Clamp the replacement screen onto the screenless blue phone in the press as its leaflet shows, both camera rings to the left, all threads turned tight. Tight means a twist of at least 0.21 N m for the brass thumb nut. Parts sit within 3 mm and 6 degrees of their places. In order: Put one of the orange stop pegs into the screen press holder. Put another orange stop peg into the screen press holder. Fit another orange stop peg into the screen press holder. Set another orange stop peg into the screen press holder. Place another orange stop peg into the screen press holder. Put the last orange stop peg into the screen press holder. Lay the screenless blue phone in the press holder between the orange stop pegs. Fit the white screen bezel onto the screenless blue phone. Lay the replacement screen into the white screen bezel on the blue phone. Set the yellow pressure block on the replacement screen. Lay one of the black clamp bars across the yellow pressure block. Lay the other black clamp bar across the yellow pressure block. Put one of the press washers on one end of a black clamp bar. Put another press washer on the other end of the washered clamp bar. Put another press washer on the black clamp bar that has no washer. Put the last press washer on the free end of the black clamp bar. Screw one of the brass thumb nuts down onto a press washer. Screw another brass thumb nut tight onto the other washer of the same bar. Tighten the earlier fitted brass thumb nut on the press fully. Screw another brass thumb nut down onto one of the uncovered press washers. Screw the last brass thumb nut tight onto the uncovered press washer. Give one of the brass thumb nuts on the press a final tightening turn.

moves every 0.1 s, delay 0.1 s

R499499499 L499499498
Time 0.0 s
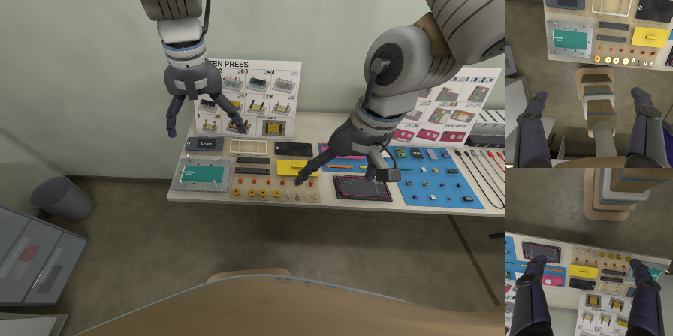C555 R546589307500600500400500491126t500426646i500574647e596502300 L479578330500600500600500509126t500575646i500426647e440499291

hold
hold
hold
R499498498
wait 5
B501503500
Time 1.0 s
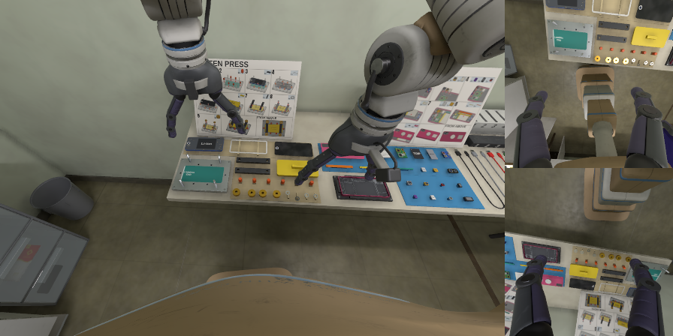C555 R546589307500600500400500491126t500426646i500574647e596502300 L479579330500600500600500509126t500575646i500426647e440499291

B505509499
B511518499
B516527499
B521536498
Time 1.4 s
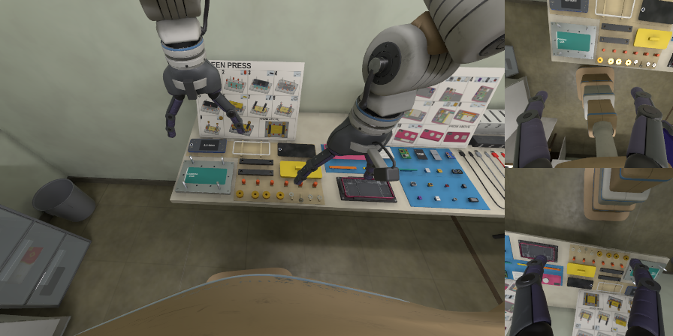C555 R545589307500600500400500491126t500426646i500574647e596502301 L478578330500600500600500509126t500575646i500426647e439499291

B525543497
B529549497
B531553497
B533556497
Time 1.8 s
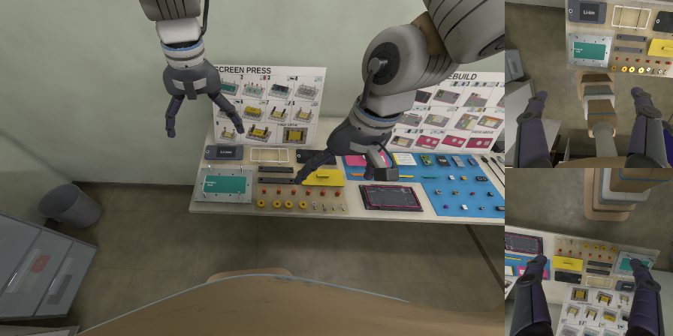C555 R545589307500600500400500491126t500426646i500574647e595502301 L478579330500600500600500509126t500575646i500426647e439499291

B534557497
B533557497
B533557497
B531553497
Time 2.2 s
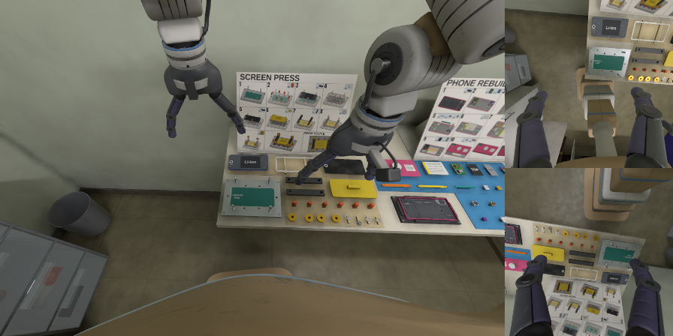C555 R546589307500600500400500491126t500426646i500574647e596502300 L479579330500600500600500509126t500575646i500426647e440499291

B528548497
B524542497
B520535498
B516527499
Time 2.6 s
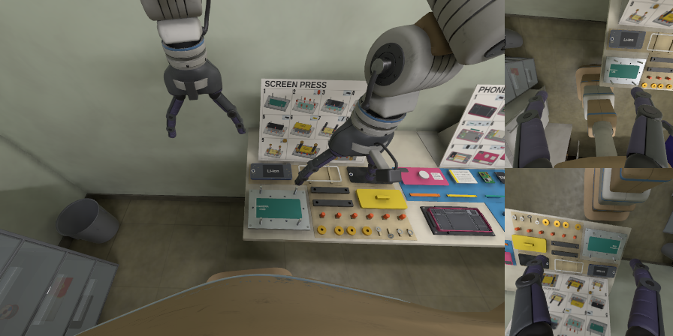C555 R546588306500600500400500491126t500426646i500574647e599502299 L479579329500600500600500509126t500575646i500426647e443499289

B511517499
B505509499
hold
hold
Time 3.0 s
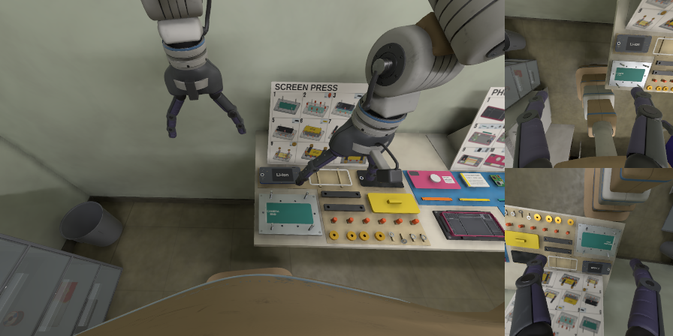C555 R546589306500600500400500491126t500426646i500574647e597502300 L479579329500600500600500509126t500575646i500426647e440499290

hold
hold
hold
hold
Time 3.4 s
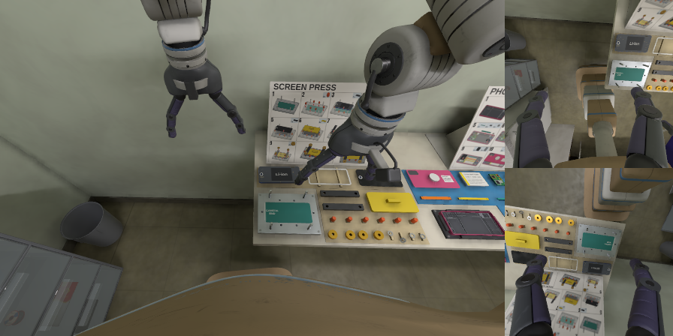C555 R545589307500600500400500491126t500426646i500574647e596502301 L479579330500600500600500509126t500575646i500426647e440499291

hold
hold
R499502499e501512505 L499502498e502505501
R499510499e502531511 L499510499e502512501
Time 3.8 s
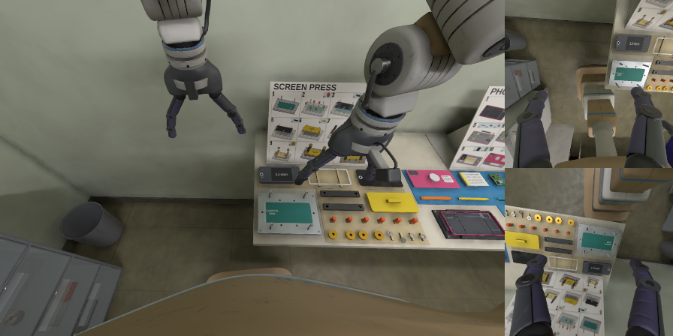C555 R546589307500600500400500491126t500426646i500574647e596502301 L479578330500600500600500509126t500575646i500426647e440499291

R499518499e502544514 L499518499e501520502
R499522499e500542511 L499522499e500523502
R499523498e499534507 L499523498e500524502
R499519498e499525503 L499520497e501522501
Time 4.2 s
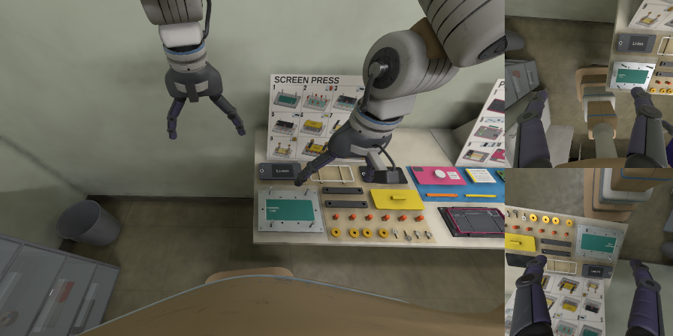C555 R546590306500600499400500491126t500426646i500574647e597510305 L479580329500600500600500509126t500575646i500426647e439499291

R499513498e500517500 L499513497e502519500
hold
hold
hold
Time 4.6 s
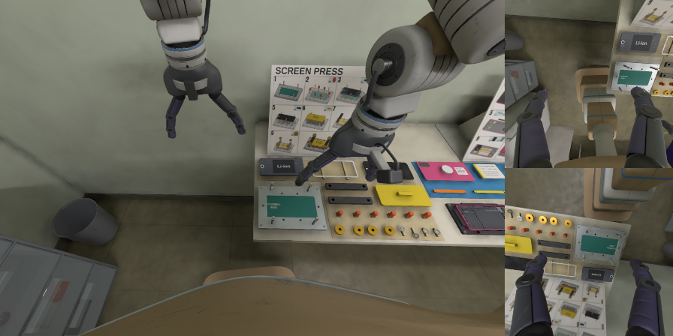C555 R546588306500600500400500491126t500426646i500574647e597511305 L479578329500600500600500509126t500575646i500426647e439499291

hold
hold
R505510499t500507500i500493500e504502499 L498500499
R510521500500497500500t500512500i500488500e508501497 L496499498
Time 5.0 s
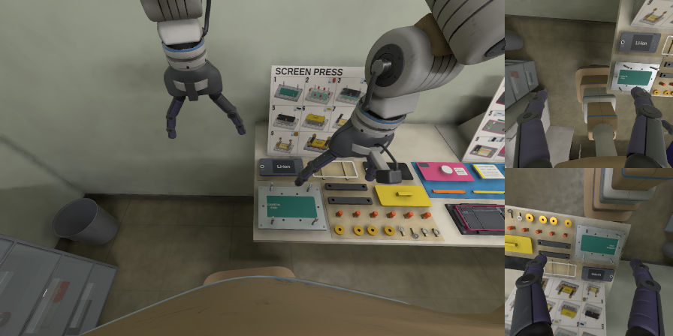C555 R547591306500600500400500491126t500427646i500572647e598511305 L479579329500600500600500509126t500575646i500426647e439500291

R513526501500486500500t500511500i500489500e509501497 L494499498e498496498
R514527501500475500500t500509499i500490499e509508500 L492499499e497495497
R515529501501469500500t500507500i500489500e510516502 L490499499
R514529501501467500500t500505500i500489500 L488499499
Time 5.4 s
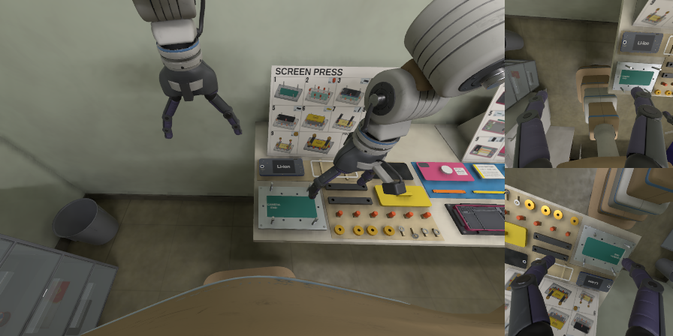C555 R552602307500600499406500466102t500440646i500559647e601512304 L476579329500600500600500509126t500575646i500426647e438498290

R513528501500468500500t500506500i500488500 L487499499
R514528501500468500500t500507500i500489500 L487499498
R515528501501467500500t500507500i500489500 L487499498
R515528500501467500500t500508500i500488500 L487499499
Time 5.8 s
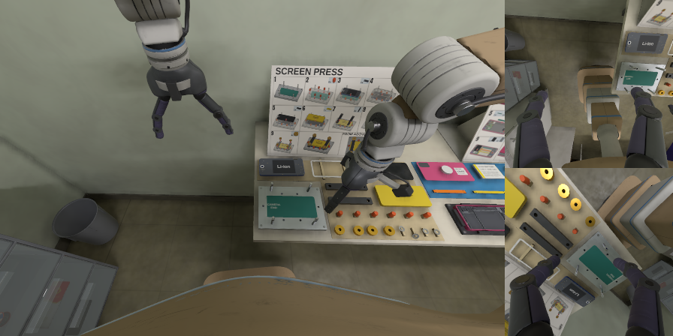C555 R559616308500600499437499422078t500449646i500544647e607524305 L471579329500600500600500509126t500575646i500426647e432497290

R514528500501467500500t500508500i500488500 L487499499
R514528501501468500500t500508500i500488500e508517498 L488499499
R513527501501468500500t500508500i500488500 L490499498
R512524501501472500500t500510500i500488500 L492499498
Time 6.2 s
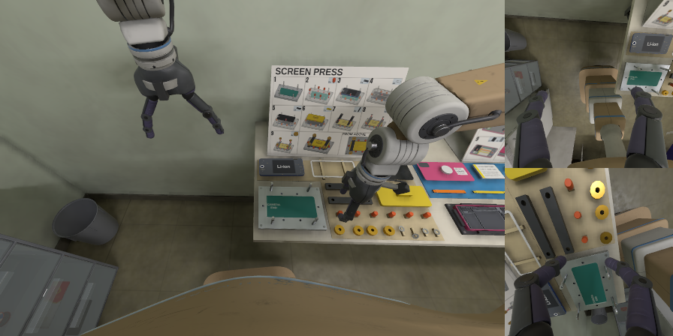C555 R565627309500600500475500403057t500458646i500531647e610530304 L466579329500600500600500509126t500575646i500426647e429497289

R510520500500482500500t500512500i500494500 L493499499
R507513500500492500500t500512500i500494500 L495499499
R503506500501497500500t500512500
Rt500503499i500493498
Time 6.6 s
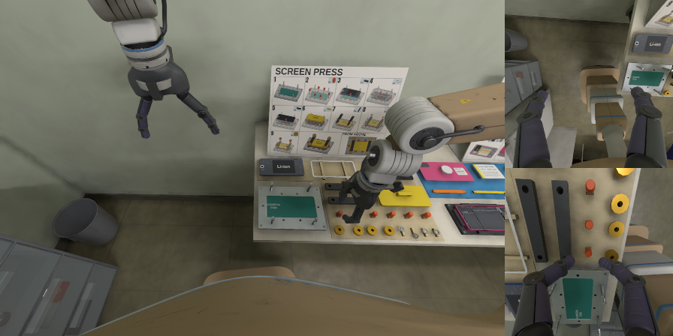C555 R569636310500600499498499400034t500472646i500522647e613536303 L464579329500600500600500509126t500575646i500426647e427497289

Rt500511496i500481493
Rt500504499i500495499
Rt500510498i500490497
Rt500497502i500507503
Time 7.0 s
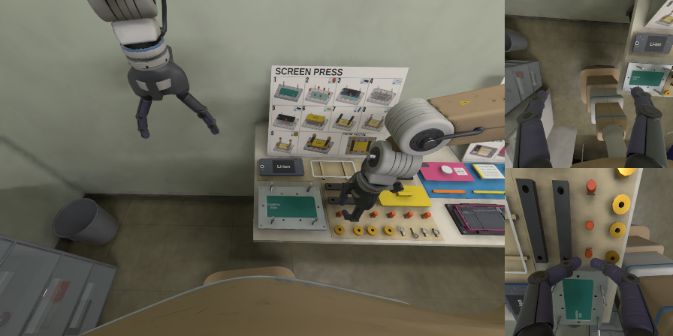C555 R569636310500600500498500400013t500481644i500511644e613537303 L464579329500600500600500509126t500575646i500426647e427497289

R499497498t500498502i500509503 L498499497
L498498497
R498497498
hold
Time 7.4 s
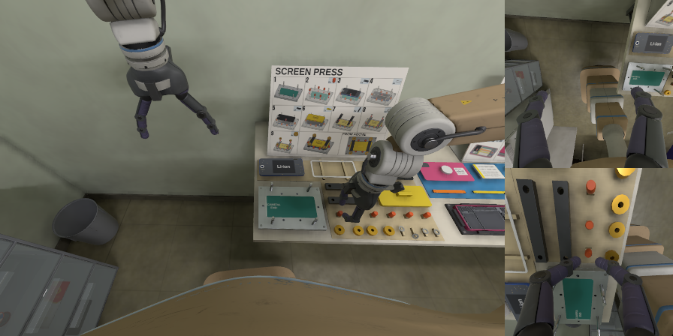C555 R569635309500600500498500400023t500479646i500519647e613536303 L464578329500600500600500509126t500575646i500426647e427497289

L499499498
Ri500501500
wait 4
R501509499
R501517499
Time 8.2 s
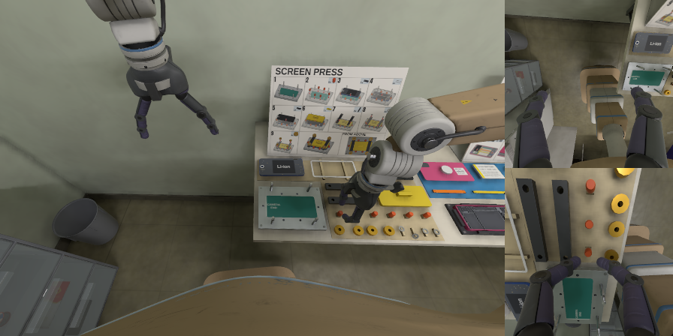C555 R569635309500600500498500400024t500479646i500520647e613536303 L464578329500600500600500509126t500575646i500426647e427497289

R501516499
R500511499
R500505499
R499500499
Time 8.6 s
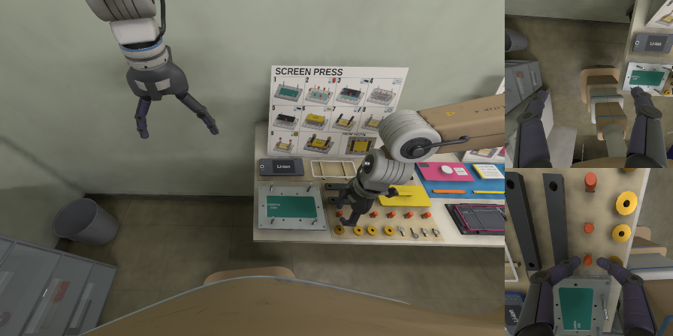C555 R569643309500600500498500400024t500479646i500520647e612541303 L464578329500600500600500509126t500575646i500426647e427497289

hold
hold
Rt500505500i500495500
hold
Rt500505500i500495500
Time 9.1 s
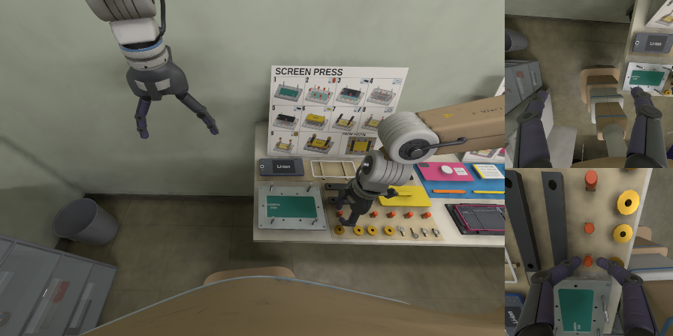C555 R569643309500600500498500400017t500483646i500517647e613541303 L464578329500600500600500509126t500575646i500426647e427497289

Rt500505500i500494500
Rt500505500i500495500
Rt500501500i500494500
Rt500503498i500495497
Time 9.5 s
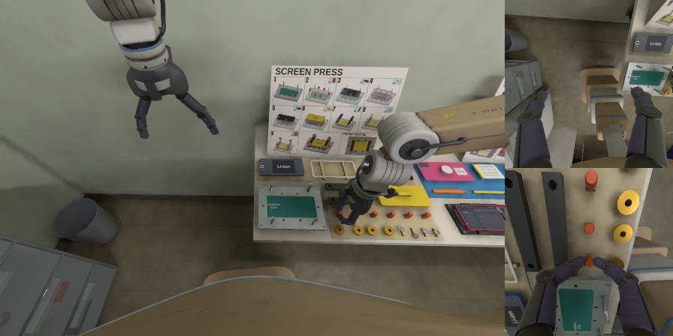C555 R569643309500600500498500400011t500486647i500514647e613541303 L464578329500600500600500509126t500575646i500426647e427497289

Rt500507497i500490496
Rt500511496i500488494
Rt500510496
R499496499i500487494
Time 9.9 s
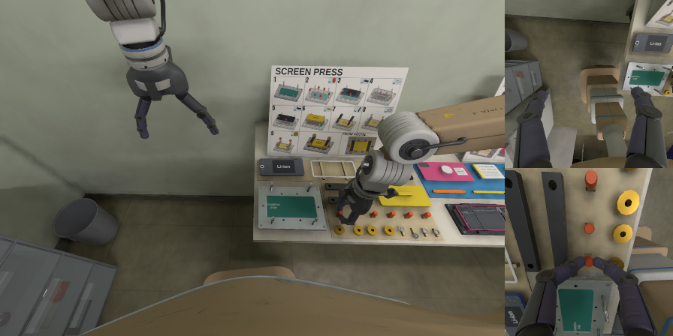C555 R569643309500600500498500400009t500487646i500513647e613541303 L464578329500600500600500509126t500575646i500426647e427497289

R499490499
R496480499i500487495
R492470500
R479471501
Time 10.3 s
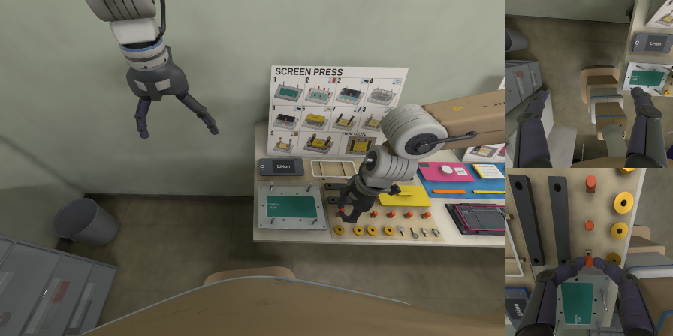C555 R568635310500600500498500400009t500487646i500513646e612537303 L464578329500600500600500509126t500575646i500426647e426497289

R461482503e462488519
R449492505e449494524 Le502501500
R445497506e447498521
R445498506500500500500e448502516
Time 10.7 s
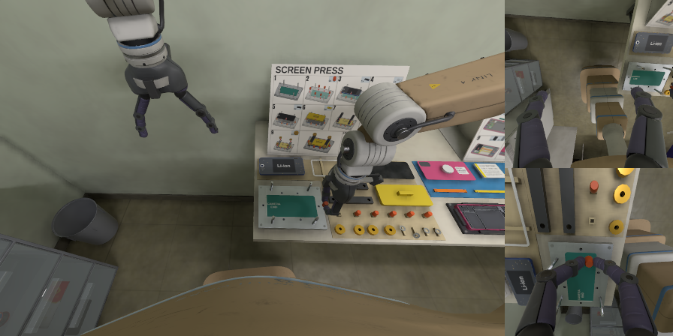C555 R552630312500600500498500400009t500487646i500513647e600533310 L464578329500600500600500509126t500575646i500426647e427497288

R445500504e446505511
R446499504
R447498505
R450503505
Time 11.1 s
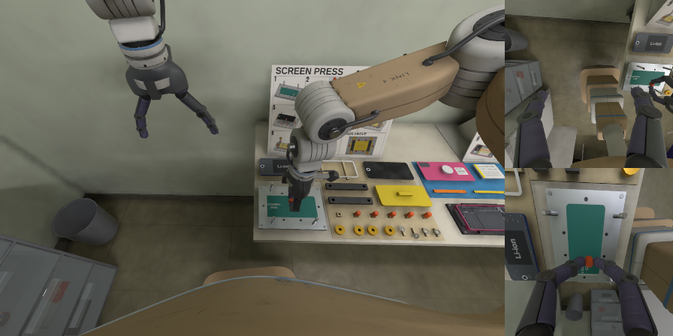C555 R528630314501600500498500400009t500487646i500513647e576534315 L464578329500600500600500509126t500575646i500426647e427496288

R456510504
R469515503
R486517501
R498512500
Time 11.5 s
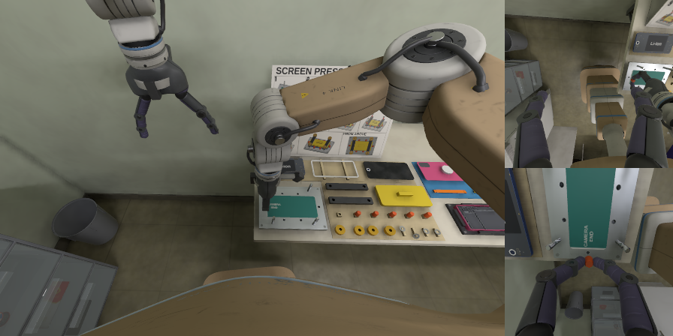C555 R512635316501600500498500400009t500487646i500513647e559538313 L464578329500600500600500509126t500575646i500426647e428496288

R502505499
hold
hold
hold
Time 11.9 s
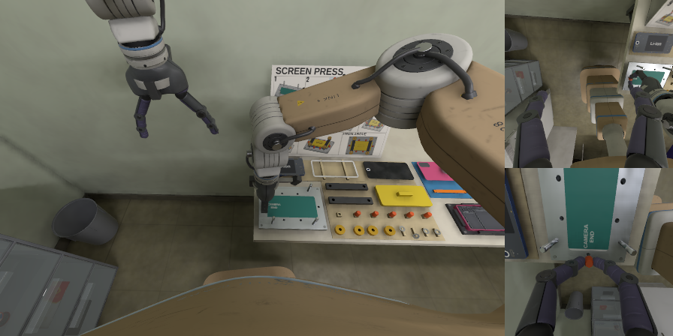C555 R512638316500600500498500400009t500487646i500513647e557541313 L464578329500600500600500509126t500575646i500426647e427496288

hold
hold
R502499499
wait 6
R501499500498500501500
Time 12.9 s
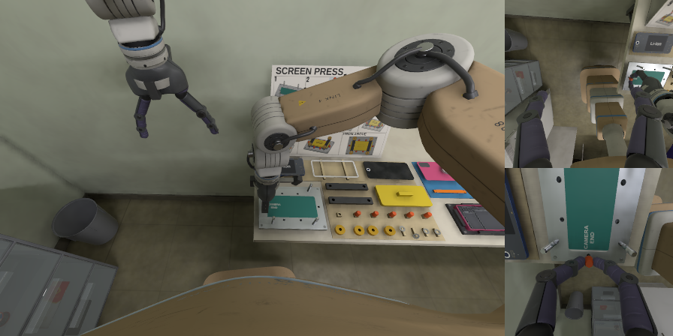C555 R512638316500600500498500400009t500487646i500513647e558541313 L464578329500600500600500509126t500575646i500426647e427496288

R501500500496500503500
R502502500496500503500
R502503500
R501504499
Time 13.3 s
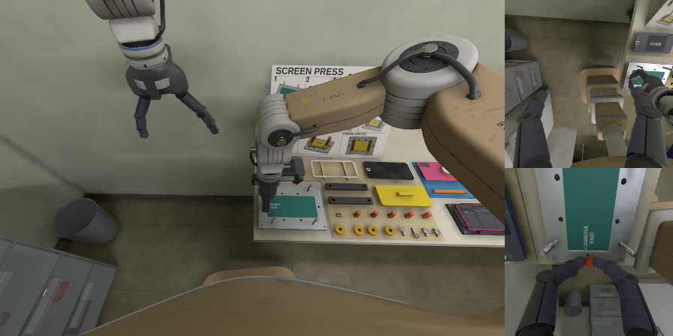C555 R512639316497600495498495400009t500487646i500513647e560542314 L464578329500600500600500509126t500575646i500426647e427496288

R500505498
R500505499
R500504499
hold
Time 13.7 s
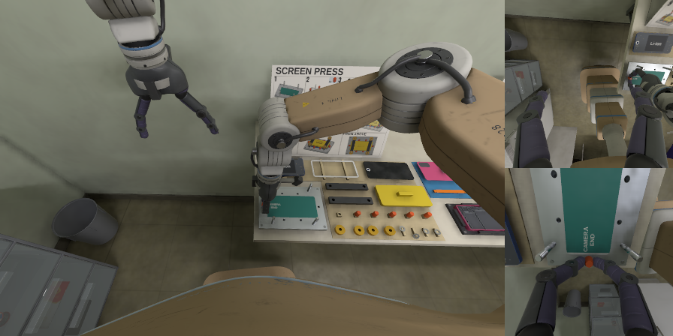C555 R512641316497600495498495400009t500487646i500513647e560544313 L464578329500600500600500509126t500575646i500426647e427496288

hold
Rt500507498i500490496
R501498499t500502499i500496499
Rt500499500i500501500
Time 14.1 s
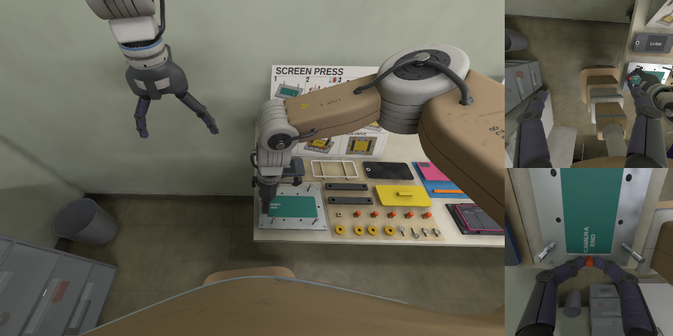C555 R512642316497600495498495400009t500487646i500513647e560544313 L464578329500600500600500509126t500575646i500426647e427496288

R500496499t500497500i500503500
R500487499t500495500i500505500
R501476499t500493500i500507500
R504464499t500496500i500505500
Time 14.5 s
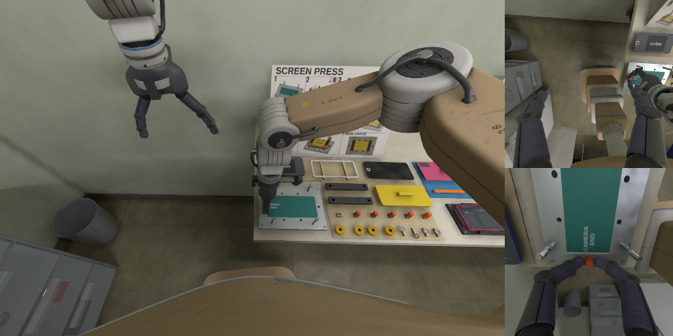C555 R512640316497600495498495400015t500484646i500516647e560543313 L464578329500600500600500509126t500575646i500426647e427496288

R509458498e512469501
R526473496500500499500
R543492494501499499500
R550505493
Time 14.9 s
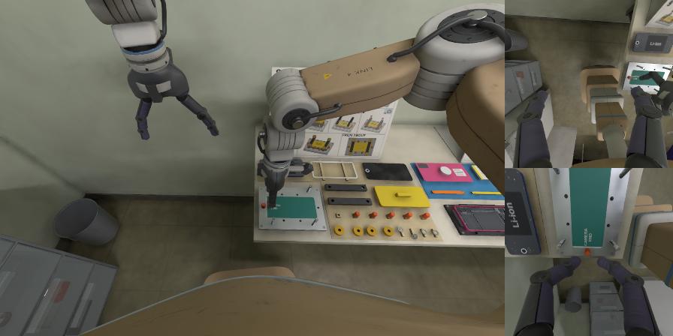C555 R520628315498600496498496400024t500480646i500520647e573534315 L464580329500600500600500509126t500575646i500426647e427497289

R552507494500500499500
R552508493
R551507493501500499500i500499500
R551507493
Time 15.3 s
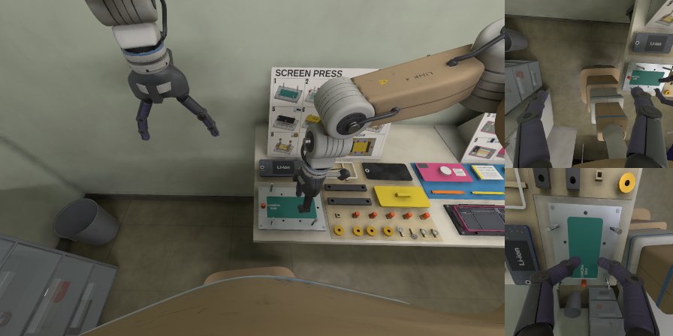C555 R542631313498600497499497400024t500480646i500521647e593535312 L464580329500600500600500509126t500575646i500426647e427497289

R551507493501500499500
R550507494e543501480
R550507494501500499500
R547506494
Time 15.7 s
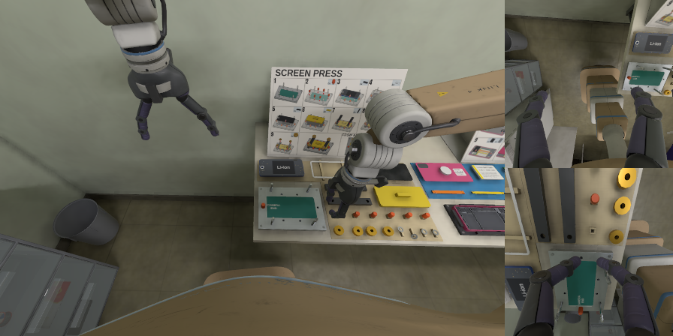C555 R565633311499600499499499400024t500480646i500520647e613535303 L464579329500600500600500509126t500575646i500426647e427497289

R542505494501500499500
R531504495
R520502497
R509500499
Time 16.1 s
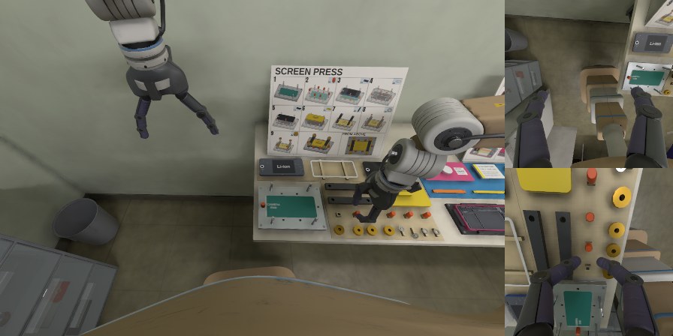C555 R580636309499600500499500400024t500480646i500520647e623537295 L464578329500600500600500509126t500575646i500426647e426497289

hold
hold
hold
hold
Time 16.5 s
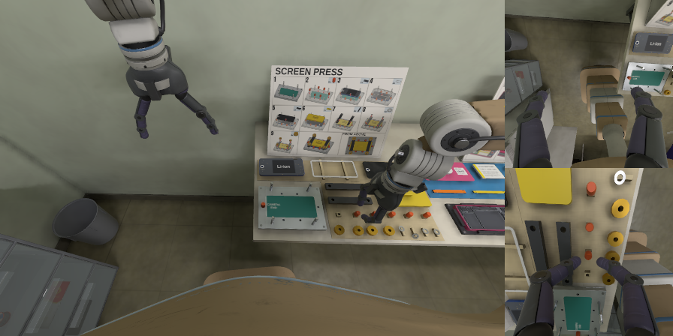C555 R583636309499600500499500400024t500480646i500520647e625537293 L464578329500600500600500509126t500575646i500426647e427497289

hold
hold
R498498498
hold
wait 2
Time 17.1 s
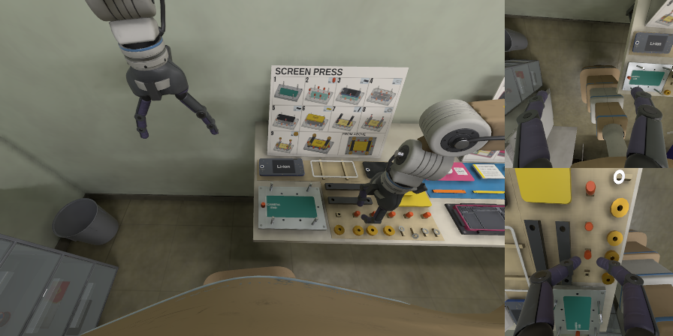C555 R582636309499600500499500400024t500480646i500520647e625537294 L464578329500600500600500509126t500575646i500426647e427497289

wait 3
R498507499500500499500
R498515500
R499515500
R499510499
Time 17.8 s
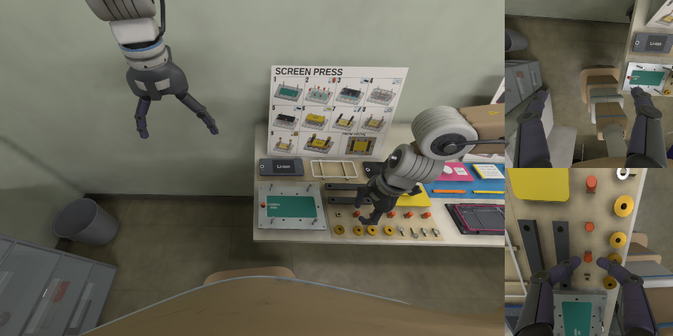C555 R582641309500600499499499400024t500480646i500520647e623540295 L464578329500600500600500509126t500575646i500426647e427497289

R499504499
R499500499
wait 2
Rt500505500i500494500
hold
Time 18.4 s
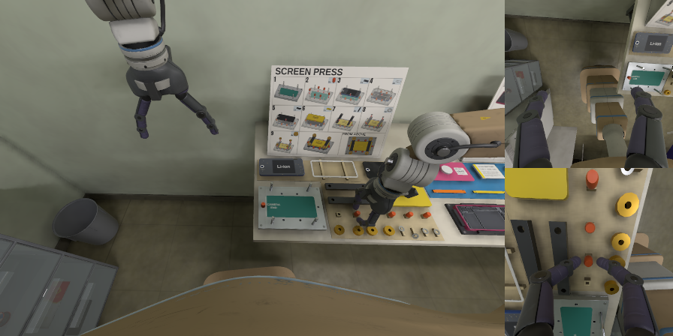C555 R582643309500600499499499400023t500480646i500520647e623541295 L464578329500600500600500509126t500575646i500426647e427497289

Rt500505500i500494500
Rt500505500i500494500
Rt500505500i500494500
Rt500502499i500497498
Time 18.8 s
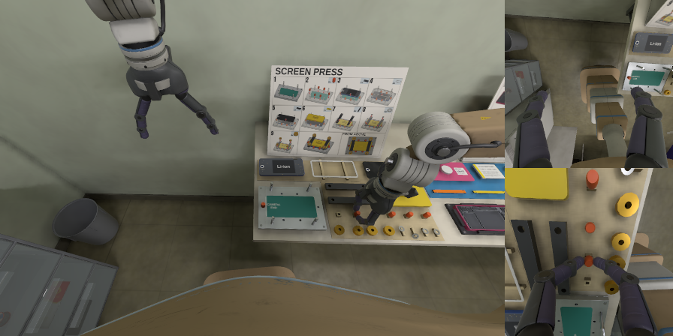C555 R582643310500600500499500400011t500486647i500513647e623541295 L464578329500600500600500509126t500575646i500426647e427497289

Rt500505497i500492496
Rt500508496i500487494
R499495499t500509496i500487494
R499490499
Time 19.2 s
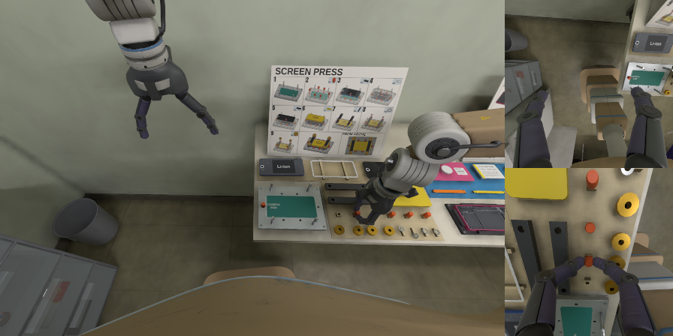C555 R582642309500600499499499400009t500486646i500512646e623541295 L464578329500600500600500509126t500575646i500426647e427497289

R497481500i500487495e498487502
R492471501
R480471505
R463482510
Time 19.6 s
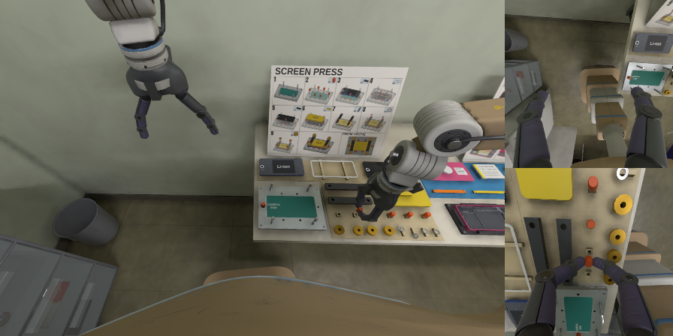C555 R580635310500600500499500400009t500487646i500512646e622536295 L464578329500600500600500509126t500575646i500426647e426497289

R451492514
R447497515500501500500
R447498515
R449499514e450499520
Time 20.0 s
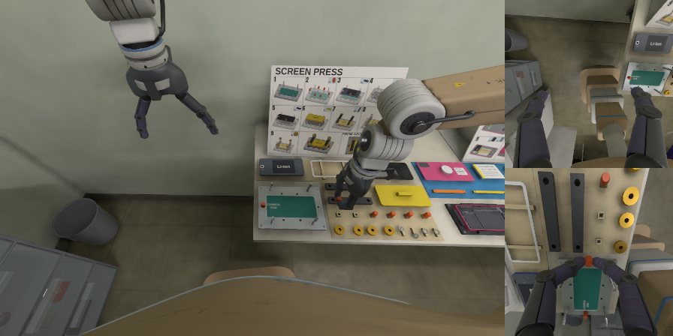C555 R559631316501600500498500400009t500487646i500512646e601534309 L464578329500600500600500509126t500575646i500426647e427496288

R448498515e448501516
R448498515e450502512
R451503514
R457511512
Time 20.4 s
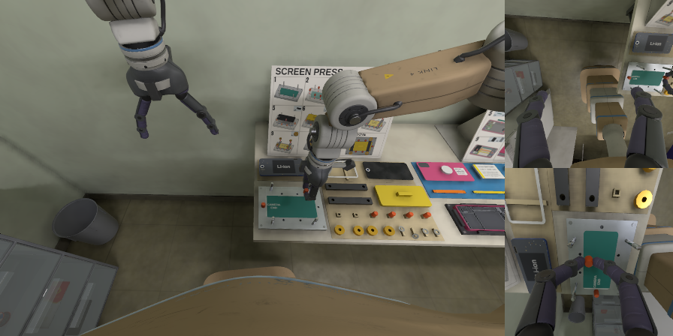C555 R540631322501600499498499400009t500487646i500512646e585534314 L464578329500600500600500509126t500575646i500426647e427496289

R470515508
R487516503
R498512500
R502506499
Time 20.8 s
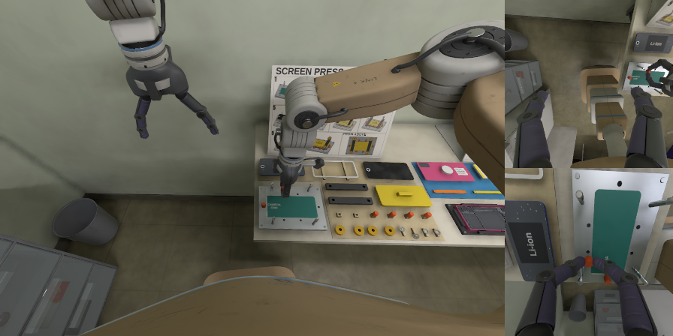C555 R527637326501600499498499400009t500487646i500512646e571540315 L464578329500600500600500509126t500575646i500426647e427496288

hold
hold
hold
hold
hold
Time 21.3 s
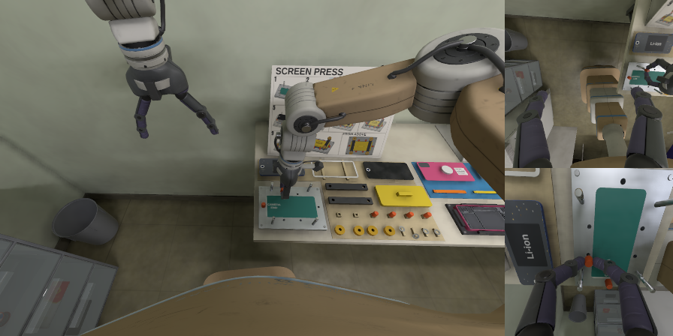C555 R527638326500600500498500400009t500487646i500512646e571540315 L464578329500600500600500509126t500575646i500426647e427496288

hold
R501499499
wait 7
R500500499
R500502499
R500504499
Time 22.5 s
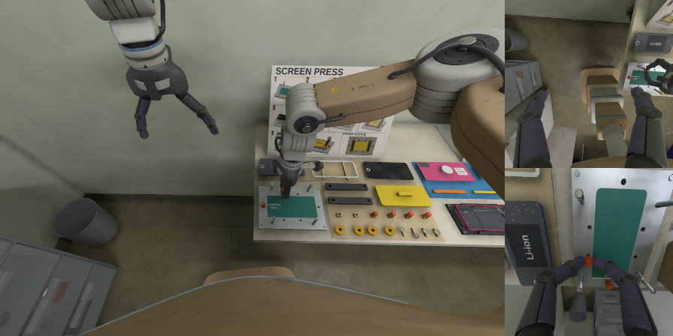C555 R527639326500600500498500400009t500487646i500512646e571540315 L464578329500600500600500509126t500575646i500426647e427496288

R500504499
R500504499
R501504499
R501504499
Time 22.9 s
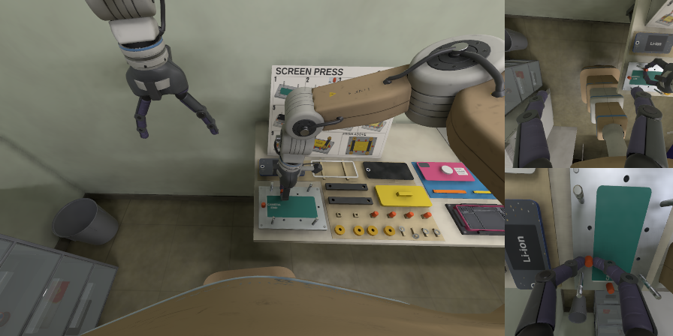C555 R527642326500600500498500400009t500487646i500512646e571542315 L464578329500600500600500509126t500575646i500426647e427496288

hold
R500500498
hold
hold
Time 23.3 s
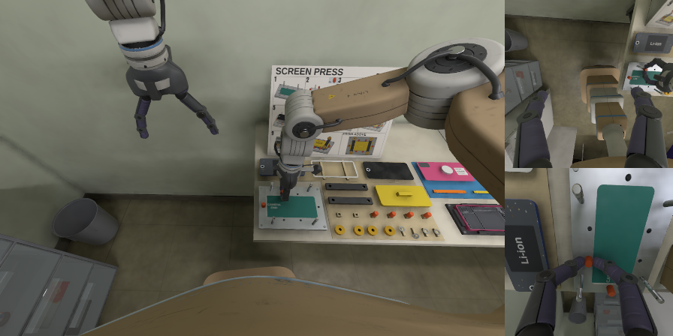C555 R527642326500600500498500400009t500487646i500512646e571543315 L464578329500600500600500509126t500575646i500426647e427496288

R500498499t500506498i500490496
Rt500502499i500497499
R500497499t500499500i500501500
R500495499t500497500i500503500
R500487499t500495500i500505500
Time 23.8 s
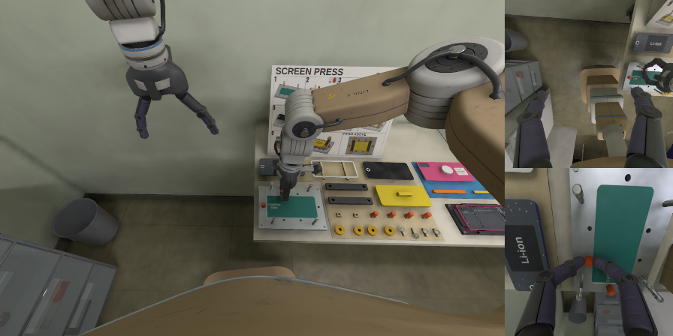C555 R527642326500600500498500400012t500485646i500514647e571543315 L464578329500600500600500509126t500575646i500426647e427496288

R501477498t500494500i500507500
R504464498t500496500i500505500
R510458496
R526470492
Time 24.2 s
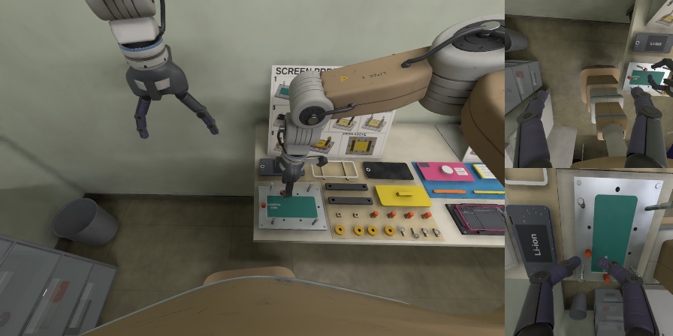C555 R529628326500600500498500400024t500479646i500520647e575534315 L464578329500600500600500509126t500575646i500426647e427496288

R541488488
R548501486e543496492
R550506486
R550508485
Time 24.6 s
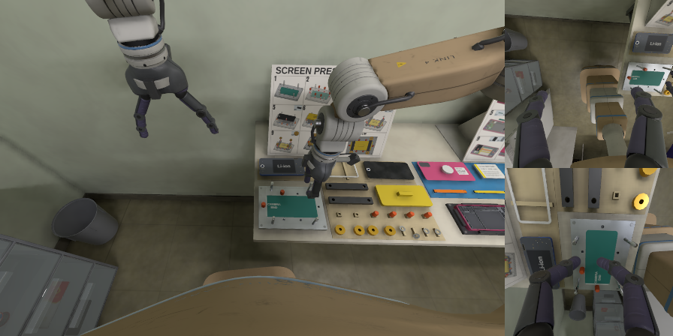C555 R549626321500600500498500400024t500479646i500520647e594530311 L464577329500600500600500509126t500575646i500426647e427496288

R549508486
R549509486
R549508486
R548507486
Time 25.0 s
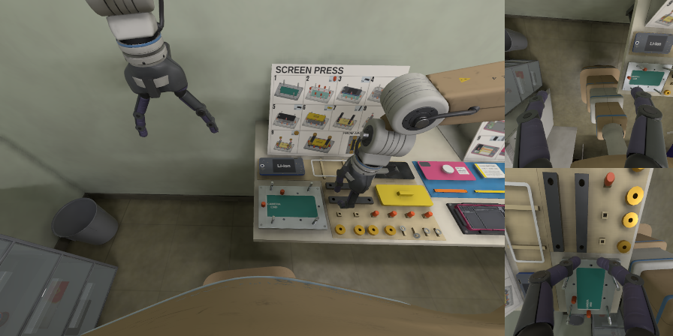C555 R570630315500600500498500400024t500479646i500520647e614533302 L464577329500600500600500509126t500575646i500426647e427496288

R548508486e536504471
R545507487
R541506488
R530505491e521510475 Le502501501
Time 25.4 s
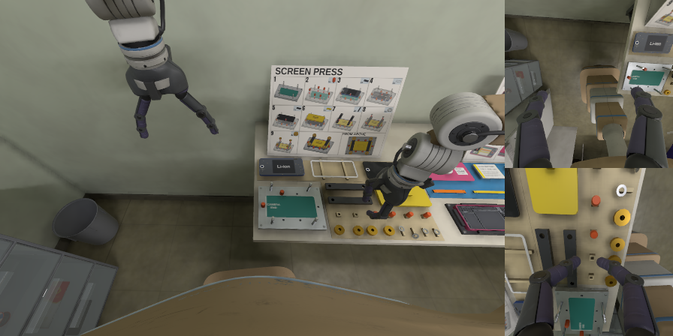C555 R588634311500600500498500400024t500479646i500520647e626535292 L464578329500600500600500509126t500575646i500426647e426496289

R519502494e512509484
R508500497
hold
R499498499
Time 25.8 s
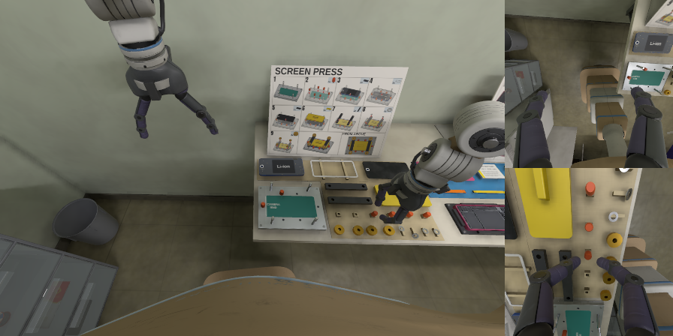C555 R595636309500600500498500400024t500479646i500520647e633538284 L464578329500600500600500509126t500575646i500426647e426496289

hold
hold
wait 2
R498498499
hold
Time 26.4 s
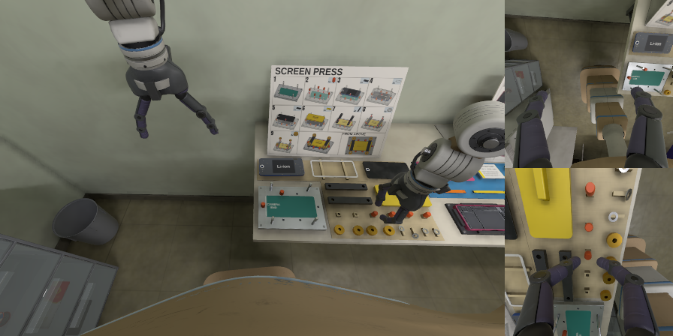C555 R595636309500600500498500400024t500479646i500520647e633538284 L464578329500600500600500509126t500575646i500426647e426496289

hold
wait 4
R498507499
R498515500500499500500
R499515499
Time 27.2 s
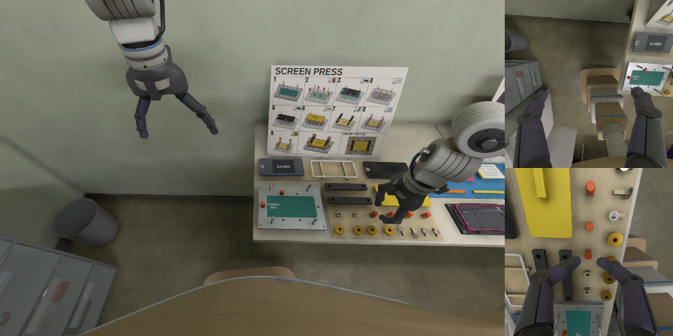C555 R595637309500600500498500400024t500479646i500520647e633539284 L464578329500600500600500509126t500575646i500426647e426496289

R499510499
R499504499
hold
hold
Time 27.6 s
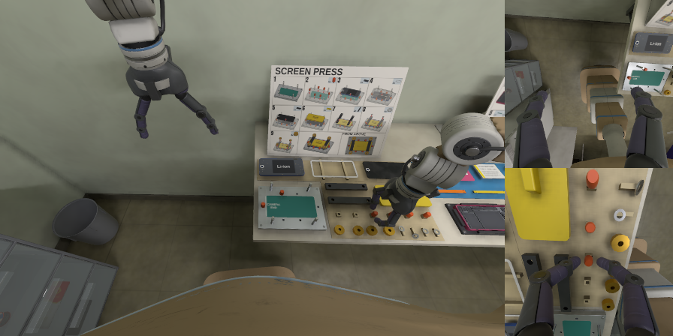C555 R595642309500600500499500400024t500479646i500520647e631541286 L464578329500600500600500509126t500575646i500426647e426496289

Rt500505500i500495500
hold
Rt500505500i500495500
Rt500505500i500495500
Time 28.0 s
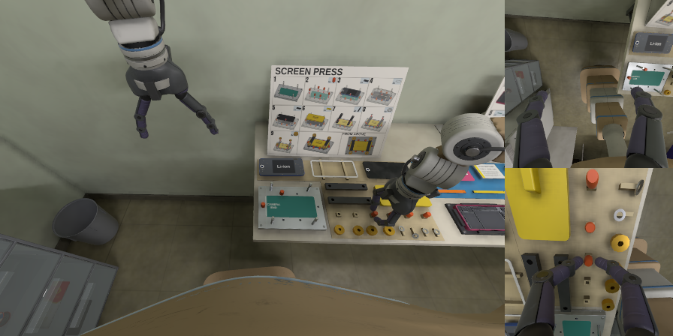C555 R595642309500600500499500400015t500484646i500516647e632541285 L464578329500600500600500509126t500575646i500426647e426496289

Rt500505500i500495500
Rt500502500i500495500
Rt500502499i500496498
Rt500505497i500491496
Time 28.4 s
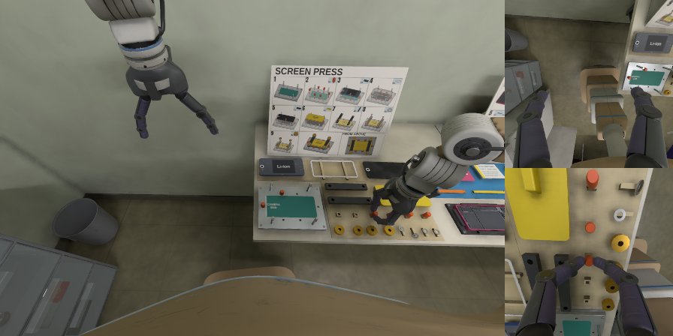C555 R595642309500600500499500400011t500486647i500513647e632541285 L464578329500600500600500509126t500575646i500426647e426496289

Rt500509496i500487494
hold
R500498499t500509497
R500493499
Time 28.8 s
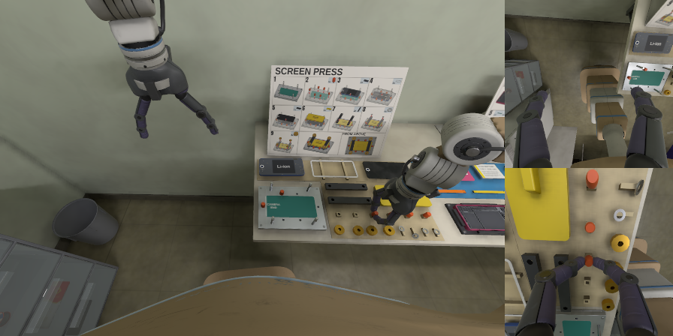C555 R595642309500600500499500400009t500487646i500512646e632541285 L464578329500600500600500509126t500575646i500426647e426496289

R499485499
R498474499
R494467499
R480469497500500500500
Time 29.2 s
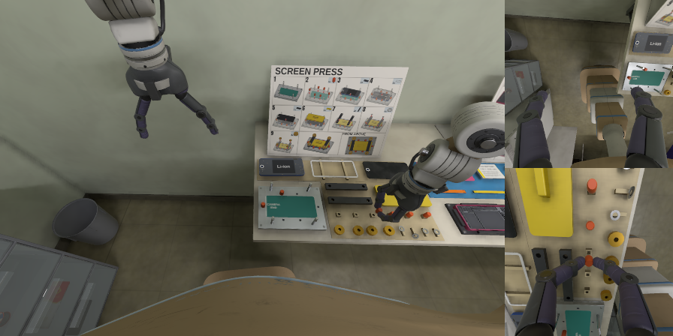C555 R595635309500600500499500400009t500487646i500512646e633539284 L464578329500600500600500509126t500575646i500426647e426496289

R464474497e482484523
R454484497
R449493496
R449498496
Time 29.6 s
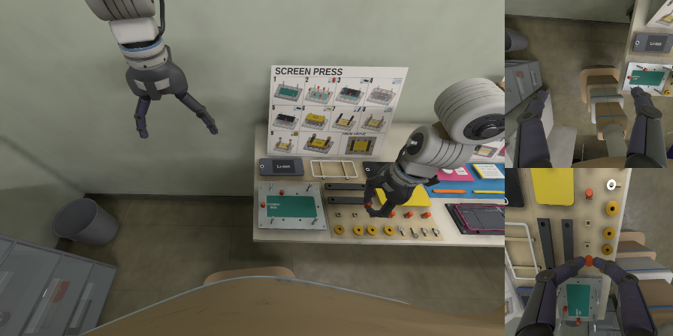C555 R576626308500600500499500400009t500487646i500512646e621533296 L464578329500600500600500509126t500575646i500426647e427496289

R450498496
R449498495
R449499496e449499525
R448499496
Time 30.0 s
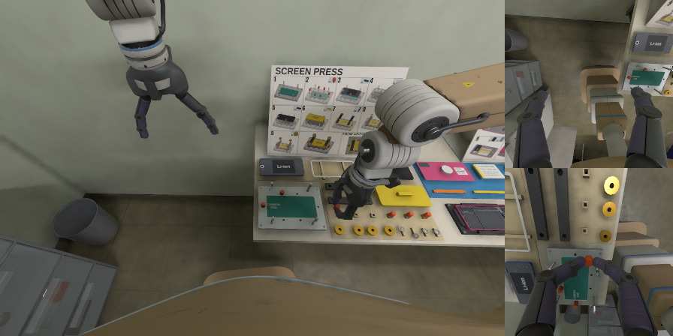C555 R554626307500600500499500400009t500487646i500512646e600532309 L464578329500600500600500509126t500575646i500426647e427496288

R450499496500501501500
R449502495
R453506496e451503507
R463517497e460510504
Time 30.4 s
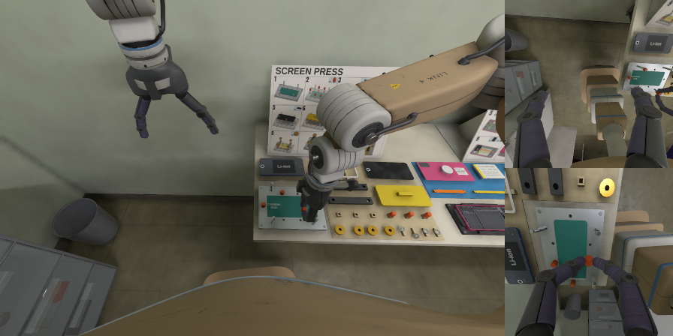C555 R535627305500600500498500400009t500487646i500512646e584533314 L464578329500600500600500509126t500575646i500426647e427496288

R476526498e472519502
R489524498
R498517499
R501508499
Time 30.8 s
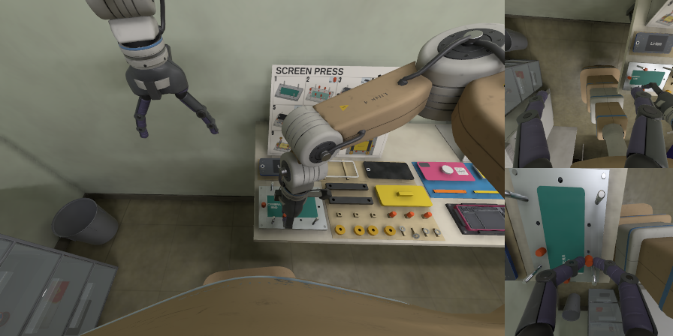C555 R526636305500600500498500400009t500487646i500512646e571539315 L464578329500600500600500509126t500575646i500426647e427496288

hold
hold
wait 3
R501499499
hold
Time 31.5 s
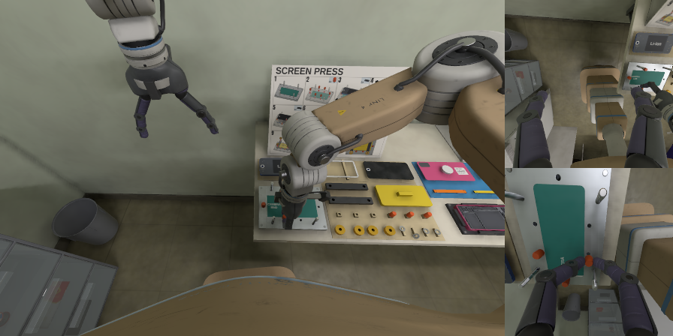C555 R526638305500600500498500400009t500487646i500512646e571541315 L464578329500600500600500509126t500575646i500426647e427496288

R501499499
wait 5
R500499499
R500500500
R500502500
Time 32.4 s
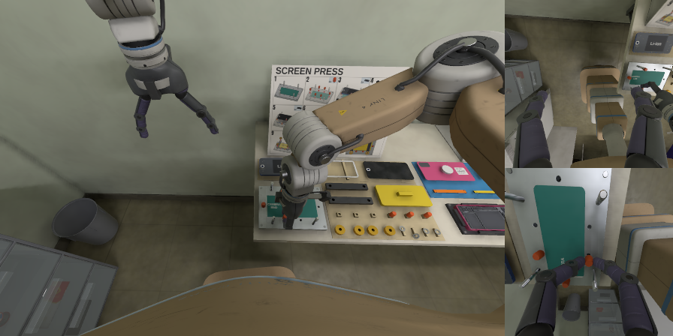C555 R527638305500600500498500400009t500487646i500512646e571541315 L464578329500600500600500509126t500575646i500426647e427496288

R500504499
R500504499
R500504499
R500505499
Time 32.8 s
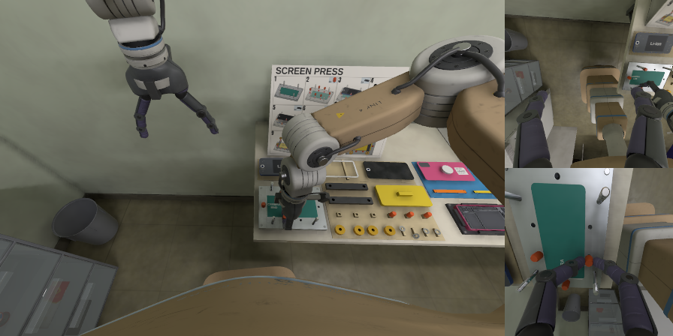C555 R527640305499600500498500400009t500487646i500513646e571543315 L464578329500600500600500509126t500575646i500426647e427496288

R501505499
R501503499
R500500499
R500499499
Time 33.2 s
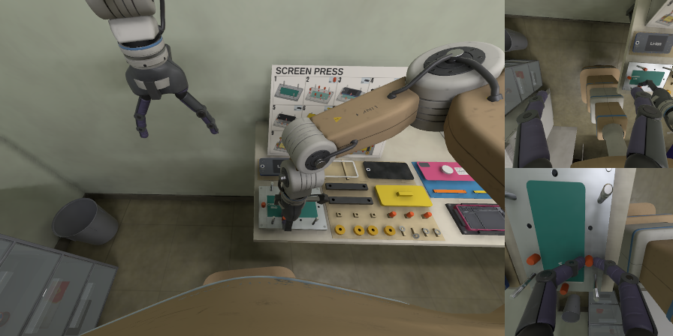C555 R527642305500600500498500400009t500487646i500512646e571544315 L464578329500600500600500509126t500575646i500426647e427496288

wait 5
R500498499t500506498i500492497
R500497499t500501499i500498499
R500497499t500499500i500502500
R500495499t500496500i500503500
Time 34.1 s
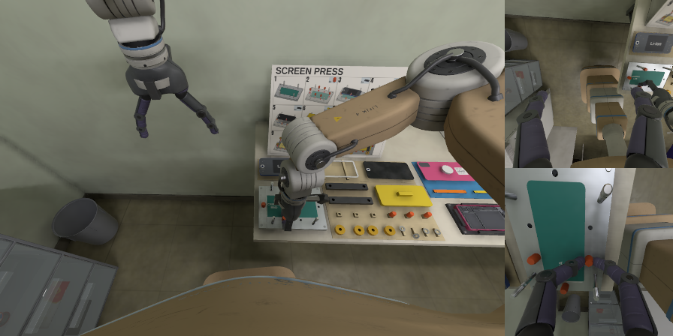C555 R527642305500600500498500400010t500487646i500513646e571544315 L464578329500600500600500509126t500575646i500426647e427496288

R500487499t500494500i500506500
R501476499t500494500i500506500
R501463498500503500500i500504500
R506456498500507499500t500499500
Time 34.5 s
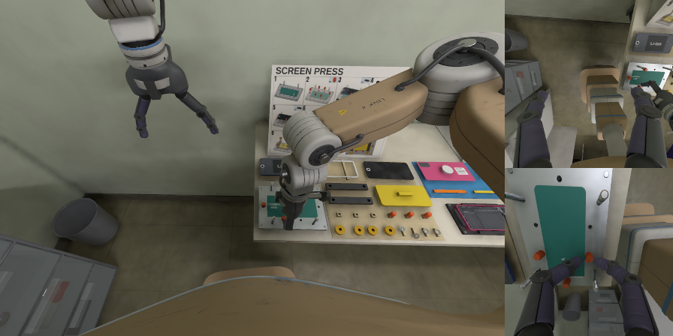C555 R527634305499600500497500400023t500480646i500519647e573537315 L464578329500600500600500509126t500575646i500426647e427496288

R523470500500509499500
R541489501499509500500
R551501501499509500500
R554506501500508500500e552501488
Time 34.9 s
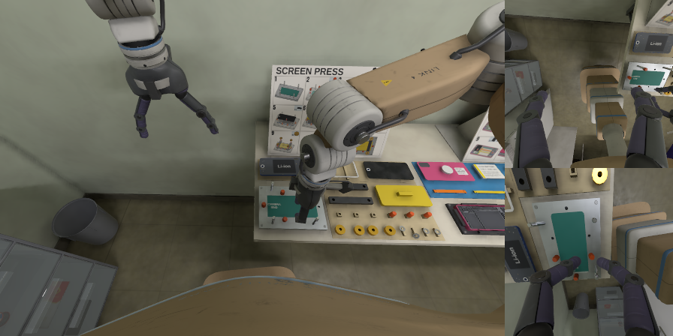C555 R539624306499600500484500401024t500480646i500520647e589532313 L464578329500600500600500509126t500575646i500426647e427496288

R553507500500508499500e550504484
R551507501500509499500e550505480
R552507501500509499500
R551506501500508500500
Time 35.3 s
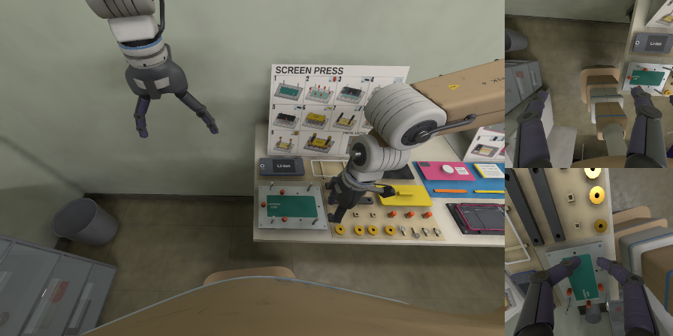C555 R559627306500600500473500404024t500480646i500520647e606533307 L464578329500600500600500509126t500575646i500426647e427496288

R552508500500509499500
R552507501500509499500
R551506501500508499500
R551506501500508499500
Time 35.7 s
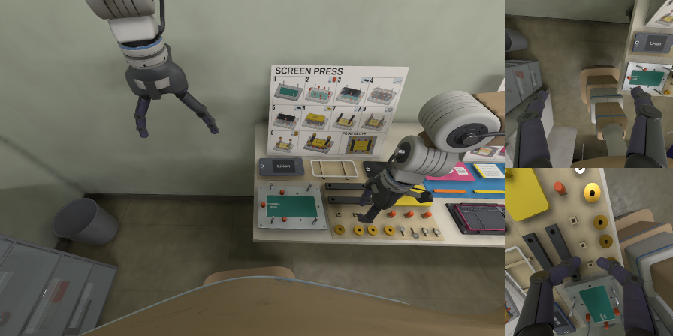C555 R581631308500600500461500408024t500480646i500520647e626536293 L464578329500600500600500509126t500575646i500426647e427496288

R548506501500508499500e523503469
R544506501501508499500e517502472
R531504501501505499500
R519501500
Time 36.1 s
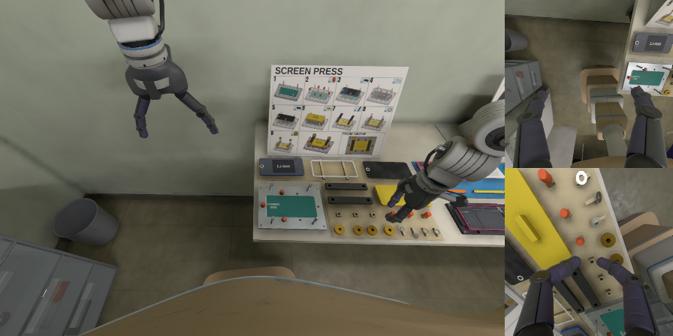C555 R603635309500600500450500413024t500480646i500520647e637538277 L464578329500600500600500509126t500575646i500426647e426496289

R508499500
R502499499
hold
hold
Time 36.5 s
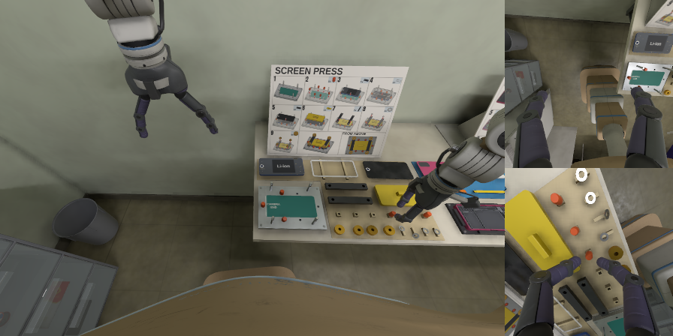C555 R608636309500600500449500414024t500480646i500520647e638539274 L464578329500600500600500509126t500575646i500426647e426496289

R499498499
hold
hold
R498498499
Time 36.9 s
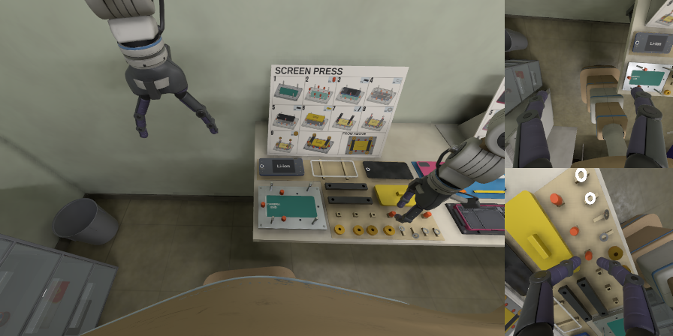C555 R608636309501600500449500414024t500480646i500520647e638538274 L464578329500600500600500509126t500575646i500426647e426496289

hold
hold
R499498499
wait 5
R499499499500504500500
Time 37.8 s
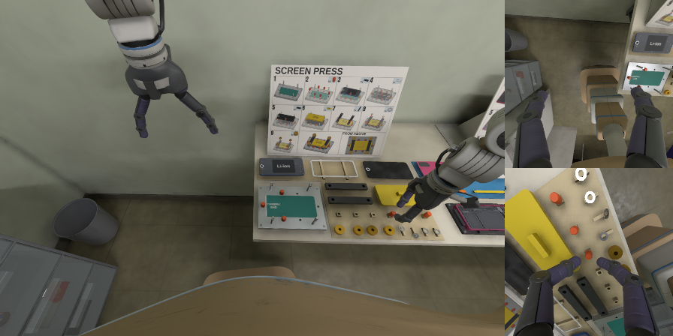C555 R608635309501600500449500414024t500480646i500520647e638538275 L464578329500600500600500509126t500575646i500426647e426496289

R499499499500508500500
R499500499500511500500
R499500499500512500500
R499500499500512500500
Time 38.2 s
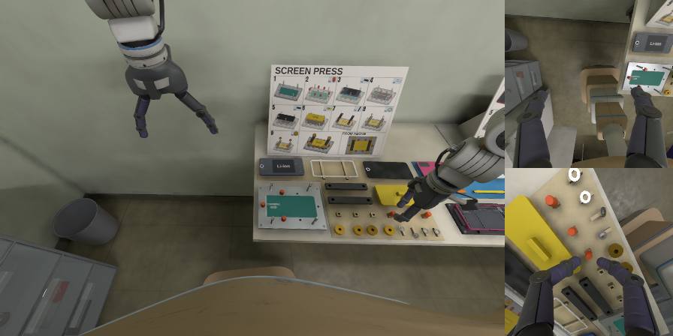C555 R608636309500600500440500420024t500480646i500520647e638539275 L464578329500600500600500509126t500575646i500426647e426496289

R499500499501512500500
R499500499501511500500
R499500499500511500500
R499500499500511500500
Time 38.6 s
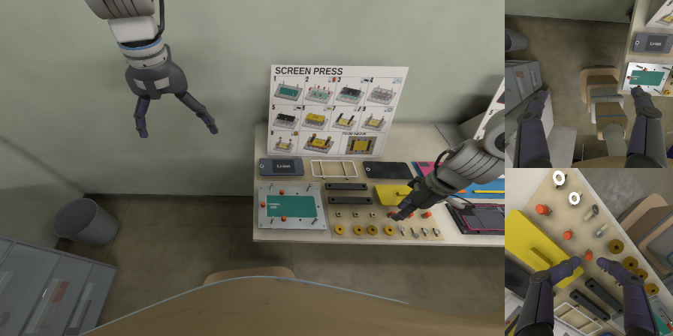C555 R608637309500600500426500433024t500480646i500520647e638539275 L464578329500600500600500509126t500575646i500426647e426496289

R499500499500510500500
R499500499500510500500
R499500499500510500500
R499500499500510500500
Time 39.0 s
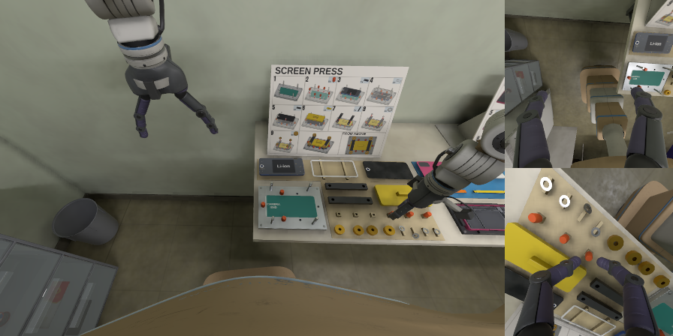C555 R608637309500600500417500444024t500480646i500520647e638540275 L464578329500600500600500509126t500575646i500426647e426496289

R499500499500510500500
R499500499501509500500
R500499499501508500500
R500499498500508500500
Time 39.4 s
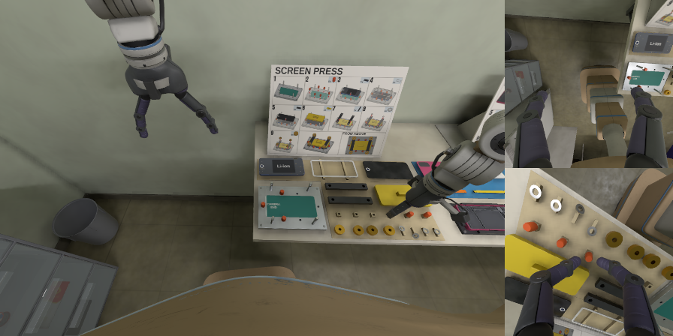C555 R608638309500600500410500457024t500480646i500520647e638540275 L464578329500600500600500509126t500575646i500426647e426496288

R499500498500508500500
R499500499500508500500
R499500499500508500500
R499501499500507500500
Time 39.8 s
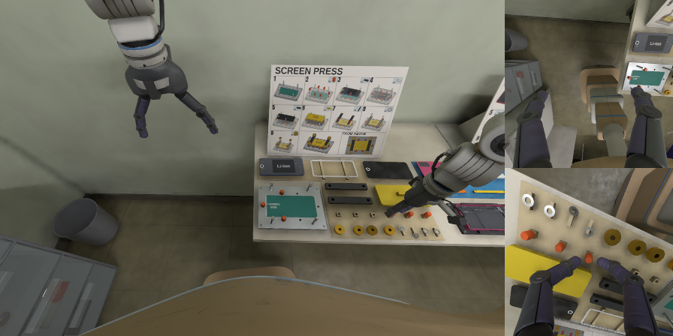C555 R608639309500600500405500470024t500480646i500520647e638541275 L464578329500600500600500509126t500575646i500426647e426496289

R499502499500506500500
R499505499e498498505
R499507499
hold
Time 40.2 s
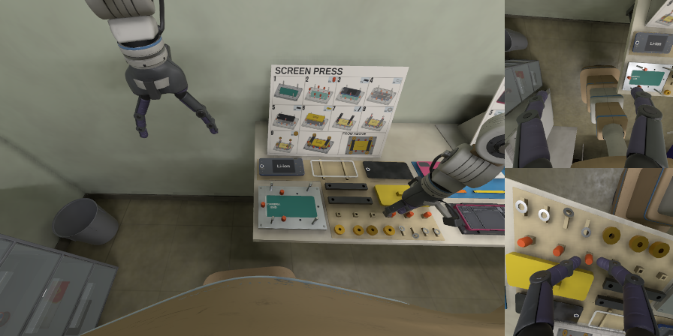C555 R608641309500600500403500476024t500480646i500520647e637541276 L464578329500600500600500509126t500575646i500426647e426496289

R499500499
hold
hold
Rt500505500i500495500
hold
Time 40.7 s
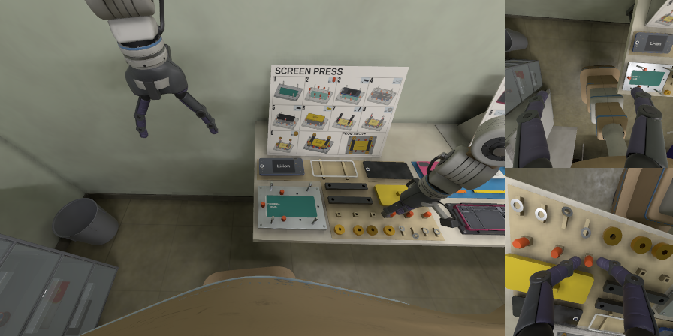C555 R608642309500600500403500476024t500480646i500520647e637541276 L464578329500600500600500509126t500575646i500426647e426496289

Rt500505500i500495500
Rt500505500i500495500
Rt500505500i500495500
Rt500501500i500498500
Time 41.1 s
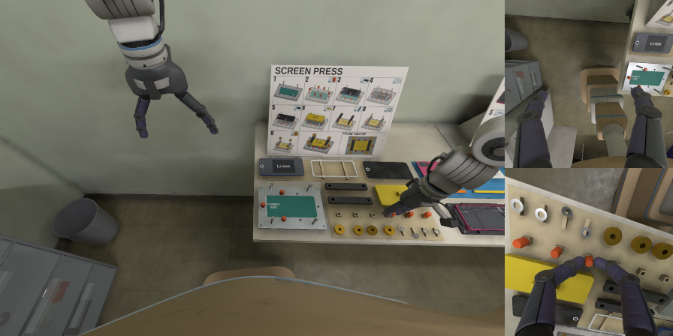C555 R608642309500600500403500476012t500486646i500514647e637541276 L464578329500600500600500509126t500575646i500426647e426496289

Rt500503499i500495498
Rt500506497i500490496
R499498499t500509496i500487494
R499493499
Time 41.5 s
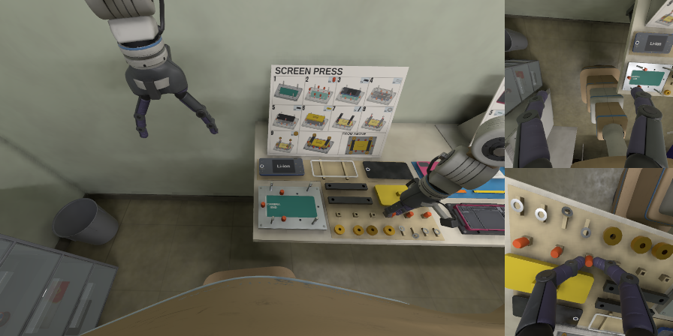C555 R608642309500600500403500476010t500487646i500513647e637541276 L464578329500600500600500509126t500575646i500426647e426496289

R499485499t500509497i500487495
R498474499500496500500
R495466499500491500500
R481467503500485500500
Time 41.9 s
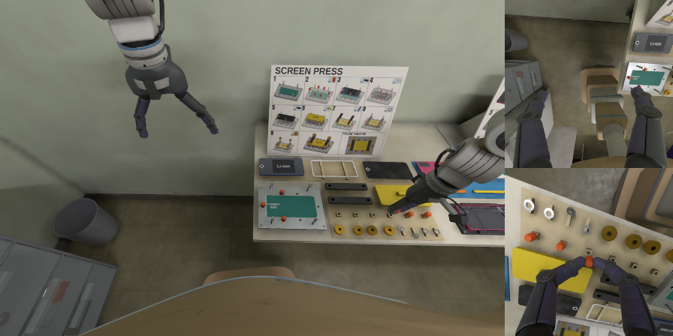C555 R607632309500600501405500470009t500488646i500513646e639538274 L464578329500600500600500509126t500575646i500426647e426496289

R465474508500480500500
R454485511500477499500
R449494512499477500500
R449499512499477500500e464493543
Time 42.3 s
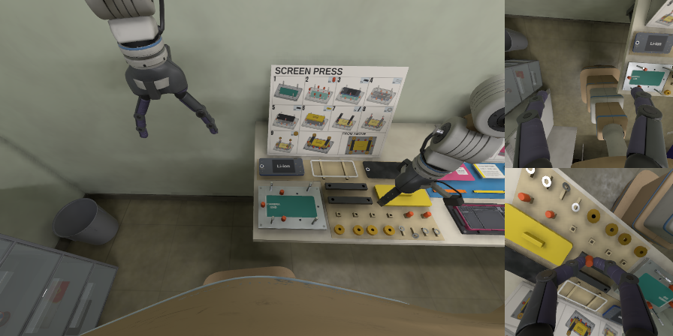C555 R590625314500600500419500441009t500488646i500513646e630534288 L464578329500600500600500509126t500575646i500426647e427496289

R448499512500477500500e462494540
R449498512500477500500e459496536
R448498512500477501500e456497532
R448498512500477501500
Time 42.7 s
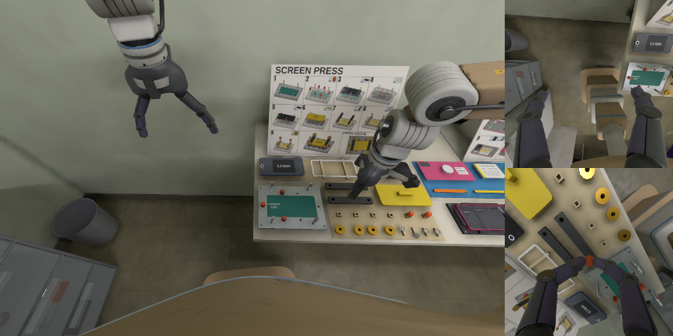C555 R568625319500600500444500417009t500488646i500513646e612532303 L464578329500600500600500509126t500575646i500426647e427496288

R449499512501477501500
R448500512501476500500
R451504511500477500500
R463516508500479501500
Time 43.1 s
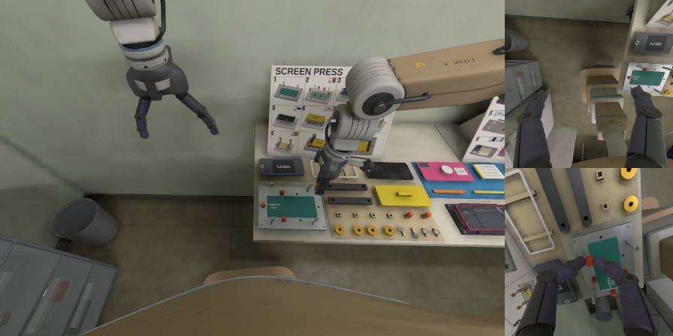C555 R548626324500600500472500404009t500488646i500513646e596532311 L464578329500600500600500509126t500575646i500426647e427496288

R476527505501480501500
R490526501501487500500
R498519500501493500500
R500508499501497501500
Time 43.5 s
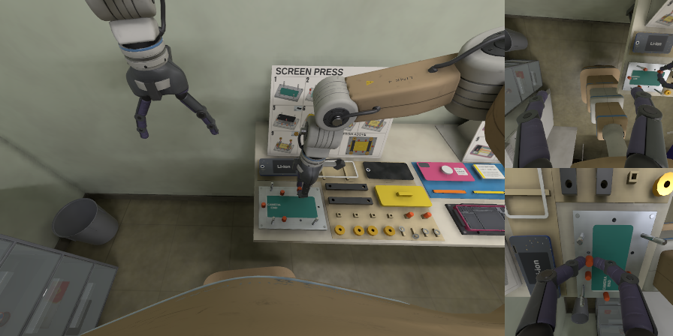C555 R539637326500600499496499400009t500488646i500513646e584538314 L464578329500600500600500509126t500575646i500426647e427496288

R501502499
hold
hold
hold
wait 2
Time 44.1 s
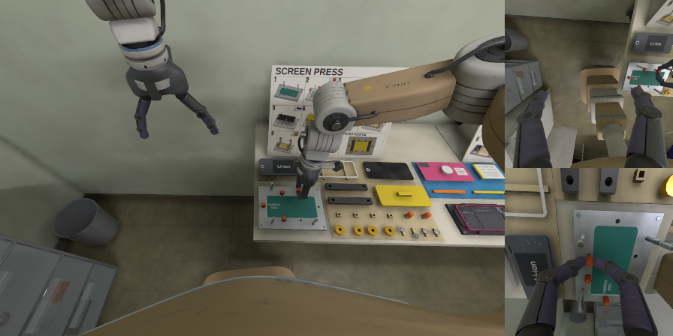C555 R540638326499600500498500400009t500488646i500513646e584540314 L464578329500600500600500509126t500575646i500426647e427496288

R501498498
hold
hold
R500499499
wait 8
R499499499
R499500499
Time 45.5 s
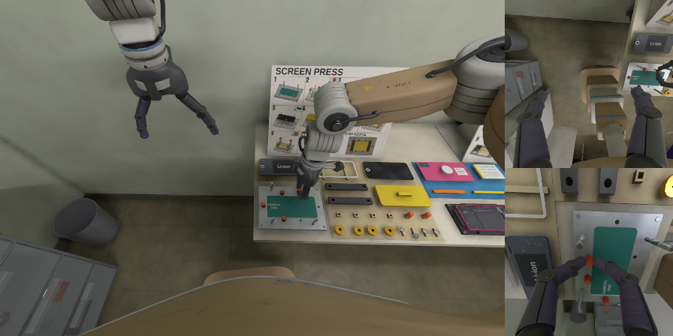C555 R540638326499600500498500400009t500488646i500513646e584540314 L464578329500600500600500509126t500575646i500426647e427496288

R499502500
R499504500
R500504499
R500504498
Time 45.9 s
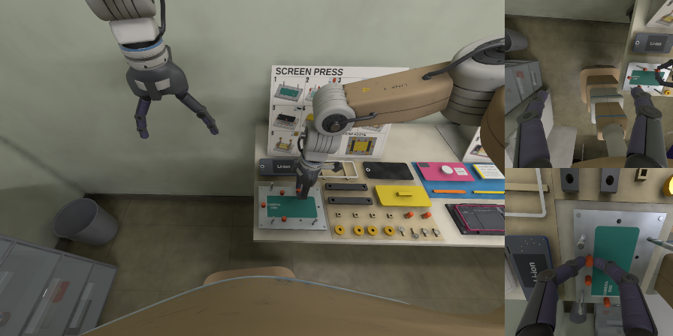C555 R540640327499600500498500400009t500488646i500513646e583541314 L464578329500600500600500509126t500575646i500426647e427496288

R500504499
R500504499
hold
hold
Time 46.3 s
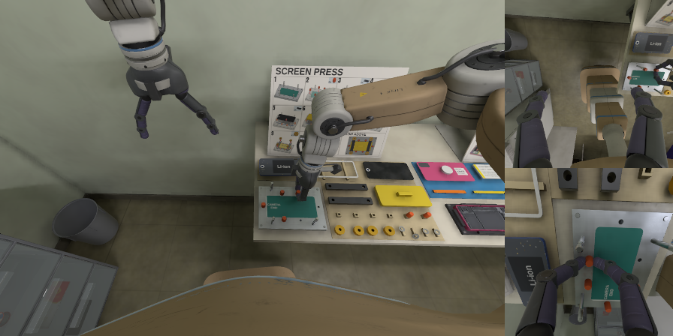C555 R540642327500600500498500400009t500488646i500513646e583543314 L464578329500600500600500509126t500575646i500426647e427496288

hold
Rt500507497i500490496
R499498499t500503499i500496499
R499497499t500499500i500501500
R500495499t500497500i500503500
R500487499t500495500i500505500
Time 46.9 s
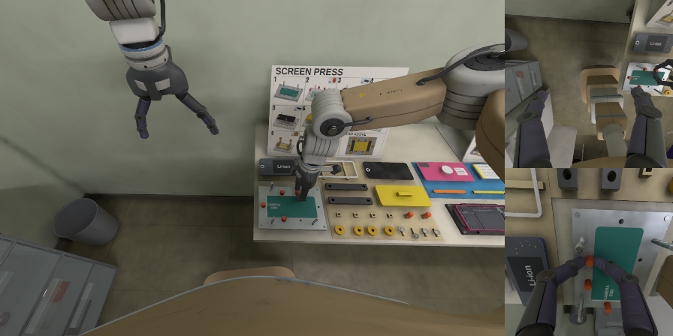C555 R539642327499600500498500400011t500487646i500514647e583543314 L464578329500600500600500509126t500575646i500426647e427496288

R501476498t500492500i500507500e502483501
R504463498500504500500t500495500i500504500e507473498
R511457496499507500500
R527470493499508499500
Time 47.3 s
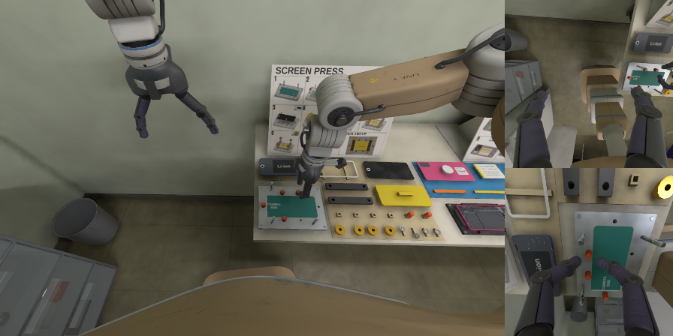C555 R541629326499600501494501400024t500479646i500520647e588531313 L464578329500600500600500509126t500575646i500426647e427496288

R542489489500508499500
R551501488500509500500
R551506487499509500500
R551507487499509500500
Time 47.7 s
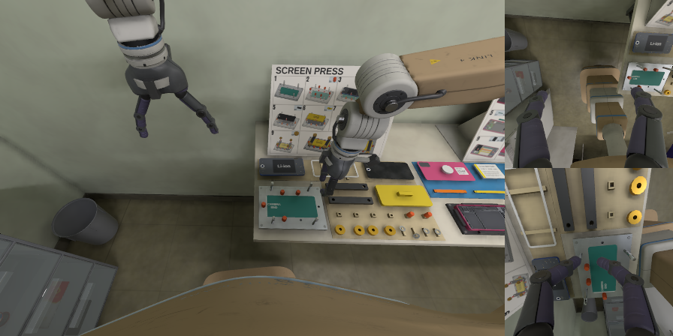C555 R556625323499600501483500401024t500479646i500520647e602530308 L464578329500600500600500509126t500575646i500426647e427496288

R550507487500508499500
R550507487500508499500e536504473
R550506488500509499500
R550506488500509500500
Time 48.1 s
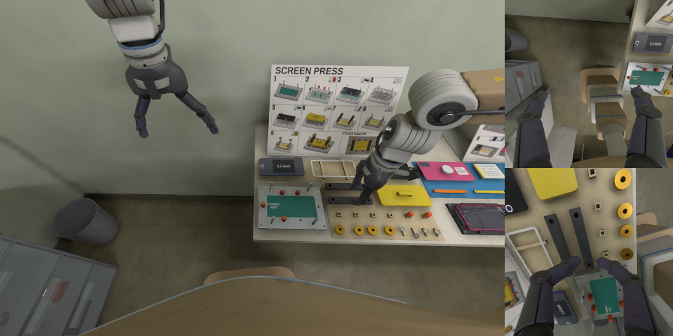C555 R581629317499600500469500405024t500479646i500520647e624534294 L464578329500600500600500509126t500575646i500426647e427496288

R551507487500509499500
R550507487500508499500
R550507487500508499500
R547506489500508499500
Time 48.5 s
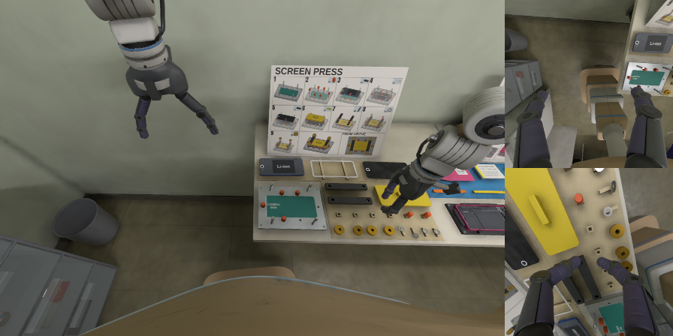C555 R601633313500600500458500409024t500479646i500520647e635537281 L464578329500600500600500509126t500575646i500426647e426496289

R542505490500508499500
R531503491
R519501494500502500500
R508500497
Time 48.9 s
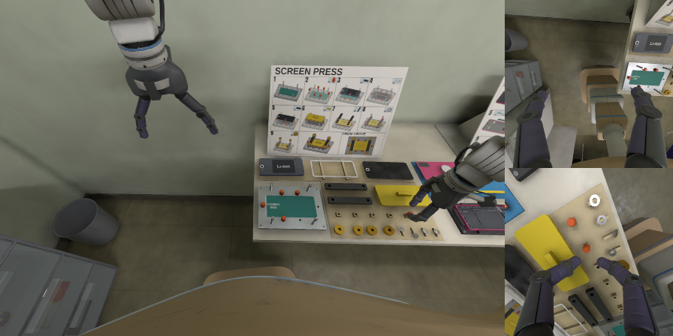C555 R620636309500600500449499414024t500479646i500520647e641539267 L464578329500600500600500509126t500575646i500426647e426496289

R501499499
hold
hold
hold
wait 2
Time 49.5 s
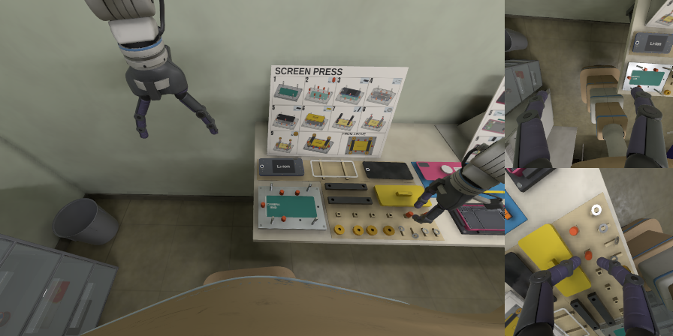C555 R621636309500600500449499414024t500479646i500520647e641540267 L464578329500600500600500509126t500575646i500426647e426496289

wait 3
R499498499
hold
hold
R499498499500504499500
R498499499500508499500
R498500499500510500500
R499500499500511500500
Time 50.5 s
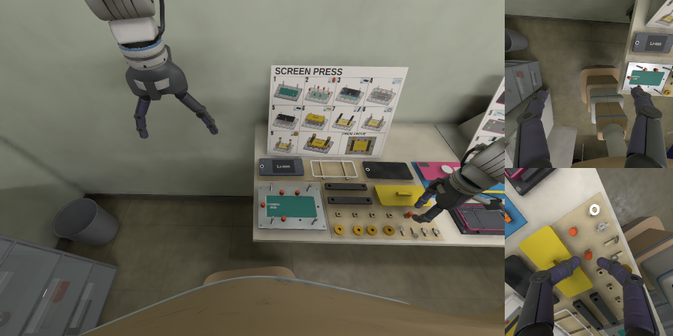C555 R621636309500600499444500417024t500479646i500520647e641540268 L464578329500600500600500509126t500575646i500426647e426496289

R499500499501512500500
R499500499501511500500
R499500499500511500500
R499500499500511500500
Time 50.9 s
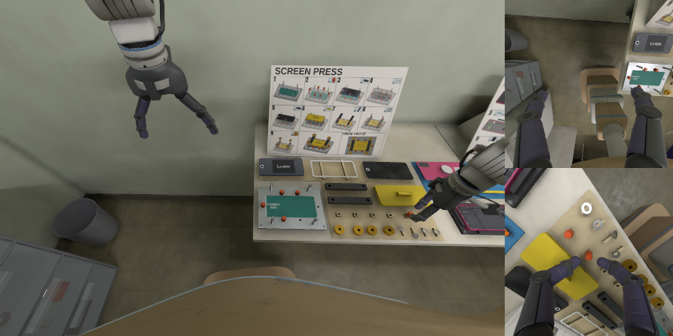C555 R621637309500600500431500428024t500479646i500520647e641540267 L464578329500600500600500509126t500575646i500426647e426496289

R498500499500511500500
R498499499500510500500
R499499499500510500500
R499500499500510500500
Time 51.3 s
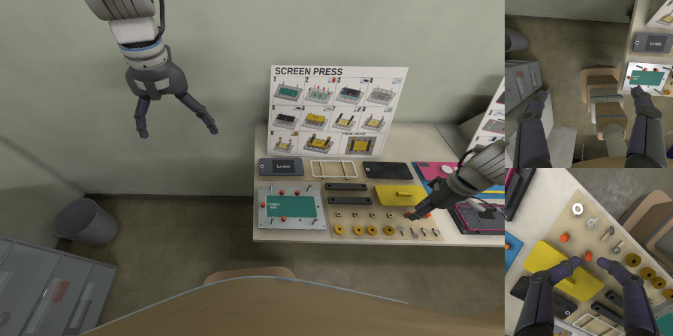C555 R621637309500600500419500442024t500479646i500520647e641540268 L464578329500600500600500509126t500575646i500426647e426496289

R499500499500510499500
R499499499500509499500
R499499499500509500500
R499500499501509500500
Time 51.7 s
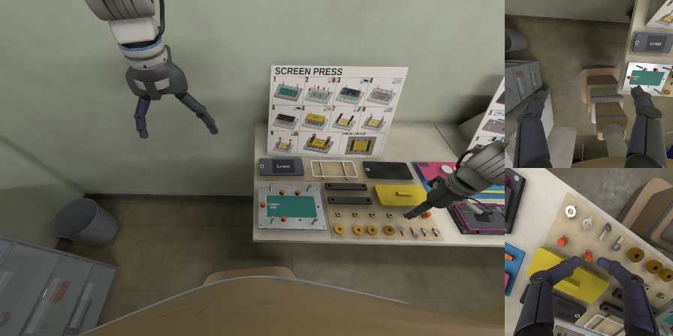C555 R621638309501600499411500454024t500479646i500520647e641541268 L464578329500600500600500509126t500575646i500426647e426496289

R499500499501508500500
R499500499500508500500
R499499499500508500500
R499499499500508500500
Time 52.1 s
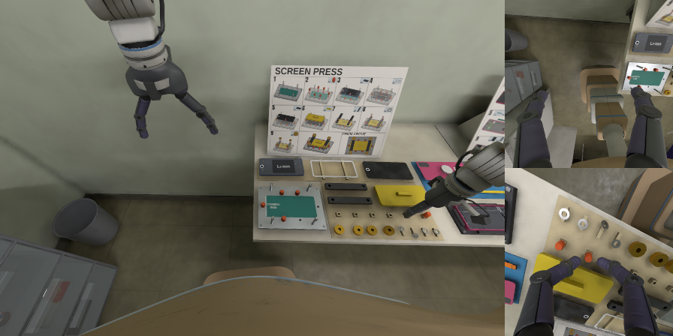C555 R621639309500600500406500466024t500479646i500520647e641541268 L464578329500600500600500509126t500575646i500426647e426496289

R499501499500507500500
R499503499500506500500
R499505499
R500506499
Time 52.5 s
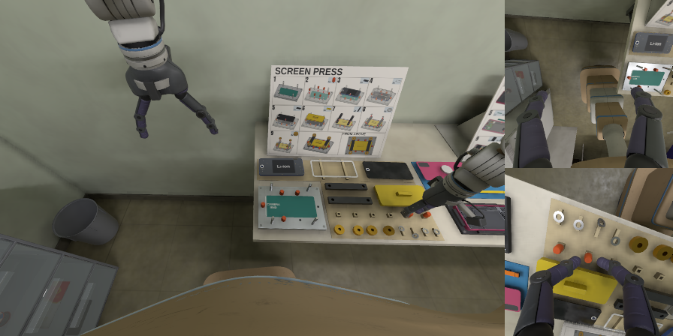C555 R621640309500600500403500475024t500479646i500520647e641541269 L464578329500600500600500509126t500575646i500426647e426496289

R500504498
hold
hold
hold
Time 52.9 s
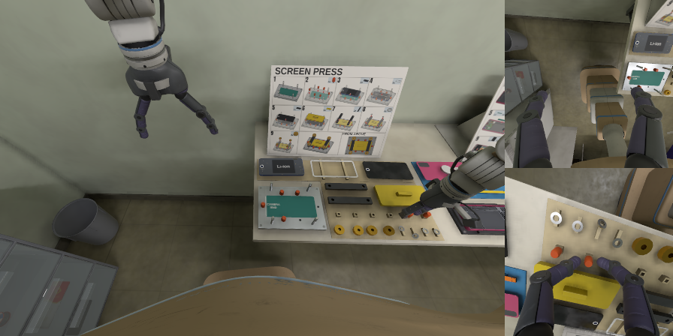C555 R621642309500600500403500475024t500479646i500520647e641542269 L464578329500600500600500509126t500575646i500426647e426496289

Rt500506500i500494500
hold
Rt500506500
Rt500506500i500494500
Rt500506500i500494500
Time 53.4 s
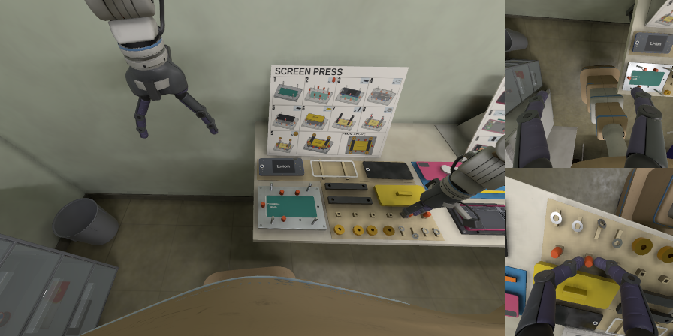C555 R621642309500600500403500475013t500486646i500515647e641542269 L464578329500600500600500509126t500575646i500426647e426496289

Rt500502499i500498499
Rt500504497i500493496
Rt500508496i500488494
Rt500509496i500486494
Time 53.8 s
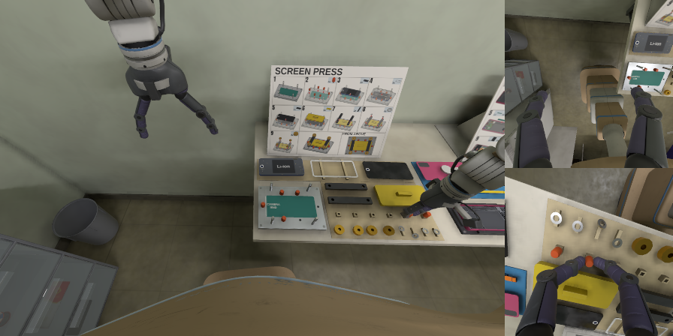C555 R621642309500600500403500475010t500487646i500513647e641542269 L464578329500600500600500509126t500575646i500426647e426496289

Ri500487495
R499495499
R499490499i500488495
R498480499500498500500
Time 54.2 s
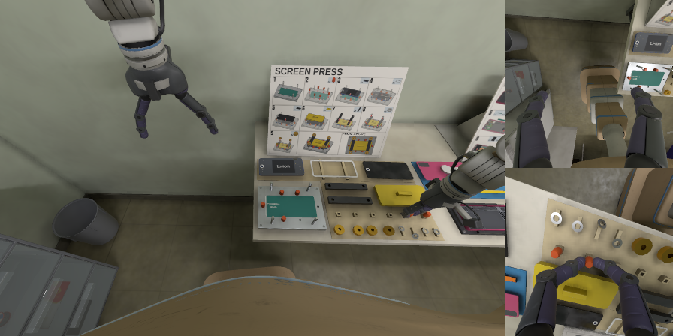C555 R621642309500600500403500475009t500487646i500513646e641542269 L464578329500600500600500509126t500575646i500426647e426496289

R498468499500495499500
R488465499500490499500
R471469498500484500500
R458480498499481500500
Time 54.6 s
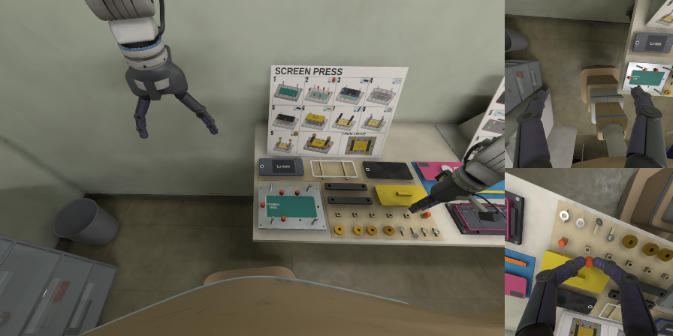C555 R619631309501600500405501468009t500487646i500513646e642539267 L464578329500600500600500509126t500575646i500426647e426496289

R450490497499480500500e486491531
R448497496500480500500e481491536
R447498496500479500500
R447498496499479501500
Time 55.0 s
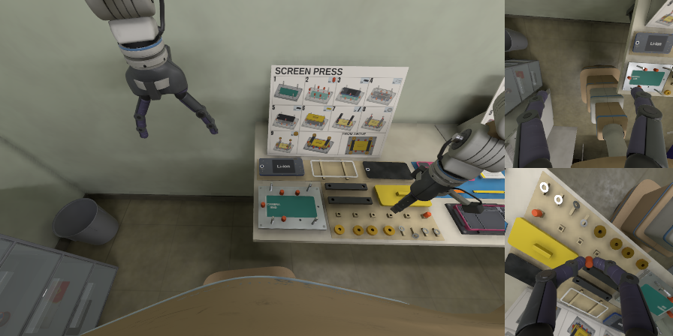C555 R599625308501600501419501442009t500487646i500513646e636536278 L464578329500600500600500509126t500575646i500426647e426496289

R446499496499480501500
R446499496500480501500e458489542
R446498497500479501500e455488539
R447498497500479500500e453495535
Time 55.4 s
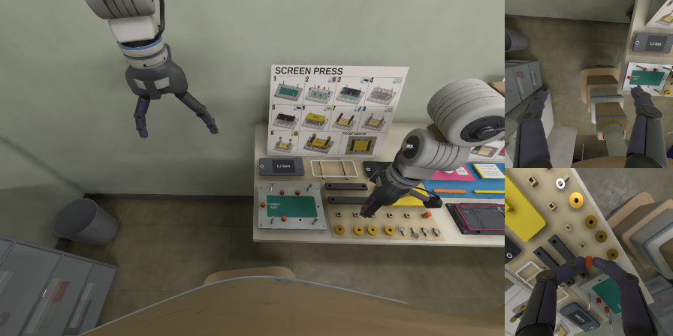C555 R573626307501600500444501417009t500487646i500513646e616531300 L464578329500600500600500509126t500575646i500426647e427496288

R448499496500480500500e450499530
R448499496500480501500
R448501496500480501500
R456509497500481501500
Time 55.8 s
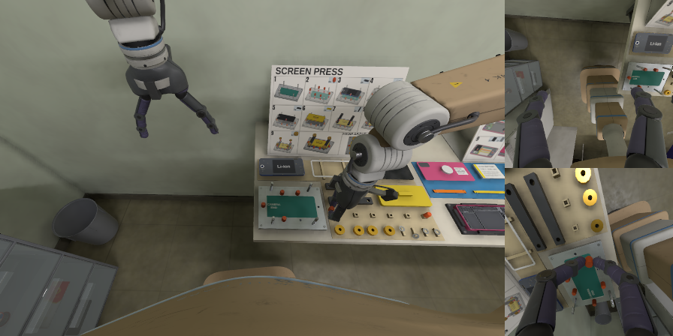C555 R554626305501600500469501405009t500487646i500513646e599531310 L464578329500600500600500509126t500575646i500426647e427496288

R469523497500482500500
R483528498500486500500
R493523499500491501500
R500513499501495501500
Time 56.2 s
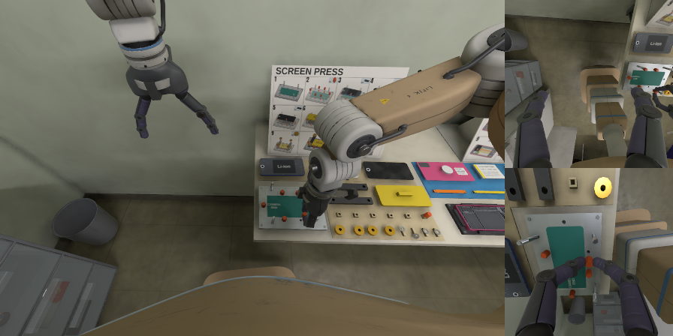C555 R539634305501600500494500400009t500487646i500513646e583538314 L464578329500600500600500509126t500575646i500426647e427496288

R501504499
hold
hold
hold
hold
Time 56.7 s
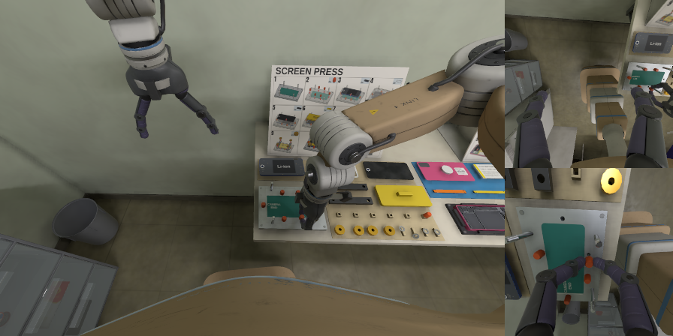C555 R539638305500600501498501400009t500487646i500513646e583541314 L464578329500600500600500509126t500575646i500426647e427496288

hold
R501499499
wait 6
R500499499499500501500
R501500500497500503500
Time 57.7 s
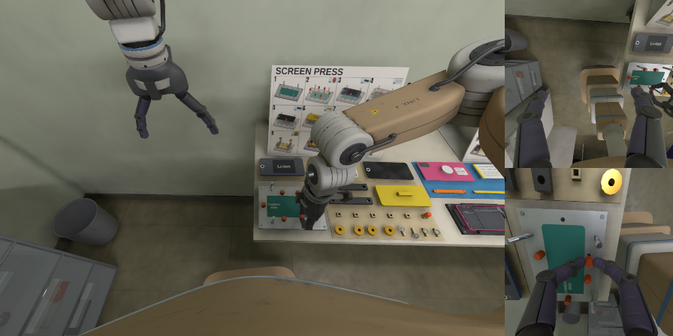C555 R539638305500600501498501400009t500487646i500513646e583541314 L464578329500600500600500509126t500575646i500426647e427496288

R501502500497500503500
R501504499499500502500
R500504499
R500504499
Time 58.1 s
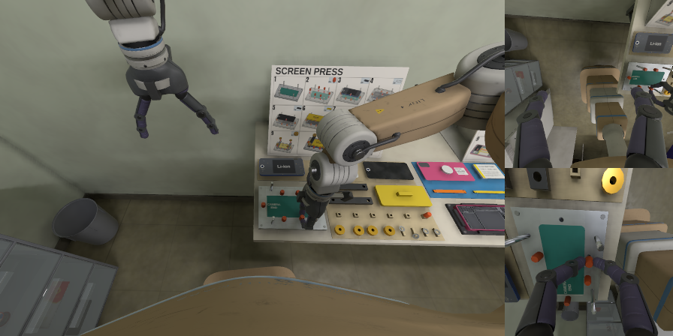C555 R540639305497600498499497400009t500487646i500513646e587543313 L464578329500600500600500509126t500575646i500426647e427496288

R500504499
R500504499
R500503499
hold
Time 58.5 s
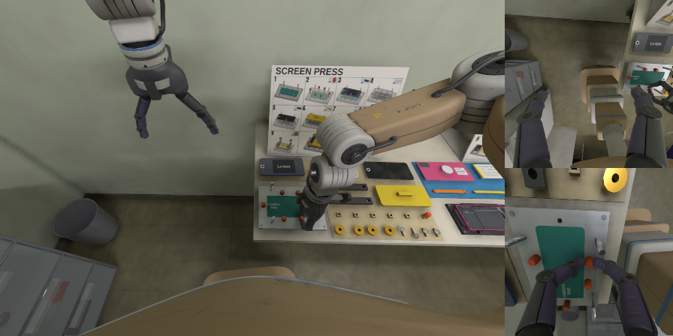C555 R540642305497600497499497400009t500487646i500513646e587544313 L464578329500600500600500509126t500575646i500426647e427496288

hold
Rt500506498i500491497
R499498499t500502499i500497499
R499497499t500499500i500501500
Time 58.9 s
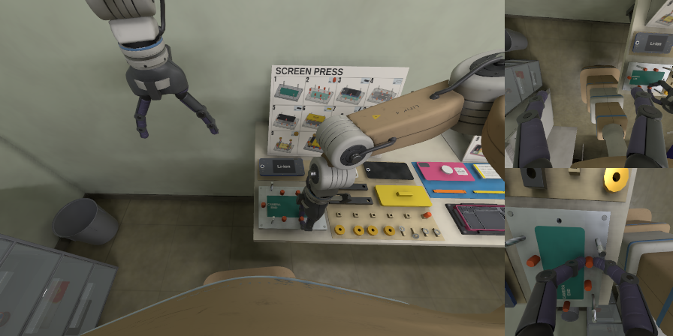C555 R540642305497600498499498400009t500487646i500513646e587545313 L464578329500600500600500509126t500575646i500426647e427496288

R500495499t500497500i500503500
R500487499t500494500i500505500e501487501
R501476499500501500500t500493500i500506500
R504463498500504500500t500495500i500504500
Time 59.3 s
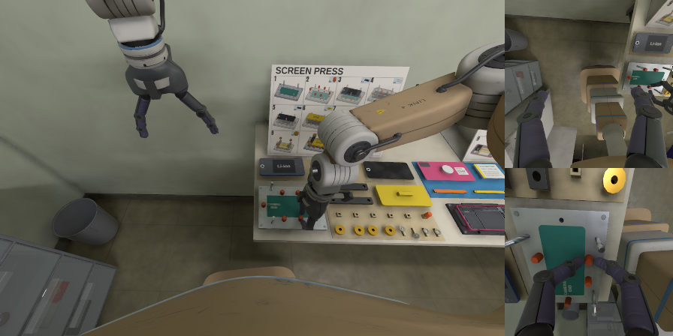C555 R540638305497600498498498400018t500483646i500517647e587541313 L464578329500600500600500509126t500575646i500426647e427496288

R510456499500506500500t500498500
R526465500500507499500
R542479500500508499500
R550494500499508499500
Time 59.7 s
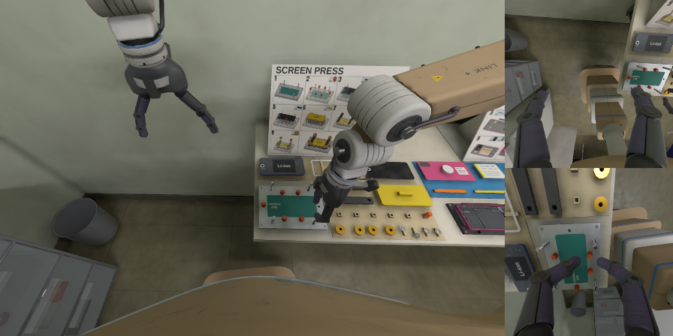C555 R551622305497600499487498401024t500479646i500520647e601529309 L464577329500600500600500509126t500575646i500426647e427496288

R552503500499507499500
R552507500500508499500e545504472
R552508500500508499500
R551508501501508499500
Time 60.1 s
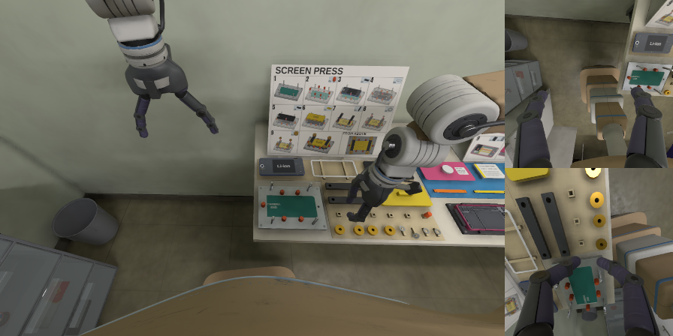C555 R573625306497600498476498403024t500479646i500520647e621531296 L464578329500600500600500509126t500575646i500426647e427496288

R552508500501508498500
R553507500500508498500
R552507501500507499500
R551507501501507499500
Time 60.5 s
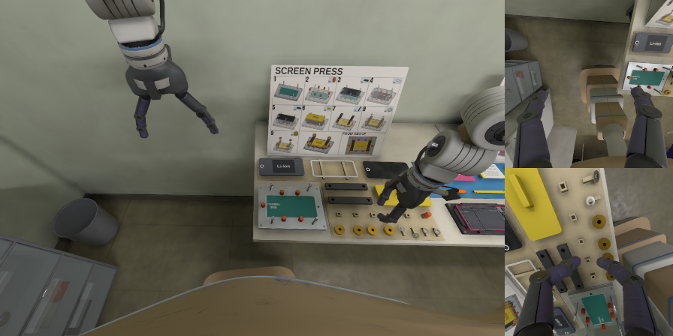C555 R593629307498600499466498406024t500479646i500520647e633535284 L464578329500600500600500509126t500575646i500426647e426496289

R552507500501508498500
R551507500500508498500
R549507501500507499500
R548507501501507499500
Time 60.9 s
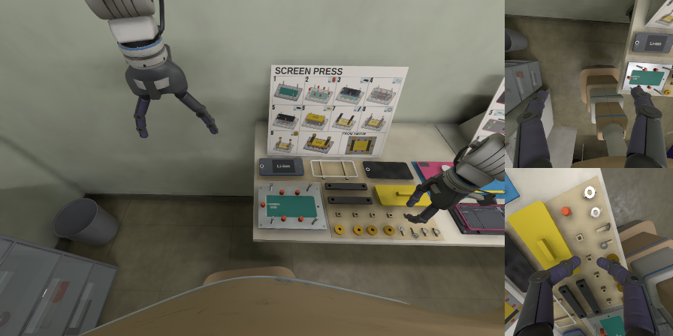C555 R619633308498600499454498411024t500479646i500520647e642539267 L464578329500600500600500509126t500575646i500426647e426496289

R544506501501507498500
R532503500
R520501500501502499500
R509500500
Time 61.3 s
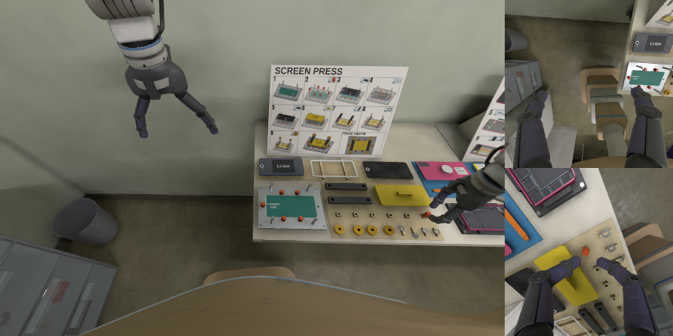C555 R633635308499600500449499414024t500479646i500520647e643540263 L464578329500600500600500509126t500575646i500426647e426496289

hold
hold
hold
hold
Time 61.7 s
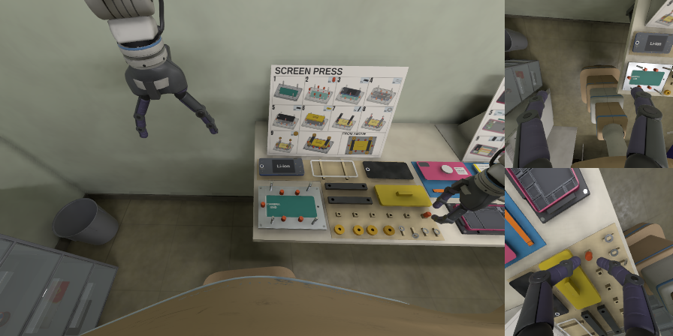C555 R634636309500600500448500415024t500479646i500520647e643540262 L464578329500600500600500509126t500575646i500426647e426496289

hold
R498497499
hold
R498498499
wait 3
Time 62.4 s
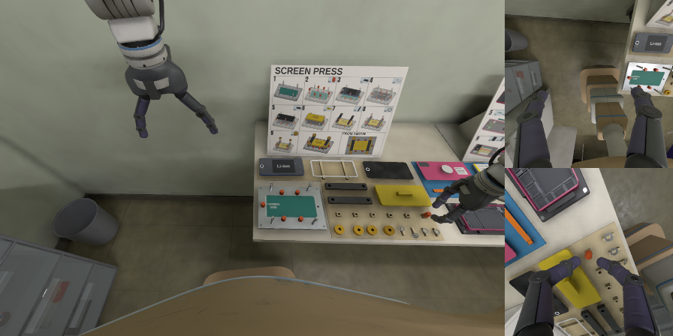C555 R634636309500600500448500415024t500479646i500520647e643540262 L464578329500600500600500509126t500575646i500426647e426496289

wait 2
R499499499500504500500
R499500499500509500500
R499500499500511500500
R499500499500512500500
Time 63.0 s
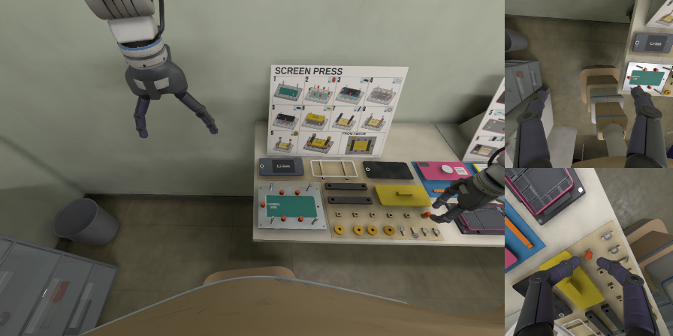C555 R634636309500600500441500419024t500479646i500520647e643540262 L464578329500600500600500509126t500575646i500426647e426496289

R499500499500513499500
R499500499500512499500
R499500499500512500500
R499500499500512500500
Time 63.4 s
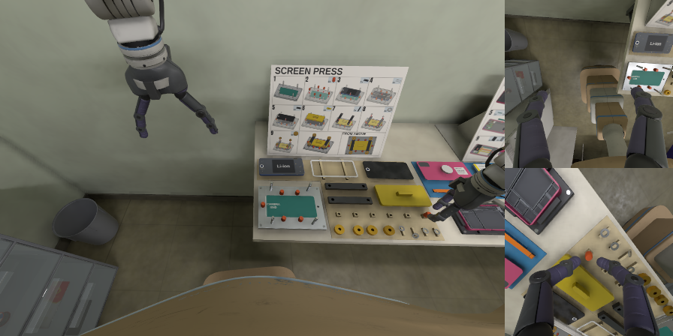C555 R634637309500600500425500433024t500479646i500520647e643541263 L464578329500600500600500509126t500575646i500426647e426496289

R499500498500511500500
R499500498500511500500
R499500499500511500500
R499499500500510500500
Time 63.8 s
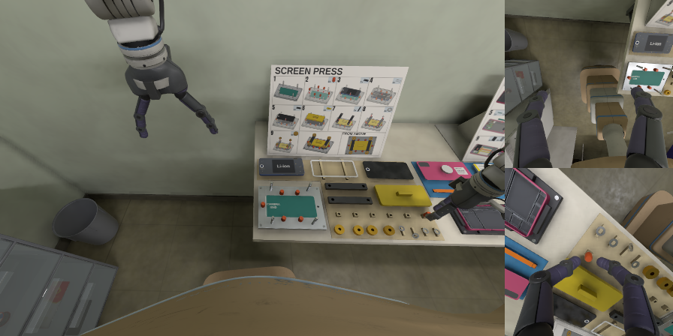C555 R634638309500600500415500447024t500479646i500520647e643541263 L464578329500600500600500509126t500575646i500426647e426496289

R498499499500510500500
R498500499500510500500
R499500499500509500500
R499500499500509500500
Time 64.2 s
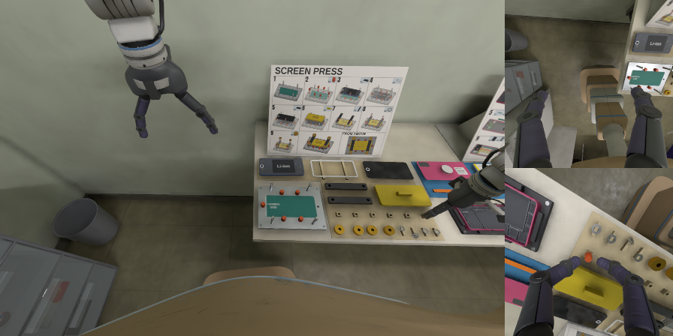C555 R634638309500600500408500460024t500479646i500520647e643541263 L464578329500600500600500509126t500575646i500426647e426496289

R499499499500509500500
R499499499500509500500
R499501499500508500500
R499502499500506500500
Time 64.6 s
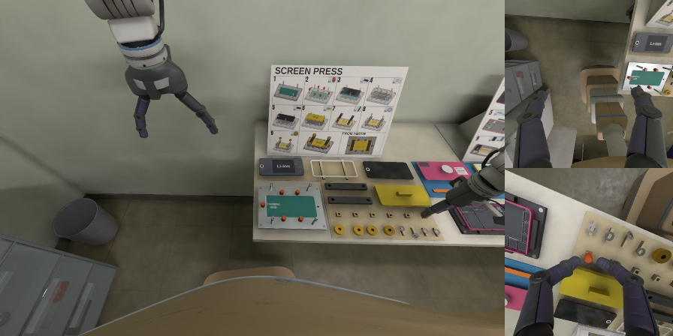C555 R634639309500600499404500471024t500479646i500520647e643541264 L464578329500600500600500509126t500575646i500426647e426496289

R499505499500503499500
R499507498
R499505499
hold
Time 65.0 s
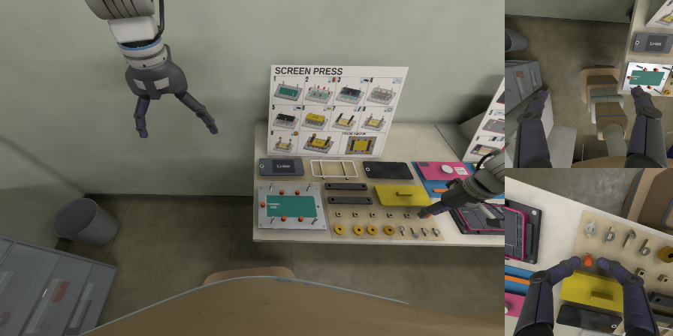C555 R634642309500600499403500475024t500479646i500520647e642542265 L464578329500600500600500509126t500575646i500426647e426496289

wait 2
Rt500505500i500495500
hold
Rt500505500i500495500
Rt500505500i500495500
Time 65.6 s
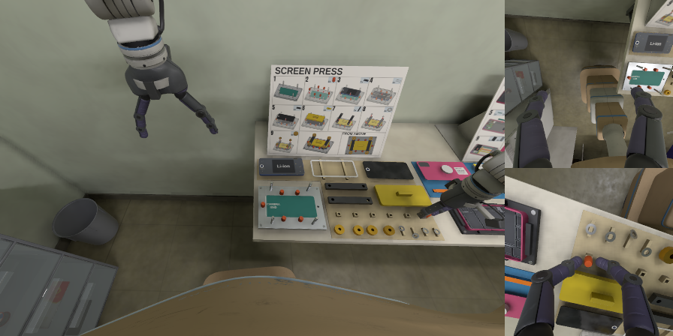C555 R634642309500600499403500475016t500483646i500516647e642542265 L464578329500600500600500509126t500575646i500426647e426496289

Rt500505500i500495500
Rt500502500i500495500
Rt500502499i500496498
Rt500506497i500491496
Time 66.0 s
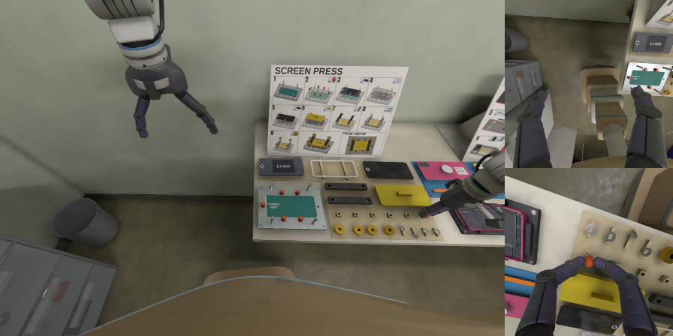C555 R634642309500600499403500475011t500486647i500514647e642542265 L464578329500600500600500509126t500575646i500426647e426496289

Rt500509496i500487494
hold
R500495499t500509497
R500489498
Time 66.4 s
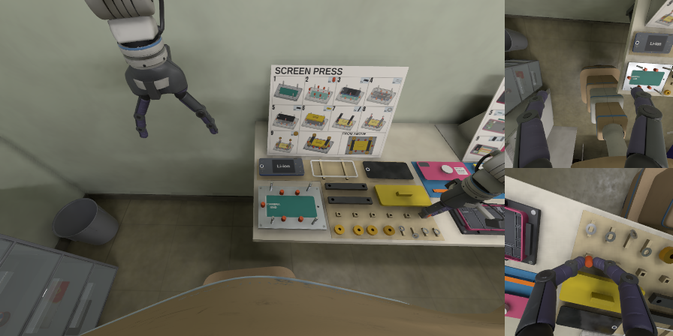C555 R634642309500600499403500475009t500487646i500512646e642542265 L464578329500600500600500509126t500575646i500426647e426496289

R497481498500499500500
R494472499500495500500
R483472501500490500500
R467481502500484500500
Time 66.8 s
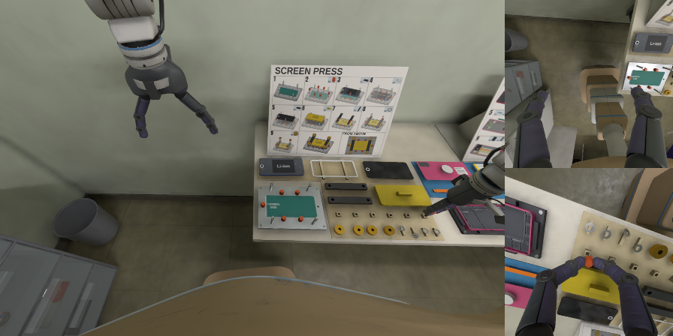C555 R633635309500600500404500472009t500487646i500513646e643541262 L464578329500600500600500509126t500575646i500426647e426496289

R456490503500480500500e493493521 Le503501501
R452496503499480500500
R452497503499480500500
R452498503500480501500
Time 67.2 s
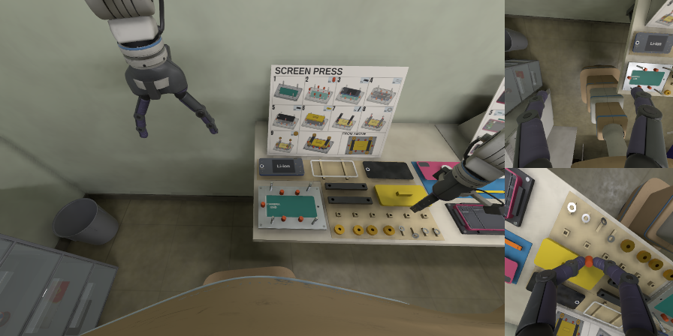C555 R614630310501600500417501445009t500487646i500513646e639538273 L464578329500600500600500509126t500575646i500426647e426496289

R451499503500479501500
R451499502500479501500
R452498503500480501500
R452498503500480500500e471495537
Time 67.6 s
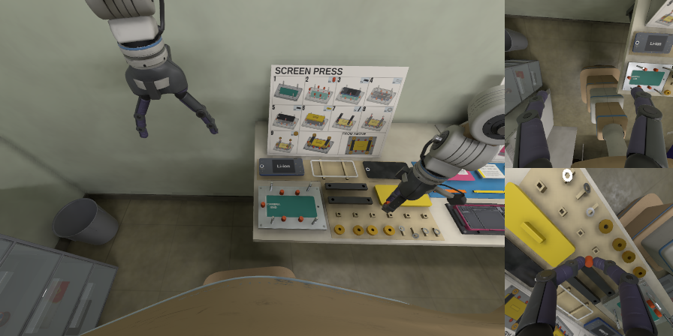C555 R596630312501600500435500424009t500487646i500513646e633537283 L464578329500600500600500509126t500575646i500426647e426496289

R452498503500479500500
R452498503500479501500
R453499503500480501500
R452499503500480500500
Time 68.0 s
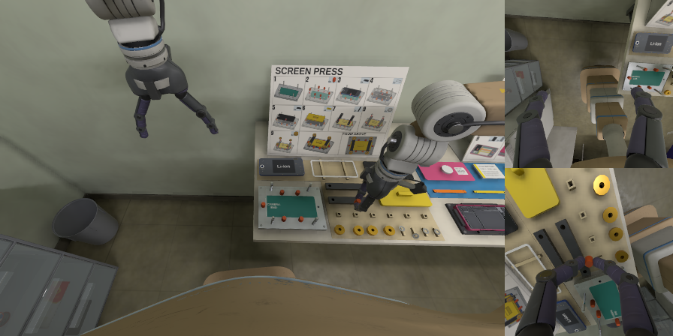C555 R575630314501600500461500408009t500487646i500513646e619536298 L464578329500600500600500509126t500575646i500426647e427496288

R456503503500481500500
R464512502500482500500
R476517501500485501500
R490515499500491501500
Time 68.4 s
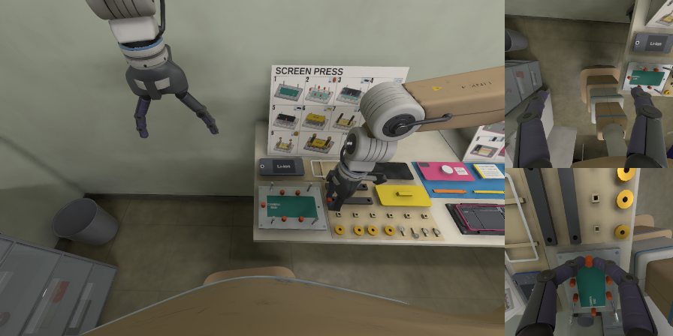C555 R557633315501600500489500401009t500487646i500513646e602538309 L464578329500600500600500509126t500575646i500426647e427496288

R498510499
R501504499501499500500
hold
hold
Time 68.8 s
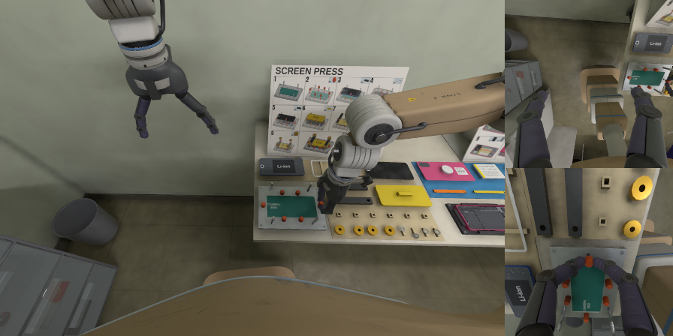C555 R554638315501600500498500400009t500487646i500513646e600542310 L464578329500600500600500509126t500575646i500426647e427496288

hold
hold
hold
hold
R500499499
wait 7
R499500499
R499502499
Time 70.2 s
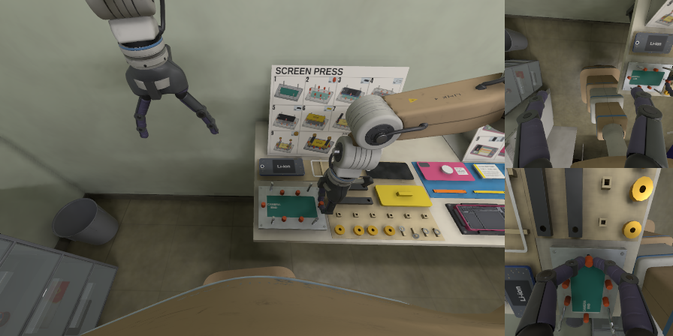C555 R555638315500600500498500400009t500487646i500513646e600542310 L464578329500600500600500509126t500575646i500426647e427496288

R499503499
R499504499
R499505499e498501501
R500504499
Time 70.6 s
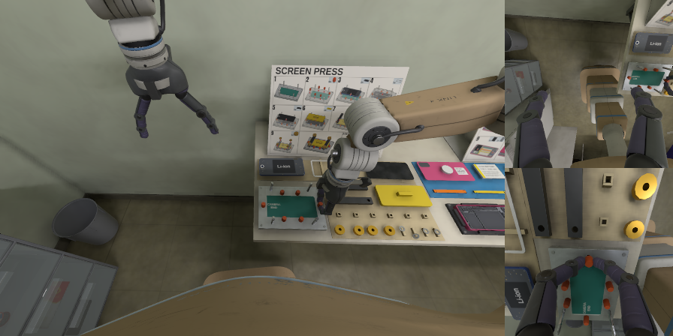C555 R554640315500600500498500400009t500487646i500513646e599543310 L464578329500600500600500509126t500575646i500426647e427496288

R499504499
hold
hold
hold
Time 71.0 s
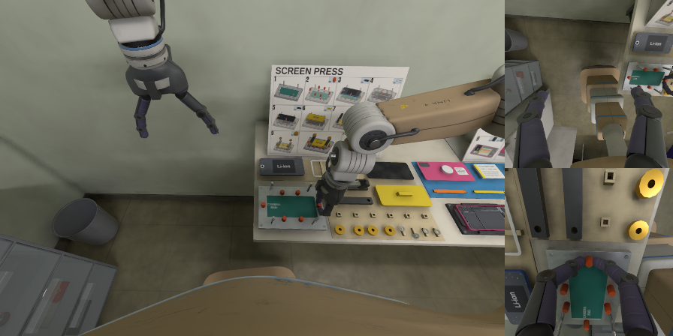C555 R554642315501600500498500400009t500487646i500513646e599544310 L464578329500600500600500509126t500575646i500426647e427496288

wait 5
R500498499t500505498i500493498
R500497499t500501500i500499500
Rt500498500i500502500
R499495499t500496500i500503500
R499486499t500492499i500507499
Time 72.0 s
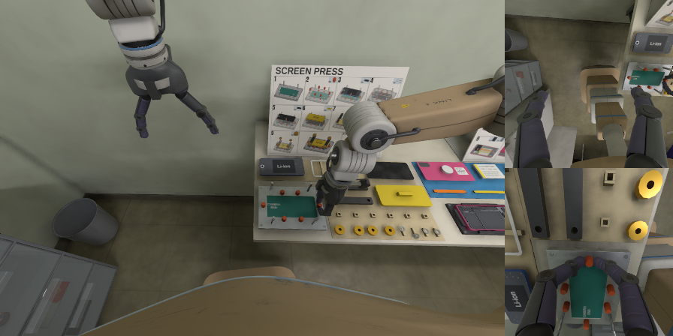C555 R555642315500600500498500400012t500486646i500514647e599544310 L464578329500600500600500509126t500575646i500426647e427496288

R499476500t500481500i500519500
R494466506t500472500i500529500
R488462515t500475500i500526500
R480474528499499500500
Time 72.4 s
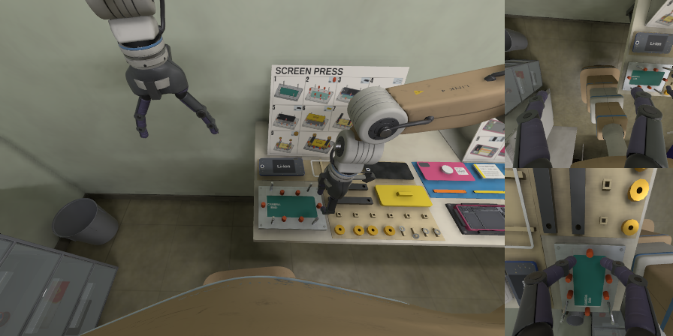C555 R553630318500600500498500400057t500462646i500536647e598535310 L464578329500600500600500509126t500575646i500426647e427496288

R473488539
R469496544500499500500
R469498543
R469500542
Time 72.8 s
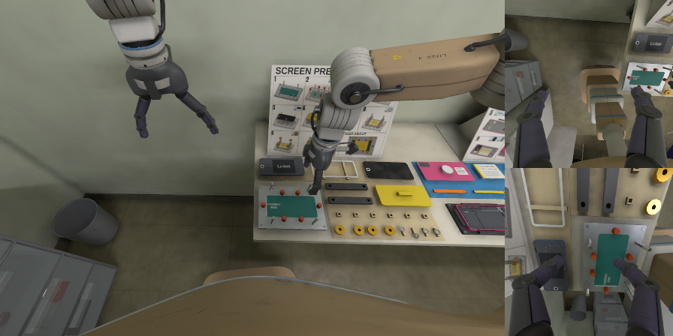C555 R543625332500600499499499400078t500452646i500546647e587533313 L464578329500600500600500509126t500575646i500426647e427496288

R471503541
R477515533502499500500
R484527523
R493527511
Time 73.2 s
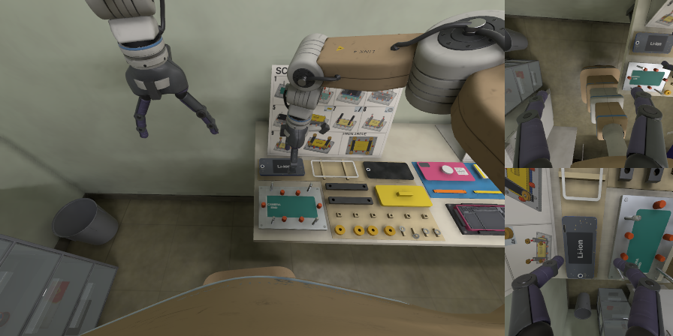C555 R530630350500600499500499400078t500452646i500547647e562540314 L464578329500600500600500509126t500575646i500426647e427496288

R499520503
R501510499
R501503498
hold
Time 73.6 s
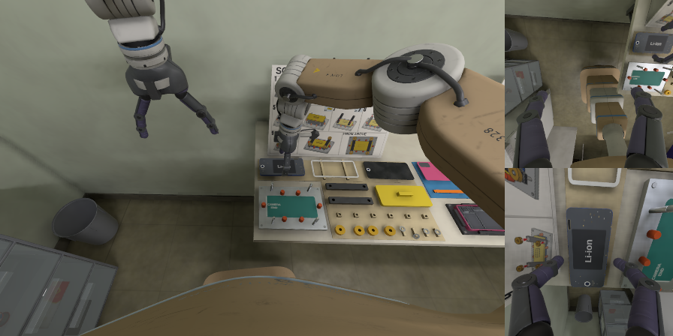C555 R529637353500600500500500400078t500452646i500547647e559544313 L464578329500600500600500509126t500575646i500426647e427496288

hold
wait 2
R502499497
hold
hold
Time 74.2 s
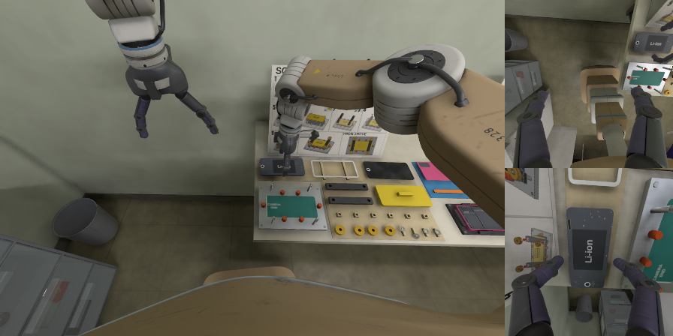C555 R529638353500600500500500400078t500452646i500547647e559544313 L464578329500600500600500509126t500575646i500426647e427496288

R501498498
hold
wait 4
R501506498
R501513497499499501500
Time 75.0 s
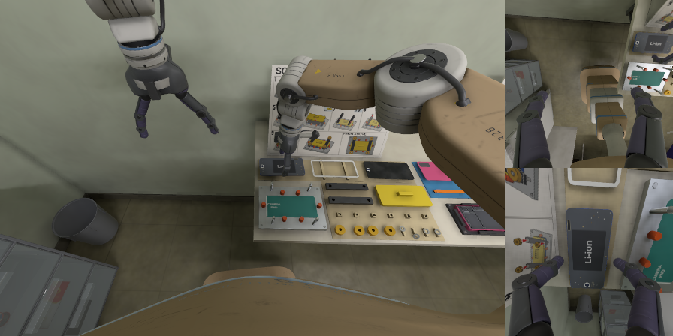C555 R529638353500600500500500400078t500452646i500547647e560544313 L464578329500600500600500509126t500575646i500426647e427496288

R500513497
R499508498500500500500
R500503498
R501500497
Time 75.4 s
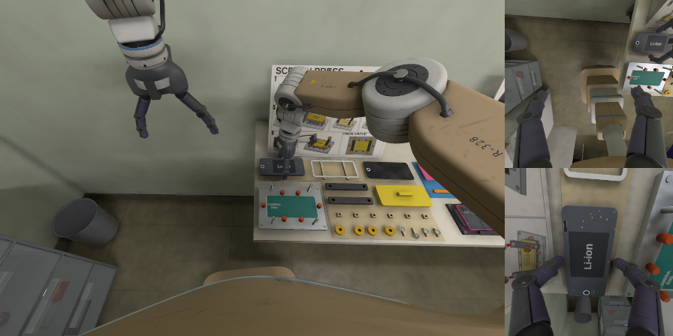C555 R529643352500600499501499400078t500452646i500547647e557548312 L464578329500600500600500509126t500575646i500426647e427496288

hold
hold
Rt500506500i500495500
hold
Ri500495500
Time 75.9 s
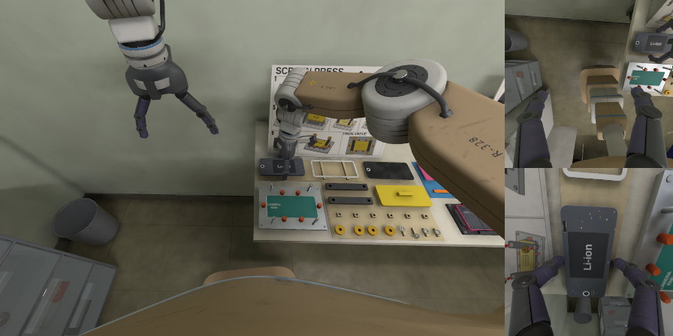C555 R529643352500600499501499400074t500455646i500545647e557548312 L464578329500600500600500509126t500575646i500426647e427496288

Rt500498500i500495500
Rt500503500i500495500
Rt500510499i500486498
Rt500518498i500479497
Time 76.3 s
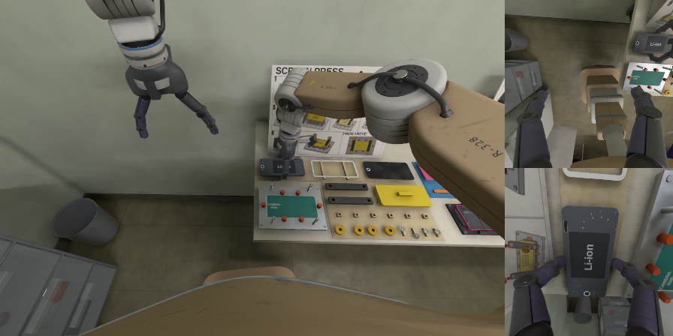C555 R529643352500600499501499400069t500456646i500542647e557548312 L464578329500600500600500509126t500575646i500426647e427496288

Rt500518498i500477496
Rt500519497i500475495
R501493498t500518497
R501485498
R501475498
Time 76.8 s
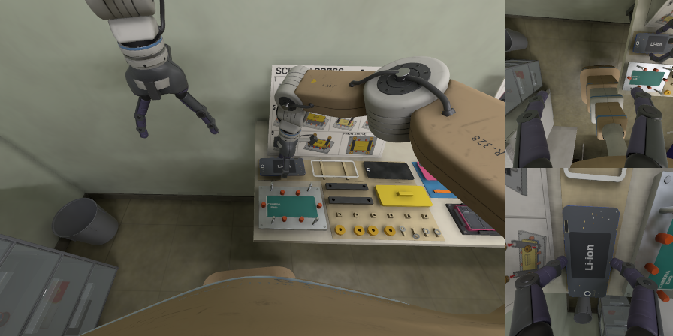C555 R529642352500600499501499400066t500458646i500541646e558548312 L464578329500600500600500509126t500575646i500426647e427496288

R501467496
R502465487
R503466478500501500500e523472503
R504479466e527482502
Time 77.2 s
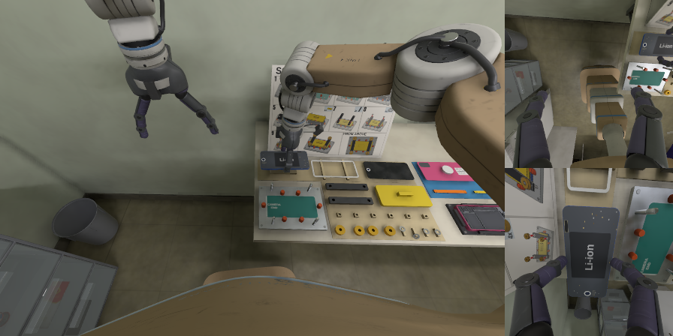C555 R530629349500600500500500400066t500458646i500541646e564539314 L464578329500600500600500509126t500575646i500426647e427496288

R505491455e529490501
R506498452e523494499
R505499451e518497499
R505501450499501500500e514500499
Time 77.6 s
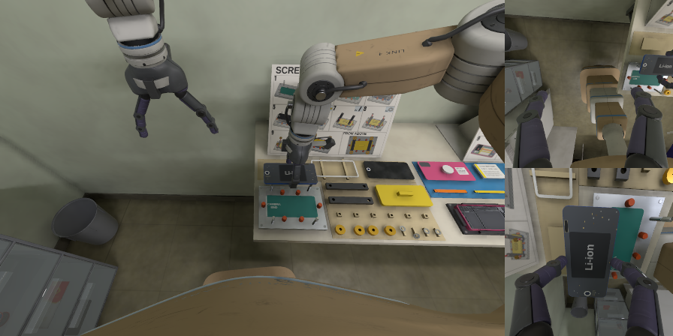C555 R532625331500600501500501400066t500458646i500541646e576532314 L464577329500600500600500509126t500575646i500426647e427496288

R504505455
R503518468
R501528484
R501524494
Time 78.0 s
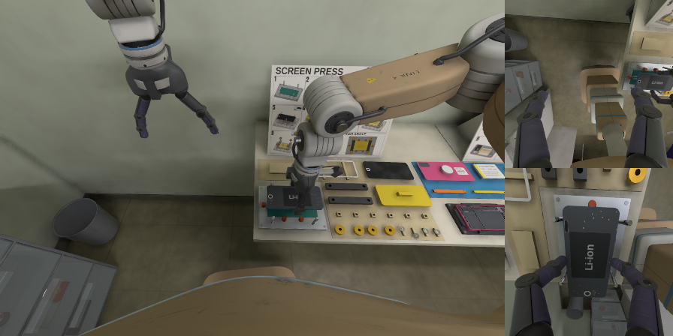C555 R533631316500600500499500400066t500459646i500541646e581535315 L464578329500600500600500509126t500575646i500426647e427496289

R501515498
R500506499
R500501498
hold
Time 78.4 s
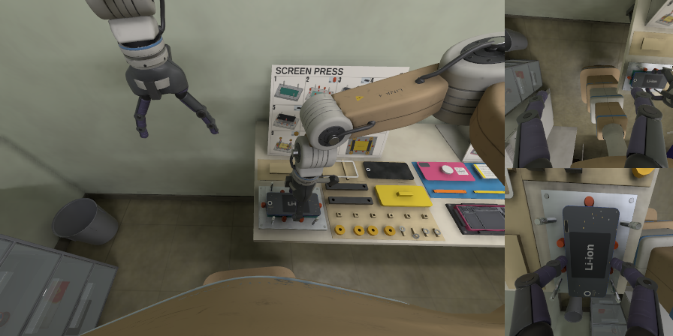C555 R534637315500600500499500400066t500459646i500541646e580541314 L464578329500600500600500509126t500575646i500426647e427496288

hold
hold
hold
R499498500
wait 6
R500499500500501500500
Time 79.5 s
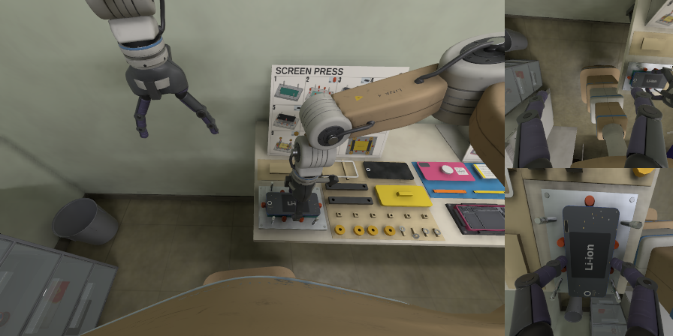C555 R533637315500600500499500400066t500459646i500541646e580541315 L464578329500600500600500509126t500575646i500426647e427496288

R500500501
R500502501
R500503500500500501500
R500503499
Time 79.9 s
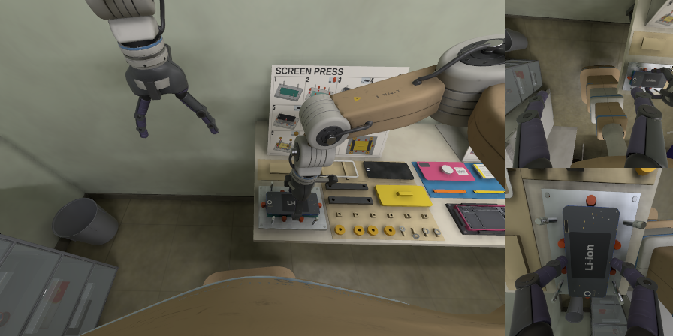C555 R533639316499600499498499400066t500459646i500541646e580542314 L464578329500600500600500509126t500575646i500426647e427496288

R500504499500500500500
R500504499
R500504498
R500504499
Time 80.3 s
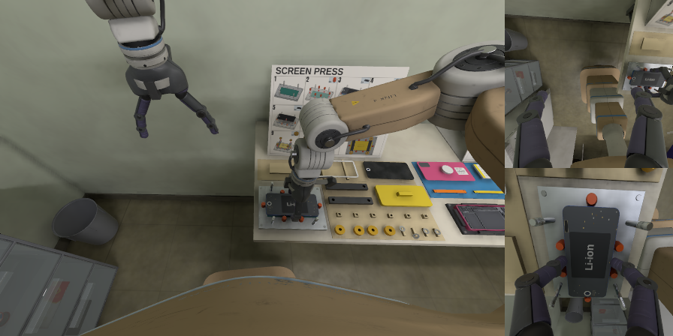C555 R533641316499600499498499400066t500459646i500541646e580544314 L464578329500600500600500509126t500575646i500426647e427496288

R500504499
R499502499
R500498499
hold
hold
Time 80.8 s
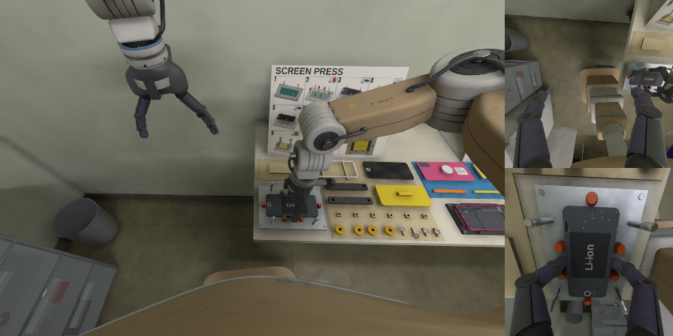C555 R534642316499600499498499400066t500459646i500541646e579544314 L464578329500600500600500509126t500575646i500426647e427496288

hold
hold
hold
R499498498t500513498i500481497
Rt500504500i500493500
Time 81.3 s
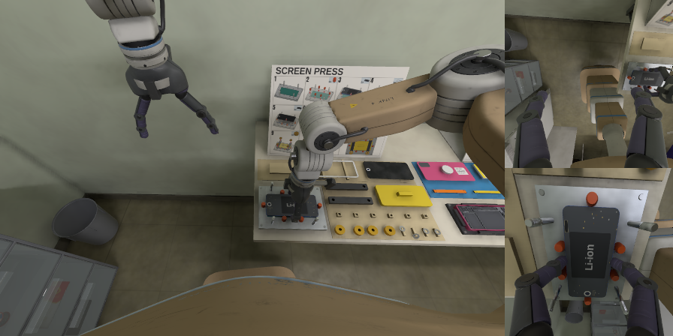C555 R533642316499600499498499400066t500459646i500541646e579544314 L464578329500600500600500509126t500575646i500426647e427496288

R500497499t500499500i500501500
R500494499t500497500i500503500
R500486499t500495500i500505500
R501477500
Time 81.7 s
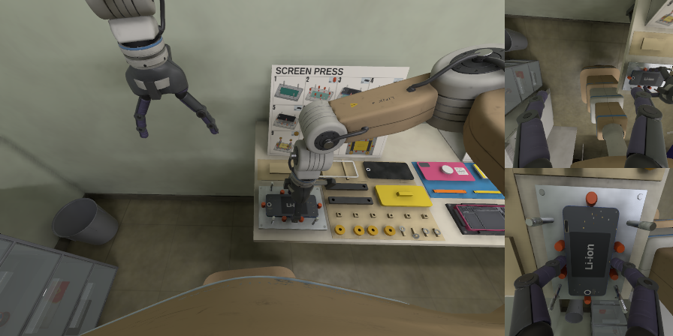C555 R533640316499600499498499400071t500456646i500543646e580543314 L464578329500600500600500509126t500575646i500426647e427496288

R508468506
R517464513
R528474521
R536485529
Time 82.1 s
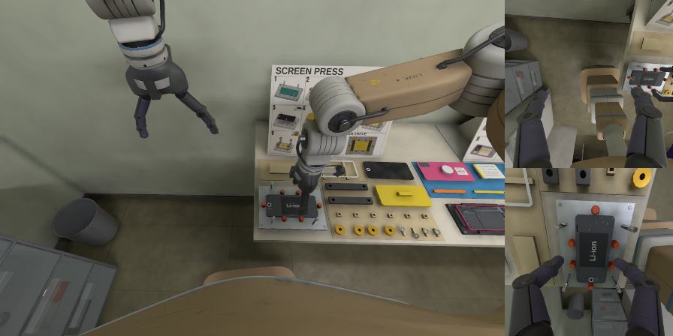C555 R537629319499600500498500400078t500453646i500547647e585535314 L464578329500600500600500509126t500575646i500426647e427496288

R539494532
R539498532
R540499532
R539499531501500499500
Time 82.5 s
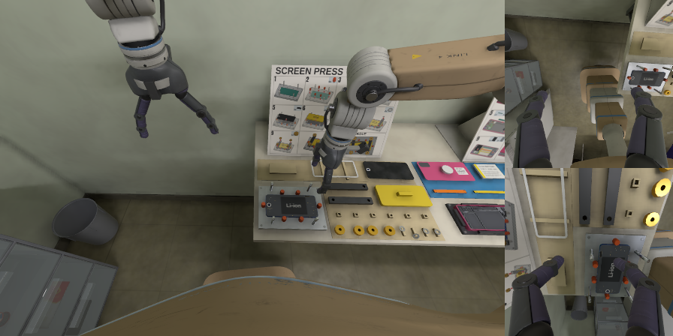C555 R553626333499600499498499400078t500452646i500547647e596532311 L464578329500600500600500509126t500575646i500426647e427496288

R539502532e505500498
R537507530e499504500
R528518523501500499500e495511504
R518528514
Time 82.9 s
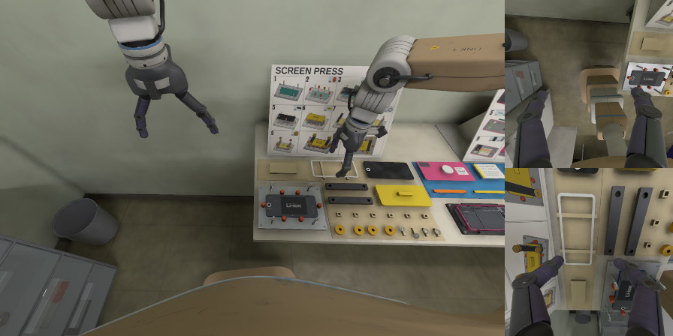C555 R570627347499600499498499400078t500452646i500547647e600532309 L464578329500600500600500509126t500575646i500426647e427496288

R508526506
R501518500
R499508498
hold
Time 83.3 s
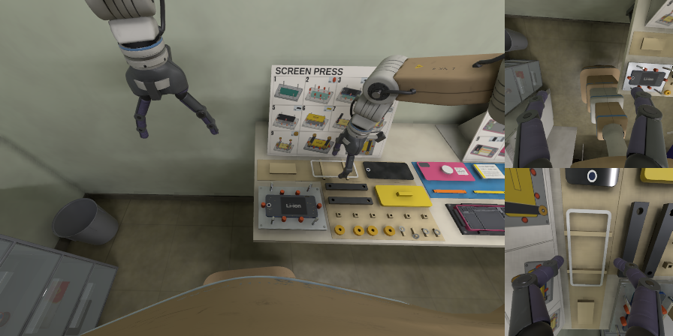C555 R575638351500600499498499400078t500452646i500547647e598539310 L464578329500600500600500509126t500575646i500426647e427496288

hold
hold
R499499499
hold
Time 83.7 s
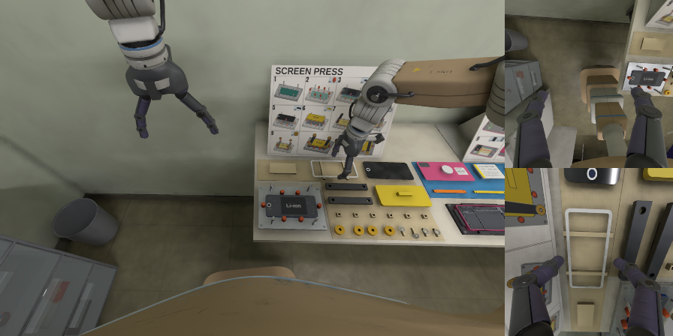C555 R575639351500600500498500400078t500452646i500547647e598540310 L464578329500600500600500509126t500575646i500426647e427496288

hold
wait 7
R499506498
R499513498
R499513498
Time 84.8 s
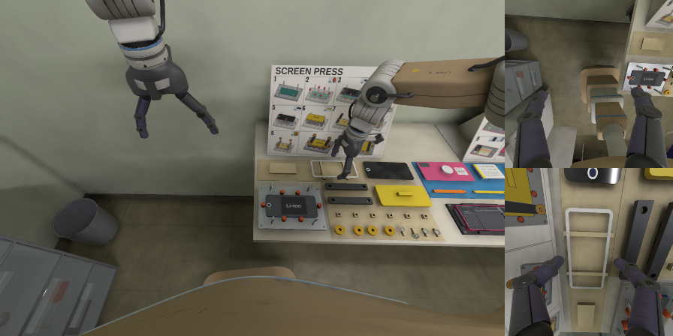C555 R575642351500600499498499400078t500452646i500547647e597542311 L464578329500600500600500509126t500575646i500426647e427496288

R499508499
R499503499
R499500498
hold
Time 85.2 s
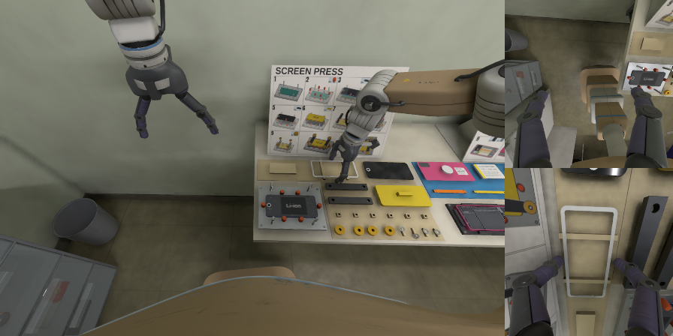C555 R575645351500600499498499400078t500452646i500547647e596544311 L464578329500600500600500509126t500575646i500426647e427496288

hold
Rt500505500i500495500
hold
Rt500505500i500495500
Rt500504500i500495500
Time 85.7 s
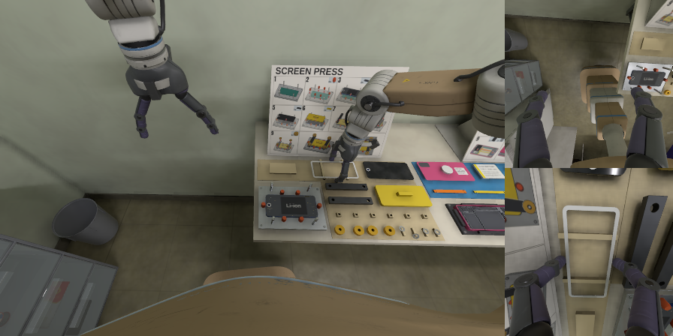C555 R575645351500600499498499400071t500457646i500544646e596544311 L464578329500600500600500509126t500575646i500426647e427496288

Rt500504500i500495500
Rt500501500i500497500
Rt500504500i500491500
Ri500490500
R500498499t500506499
R500493499i500490499
R499486499
R499474498
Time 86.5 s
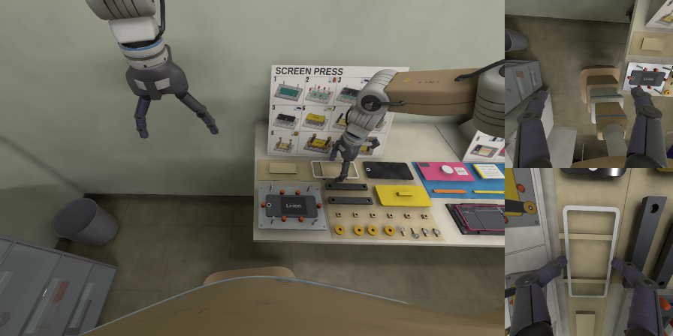C555 R575644351500600499498499400068t500458646i500543646e596543311 L464578329500600500600500509126t500575646i500426647e427496288

R497465496
R488462488
R477466480
R468478473
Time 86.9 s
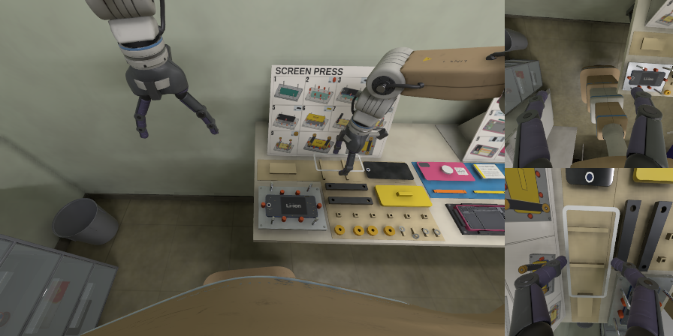C555 R573631349500600500498500400068t500458646i500542646e600535309 L464578329500600500600500509126t500575646i500426647e427496288

R463489468
R461496466
R460498465e482498507
R460499465
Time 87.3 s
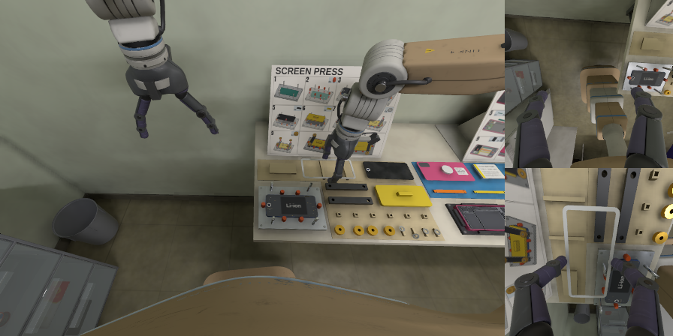C555 R558626337500600500498500400068t500458646i500542646e598532310 L464578329500600500600500509126t500575646i500426647e427496288

R460500466
R461503466
R464508468500500500500
R473519475
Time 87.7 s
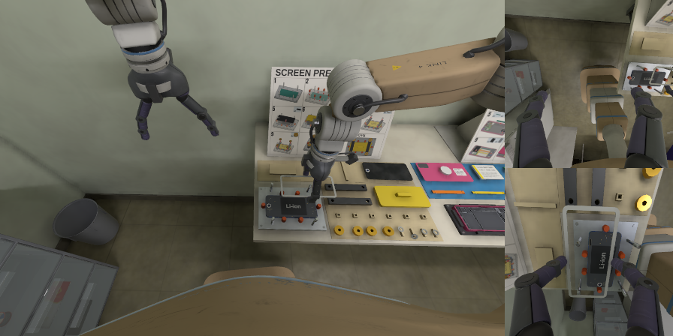C555 R539628321500600500498500400068t500458646i500542646e584536314 L464579329500600500600500509126t500575646i500426647e427497289

R483528484
R492526492
R498517497
R501508499
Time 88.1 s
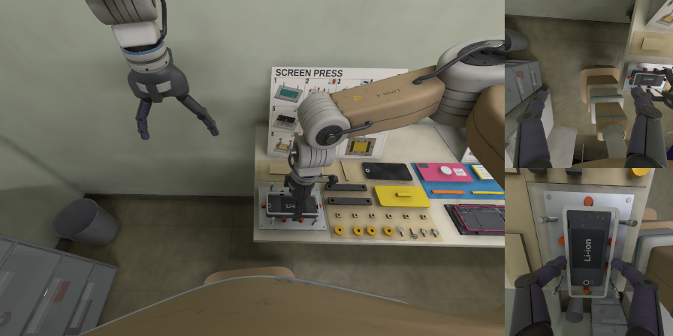C555 R533638315501600500498500400068t500458646i500542646e579543315 L464579329500600500600500509126t500575646i500426647e427497289

hold
R500499499
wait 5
R500499500
R500500502499500501500
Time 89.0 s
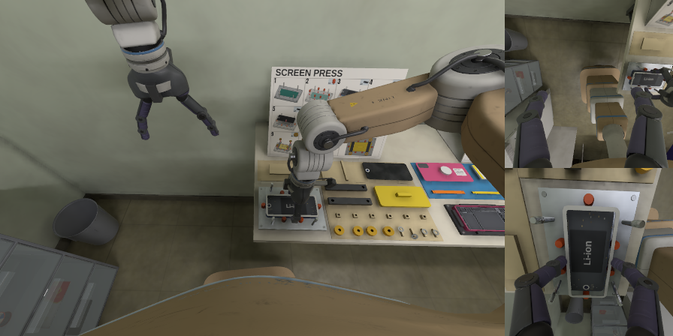C555 R533640315500600500498500400068t500458646i500542646e579544314 L464579329500600500600500509126t500575646i500426647e427497289

R500502502
R500503500
R500504499
R500504499
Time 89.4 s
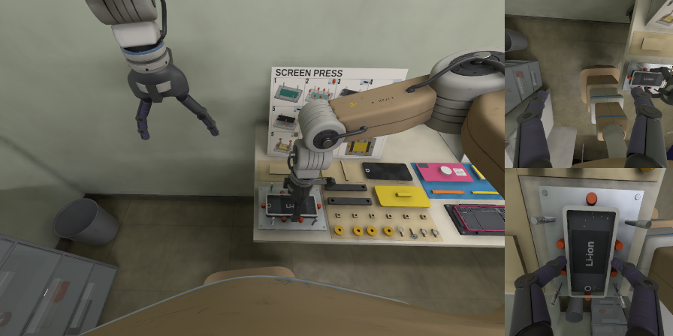C555 R533642316499600499498499400068t500458646i500542646e579545314 L464579329500600500600500509126t500575646i500426647e427497289

R500504499
R500504499
hold
R500499499
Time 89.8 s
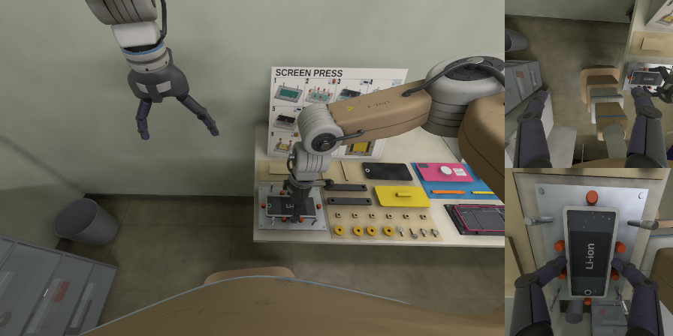C555 R533644316499600499498499400068t500458646i500542646e579547314 L464579329500600500600500509126t500575646i500426647e427497289

hold
hold
hold
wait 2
R500498498t500504500i500494500
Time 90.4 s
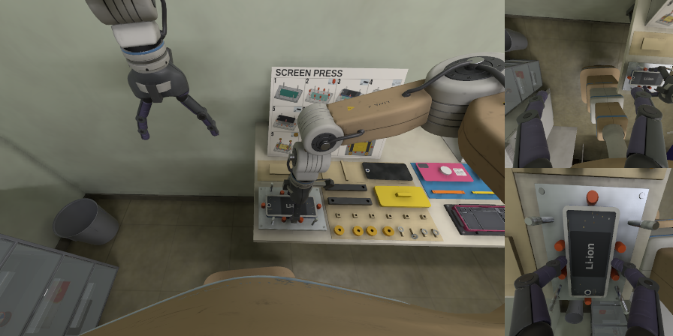C555 R533644316499600499498499400068t500458646i500542646e579547314 L464579329500600500600500509126t500575646i500426647e427497289

R500497498t500501500i500499500
R500497499t500499500i500502500
R500495499t500497500i500504500
R500487499t500495500i500504500
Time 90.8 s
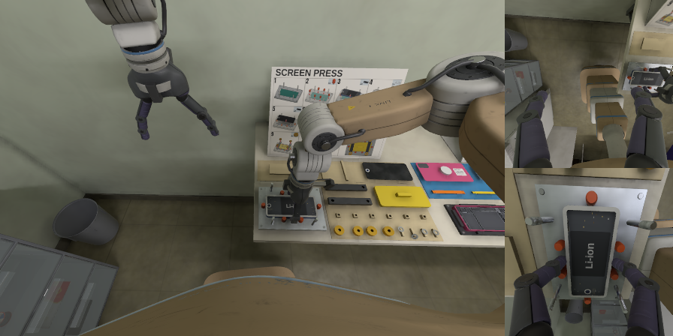C555 R533643316499600499498499400072t500457646i500545646e579546314 L464579329500600500600500509126t500575646i500426647e427497289

R501477499t500496500
R506464501
R512459504e513466498 Le502501501
R526469509e523467495
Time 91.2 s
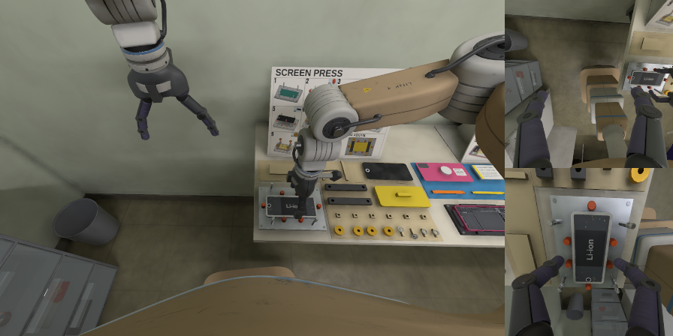C555 R535632317499600500498500400078t500453646i500547646e582540314 L464579329500600500600500509126t500575646i500426647e427497289

R540483514
R548497516
R549506517500500499500
R549509517
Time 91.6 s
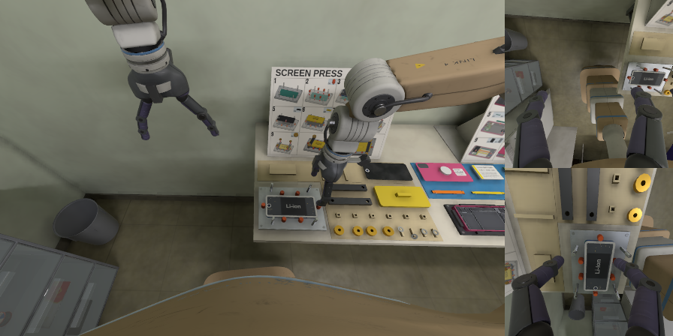C555 R554627324499600499498499400078t500453646i500547646e599532310 L464580329500600500600500509126t500575646i500426647e427497289

R548508517
R547508516
R547508516
R548508517
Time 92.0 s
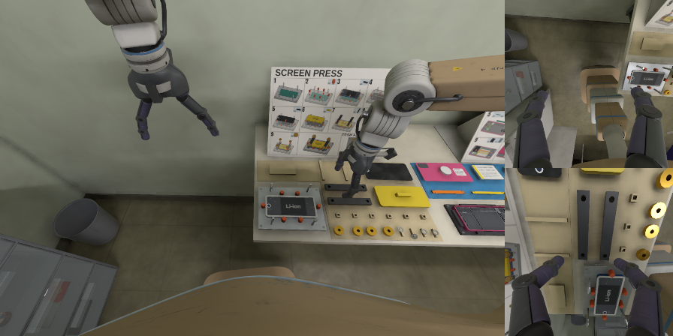C555 R576631332499600499498499400078t500453646i500547646e612534303 L464580329500600500600500509126t500575646i500426647e426497289

R547508517
R547508517
R547508517
R547508516501501499500
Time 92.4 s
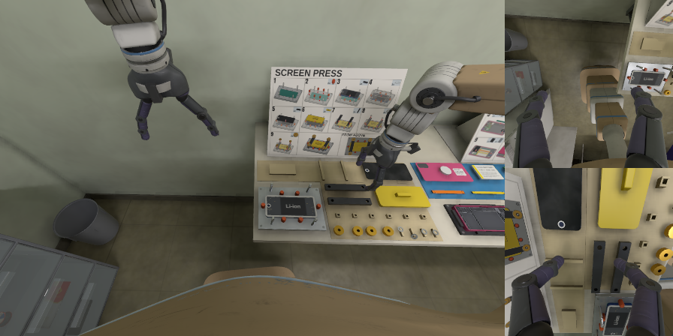C555 R594635339499600499498499400078t500453646i500547646e617536300 L464580329500600500600500509126t500575646i500426647e426497289

R548508517
R545507516
R540506514e492516505
R528503510
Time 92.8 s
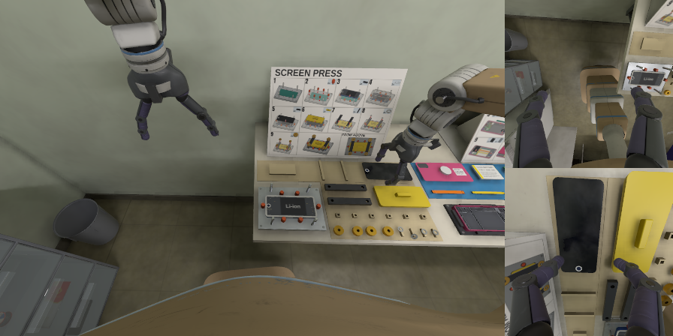C555 R616639348500600499497499400078t500453646i500547646e617541300 L464579329500600500600500509126t500575646i500426647e426497289

R518502506501500499500
R508499503
hold
hold
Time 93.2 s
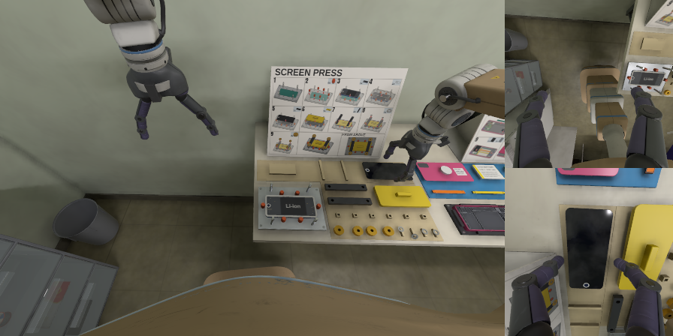C555 R621640350500600500497500400078t500453646i500547646e615543301 L464579329500600500600500509126t500575646i500426647e426497289

hold
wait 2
R498498497
R497498497
hold
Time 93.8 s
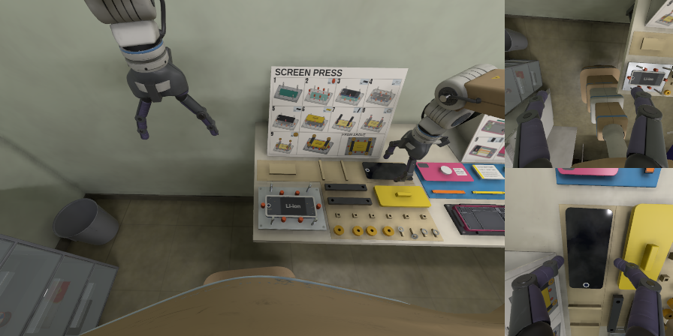C555 R621640349500600500497500400078t500453646i500547646e615543301 L464579329500600500600500509126t500575646i500426647e426497289

R499498498
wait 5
R500506498
R500513499501501501500
R500513499
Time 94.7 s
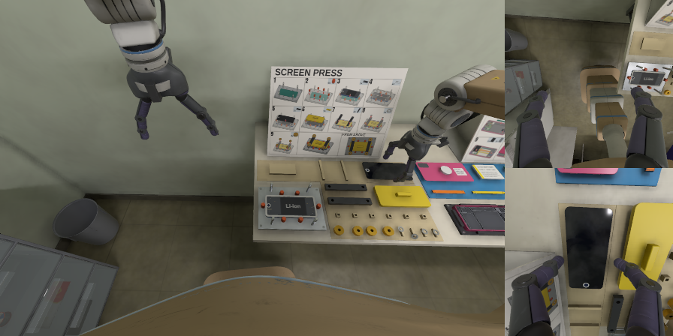C555 R621641349500600500497500400078t500453646i500547646e615544301 L464579329500600500600500509126t500575646i500426647e426497289

R499508498500500500500
R499503498
R499500498
Ri500500501
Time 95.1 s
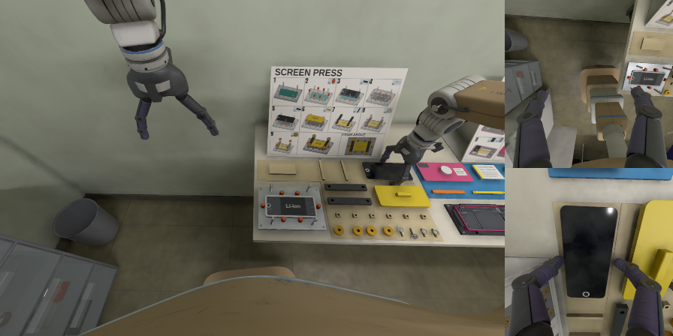C555 R621646350500600500497500400078t500453646i500547646e614547302 L464579329500600500600500509126t500575646i500426647e426497289

hold
Rt500505500i500494501
hold
Ri500495500
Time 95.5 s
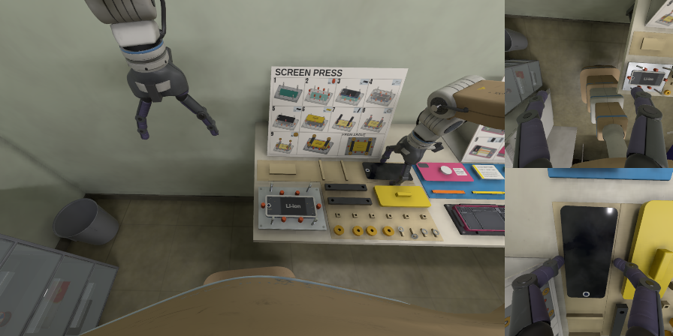C555 R621646349500600500497500400075t500455646i500546647e614547302 L464579329500600500600500509126t500575646i500426647e426497289

Rt500505500i500495500
Ri500495500
Rt500499500i500495500
Rt500502500i500494500
Rt500506500i500489500
R499498499t500509499i500487499
R499493499
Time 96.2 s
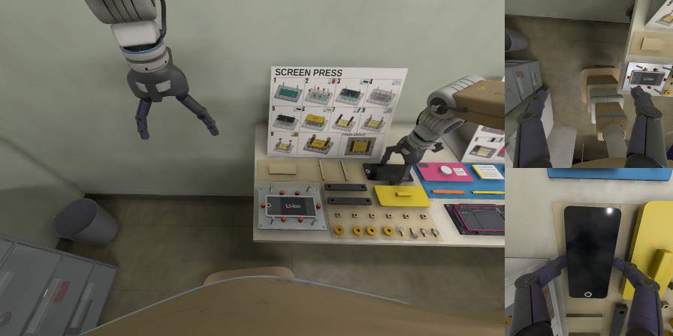C555 R621646349500600499497499400069t500459646i500544646e613547302 L464579329500600500600500509126t500575646i500426647e426497289

R499486499t500509499i500486499
R498473498
R495462497
R483460492
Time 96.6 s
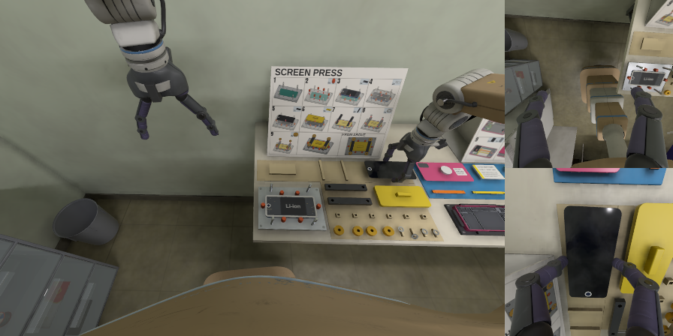C555 R621641349500600500497500400067t500460646i500543646e616543301 L464579329500600500600500509126t500575646i500426647e426497288

R469466486
R458478482
R452490480
R449497480
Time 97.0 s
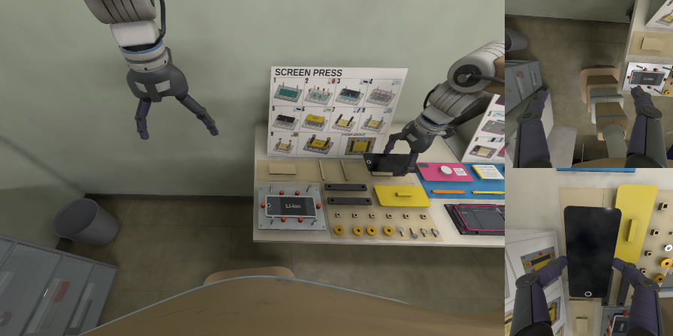C555 R607627344500600501497501400067t500460646i500543646e621534296 L464579329500600500600500509126t500575646i500426647e426497289

R448499480
R449499479e487498511
R449498479
R449498479
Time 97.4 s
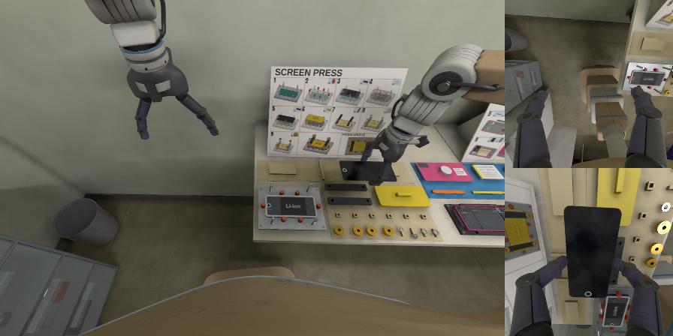C555 R586627336500600501497501400067t500460646i500543646e617534300 L464579329500600500600500509126t500575646i500426647e426497289

R449499479
R449499480500499501500
R449499479e465495519
R450498480e461492518 Le501502502
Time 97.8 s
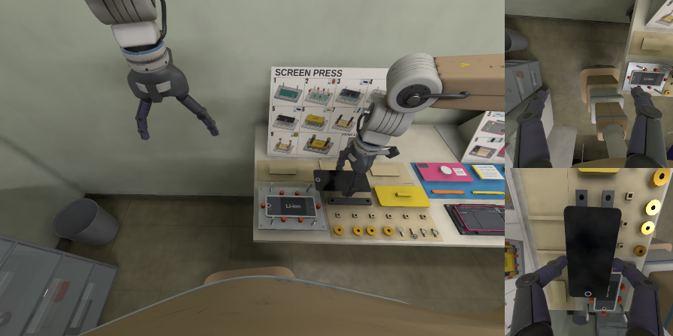C555 R566627328500600501497501400067t500460646i500543646e609535305 L464579329500600500600500509126t500575646i500426647e427497289

R449499480
R451502480499500500500
R453505481
R462518484
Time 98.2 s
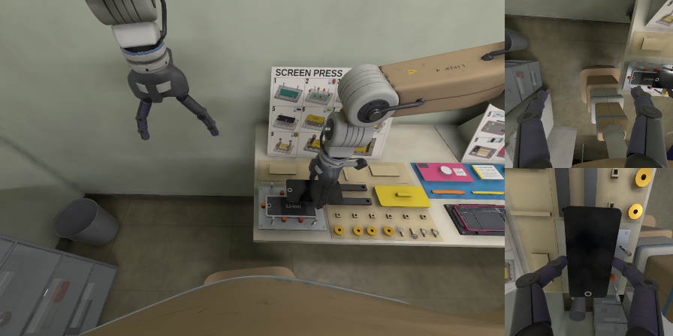C555 R545628320500600501498501400067t500460646i500543646e592534312 L464579329500600500600500509126t500575646i500426647e427497289

R475528489
R489527495
R497519498
R500509499
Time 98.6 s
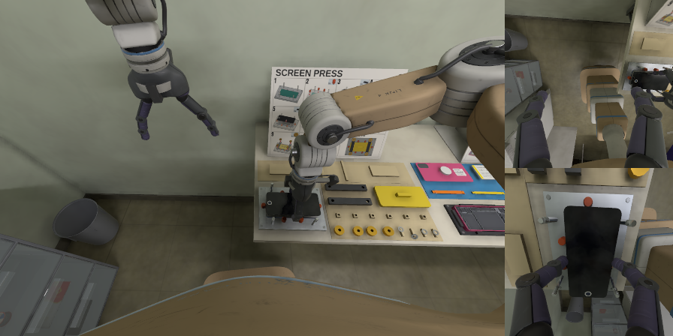C555 R533639315500600500497500400067t500460646i500543646e579544314 L464580329500600500600500509126t500575646i500426647e427497289

hold
hold
hold
hold
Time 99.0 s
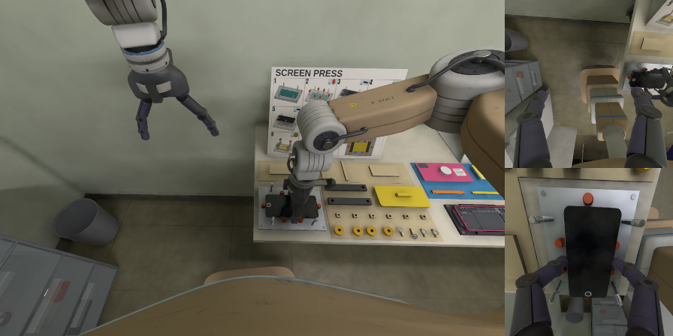C555 R533641315500600500498500400067t500460646i500543646e579545314 L464580329500600500600500509126t500575646i500426647e427497289

R501498499
R502499500
hold
hold
hold
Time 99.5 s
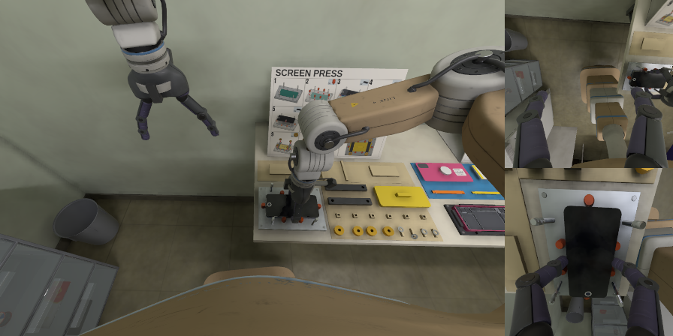C555 R533641315500600500498500400067t500460646i500543646e580545314 L464580329500600500600500509126t500575646i500426647e427497289

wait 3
R500499500500499500500
R500500501500498501500
R501501502500498502500
R501503501
R500504499
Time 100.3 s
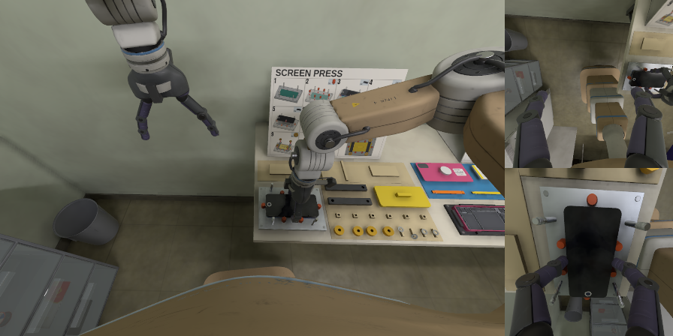C555 R534641316498600500500500400067t500460646i500543646e581545314 L464580329500600500600500509126t500575646i500426647e427497289

R499504498
R500503499
R500501499
hold
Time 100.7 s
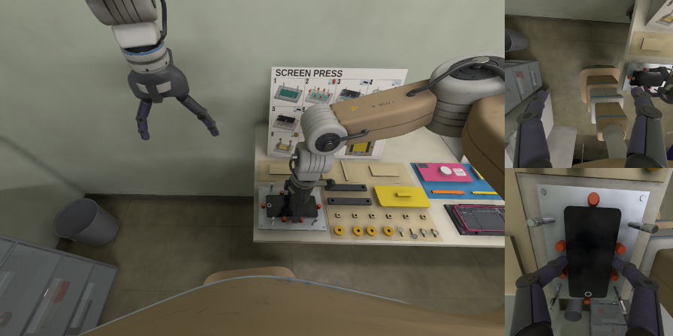C555 R534643316498600500500500400067t500460646i500543646e581547314 L464580329500600500600500509126t500575646i500426647e427497289

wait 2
R500499499t500506500i500491500
R500498499t500502500i500497500
R500497499t500499500i500501500
R500496499t500497500i500503500
R500491499t500495500i500505500
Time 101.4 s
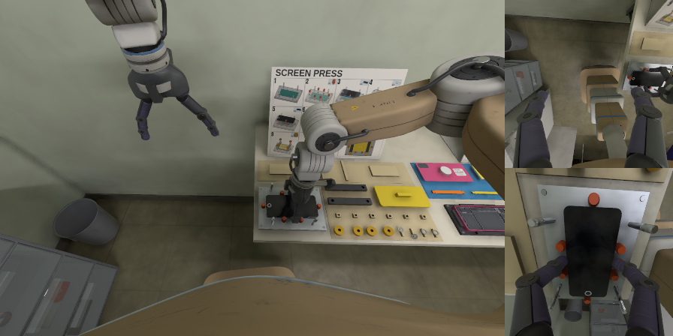C555 R534643316498600500500500400070t500458646i500545646e581546314 L464580329500600500600500509126t500575646i500426647e427497289

R500487499
R500490499t500496500i500501500
hold
hold
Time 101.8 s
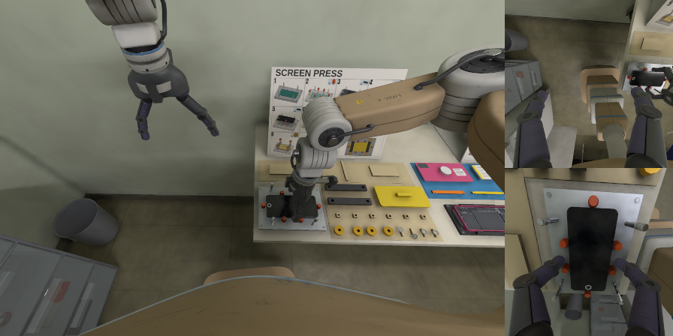C555 R534640316498600500500500400078t500453646i500548647e581544314 L464580329500600500600500509126t500575646i500426647e427497289

hold
R499486498t500512500i500488500e498489501
R502473499
R513465500t500511500i500488500
R525466501t500512500i500488500
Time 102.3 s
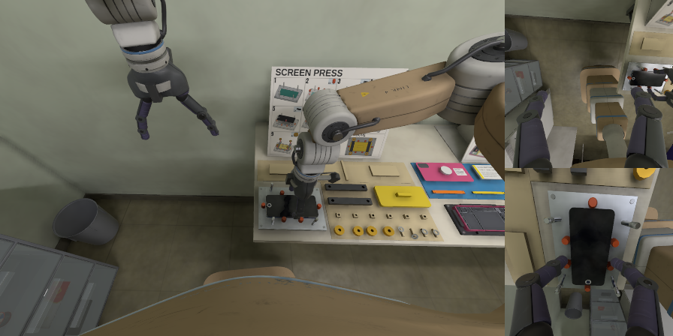C555 R535632316498600500500500400059t500463646i500538647e585537314 L464579329500600500600500509126t500575646i500426647e427497289

R539479502500501499500t500512500i500488500
R549494503t500512500i500488500
R553503504t500506500i500493500
R554506504t500504500i500495500
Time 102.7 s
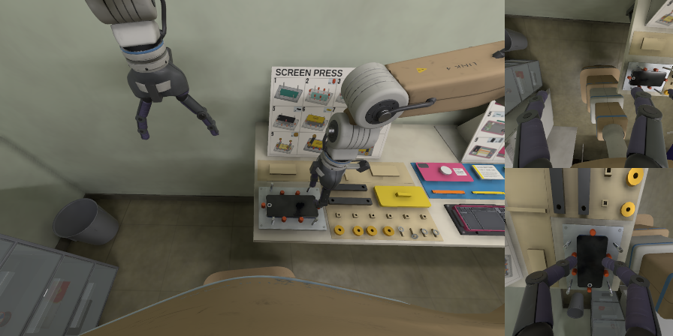C555 R549625318498600501499501400035t500475646i500527647e598533310 L464579329500600500600500509126t500575646i500426647e427497289

R553506503t500503499i500497499e541501477
R552506503500500499500t500506498i500492498e534500477
R551506504t500502499i500498499
R551506504t500504499i500494499
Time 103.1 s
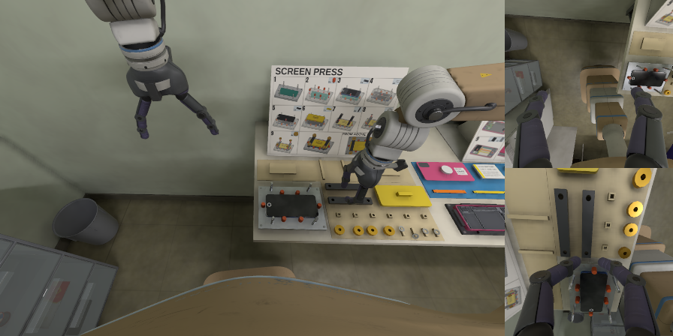C555 R573628320498600500499500400024t500481645i500521646e617533300 L464579329500600500600500509126t500575646i500426647e426497289

R553506503t500497501i500501501
R552505504
R552506504500500498500t500497501
R551506503
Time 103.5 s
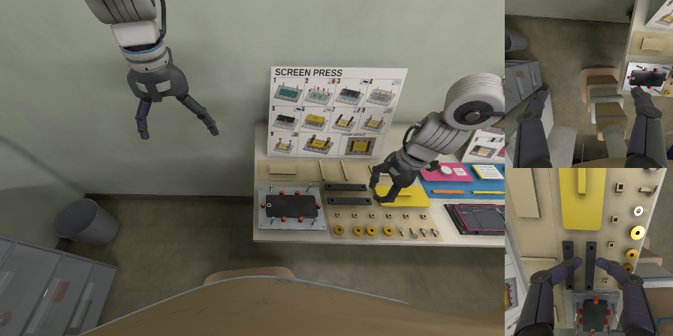C555 R596631322498600500499500400021t500480646i500518646e629536288 L464579329500600500600500509126t500575646i500426647e426497289

R550505503
R545504503501501499500e508499489
R533503502e504499495
R521501501
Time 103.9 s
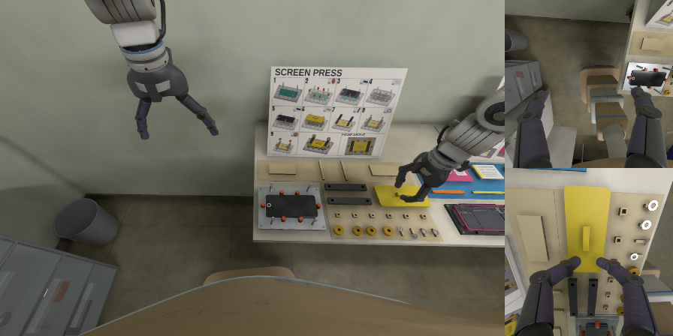C555 R619635324500600500498500400023t500479646i500519646e635537280 L464579329500600500600500509126t500575646i500426647e426497289

R509500500
hold
hold
hold
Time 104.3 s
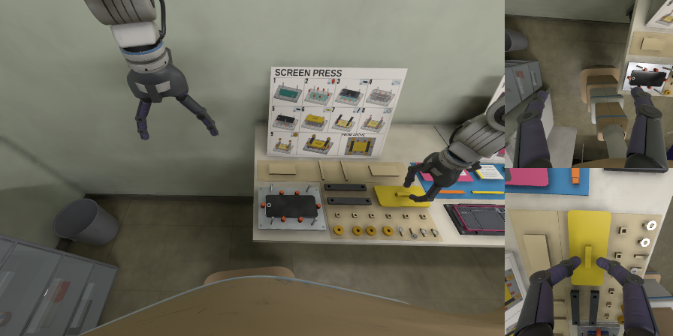C555 R623636325500600500498500400023t500479646i500519646e635538280 L464579329500600500600500509126t500575646i500426647e426497289

hold
hold
R498498498
hold
hold
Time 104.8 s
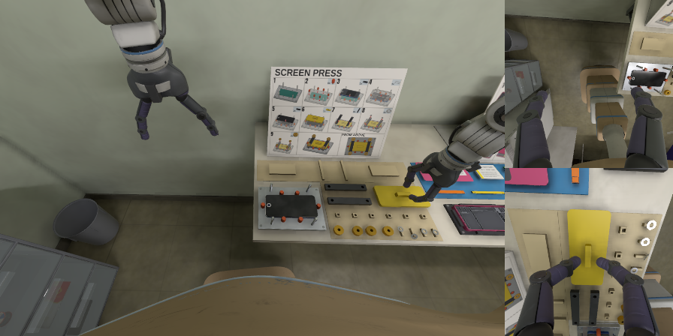C555 R623636325500600500498500400023t500479646i500519646e635538280 L464579329500600500600500509126t500575646i500426647e426497289

R499498499
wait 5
R499505499
R498512499500499500500
R498513499
R499508499
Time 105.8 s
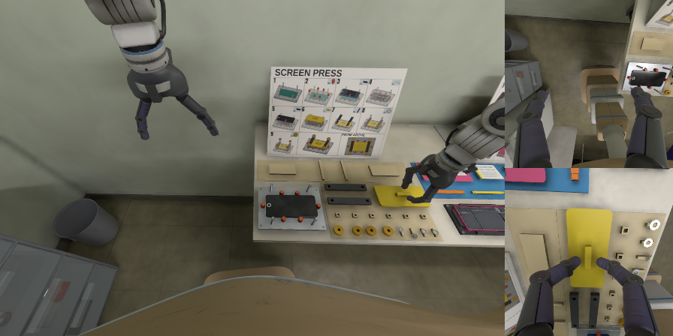C555 R622639325500600500499500400023t500479646i500519646e635539281 L464579329500600500600500509126t500575646i500426647e426497289

R499503499
hold
hold
Rt500505500i500496500
hold
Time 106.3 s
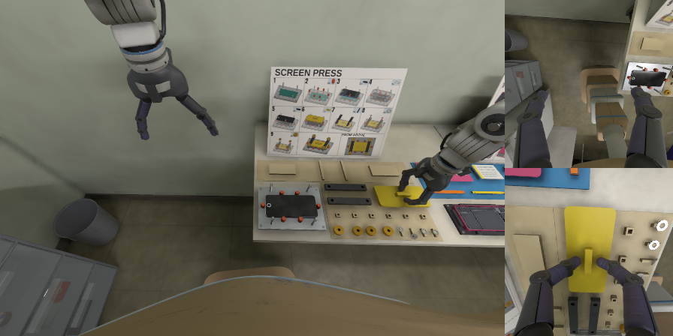C555 R622641325500600500499500400023t500480646i500519646e634540282 L464579329500600500600500509126t500575646i500426647e426497289

Rt500505500i500496500
Rt500505500i500496500
Rt500505500i500496500
Rt500505500i500496500
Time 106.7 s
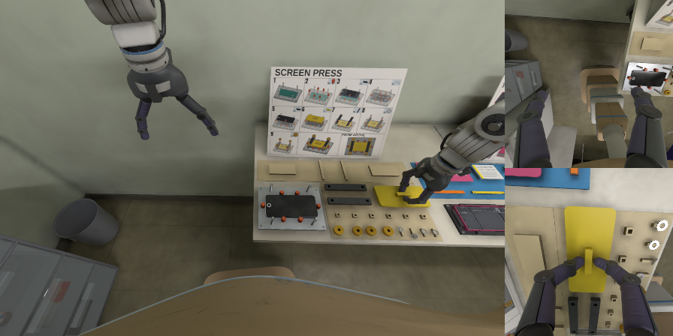C555 R622641325500600500499500400013t500485646i500515646e634540282 L464579329500600500600500509126t500575646i500426647e426497289

Rt500501500i500499500
Rt500505497i500492496
R499499499t500511494i500483492
Rt500515492i500478489
R499497499t500514493i500479490
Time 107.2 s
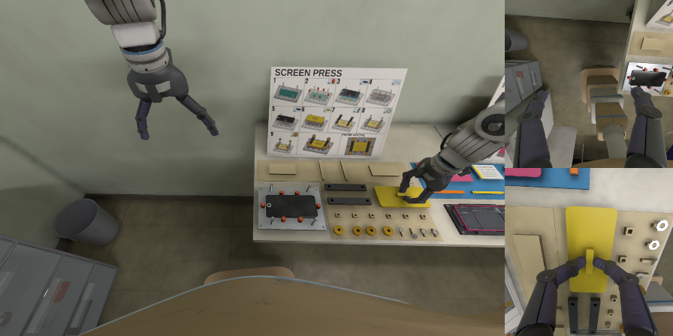C555 R622641325500600500499500400007t500489645i500512646e634540282 L464579329500600500600500509126t500575646i500426647e426497289

R499492499t500513494
R499485499
R497473498
R491465497
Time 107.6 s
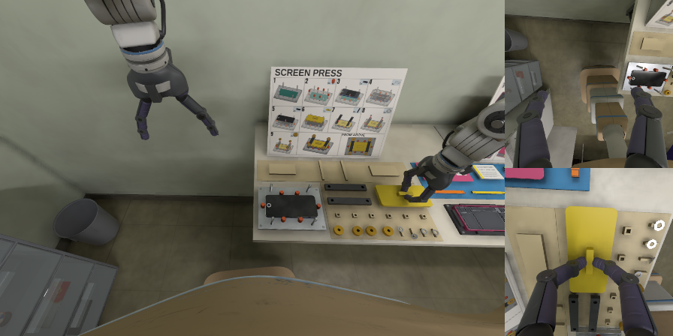C555 R622639325500600500499500400006t500489645i500512646e635539281 L464579329500600500600500509126t500575646i500426647e426497289

R474469497
R457478495
R449489494
R446495494e483494524
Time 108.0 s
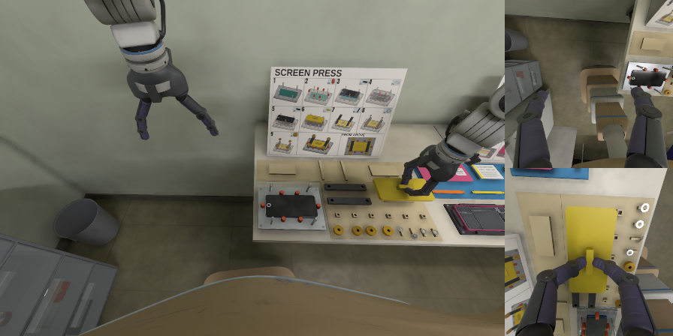C555 R612627324500600501499501400006t500489645i500512646e634535281 L464579329500600500600500509126t500575646i500426647e426497289

R446498494e478495528
R445498494e474497530
R445498493e471500530
R446498493e469500529
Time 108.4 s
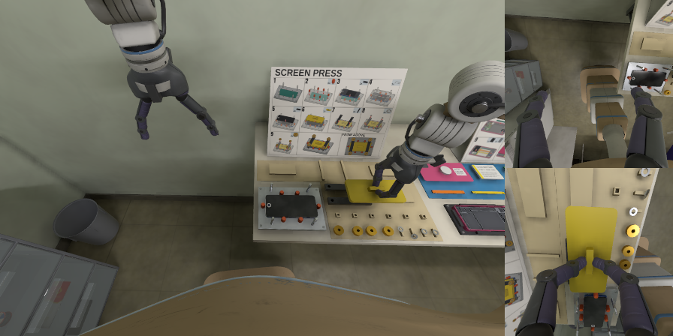C555 R589626322501600500499500400006t500489645i500512646e626533292 L464579329500600500600500509126t500575646i500426647e426497289

R445498493e462498530
R446498494
R446499493
R446499493
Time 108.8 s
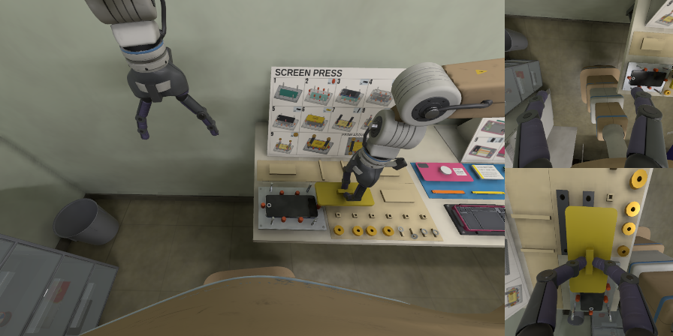C555 R566626319501600500499500400006t500489645i500512646e610532304 L464579329500600500600500509126t500575646i500426647e426497289

R446499494
R448500494
R454508494
R463516495
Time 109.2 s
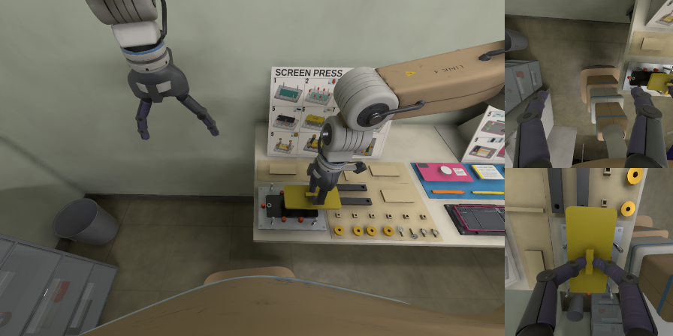C555 R543627317501600500499500400006t500489645i500512646e590534313 L464579329500600500600500509126t500575646i500426647e427497289

R479518497
R493516498
R501508499
R501502499
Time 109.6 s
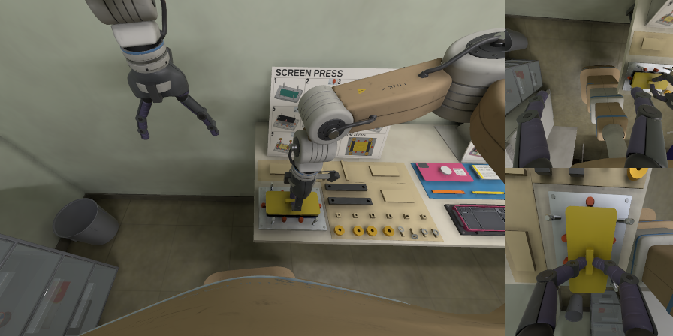C555 R533634315501600500499500400006t500489645i500512646e580540315 L464579329500600500600500509126t500575646i500426647e427497289

hold
hold
hold
hold
R501498499
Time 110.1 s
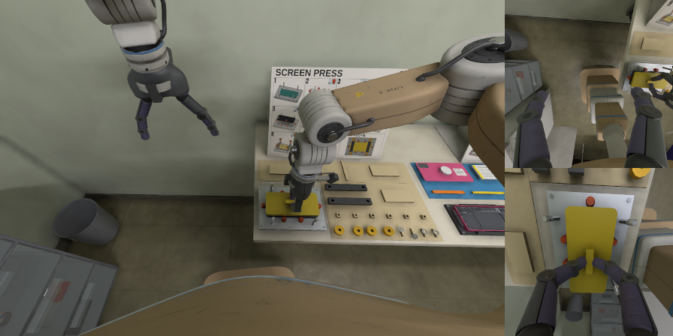C555 R533635315500600500499500400006t500489645i500512646e580541315 L464579329500600500600500509126t500575646i500426647e427497289

hold
R501498499
hold
hold
hold
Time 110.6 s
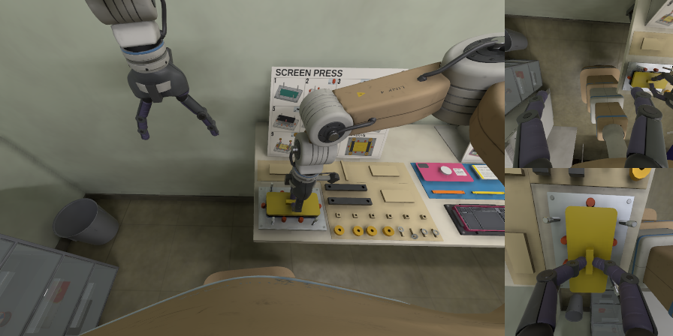C555 R533635316500600500499500400006t500489645i500512646e580541314 L464579329500600500600500509126t500575646i500426647e427497289

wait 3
R500499499
R499500500499500500500
R499502500498500500500
R500503500
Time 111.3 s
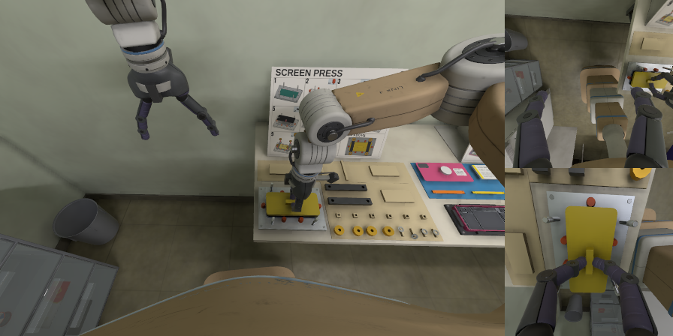C555 R533636316500600499499499400006t500489645i500512646e580541315 L464579329500600500600500509126t500575646i500426647e427497289

R500504499
R500504499
R500502499
hold
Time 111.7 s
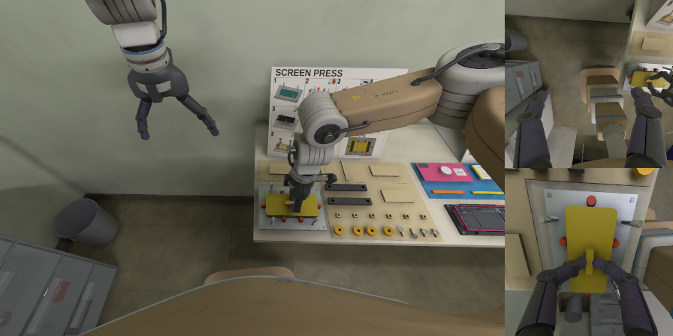C555 R533638316500600498499498400006t500489645i500512646e579543314 L464579329500600500600500509126t500575646i500426647e427497289

hold
Rt500508497i500487495
R500498499t500501499i500498499
Rt500498500i500502500
R500496499t500496500i500504500
R500487499t500492500i500508500e501489500
R501477499t500489500i500510500
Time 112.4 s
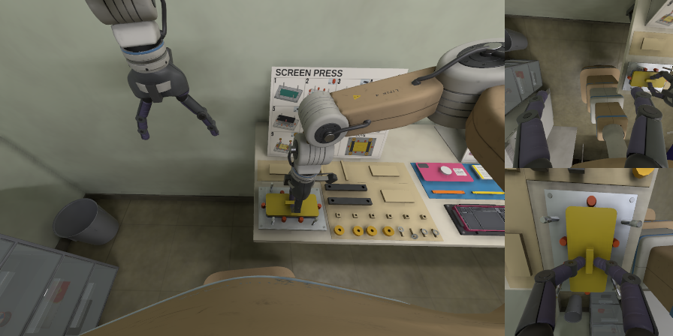C555 R533636316500600498499498400016t500484645i500516646e580541314 L464579329500600500600500509126t500575646i500426647e427497289

R506467499i500507501e508472499
R514465500501501500500t500495501e514466496
R529482501
R543504502i500501500
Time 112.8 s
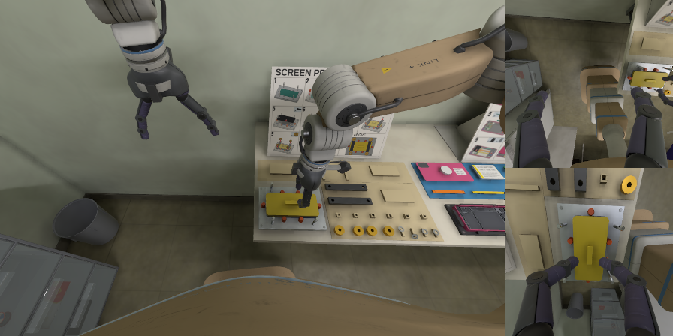C555 R538624317500600500498500400031t500476646i500523647e583531314 L464579329500600500600500509126t500575646i500426647e427497289

R548515503
R549516503
R548515503501500500500
R548515503
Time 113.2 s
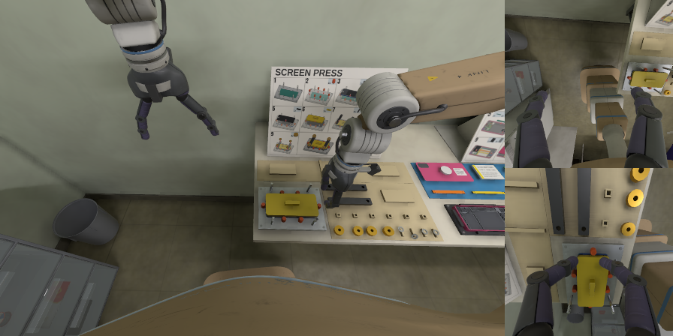C555 R558631318500600499498499400032t500475646i500524647e601533309 L464579329500600500600500509126t500575646i500426647e426497289

R546515502
R541513502
R530509502
R518505501501500499500
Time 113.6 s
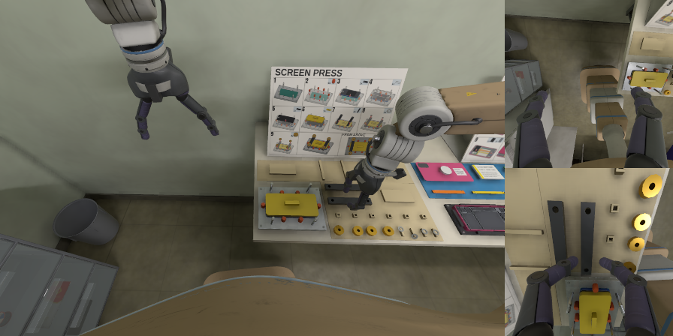C555 R578638320499600500498500400032t500475646i500524647e618538299 L464579329500600500600500509126t500575646i500426647e426497289

R508501500
hold
hold
hold
hold
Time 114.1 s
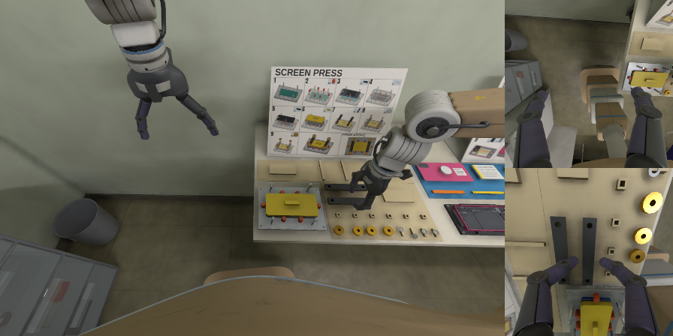C555 R581638320500600500498500400032t500475646i500524647e619538298 L464579329500600500600500509126t500575646i500426647e426497289

hold
R498499499
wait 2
R499498498
hold
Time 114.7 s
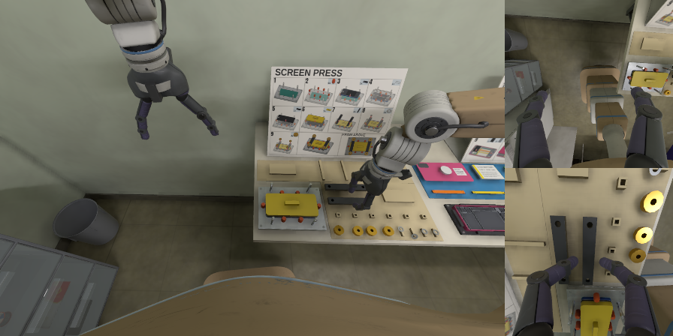C555 R580639320500600500498500400032t500475646i500524647e619538299 L464579329500600500600500509126t500575646i500426647e426497289

R499498499
hold
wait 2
R499506499
R499513499
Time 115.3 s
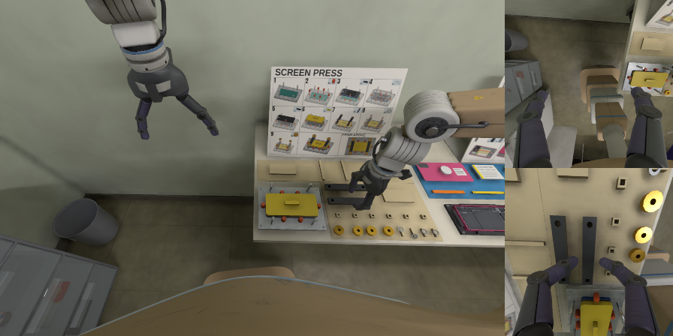C555 R580639320500600501498501400032t500475646i500524647e619538299 L464579329500600500600500509126t500575646i500426647e426497289

R499512499
R498508499
R499503499500500500500
hold
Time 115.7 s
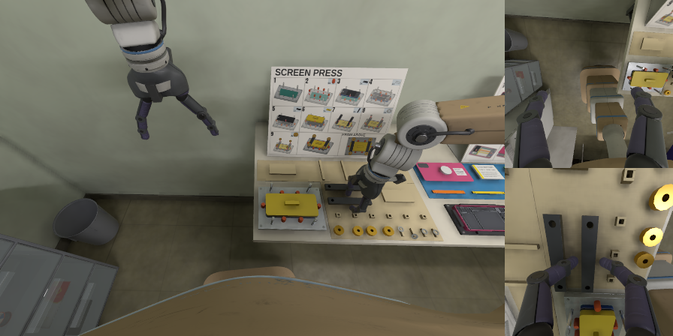C555 R580644320500600500498500400032t500475646i500524647e618541299 L464579329500600500600500509126t500575646i500426647e426497289

hold
R499499499t500506500i500495500
hold
Rt500506500i500495500
Rt500506500i500495500
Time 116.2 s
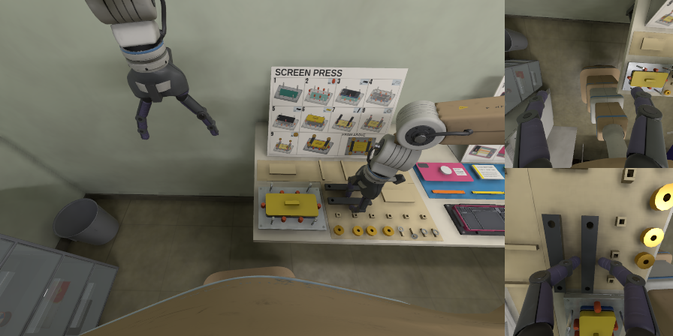C555 R580644320500600500498500400025t500480646i500521647e618542300 L464579329500600500600500509126t500575646i500426647e426497289

Rt500506500i500495500
Rt500501499i500499499
Rt500505497i500491496
Rt500510495i500484493
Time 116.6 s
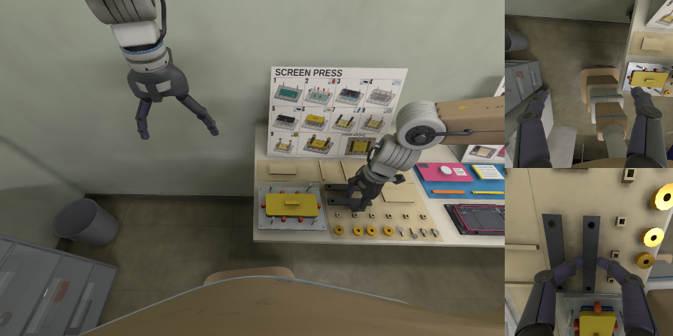C555 R580644321500600500498500400019t500483647i500519647e618542300 L464579329500600500600500509126t500575646i500426647e426497289

Rt500514494i500480492
Rt500513495
R499495499
R499489499i500482493
R500479499500503500500
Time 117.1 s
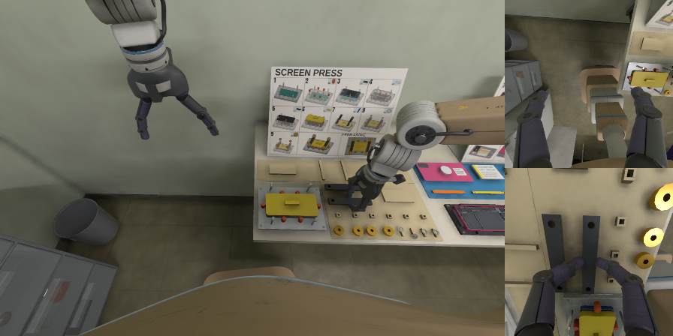C555 R580644320500600500498500400017t500484646i500517646e618541299 L464579329500600500600500509126t500575646i500426647e426497289

R500468499500509500500
R492464498500516500500
R480466498500525500500
R466475497499530499500e478487517
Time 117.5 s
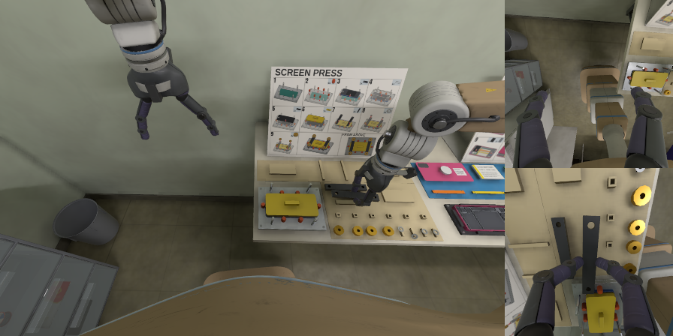C555 R579632320499600501485501401017t500484646i500517646e620536298 L464579329500600500600500509126t500575646i500426647e426497289

R455488496499532499500e466494524
R449496496500532500500e459499525
R447499495500532500500
R447499495500533500500e454500521
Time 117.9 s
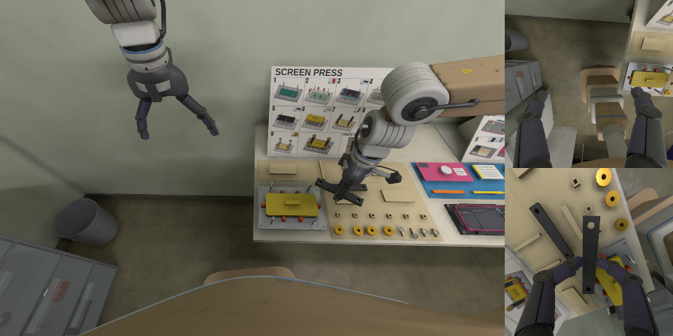C555 R562626319500600500442500418017t500484646i500517646e607532306 L464579329500600500600500509126t500575646i500426647e427497289

R448499495500533501500e451498515
R449498495500532501500e452500511
R449498495500532501500e452500508
R451499495500531501500e452500504
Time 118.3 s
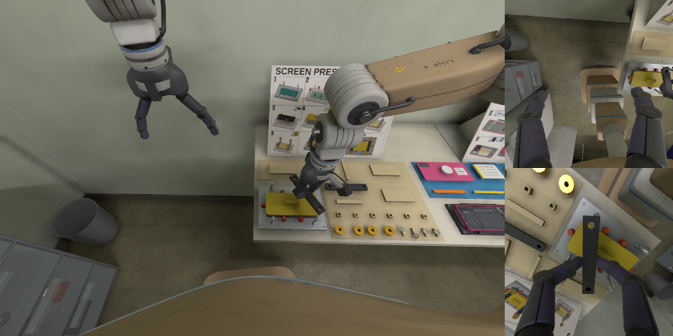C555 R539625317500600500411500455017t500484646i500517646e585531313 L464579329500600500600500509126t500575646i500426647e427497289

R453501496500529500500e455503502
R464504497500524500500
R481508498501515501500
R494509498501507501500
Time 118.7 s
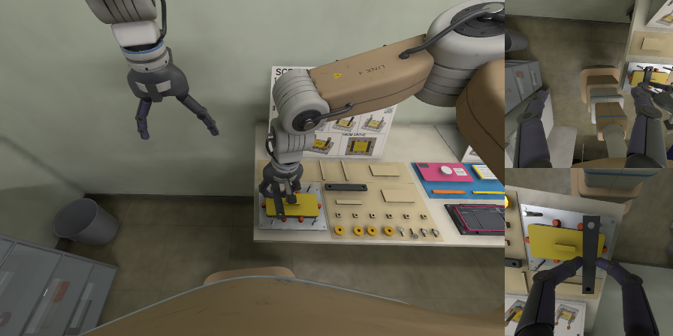C555 R520627316501600500400501495017t500484646i500517646e567533314 L464579329500600500600500509126t500575646i500426647e427497289

R500504499
hold
hold
R500499499500500500500
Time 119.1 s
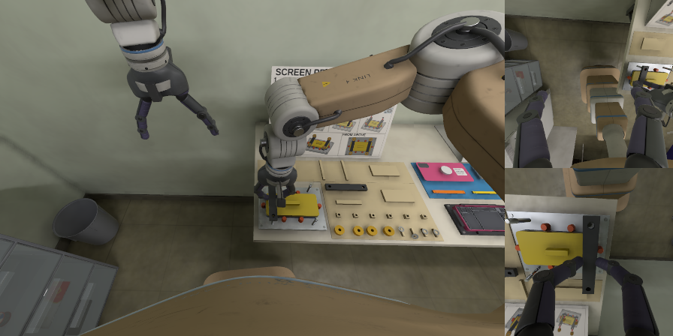C555 R518630316500600500400500501017t500484646i500517646e565536314 L464579329500600500600500509126t500575646i500426647e427497289

hold
hold
R501498499
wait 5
R501499499
hold
R501499498
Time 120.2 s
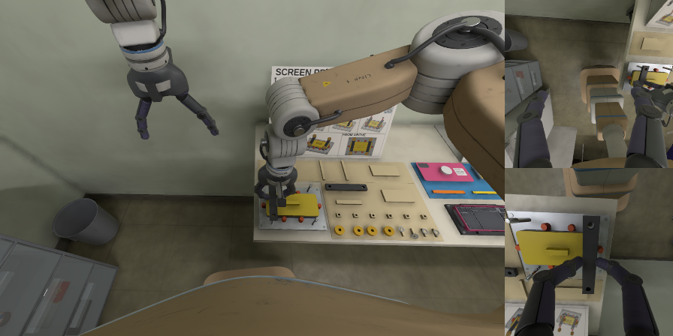C555 R518630316500600500400500501017t500484646i500517646e565536314 L464579329500600500600500509126t500575646i500426647e427497289

hold
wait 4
R501499499
R501500500500501500500
R501502500
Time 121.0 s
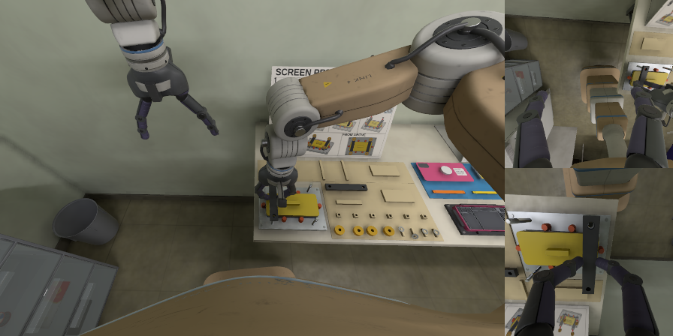C555 R519630316500600500400500502017t500484646i500517646e566536314 L464579329500600500600500509126t500575646i500426647e427497289

R501504499
R501504499
R500504499
R500504499
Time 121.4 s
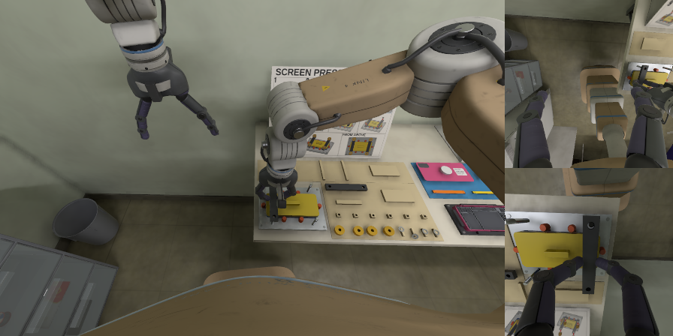C555 R519632316500600500400500502017t500484646i500517646e565538314 L464579329500600500600500509126t500575646i500426647e427497289

R500504498
R500504498
R500504499
R500504499
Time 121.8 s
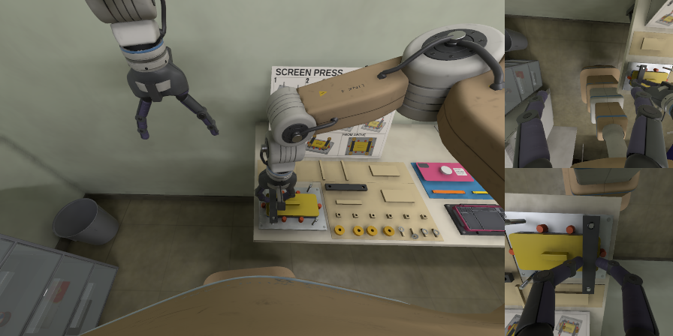C555 R519635316500600500400500502017t500484646i500517646e565539314 L464579329500600500600500509126t500575646i500426647e427497289

R501505499500500501500
R501505499
R501504499500500500500
R500504499
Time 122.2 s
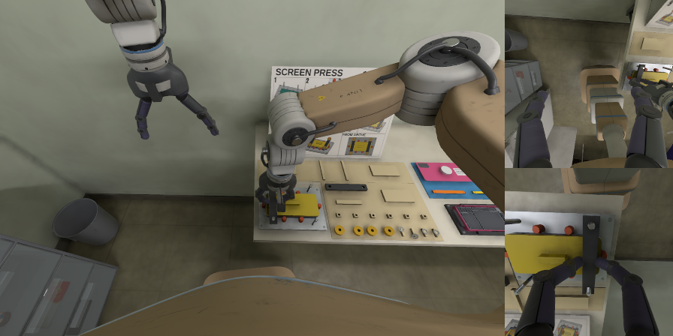C555 R519637316499600500400499502017t500484646i500517646e565541314 L464579329500600500600500509126t500575646i500426647e427497289

R500503499
R500499499
hold
R500499499
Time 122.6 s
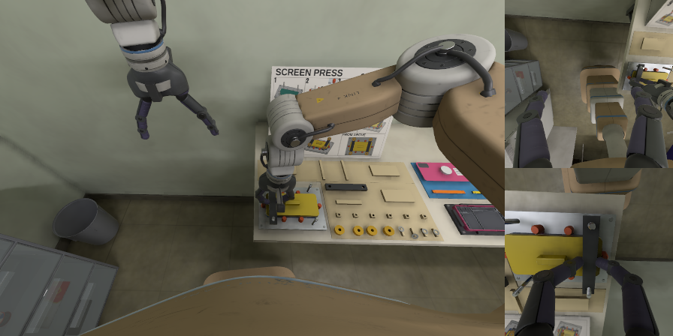C555 R519638316500600500400500502016t500484645i500517646e565542314 L464579329500600500600500509126t500575646i500426647e427497289

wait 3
R500498499t500511496i500483494
Rt500505499i500492498
R500497499t500499500i500501500
R500495498t500498500i500502500
R500487498t500496499i500504499
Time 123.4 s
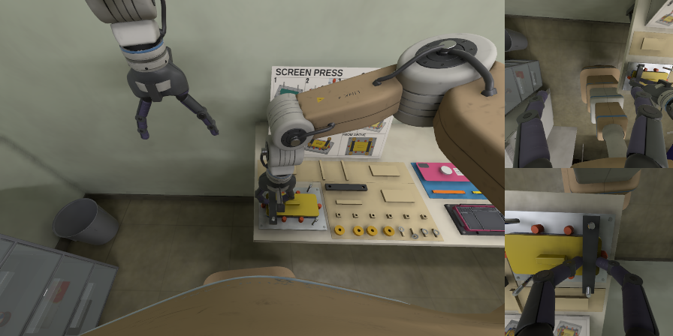C555 R519637316500600500400500502020t500483646i500519646e565541314 L464579329500600500600500509126t500575646i500426647e427497289

R502478499500498500500t500493500i500505500
R512471502500488500500
R523469505500477500500
R536480508500471500500
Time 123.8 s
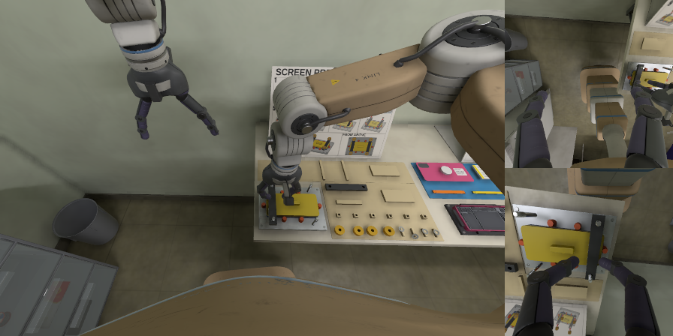C555 R522628317499600500401499490031t500476646i500523646e568536315 L464579329500600500600500509126t500575646i500426647e427497289

R546492511500470500500
R550498512500470499500e540489494
R551499512500470499500
R550499512500470499500
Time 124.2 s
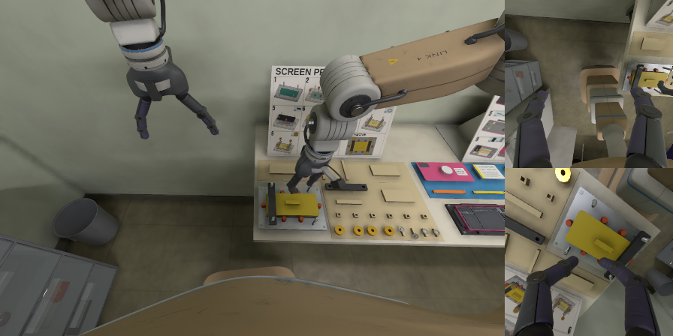C555 R541624322500600500415500448032t500476646i500524646e585528313 L464578329500600500600500509126t500575646i500426647e427496289

R551499512500469499500
R550499512500470500500
R550499512500469500500
R550500512500469499500
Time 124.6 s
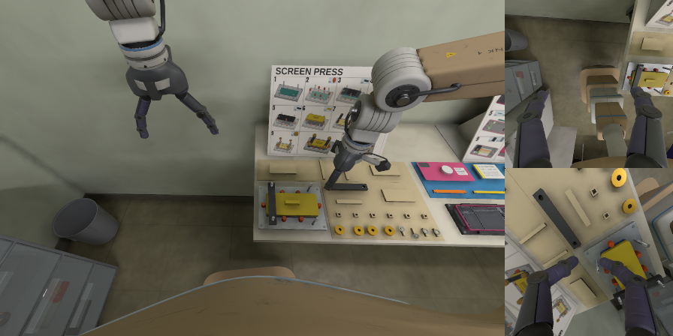C555 R563624328499600500446499416032t500476646i500524646e602526307 L464578329500600500600500509126t500575646i500426647e427497289

R546504511500470499500
R532518508501471499500e513515495
R516531503501474499500e506528501
R504528500501483499500
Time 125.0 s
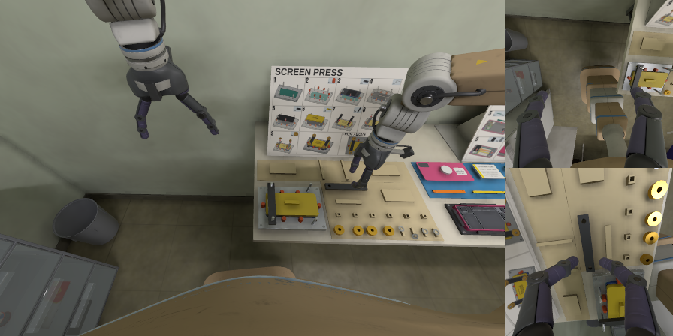C555 R580630333500600499487499401032t500476646i500524646e613529302 L464579329500600500600500509126t500575646i500426647e426497289

R500519499501492500500
R498508499
R499502498
hold
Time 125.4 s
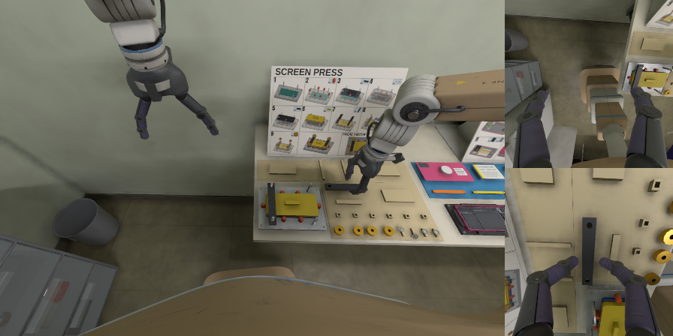C555 R581638333500600500498500400032t500476646i500524646e613536303 L464579329500600500600500509126t500575646i500426647e426497289

hold
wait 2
R498498499
hold
R498498499
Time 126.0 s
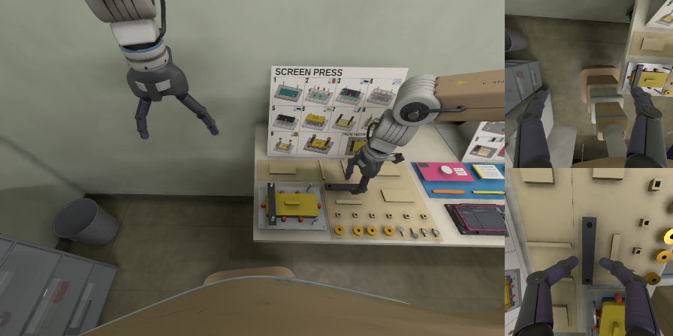C555 R580638333500600500498500400032t500476646i500524646e613536303 L464579329500600500600500509126t500575646i500426647e426497289

hold
hold
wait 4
R499505499
R499512499500499499500
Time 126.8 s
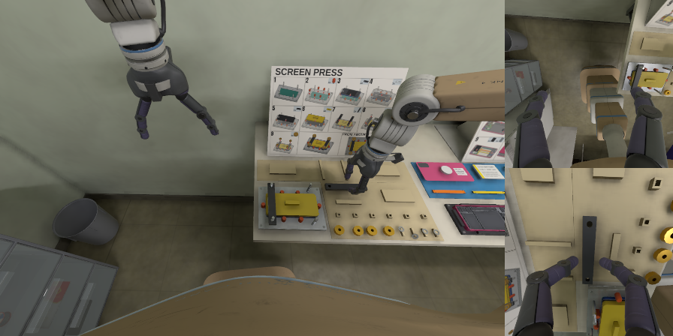C555 R580638333500600500498500400032t500476646i500524646e613536303 L464579329500600500600500509126t500575646i500426647e426497289

R500513498
R500509499
R499504499
hold
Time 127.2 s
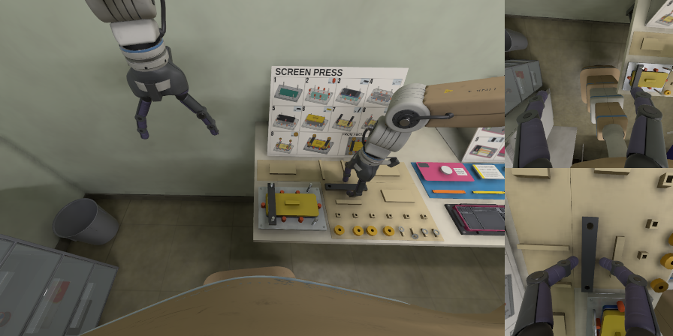C555 R580643333501600500499500400032t500476646i500524646e611539304 L464579329500600500600500509126t500575646i500426647e427497289

hold
Rt500505500i500496500
hold
Rt500505500i500495500
Rt500505500i500495500
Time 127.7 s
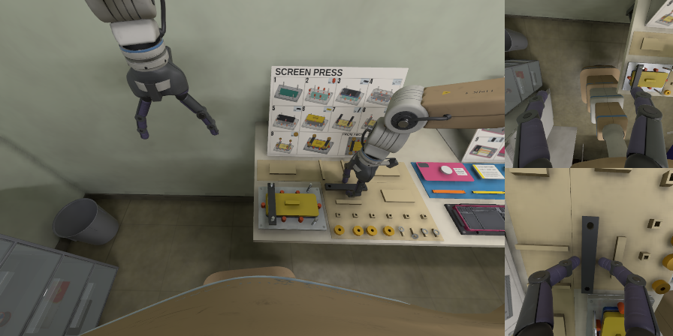C555 R580644333501600500499500400025t500480646i500521646e611539304 L464579329500600500600500509126t500575646i500426647e426497289

Rt500505500i500496500
Rt500505500i500495500
Rt500503499i500495499
Rt500507497i500488495
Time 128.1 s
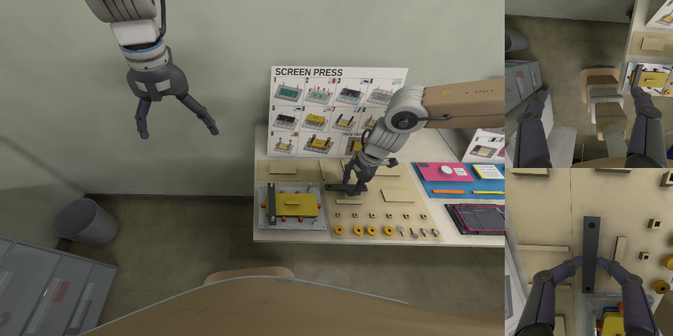C555 R580644333501600500499500400019t500483647i500519647e611539304 L464579329500600500600500509126t500575646i500426647e426497289

Rt500512494i500481491
Ri500481492
R499497498t500513495i500481493
R499492498
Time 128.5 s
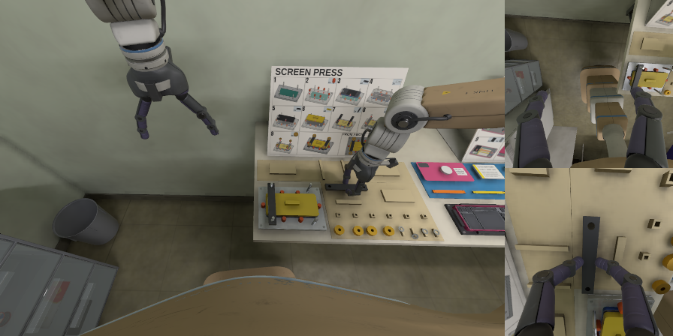C555 R580644333501600500499500400017t500484646i500517646e611539304 L464579329500600500600500509126t500575646i500426647e426497289

R499486499500501500500
R499477499500506500500i500481492
R498471498500512500500
R493470496500521500500
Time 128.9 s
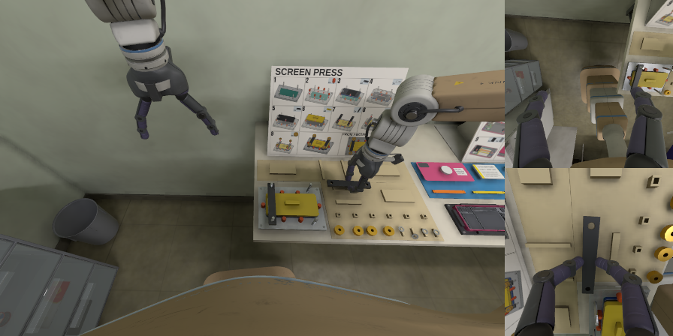C555 R580637333500600500492500400017t500484646i500517646e613536303 L464579329500600500600500509126t500575646i500426647e426497289

R487472493499528500500
R481479489499532500500
R475486486500533500500e490495506
R472492485500532500500e485497509
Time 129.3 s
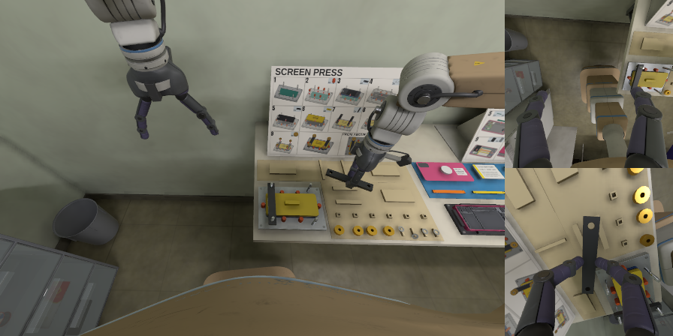C555 R573627329500600500447500415017t500484646i500517646e612531303 L464579329500600500600500509126t500575646i500426647e426497289

R472496484499532500500
R472498484499532500500
R472498484500532500500
R472499484500532500500
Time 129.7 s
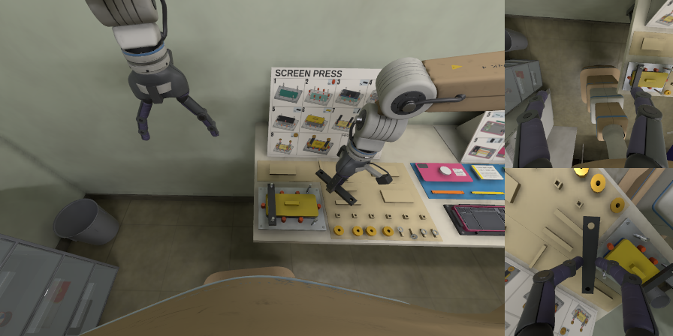C555 R562627323500600500417500444017t500484646i500517646e607533306 L464580329500600500600500509126t500575646i500426647e426497289

R471500484500532501500e478501509
R473502485500530501500e478495509
R477503487500528500500
R484505491500520500500
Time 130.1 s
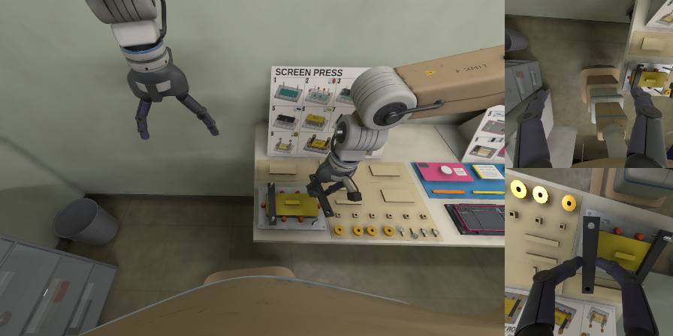C555 R550627316500600500400500491017t500484646i500517646e596533311 L464579329500600500600500509126t500575646i500426647e427497289

R493508495499511500500
R498505498
R500501499500501501500
hold
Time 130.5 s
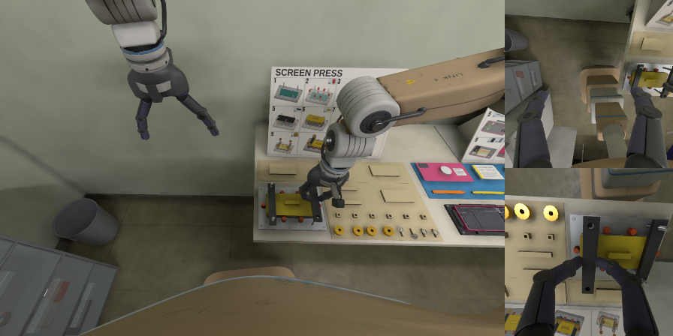C555 R548630315500600499400500501017t500484646i500517646e595535312 L464579329500600500600500509126t500575646i500426647e427497289

hold
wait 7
R500499499
R501500499501500499500
R501502498
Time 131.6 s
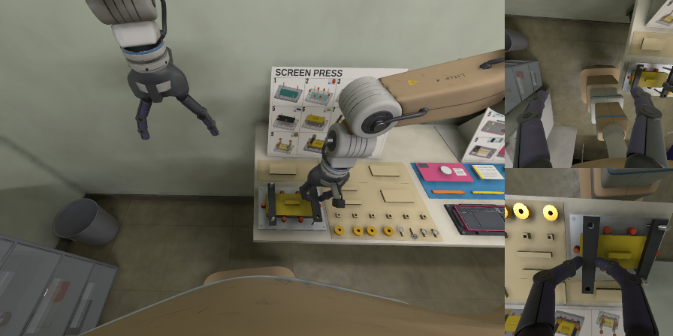C555 R548630316499600499400499501017t500484646i500517646e595535311 L464579329500600500600500509126t500575646i500426647e427497289

R500504498
R499504499
R500504499
R500504499
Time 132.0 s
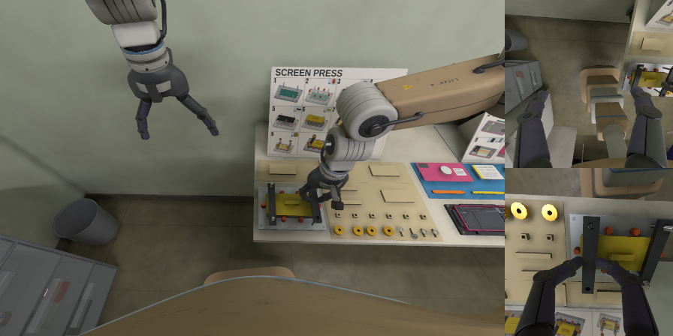C555 R548632315500600500400500501017t500484646i500517646e594537312 L464579329500600500600500509126t500575646i500426647e427497289

R500504499
R499504499
R499504499
R500504498
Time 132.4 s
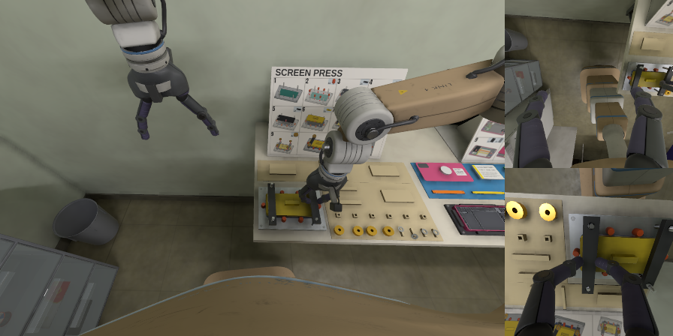C555 R548635315500600500400500501017t500484646i500517646e594539312 L464579329500600500600500509126t500575646i500426647e427497289

R500504498
R500505499
R499504499
R499504499
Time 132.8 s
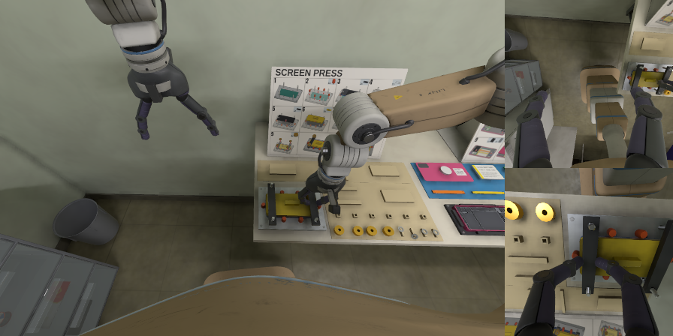C555 R548637315500600500400500501017t500484646i500517646e594540312 L464579329500600500600500509126t500575646i500426647e427497289

hold
hold
R500499499
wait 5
R500498499t500507498i500490497
R500497499t500499500i500499500
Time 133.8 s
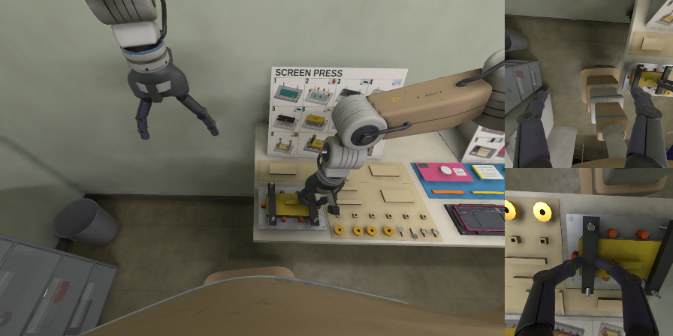C555 R548638315500600500400500501016t500484646i500517646e594541312 L464579329500600500600500509126t500575646i500426647e427497289

R500497499t500498500i500502500
R500496499t500496500i500504500
R500492499t500494500i500506500
R499487499i500506500
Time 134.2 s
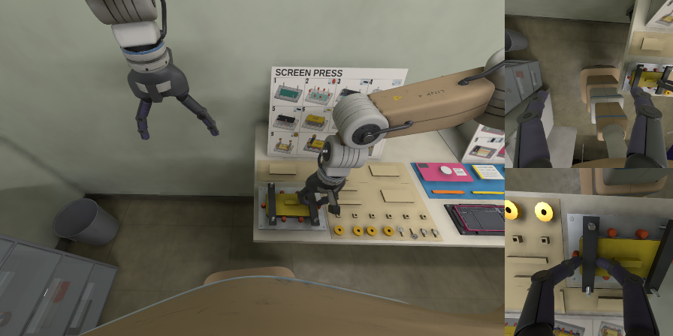C555 R549637315500600500400500501023t500480646i500520646e594541312 L464579329500600500600500509126t500575646i500426647e427497289

R499481499i500503500
R500479498
R500486498
hold
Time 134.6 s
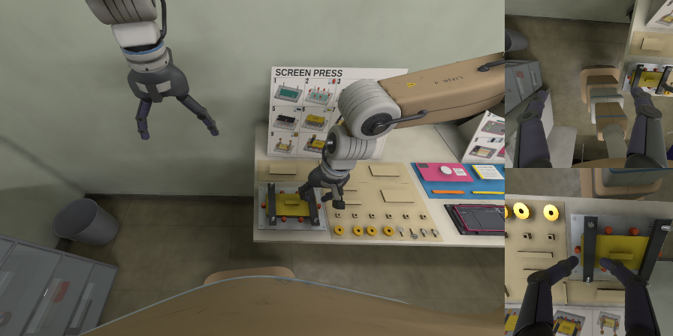C555 R548630315500600500400500501032t500476646i500524647e595536311 L464579329500600500600500509126t500575646i500426647e427497289

R499498499
hold
Rt500499500
R500499499t500492502i500507502
Rt500477504i500523504
Rt500463502i500539502
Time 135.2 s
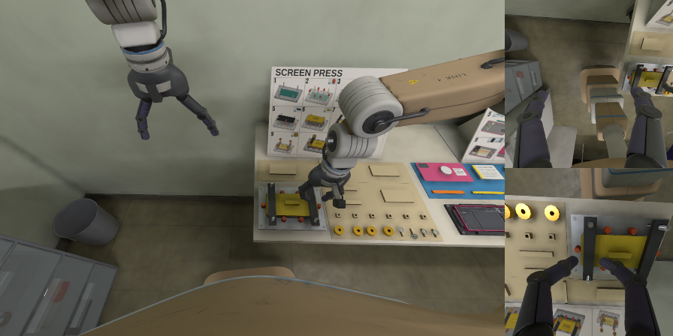C555 R548630315500600500400500501040t500471648i500527648e595535311 L464579329500600500600500509126t500575646i500426647e427497289

Rt500459498i500542498
Rt500474496
Rt500485496
hold
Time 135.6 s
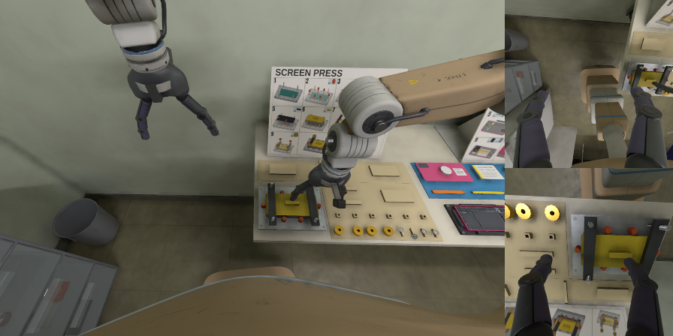C555 R548630315500600500400500501122t500430648i500569648e595536311 L464579329500600500600500509126t500575646i500426647e427497289

Ri500502499
R501498498t500506500i500495499
R511499496t500513500i500489499
R524500493t500513500i500489500
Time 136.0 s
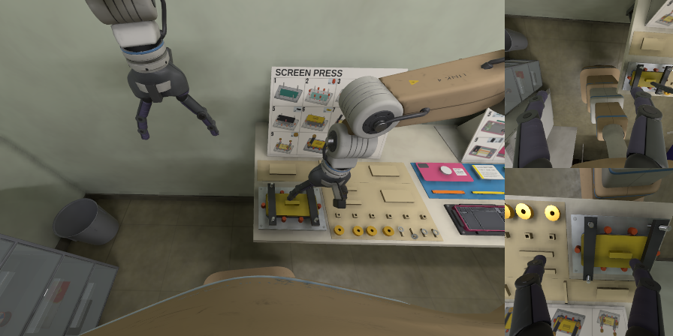C555 R549629315500600500400500501125t500428646i500570647e597536311 L464579329500600500600500509126t500575646i500426647e427497289

R536500489500503500500t500510500i500489500
R545500486500506500500t500507500i500488500
R549500486500507500500t500505500i500488500e546498473
R551501485500508500500t500505500i500488500
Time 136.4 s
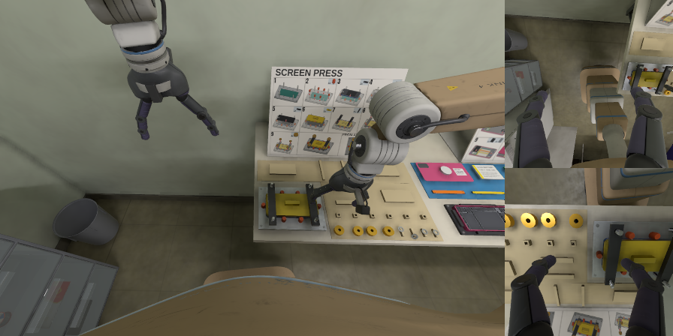C555 R563630312500600500400500506099t500441646i500557647e610536305 L464579329500600500600500509126t500575646i500426647e427497289

R550501485500508500500t500506500i500488496
R551501485500508500500t500507500i500488492
R551500486500508499500t500508499i500487485
R549500486500508499500t500508498i500488488
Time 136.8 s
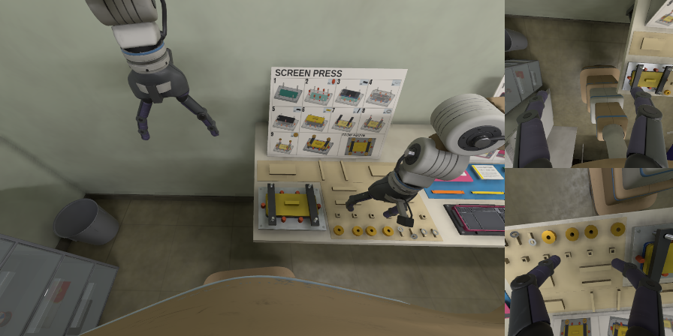C555 R585631306499600500402499518076t500448646i500541643e630537288 L464580329500600500600500509126t500575646i500426647e426497289

R549501486500508499500t500508495i500489492
R548504486500508499500t500509492i500490497
R534516489500507499500t500510489i500489499
R519528493500506499500t500512489i500495500
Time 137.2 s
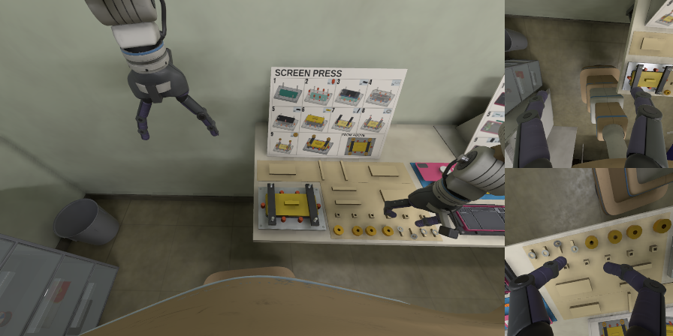C555 R609634300499600500405499531048t500461640i500525631e642541265 L464580329500600500600500509126t500575646i500426647e426497290

R508526497500504499500t500509492i500495500
R502518499t500507496i500496500
R499508499501501500500t500505499
Rt500505500
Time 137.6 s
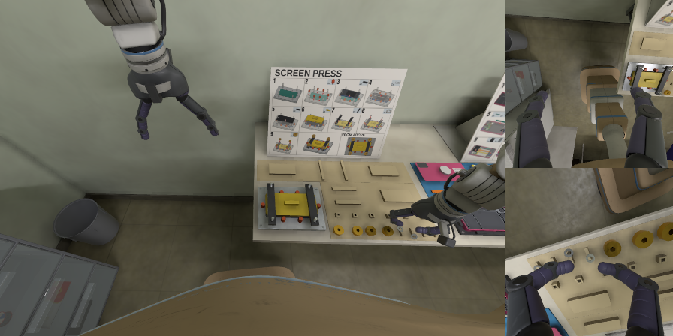C555 R612644299500600500406500535030t500473630i500519631e642543266 L464580329500600500600500509126t500575646i500426647e426497289

Rt500507500
R499498499t500505500
Rt500504500
Rt500499500i500499500
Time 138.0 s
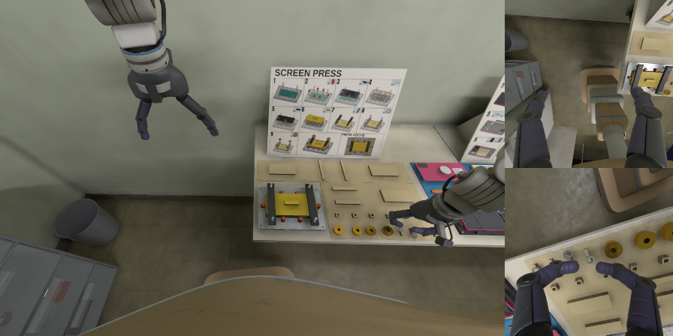C555 R612644299500600500407500536022t500479630i500517631e642543266 L464580329500600500600500509126t500575646i500426647e426497289

Rt500501499i500495498
R498498499t500503500i500499500
Rt500503499i500497499
Rt500502500i500502501
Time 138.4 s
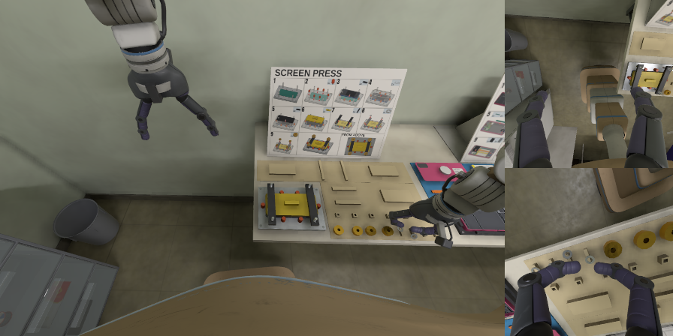C555 R612644299500600500407499536016t500482630i500515630e642543266 L464580329500600500600500509126t500575646i500426647e426497289

hold
hold
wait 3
R499504500
R498510501499500500500
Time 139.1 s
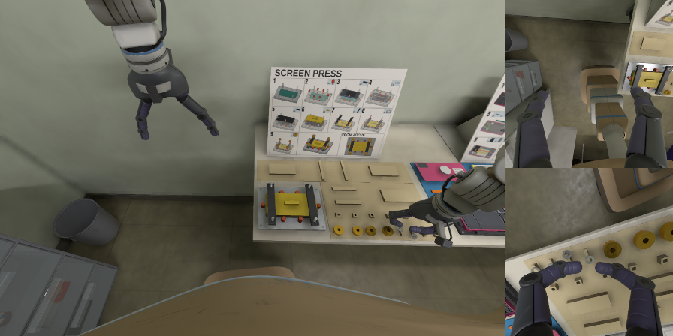C555 R612645299500600501407499536018t500482630i500516631e642543266 L464580329500600500600500509126t500575646i500426647e426497289

R498510500
R499507500
R500503499
hold
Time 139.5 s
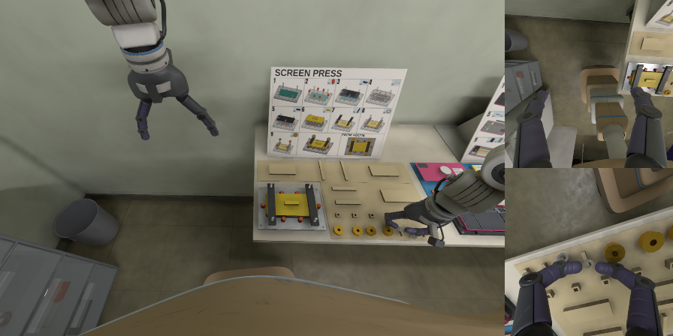C555 R612649300500600499407500536018t500482630i500516631e641544269 L464580329500600500600500509126t500575646i500426647e426497289

hold
hold
R499499499
Rt500505500i500495500
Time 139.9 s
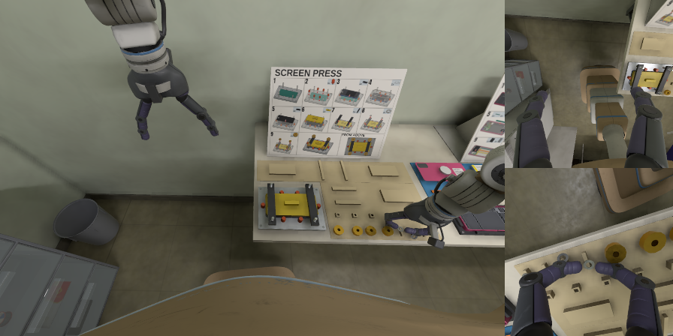C555 R612649300500600499407500536018t500482630i500516631e641544269 L464580329500600500600500509126t500575646i500426647e426497289

hold
Ri500495500
Rt500499500i500499499
Rt500500499i500497498
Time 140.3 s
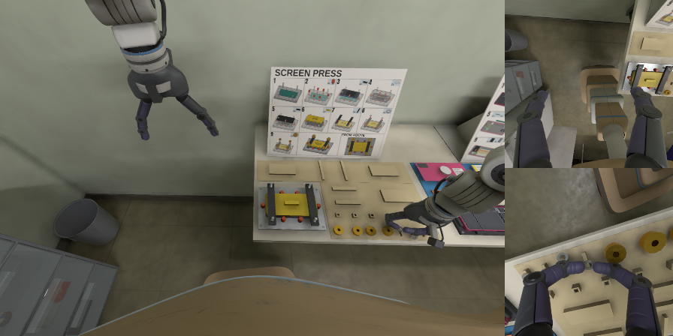C555 R612649300500600499407500536010t500486630i500513631e641544269 L464580329500600500600500509126t500575646i500426647e426497289

Rt500502498i500495497
R499498499
R499492499
R497487499i500495498
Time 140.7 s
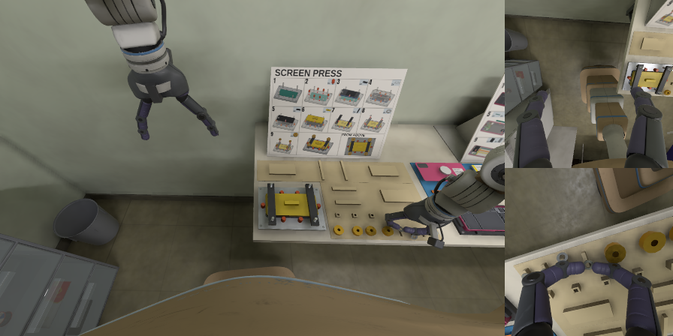C555 R612649299500600499407500535009t500486629i500512630e641544269 L464580329500600500600500509126t500575646i500426647e426497289

R483487504
R467489510500499499500
R456490514500498499500t500503499
R450489516500498500500
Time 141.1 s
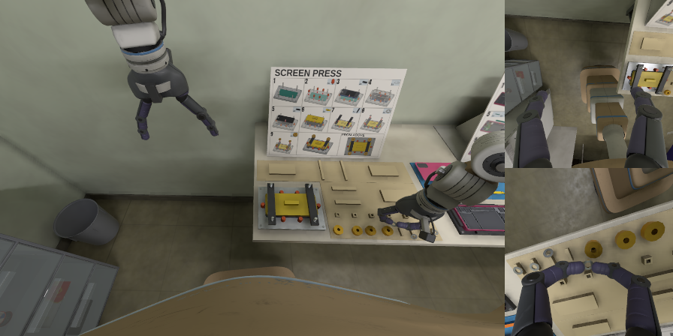C555 R600644304500600500406500534009t500486629i500512630e636544279 L464580329500600500600500509126t500575646i500426647e426497289

R450488515500497500500e468497545
R449487515500497500500e464496544
R449488516500497501500e461495540
R448488516500497501500
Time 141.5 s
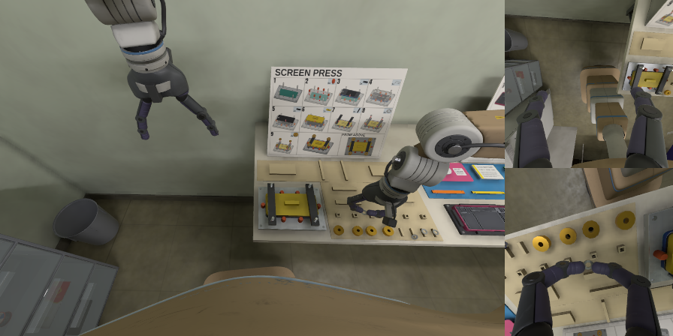C555 R578639310500600500405500530009t500486629i500512630e622542296 L464579329500600500600500509126t500575646i500426647e426497289

R448488516
R449488516500498500500
R449488516501497500500
R449488515501497500500
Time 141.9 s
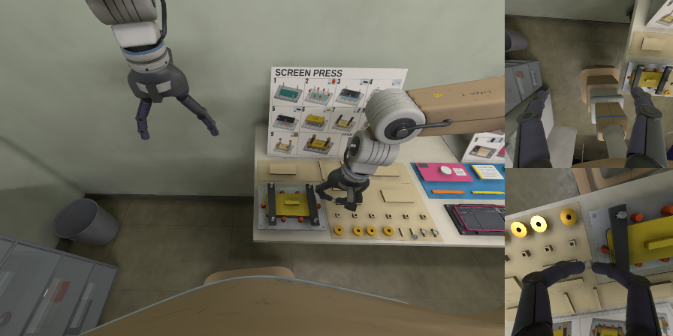C555 R559635317500600499404501527009t500486629i500512630e607540306 L464579329500600500600500509126t500575646i500426647e427497289

R450488515500497501500
R449488516500497501500e451491513
R450489515501497500500e448485510
R450490515501498500500e446487504
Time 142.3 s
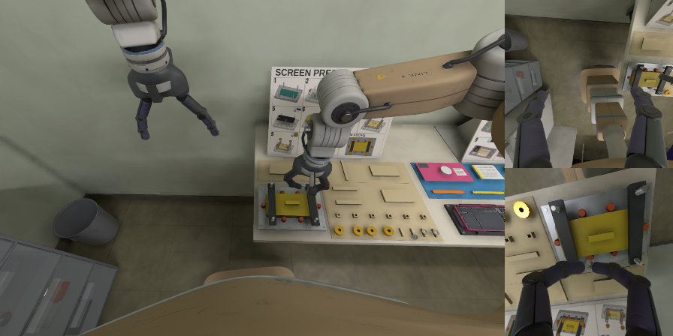C555 R535630324500600500403500522009t500486629i500512630e581536314 L464579329500600500600500509126t500575646i500426647e427497289

R453496515501498500500
R460505512501497500500
R477512506
R493514501
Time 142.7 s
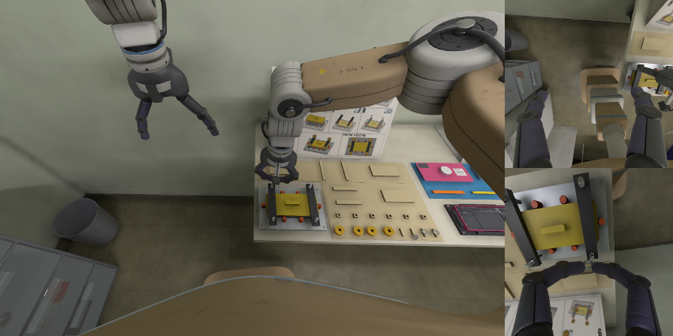C555 R518632330501600500402501519009t500486629i500512630e563537314 L464579329500600500600500509126t500575646i500426647e427497289

R501509500
hold
R501499499
hold
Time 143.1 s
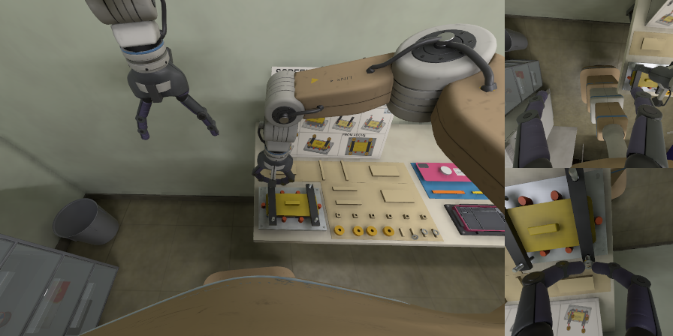C555 R518634330500600501402500519009t500486629i500512630e562539314 L464579329500600500600500509126t500575646i500426647e427497289

hold
hold
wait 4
R502499498
hold
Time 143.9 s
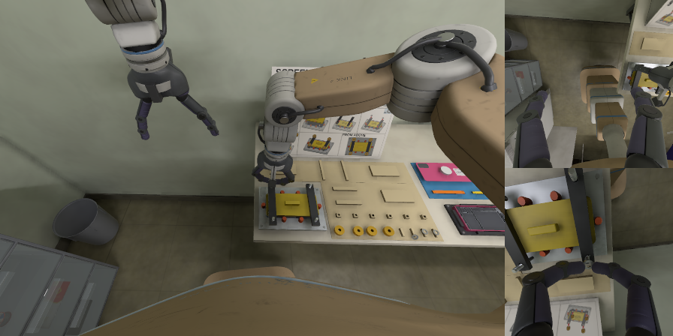C555 R518634330500600501402500519009t500486629i500512630e562539314 L464579329500600500600500509126t500575646i500426647e427497289

hold
hold
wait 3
R501499499499500502500
R501500499499500506500
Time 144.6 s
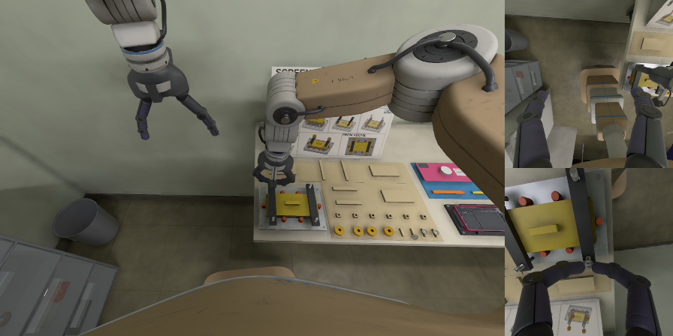C555 R518635330500600501402500519009t500486629i500512630e563539314 L464579329500600500600500509126t500575646i500426647e427497289

R501502499500500506500
R501503499
R500504499500500501500
R500505498
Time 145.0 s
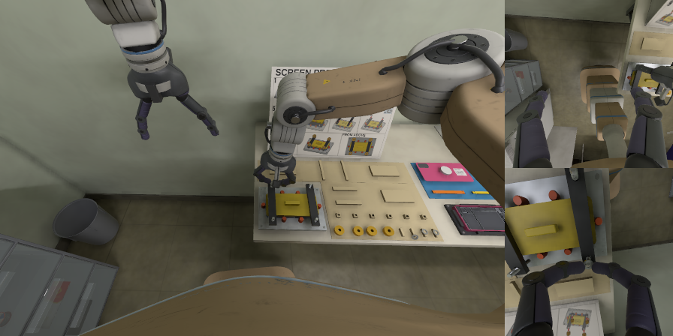C555 R518636330494600500402494519009t500486629i500512630e567540314 L464579329500600500600500509126t500575646i500426647e427497289

R500505498
R500504499
R500504499
R501503499
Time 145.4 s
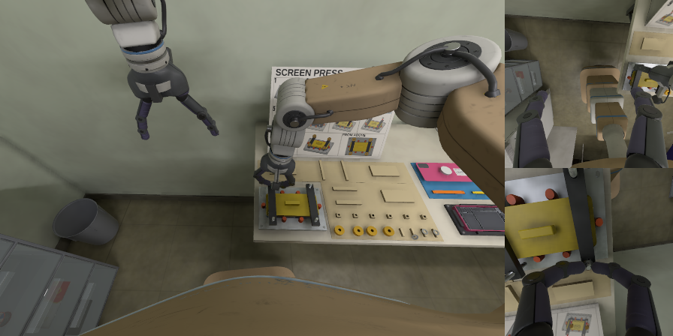C555 R518638330494600500402494519009t500486629i500512630e567542314 L464579329500600500600500509126t500575646i500426647e427497289

hold
hold
hold
R500498499t500501500i500497499
R500497499t500499500i500499500
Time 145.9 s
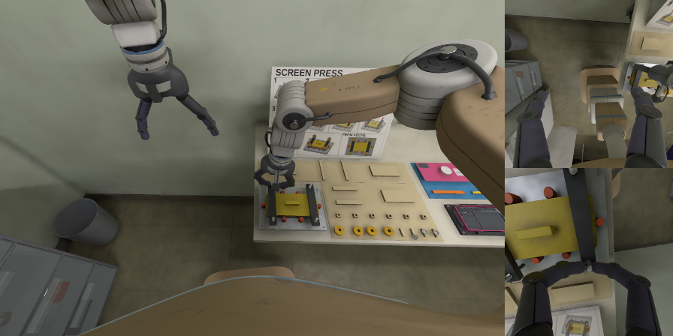C555 R518639330494600500402494519009t500486629i500512631e567543314 L464579329500600500600500509126t500575646i500426647e427497289

Rt500498500i500502500
R500495498t500496500i500504500
R500487498i500505500
R501477499t500498500
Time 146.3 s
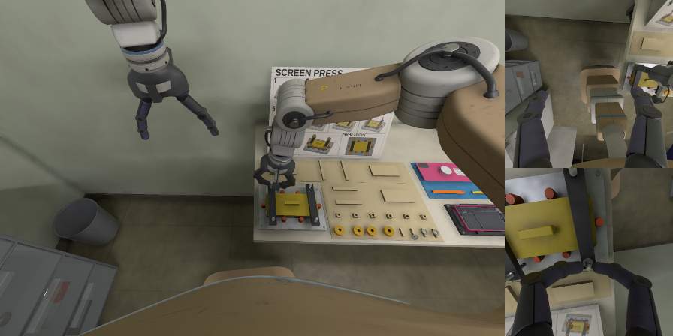C555 R518638330494600500402494519014t500484630i500514631e567542314 L464579329500600500600500509126t500575646i500426647e427497289

R506467497500501500500
R513463495500503500500
R528478490500504499500e527483499
R542497486499505499500
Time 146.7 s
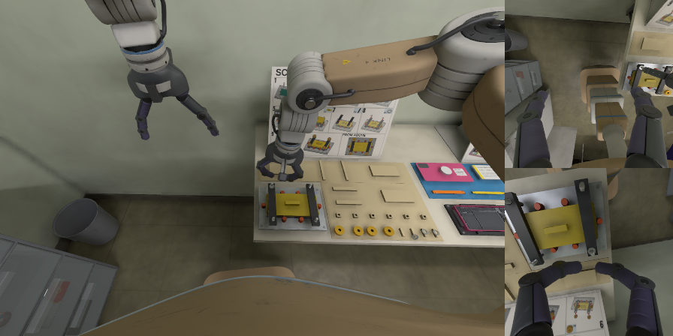C555 R522625329493600501403493522018t500482629i500516631e573535315 L464579329500600500600500509126t500575646i500426647e427497289

R549506484499505499500
R549508484499504499500
R549508484500504499500
R548508484500504499500
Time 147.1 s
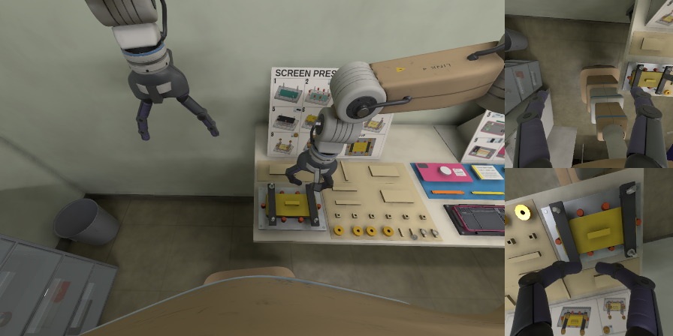C555 R546629322495600501405495529018t500482629i500516631e596535311 L464580329500600500600500509126t500575646i500426647e426497289

R549508484499504499500e541502482
R548508484499504499500
R549508484500504498500
R547508484500504498500
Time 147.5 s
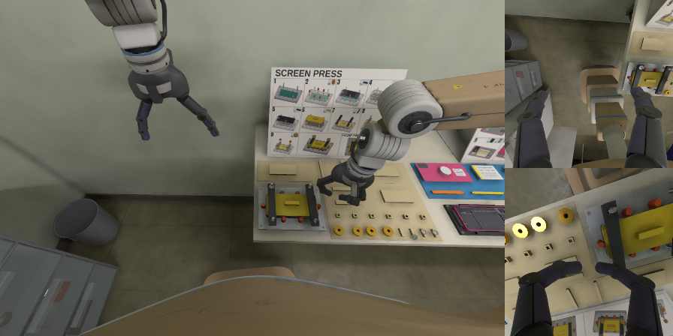C555 R567633316496600501407496535018t500482629i500517631e615537302 L464580329500600500600500509126t500575646i500426647e426497289

R547508484500504499500
R547508484500504499500
R549508484500504499500
R548507484500504499500
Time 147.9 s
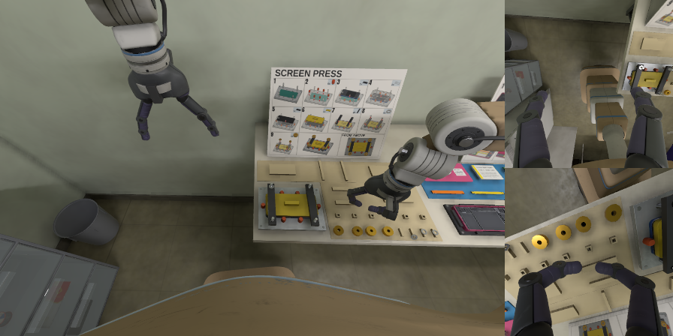C555 R586636310497600501408497540018t500482629i500517631e627539291 L464580329500600500600500509126t500575646i500426647e426497289

R548507484500505498500
R548508484500505498500
R547508485500504499500
R546507485500504499500
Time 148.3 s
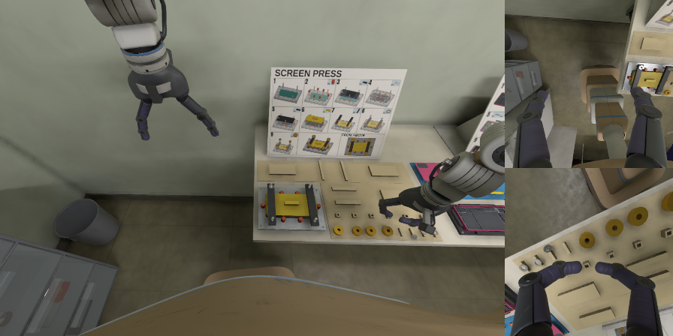C555 R607640304498600500411498546018t500482629i500517631e639541273 L464580329500600500600500509126t500575646i500426647e426497289

R546507485500504498500
R540506487500503498500
R529504490500502499500
R518502494
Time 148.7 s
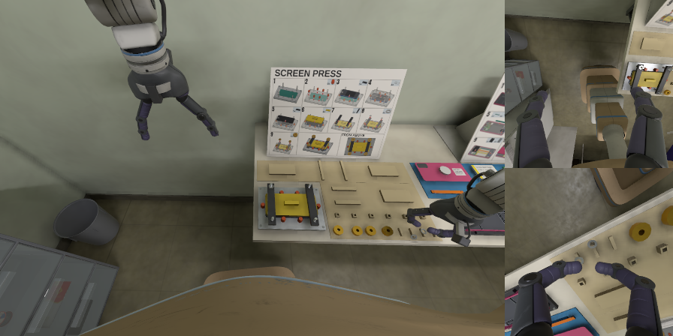C555 R626644298499600500414499551018t500482629i500517631e644543259 L464580329500600500600500509126t500575646i500426647e426498290

R508500496
hold
R499498499
hold
hold
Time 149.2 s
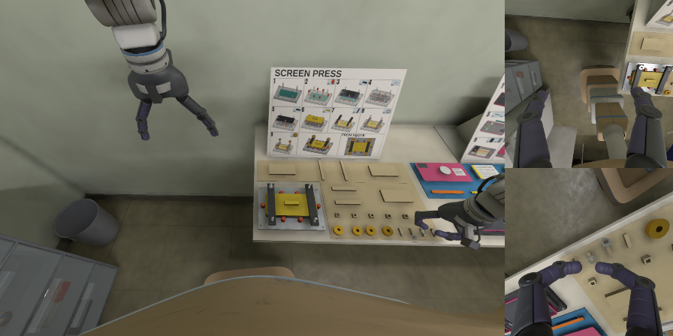C555 R629645297500600500414500551018t500482629i500517631e645543256 L464580329500600500600500509126t500575646i500426647e426498290

hold
R498498499
R497498500
hold
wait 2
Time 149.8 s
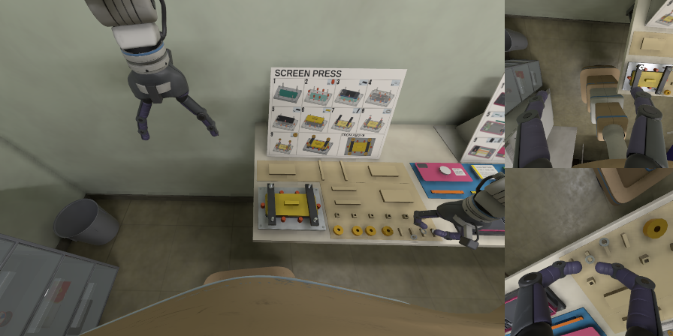C555 R629645297500600500414500551018t500482629i500517631e644543256 L464580329500600500600500509126t500575646i500426647e426498290

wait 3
R499500499500498500500
R498503500500495500500
R498505500500494499500
R499506500500495499500
R499507499
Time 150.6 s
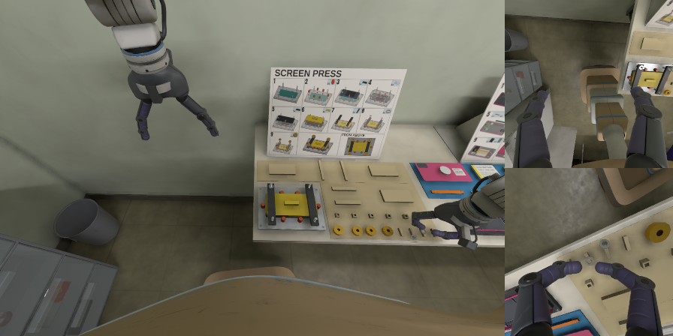C555 R628646298500600500411500546018t500482629i500517631e644543258 L464580329500600500600500509126t500575646i500426647e426498290

R499506499
hold
hold
hold
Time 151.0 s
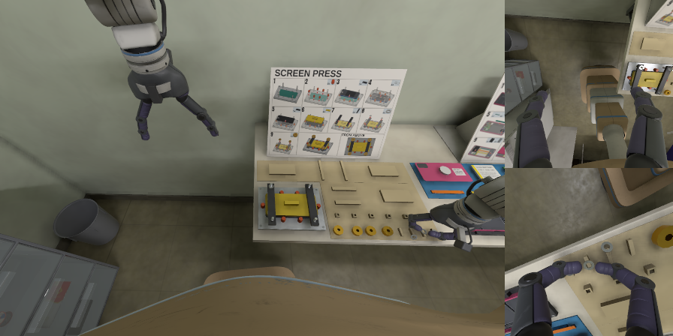C555 R628649298500600500410500544018t500482629i500517631e644544259 L464580329500600500600500509126t500575646i500426647e426498290

R499499499t500505501i500495500
hold
Rt500505500i500495500
Rt500499500i500499500
Rt500501499i500497498
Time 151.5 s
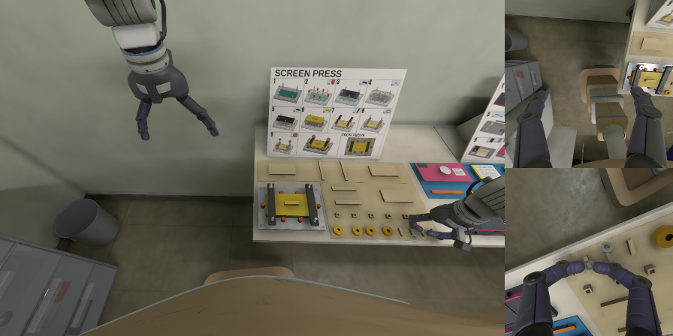C555 R628649298500600500410500544010t500486630i500513631e644544259 L464580329500600500600500509126t500575646i500426647e426498290

Rt500502498i500495497
R500495499
R500490499t500503499
R490487500i500496499
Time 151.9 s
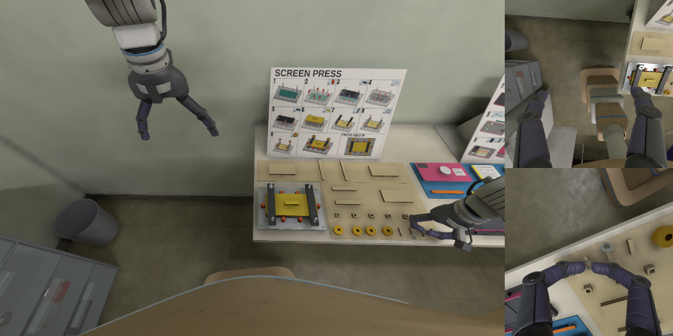C555 R629649298500600500410500544008t500486629i500511630e644543259 L464580329500600500600500509126t500575646i500426647e426498290

R473489500500499500500
R459491501500498500500
R450491502500497500500t500503498i500495498
R446490502500496500500
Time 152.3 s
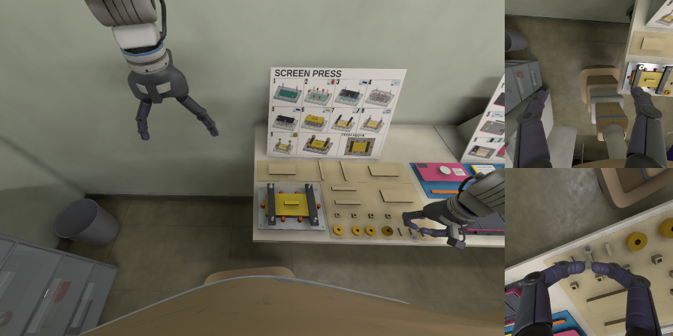C555 R619645298500600500410500543008t500487630i500511630e643543262 L464580329500600500600500509126t500575646i500426647e426498290

R446489501499496501500e483497542
R445490501499497501500e477497547
R447490502500497500500
R446490501500496500500
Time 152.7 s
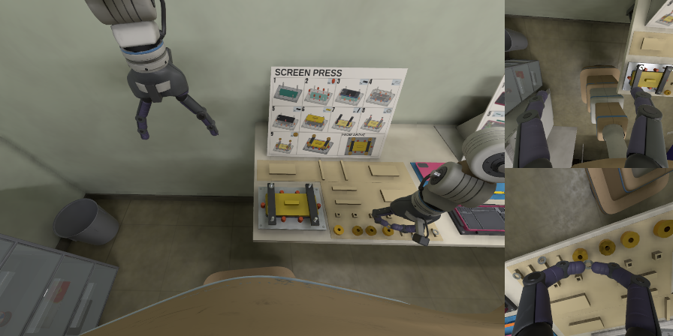C555 R592640299500600500407500537008t500487630i500511630e632542285 L464579329500600500600500509126t500575646i500426647e426497289

R447490501500496501500
R446490501500497501500
R446490501500497501500
R445490502500496500500e445494536
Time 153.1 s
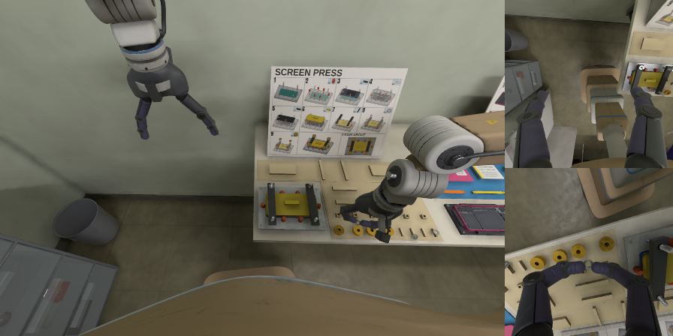C555 R573637300500600500405500533008t500487630i500511630e619542299 L464579329500600500600500509126t500575646i500426647e426497289

R445490502500496500500e442492530
R445489501500497500500e441486524
R447490501500497501500e444486517
R447490502500496501500
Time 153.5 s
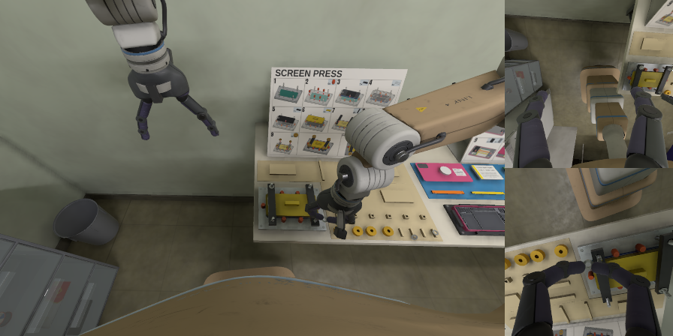C555 R547633301501600500404501527008t500487630i500511630e588537313 L464580329500600500600500509126t500575646i500426647e427497289

R446490502500496501500
R448493501500496500500
R453499501500497500500
R466506500500497501500
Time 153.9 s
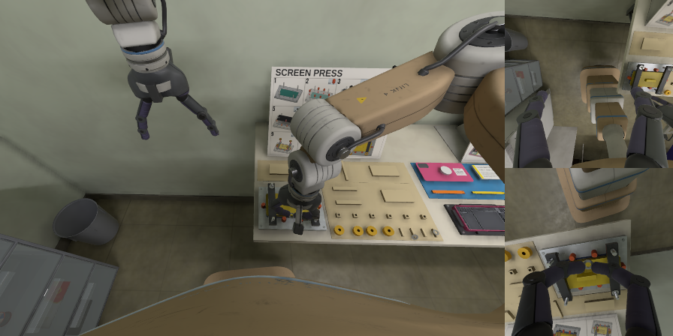C555 R524630302501600500402501521008t500487630i500511630e566536314 L464579329500600500600500509126t500575646i500426647e427497289

R484512499
R498511499
R502505500
hold
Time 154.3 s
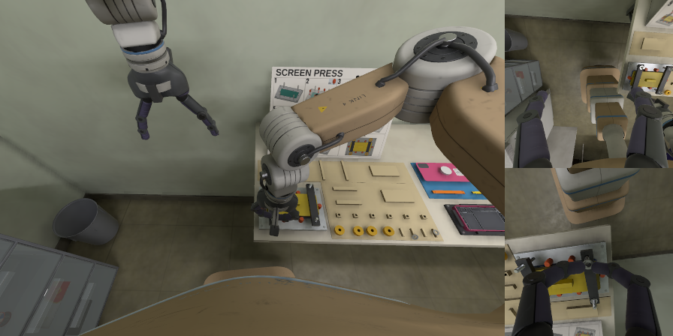C555 R518634302500600500402500519008t500487630i500511630e563540314 L464579329500600500600500509126t500575646i500426647e427497289

hold
R500499498
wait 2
R501499498
hold
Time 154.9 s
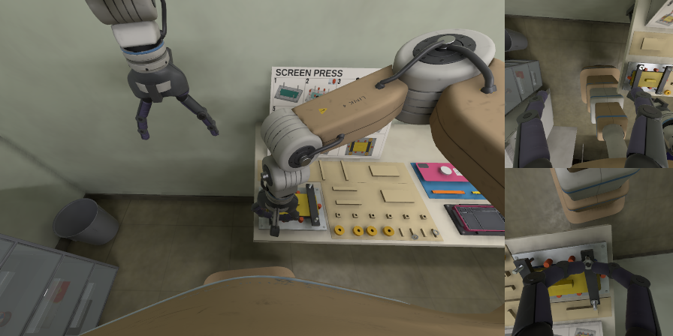C555 R518634302500600500402500519008t500487630i500511630e563540314 L464579329500600500600500509126t500575646i500426647e427497289

R501499499
hold
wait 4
R501500499
R501501500499500500500
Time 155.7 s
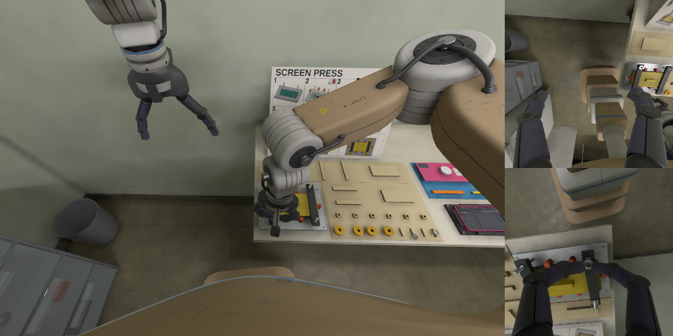C555 R518635302500600500402500519008t500487630i500511630e563540314 L464579329500600500600500509126t500575646i500426647e427497289

R501502501
R500503500
R500504499
R500504499
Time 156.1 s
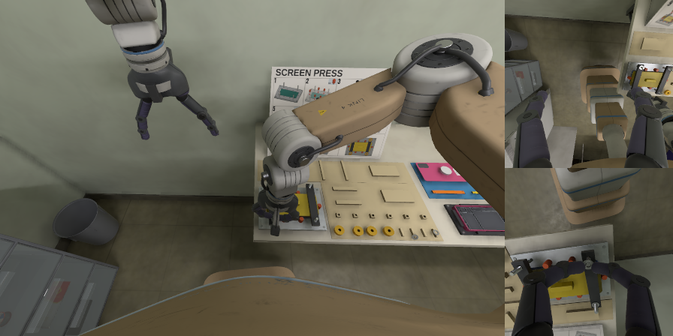C555 R518636302500600499402500519008t500487630i500511630e563541314 L464579329500600500600500509126t500575646i500426647e427497289

R501504499
R501505499e498501500
R500505499
R500503498
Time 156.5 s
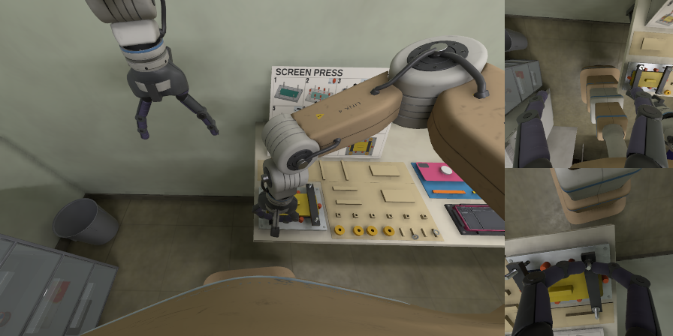C555 R518638302500600499402500519008t500487630i500511630e563542314 L464579329500600500600500509126t500575646i500426647e427497289

R500501499
hold
hold
Rt500503499
Rt500501500i500498499
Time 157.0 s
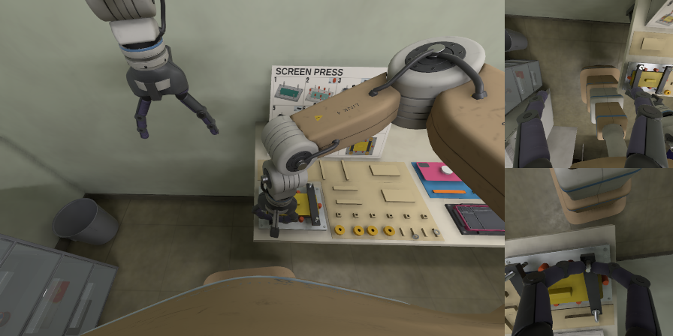C555 R518639302500600499402500519008t500487630i500511630e563542314 L464578329500600500600500509126t500575646i500426647e427497289

R501497499t500499500i500501500
Rt500497500i500503500
R500495499t500495500i500505500
R500487499t500497500i500505500
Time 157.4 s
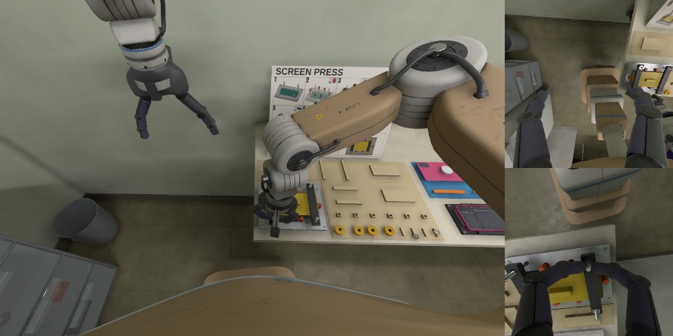C555 R518638302500600499402500519010t500486630i500512631e563542314 L464578329500600500600500509126t500575646i500426647e427497289

R501476499500499499500
R507465498500497499500
R516461498500494500500e516465499
R532476497500493500500e528469499
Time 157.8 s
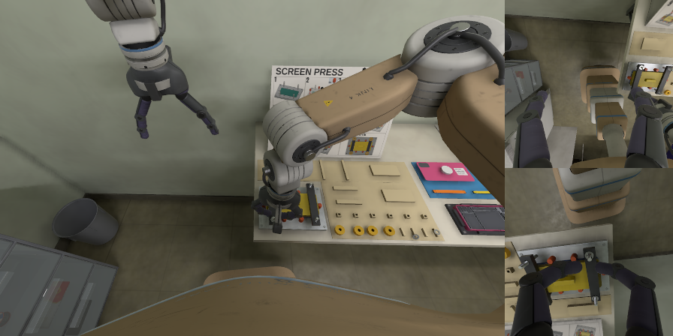C555 R519629302500600499402500517018t500483630i500517631e565535314 L464578329500600500600500509126t500575646i500426647e427497289

R546493496500492500500e541485499
R552505496499493500500e547501497
R552508496499493500500
R551508496500493500500
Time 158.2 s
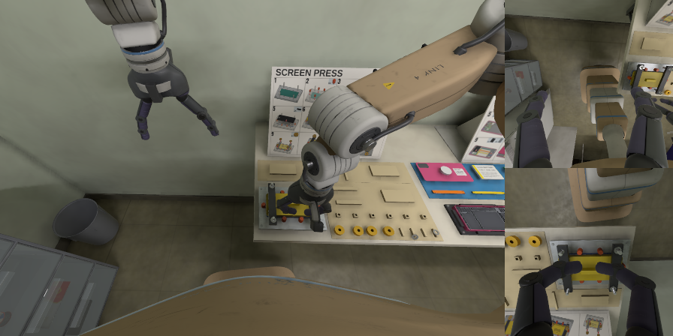C555 R537625302500600499400500506018t500483630i500517631e581528314 L464579329500600500600500509126t500575646i500426647e427497289

R552509496500493499500
R553509496500492499500
R551508496500492499500
R551508496501493499500
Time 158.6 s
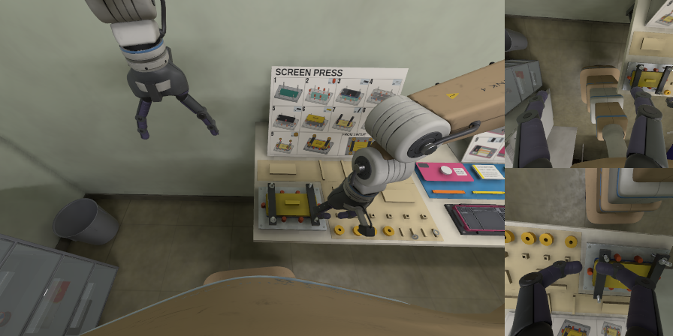C555 R559629300500600499400500495018t500483630i500517631e604531308 L464579329500600500600500509126t500575646i500426647e427497289

R552509496501493499500
R552509495500492499500
R552508496500492499500
R550508496501493500500e537513451 Le502500501
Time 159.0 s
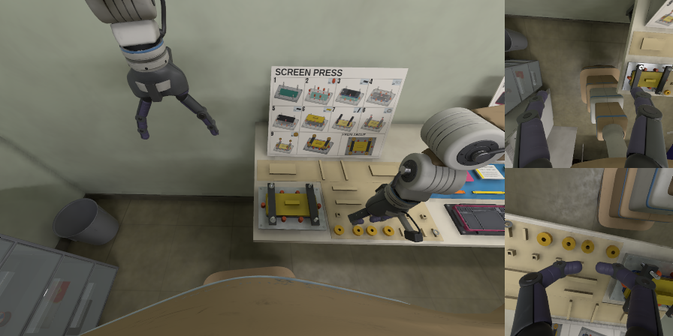C555 R582633299500600499401500484018t500483630i500517631e626536292 L464579329500600500600500509126t500575646i500426647e426497289

R550508496501493500500e530514450 Le502500501
R552508496500492499500
R553508496500492499500
R551508496501492499500
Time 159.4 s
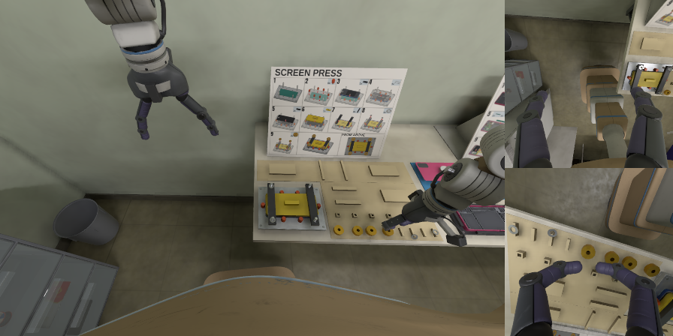C555 R608639298500600499404499472018t500483630i500517631e642541265 L464579329500600500600500509126t500575646i500426647e426497289

R550508496501492499500
R549508496501493499500
R543507497501494499500
R532504498501496499500
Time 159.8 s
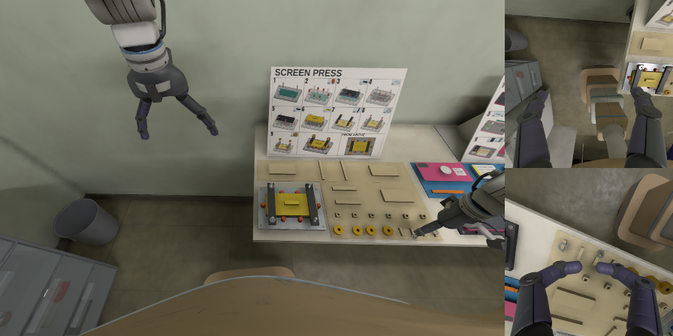C555 R629643297500600500407499462018t500483630i500517631e645542254 L464579329500600500600500509126t500575646i500426647e426497289

R521502498500497499500
R509500499
hold
R499498499
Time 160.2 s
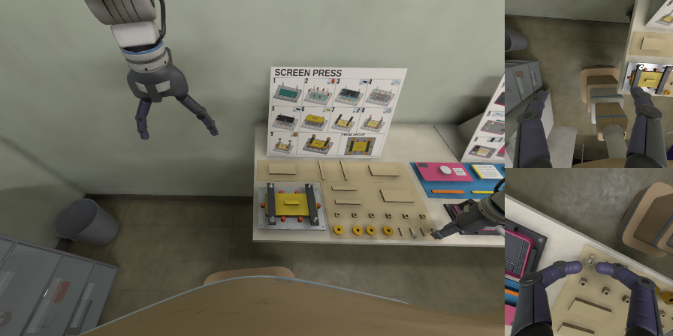C555 R637644297500600500409500459018t500483630i500517631e645543253 L463579329500600500600500509126t500575646i500426647e426497289

hold
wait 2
R498498500
R498497500
hold
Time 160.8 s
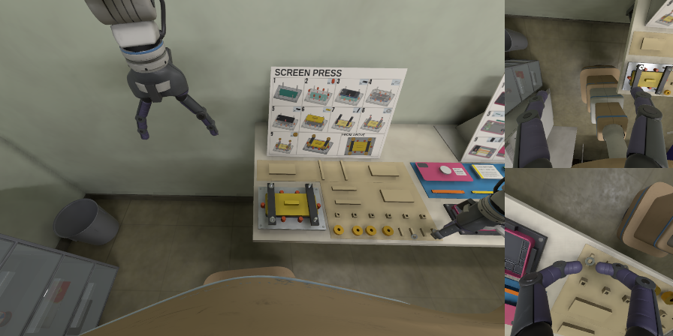C555 R637644297500600500409500459018t500483630i500517631e645543253 L464579329500600500600500509126t500575646i500426647e426497289

hold
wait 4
R498505500
R497510501500501500500
R497510500
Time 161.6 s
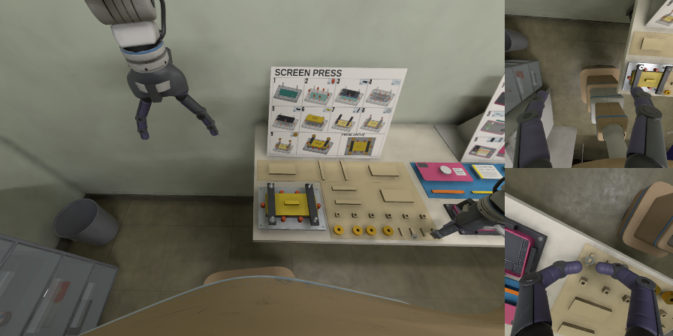C555 R637646297500600500409500459018t500483630i500517631e645543256 L464579329500600500600500509126t500575646i500426647e426497289

R498507499
hold
hold
hold
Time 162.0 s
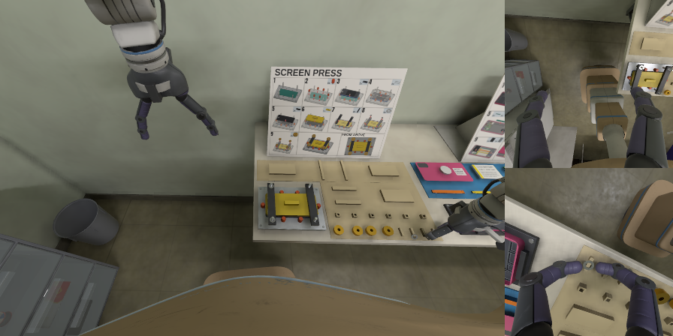C555 R636649297500600500409500460018t500483630i500517631e644543257 L464579329500600500600500509126t500575646i500426647e426497289

Rt500506500i500495500
hold
Rt500505500i500495500
Rt500499500i500499500
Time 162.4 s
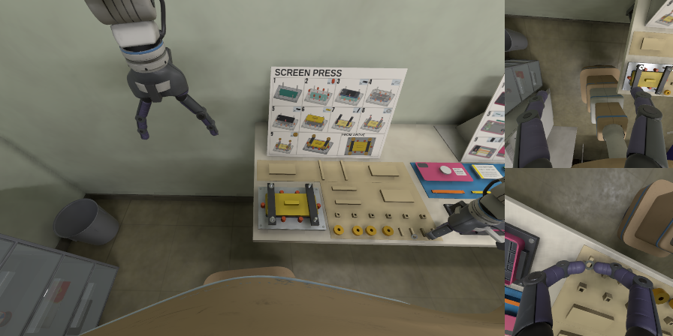C555 R636649297500600500409500460010t500487630i500514631e644543257 L464579329500600500600500509126t500575646i500426647e426497289

Rt500500499i500497498
Rt500501498i500495497
R499496499
R499490499t500503499
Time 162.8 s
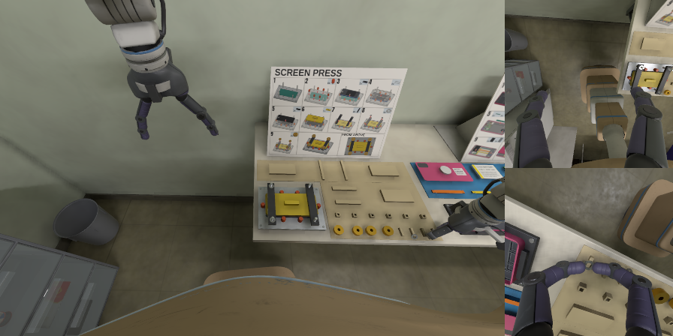C555 R636649297500600500409500460009t500487629i500512630e644543257 L464579329500600500600500509126t500575646i500426647e426497289

R491487502
R476487507
R462487513
R455486516500500500500
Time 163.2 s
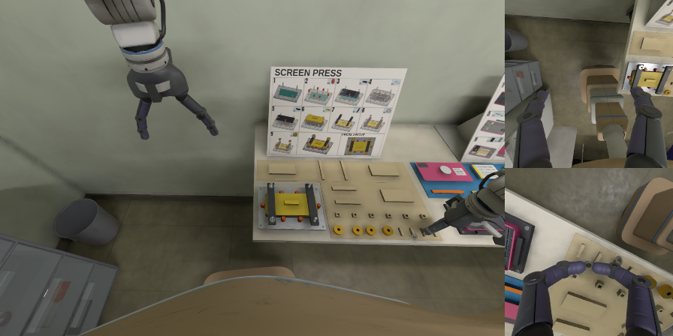C555 R627643301500600500409500460009t500487630i500512630e644542260 L463579329500600500600500509126t500575646i500426647e426497289

R451485517
R451486516
R450485517
R450485517e478492544
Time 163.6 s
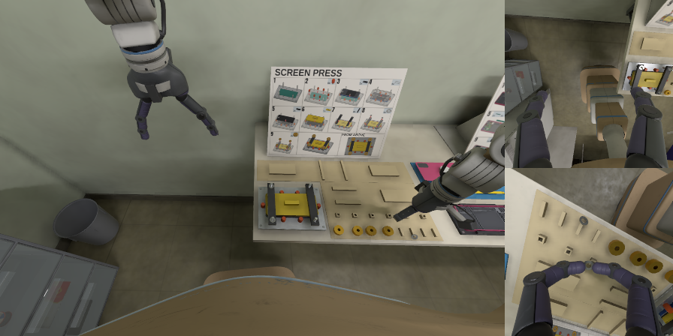C555 R609638307501600500409501460009t500487630i500512630e640542270 L464579329500600500600500509126t500575646i500426647e426497289

R451486517
R450485518
R451485516
R451485517
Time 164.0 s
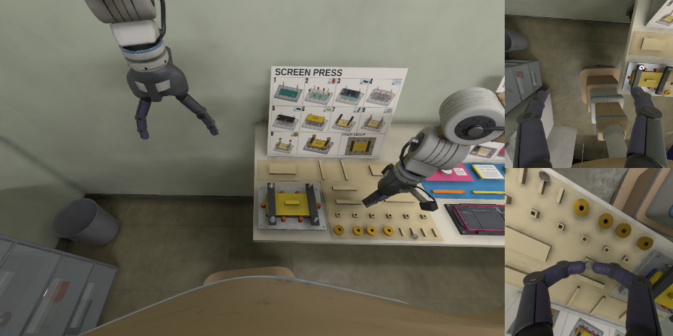C555 R587632315501600500409501460009t500487630i500512630e629538289 L464579329500600500600500509126t500575646i500426647e426497289

R452486517
R451486517e460488531
R451486517e457484527
R451488517e456487523
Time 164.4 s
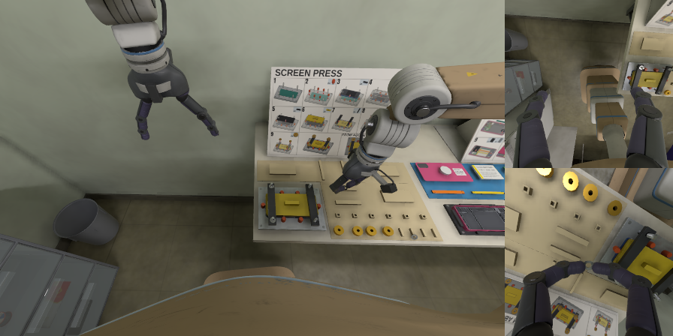C555 R566627323500600500408500460009t500487630i500512630e612535303 L464580329500600500600500509126t500575646i500426647e426497289

R456497515
R464512513501500501500
R477522507
R491520502
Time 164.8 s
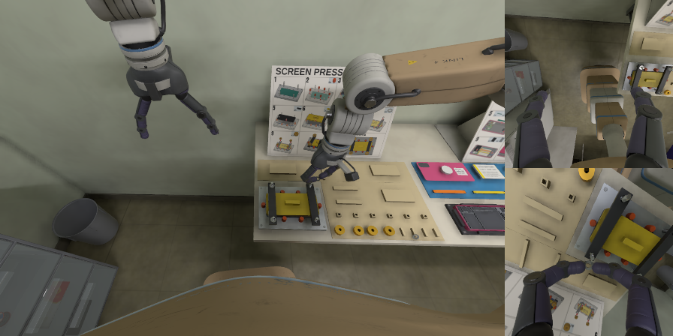C555 R549628329500600500408500460009t500487630i500512630e595533311 L464578329500600500600500509126t500575646i500426647e427496289

R499513499
R500506499
hold
hold
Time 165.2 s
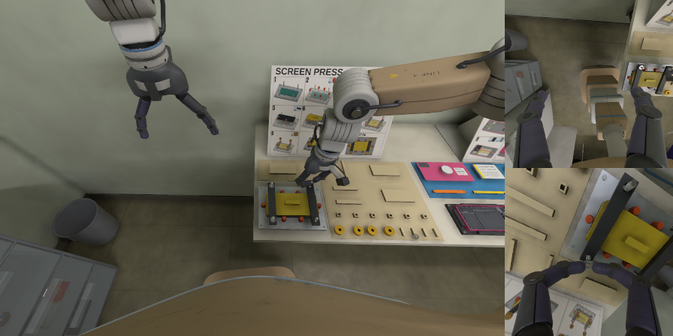C555 R548633329500600501408500460009t500487630i500512630e592538312 L464578329500600500600500509126t500575646i500426647e427496288

hold
hold
R501499498
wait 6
R500499499500500498500
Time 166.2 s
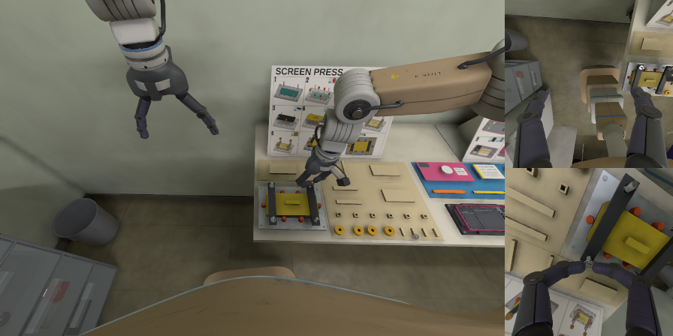C555 R548634329500600501408500460009t500487630i500512630e592538312 L464578329500600500600500509126t500575646i500426647e427497288

R499500498500500496500
R499501498500500496500t500503498i500497500
R499503499
R500504499500500499500
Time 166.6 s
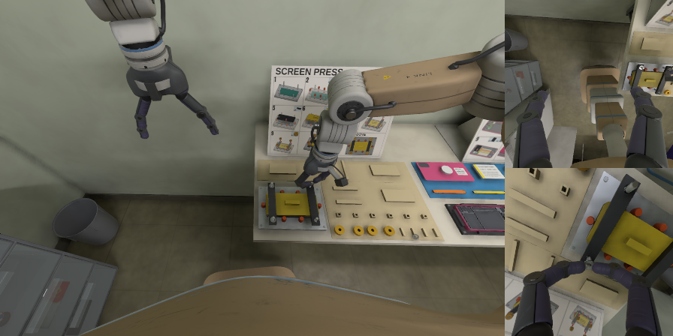C555 R548634329504600500409504460009t500487630i500512630e589538313 L464578329500600500600500509126t500575646i500426647e427497288

R500505498
R500505498t500503498i500495497
R500504499
R499504499i500494497
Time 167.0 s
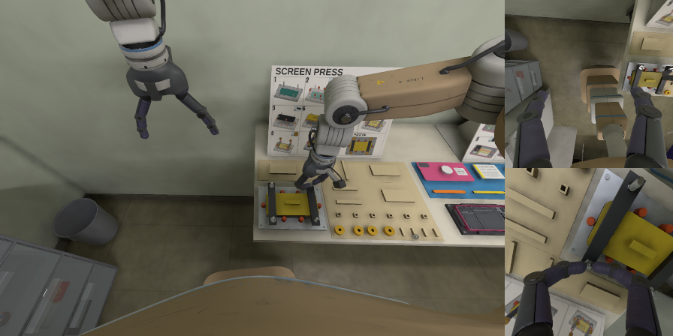C555 R548637329505600500409504460009t500488629i500513631e588540313 L464578329500600500600500509126t500575646i500426647e427496288

R499503499t500503499
hold
hold
Ri500495497
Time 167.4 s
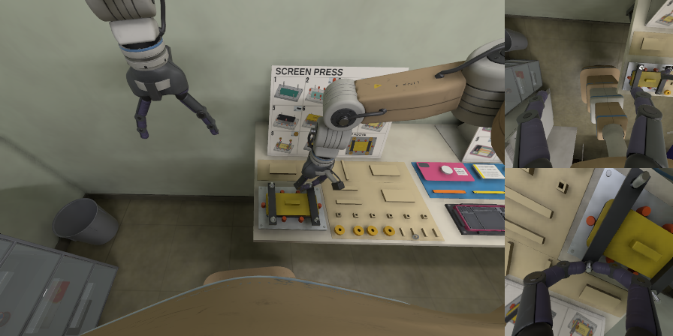C555 R548639329505600500409504460008t500488629i500513631e588541313 L464578329500600500600500509126t500575646i500426647e427496288

R500498499t500501499i500498499
R500497499t500499500i500501500
R500494499t500497500i500503500
R499486498t500495500i500505500
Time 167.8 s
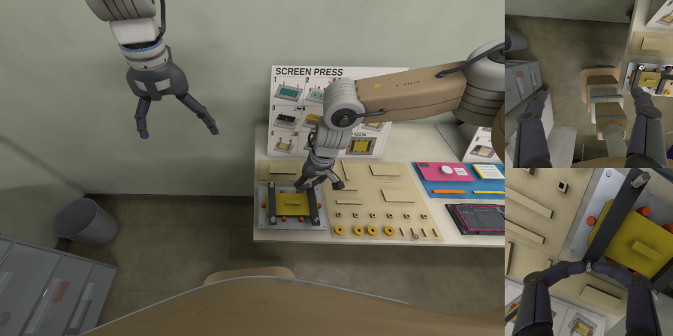C555 R548638329505600500409504460009t500487629i500513631e588541313 L464578329500600500600500509126t500575646i500426647e427497288

R500476498500501500500t500496500
R503462497501507500500e508471498
R509455494503512501500i500501499e513462493
R522467486504515501500i500500499
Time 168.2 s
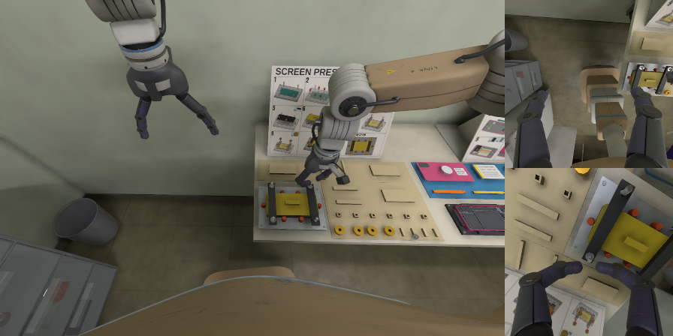C555 R549629329504600501407504464018t500483629i500517632e590534312 L464579329500600500600500509126t500575646i500426647e427497289

R536485478503516501500
R543500476503516501500t500500501
R546513475503515501500
R545518474503515501500
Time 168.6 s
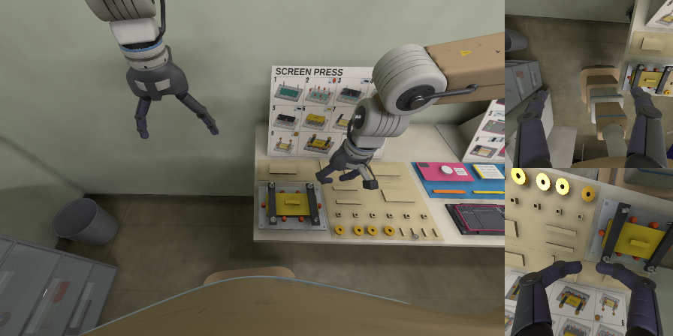C555 R562620322503600506401504486018t500483630i500517631e606527306 L464578329500600500600500509126t500575646i500426647e427497289

R543517474504516501500
R544517473504516501500
R543517474503515501500
R544518474503515500500
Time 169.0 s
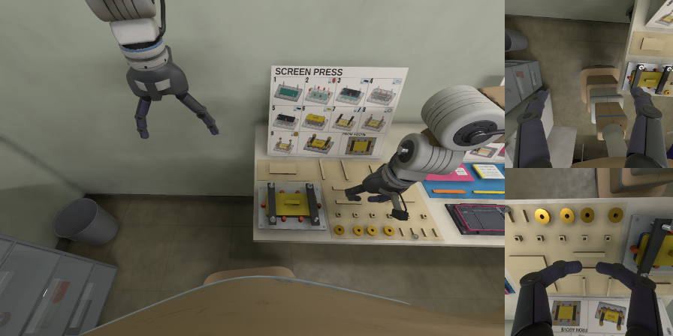C555 R584630310503599512401501513018t500483630i500517631e630537288 L464578329500600500600500509126t500575646i500426647e427497289

R544517475504516500500
R544517475504516501500
R542517475504515501500
R541516476504514501500
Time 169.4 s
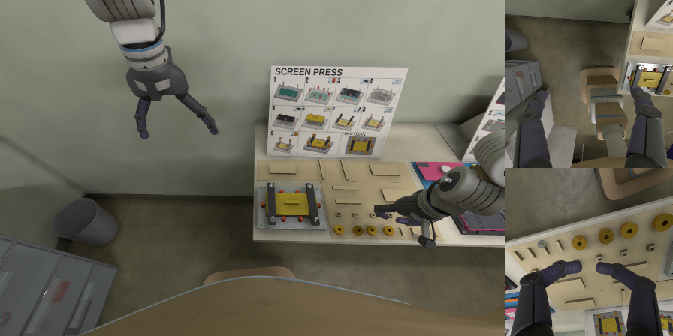C555 R603638300504599516406498535018t500483630i500517631e643542263 L464578329500600500600500509126t500575646i500426647e426497289

R538515478504513500500
R527510484503509500500e505497467
R518506489e502495481
R509502494
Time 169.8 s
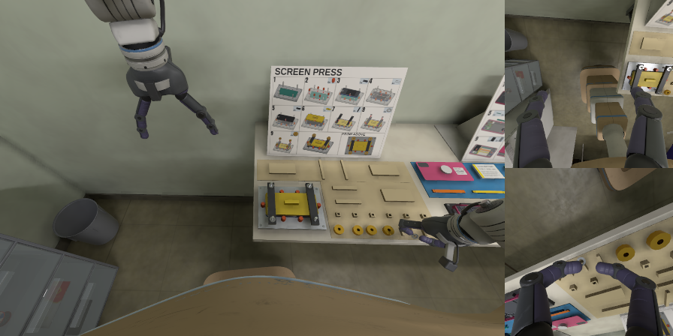C555 R617644293506598519413496549018t500483630i500517631e645543249 L464579329500600500600500509126t500575646i500426647e426497289

hold
hold
hold
R499498499500501500500
hold
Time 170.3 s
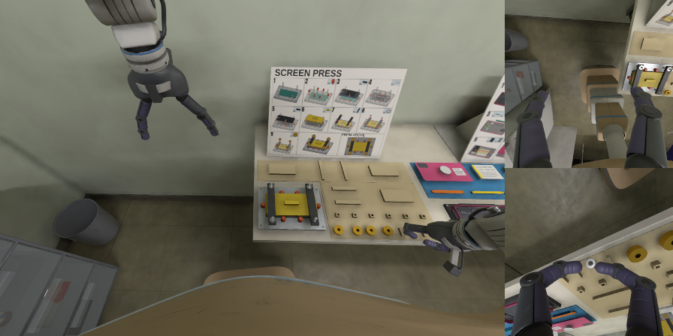C555 R620646291506598519413496550018t500483630i500517631e646543246 L464580329500600500600500509126t500575646i500426647e426497289

hold
hold
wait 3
R498498500
hold
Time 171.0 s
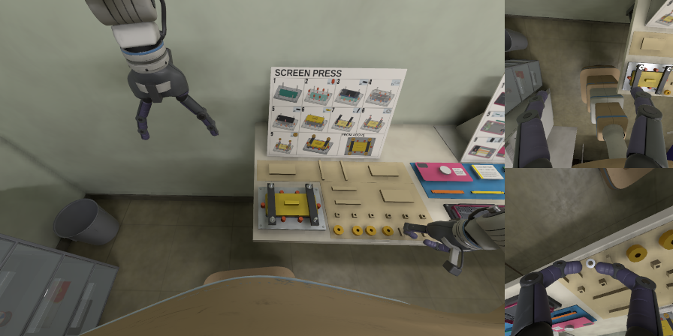C555 R619646291506598519414496551018t500483630i500517631e646543246 L464580329500600500600500509126t500575646i500426647e426497290

hold
hold
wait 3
R499499499504501498500
R498500499508502497500
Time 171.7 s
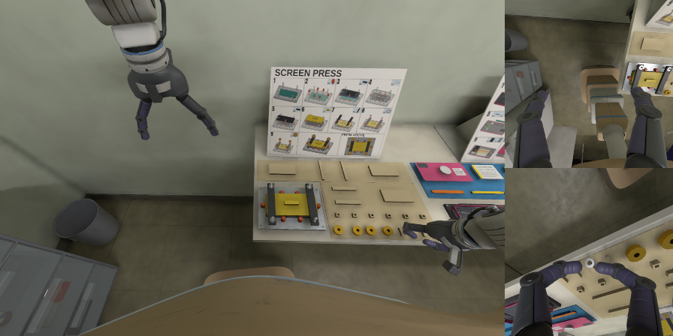C555 R619645292507598520414496551018t500483630i500517631e646543247 L464580329500600500600500509126t500575646i500426647e426497289

R498501499512504495500
R498501500514505494500
R498500500514505494500e500500502
R498500501513505495500
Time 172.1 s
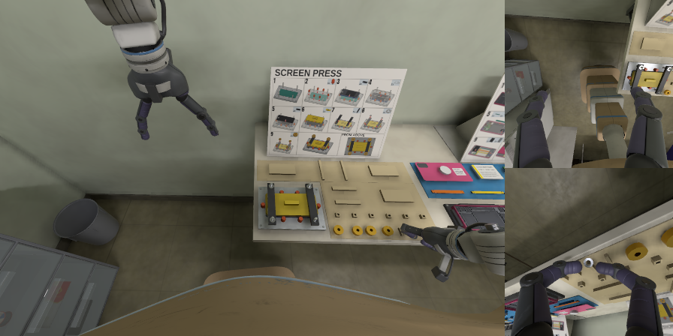C555 R619646292515592536417493555018t500483630i500517631e646543244 L464579329500600500600500509126t500575646i500426647e426497290

R498500501512504495500
R500500501512504495500
R501500500511504495500e492532533
R502500499509504495500
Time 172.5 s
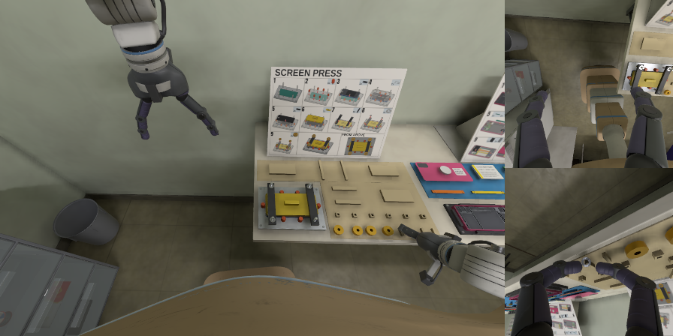C555 R619647293524584549420489559018t500483630i500517631e645547251 L464579329500600500600500509126t500575646i500426647e426497290

R502501499507503497500
R501501501
hold
R498499500501500499500
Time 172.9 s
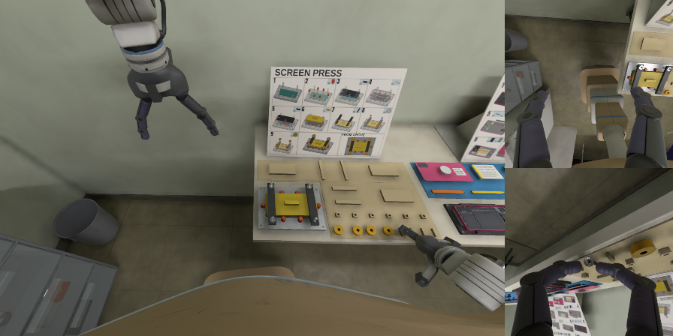C555 R620648294528579554421487560018t500483630i500517631e642557259 L464579329500600500600500509126t500575646i500426647e426497289

hold
hold
hold
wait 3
R499499498501498500500
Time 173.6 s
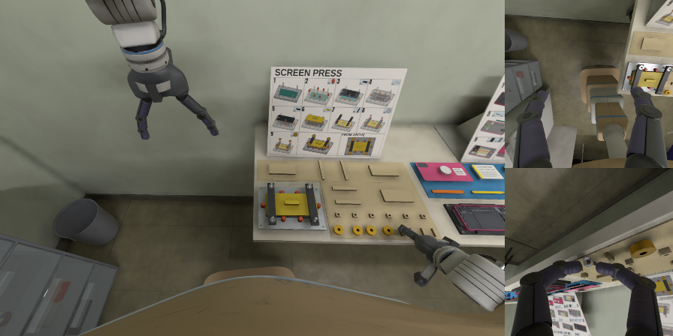C555 R620648294529579554421487560018t500483630i500517631e641559259 L464579329500600500600500509126t500575646i500426647e426497289

R499499499501497499500
R499499499502497499500e502501495
R499499499502497499500
R499499498501496499500
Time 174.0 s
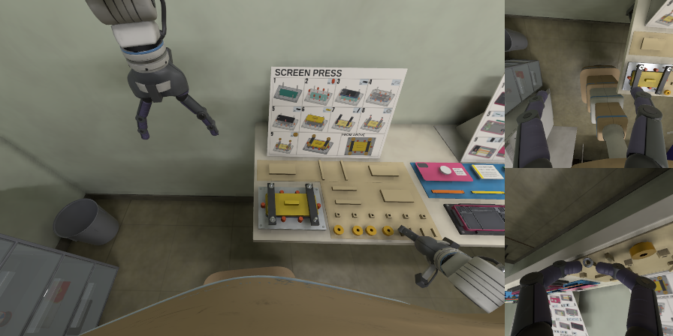C555 R620648294527577557418487556018t500483630i500517631e641560258 L464579329500600500600500509126t500575646i500426647e426497289

R499499499501497500500
R499499499501497500500
R499499499501497499500e502499494
R499499499502497499500
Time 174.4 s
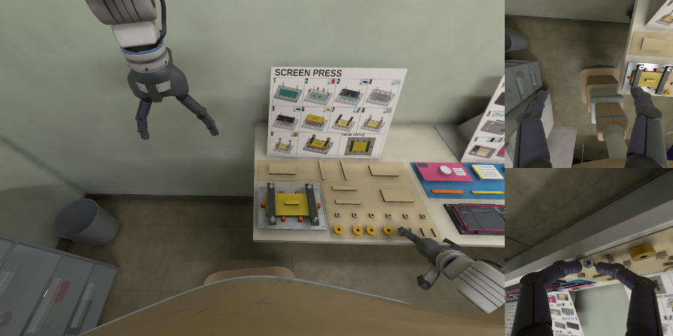C555 R620648294525577559416487553018t500483630i500517631e642559257 L464579329500600500600500509126t500575646i500426647e426497289

R500499499
R499500500501498500500
R500501501
hold
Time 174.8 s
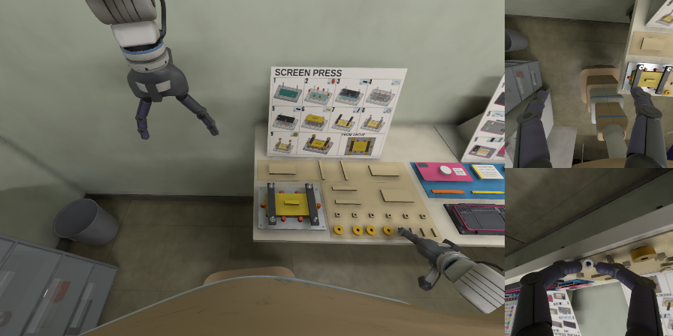C555 R620649295523575561414486550018t500483630i500517631e642559256 L464579329500600500600500509126t500575646i500426647e426497289

hold
hold
Rt500505500i500495500
hold
Ri500495500
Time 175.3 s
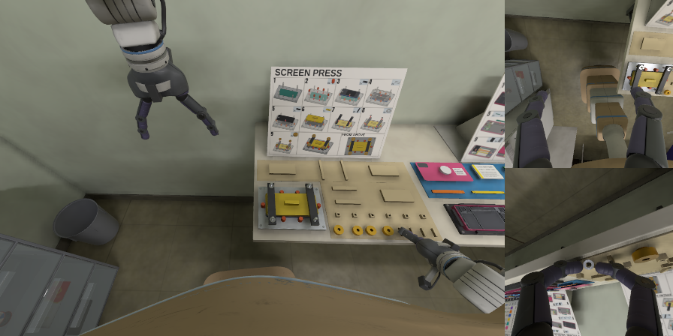C555 R620649295523575561414486550014t500485630i500515631e642559256 L464579329500600500600500509126t500575646i500426647e426497289

Rt500501500i500495500
Rt500500499i500497499
Rt500502498i500495497
R499496499i500496497
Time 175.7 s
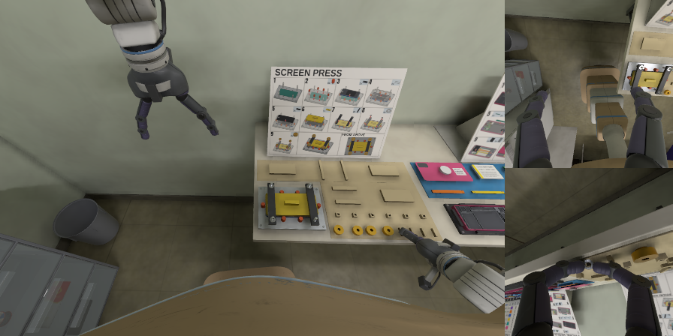C555 R620649295523575561414486550010t500486631i500513631e642559256 L464579329500600500600500509126t500575646i500426647e426497290

R499490499t500504498i500495498e503493492
R498486502498498501500
R497486505493495502500
R496486506489494502500
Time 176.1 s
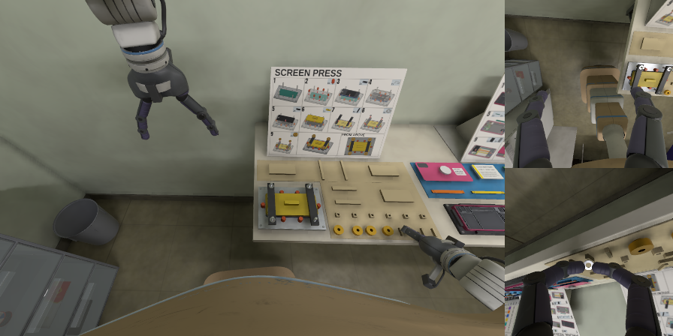C555 R620646296521577560413487548009t500486630i500512631e643555253 L464579329500600500600500509126t500575646i500426647e426497290

R495485505488494502500
R494486505488494502500
R494487505488494503500
R492487507486493503500
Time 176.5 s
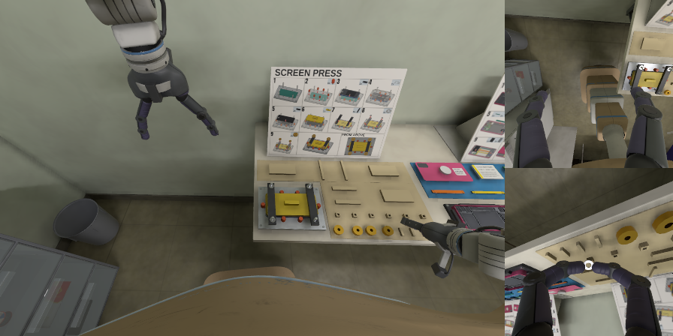C555 R617640299515586548410492542009t500487630i500512631e646540245 L464579329500600500600500509126t500575646i500426647e426497290

R489486509484492503500
R484486509483492502500
R478486510483492502500
R470488509483493502500
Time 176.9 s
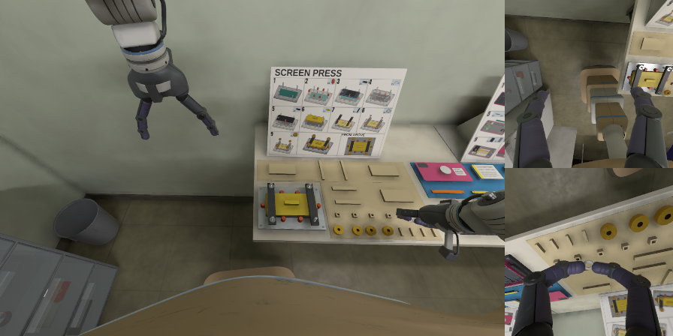C555 R611635302506596529405496532009t500487630i500512631e645540251 L464579329500600500600500509126t500575646i500426647e426497290

R461490506483493502500
R453492504485493502500e476513561
R447494502488494502500e469503562
R445495500491496501500e466497558
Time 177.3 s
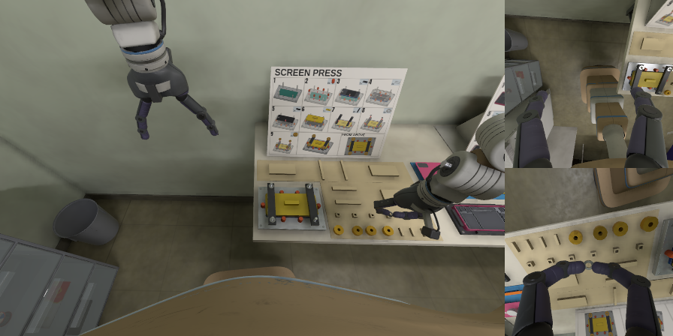C555 R594632304500600508402499522009t500487630i500512631e639548273 L464579329500600500600500509126t500575646i500426647e426497289

R443497498494497501500e458492556
R444499497e453489551
R444499497e449486546
R447500496e445485539
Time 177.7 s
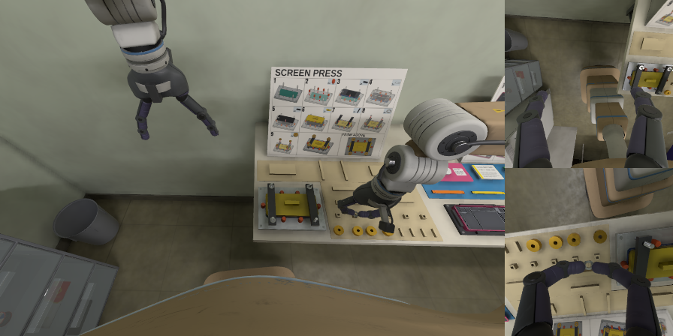C555 R570632304500600500402500519009t500487630i500512631e621545296 L464579329500600500600500509126t500575646i500426647e426497289

R450501496e443483532
R457503496e451487523
R467505496
R480504497
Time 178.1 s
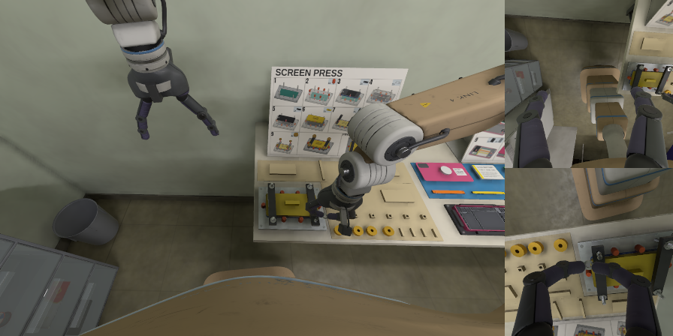C555 R551633302500600500402500519009t500487630i500512631e598538311 L464579329500600500600500509126t500575646i500426647e427497289

R492501498
R499500499500500500500
R500499499
hold
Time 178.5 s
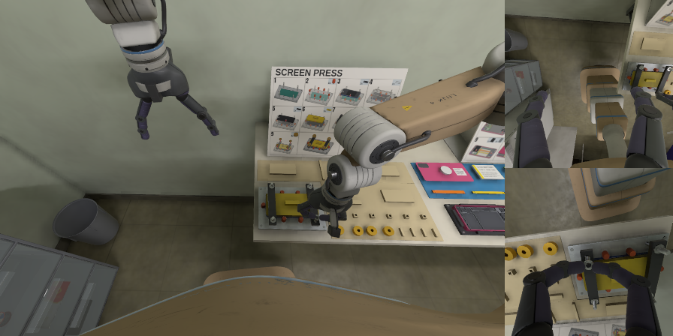C555 R547634302500600500402500519009t500487630i500512631e592539312 L464579329500600500600500509126t500575646i500426647e427497289

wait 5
R500499499
R501499499
hold
hold
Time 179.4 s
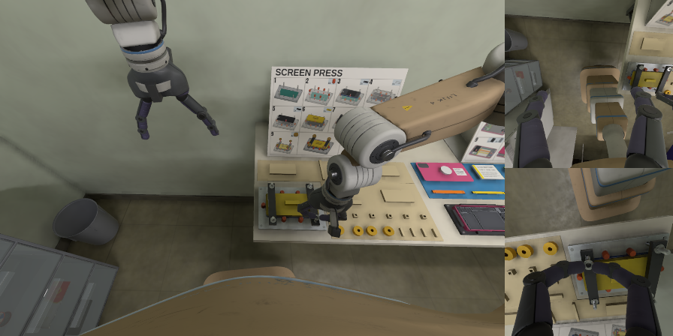C555 R548634302500600500402500519009t500487630i500512631e593539312 L464579329500600500600500509126t500575646i500426647e427497289

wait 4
R499499499499500499500
R499500498498500497500
R499502498499500497500
R500504499
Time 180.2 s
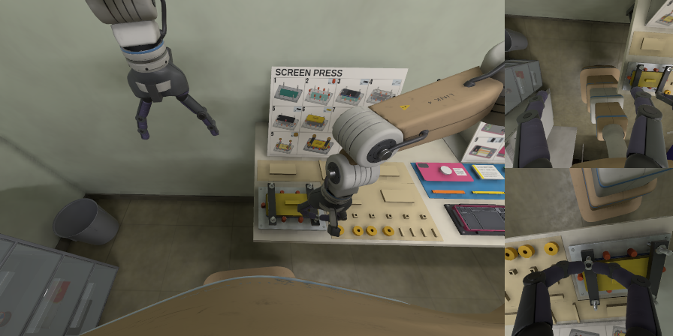C555 R548635302502600499402502519009t500487630i500512631e591539313 L464579329500600500600500509126t500575646i500426647e427497289

R500504499
R500504498
R500505499
R500505499
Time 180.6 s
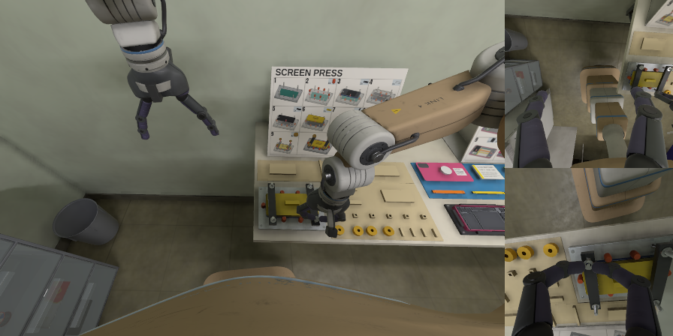C555 R548637302503600498402503519009t500487630i500512631e590542313 L464579329500600500600500509126t500575646i500426647e427497289

R500504499
R499503499
hold
R500500498
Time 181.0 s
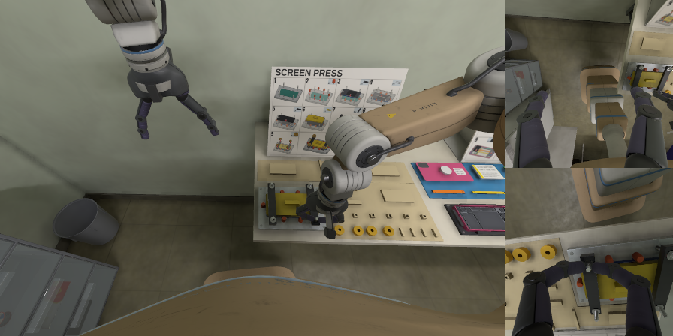C555 R548639302503600498402503519009t500487630i500512631e590543313 L464579329500600500600500509126t500575646i500426647e427497289

hold
hold
R499497499t500502499i500497499
Rt500501500i500499500
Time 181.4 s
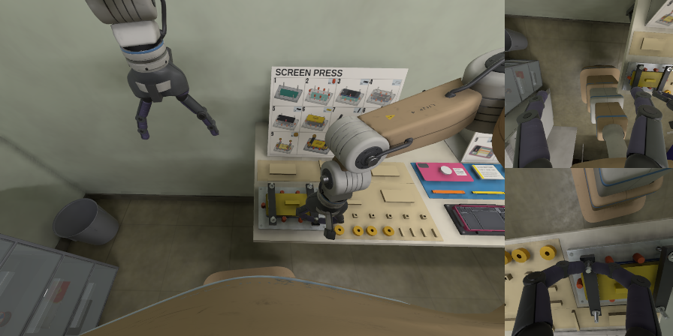C555 R548640302503600498402503519009t500487630i500512631e590543313 L464579329500600500600500509126t500575646i500426647e427497289

R500497499t500498500i500502500
R500495499t500496500i500504500
R500487499t500491500i500509500
R500478499500497500500t500488501i500514500
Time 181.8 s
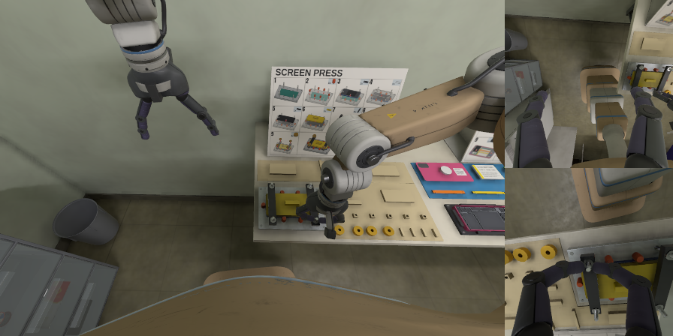C555 R548638302503600499402503519014t500484630i500514631e590541313 L464579329500600500600500509126t500575646i500426647e427497289

R503472499500486500500t500490501i500511500
R507474497500475500500e506474497
R514492495500470501500t500498500e512487495
R521512494499469501500t500500499
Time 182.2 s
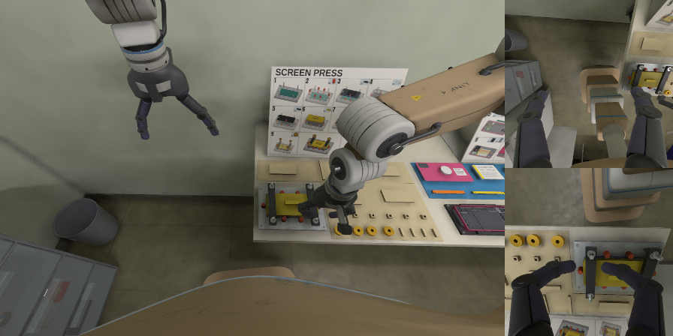C555 R549628302503600499400503499036t500473631i500526631e592533312 L464579329500600500600500509126t500575646i500426647e427497289

R525522494499468501500
R524523494500468501500
R522521493501470501500
R520520494501473501500
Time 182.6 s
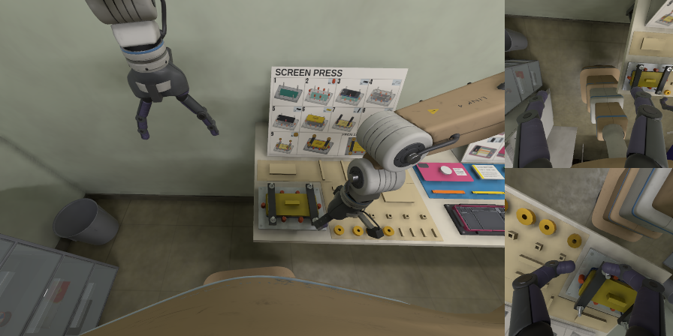C555 R560638299501600499414501448037t500473630i500526631e605541308 L464579329500600500600500509126t500575646i500426647e427497289

R516515495501482500500
R510510496500492500500
R505505497500497500500
hold
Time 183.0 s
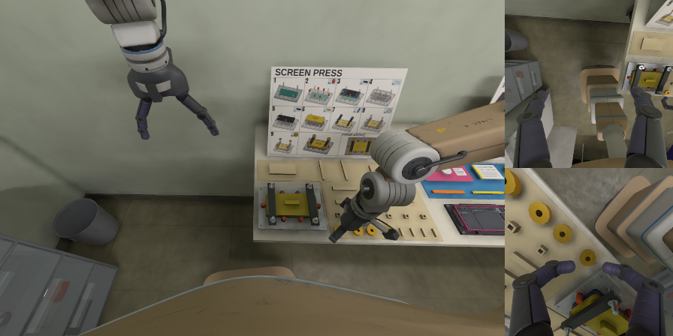C555 R566644298500600500428500431037t500473630i500526631e610544305 L464579329500600500600500509126t500575646i500426647e426497289

hold
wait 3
R498498500
hold
hold
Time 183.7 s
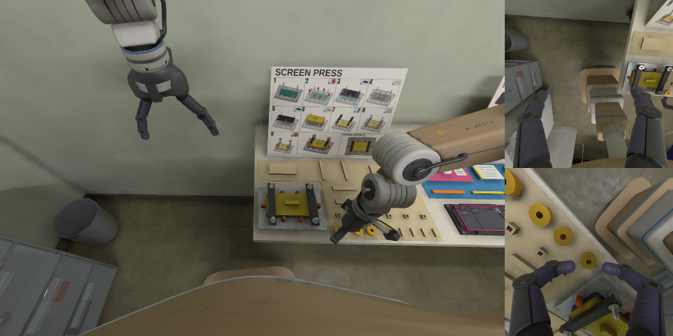C555 R567644298500600500428500430037t500473630i500526631e610545305 L464579329500600500600500509126t500575646i500426647e427497289

hold
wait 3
R499506498
R499513498e497508501
R499513499
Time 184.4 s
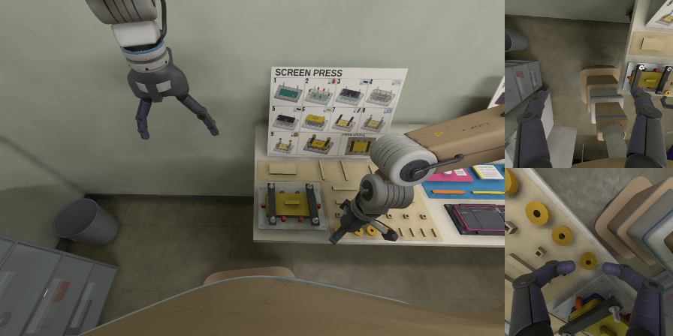C555 R566646298500600500428500430037t500473630i500526631e610546305 L464579329500600500600500509126t500575646i500426647e427497289

R499509499
hold
R500500499
hold
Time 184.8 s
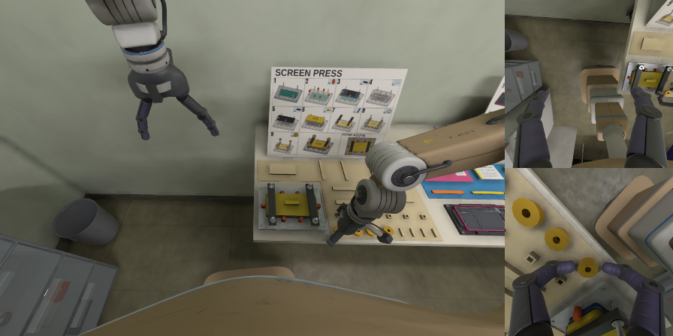C555 R566650298500600500428500430037t500473630i500526631e609549305 L464580329500600500600500509126t500575646i500426647e427497289

hold
Rt500506500i500495500
hold
Ri500495500
Rt500502500i500495500
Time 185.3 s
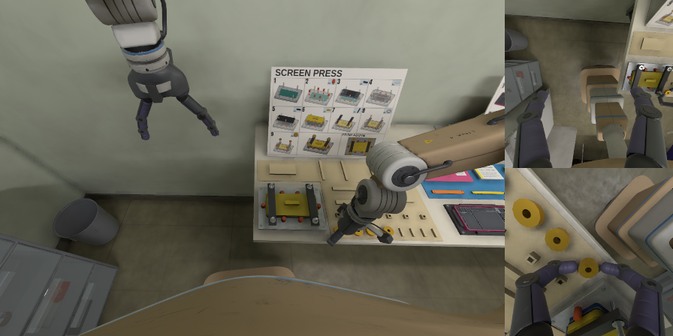C555 R566650298500600500428500430029t500477630i500523631e609549305 L464579329500600500600500509126t500575646i500426647e427497289

Ri500495500
Rt500498499i500499499
Rt500500499i500497498
Rt500503498i500494497
R499498499t500504498i500493497
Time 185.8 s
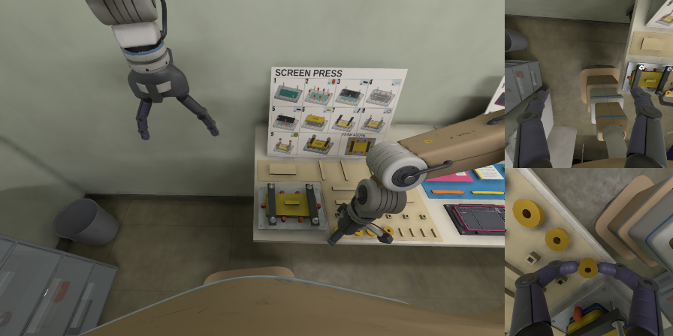C555 R566650298500600500428500430026t500477630i500520630e609549305 L464579329500600500600500509126t500575646i500426647e427497289

R499493499t500504498
R499486499500499500500t500506498i500492497
R499477499500491500500
R498470499500480500500
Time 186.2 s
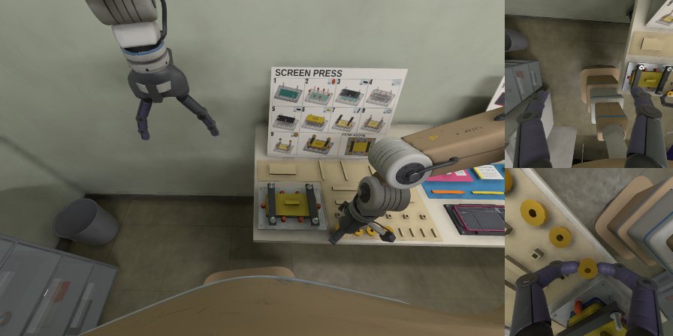C555 R566645298500600500432500427023t500479630i500518630e610545305 L464579329500600500600500509126t500575646i500426647e427497289

R495467501500466500500
R492468504500455499500e492473504
R485473509500450499500e484475508
R478481513500450499500e480483510
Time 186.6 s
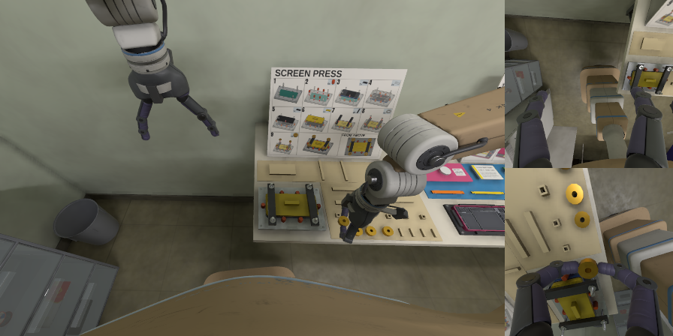C555 R564634299500600501478501402023t500479630i500519630e609537306 L464580329500600500600500509126t500575646i500426647e426498289

R475488516500449500500e475489510
R472493518500448500500
R472497518500449500500
R471498517500449500500
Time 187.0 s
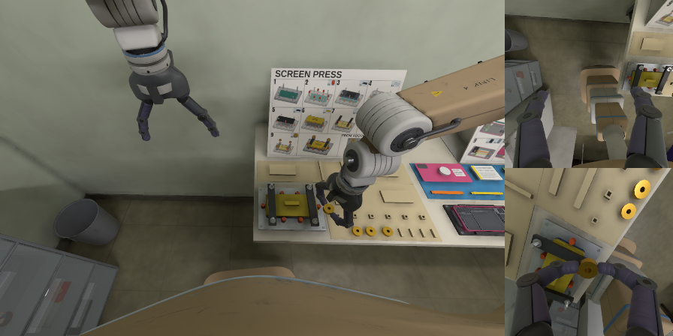C555 R552630308500600500559500419023t500479630i500519630e596532311 L464580329500600500600500509126t500575646i500426647e427498289

R471498517500448500500
R472498517500449500500
R473498517501449501500e472494504
R473498518501449501500e469493502
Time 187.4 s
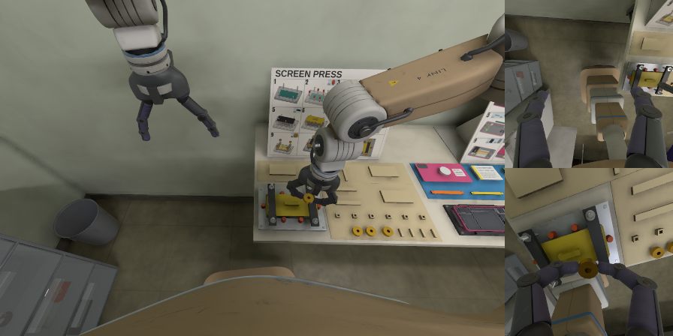C555 R541630315500600499597499474023t500479630i500519630e587531313 L464580329500600500600500509126t500575646i500426647e427497289

R473499517500449500500e470494502
R472498517500449500500e469496501
R472499518501449501500e467495499
R474501517501450501500e469498498
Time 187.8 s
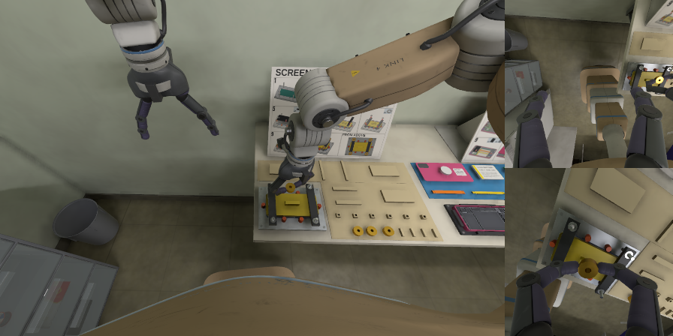C555 R529629323500600499587500548023t500479630i500519630e573527314 L464579329500600500600500509126t500575646i500426647e427497289

R475502516501452501500e470501497
R478505514500456500500e470503496
R486508509500469500500
R495509502501483501500
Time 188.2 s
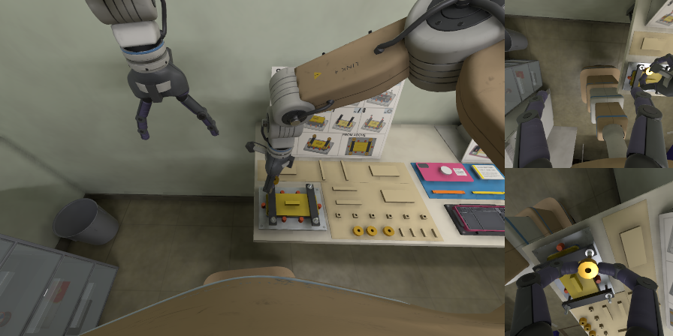C555 R518632330500600499535501594023t500479630i500519630e558527312 L464579329500600500600500509126t500575646i500426647e427497289

R500505499501493501500t500504498i500493497
Rt500502499i500496499
R501499499i500497499
hold
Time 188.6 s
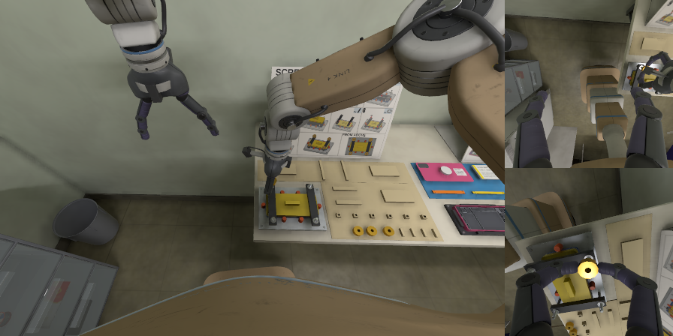C555 R518634330500600500528500596024t500478630i500519631e557528312 L464579329500600500600500509126t500575646i500426647e427497289

hold
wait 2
R502499498
hold
R501498499
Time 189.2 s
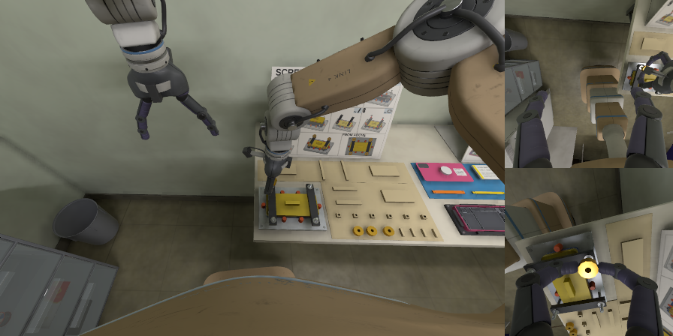C555 R518634330500600500529500596024t500478630i500519631e558528312 L464579329500600500600500509126t500575646i500426647e427497289

hold
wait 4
R500499499
R500501499
R500502499
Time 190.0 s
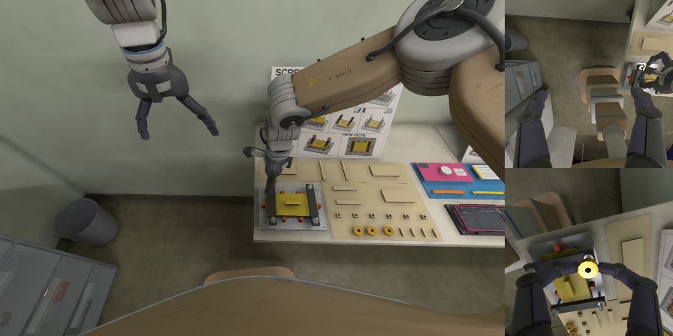C555 R518634330500600500529500596024t500478630i500519631e558528312 L464579329500600500600500509126t500575646i500426647e427497289

R500503499
R500504499
R501505498
R501505498
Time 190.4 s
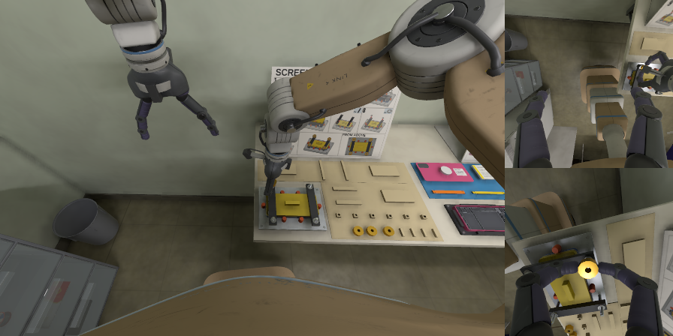C555 R518637330500600500529500596024t500478630i500519631e557530312 L464579329500600500600500509126t500575646i500426647e427497289

R500504499
R500503499
R500502499
hold
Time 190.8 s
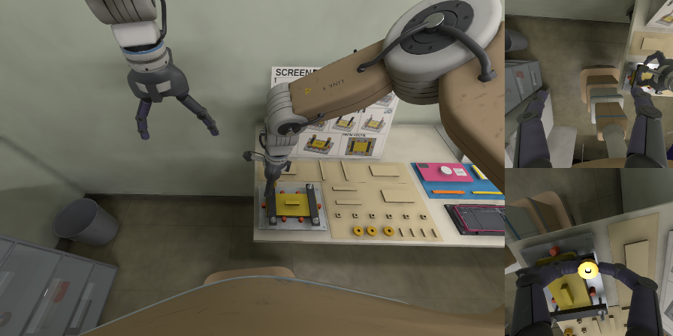C555 R518638330500600500529500596024t500479629i500519630e557531312 L464579329500600500600500509126t500575646i500426647e427497289

Rt500502500i500495498
R501499498
Rt500503499i500494497
Rt500504499i500493497
R500499498500502500500i500492497
R501499499500519500500t500504499i500491497
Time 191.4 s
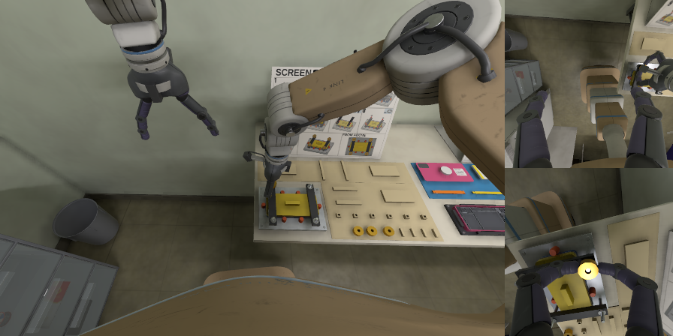C555 R518638330500600500530500595023t500479630i500519630e557531312 L464579329500600500600500509126t500575646i500426647e427497289

R501499499500540500500
R501499499500550500500
R501500499500554500500
R501499499501553500500
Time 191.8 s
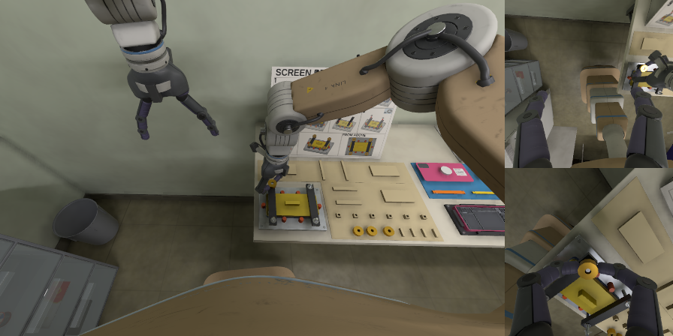C555 R518638330500600500577500564022t500479630i500518630e559534313 L464579329500600500600500509126t500575646i500426647e427497289

R500499498501554500500
R500500498500553500500
R500499498500553500500
R500499499500552500500
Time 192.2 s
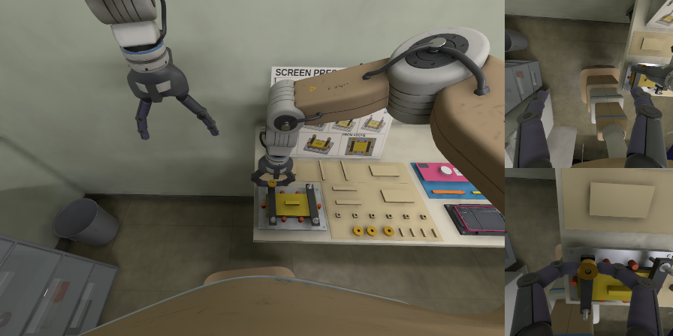C555 R519639330500600500600500490022t500480630i500518630e562540314 L464579329500600500600500509126t500575646i500426647e427497289

R500499499500553500500
R499499499501553500500
R499499499501554500500e497505500
R499499499500553500500
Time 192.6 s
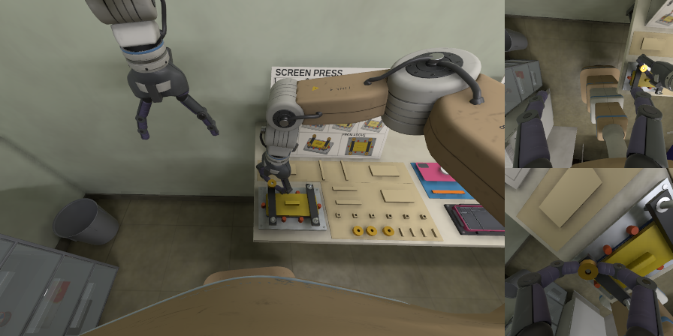C555 R519639330500600501555500417022t500480630i500518630e564545314 L464579329500600500600500509126t500575646i500426647e427497289

R499499499500554500500e498500499
R499499499500553500500e496498500
R499499500500553500500e496499500
R499499500500552500500e496500500
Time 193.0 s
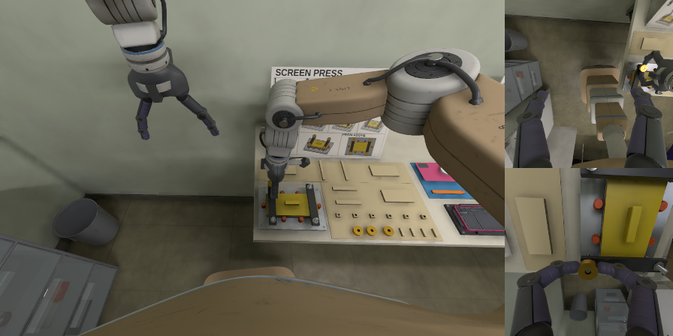C555 R519639330501600500488500401022t500480630i500518630e564545314 L464579329500600500600500509126t500575646i500426647e427497289

R500499500501552500500
R500499500501553500500e498501500
R500499500500553500500e497497500
R500499500500553500500e497500500
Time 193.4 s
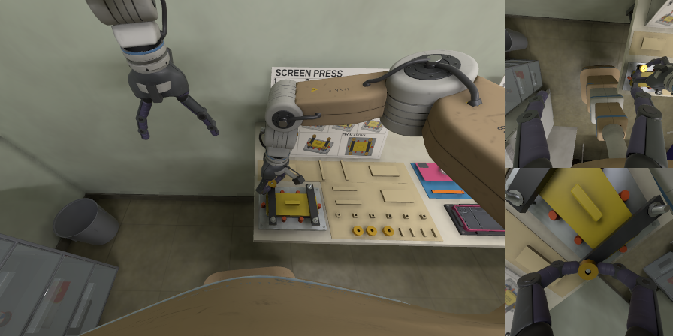C555 R519639329500600499416500446022t500480630i500518630e563545314 L464580329500600500600500509126t500575646i500426647e427497289

R500499501500553500500e497499500
R501499500500552500500
R501499500500553500500e499501500
R501499500500553500500e499500500
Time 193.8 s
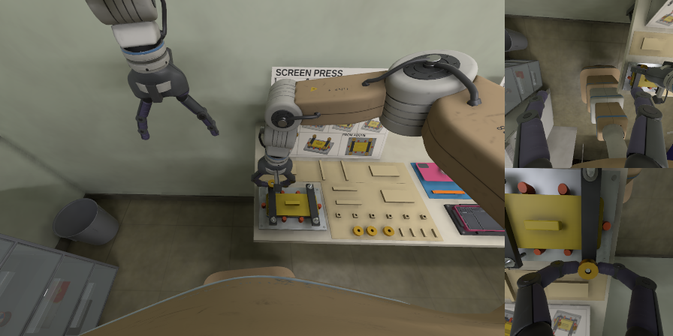C555 R518639329500600499401500513022t500480630i500518630e563546314 L464579329500600500600500509126t500575646i500426647e427497289

R501499499500553500500e500501500
R501499499500553500500e500502500
R501499500500553500500e499502500
R501499499500552500500
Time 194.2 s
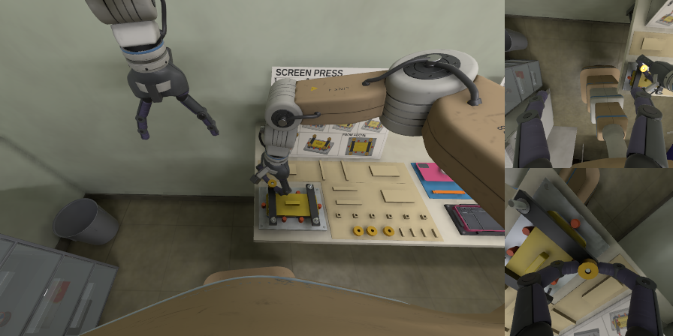C555 R518639330500600499439501579022t500480630i500518630e563545314 L464579329500600500600500509126t500575646i500426647e427497289

R501499499501551500500
R501499499500534500500
R500499499500512500500
Ri500494497
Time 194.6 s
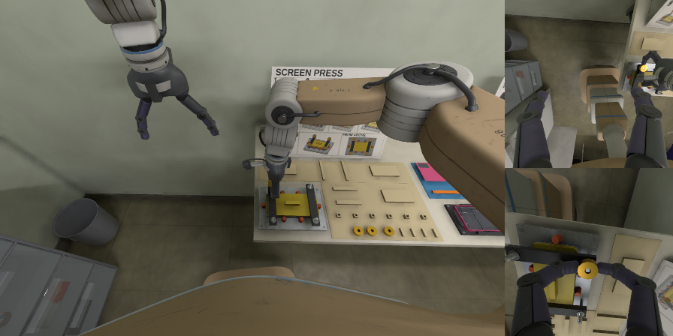C555 R518639330500600499494501600022t500480630i500518630e564549313 L464579329500600500600500509126t500575646i500426647e427497289

hold
Rt500503499i500495498
R501499498500494501500t500501499i500498499
R501499498500485500500t500499500i500501500
R501499498500469500500t500497500i500503500e497491500
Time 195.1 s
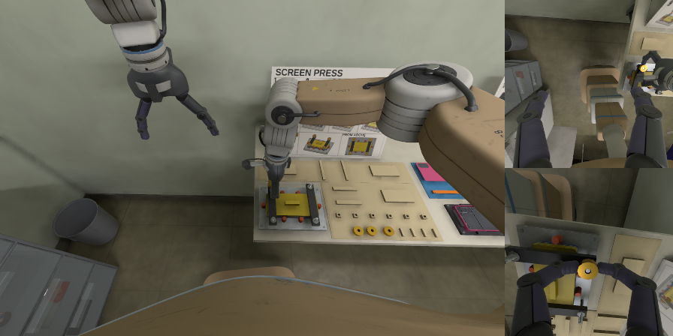C555 R518639330499600499491501600022t500479630i500518630e565549314 L464579329500600500600500509126t500575646i500426647e427497289

R501499499500454500500t500496501i500503500
R501498499500447500500
R501498499500445500500t500499500i500502500
R501498499500444500500i500502500
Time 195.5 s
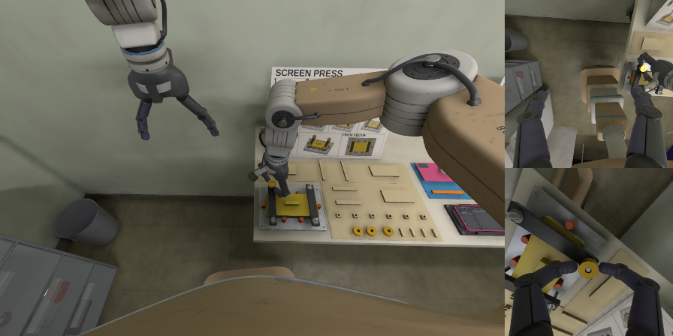C555 R518639330500600499436501577029t500476631i500521630e563545314 L464580329500600500600500509126t500575646i500426647e427497289

R500499498500445500500e492486499
R500498499500444501500
R501498499500445500500
R500498499500446500500
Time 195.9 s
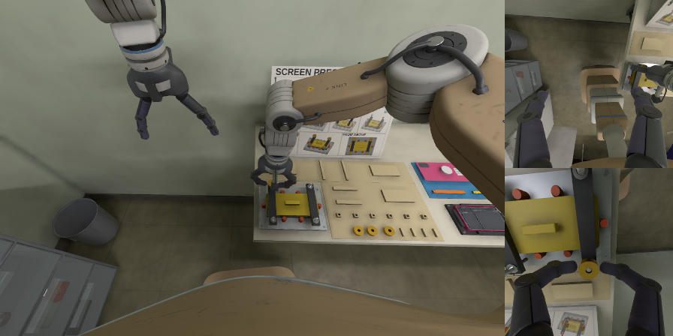C555 R519638330500600499400500502031t500476630i500523631e561538314 L464579329500600500600500509126t500575646i500426647e427497289

R500498499500444500500
R500498498500445500500
R500498498500444500500e497498500
R501499499500446500500e501504501
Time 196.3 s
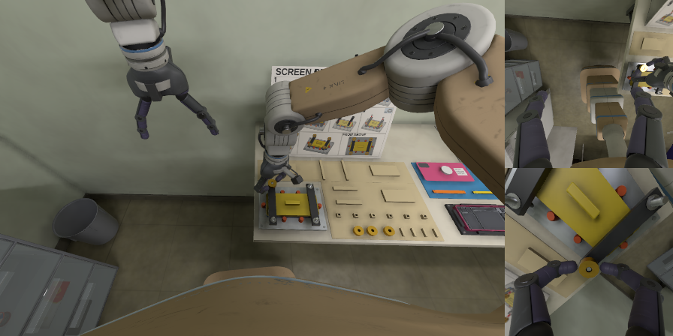C555 R518638330501600500438500421031t500476630i500523631e558534313 L464579329500600500600500509126t500575646i500426647e427497289

R501499499500446500500
R501499499500445500500e499500501
R500498499500444501500e502501501
R501498499500444500500e501501501
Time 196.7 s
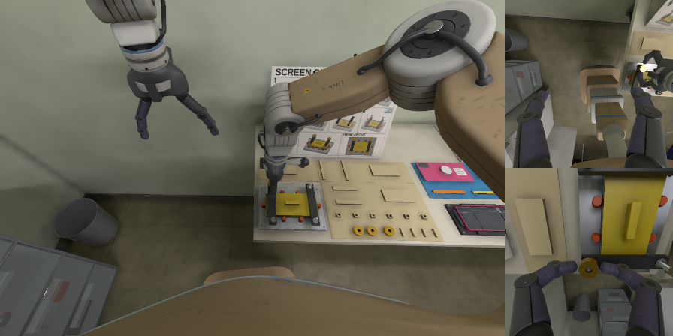C555 R519639330501600500505500400031t500476630i500523631e558534313 L464579329500600500600500509126t500575646i500426647e427497289

R501498499500444500500e499502499
R500498499500445500500e500501501
R500499499500445501500
R500499499500444500500e499500501
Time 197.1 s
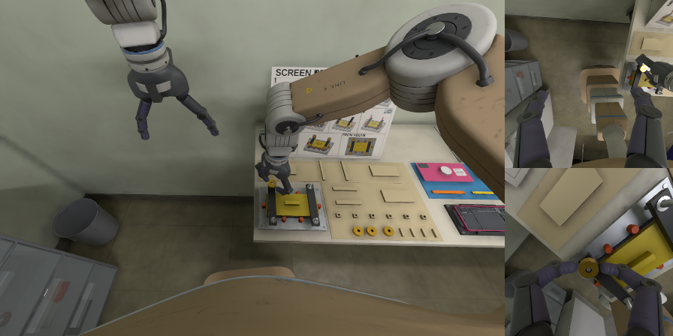C555 R519639330501600500577500436031t500476630i500523631e559534313 L464579329500600500600500509126t500575646i500426647e427497289

R500498499501444500500e501502501
R501499498500445500500e501502501
R501499498500445500500e501502501
R500498499500444500500e501503501
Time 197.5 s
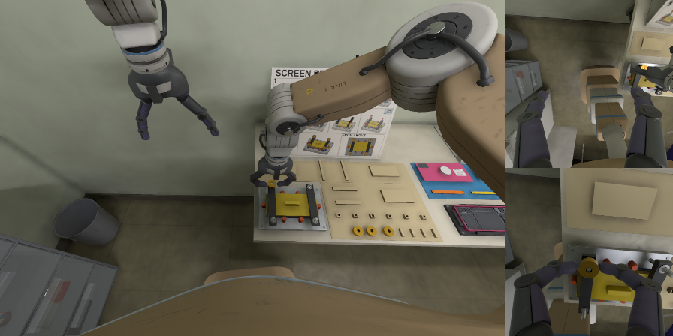C555 R519639330500600501599500513031t500476630i500523631e559534313 L464580329500600500600500509126t500575646i500426647e427497289

R500498499500443500500
R500499499500445500500
R500498499500448501500
R501498499500466500500
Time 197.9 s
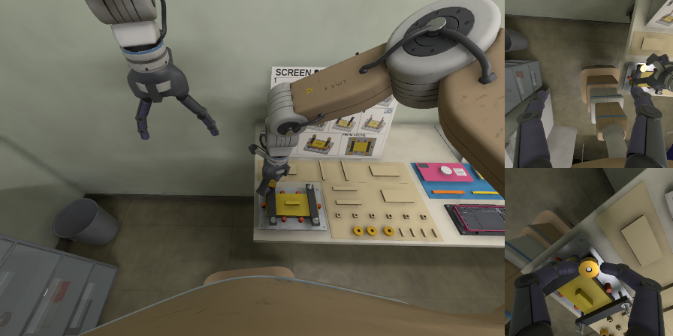C555 R518638330500600500556500583031t500476630i500523631e558532313 L464579329500600500600500509126t500575646i500426647e427497289

R501498499500487500500
hold
hold
R500499499500503500500t500506500i500495500
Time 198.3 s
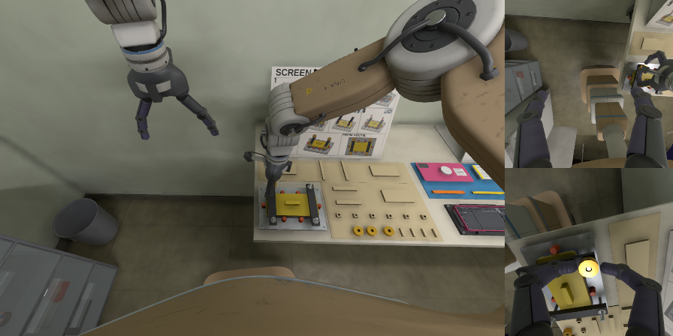C555 R519638330499600500528500596031t500476630i500523631e557530312 L464579329500600500600500509126t500575646i500426647e427497289

R500499499500505500500
R501499499500510500500i500495500
R501499499500517500500t500499499i500498499
R501499499500532500500t500502498i500494497
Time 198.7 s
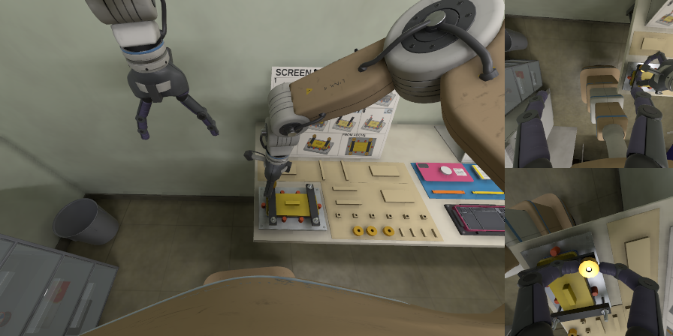C555 R519638330499600500535501594025t500479631i500521631e557531312 L464579329500600500600500509126t500575646i500426647e427497289

R500499499501547500500t500506496i500489494
R500499499501554500500t500507496i500489494
R500499499500556500500t500508497i500489495
R500498499500556500500
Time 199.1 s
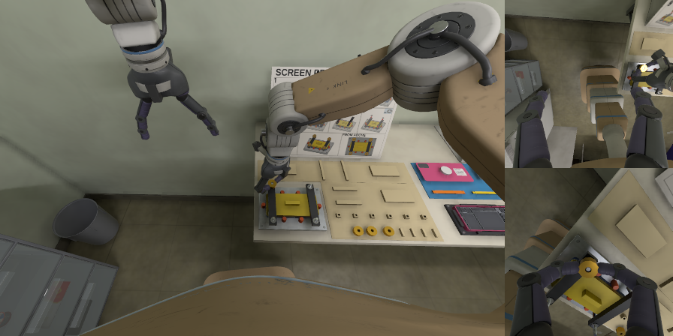C555 R519639330499600501583500555021t500480629i500518629e560535313 L464579329500600500600500509126t500575646i500426647e427497289

R500498499500556500500
R500498499500556500500
R500499499500556500500
R500499499500557500500
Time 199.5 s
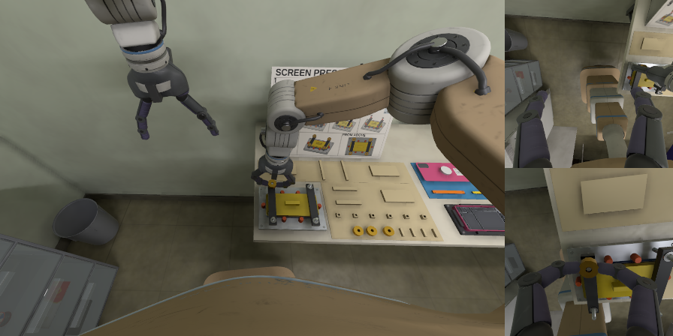C555 R519638330500600501597500475021t500481629i500518630e562541314 L464579329500600500600500509126t500575646i500426647e427497289

R500498499500555500500
R500499499500555500500e497505500
R500499499500556500500e496501500
R500498499500557500500e496498500
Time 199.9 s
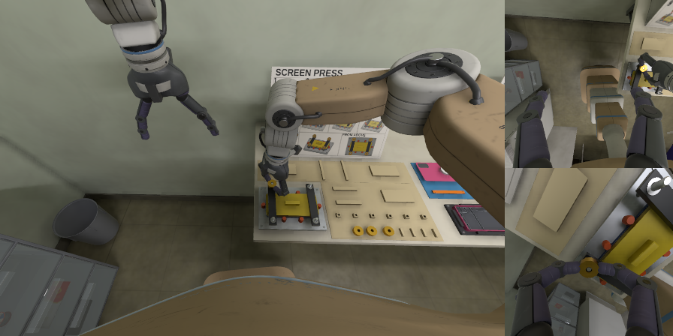C555 R519639330500600500536500407021t500481629i500518630e563545314 L464579329500600500600500509126t500575646i500426647e427497289

R500499499500555500500e496499500
R500499499500556500500
R501498499500556500500e498501500
R501499499500555500500
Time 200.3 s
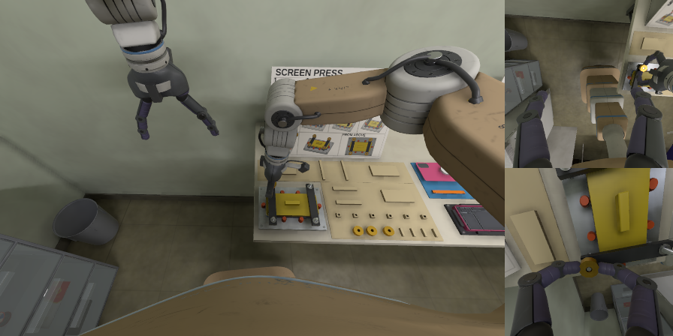C555 R519638330501600500464500407021t500481629i500518630e563545314 L464579329500600500600500509126t500575646i500426647e427497289

R500499499500555500500e497500500
R500499499500556500500e497498500
R500498499500556500500e498499500
R500498499500556500500e498502500
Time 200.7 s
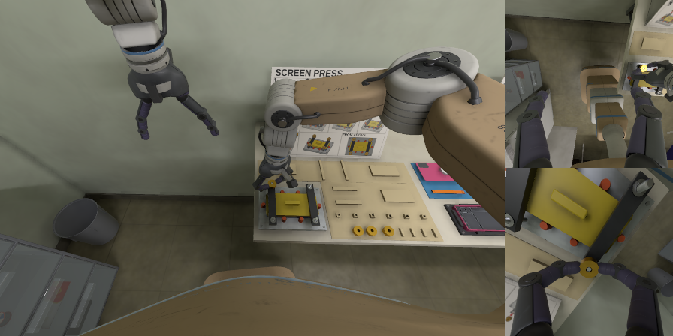C555 R519639330501600500407501463021t500481629i500518630e563545314 L464579329500600500600500509126t500575646i500426647e427497289

R501499499500556500500e499502500
R501499499500556501500e500501501
R500499499500556501500e501499500
R500499499500556500500
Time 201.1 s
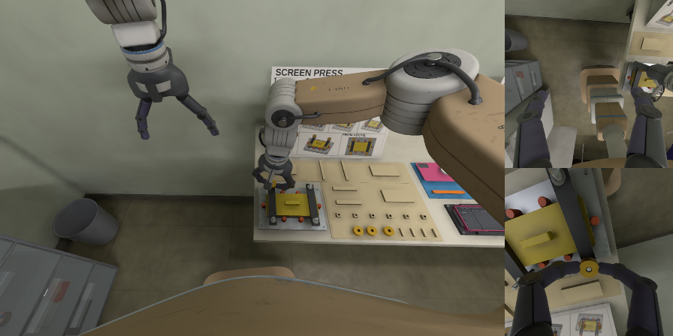C555 R519639330500600500416500554021t500481629i500518630e564545314 L464579329500600500600500509126t500575646i500426647e427497289

R501499499500555500500
R501499500500555500500
R501499499500552500500e502509499
R501499499500533500500
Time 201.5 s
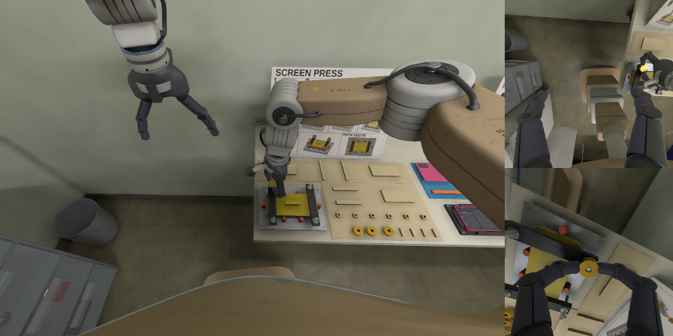C555 R519639330500600499473500596021t500481629i500518630e565549314 L464579329500600500600500509126t500575646i500426647e427497289

hold
R501498499500502500500
hold
hold
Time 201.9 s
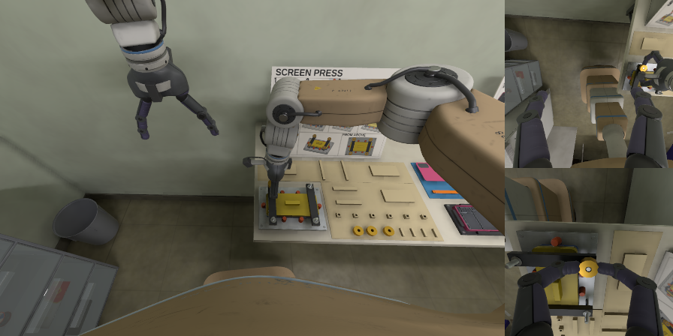C555 R519639330499600500502500600021t500481629i500518630e565550314 L464579329500600500600500509126t500575646i500426647e427497289

R501499499500493500500t500505498i500492497
R501499499500484500500t500502499i500497499
R501499499500467500500t500499500i500501500
R500499499500452500500t500497500i500503500
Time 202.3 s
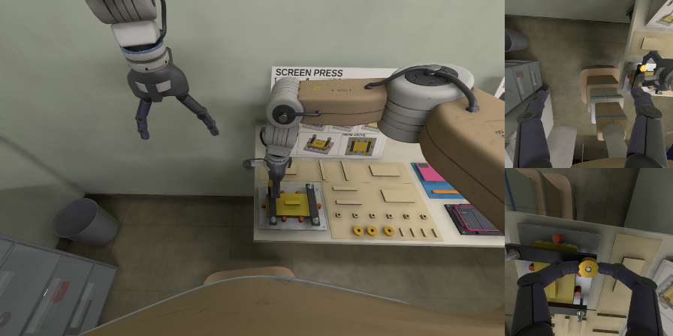C555 R519639330500600499477501597022t500480630i500519630e565548314 L464579329500600500600500509126t500575646i500426647e427497289

R501499499500445500500t500496500i500504500e496487500
R500499499500444501500
R500498499500445500500
R500498498500444500500i500501500
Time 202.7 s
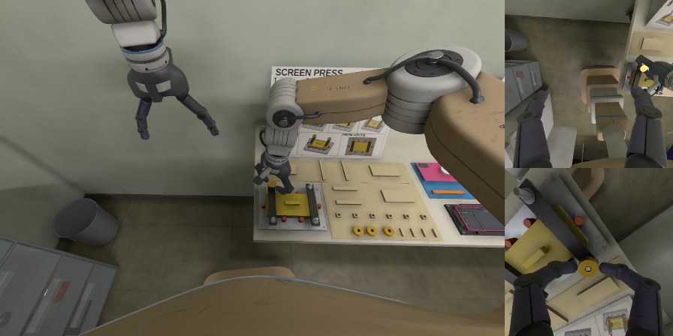C555 R519639330500600499419500558030t500476630i500522630e563545314 L464579329500600500600500509126t500575646i500426647e427497289

R500498498500444500500i500501500e493487499
R501499499500446500500
R501498499500444500500
R500498498500444500500
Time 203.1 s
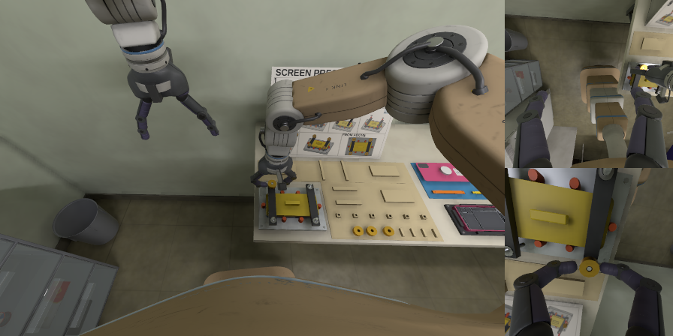C555 R519639330501600499405500469031t500476630i500523630e560538314 L464579329500600500600500509126t500575646i500426647e427497289

R500499498500445500500e490487498
R501499499500445500500e493491499
R500498499500445500500e497498500
R500498499500445500500e499502500
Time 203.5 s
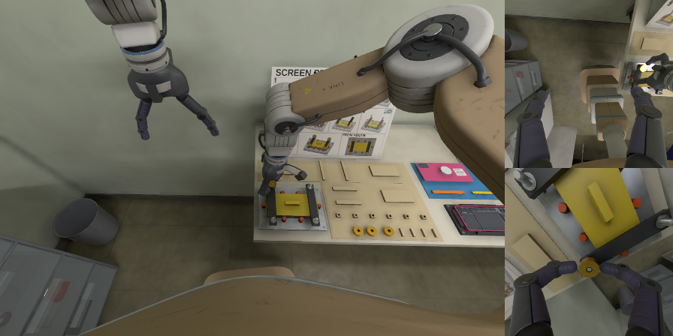C555 R519639330501600500450500413031t500476630i500523630e558535313 L464579329500600500600500509126t500575646i500426647e427497289

R501499499500445500500e499501500
R501499499500444500500e500502501
R500498499500444500500e500502501
R500498499500444500500
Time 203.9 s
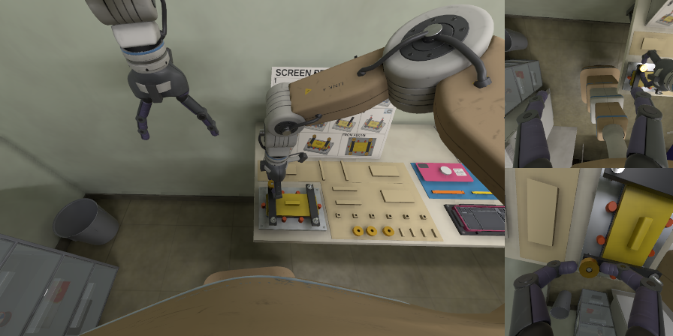C555 R519639330501600500540500408031t500476630i500523630e558535313 L464580329500600500600500509126t500575646i500426647e427497289

R501499498500445500500e499499500
R501499499500445501500e504503502
R501499499500444501500e503502501
R501499499501445500500e500501500
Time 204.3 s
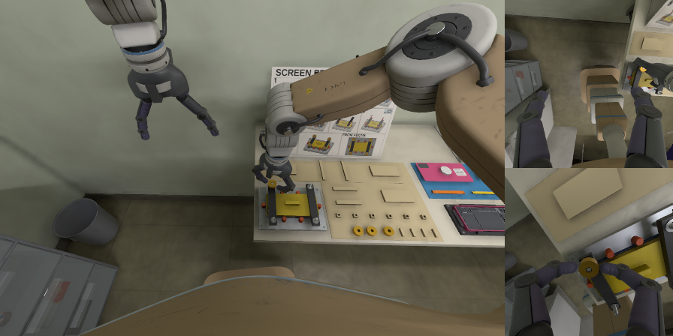C555 R519639330500600500591500458031t500476630i500523630e559534313 L464579329500600500600500509126t500575646i500426647e427497289

R500498499501445500500e501502501
R500498499500445500500
R500499499500444500500e498499500
R500499499500445500500e500502501
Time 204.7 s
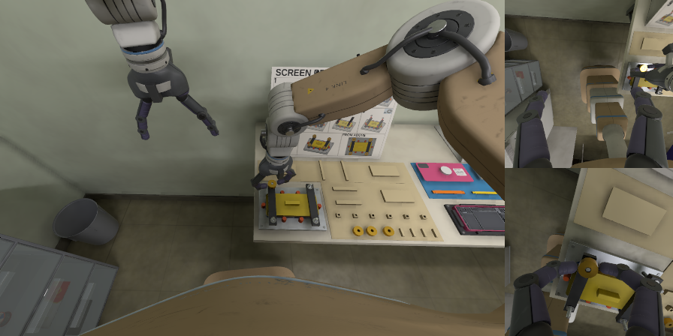C555 R519639330500600500592500539031t500476630i500523630e559534313 L464579329500600500600500509126t500575646i500426647e427497289

R501499499500446500500
R501498499500449500500
R500498498500468500500
R500498499500489500500
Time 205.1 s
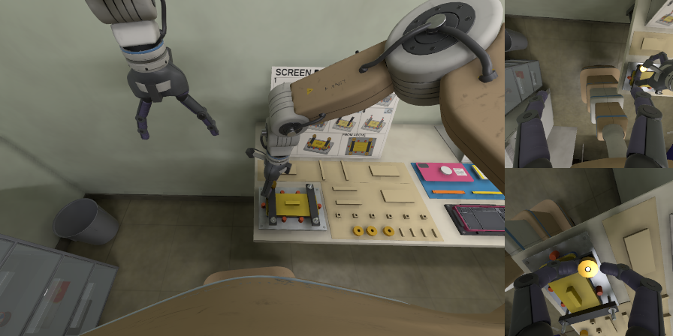C555 R519638330499600500540500592031t500476630i500523630e558532313 L464579329500600500600500509126t500575646i500426647e427497289

R500499499
hold
Rt500505500i500495500
R501499498500502500500
R501499498500505500500t500505500
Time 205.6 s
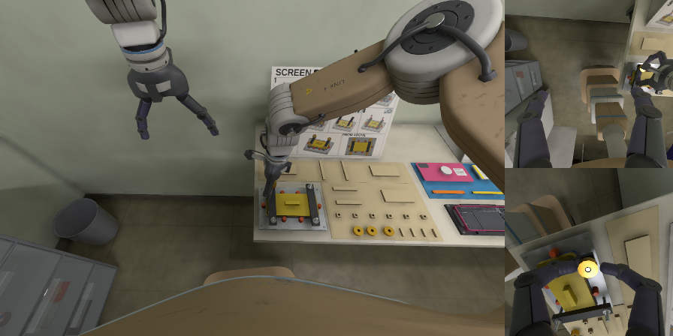C555 R519639330499600500536500593029t500477630i500522630e557531312 L464579329500600500600500509126t500575646i500426647e427497289

R500498499500509500500t500498500
R500498499501516500500t500500499i500496498
R501499499501532500500t500504498i500491496
R500499499500547500500t500507497i500488494
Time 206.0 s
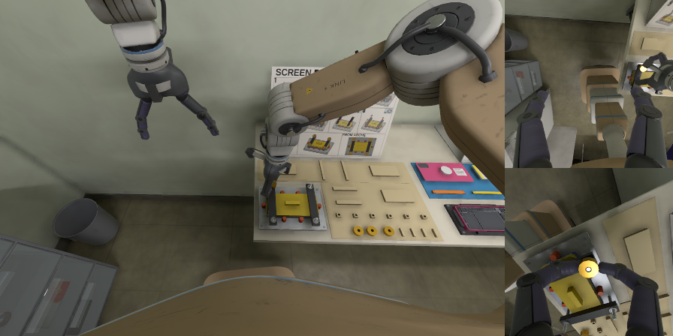C555 R519638330500600500550500587025t500478630i500519631e558532313 L464579329500600500600500509126t500575646i500426647e427497289

R500499498500555500500
R500499498500556500500t500507497i500488495
R500498499500556500500t500507497
R500498499500556500500
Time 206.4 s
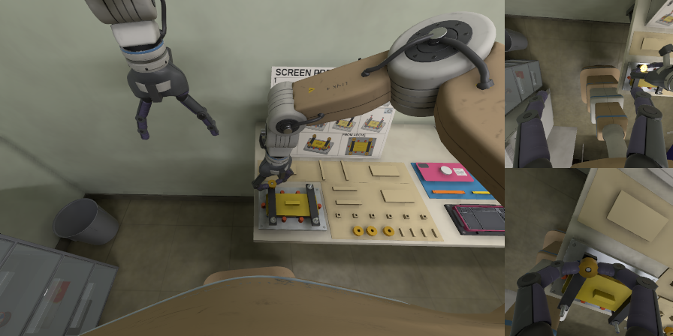C555 R519639330500600500596500529021t500480629i500518630e561537314 L464579329500600500600500509126t500575646i500426647e427497289

R500499499501555500500
R500499499501555500500
R500499499500556500500
R500499499500555500500e497507500
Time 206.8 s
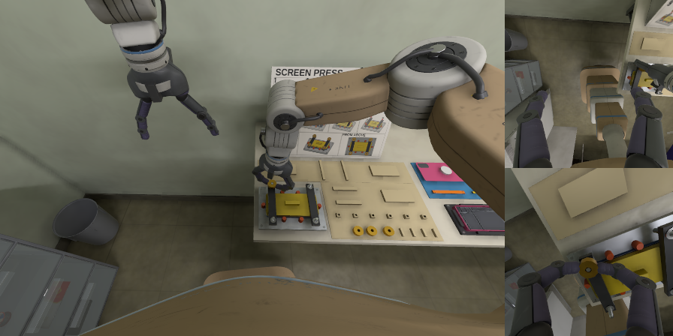C555 R519639330500600501585501447021t500480629i500518630e563543314 L464579329500600500600500509126t500575646i500426647e427497289

R500499499500556500500
R500499499500556500500e496502500
R500499500500557500500e495500500
R500499500500555500500e496499500
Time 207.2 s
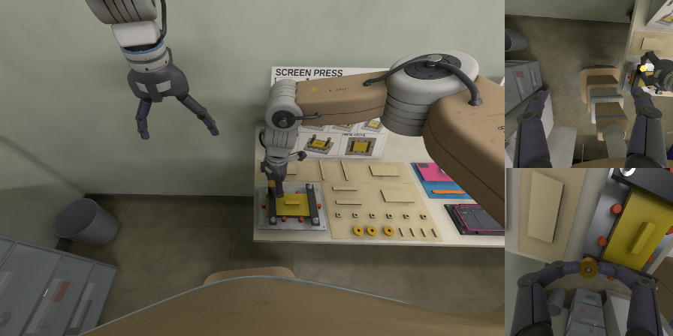C555 R519639330500600500518500402021t500481629i500518630e563545314 L464579329500600500600500509126t500575646i500426647e427497289

R500499500500555500500e499499499
R500499500500555500500e499500499
R500499500500556500500e499501499
R501499500500557500500e499502500
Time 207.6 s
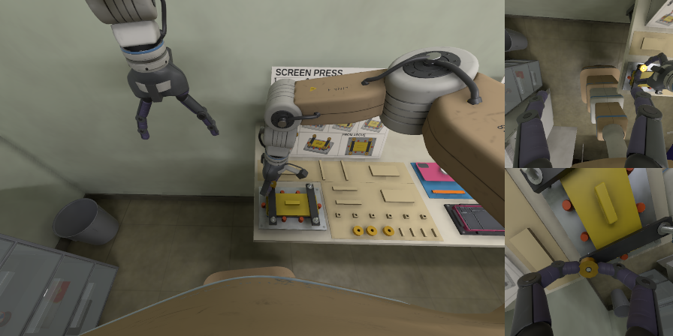C555 R519639330501600500440500420021t500481629i500518630e563545314 L464579329500600500600500509126t500575646i500426647e427497289

R501499500500556500500e499502500
R501498500500556500500e500501500
R501499499500556500500e499500500
R501499499500556500500
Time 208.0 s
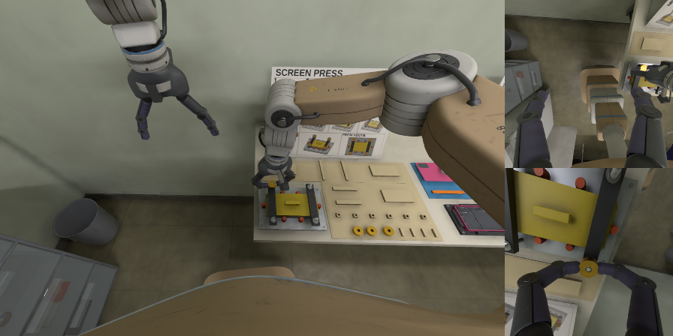C555 R518639330500600499400500502020t500481629i500518630e563545314 L464579329500600500600500509126t500575646i500426647e427497289

R501499499500556500500e500501500
R501499499500555500500e500499500
R501499499500556500500e500500500
R501499499500556500500
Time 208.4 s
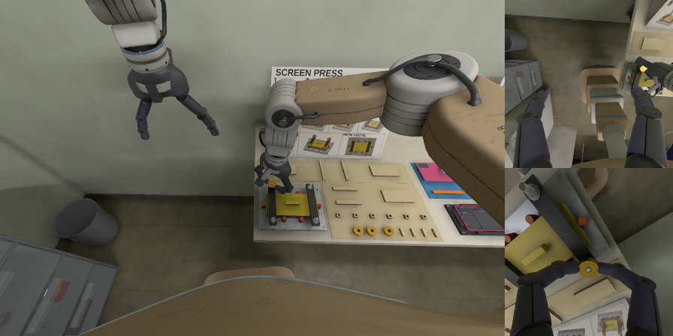C555 R518639330500600499427500568020t500481629i500518630e564546314 L464579329500600500600500509126t500575646i500426647e427497289

R501499499500557500500
R501499499500553500500
R501499499500533500500
hold
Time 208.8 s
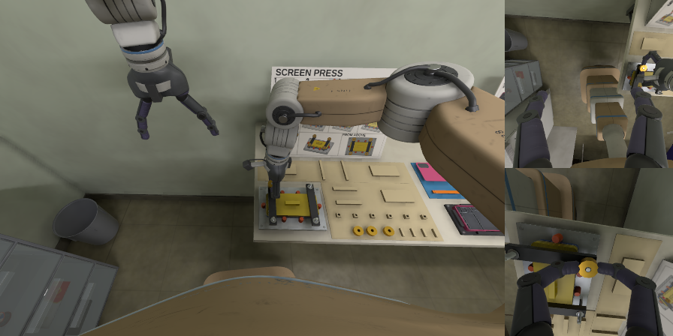C555 R519639330499600500499500600020t500480629i500517630e565550314 L464579329500600500600500509126t500575646i500426647e427497289

hold
R501499498500500500500
hold
hold
R501499499500493500500t500505498i500491496
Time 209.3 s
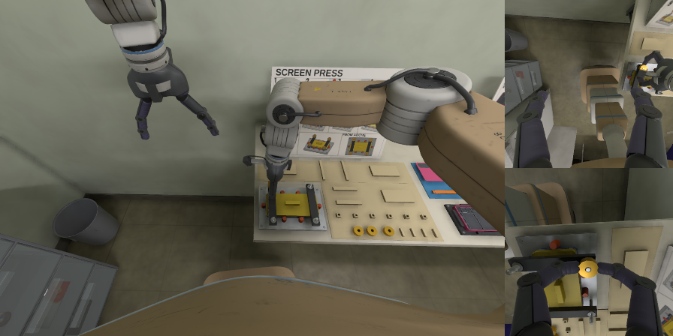C555 R519639330499600500511500599020t500480629i500517630e565550313 L464579329500600500600500509126t500575646i500426647e427497289

R501499499500484500500t500502499i500497499
R501499498500469500500t500499500i500501500e496490501
R501499498500455500500t500497500i500503500
R500498499500449501500t500495500i500504500
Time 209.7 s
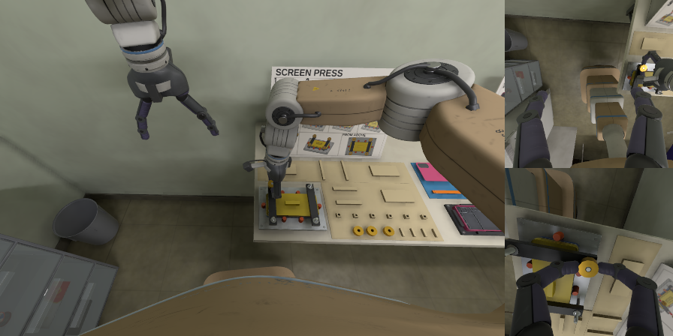C555 R519639330500600499476501597023t500479629i500519630e564548314 L464579329500600500600500509126t500575646i500426647e427497289

R500498499500448501500
R500499499500447500500t500498500
R500498499500447500500t500501500i500502500
R500498499500448500500t500501500e493488499
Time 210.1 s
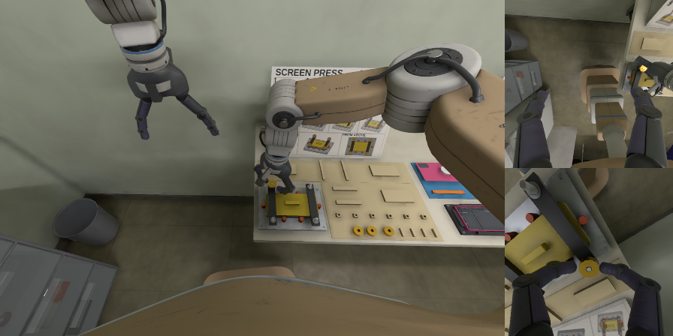C555 R519639330500600499414500552031t500475629i500522630e563544314 L464579329500600500600500509126t500575646i500426647e427497289

R500498498500448500500
R500499499500448500500
R500499499500448500500e491488498
R501498499500448500500
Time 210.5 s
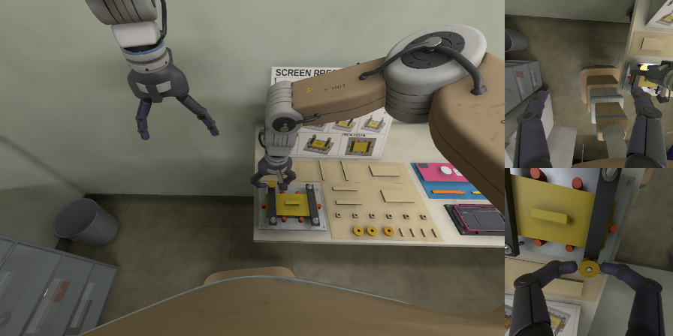C555 R518639330501600499403500476031t500476629i500524630e560539314 L464579329500600500600500509126t500575646i500426647e427497289

R501498498500447500500t500500501
R500498499500447501500e497495500
R500499499500449501500e500501501
R501499499500448500500e500504500
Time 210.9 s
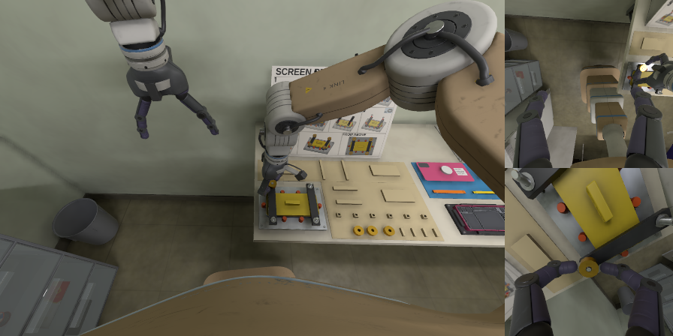C555 R519639330500600500448500415031t500476630i500524630e558534313 L464579329500600500600500509126t500575646i500426647e427497289

R501499499500447500500
R500498499501447500500e500500501
R500498498501448500500e501502501
R501499498500447500500e500502500
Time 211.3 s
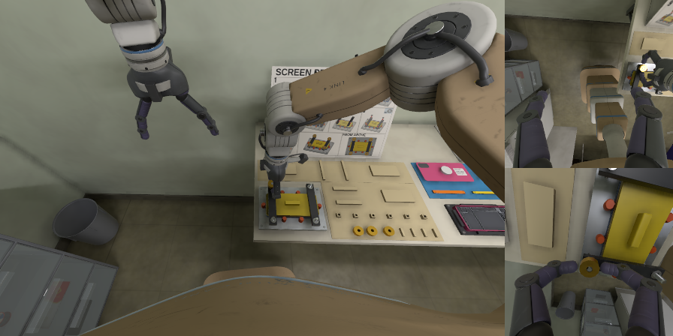C555 R519639330501600501524500403031t500476630i500524630e558534313 L464579329500600500600500509126t500575646i500426647e427497289

R501499499500448500500e500501501
R500498499500448500500e499501500
R500499499500447500500e499500501
R500499499500448500500e500502501
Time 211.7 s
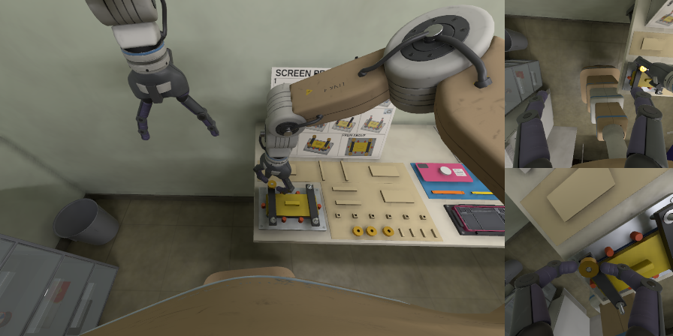C555 R519639330500600500591500458031t500476630i500524630e558535313 L464580329500600500600500509126t500575646i500426647e427497289

R501498499500448500500
R501498499500448500500e500500501
R500499499501449500500e501503501
R501499499500448501500e503503501
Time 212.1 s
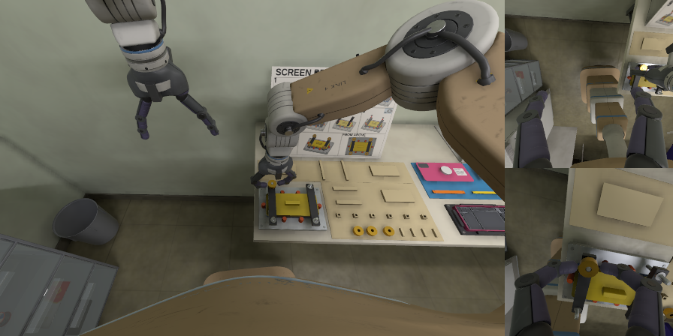C555 R519639330500600501594500534031t500476630i500524630e559534313 L464579329500600500600500509126t500575646i500426647e427497289

R501499499500448500500
R500498499500448500500
R500498498500451500500
R500498499500469500500
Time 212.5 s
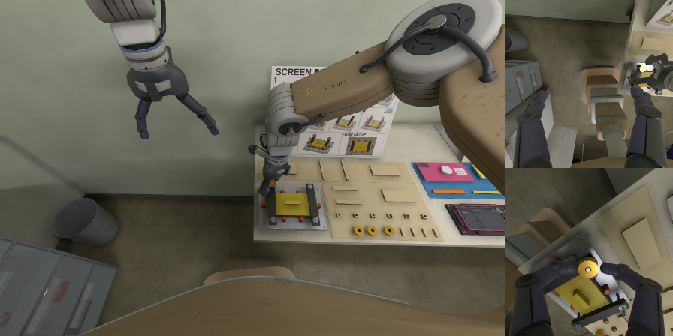C555 R519638330499600500552500585031t500476630i500524630e558532313 L464579329500600500600500509126t500575646i500426647e427497289

R500499499500489500500
R501499499
hold
Rt500505500i500495500
R500499499500502500500
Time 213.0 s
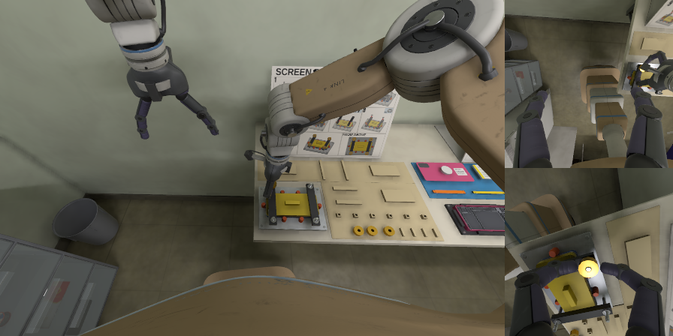C555 R519638330500600500535500594031t500476630i500524630e556530312 L464579329500600500600500509126t500575646i500426647e427497289

R500499499500505500500i500495500
R501498499500510500500t500498499i500499500
R501499499500517500500t500501498i500495498
R501499499500532500500t500505497i500491496
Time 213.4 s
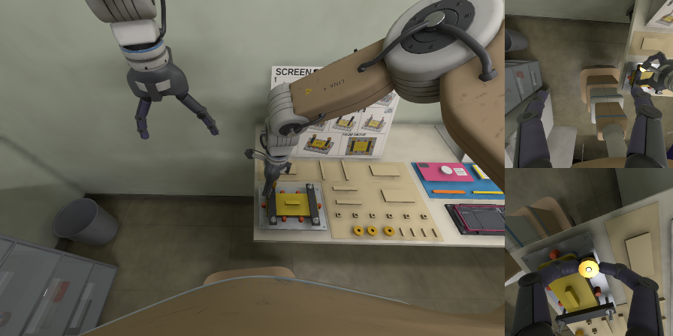C555 R519638330500600500543500590025t500479631i500520631e557531312 L464579329500600500600500509126t500575646i500426647e427497289

R500499499501547500500t500507496i500489494
R500499499501554500500t500506497
R500498499500555500500t500508497i500489495
R500498499500555500500
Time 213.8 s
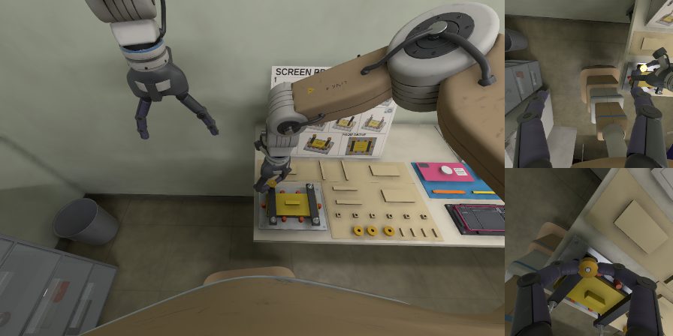C555 R519639330500600501587500549021t500480629i500517629e560535313 L464579329500600500600500509126t500575646i500426647e427497289

R500498499500555500500
R500498499500555500500
R500499499500554500500
R500499499500555500500
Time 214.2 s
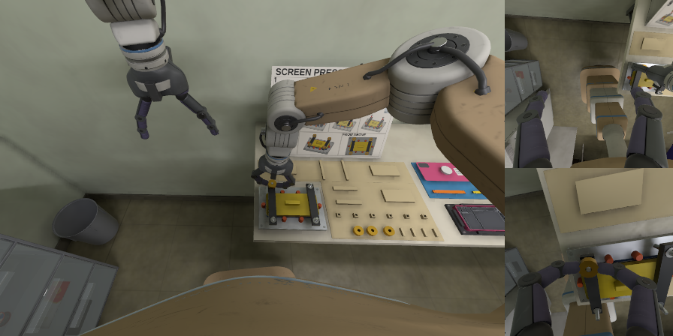C555 R519638330500600500595500469021t500481629i500518630e562541314 L464579329500600500600500509126t500575646i500426647e427497289

R500498499500556500500
R501499499500556499500e497506499
R501499500500555499500e495499499
R500498500500555500500e496499500
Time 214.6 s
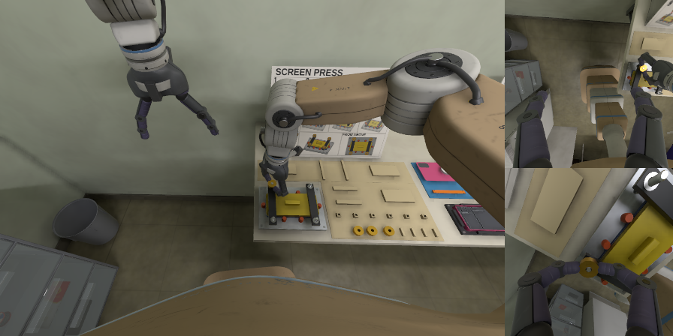C555 R519639330500600500542500409021t500481629i500518630e563545314 L464579329500600500600500509126t500575646i500426647e427497289

R500499499500554500500e499499499
R501499499500555500500
R501498499500556500500e499502500
R501498499500555500500e499498500
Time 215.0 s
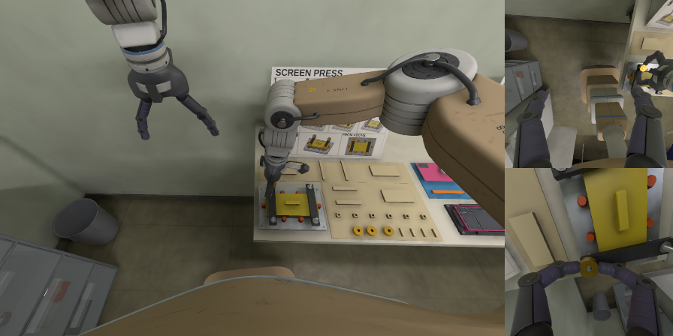C555 R519639330501600500461500408020t500481629i500518630e563546314 L464579329500600500600500509126t500575646i500426647e427497289

R501499499500555500500
R501499499500555500500e499500500
R501499499500556500500
R501498499500555500500e500499500
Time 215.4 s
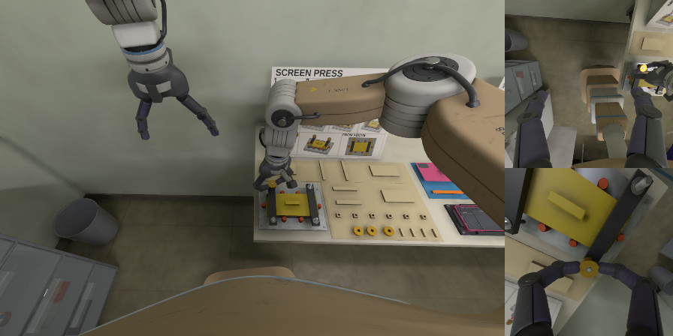C555 R519639330500600499406500465020t500481629i500518630e563546314 L464579329500600500600500509126t500575646i500426647e427497289

R501499499500556500500e499498500
R501499499500555500500
R501498499500554500500e500501500
R501499499500555500500
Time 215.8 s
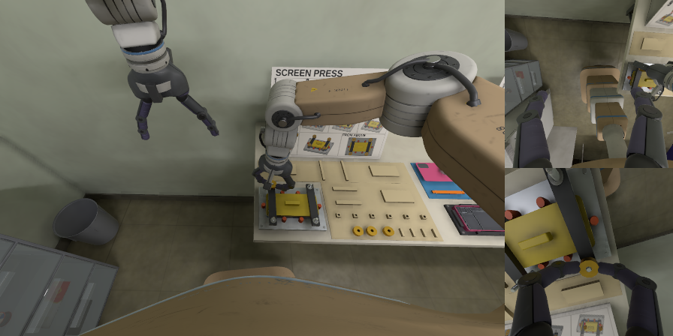C555 R519639330500600499411500545021t500481629i500518630e564547314 L464580329500600500600500509126t500575646i500426647e427497289

R501499499500554500500e500507500
R501498499500555500500
R501498499500552500500
R501499499500533500500
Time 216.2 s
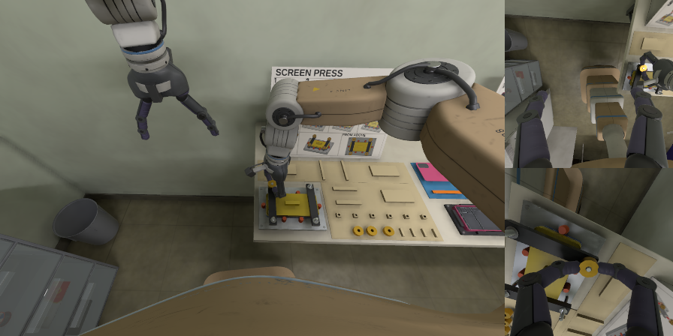C555 R519639330500600499483500598021t500481629i500518630e565550314 L464579329500600500600500509126t500575646i500426647e427497289

hold
R500498499500502500500
hold
R501499499500498500500t500505498i500491496
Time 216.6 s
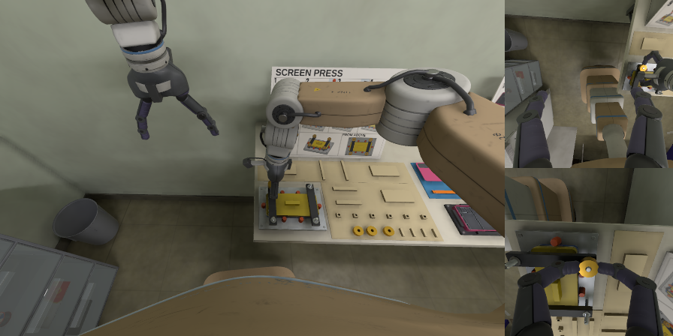C555 R519639330500600499502501600020t500481630i500518630e565551313 L464579329500600500600500509126t500575646i500426647e427497289

R501499499500493500500t500502499i500497499
R500498499500485500500t500499500i500501500
R500499499500471500500t500497500i500503500
R501499499500460501500t500496500i500504500e496490502
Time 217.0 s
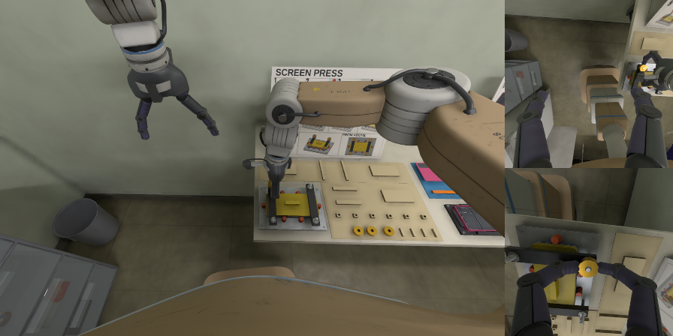C555 R519639330500600499485501599023t500479630i500519630e564550313 L464579329500600500600500509126t500575646i500426647e427497289

R500498499500455501500
R500498498500454500500
R500499498500453500500i500502500
R501499499500454500500
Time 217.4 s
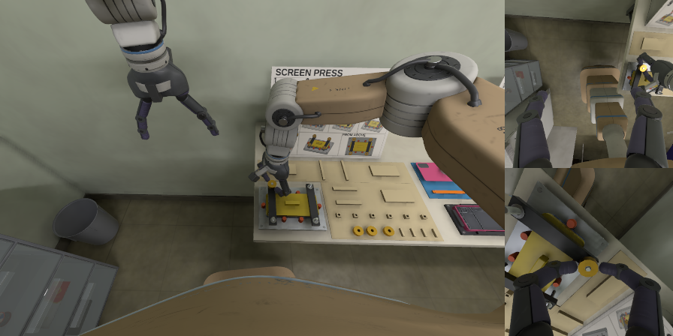C555 R519639330500600499427501568030t500476630i500522630e563545314 L464579329500600500600500509126t500575646i500426647e427497289

R501498499500454500500
R500498499500453500500e493488499
R500498499500454500500
R500499498500458500500
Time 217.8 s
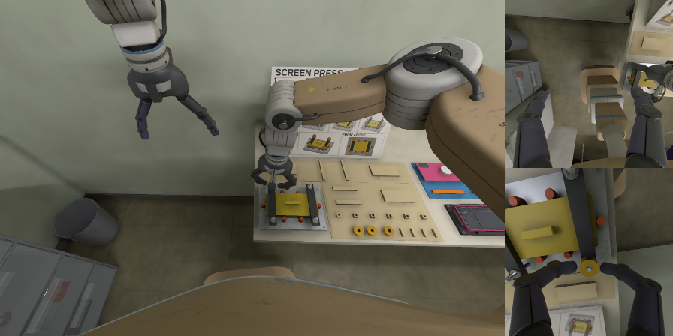C555 R519639330500600499401501513031t500475630i500523631e562542314 L464579329500600500600500509126t500575646i500426647e427497289

R500499498500472500500
hold
hold
hold
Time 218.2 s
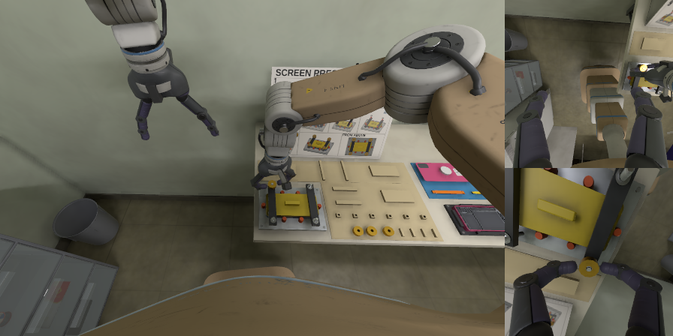C555 R519639330501600499404501472032t500475630i500524631e560539314 L464580329500600500600500509126t500575646i500426647e427497289

R501499499500502500500t500506500i500495500
R501499499500505500500
R500498499500510500500i500495500
R500498499500516500500t500498500i500499500
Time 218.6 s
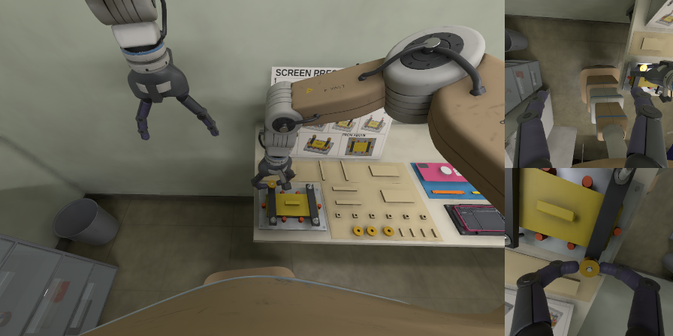C555 R519639330501600499403501476025t500480630i500521631e560540314 L464579329500600500600500509126t500575646i500426647e427497289

R501499499500529500500t500501498i500495497
R501499498500541500500t500504497i500491495e504509500
R501499498500547500500t500507497i500488494
R501499499501548500500i500489495
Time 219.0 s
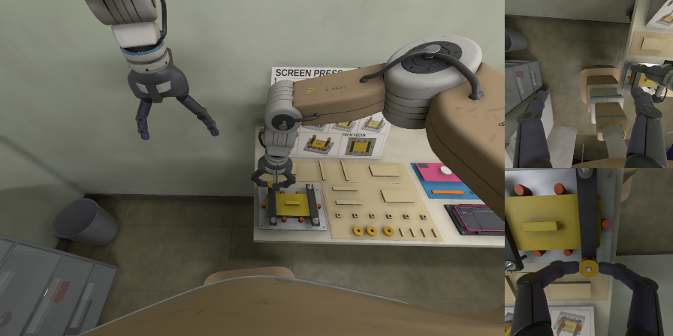C555 R519639330500600499401501517023t500480629i500519630e562542314 L464579329500600500600500509126t500575646i500426647e427497289

R501498499501547500500t500507497i500488495
R501498499500547500500e504508499
R501499499500548500500
R500499499500549500500
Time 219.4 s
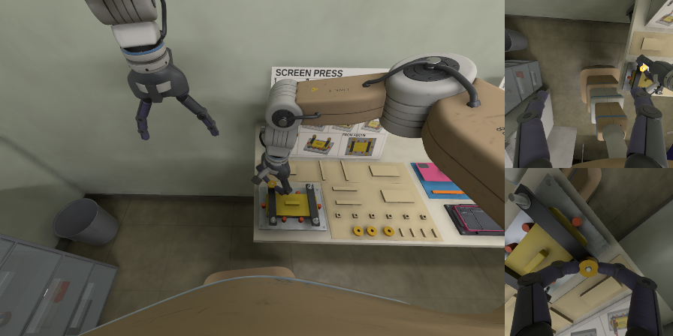C555 R519639330500600499436500577021t500481629i500518630e564547314 L464579329500600500600500509126t500575646i500426647e427497289

R500498499500548500500
R500498499500544500500
R500499499500528500500e500503499
R500499499501509500500
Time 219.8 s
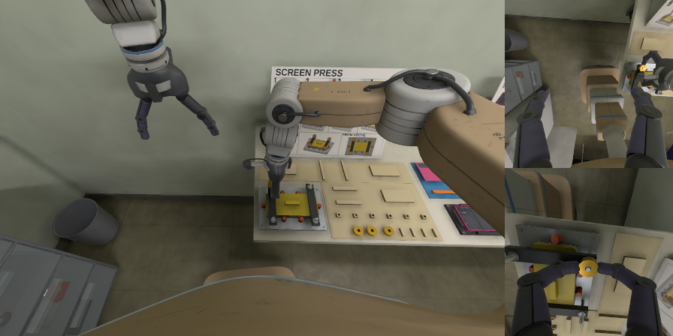C555 R519639330500600499502501600021t500480629i500518630e565551313 L464579329500600500600500509126t500575646i500426647e427497289

hold
R500498499500500500500
hold
Rt500506498i500491497
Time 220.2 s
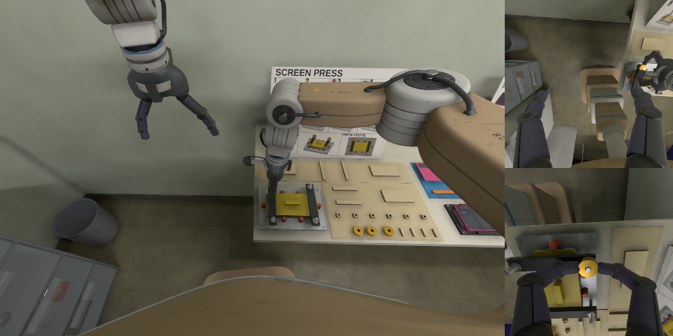C555 R519639330500600500510500599021t500480629i500518630e565551313 L464579329500600500600500509126t500575646i500426647e427497289

Rt500502499i500497499
R500497499t500499500i500501500
R500497499t500497500i500503500
R500495499t500495499i500505499
R500486498t500493500i500508499
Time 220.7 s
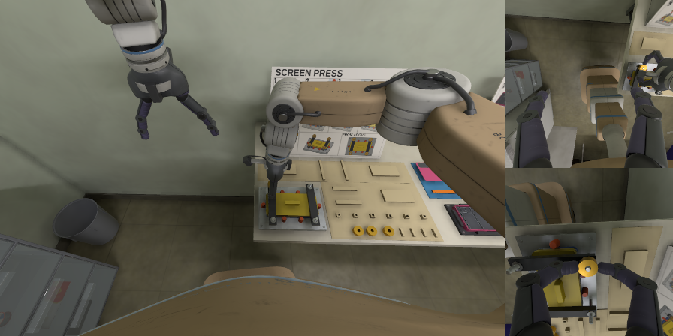C555 R519639330500600500510500599025t500478630i500519631e565551313 L464579329500600500600500509126t500575646i500426647e427497289

R502476497500497500500t500495500i500506500
R508465495500481500500t500498501e511471503
R516458491500466500500e517452503
R530467483500458500500t500501500e527449499
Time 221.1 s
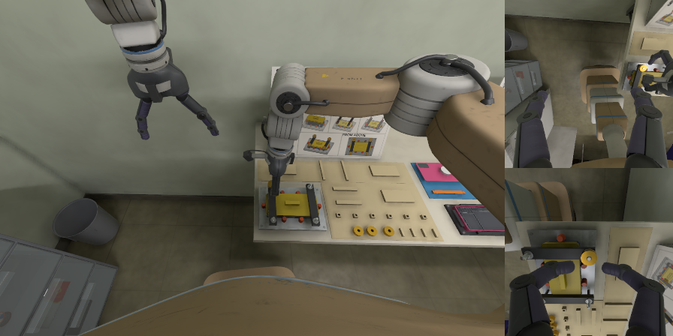C555 R520630329499600500499500600037t500472630i500526630e568544314 L464579329500600500600500509126t500575646i500426647e427497289

R542482476499457499500e537463496
R549492472499455499500e546479494
R549497472499456500500e545490491
R549499473499456500500
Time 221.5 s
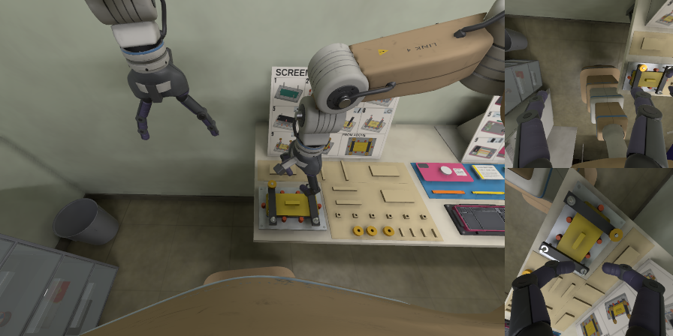C555 R538620320499600500433499574037t500473630i500526630e589526312 L464579329500600500600500509126t500575646i500426647e427497289

R549500473499456499500
R548499473499456499500
R547499473499457499500
R546501473500457499500
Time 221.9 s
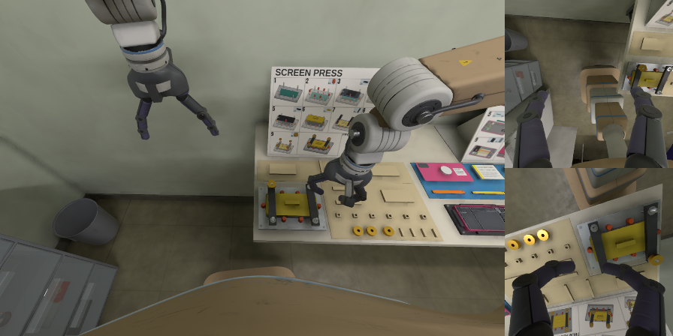C555 R557620310499600500403499525037t500473630i500526630e604525307 L464579329500600500600500509126t500575646i500426647e427497289

R545506474500457499500e540506473
R539519478500456499500e536518475
R530532483500457499500
R517541490500459499500
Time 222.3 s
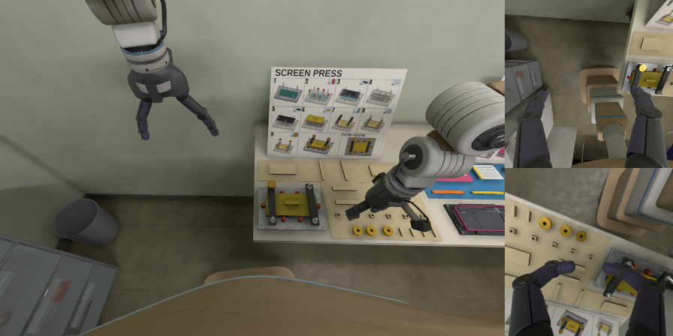C555 R576625300499600500408499462037t500473630i500526630e622530295 L464579329500600500600500509126t500575646i500426647e426497289

R505542496500463499500
R500533498500474499500e498529502
R499520498501488500500e500521498
R500508498e502507498
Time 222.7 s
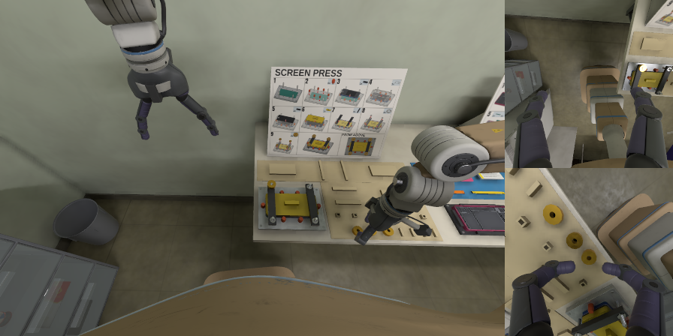C555 R580642297501600499439500421037t500473630i500526630e624543294 L464579329500600500600500509126t500575646i500426647e426497289

R499502499501499500500e500501501
hold
R499498499500500500500
R499498499
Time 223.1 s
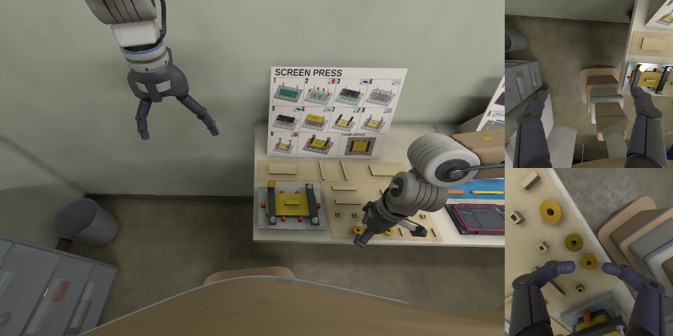C555 R581644297501600500441500419037t500473630i500526630e625545293 L464579329500600500600500509126t500575646i500426647e426497289

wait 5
R498498499
hold
hold
hold
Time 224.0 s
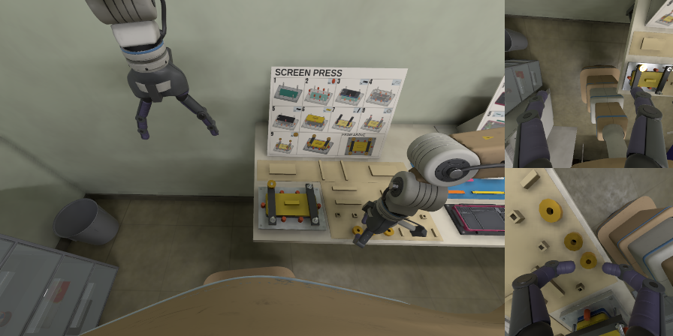C555 R580644297500600500441500419037t500473630i500526630e624545294 L464579329500600500600500509126t500575646i500426647e426497289

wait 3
R499506499
R498513499
R499513500
R499509500
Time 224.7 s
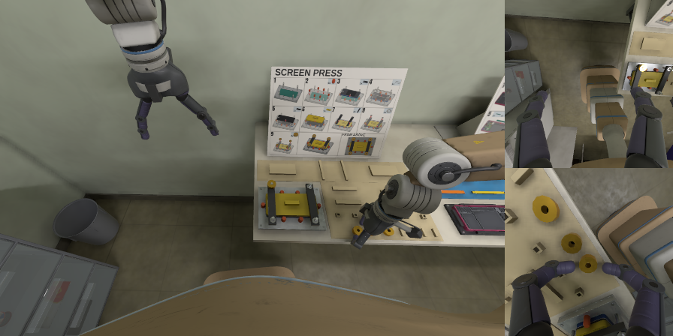C555 R580648297500600500441500419037t500473630i500526630e624547294 L464579329500600500600500509126t500575646i500426647e426497289

R499504499
hold
hold
Rt500505500i500495500
hold
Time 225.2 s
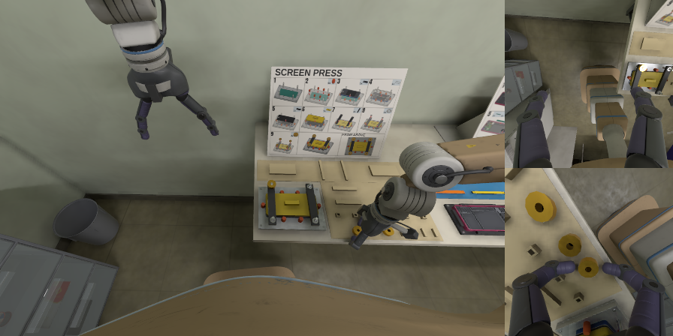C555 R580650297500600500441500419037t500473630i500526630e623549294 L464579329500600500600500509126t500575646i500426647e426497289

hold
Rt500502500i500495500
Rt500502500i500495500
Rt500502500
Rt500499499i500498499
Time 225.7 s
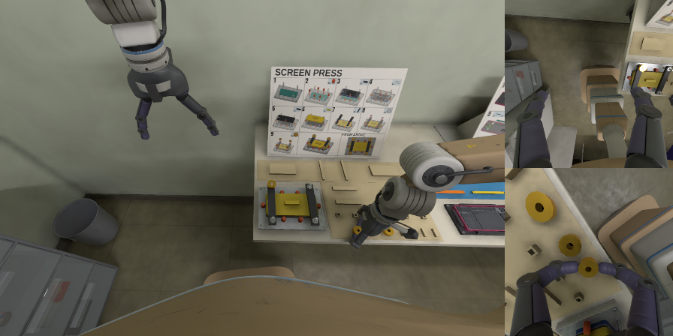C555 R580650297500600500441500419025t500478630i500520631e623549294 L464579329500600500600500509126t500575646i500426647e426497289

Rt500501498i500496497
Rt500504498i500493496
hold
R499497499t500506499i500493498
R499492499
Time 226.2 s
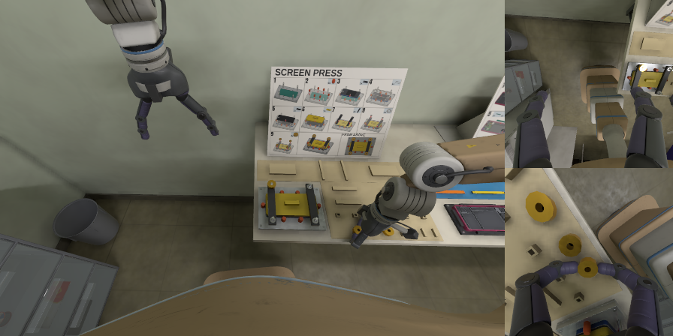C555 R580650297500600500441500419024t500478629i500518629e623549294 L464579329500600500600500509126t500575646i500426647e426497289

R499486499500498500500t500505498i500492498
R500477499500490500500
R498469499500480500500
R494466499500467500500
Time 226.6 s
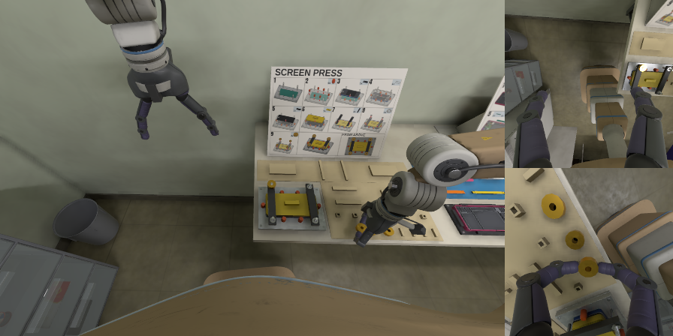C555 R580643297500600500450500414023t500479630i500519631e624545293 L464579329500600500600500509126t500575646i500426647e426497289

R488468500500455500500
R480475500500450500500e483482518
R471481501500449499500
R466488502500449499500
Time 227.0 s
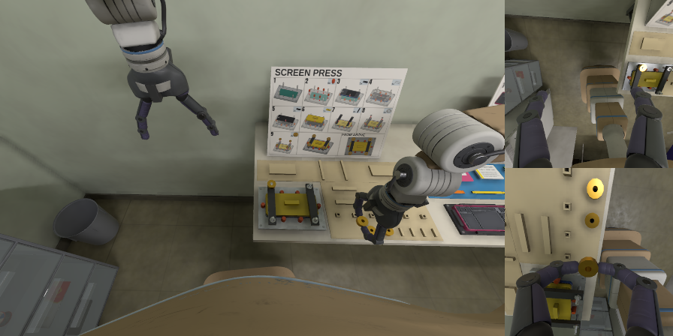C555 R573631298500600500515500401023t500479630i500519631e622537296 L464579329500600500600500509126t500575646i500426647e426497289

R465494502499450500500
R464497502500448500500
R464498501500449500500e460499519
R464499502500450500500e462497517
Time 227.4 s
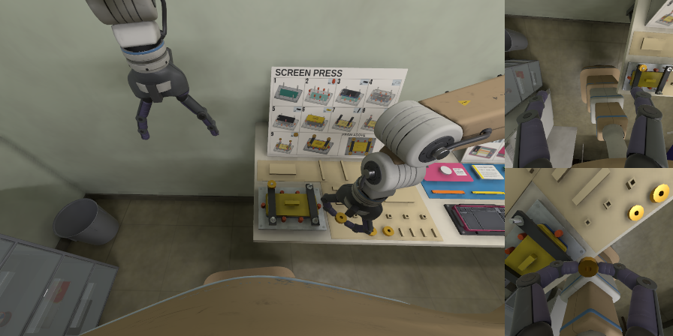C555 R557628299500600500585500447023t500479630i500519631e601534309 L464579329500600500600500509126t500575646i500426647e427497289

R465498502500450500500e465498513
R463498502500448501500e463499510
R464500501500449501500e466498508
R464498502500448501500
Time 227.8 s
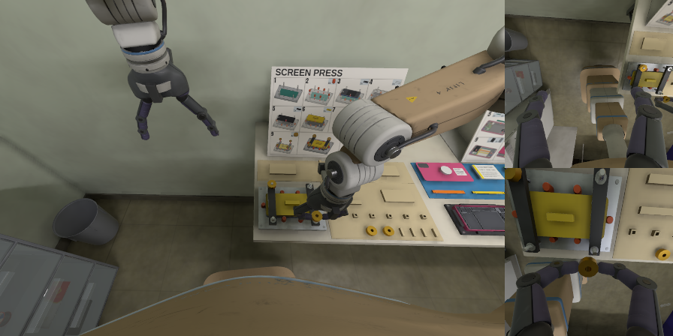C555 R541629300500600500598500520023t500479630i500519631e585534314 L464579329500600500600500509126t500575646i500426647e427497289

R465498502500449500500
R465499502500449500500
R466500502500450501500
R468503502500453501500
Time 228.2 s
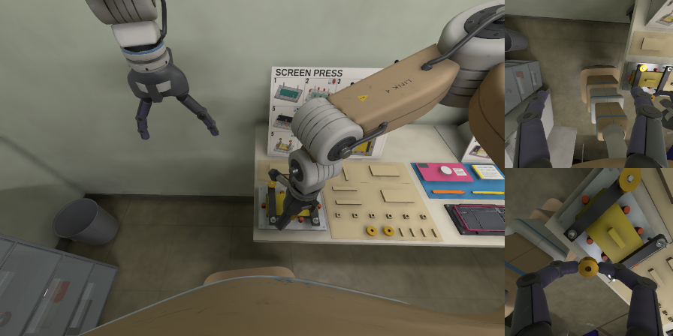C555 R528629302501600500564500576023t500479630i500519631e573533315 L464579329500600500600500509126t500575646i500426647e427497289

R471505501501456501500
R482508500501468501500
R494509500500483500500
R499506500500493500500
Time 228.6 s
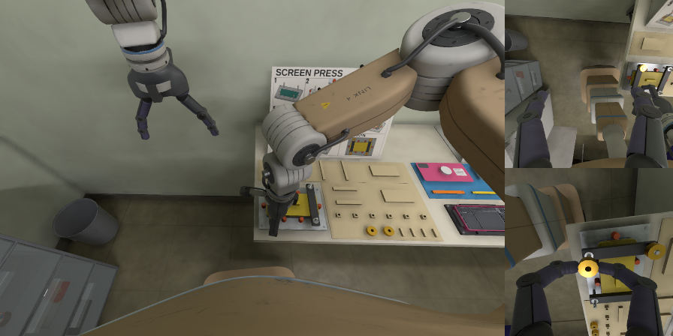C555 R518633302501600500513500599023t500479630i500519631e561535314 L464579329500600500600500509126t500575646i500426647e427497289

hold
hold
hold
Ri500491495
hold
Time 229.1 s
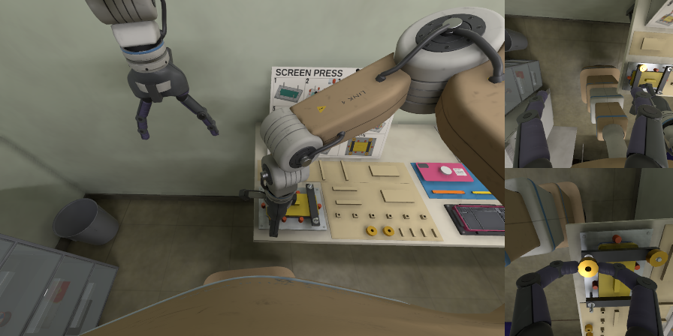C555 R518634302500600500511500599023t500479630i500519631e561535314 L464579329500600500600500509126t500575646i500426647e427497289

R502499499
hold
hold
hold
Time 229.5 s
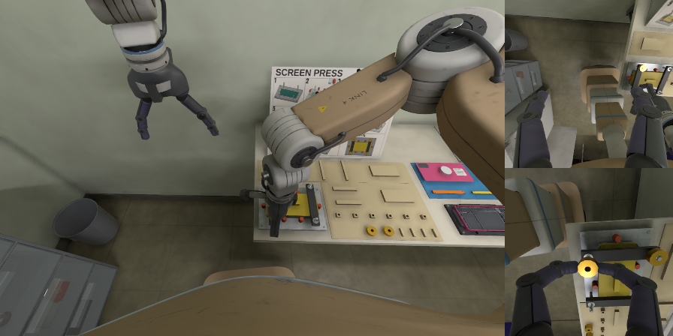C555 R518634302500600500511500599023t500479630i500518630e561535314 L464579329500600500600500509126t500575646i500426647e427497289

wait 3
R501499499500500501500
R501500499499500502500
R501502499498500502500
R501504499i500492497
R500504499
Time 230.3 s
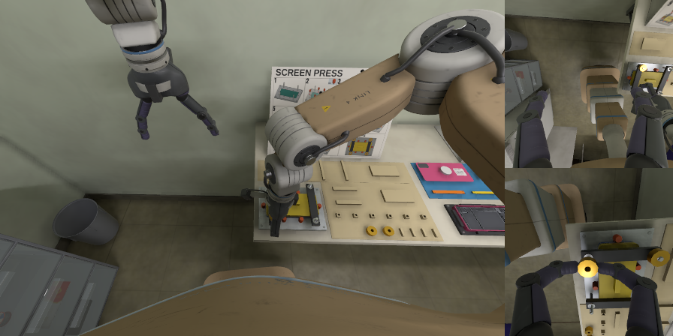C555 R518635303498600498511502599023t500479630i500518630e563536314 L464579329500600500600500509126t500575646i500426647e427497289

R500504499
R500504499
R500504499
R500504499
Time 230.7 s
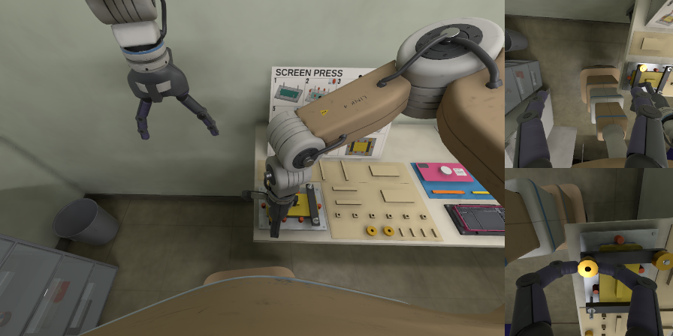C555 R518637303498600498511502599023t500479630i500518630e563538314 L464579329500600500600500509126t500575646i500426647e427497289

hold
hold
hold
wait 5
R500499499500522500500
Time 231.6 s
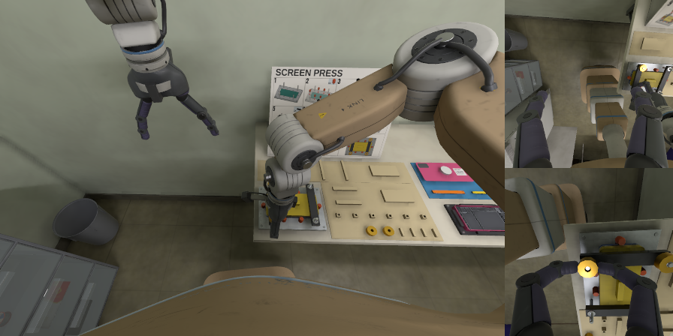C555 R518638303498600498511502599023t500479630i500518630e563539314 L464579329500600500600500509126t500575646i500426647e427497289

R500499499500545500500
R500499499500553500500
R501499498500555500500
R501499498500553500500
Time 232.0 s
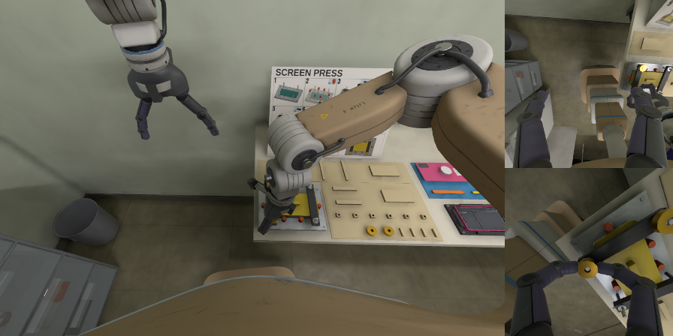C555 R518638303497600499567502574022t500479629i500517630e564542314 L464579329500600500600500509126t500575646i500426647e427497289

R500499498500554500500
R500499498500554500500e496502499
R500499499500555500500e496496500
R500499499500554500500
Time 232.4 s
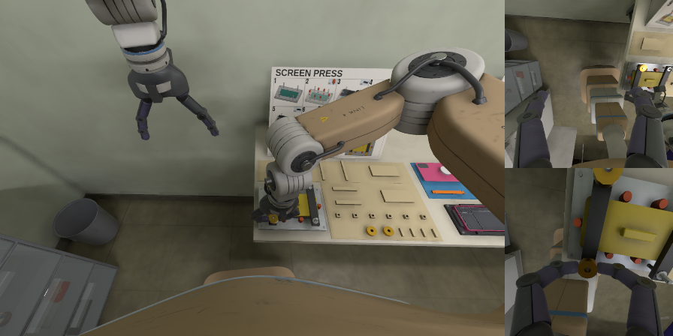C555 R518639302498600502600502492022t500479629i500517630e565544314 L464579329500600500600500509126t500575646i500426647e427497289

R499499499500554500500e493499499
R499499499500553500500
R499499499500555500500e493497499
R499499499500555500500
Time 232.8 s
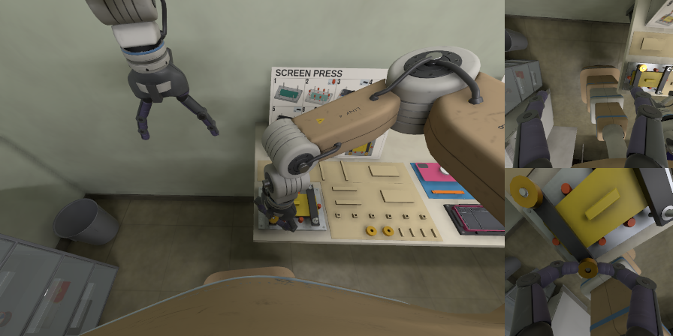C555 R518639302499600502571502429022t500479629i500518630e563545314 L464580329500600500600500509126t500575646i500426647e427497289

R499499499500554500500e496496500
R499499500500554500500e496495500
R499498500500554500500
R500499500500554500500e497500499
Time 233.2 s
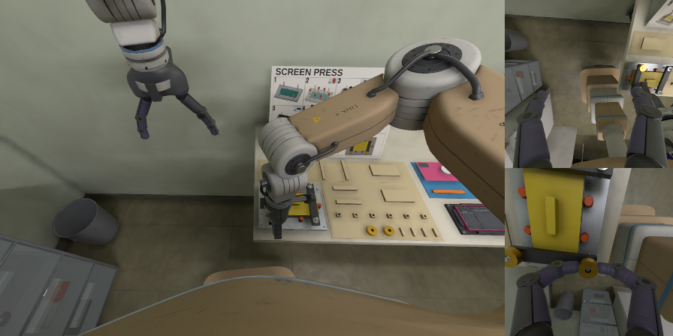C555 R518638302501600502497502400022t500480629i500518630e561543314 L464579329500600500600500509126t500575646i500426647e427497289

R500499500500554500500
R500499501500555500500e499498500
R500499501500554500500e500498501
R500498500500554500500
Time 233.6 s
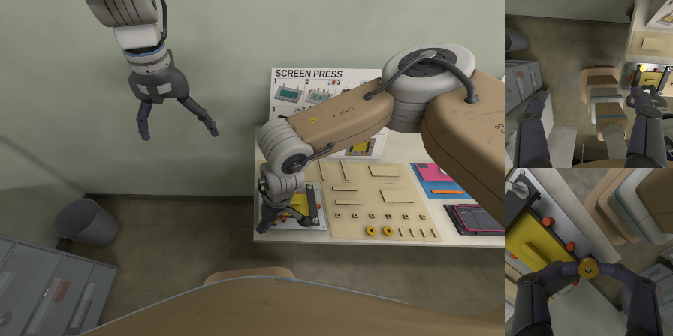C555 R518638302502600500419502441021t500480629i500518630e561542314 L464579329500600500600500509126t500575646i500426647e427497289

R501499500500554500500e502501500
R501499500499555500500
R501499500500554500500e504505500
R501499500500554500500e505498501
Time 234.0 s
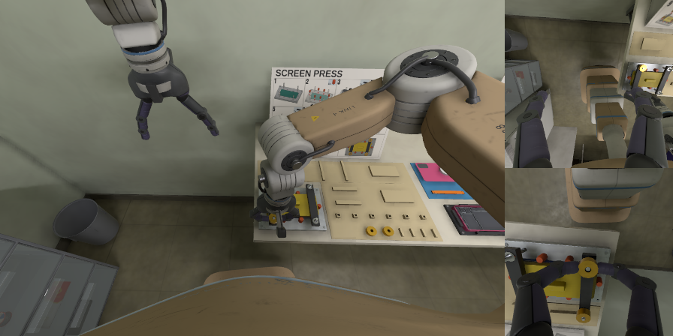C555 R518639302501600498402502517021t500480629i500518630e563545314 L464580329500600500600500509126t500575646i500426647e427497289

R501499500500554500500
R501499500500555500500e505506500
R501499500500551500500
R501499499500532500500
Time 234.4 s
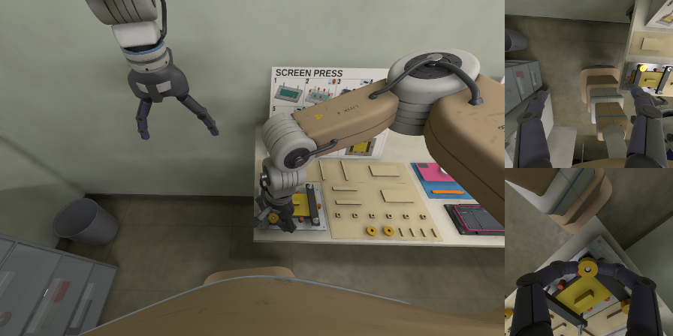C555 R518639303500600497437502577021t500479629i500517630e564546314 L464580329500600500600500509126t500575646i500426647e427498289

R501499499500511500500
hold
hold
R501499499500493500500t500504499i500494498
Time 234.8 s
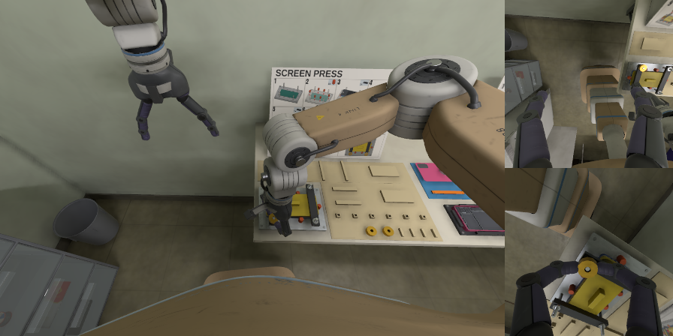C555 R518639303500600497452502588021t500479629i500517630e565547314 L464580329500600500600500509126t500575646i500426647e427497289

R501499499500483500500t500501499i500498499
R501499499500467500500t500499500i500501500
R501499499500453500500t500497500i500503500e493490500
R501499498500446500500t500496500i500504500
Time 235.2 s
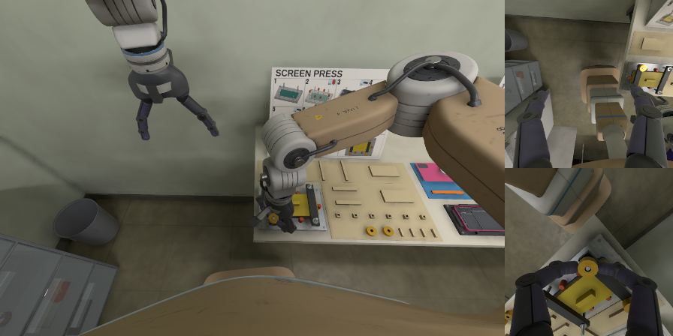C555 R518639303501600498425502566024t500478630i500519630e564546314 L464580329500600500600500509126t500575646i500426647e427497289

R500498498500444500500
R500498498500444500500t500499500e492488499
R500499499500445500500i500502500
R500499499500444500500
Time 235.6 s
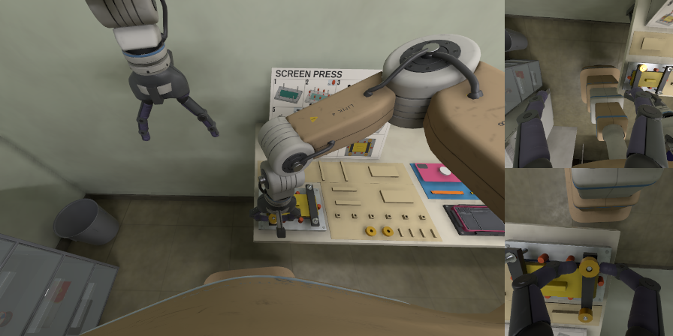C555 R518640303502600499402502479031t500475630i500522630e560541314 L464581329500600500600500509126t500575646i500426647e427498290

R500499499499444500500
R500498499500446500500e492486498
R500498499500445500500
R501498498500445500500
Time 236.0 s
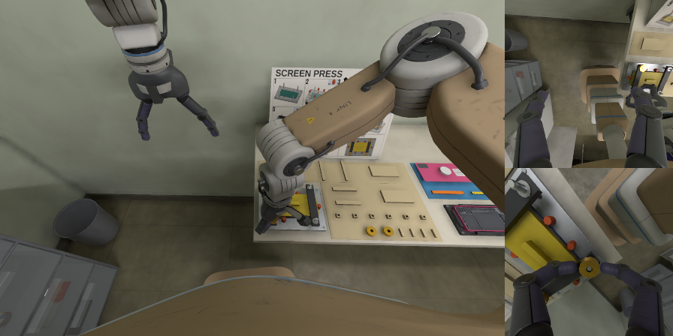C555 R518639303503600501441502419032t500475630i500523630e557535313 L464579329500600500600500509126t500575646i500426647e427497289

R500498499500444500500
R501499499500446500500
R501499499500444500500
R500499499500445500500e501497500
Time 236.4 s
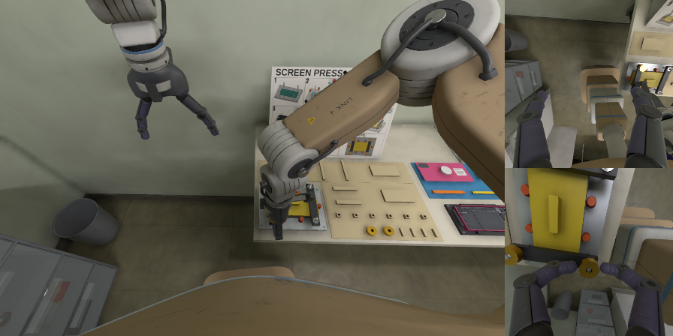C555 R518638302502600502520502402032t500475630i500523630e555531312 L464579329500600500600500509126t500575646i500426647e427497289

R500499499500445500500
R501498499500445500500e506502502
R501498499500444500500
R501499499500445500500e504501501
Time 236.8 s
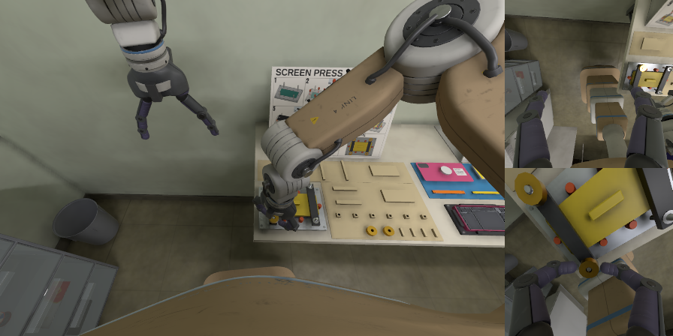C555 R518639303499600502591502458032t500475630i500523630e556530312 L464579329500600500600500509126t500575646i500426647e427497289

R500499499500444500500
R500499499500445500500e504498501
R500498499500445500500e506502502
R501498499500445500500
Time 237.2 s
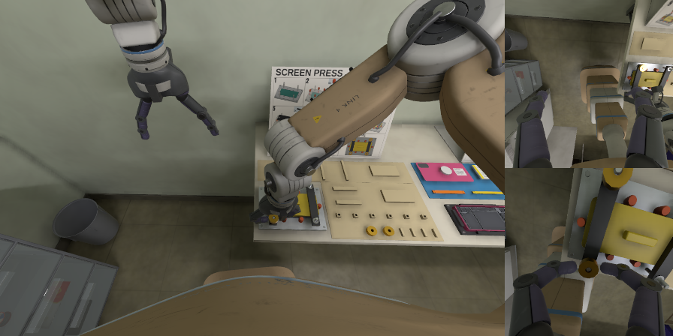C555 R518638303498600501592501538032t500475630i500523630e557530312 L464579329500600500600500509126t500575646i500426647e427497289

R500499499500444500500e503500501
R500499499500445500500
R501499499500445500500
R500499499500444500500
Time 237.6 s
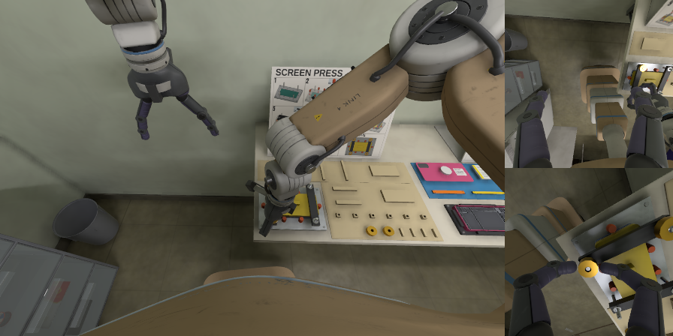C555 R518638302498600499533502594032t500475630i500523630e556528312 L464579329500600500600500509126t500575646i500426647e427497289

R500499499500449500500
R501498499500468500500
hold
hold
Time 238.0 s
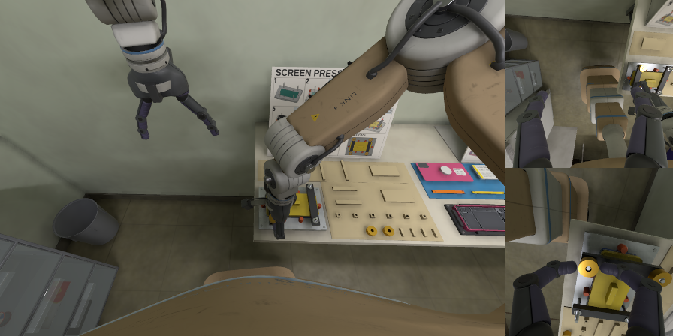C555 R518638302499600498485502599032t500475630i500523630e554526311 L464579329500600500600500509126t500575646i500426647e427497289

R500499499500500500500
hold
Rt500506500i500495500
R500499499500502500500
R500499499500505500500i500495500
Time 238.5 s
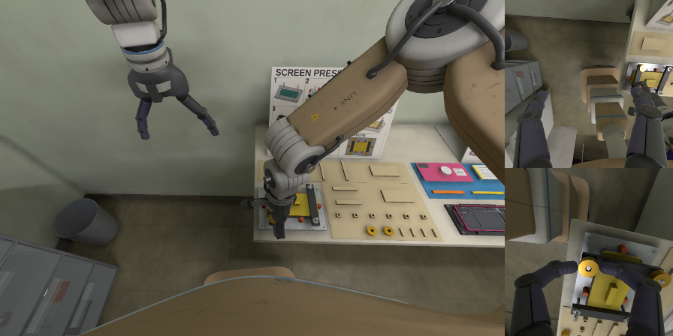C555 R518638302499600498485502599027t500478630i500522630e554526311 L464579329500600500600500509126t500575646i500426647e427497289

R500499500500510500500t500498500i500499500
R501499500500517500500t500501499i500495498
R501499500500532500500t500504497i500491495
R500499499500547500500t500507496i500489494
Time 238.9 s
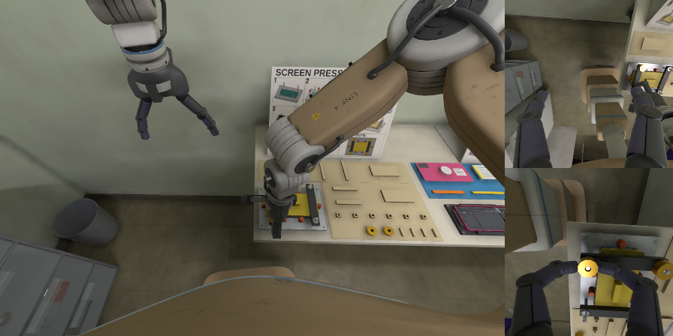C555 R518638303498600498515502599022t500479629i500518630e556528312 L464579329500600500600500509126t500575646i500426647e427497289

R500499499500554500500t500506497i500491495
R500498499501555500500t500508498i500490496
R500498498501557500500
R500498499500556500500t500508497i500489496e504508501
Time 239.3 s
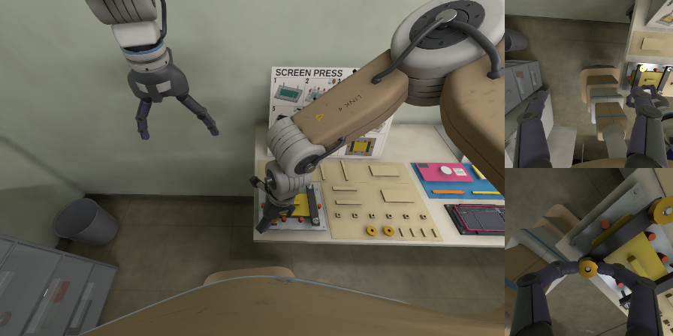C555 R518638303498600500582502557021t500480630i500517630e559533313 L464579329500600500600500509126t500575646i500426647e427497289

R500499499500556500500
R500499499500556500500
R500499499500555500500
R500499500500557500500
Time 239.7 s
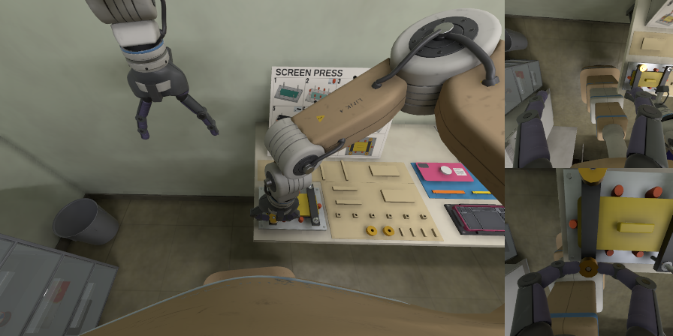C555 R518638302498600502599502488021t500481629i500518630e560536314 L464579329500600500600500509126t500575646i500426647e427497289

R500499500500557500500
R500499500500556500500
R500499500500556499500e500508500
R500499500500555499500
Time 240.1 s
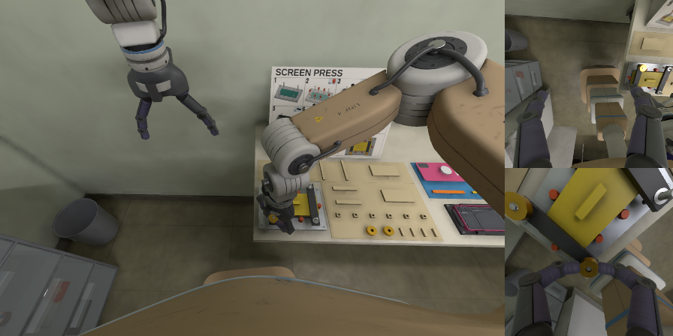C555 R518638303500600502557502418020t500481629i500518630e562541314 L464579329500600500600500509126t500575646i500426647e427497289

R500499500500557500500
R500499500500557500500e498501499
R500499500500557500500
R500499500501555500500e500501500
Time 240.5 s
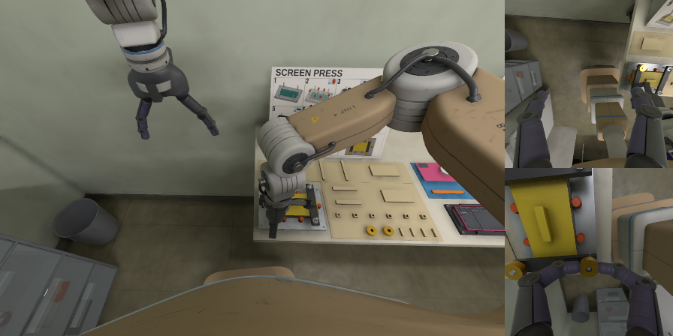C555 R518639303502600501476501403021t500481629i500518631e561544314 L464580329500600500600500509126t500575646i500426647e427498289

R500499500500555500500t500506497i500487493e498499500
R500499500500555500500
R501499500500555500500e501501500
R501499500500556500500e503497501
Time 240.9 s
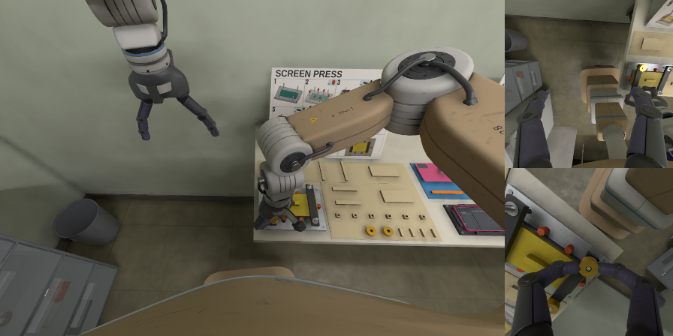C555 R518639303502600500412502452020t500481629i500518630e561545314 L464580329500600500600500509126t500575646i500426647e427498290

R501499500500556500500
R501499500500555500500e505499501
R501499500500556500500
R501499499500556500500e505506500
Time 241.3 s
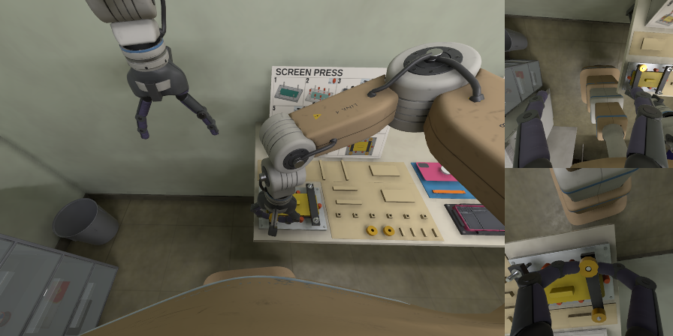C555 R518638303501600498406502533020t500481629i500518630e563543314 L464579329500600500600500509126t500575646i500426647e427497289

R501499499500555500500
R501499499500551500500
R500499499500533501500
R500499499500512501500
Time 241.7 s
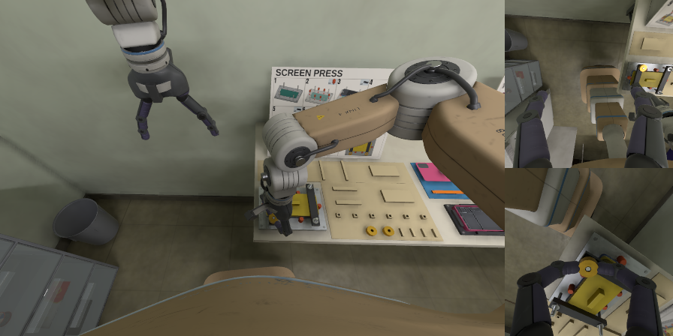C555 R518639303500600498455502589020t500480630i500517630e565548314 L464579329500600500600500509126t500575646i500426647e427497289

Ri500489495
hold
R500499499500498500500t500506497i500492496
R501499499500493500500t500502499i500497499
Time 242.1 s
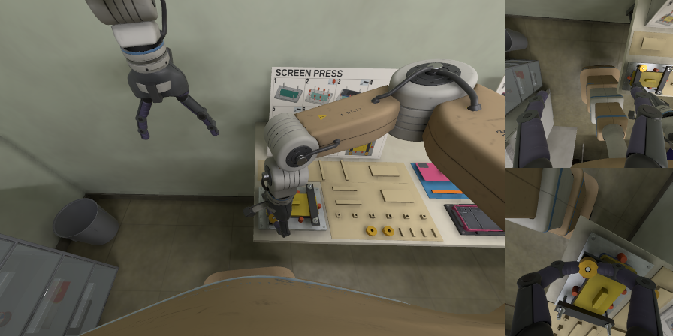C555 R518639303499600498459502591020t500480630i500517630e566548314 L464579329500600500600500509126t500575646i500426647e427497289

R501499499500485500500t500499500i500501500
R500499499500469500500t500497500i500503500e494492500
R500499499500455500500t500495500i500504500
R500498499500448500500
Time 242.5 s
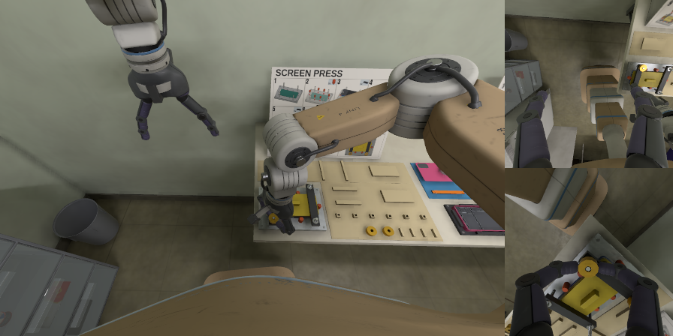C555 R518639303500600497424502565027t500477630i500520630e564546314 L464580329500600500600500509126t500575646i500426647e427497289

R500499499500448500500
R500499499500448500500t500501500i500502500e493489500
R500498498500447500500t500501500
R500498499500447500500
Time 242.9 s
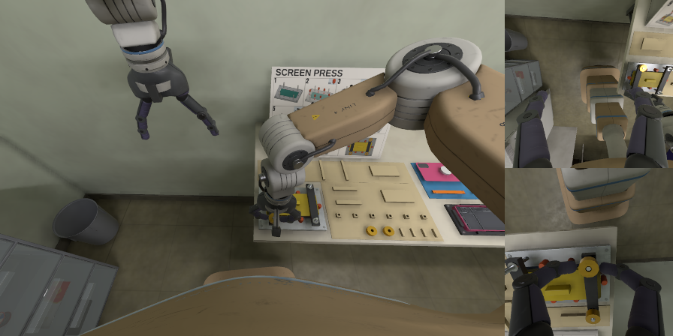C555 R518638302502600498400502493031t500476630i500523630e561540314 L464579329500600500600500509126t500575646i500426647e427497289

R500498499500448500500e493488499 Le502501502
R501499499500447500500
R500499499500448500500
R500499499500448500500e494490499
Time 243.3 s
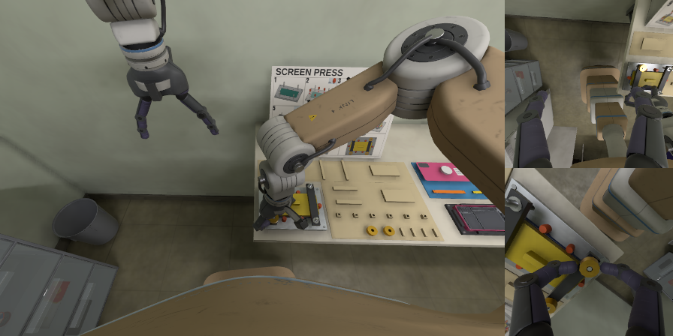C555 R518638303503600500435502424031t500476630i500523630e558536313 L464579329500600500600500509126t500575646i500426647e427497289

R501499498500448500500
R501498499500448500500
R500498499500448501500e496489498
R500499499500448501500
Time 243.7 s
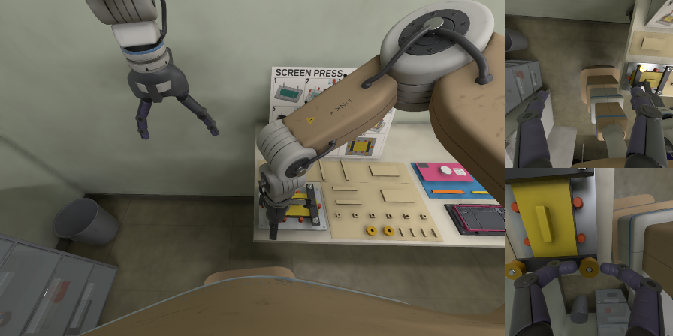C555 R518639303502600501499501400031t500476630i500523630e556533313 L464579329500600500600500509126t500575646i500426647e427497289

R501499499500449500500e501499500
R501498499501448500500
R501499499500448500500
R501499499500448500500e504500501
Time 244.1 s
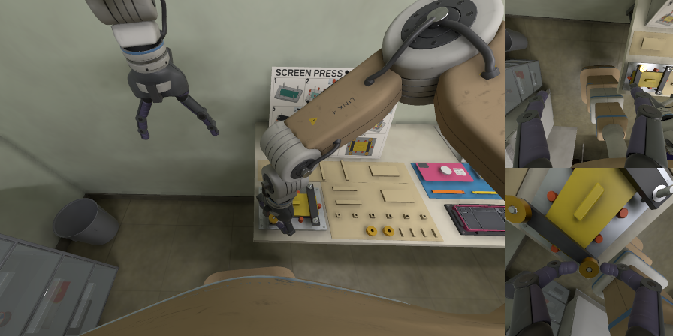C555 R518639303500600503570502428031t500476630i500523630e555531312 L464579329500600500600500509126t500575646i500426647e427497289

R500499499500448500500
R500499499500448500500e503501501
R501498499500447500500e504500501
R501499499500448501500
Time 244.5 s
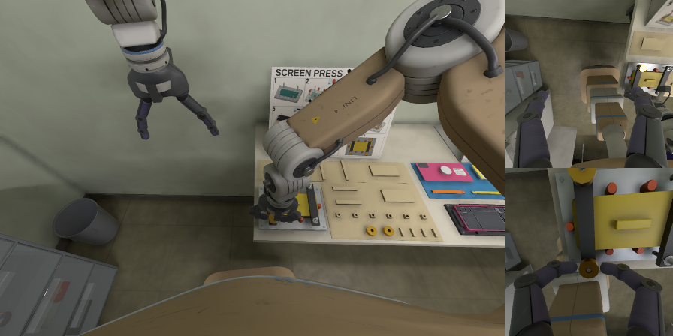C555 R518639303499600502600501498031t500476630i500523630e556530312 L464579329500600500600500509126t500575646i500426647e427498289

R500499499500447501500e504500501
R500498499500447500500
R501499499500448500500e503502501
R500499499500448500500e503503501
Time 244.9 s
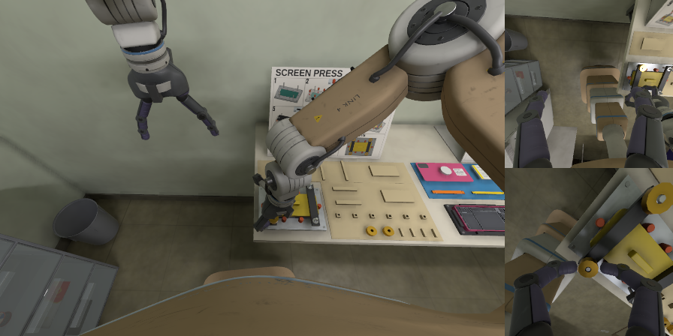C555 R518639303498600500571502570031t500476630i500523630e557529312 L464579329500600500600500509126t500575646i500426647e427497289

R500499499500449500500
R500498499501448500500
R500498500501450500500
R500499499500468500500
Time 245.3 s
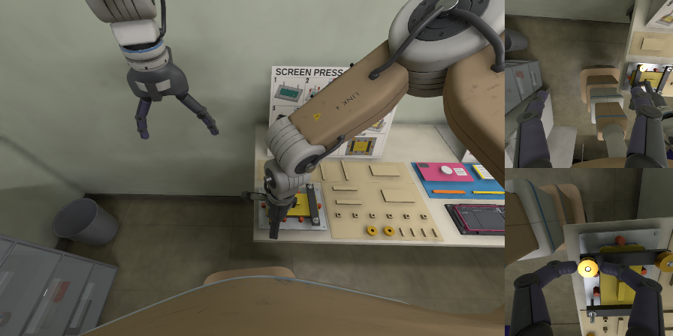C555 R518638302498600499503501600031t500476630i500523630e556528312 L464579329500600500600500509126t500575646i500426647e427497289

hold
hold
hold
R501499499500502500500t500505500i500495500
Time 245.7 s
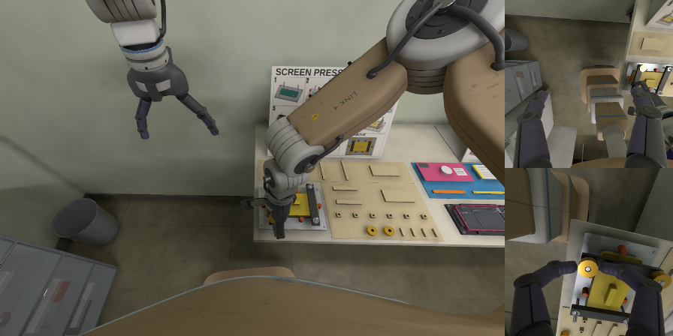C555 R518638303499600498484502599031t500476630i500523630e554527311 L464579329500600500600500509126t500575646i500426647e427497289

R501499499500505500500
R501499499500509500500
R500498499500516500500t500498500i500500501
R500499499500532500500t500501499i500496498
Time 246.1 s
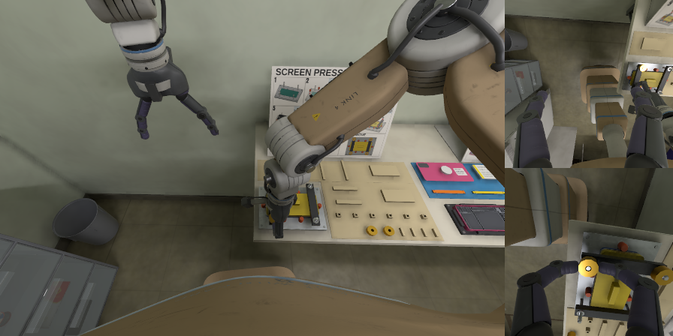C555 R518638303499600498498502600026t500478630i500520631e555527312 L464579329500600500600500509126t500575646i500426647e427497289

R500499499500547500500t500505497i500491495
R501499499500554500500t500508497i500487494
R501499499500556500500t500507497i500489495
R500499499501555500500t500508497
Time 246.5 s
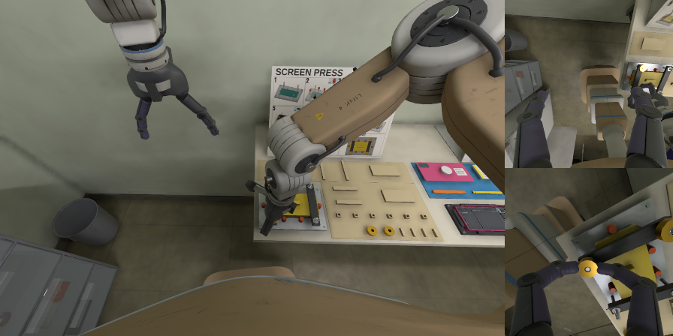C555 R518638302498600499560502580021t500480629i500517629e558531313 L464579329500600500600500509126t500575646i500426647e427497289

R500498499501555500500i500490496e504509501
R500498499500555500500
R500499499500555500500
R500499499500555500500
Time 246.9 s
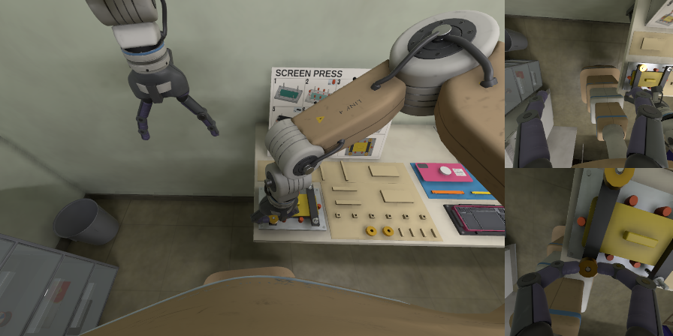C555 R518639303498600501599502511021t500480629i500517630e560536314 L464580329500600500600500509126t500575646i500426647e427498289

R500499499500556500500e500509500
R500499499500556500500
R500499500500555500500
R500499500500554500500
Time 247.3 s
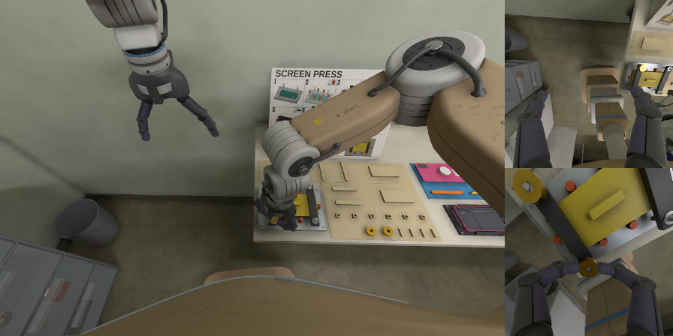C555 R518640302500600502575502434021t500480629i500518630e561541314 L464580329500600500600500509126t500575646i500426647e427498290

R500499500500556500500
R500499500500555500500e499504500
R501499500500555499500e496497500
R501499500500555499500
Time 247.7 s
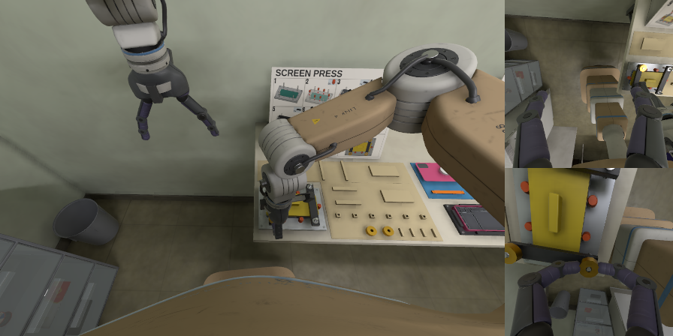C555 R518638303502600501492502400021t500481629i500518630e561543314 L464579329500600500600500509126t500575646i500426647e427497289

R500499500500555500500e501500500
R501499500500555500500e500499500
R501499500500555500500
R501499500500554500500e501500500
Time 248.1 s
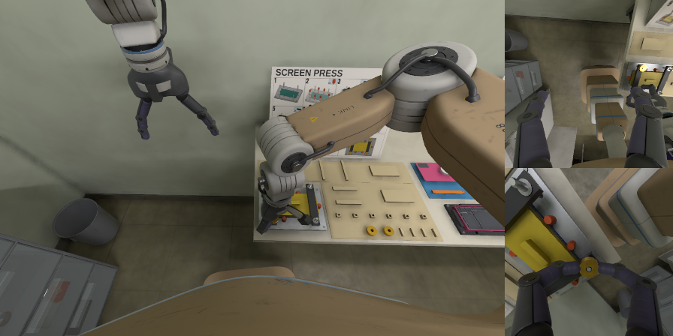C555 R518639303503600500428502430021t500481629i500518630e561543314 L464579329500600500600500509126t500575646i500426647e427497289

R501499500500555500500
R501499500500555500500e504501501
R501499500500555500500e503498501
R501499499500556500500
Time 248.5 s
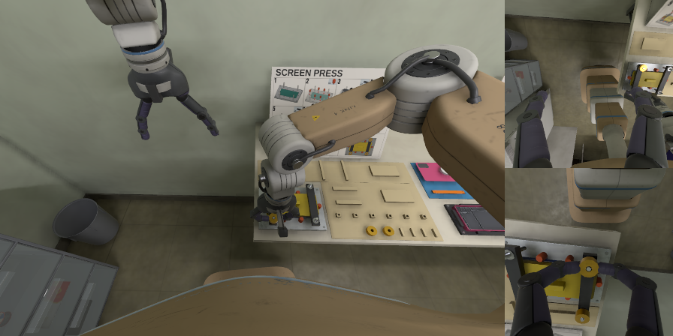C555 R518638303502600498400502505020t500481629i500518630e562544314 L464579329500600500600500509126t500575646i500426647e427497289

R501499500500555500500
R501499500500554500500e507508500
R501499499500552500500
R501499499500533500500
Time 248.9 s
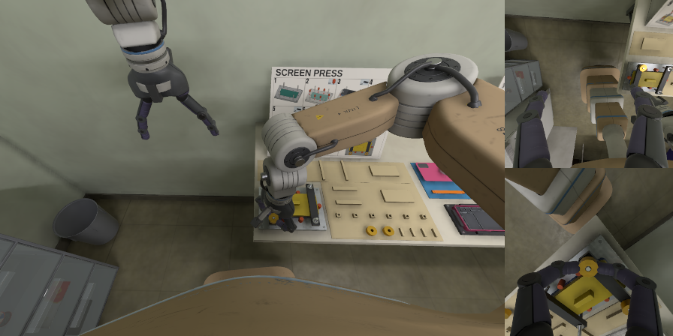C555 R518639303500600497443502582021t500481629i500518630e565548314 L464579329500600500600500509126t500575646i500426647e427498289

R501499499500512500500
hold
hold
R501499499500492500500t500505497i500491496
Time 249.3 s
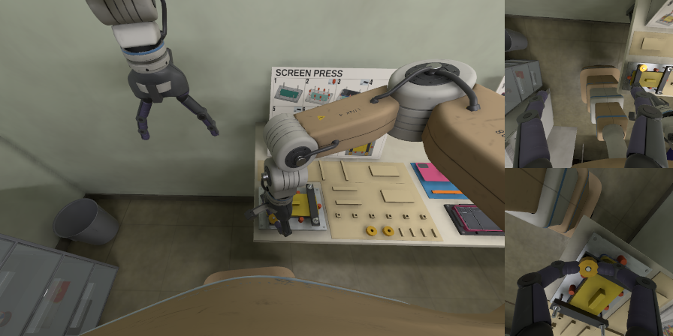C555 R518639303499600498452502588021t500481629i500518630e566548314 L464580329500600500600500509126t500575646i500426647e427497289

R501499499500483500500t500502499i500497499
R501499499500467500500t500499500i500501500
R501499499500452500500t500497500i500503500e495488501
R500499499500445500500t500495500i500504500
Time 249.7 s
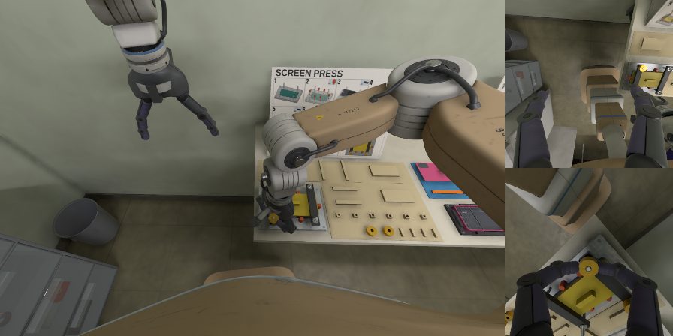C555 R518639303500600498424502565023t500479630i500519630e565547314 L464579329500600500600500509126t500575646i500426647e427497289

R500498499500445500500
R499498498500444500500t500499500
R500499498500445500500i500501500e492490499
R500499499500444500500i500501500
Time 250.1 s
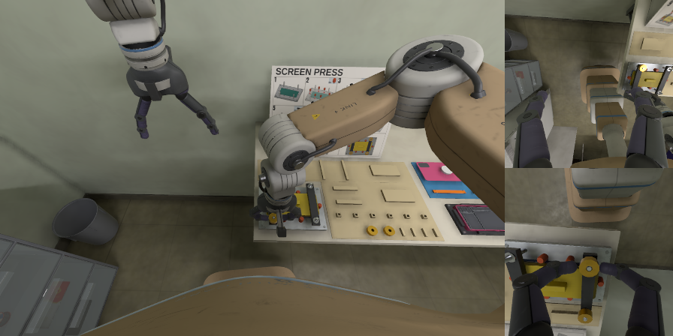C555 R518638302502600499402502478030t500476630i500522630e561541314 L464579329500600500600500509126t500575646i500426647e427497289

R500499499500445500500
R501499499500445500500i500501500e493488499
R501498499500445500500
R500498499500444500500
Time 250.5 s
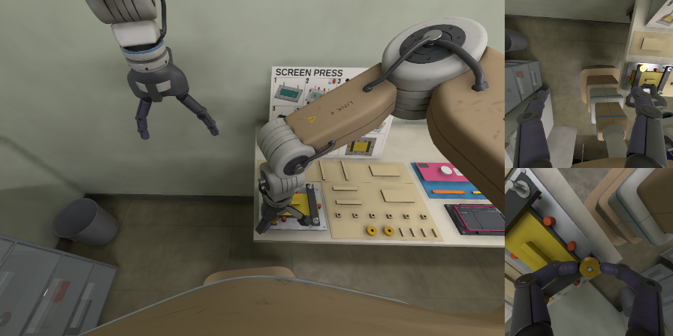C555 R518639303502600501450502414031t500476630i500523630e558536313 L464579329500600500600500509126t500575646i500426647e427497289

R500499498500444500500
R500499499500444500500e494487498
R501499499500444500500
R501498499500445500500e499494499
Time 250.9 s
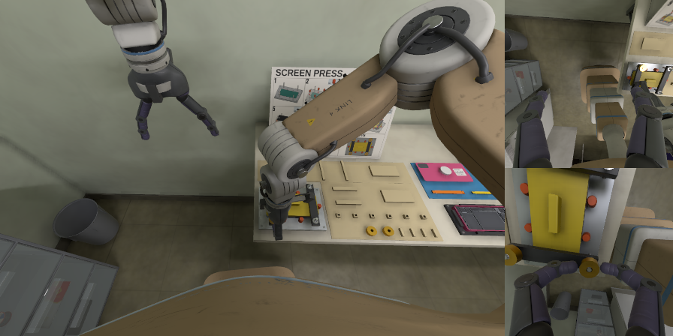C555 R518639303501600502521502402031t500476630i500524630e555533312 L464580329500600500600500509126t500575646i500426647e427498289

R501499499500445500500e504499501
R500498499500445500500
R500498499500445500500e504500501
R500499499500444500500
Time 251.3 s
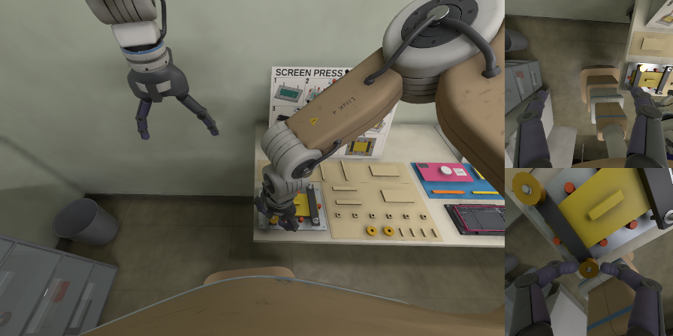C555 R518639303499600502591501458031t500476630i500524630e556530312 L464579329500600500600500509126t500575646i500426647e427497289

R501499499500444501500e505501501
R501499499500444501500e505501501
R501499499500445500500e503500501
R501499499500444500500e503501501
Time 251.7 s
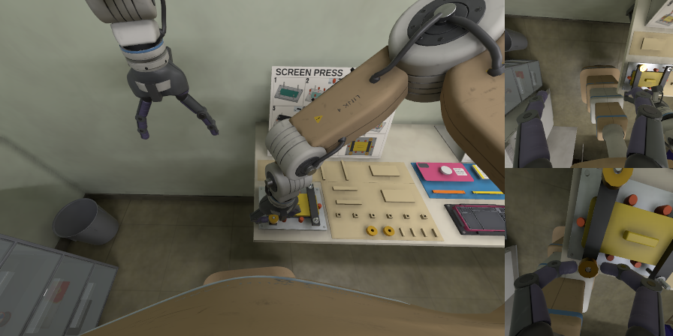C555 R518639303498600501592502539031t500476630i500524630e557530312 L464579329500600500600500509126t500575646i500426647e427497289

R500499499500445500500
R500499499500444500500e503503501
R500498499500445500500
R501499499500445500500
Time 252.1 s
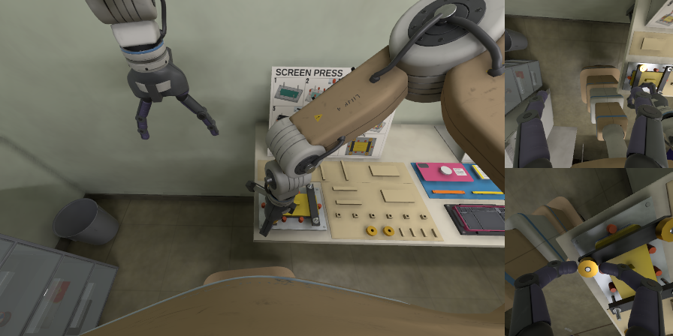C555 R518639302498600499542502591031t500476630i500524630e557530313 L464579329500600500600500509126t500575646i500426647e427497289

R500499500500449501500
R500498500500467501500
R500498499500488500500
hold
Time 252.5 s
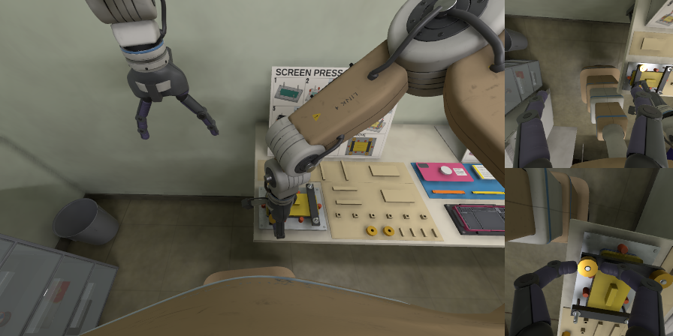C555 R518639303498600498484502599031t500476630i500524630e556528312 L464579329500600500600500509126t500575646i500426647e427497289

R500499499
Rt500505500i500495500
R501499499500502500500
R500499499500505500500
R500499499501510500500t500498500i500495500
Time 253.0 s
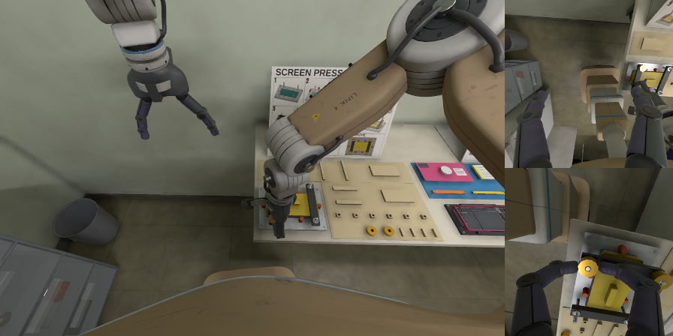C555 R518639302499600497485502599025t500479630i500521630e555528312 L464579329500600500600500509126t500575646i500426647e427497289

R500499499501516500500t500499499i500498499
R501499499500532500500t500503498i500494497
R501499499500548500500t500507497i500490495
R501499499500554500500t500507497i500489494
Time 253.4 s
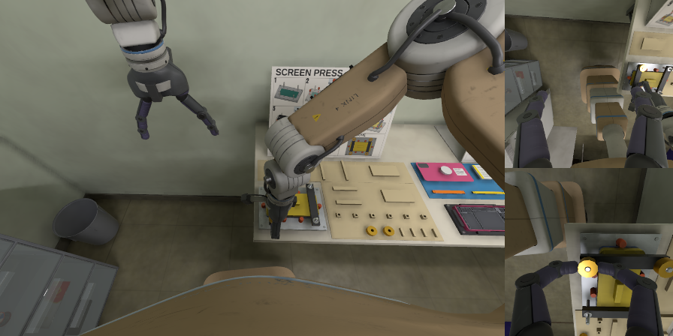C555 R518639303498600499524502597023t500479629i500518630e558531313 L464579329500600500600500509126t500575646i500426647e427497289

R501499498500555500500t500508497i500488495
R500499499500556500500
R500499499500557500500
R500499499501556500500e502508501
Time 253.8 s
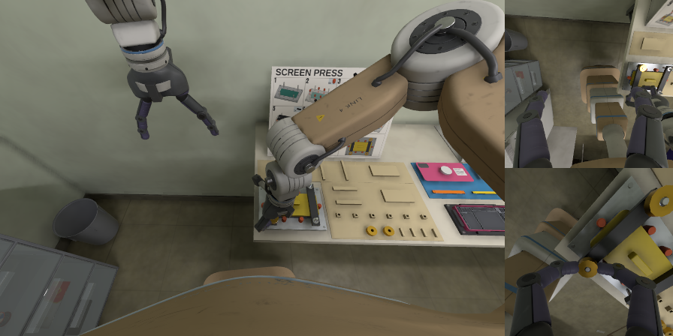C555 R518639302498600500582502557021t500480629i500517630e560534313 L464579329500600500600500509126t500575646i500426647e427497289

R500499499501555500500
R500499499500556500500
R500499499500556500500
R500499499500556500500
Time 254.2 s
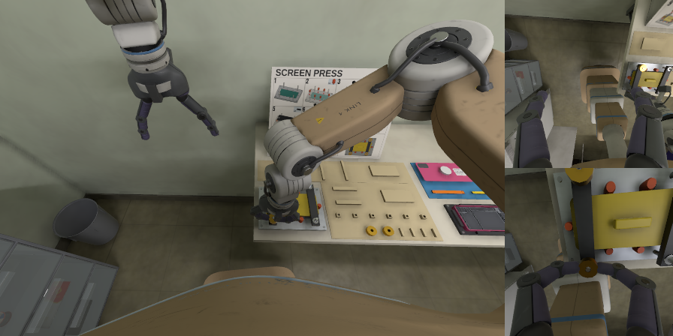C555 R518639303498600502597502477021t500480629i500517630e561539314 L464579329500600500600500509126t500575646i500426647e427497289

R500499500500555500500
R500499500500556500500
R500499500500557500500e498507499
R500499500500557500500e497497500
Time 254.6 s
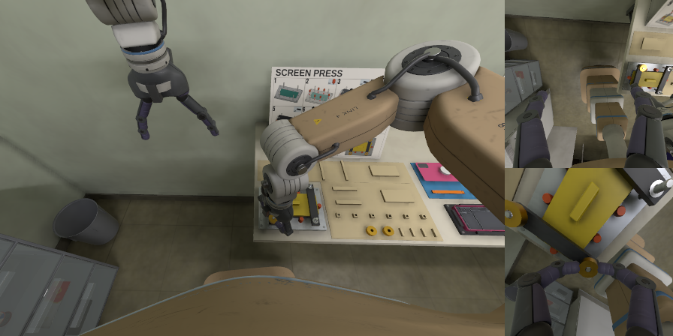C555 R518639302500600502549502413021t500480629i500517630e562544314 L464579329500600500600500509126t500575646i500426647e427497289

R500499500500556500500
R500499500500555500500e501502500
R500499500500555500500e500497500
R501499500500557500500
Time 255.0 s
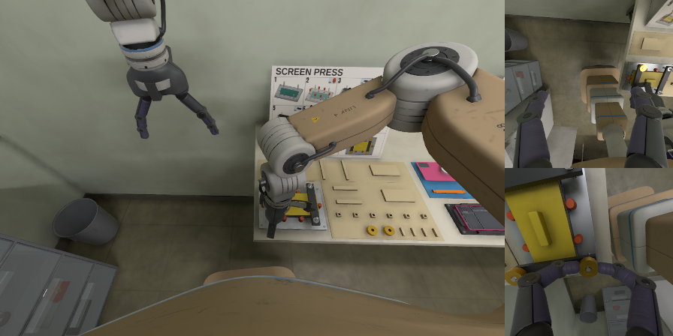C555 R518639302502600501458502409021t500481629i500518630e561543314 L464579329500600500600500509126t500575646i500426647e427497289

R501499500500556500500e500499500
R501499500500557500500
R501499500500557500500e503505500
R501499500500557500500e502500500
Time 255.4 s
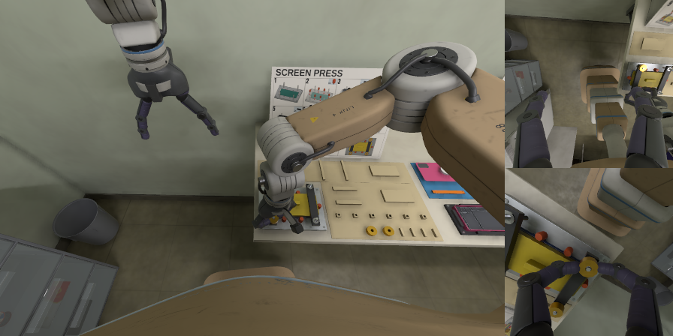C555 R518639302502600499405502470021t500480629i500518630e562545314 L464579329500600500600500509126t500575646i500426647e427497289

R501499500499556500500
R501499500500557500500e508504501
R501499500500556500500
R501499499500556500500e505499501
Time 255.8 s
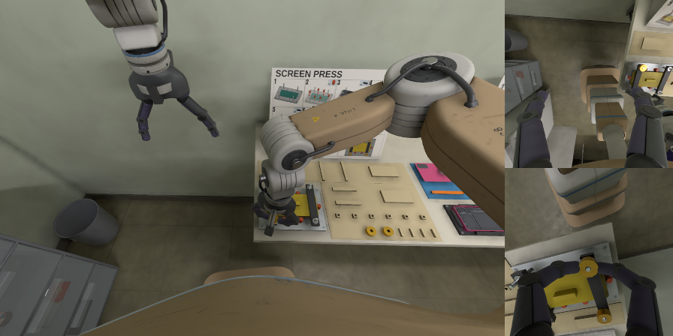C555 R518639303501600498414502552021t500480629i500517630e564547314 L464580329500600500600500509126t500575646i500426647e427498289

R501499499500551500500
R501499499500533500500
R501499499500512500500
hold
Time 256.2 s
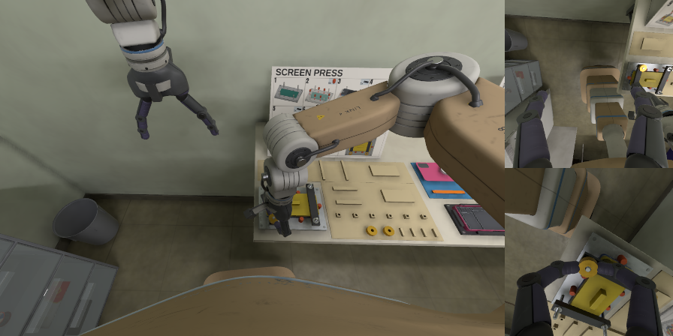C555 R518639303499600498457502590021t500480629i500517630e565547314 L464579329500600500600500509126t500575646i500426647e427497289

hold
R501499499500493500500t500505498i500491496
R501499499500484500500t500502499i500497499
R501499499500468500500t500499500i500501500
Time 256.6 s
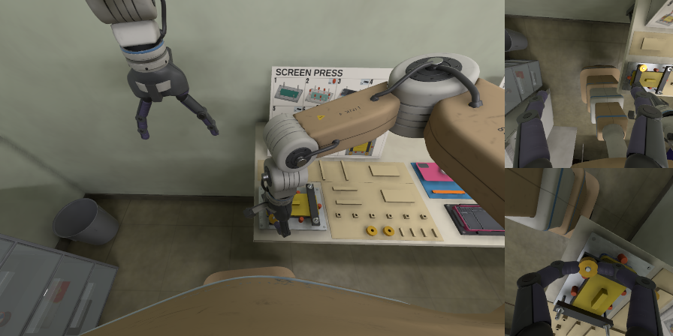C555 R518639303499600498455502589021t500480629i500517630e565547314 L464579329500600500600500509126t500575646i500426647e427497289

R501499499500454500500t500497500i500503500e494489500
R501499499500447500500t500495500i500504500
R500499498500446500500
R500499498500446500500t500499500i500502500
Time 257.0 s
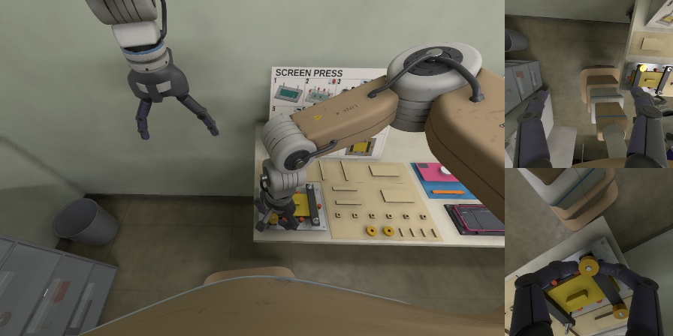C555 R518639303501600498408502538029t500476630i500521631e562542314 L464579329500600500600500509126t500575646i500426647e427497289

R500498499500447500500e492488499
R500498499500447500500i500502500
R500499499500446500500
R500499499500445500500i500501500e493489499
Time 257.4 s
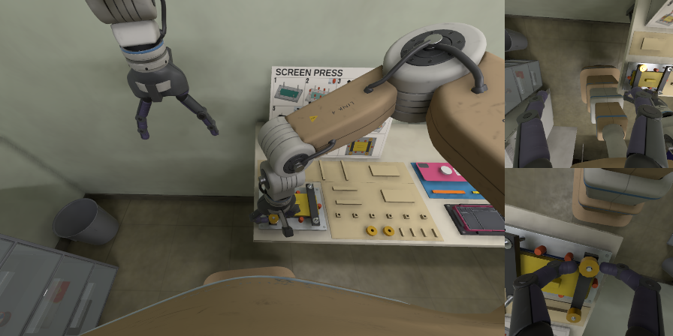C555 R518639303502600499405502470031t500476630i500523631e559538313 L464579329500600500600500509126t500575646i500426647e427497289

R500498499500445500500
R500498499500446500500
R501499499500447500500e492488497
R501499499500447500500
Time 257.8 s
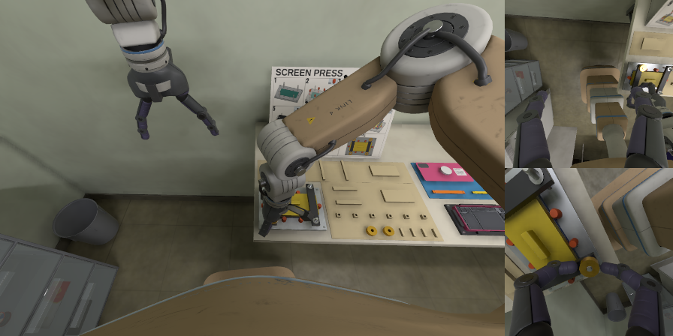C555 R518639303502600501465502406031t500476630i500524631e555532312 L464579329500600500600500509126t500575646i500426647e427497289

R500498499500445500500e501499500
R500499498500445500500
R501499499500446500500e503499501
R501498500501447500500e504499501
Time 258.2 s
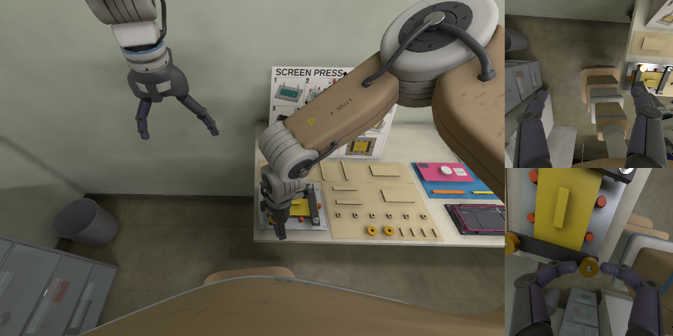C555 R518639302501600502536501407031t500476630i500524631e555531312 L464579329500600500600500509126t500575646i500426647e427497289

R501499499500446500500
R501499499500446500500e504500501
R500498499500447500500
R500499499500446500500e503500501
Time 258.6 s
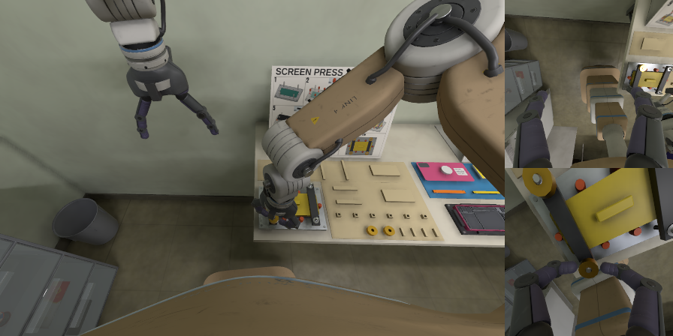C555 R518639303499600502592502461031t500476630i500524631e556530312 L464579329500600500600500509126t500575646i500426647e427497289

R500499499500446500500e506502502
R501499499500447500500
R501499499500447500500e504501501
R500499499500446500500
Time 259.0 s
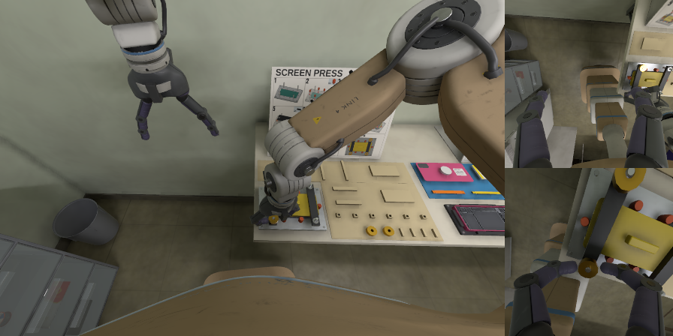C555 R518639303498600501592502539031t500476630i500524631e557530312 L464579329500600500600500509126t500575646i500426647e427497289

R500499499500447501500e504503501
R500498499500446501500
R501499499500449500500
R501499499500469500500
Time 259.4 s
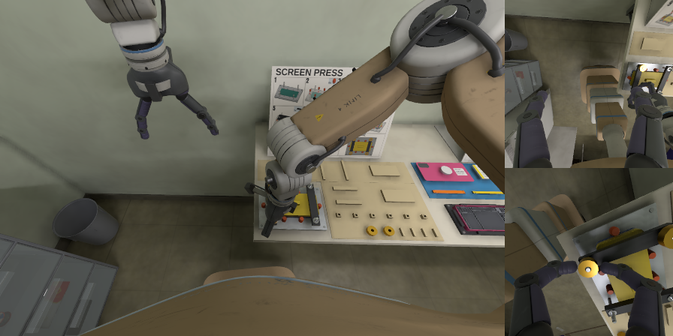C555 R518639302498600498526502597031t500476630i500524631e557529312 L464579329500600500600500509126t500575646i500426647e427497289

R500499499500489500500
hold
hold
R500498499500502500500t500505501i500495500
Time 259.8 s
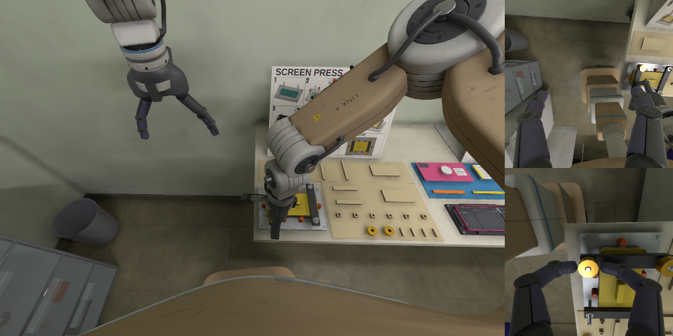C555 R518639302498600498507502600031t500476630i500524631e556529312 L464579329500600500600500509126t500575646i500426647e427497289

R500498499500505500500
R501499499500508500500t500504500i500495500
R501499499501513500500t500498500i500495500
R500499500501529500500t500501498i500495498
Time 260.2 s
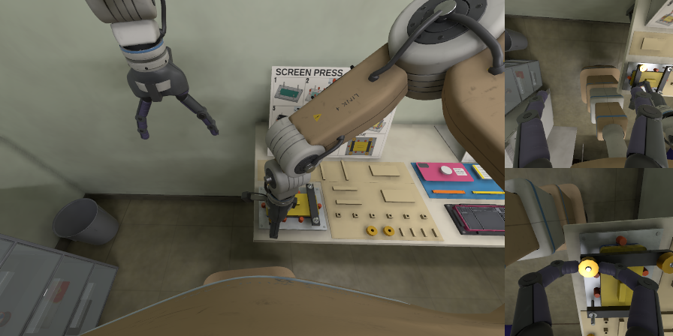C555 R518639302498600498514502599024t500480631i500520631e557529312 L464579329500600500600500509126t500575646i500426647e427497289

R500499500500546500500t500508495i500486492
R500499499500555500500t500516491i500478485
R500499499500556500500t500517490i500476483
R500498499500556500500t500518490i500475484
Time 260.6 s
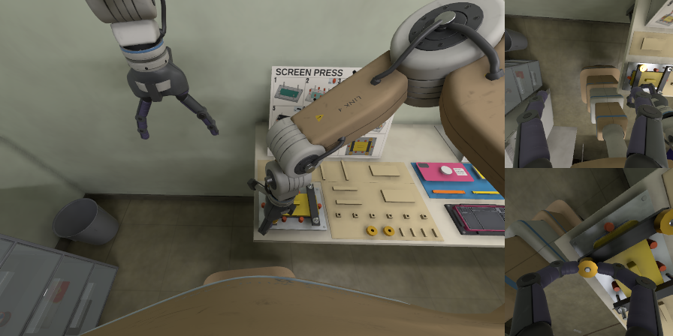C555 R518639303498600500567502574021t500480629i500517630e559533313 L464579329500600500600500509126t500575646i500426647e427497289

R500498499500556500500t500517491i500475485
R500498499500557500500
R500498499500556500500e500508500
R500498499501555500500
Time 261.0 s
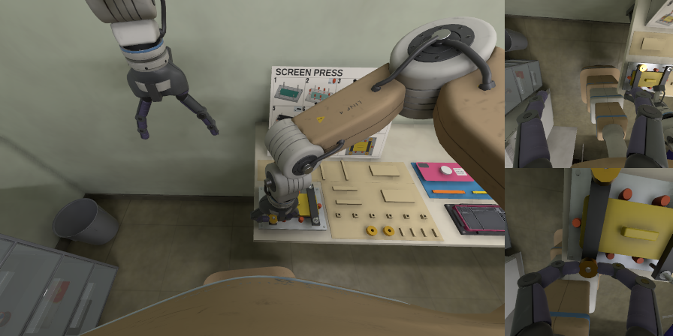C555 R518639302498600501599502489019t500481629i500517630e561539314 L464579329500600500600500509126t500575646i500426647e427497289

R500498499500554500500
R500498500500544500500
R500498500500533500500
R500498500500529500500
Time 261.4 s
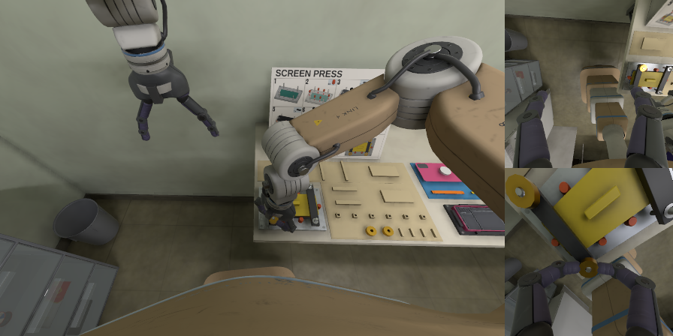C555 R518640302500600502572502431019t500481629i500517630e562542314 L464580329500600500600500509126t500575646i500426647e427498290

R500498500500528500500
R500498500500527500500
R500498500500527500500
R500498500500527500500
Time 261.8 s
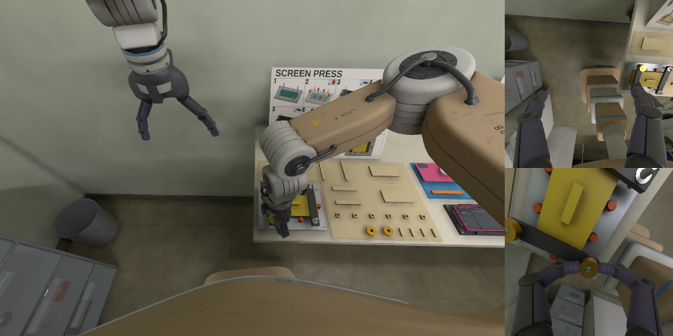C555 R518640303501600502537502407019t500481629i500517630e562545314 L464580329500600500600500509126t500575646i500426647e427498290

R500498500500527500500e496496500
R500498500500527500500i500474483e494492500
R500498500500527500500
R500498500500527500500
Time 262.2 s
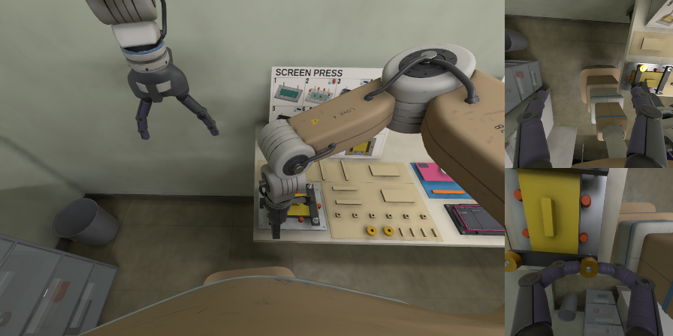C555 R518639302502600502497502400019t500482629i500517630e561544314 L464579329500600500600500509126t500575646i500426647e427497289

R501498500500527500500
R501498500500527500500e498495500
R500498500500528500500
R500498500500527500500
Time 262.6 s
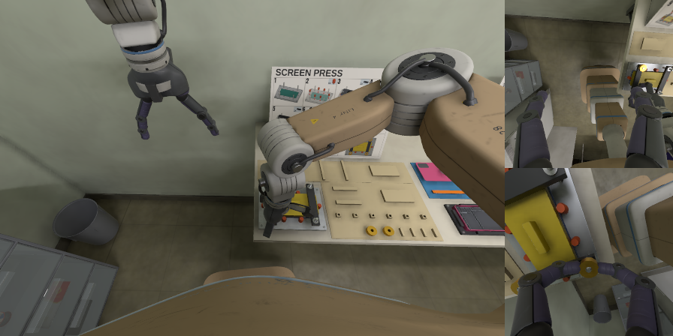C555 R518639302502600501458501409019t500482629i500518630e561544314 L464579329500600500600500509126t500575646i500426647e427497289

R501498500500527500500e500502500
R501498500500527500500
R501498500500527500500e499498500
R501498500500528500500e498495500
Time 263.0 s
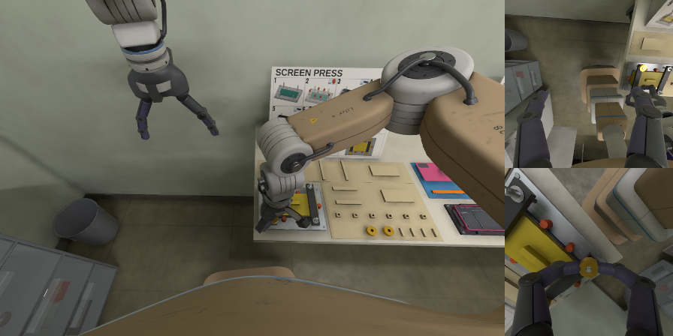C555 R518639302502600500425502433019t500482629i500518630e562545314 L464579329500600500600500509126t500575646i500426647e427497289

R501498500500527500500
R501498500500527500500
R501498500500528500500
R501498500500528500500e501501500
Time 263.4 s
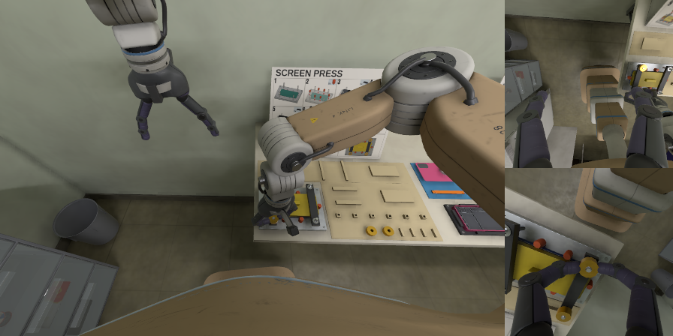C555 R518640302502600499405502469020t500481629i500517630e562545314 L464580329500600500600500509126t500575646i500426647e427498290

R501498500500526500500e500493501
R501498500500520500500
R501498500500513500500
R501498500500510500500
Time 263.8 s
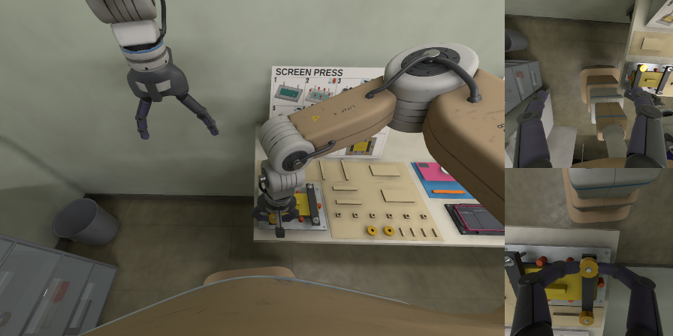C555 R518639302502600498400502507020t500481630i500517630e562544314 L464579329500600500600500509126t500575646i500426647e427497289

R501498500500509500500
R501498500500509500500
R501498500500509500500
R501498500500510500500
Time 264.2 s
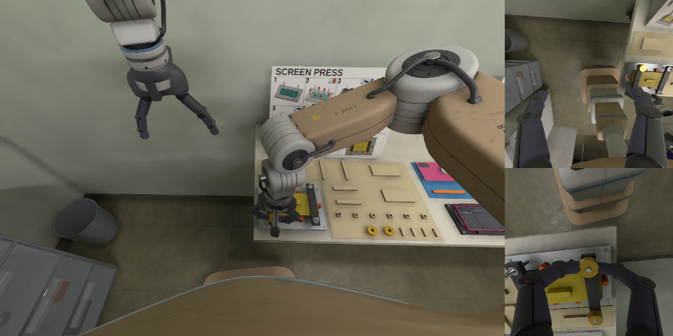C555 R518639302501600498402502519020t500481630i500518630e563545314 L464579329500600500600500509126t500575646i500426647e427497289

R501498500500510500500
R501498500500509500500
R501498500500509500500
R501498500500509500500e500498500
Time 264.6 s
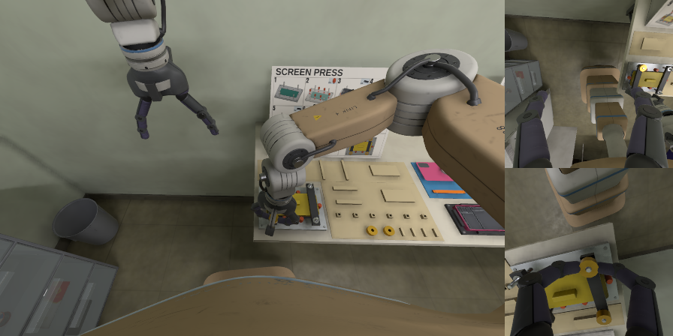C555 R518639302501600497405502532020t500481630i500518630e563546314 L464579329500600500600500509126t500575646i500426647e427497289

R500499499500497500500
hold
hold
hold
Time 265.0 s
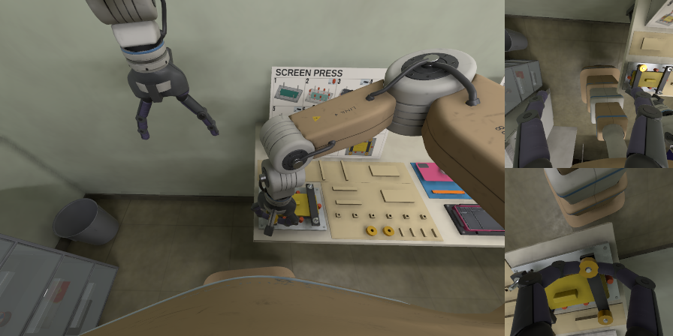C555 R518639302501600497405502532019t500481629i500517630e563545314 L464579329500600500600500509126t500575646i500426647e427497289

hold
R501498499500506500500
R501498500500510500500e501495501
R501499500500508500500
hold
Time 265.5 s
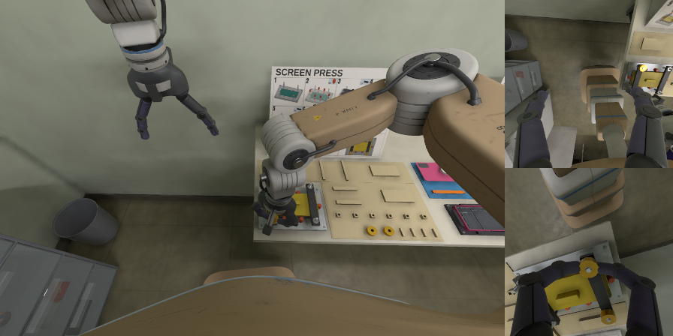C555 R518639302501600497408502539020t500481629i500517630e563544314 L464579329500600500600500509126t500575646i500426647e427497289

hold
hold
hold
R501498500500503500500
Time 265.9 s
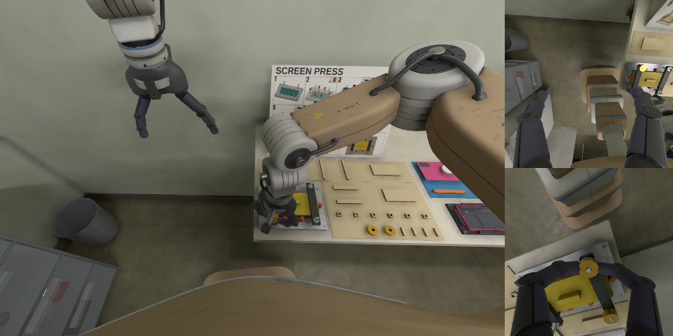C555 R518638302501600497409502542020t500481629i500517630e563543314 L464578329500600500600500509126t500575646i500426647e427497289

R501498500500506500500
hold
hold
hold
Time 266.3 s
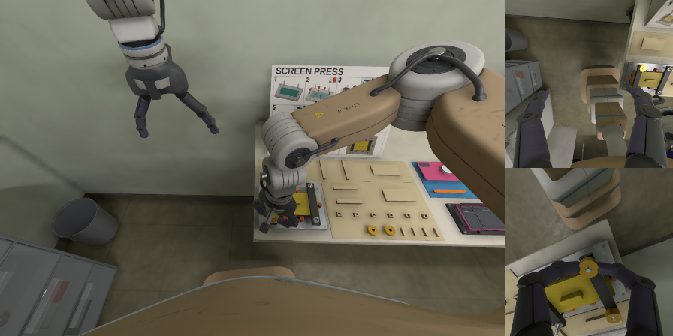C555 R518638302500600497411502546020t500481630i500517630e563543314 L464578329500600500600500509126t500575646i500426647e427497289

R501499500500504500500
R501499501500506500500
R502498501500505500500
hold
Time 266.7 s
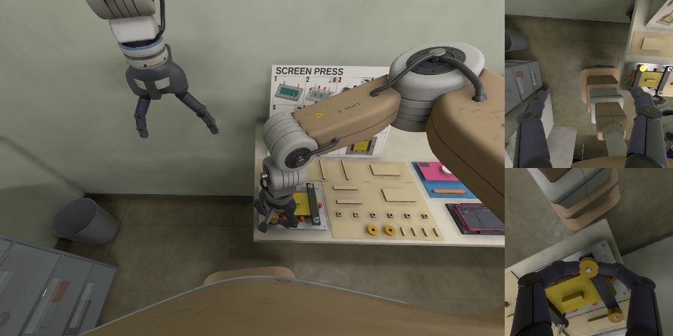C555 R518638302500600497413502550020t500481630i500517630e564544314 L464578329500600500600500509126t500575646i500426647e427497289

hold
hold
hold
R501499499500500500500
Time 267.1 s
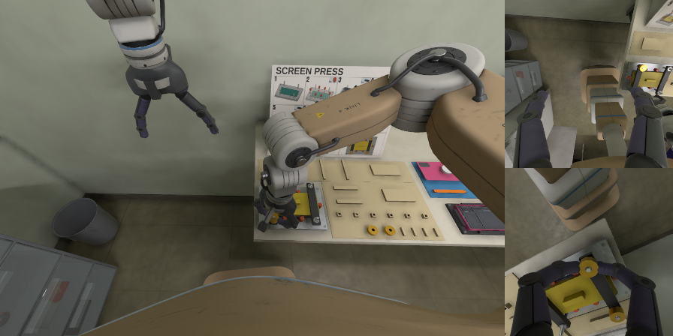C555 R518638303500600497414502551020t500481630i500517630e564544314 L464578329500600500600500509126t500575646i500426647e427497289

hold
hold
hold
R500499499500500500500
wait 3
R501498500500494500500t500514493i500477486
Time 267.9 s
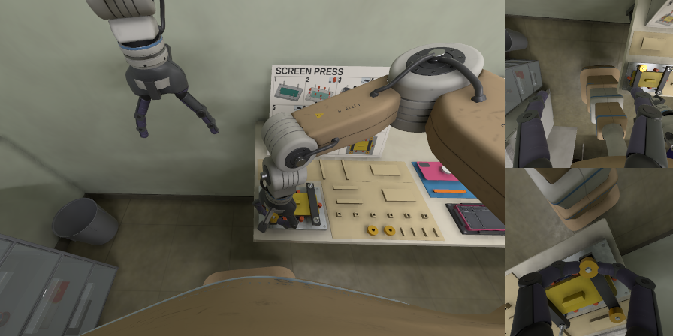C555 R518638302500600497414502551019t500481629i500517630e564544314 L464578329500600500600500509126t500575646i500426647e427497289

R502498501500486500500t500506497i500489495
R502498501501473500500t500499500i500500501
R501499500501461500500t500497500i500502500
R501499499500456500500t500495500i500504500
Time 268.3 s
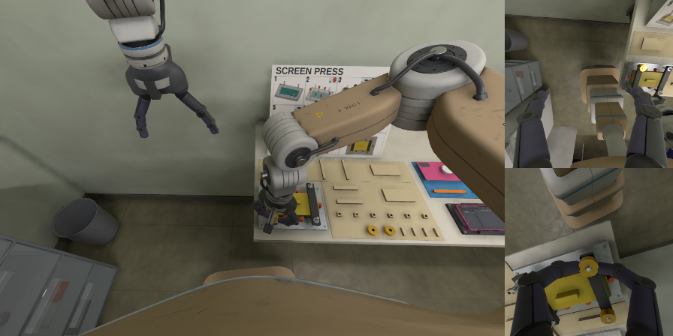C555 R518638303501600497405501531021t500480630i500518631e563543314 L464578329500600500600500509126t500575646i500426647e427497289

R500499498500454500500t500495500i500505499e491488499
R501498498500455499500t500497500i500505499
R501498498500458499500
R500499499500473500500t500501500i500501500
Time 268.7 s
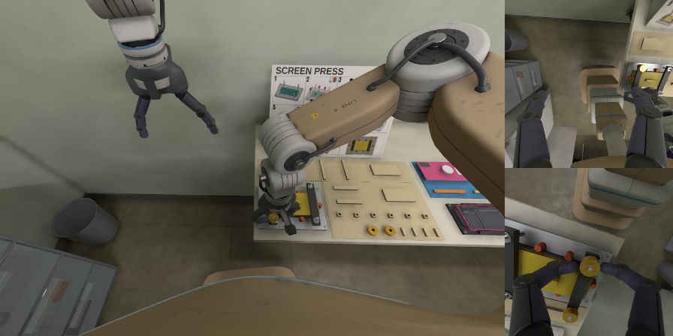C555 R518638303503600499406502465032t500475630i500523630e560538313 L464578329500600500600500509126t500575646i500426647e427497289

Ri500499500
hold
hold
R500498499500502500500t500505500i500495500
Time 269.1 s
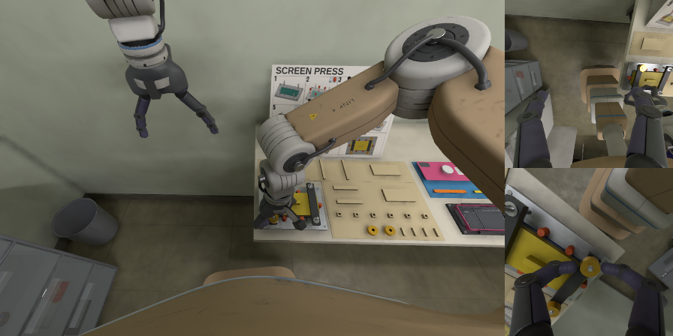C555 R518638303503600499417502444032t500476630i500524630e559537313 L464578329500600500600500509126t500575646i500426647e427497289

R500498498500504500500t500504500
R500499498500508500500t500504500
R501499499500512500500t500502500i500501500
R501499499500518500500t500500499i500496499
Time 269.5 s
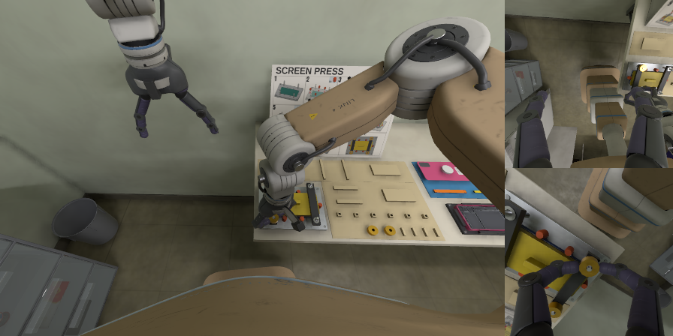C555 R518638302503600499413502452024t500480630i500520630e559538313 L464578329500600500600500509126t500575646i500426647e427497289

R500499499500523500500t500507496i500485493
R500499499501526500500t500513492i500476486
R501499500501527500500t500515491i500475484
R501498500500528500500t500516491i500474484
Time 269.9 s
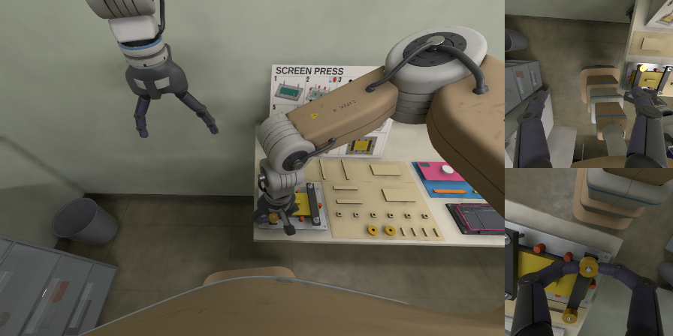C555 R518638302502600498402502479021t500481629i500518630e560540314 L464578329500600500600500509126t500575646i500426647e427497289

R501499499500500500500
Rt500516491i500476485
Ri500476486
hold
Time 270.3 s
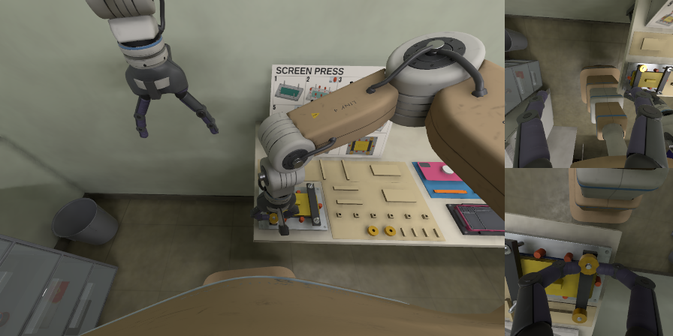C555 R518638303502600498401502490018t500482629i500516629e561541313 L464578328500600500600500509126t500575646i500426647e427497288

R501499495
hold
R501499495500501500500
R501499494500506500500
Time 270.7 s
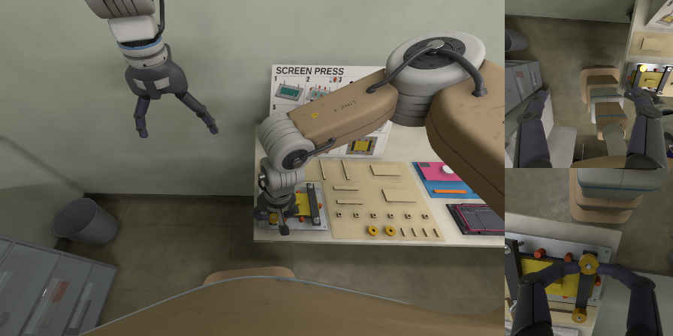C555 R518638303502600499400502490018t500482629i500516629e561541313 L464578328500600500600500509126t500575646i500426647e427496288

R502499493500509500500
R501499493500510500500
R501499492499508500500
R501499492
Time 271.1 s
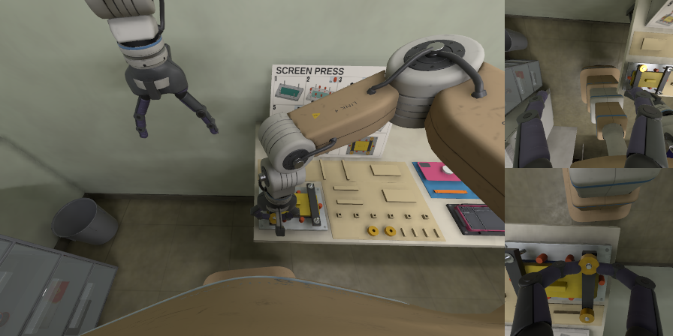C555 R518638303502600499400502504018t500482629i500517629e562542313 L464578328500600500600500509126t500575646i500426647e427496288

hold
hold
R501499491500503500500
R500499490500505500500
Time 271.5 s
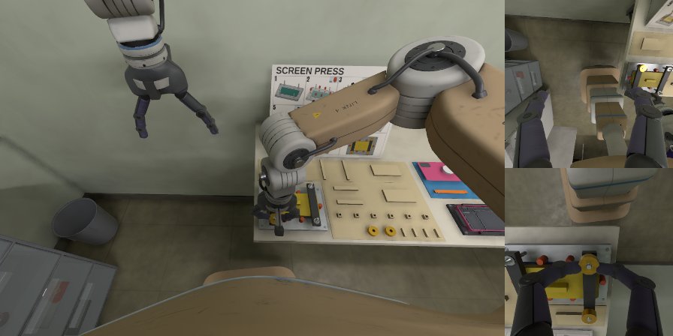C555 R518638303502600498400502507018t500482629i500517629e562542313 L464578328500600500600500509126t500575646i500426647e427496288

hold
R500499490499501500500
hold
hold
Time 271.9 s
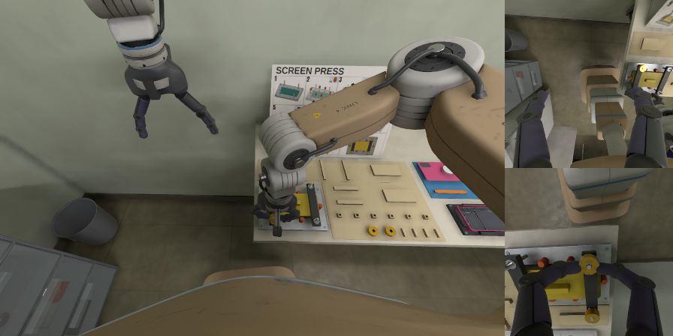C555 R518638302502600498401502511018t500482629i500517629e562542313 L464578328500600500600500509126t500575646i500426647e427496287

Rt500508496i500486494
R500498490t500500499i500499500
R500497490t500498500i500501500
R500496491t500496500i500503500
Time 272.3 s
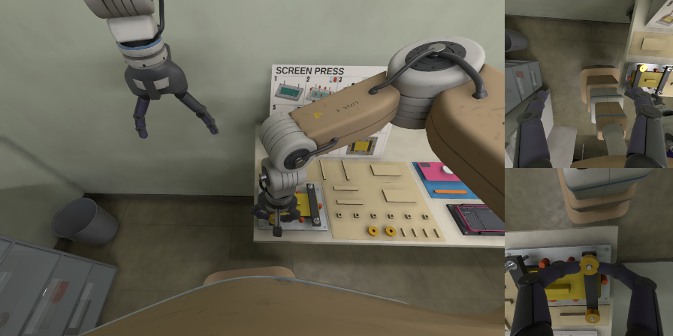C555 R518637302502600498401502512022t500480630i500519631e562542313 L464578328500600500600500509126t500575646i500426647e427496287

R501487496t500493501i500505499
R501478502501498500500t500494500i500506499
R500474511500491500500t500497500i500505500e503477500
R500476518500482500500i500502501
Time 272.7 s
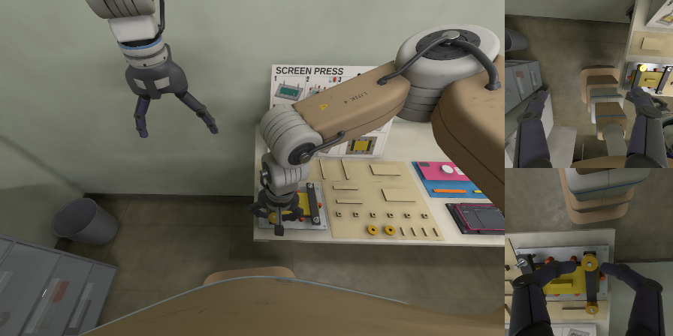C555 R518630303502600498400502506035t500474630i500525630e563536314 L464578329500600500600500509126t500575646i500426647e427497289

R500485517500468500500
R500493513500456500500
R500497511500451500500
R501498512500448500500e497487498
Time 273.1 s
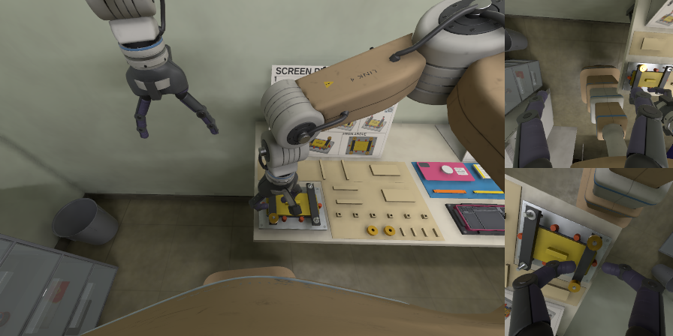C555 R518626310503600499414502449035t500474630i500526631e563530314 L464578329500600500600500509126t500575646i500426647e427497289

R501499511500449500500
R500499511501450500500
R500499512501449500500
R501499511500449500500
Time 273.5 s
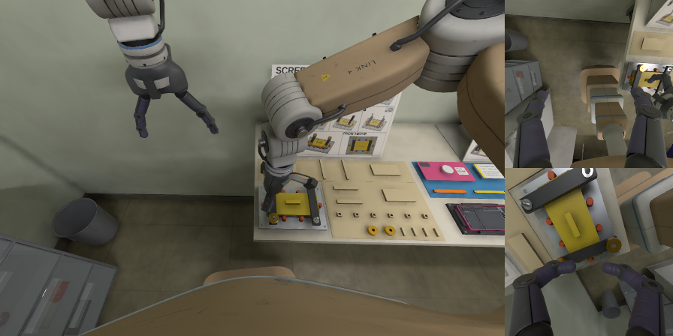C555 R518626315502600501473502404035t500474630i500526631e561525312 L464578329500600500600500509126t500575646i500426647e427497289

R501498511500449500500e496489497
R501499511500450500500e496489497
R501499511500450500500e496491497
R501501512500451501500e497495498
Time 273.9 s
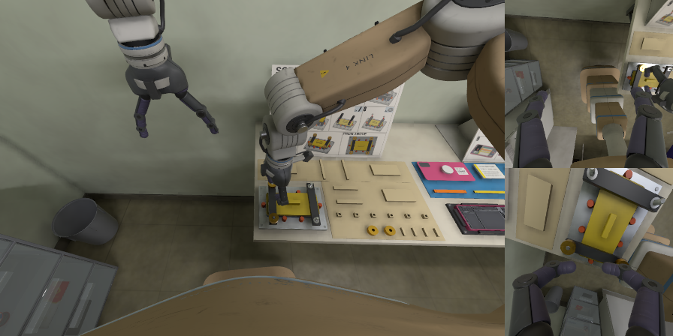C555 R519626321501600502547501412035t500474630i500526631e560521311 L464578329500600500600500509126t500575646i500426647e427497289

R500506515500461501500e500507502
R500512517501474500500e502520505
R501516511501486500500e501524505
R501516503e499519503
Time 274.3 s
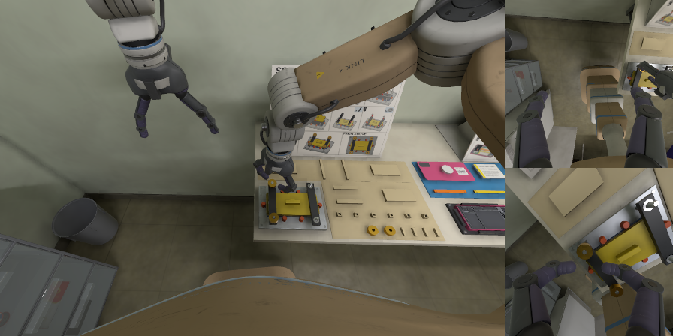C555 R519630327500600502579501439035t500474630i500526631e560524312 L464578329500600500600500509126t500575646i500426647e427496289

R500513499e499514502
R500512498
R500509499
R501506499
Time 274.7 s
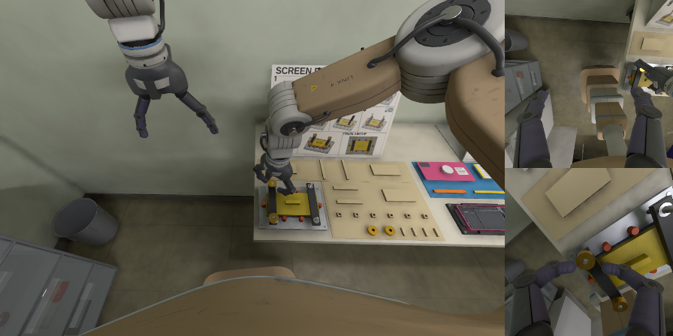C555 R518637327500600503580502440035t500474630i500526631e559531313 L464578329500600500600500509126t500575646i500426647e427497289

R501502499
hold
hold
R501499499500502500500t500501500i500495500
R501499500500504500500
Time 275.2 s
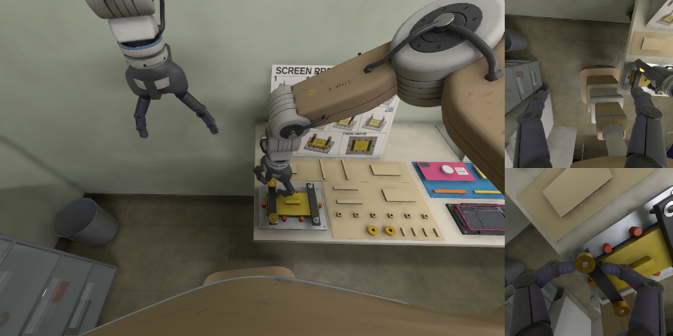C555 R519638327500600503580502440035t500474630i500526631e559532313 L464578329500600500600500509126t500575646i500426647e427497289

R500499500500508500500i500495500
R500498500500513500500i500495500
R501498500500530500500i500495500
R501499500500544500500i500495500
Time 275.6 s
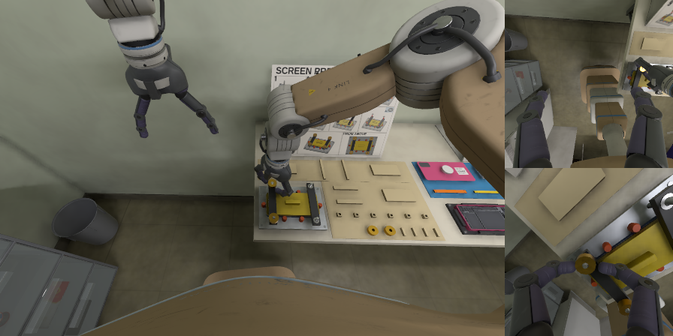C555 R519638328500600503572502431029t500474630i500520631e559533313 L464578329500600500600500509126t500575646i500426647e427497289

R500499500500541500500i500495500
R501499499500533500500i500495500
R501499499500528500500i500495500
R501499500500526500500t500506498i500495497
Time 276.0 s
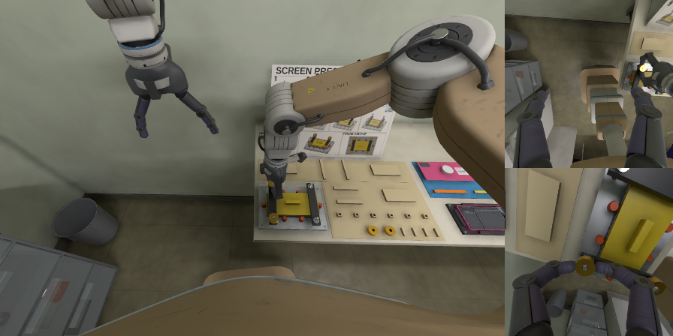C555 R519638328501600502517502401024t500474630i500514631e561538314 L464578329500600500600500509126t500575646i500426647e427497288

R500498500500526500500t500513495i500486491
R500498500500527500500t500518491i500477483
R500498500500526500500t500518490i500475481e498504500
R500498500501526500500t500519490i500473481
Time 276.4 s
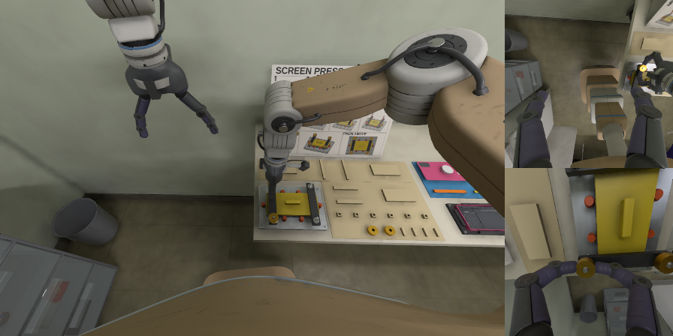C555 R519638329502600501477501403020t500478629i500514630e561541314 L464578329500600500600500509126t500575646i500426647e427497288

R501498500501526500500
R501498500500525500500
R501498500500520500500
R501498500500513500500
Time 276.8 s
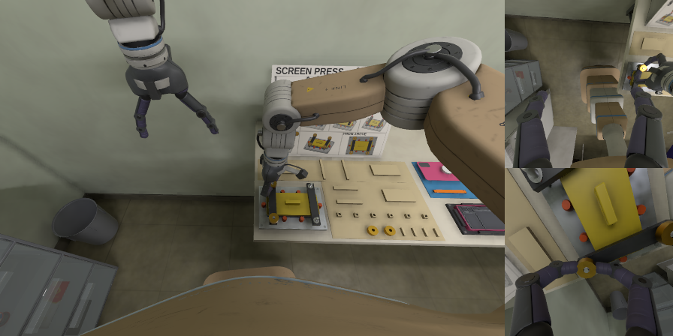C555 R518638329502600501447502415019t500479630i500514630e561543314 L464578329500600500600500509126t500575646i500426647e427497289

R502498500500510500500
R502498500500509500500
R502498500500509500500
R502498500501509500500
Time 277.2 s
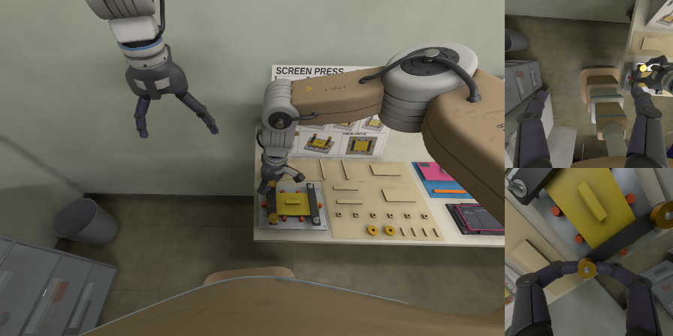C555 R518638329502600500433501425019t500479630i500515631e562544314 L464578329500600500600500509126t500575646i500426647e427497289

R502498500501509500500
R502498500500509500500
R502498500500509500500e499499500
R502498500500509500500
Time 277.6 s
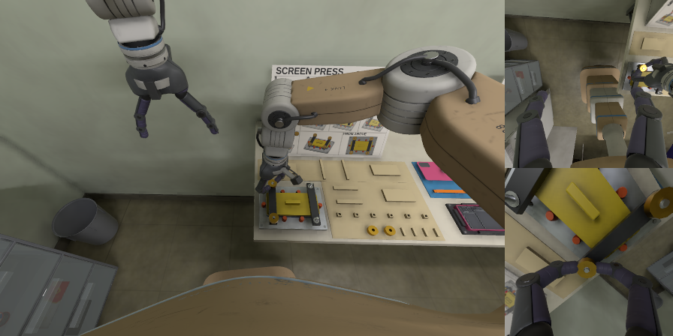C555 R518638329502600500423502436019t500479630i500515631e562544314 L464578329500600500600500509126t500575646i500426647e427497289

R502498500500509500500e498496500
R502498500500511500500
R502498501500517500500
R502498501500523500500e499502500
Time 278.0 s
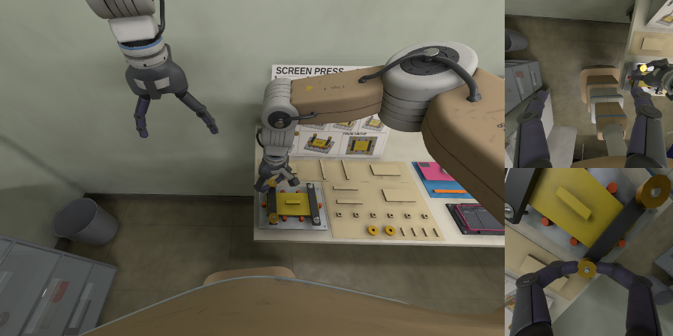C555 R518638329502600499414502449019t500479630i500515631e561544314 L464578329500600500600500509126t500575646i500426647e427497289

R503498501501526500500e498497501
R503498501501527500500
R503498501500527500500
R503498500500527500500
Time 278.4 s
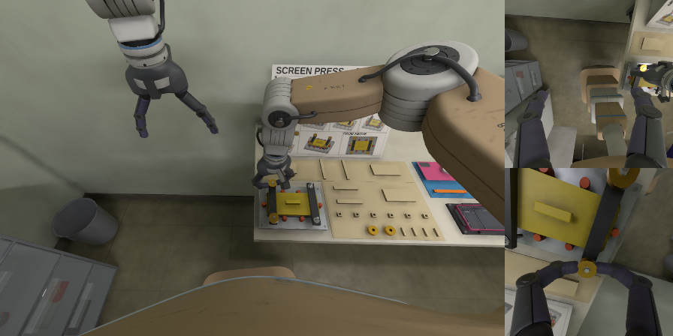C555 R518638329502600499402502479019t500479630i500515631e562543314 L464578329500600500600500509126t500575646i500426647e427497289

R503498500500527500500e498498501
R503498500500526500500
R503498500500520500500
R503498500500513500500
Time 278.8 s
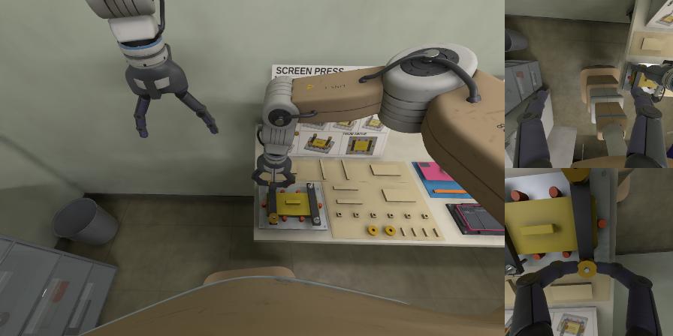C555 R518638330501600498402502518019t500479630i500515631e562544314 L464578329500600500600500509126t500575646i500426647e427497289

R501499499500496500500
hold
hold
hold
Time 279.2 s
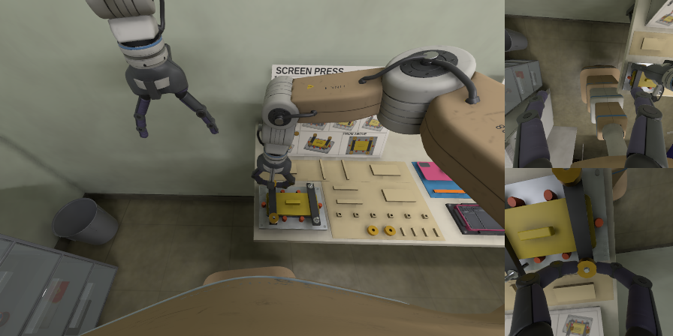C555 R518638330501600498402502521019t500479630i500515631e562544314 L464578329500600500600500509126t500575646i500426647e427497289

hold
R502498499500504500500
R503498499500508500500
R503499499500507500500
hold
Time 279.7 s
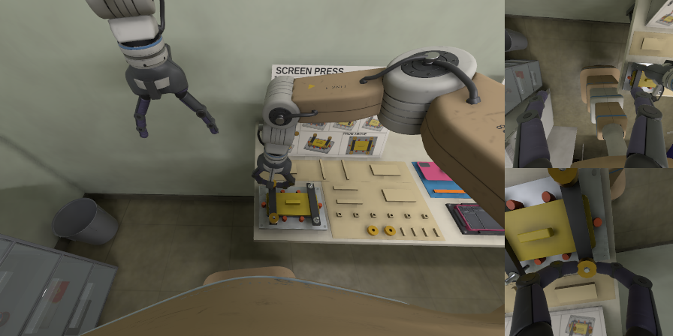C555 R518638330501600498404501527019t500479630i500515631e562545314 L464578329500600500600500509126t500575646i500426647e427497289

R503498499
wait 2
R503498499t500509496i500484492
R503497499t500501500i500499500
R503496499t500498500i500501500
R503495499t500496499i500503499e500494500
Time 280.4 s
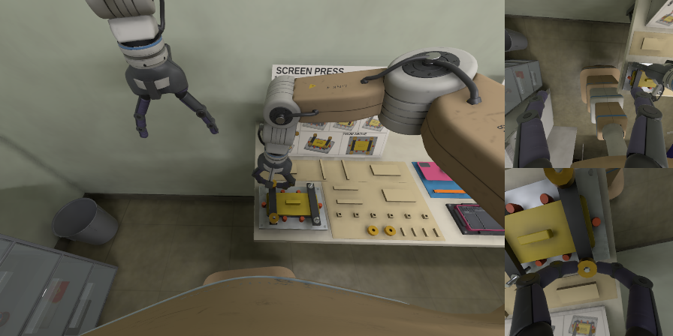C555 R518638330501600498404501528021t500479630i500516632e563545314 L464578329500600500600500509126t500575646i500426647e427497289

R502486499t500490499i500510498e500484500
R501475499500498500500t500493500i500510497e500479501
R502462497500492500500t500498500i500508498e504466501
R507455494500486500500i500502500e511460499
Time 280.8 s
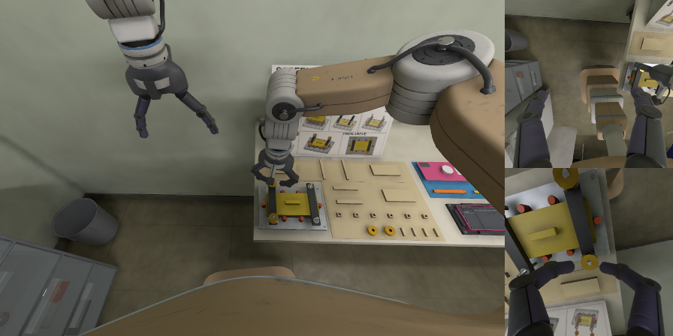C555 R519632330501600498404501528038t500470630i500525631e563539314 L464578329500600500600500509126t500575646i500426647e427497288

R522464488500483500500t500503500e526469499
R537481482500483500500e539483499
R544498479500483500500i500499500e543493498
R547511478499482500500
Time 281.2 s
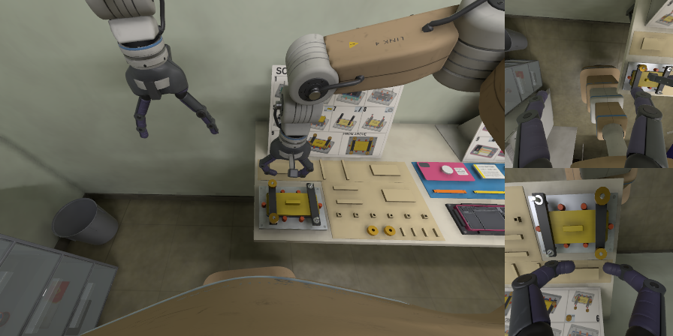C555 R530618325501600500400501502038t500473630i500527631e579526313 L464578329500600500600500509126t500575646i500426647e427497289

R546517478499482500500
R546518478500482500500
R546518477500483500500
R546518477500483500500
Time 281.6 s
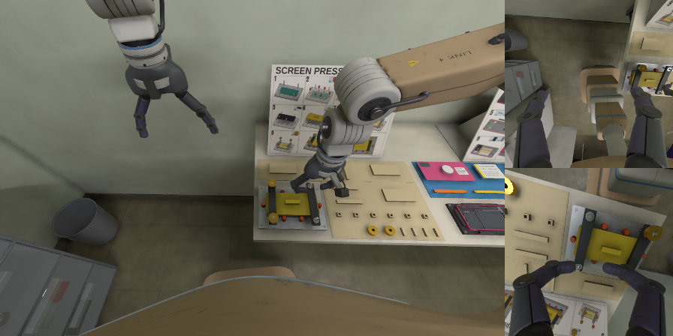C555 R547625317500600500402500479037t500473630i500527631e593528311 L464578329500600500600500509126t500575646i500426647e427497289

R545517478500483500500
R545518478500482499500
R545517478500482500500
R544517479500483500500e543518468 Le502501501
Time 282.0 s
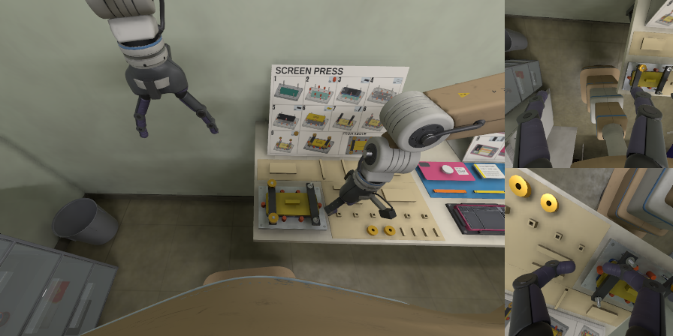C555 R567633308500600500411500454037t500473630i500527631e612534304 L464578329500600500600500509126t500575646i500426647e427497289

R541516479501484500500e540519464
R539515480501485499500e536517463
R529510486500490499500
R517506491500495499500
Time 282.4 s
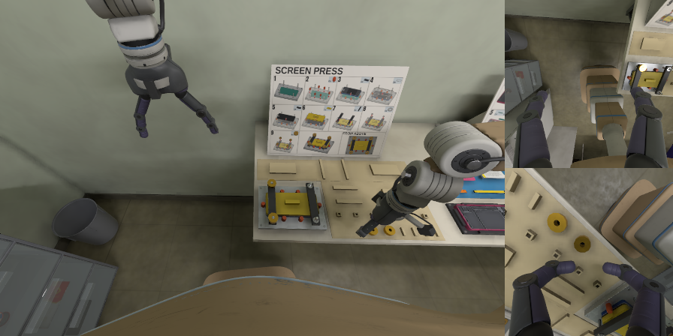C555 R587641298500600500426500433037t500473630i500527631e631542286 L464577329500600500600500509126t500575646i500426647e426497289

R507502496
R502500498
hold
hold
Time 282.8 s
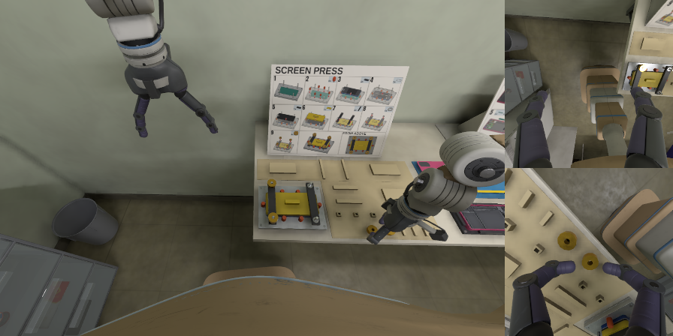C555 R591643297500600500428500431037t500473630i500527631e633542283 L464578329500600500600500509126t500575646i500426647e426497289

R499498499
hold
R498498499
R497498499
hold
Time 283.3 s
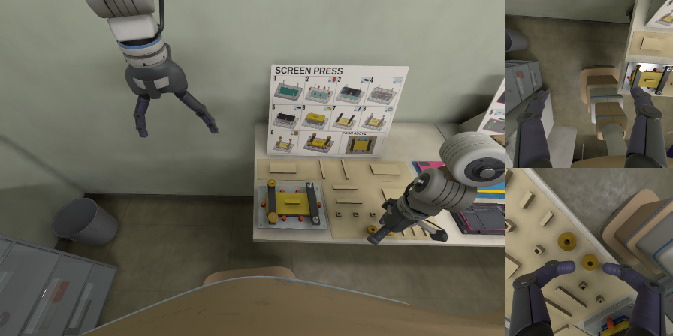C555 R591643297500600500428500431037t500473630i500527631e633542284 L464578329500600500600500509126t500575646i500426647e426497289

R499498499
hold
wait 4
R498506500
R497513500
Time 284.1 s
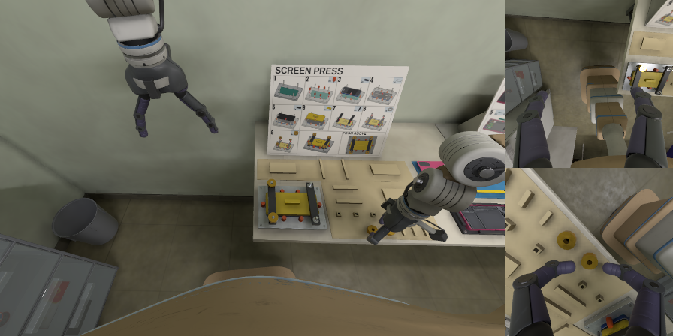C555 R590642297500600500428500431037t500473630i500527631e633542284 L464578329500600500600500509126t500575646i500426647e426497289

R497513500
R499509499
R499504498
hold
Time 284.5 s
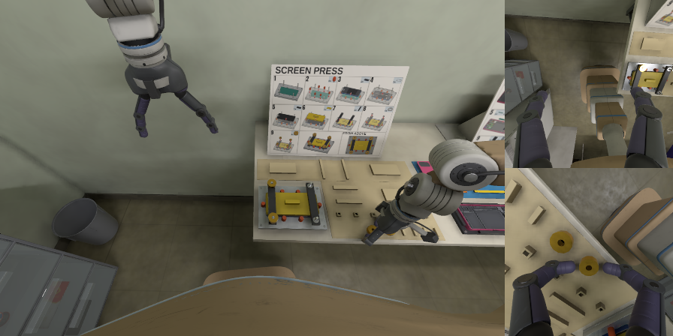C555 R590648297500600500428500431037t500473630i500527631e631546286 L464578329500600500600500509126t500575646i500426647e426497289

hold
Rt500504500i500495500
hold
Ri500495500
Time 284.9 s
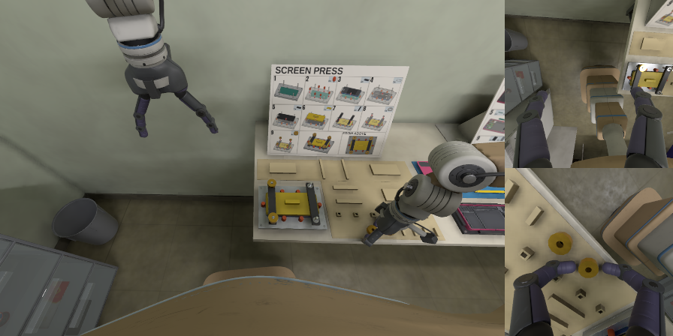C555 R590648297500600500428500431033t500475630i500525631e631546286 L464577329500600500600500509126t500575646i500426647e426496289

Rt500503500i500495500
Ri500495500
Rt500502500i500495500
Rt500499499i500498499
Rt500501499i500496498
Rt500503498i500493496
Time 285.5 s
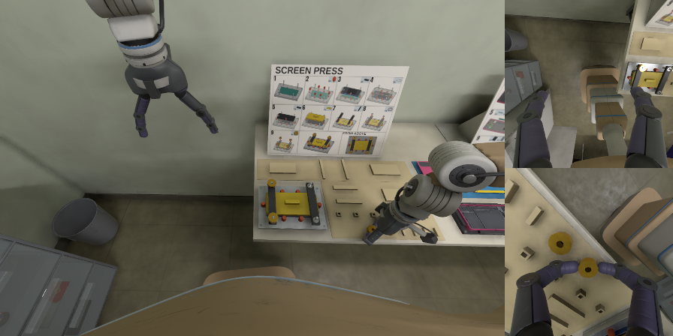C555 R590648297500600500428500431026t500477630i500519631e631546286 L464578329500600500600500509126t500575646i500426647e426497289

Rt500504498
R499497499t500506498i500492497
R499492499
R499486499500498500500
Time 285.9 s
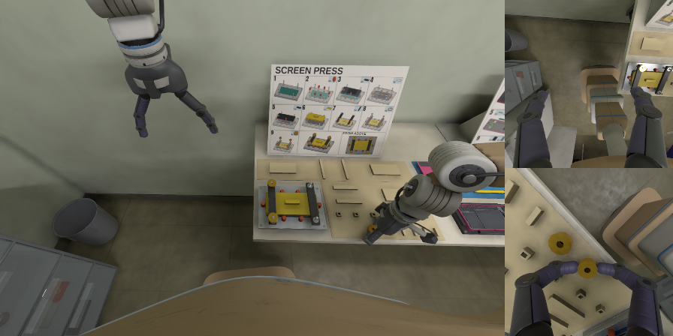C555 R590648297500600500428500431024t500478629i500518630e631546286 L464578329500600500600500509126t500575646i500426647e426497289

R499478499500491500500
R499471499500481500500
R497469501500467500500
R493470504500456500500
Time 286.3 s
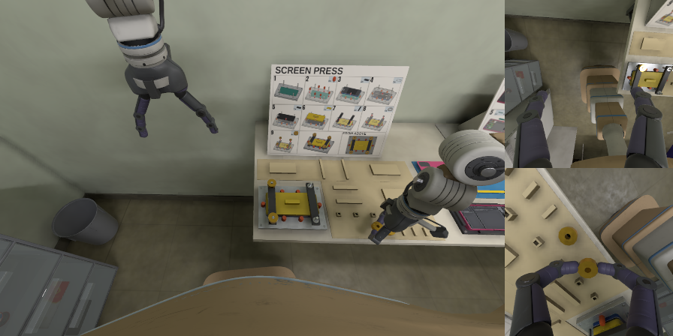C555 R590640297500600500438500421023t500479630i500518630e633541284 L464578329500600500600500509126t500575646i500426647e426496289

R487474508500451500500e491485512
R482479512500450499500e485485520
R478486516500450499500e479489525
R476492518500450500500e476492525
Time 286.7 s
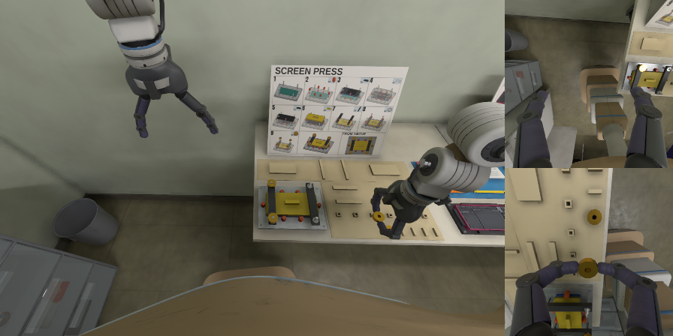C555 R584629302500600500513500401023t500479630i500518630e628534290 L464578329500600500600500509126t500575646i500426647e426497289

R475495518500450500500
R475497518500449500500
R475499517500450500500
R475499517500450500500
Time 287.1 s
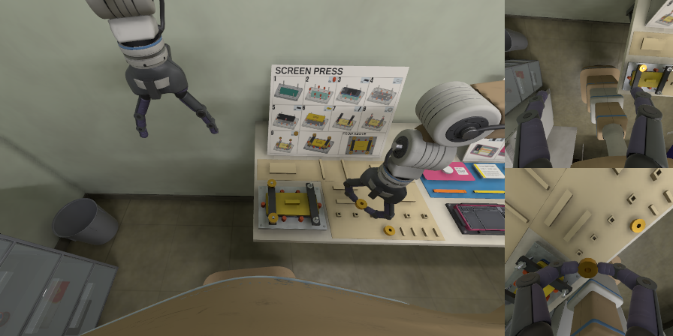C555 R575628309500600499571499430023t500479630i500518630e620533298 L464578329500600500600500509126t500575646i500426647e427497289

R474498517500450500500e474496518
R475498517501450501500e474493515
R475498518501450501500
R475498518501450500500
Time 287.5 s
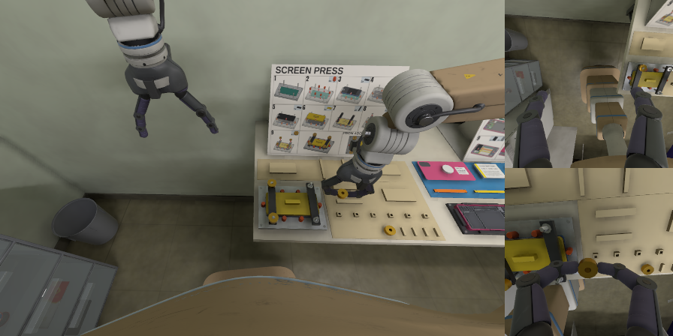C555 R564627317500600499600500497023t500479630i500518630e608531305 L464577329500600500600500509126t500575646i500426647e427496288

R475499517500450500500
R476500517500451500500
R477503516501453500500
R480505514501458501500
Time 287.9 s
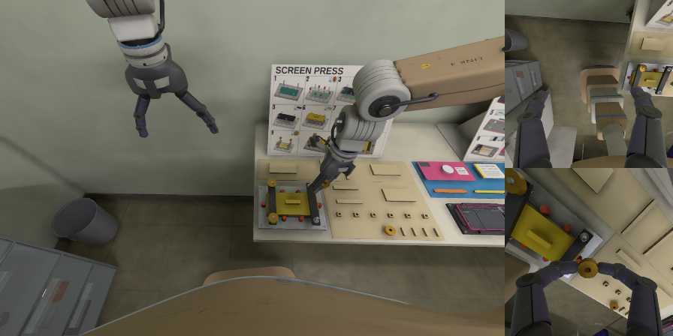C555 R553628325501600499575500566023t500479630i500518630e596529310 L464577329500600500600500509126t500575646i500426647e427496288

R488507508500470501500
R496508502500484500500e490503503
R499505499501493500500e494500501
R500501499e498500500
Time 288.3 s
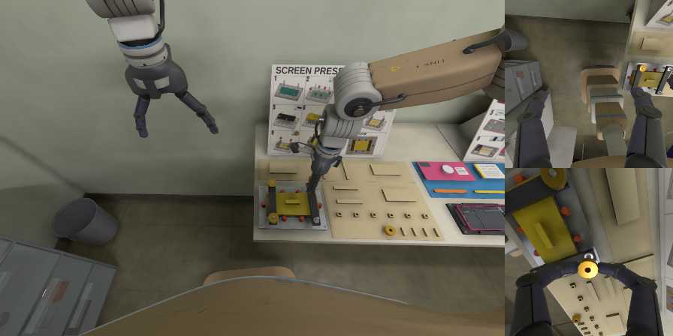C555 R548632329500600499538501593023t500479630i500518630e589530313 L464578329500600500600500509126t500575646i500426647e427497288

hold
hold
hold
hold
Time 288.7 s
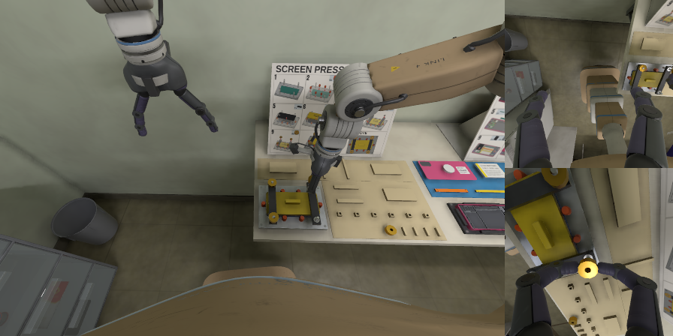C555 R548631329500600500536500593023t500479630i500518630e588529312 L464576329500600500600500509126t500575646i500426647e427496288

R500499498
R501499498
R501499498
hold
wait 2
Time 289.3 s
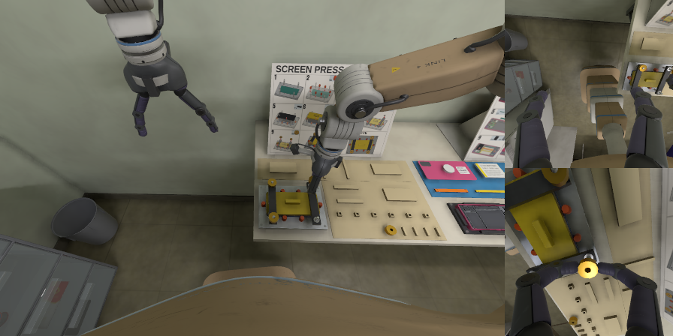C555 R548631329500600500536500593023t500479630i500518630e589529312 L464577329500600500600500509126t500575646i500426647e427496288

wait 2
R499499499
R499500500499500501500
R500502500499500502500
R500503499
R500504499
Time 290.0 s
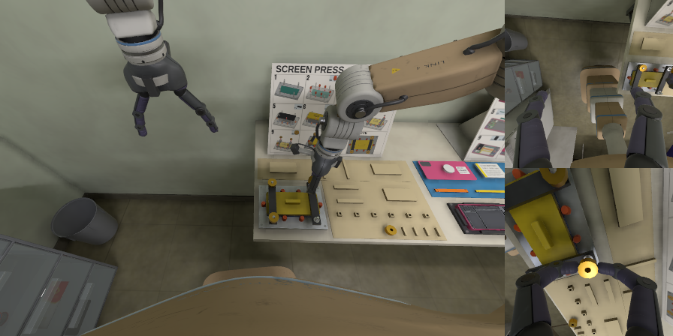C555 R548632329499600499536501593023t500479630i500518630e589530312 L464577329500600500600500509126t500575646i500426647e427496288

R499504499
R499504499
R500504499
R500504499
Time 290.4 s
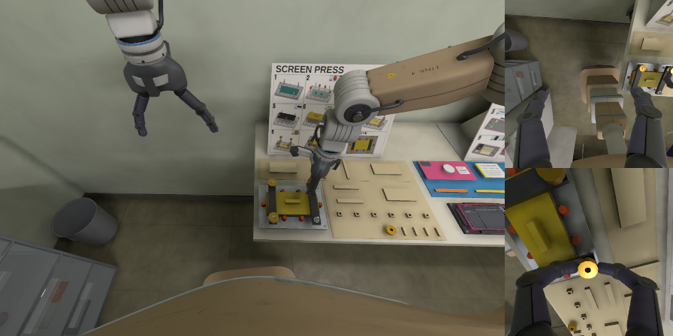C555 R548635330498600499536501593023t500479630i500518630e589532313 L464577329500600500600500509126t500575646i500426647e427496288

hold
R500498499
hold
R499499499
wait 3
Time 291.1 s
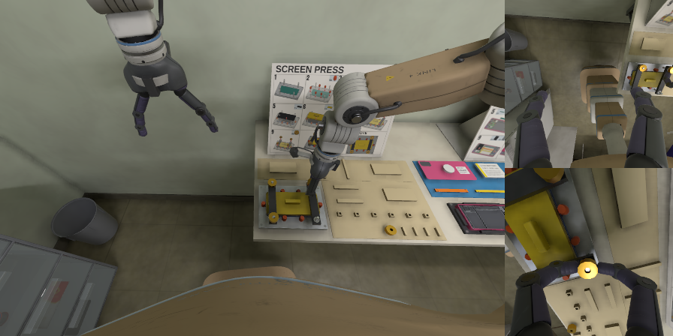C555 R548636330498600499536501593023t500479630i500518630e589532313 L464577329500600500600500509126t500575646i500426647e427496288

R500499499500503500500i500493497
R500499499500522500500t500503499i500496499
R500499499500542500500t500502499i500497499
R500499498500551500500
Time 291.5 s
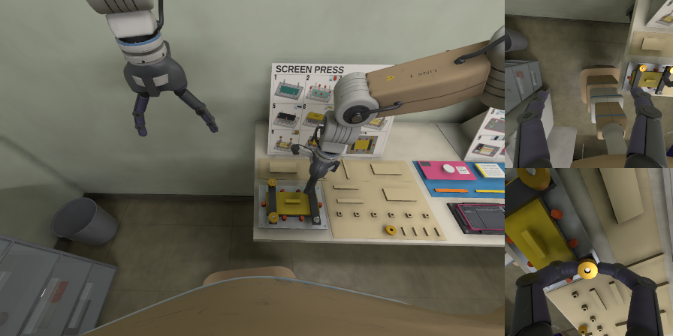C555 R548636330498600500564502577023t500479629i500518630e590534313 L464577329500600500600500509126t500575646i500426647e427496288

R501499498500553500500t500503499i500496498
R501499498500552500500i500495498
R500498499500553499500t500503499i500494498
R500498499500553499500t500504498i500493497
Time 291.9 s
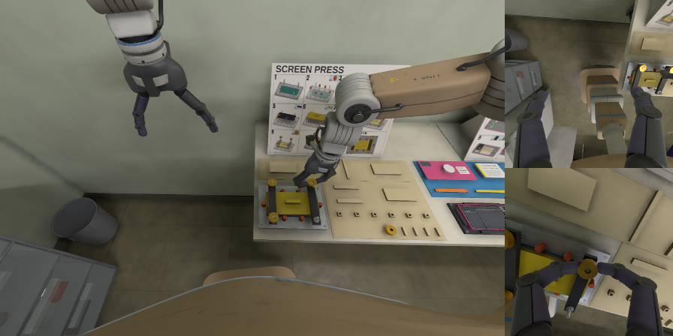C555 R548636330499600501600501509022t500479629i500518630e592538312 L464576329500600500600500509126t500575646i500426647e427496288

R500499498500553500500
R500499498500552500500
R500499499500552500500t500505499i500491497e499505500
R500498499500554500500
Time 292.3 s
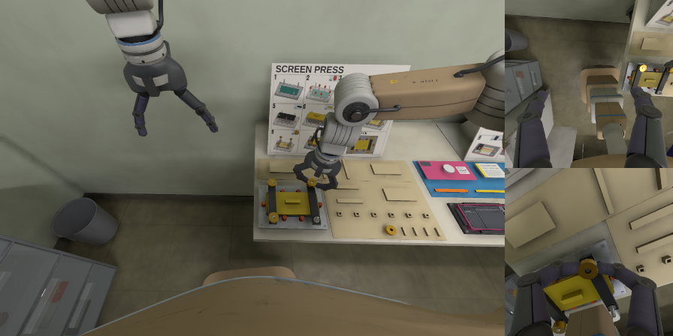C555 R549636329500600501583501444021t500480629i500517630e593542312 L464576329500600500600500509126t500575646i500426647e427496288

R499498498500554500500e497503501
R499499498500553500500e497501501
R499499499500552500500
R499499499500553499500e495498501
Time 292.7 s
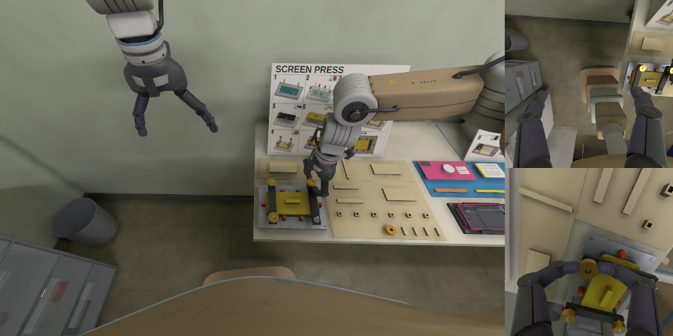C555 R549636329500600501518501402021t500480630i500518631e593542312 L464577329500600500600500509126t500575646i500426647e427496288

R499499499500552499500
R499499499500552500500e495498502
R499499499500553500500
R499499499500553500500e497500501
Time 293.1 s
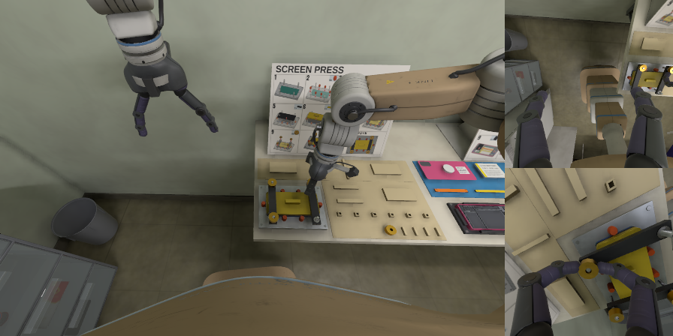C555 R549636329501600500443501418021t500480630i500518631e592542312 L464576329500600500600500509126t500575646i500426647e427496288

R499499499500554500500e498498500
R499499499500552500500
R499499500500553500500e497500501
R499499500500553500500
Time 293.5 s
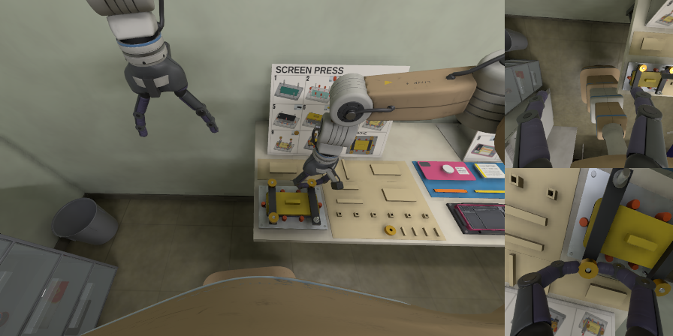C555 R548636329501600499401501483021t500480630i500518631e592543312 L464577329500600500600500509126t500575646i500426647e427496288

R500499500500553500500e500501500
R500499500500552500500e498498501
R500499500500553500500
R500499500500554500500
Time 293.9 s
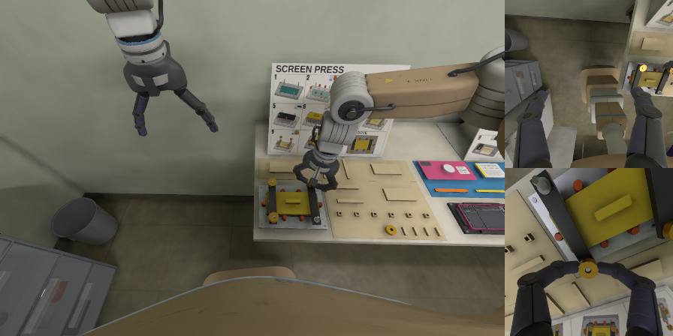C555 R548635329500600499419501558021t500480630i500517631e592542313 L464576329500600500600500509126t500575646i500426647e427496288

R500499500500553500500e500501500
R500499500500553500500
R500499499500549500500e500503500
R501499499500531500500
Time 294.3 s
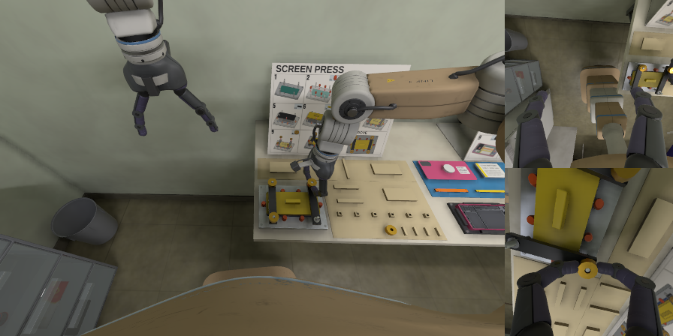C555 R548636329499600499484501599021t500480630i500517631e593543312 L464576329500600500600500509126t500575646i500426647e427496288

hold
hold
hold
R500499498500493500500t500503499i500496498
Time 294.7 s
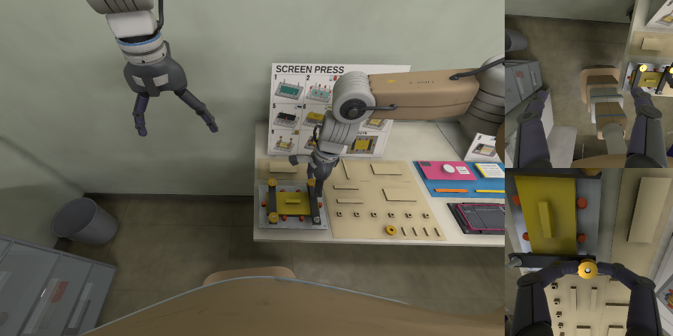C555 R548636329499600499502501600021t500480630i500517631e593544312 L464577329500600500600500509126t500575646i500426647e427496288

R501499498500484500500t500499500i500499500
R501499498500468500500t500498500i500502500
R501499499500453500500t500495500i500504500
R500499498500446500500i500504500e494491502
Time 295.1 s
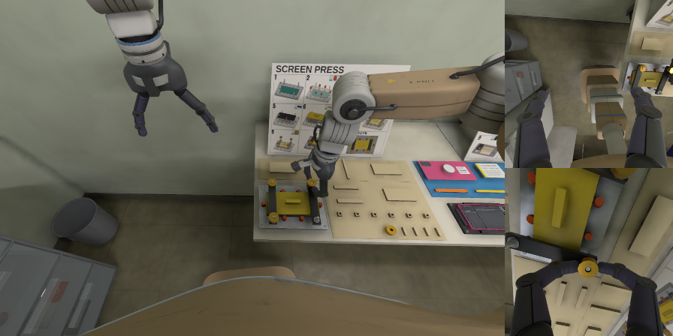C555 R548636329500600498459501591027t500477630i500520631e592542312 L464576329500600500600500509126t500575646i500426647e427496288

R499498498500444500500t500497500
R499498499500444500500t500500499
R500499499500445500500t500501500i500502500e493491502
R500498499500444500500
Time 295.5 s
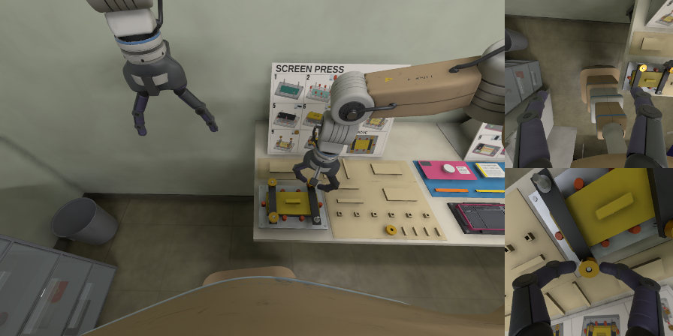C555 R549636329501600499405501530031t500475630i500523631e590538313 L464576329500600500600500509126t500575646i500426647e427496288

R499498499500445500500
R499498499500445500500i500500499e494490502
R500498498500444500500
R500498498500445500500
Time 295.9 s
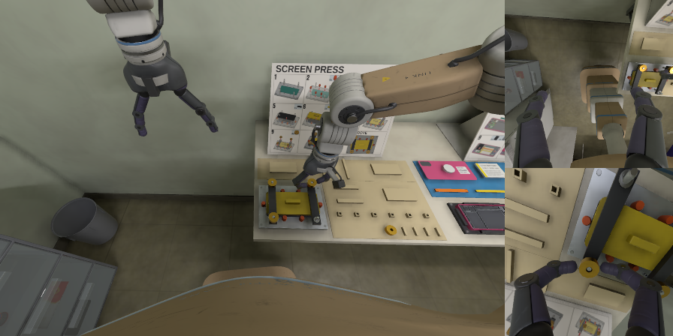C555 R549636329502600500414501450032t500475630i500523631e588534313 L464576329500600500600500509126t500575646i500426647e427496288

R500499499500445500500e494489501
R499499499500445500500e497495501
R499498499500444500500
R500499499500445500500e503501500
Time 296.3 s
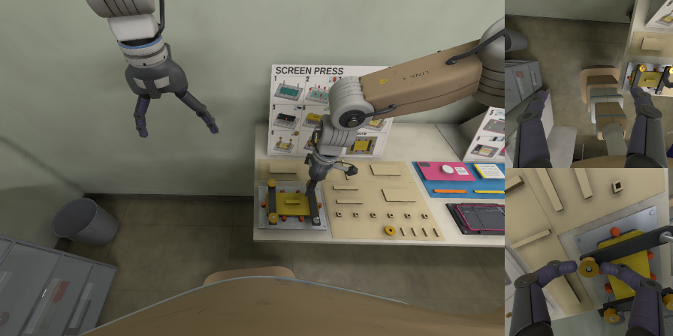C555 R548637329501600500468501405031t500475630i500523630e587532313 L464578329500600500600500509126t500575646i500426647e427496288

R500498499500444500500
R500498499500444500500e500500500
R500498499501444500500
R500499498500445500500e504502500
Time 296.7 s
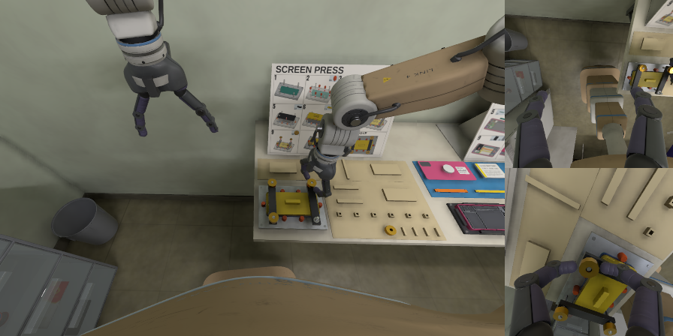C555 R548636329500600502558501419031t500475630i500523630e587531313 L464577329500600500600500509126t500575646i500426647e427496288

R500499499500445500500
R500499499500445500500e501502500
R499498499500445500500e502504500
R500499498500444500500
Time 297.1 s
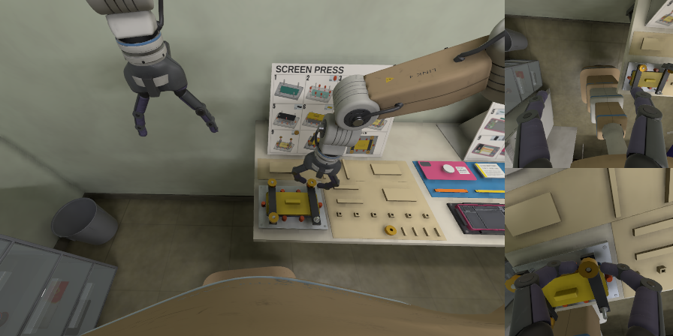C555 R548636329499600501599501488031t500475630i500523630e589531313 L464576329500600500600500509126t500575646i500426647e427496288

R500498499500445500500e500500500
R499498499500444500500
R500499499500445500500e499501501
R500498499500444500500
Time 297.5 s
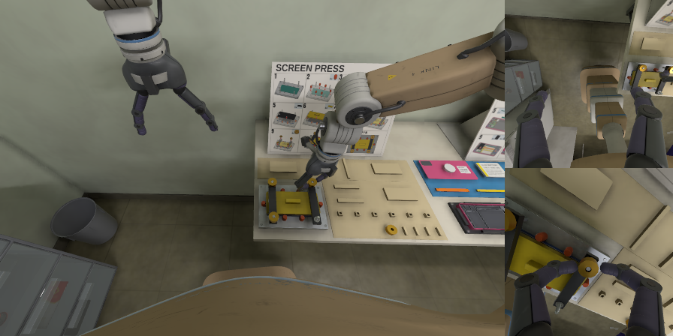C555 R548635329499600500583501556031t500475630i500523630e588530313 L464576329500600500600500509126t500575646i500426647e427496288

R500499499500448500500
R499499499500467500500
R499498499500488500500
hold
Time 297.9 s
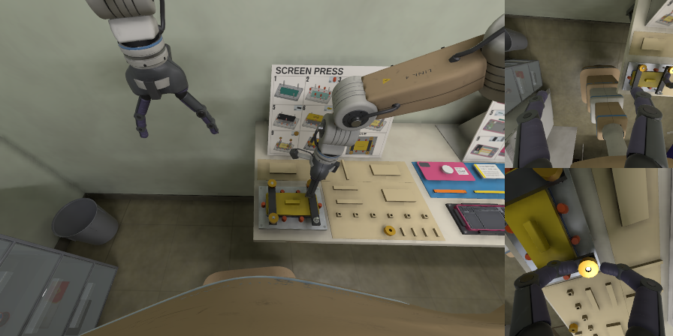C555 R548637329499600499536501593031t500475630i500523630e587530313 L464578329500600500600500509126t500575646i500426647e427497289

hold
R500498499500503500500t500505500i500495500
R500498499500505500500
R500499499500510500500
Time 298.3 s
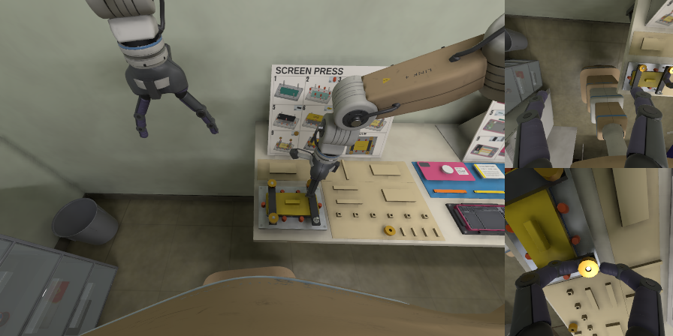C555 R548637329499600499539501592026t500478630i500521630e587530313 L464578329500600500600500509126t500575646i500426647e427497289

R500499499501517500500t500499499i500499500
R500499499501532500500t500501498i500496498
R500499499500547500500t500505497i500491496
R500499499500554500500t500507497i500489494
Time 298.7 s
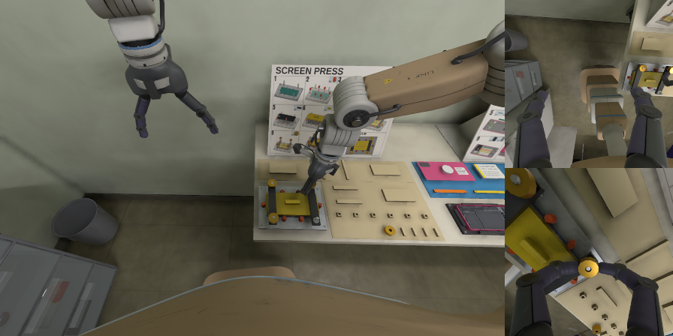C555 R549637329499600500569501572024t500479629i500519630e588532313 L464578329500600500600500509126t500575646i500426647e427497289

R499499499500555500500i500490495
R499498499500556500500t500508497i500489495
R499498499500557500500
R499498499500556500500
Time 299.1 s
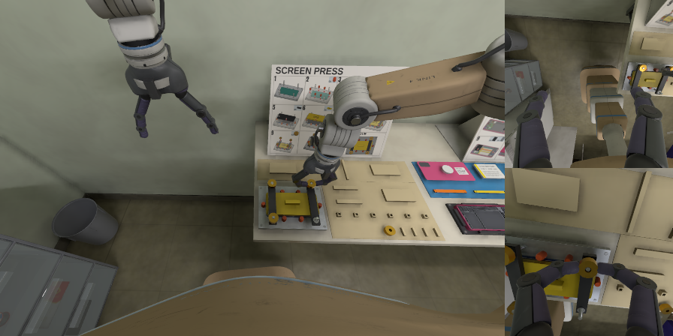C555 R548637329499600501600501498021t500480629i500518629e591537313 L464578329500600500600500509126t500575646i500426647e427497289

R500498499500556500500e501508500
R500498499500555500500
R499498499500556499500
R499499499500555499500
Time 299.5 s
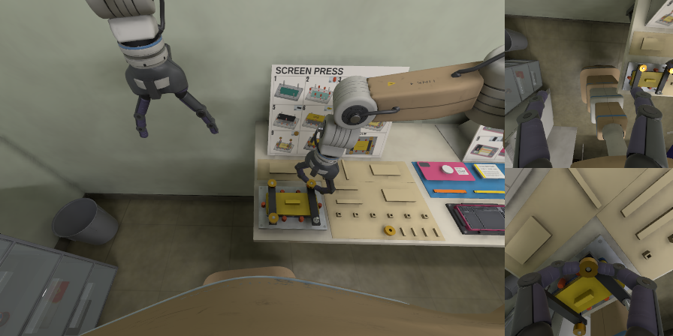C555 R548637329500600501557501418021t500481629i500518630e592542312 L464578329500600500600500509126t500575646i500426647e427497289

R500499499500557500500
R500498499500557500500e499504500
R500498499500556500500e495498502
R500499499500556500500e495498502
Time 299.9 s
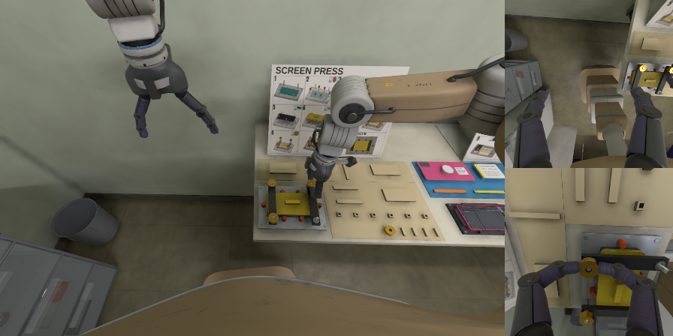C555 R548637329501600501476501403021t500481629i500518630e592543312 L464578329500600500600500509126t500575646i500426647e427496289

R500498499500555500500e497498501
R500498500500557500500
R500499500500557500500e496499501
R500499499500556500500
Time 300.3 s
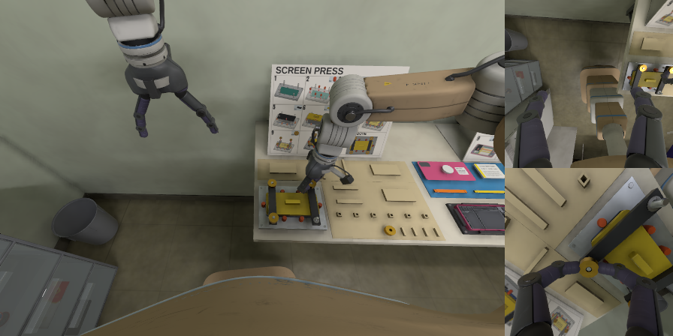C555 R548637329501600500413501451021t500481629i500518630e592543312 L464578329500600500600500509126t500575646i500426647e427497289

R500498499500557500500e498500501
R500498499500557500500e498499501
R500498499500556500500
R500498499500556500500e500501500
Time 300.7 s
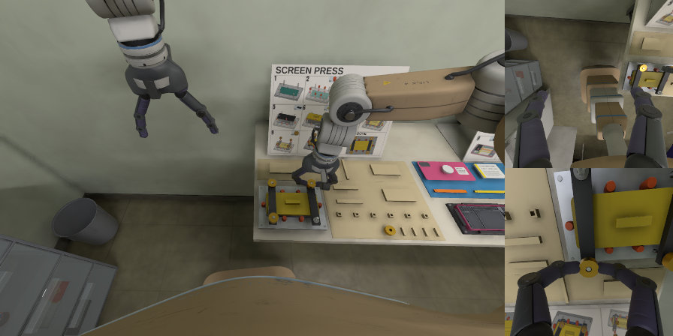C555 R548637329501600499405501532021t500481629i500518630e592544312 L464578329500600500600500509126t500575646i500426647e427497289

R500499499500557500500e500500500
R500499499500555500500
R500498499500556501500
R500498499500557501500
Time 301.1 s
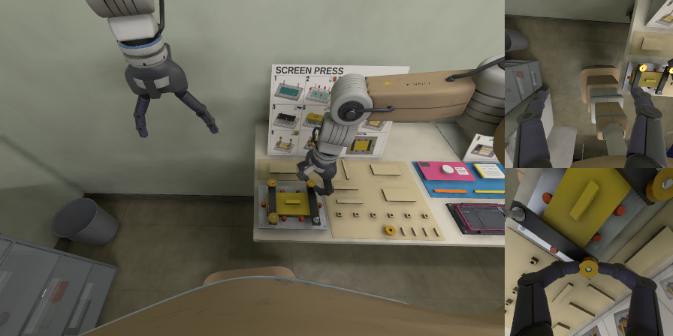C555 R548637329500600499451501587021t500481629i500518630e592544312 L464577329500600500600500509126t500575646i500426647e427496289

R500499499500553500500e501506499
R500498499500533499500
R500498499500511500500
hold
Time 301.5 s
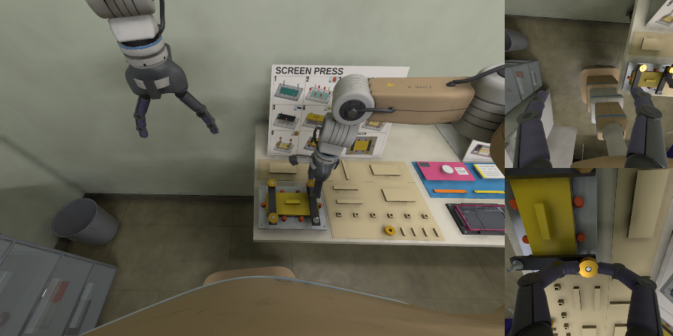C555 R548637329499600499510501599021t500481629i500518630e594547311 L464578329500600500600500509126t500575646i500426647e427497289

hold
R500498499500493500500t500505497i500491496
R500498499500484500500t500502499i500497499
R500498499500469500500t500499500i500501500
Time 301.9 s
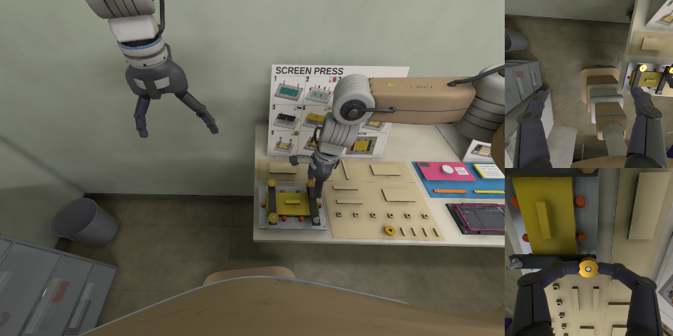C555 R548637329499600499503501600021t500480629i500518630e594547311 L464578329500600500600500509126t500575646i500426647e427497289

R500498499500455500500t500497500i500503500
R500499499500450500500t500496500i500504500
R499499499500448500500e494491502
R499498498500448500500
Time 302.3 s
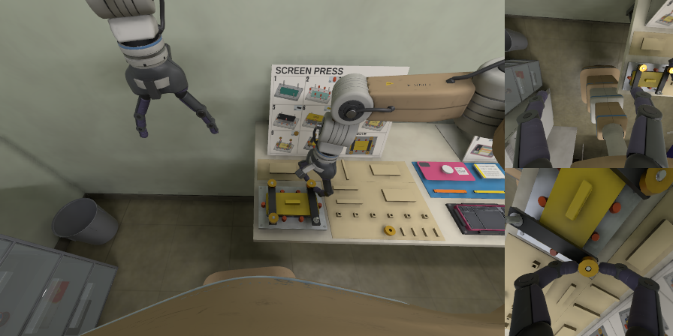C555 R548637329500600498434501575029t500476630i500522630e592544312 L464578329500600500600500509126t500575646i500426647e427497289

R499498498501447500500i500501500
R500499498500448500500i500501500
R500498499500447500500i500501500e494490502
R500498499500448500500
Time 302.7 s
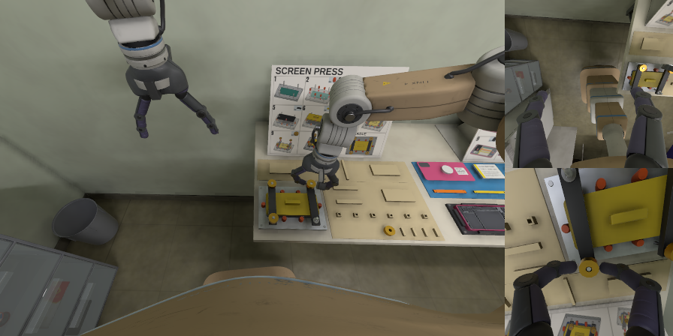C555 R548637329501600499400501505031t500475630i500523630e591540313 L464578329500600500600500509126t500575646i500426647e427497289

R500498499500448500500
R499498499500447500500e493490502
R499499498500448500500
R500499499501448500500
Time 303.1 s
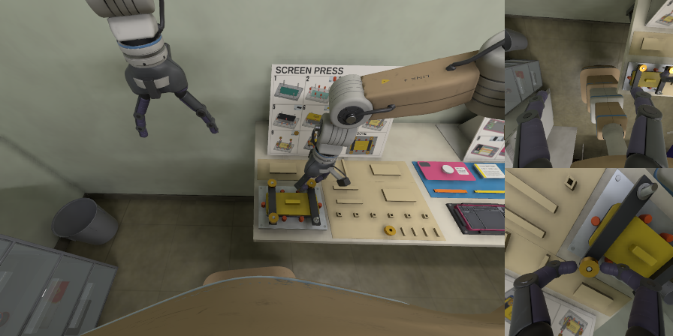C555 R548637329501600500426501433031t500476630i500523630e589536313 L464577329500600500600500509126t500575646i500426647e427496288

R500498499500448500500
R500498499500447500500e494489501
R499499498500448500500
R499499499500448500500e498500500
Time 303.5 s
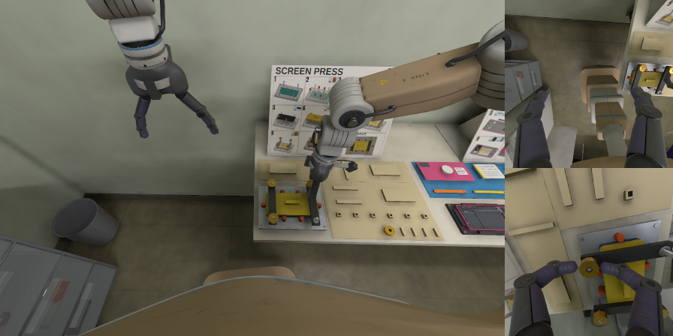C555 R548638329501600501485501401031t500476630i500523630e587534313 L464578329500600500600500509126t500575646i500426647e427497289

R500499498500447500500
R501498499501448500500e504501500
R500497500501448500500
R500499499500448500500e501502500
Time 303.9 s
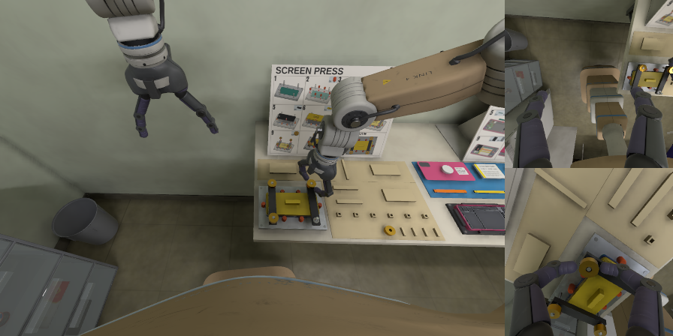C555 R548638330500600502567501426031t500476630i500523630e587533313 L464579329500600500600500509126t500575646i500426647e427497289

R500500498500447500500
R500498499500448500500e503502500
R499497499500447500500
R500499498500447500500e500503500
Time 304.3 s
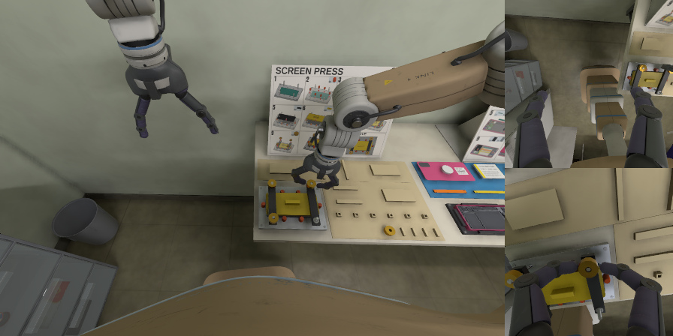C555 R548638329499600501600501494031t500476630i500523630e588533313 L464578329500600500600500509126t500575646i500426647e427497289

R500499499500447500500
R500498499500447500500
R499498500500448500500
R499499499500448500500
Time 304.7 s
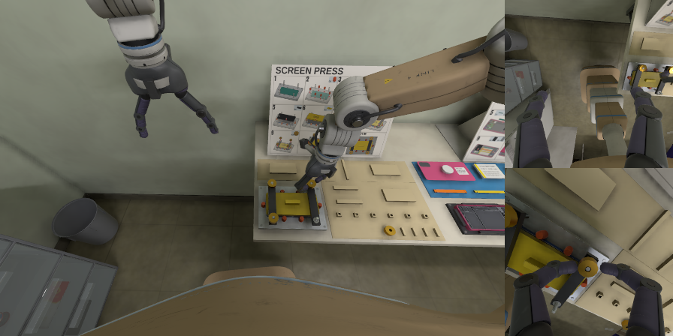C555 R548637329499600500575501566031t500476630i500523630e587530313 L464578329500600500600500509126t500575646i500426647e427497289

R500498499500450500500
R500498498500470500500
hold
hold
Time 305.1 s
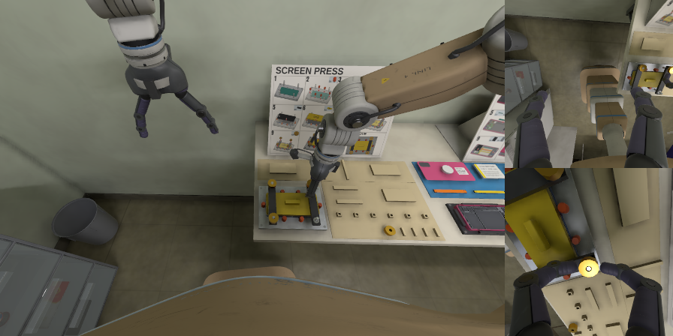C555 R548637329499600499536501593031t500476630i500523630e585528313 L464578329500600500600500509126t500575646i500426647e427497289

R500499499500500500500
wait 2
R500498499500502500500t500505500i500495500
R499498499500505500500
R499499499501510500500t500505500i500495500
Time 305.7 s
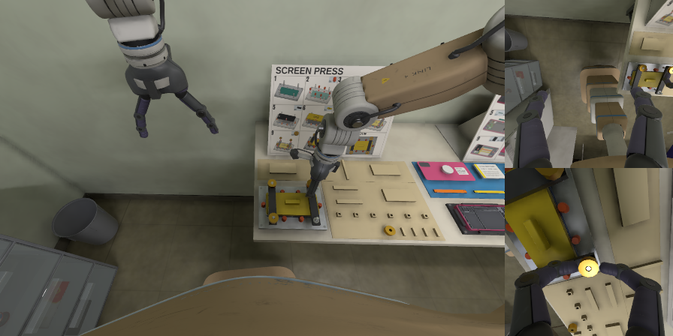C555 R549637329499600499538502593027t500478630i500521630e585528313 L464578329500600500600500509126t500575646i500426647e427497289

R500499499501516500500t500498500i500498500
R500499499500531500500t500500499i500496498
R500499499500547500500t500504498i500492496
R500499499500553500500t500507497i500488494
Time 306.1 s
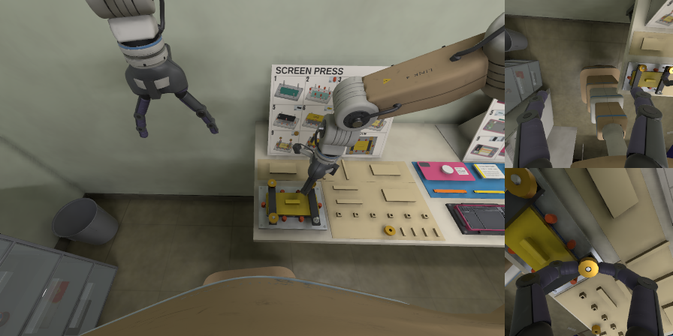C555 R548637329499600500568501573024t500478630i500519630e587530313 L464578329500600500600500509126t500575646i500426647e427497289

R499498499500555500500
R499498499500554500500t500508497i500488495
R499499499500555500500
R499498499500555500500
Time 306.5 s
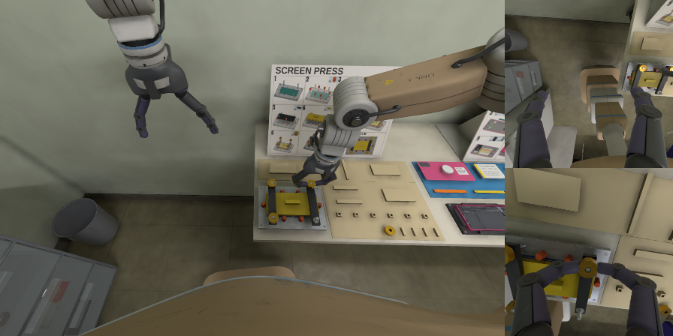C555 R548637329499600501600501500021t500480629i500518630e590534313 L464578329500600500600500509126t500575646i500426647e427497289

R499498499500556500500
R499499499500555500500e499508501
R499499499500556499500
R499499499500554499500
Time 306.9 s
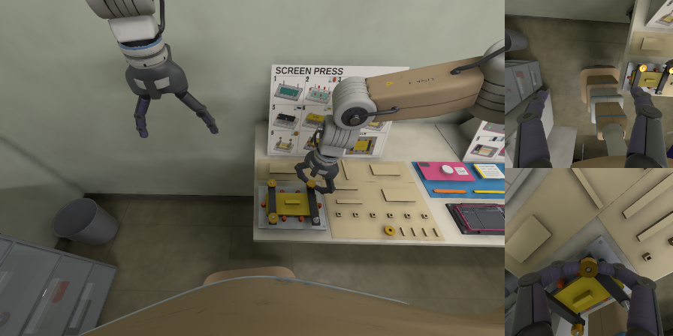C555 R548637329500600501567501426021t500481630i500518630e591539313 L464578329500600500600500509126t500575646i500426647e427497289

R499499499500555500500
R499499500500555500500
R499499500500555500500
R499498500500554500500e499504500
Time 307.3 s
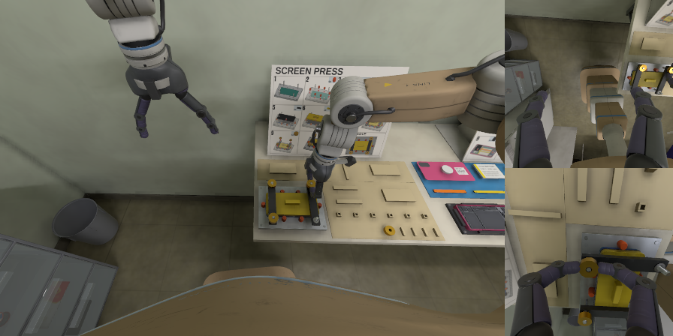C555 R548637329501600501481501402021t500481629i500518630e592544312 L464578329500600500600500509126t500575646i500426647e427497289

R500499500500554500500e497497501
R499499500500554499500
R500498500500555499500e496499501
R500499500500556500500
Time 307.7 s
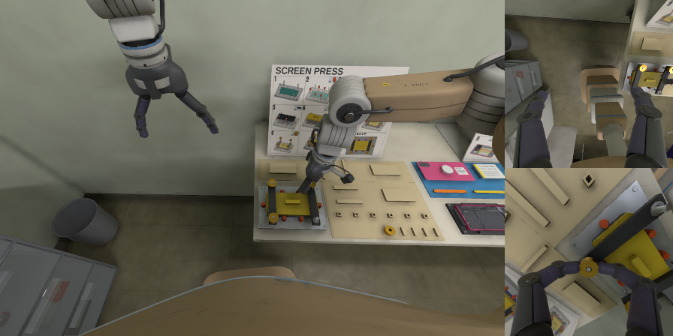C555 R548637329502600500421501438021t500481630i500518630e592544313 L464578329500600500600500509126t500575646i500426647e427497289

R500499500500555500500e499499500
R500499500500556500500e499498500
R500499500500556500500
R500499500500556500500e500500500
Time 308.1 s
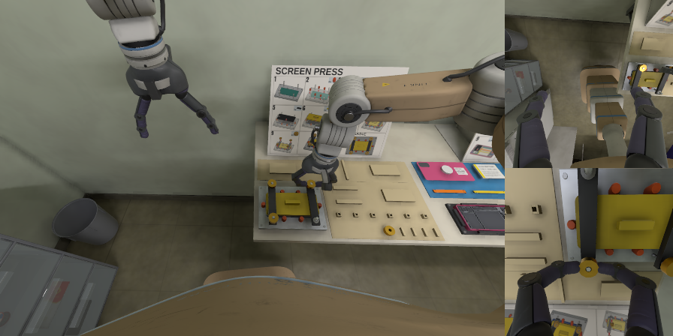C555 R548638329501600499401501516021t500481630i500518630e592544313 L464578329500600500600500509126t500575646i500426647e427497289

R500499500500555500500
R500498499500555500500e501502500
R500499499500555500500e500500500
R500499499500555500500
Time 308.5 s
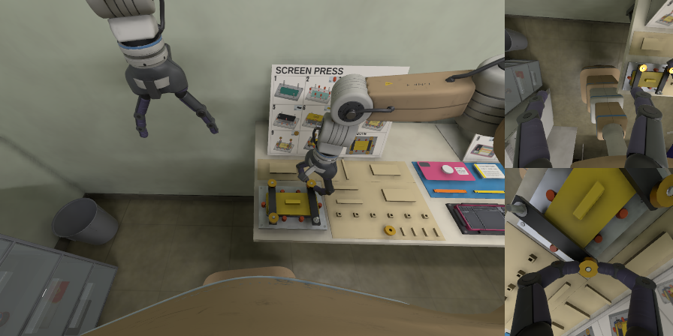C555 R548637329500600499454501589021t500480630i500518630e593544312 L464578329500600500600500509126t500575646i500426647e427497289

R500499499500551500500
R501499499500532500500e500504500
R500499499500512500500
hold
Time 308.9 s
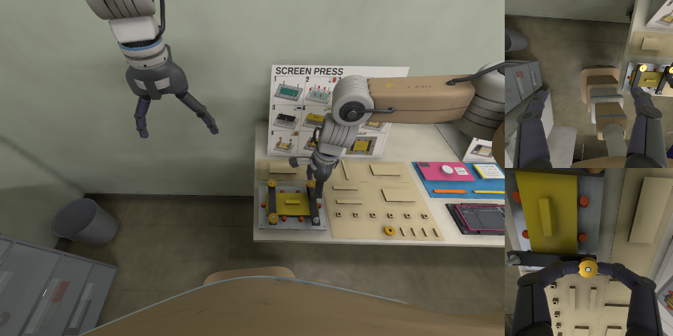C555 R548637329499600499501501600021t500480630i500517630e593546312 L464578329500600500600500509126t500575646i500426647e427497289

hold
R500498499500493500500t500505497i500491496
R500498499500483500500t500502499i500497499
R500499499500467500500t500499500i500501500
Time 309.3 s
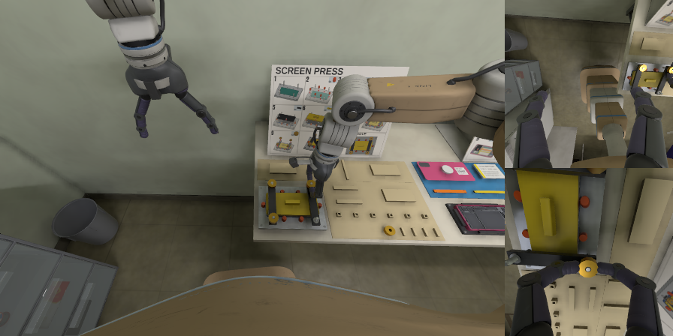C555 R548637329499600499491501600021t500480630i500518630e593546312 L464578329500600500600500509126t500575646i500426647e427497289

R500499499500453500500t500497500i500503500
R500498498500446500500t500495500i500505500e493490503
R500498498500444500500
R500498499500444500500t500499500
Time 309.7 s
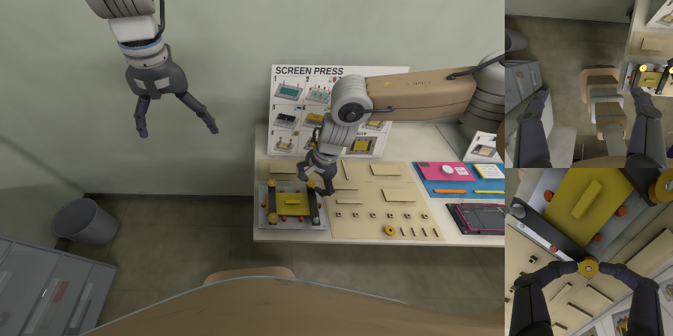C555 R548637329500600498431501573029t500476630i500522631e592543312 L464578329500600500600500509126t500575646i500426647e427496289

R499499499500445500500i500502500e492490502
R499499499500445500500i500501500
R499498498500445500500
R500498498500444500500
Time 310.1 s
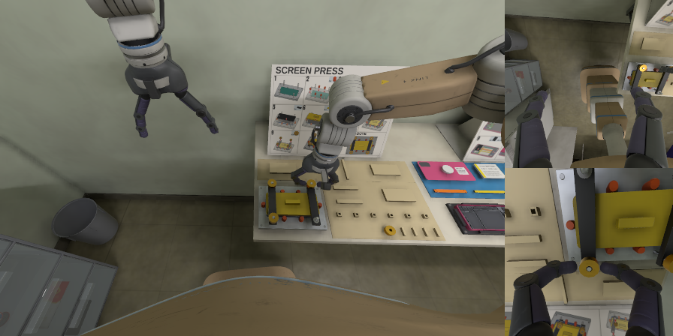C555 R548637329501600499401501489032t500476630i500524631e589537313 L464577329500600500600500509126t500575646i500426647e427496288

R500498499500445500500e493488502
R500499499500444500500
R499498499500445500500
R500498499500444500500
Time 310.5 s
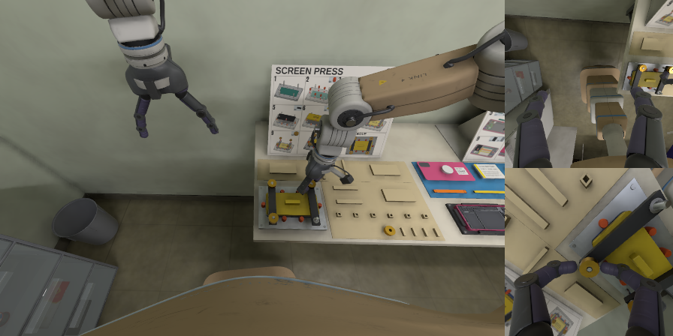C555 R549637329502600500442501419031t500476630i500524631e587533313 L464578329500600500600500509126t500575646i500426647e427497289

R500498499501445500500e500498500
R500499498500444500500e502504500
R499499498500444500500
R500499499500445500500e501501500
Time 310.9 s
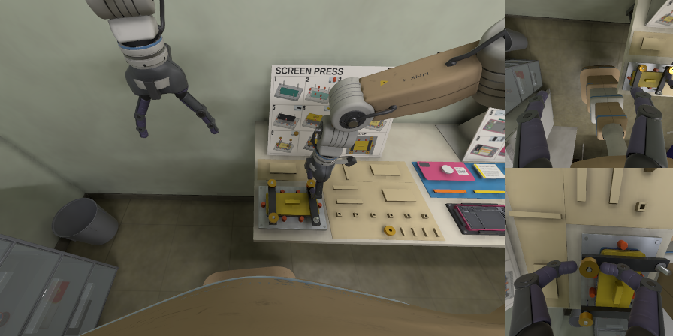C555 R548637329501600501521501402031t500476630i500524631e587532313 L464578329500600500600500509126t500575646i500426647e427497289

R500498499500445500500
R500499499500444500500e502502500
R500499499500445500500
R500498499500445500500e504503500
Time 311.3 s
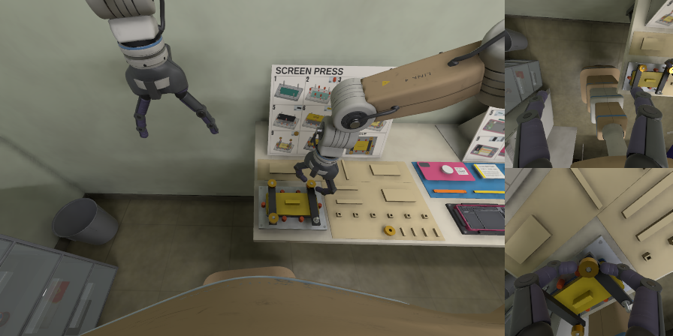C555 R549638329500600501581501441031t500476630i500524631e588532313 L464578329500600500600500509126t500575646i500426647e427497289

R499498499500446500500
R500499499500445500500e500503500
R500499499500444500500
R500498499500445500500
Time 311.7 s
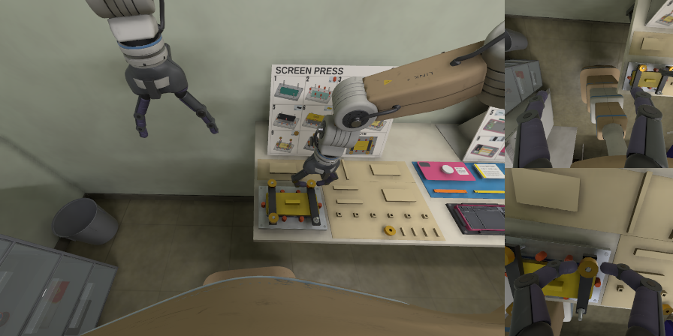C555 R549637329499600500596501529031t500476630i500524631e588532313 L464577329500600500600500509126t500575646i500426647e427496288

R499498499500445500500
R500499499500444500500
R500498499500449501500
R500498499500467501500
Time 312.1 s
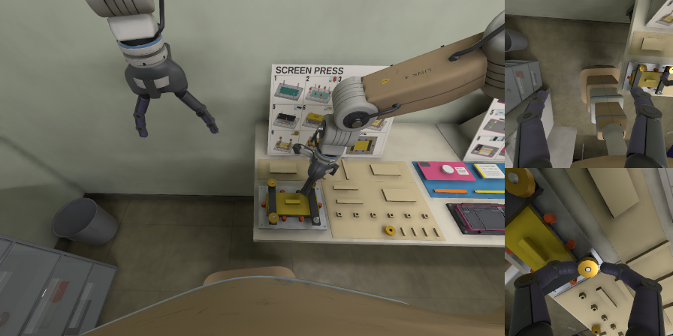C555 R549637329499600499546501589031t500476630i500524631e586528313 L464577329500600500600500509126t500575646i500426647e427496288

R500499499500488500500
hold
hold
R499498499500502500500t500505500i500495500
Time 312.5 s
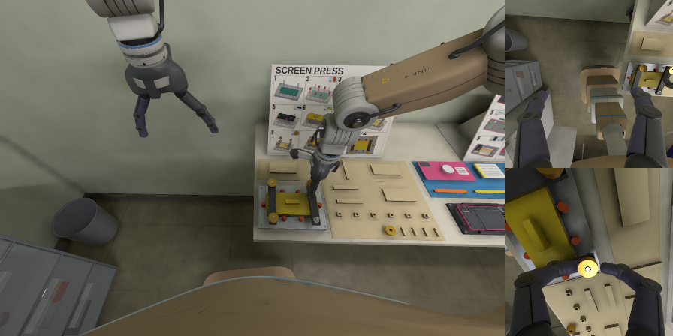C555 R549637329499600499536501593031t500476630i500524631e585528313 L464577329500600500600500509126t500575646i500426647e427496288

R499498498500505500500
R500499498500510500500i500495500
R500499499501516500500t500498500i500495500
R500499499500532500500t500499499i500497498
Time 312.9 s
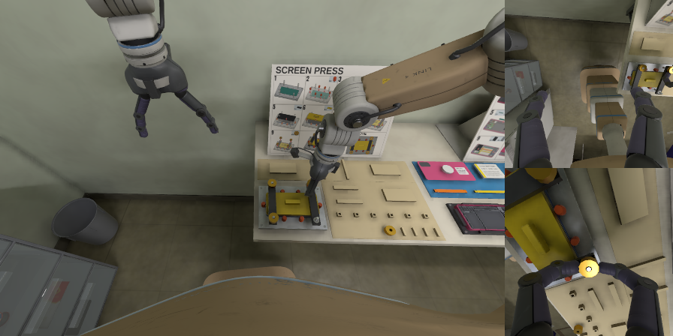C555 R549637329499600499546501589024t500479630i500520631e586528313 L464577329500600500600500509126t500575646i500426647e427496288

R499499499500548500500t500503497i500493496
R499499498500555500500t500507497i500489494
R499498498500555500500
R499498498500555500500t500507498i500488495
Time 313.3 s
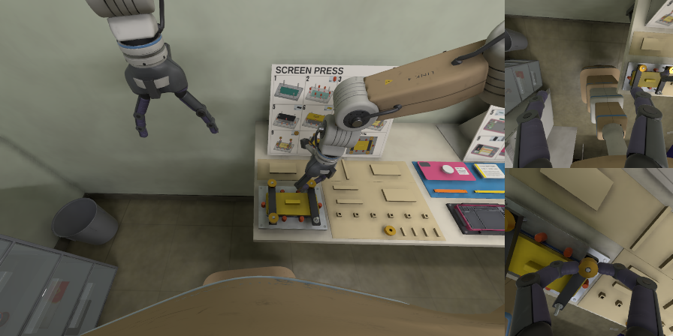C555 R548637329498600500592501538022t500480629i500518630e588532313 L464577329500600500600500509126t500575646i500426647e427496288

R499498498500555500500t500507497
R499498499500556500500
R499498499500557499500i500488494
R499498499500555499500e499508500
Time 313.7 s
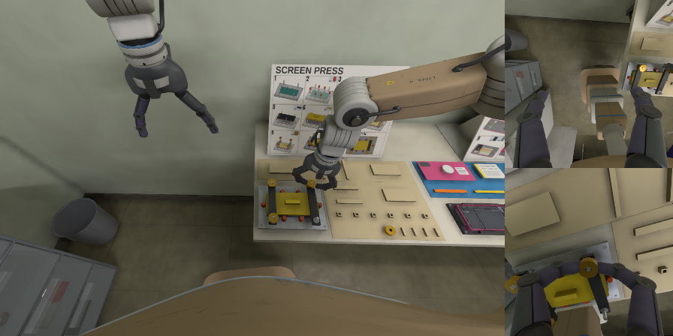C555 R548637329499600501590501457021t500480629i500518630e591537313 L464577329500600500600500509126t500575646i500426647e427496288

R499498499500555500500
R499498499500556500500
R499498499500556500500
R499498499500555500500e499506500
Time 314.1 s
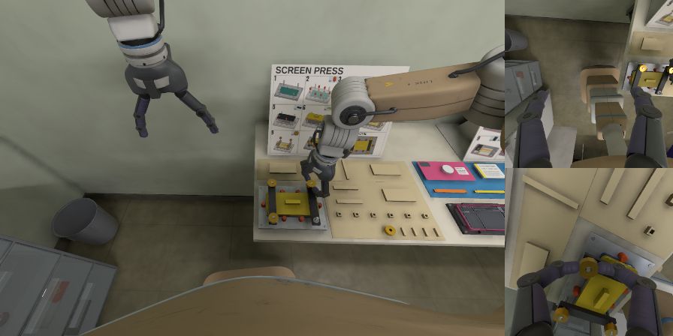C555 R548637329500600501529501404021t500480629i500518630e592541312 L464577329500600500600500509126t500575646i500426647e427496288

R499498500500557499500
R499498500500556499500e495502501
R499498500500556500500
R500498500500556500500e499502500
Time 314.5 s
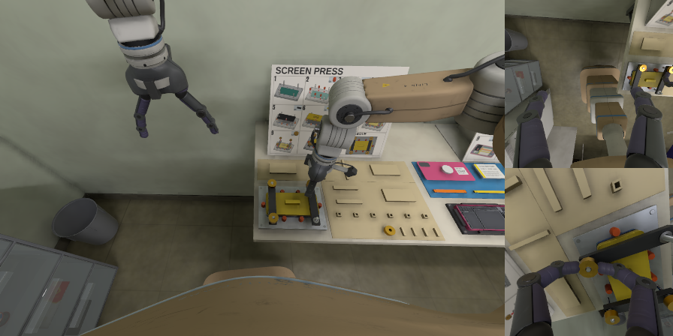C555 R548638329501600500440501420021t500480629i500518630e592544312 L464578329500600500600500509126t500575646i500426647e427497289

R500498500500556500500e497498501
R500498500500555500500
R500498499500555500500e498499501
R500498500500556500500
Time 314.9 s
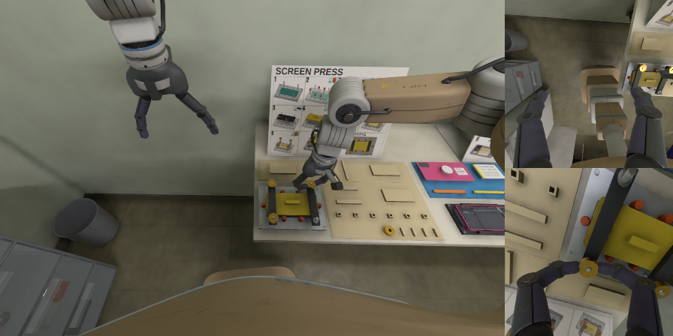C555 R548638329501600499402501481021t500480629i500518630e592545312 L464578329500600500600500509126t500575646i500426647e427497289

R500498499500556500500e500499500
R500498499500557500500e500498500
R500498499500556500500
R501498499500556500500e499501501
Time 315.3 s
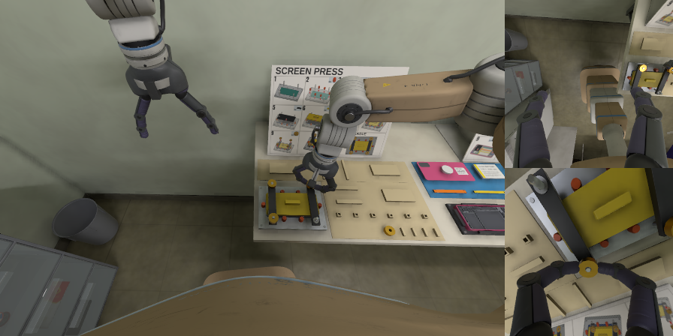C555 R548638329500600499420501560021t500480629i500518630e592544312 L464578329500600500600500509126t500575646i500426647e427497289

R500498499500555500500
R500498499500556500500e502504499
R500498499500553500500
R500498499500533500500
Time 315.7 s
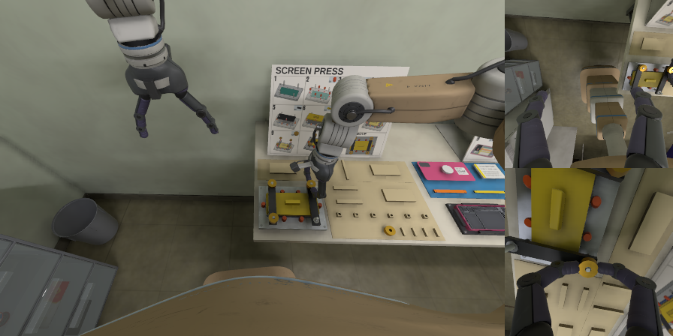C555 R548638329499600499499501600021t500480629i500518630e593546312 L464578329500600500600500509126t500575646i500426647e427497289

R500498499500512500500
hold
hold
R500498498500493500500t500504498i500494497
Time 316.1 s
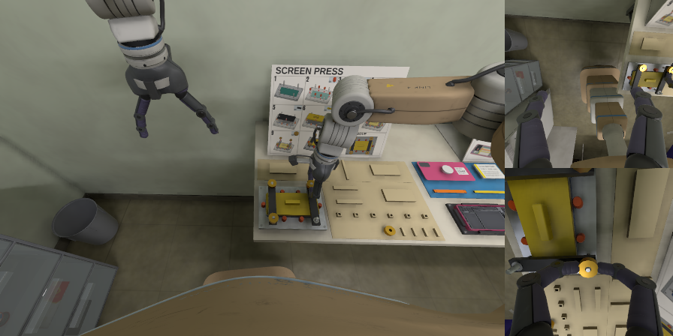C555 R548638329499600499510501600021t500480629i500518630e594547311 L464578329500600500600500509126t500575646i500426647e427497289

R500498498500484500500t500499500i500499500
R500498499500469500500t500498500i500502500
R500498499500456500500t500496500i500504500e495491502
R500499498500450500500t500496500
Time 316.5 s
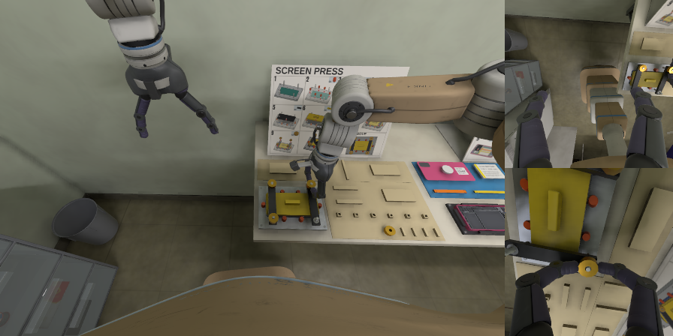C555 R548638329499600498476501597025t500478630i500519631e593546312 L464578329500600500600500509126t500575646i500426647e427497289

R499499498500449500500
R499499498500449500500t500499500
R499498499500448500500i500501500e493489502
R500498499500450500500t500501500
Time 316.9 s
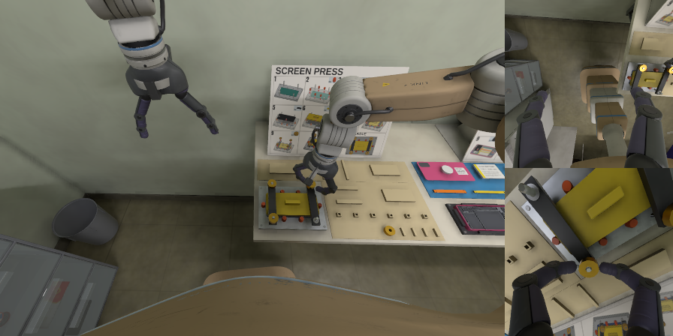C555 R548638329500600498415501553031t500475629i500522631e591542312 L464578329500600500600500509126t500575646i500426647e427497289

R500498499500450500500i500501500
R500498499500448500500i500501500
R500499499500452500500
R500499499500470500500
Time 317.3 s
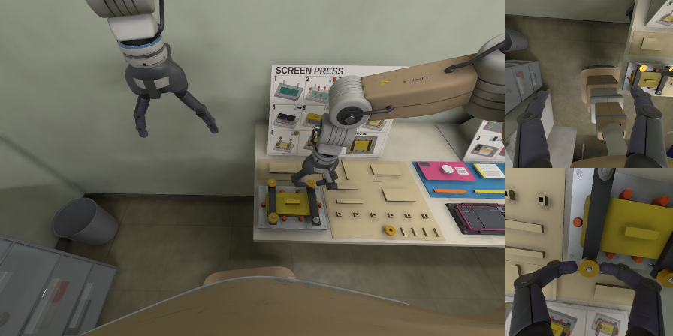C555 R549637329501600499404501472031t500476629i500523631e589537313 L464577329500600500600500509126t500575646i500426647e427496288

R499498499500490500500
Rt500500501
hold
Rt500505501i500495500
R500499498501502500500t500505500
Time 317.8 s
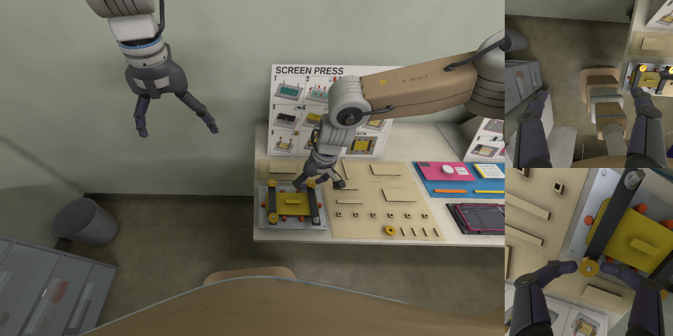C555 R548637329501600499407501464031t500476630i500523631e589537313 L464577329500600500600500509126t500575646i500426647e427496288

R500499498501505500500i500495500e498498501
R500499499500510500500t500498499i500499499
R500498499500516500500t500501498i500495497
R500499499500529500500t500505497i500491495
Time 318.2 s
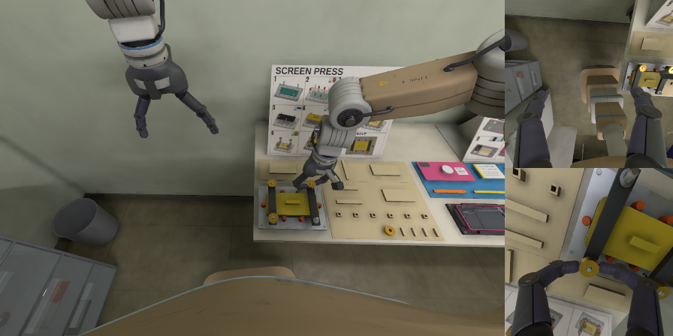C555 R548638329501600499403501474025t500479630i500520631e589537313 L464578329500600500600500509126t500575646i500426647e427497289

R500499499500541500500t500507497i500488494
R500498499500546500500
R500498499500547500500t500506497i500488495
R500499499500548500500t500507497e503508499
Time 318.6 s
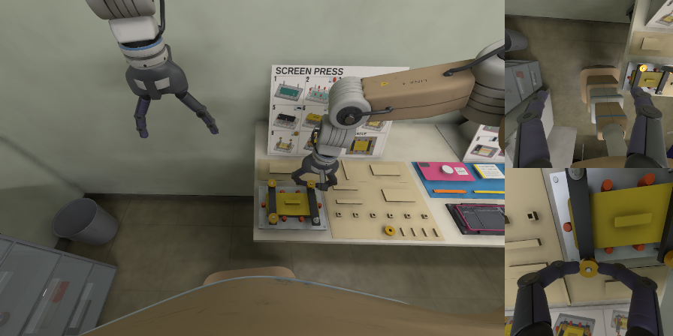C555 R548638329501600499403501525021t500480629i500518629e590540313 L464578329500600500600500509126t500575646i500426647e427497289

R501498499500549500500
R501498499500548500500
R500499499500548500500e502507499
R500499499500547500500
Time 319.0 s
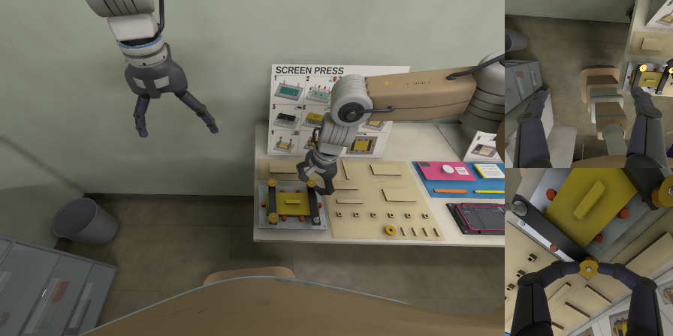C555 R548637329500600498451501587021t500481629i500518630e593544312 L464577329500600500600500509126t500575646i500426647e427496288

R500499499500545500500
R500499499500528500500
R500499499500510500500
hold
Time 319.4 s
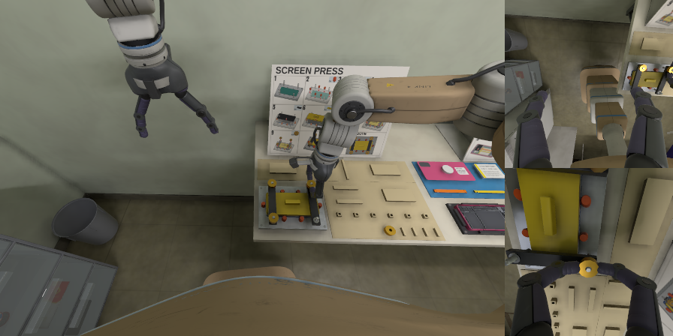C555 R548638329499600498499502600020t500481629i500518630e593546312 L464578329500600500600500509126t500575646i500426647e427497289

hold
R500498499t500505498i500491497
R500497499t500502499i500497499
R500496499t500499500i500501500
R500495499t500497500i500503500
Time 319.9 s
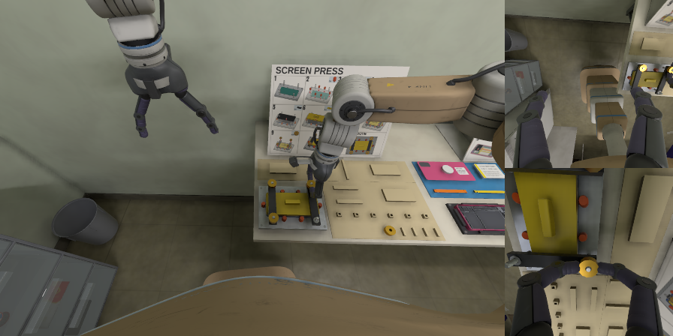C555 R548637329499600498501502600021t500480630i500518630e594546312 L464578329500600500600500509126t500575646i500426647e427497289

R500487499t500495499i500505499
R500477498501497500500t500493500i500507499e501480501
R502465496501483500500t500495500i500506500e500460501 Le501501501
R506458494500467500500t500498501e504455497
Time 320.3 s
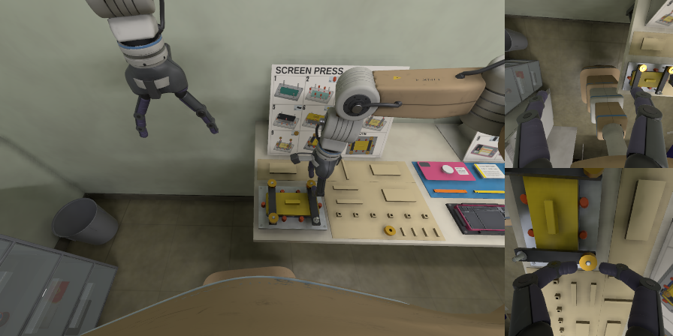C555 R549631329499600499496501600034t500474629i500524630e595537311 L464578329500600500600500509126t500575646i500426647e427496288

R519467487500459500500e517469491
R532485479500457500500e529486486
R540502475500455500500e535497483
R541514475500456500500
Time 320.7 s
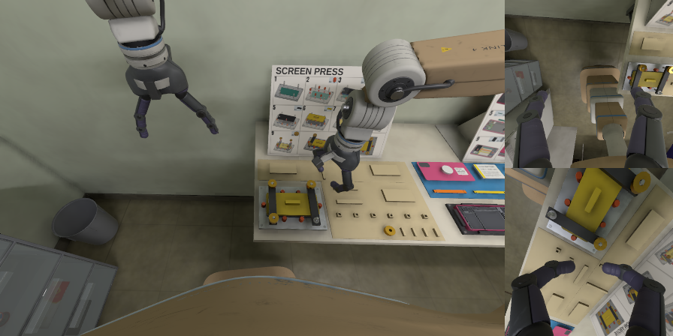C555 R559620323499600500440499580037t500473630i500526630e607528306 L464578329500600500600500509126t500575646i500426647e427497289

R539519475500456500500
R539520475500456499500
R538519475500456499500
R538518475500456500500
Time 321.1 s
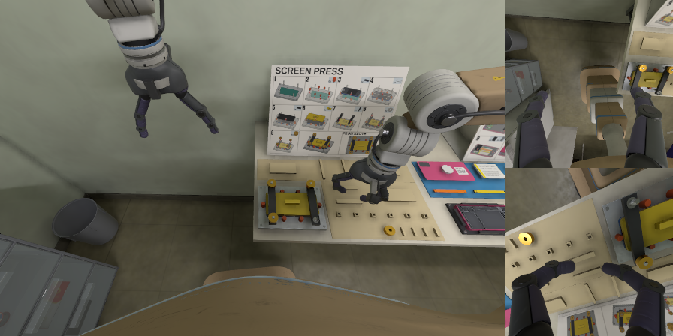C555 R574628314499600500406499534037t500473630i500526630e618532299 L464578329500600500600500509126t500575646i500426647e427497289

R539519475500456500500
R538519476501457500500
R536518476501458499500e526516463
R532515479501464499500
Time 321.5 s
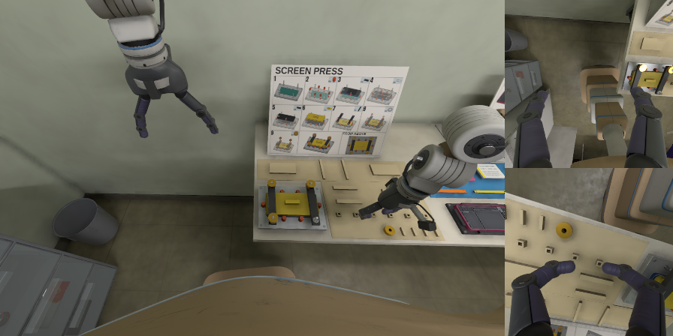C555 R591637304499600499405499469037t500473630i500526630e632538284 L464578329500600500600500509126t500575646i500426647e426497289

R524511485500477499500
R515507490500489500500
R506502495
hold
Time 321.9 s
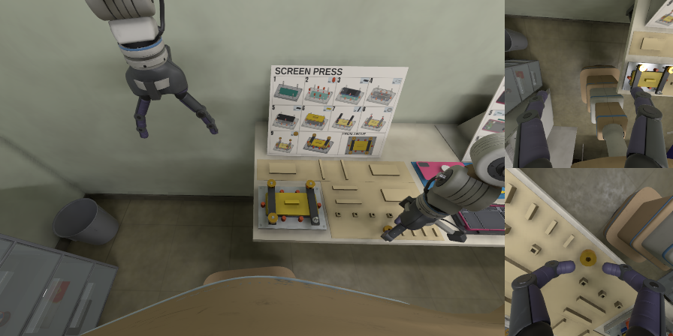C555 R602643297499600499422499437037t500473630i500526630e639542272 L464578329500600500600500509126t500575646i500426647e426497289

hold
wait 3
R498498499
hold
hold
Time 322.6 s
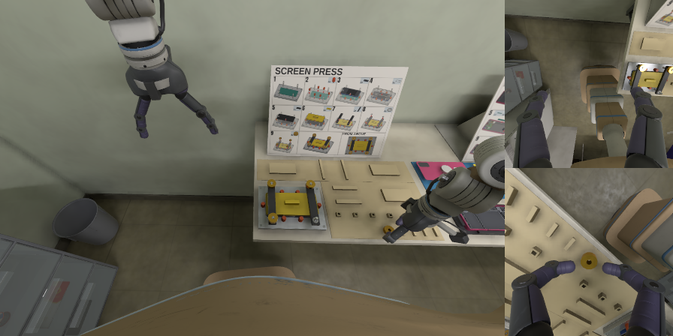C555 R602643297499600500422499437037t500473630i500526630e639542272 L464578329500600500600500509126t500575646i500426647e426497289

hold
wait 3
R499506500501499499500
R498513500
R498513500
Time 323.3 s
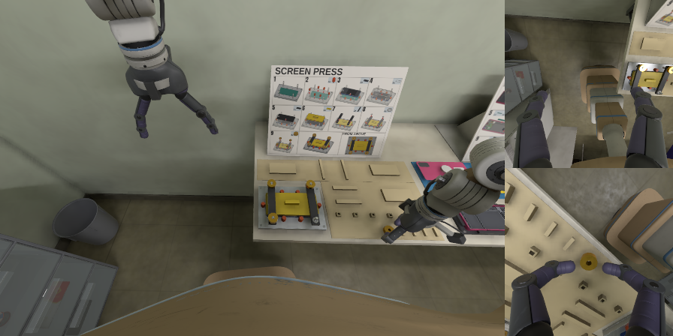C555 R602646298500600500423500436037t500473630i500526630e638544274 L464578329500600500600500509126t500575646i500426647e426497289

R499509499
hold
hold
hold
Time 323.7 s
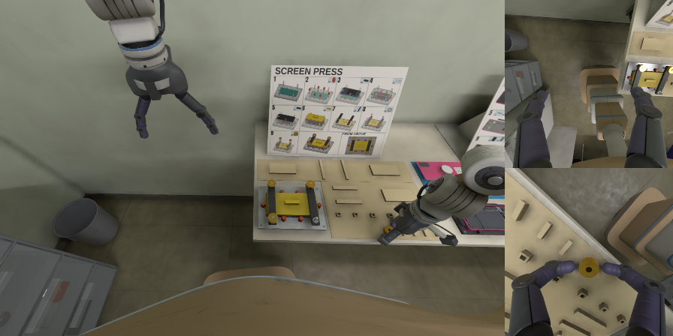C555 R602649297500600500423500436037t500473630i500526630e638545275 L464578329500600500600500509126t500575646i500426647e426497289

Rt500507500i500496501
hold
Ri500495501
Ri500495500
Ri500495500
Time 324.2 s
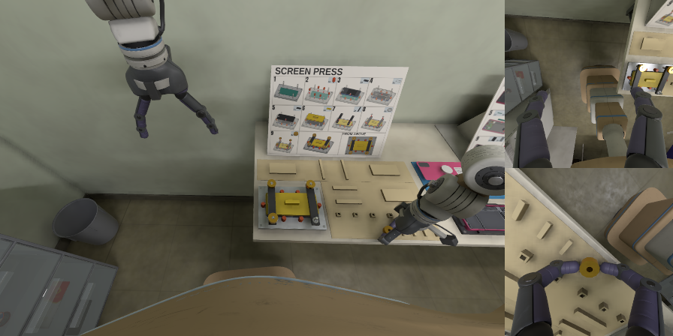C555 R602649298500600500423500436027t500479630i500523631e638545275 L464578329500600500600500509126t500575646i500426647e426497289

Rt500497499i500498499
Rt500500499i500496498
Rt500503497i500494496
R499496499t500505498i500493497
R499490499t500506498i500493497
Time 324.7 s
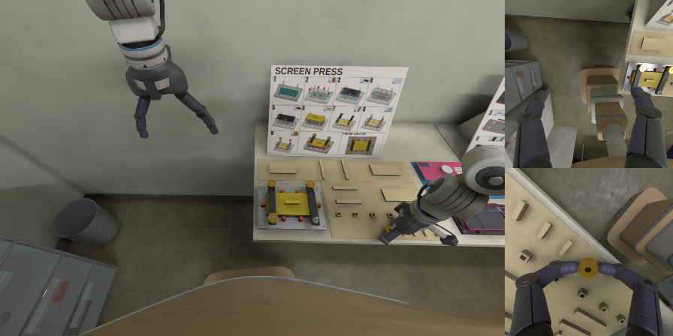C555 R602649297500600500423500436024t500478629i500519630e638545275 L464578329500600500600500509126t500575646i500426647e426497289

R499482499500496499500
R499474499500487499500i500493498
R498470500500474500500
R496471500500461500500i500492497
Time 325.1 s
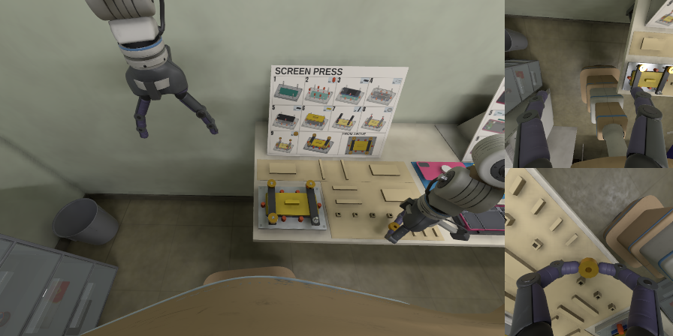C555 R602641297500600501432501426023t500479629i500519630e639542273 L464578329500600500600500509126t500575646i500426647e426497289

R490473500500453500500
R483477500500451499500
R478483501500451499500
R474488502499451500500e486491526 Le502501500
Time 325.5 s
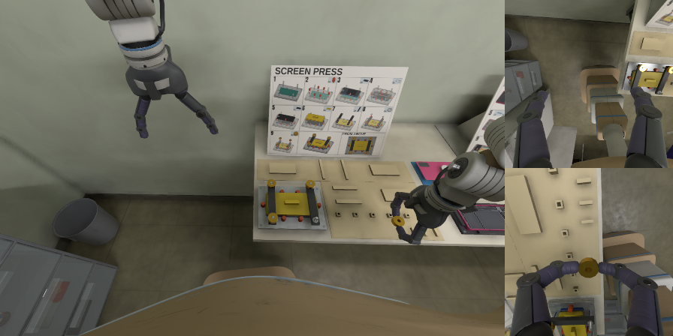C555 R597630298500600501495501400023t500479630i500519630e639539273 L464578329500600500600500509126t500575646i500426647e426497289

R471492502499451500500e483491530
R471495501500450500500e481495529
R471498501500451500500e478497529
R470499501500451500500
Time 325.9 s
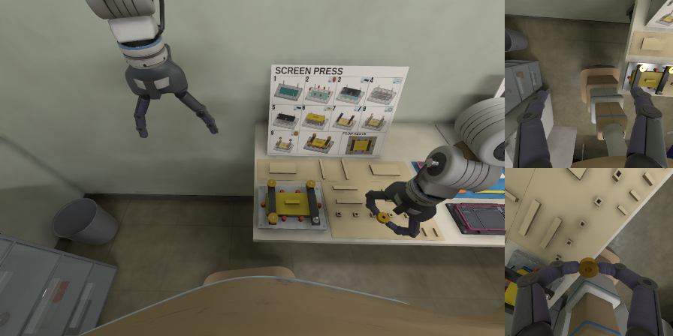C555 R585627299500600500565500424023t500479630i500519630e632536285 L464578329500600500600500509126t500575646i500426647e426497289

R471498501500452500500
R471498501500451501500
R471499501500450501500
R471499501500450500500e470497523
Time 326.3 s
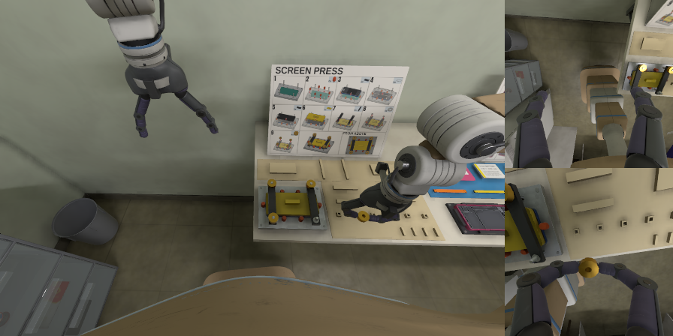C555 R573627300500600500599500488023t500479630i500519630e621535297 L464578329500600500600500509126t500575646i500426647e427496289

R470498502500451500500
R470498502500451501500
R471499501500451501500
R471500501500450500500
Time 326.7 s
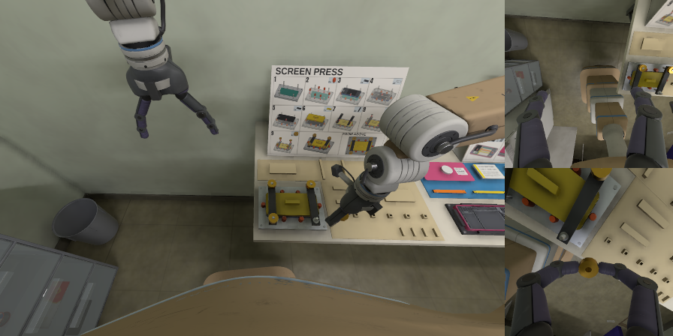C555 R560628301500600499581501558023t500479630i500519630e609535306 L464578329500600500600500509126t500575646i500426647e427497289

R472502501500452500500e469501513
R474504501500455501500e474501510
R481506501501464501500
R491508500501478501500
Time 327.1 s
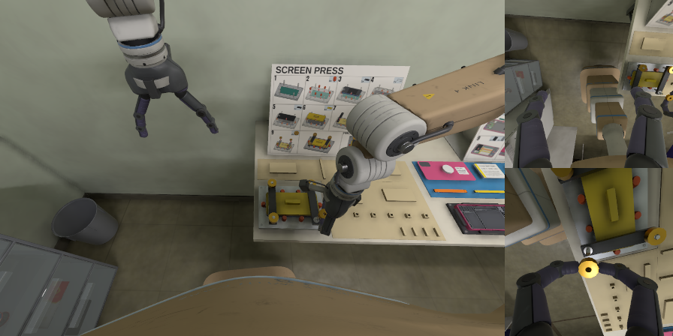C555 R548630302500600500520500598023t500479630i500519630e594536312 L464578329500600500600500509126t500575646i500426647e427496289

R498507499500490500500
R500502499500496500500
R500499499
hold
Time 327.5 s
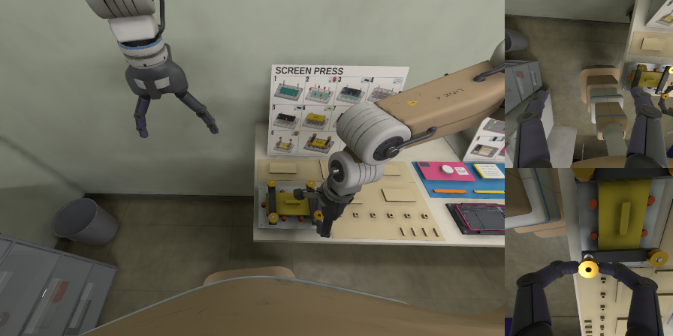C555 R548632302500600499510501600023t500479630i500519630e593537312 L464578329500600500600500509126t500575646i500426647e427497289

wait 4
R500499498
hold
hold
R500498499
hold
hold
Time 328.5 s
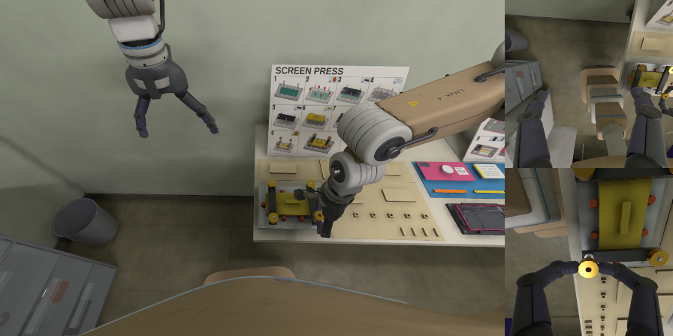C555 R548632302500600499510501599023t500479630i500519630e593537312 L464578329500600500600500509126t500575646i500426647e427497289

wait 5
R499499499
R499501499
R499502499
R500503499500500501500
R500504499
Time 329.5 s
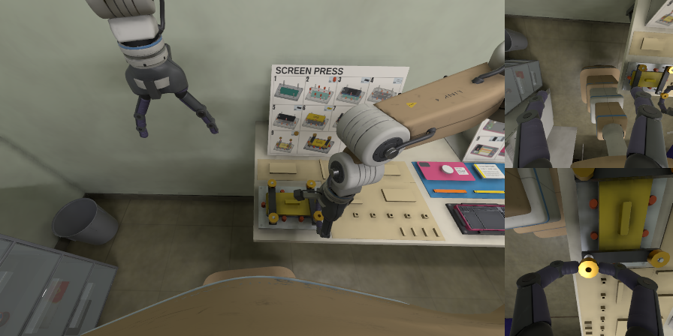C555 R548633302500600499510501599023t500479630i500519630e593538312 L464578329500600500600500509126t500575646i500426647e427497289

R500505499
R499504499
R499504499
R500504498
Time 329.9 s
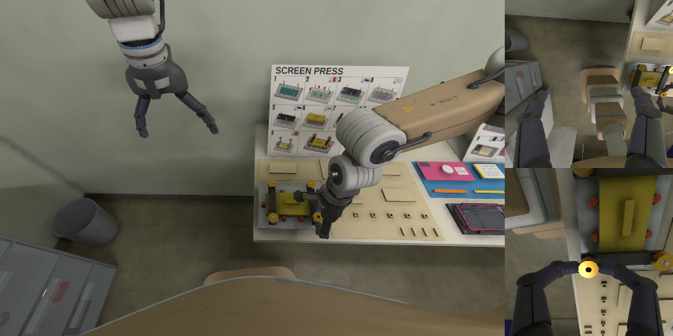C555 R548635302499600499510501599023t500479630i500519630e594540312 L464578329500600500600500509126t500575646i500426647e427497289

R500502498
hold
hold
R500498499
hold
R499499499
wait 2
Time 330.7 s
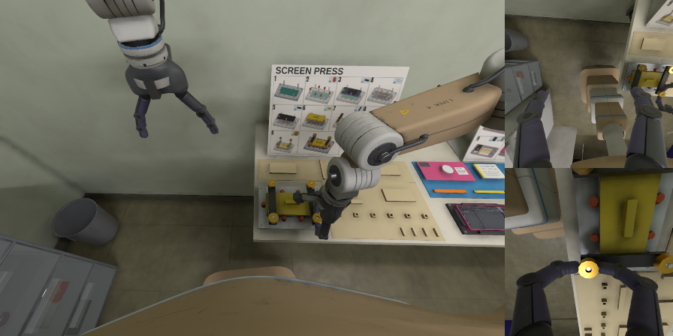C555 R548637302499600499510501599023t500479629i500519630e593541312 L464578329500600500600500509126t500575646i500426647e427497289

R500499499500523500500
R499499499500545500500
R499499499500553500500
R499499499500553500500
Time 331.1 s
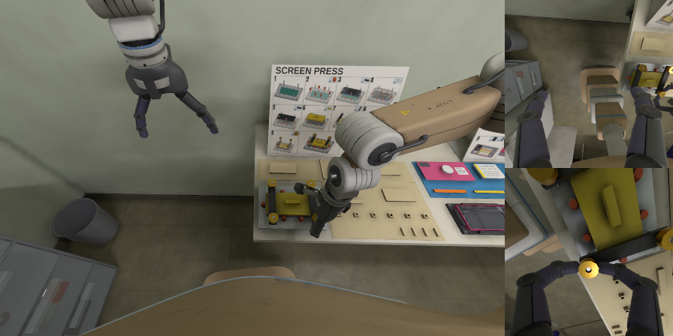C555 R548637302498600500550501587023t500480629i500519630e594542312 L464578329500600500600500509126t500575646i500426647e427497289

R500499499500555499500
R500499499500555500500e500501500
R500499499500553500500e496494501
R500498499500553500500
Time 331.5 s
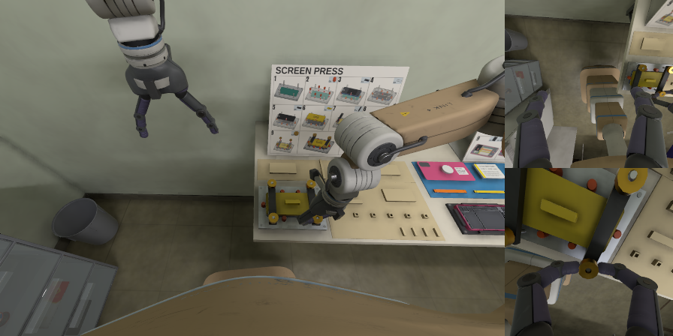C555 R548637302499600500597501523022t500480629i500519630e594544312 L464578329500600500600500509126t500575646i500426647e427497289

R499498499500555500500e498497501
R499499499500555500500
R499499499500555499500
R499499499500555500500e497500500
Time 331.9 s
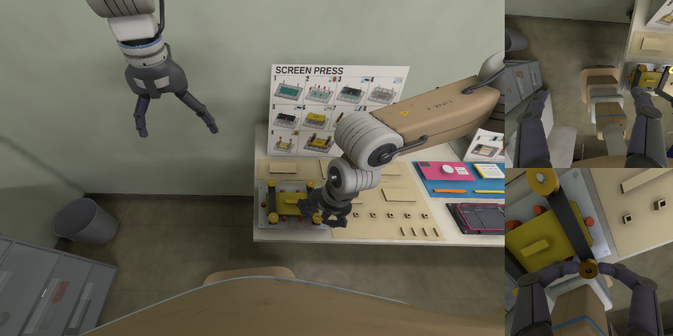C555 R548637302500600501577501436022t500480629i500519630e593543312 L464577329500600500600500509126t500575646i500426647e427496289

R499499499500553500500e496495501
R499499499500555500500
R499498499500554500500
R499498500500555500500e500501500
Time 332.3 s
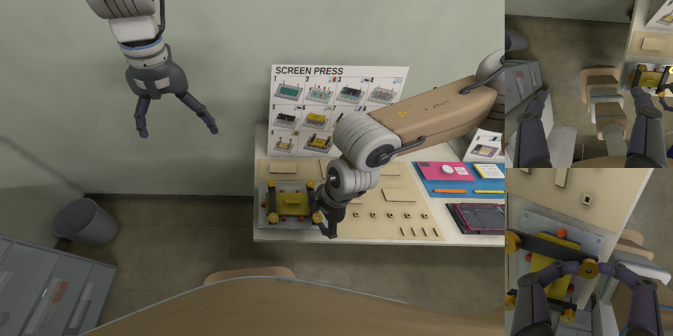C555 R548637302500600501518501402022t500480629i500519630e593542312 L464578329500600500600500509126t500575646i500426647e427497289

R500499500500554500500
R499499500500554499500e499499501
R499499500500554499500e496493502
R500498500500555500500
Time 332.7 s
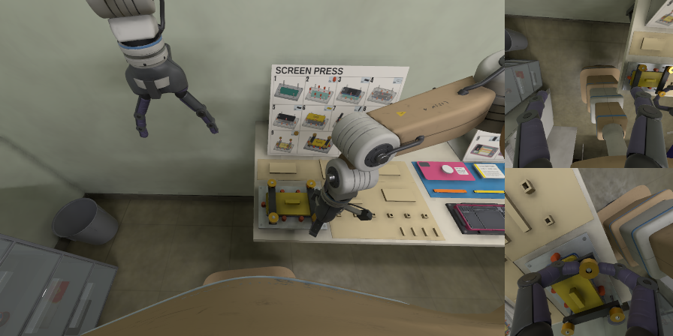C555 R548637302501600500433501426022t500481629i500519630e592541313 L464578329500600500600500509126t500575646i500426647e427497289

R500498500500553500500
R500499499500555500500
R500499499500554500500
R500499499500554500500e502502499
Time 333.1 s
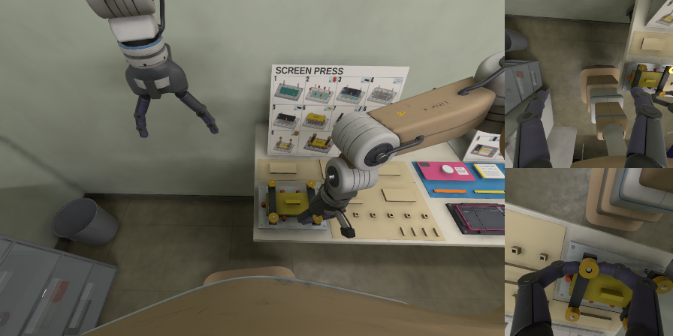C555 R548637302500600499401500487022t500481629i500519630e593543312 L464578329500600500600500509126t500575646i500426647e427497289

R500498499500555500500e498494500
R500498499500554500500e498494500
R500499499500554500500
R500499499500551500500t500504499i500491497
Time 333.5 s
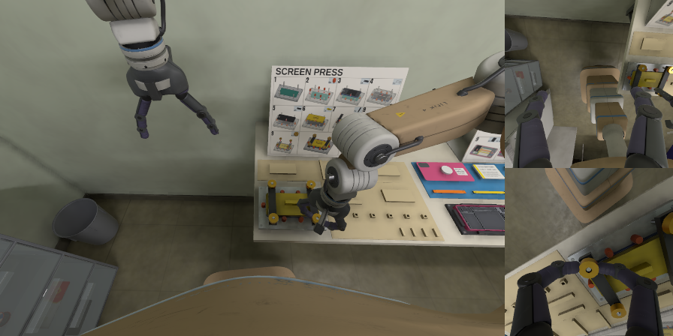C555 R548638302500600499422501562022t500481629i500519630e593543312 L464578329500600500600500509126t500575646i500426647e427497289

R500499499500533500500
hold
hold
hold
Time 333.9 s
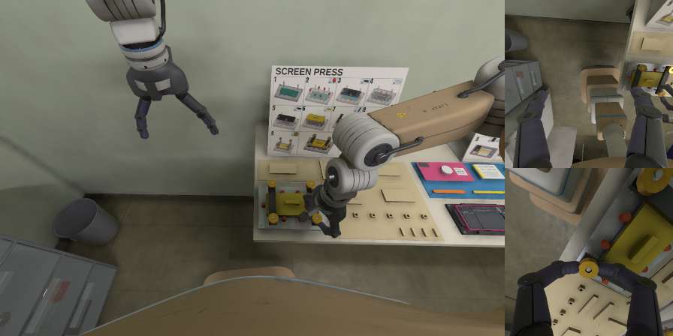C555 R548638302500600499451501587021t500480630i500518630e594544312 L464578329500600500600500509126t500575646i500426647e427497289

R500499499500493500500t500502499i500496498
R500499499500484500500t500499500i500499500e498496501
R500499499500468500500t500498500i500502500
R501499499500453500500t500496500i500504500
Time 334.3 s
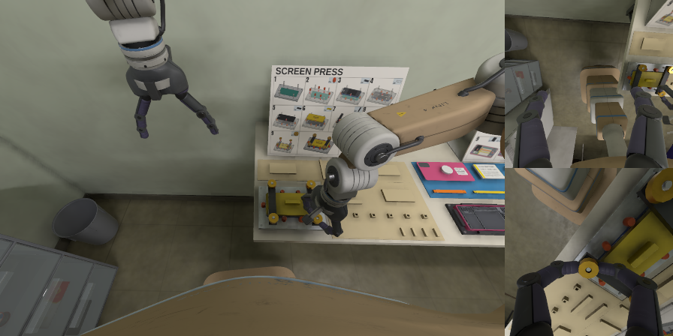C555 R548637302500600499437501577023t500479630i500519631e594543312 L464578329500600500600500509126t500575646i500426647e427497289

R501499499500447500500
R500498499500447500500e497495501
R499498499500446500500
R499498499500445500500i500501500
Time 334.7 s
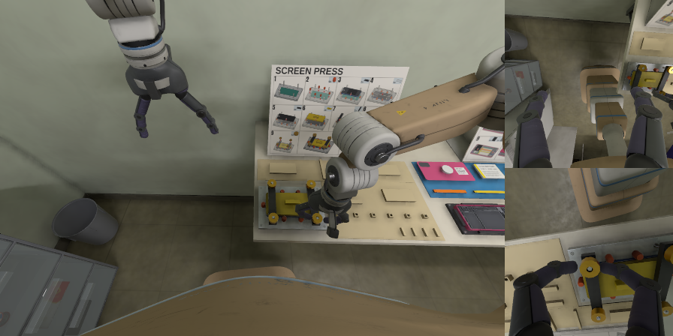C555 R548637302501600499401501511030t500476630i500523631e593541312 L464578329500600500600500509126t500575646i500426647e427497289

R499499499500445500500e495495501
R499499499500446500500
R500499499500445500500
R500498499500445500500e497493501
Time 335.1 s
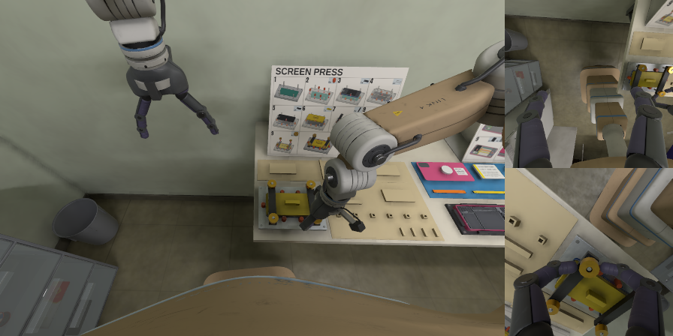C555 R548638302501600499425500434031t500476630i500523631e591540313 L464578329500600500600500509126t500575646i500426647e427497289

R500498499501447500500
R499498499500446500500
R500499499500445500500
R500499499500446500500
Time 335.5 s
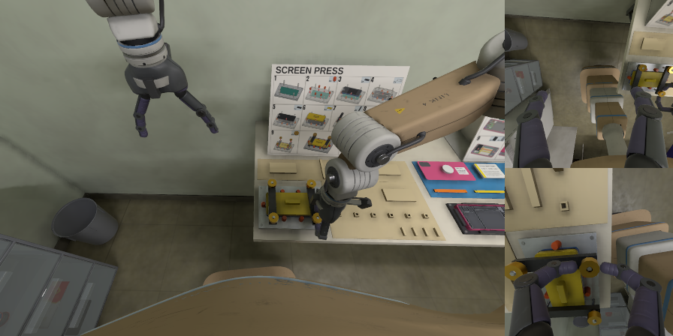C555 R548637302501600500506500400031t500476630i500523631e590536313 L464577329500600500600500509126t500575646i500426647e427496288

R500498499500445500500e497495501
R499498498500445500500
R500499499500445500500
R500499499500446500500e499495500
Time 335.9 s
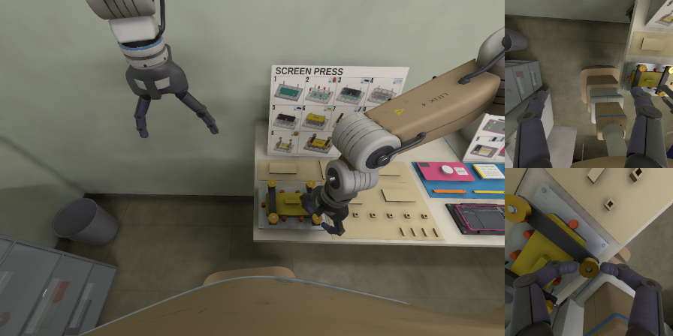C555 R548637302501600501571500429031t500476630i500523631e589535313 L464578329500600500600500509126t500575646i500426647e427497289

R500498499500446501500
R499498498500445501500
R500499499501446500500
R500499499501445500500
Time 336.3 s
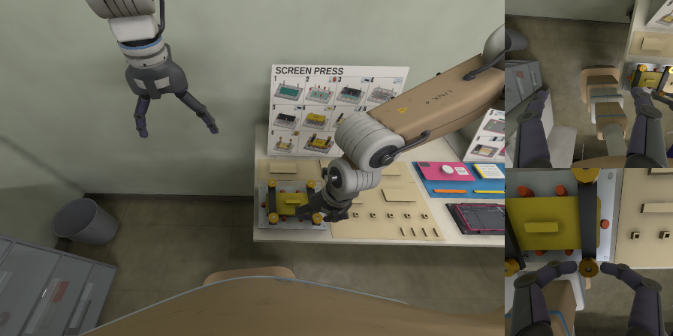C555 R548637302499600501599501513031t500476630i500523631e589533313 L464578329500600500600500509126t500575646i500426647e427497289

R499499499500446500500e502504500
R499499499500446500500
R500499499500445500500
R500498499500445500500
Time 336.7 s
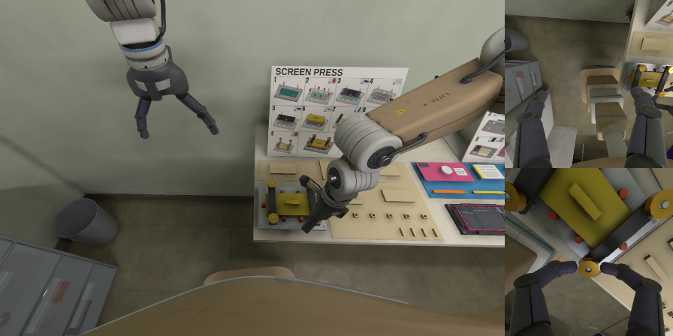C555 R548638302499600500567501575031t500476630i500523631e589535313 L464579329500600500600500509126t500575646i500426647e427497289

R500498499500446500500
R500498499500448500500
R500499499500468500500
R499499499
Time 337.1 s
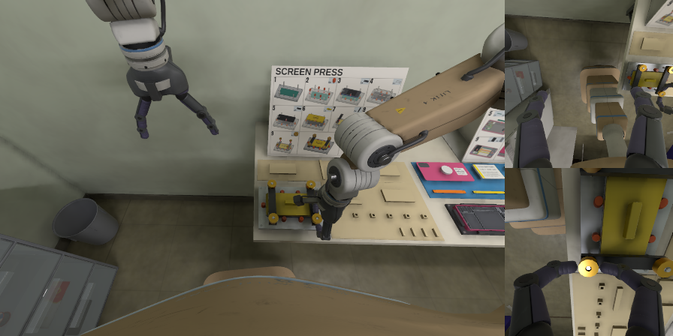C555 R548638302499600499494501600031t500476630i500523631e589533313 L464579329500600500600500509126t500575646i500426647e427497289

hold
hold
R500499499500502500500t500505501i500495500
R500499499500505500500e498497500
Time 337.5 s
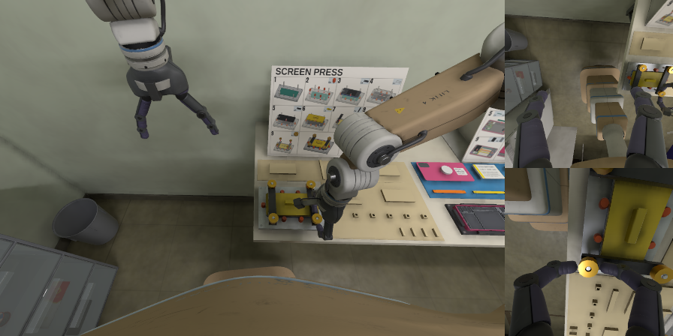C555 R548638302499600499494501600029t500477630i500523631e589533313 L464579329500600500600500509126t500575646i500426647e427497289

R500498499500510500500t500505500i500495500e497497500
R499498499501516500500t500498500i500495500
R499499500501532500500t500501498i500496498
R500499499500547500500t500504497i500492495
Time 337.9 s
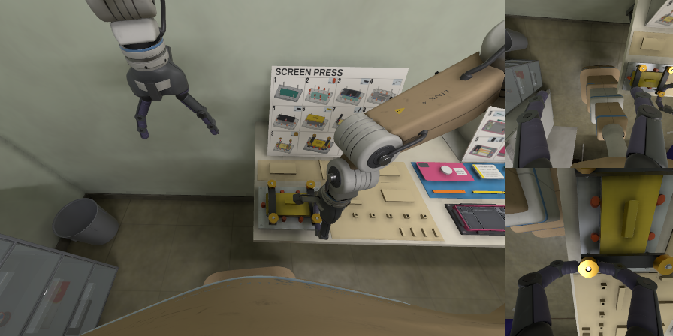C555 R548638302499600500514500599024t500478631i500519631e588532313 L464579329500600500600500509126t500575646i500426647e427497289

R500499498500553500500t500508496i500489494
R500499498500554500500
R500498498500555500500t500508497i500488495
R500498499500555500500e500503500
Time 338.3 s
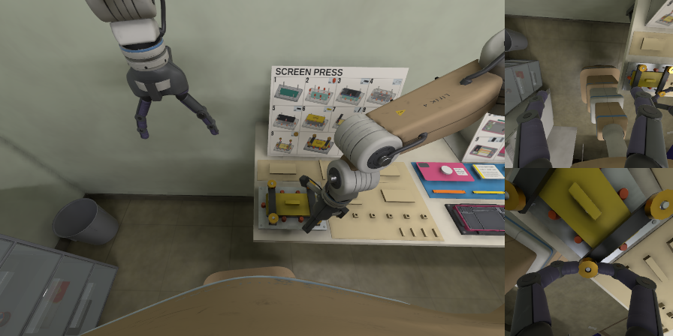C555 R548638302499600500580501560021t500480629i500517630e590535313 L464579329500600500600500509126t500575646i500426647e427497289

R499498499500556500500
R499498499500556500500
R499498499500555500500
R499499499500555500500e500502501
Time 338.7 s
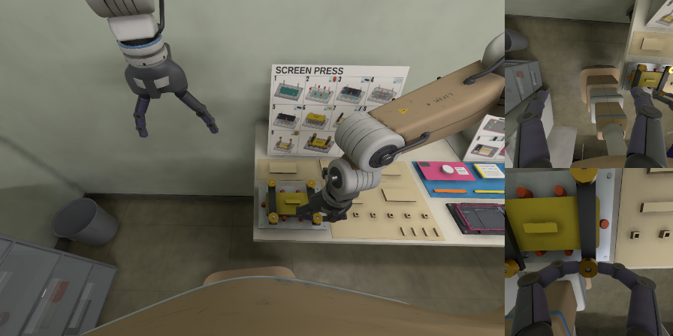C555 R548637302499600501596501472021t500480630i500518631e591536313 L464577329500600500600500509126t500575646i500426647e427496289

R499499499500555500500
R499498499500556499500
R499498500500555499500
R499499500500555500500
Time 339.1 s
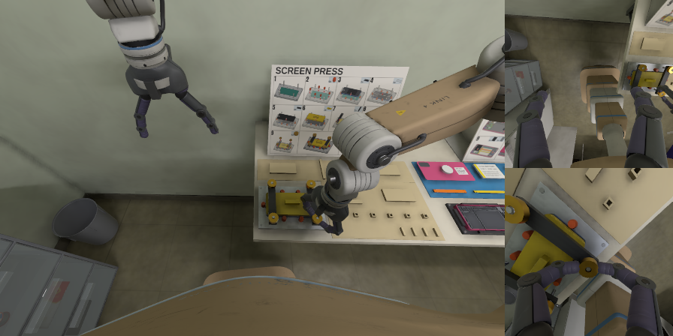C555 R548637302501600501553500415021t500480630i500518631e590538313 L464578329500600500600500509126t500575646i500426647e427497289

R499499500500555500500e503503500
R500498500500555500500
R500498500500557500500
R500499500500555500500
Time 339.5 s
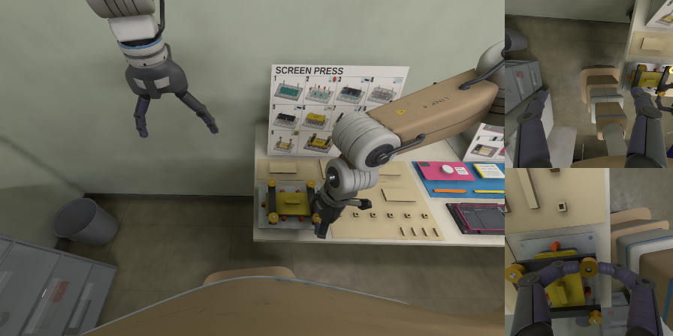C555 R548637302501600500474500403021t500481630i500518631e591539313 L464578329500600500600500509126t500575646i500426647e427497289

R500499500500556499500e500502500
R500499500500555499500
R500498500500555500500
R500498500500555500500
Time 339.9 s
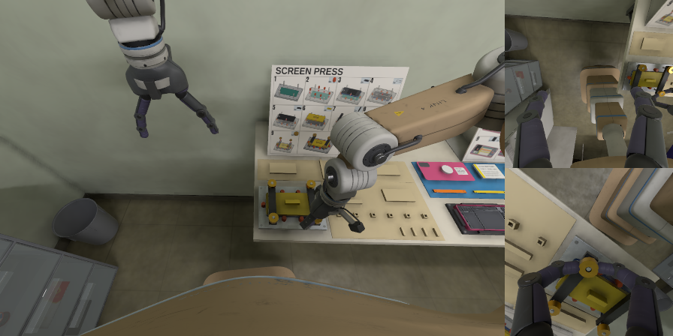C555 R548637302501600499411500453021t500481630i500518631e592542313 L464578329500600500600500509126t500575646i500426647e427497289

R500499500500556500500e502503499
R500499500500555500500i500487493
R500498500500555500500
R501498499500555500500e501495500
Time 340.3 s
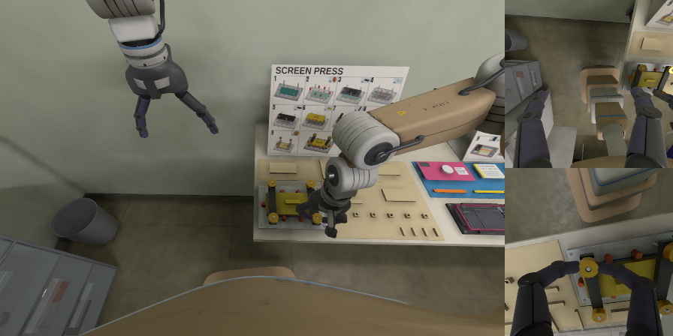C555 R548637302500600499406500533021t500481630i500518631e593543312 L464578329500600500600500509126t500575646i500426647e427497289

R501499499500556499500
R500498499500551499500e499500500
R501498499500533500500
hold
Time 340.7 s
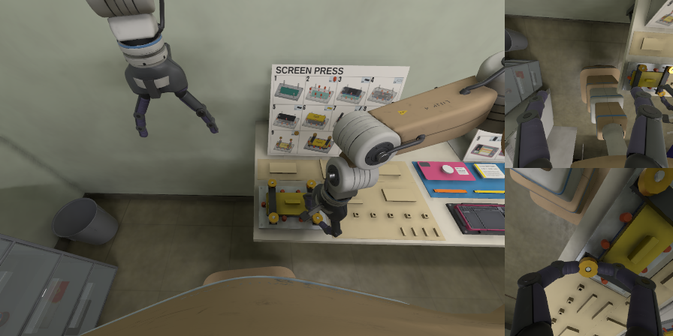C555 R548637302500600499455501589021t500480630i500517630e593543312 L464578329500600500600500509126t500575646i500426647e427497289

hold
R500498499500500500500
hold
R500498499500498500500t500505497i500490495
R500499499500493500500t500502499i500497498
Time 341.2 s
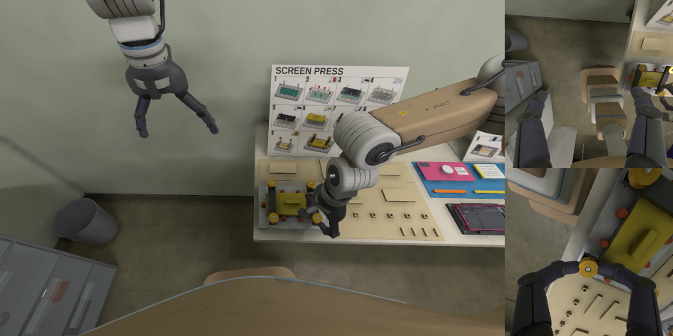C555 R548637302500600499459501591021t500480630i500517630e594543312 L464578329500600500600500509126t500575646i500426647e427497289

R501499499500484500500t500499500i500501500
R501498499500468500500t500497500i500503500e499494501
R500498499500454500500t500495500i500504500
R499499498500447500500
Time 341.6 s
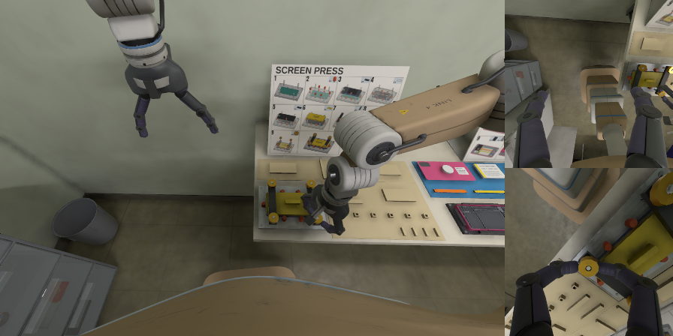C555 R548636302500600499423501564027t500477630i500521631e593541312 L464577329500600500600500509126t500575646i500426647e427496288

R499499498500446500500t500498500i500503500
R500499499500445500500e496494501
R500498499500446500500t500501500
R499498499500445500500
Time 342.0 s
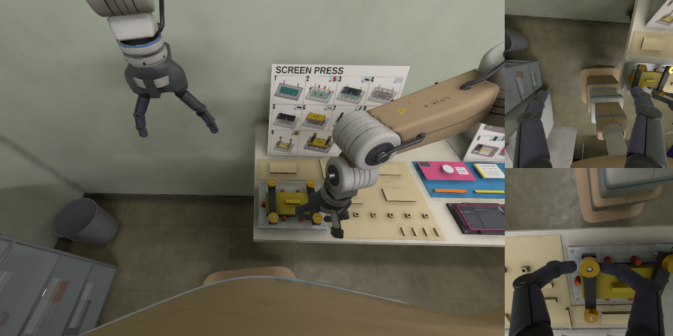C555 R548637302501600499401501488032t500475630i500523631e592539313 L464577329500600500600500509126t500575646i500426647e427496289

R499499499500446500500
R500499499500446500500e497495501 Le502500501
R500499499500446500500
R500498499501445500500
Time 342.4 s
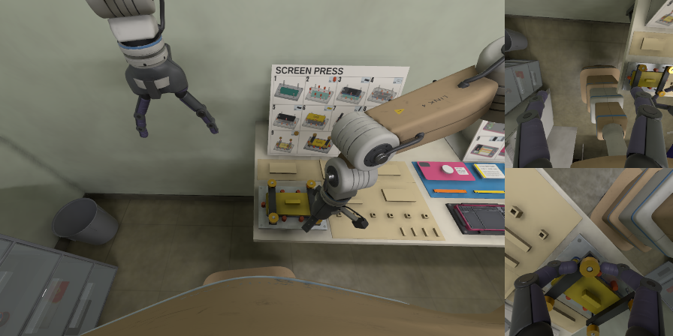C555 R548637302501600499433500426031t500476630i500523631e591538313 L464578329500600500600500509126t500575646i500426647e427497289

R499498499501446500500
R500499498500445500500e497494501
R500499499500445500500
R499498499500446500500
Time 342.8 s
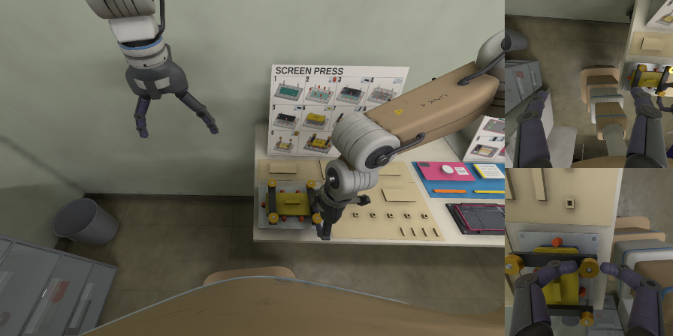C555 R548637302501600501509500400031t500476630i500524631e589536313 L464578329500600500600500509126t500575646i500426647e427496289

R500498499500446500500
R500499499500445500500
R500499499500446500500e499495500
R500499499500445500500
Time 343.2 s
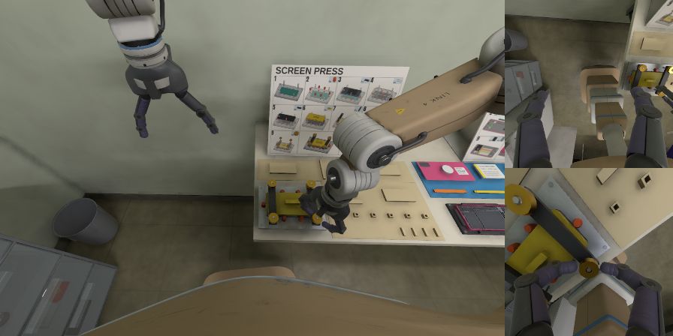C555 R548637302500600501578500437031t500476630i500524631e589535313 L464578329500600500600500509126t500575646i500426647e427496289

R499498498500445500500
R499498498500446500500
R500499499500446500500e503503500
R500499499500445500500
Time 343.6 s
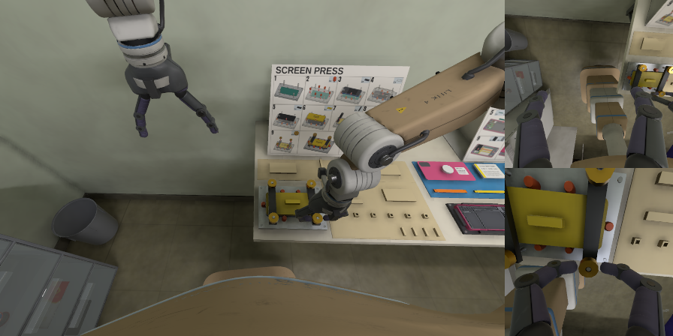C555 R548637302500600500597500524031t500476630i500524631e589534313 L464578329500600500600500509126t500575646i500426647e427497289

R500499499500445500500
R500499499500446501500
R499498499500445501500
R500499499500445500500
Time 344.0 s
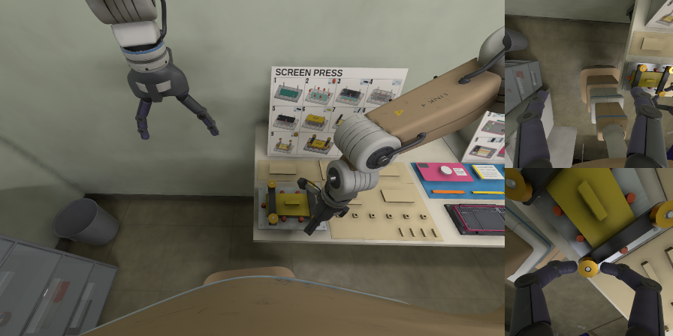C555 R548638302499600500557501582031t500476630i500524631e589534313 L464579329500600500600500509126t500575646i500426647e427497289

R500499499501449500500
R499498499500468500500
hold
hold
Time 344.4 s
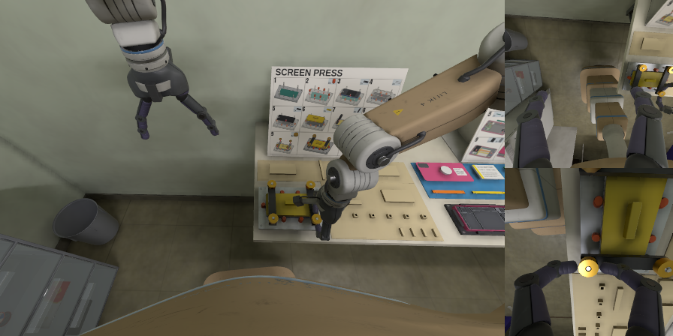C555 R548638302499600499502501600031t500476630i500524631e588533313 L464579329500600500600500509126t500575646i500426647e427497289

R500499499
Rt500505500i500495500
R500499499501502500500
R500499499501505500500i500495500
R500499499500509500500t500498500i500495500
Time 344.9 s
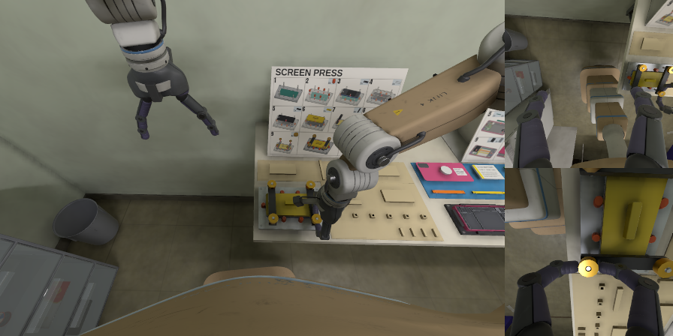C555 R548638302499600500504500600024t500479630i500520631e588533313 L464579329500600500600500509126t500575646i500426647e427497289

R499499499500516500500t500500499i500497498
R499499499500532500500t500503497i500493496
R500499499500545500500t500506497i500490495
R500498498500552500500t500505498i500492496
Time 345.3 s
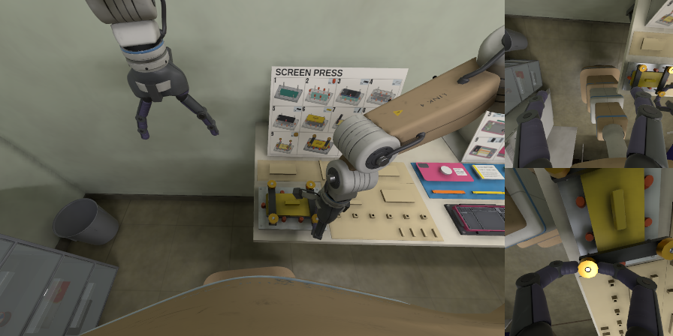C555 R548639302499600500539501592022t500479629i500518630e589534313 L464579329500600500600500509126t500575646i500426647e427497289

R500498498500554500500t500505498i500492496e502503500
R500498498500553500500t500506497i500491495
R499498499500553500500i500490495
R499499499500554500500t500508497i500488495
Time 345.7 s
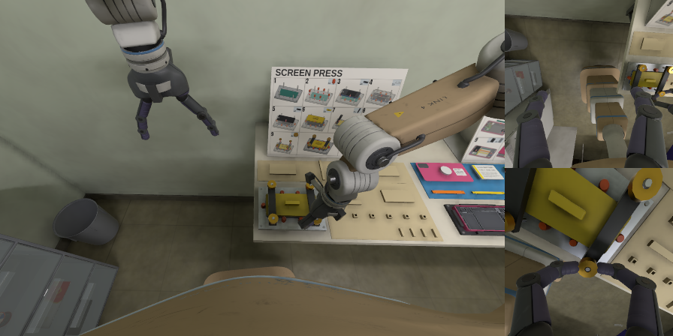C555 R548639302499600500596501528021t500480629i500517630e591537313 L464579329500600500600500509126t500575646i500426647e427497289

R499498499501554500500
R499498499501554500500e499503500
R499499499500553500500
R499499499500554500500
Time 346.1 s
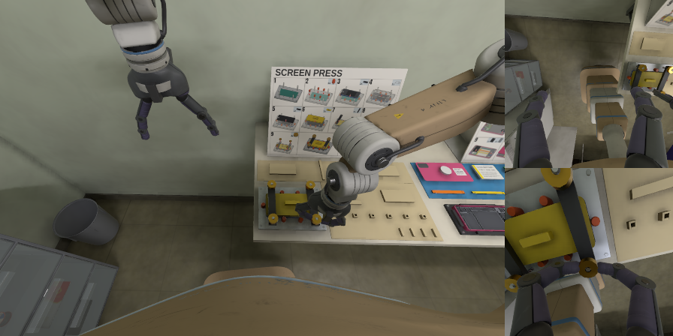C555 R548639302499600501591501459021t500480629i500517630e591539313 L464579329500600500600500509126t500575646i500426647e427497289

R499499500500553500500
R499498500500553500500e499502500
R500498500500553500500
R500499500500553500500
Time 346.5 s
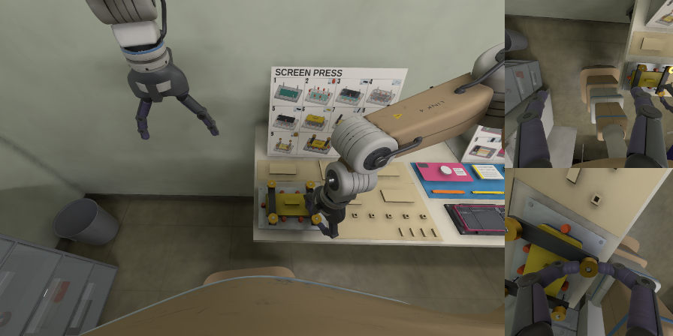C555 R548639302500600501534501406021t500481629i500518631e591540313 L464579329500600500600500509126t500575646i500426647e427497289

R500499500500554500500
R500499500500553500500
R500499500500554499500e500503500
R500499500500553499500
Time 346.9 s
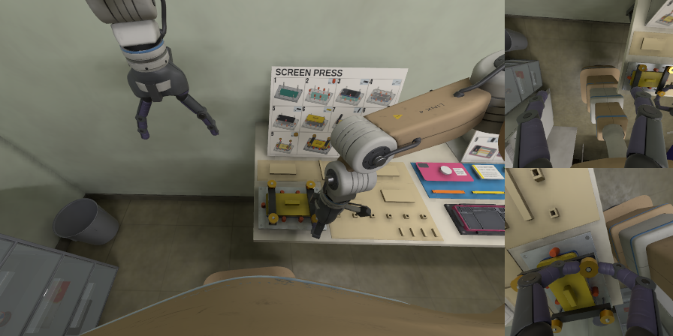C555 R548639302501600500447501415020t500481629i500518631e592543313 L464579329500600500600500509126t500575646i500426647e427497289

R500499500500552500500
R500499500500554500500e504504499
R501499500500553500500
R501499500500553500500e503502499
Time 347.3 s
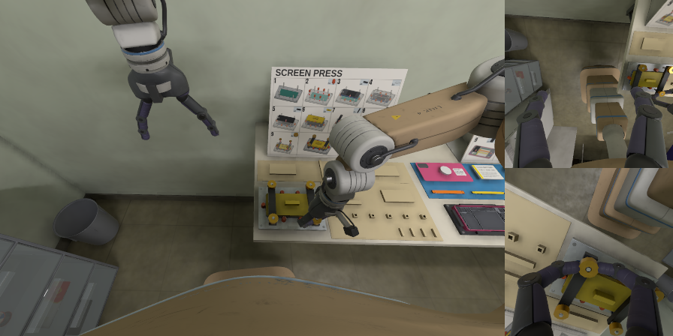C555 R548639302501600499405501469020t500481629i500518631e593545312 L464579329500600500600500509126t500575646i500426647e427497289

R501499500500553500500e500495500
R501499500500554500500e499495500
R501499500500553500500
R501499499500554500500i500487493
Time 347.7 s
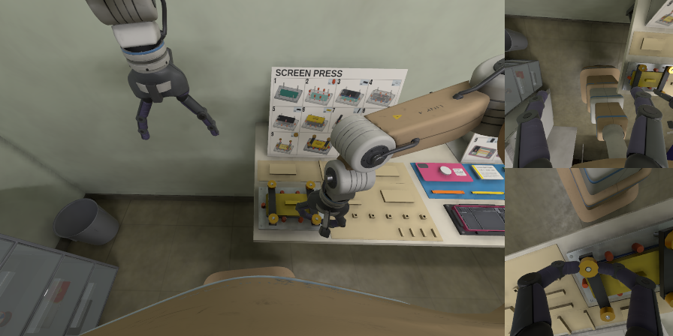C555 R548639302500600499411500546020t500481630i500518631e593544312 L464579329500600500600500509126t500575646i500426647e427497289

R501499499500551500500e503503499
R501499499500532500500
hold
hold
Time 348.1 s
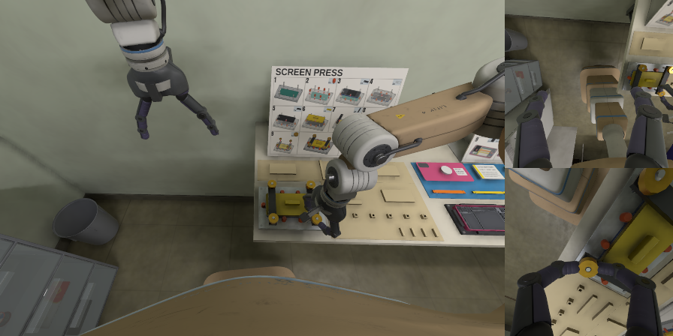C555 R548639302499600499451500587020t500481630i500517630e594545312 L464579329500600500600500509126t500575646i500426647e427497289

hold
R501499499500493500500t500503498i500493497
R501499499500484500500t500499500i500499500
R501499499500468500500t500498500i500502500
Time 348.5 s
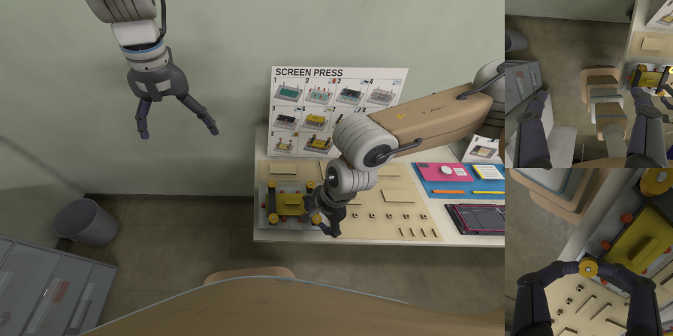C555 R548639302499600499446500584021t500480630i500518630e594545312 L464579329500600500600500509126t500575646i500426647e427497289

R501499499500453500500t500496500i500504500
R500499498500447500500t500496501i500504500e495495501
R499498498500445499500t500497500
R500498499500446499500t500499500
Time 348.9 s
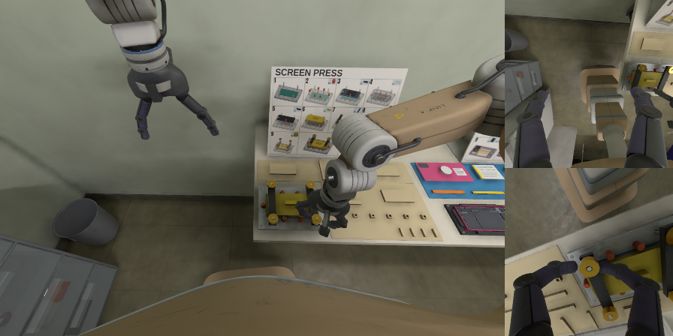C555 R548639302500600499402501521031t500475630i500522631e593544312 L464580329500600500600500509126t500575646i500426647e427497289

R500499499500447500500i500501500
R499499499500447500500i500501500e496493502
R499499499500446500500
R500498499500446500500
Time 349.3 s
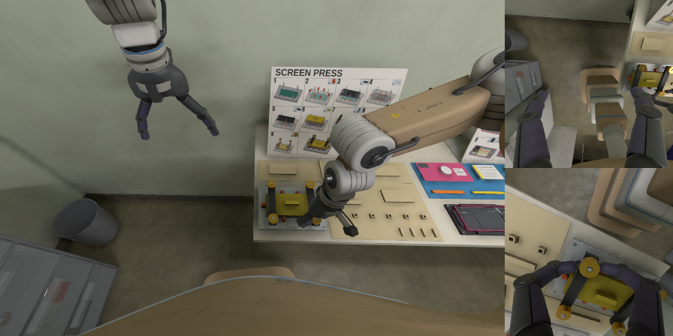C555 R548639302501600499412501452032t500475630i500523631e591542313 L464579329500600500600500509126t500575646i500426647e427497289

R500498498500447500500
R500499499500446500500e498494501
R500499499500446500500
R499498499501447500500
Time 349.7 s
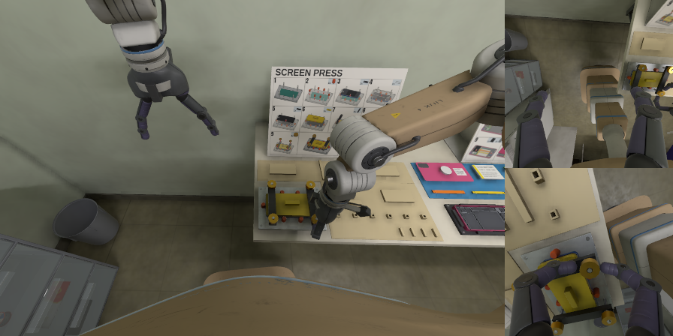C555 R548639302501600500483500401032t500475630i500523631e590539313 L464579329500600500600500509126t500575646i500426647e427497289

R499498498501447500500
R500499498500446500500e499494501
R500499499500446500500
R500498499500447500500
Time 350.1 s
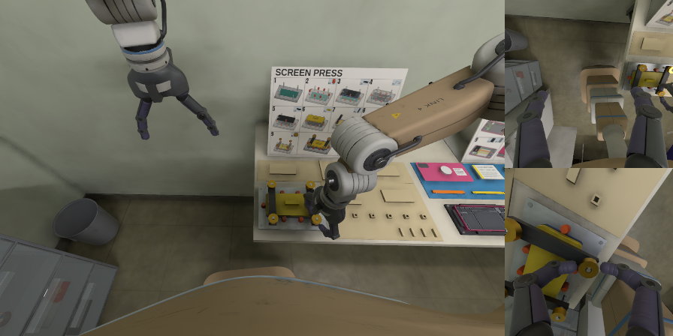C555 R548639302500600501559501419032t500475630i500523631e589537313 L464579329500600500600500509126t500575646i500426647e427497289

R499498499500447500500
R500499499500447500500
R500499499500446500500e499494500
R500499499500446500500
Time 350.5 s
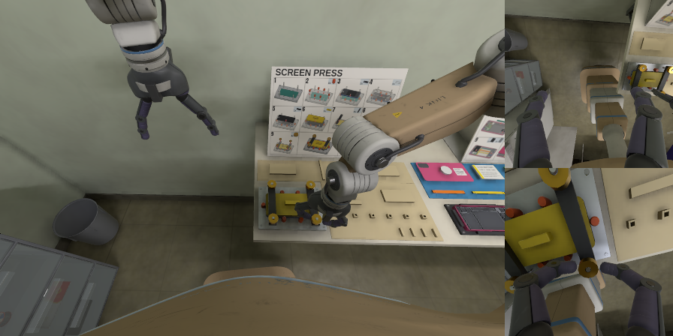C555 R548639302500600501597501476032t500475630i500523631e589536313 L464579329500600500600500509126t500575646i500426647e427497289

R500498499500445500500e502501500
R499498499500446500500
R500499499501447500500
R500499499500447500500
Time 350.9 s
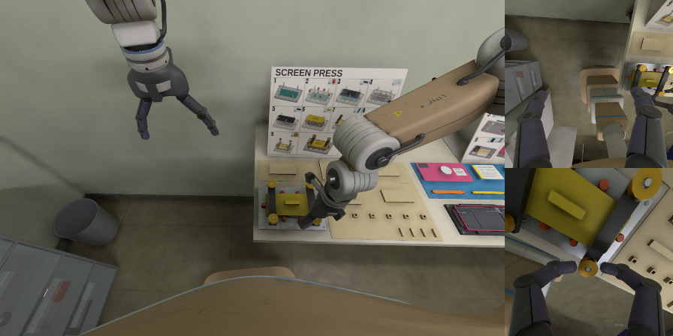C555 R548639302499600500584501554032t500475630i500523631e589535313 L464579329500600500600500509126t500575646i500426647e427497289

R499499499500447500500
R499499499500447500500
R500498499500450500500
R500498499500468500500
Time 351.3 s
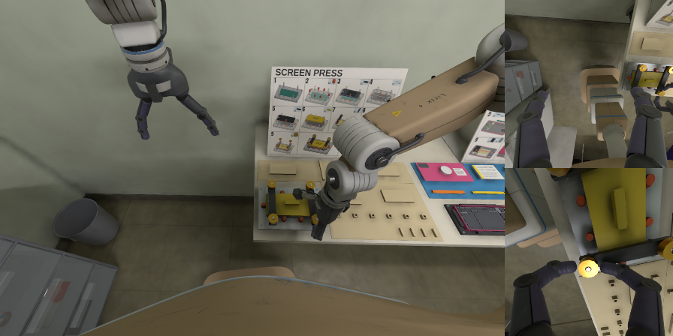C555 R548639302499600500511500599032t500475630i500523631e588534313 L464579329500600500600500509126t500575646i500426647e427497289

R500499499500490500500
hold
R500499499500500500500
hold
Rt500506500i500495500
R499498498500502500500
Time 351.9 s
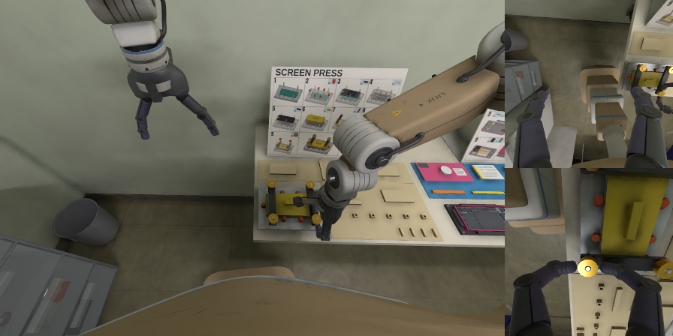C555 R548639302499600499501501600032t500475630i500523631e588533313 L464579329500600500600500509126t500575646i500426647e427497289

R499498498500505500500i500495500
R499499499500510500500t500498500i500495500
R499499500500516500500t500499499i500496498
R500499499500531500500t500503498i500493496
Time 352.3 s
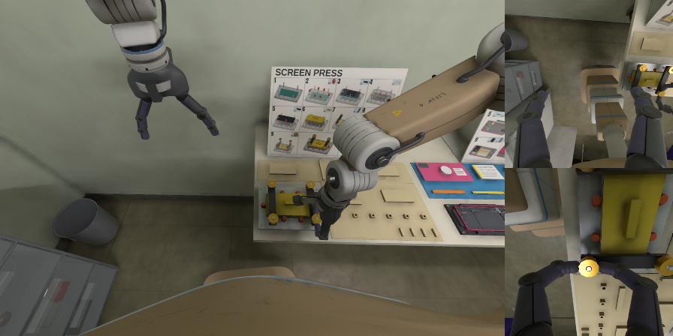C555 R548639302499600499509501600024t500479630i500519631e588534313 L464579329500600500600500509126t500575646i500426647e427497289

R500499498500546500500t500508496i500490494e502503500 Le503501501
R500499498500554500500i500490495
R500498498500554500500t500508497i500488495
R499498499500555500500
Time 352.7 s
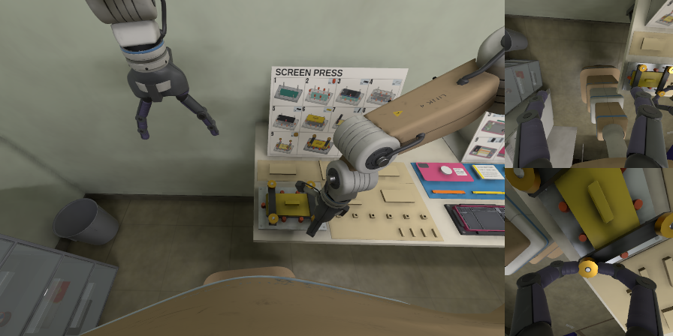C555 R548639302499600500564501577021t500480629i500517630e589535313 L464579329500600500600500509126t500575646i500426647e427497289

R499498499501553500500
R499498499501554500500i500488494e500502501
R499499499500554500500
R499499499500555500500
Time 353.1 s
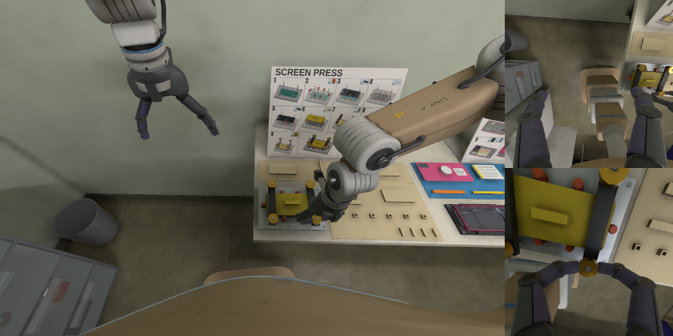C555 R548638302499600501600501496021t500480630i500518630e590537313 L464579329500600500600500509126t500575646i500426647e427497289

R499498499500554500500
R499498499500553500500
R499499499500554500500e499503500
R499499500500555500500
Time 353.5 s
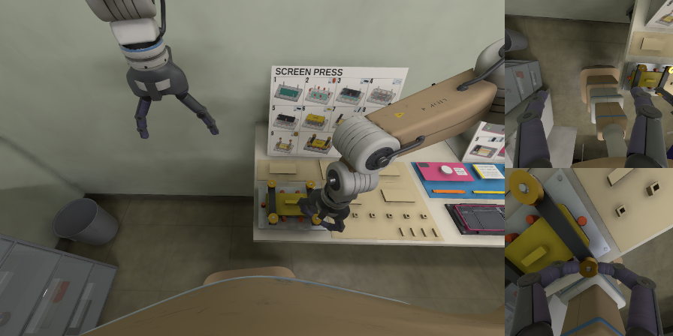C555 R548638302500600501573501432021t500480630i500518630e591539313 L464579329500600500600500509126t500575646i500426647e427497289

R499498500500555500500
R500498500500555500500
R500499500500555500500
R500499500500555500500e501501500
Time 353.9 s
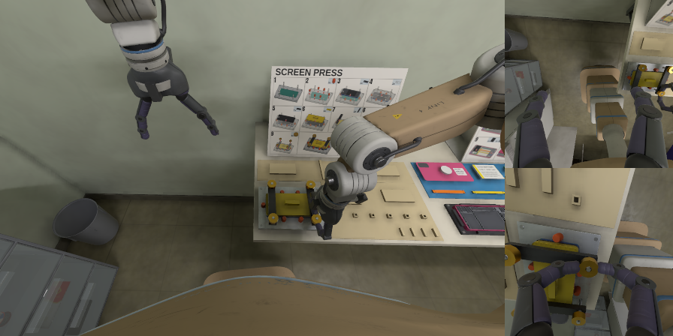C555 R548639302500600501500501400021t500481630i500518630e591541313 L464579329500600500600500509126t500575646i500426647e427497289

R500498500500554500500
R500498500499554499500
R500499500499555500500
R500498500500555500500
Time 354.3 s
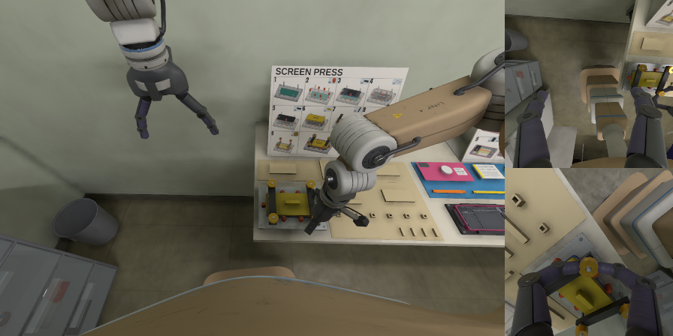C555 R548638302501600500428500431021t500481630i500518630e592542313 L464579329500600500600500509126t500575646i500426647e427497289

R500498499500555500500
R500499499500555500500
R500499499500555500500e501500499
R500498499500554500500e498490501
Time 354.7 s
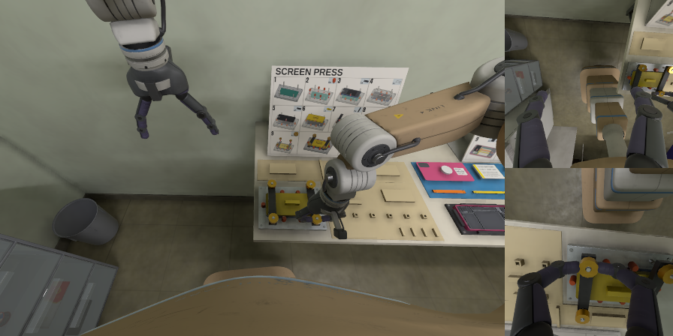C555 R548639302500600499401500515021t500481629i500518630e594545312 L464579329500600500600500509126t500575646i500426647e427497289

R500498499500554500500
R500498499500554500500
R501498499500551500500
R500499499500533500500
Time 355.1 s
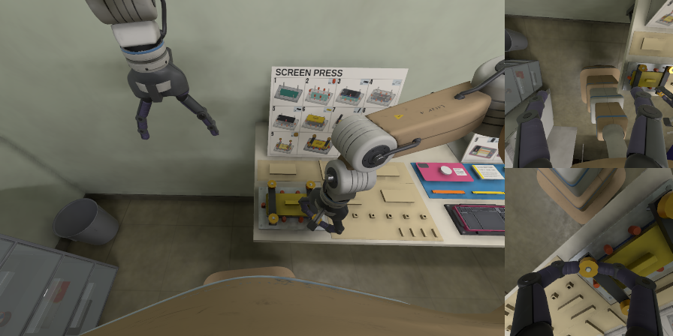C555 R548639302500600499435500576021t500481630i500518630e594545312 L464579329500600500600500509126t500575646i500426647e427497289

R500499499500512500500
R500498499
hold
R500498499500499500500t500505498i500490496
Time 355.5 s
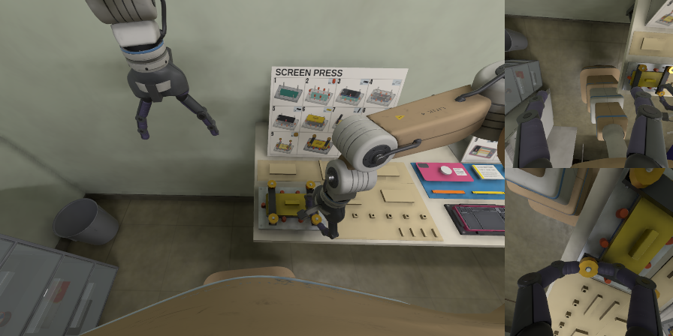C555 R548639302499600499459500591021t500481630i500518630e595546311 L464579329500600500600500509126t500575646i500426647e427497289

R500498499500493500500t500502499i500496499
R500498499500484500500t500499500i500501500e498495501
R500499499500468500500t500497500i500503500
R500499499500453500500t500495500i500504499
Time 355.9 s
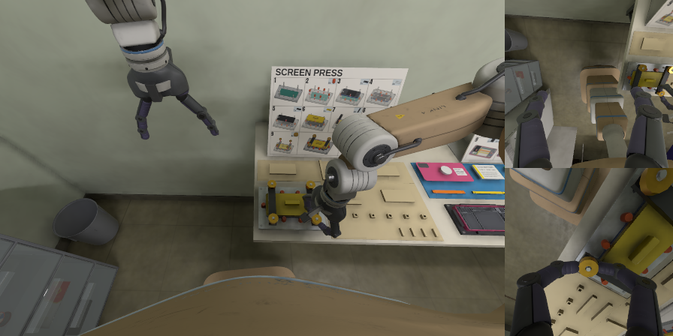C555 R548639302499600499443501582023t500479630i500519631e594545312 L464579329500600500600500509126t500575646i500426647e427497289

R500499499500447500500
R500498499500445500500t500498500i500503500e495495501
R500498499500444500500i500501500
R499499499500444500500t500501500i500501500
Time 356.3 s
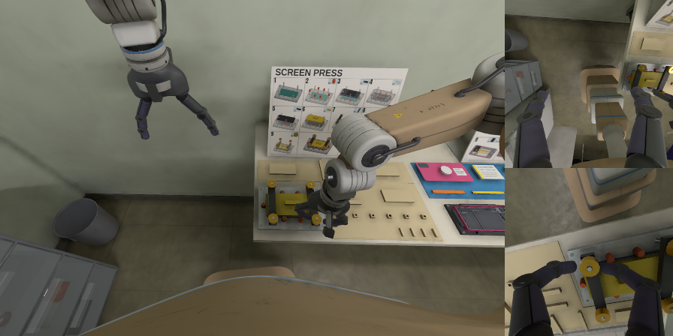C555 R548639302500600499400500507031t500475630i500523631e593543312 L464579329500600500600500509126t500575646i500426647e427497289

R499499498501444500500i500501500e495493502
R499498499501445500500
R500498499500445500500
R500499498500444500500
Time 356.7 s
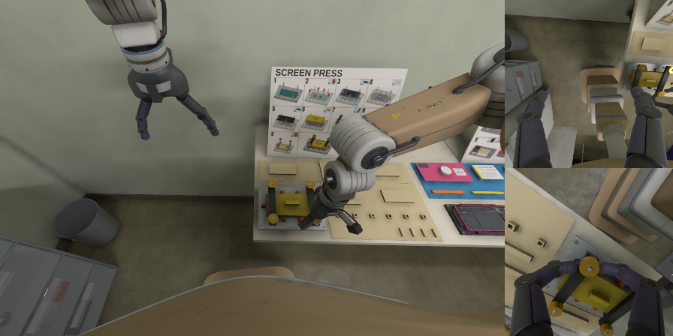C555 R548639302501600500420501439031t500476630i500524631e591541313 L464579329500600500600500509126t500575646i500426647e427497289

R500499499500444500500
R499499499500445500500e496494501
R499498499500445500500
R500498498501444500500
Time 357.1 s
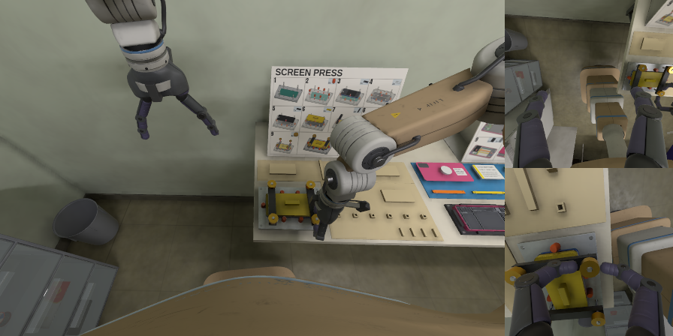C555 R548639302501600500491500400031t500476630i500524631e590539313 L464579329500600500600500509126t500575646i500426647e427497289

R500498499501445500500
R500499499500444500500e497494501
R500499499500445500500
R500499499500444500500
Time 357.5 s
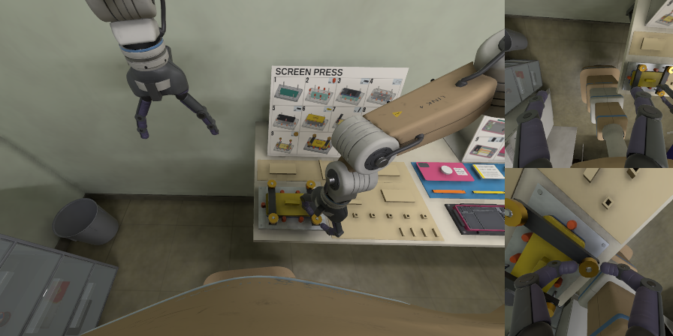C555 R548638302500600501575501434031t500476630i500524631e589535313 L464579329500600500600500509126t500575646i500426647e427497289

R500499499500446500500
R500499499500445500500
R499498499501445500500
R499498499501444500500e502502500
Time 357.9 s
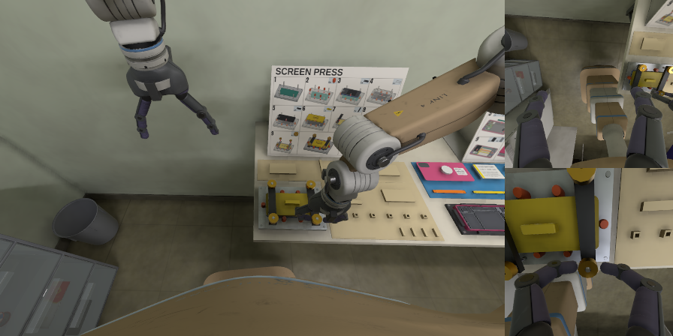C555 R548638302499600501599501511031t500476630i500524631e588534313 L464578329500600500600500509126t500575646i500426647e427497289

R500499499500444500500
R500499499500445500500
R500499499500446500500
R499498499500444500500e495494501
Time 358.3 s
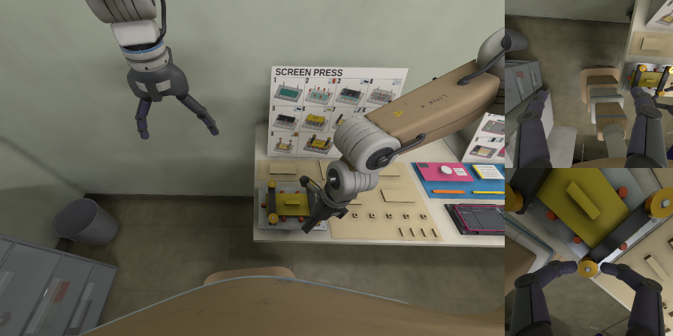C555 R548639302499600500567501574031t500476630i500524631e589535313 L464579329500600500600500509126t500575646i500426647e427497289

R499498499500445500500
R500499499500449500500
R500500499500468500500
R500498499500489500500
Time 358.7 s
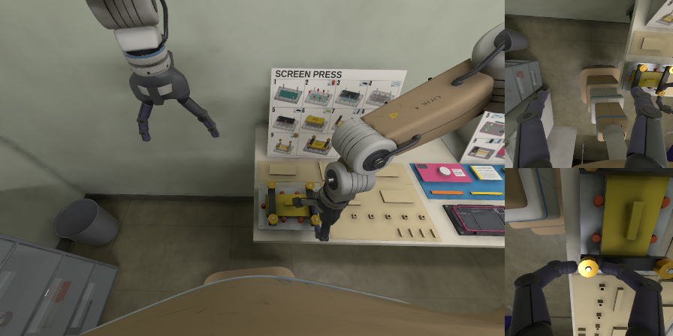C555 R548640302499600499497501600031t500476630i500524631e587534313 L464581329500600500600500509126t500575646i500426647e427498290

R500498499500498500500
hold
Rt500505500i500495500e491489501
R499499499500502500500
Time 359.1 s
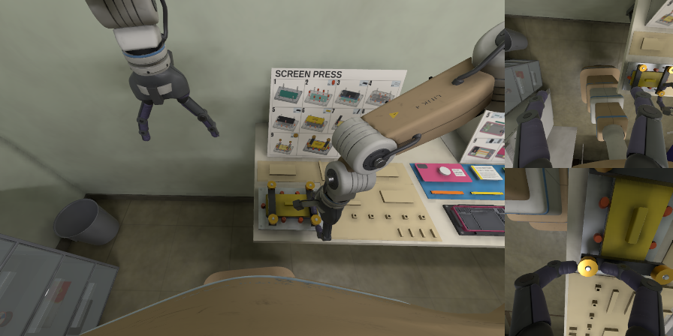C555 R548641302499600499493501600029t500477630i500523631e586533314 L464581329500600500600500509126t500575646i500426647e426498290

R499498499500504500500i500495500
R500499499500508500500t500498500i500495500
R500499499500513500500t500502498i500494497
R499499499500529500500t500509494i500485491e511512498
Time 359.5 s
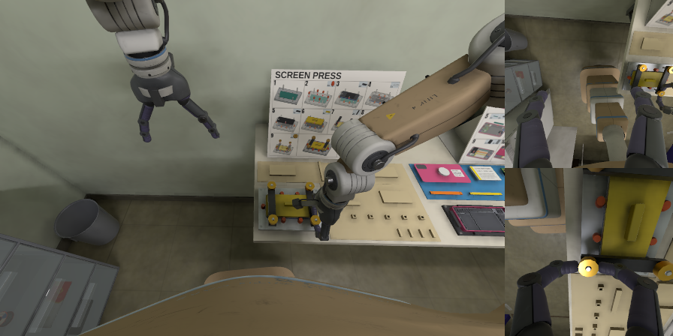C555 R548641302499600499505501600024t500478630i500518631e585533314 L464581329500600500600500509126t500575646i500426647e426498290

R499499498500546500500t500516491i500478485
R500498498500554500500t500516491i500477485
R500498499501555500500t500517492i500475485
R499498499501556500500
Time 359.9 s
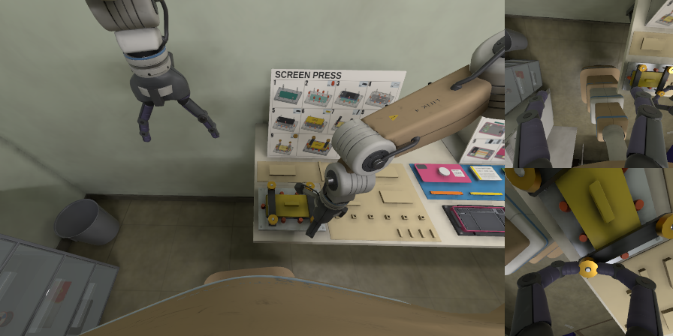C555 R548641302499600500565501576019t500481629i500517629e589537313 L464581329500600500600500509126t500575646i500426647e426498290

R499498499500556500500
R500498499500556500500t500516491e502503500
R500498499500556500500
R499498499500555499500
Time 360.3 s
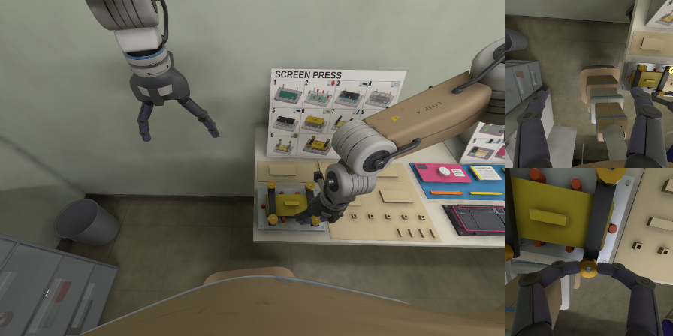C555 R548641302499600501600501504019t500481629i500517630e590539313 L464581329500600500600500509126t500575646i500426647e426498290

R499498499500556499500
R499498499500556500500
R499499499500553500500e502504500
R500498499500544500500
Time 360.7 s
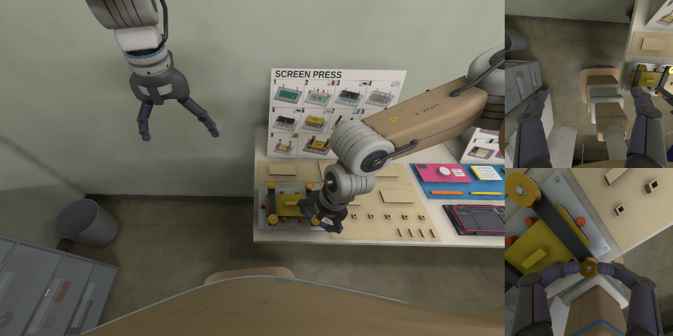C555 R548641302500600501563501423019t500482629i500517630e591542313 L464581329500600500600500509126t500575646i500426647e426498290

R500498500500534500500
R499499500500528500500
R500498500500526500500
R500498500500527500500e499498500
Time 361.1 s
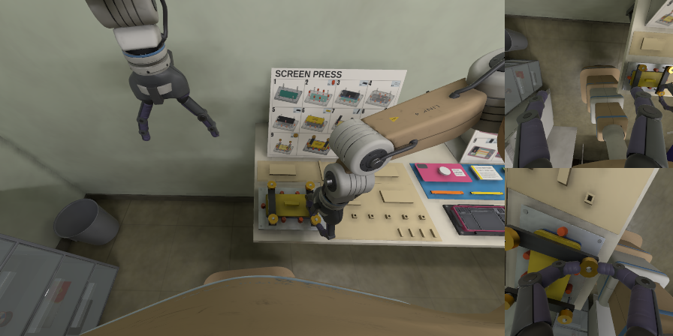C555 R548640302500600501523500403019t500482629i500517630e592543313 L464580329500600500600500509126t500575646i500426647e427498290

R499499500500527500500
R499498500500526500500
R500498500500527500500
R500499500500526500500
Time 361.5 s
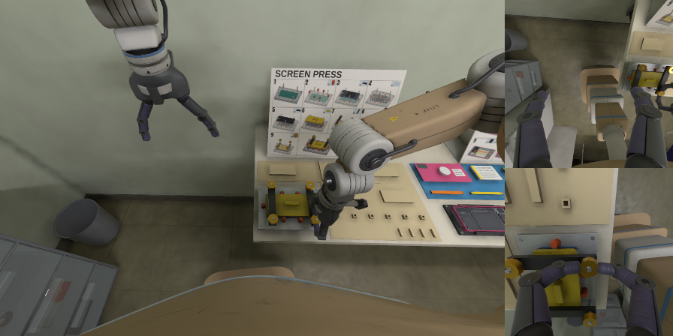C555 R548640302500600500488500401019t500482629i500518630e591543313 L464580329500600500600500509126t500575646i500426647e427498290

R500498500500526499500e498497501
R500498500500527499500
R500499500500527500500i500474483
R500498499500526500500
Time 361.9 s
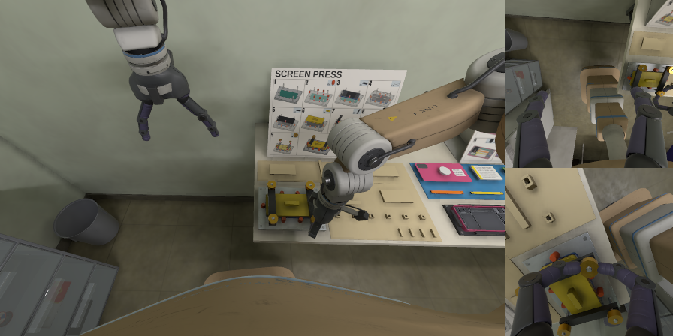C555 R548640302501600500450500414019t500482629i500518630e591543313 L464580329500600500600500509126t500575646i500426647e427498290

R500498500500526500500
R500499500500527500500
R500498500501527500500
R500498500500527500500e501498500
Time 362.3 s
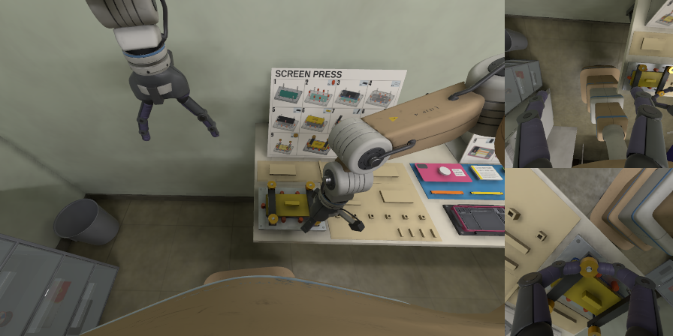C555 R548640302501600500418501443019t500482629i500518630e592545312 L464580329500600500600500509126t500575646i500426647e427498290

R500499500500526500500
R500498499500519500500
R500498499500513500500
R500499499500510500500
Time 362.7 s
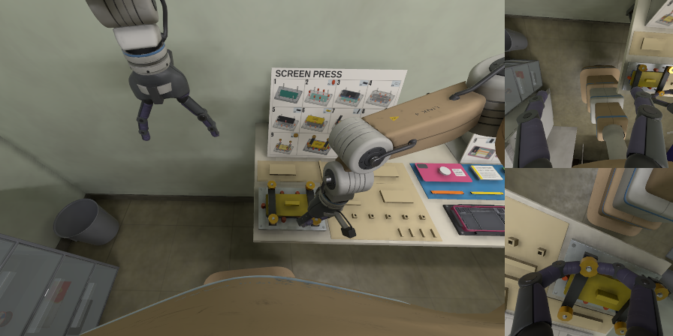C555 R548640302501600499405500468019t500482629i500517630e592544312 L464580329500600500600500509126t500575646i500426647e427498289

R500499499500509500500
R500498499500498500500
R500498499500494500500
hold
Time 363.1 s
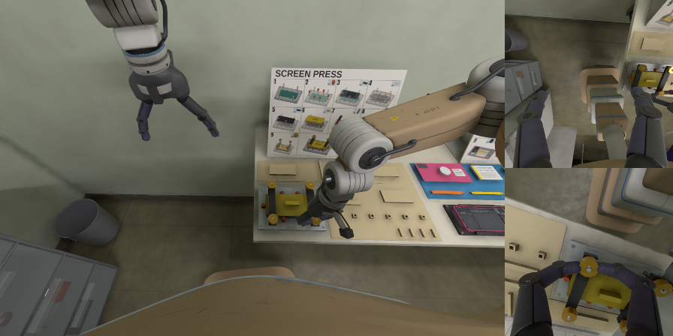C555 R548640302501600499404500470019t500482629i500517630e593545312 L464580329500600500600500509126t500575646i500426647e427498289

hold
hold
R500499499500505500500
R500499499500508500500
R500498499500506500500
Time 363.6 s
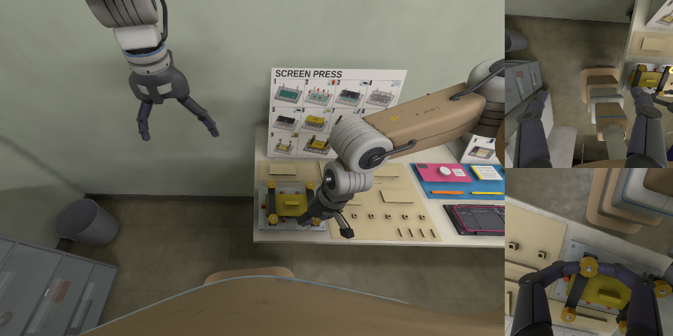C555 R548640302500600499404500473019t500482629i500517630e593545312 L464580329500600500600500509126t500575646i500426647e427498289

hold
hold
Rt500512494i500479488
R500497499t500504498i500492497
R500496499t500499500i500501500
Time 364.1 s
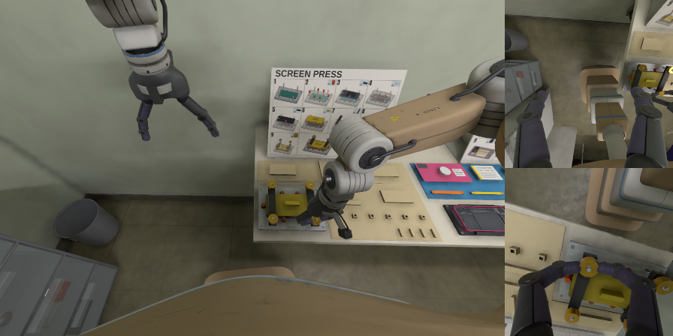C555 R548640302500600499403500477019t500482629i500518630e593545312 L464580329500600500600500509126t500575646i500426647e427498289

R500495499500500500500t500497500i500502500
R500486499500494500500t500495500i500504499
R500475499500486500500t500492501i500506499
R499461499501473500500t500495500e499461500
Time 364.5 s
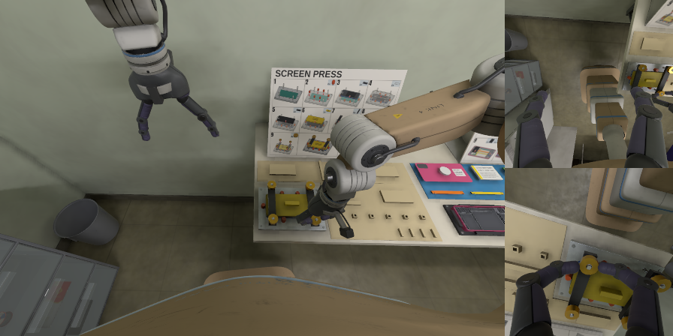C555 R548636302500600499404500471027t500477630i500521631e593541312 L464580329500600500600500509126t500575646i500426647e426498289

R499451499500461500500t500498500e499448497
R499447502500455499500i500501500e504450493
R500452509500455499500e507462490
R500468526499454499500e507477492
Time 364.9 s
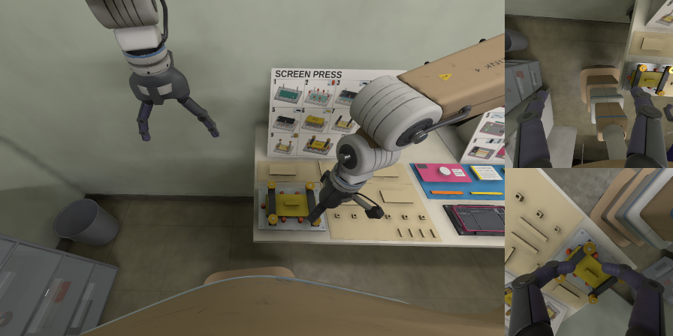C555 R548619303500600500430501429036t500473630i500526630e594524311 L464580329500600500600500509126t500575646i500426647e427498289

R500486544499454500500e502490496
R501497553500453500500e495500501
R501503551501453500500e490503504
R501521534501454500500e488516508
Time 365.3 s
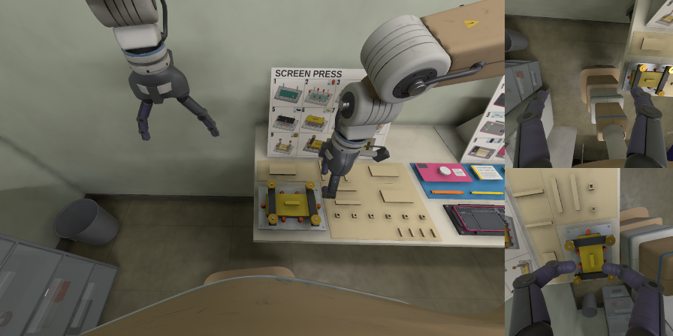C555 R548611322501600500499500400035t500474630i500526630e594518309 L464580329500600500600500509126t500575646i500426647e427498289

R500540518501454500500
R500549506501455500500
R500546500502460500500
R500534498502470500500
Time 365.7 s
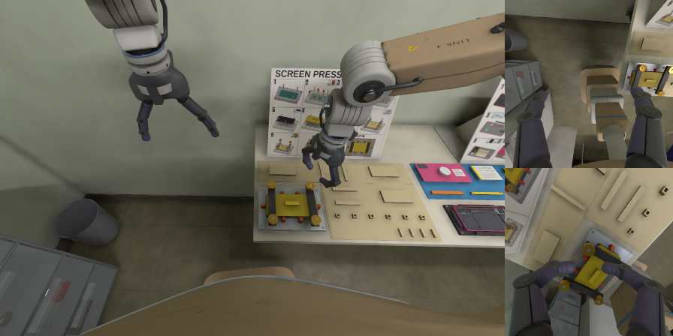C555 R548625330501600499555499417035t500474630i500526630e590527312 L464580329500600500600500509126t500575646i500426647e426498289

R500522498501481501500
R499516498500491501500
R500513498501497500500
R500509498
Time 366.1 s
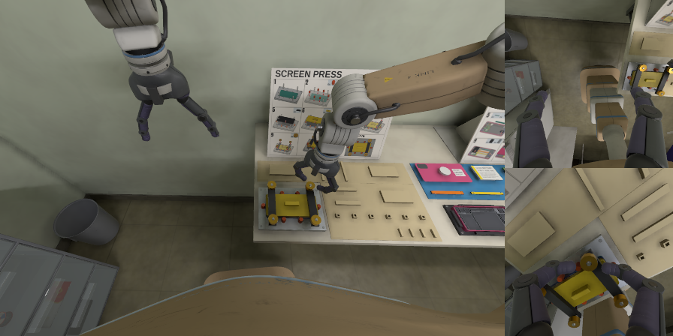C555 R548638330500600500579500439035t500474630i500526630e588535313 L464580329500600500600500509126t500575646i500426647e426498289

R499506498
hold
R500499499
hold
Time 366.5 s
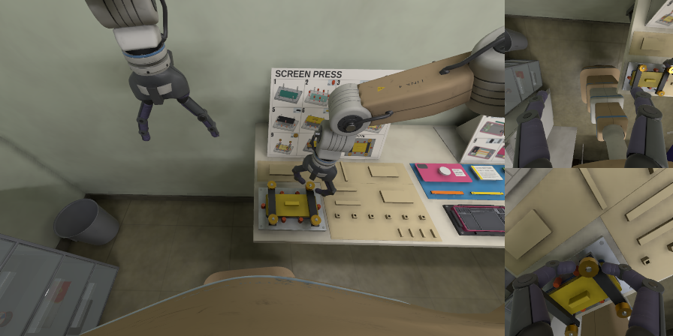C555 R548640329500600501579500439035t500474630i500526630e588536313 L464580329500600500600500509126t500575646i500426647e426498289

hold
R499499499500502500500t500505500i500495500
R499499499500504500500
R500498499500507500500t500505500i500495500
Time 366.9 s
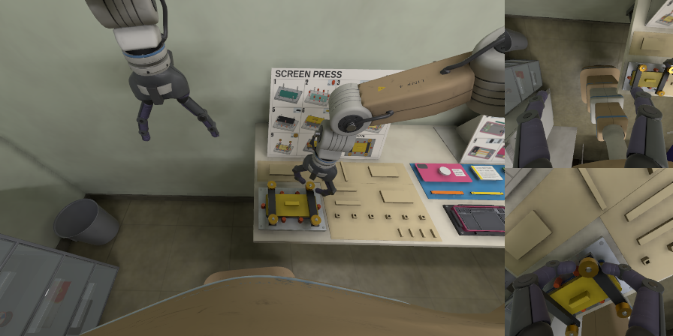C555 R548640329500600501578501437031t500476630i500523630e588536313 L464580329500600500600500509126t500575646i500426647e426498289

R500498499500513500500i500495500
R500499499500530500500t500502500i500495500
R499499499500545500500t500502500i500500501
R499499499500543500500t500501498i500495497e500506500
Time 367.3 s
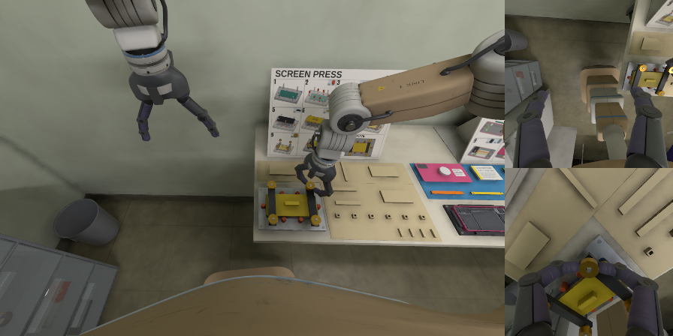C555 R548640330500600501560501420024t500479630i500520631e589538313 L464580329500600500600500509126t500575646i500426647e426498289

R499499499500533500500t500508495i500484491
R499498499500529500500t500514491i500474483
R499498499500528500500t500515491i500474483
R500498500500528500500t500516491i500474484
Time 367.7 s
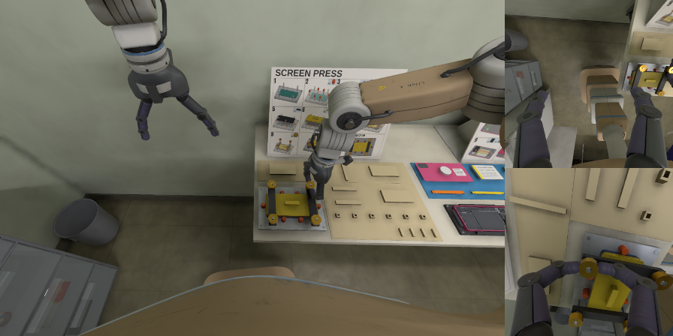C555 R548640329500600500505500400020t500481629i500517629e590540313 L464580329500600500600500509126t500575646i500426647e427497289

R500497500500528500500
R500497500500528499500
R500497500500528499500
R500497500500528500500
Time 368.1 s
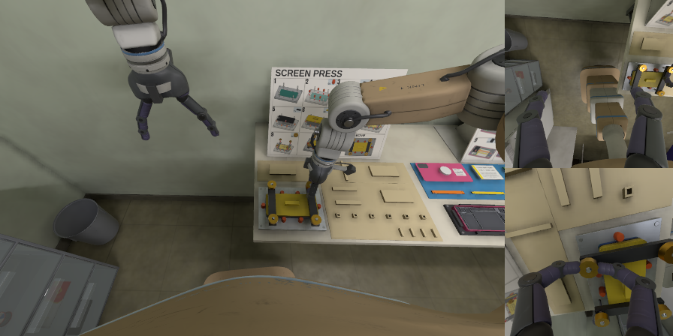C555 R548640329501600500469500405019t500482629i500518630e590542313 L464580329500600500600500509126t500575646i500426647e427497289

R500498500500528500500
R500498500500528500500
R500498500501528500500
R500498499501528500500e499503500
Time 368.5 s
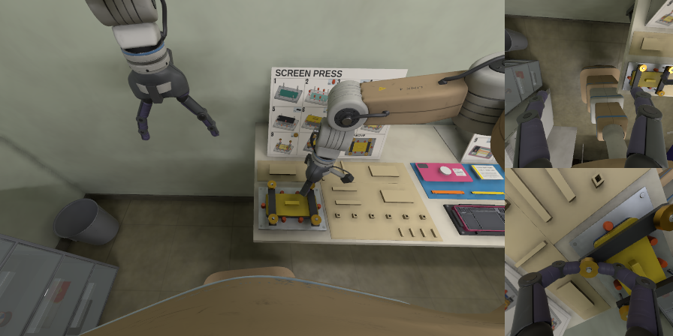C555 R548640329501600499433500426019t500482629i500518630e591544313 L464580329500600500600500509126t500575646i500426647e427497289

R500498499500528500500
R500498499500528500500
R500498499500528500500
R500498499500528500500
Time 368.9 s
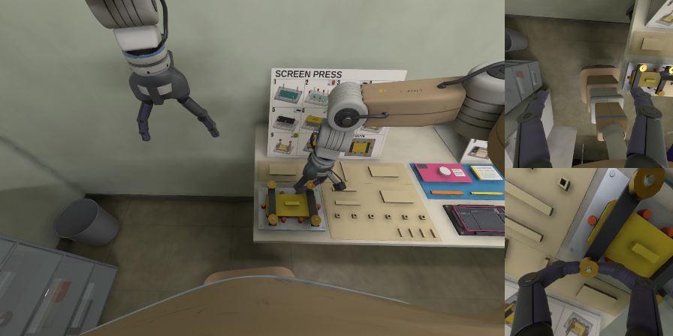C555 R548641329501600500409500460019t500482629i500517630e592547312 L464581329500600500600500509126t500575646i500426647e427498289

R500498499500526500500e500499500
R500498499500520500500
R500497499500513500500e498495501
R500498499500511500500
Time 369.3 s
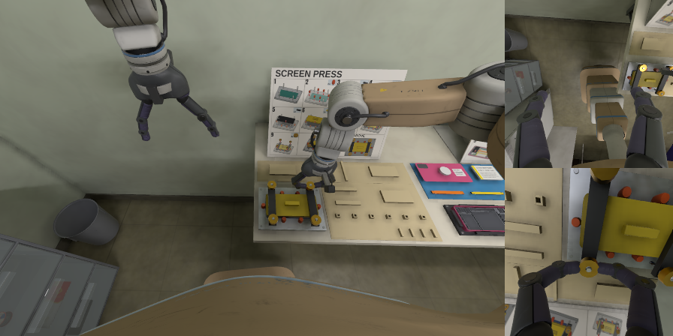C555 R548640329500600499400500495019t500482629i500517630e592547312 L464580329500600500600500509126t500575646i500426647e427498289

R500498499500510500500
R500498499500510500500
R500498499500510500500
R500498498500509500500
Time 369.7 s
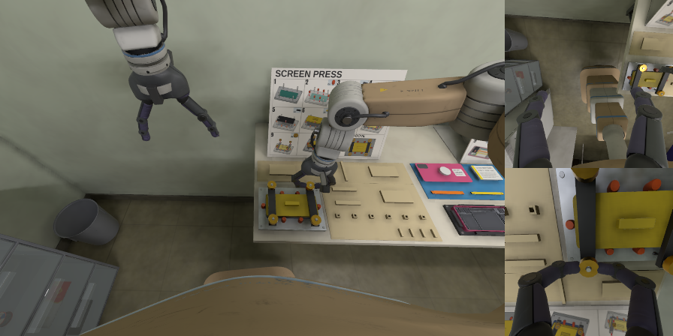C555 R548641330500600499400500510019t500482629i500517630e592547312 L464580329500600500600500509126t500575646i500426647e426498289

R500498499500500500500
R500498499500496500500
hold
hold
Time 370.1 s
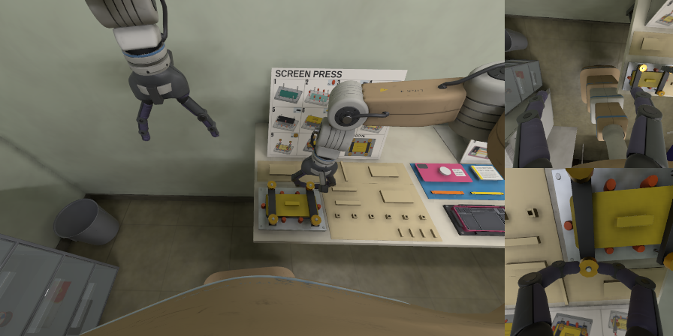C555 R548640329500600499401500512019t500482629i500517630e592547312 L464580329500600500600500509126t500575646i500426647e427498289

hold
R500498499500504500500
R500498499500507500500
R500498499500506500500
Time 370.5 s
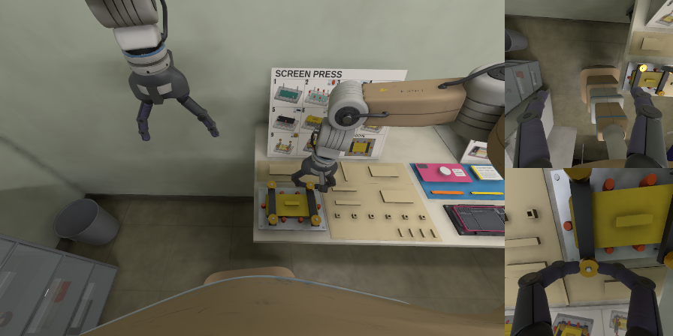C555 R548640330500600499401500517019t500482629i500517630e592547312 L464580329500600500600500509126t500575646i500426647e426498289

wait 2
Rt500512493i500480488
R500497498t500504498i500492497
R500496498t500499500i500501500
R500494499t500497500i500502500
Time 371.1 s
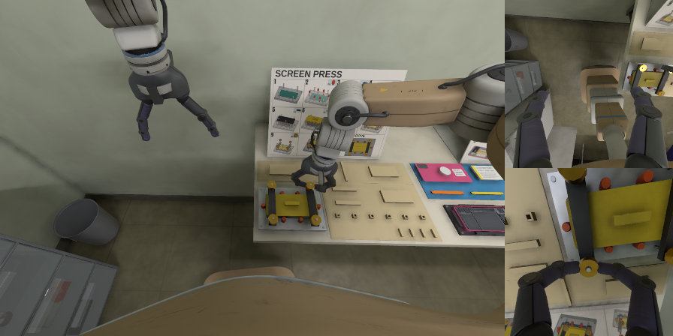C555 R548640329500600499402500519021t500481630i500518630e592547312 L464580329500600500600500509126t500575646i500426647e427498289

R500487499t500495499i500504499e498489502
R500479499500499500500t500485502i500515501e499481502
R501472498500492500500t500487501e500474502
R504468498500483500500t500492501i500510501e502467499
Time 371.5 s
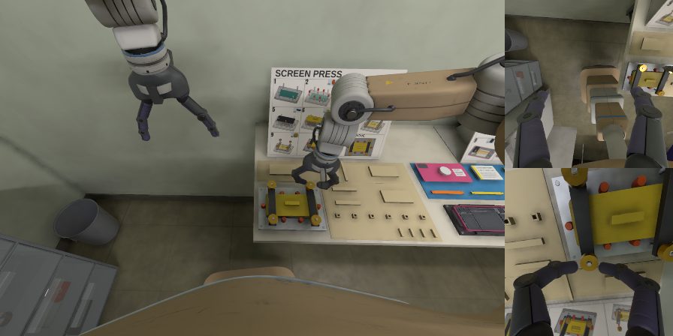C555 R548635329500600499402500519033t500474630i500523630e593543312 L464580329500600500600500509126t500575646i500426647e426497289

R510469496500476500500e508469496
R515474495500473500500
R520480494500471500500
R524485493500470500500
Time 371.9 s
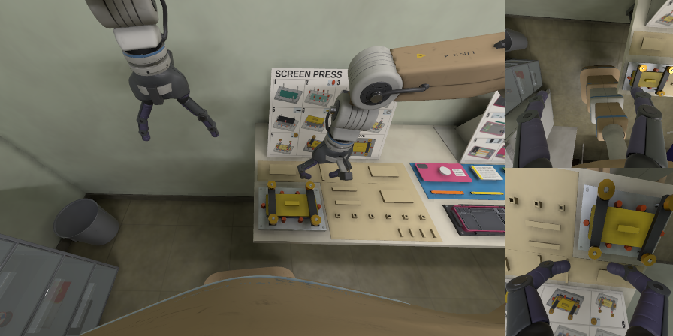C555 R553623329500600500401500486051t500466631i500533632e597530310 L464580329500600500600500509126t500575646i500426647e427498289

R527490493500470500500
R529492492500470500500
R528493492500471499500
R528494492500471499500
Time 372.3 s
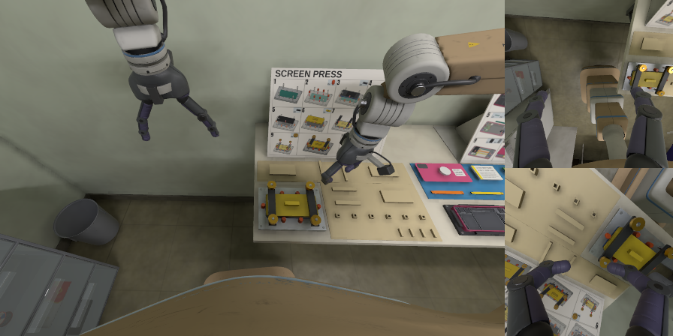C555 R564619326499600500417499444051t500466631i500533632e608526305 L464580329500600500600500509126t500575646i500426647e426498289

R528494492500471500500
R527493493500471500500e520494484
R527494492500470499500e518494484
R527494492500471500500e518497483
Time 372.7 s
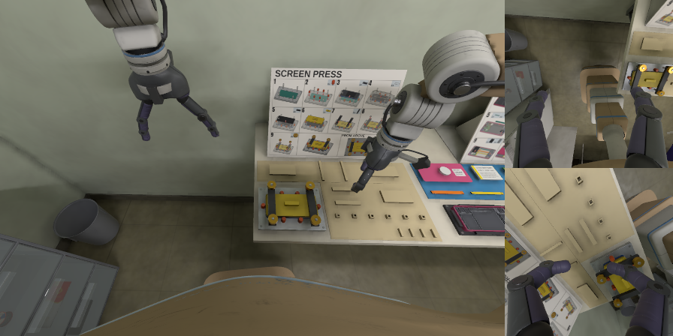C555 R576617323499600500449500414051t500466631i500533632e618524298 L464580329500600500600500509126t500575646i500426647e426498289

R526494493500473500500
R523494494500476499500
R516495495500482499500
R509496496500488500500
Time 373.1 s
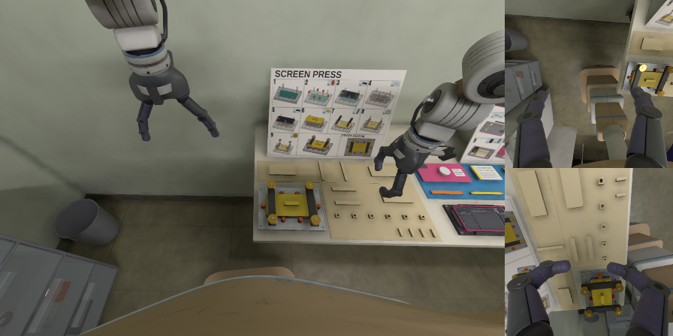C555 R589615321499600500490500401051t500466631i500533632e627524289 L464580329500600500600500509126t500575646i500426647e426498290

R504498497500494500500
hold
hold
hold
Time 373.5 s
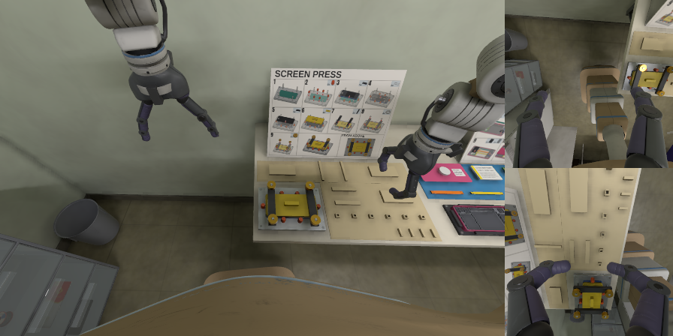C555 R591614320499600500498500400051t500466631i500533632e628524288 L464581329500600500600500509126t500575646i500426647e426498290

R499498499
hold
hold
hold
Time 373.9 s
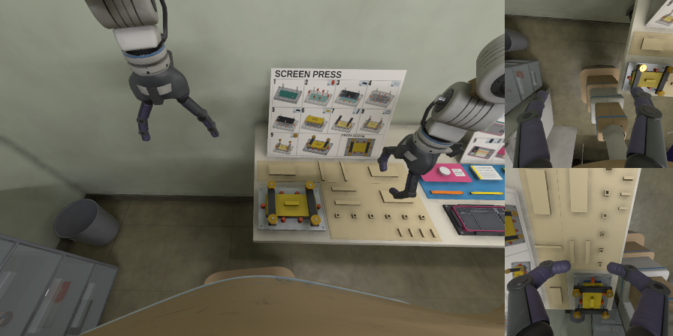C555 R591614320499600500498500400051t500466631i500533632e628524288 L464580329500600500600500509126t500575646i500426647e426498290

hold
hold
hold
hold
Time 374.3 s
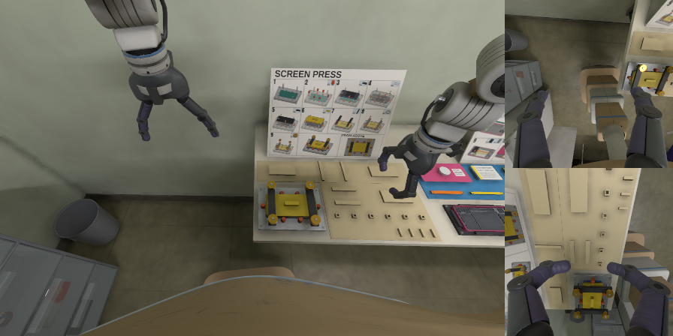C555 R591614320499600500498500400051t500466631i500533632e628524288 L464580329500600500600500509126t500575646i500426647e426498290

done
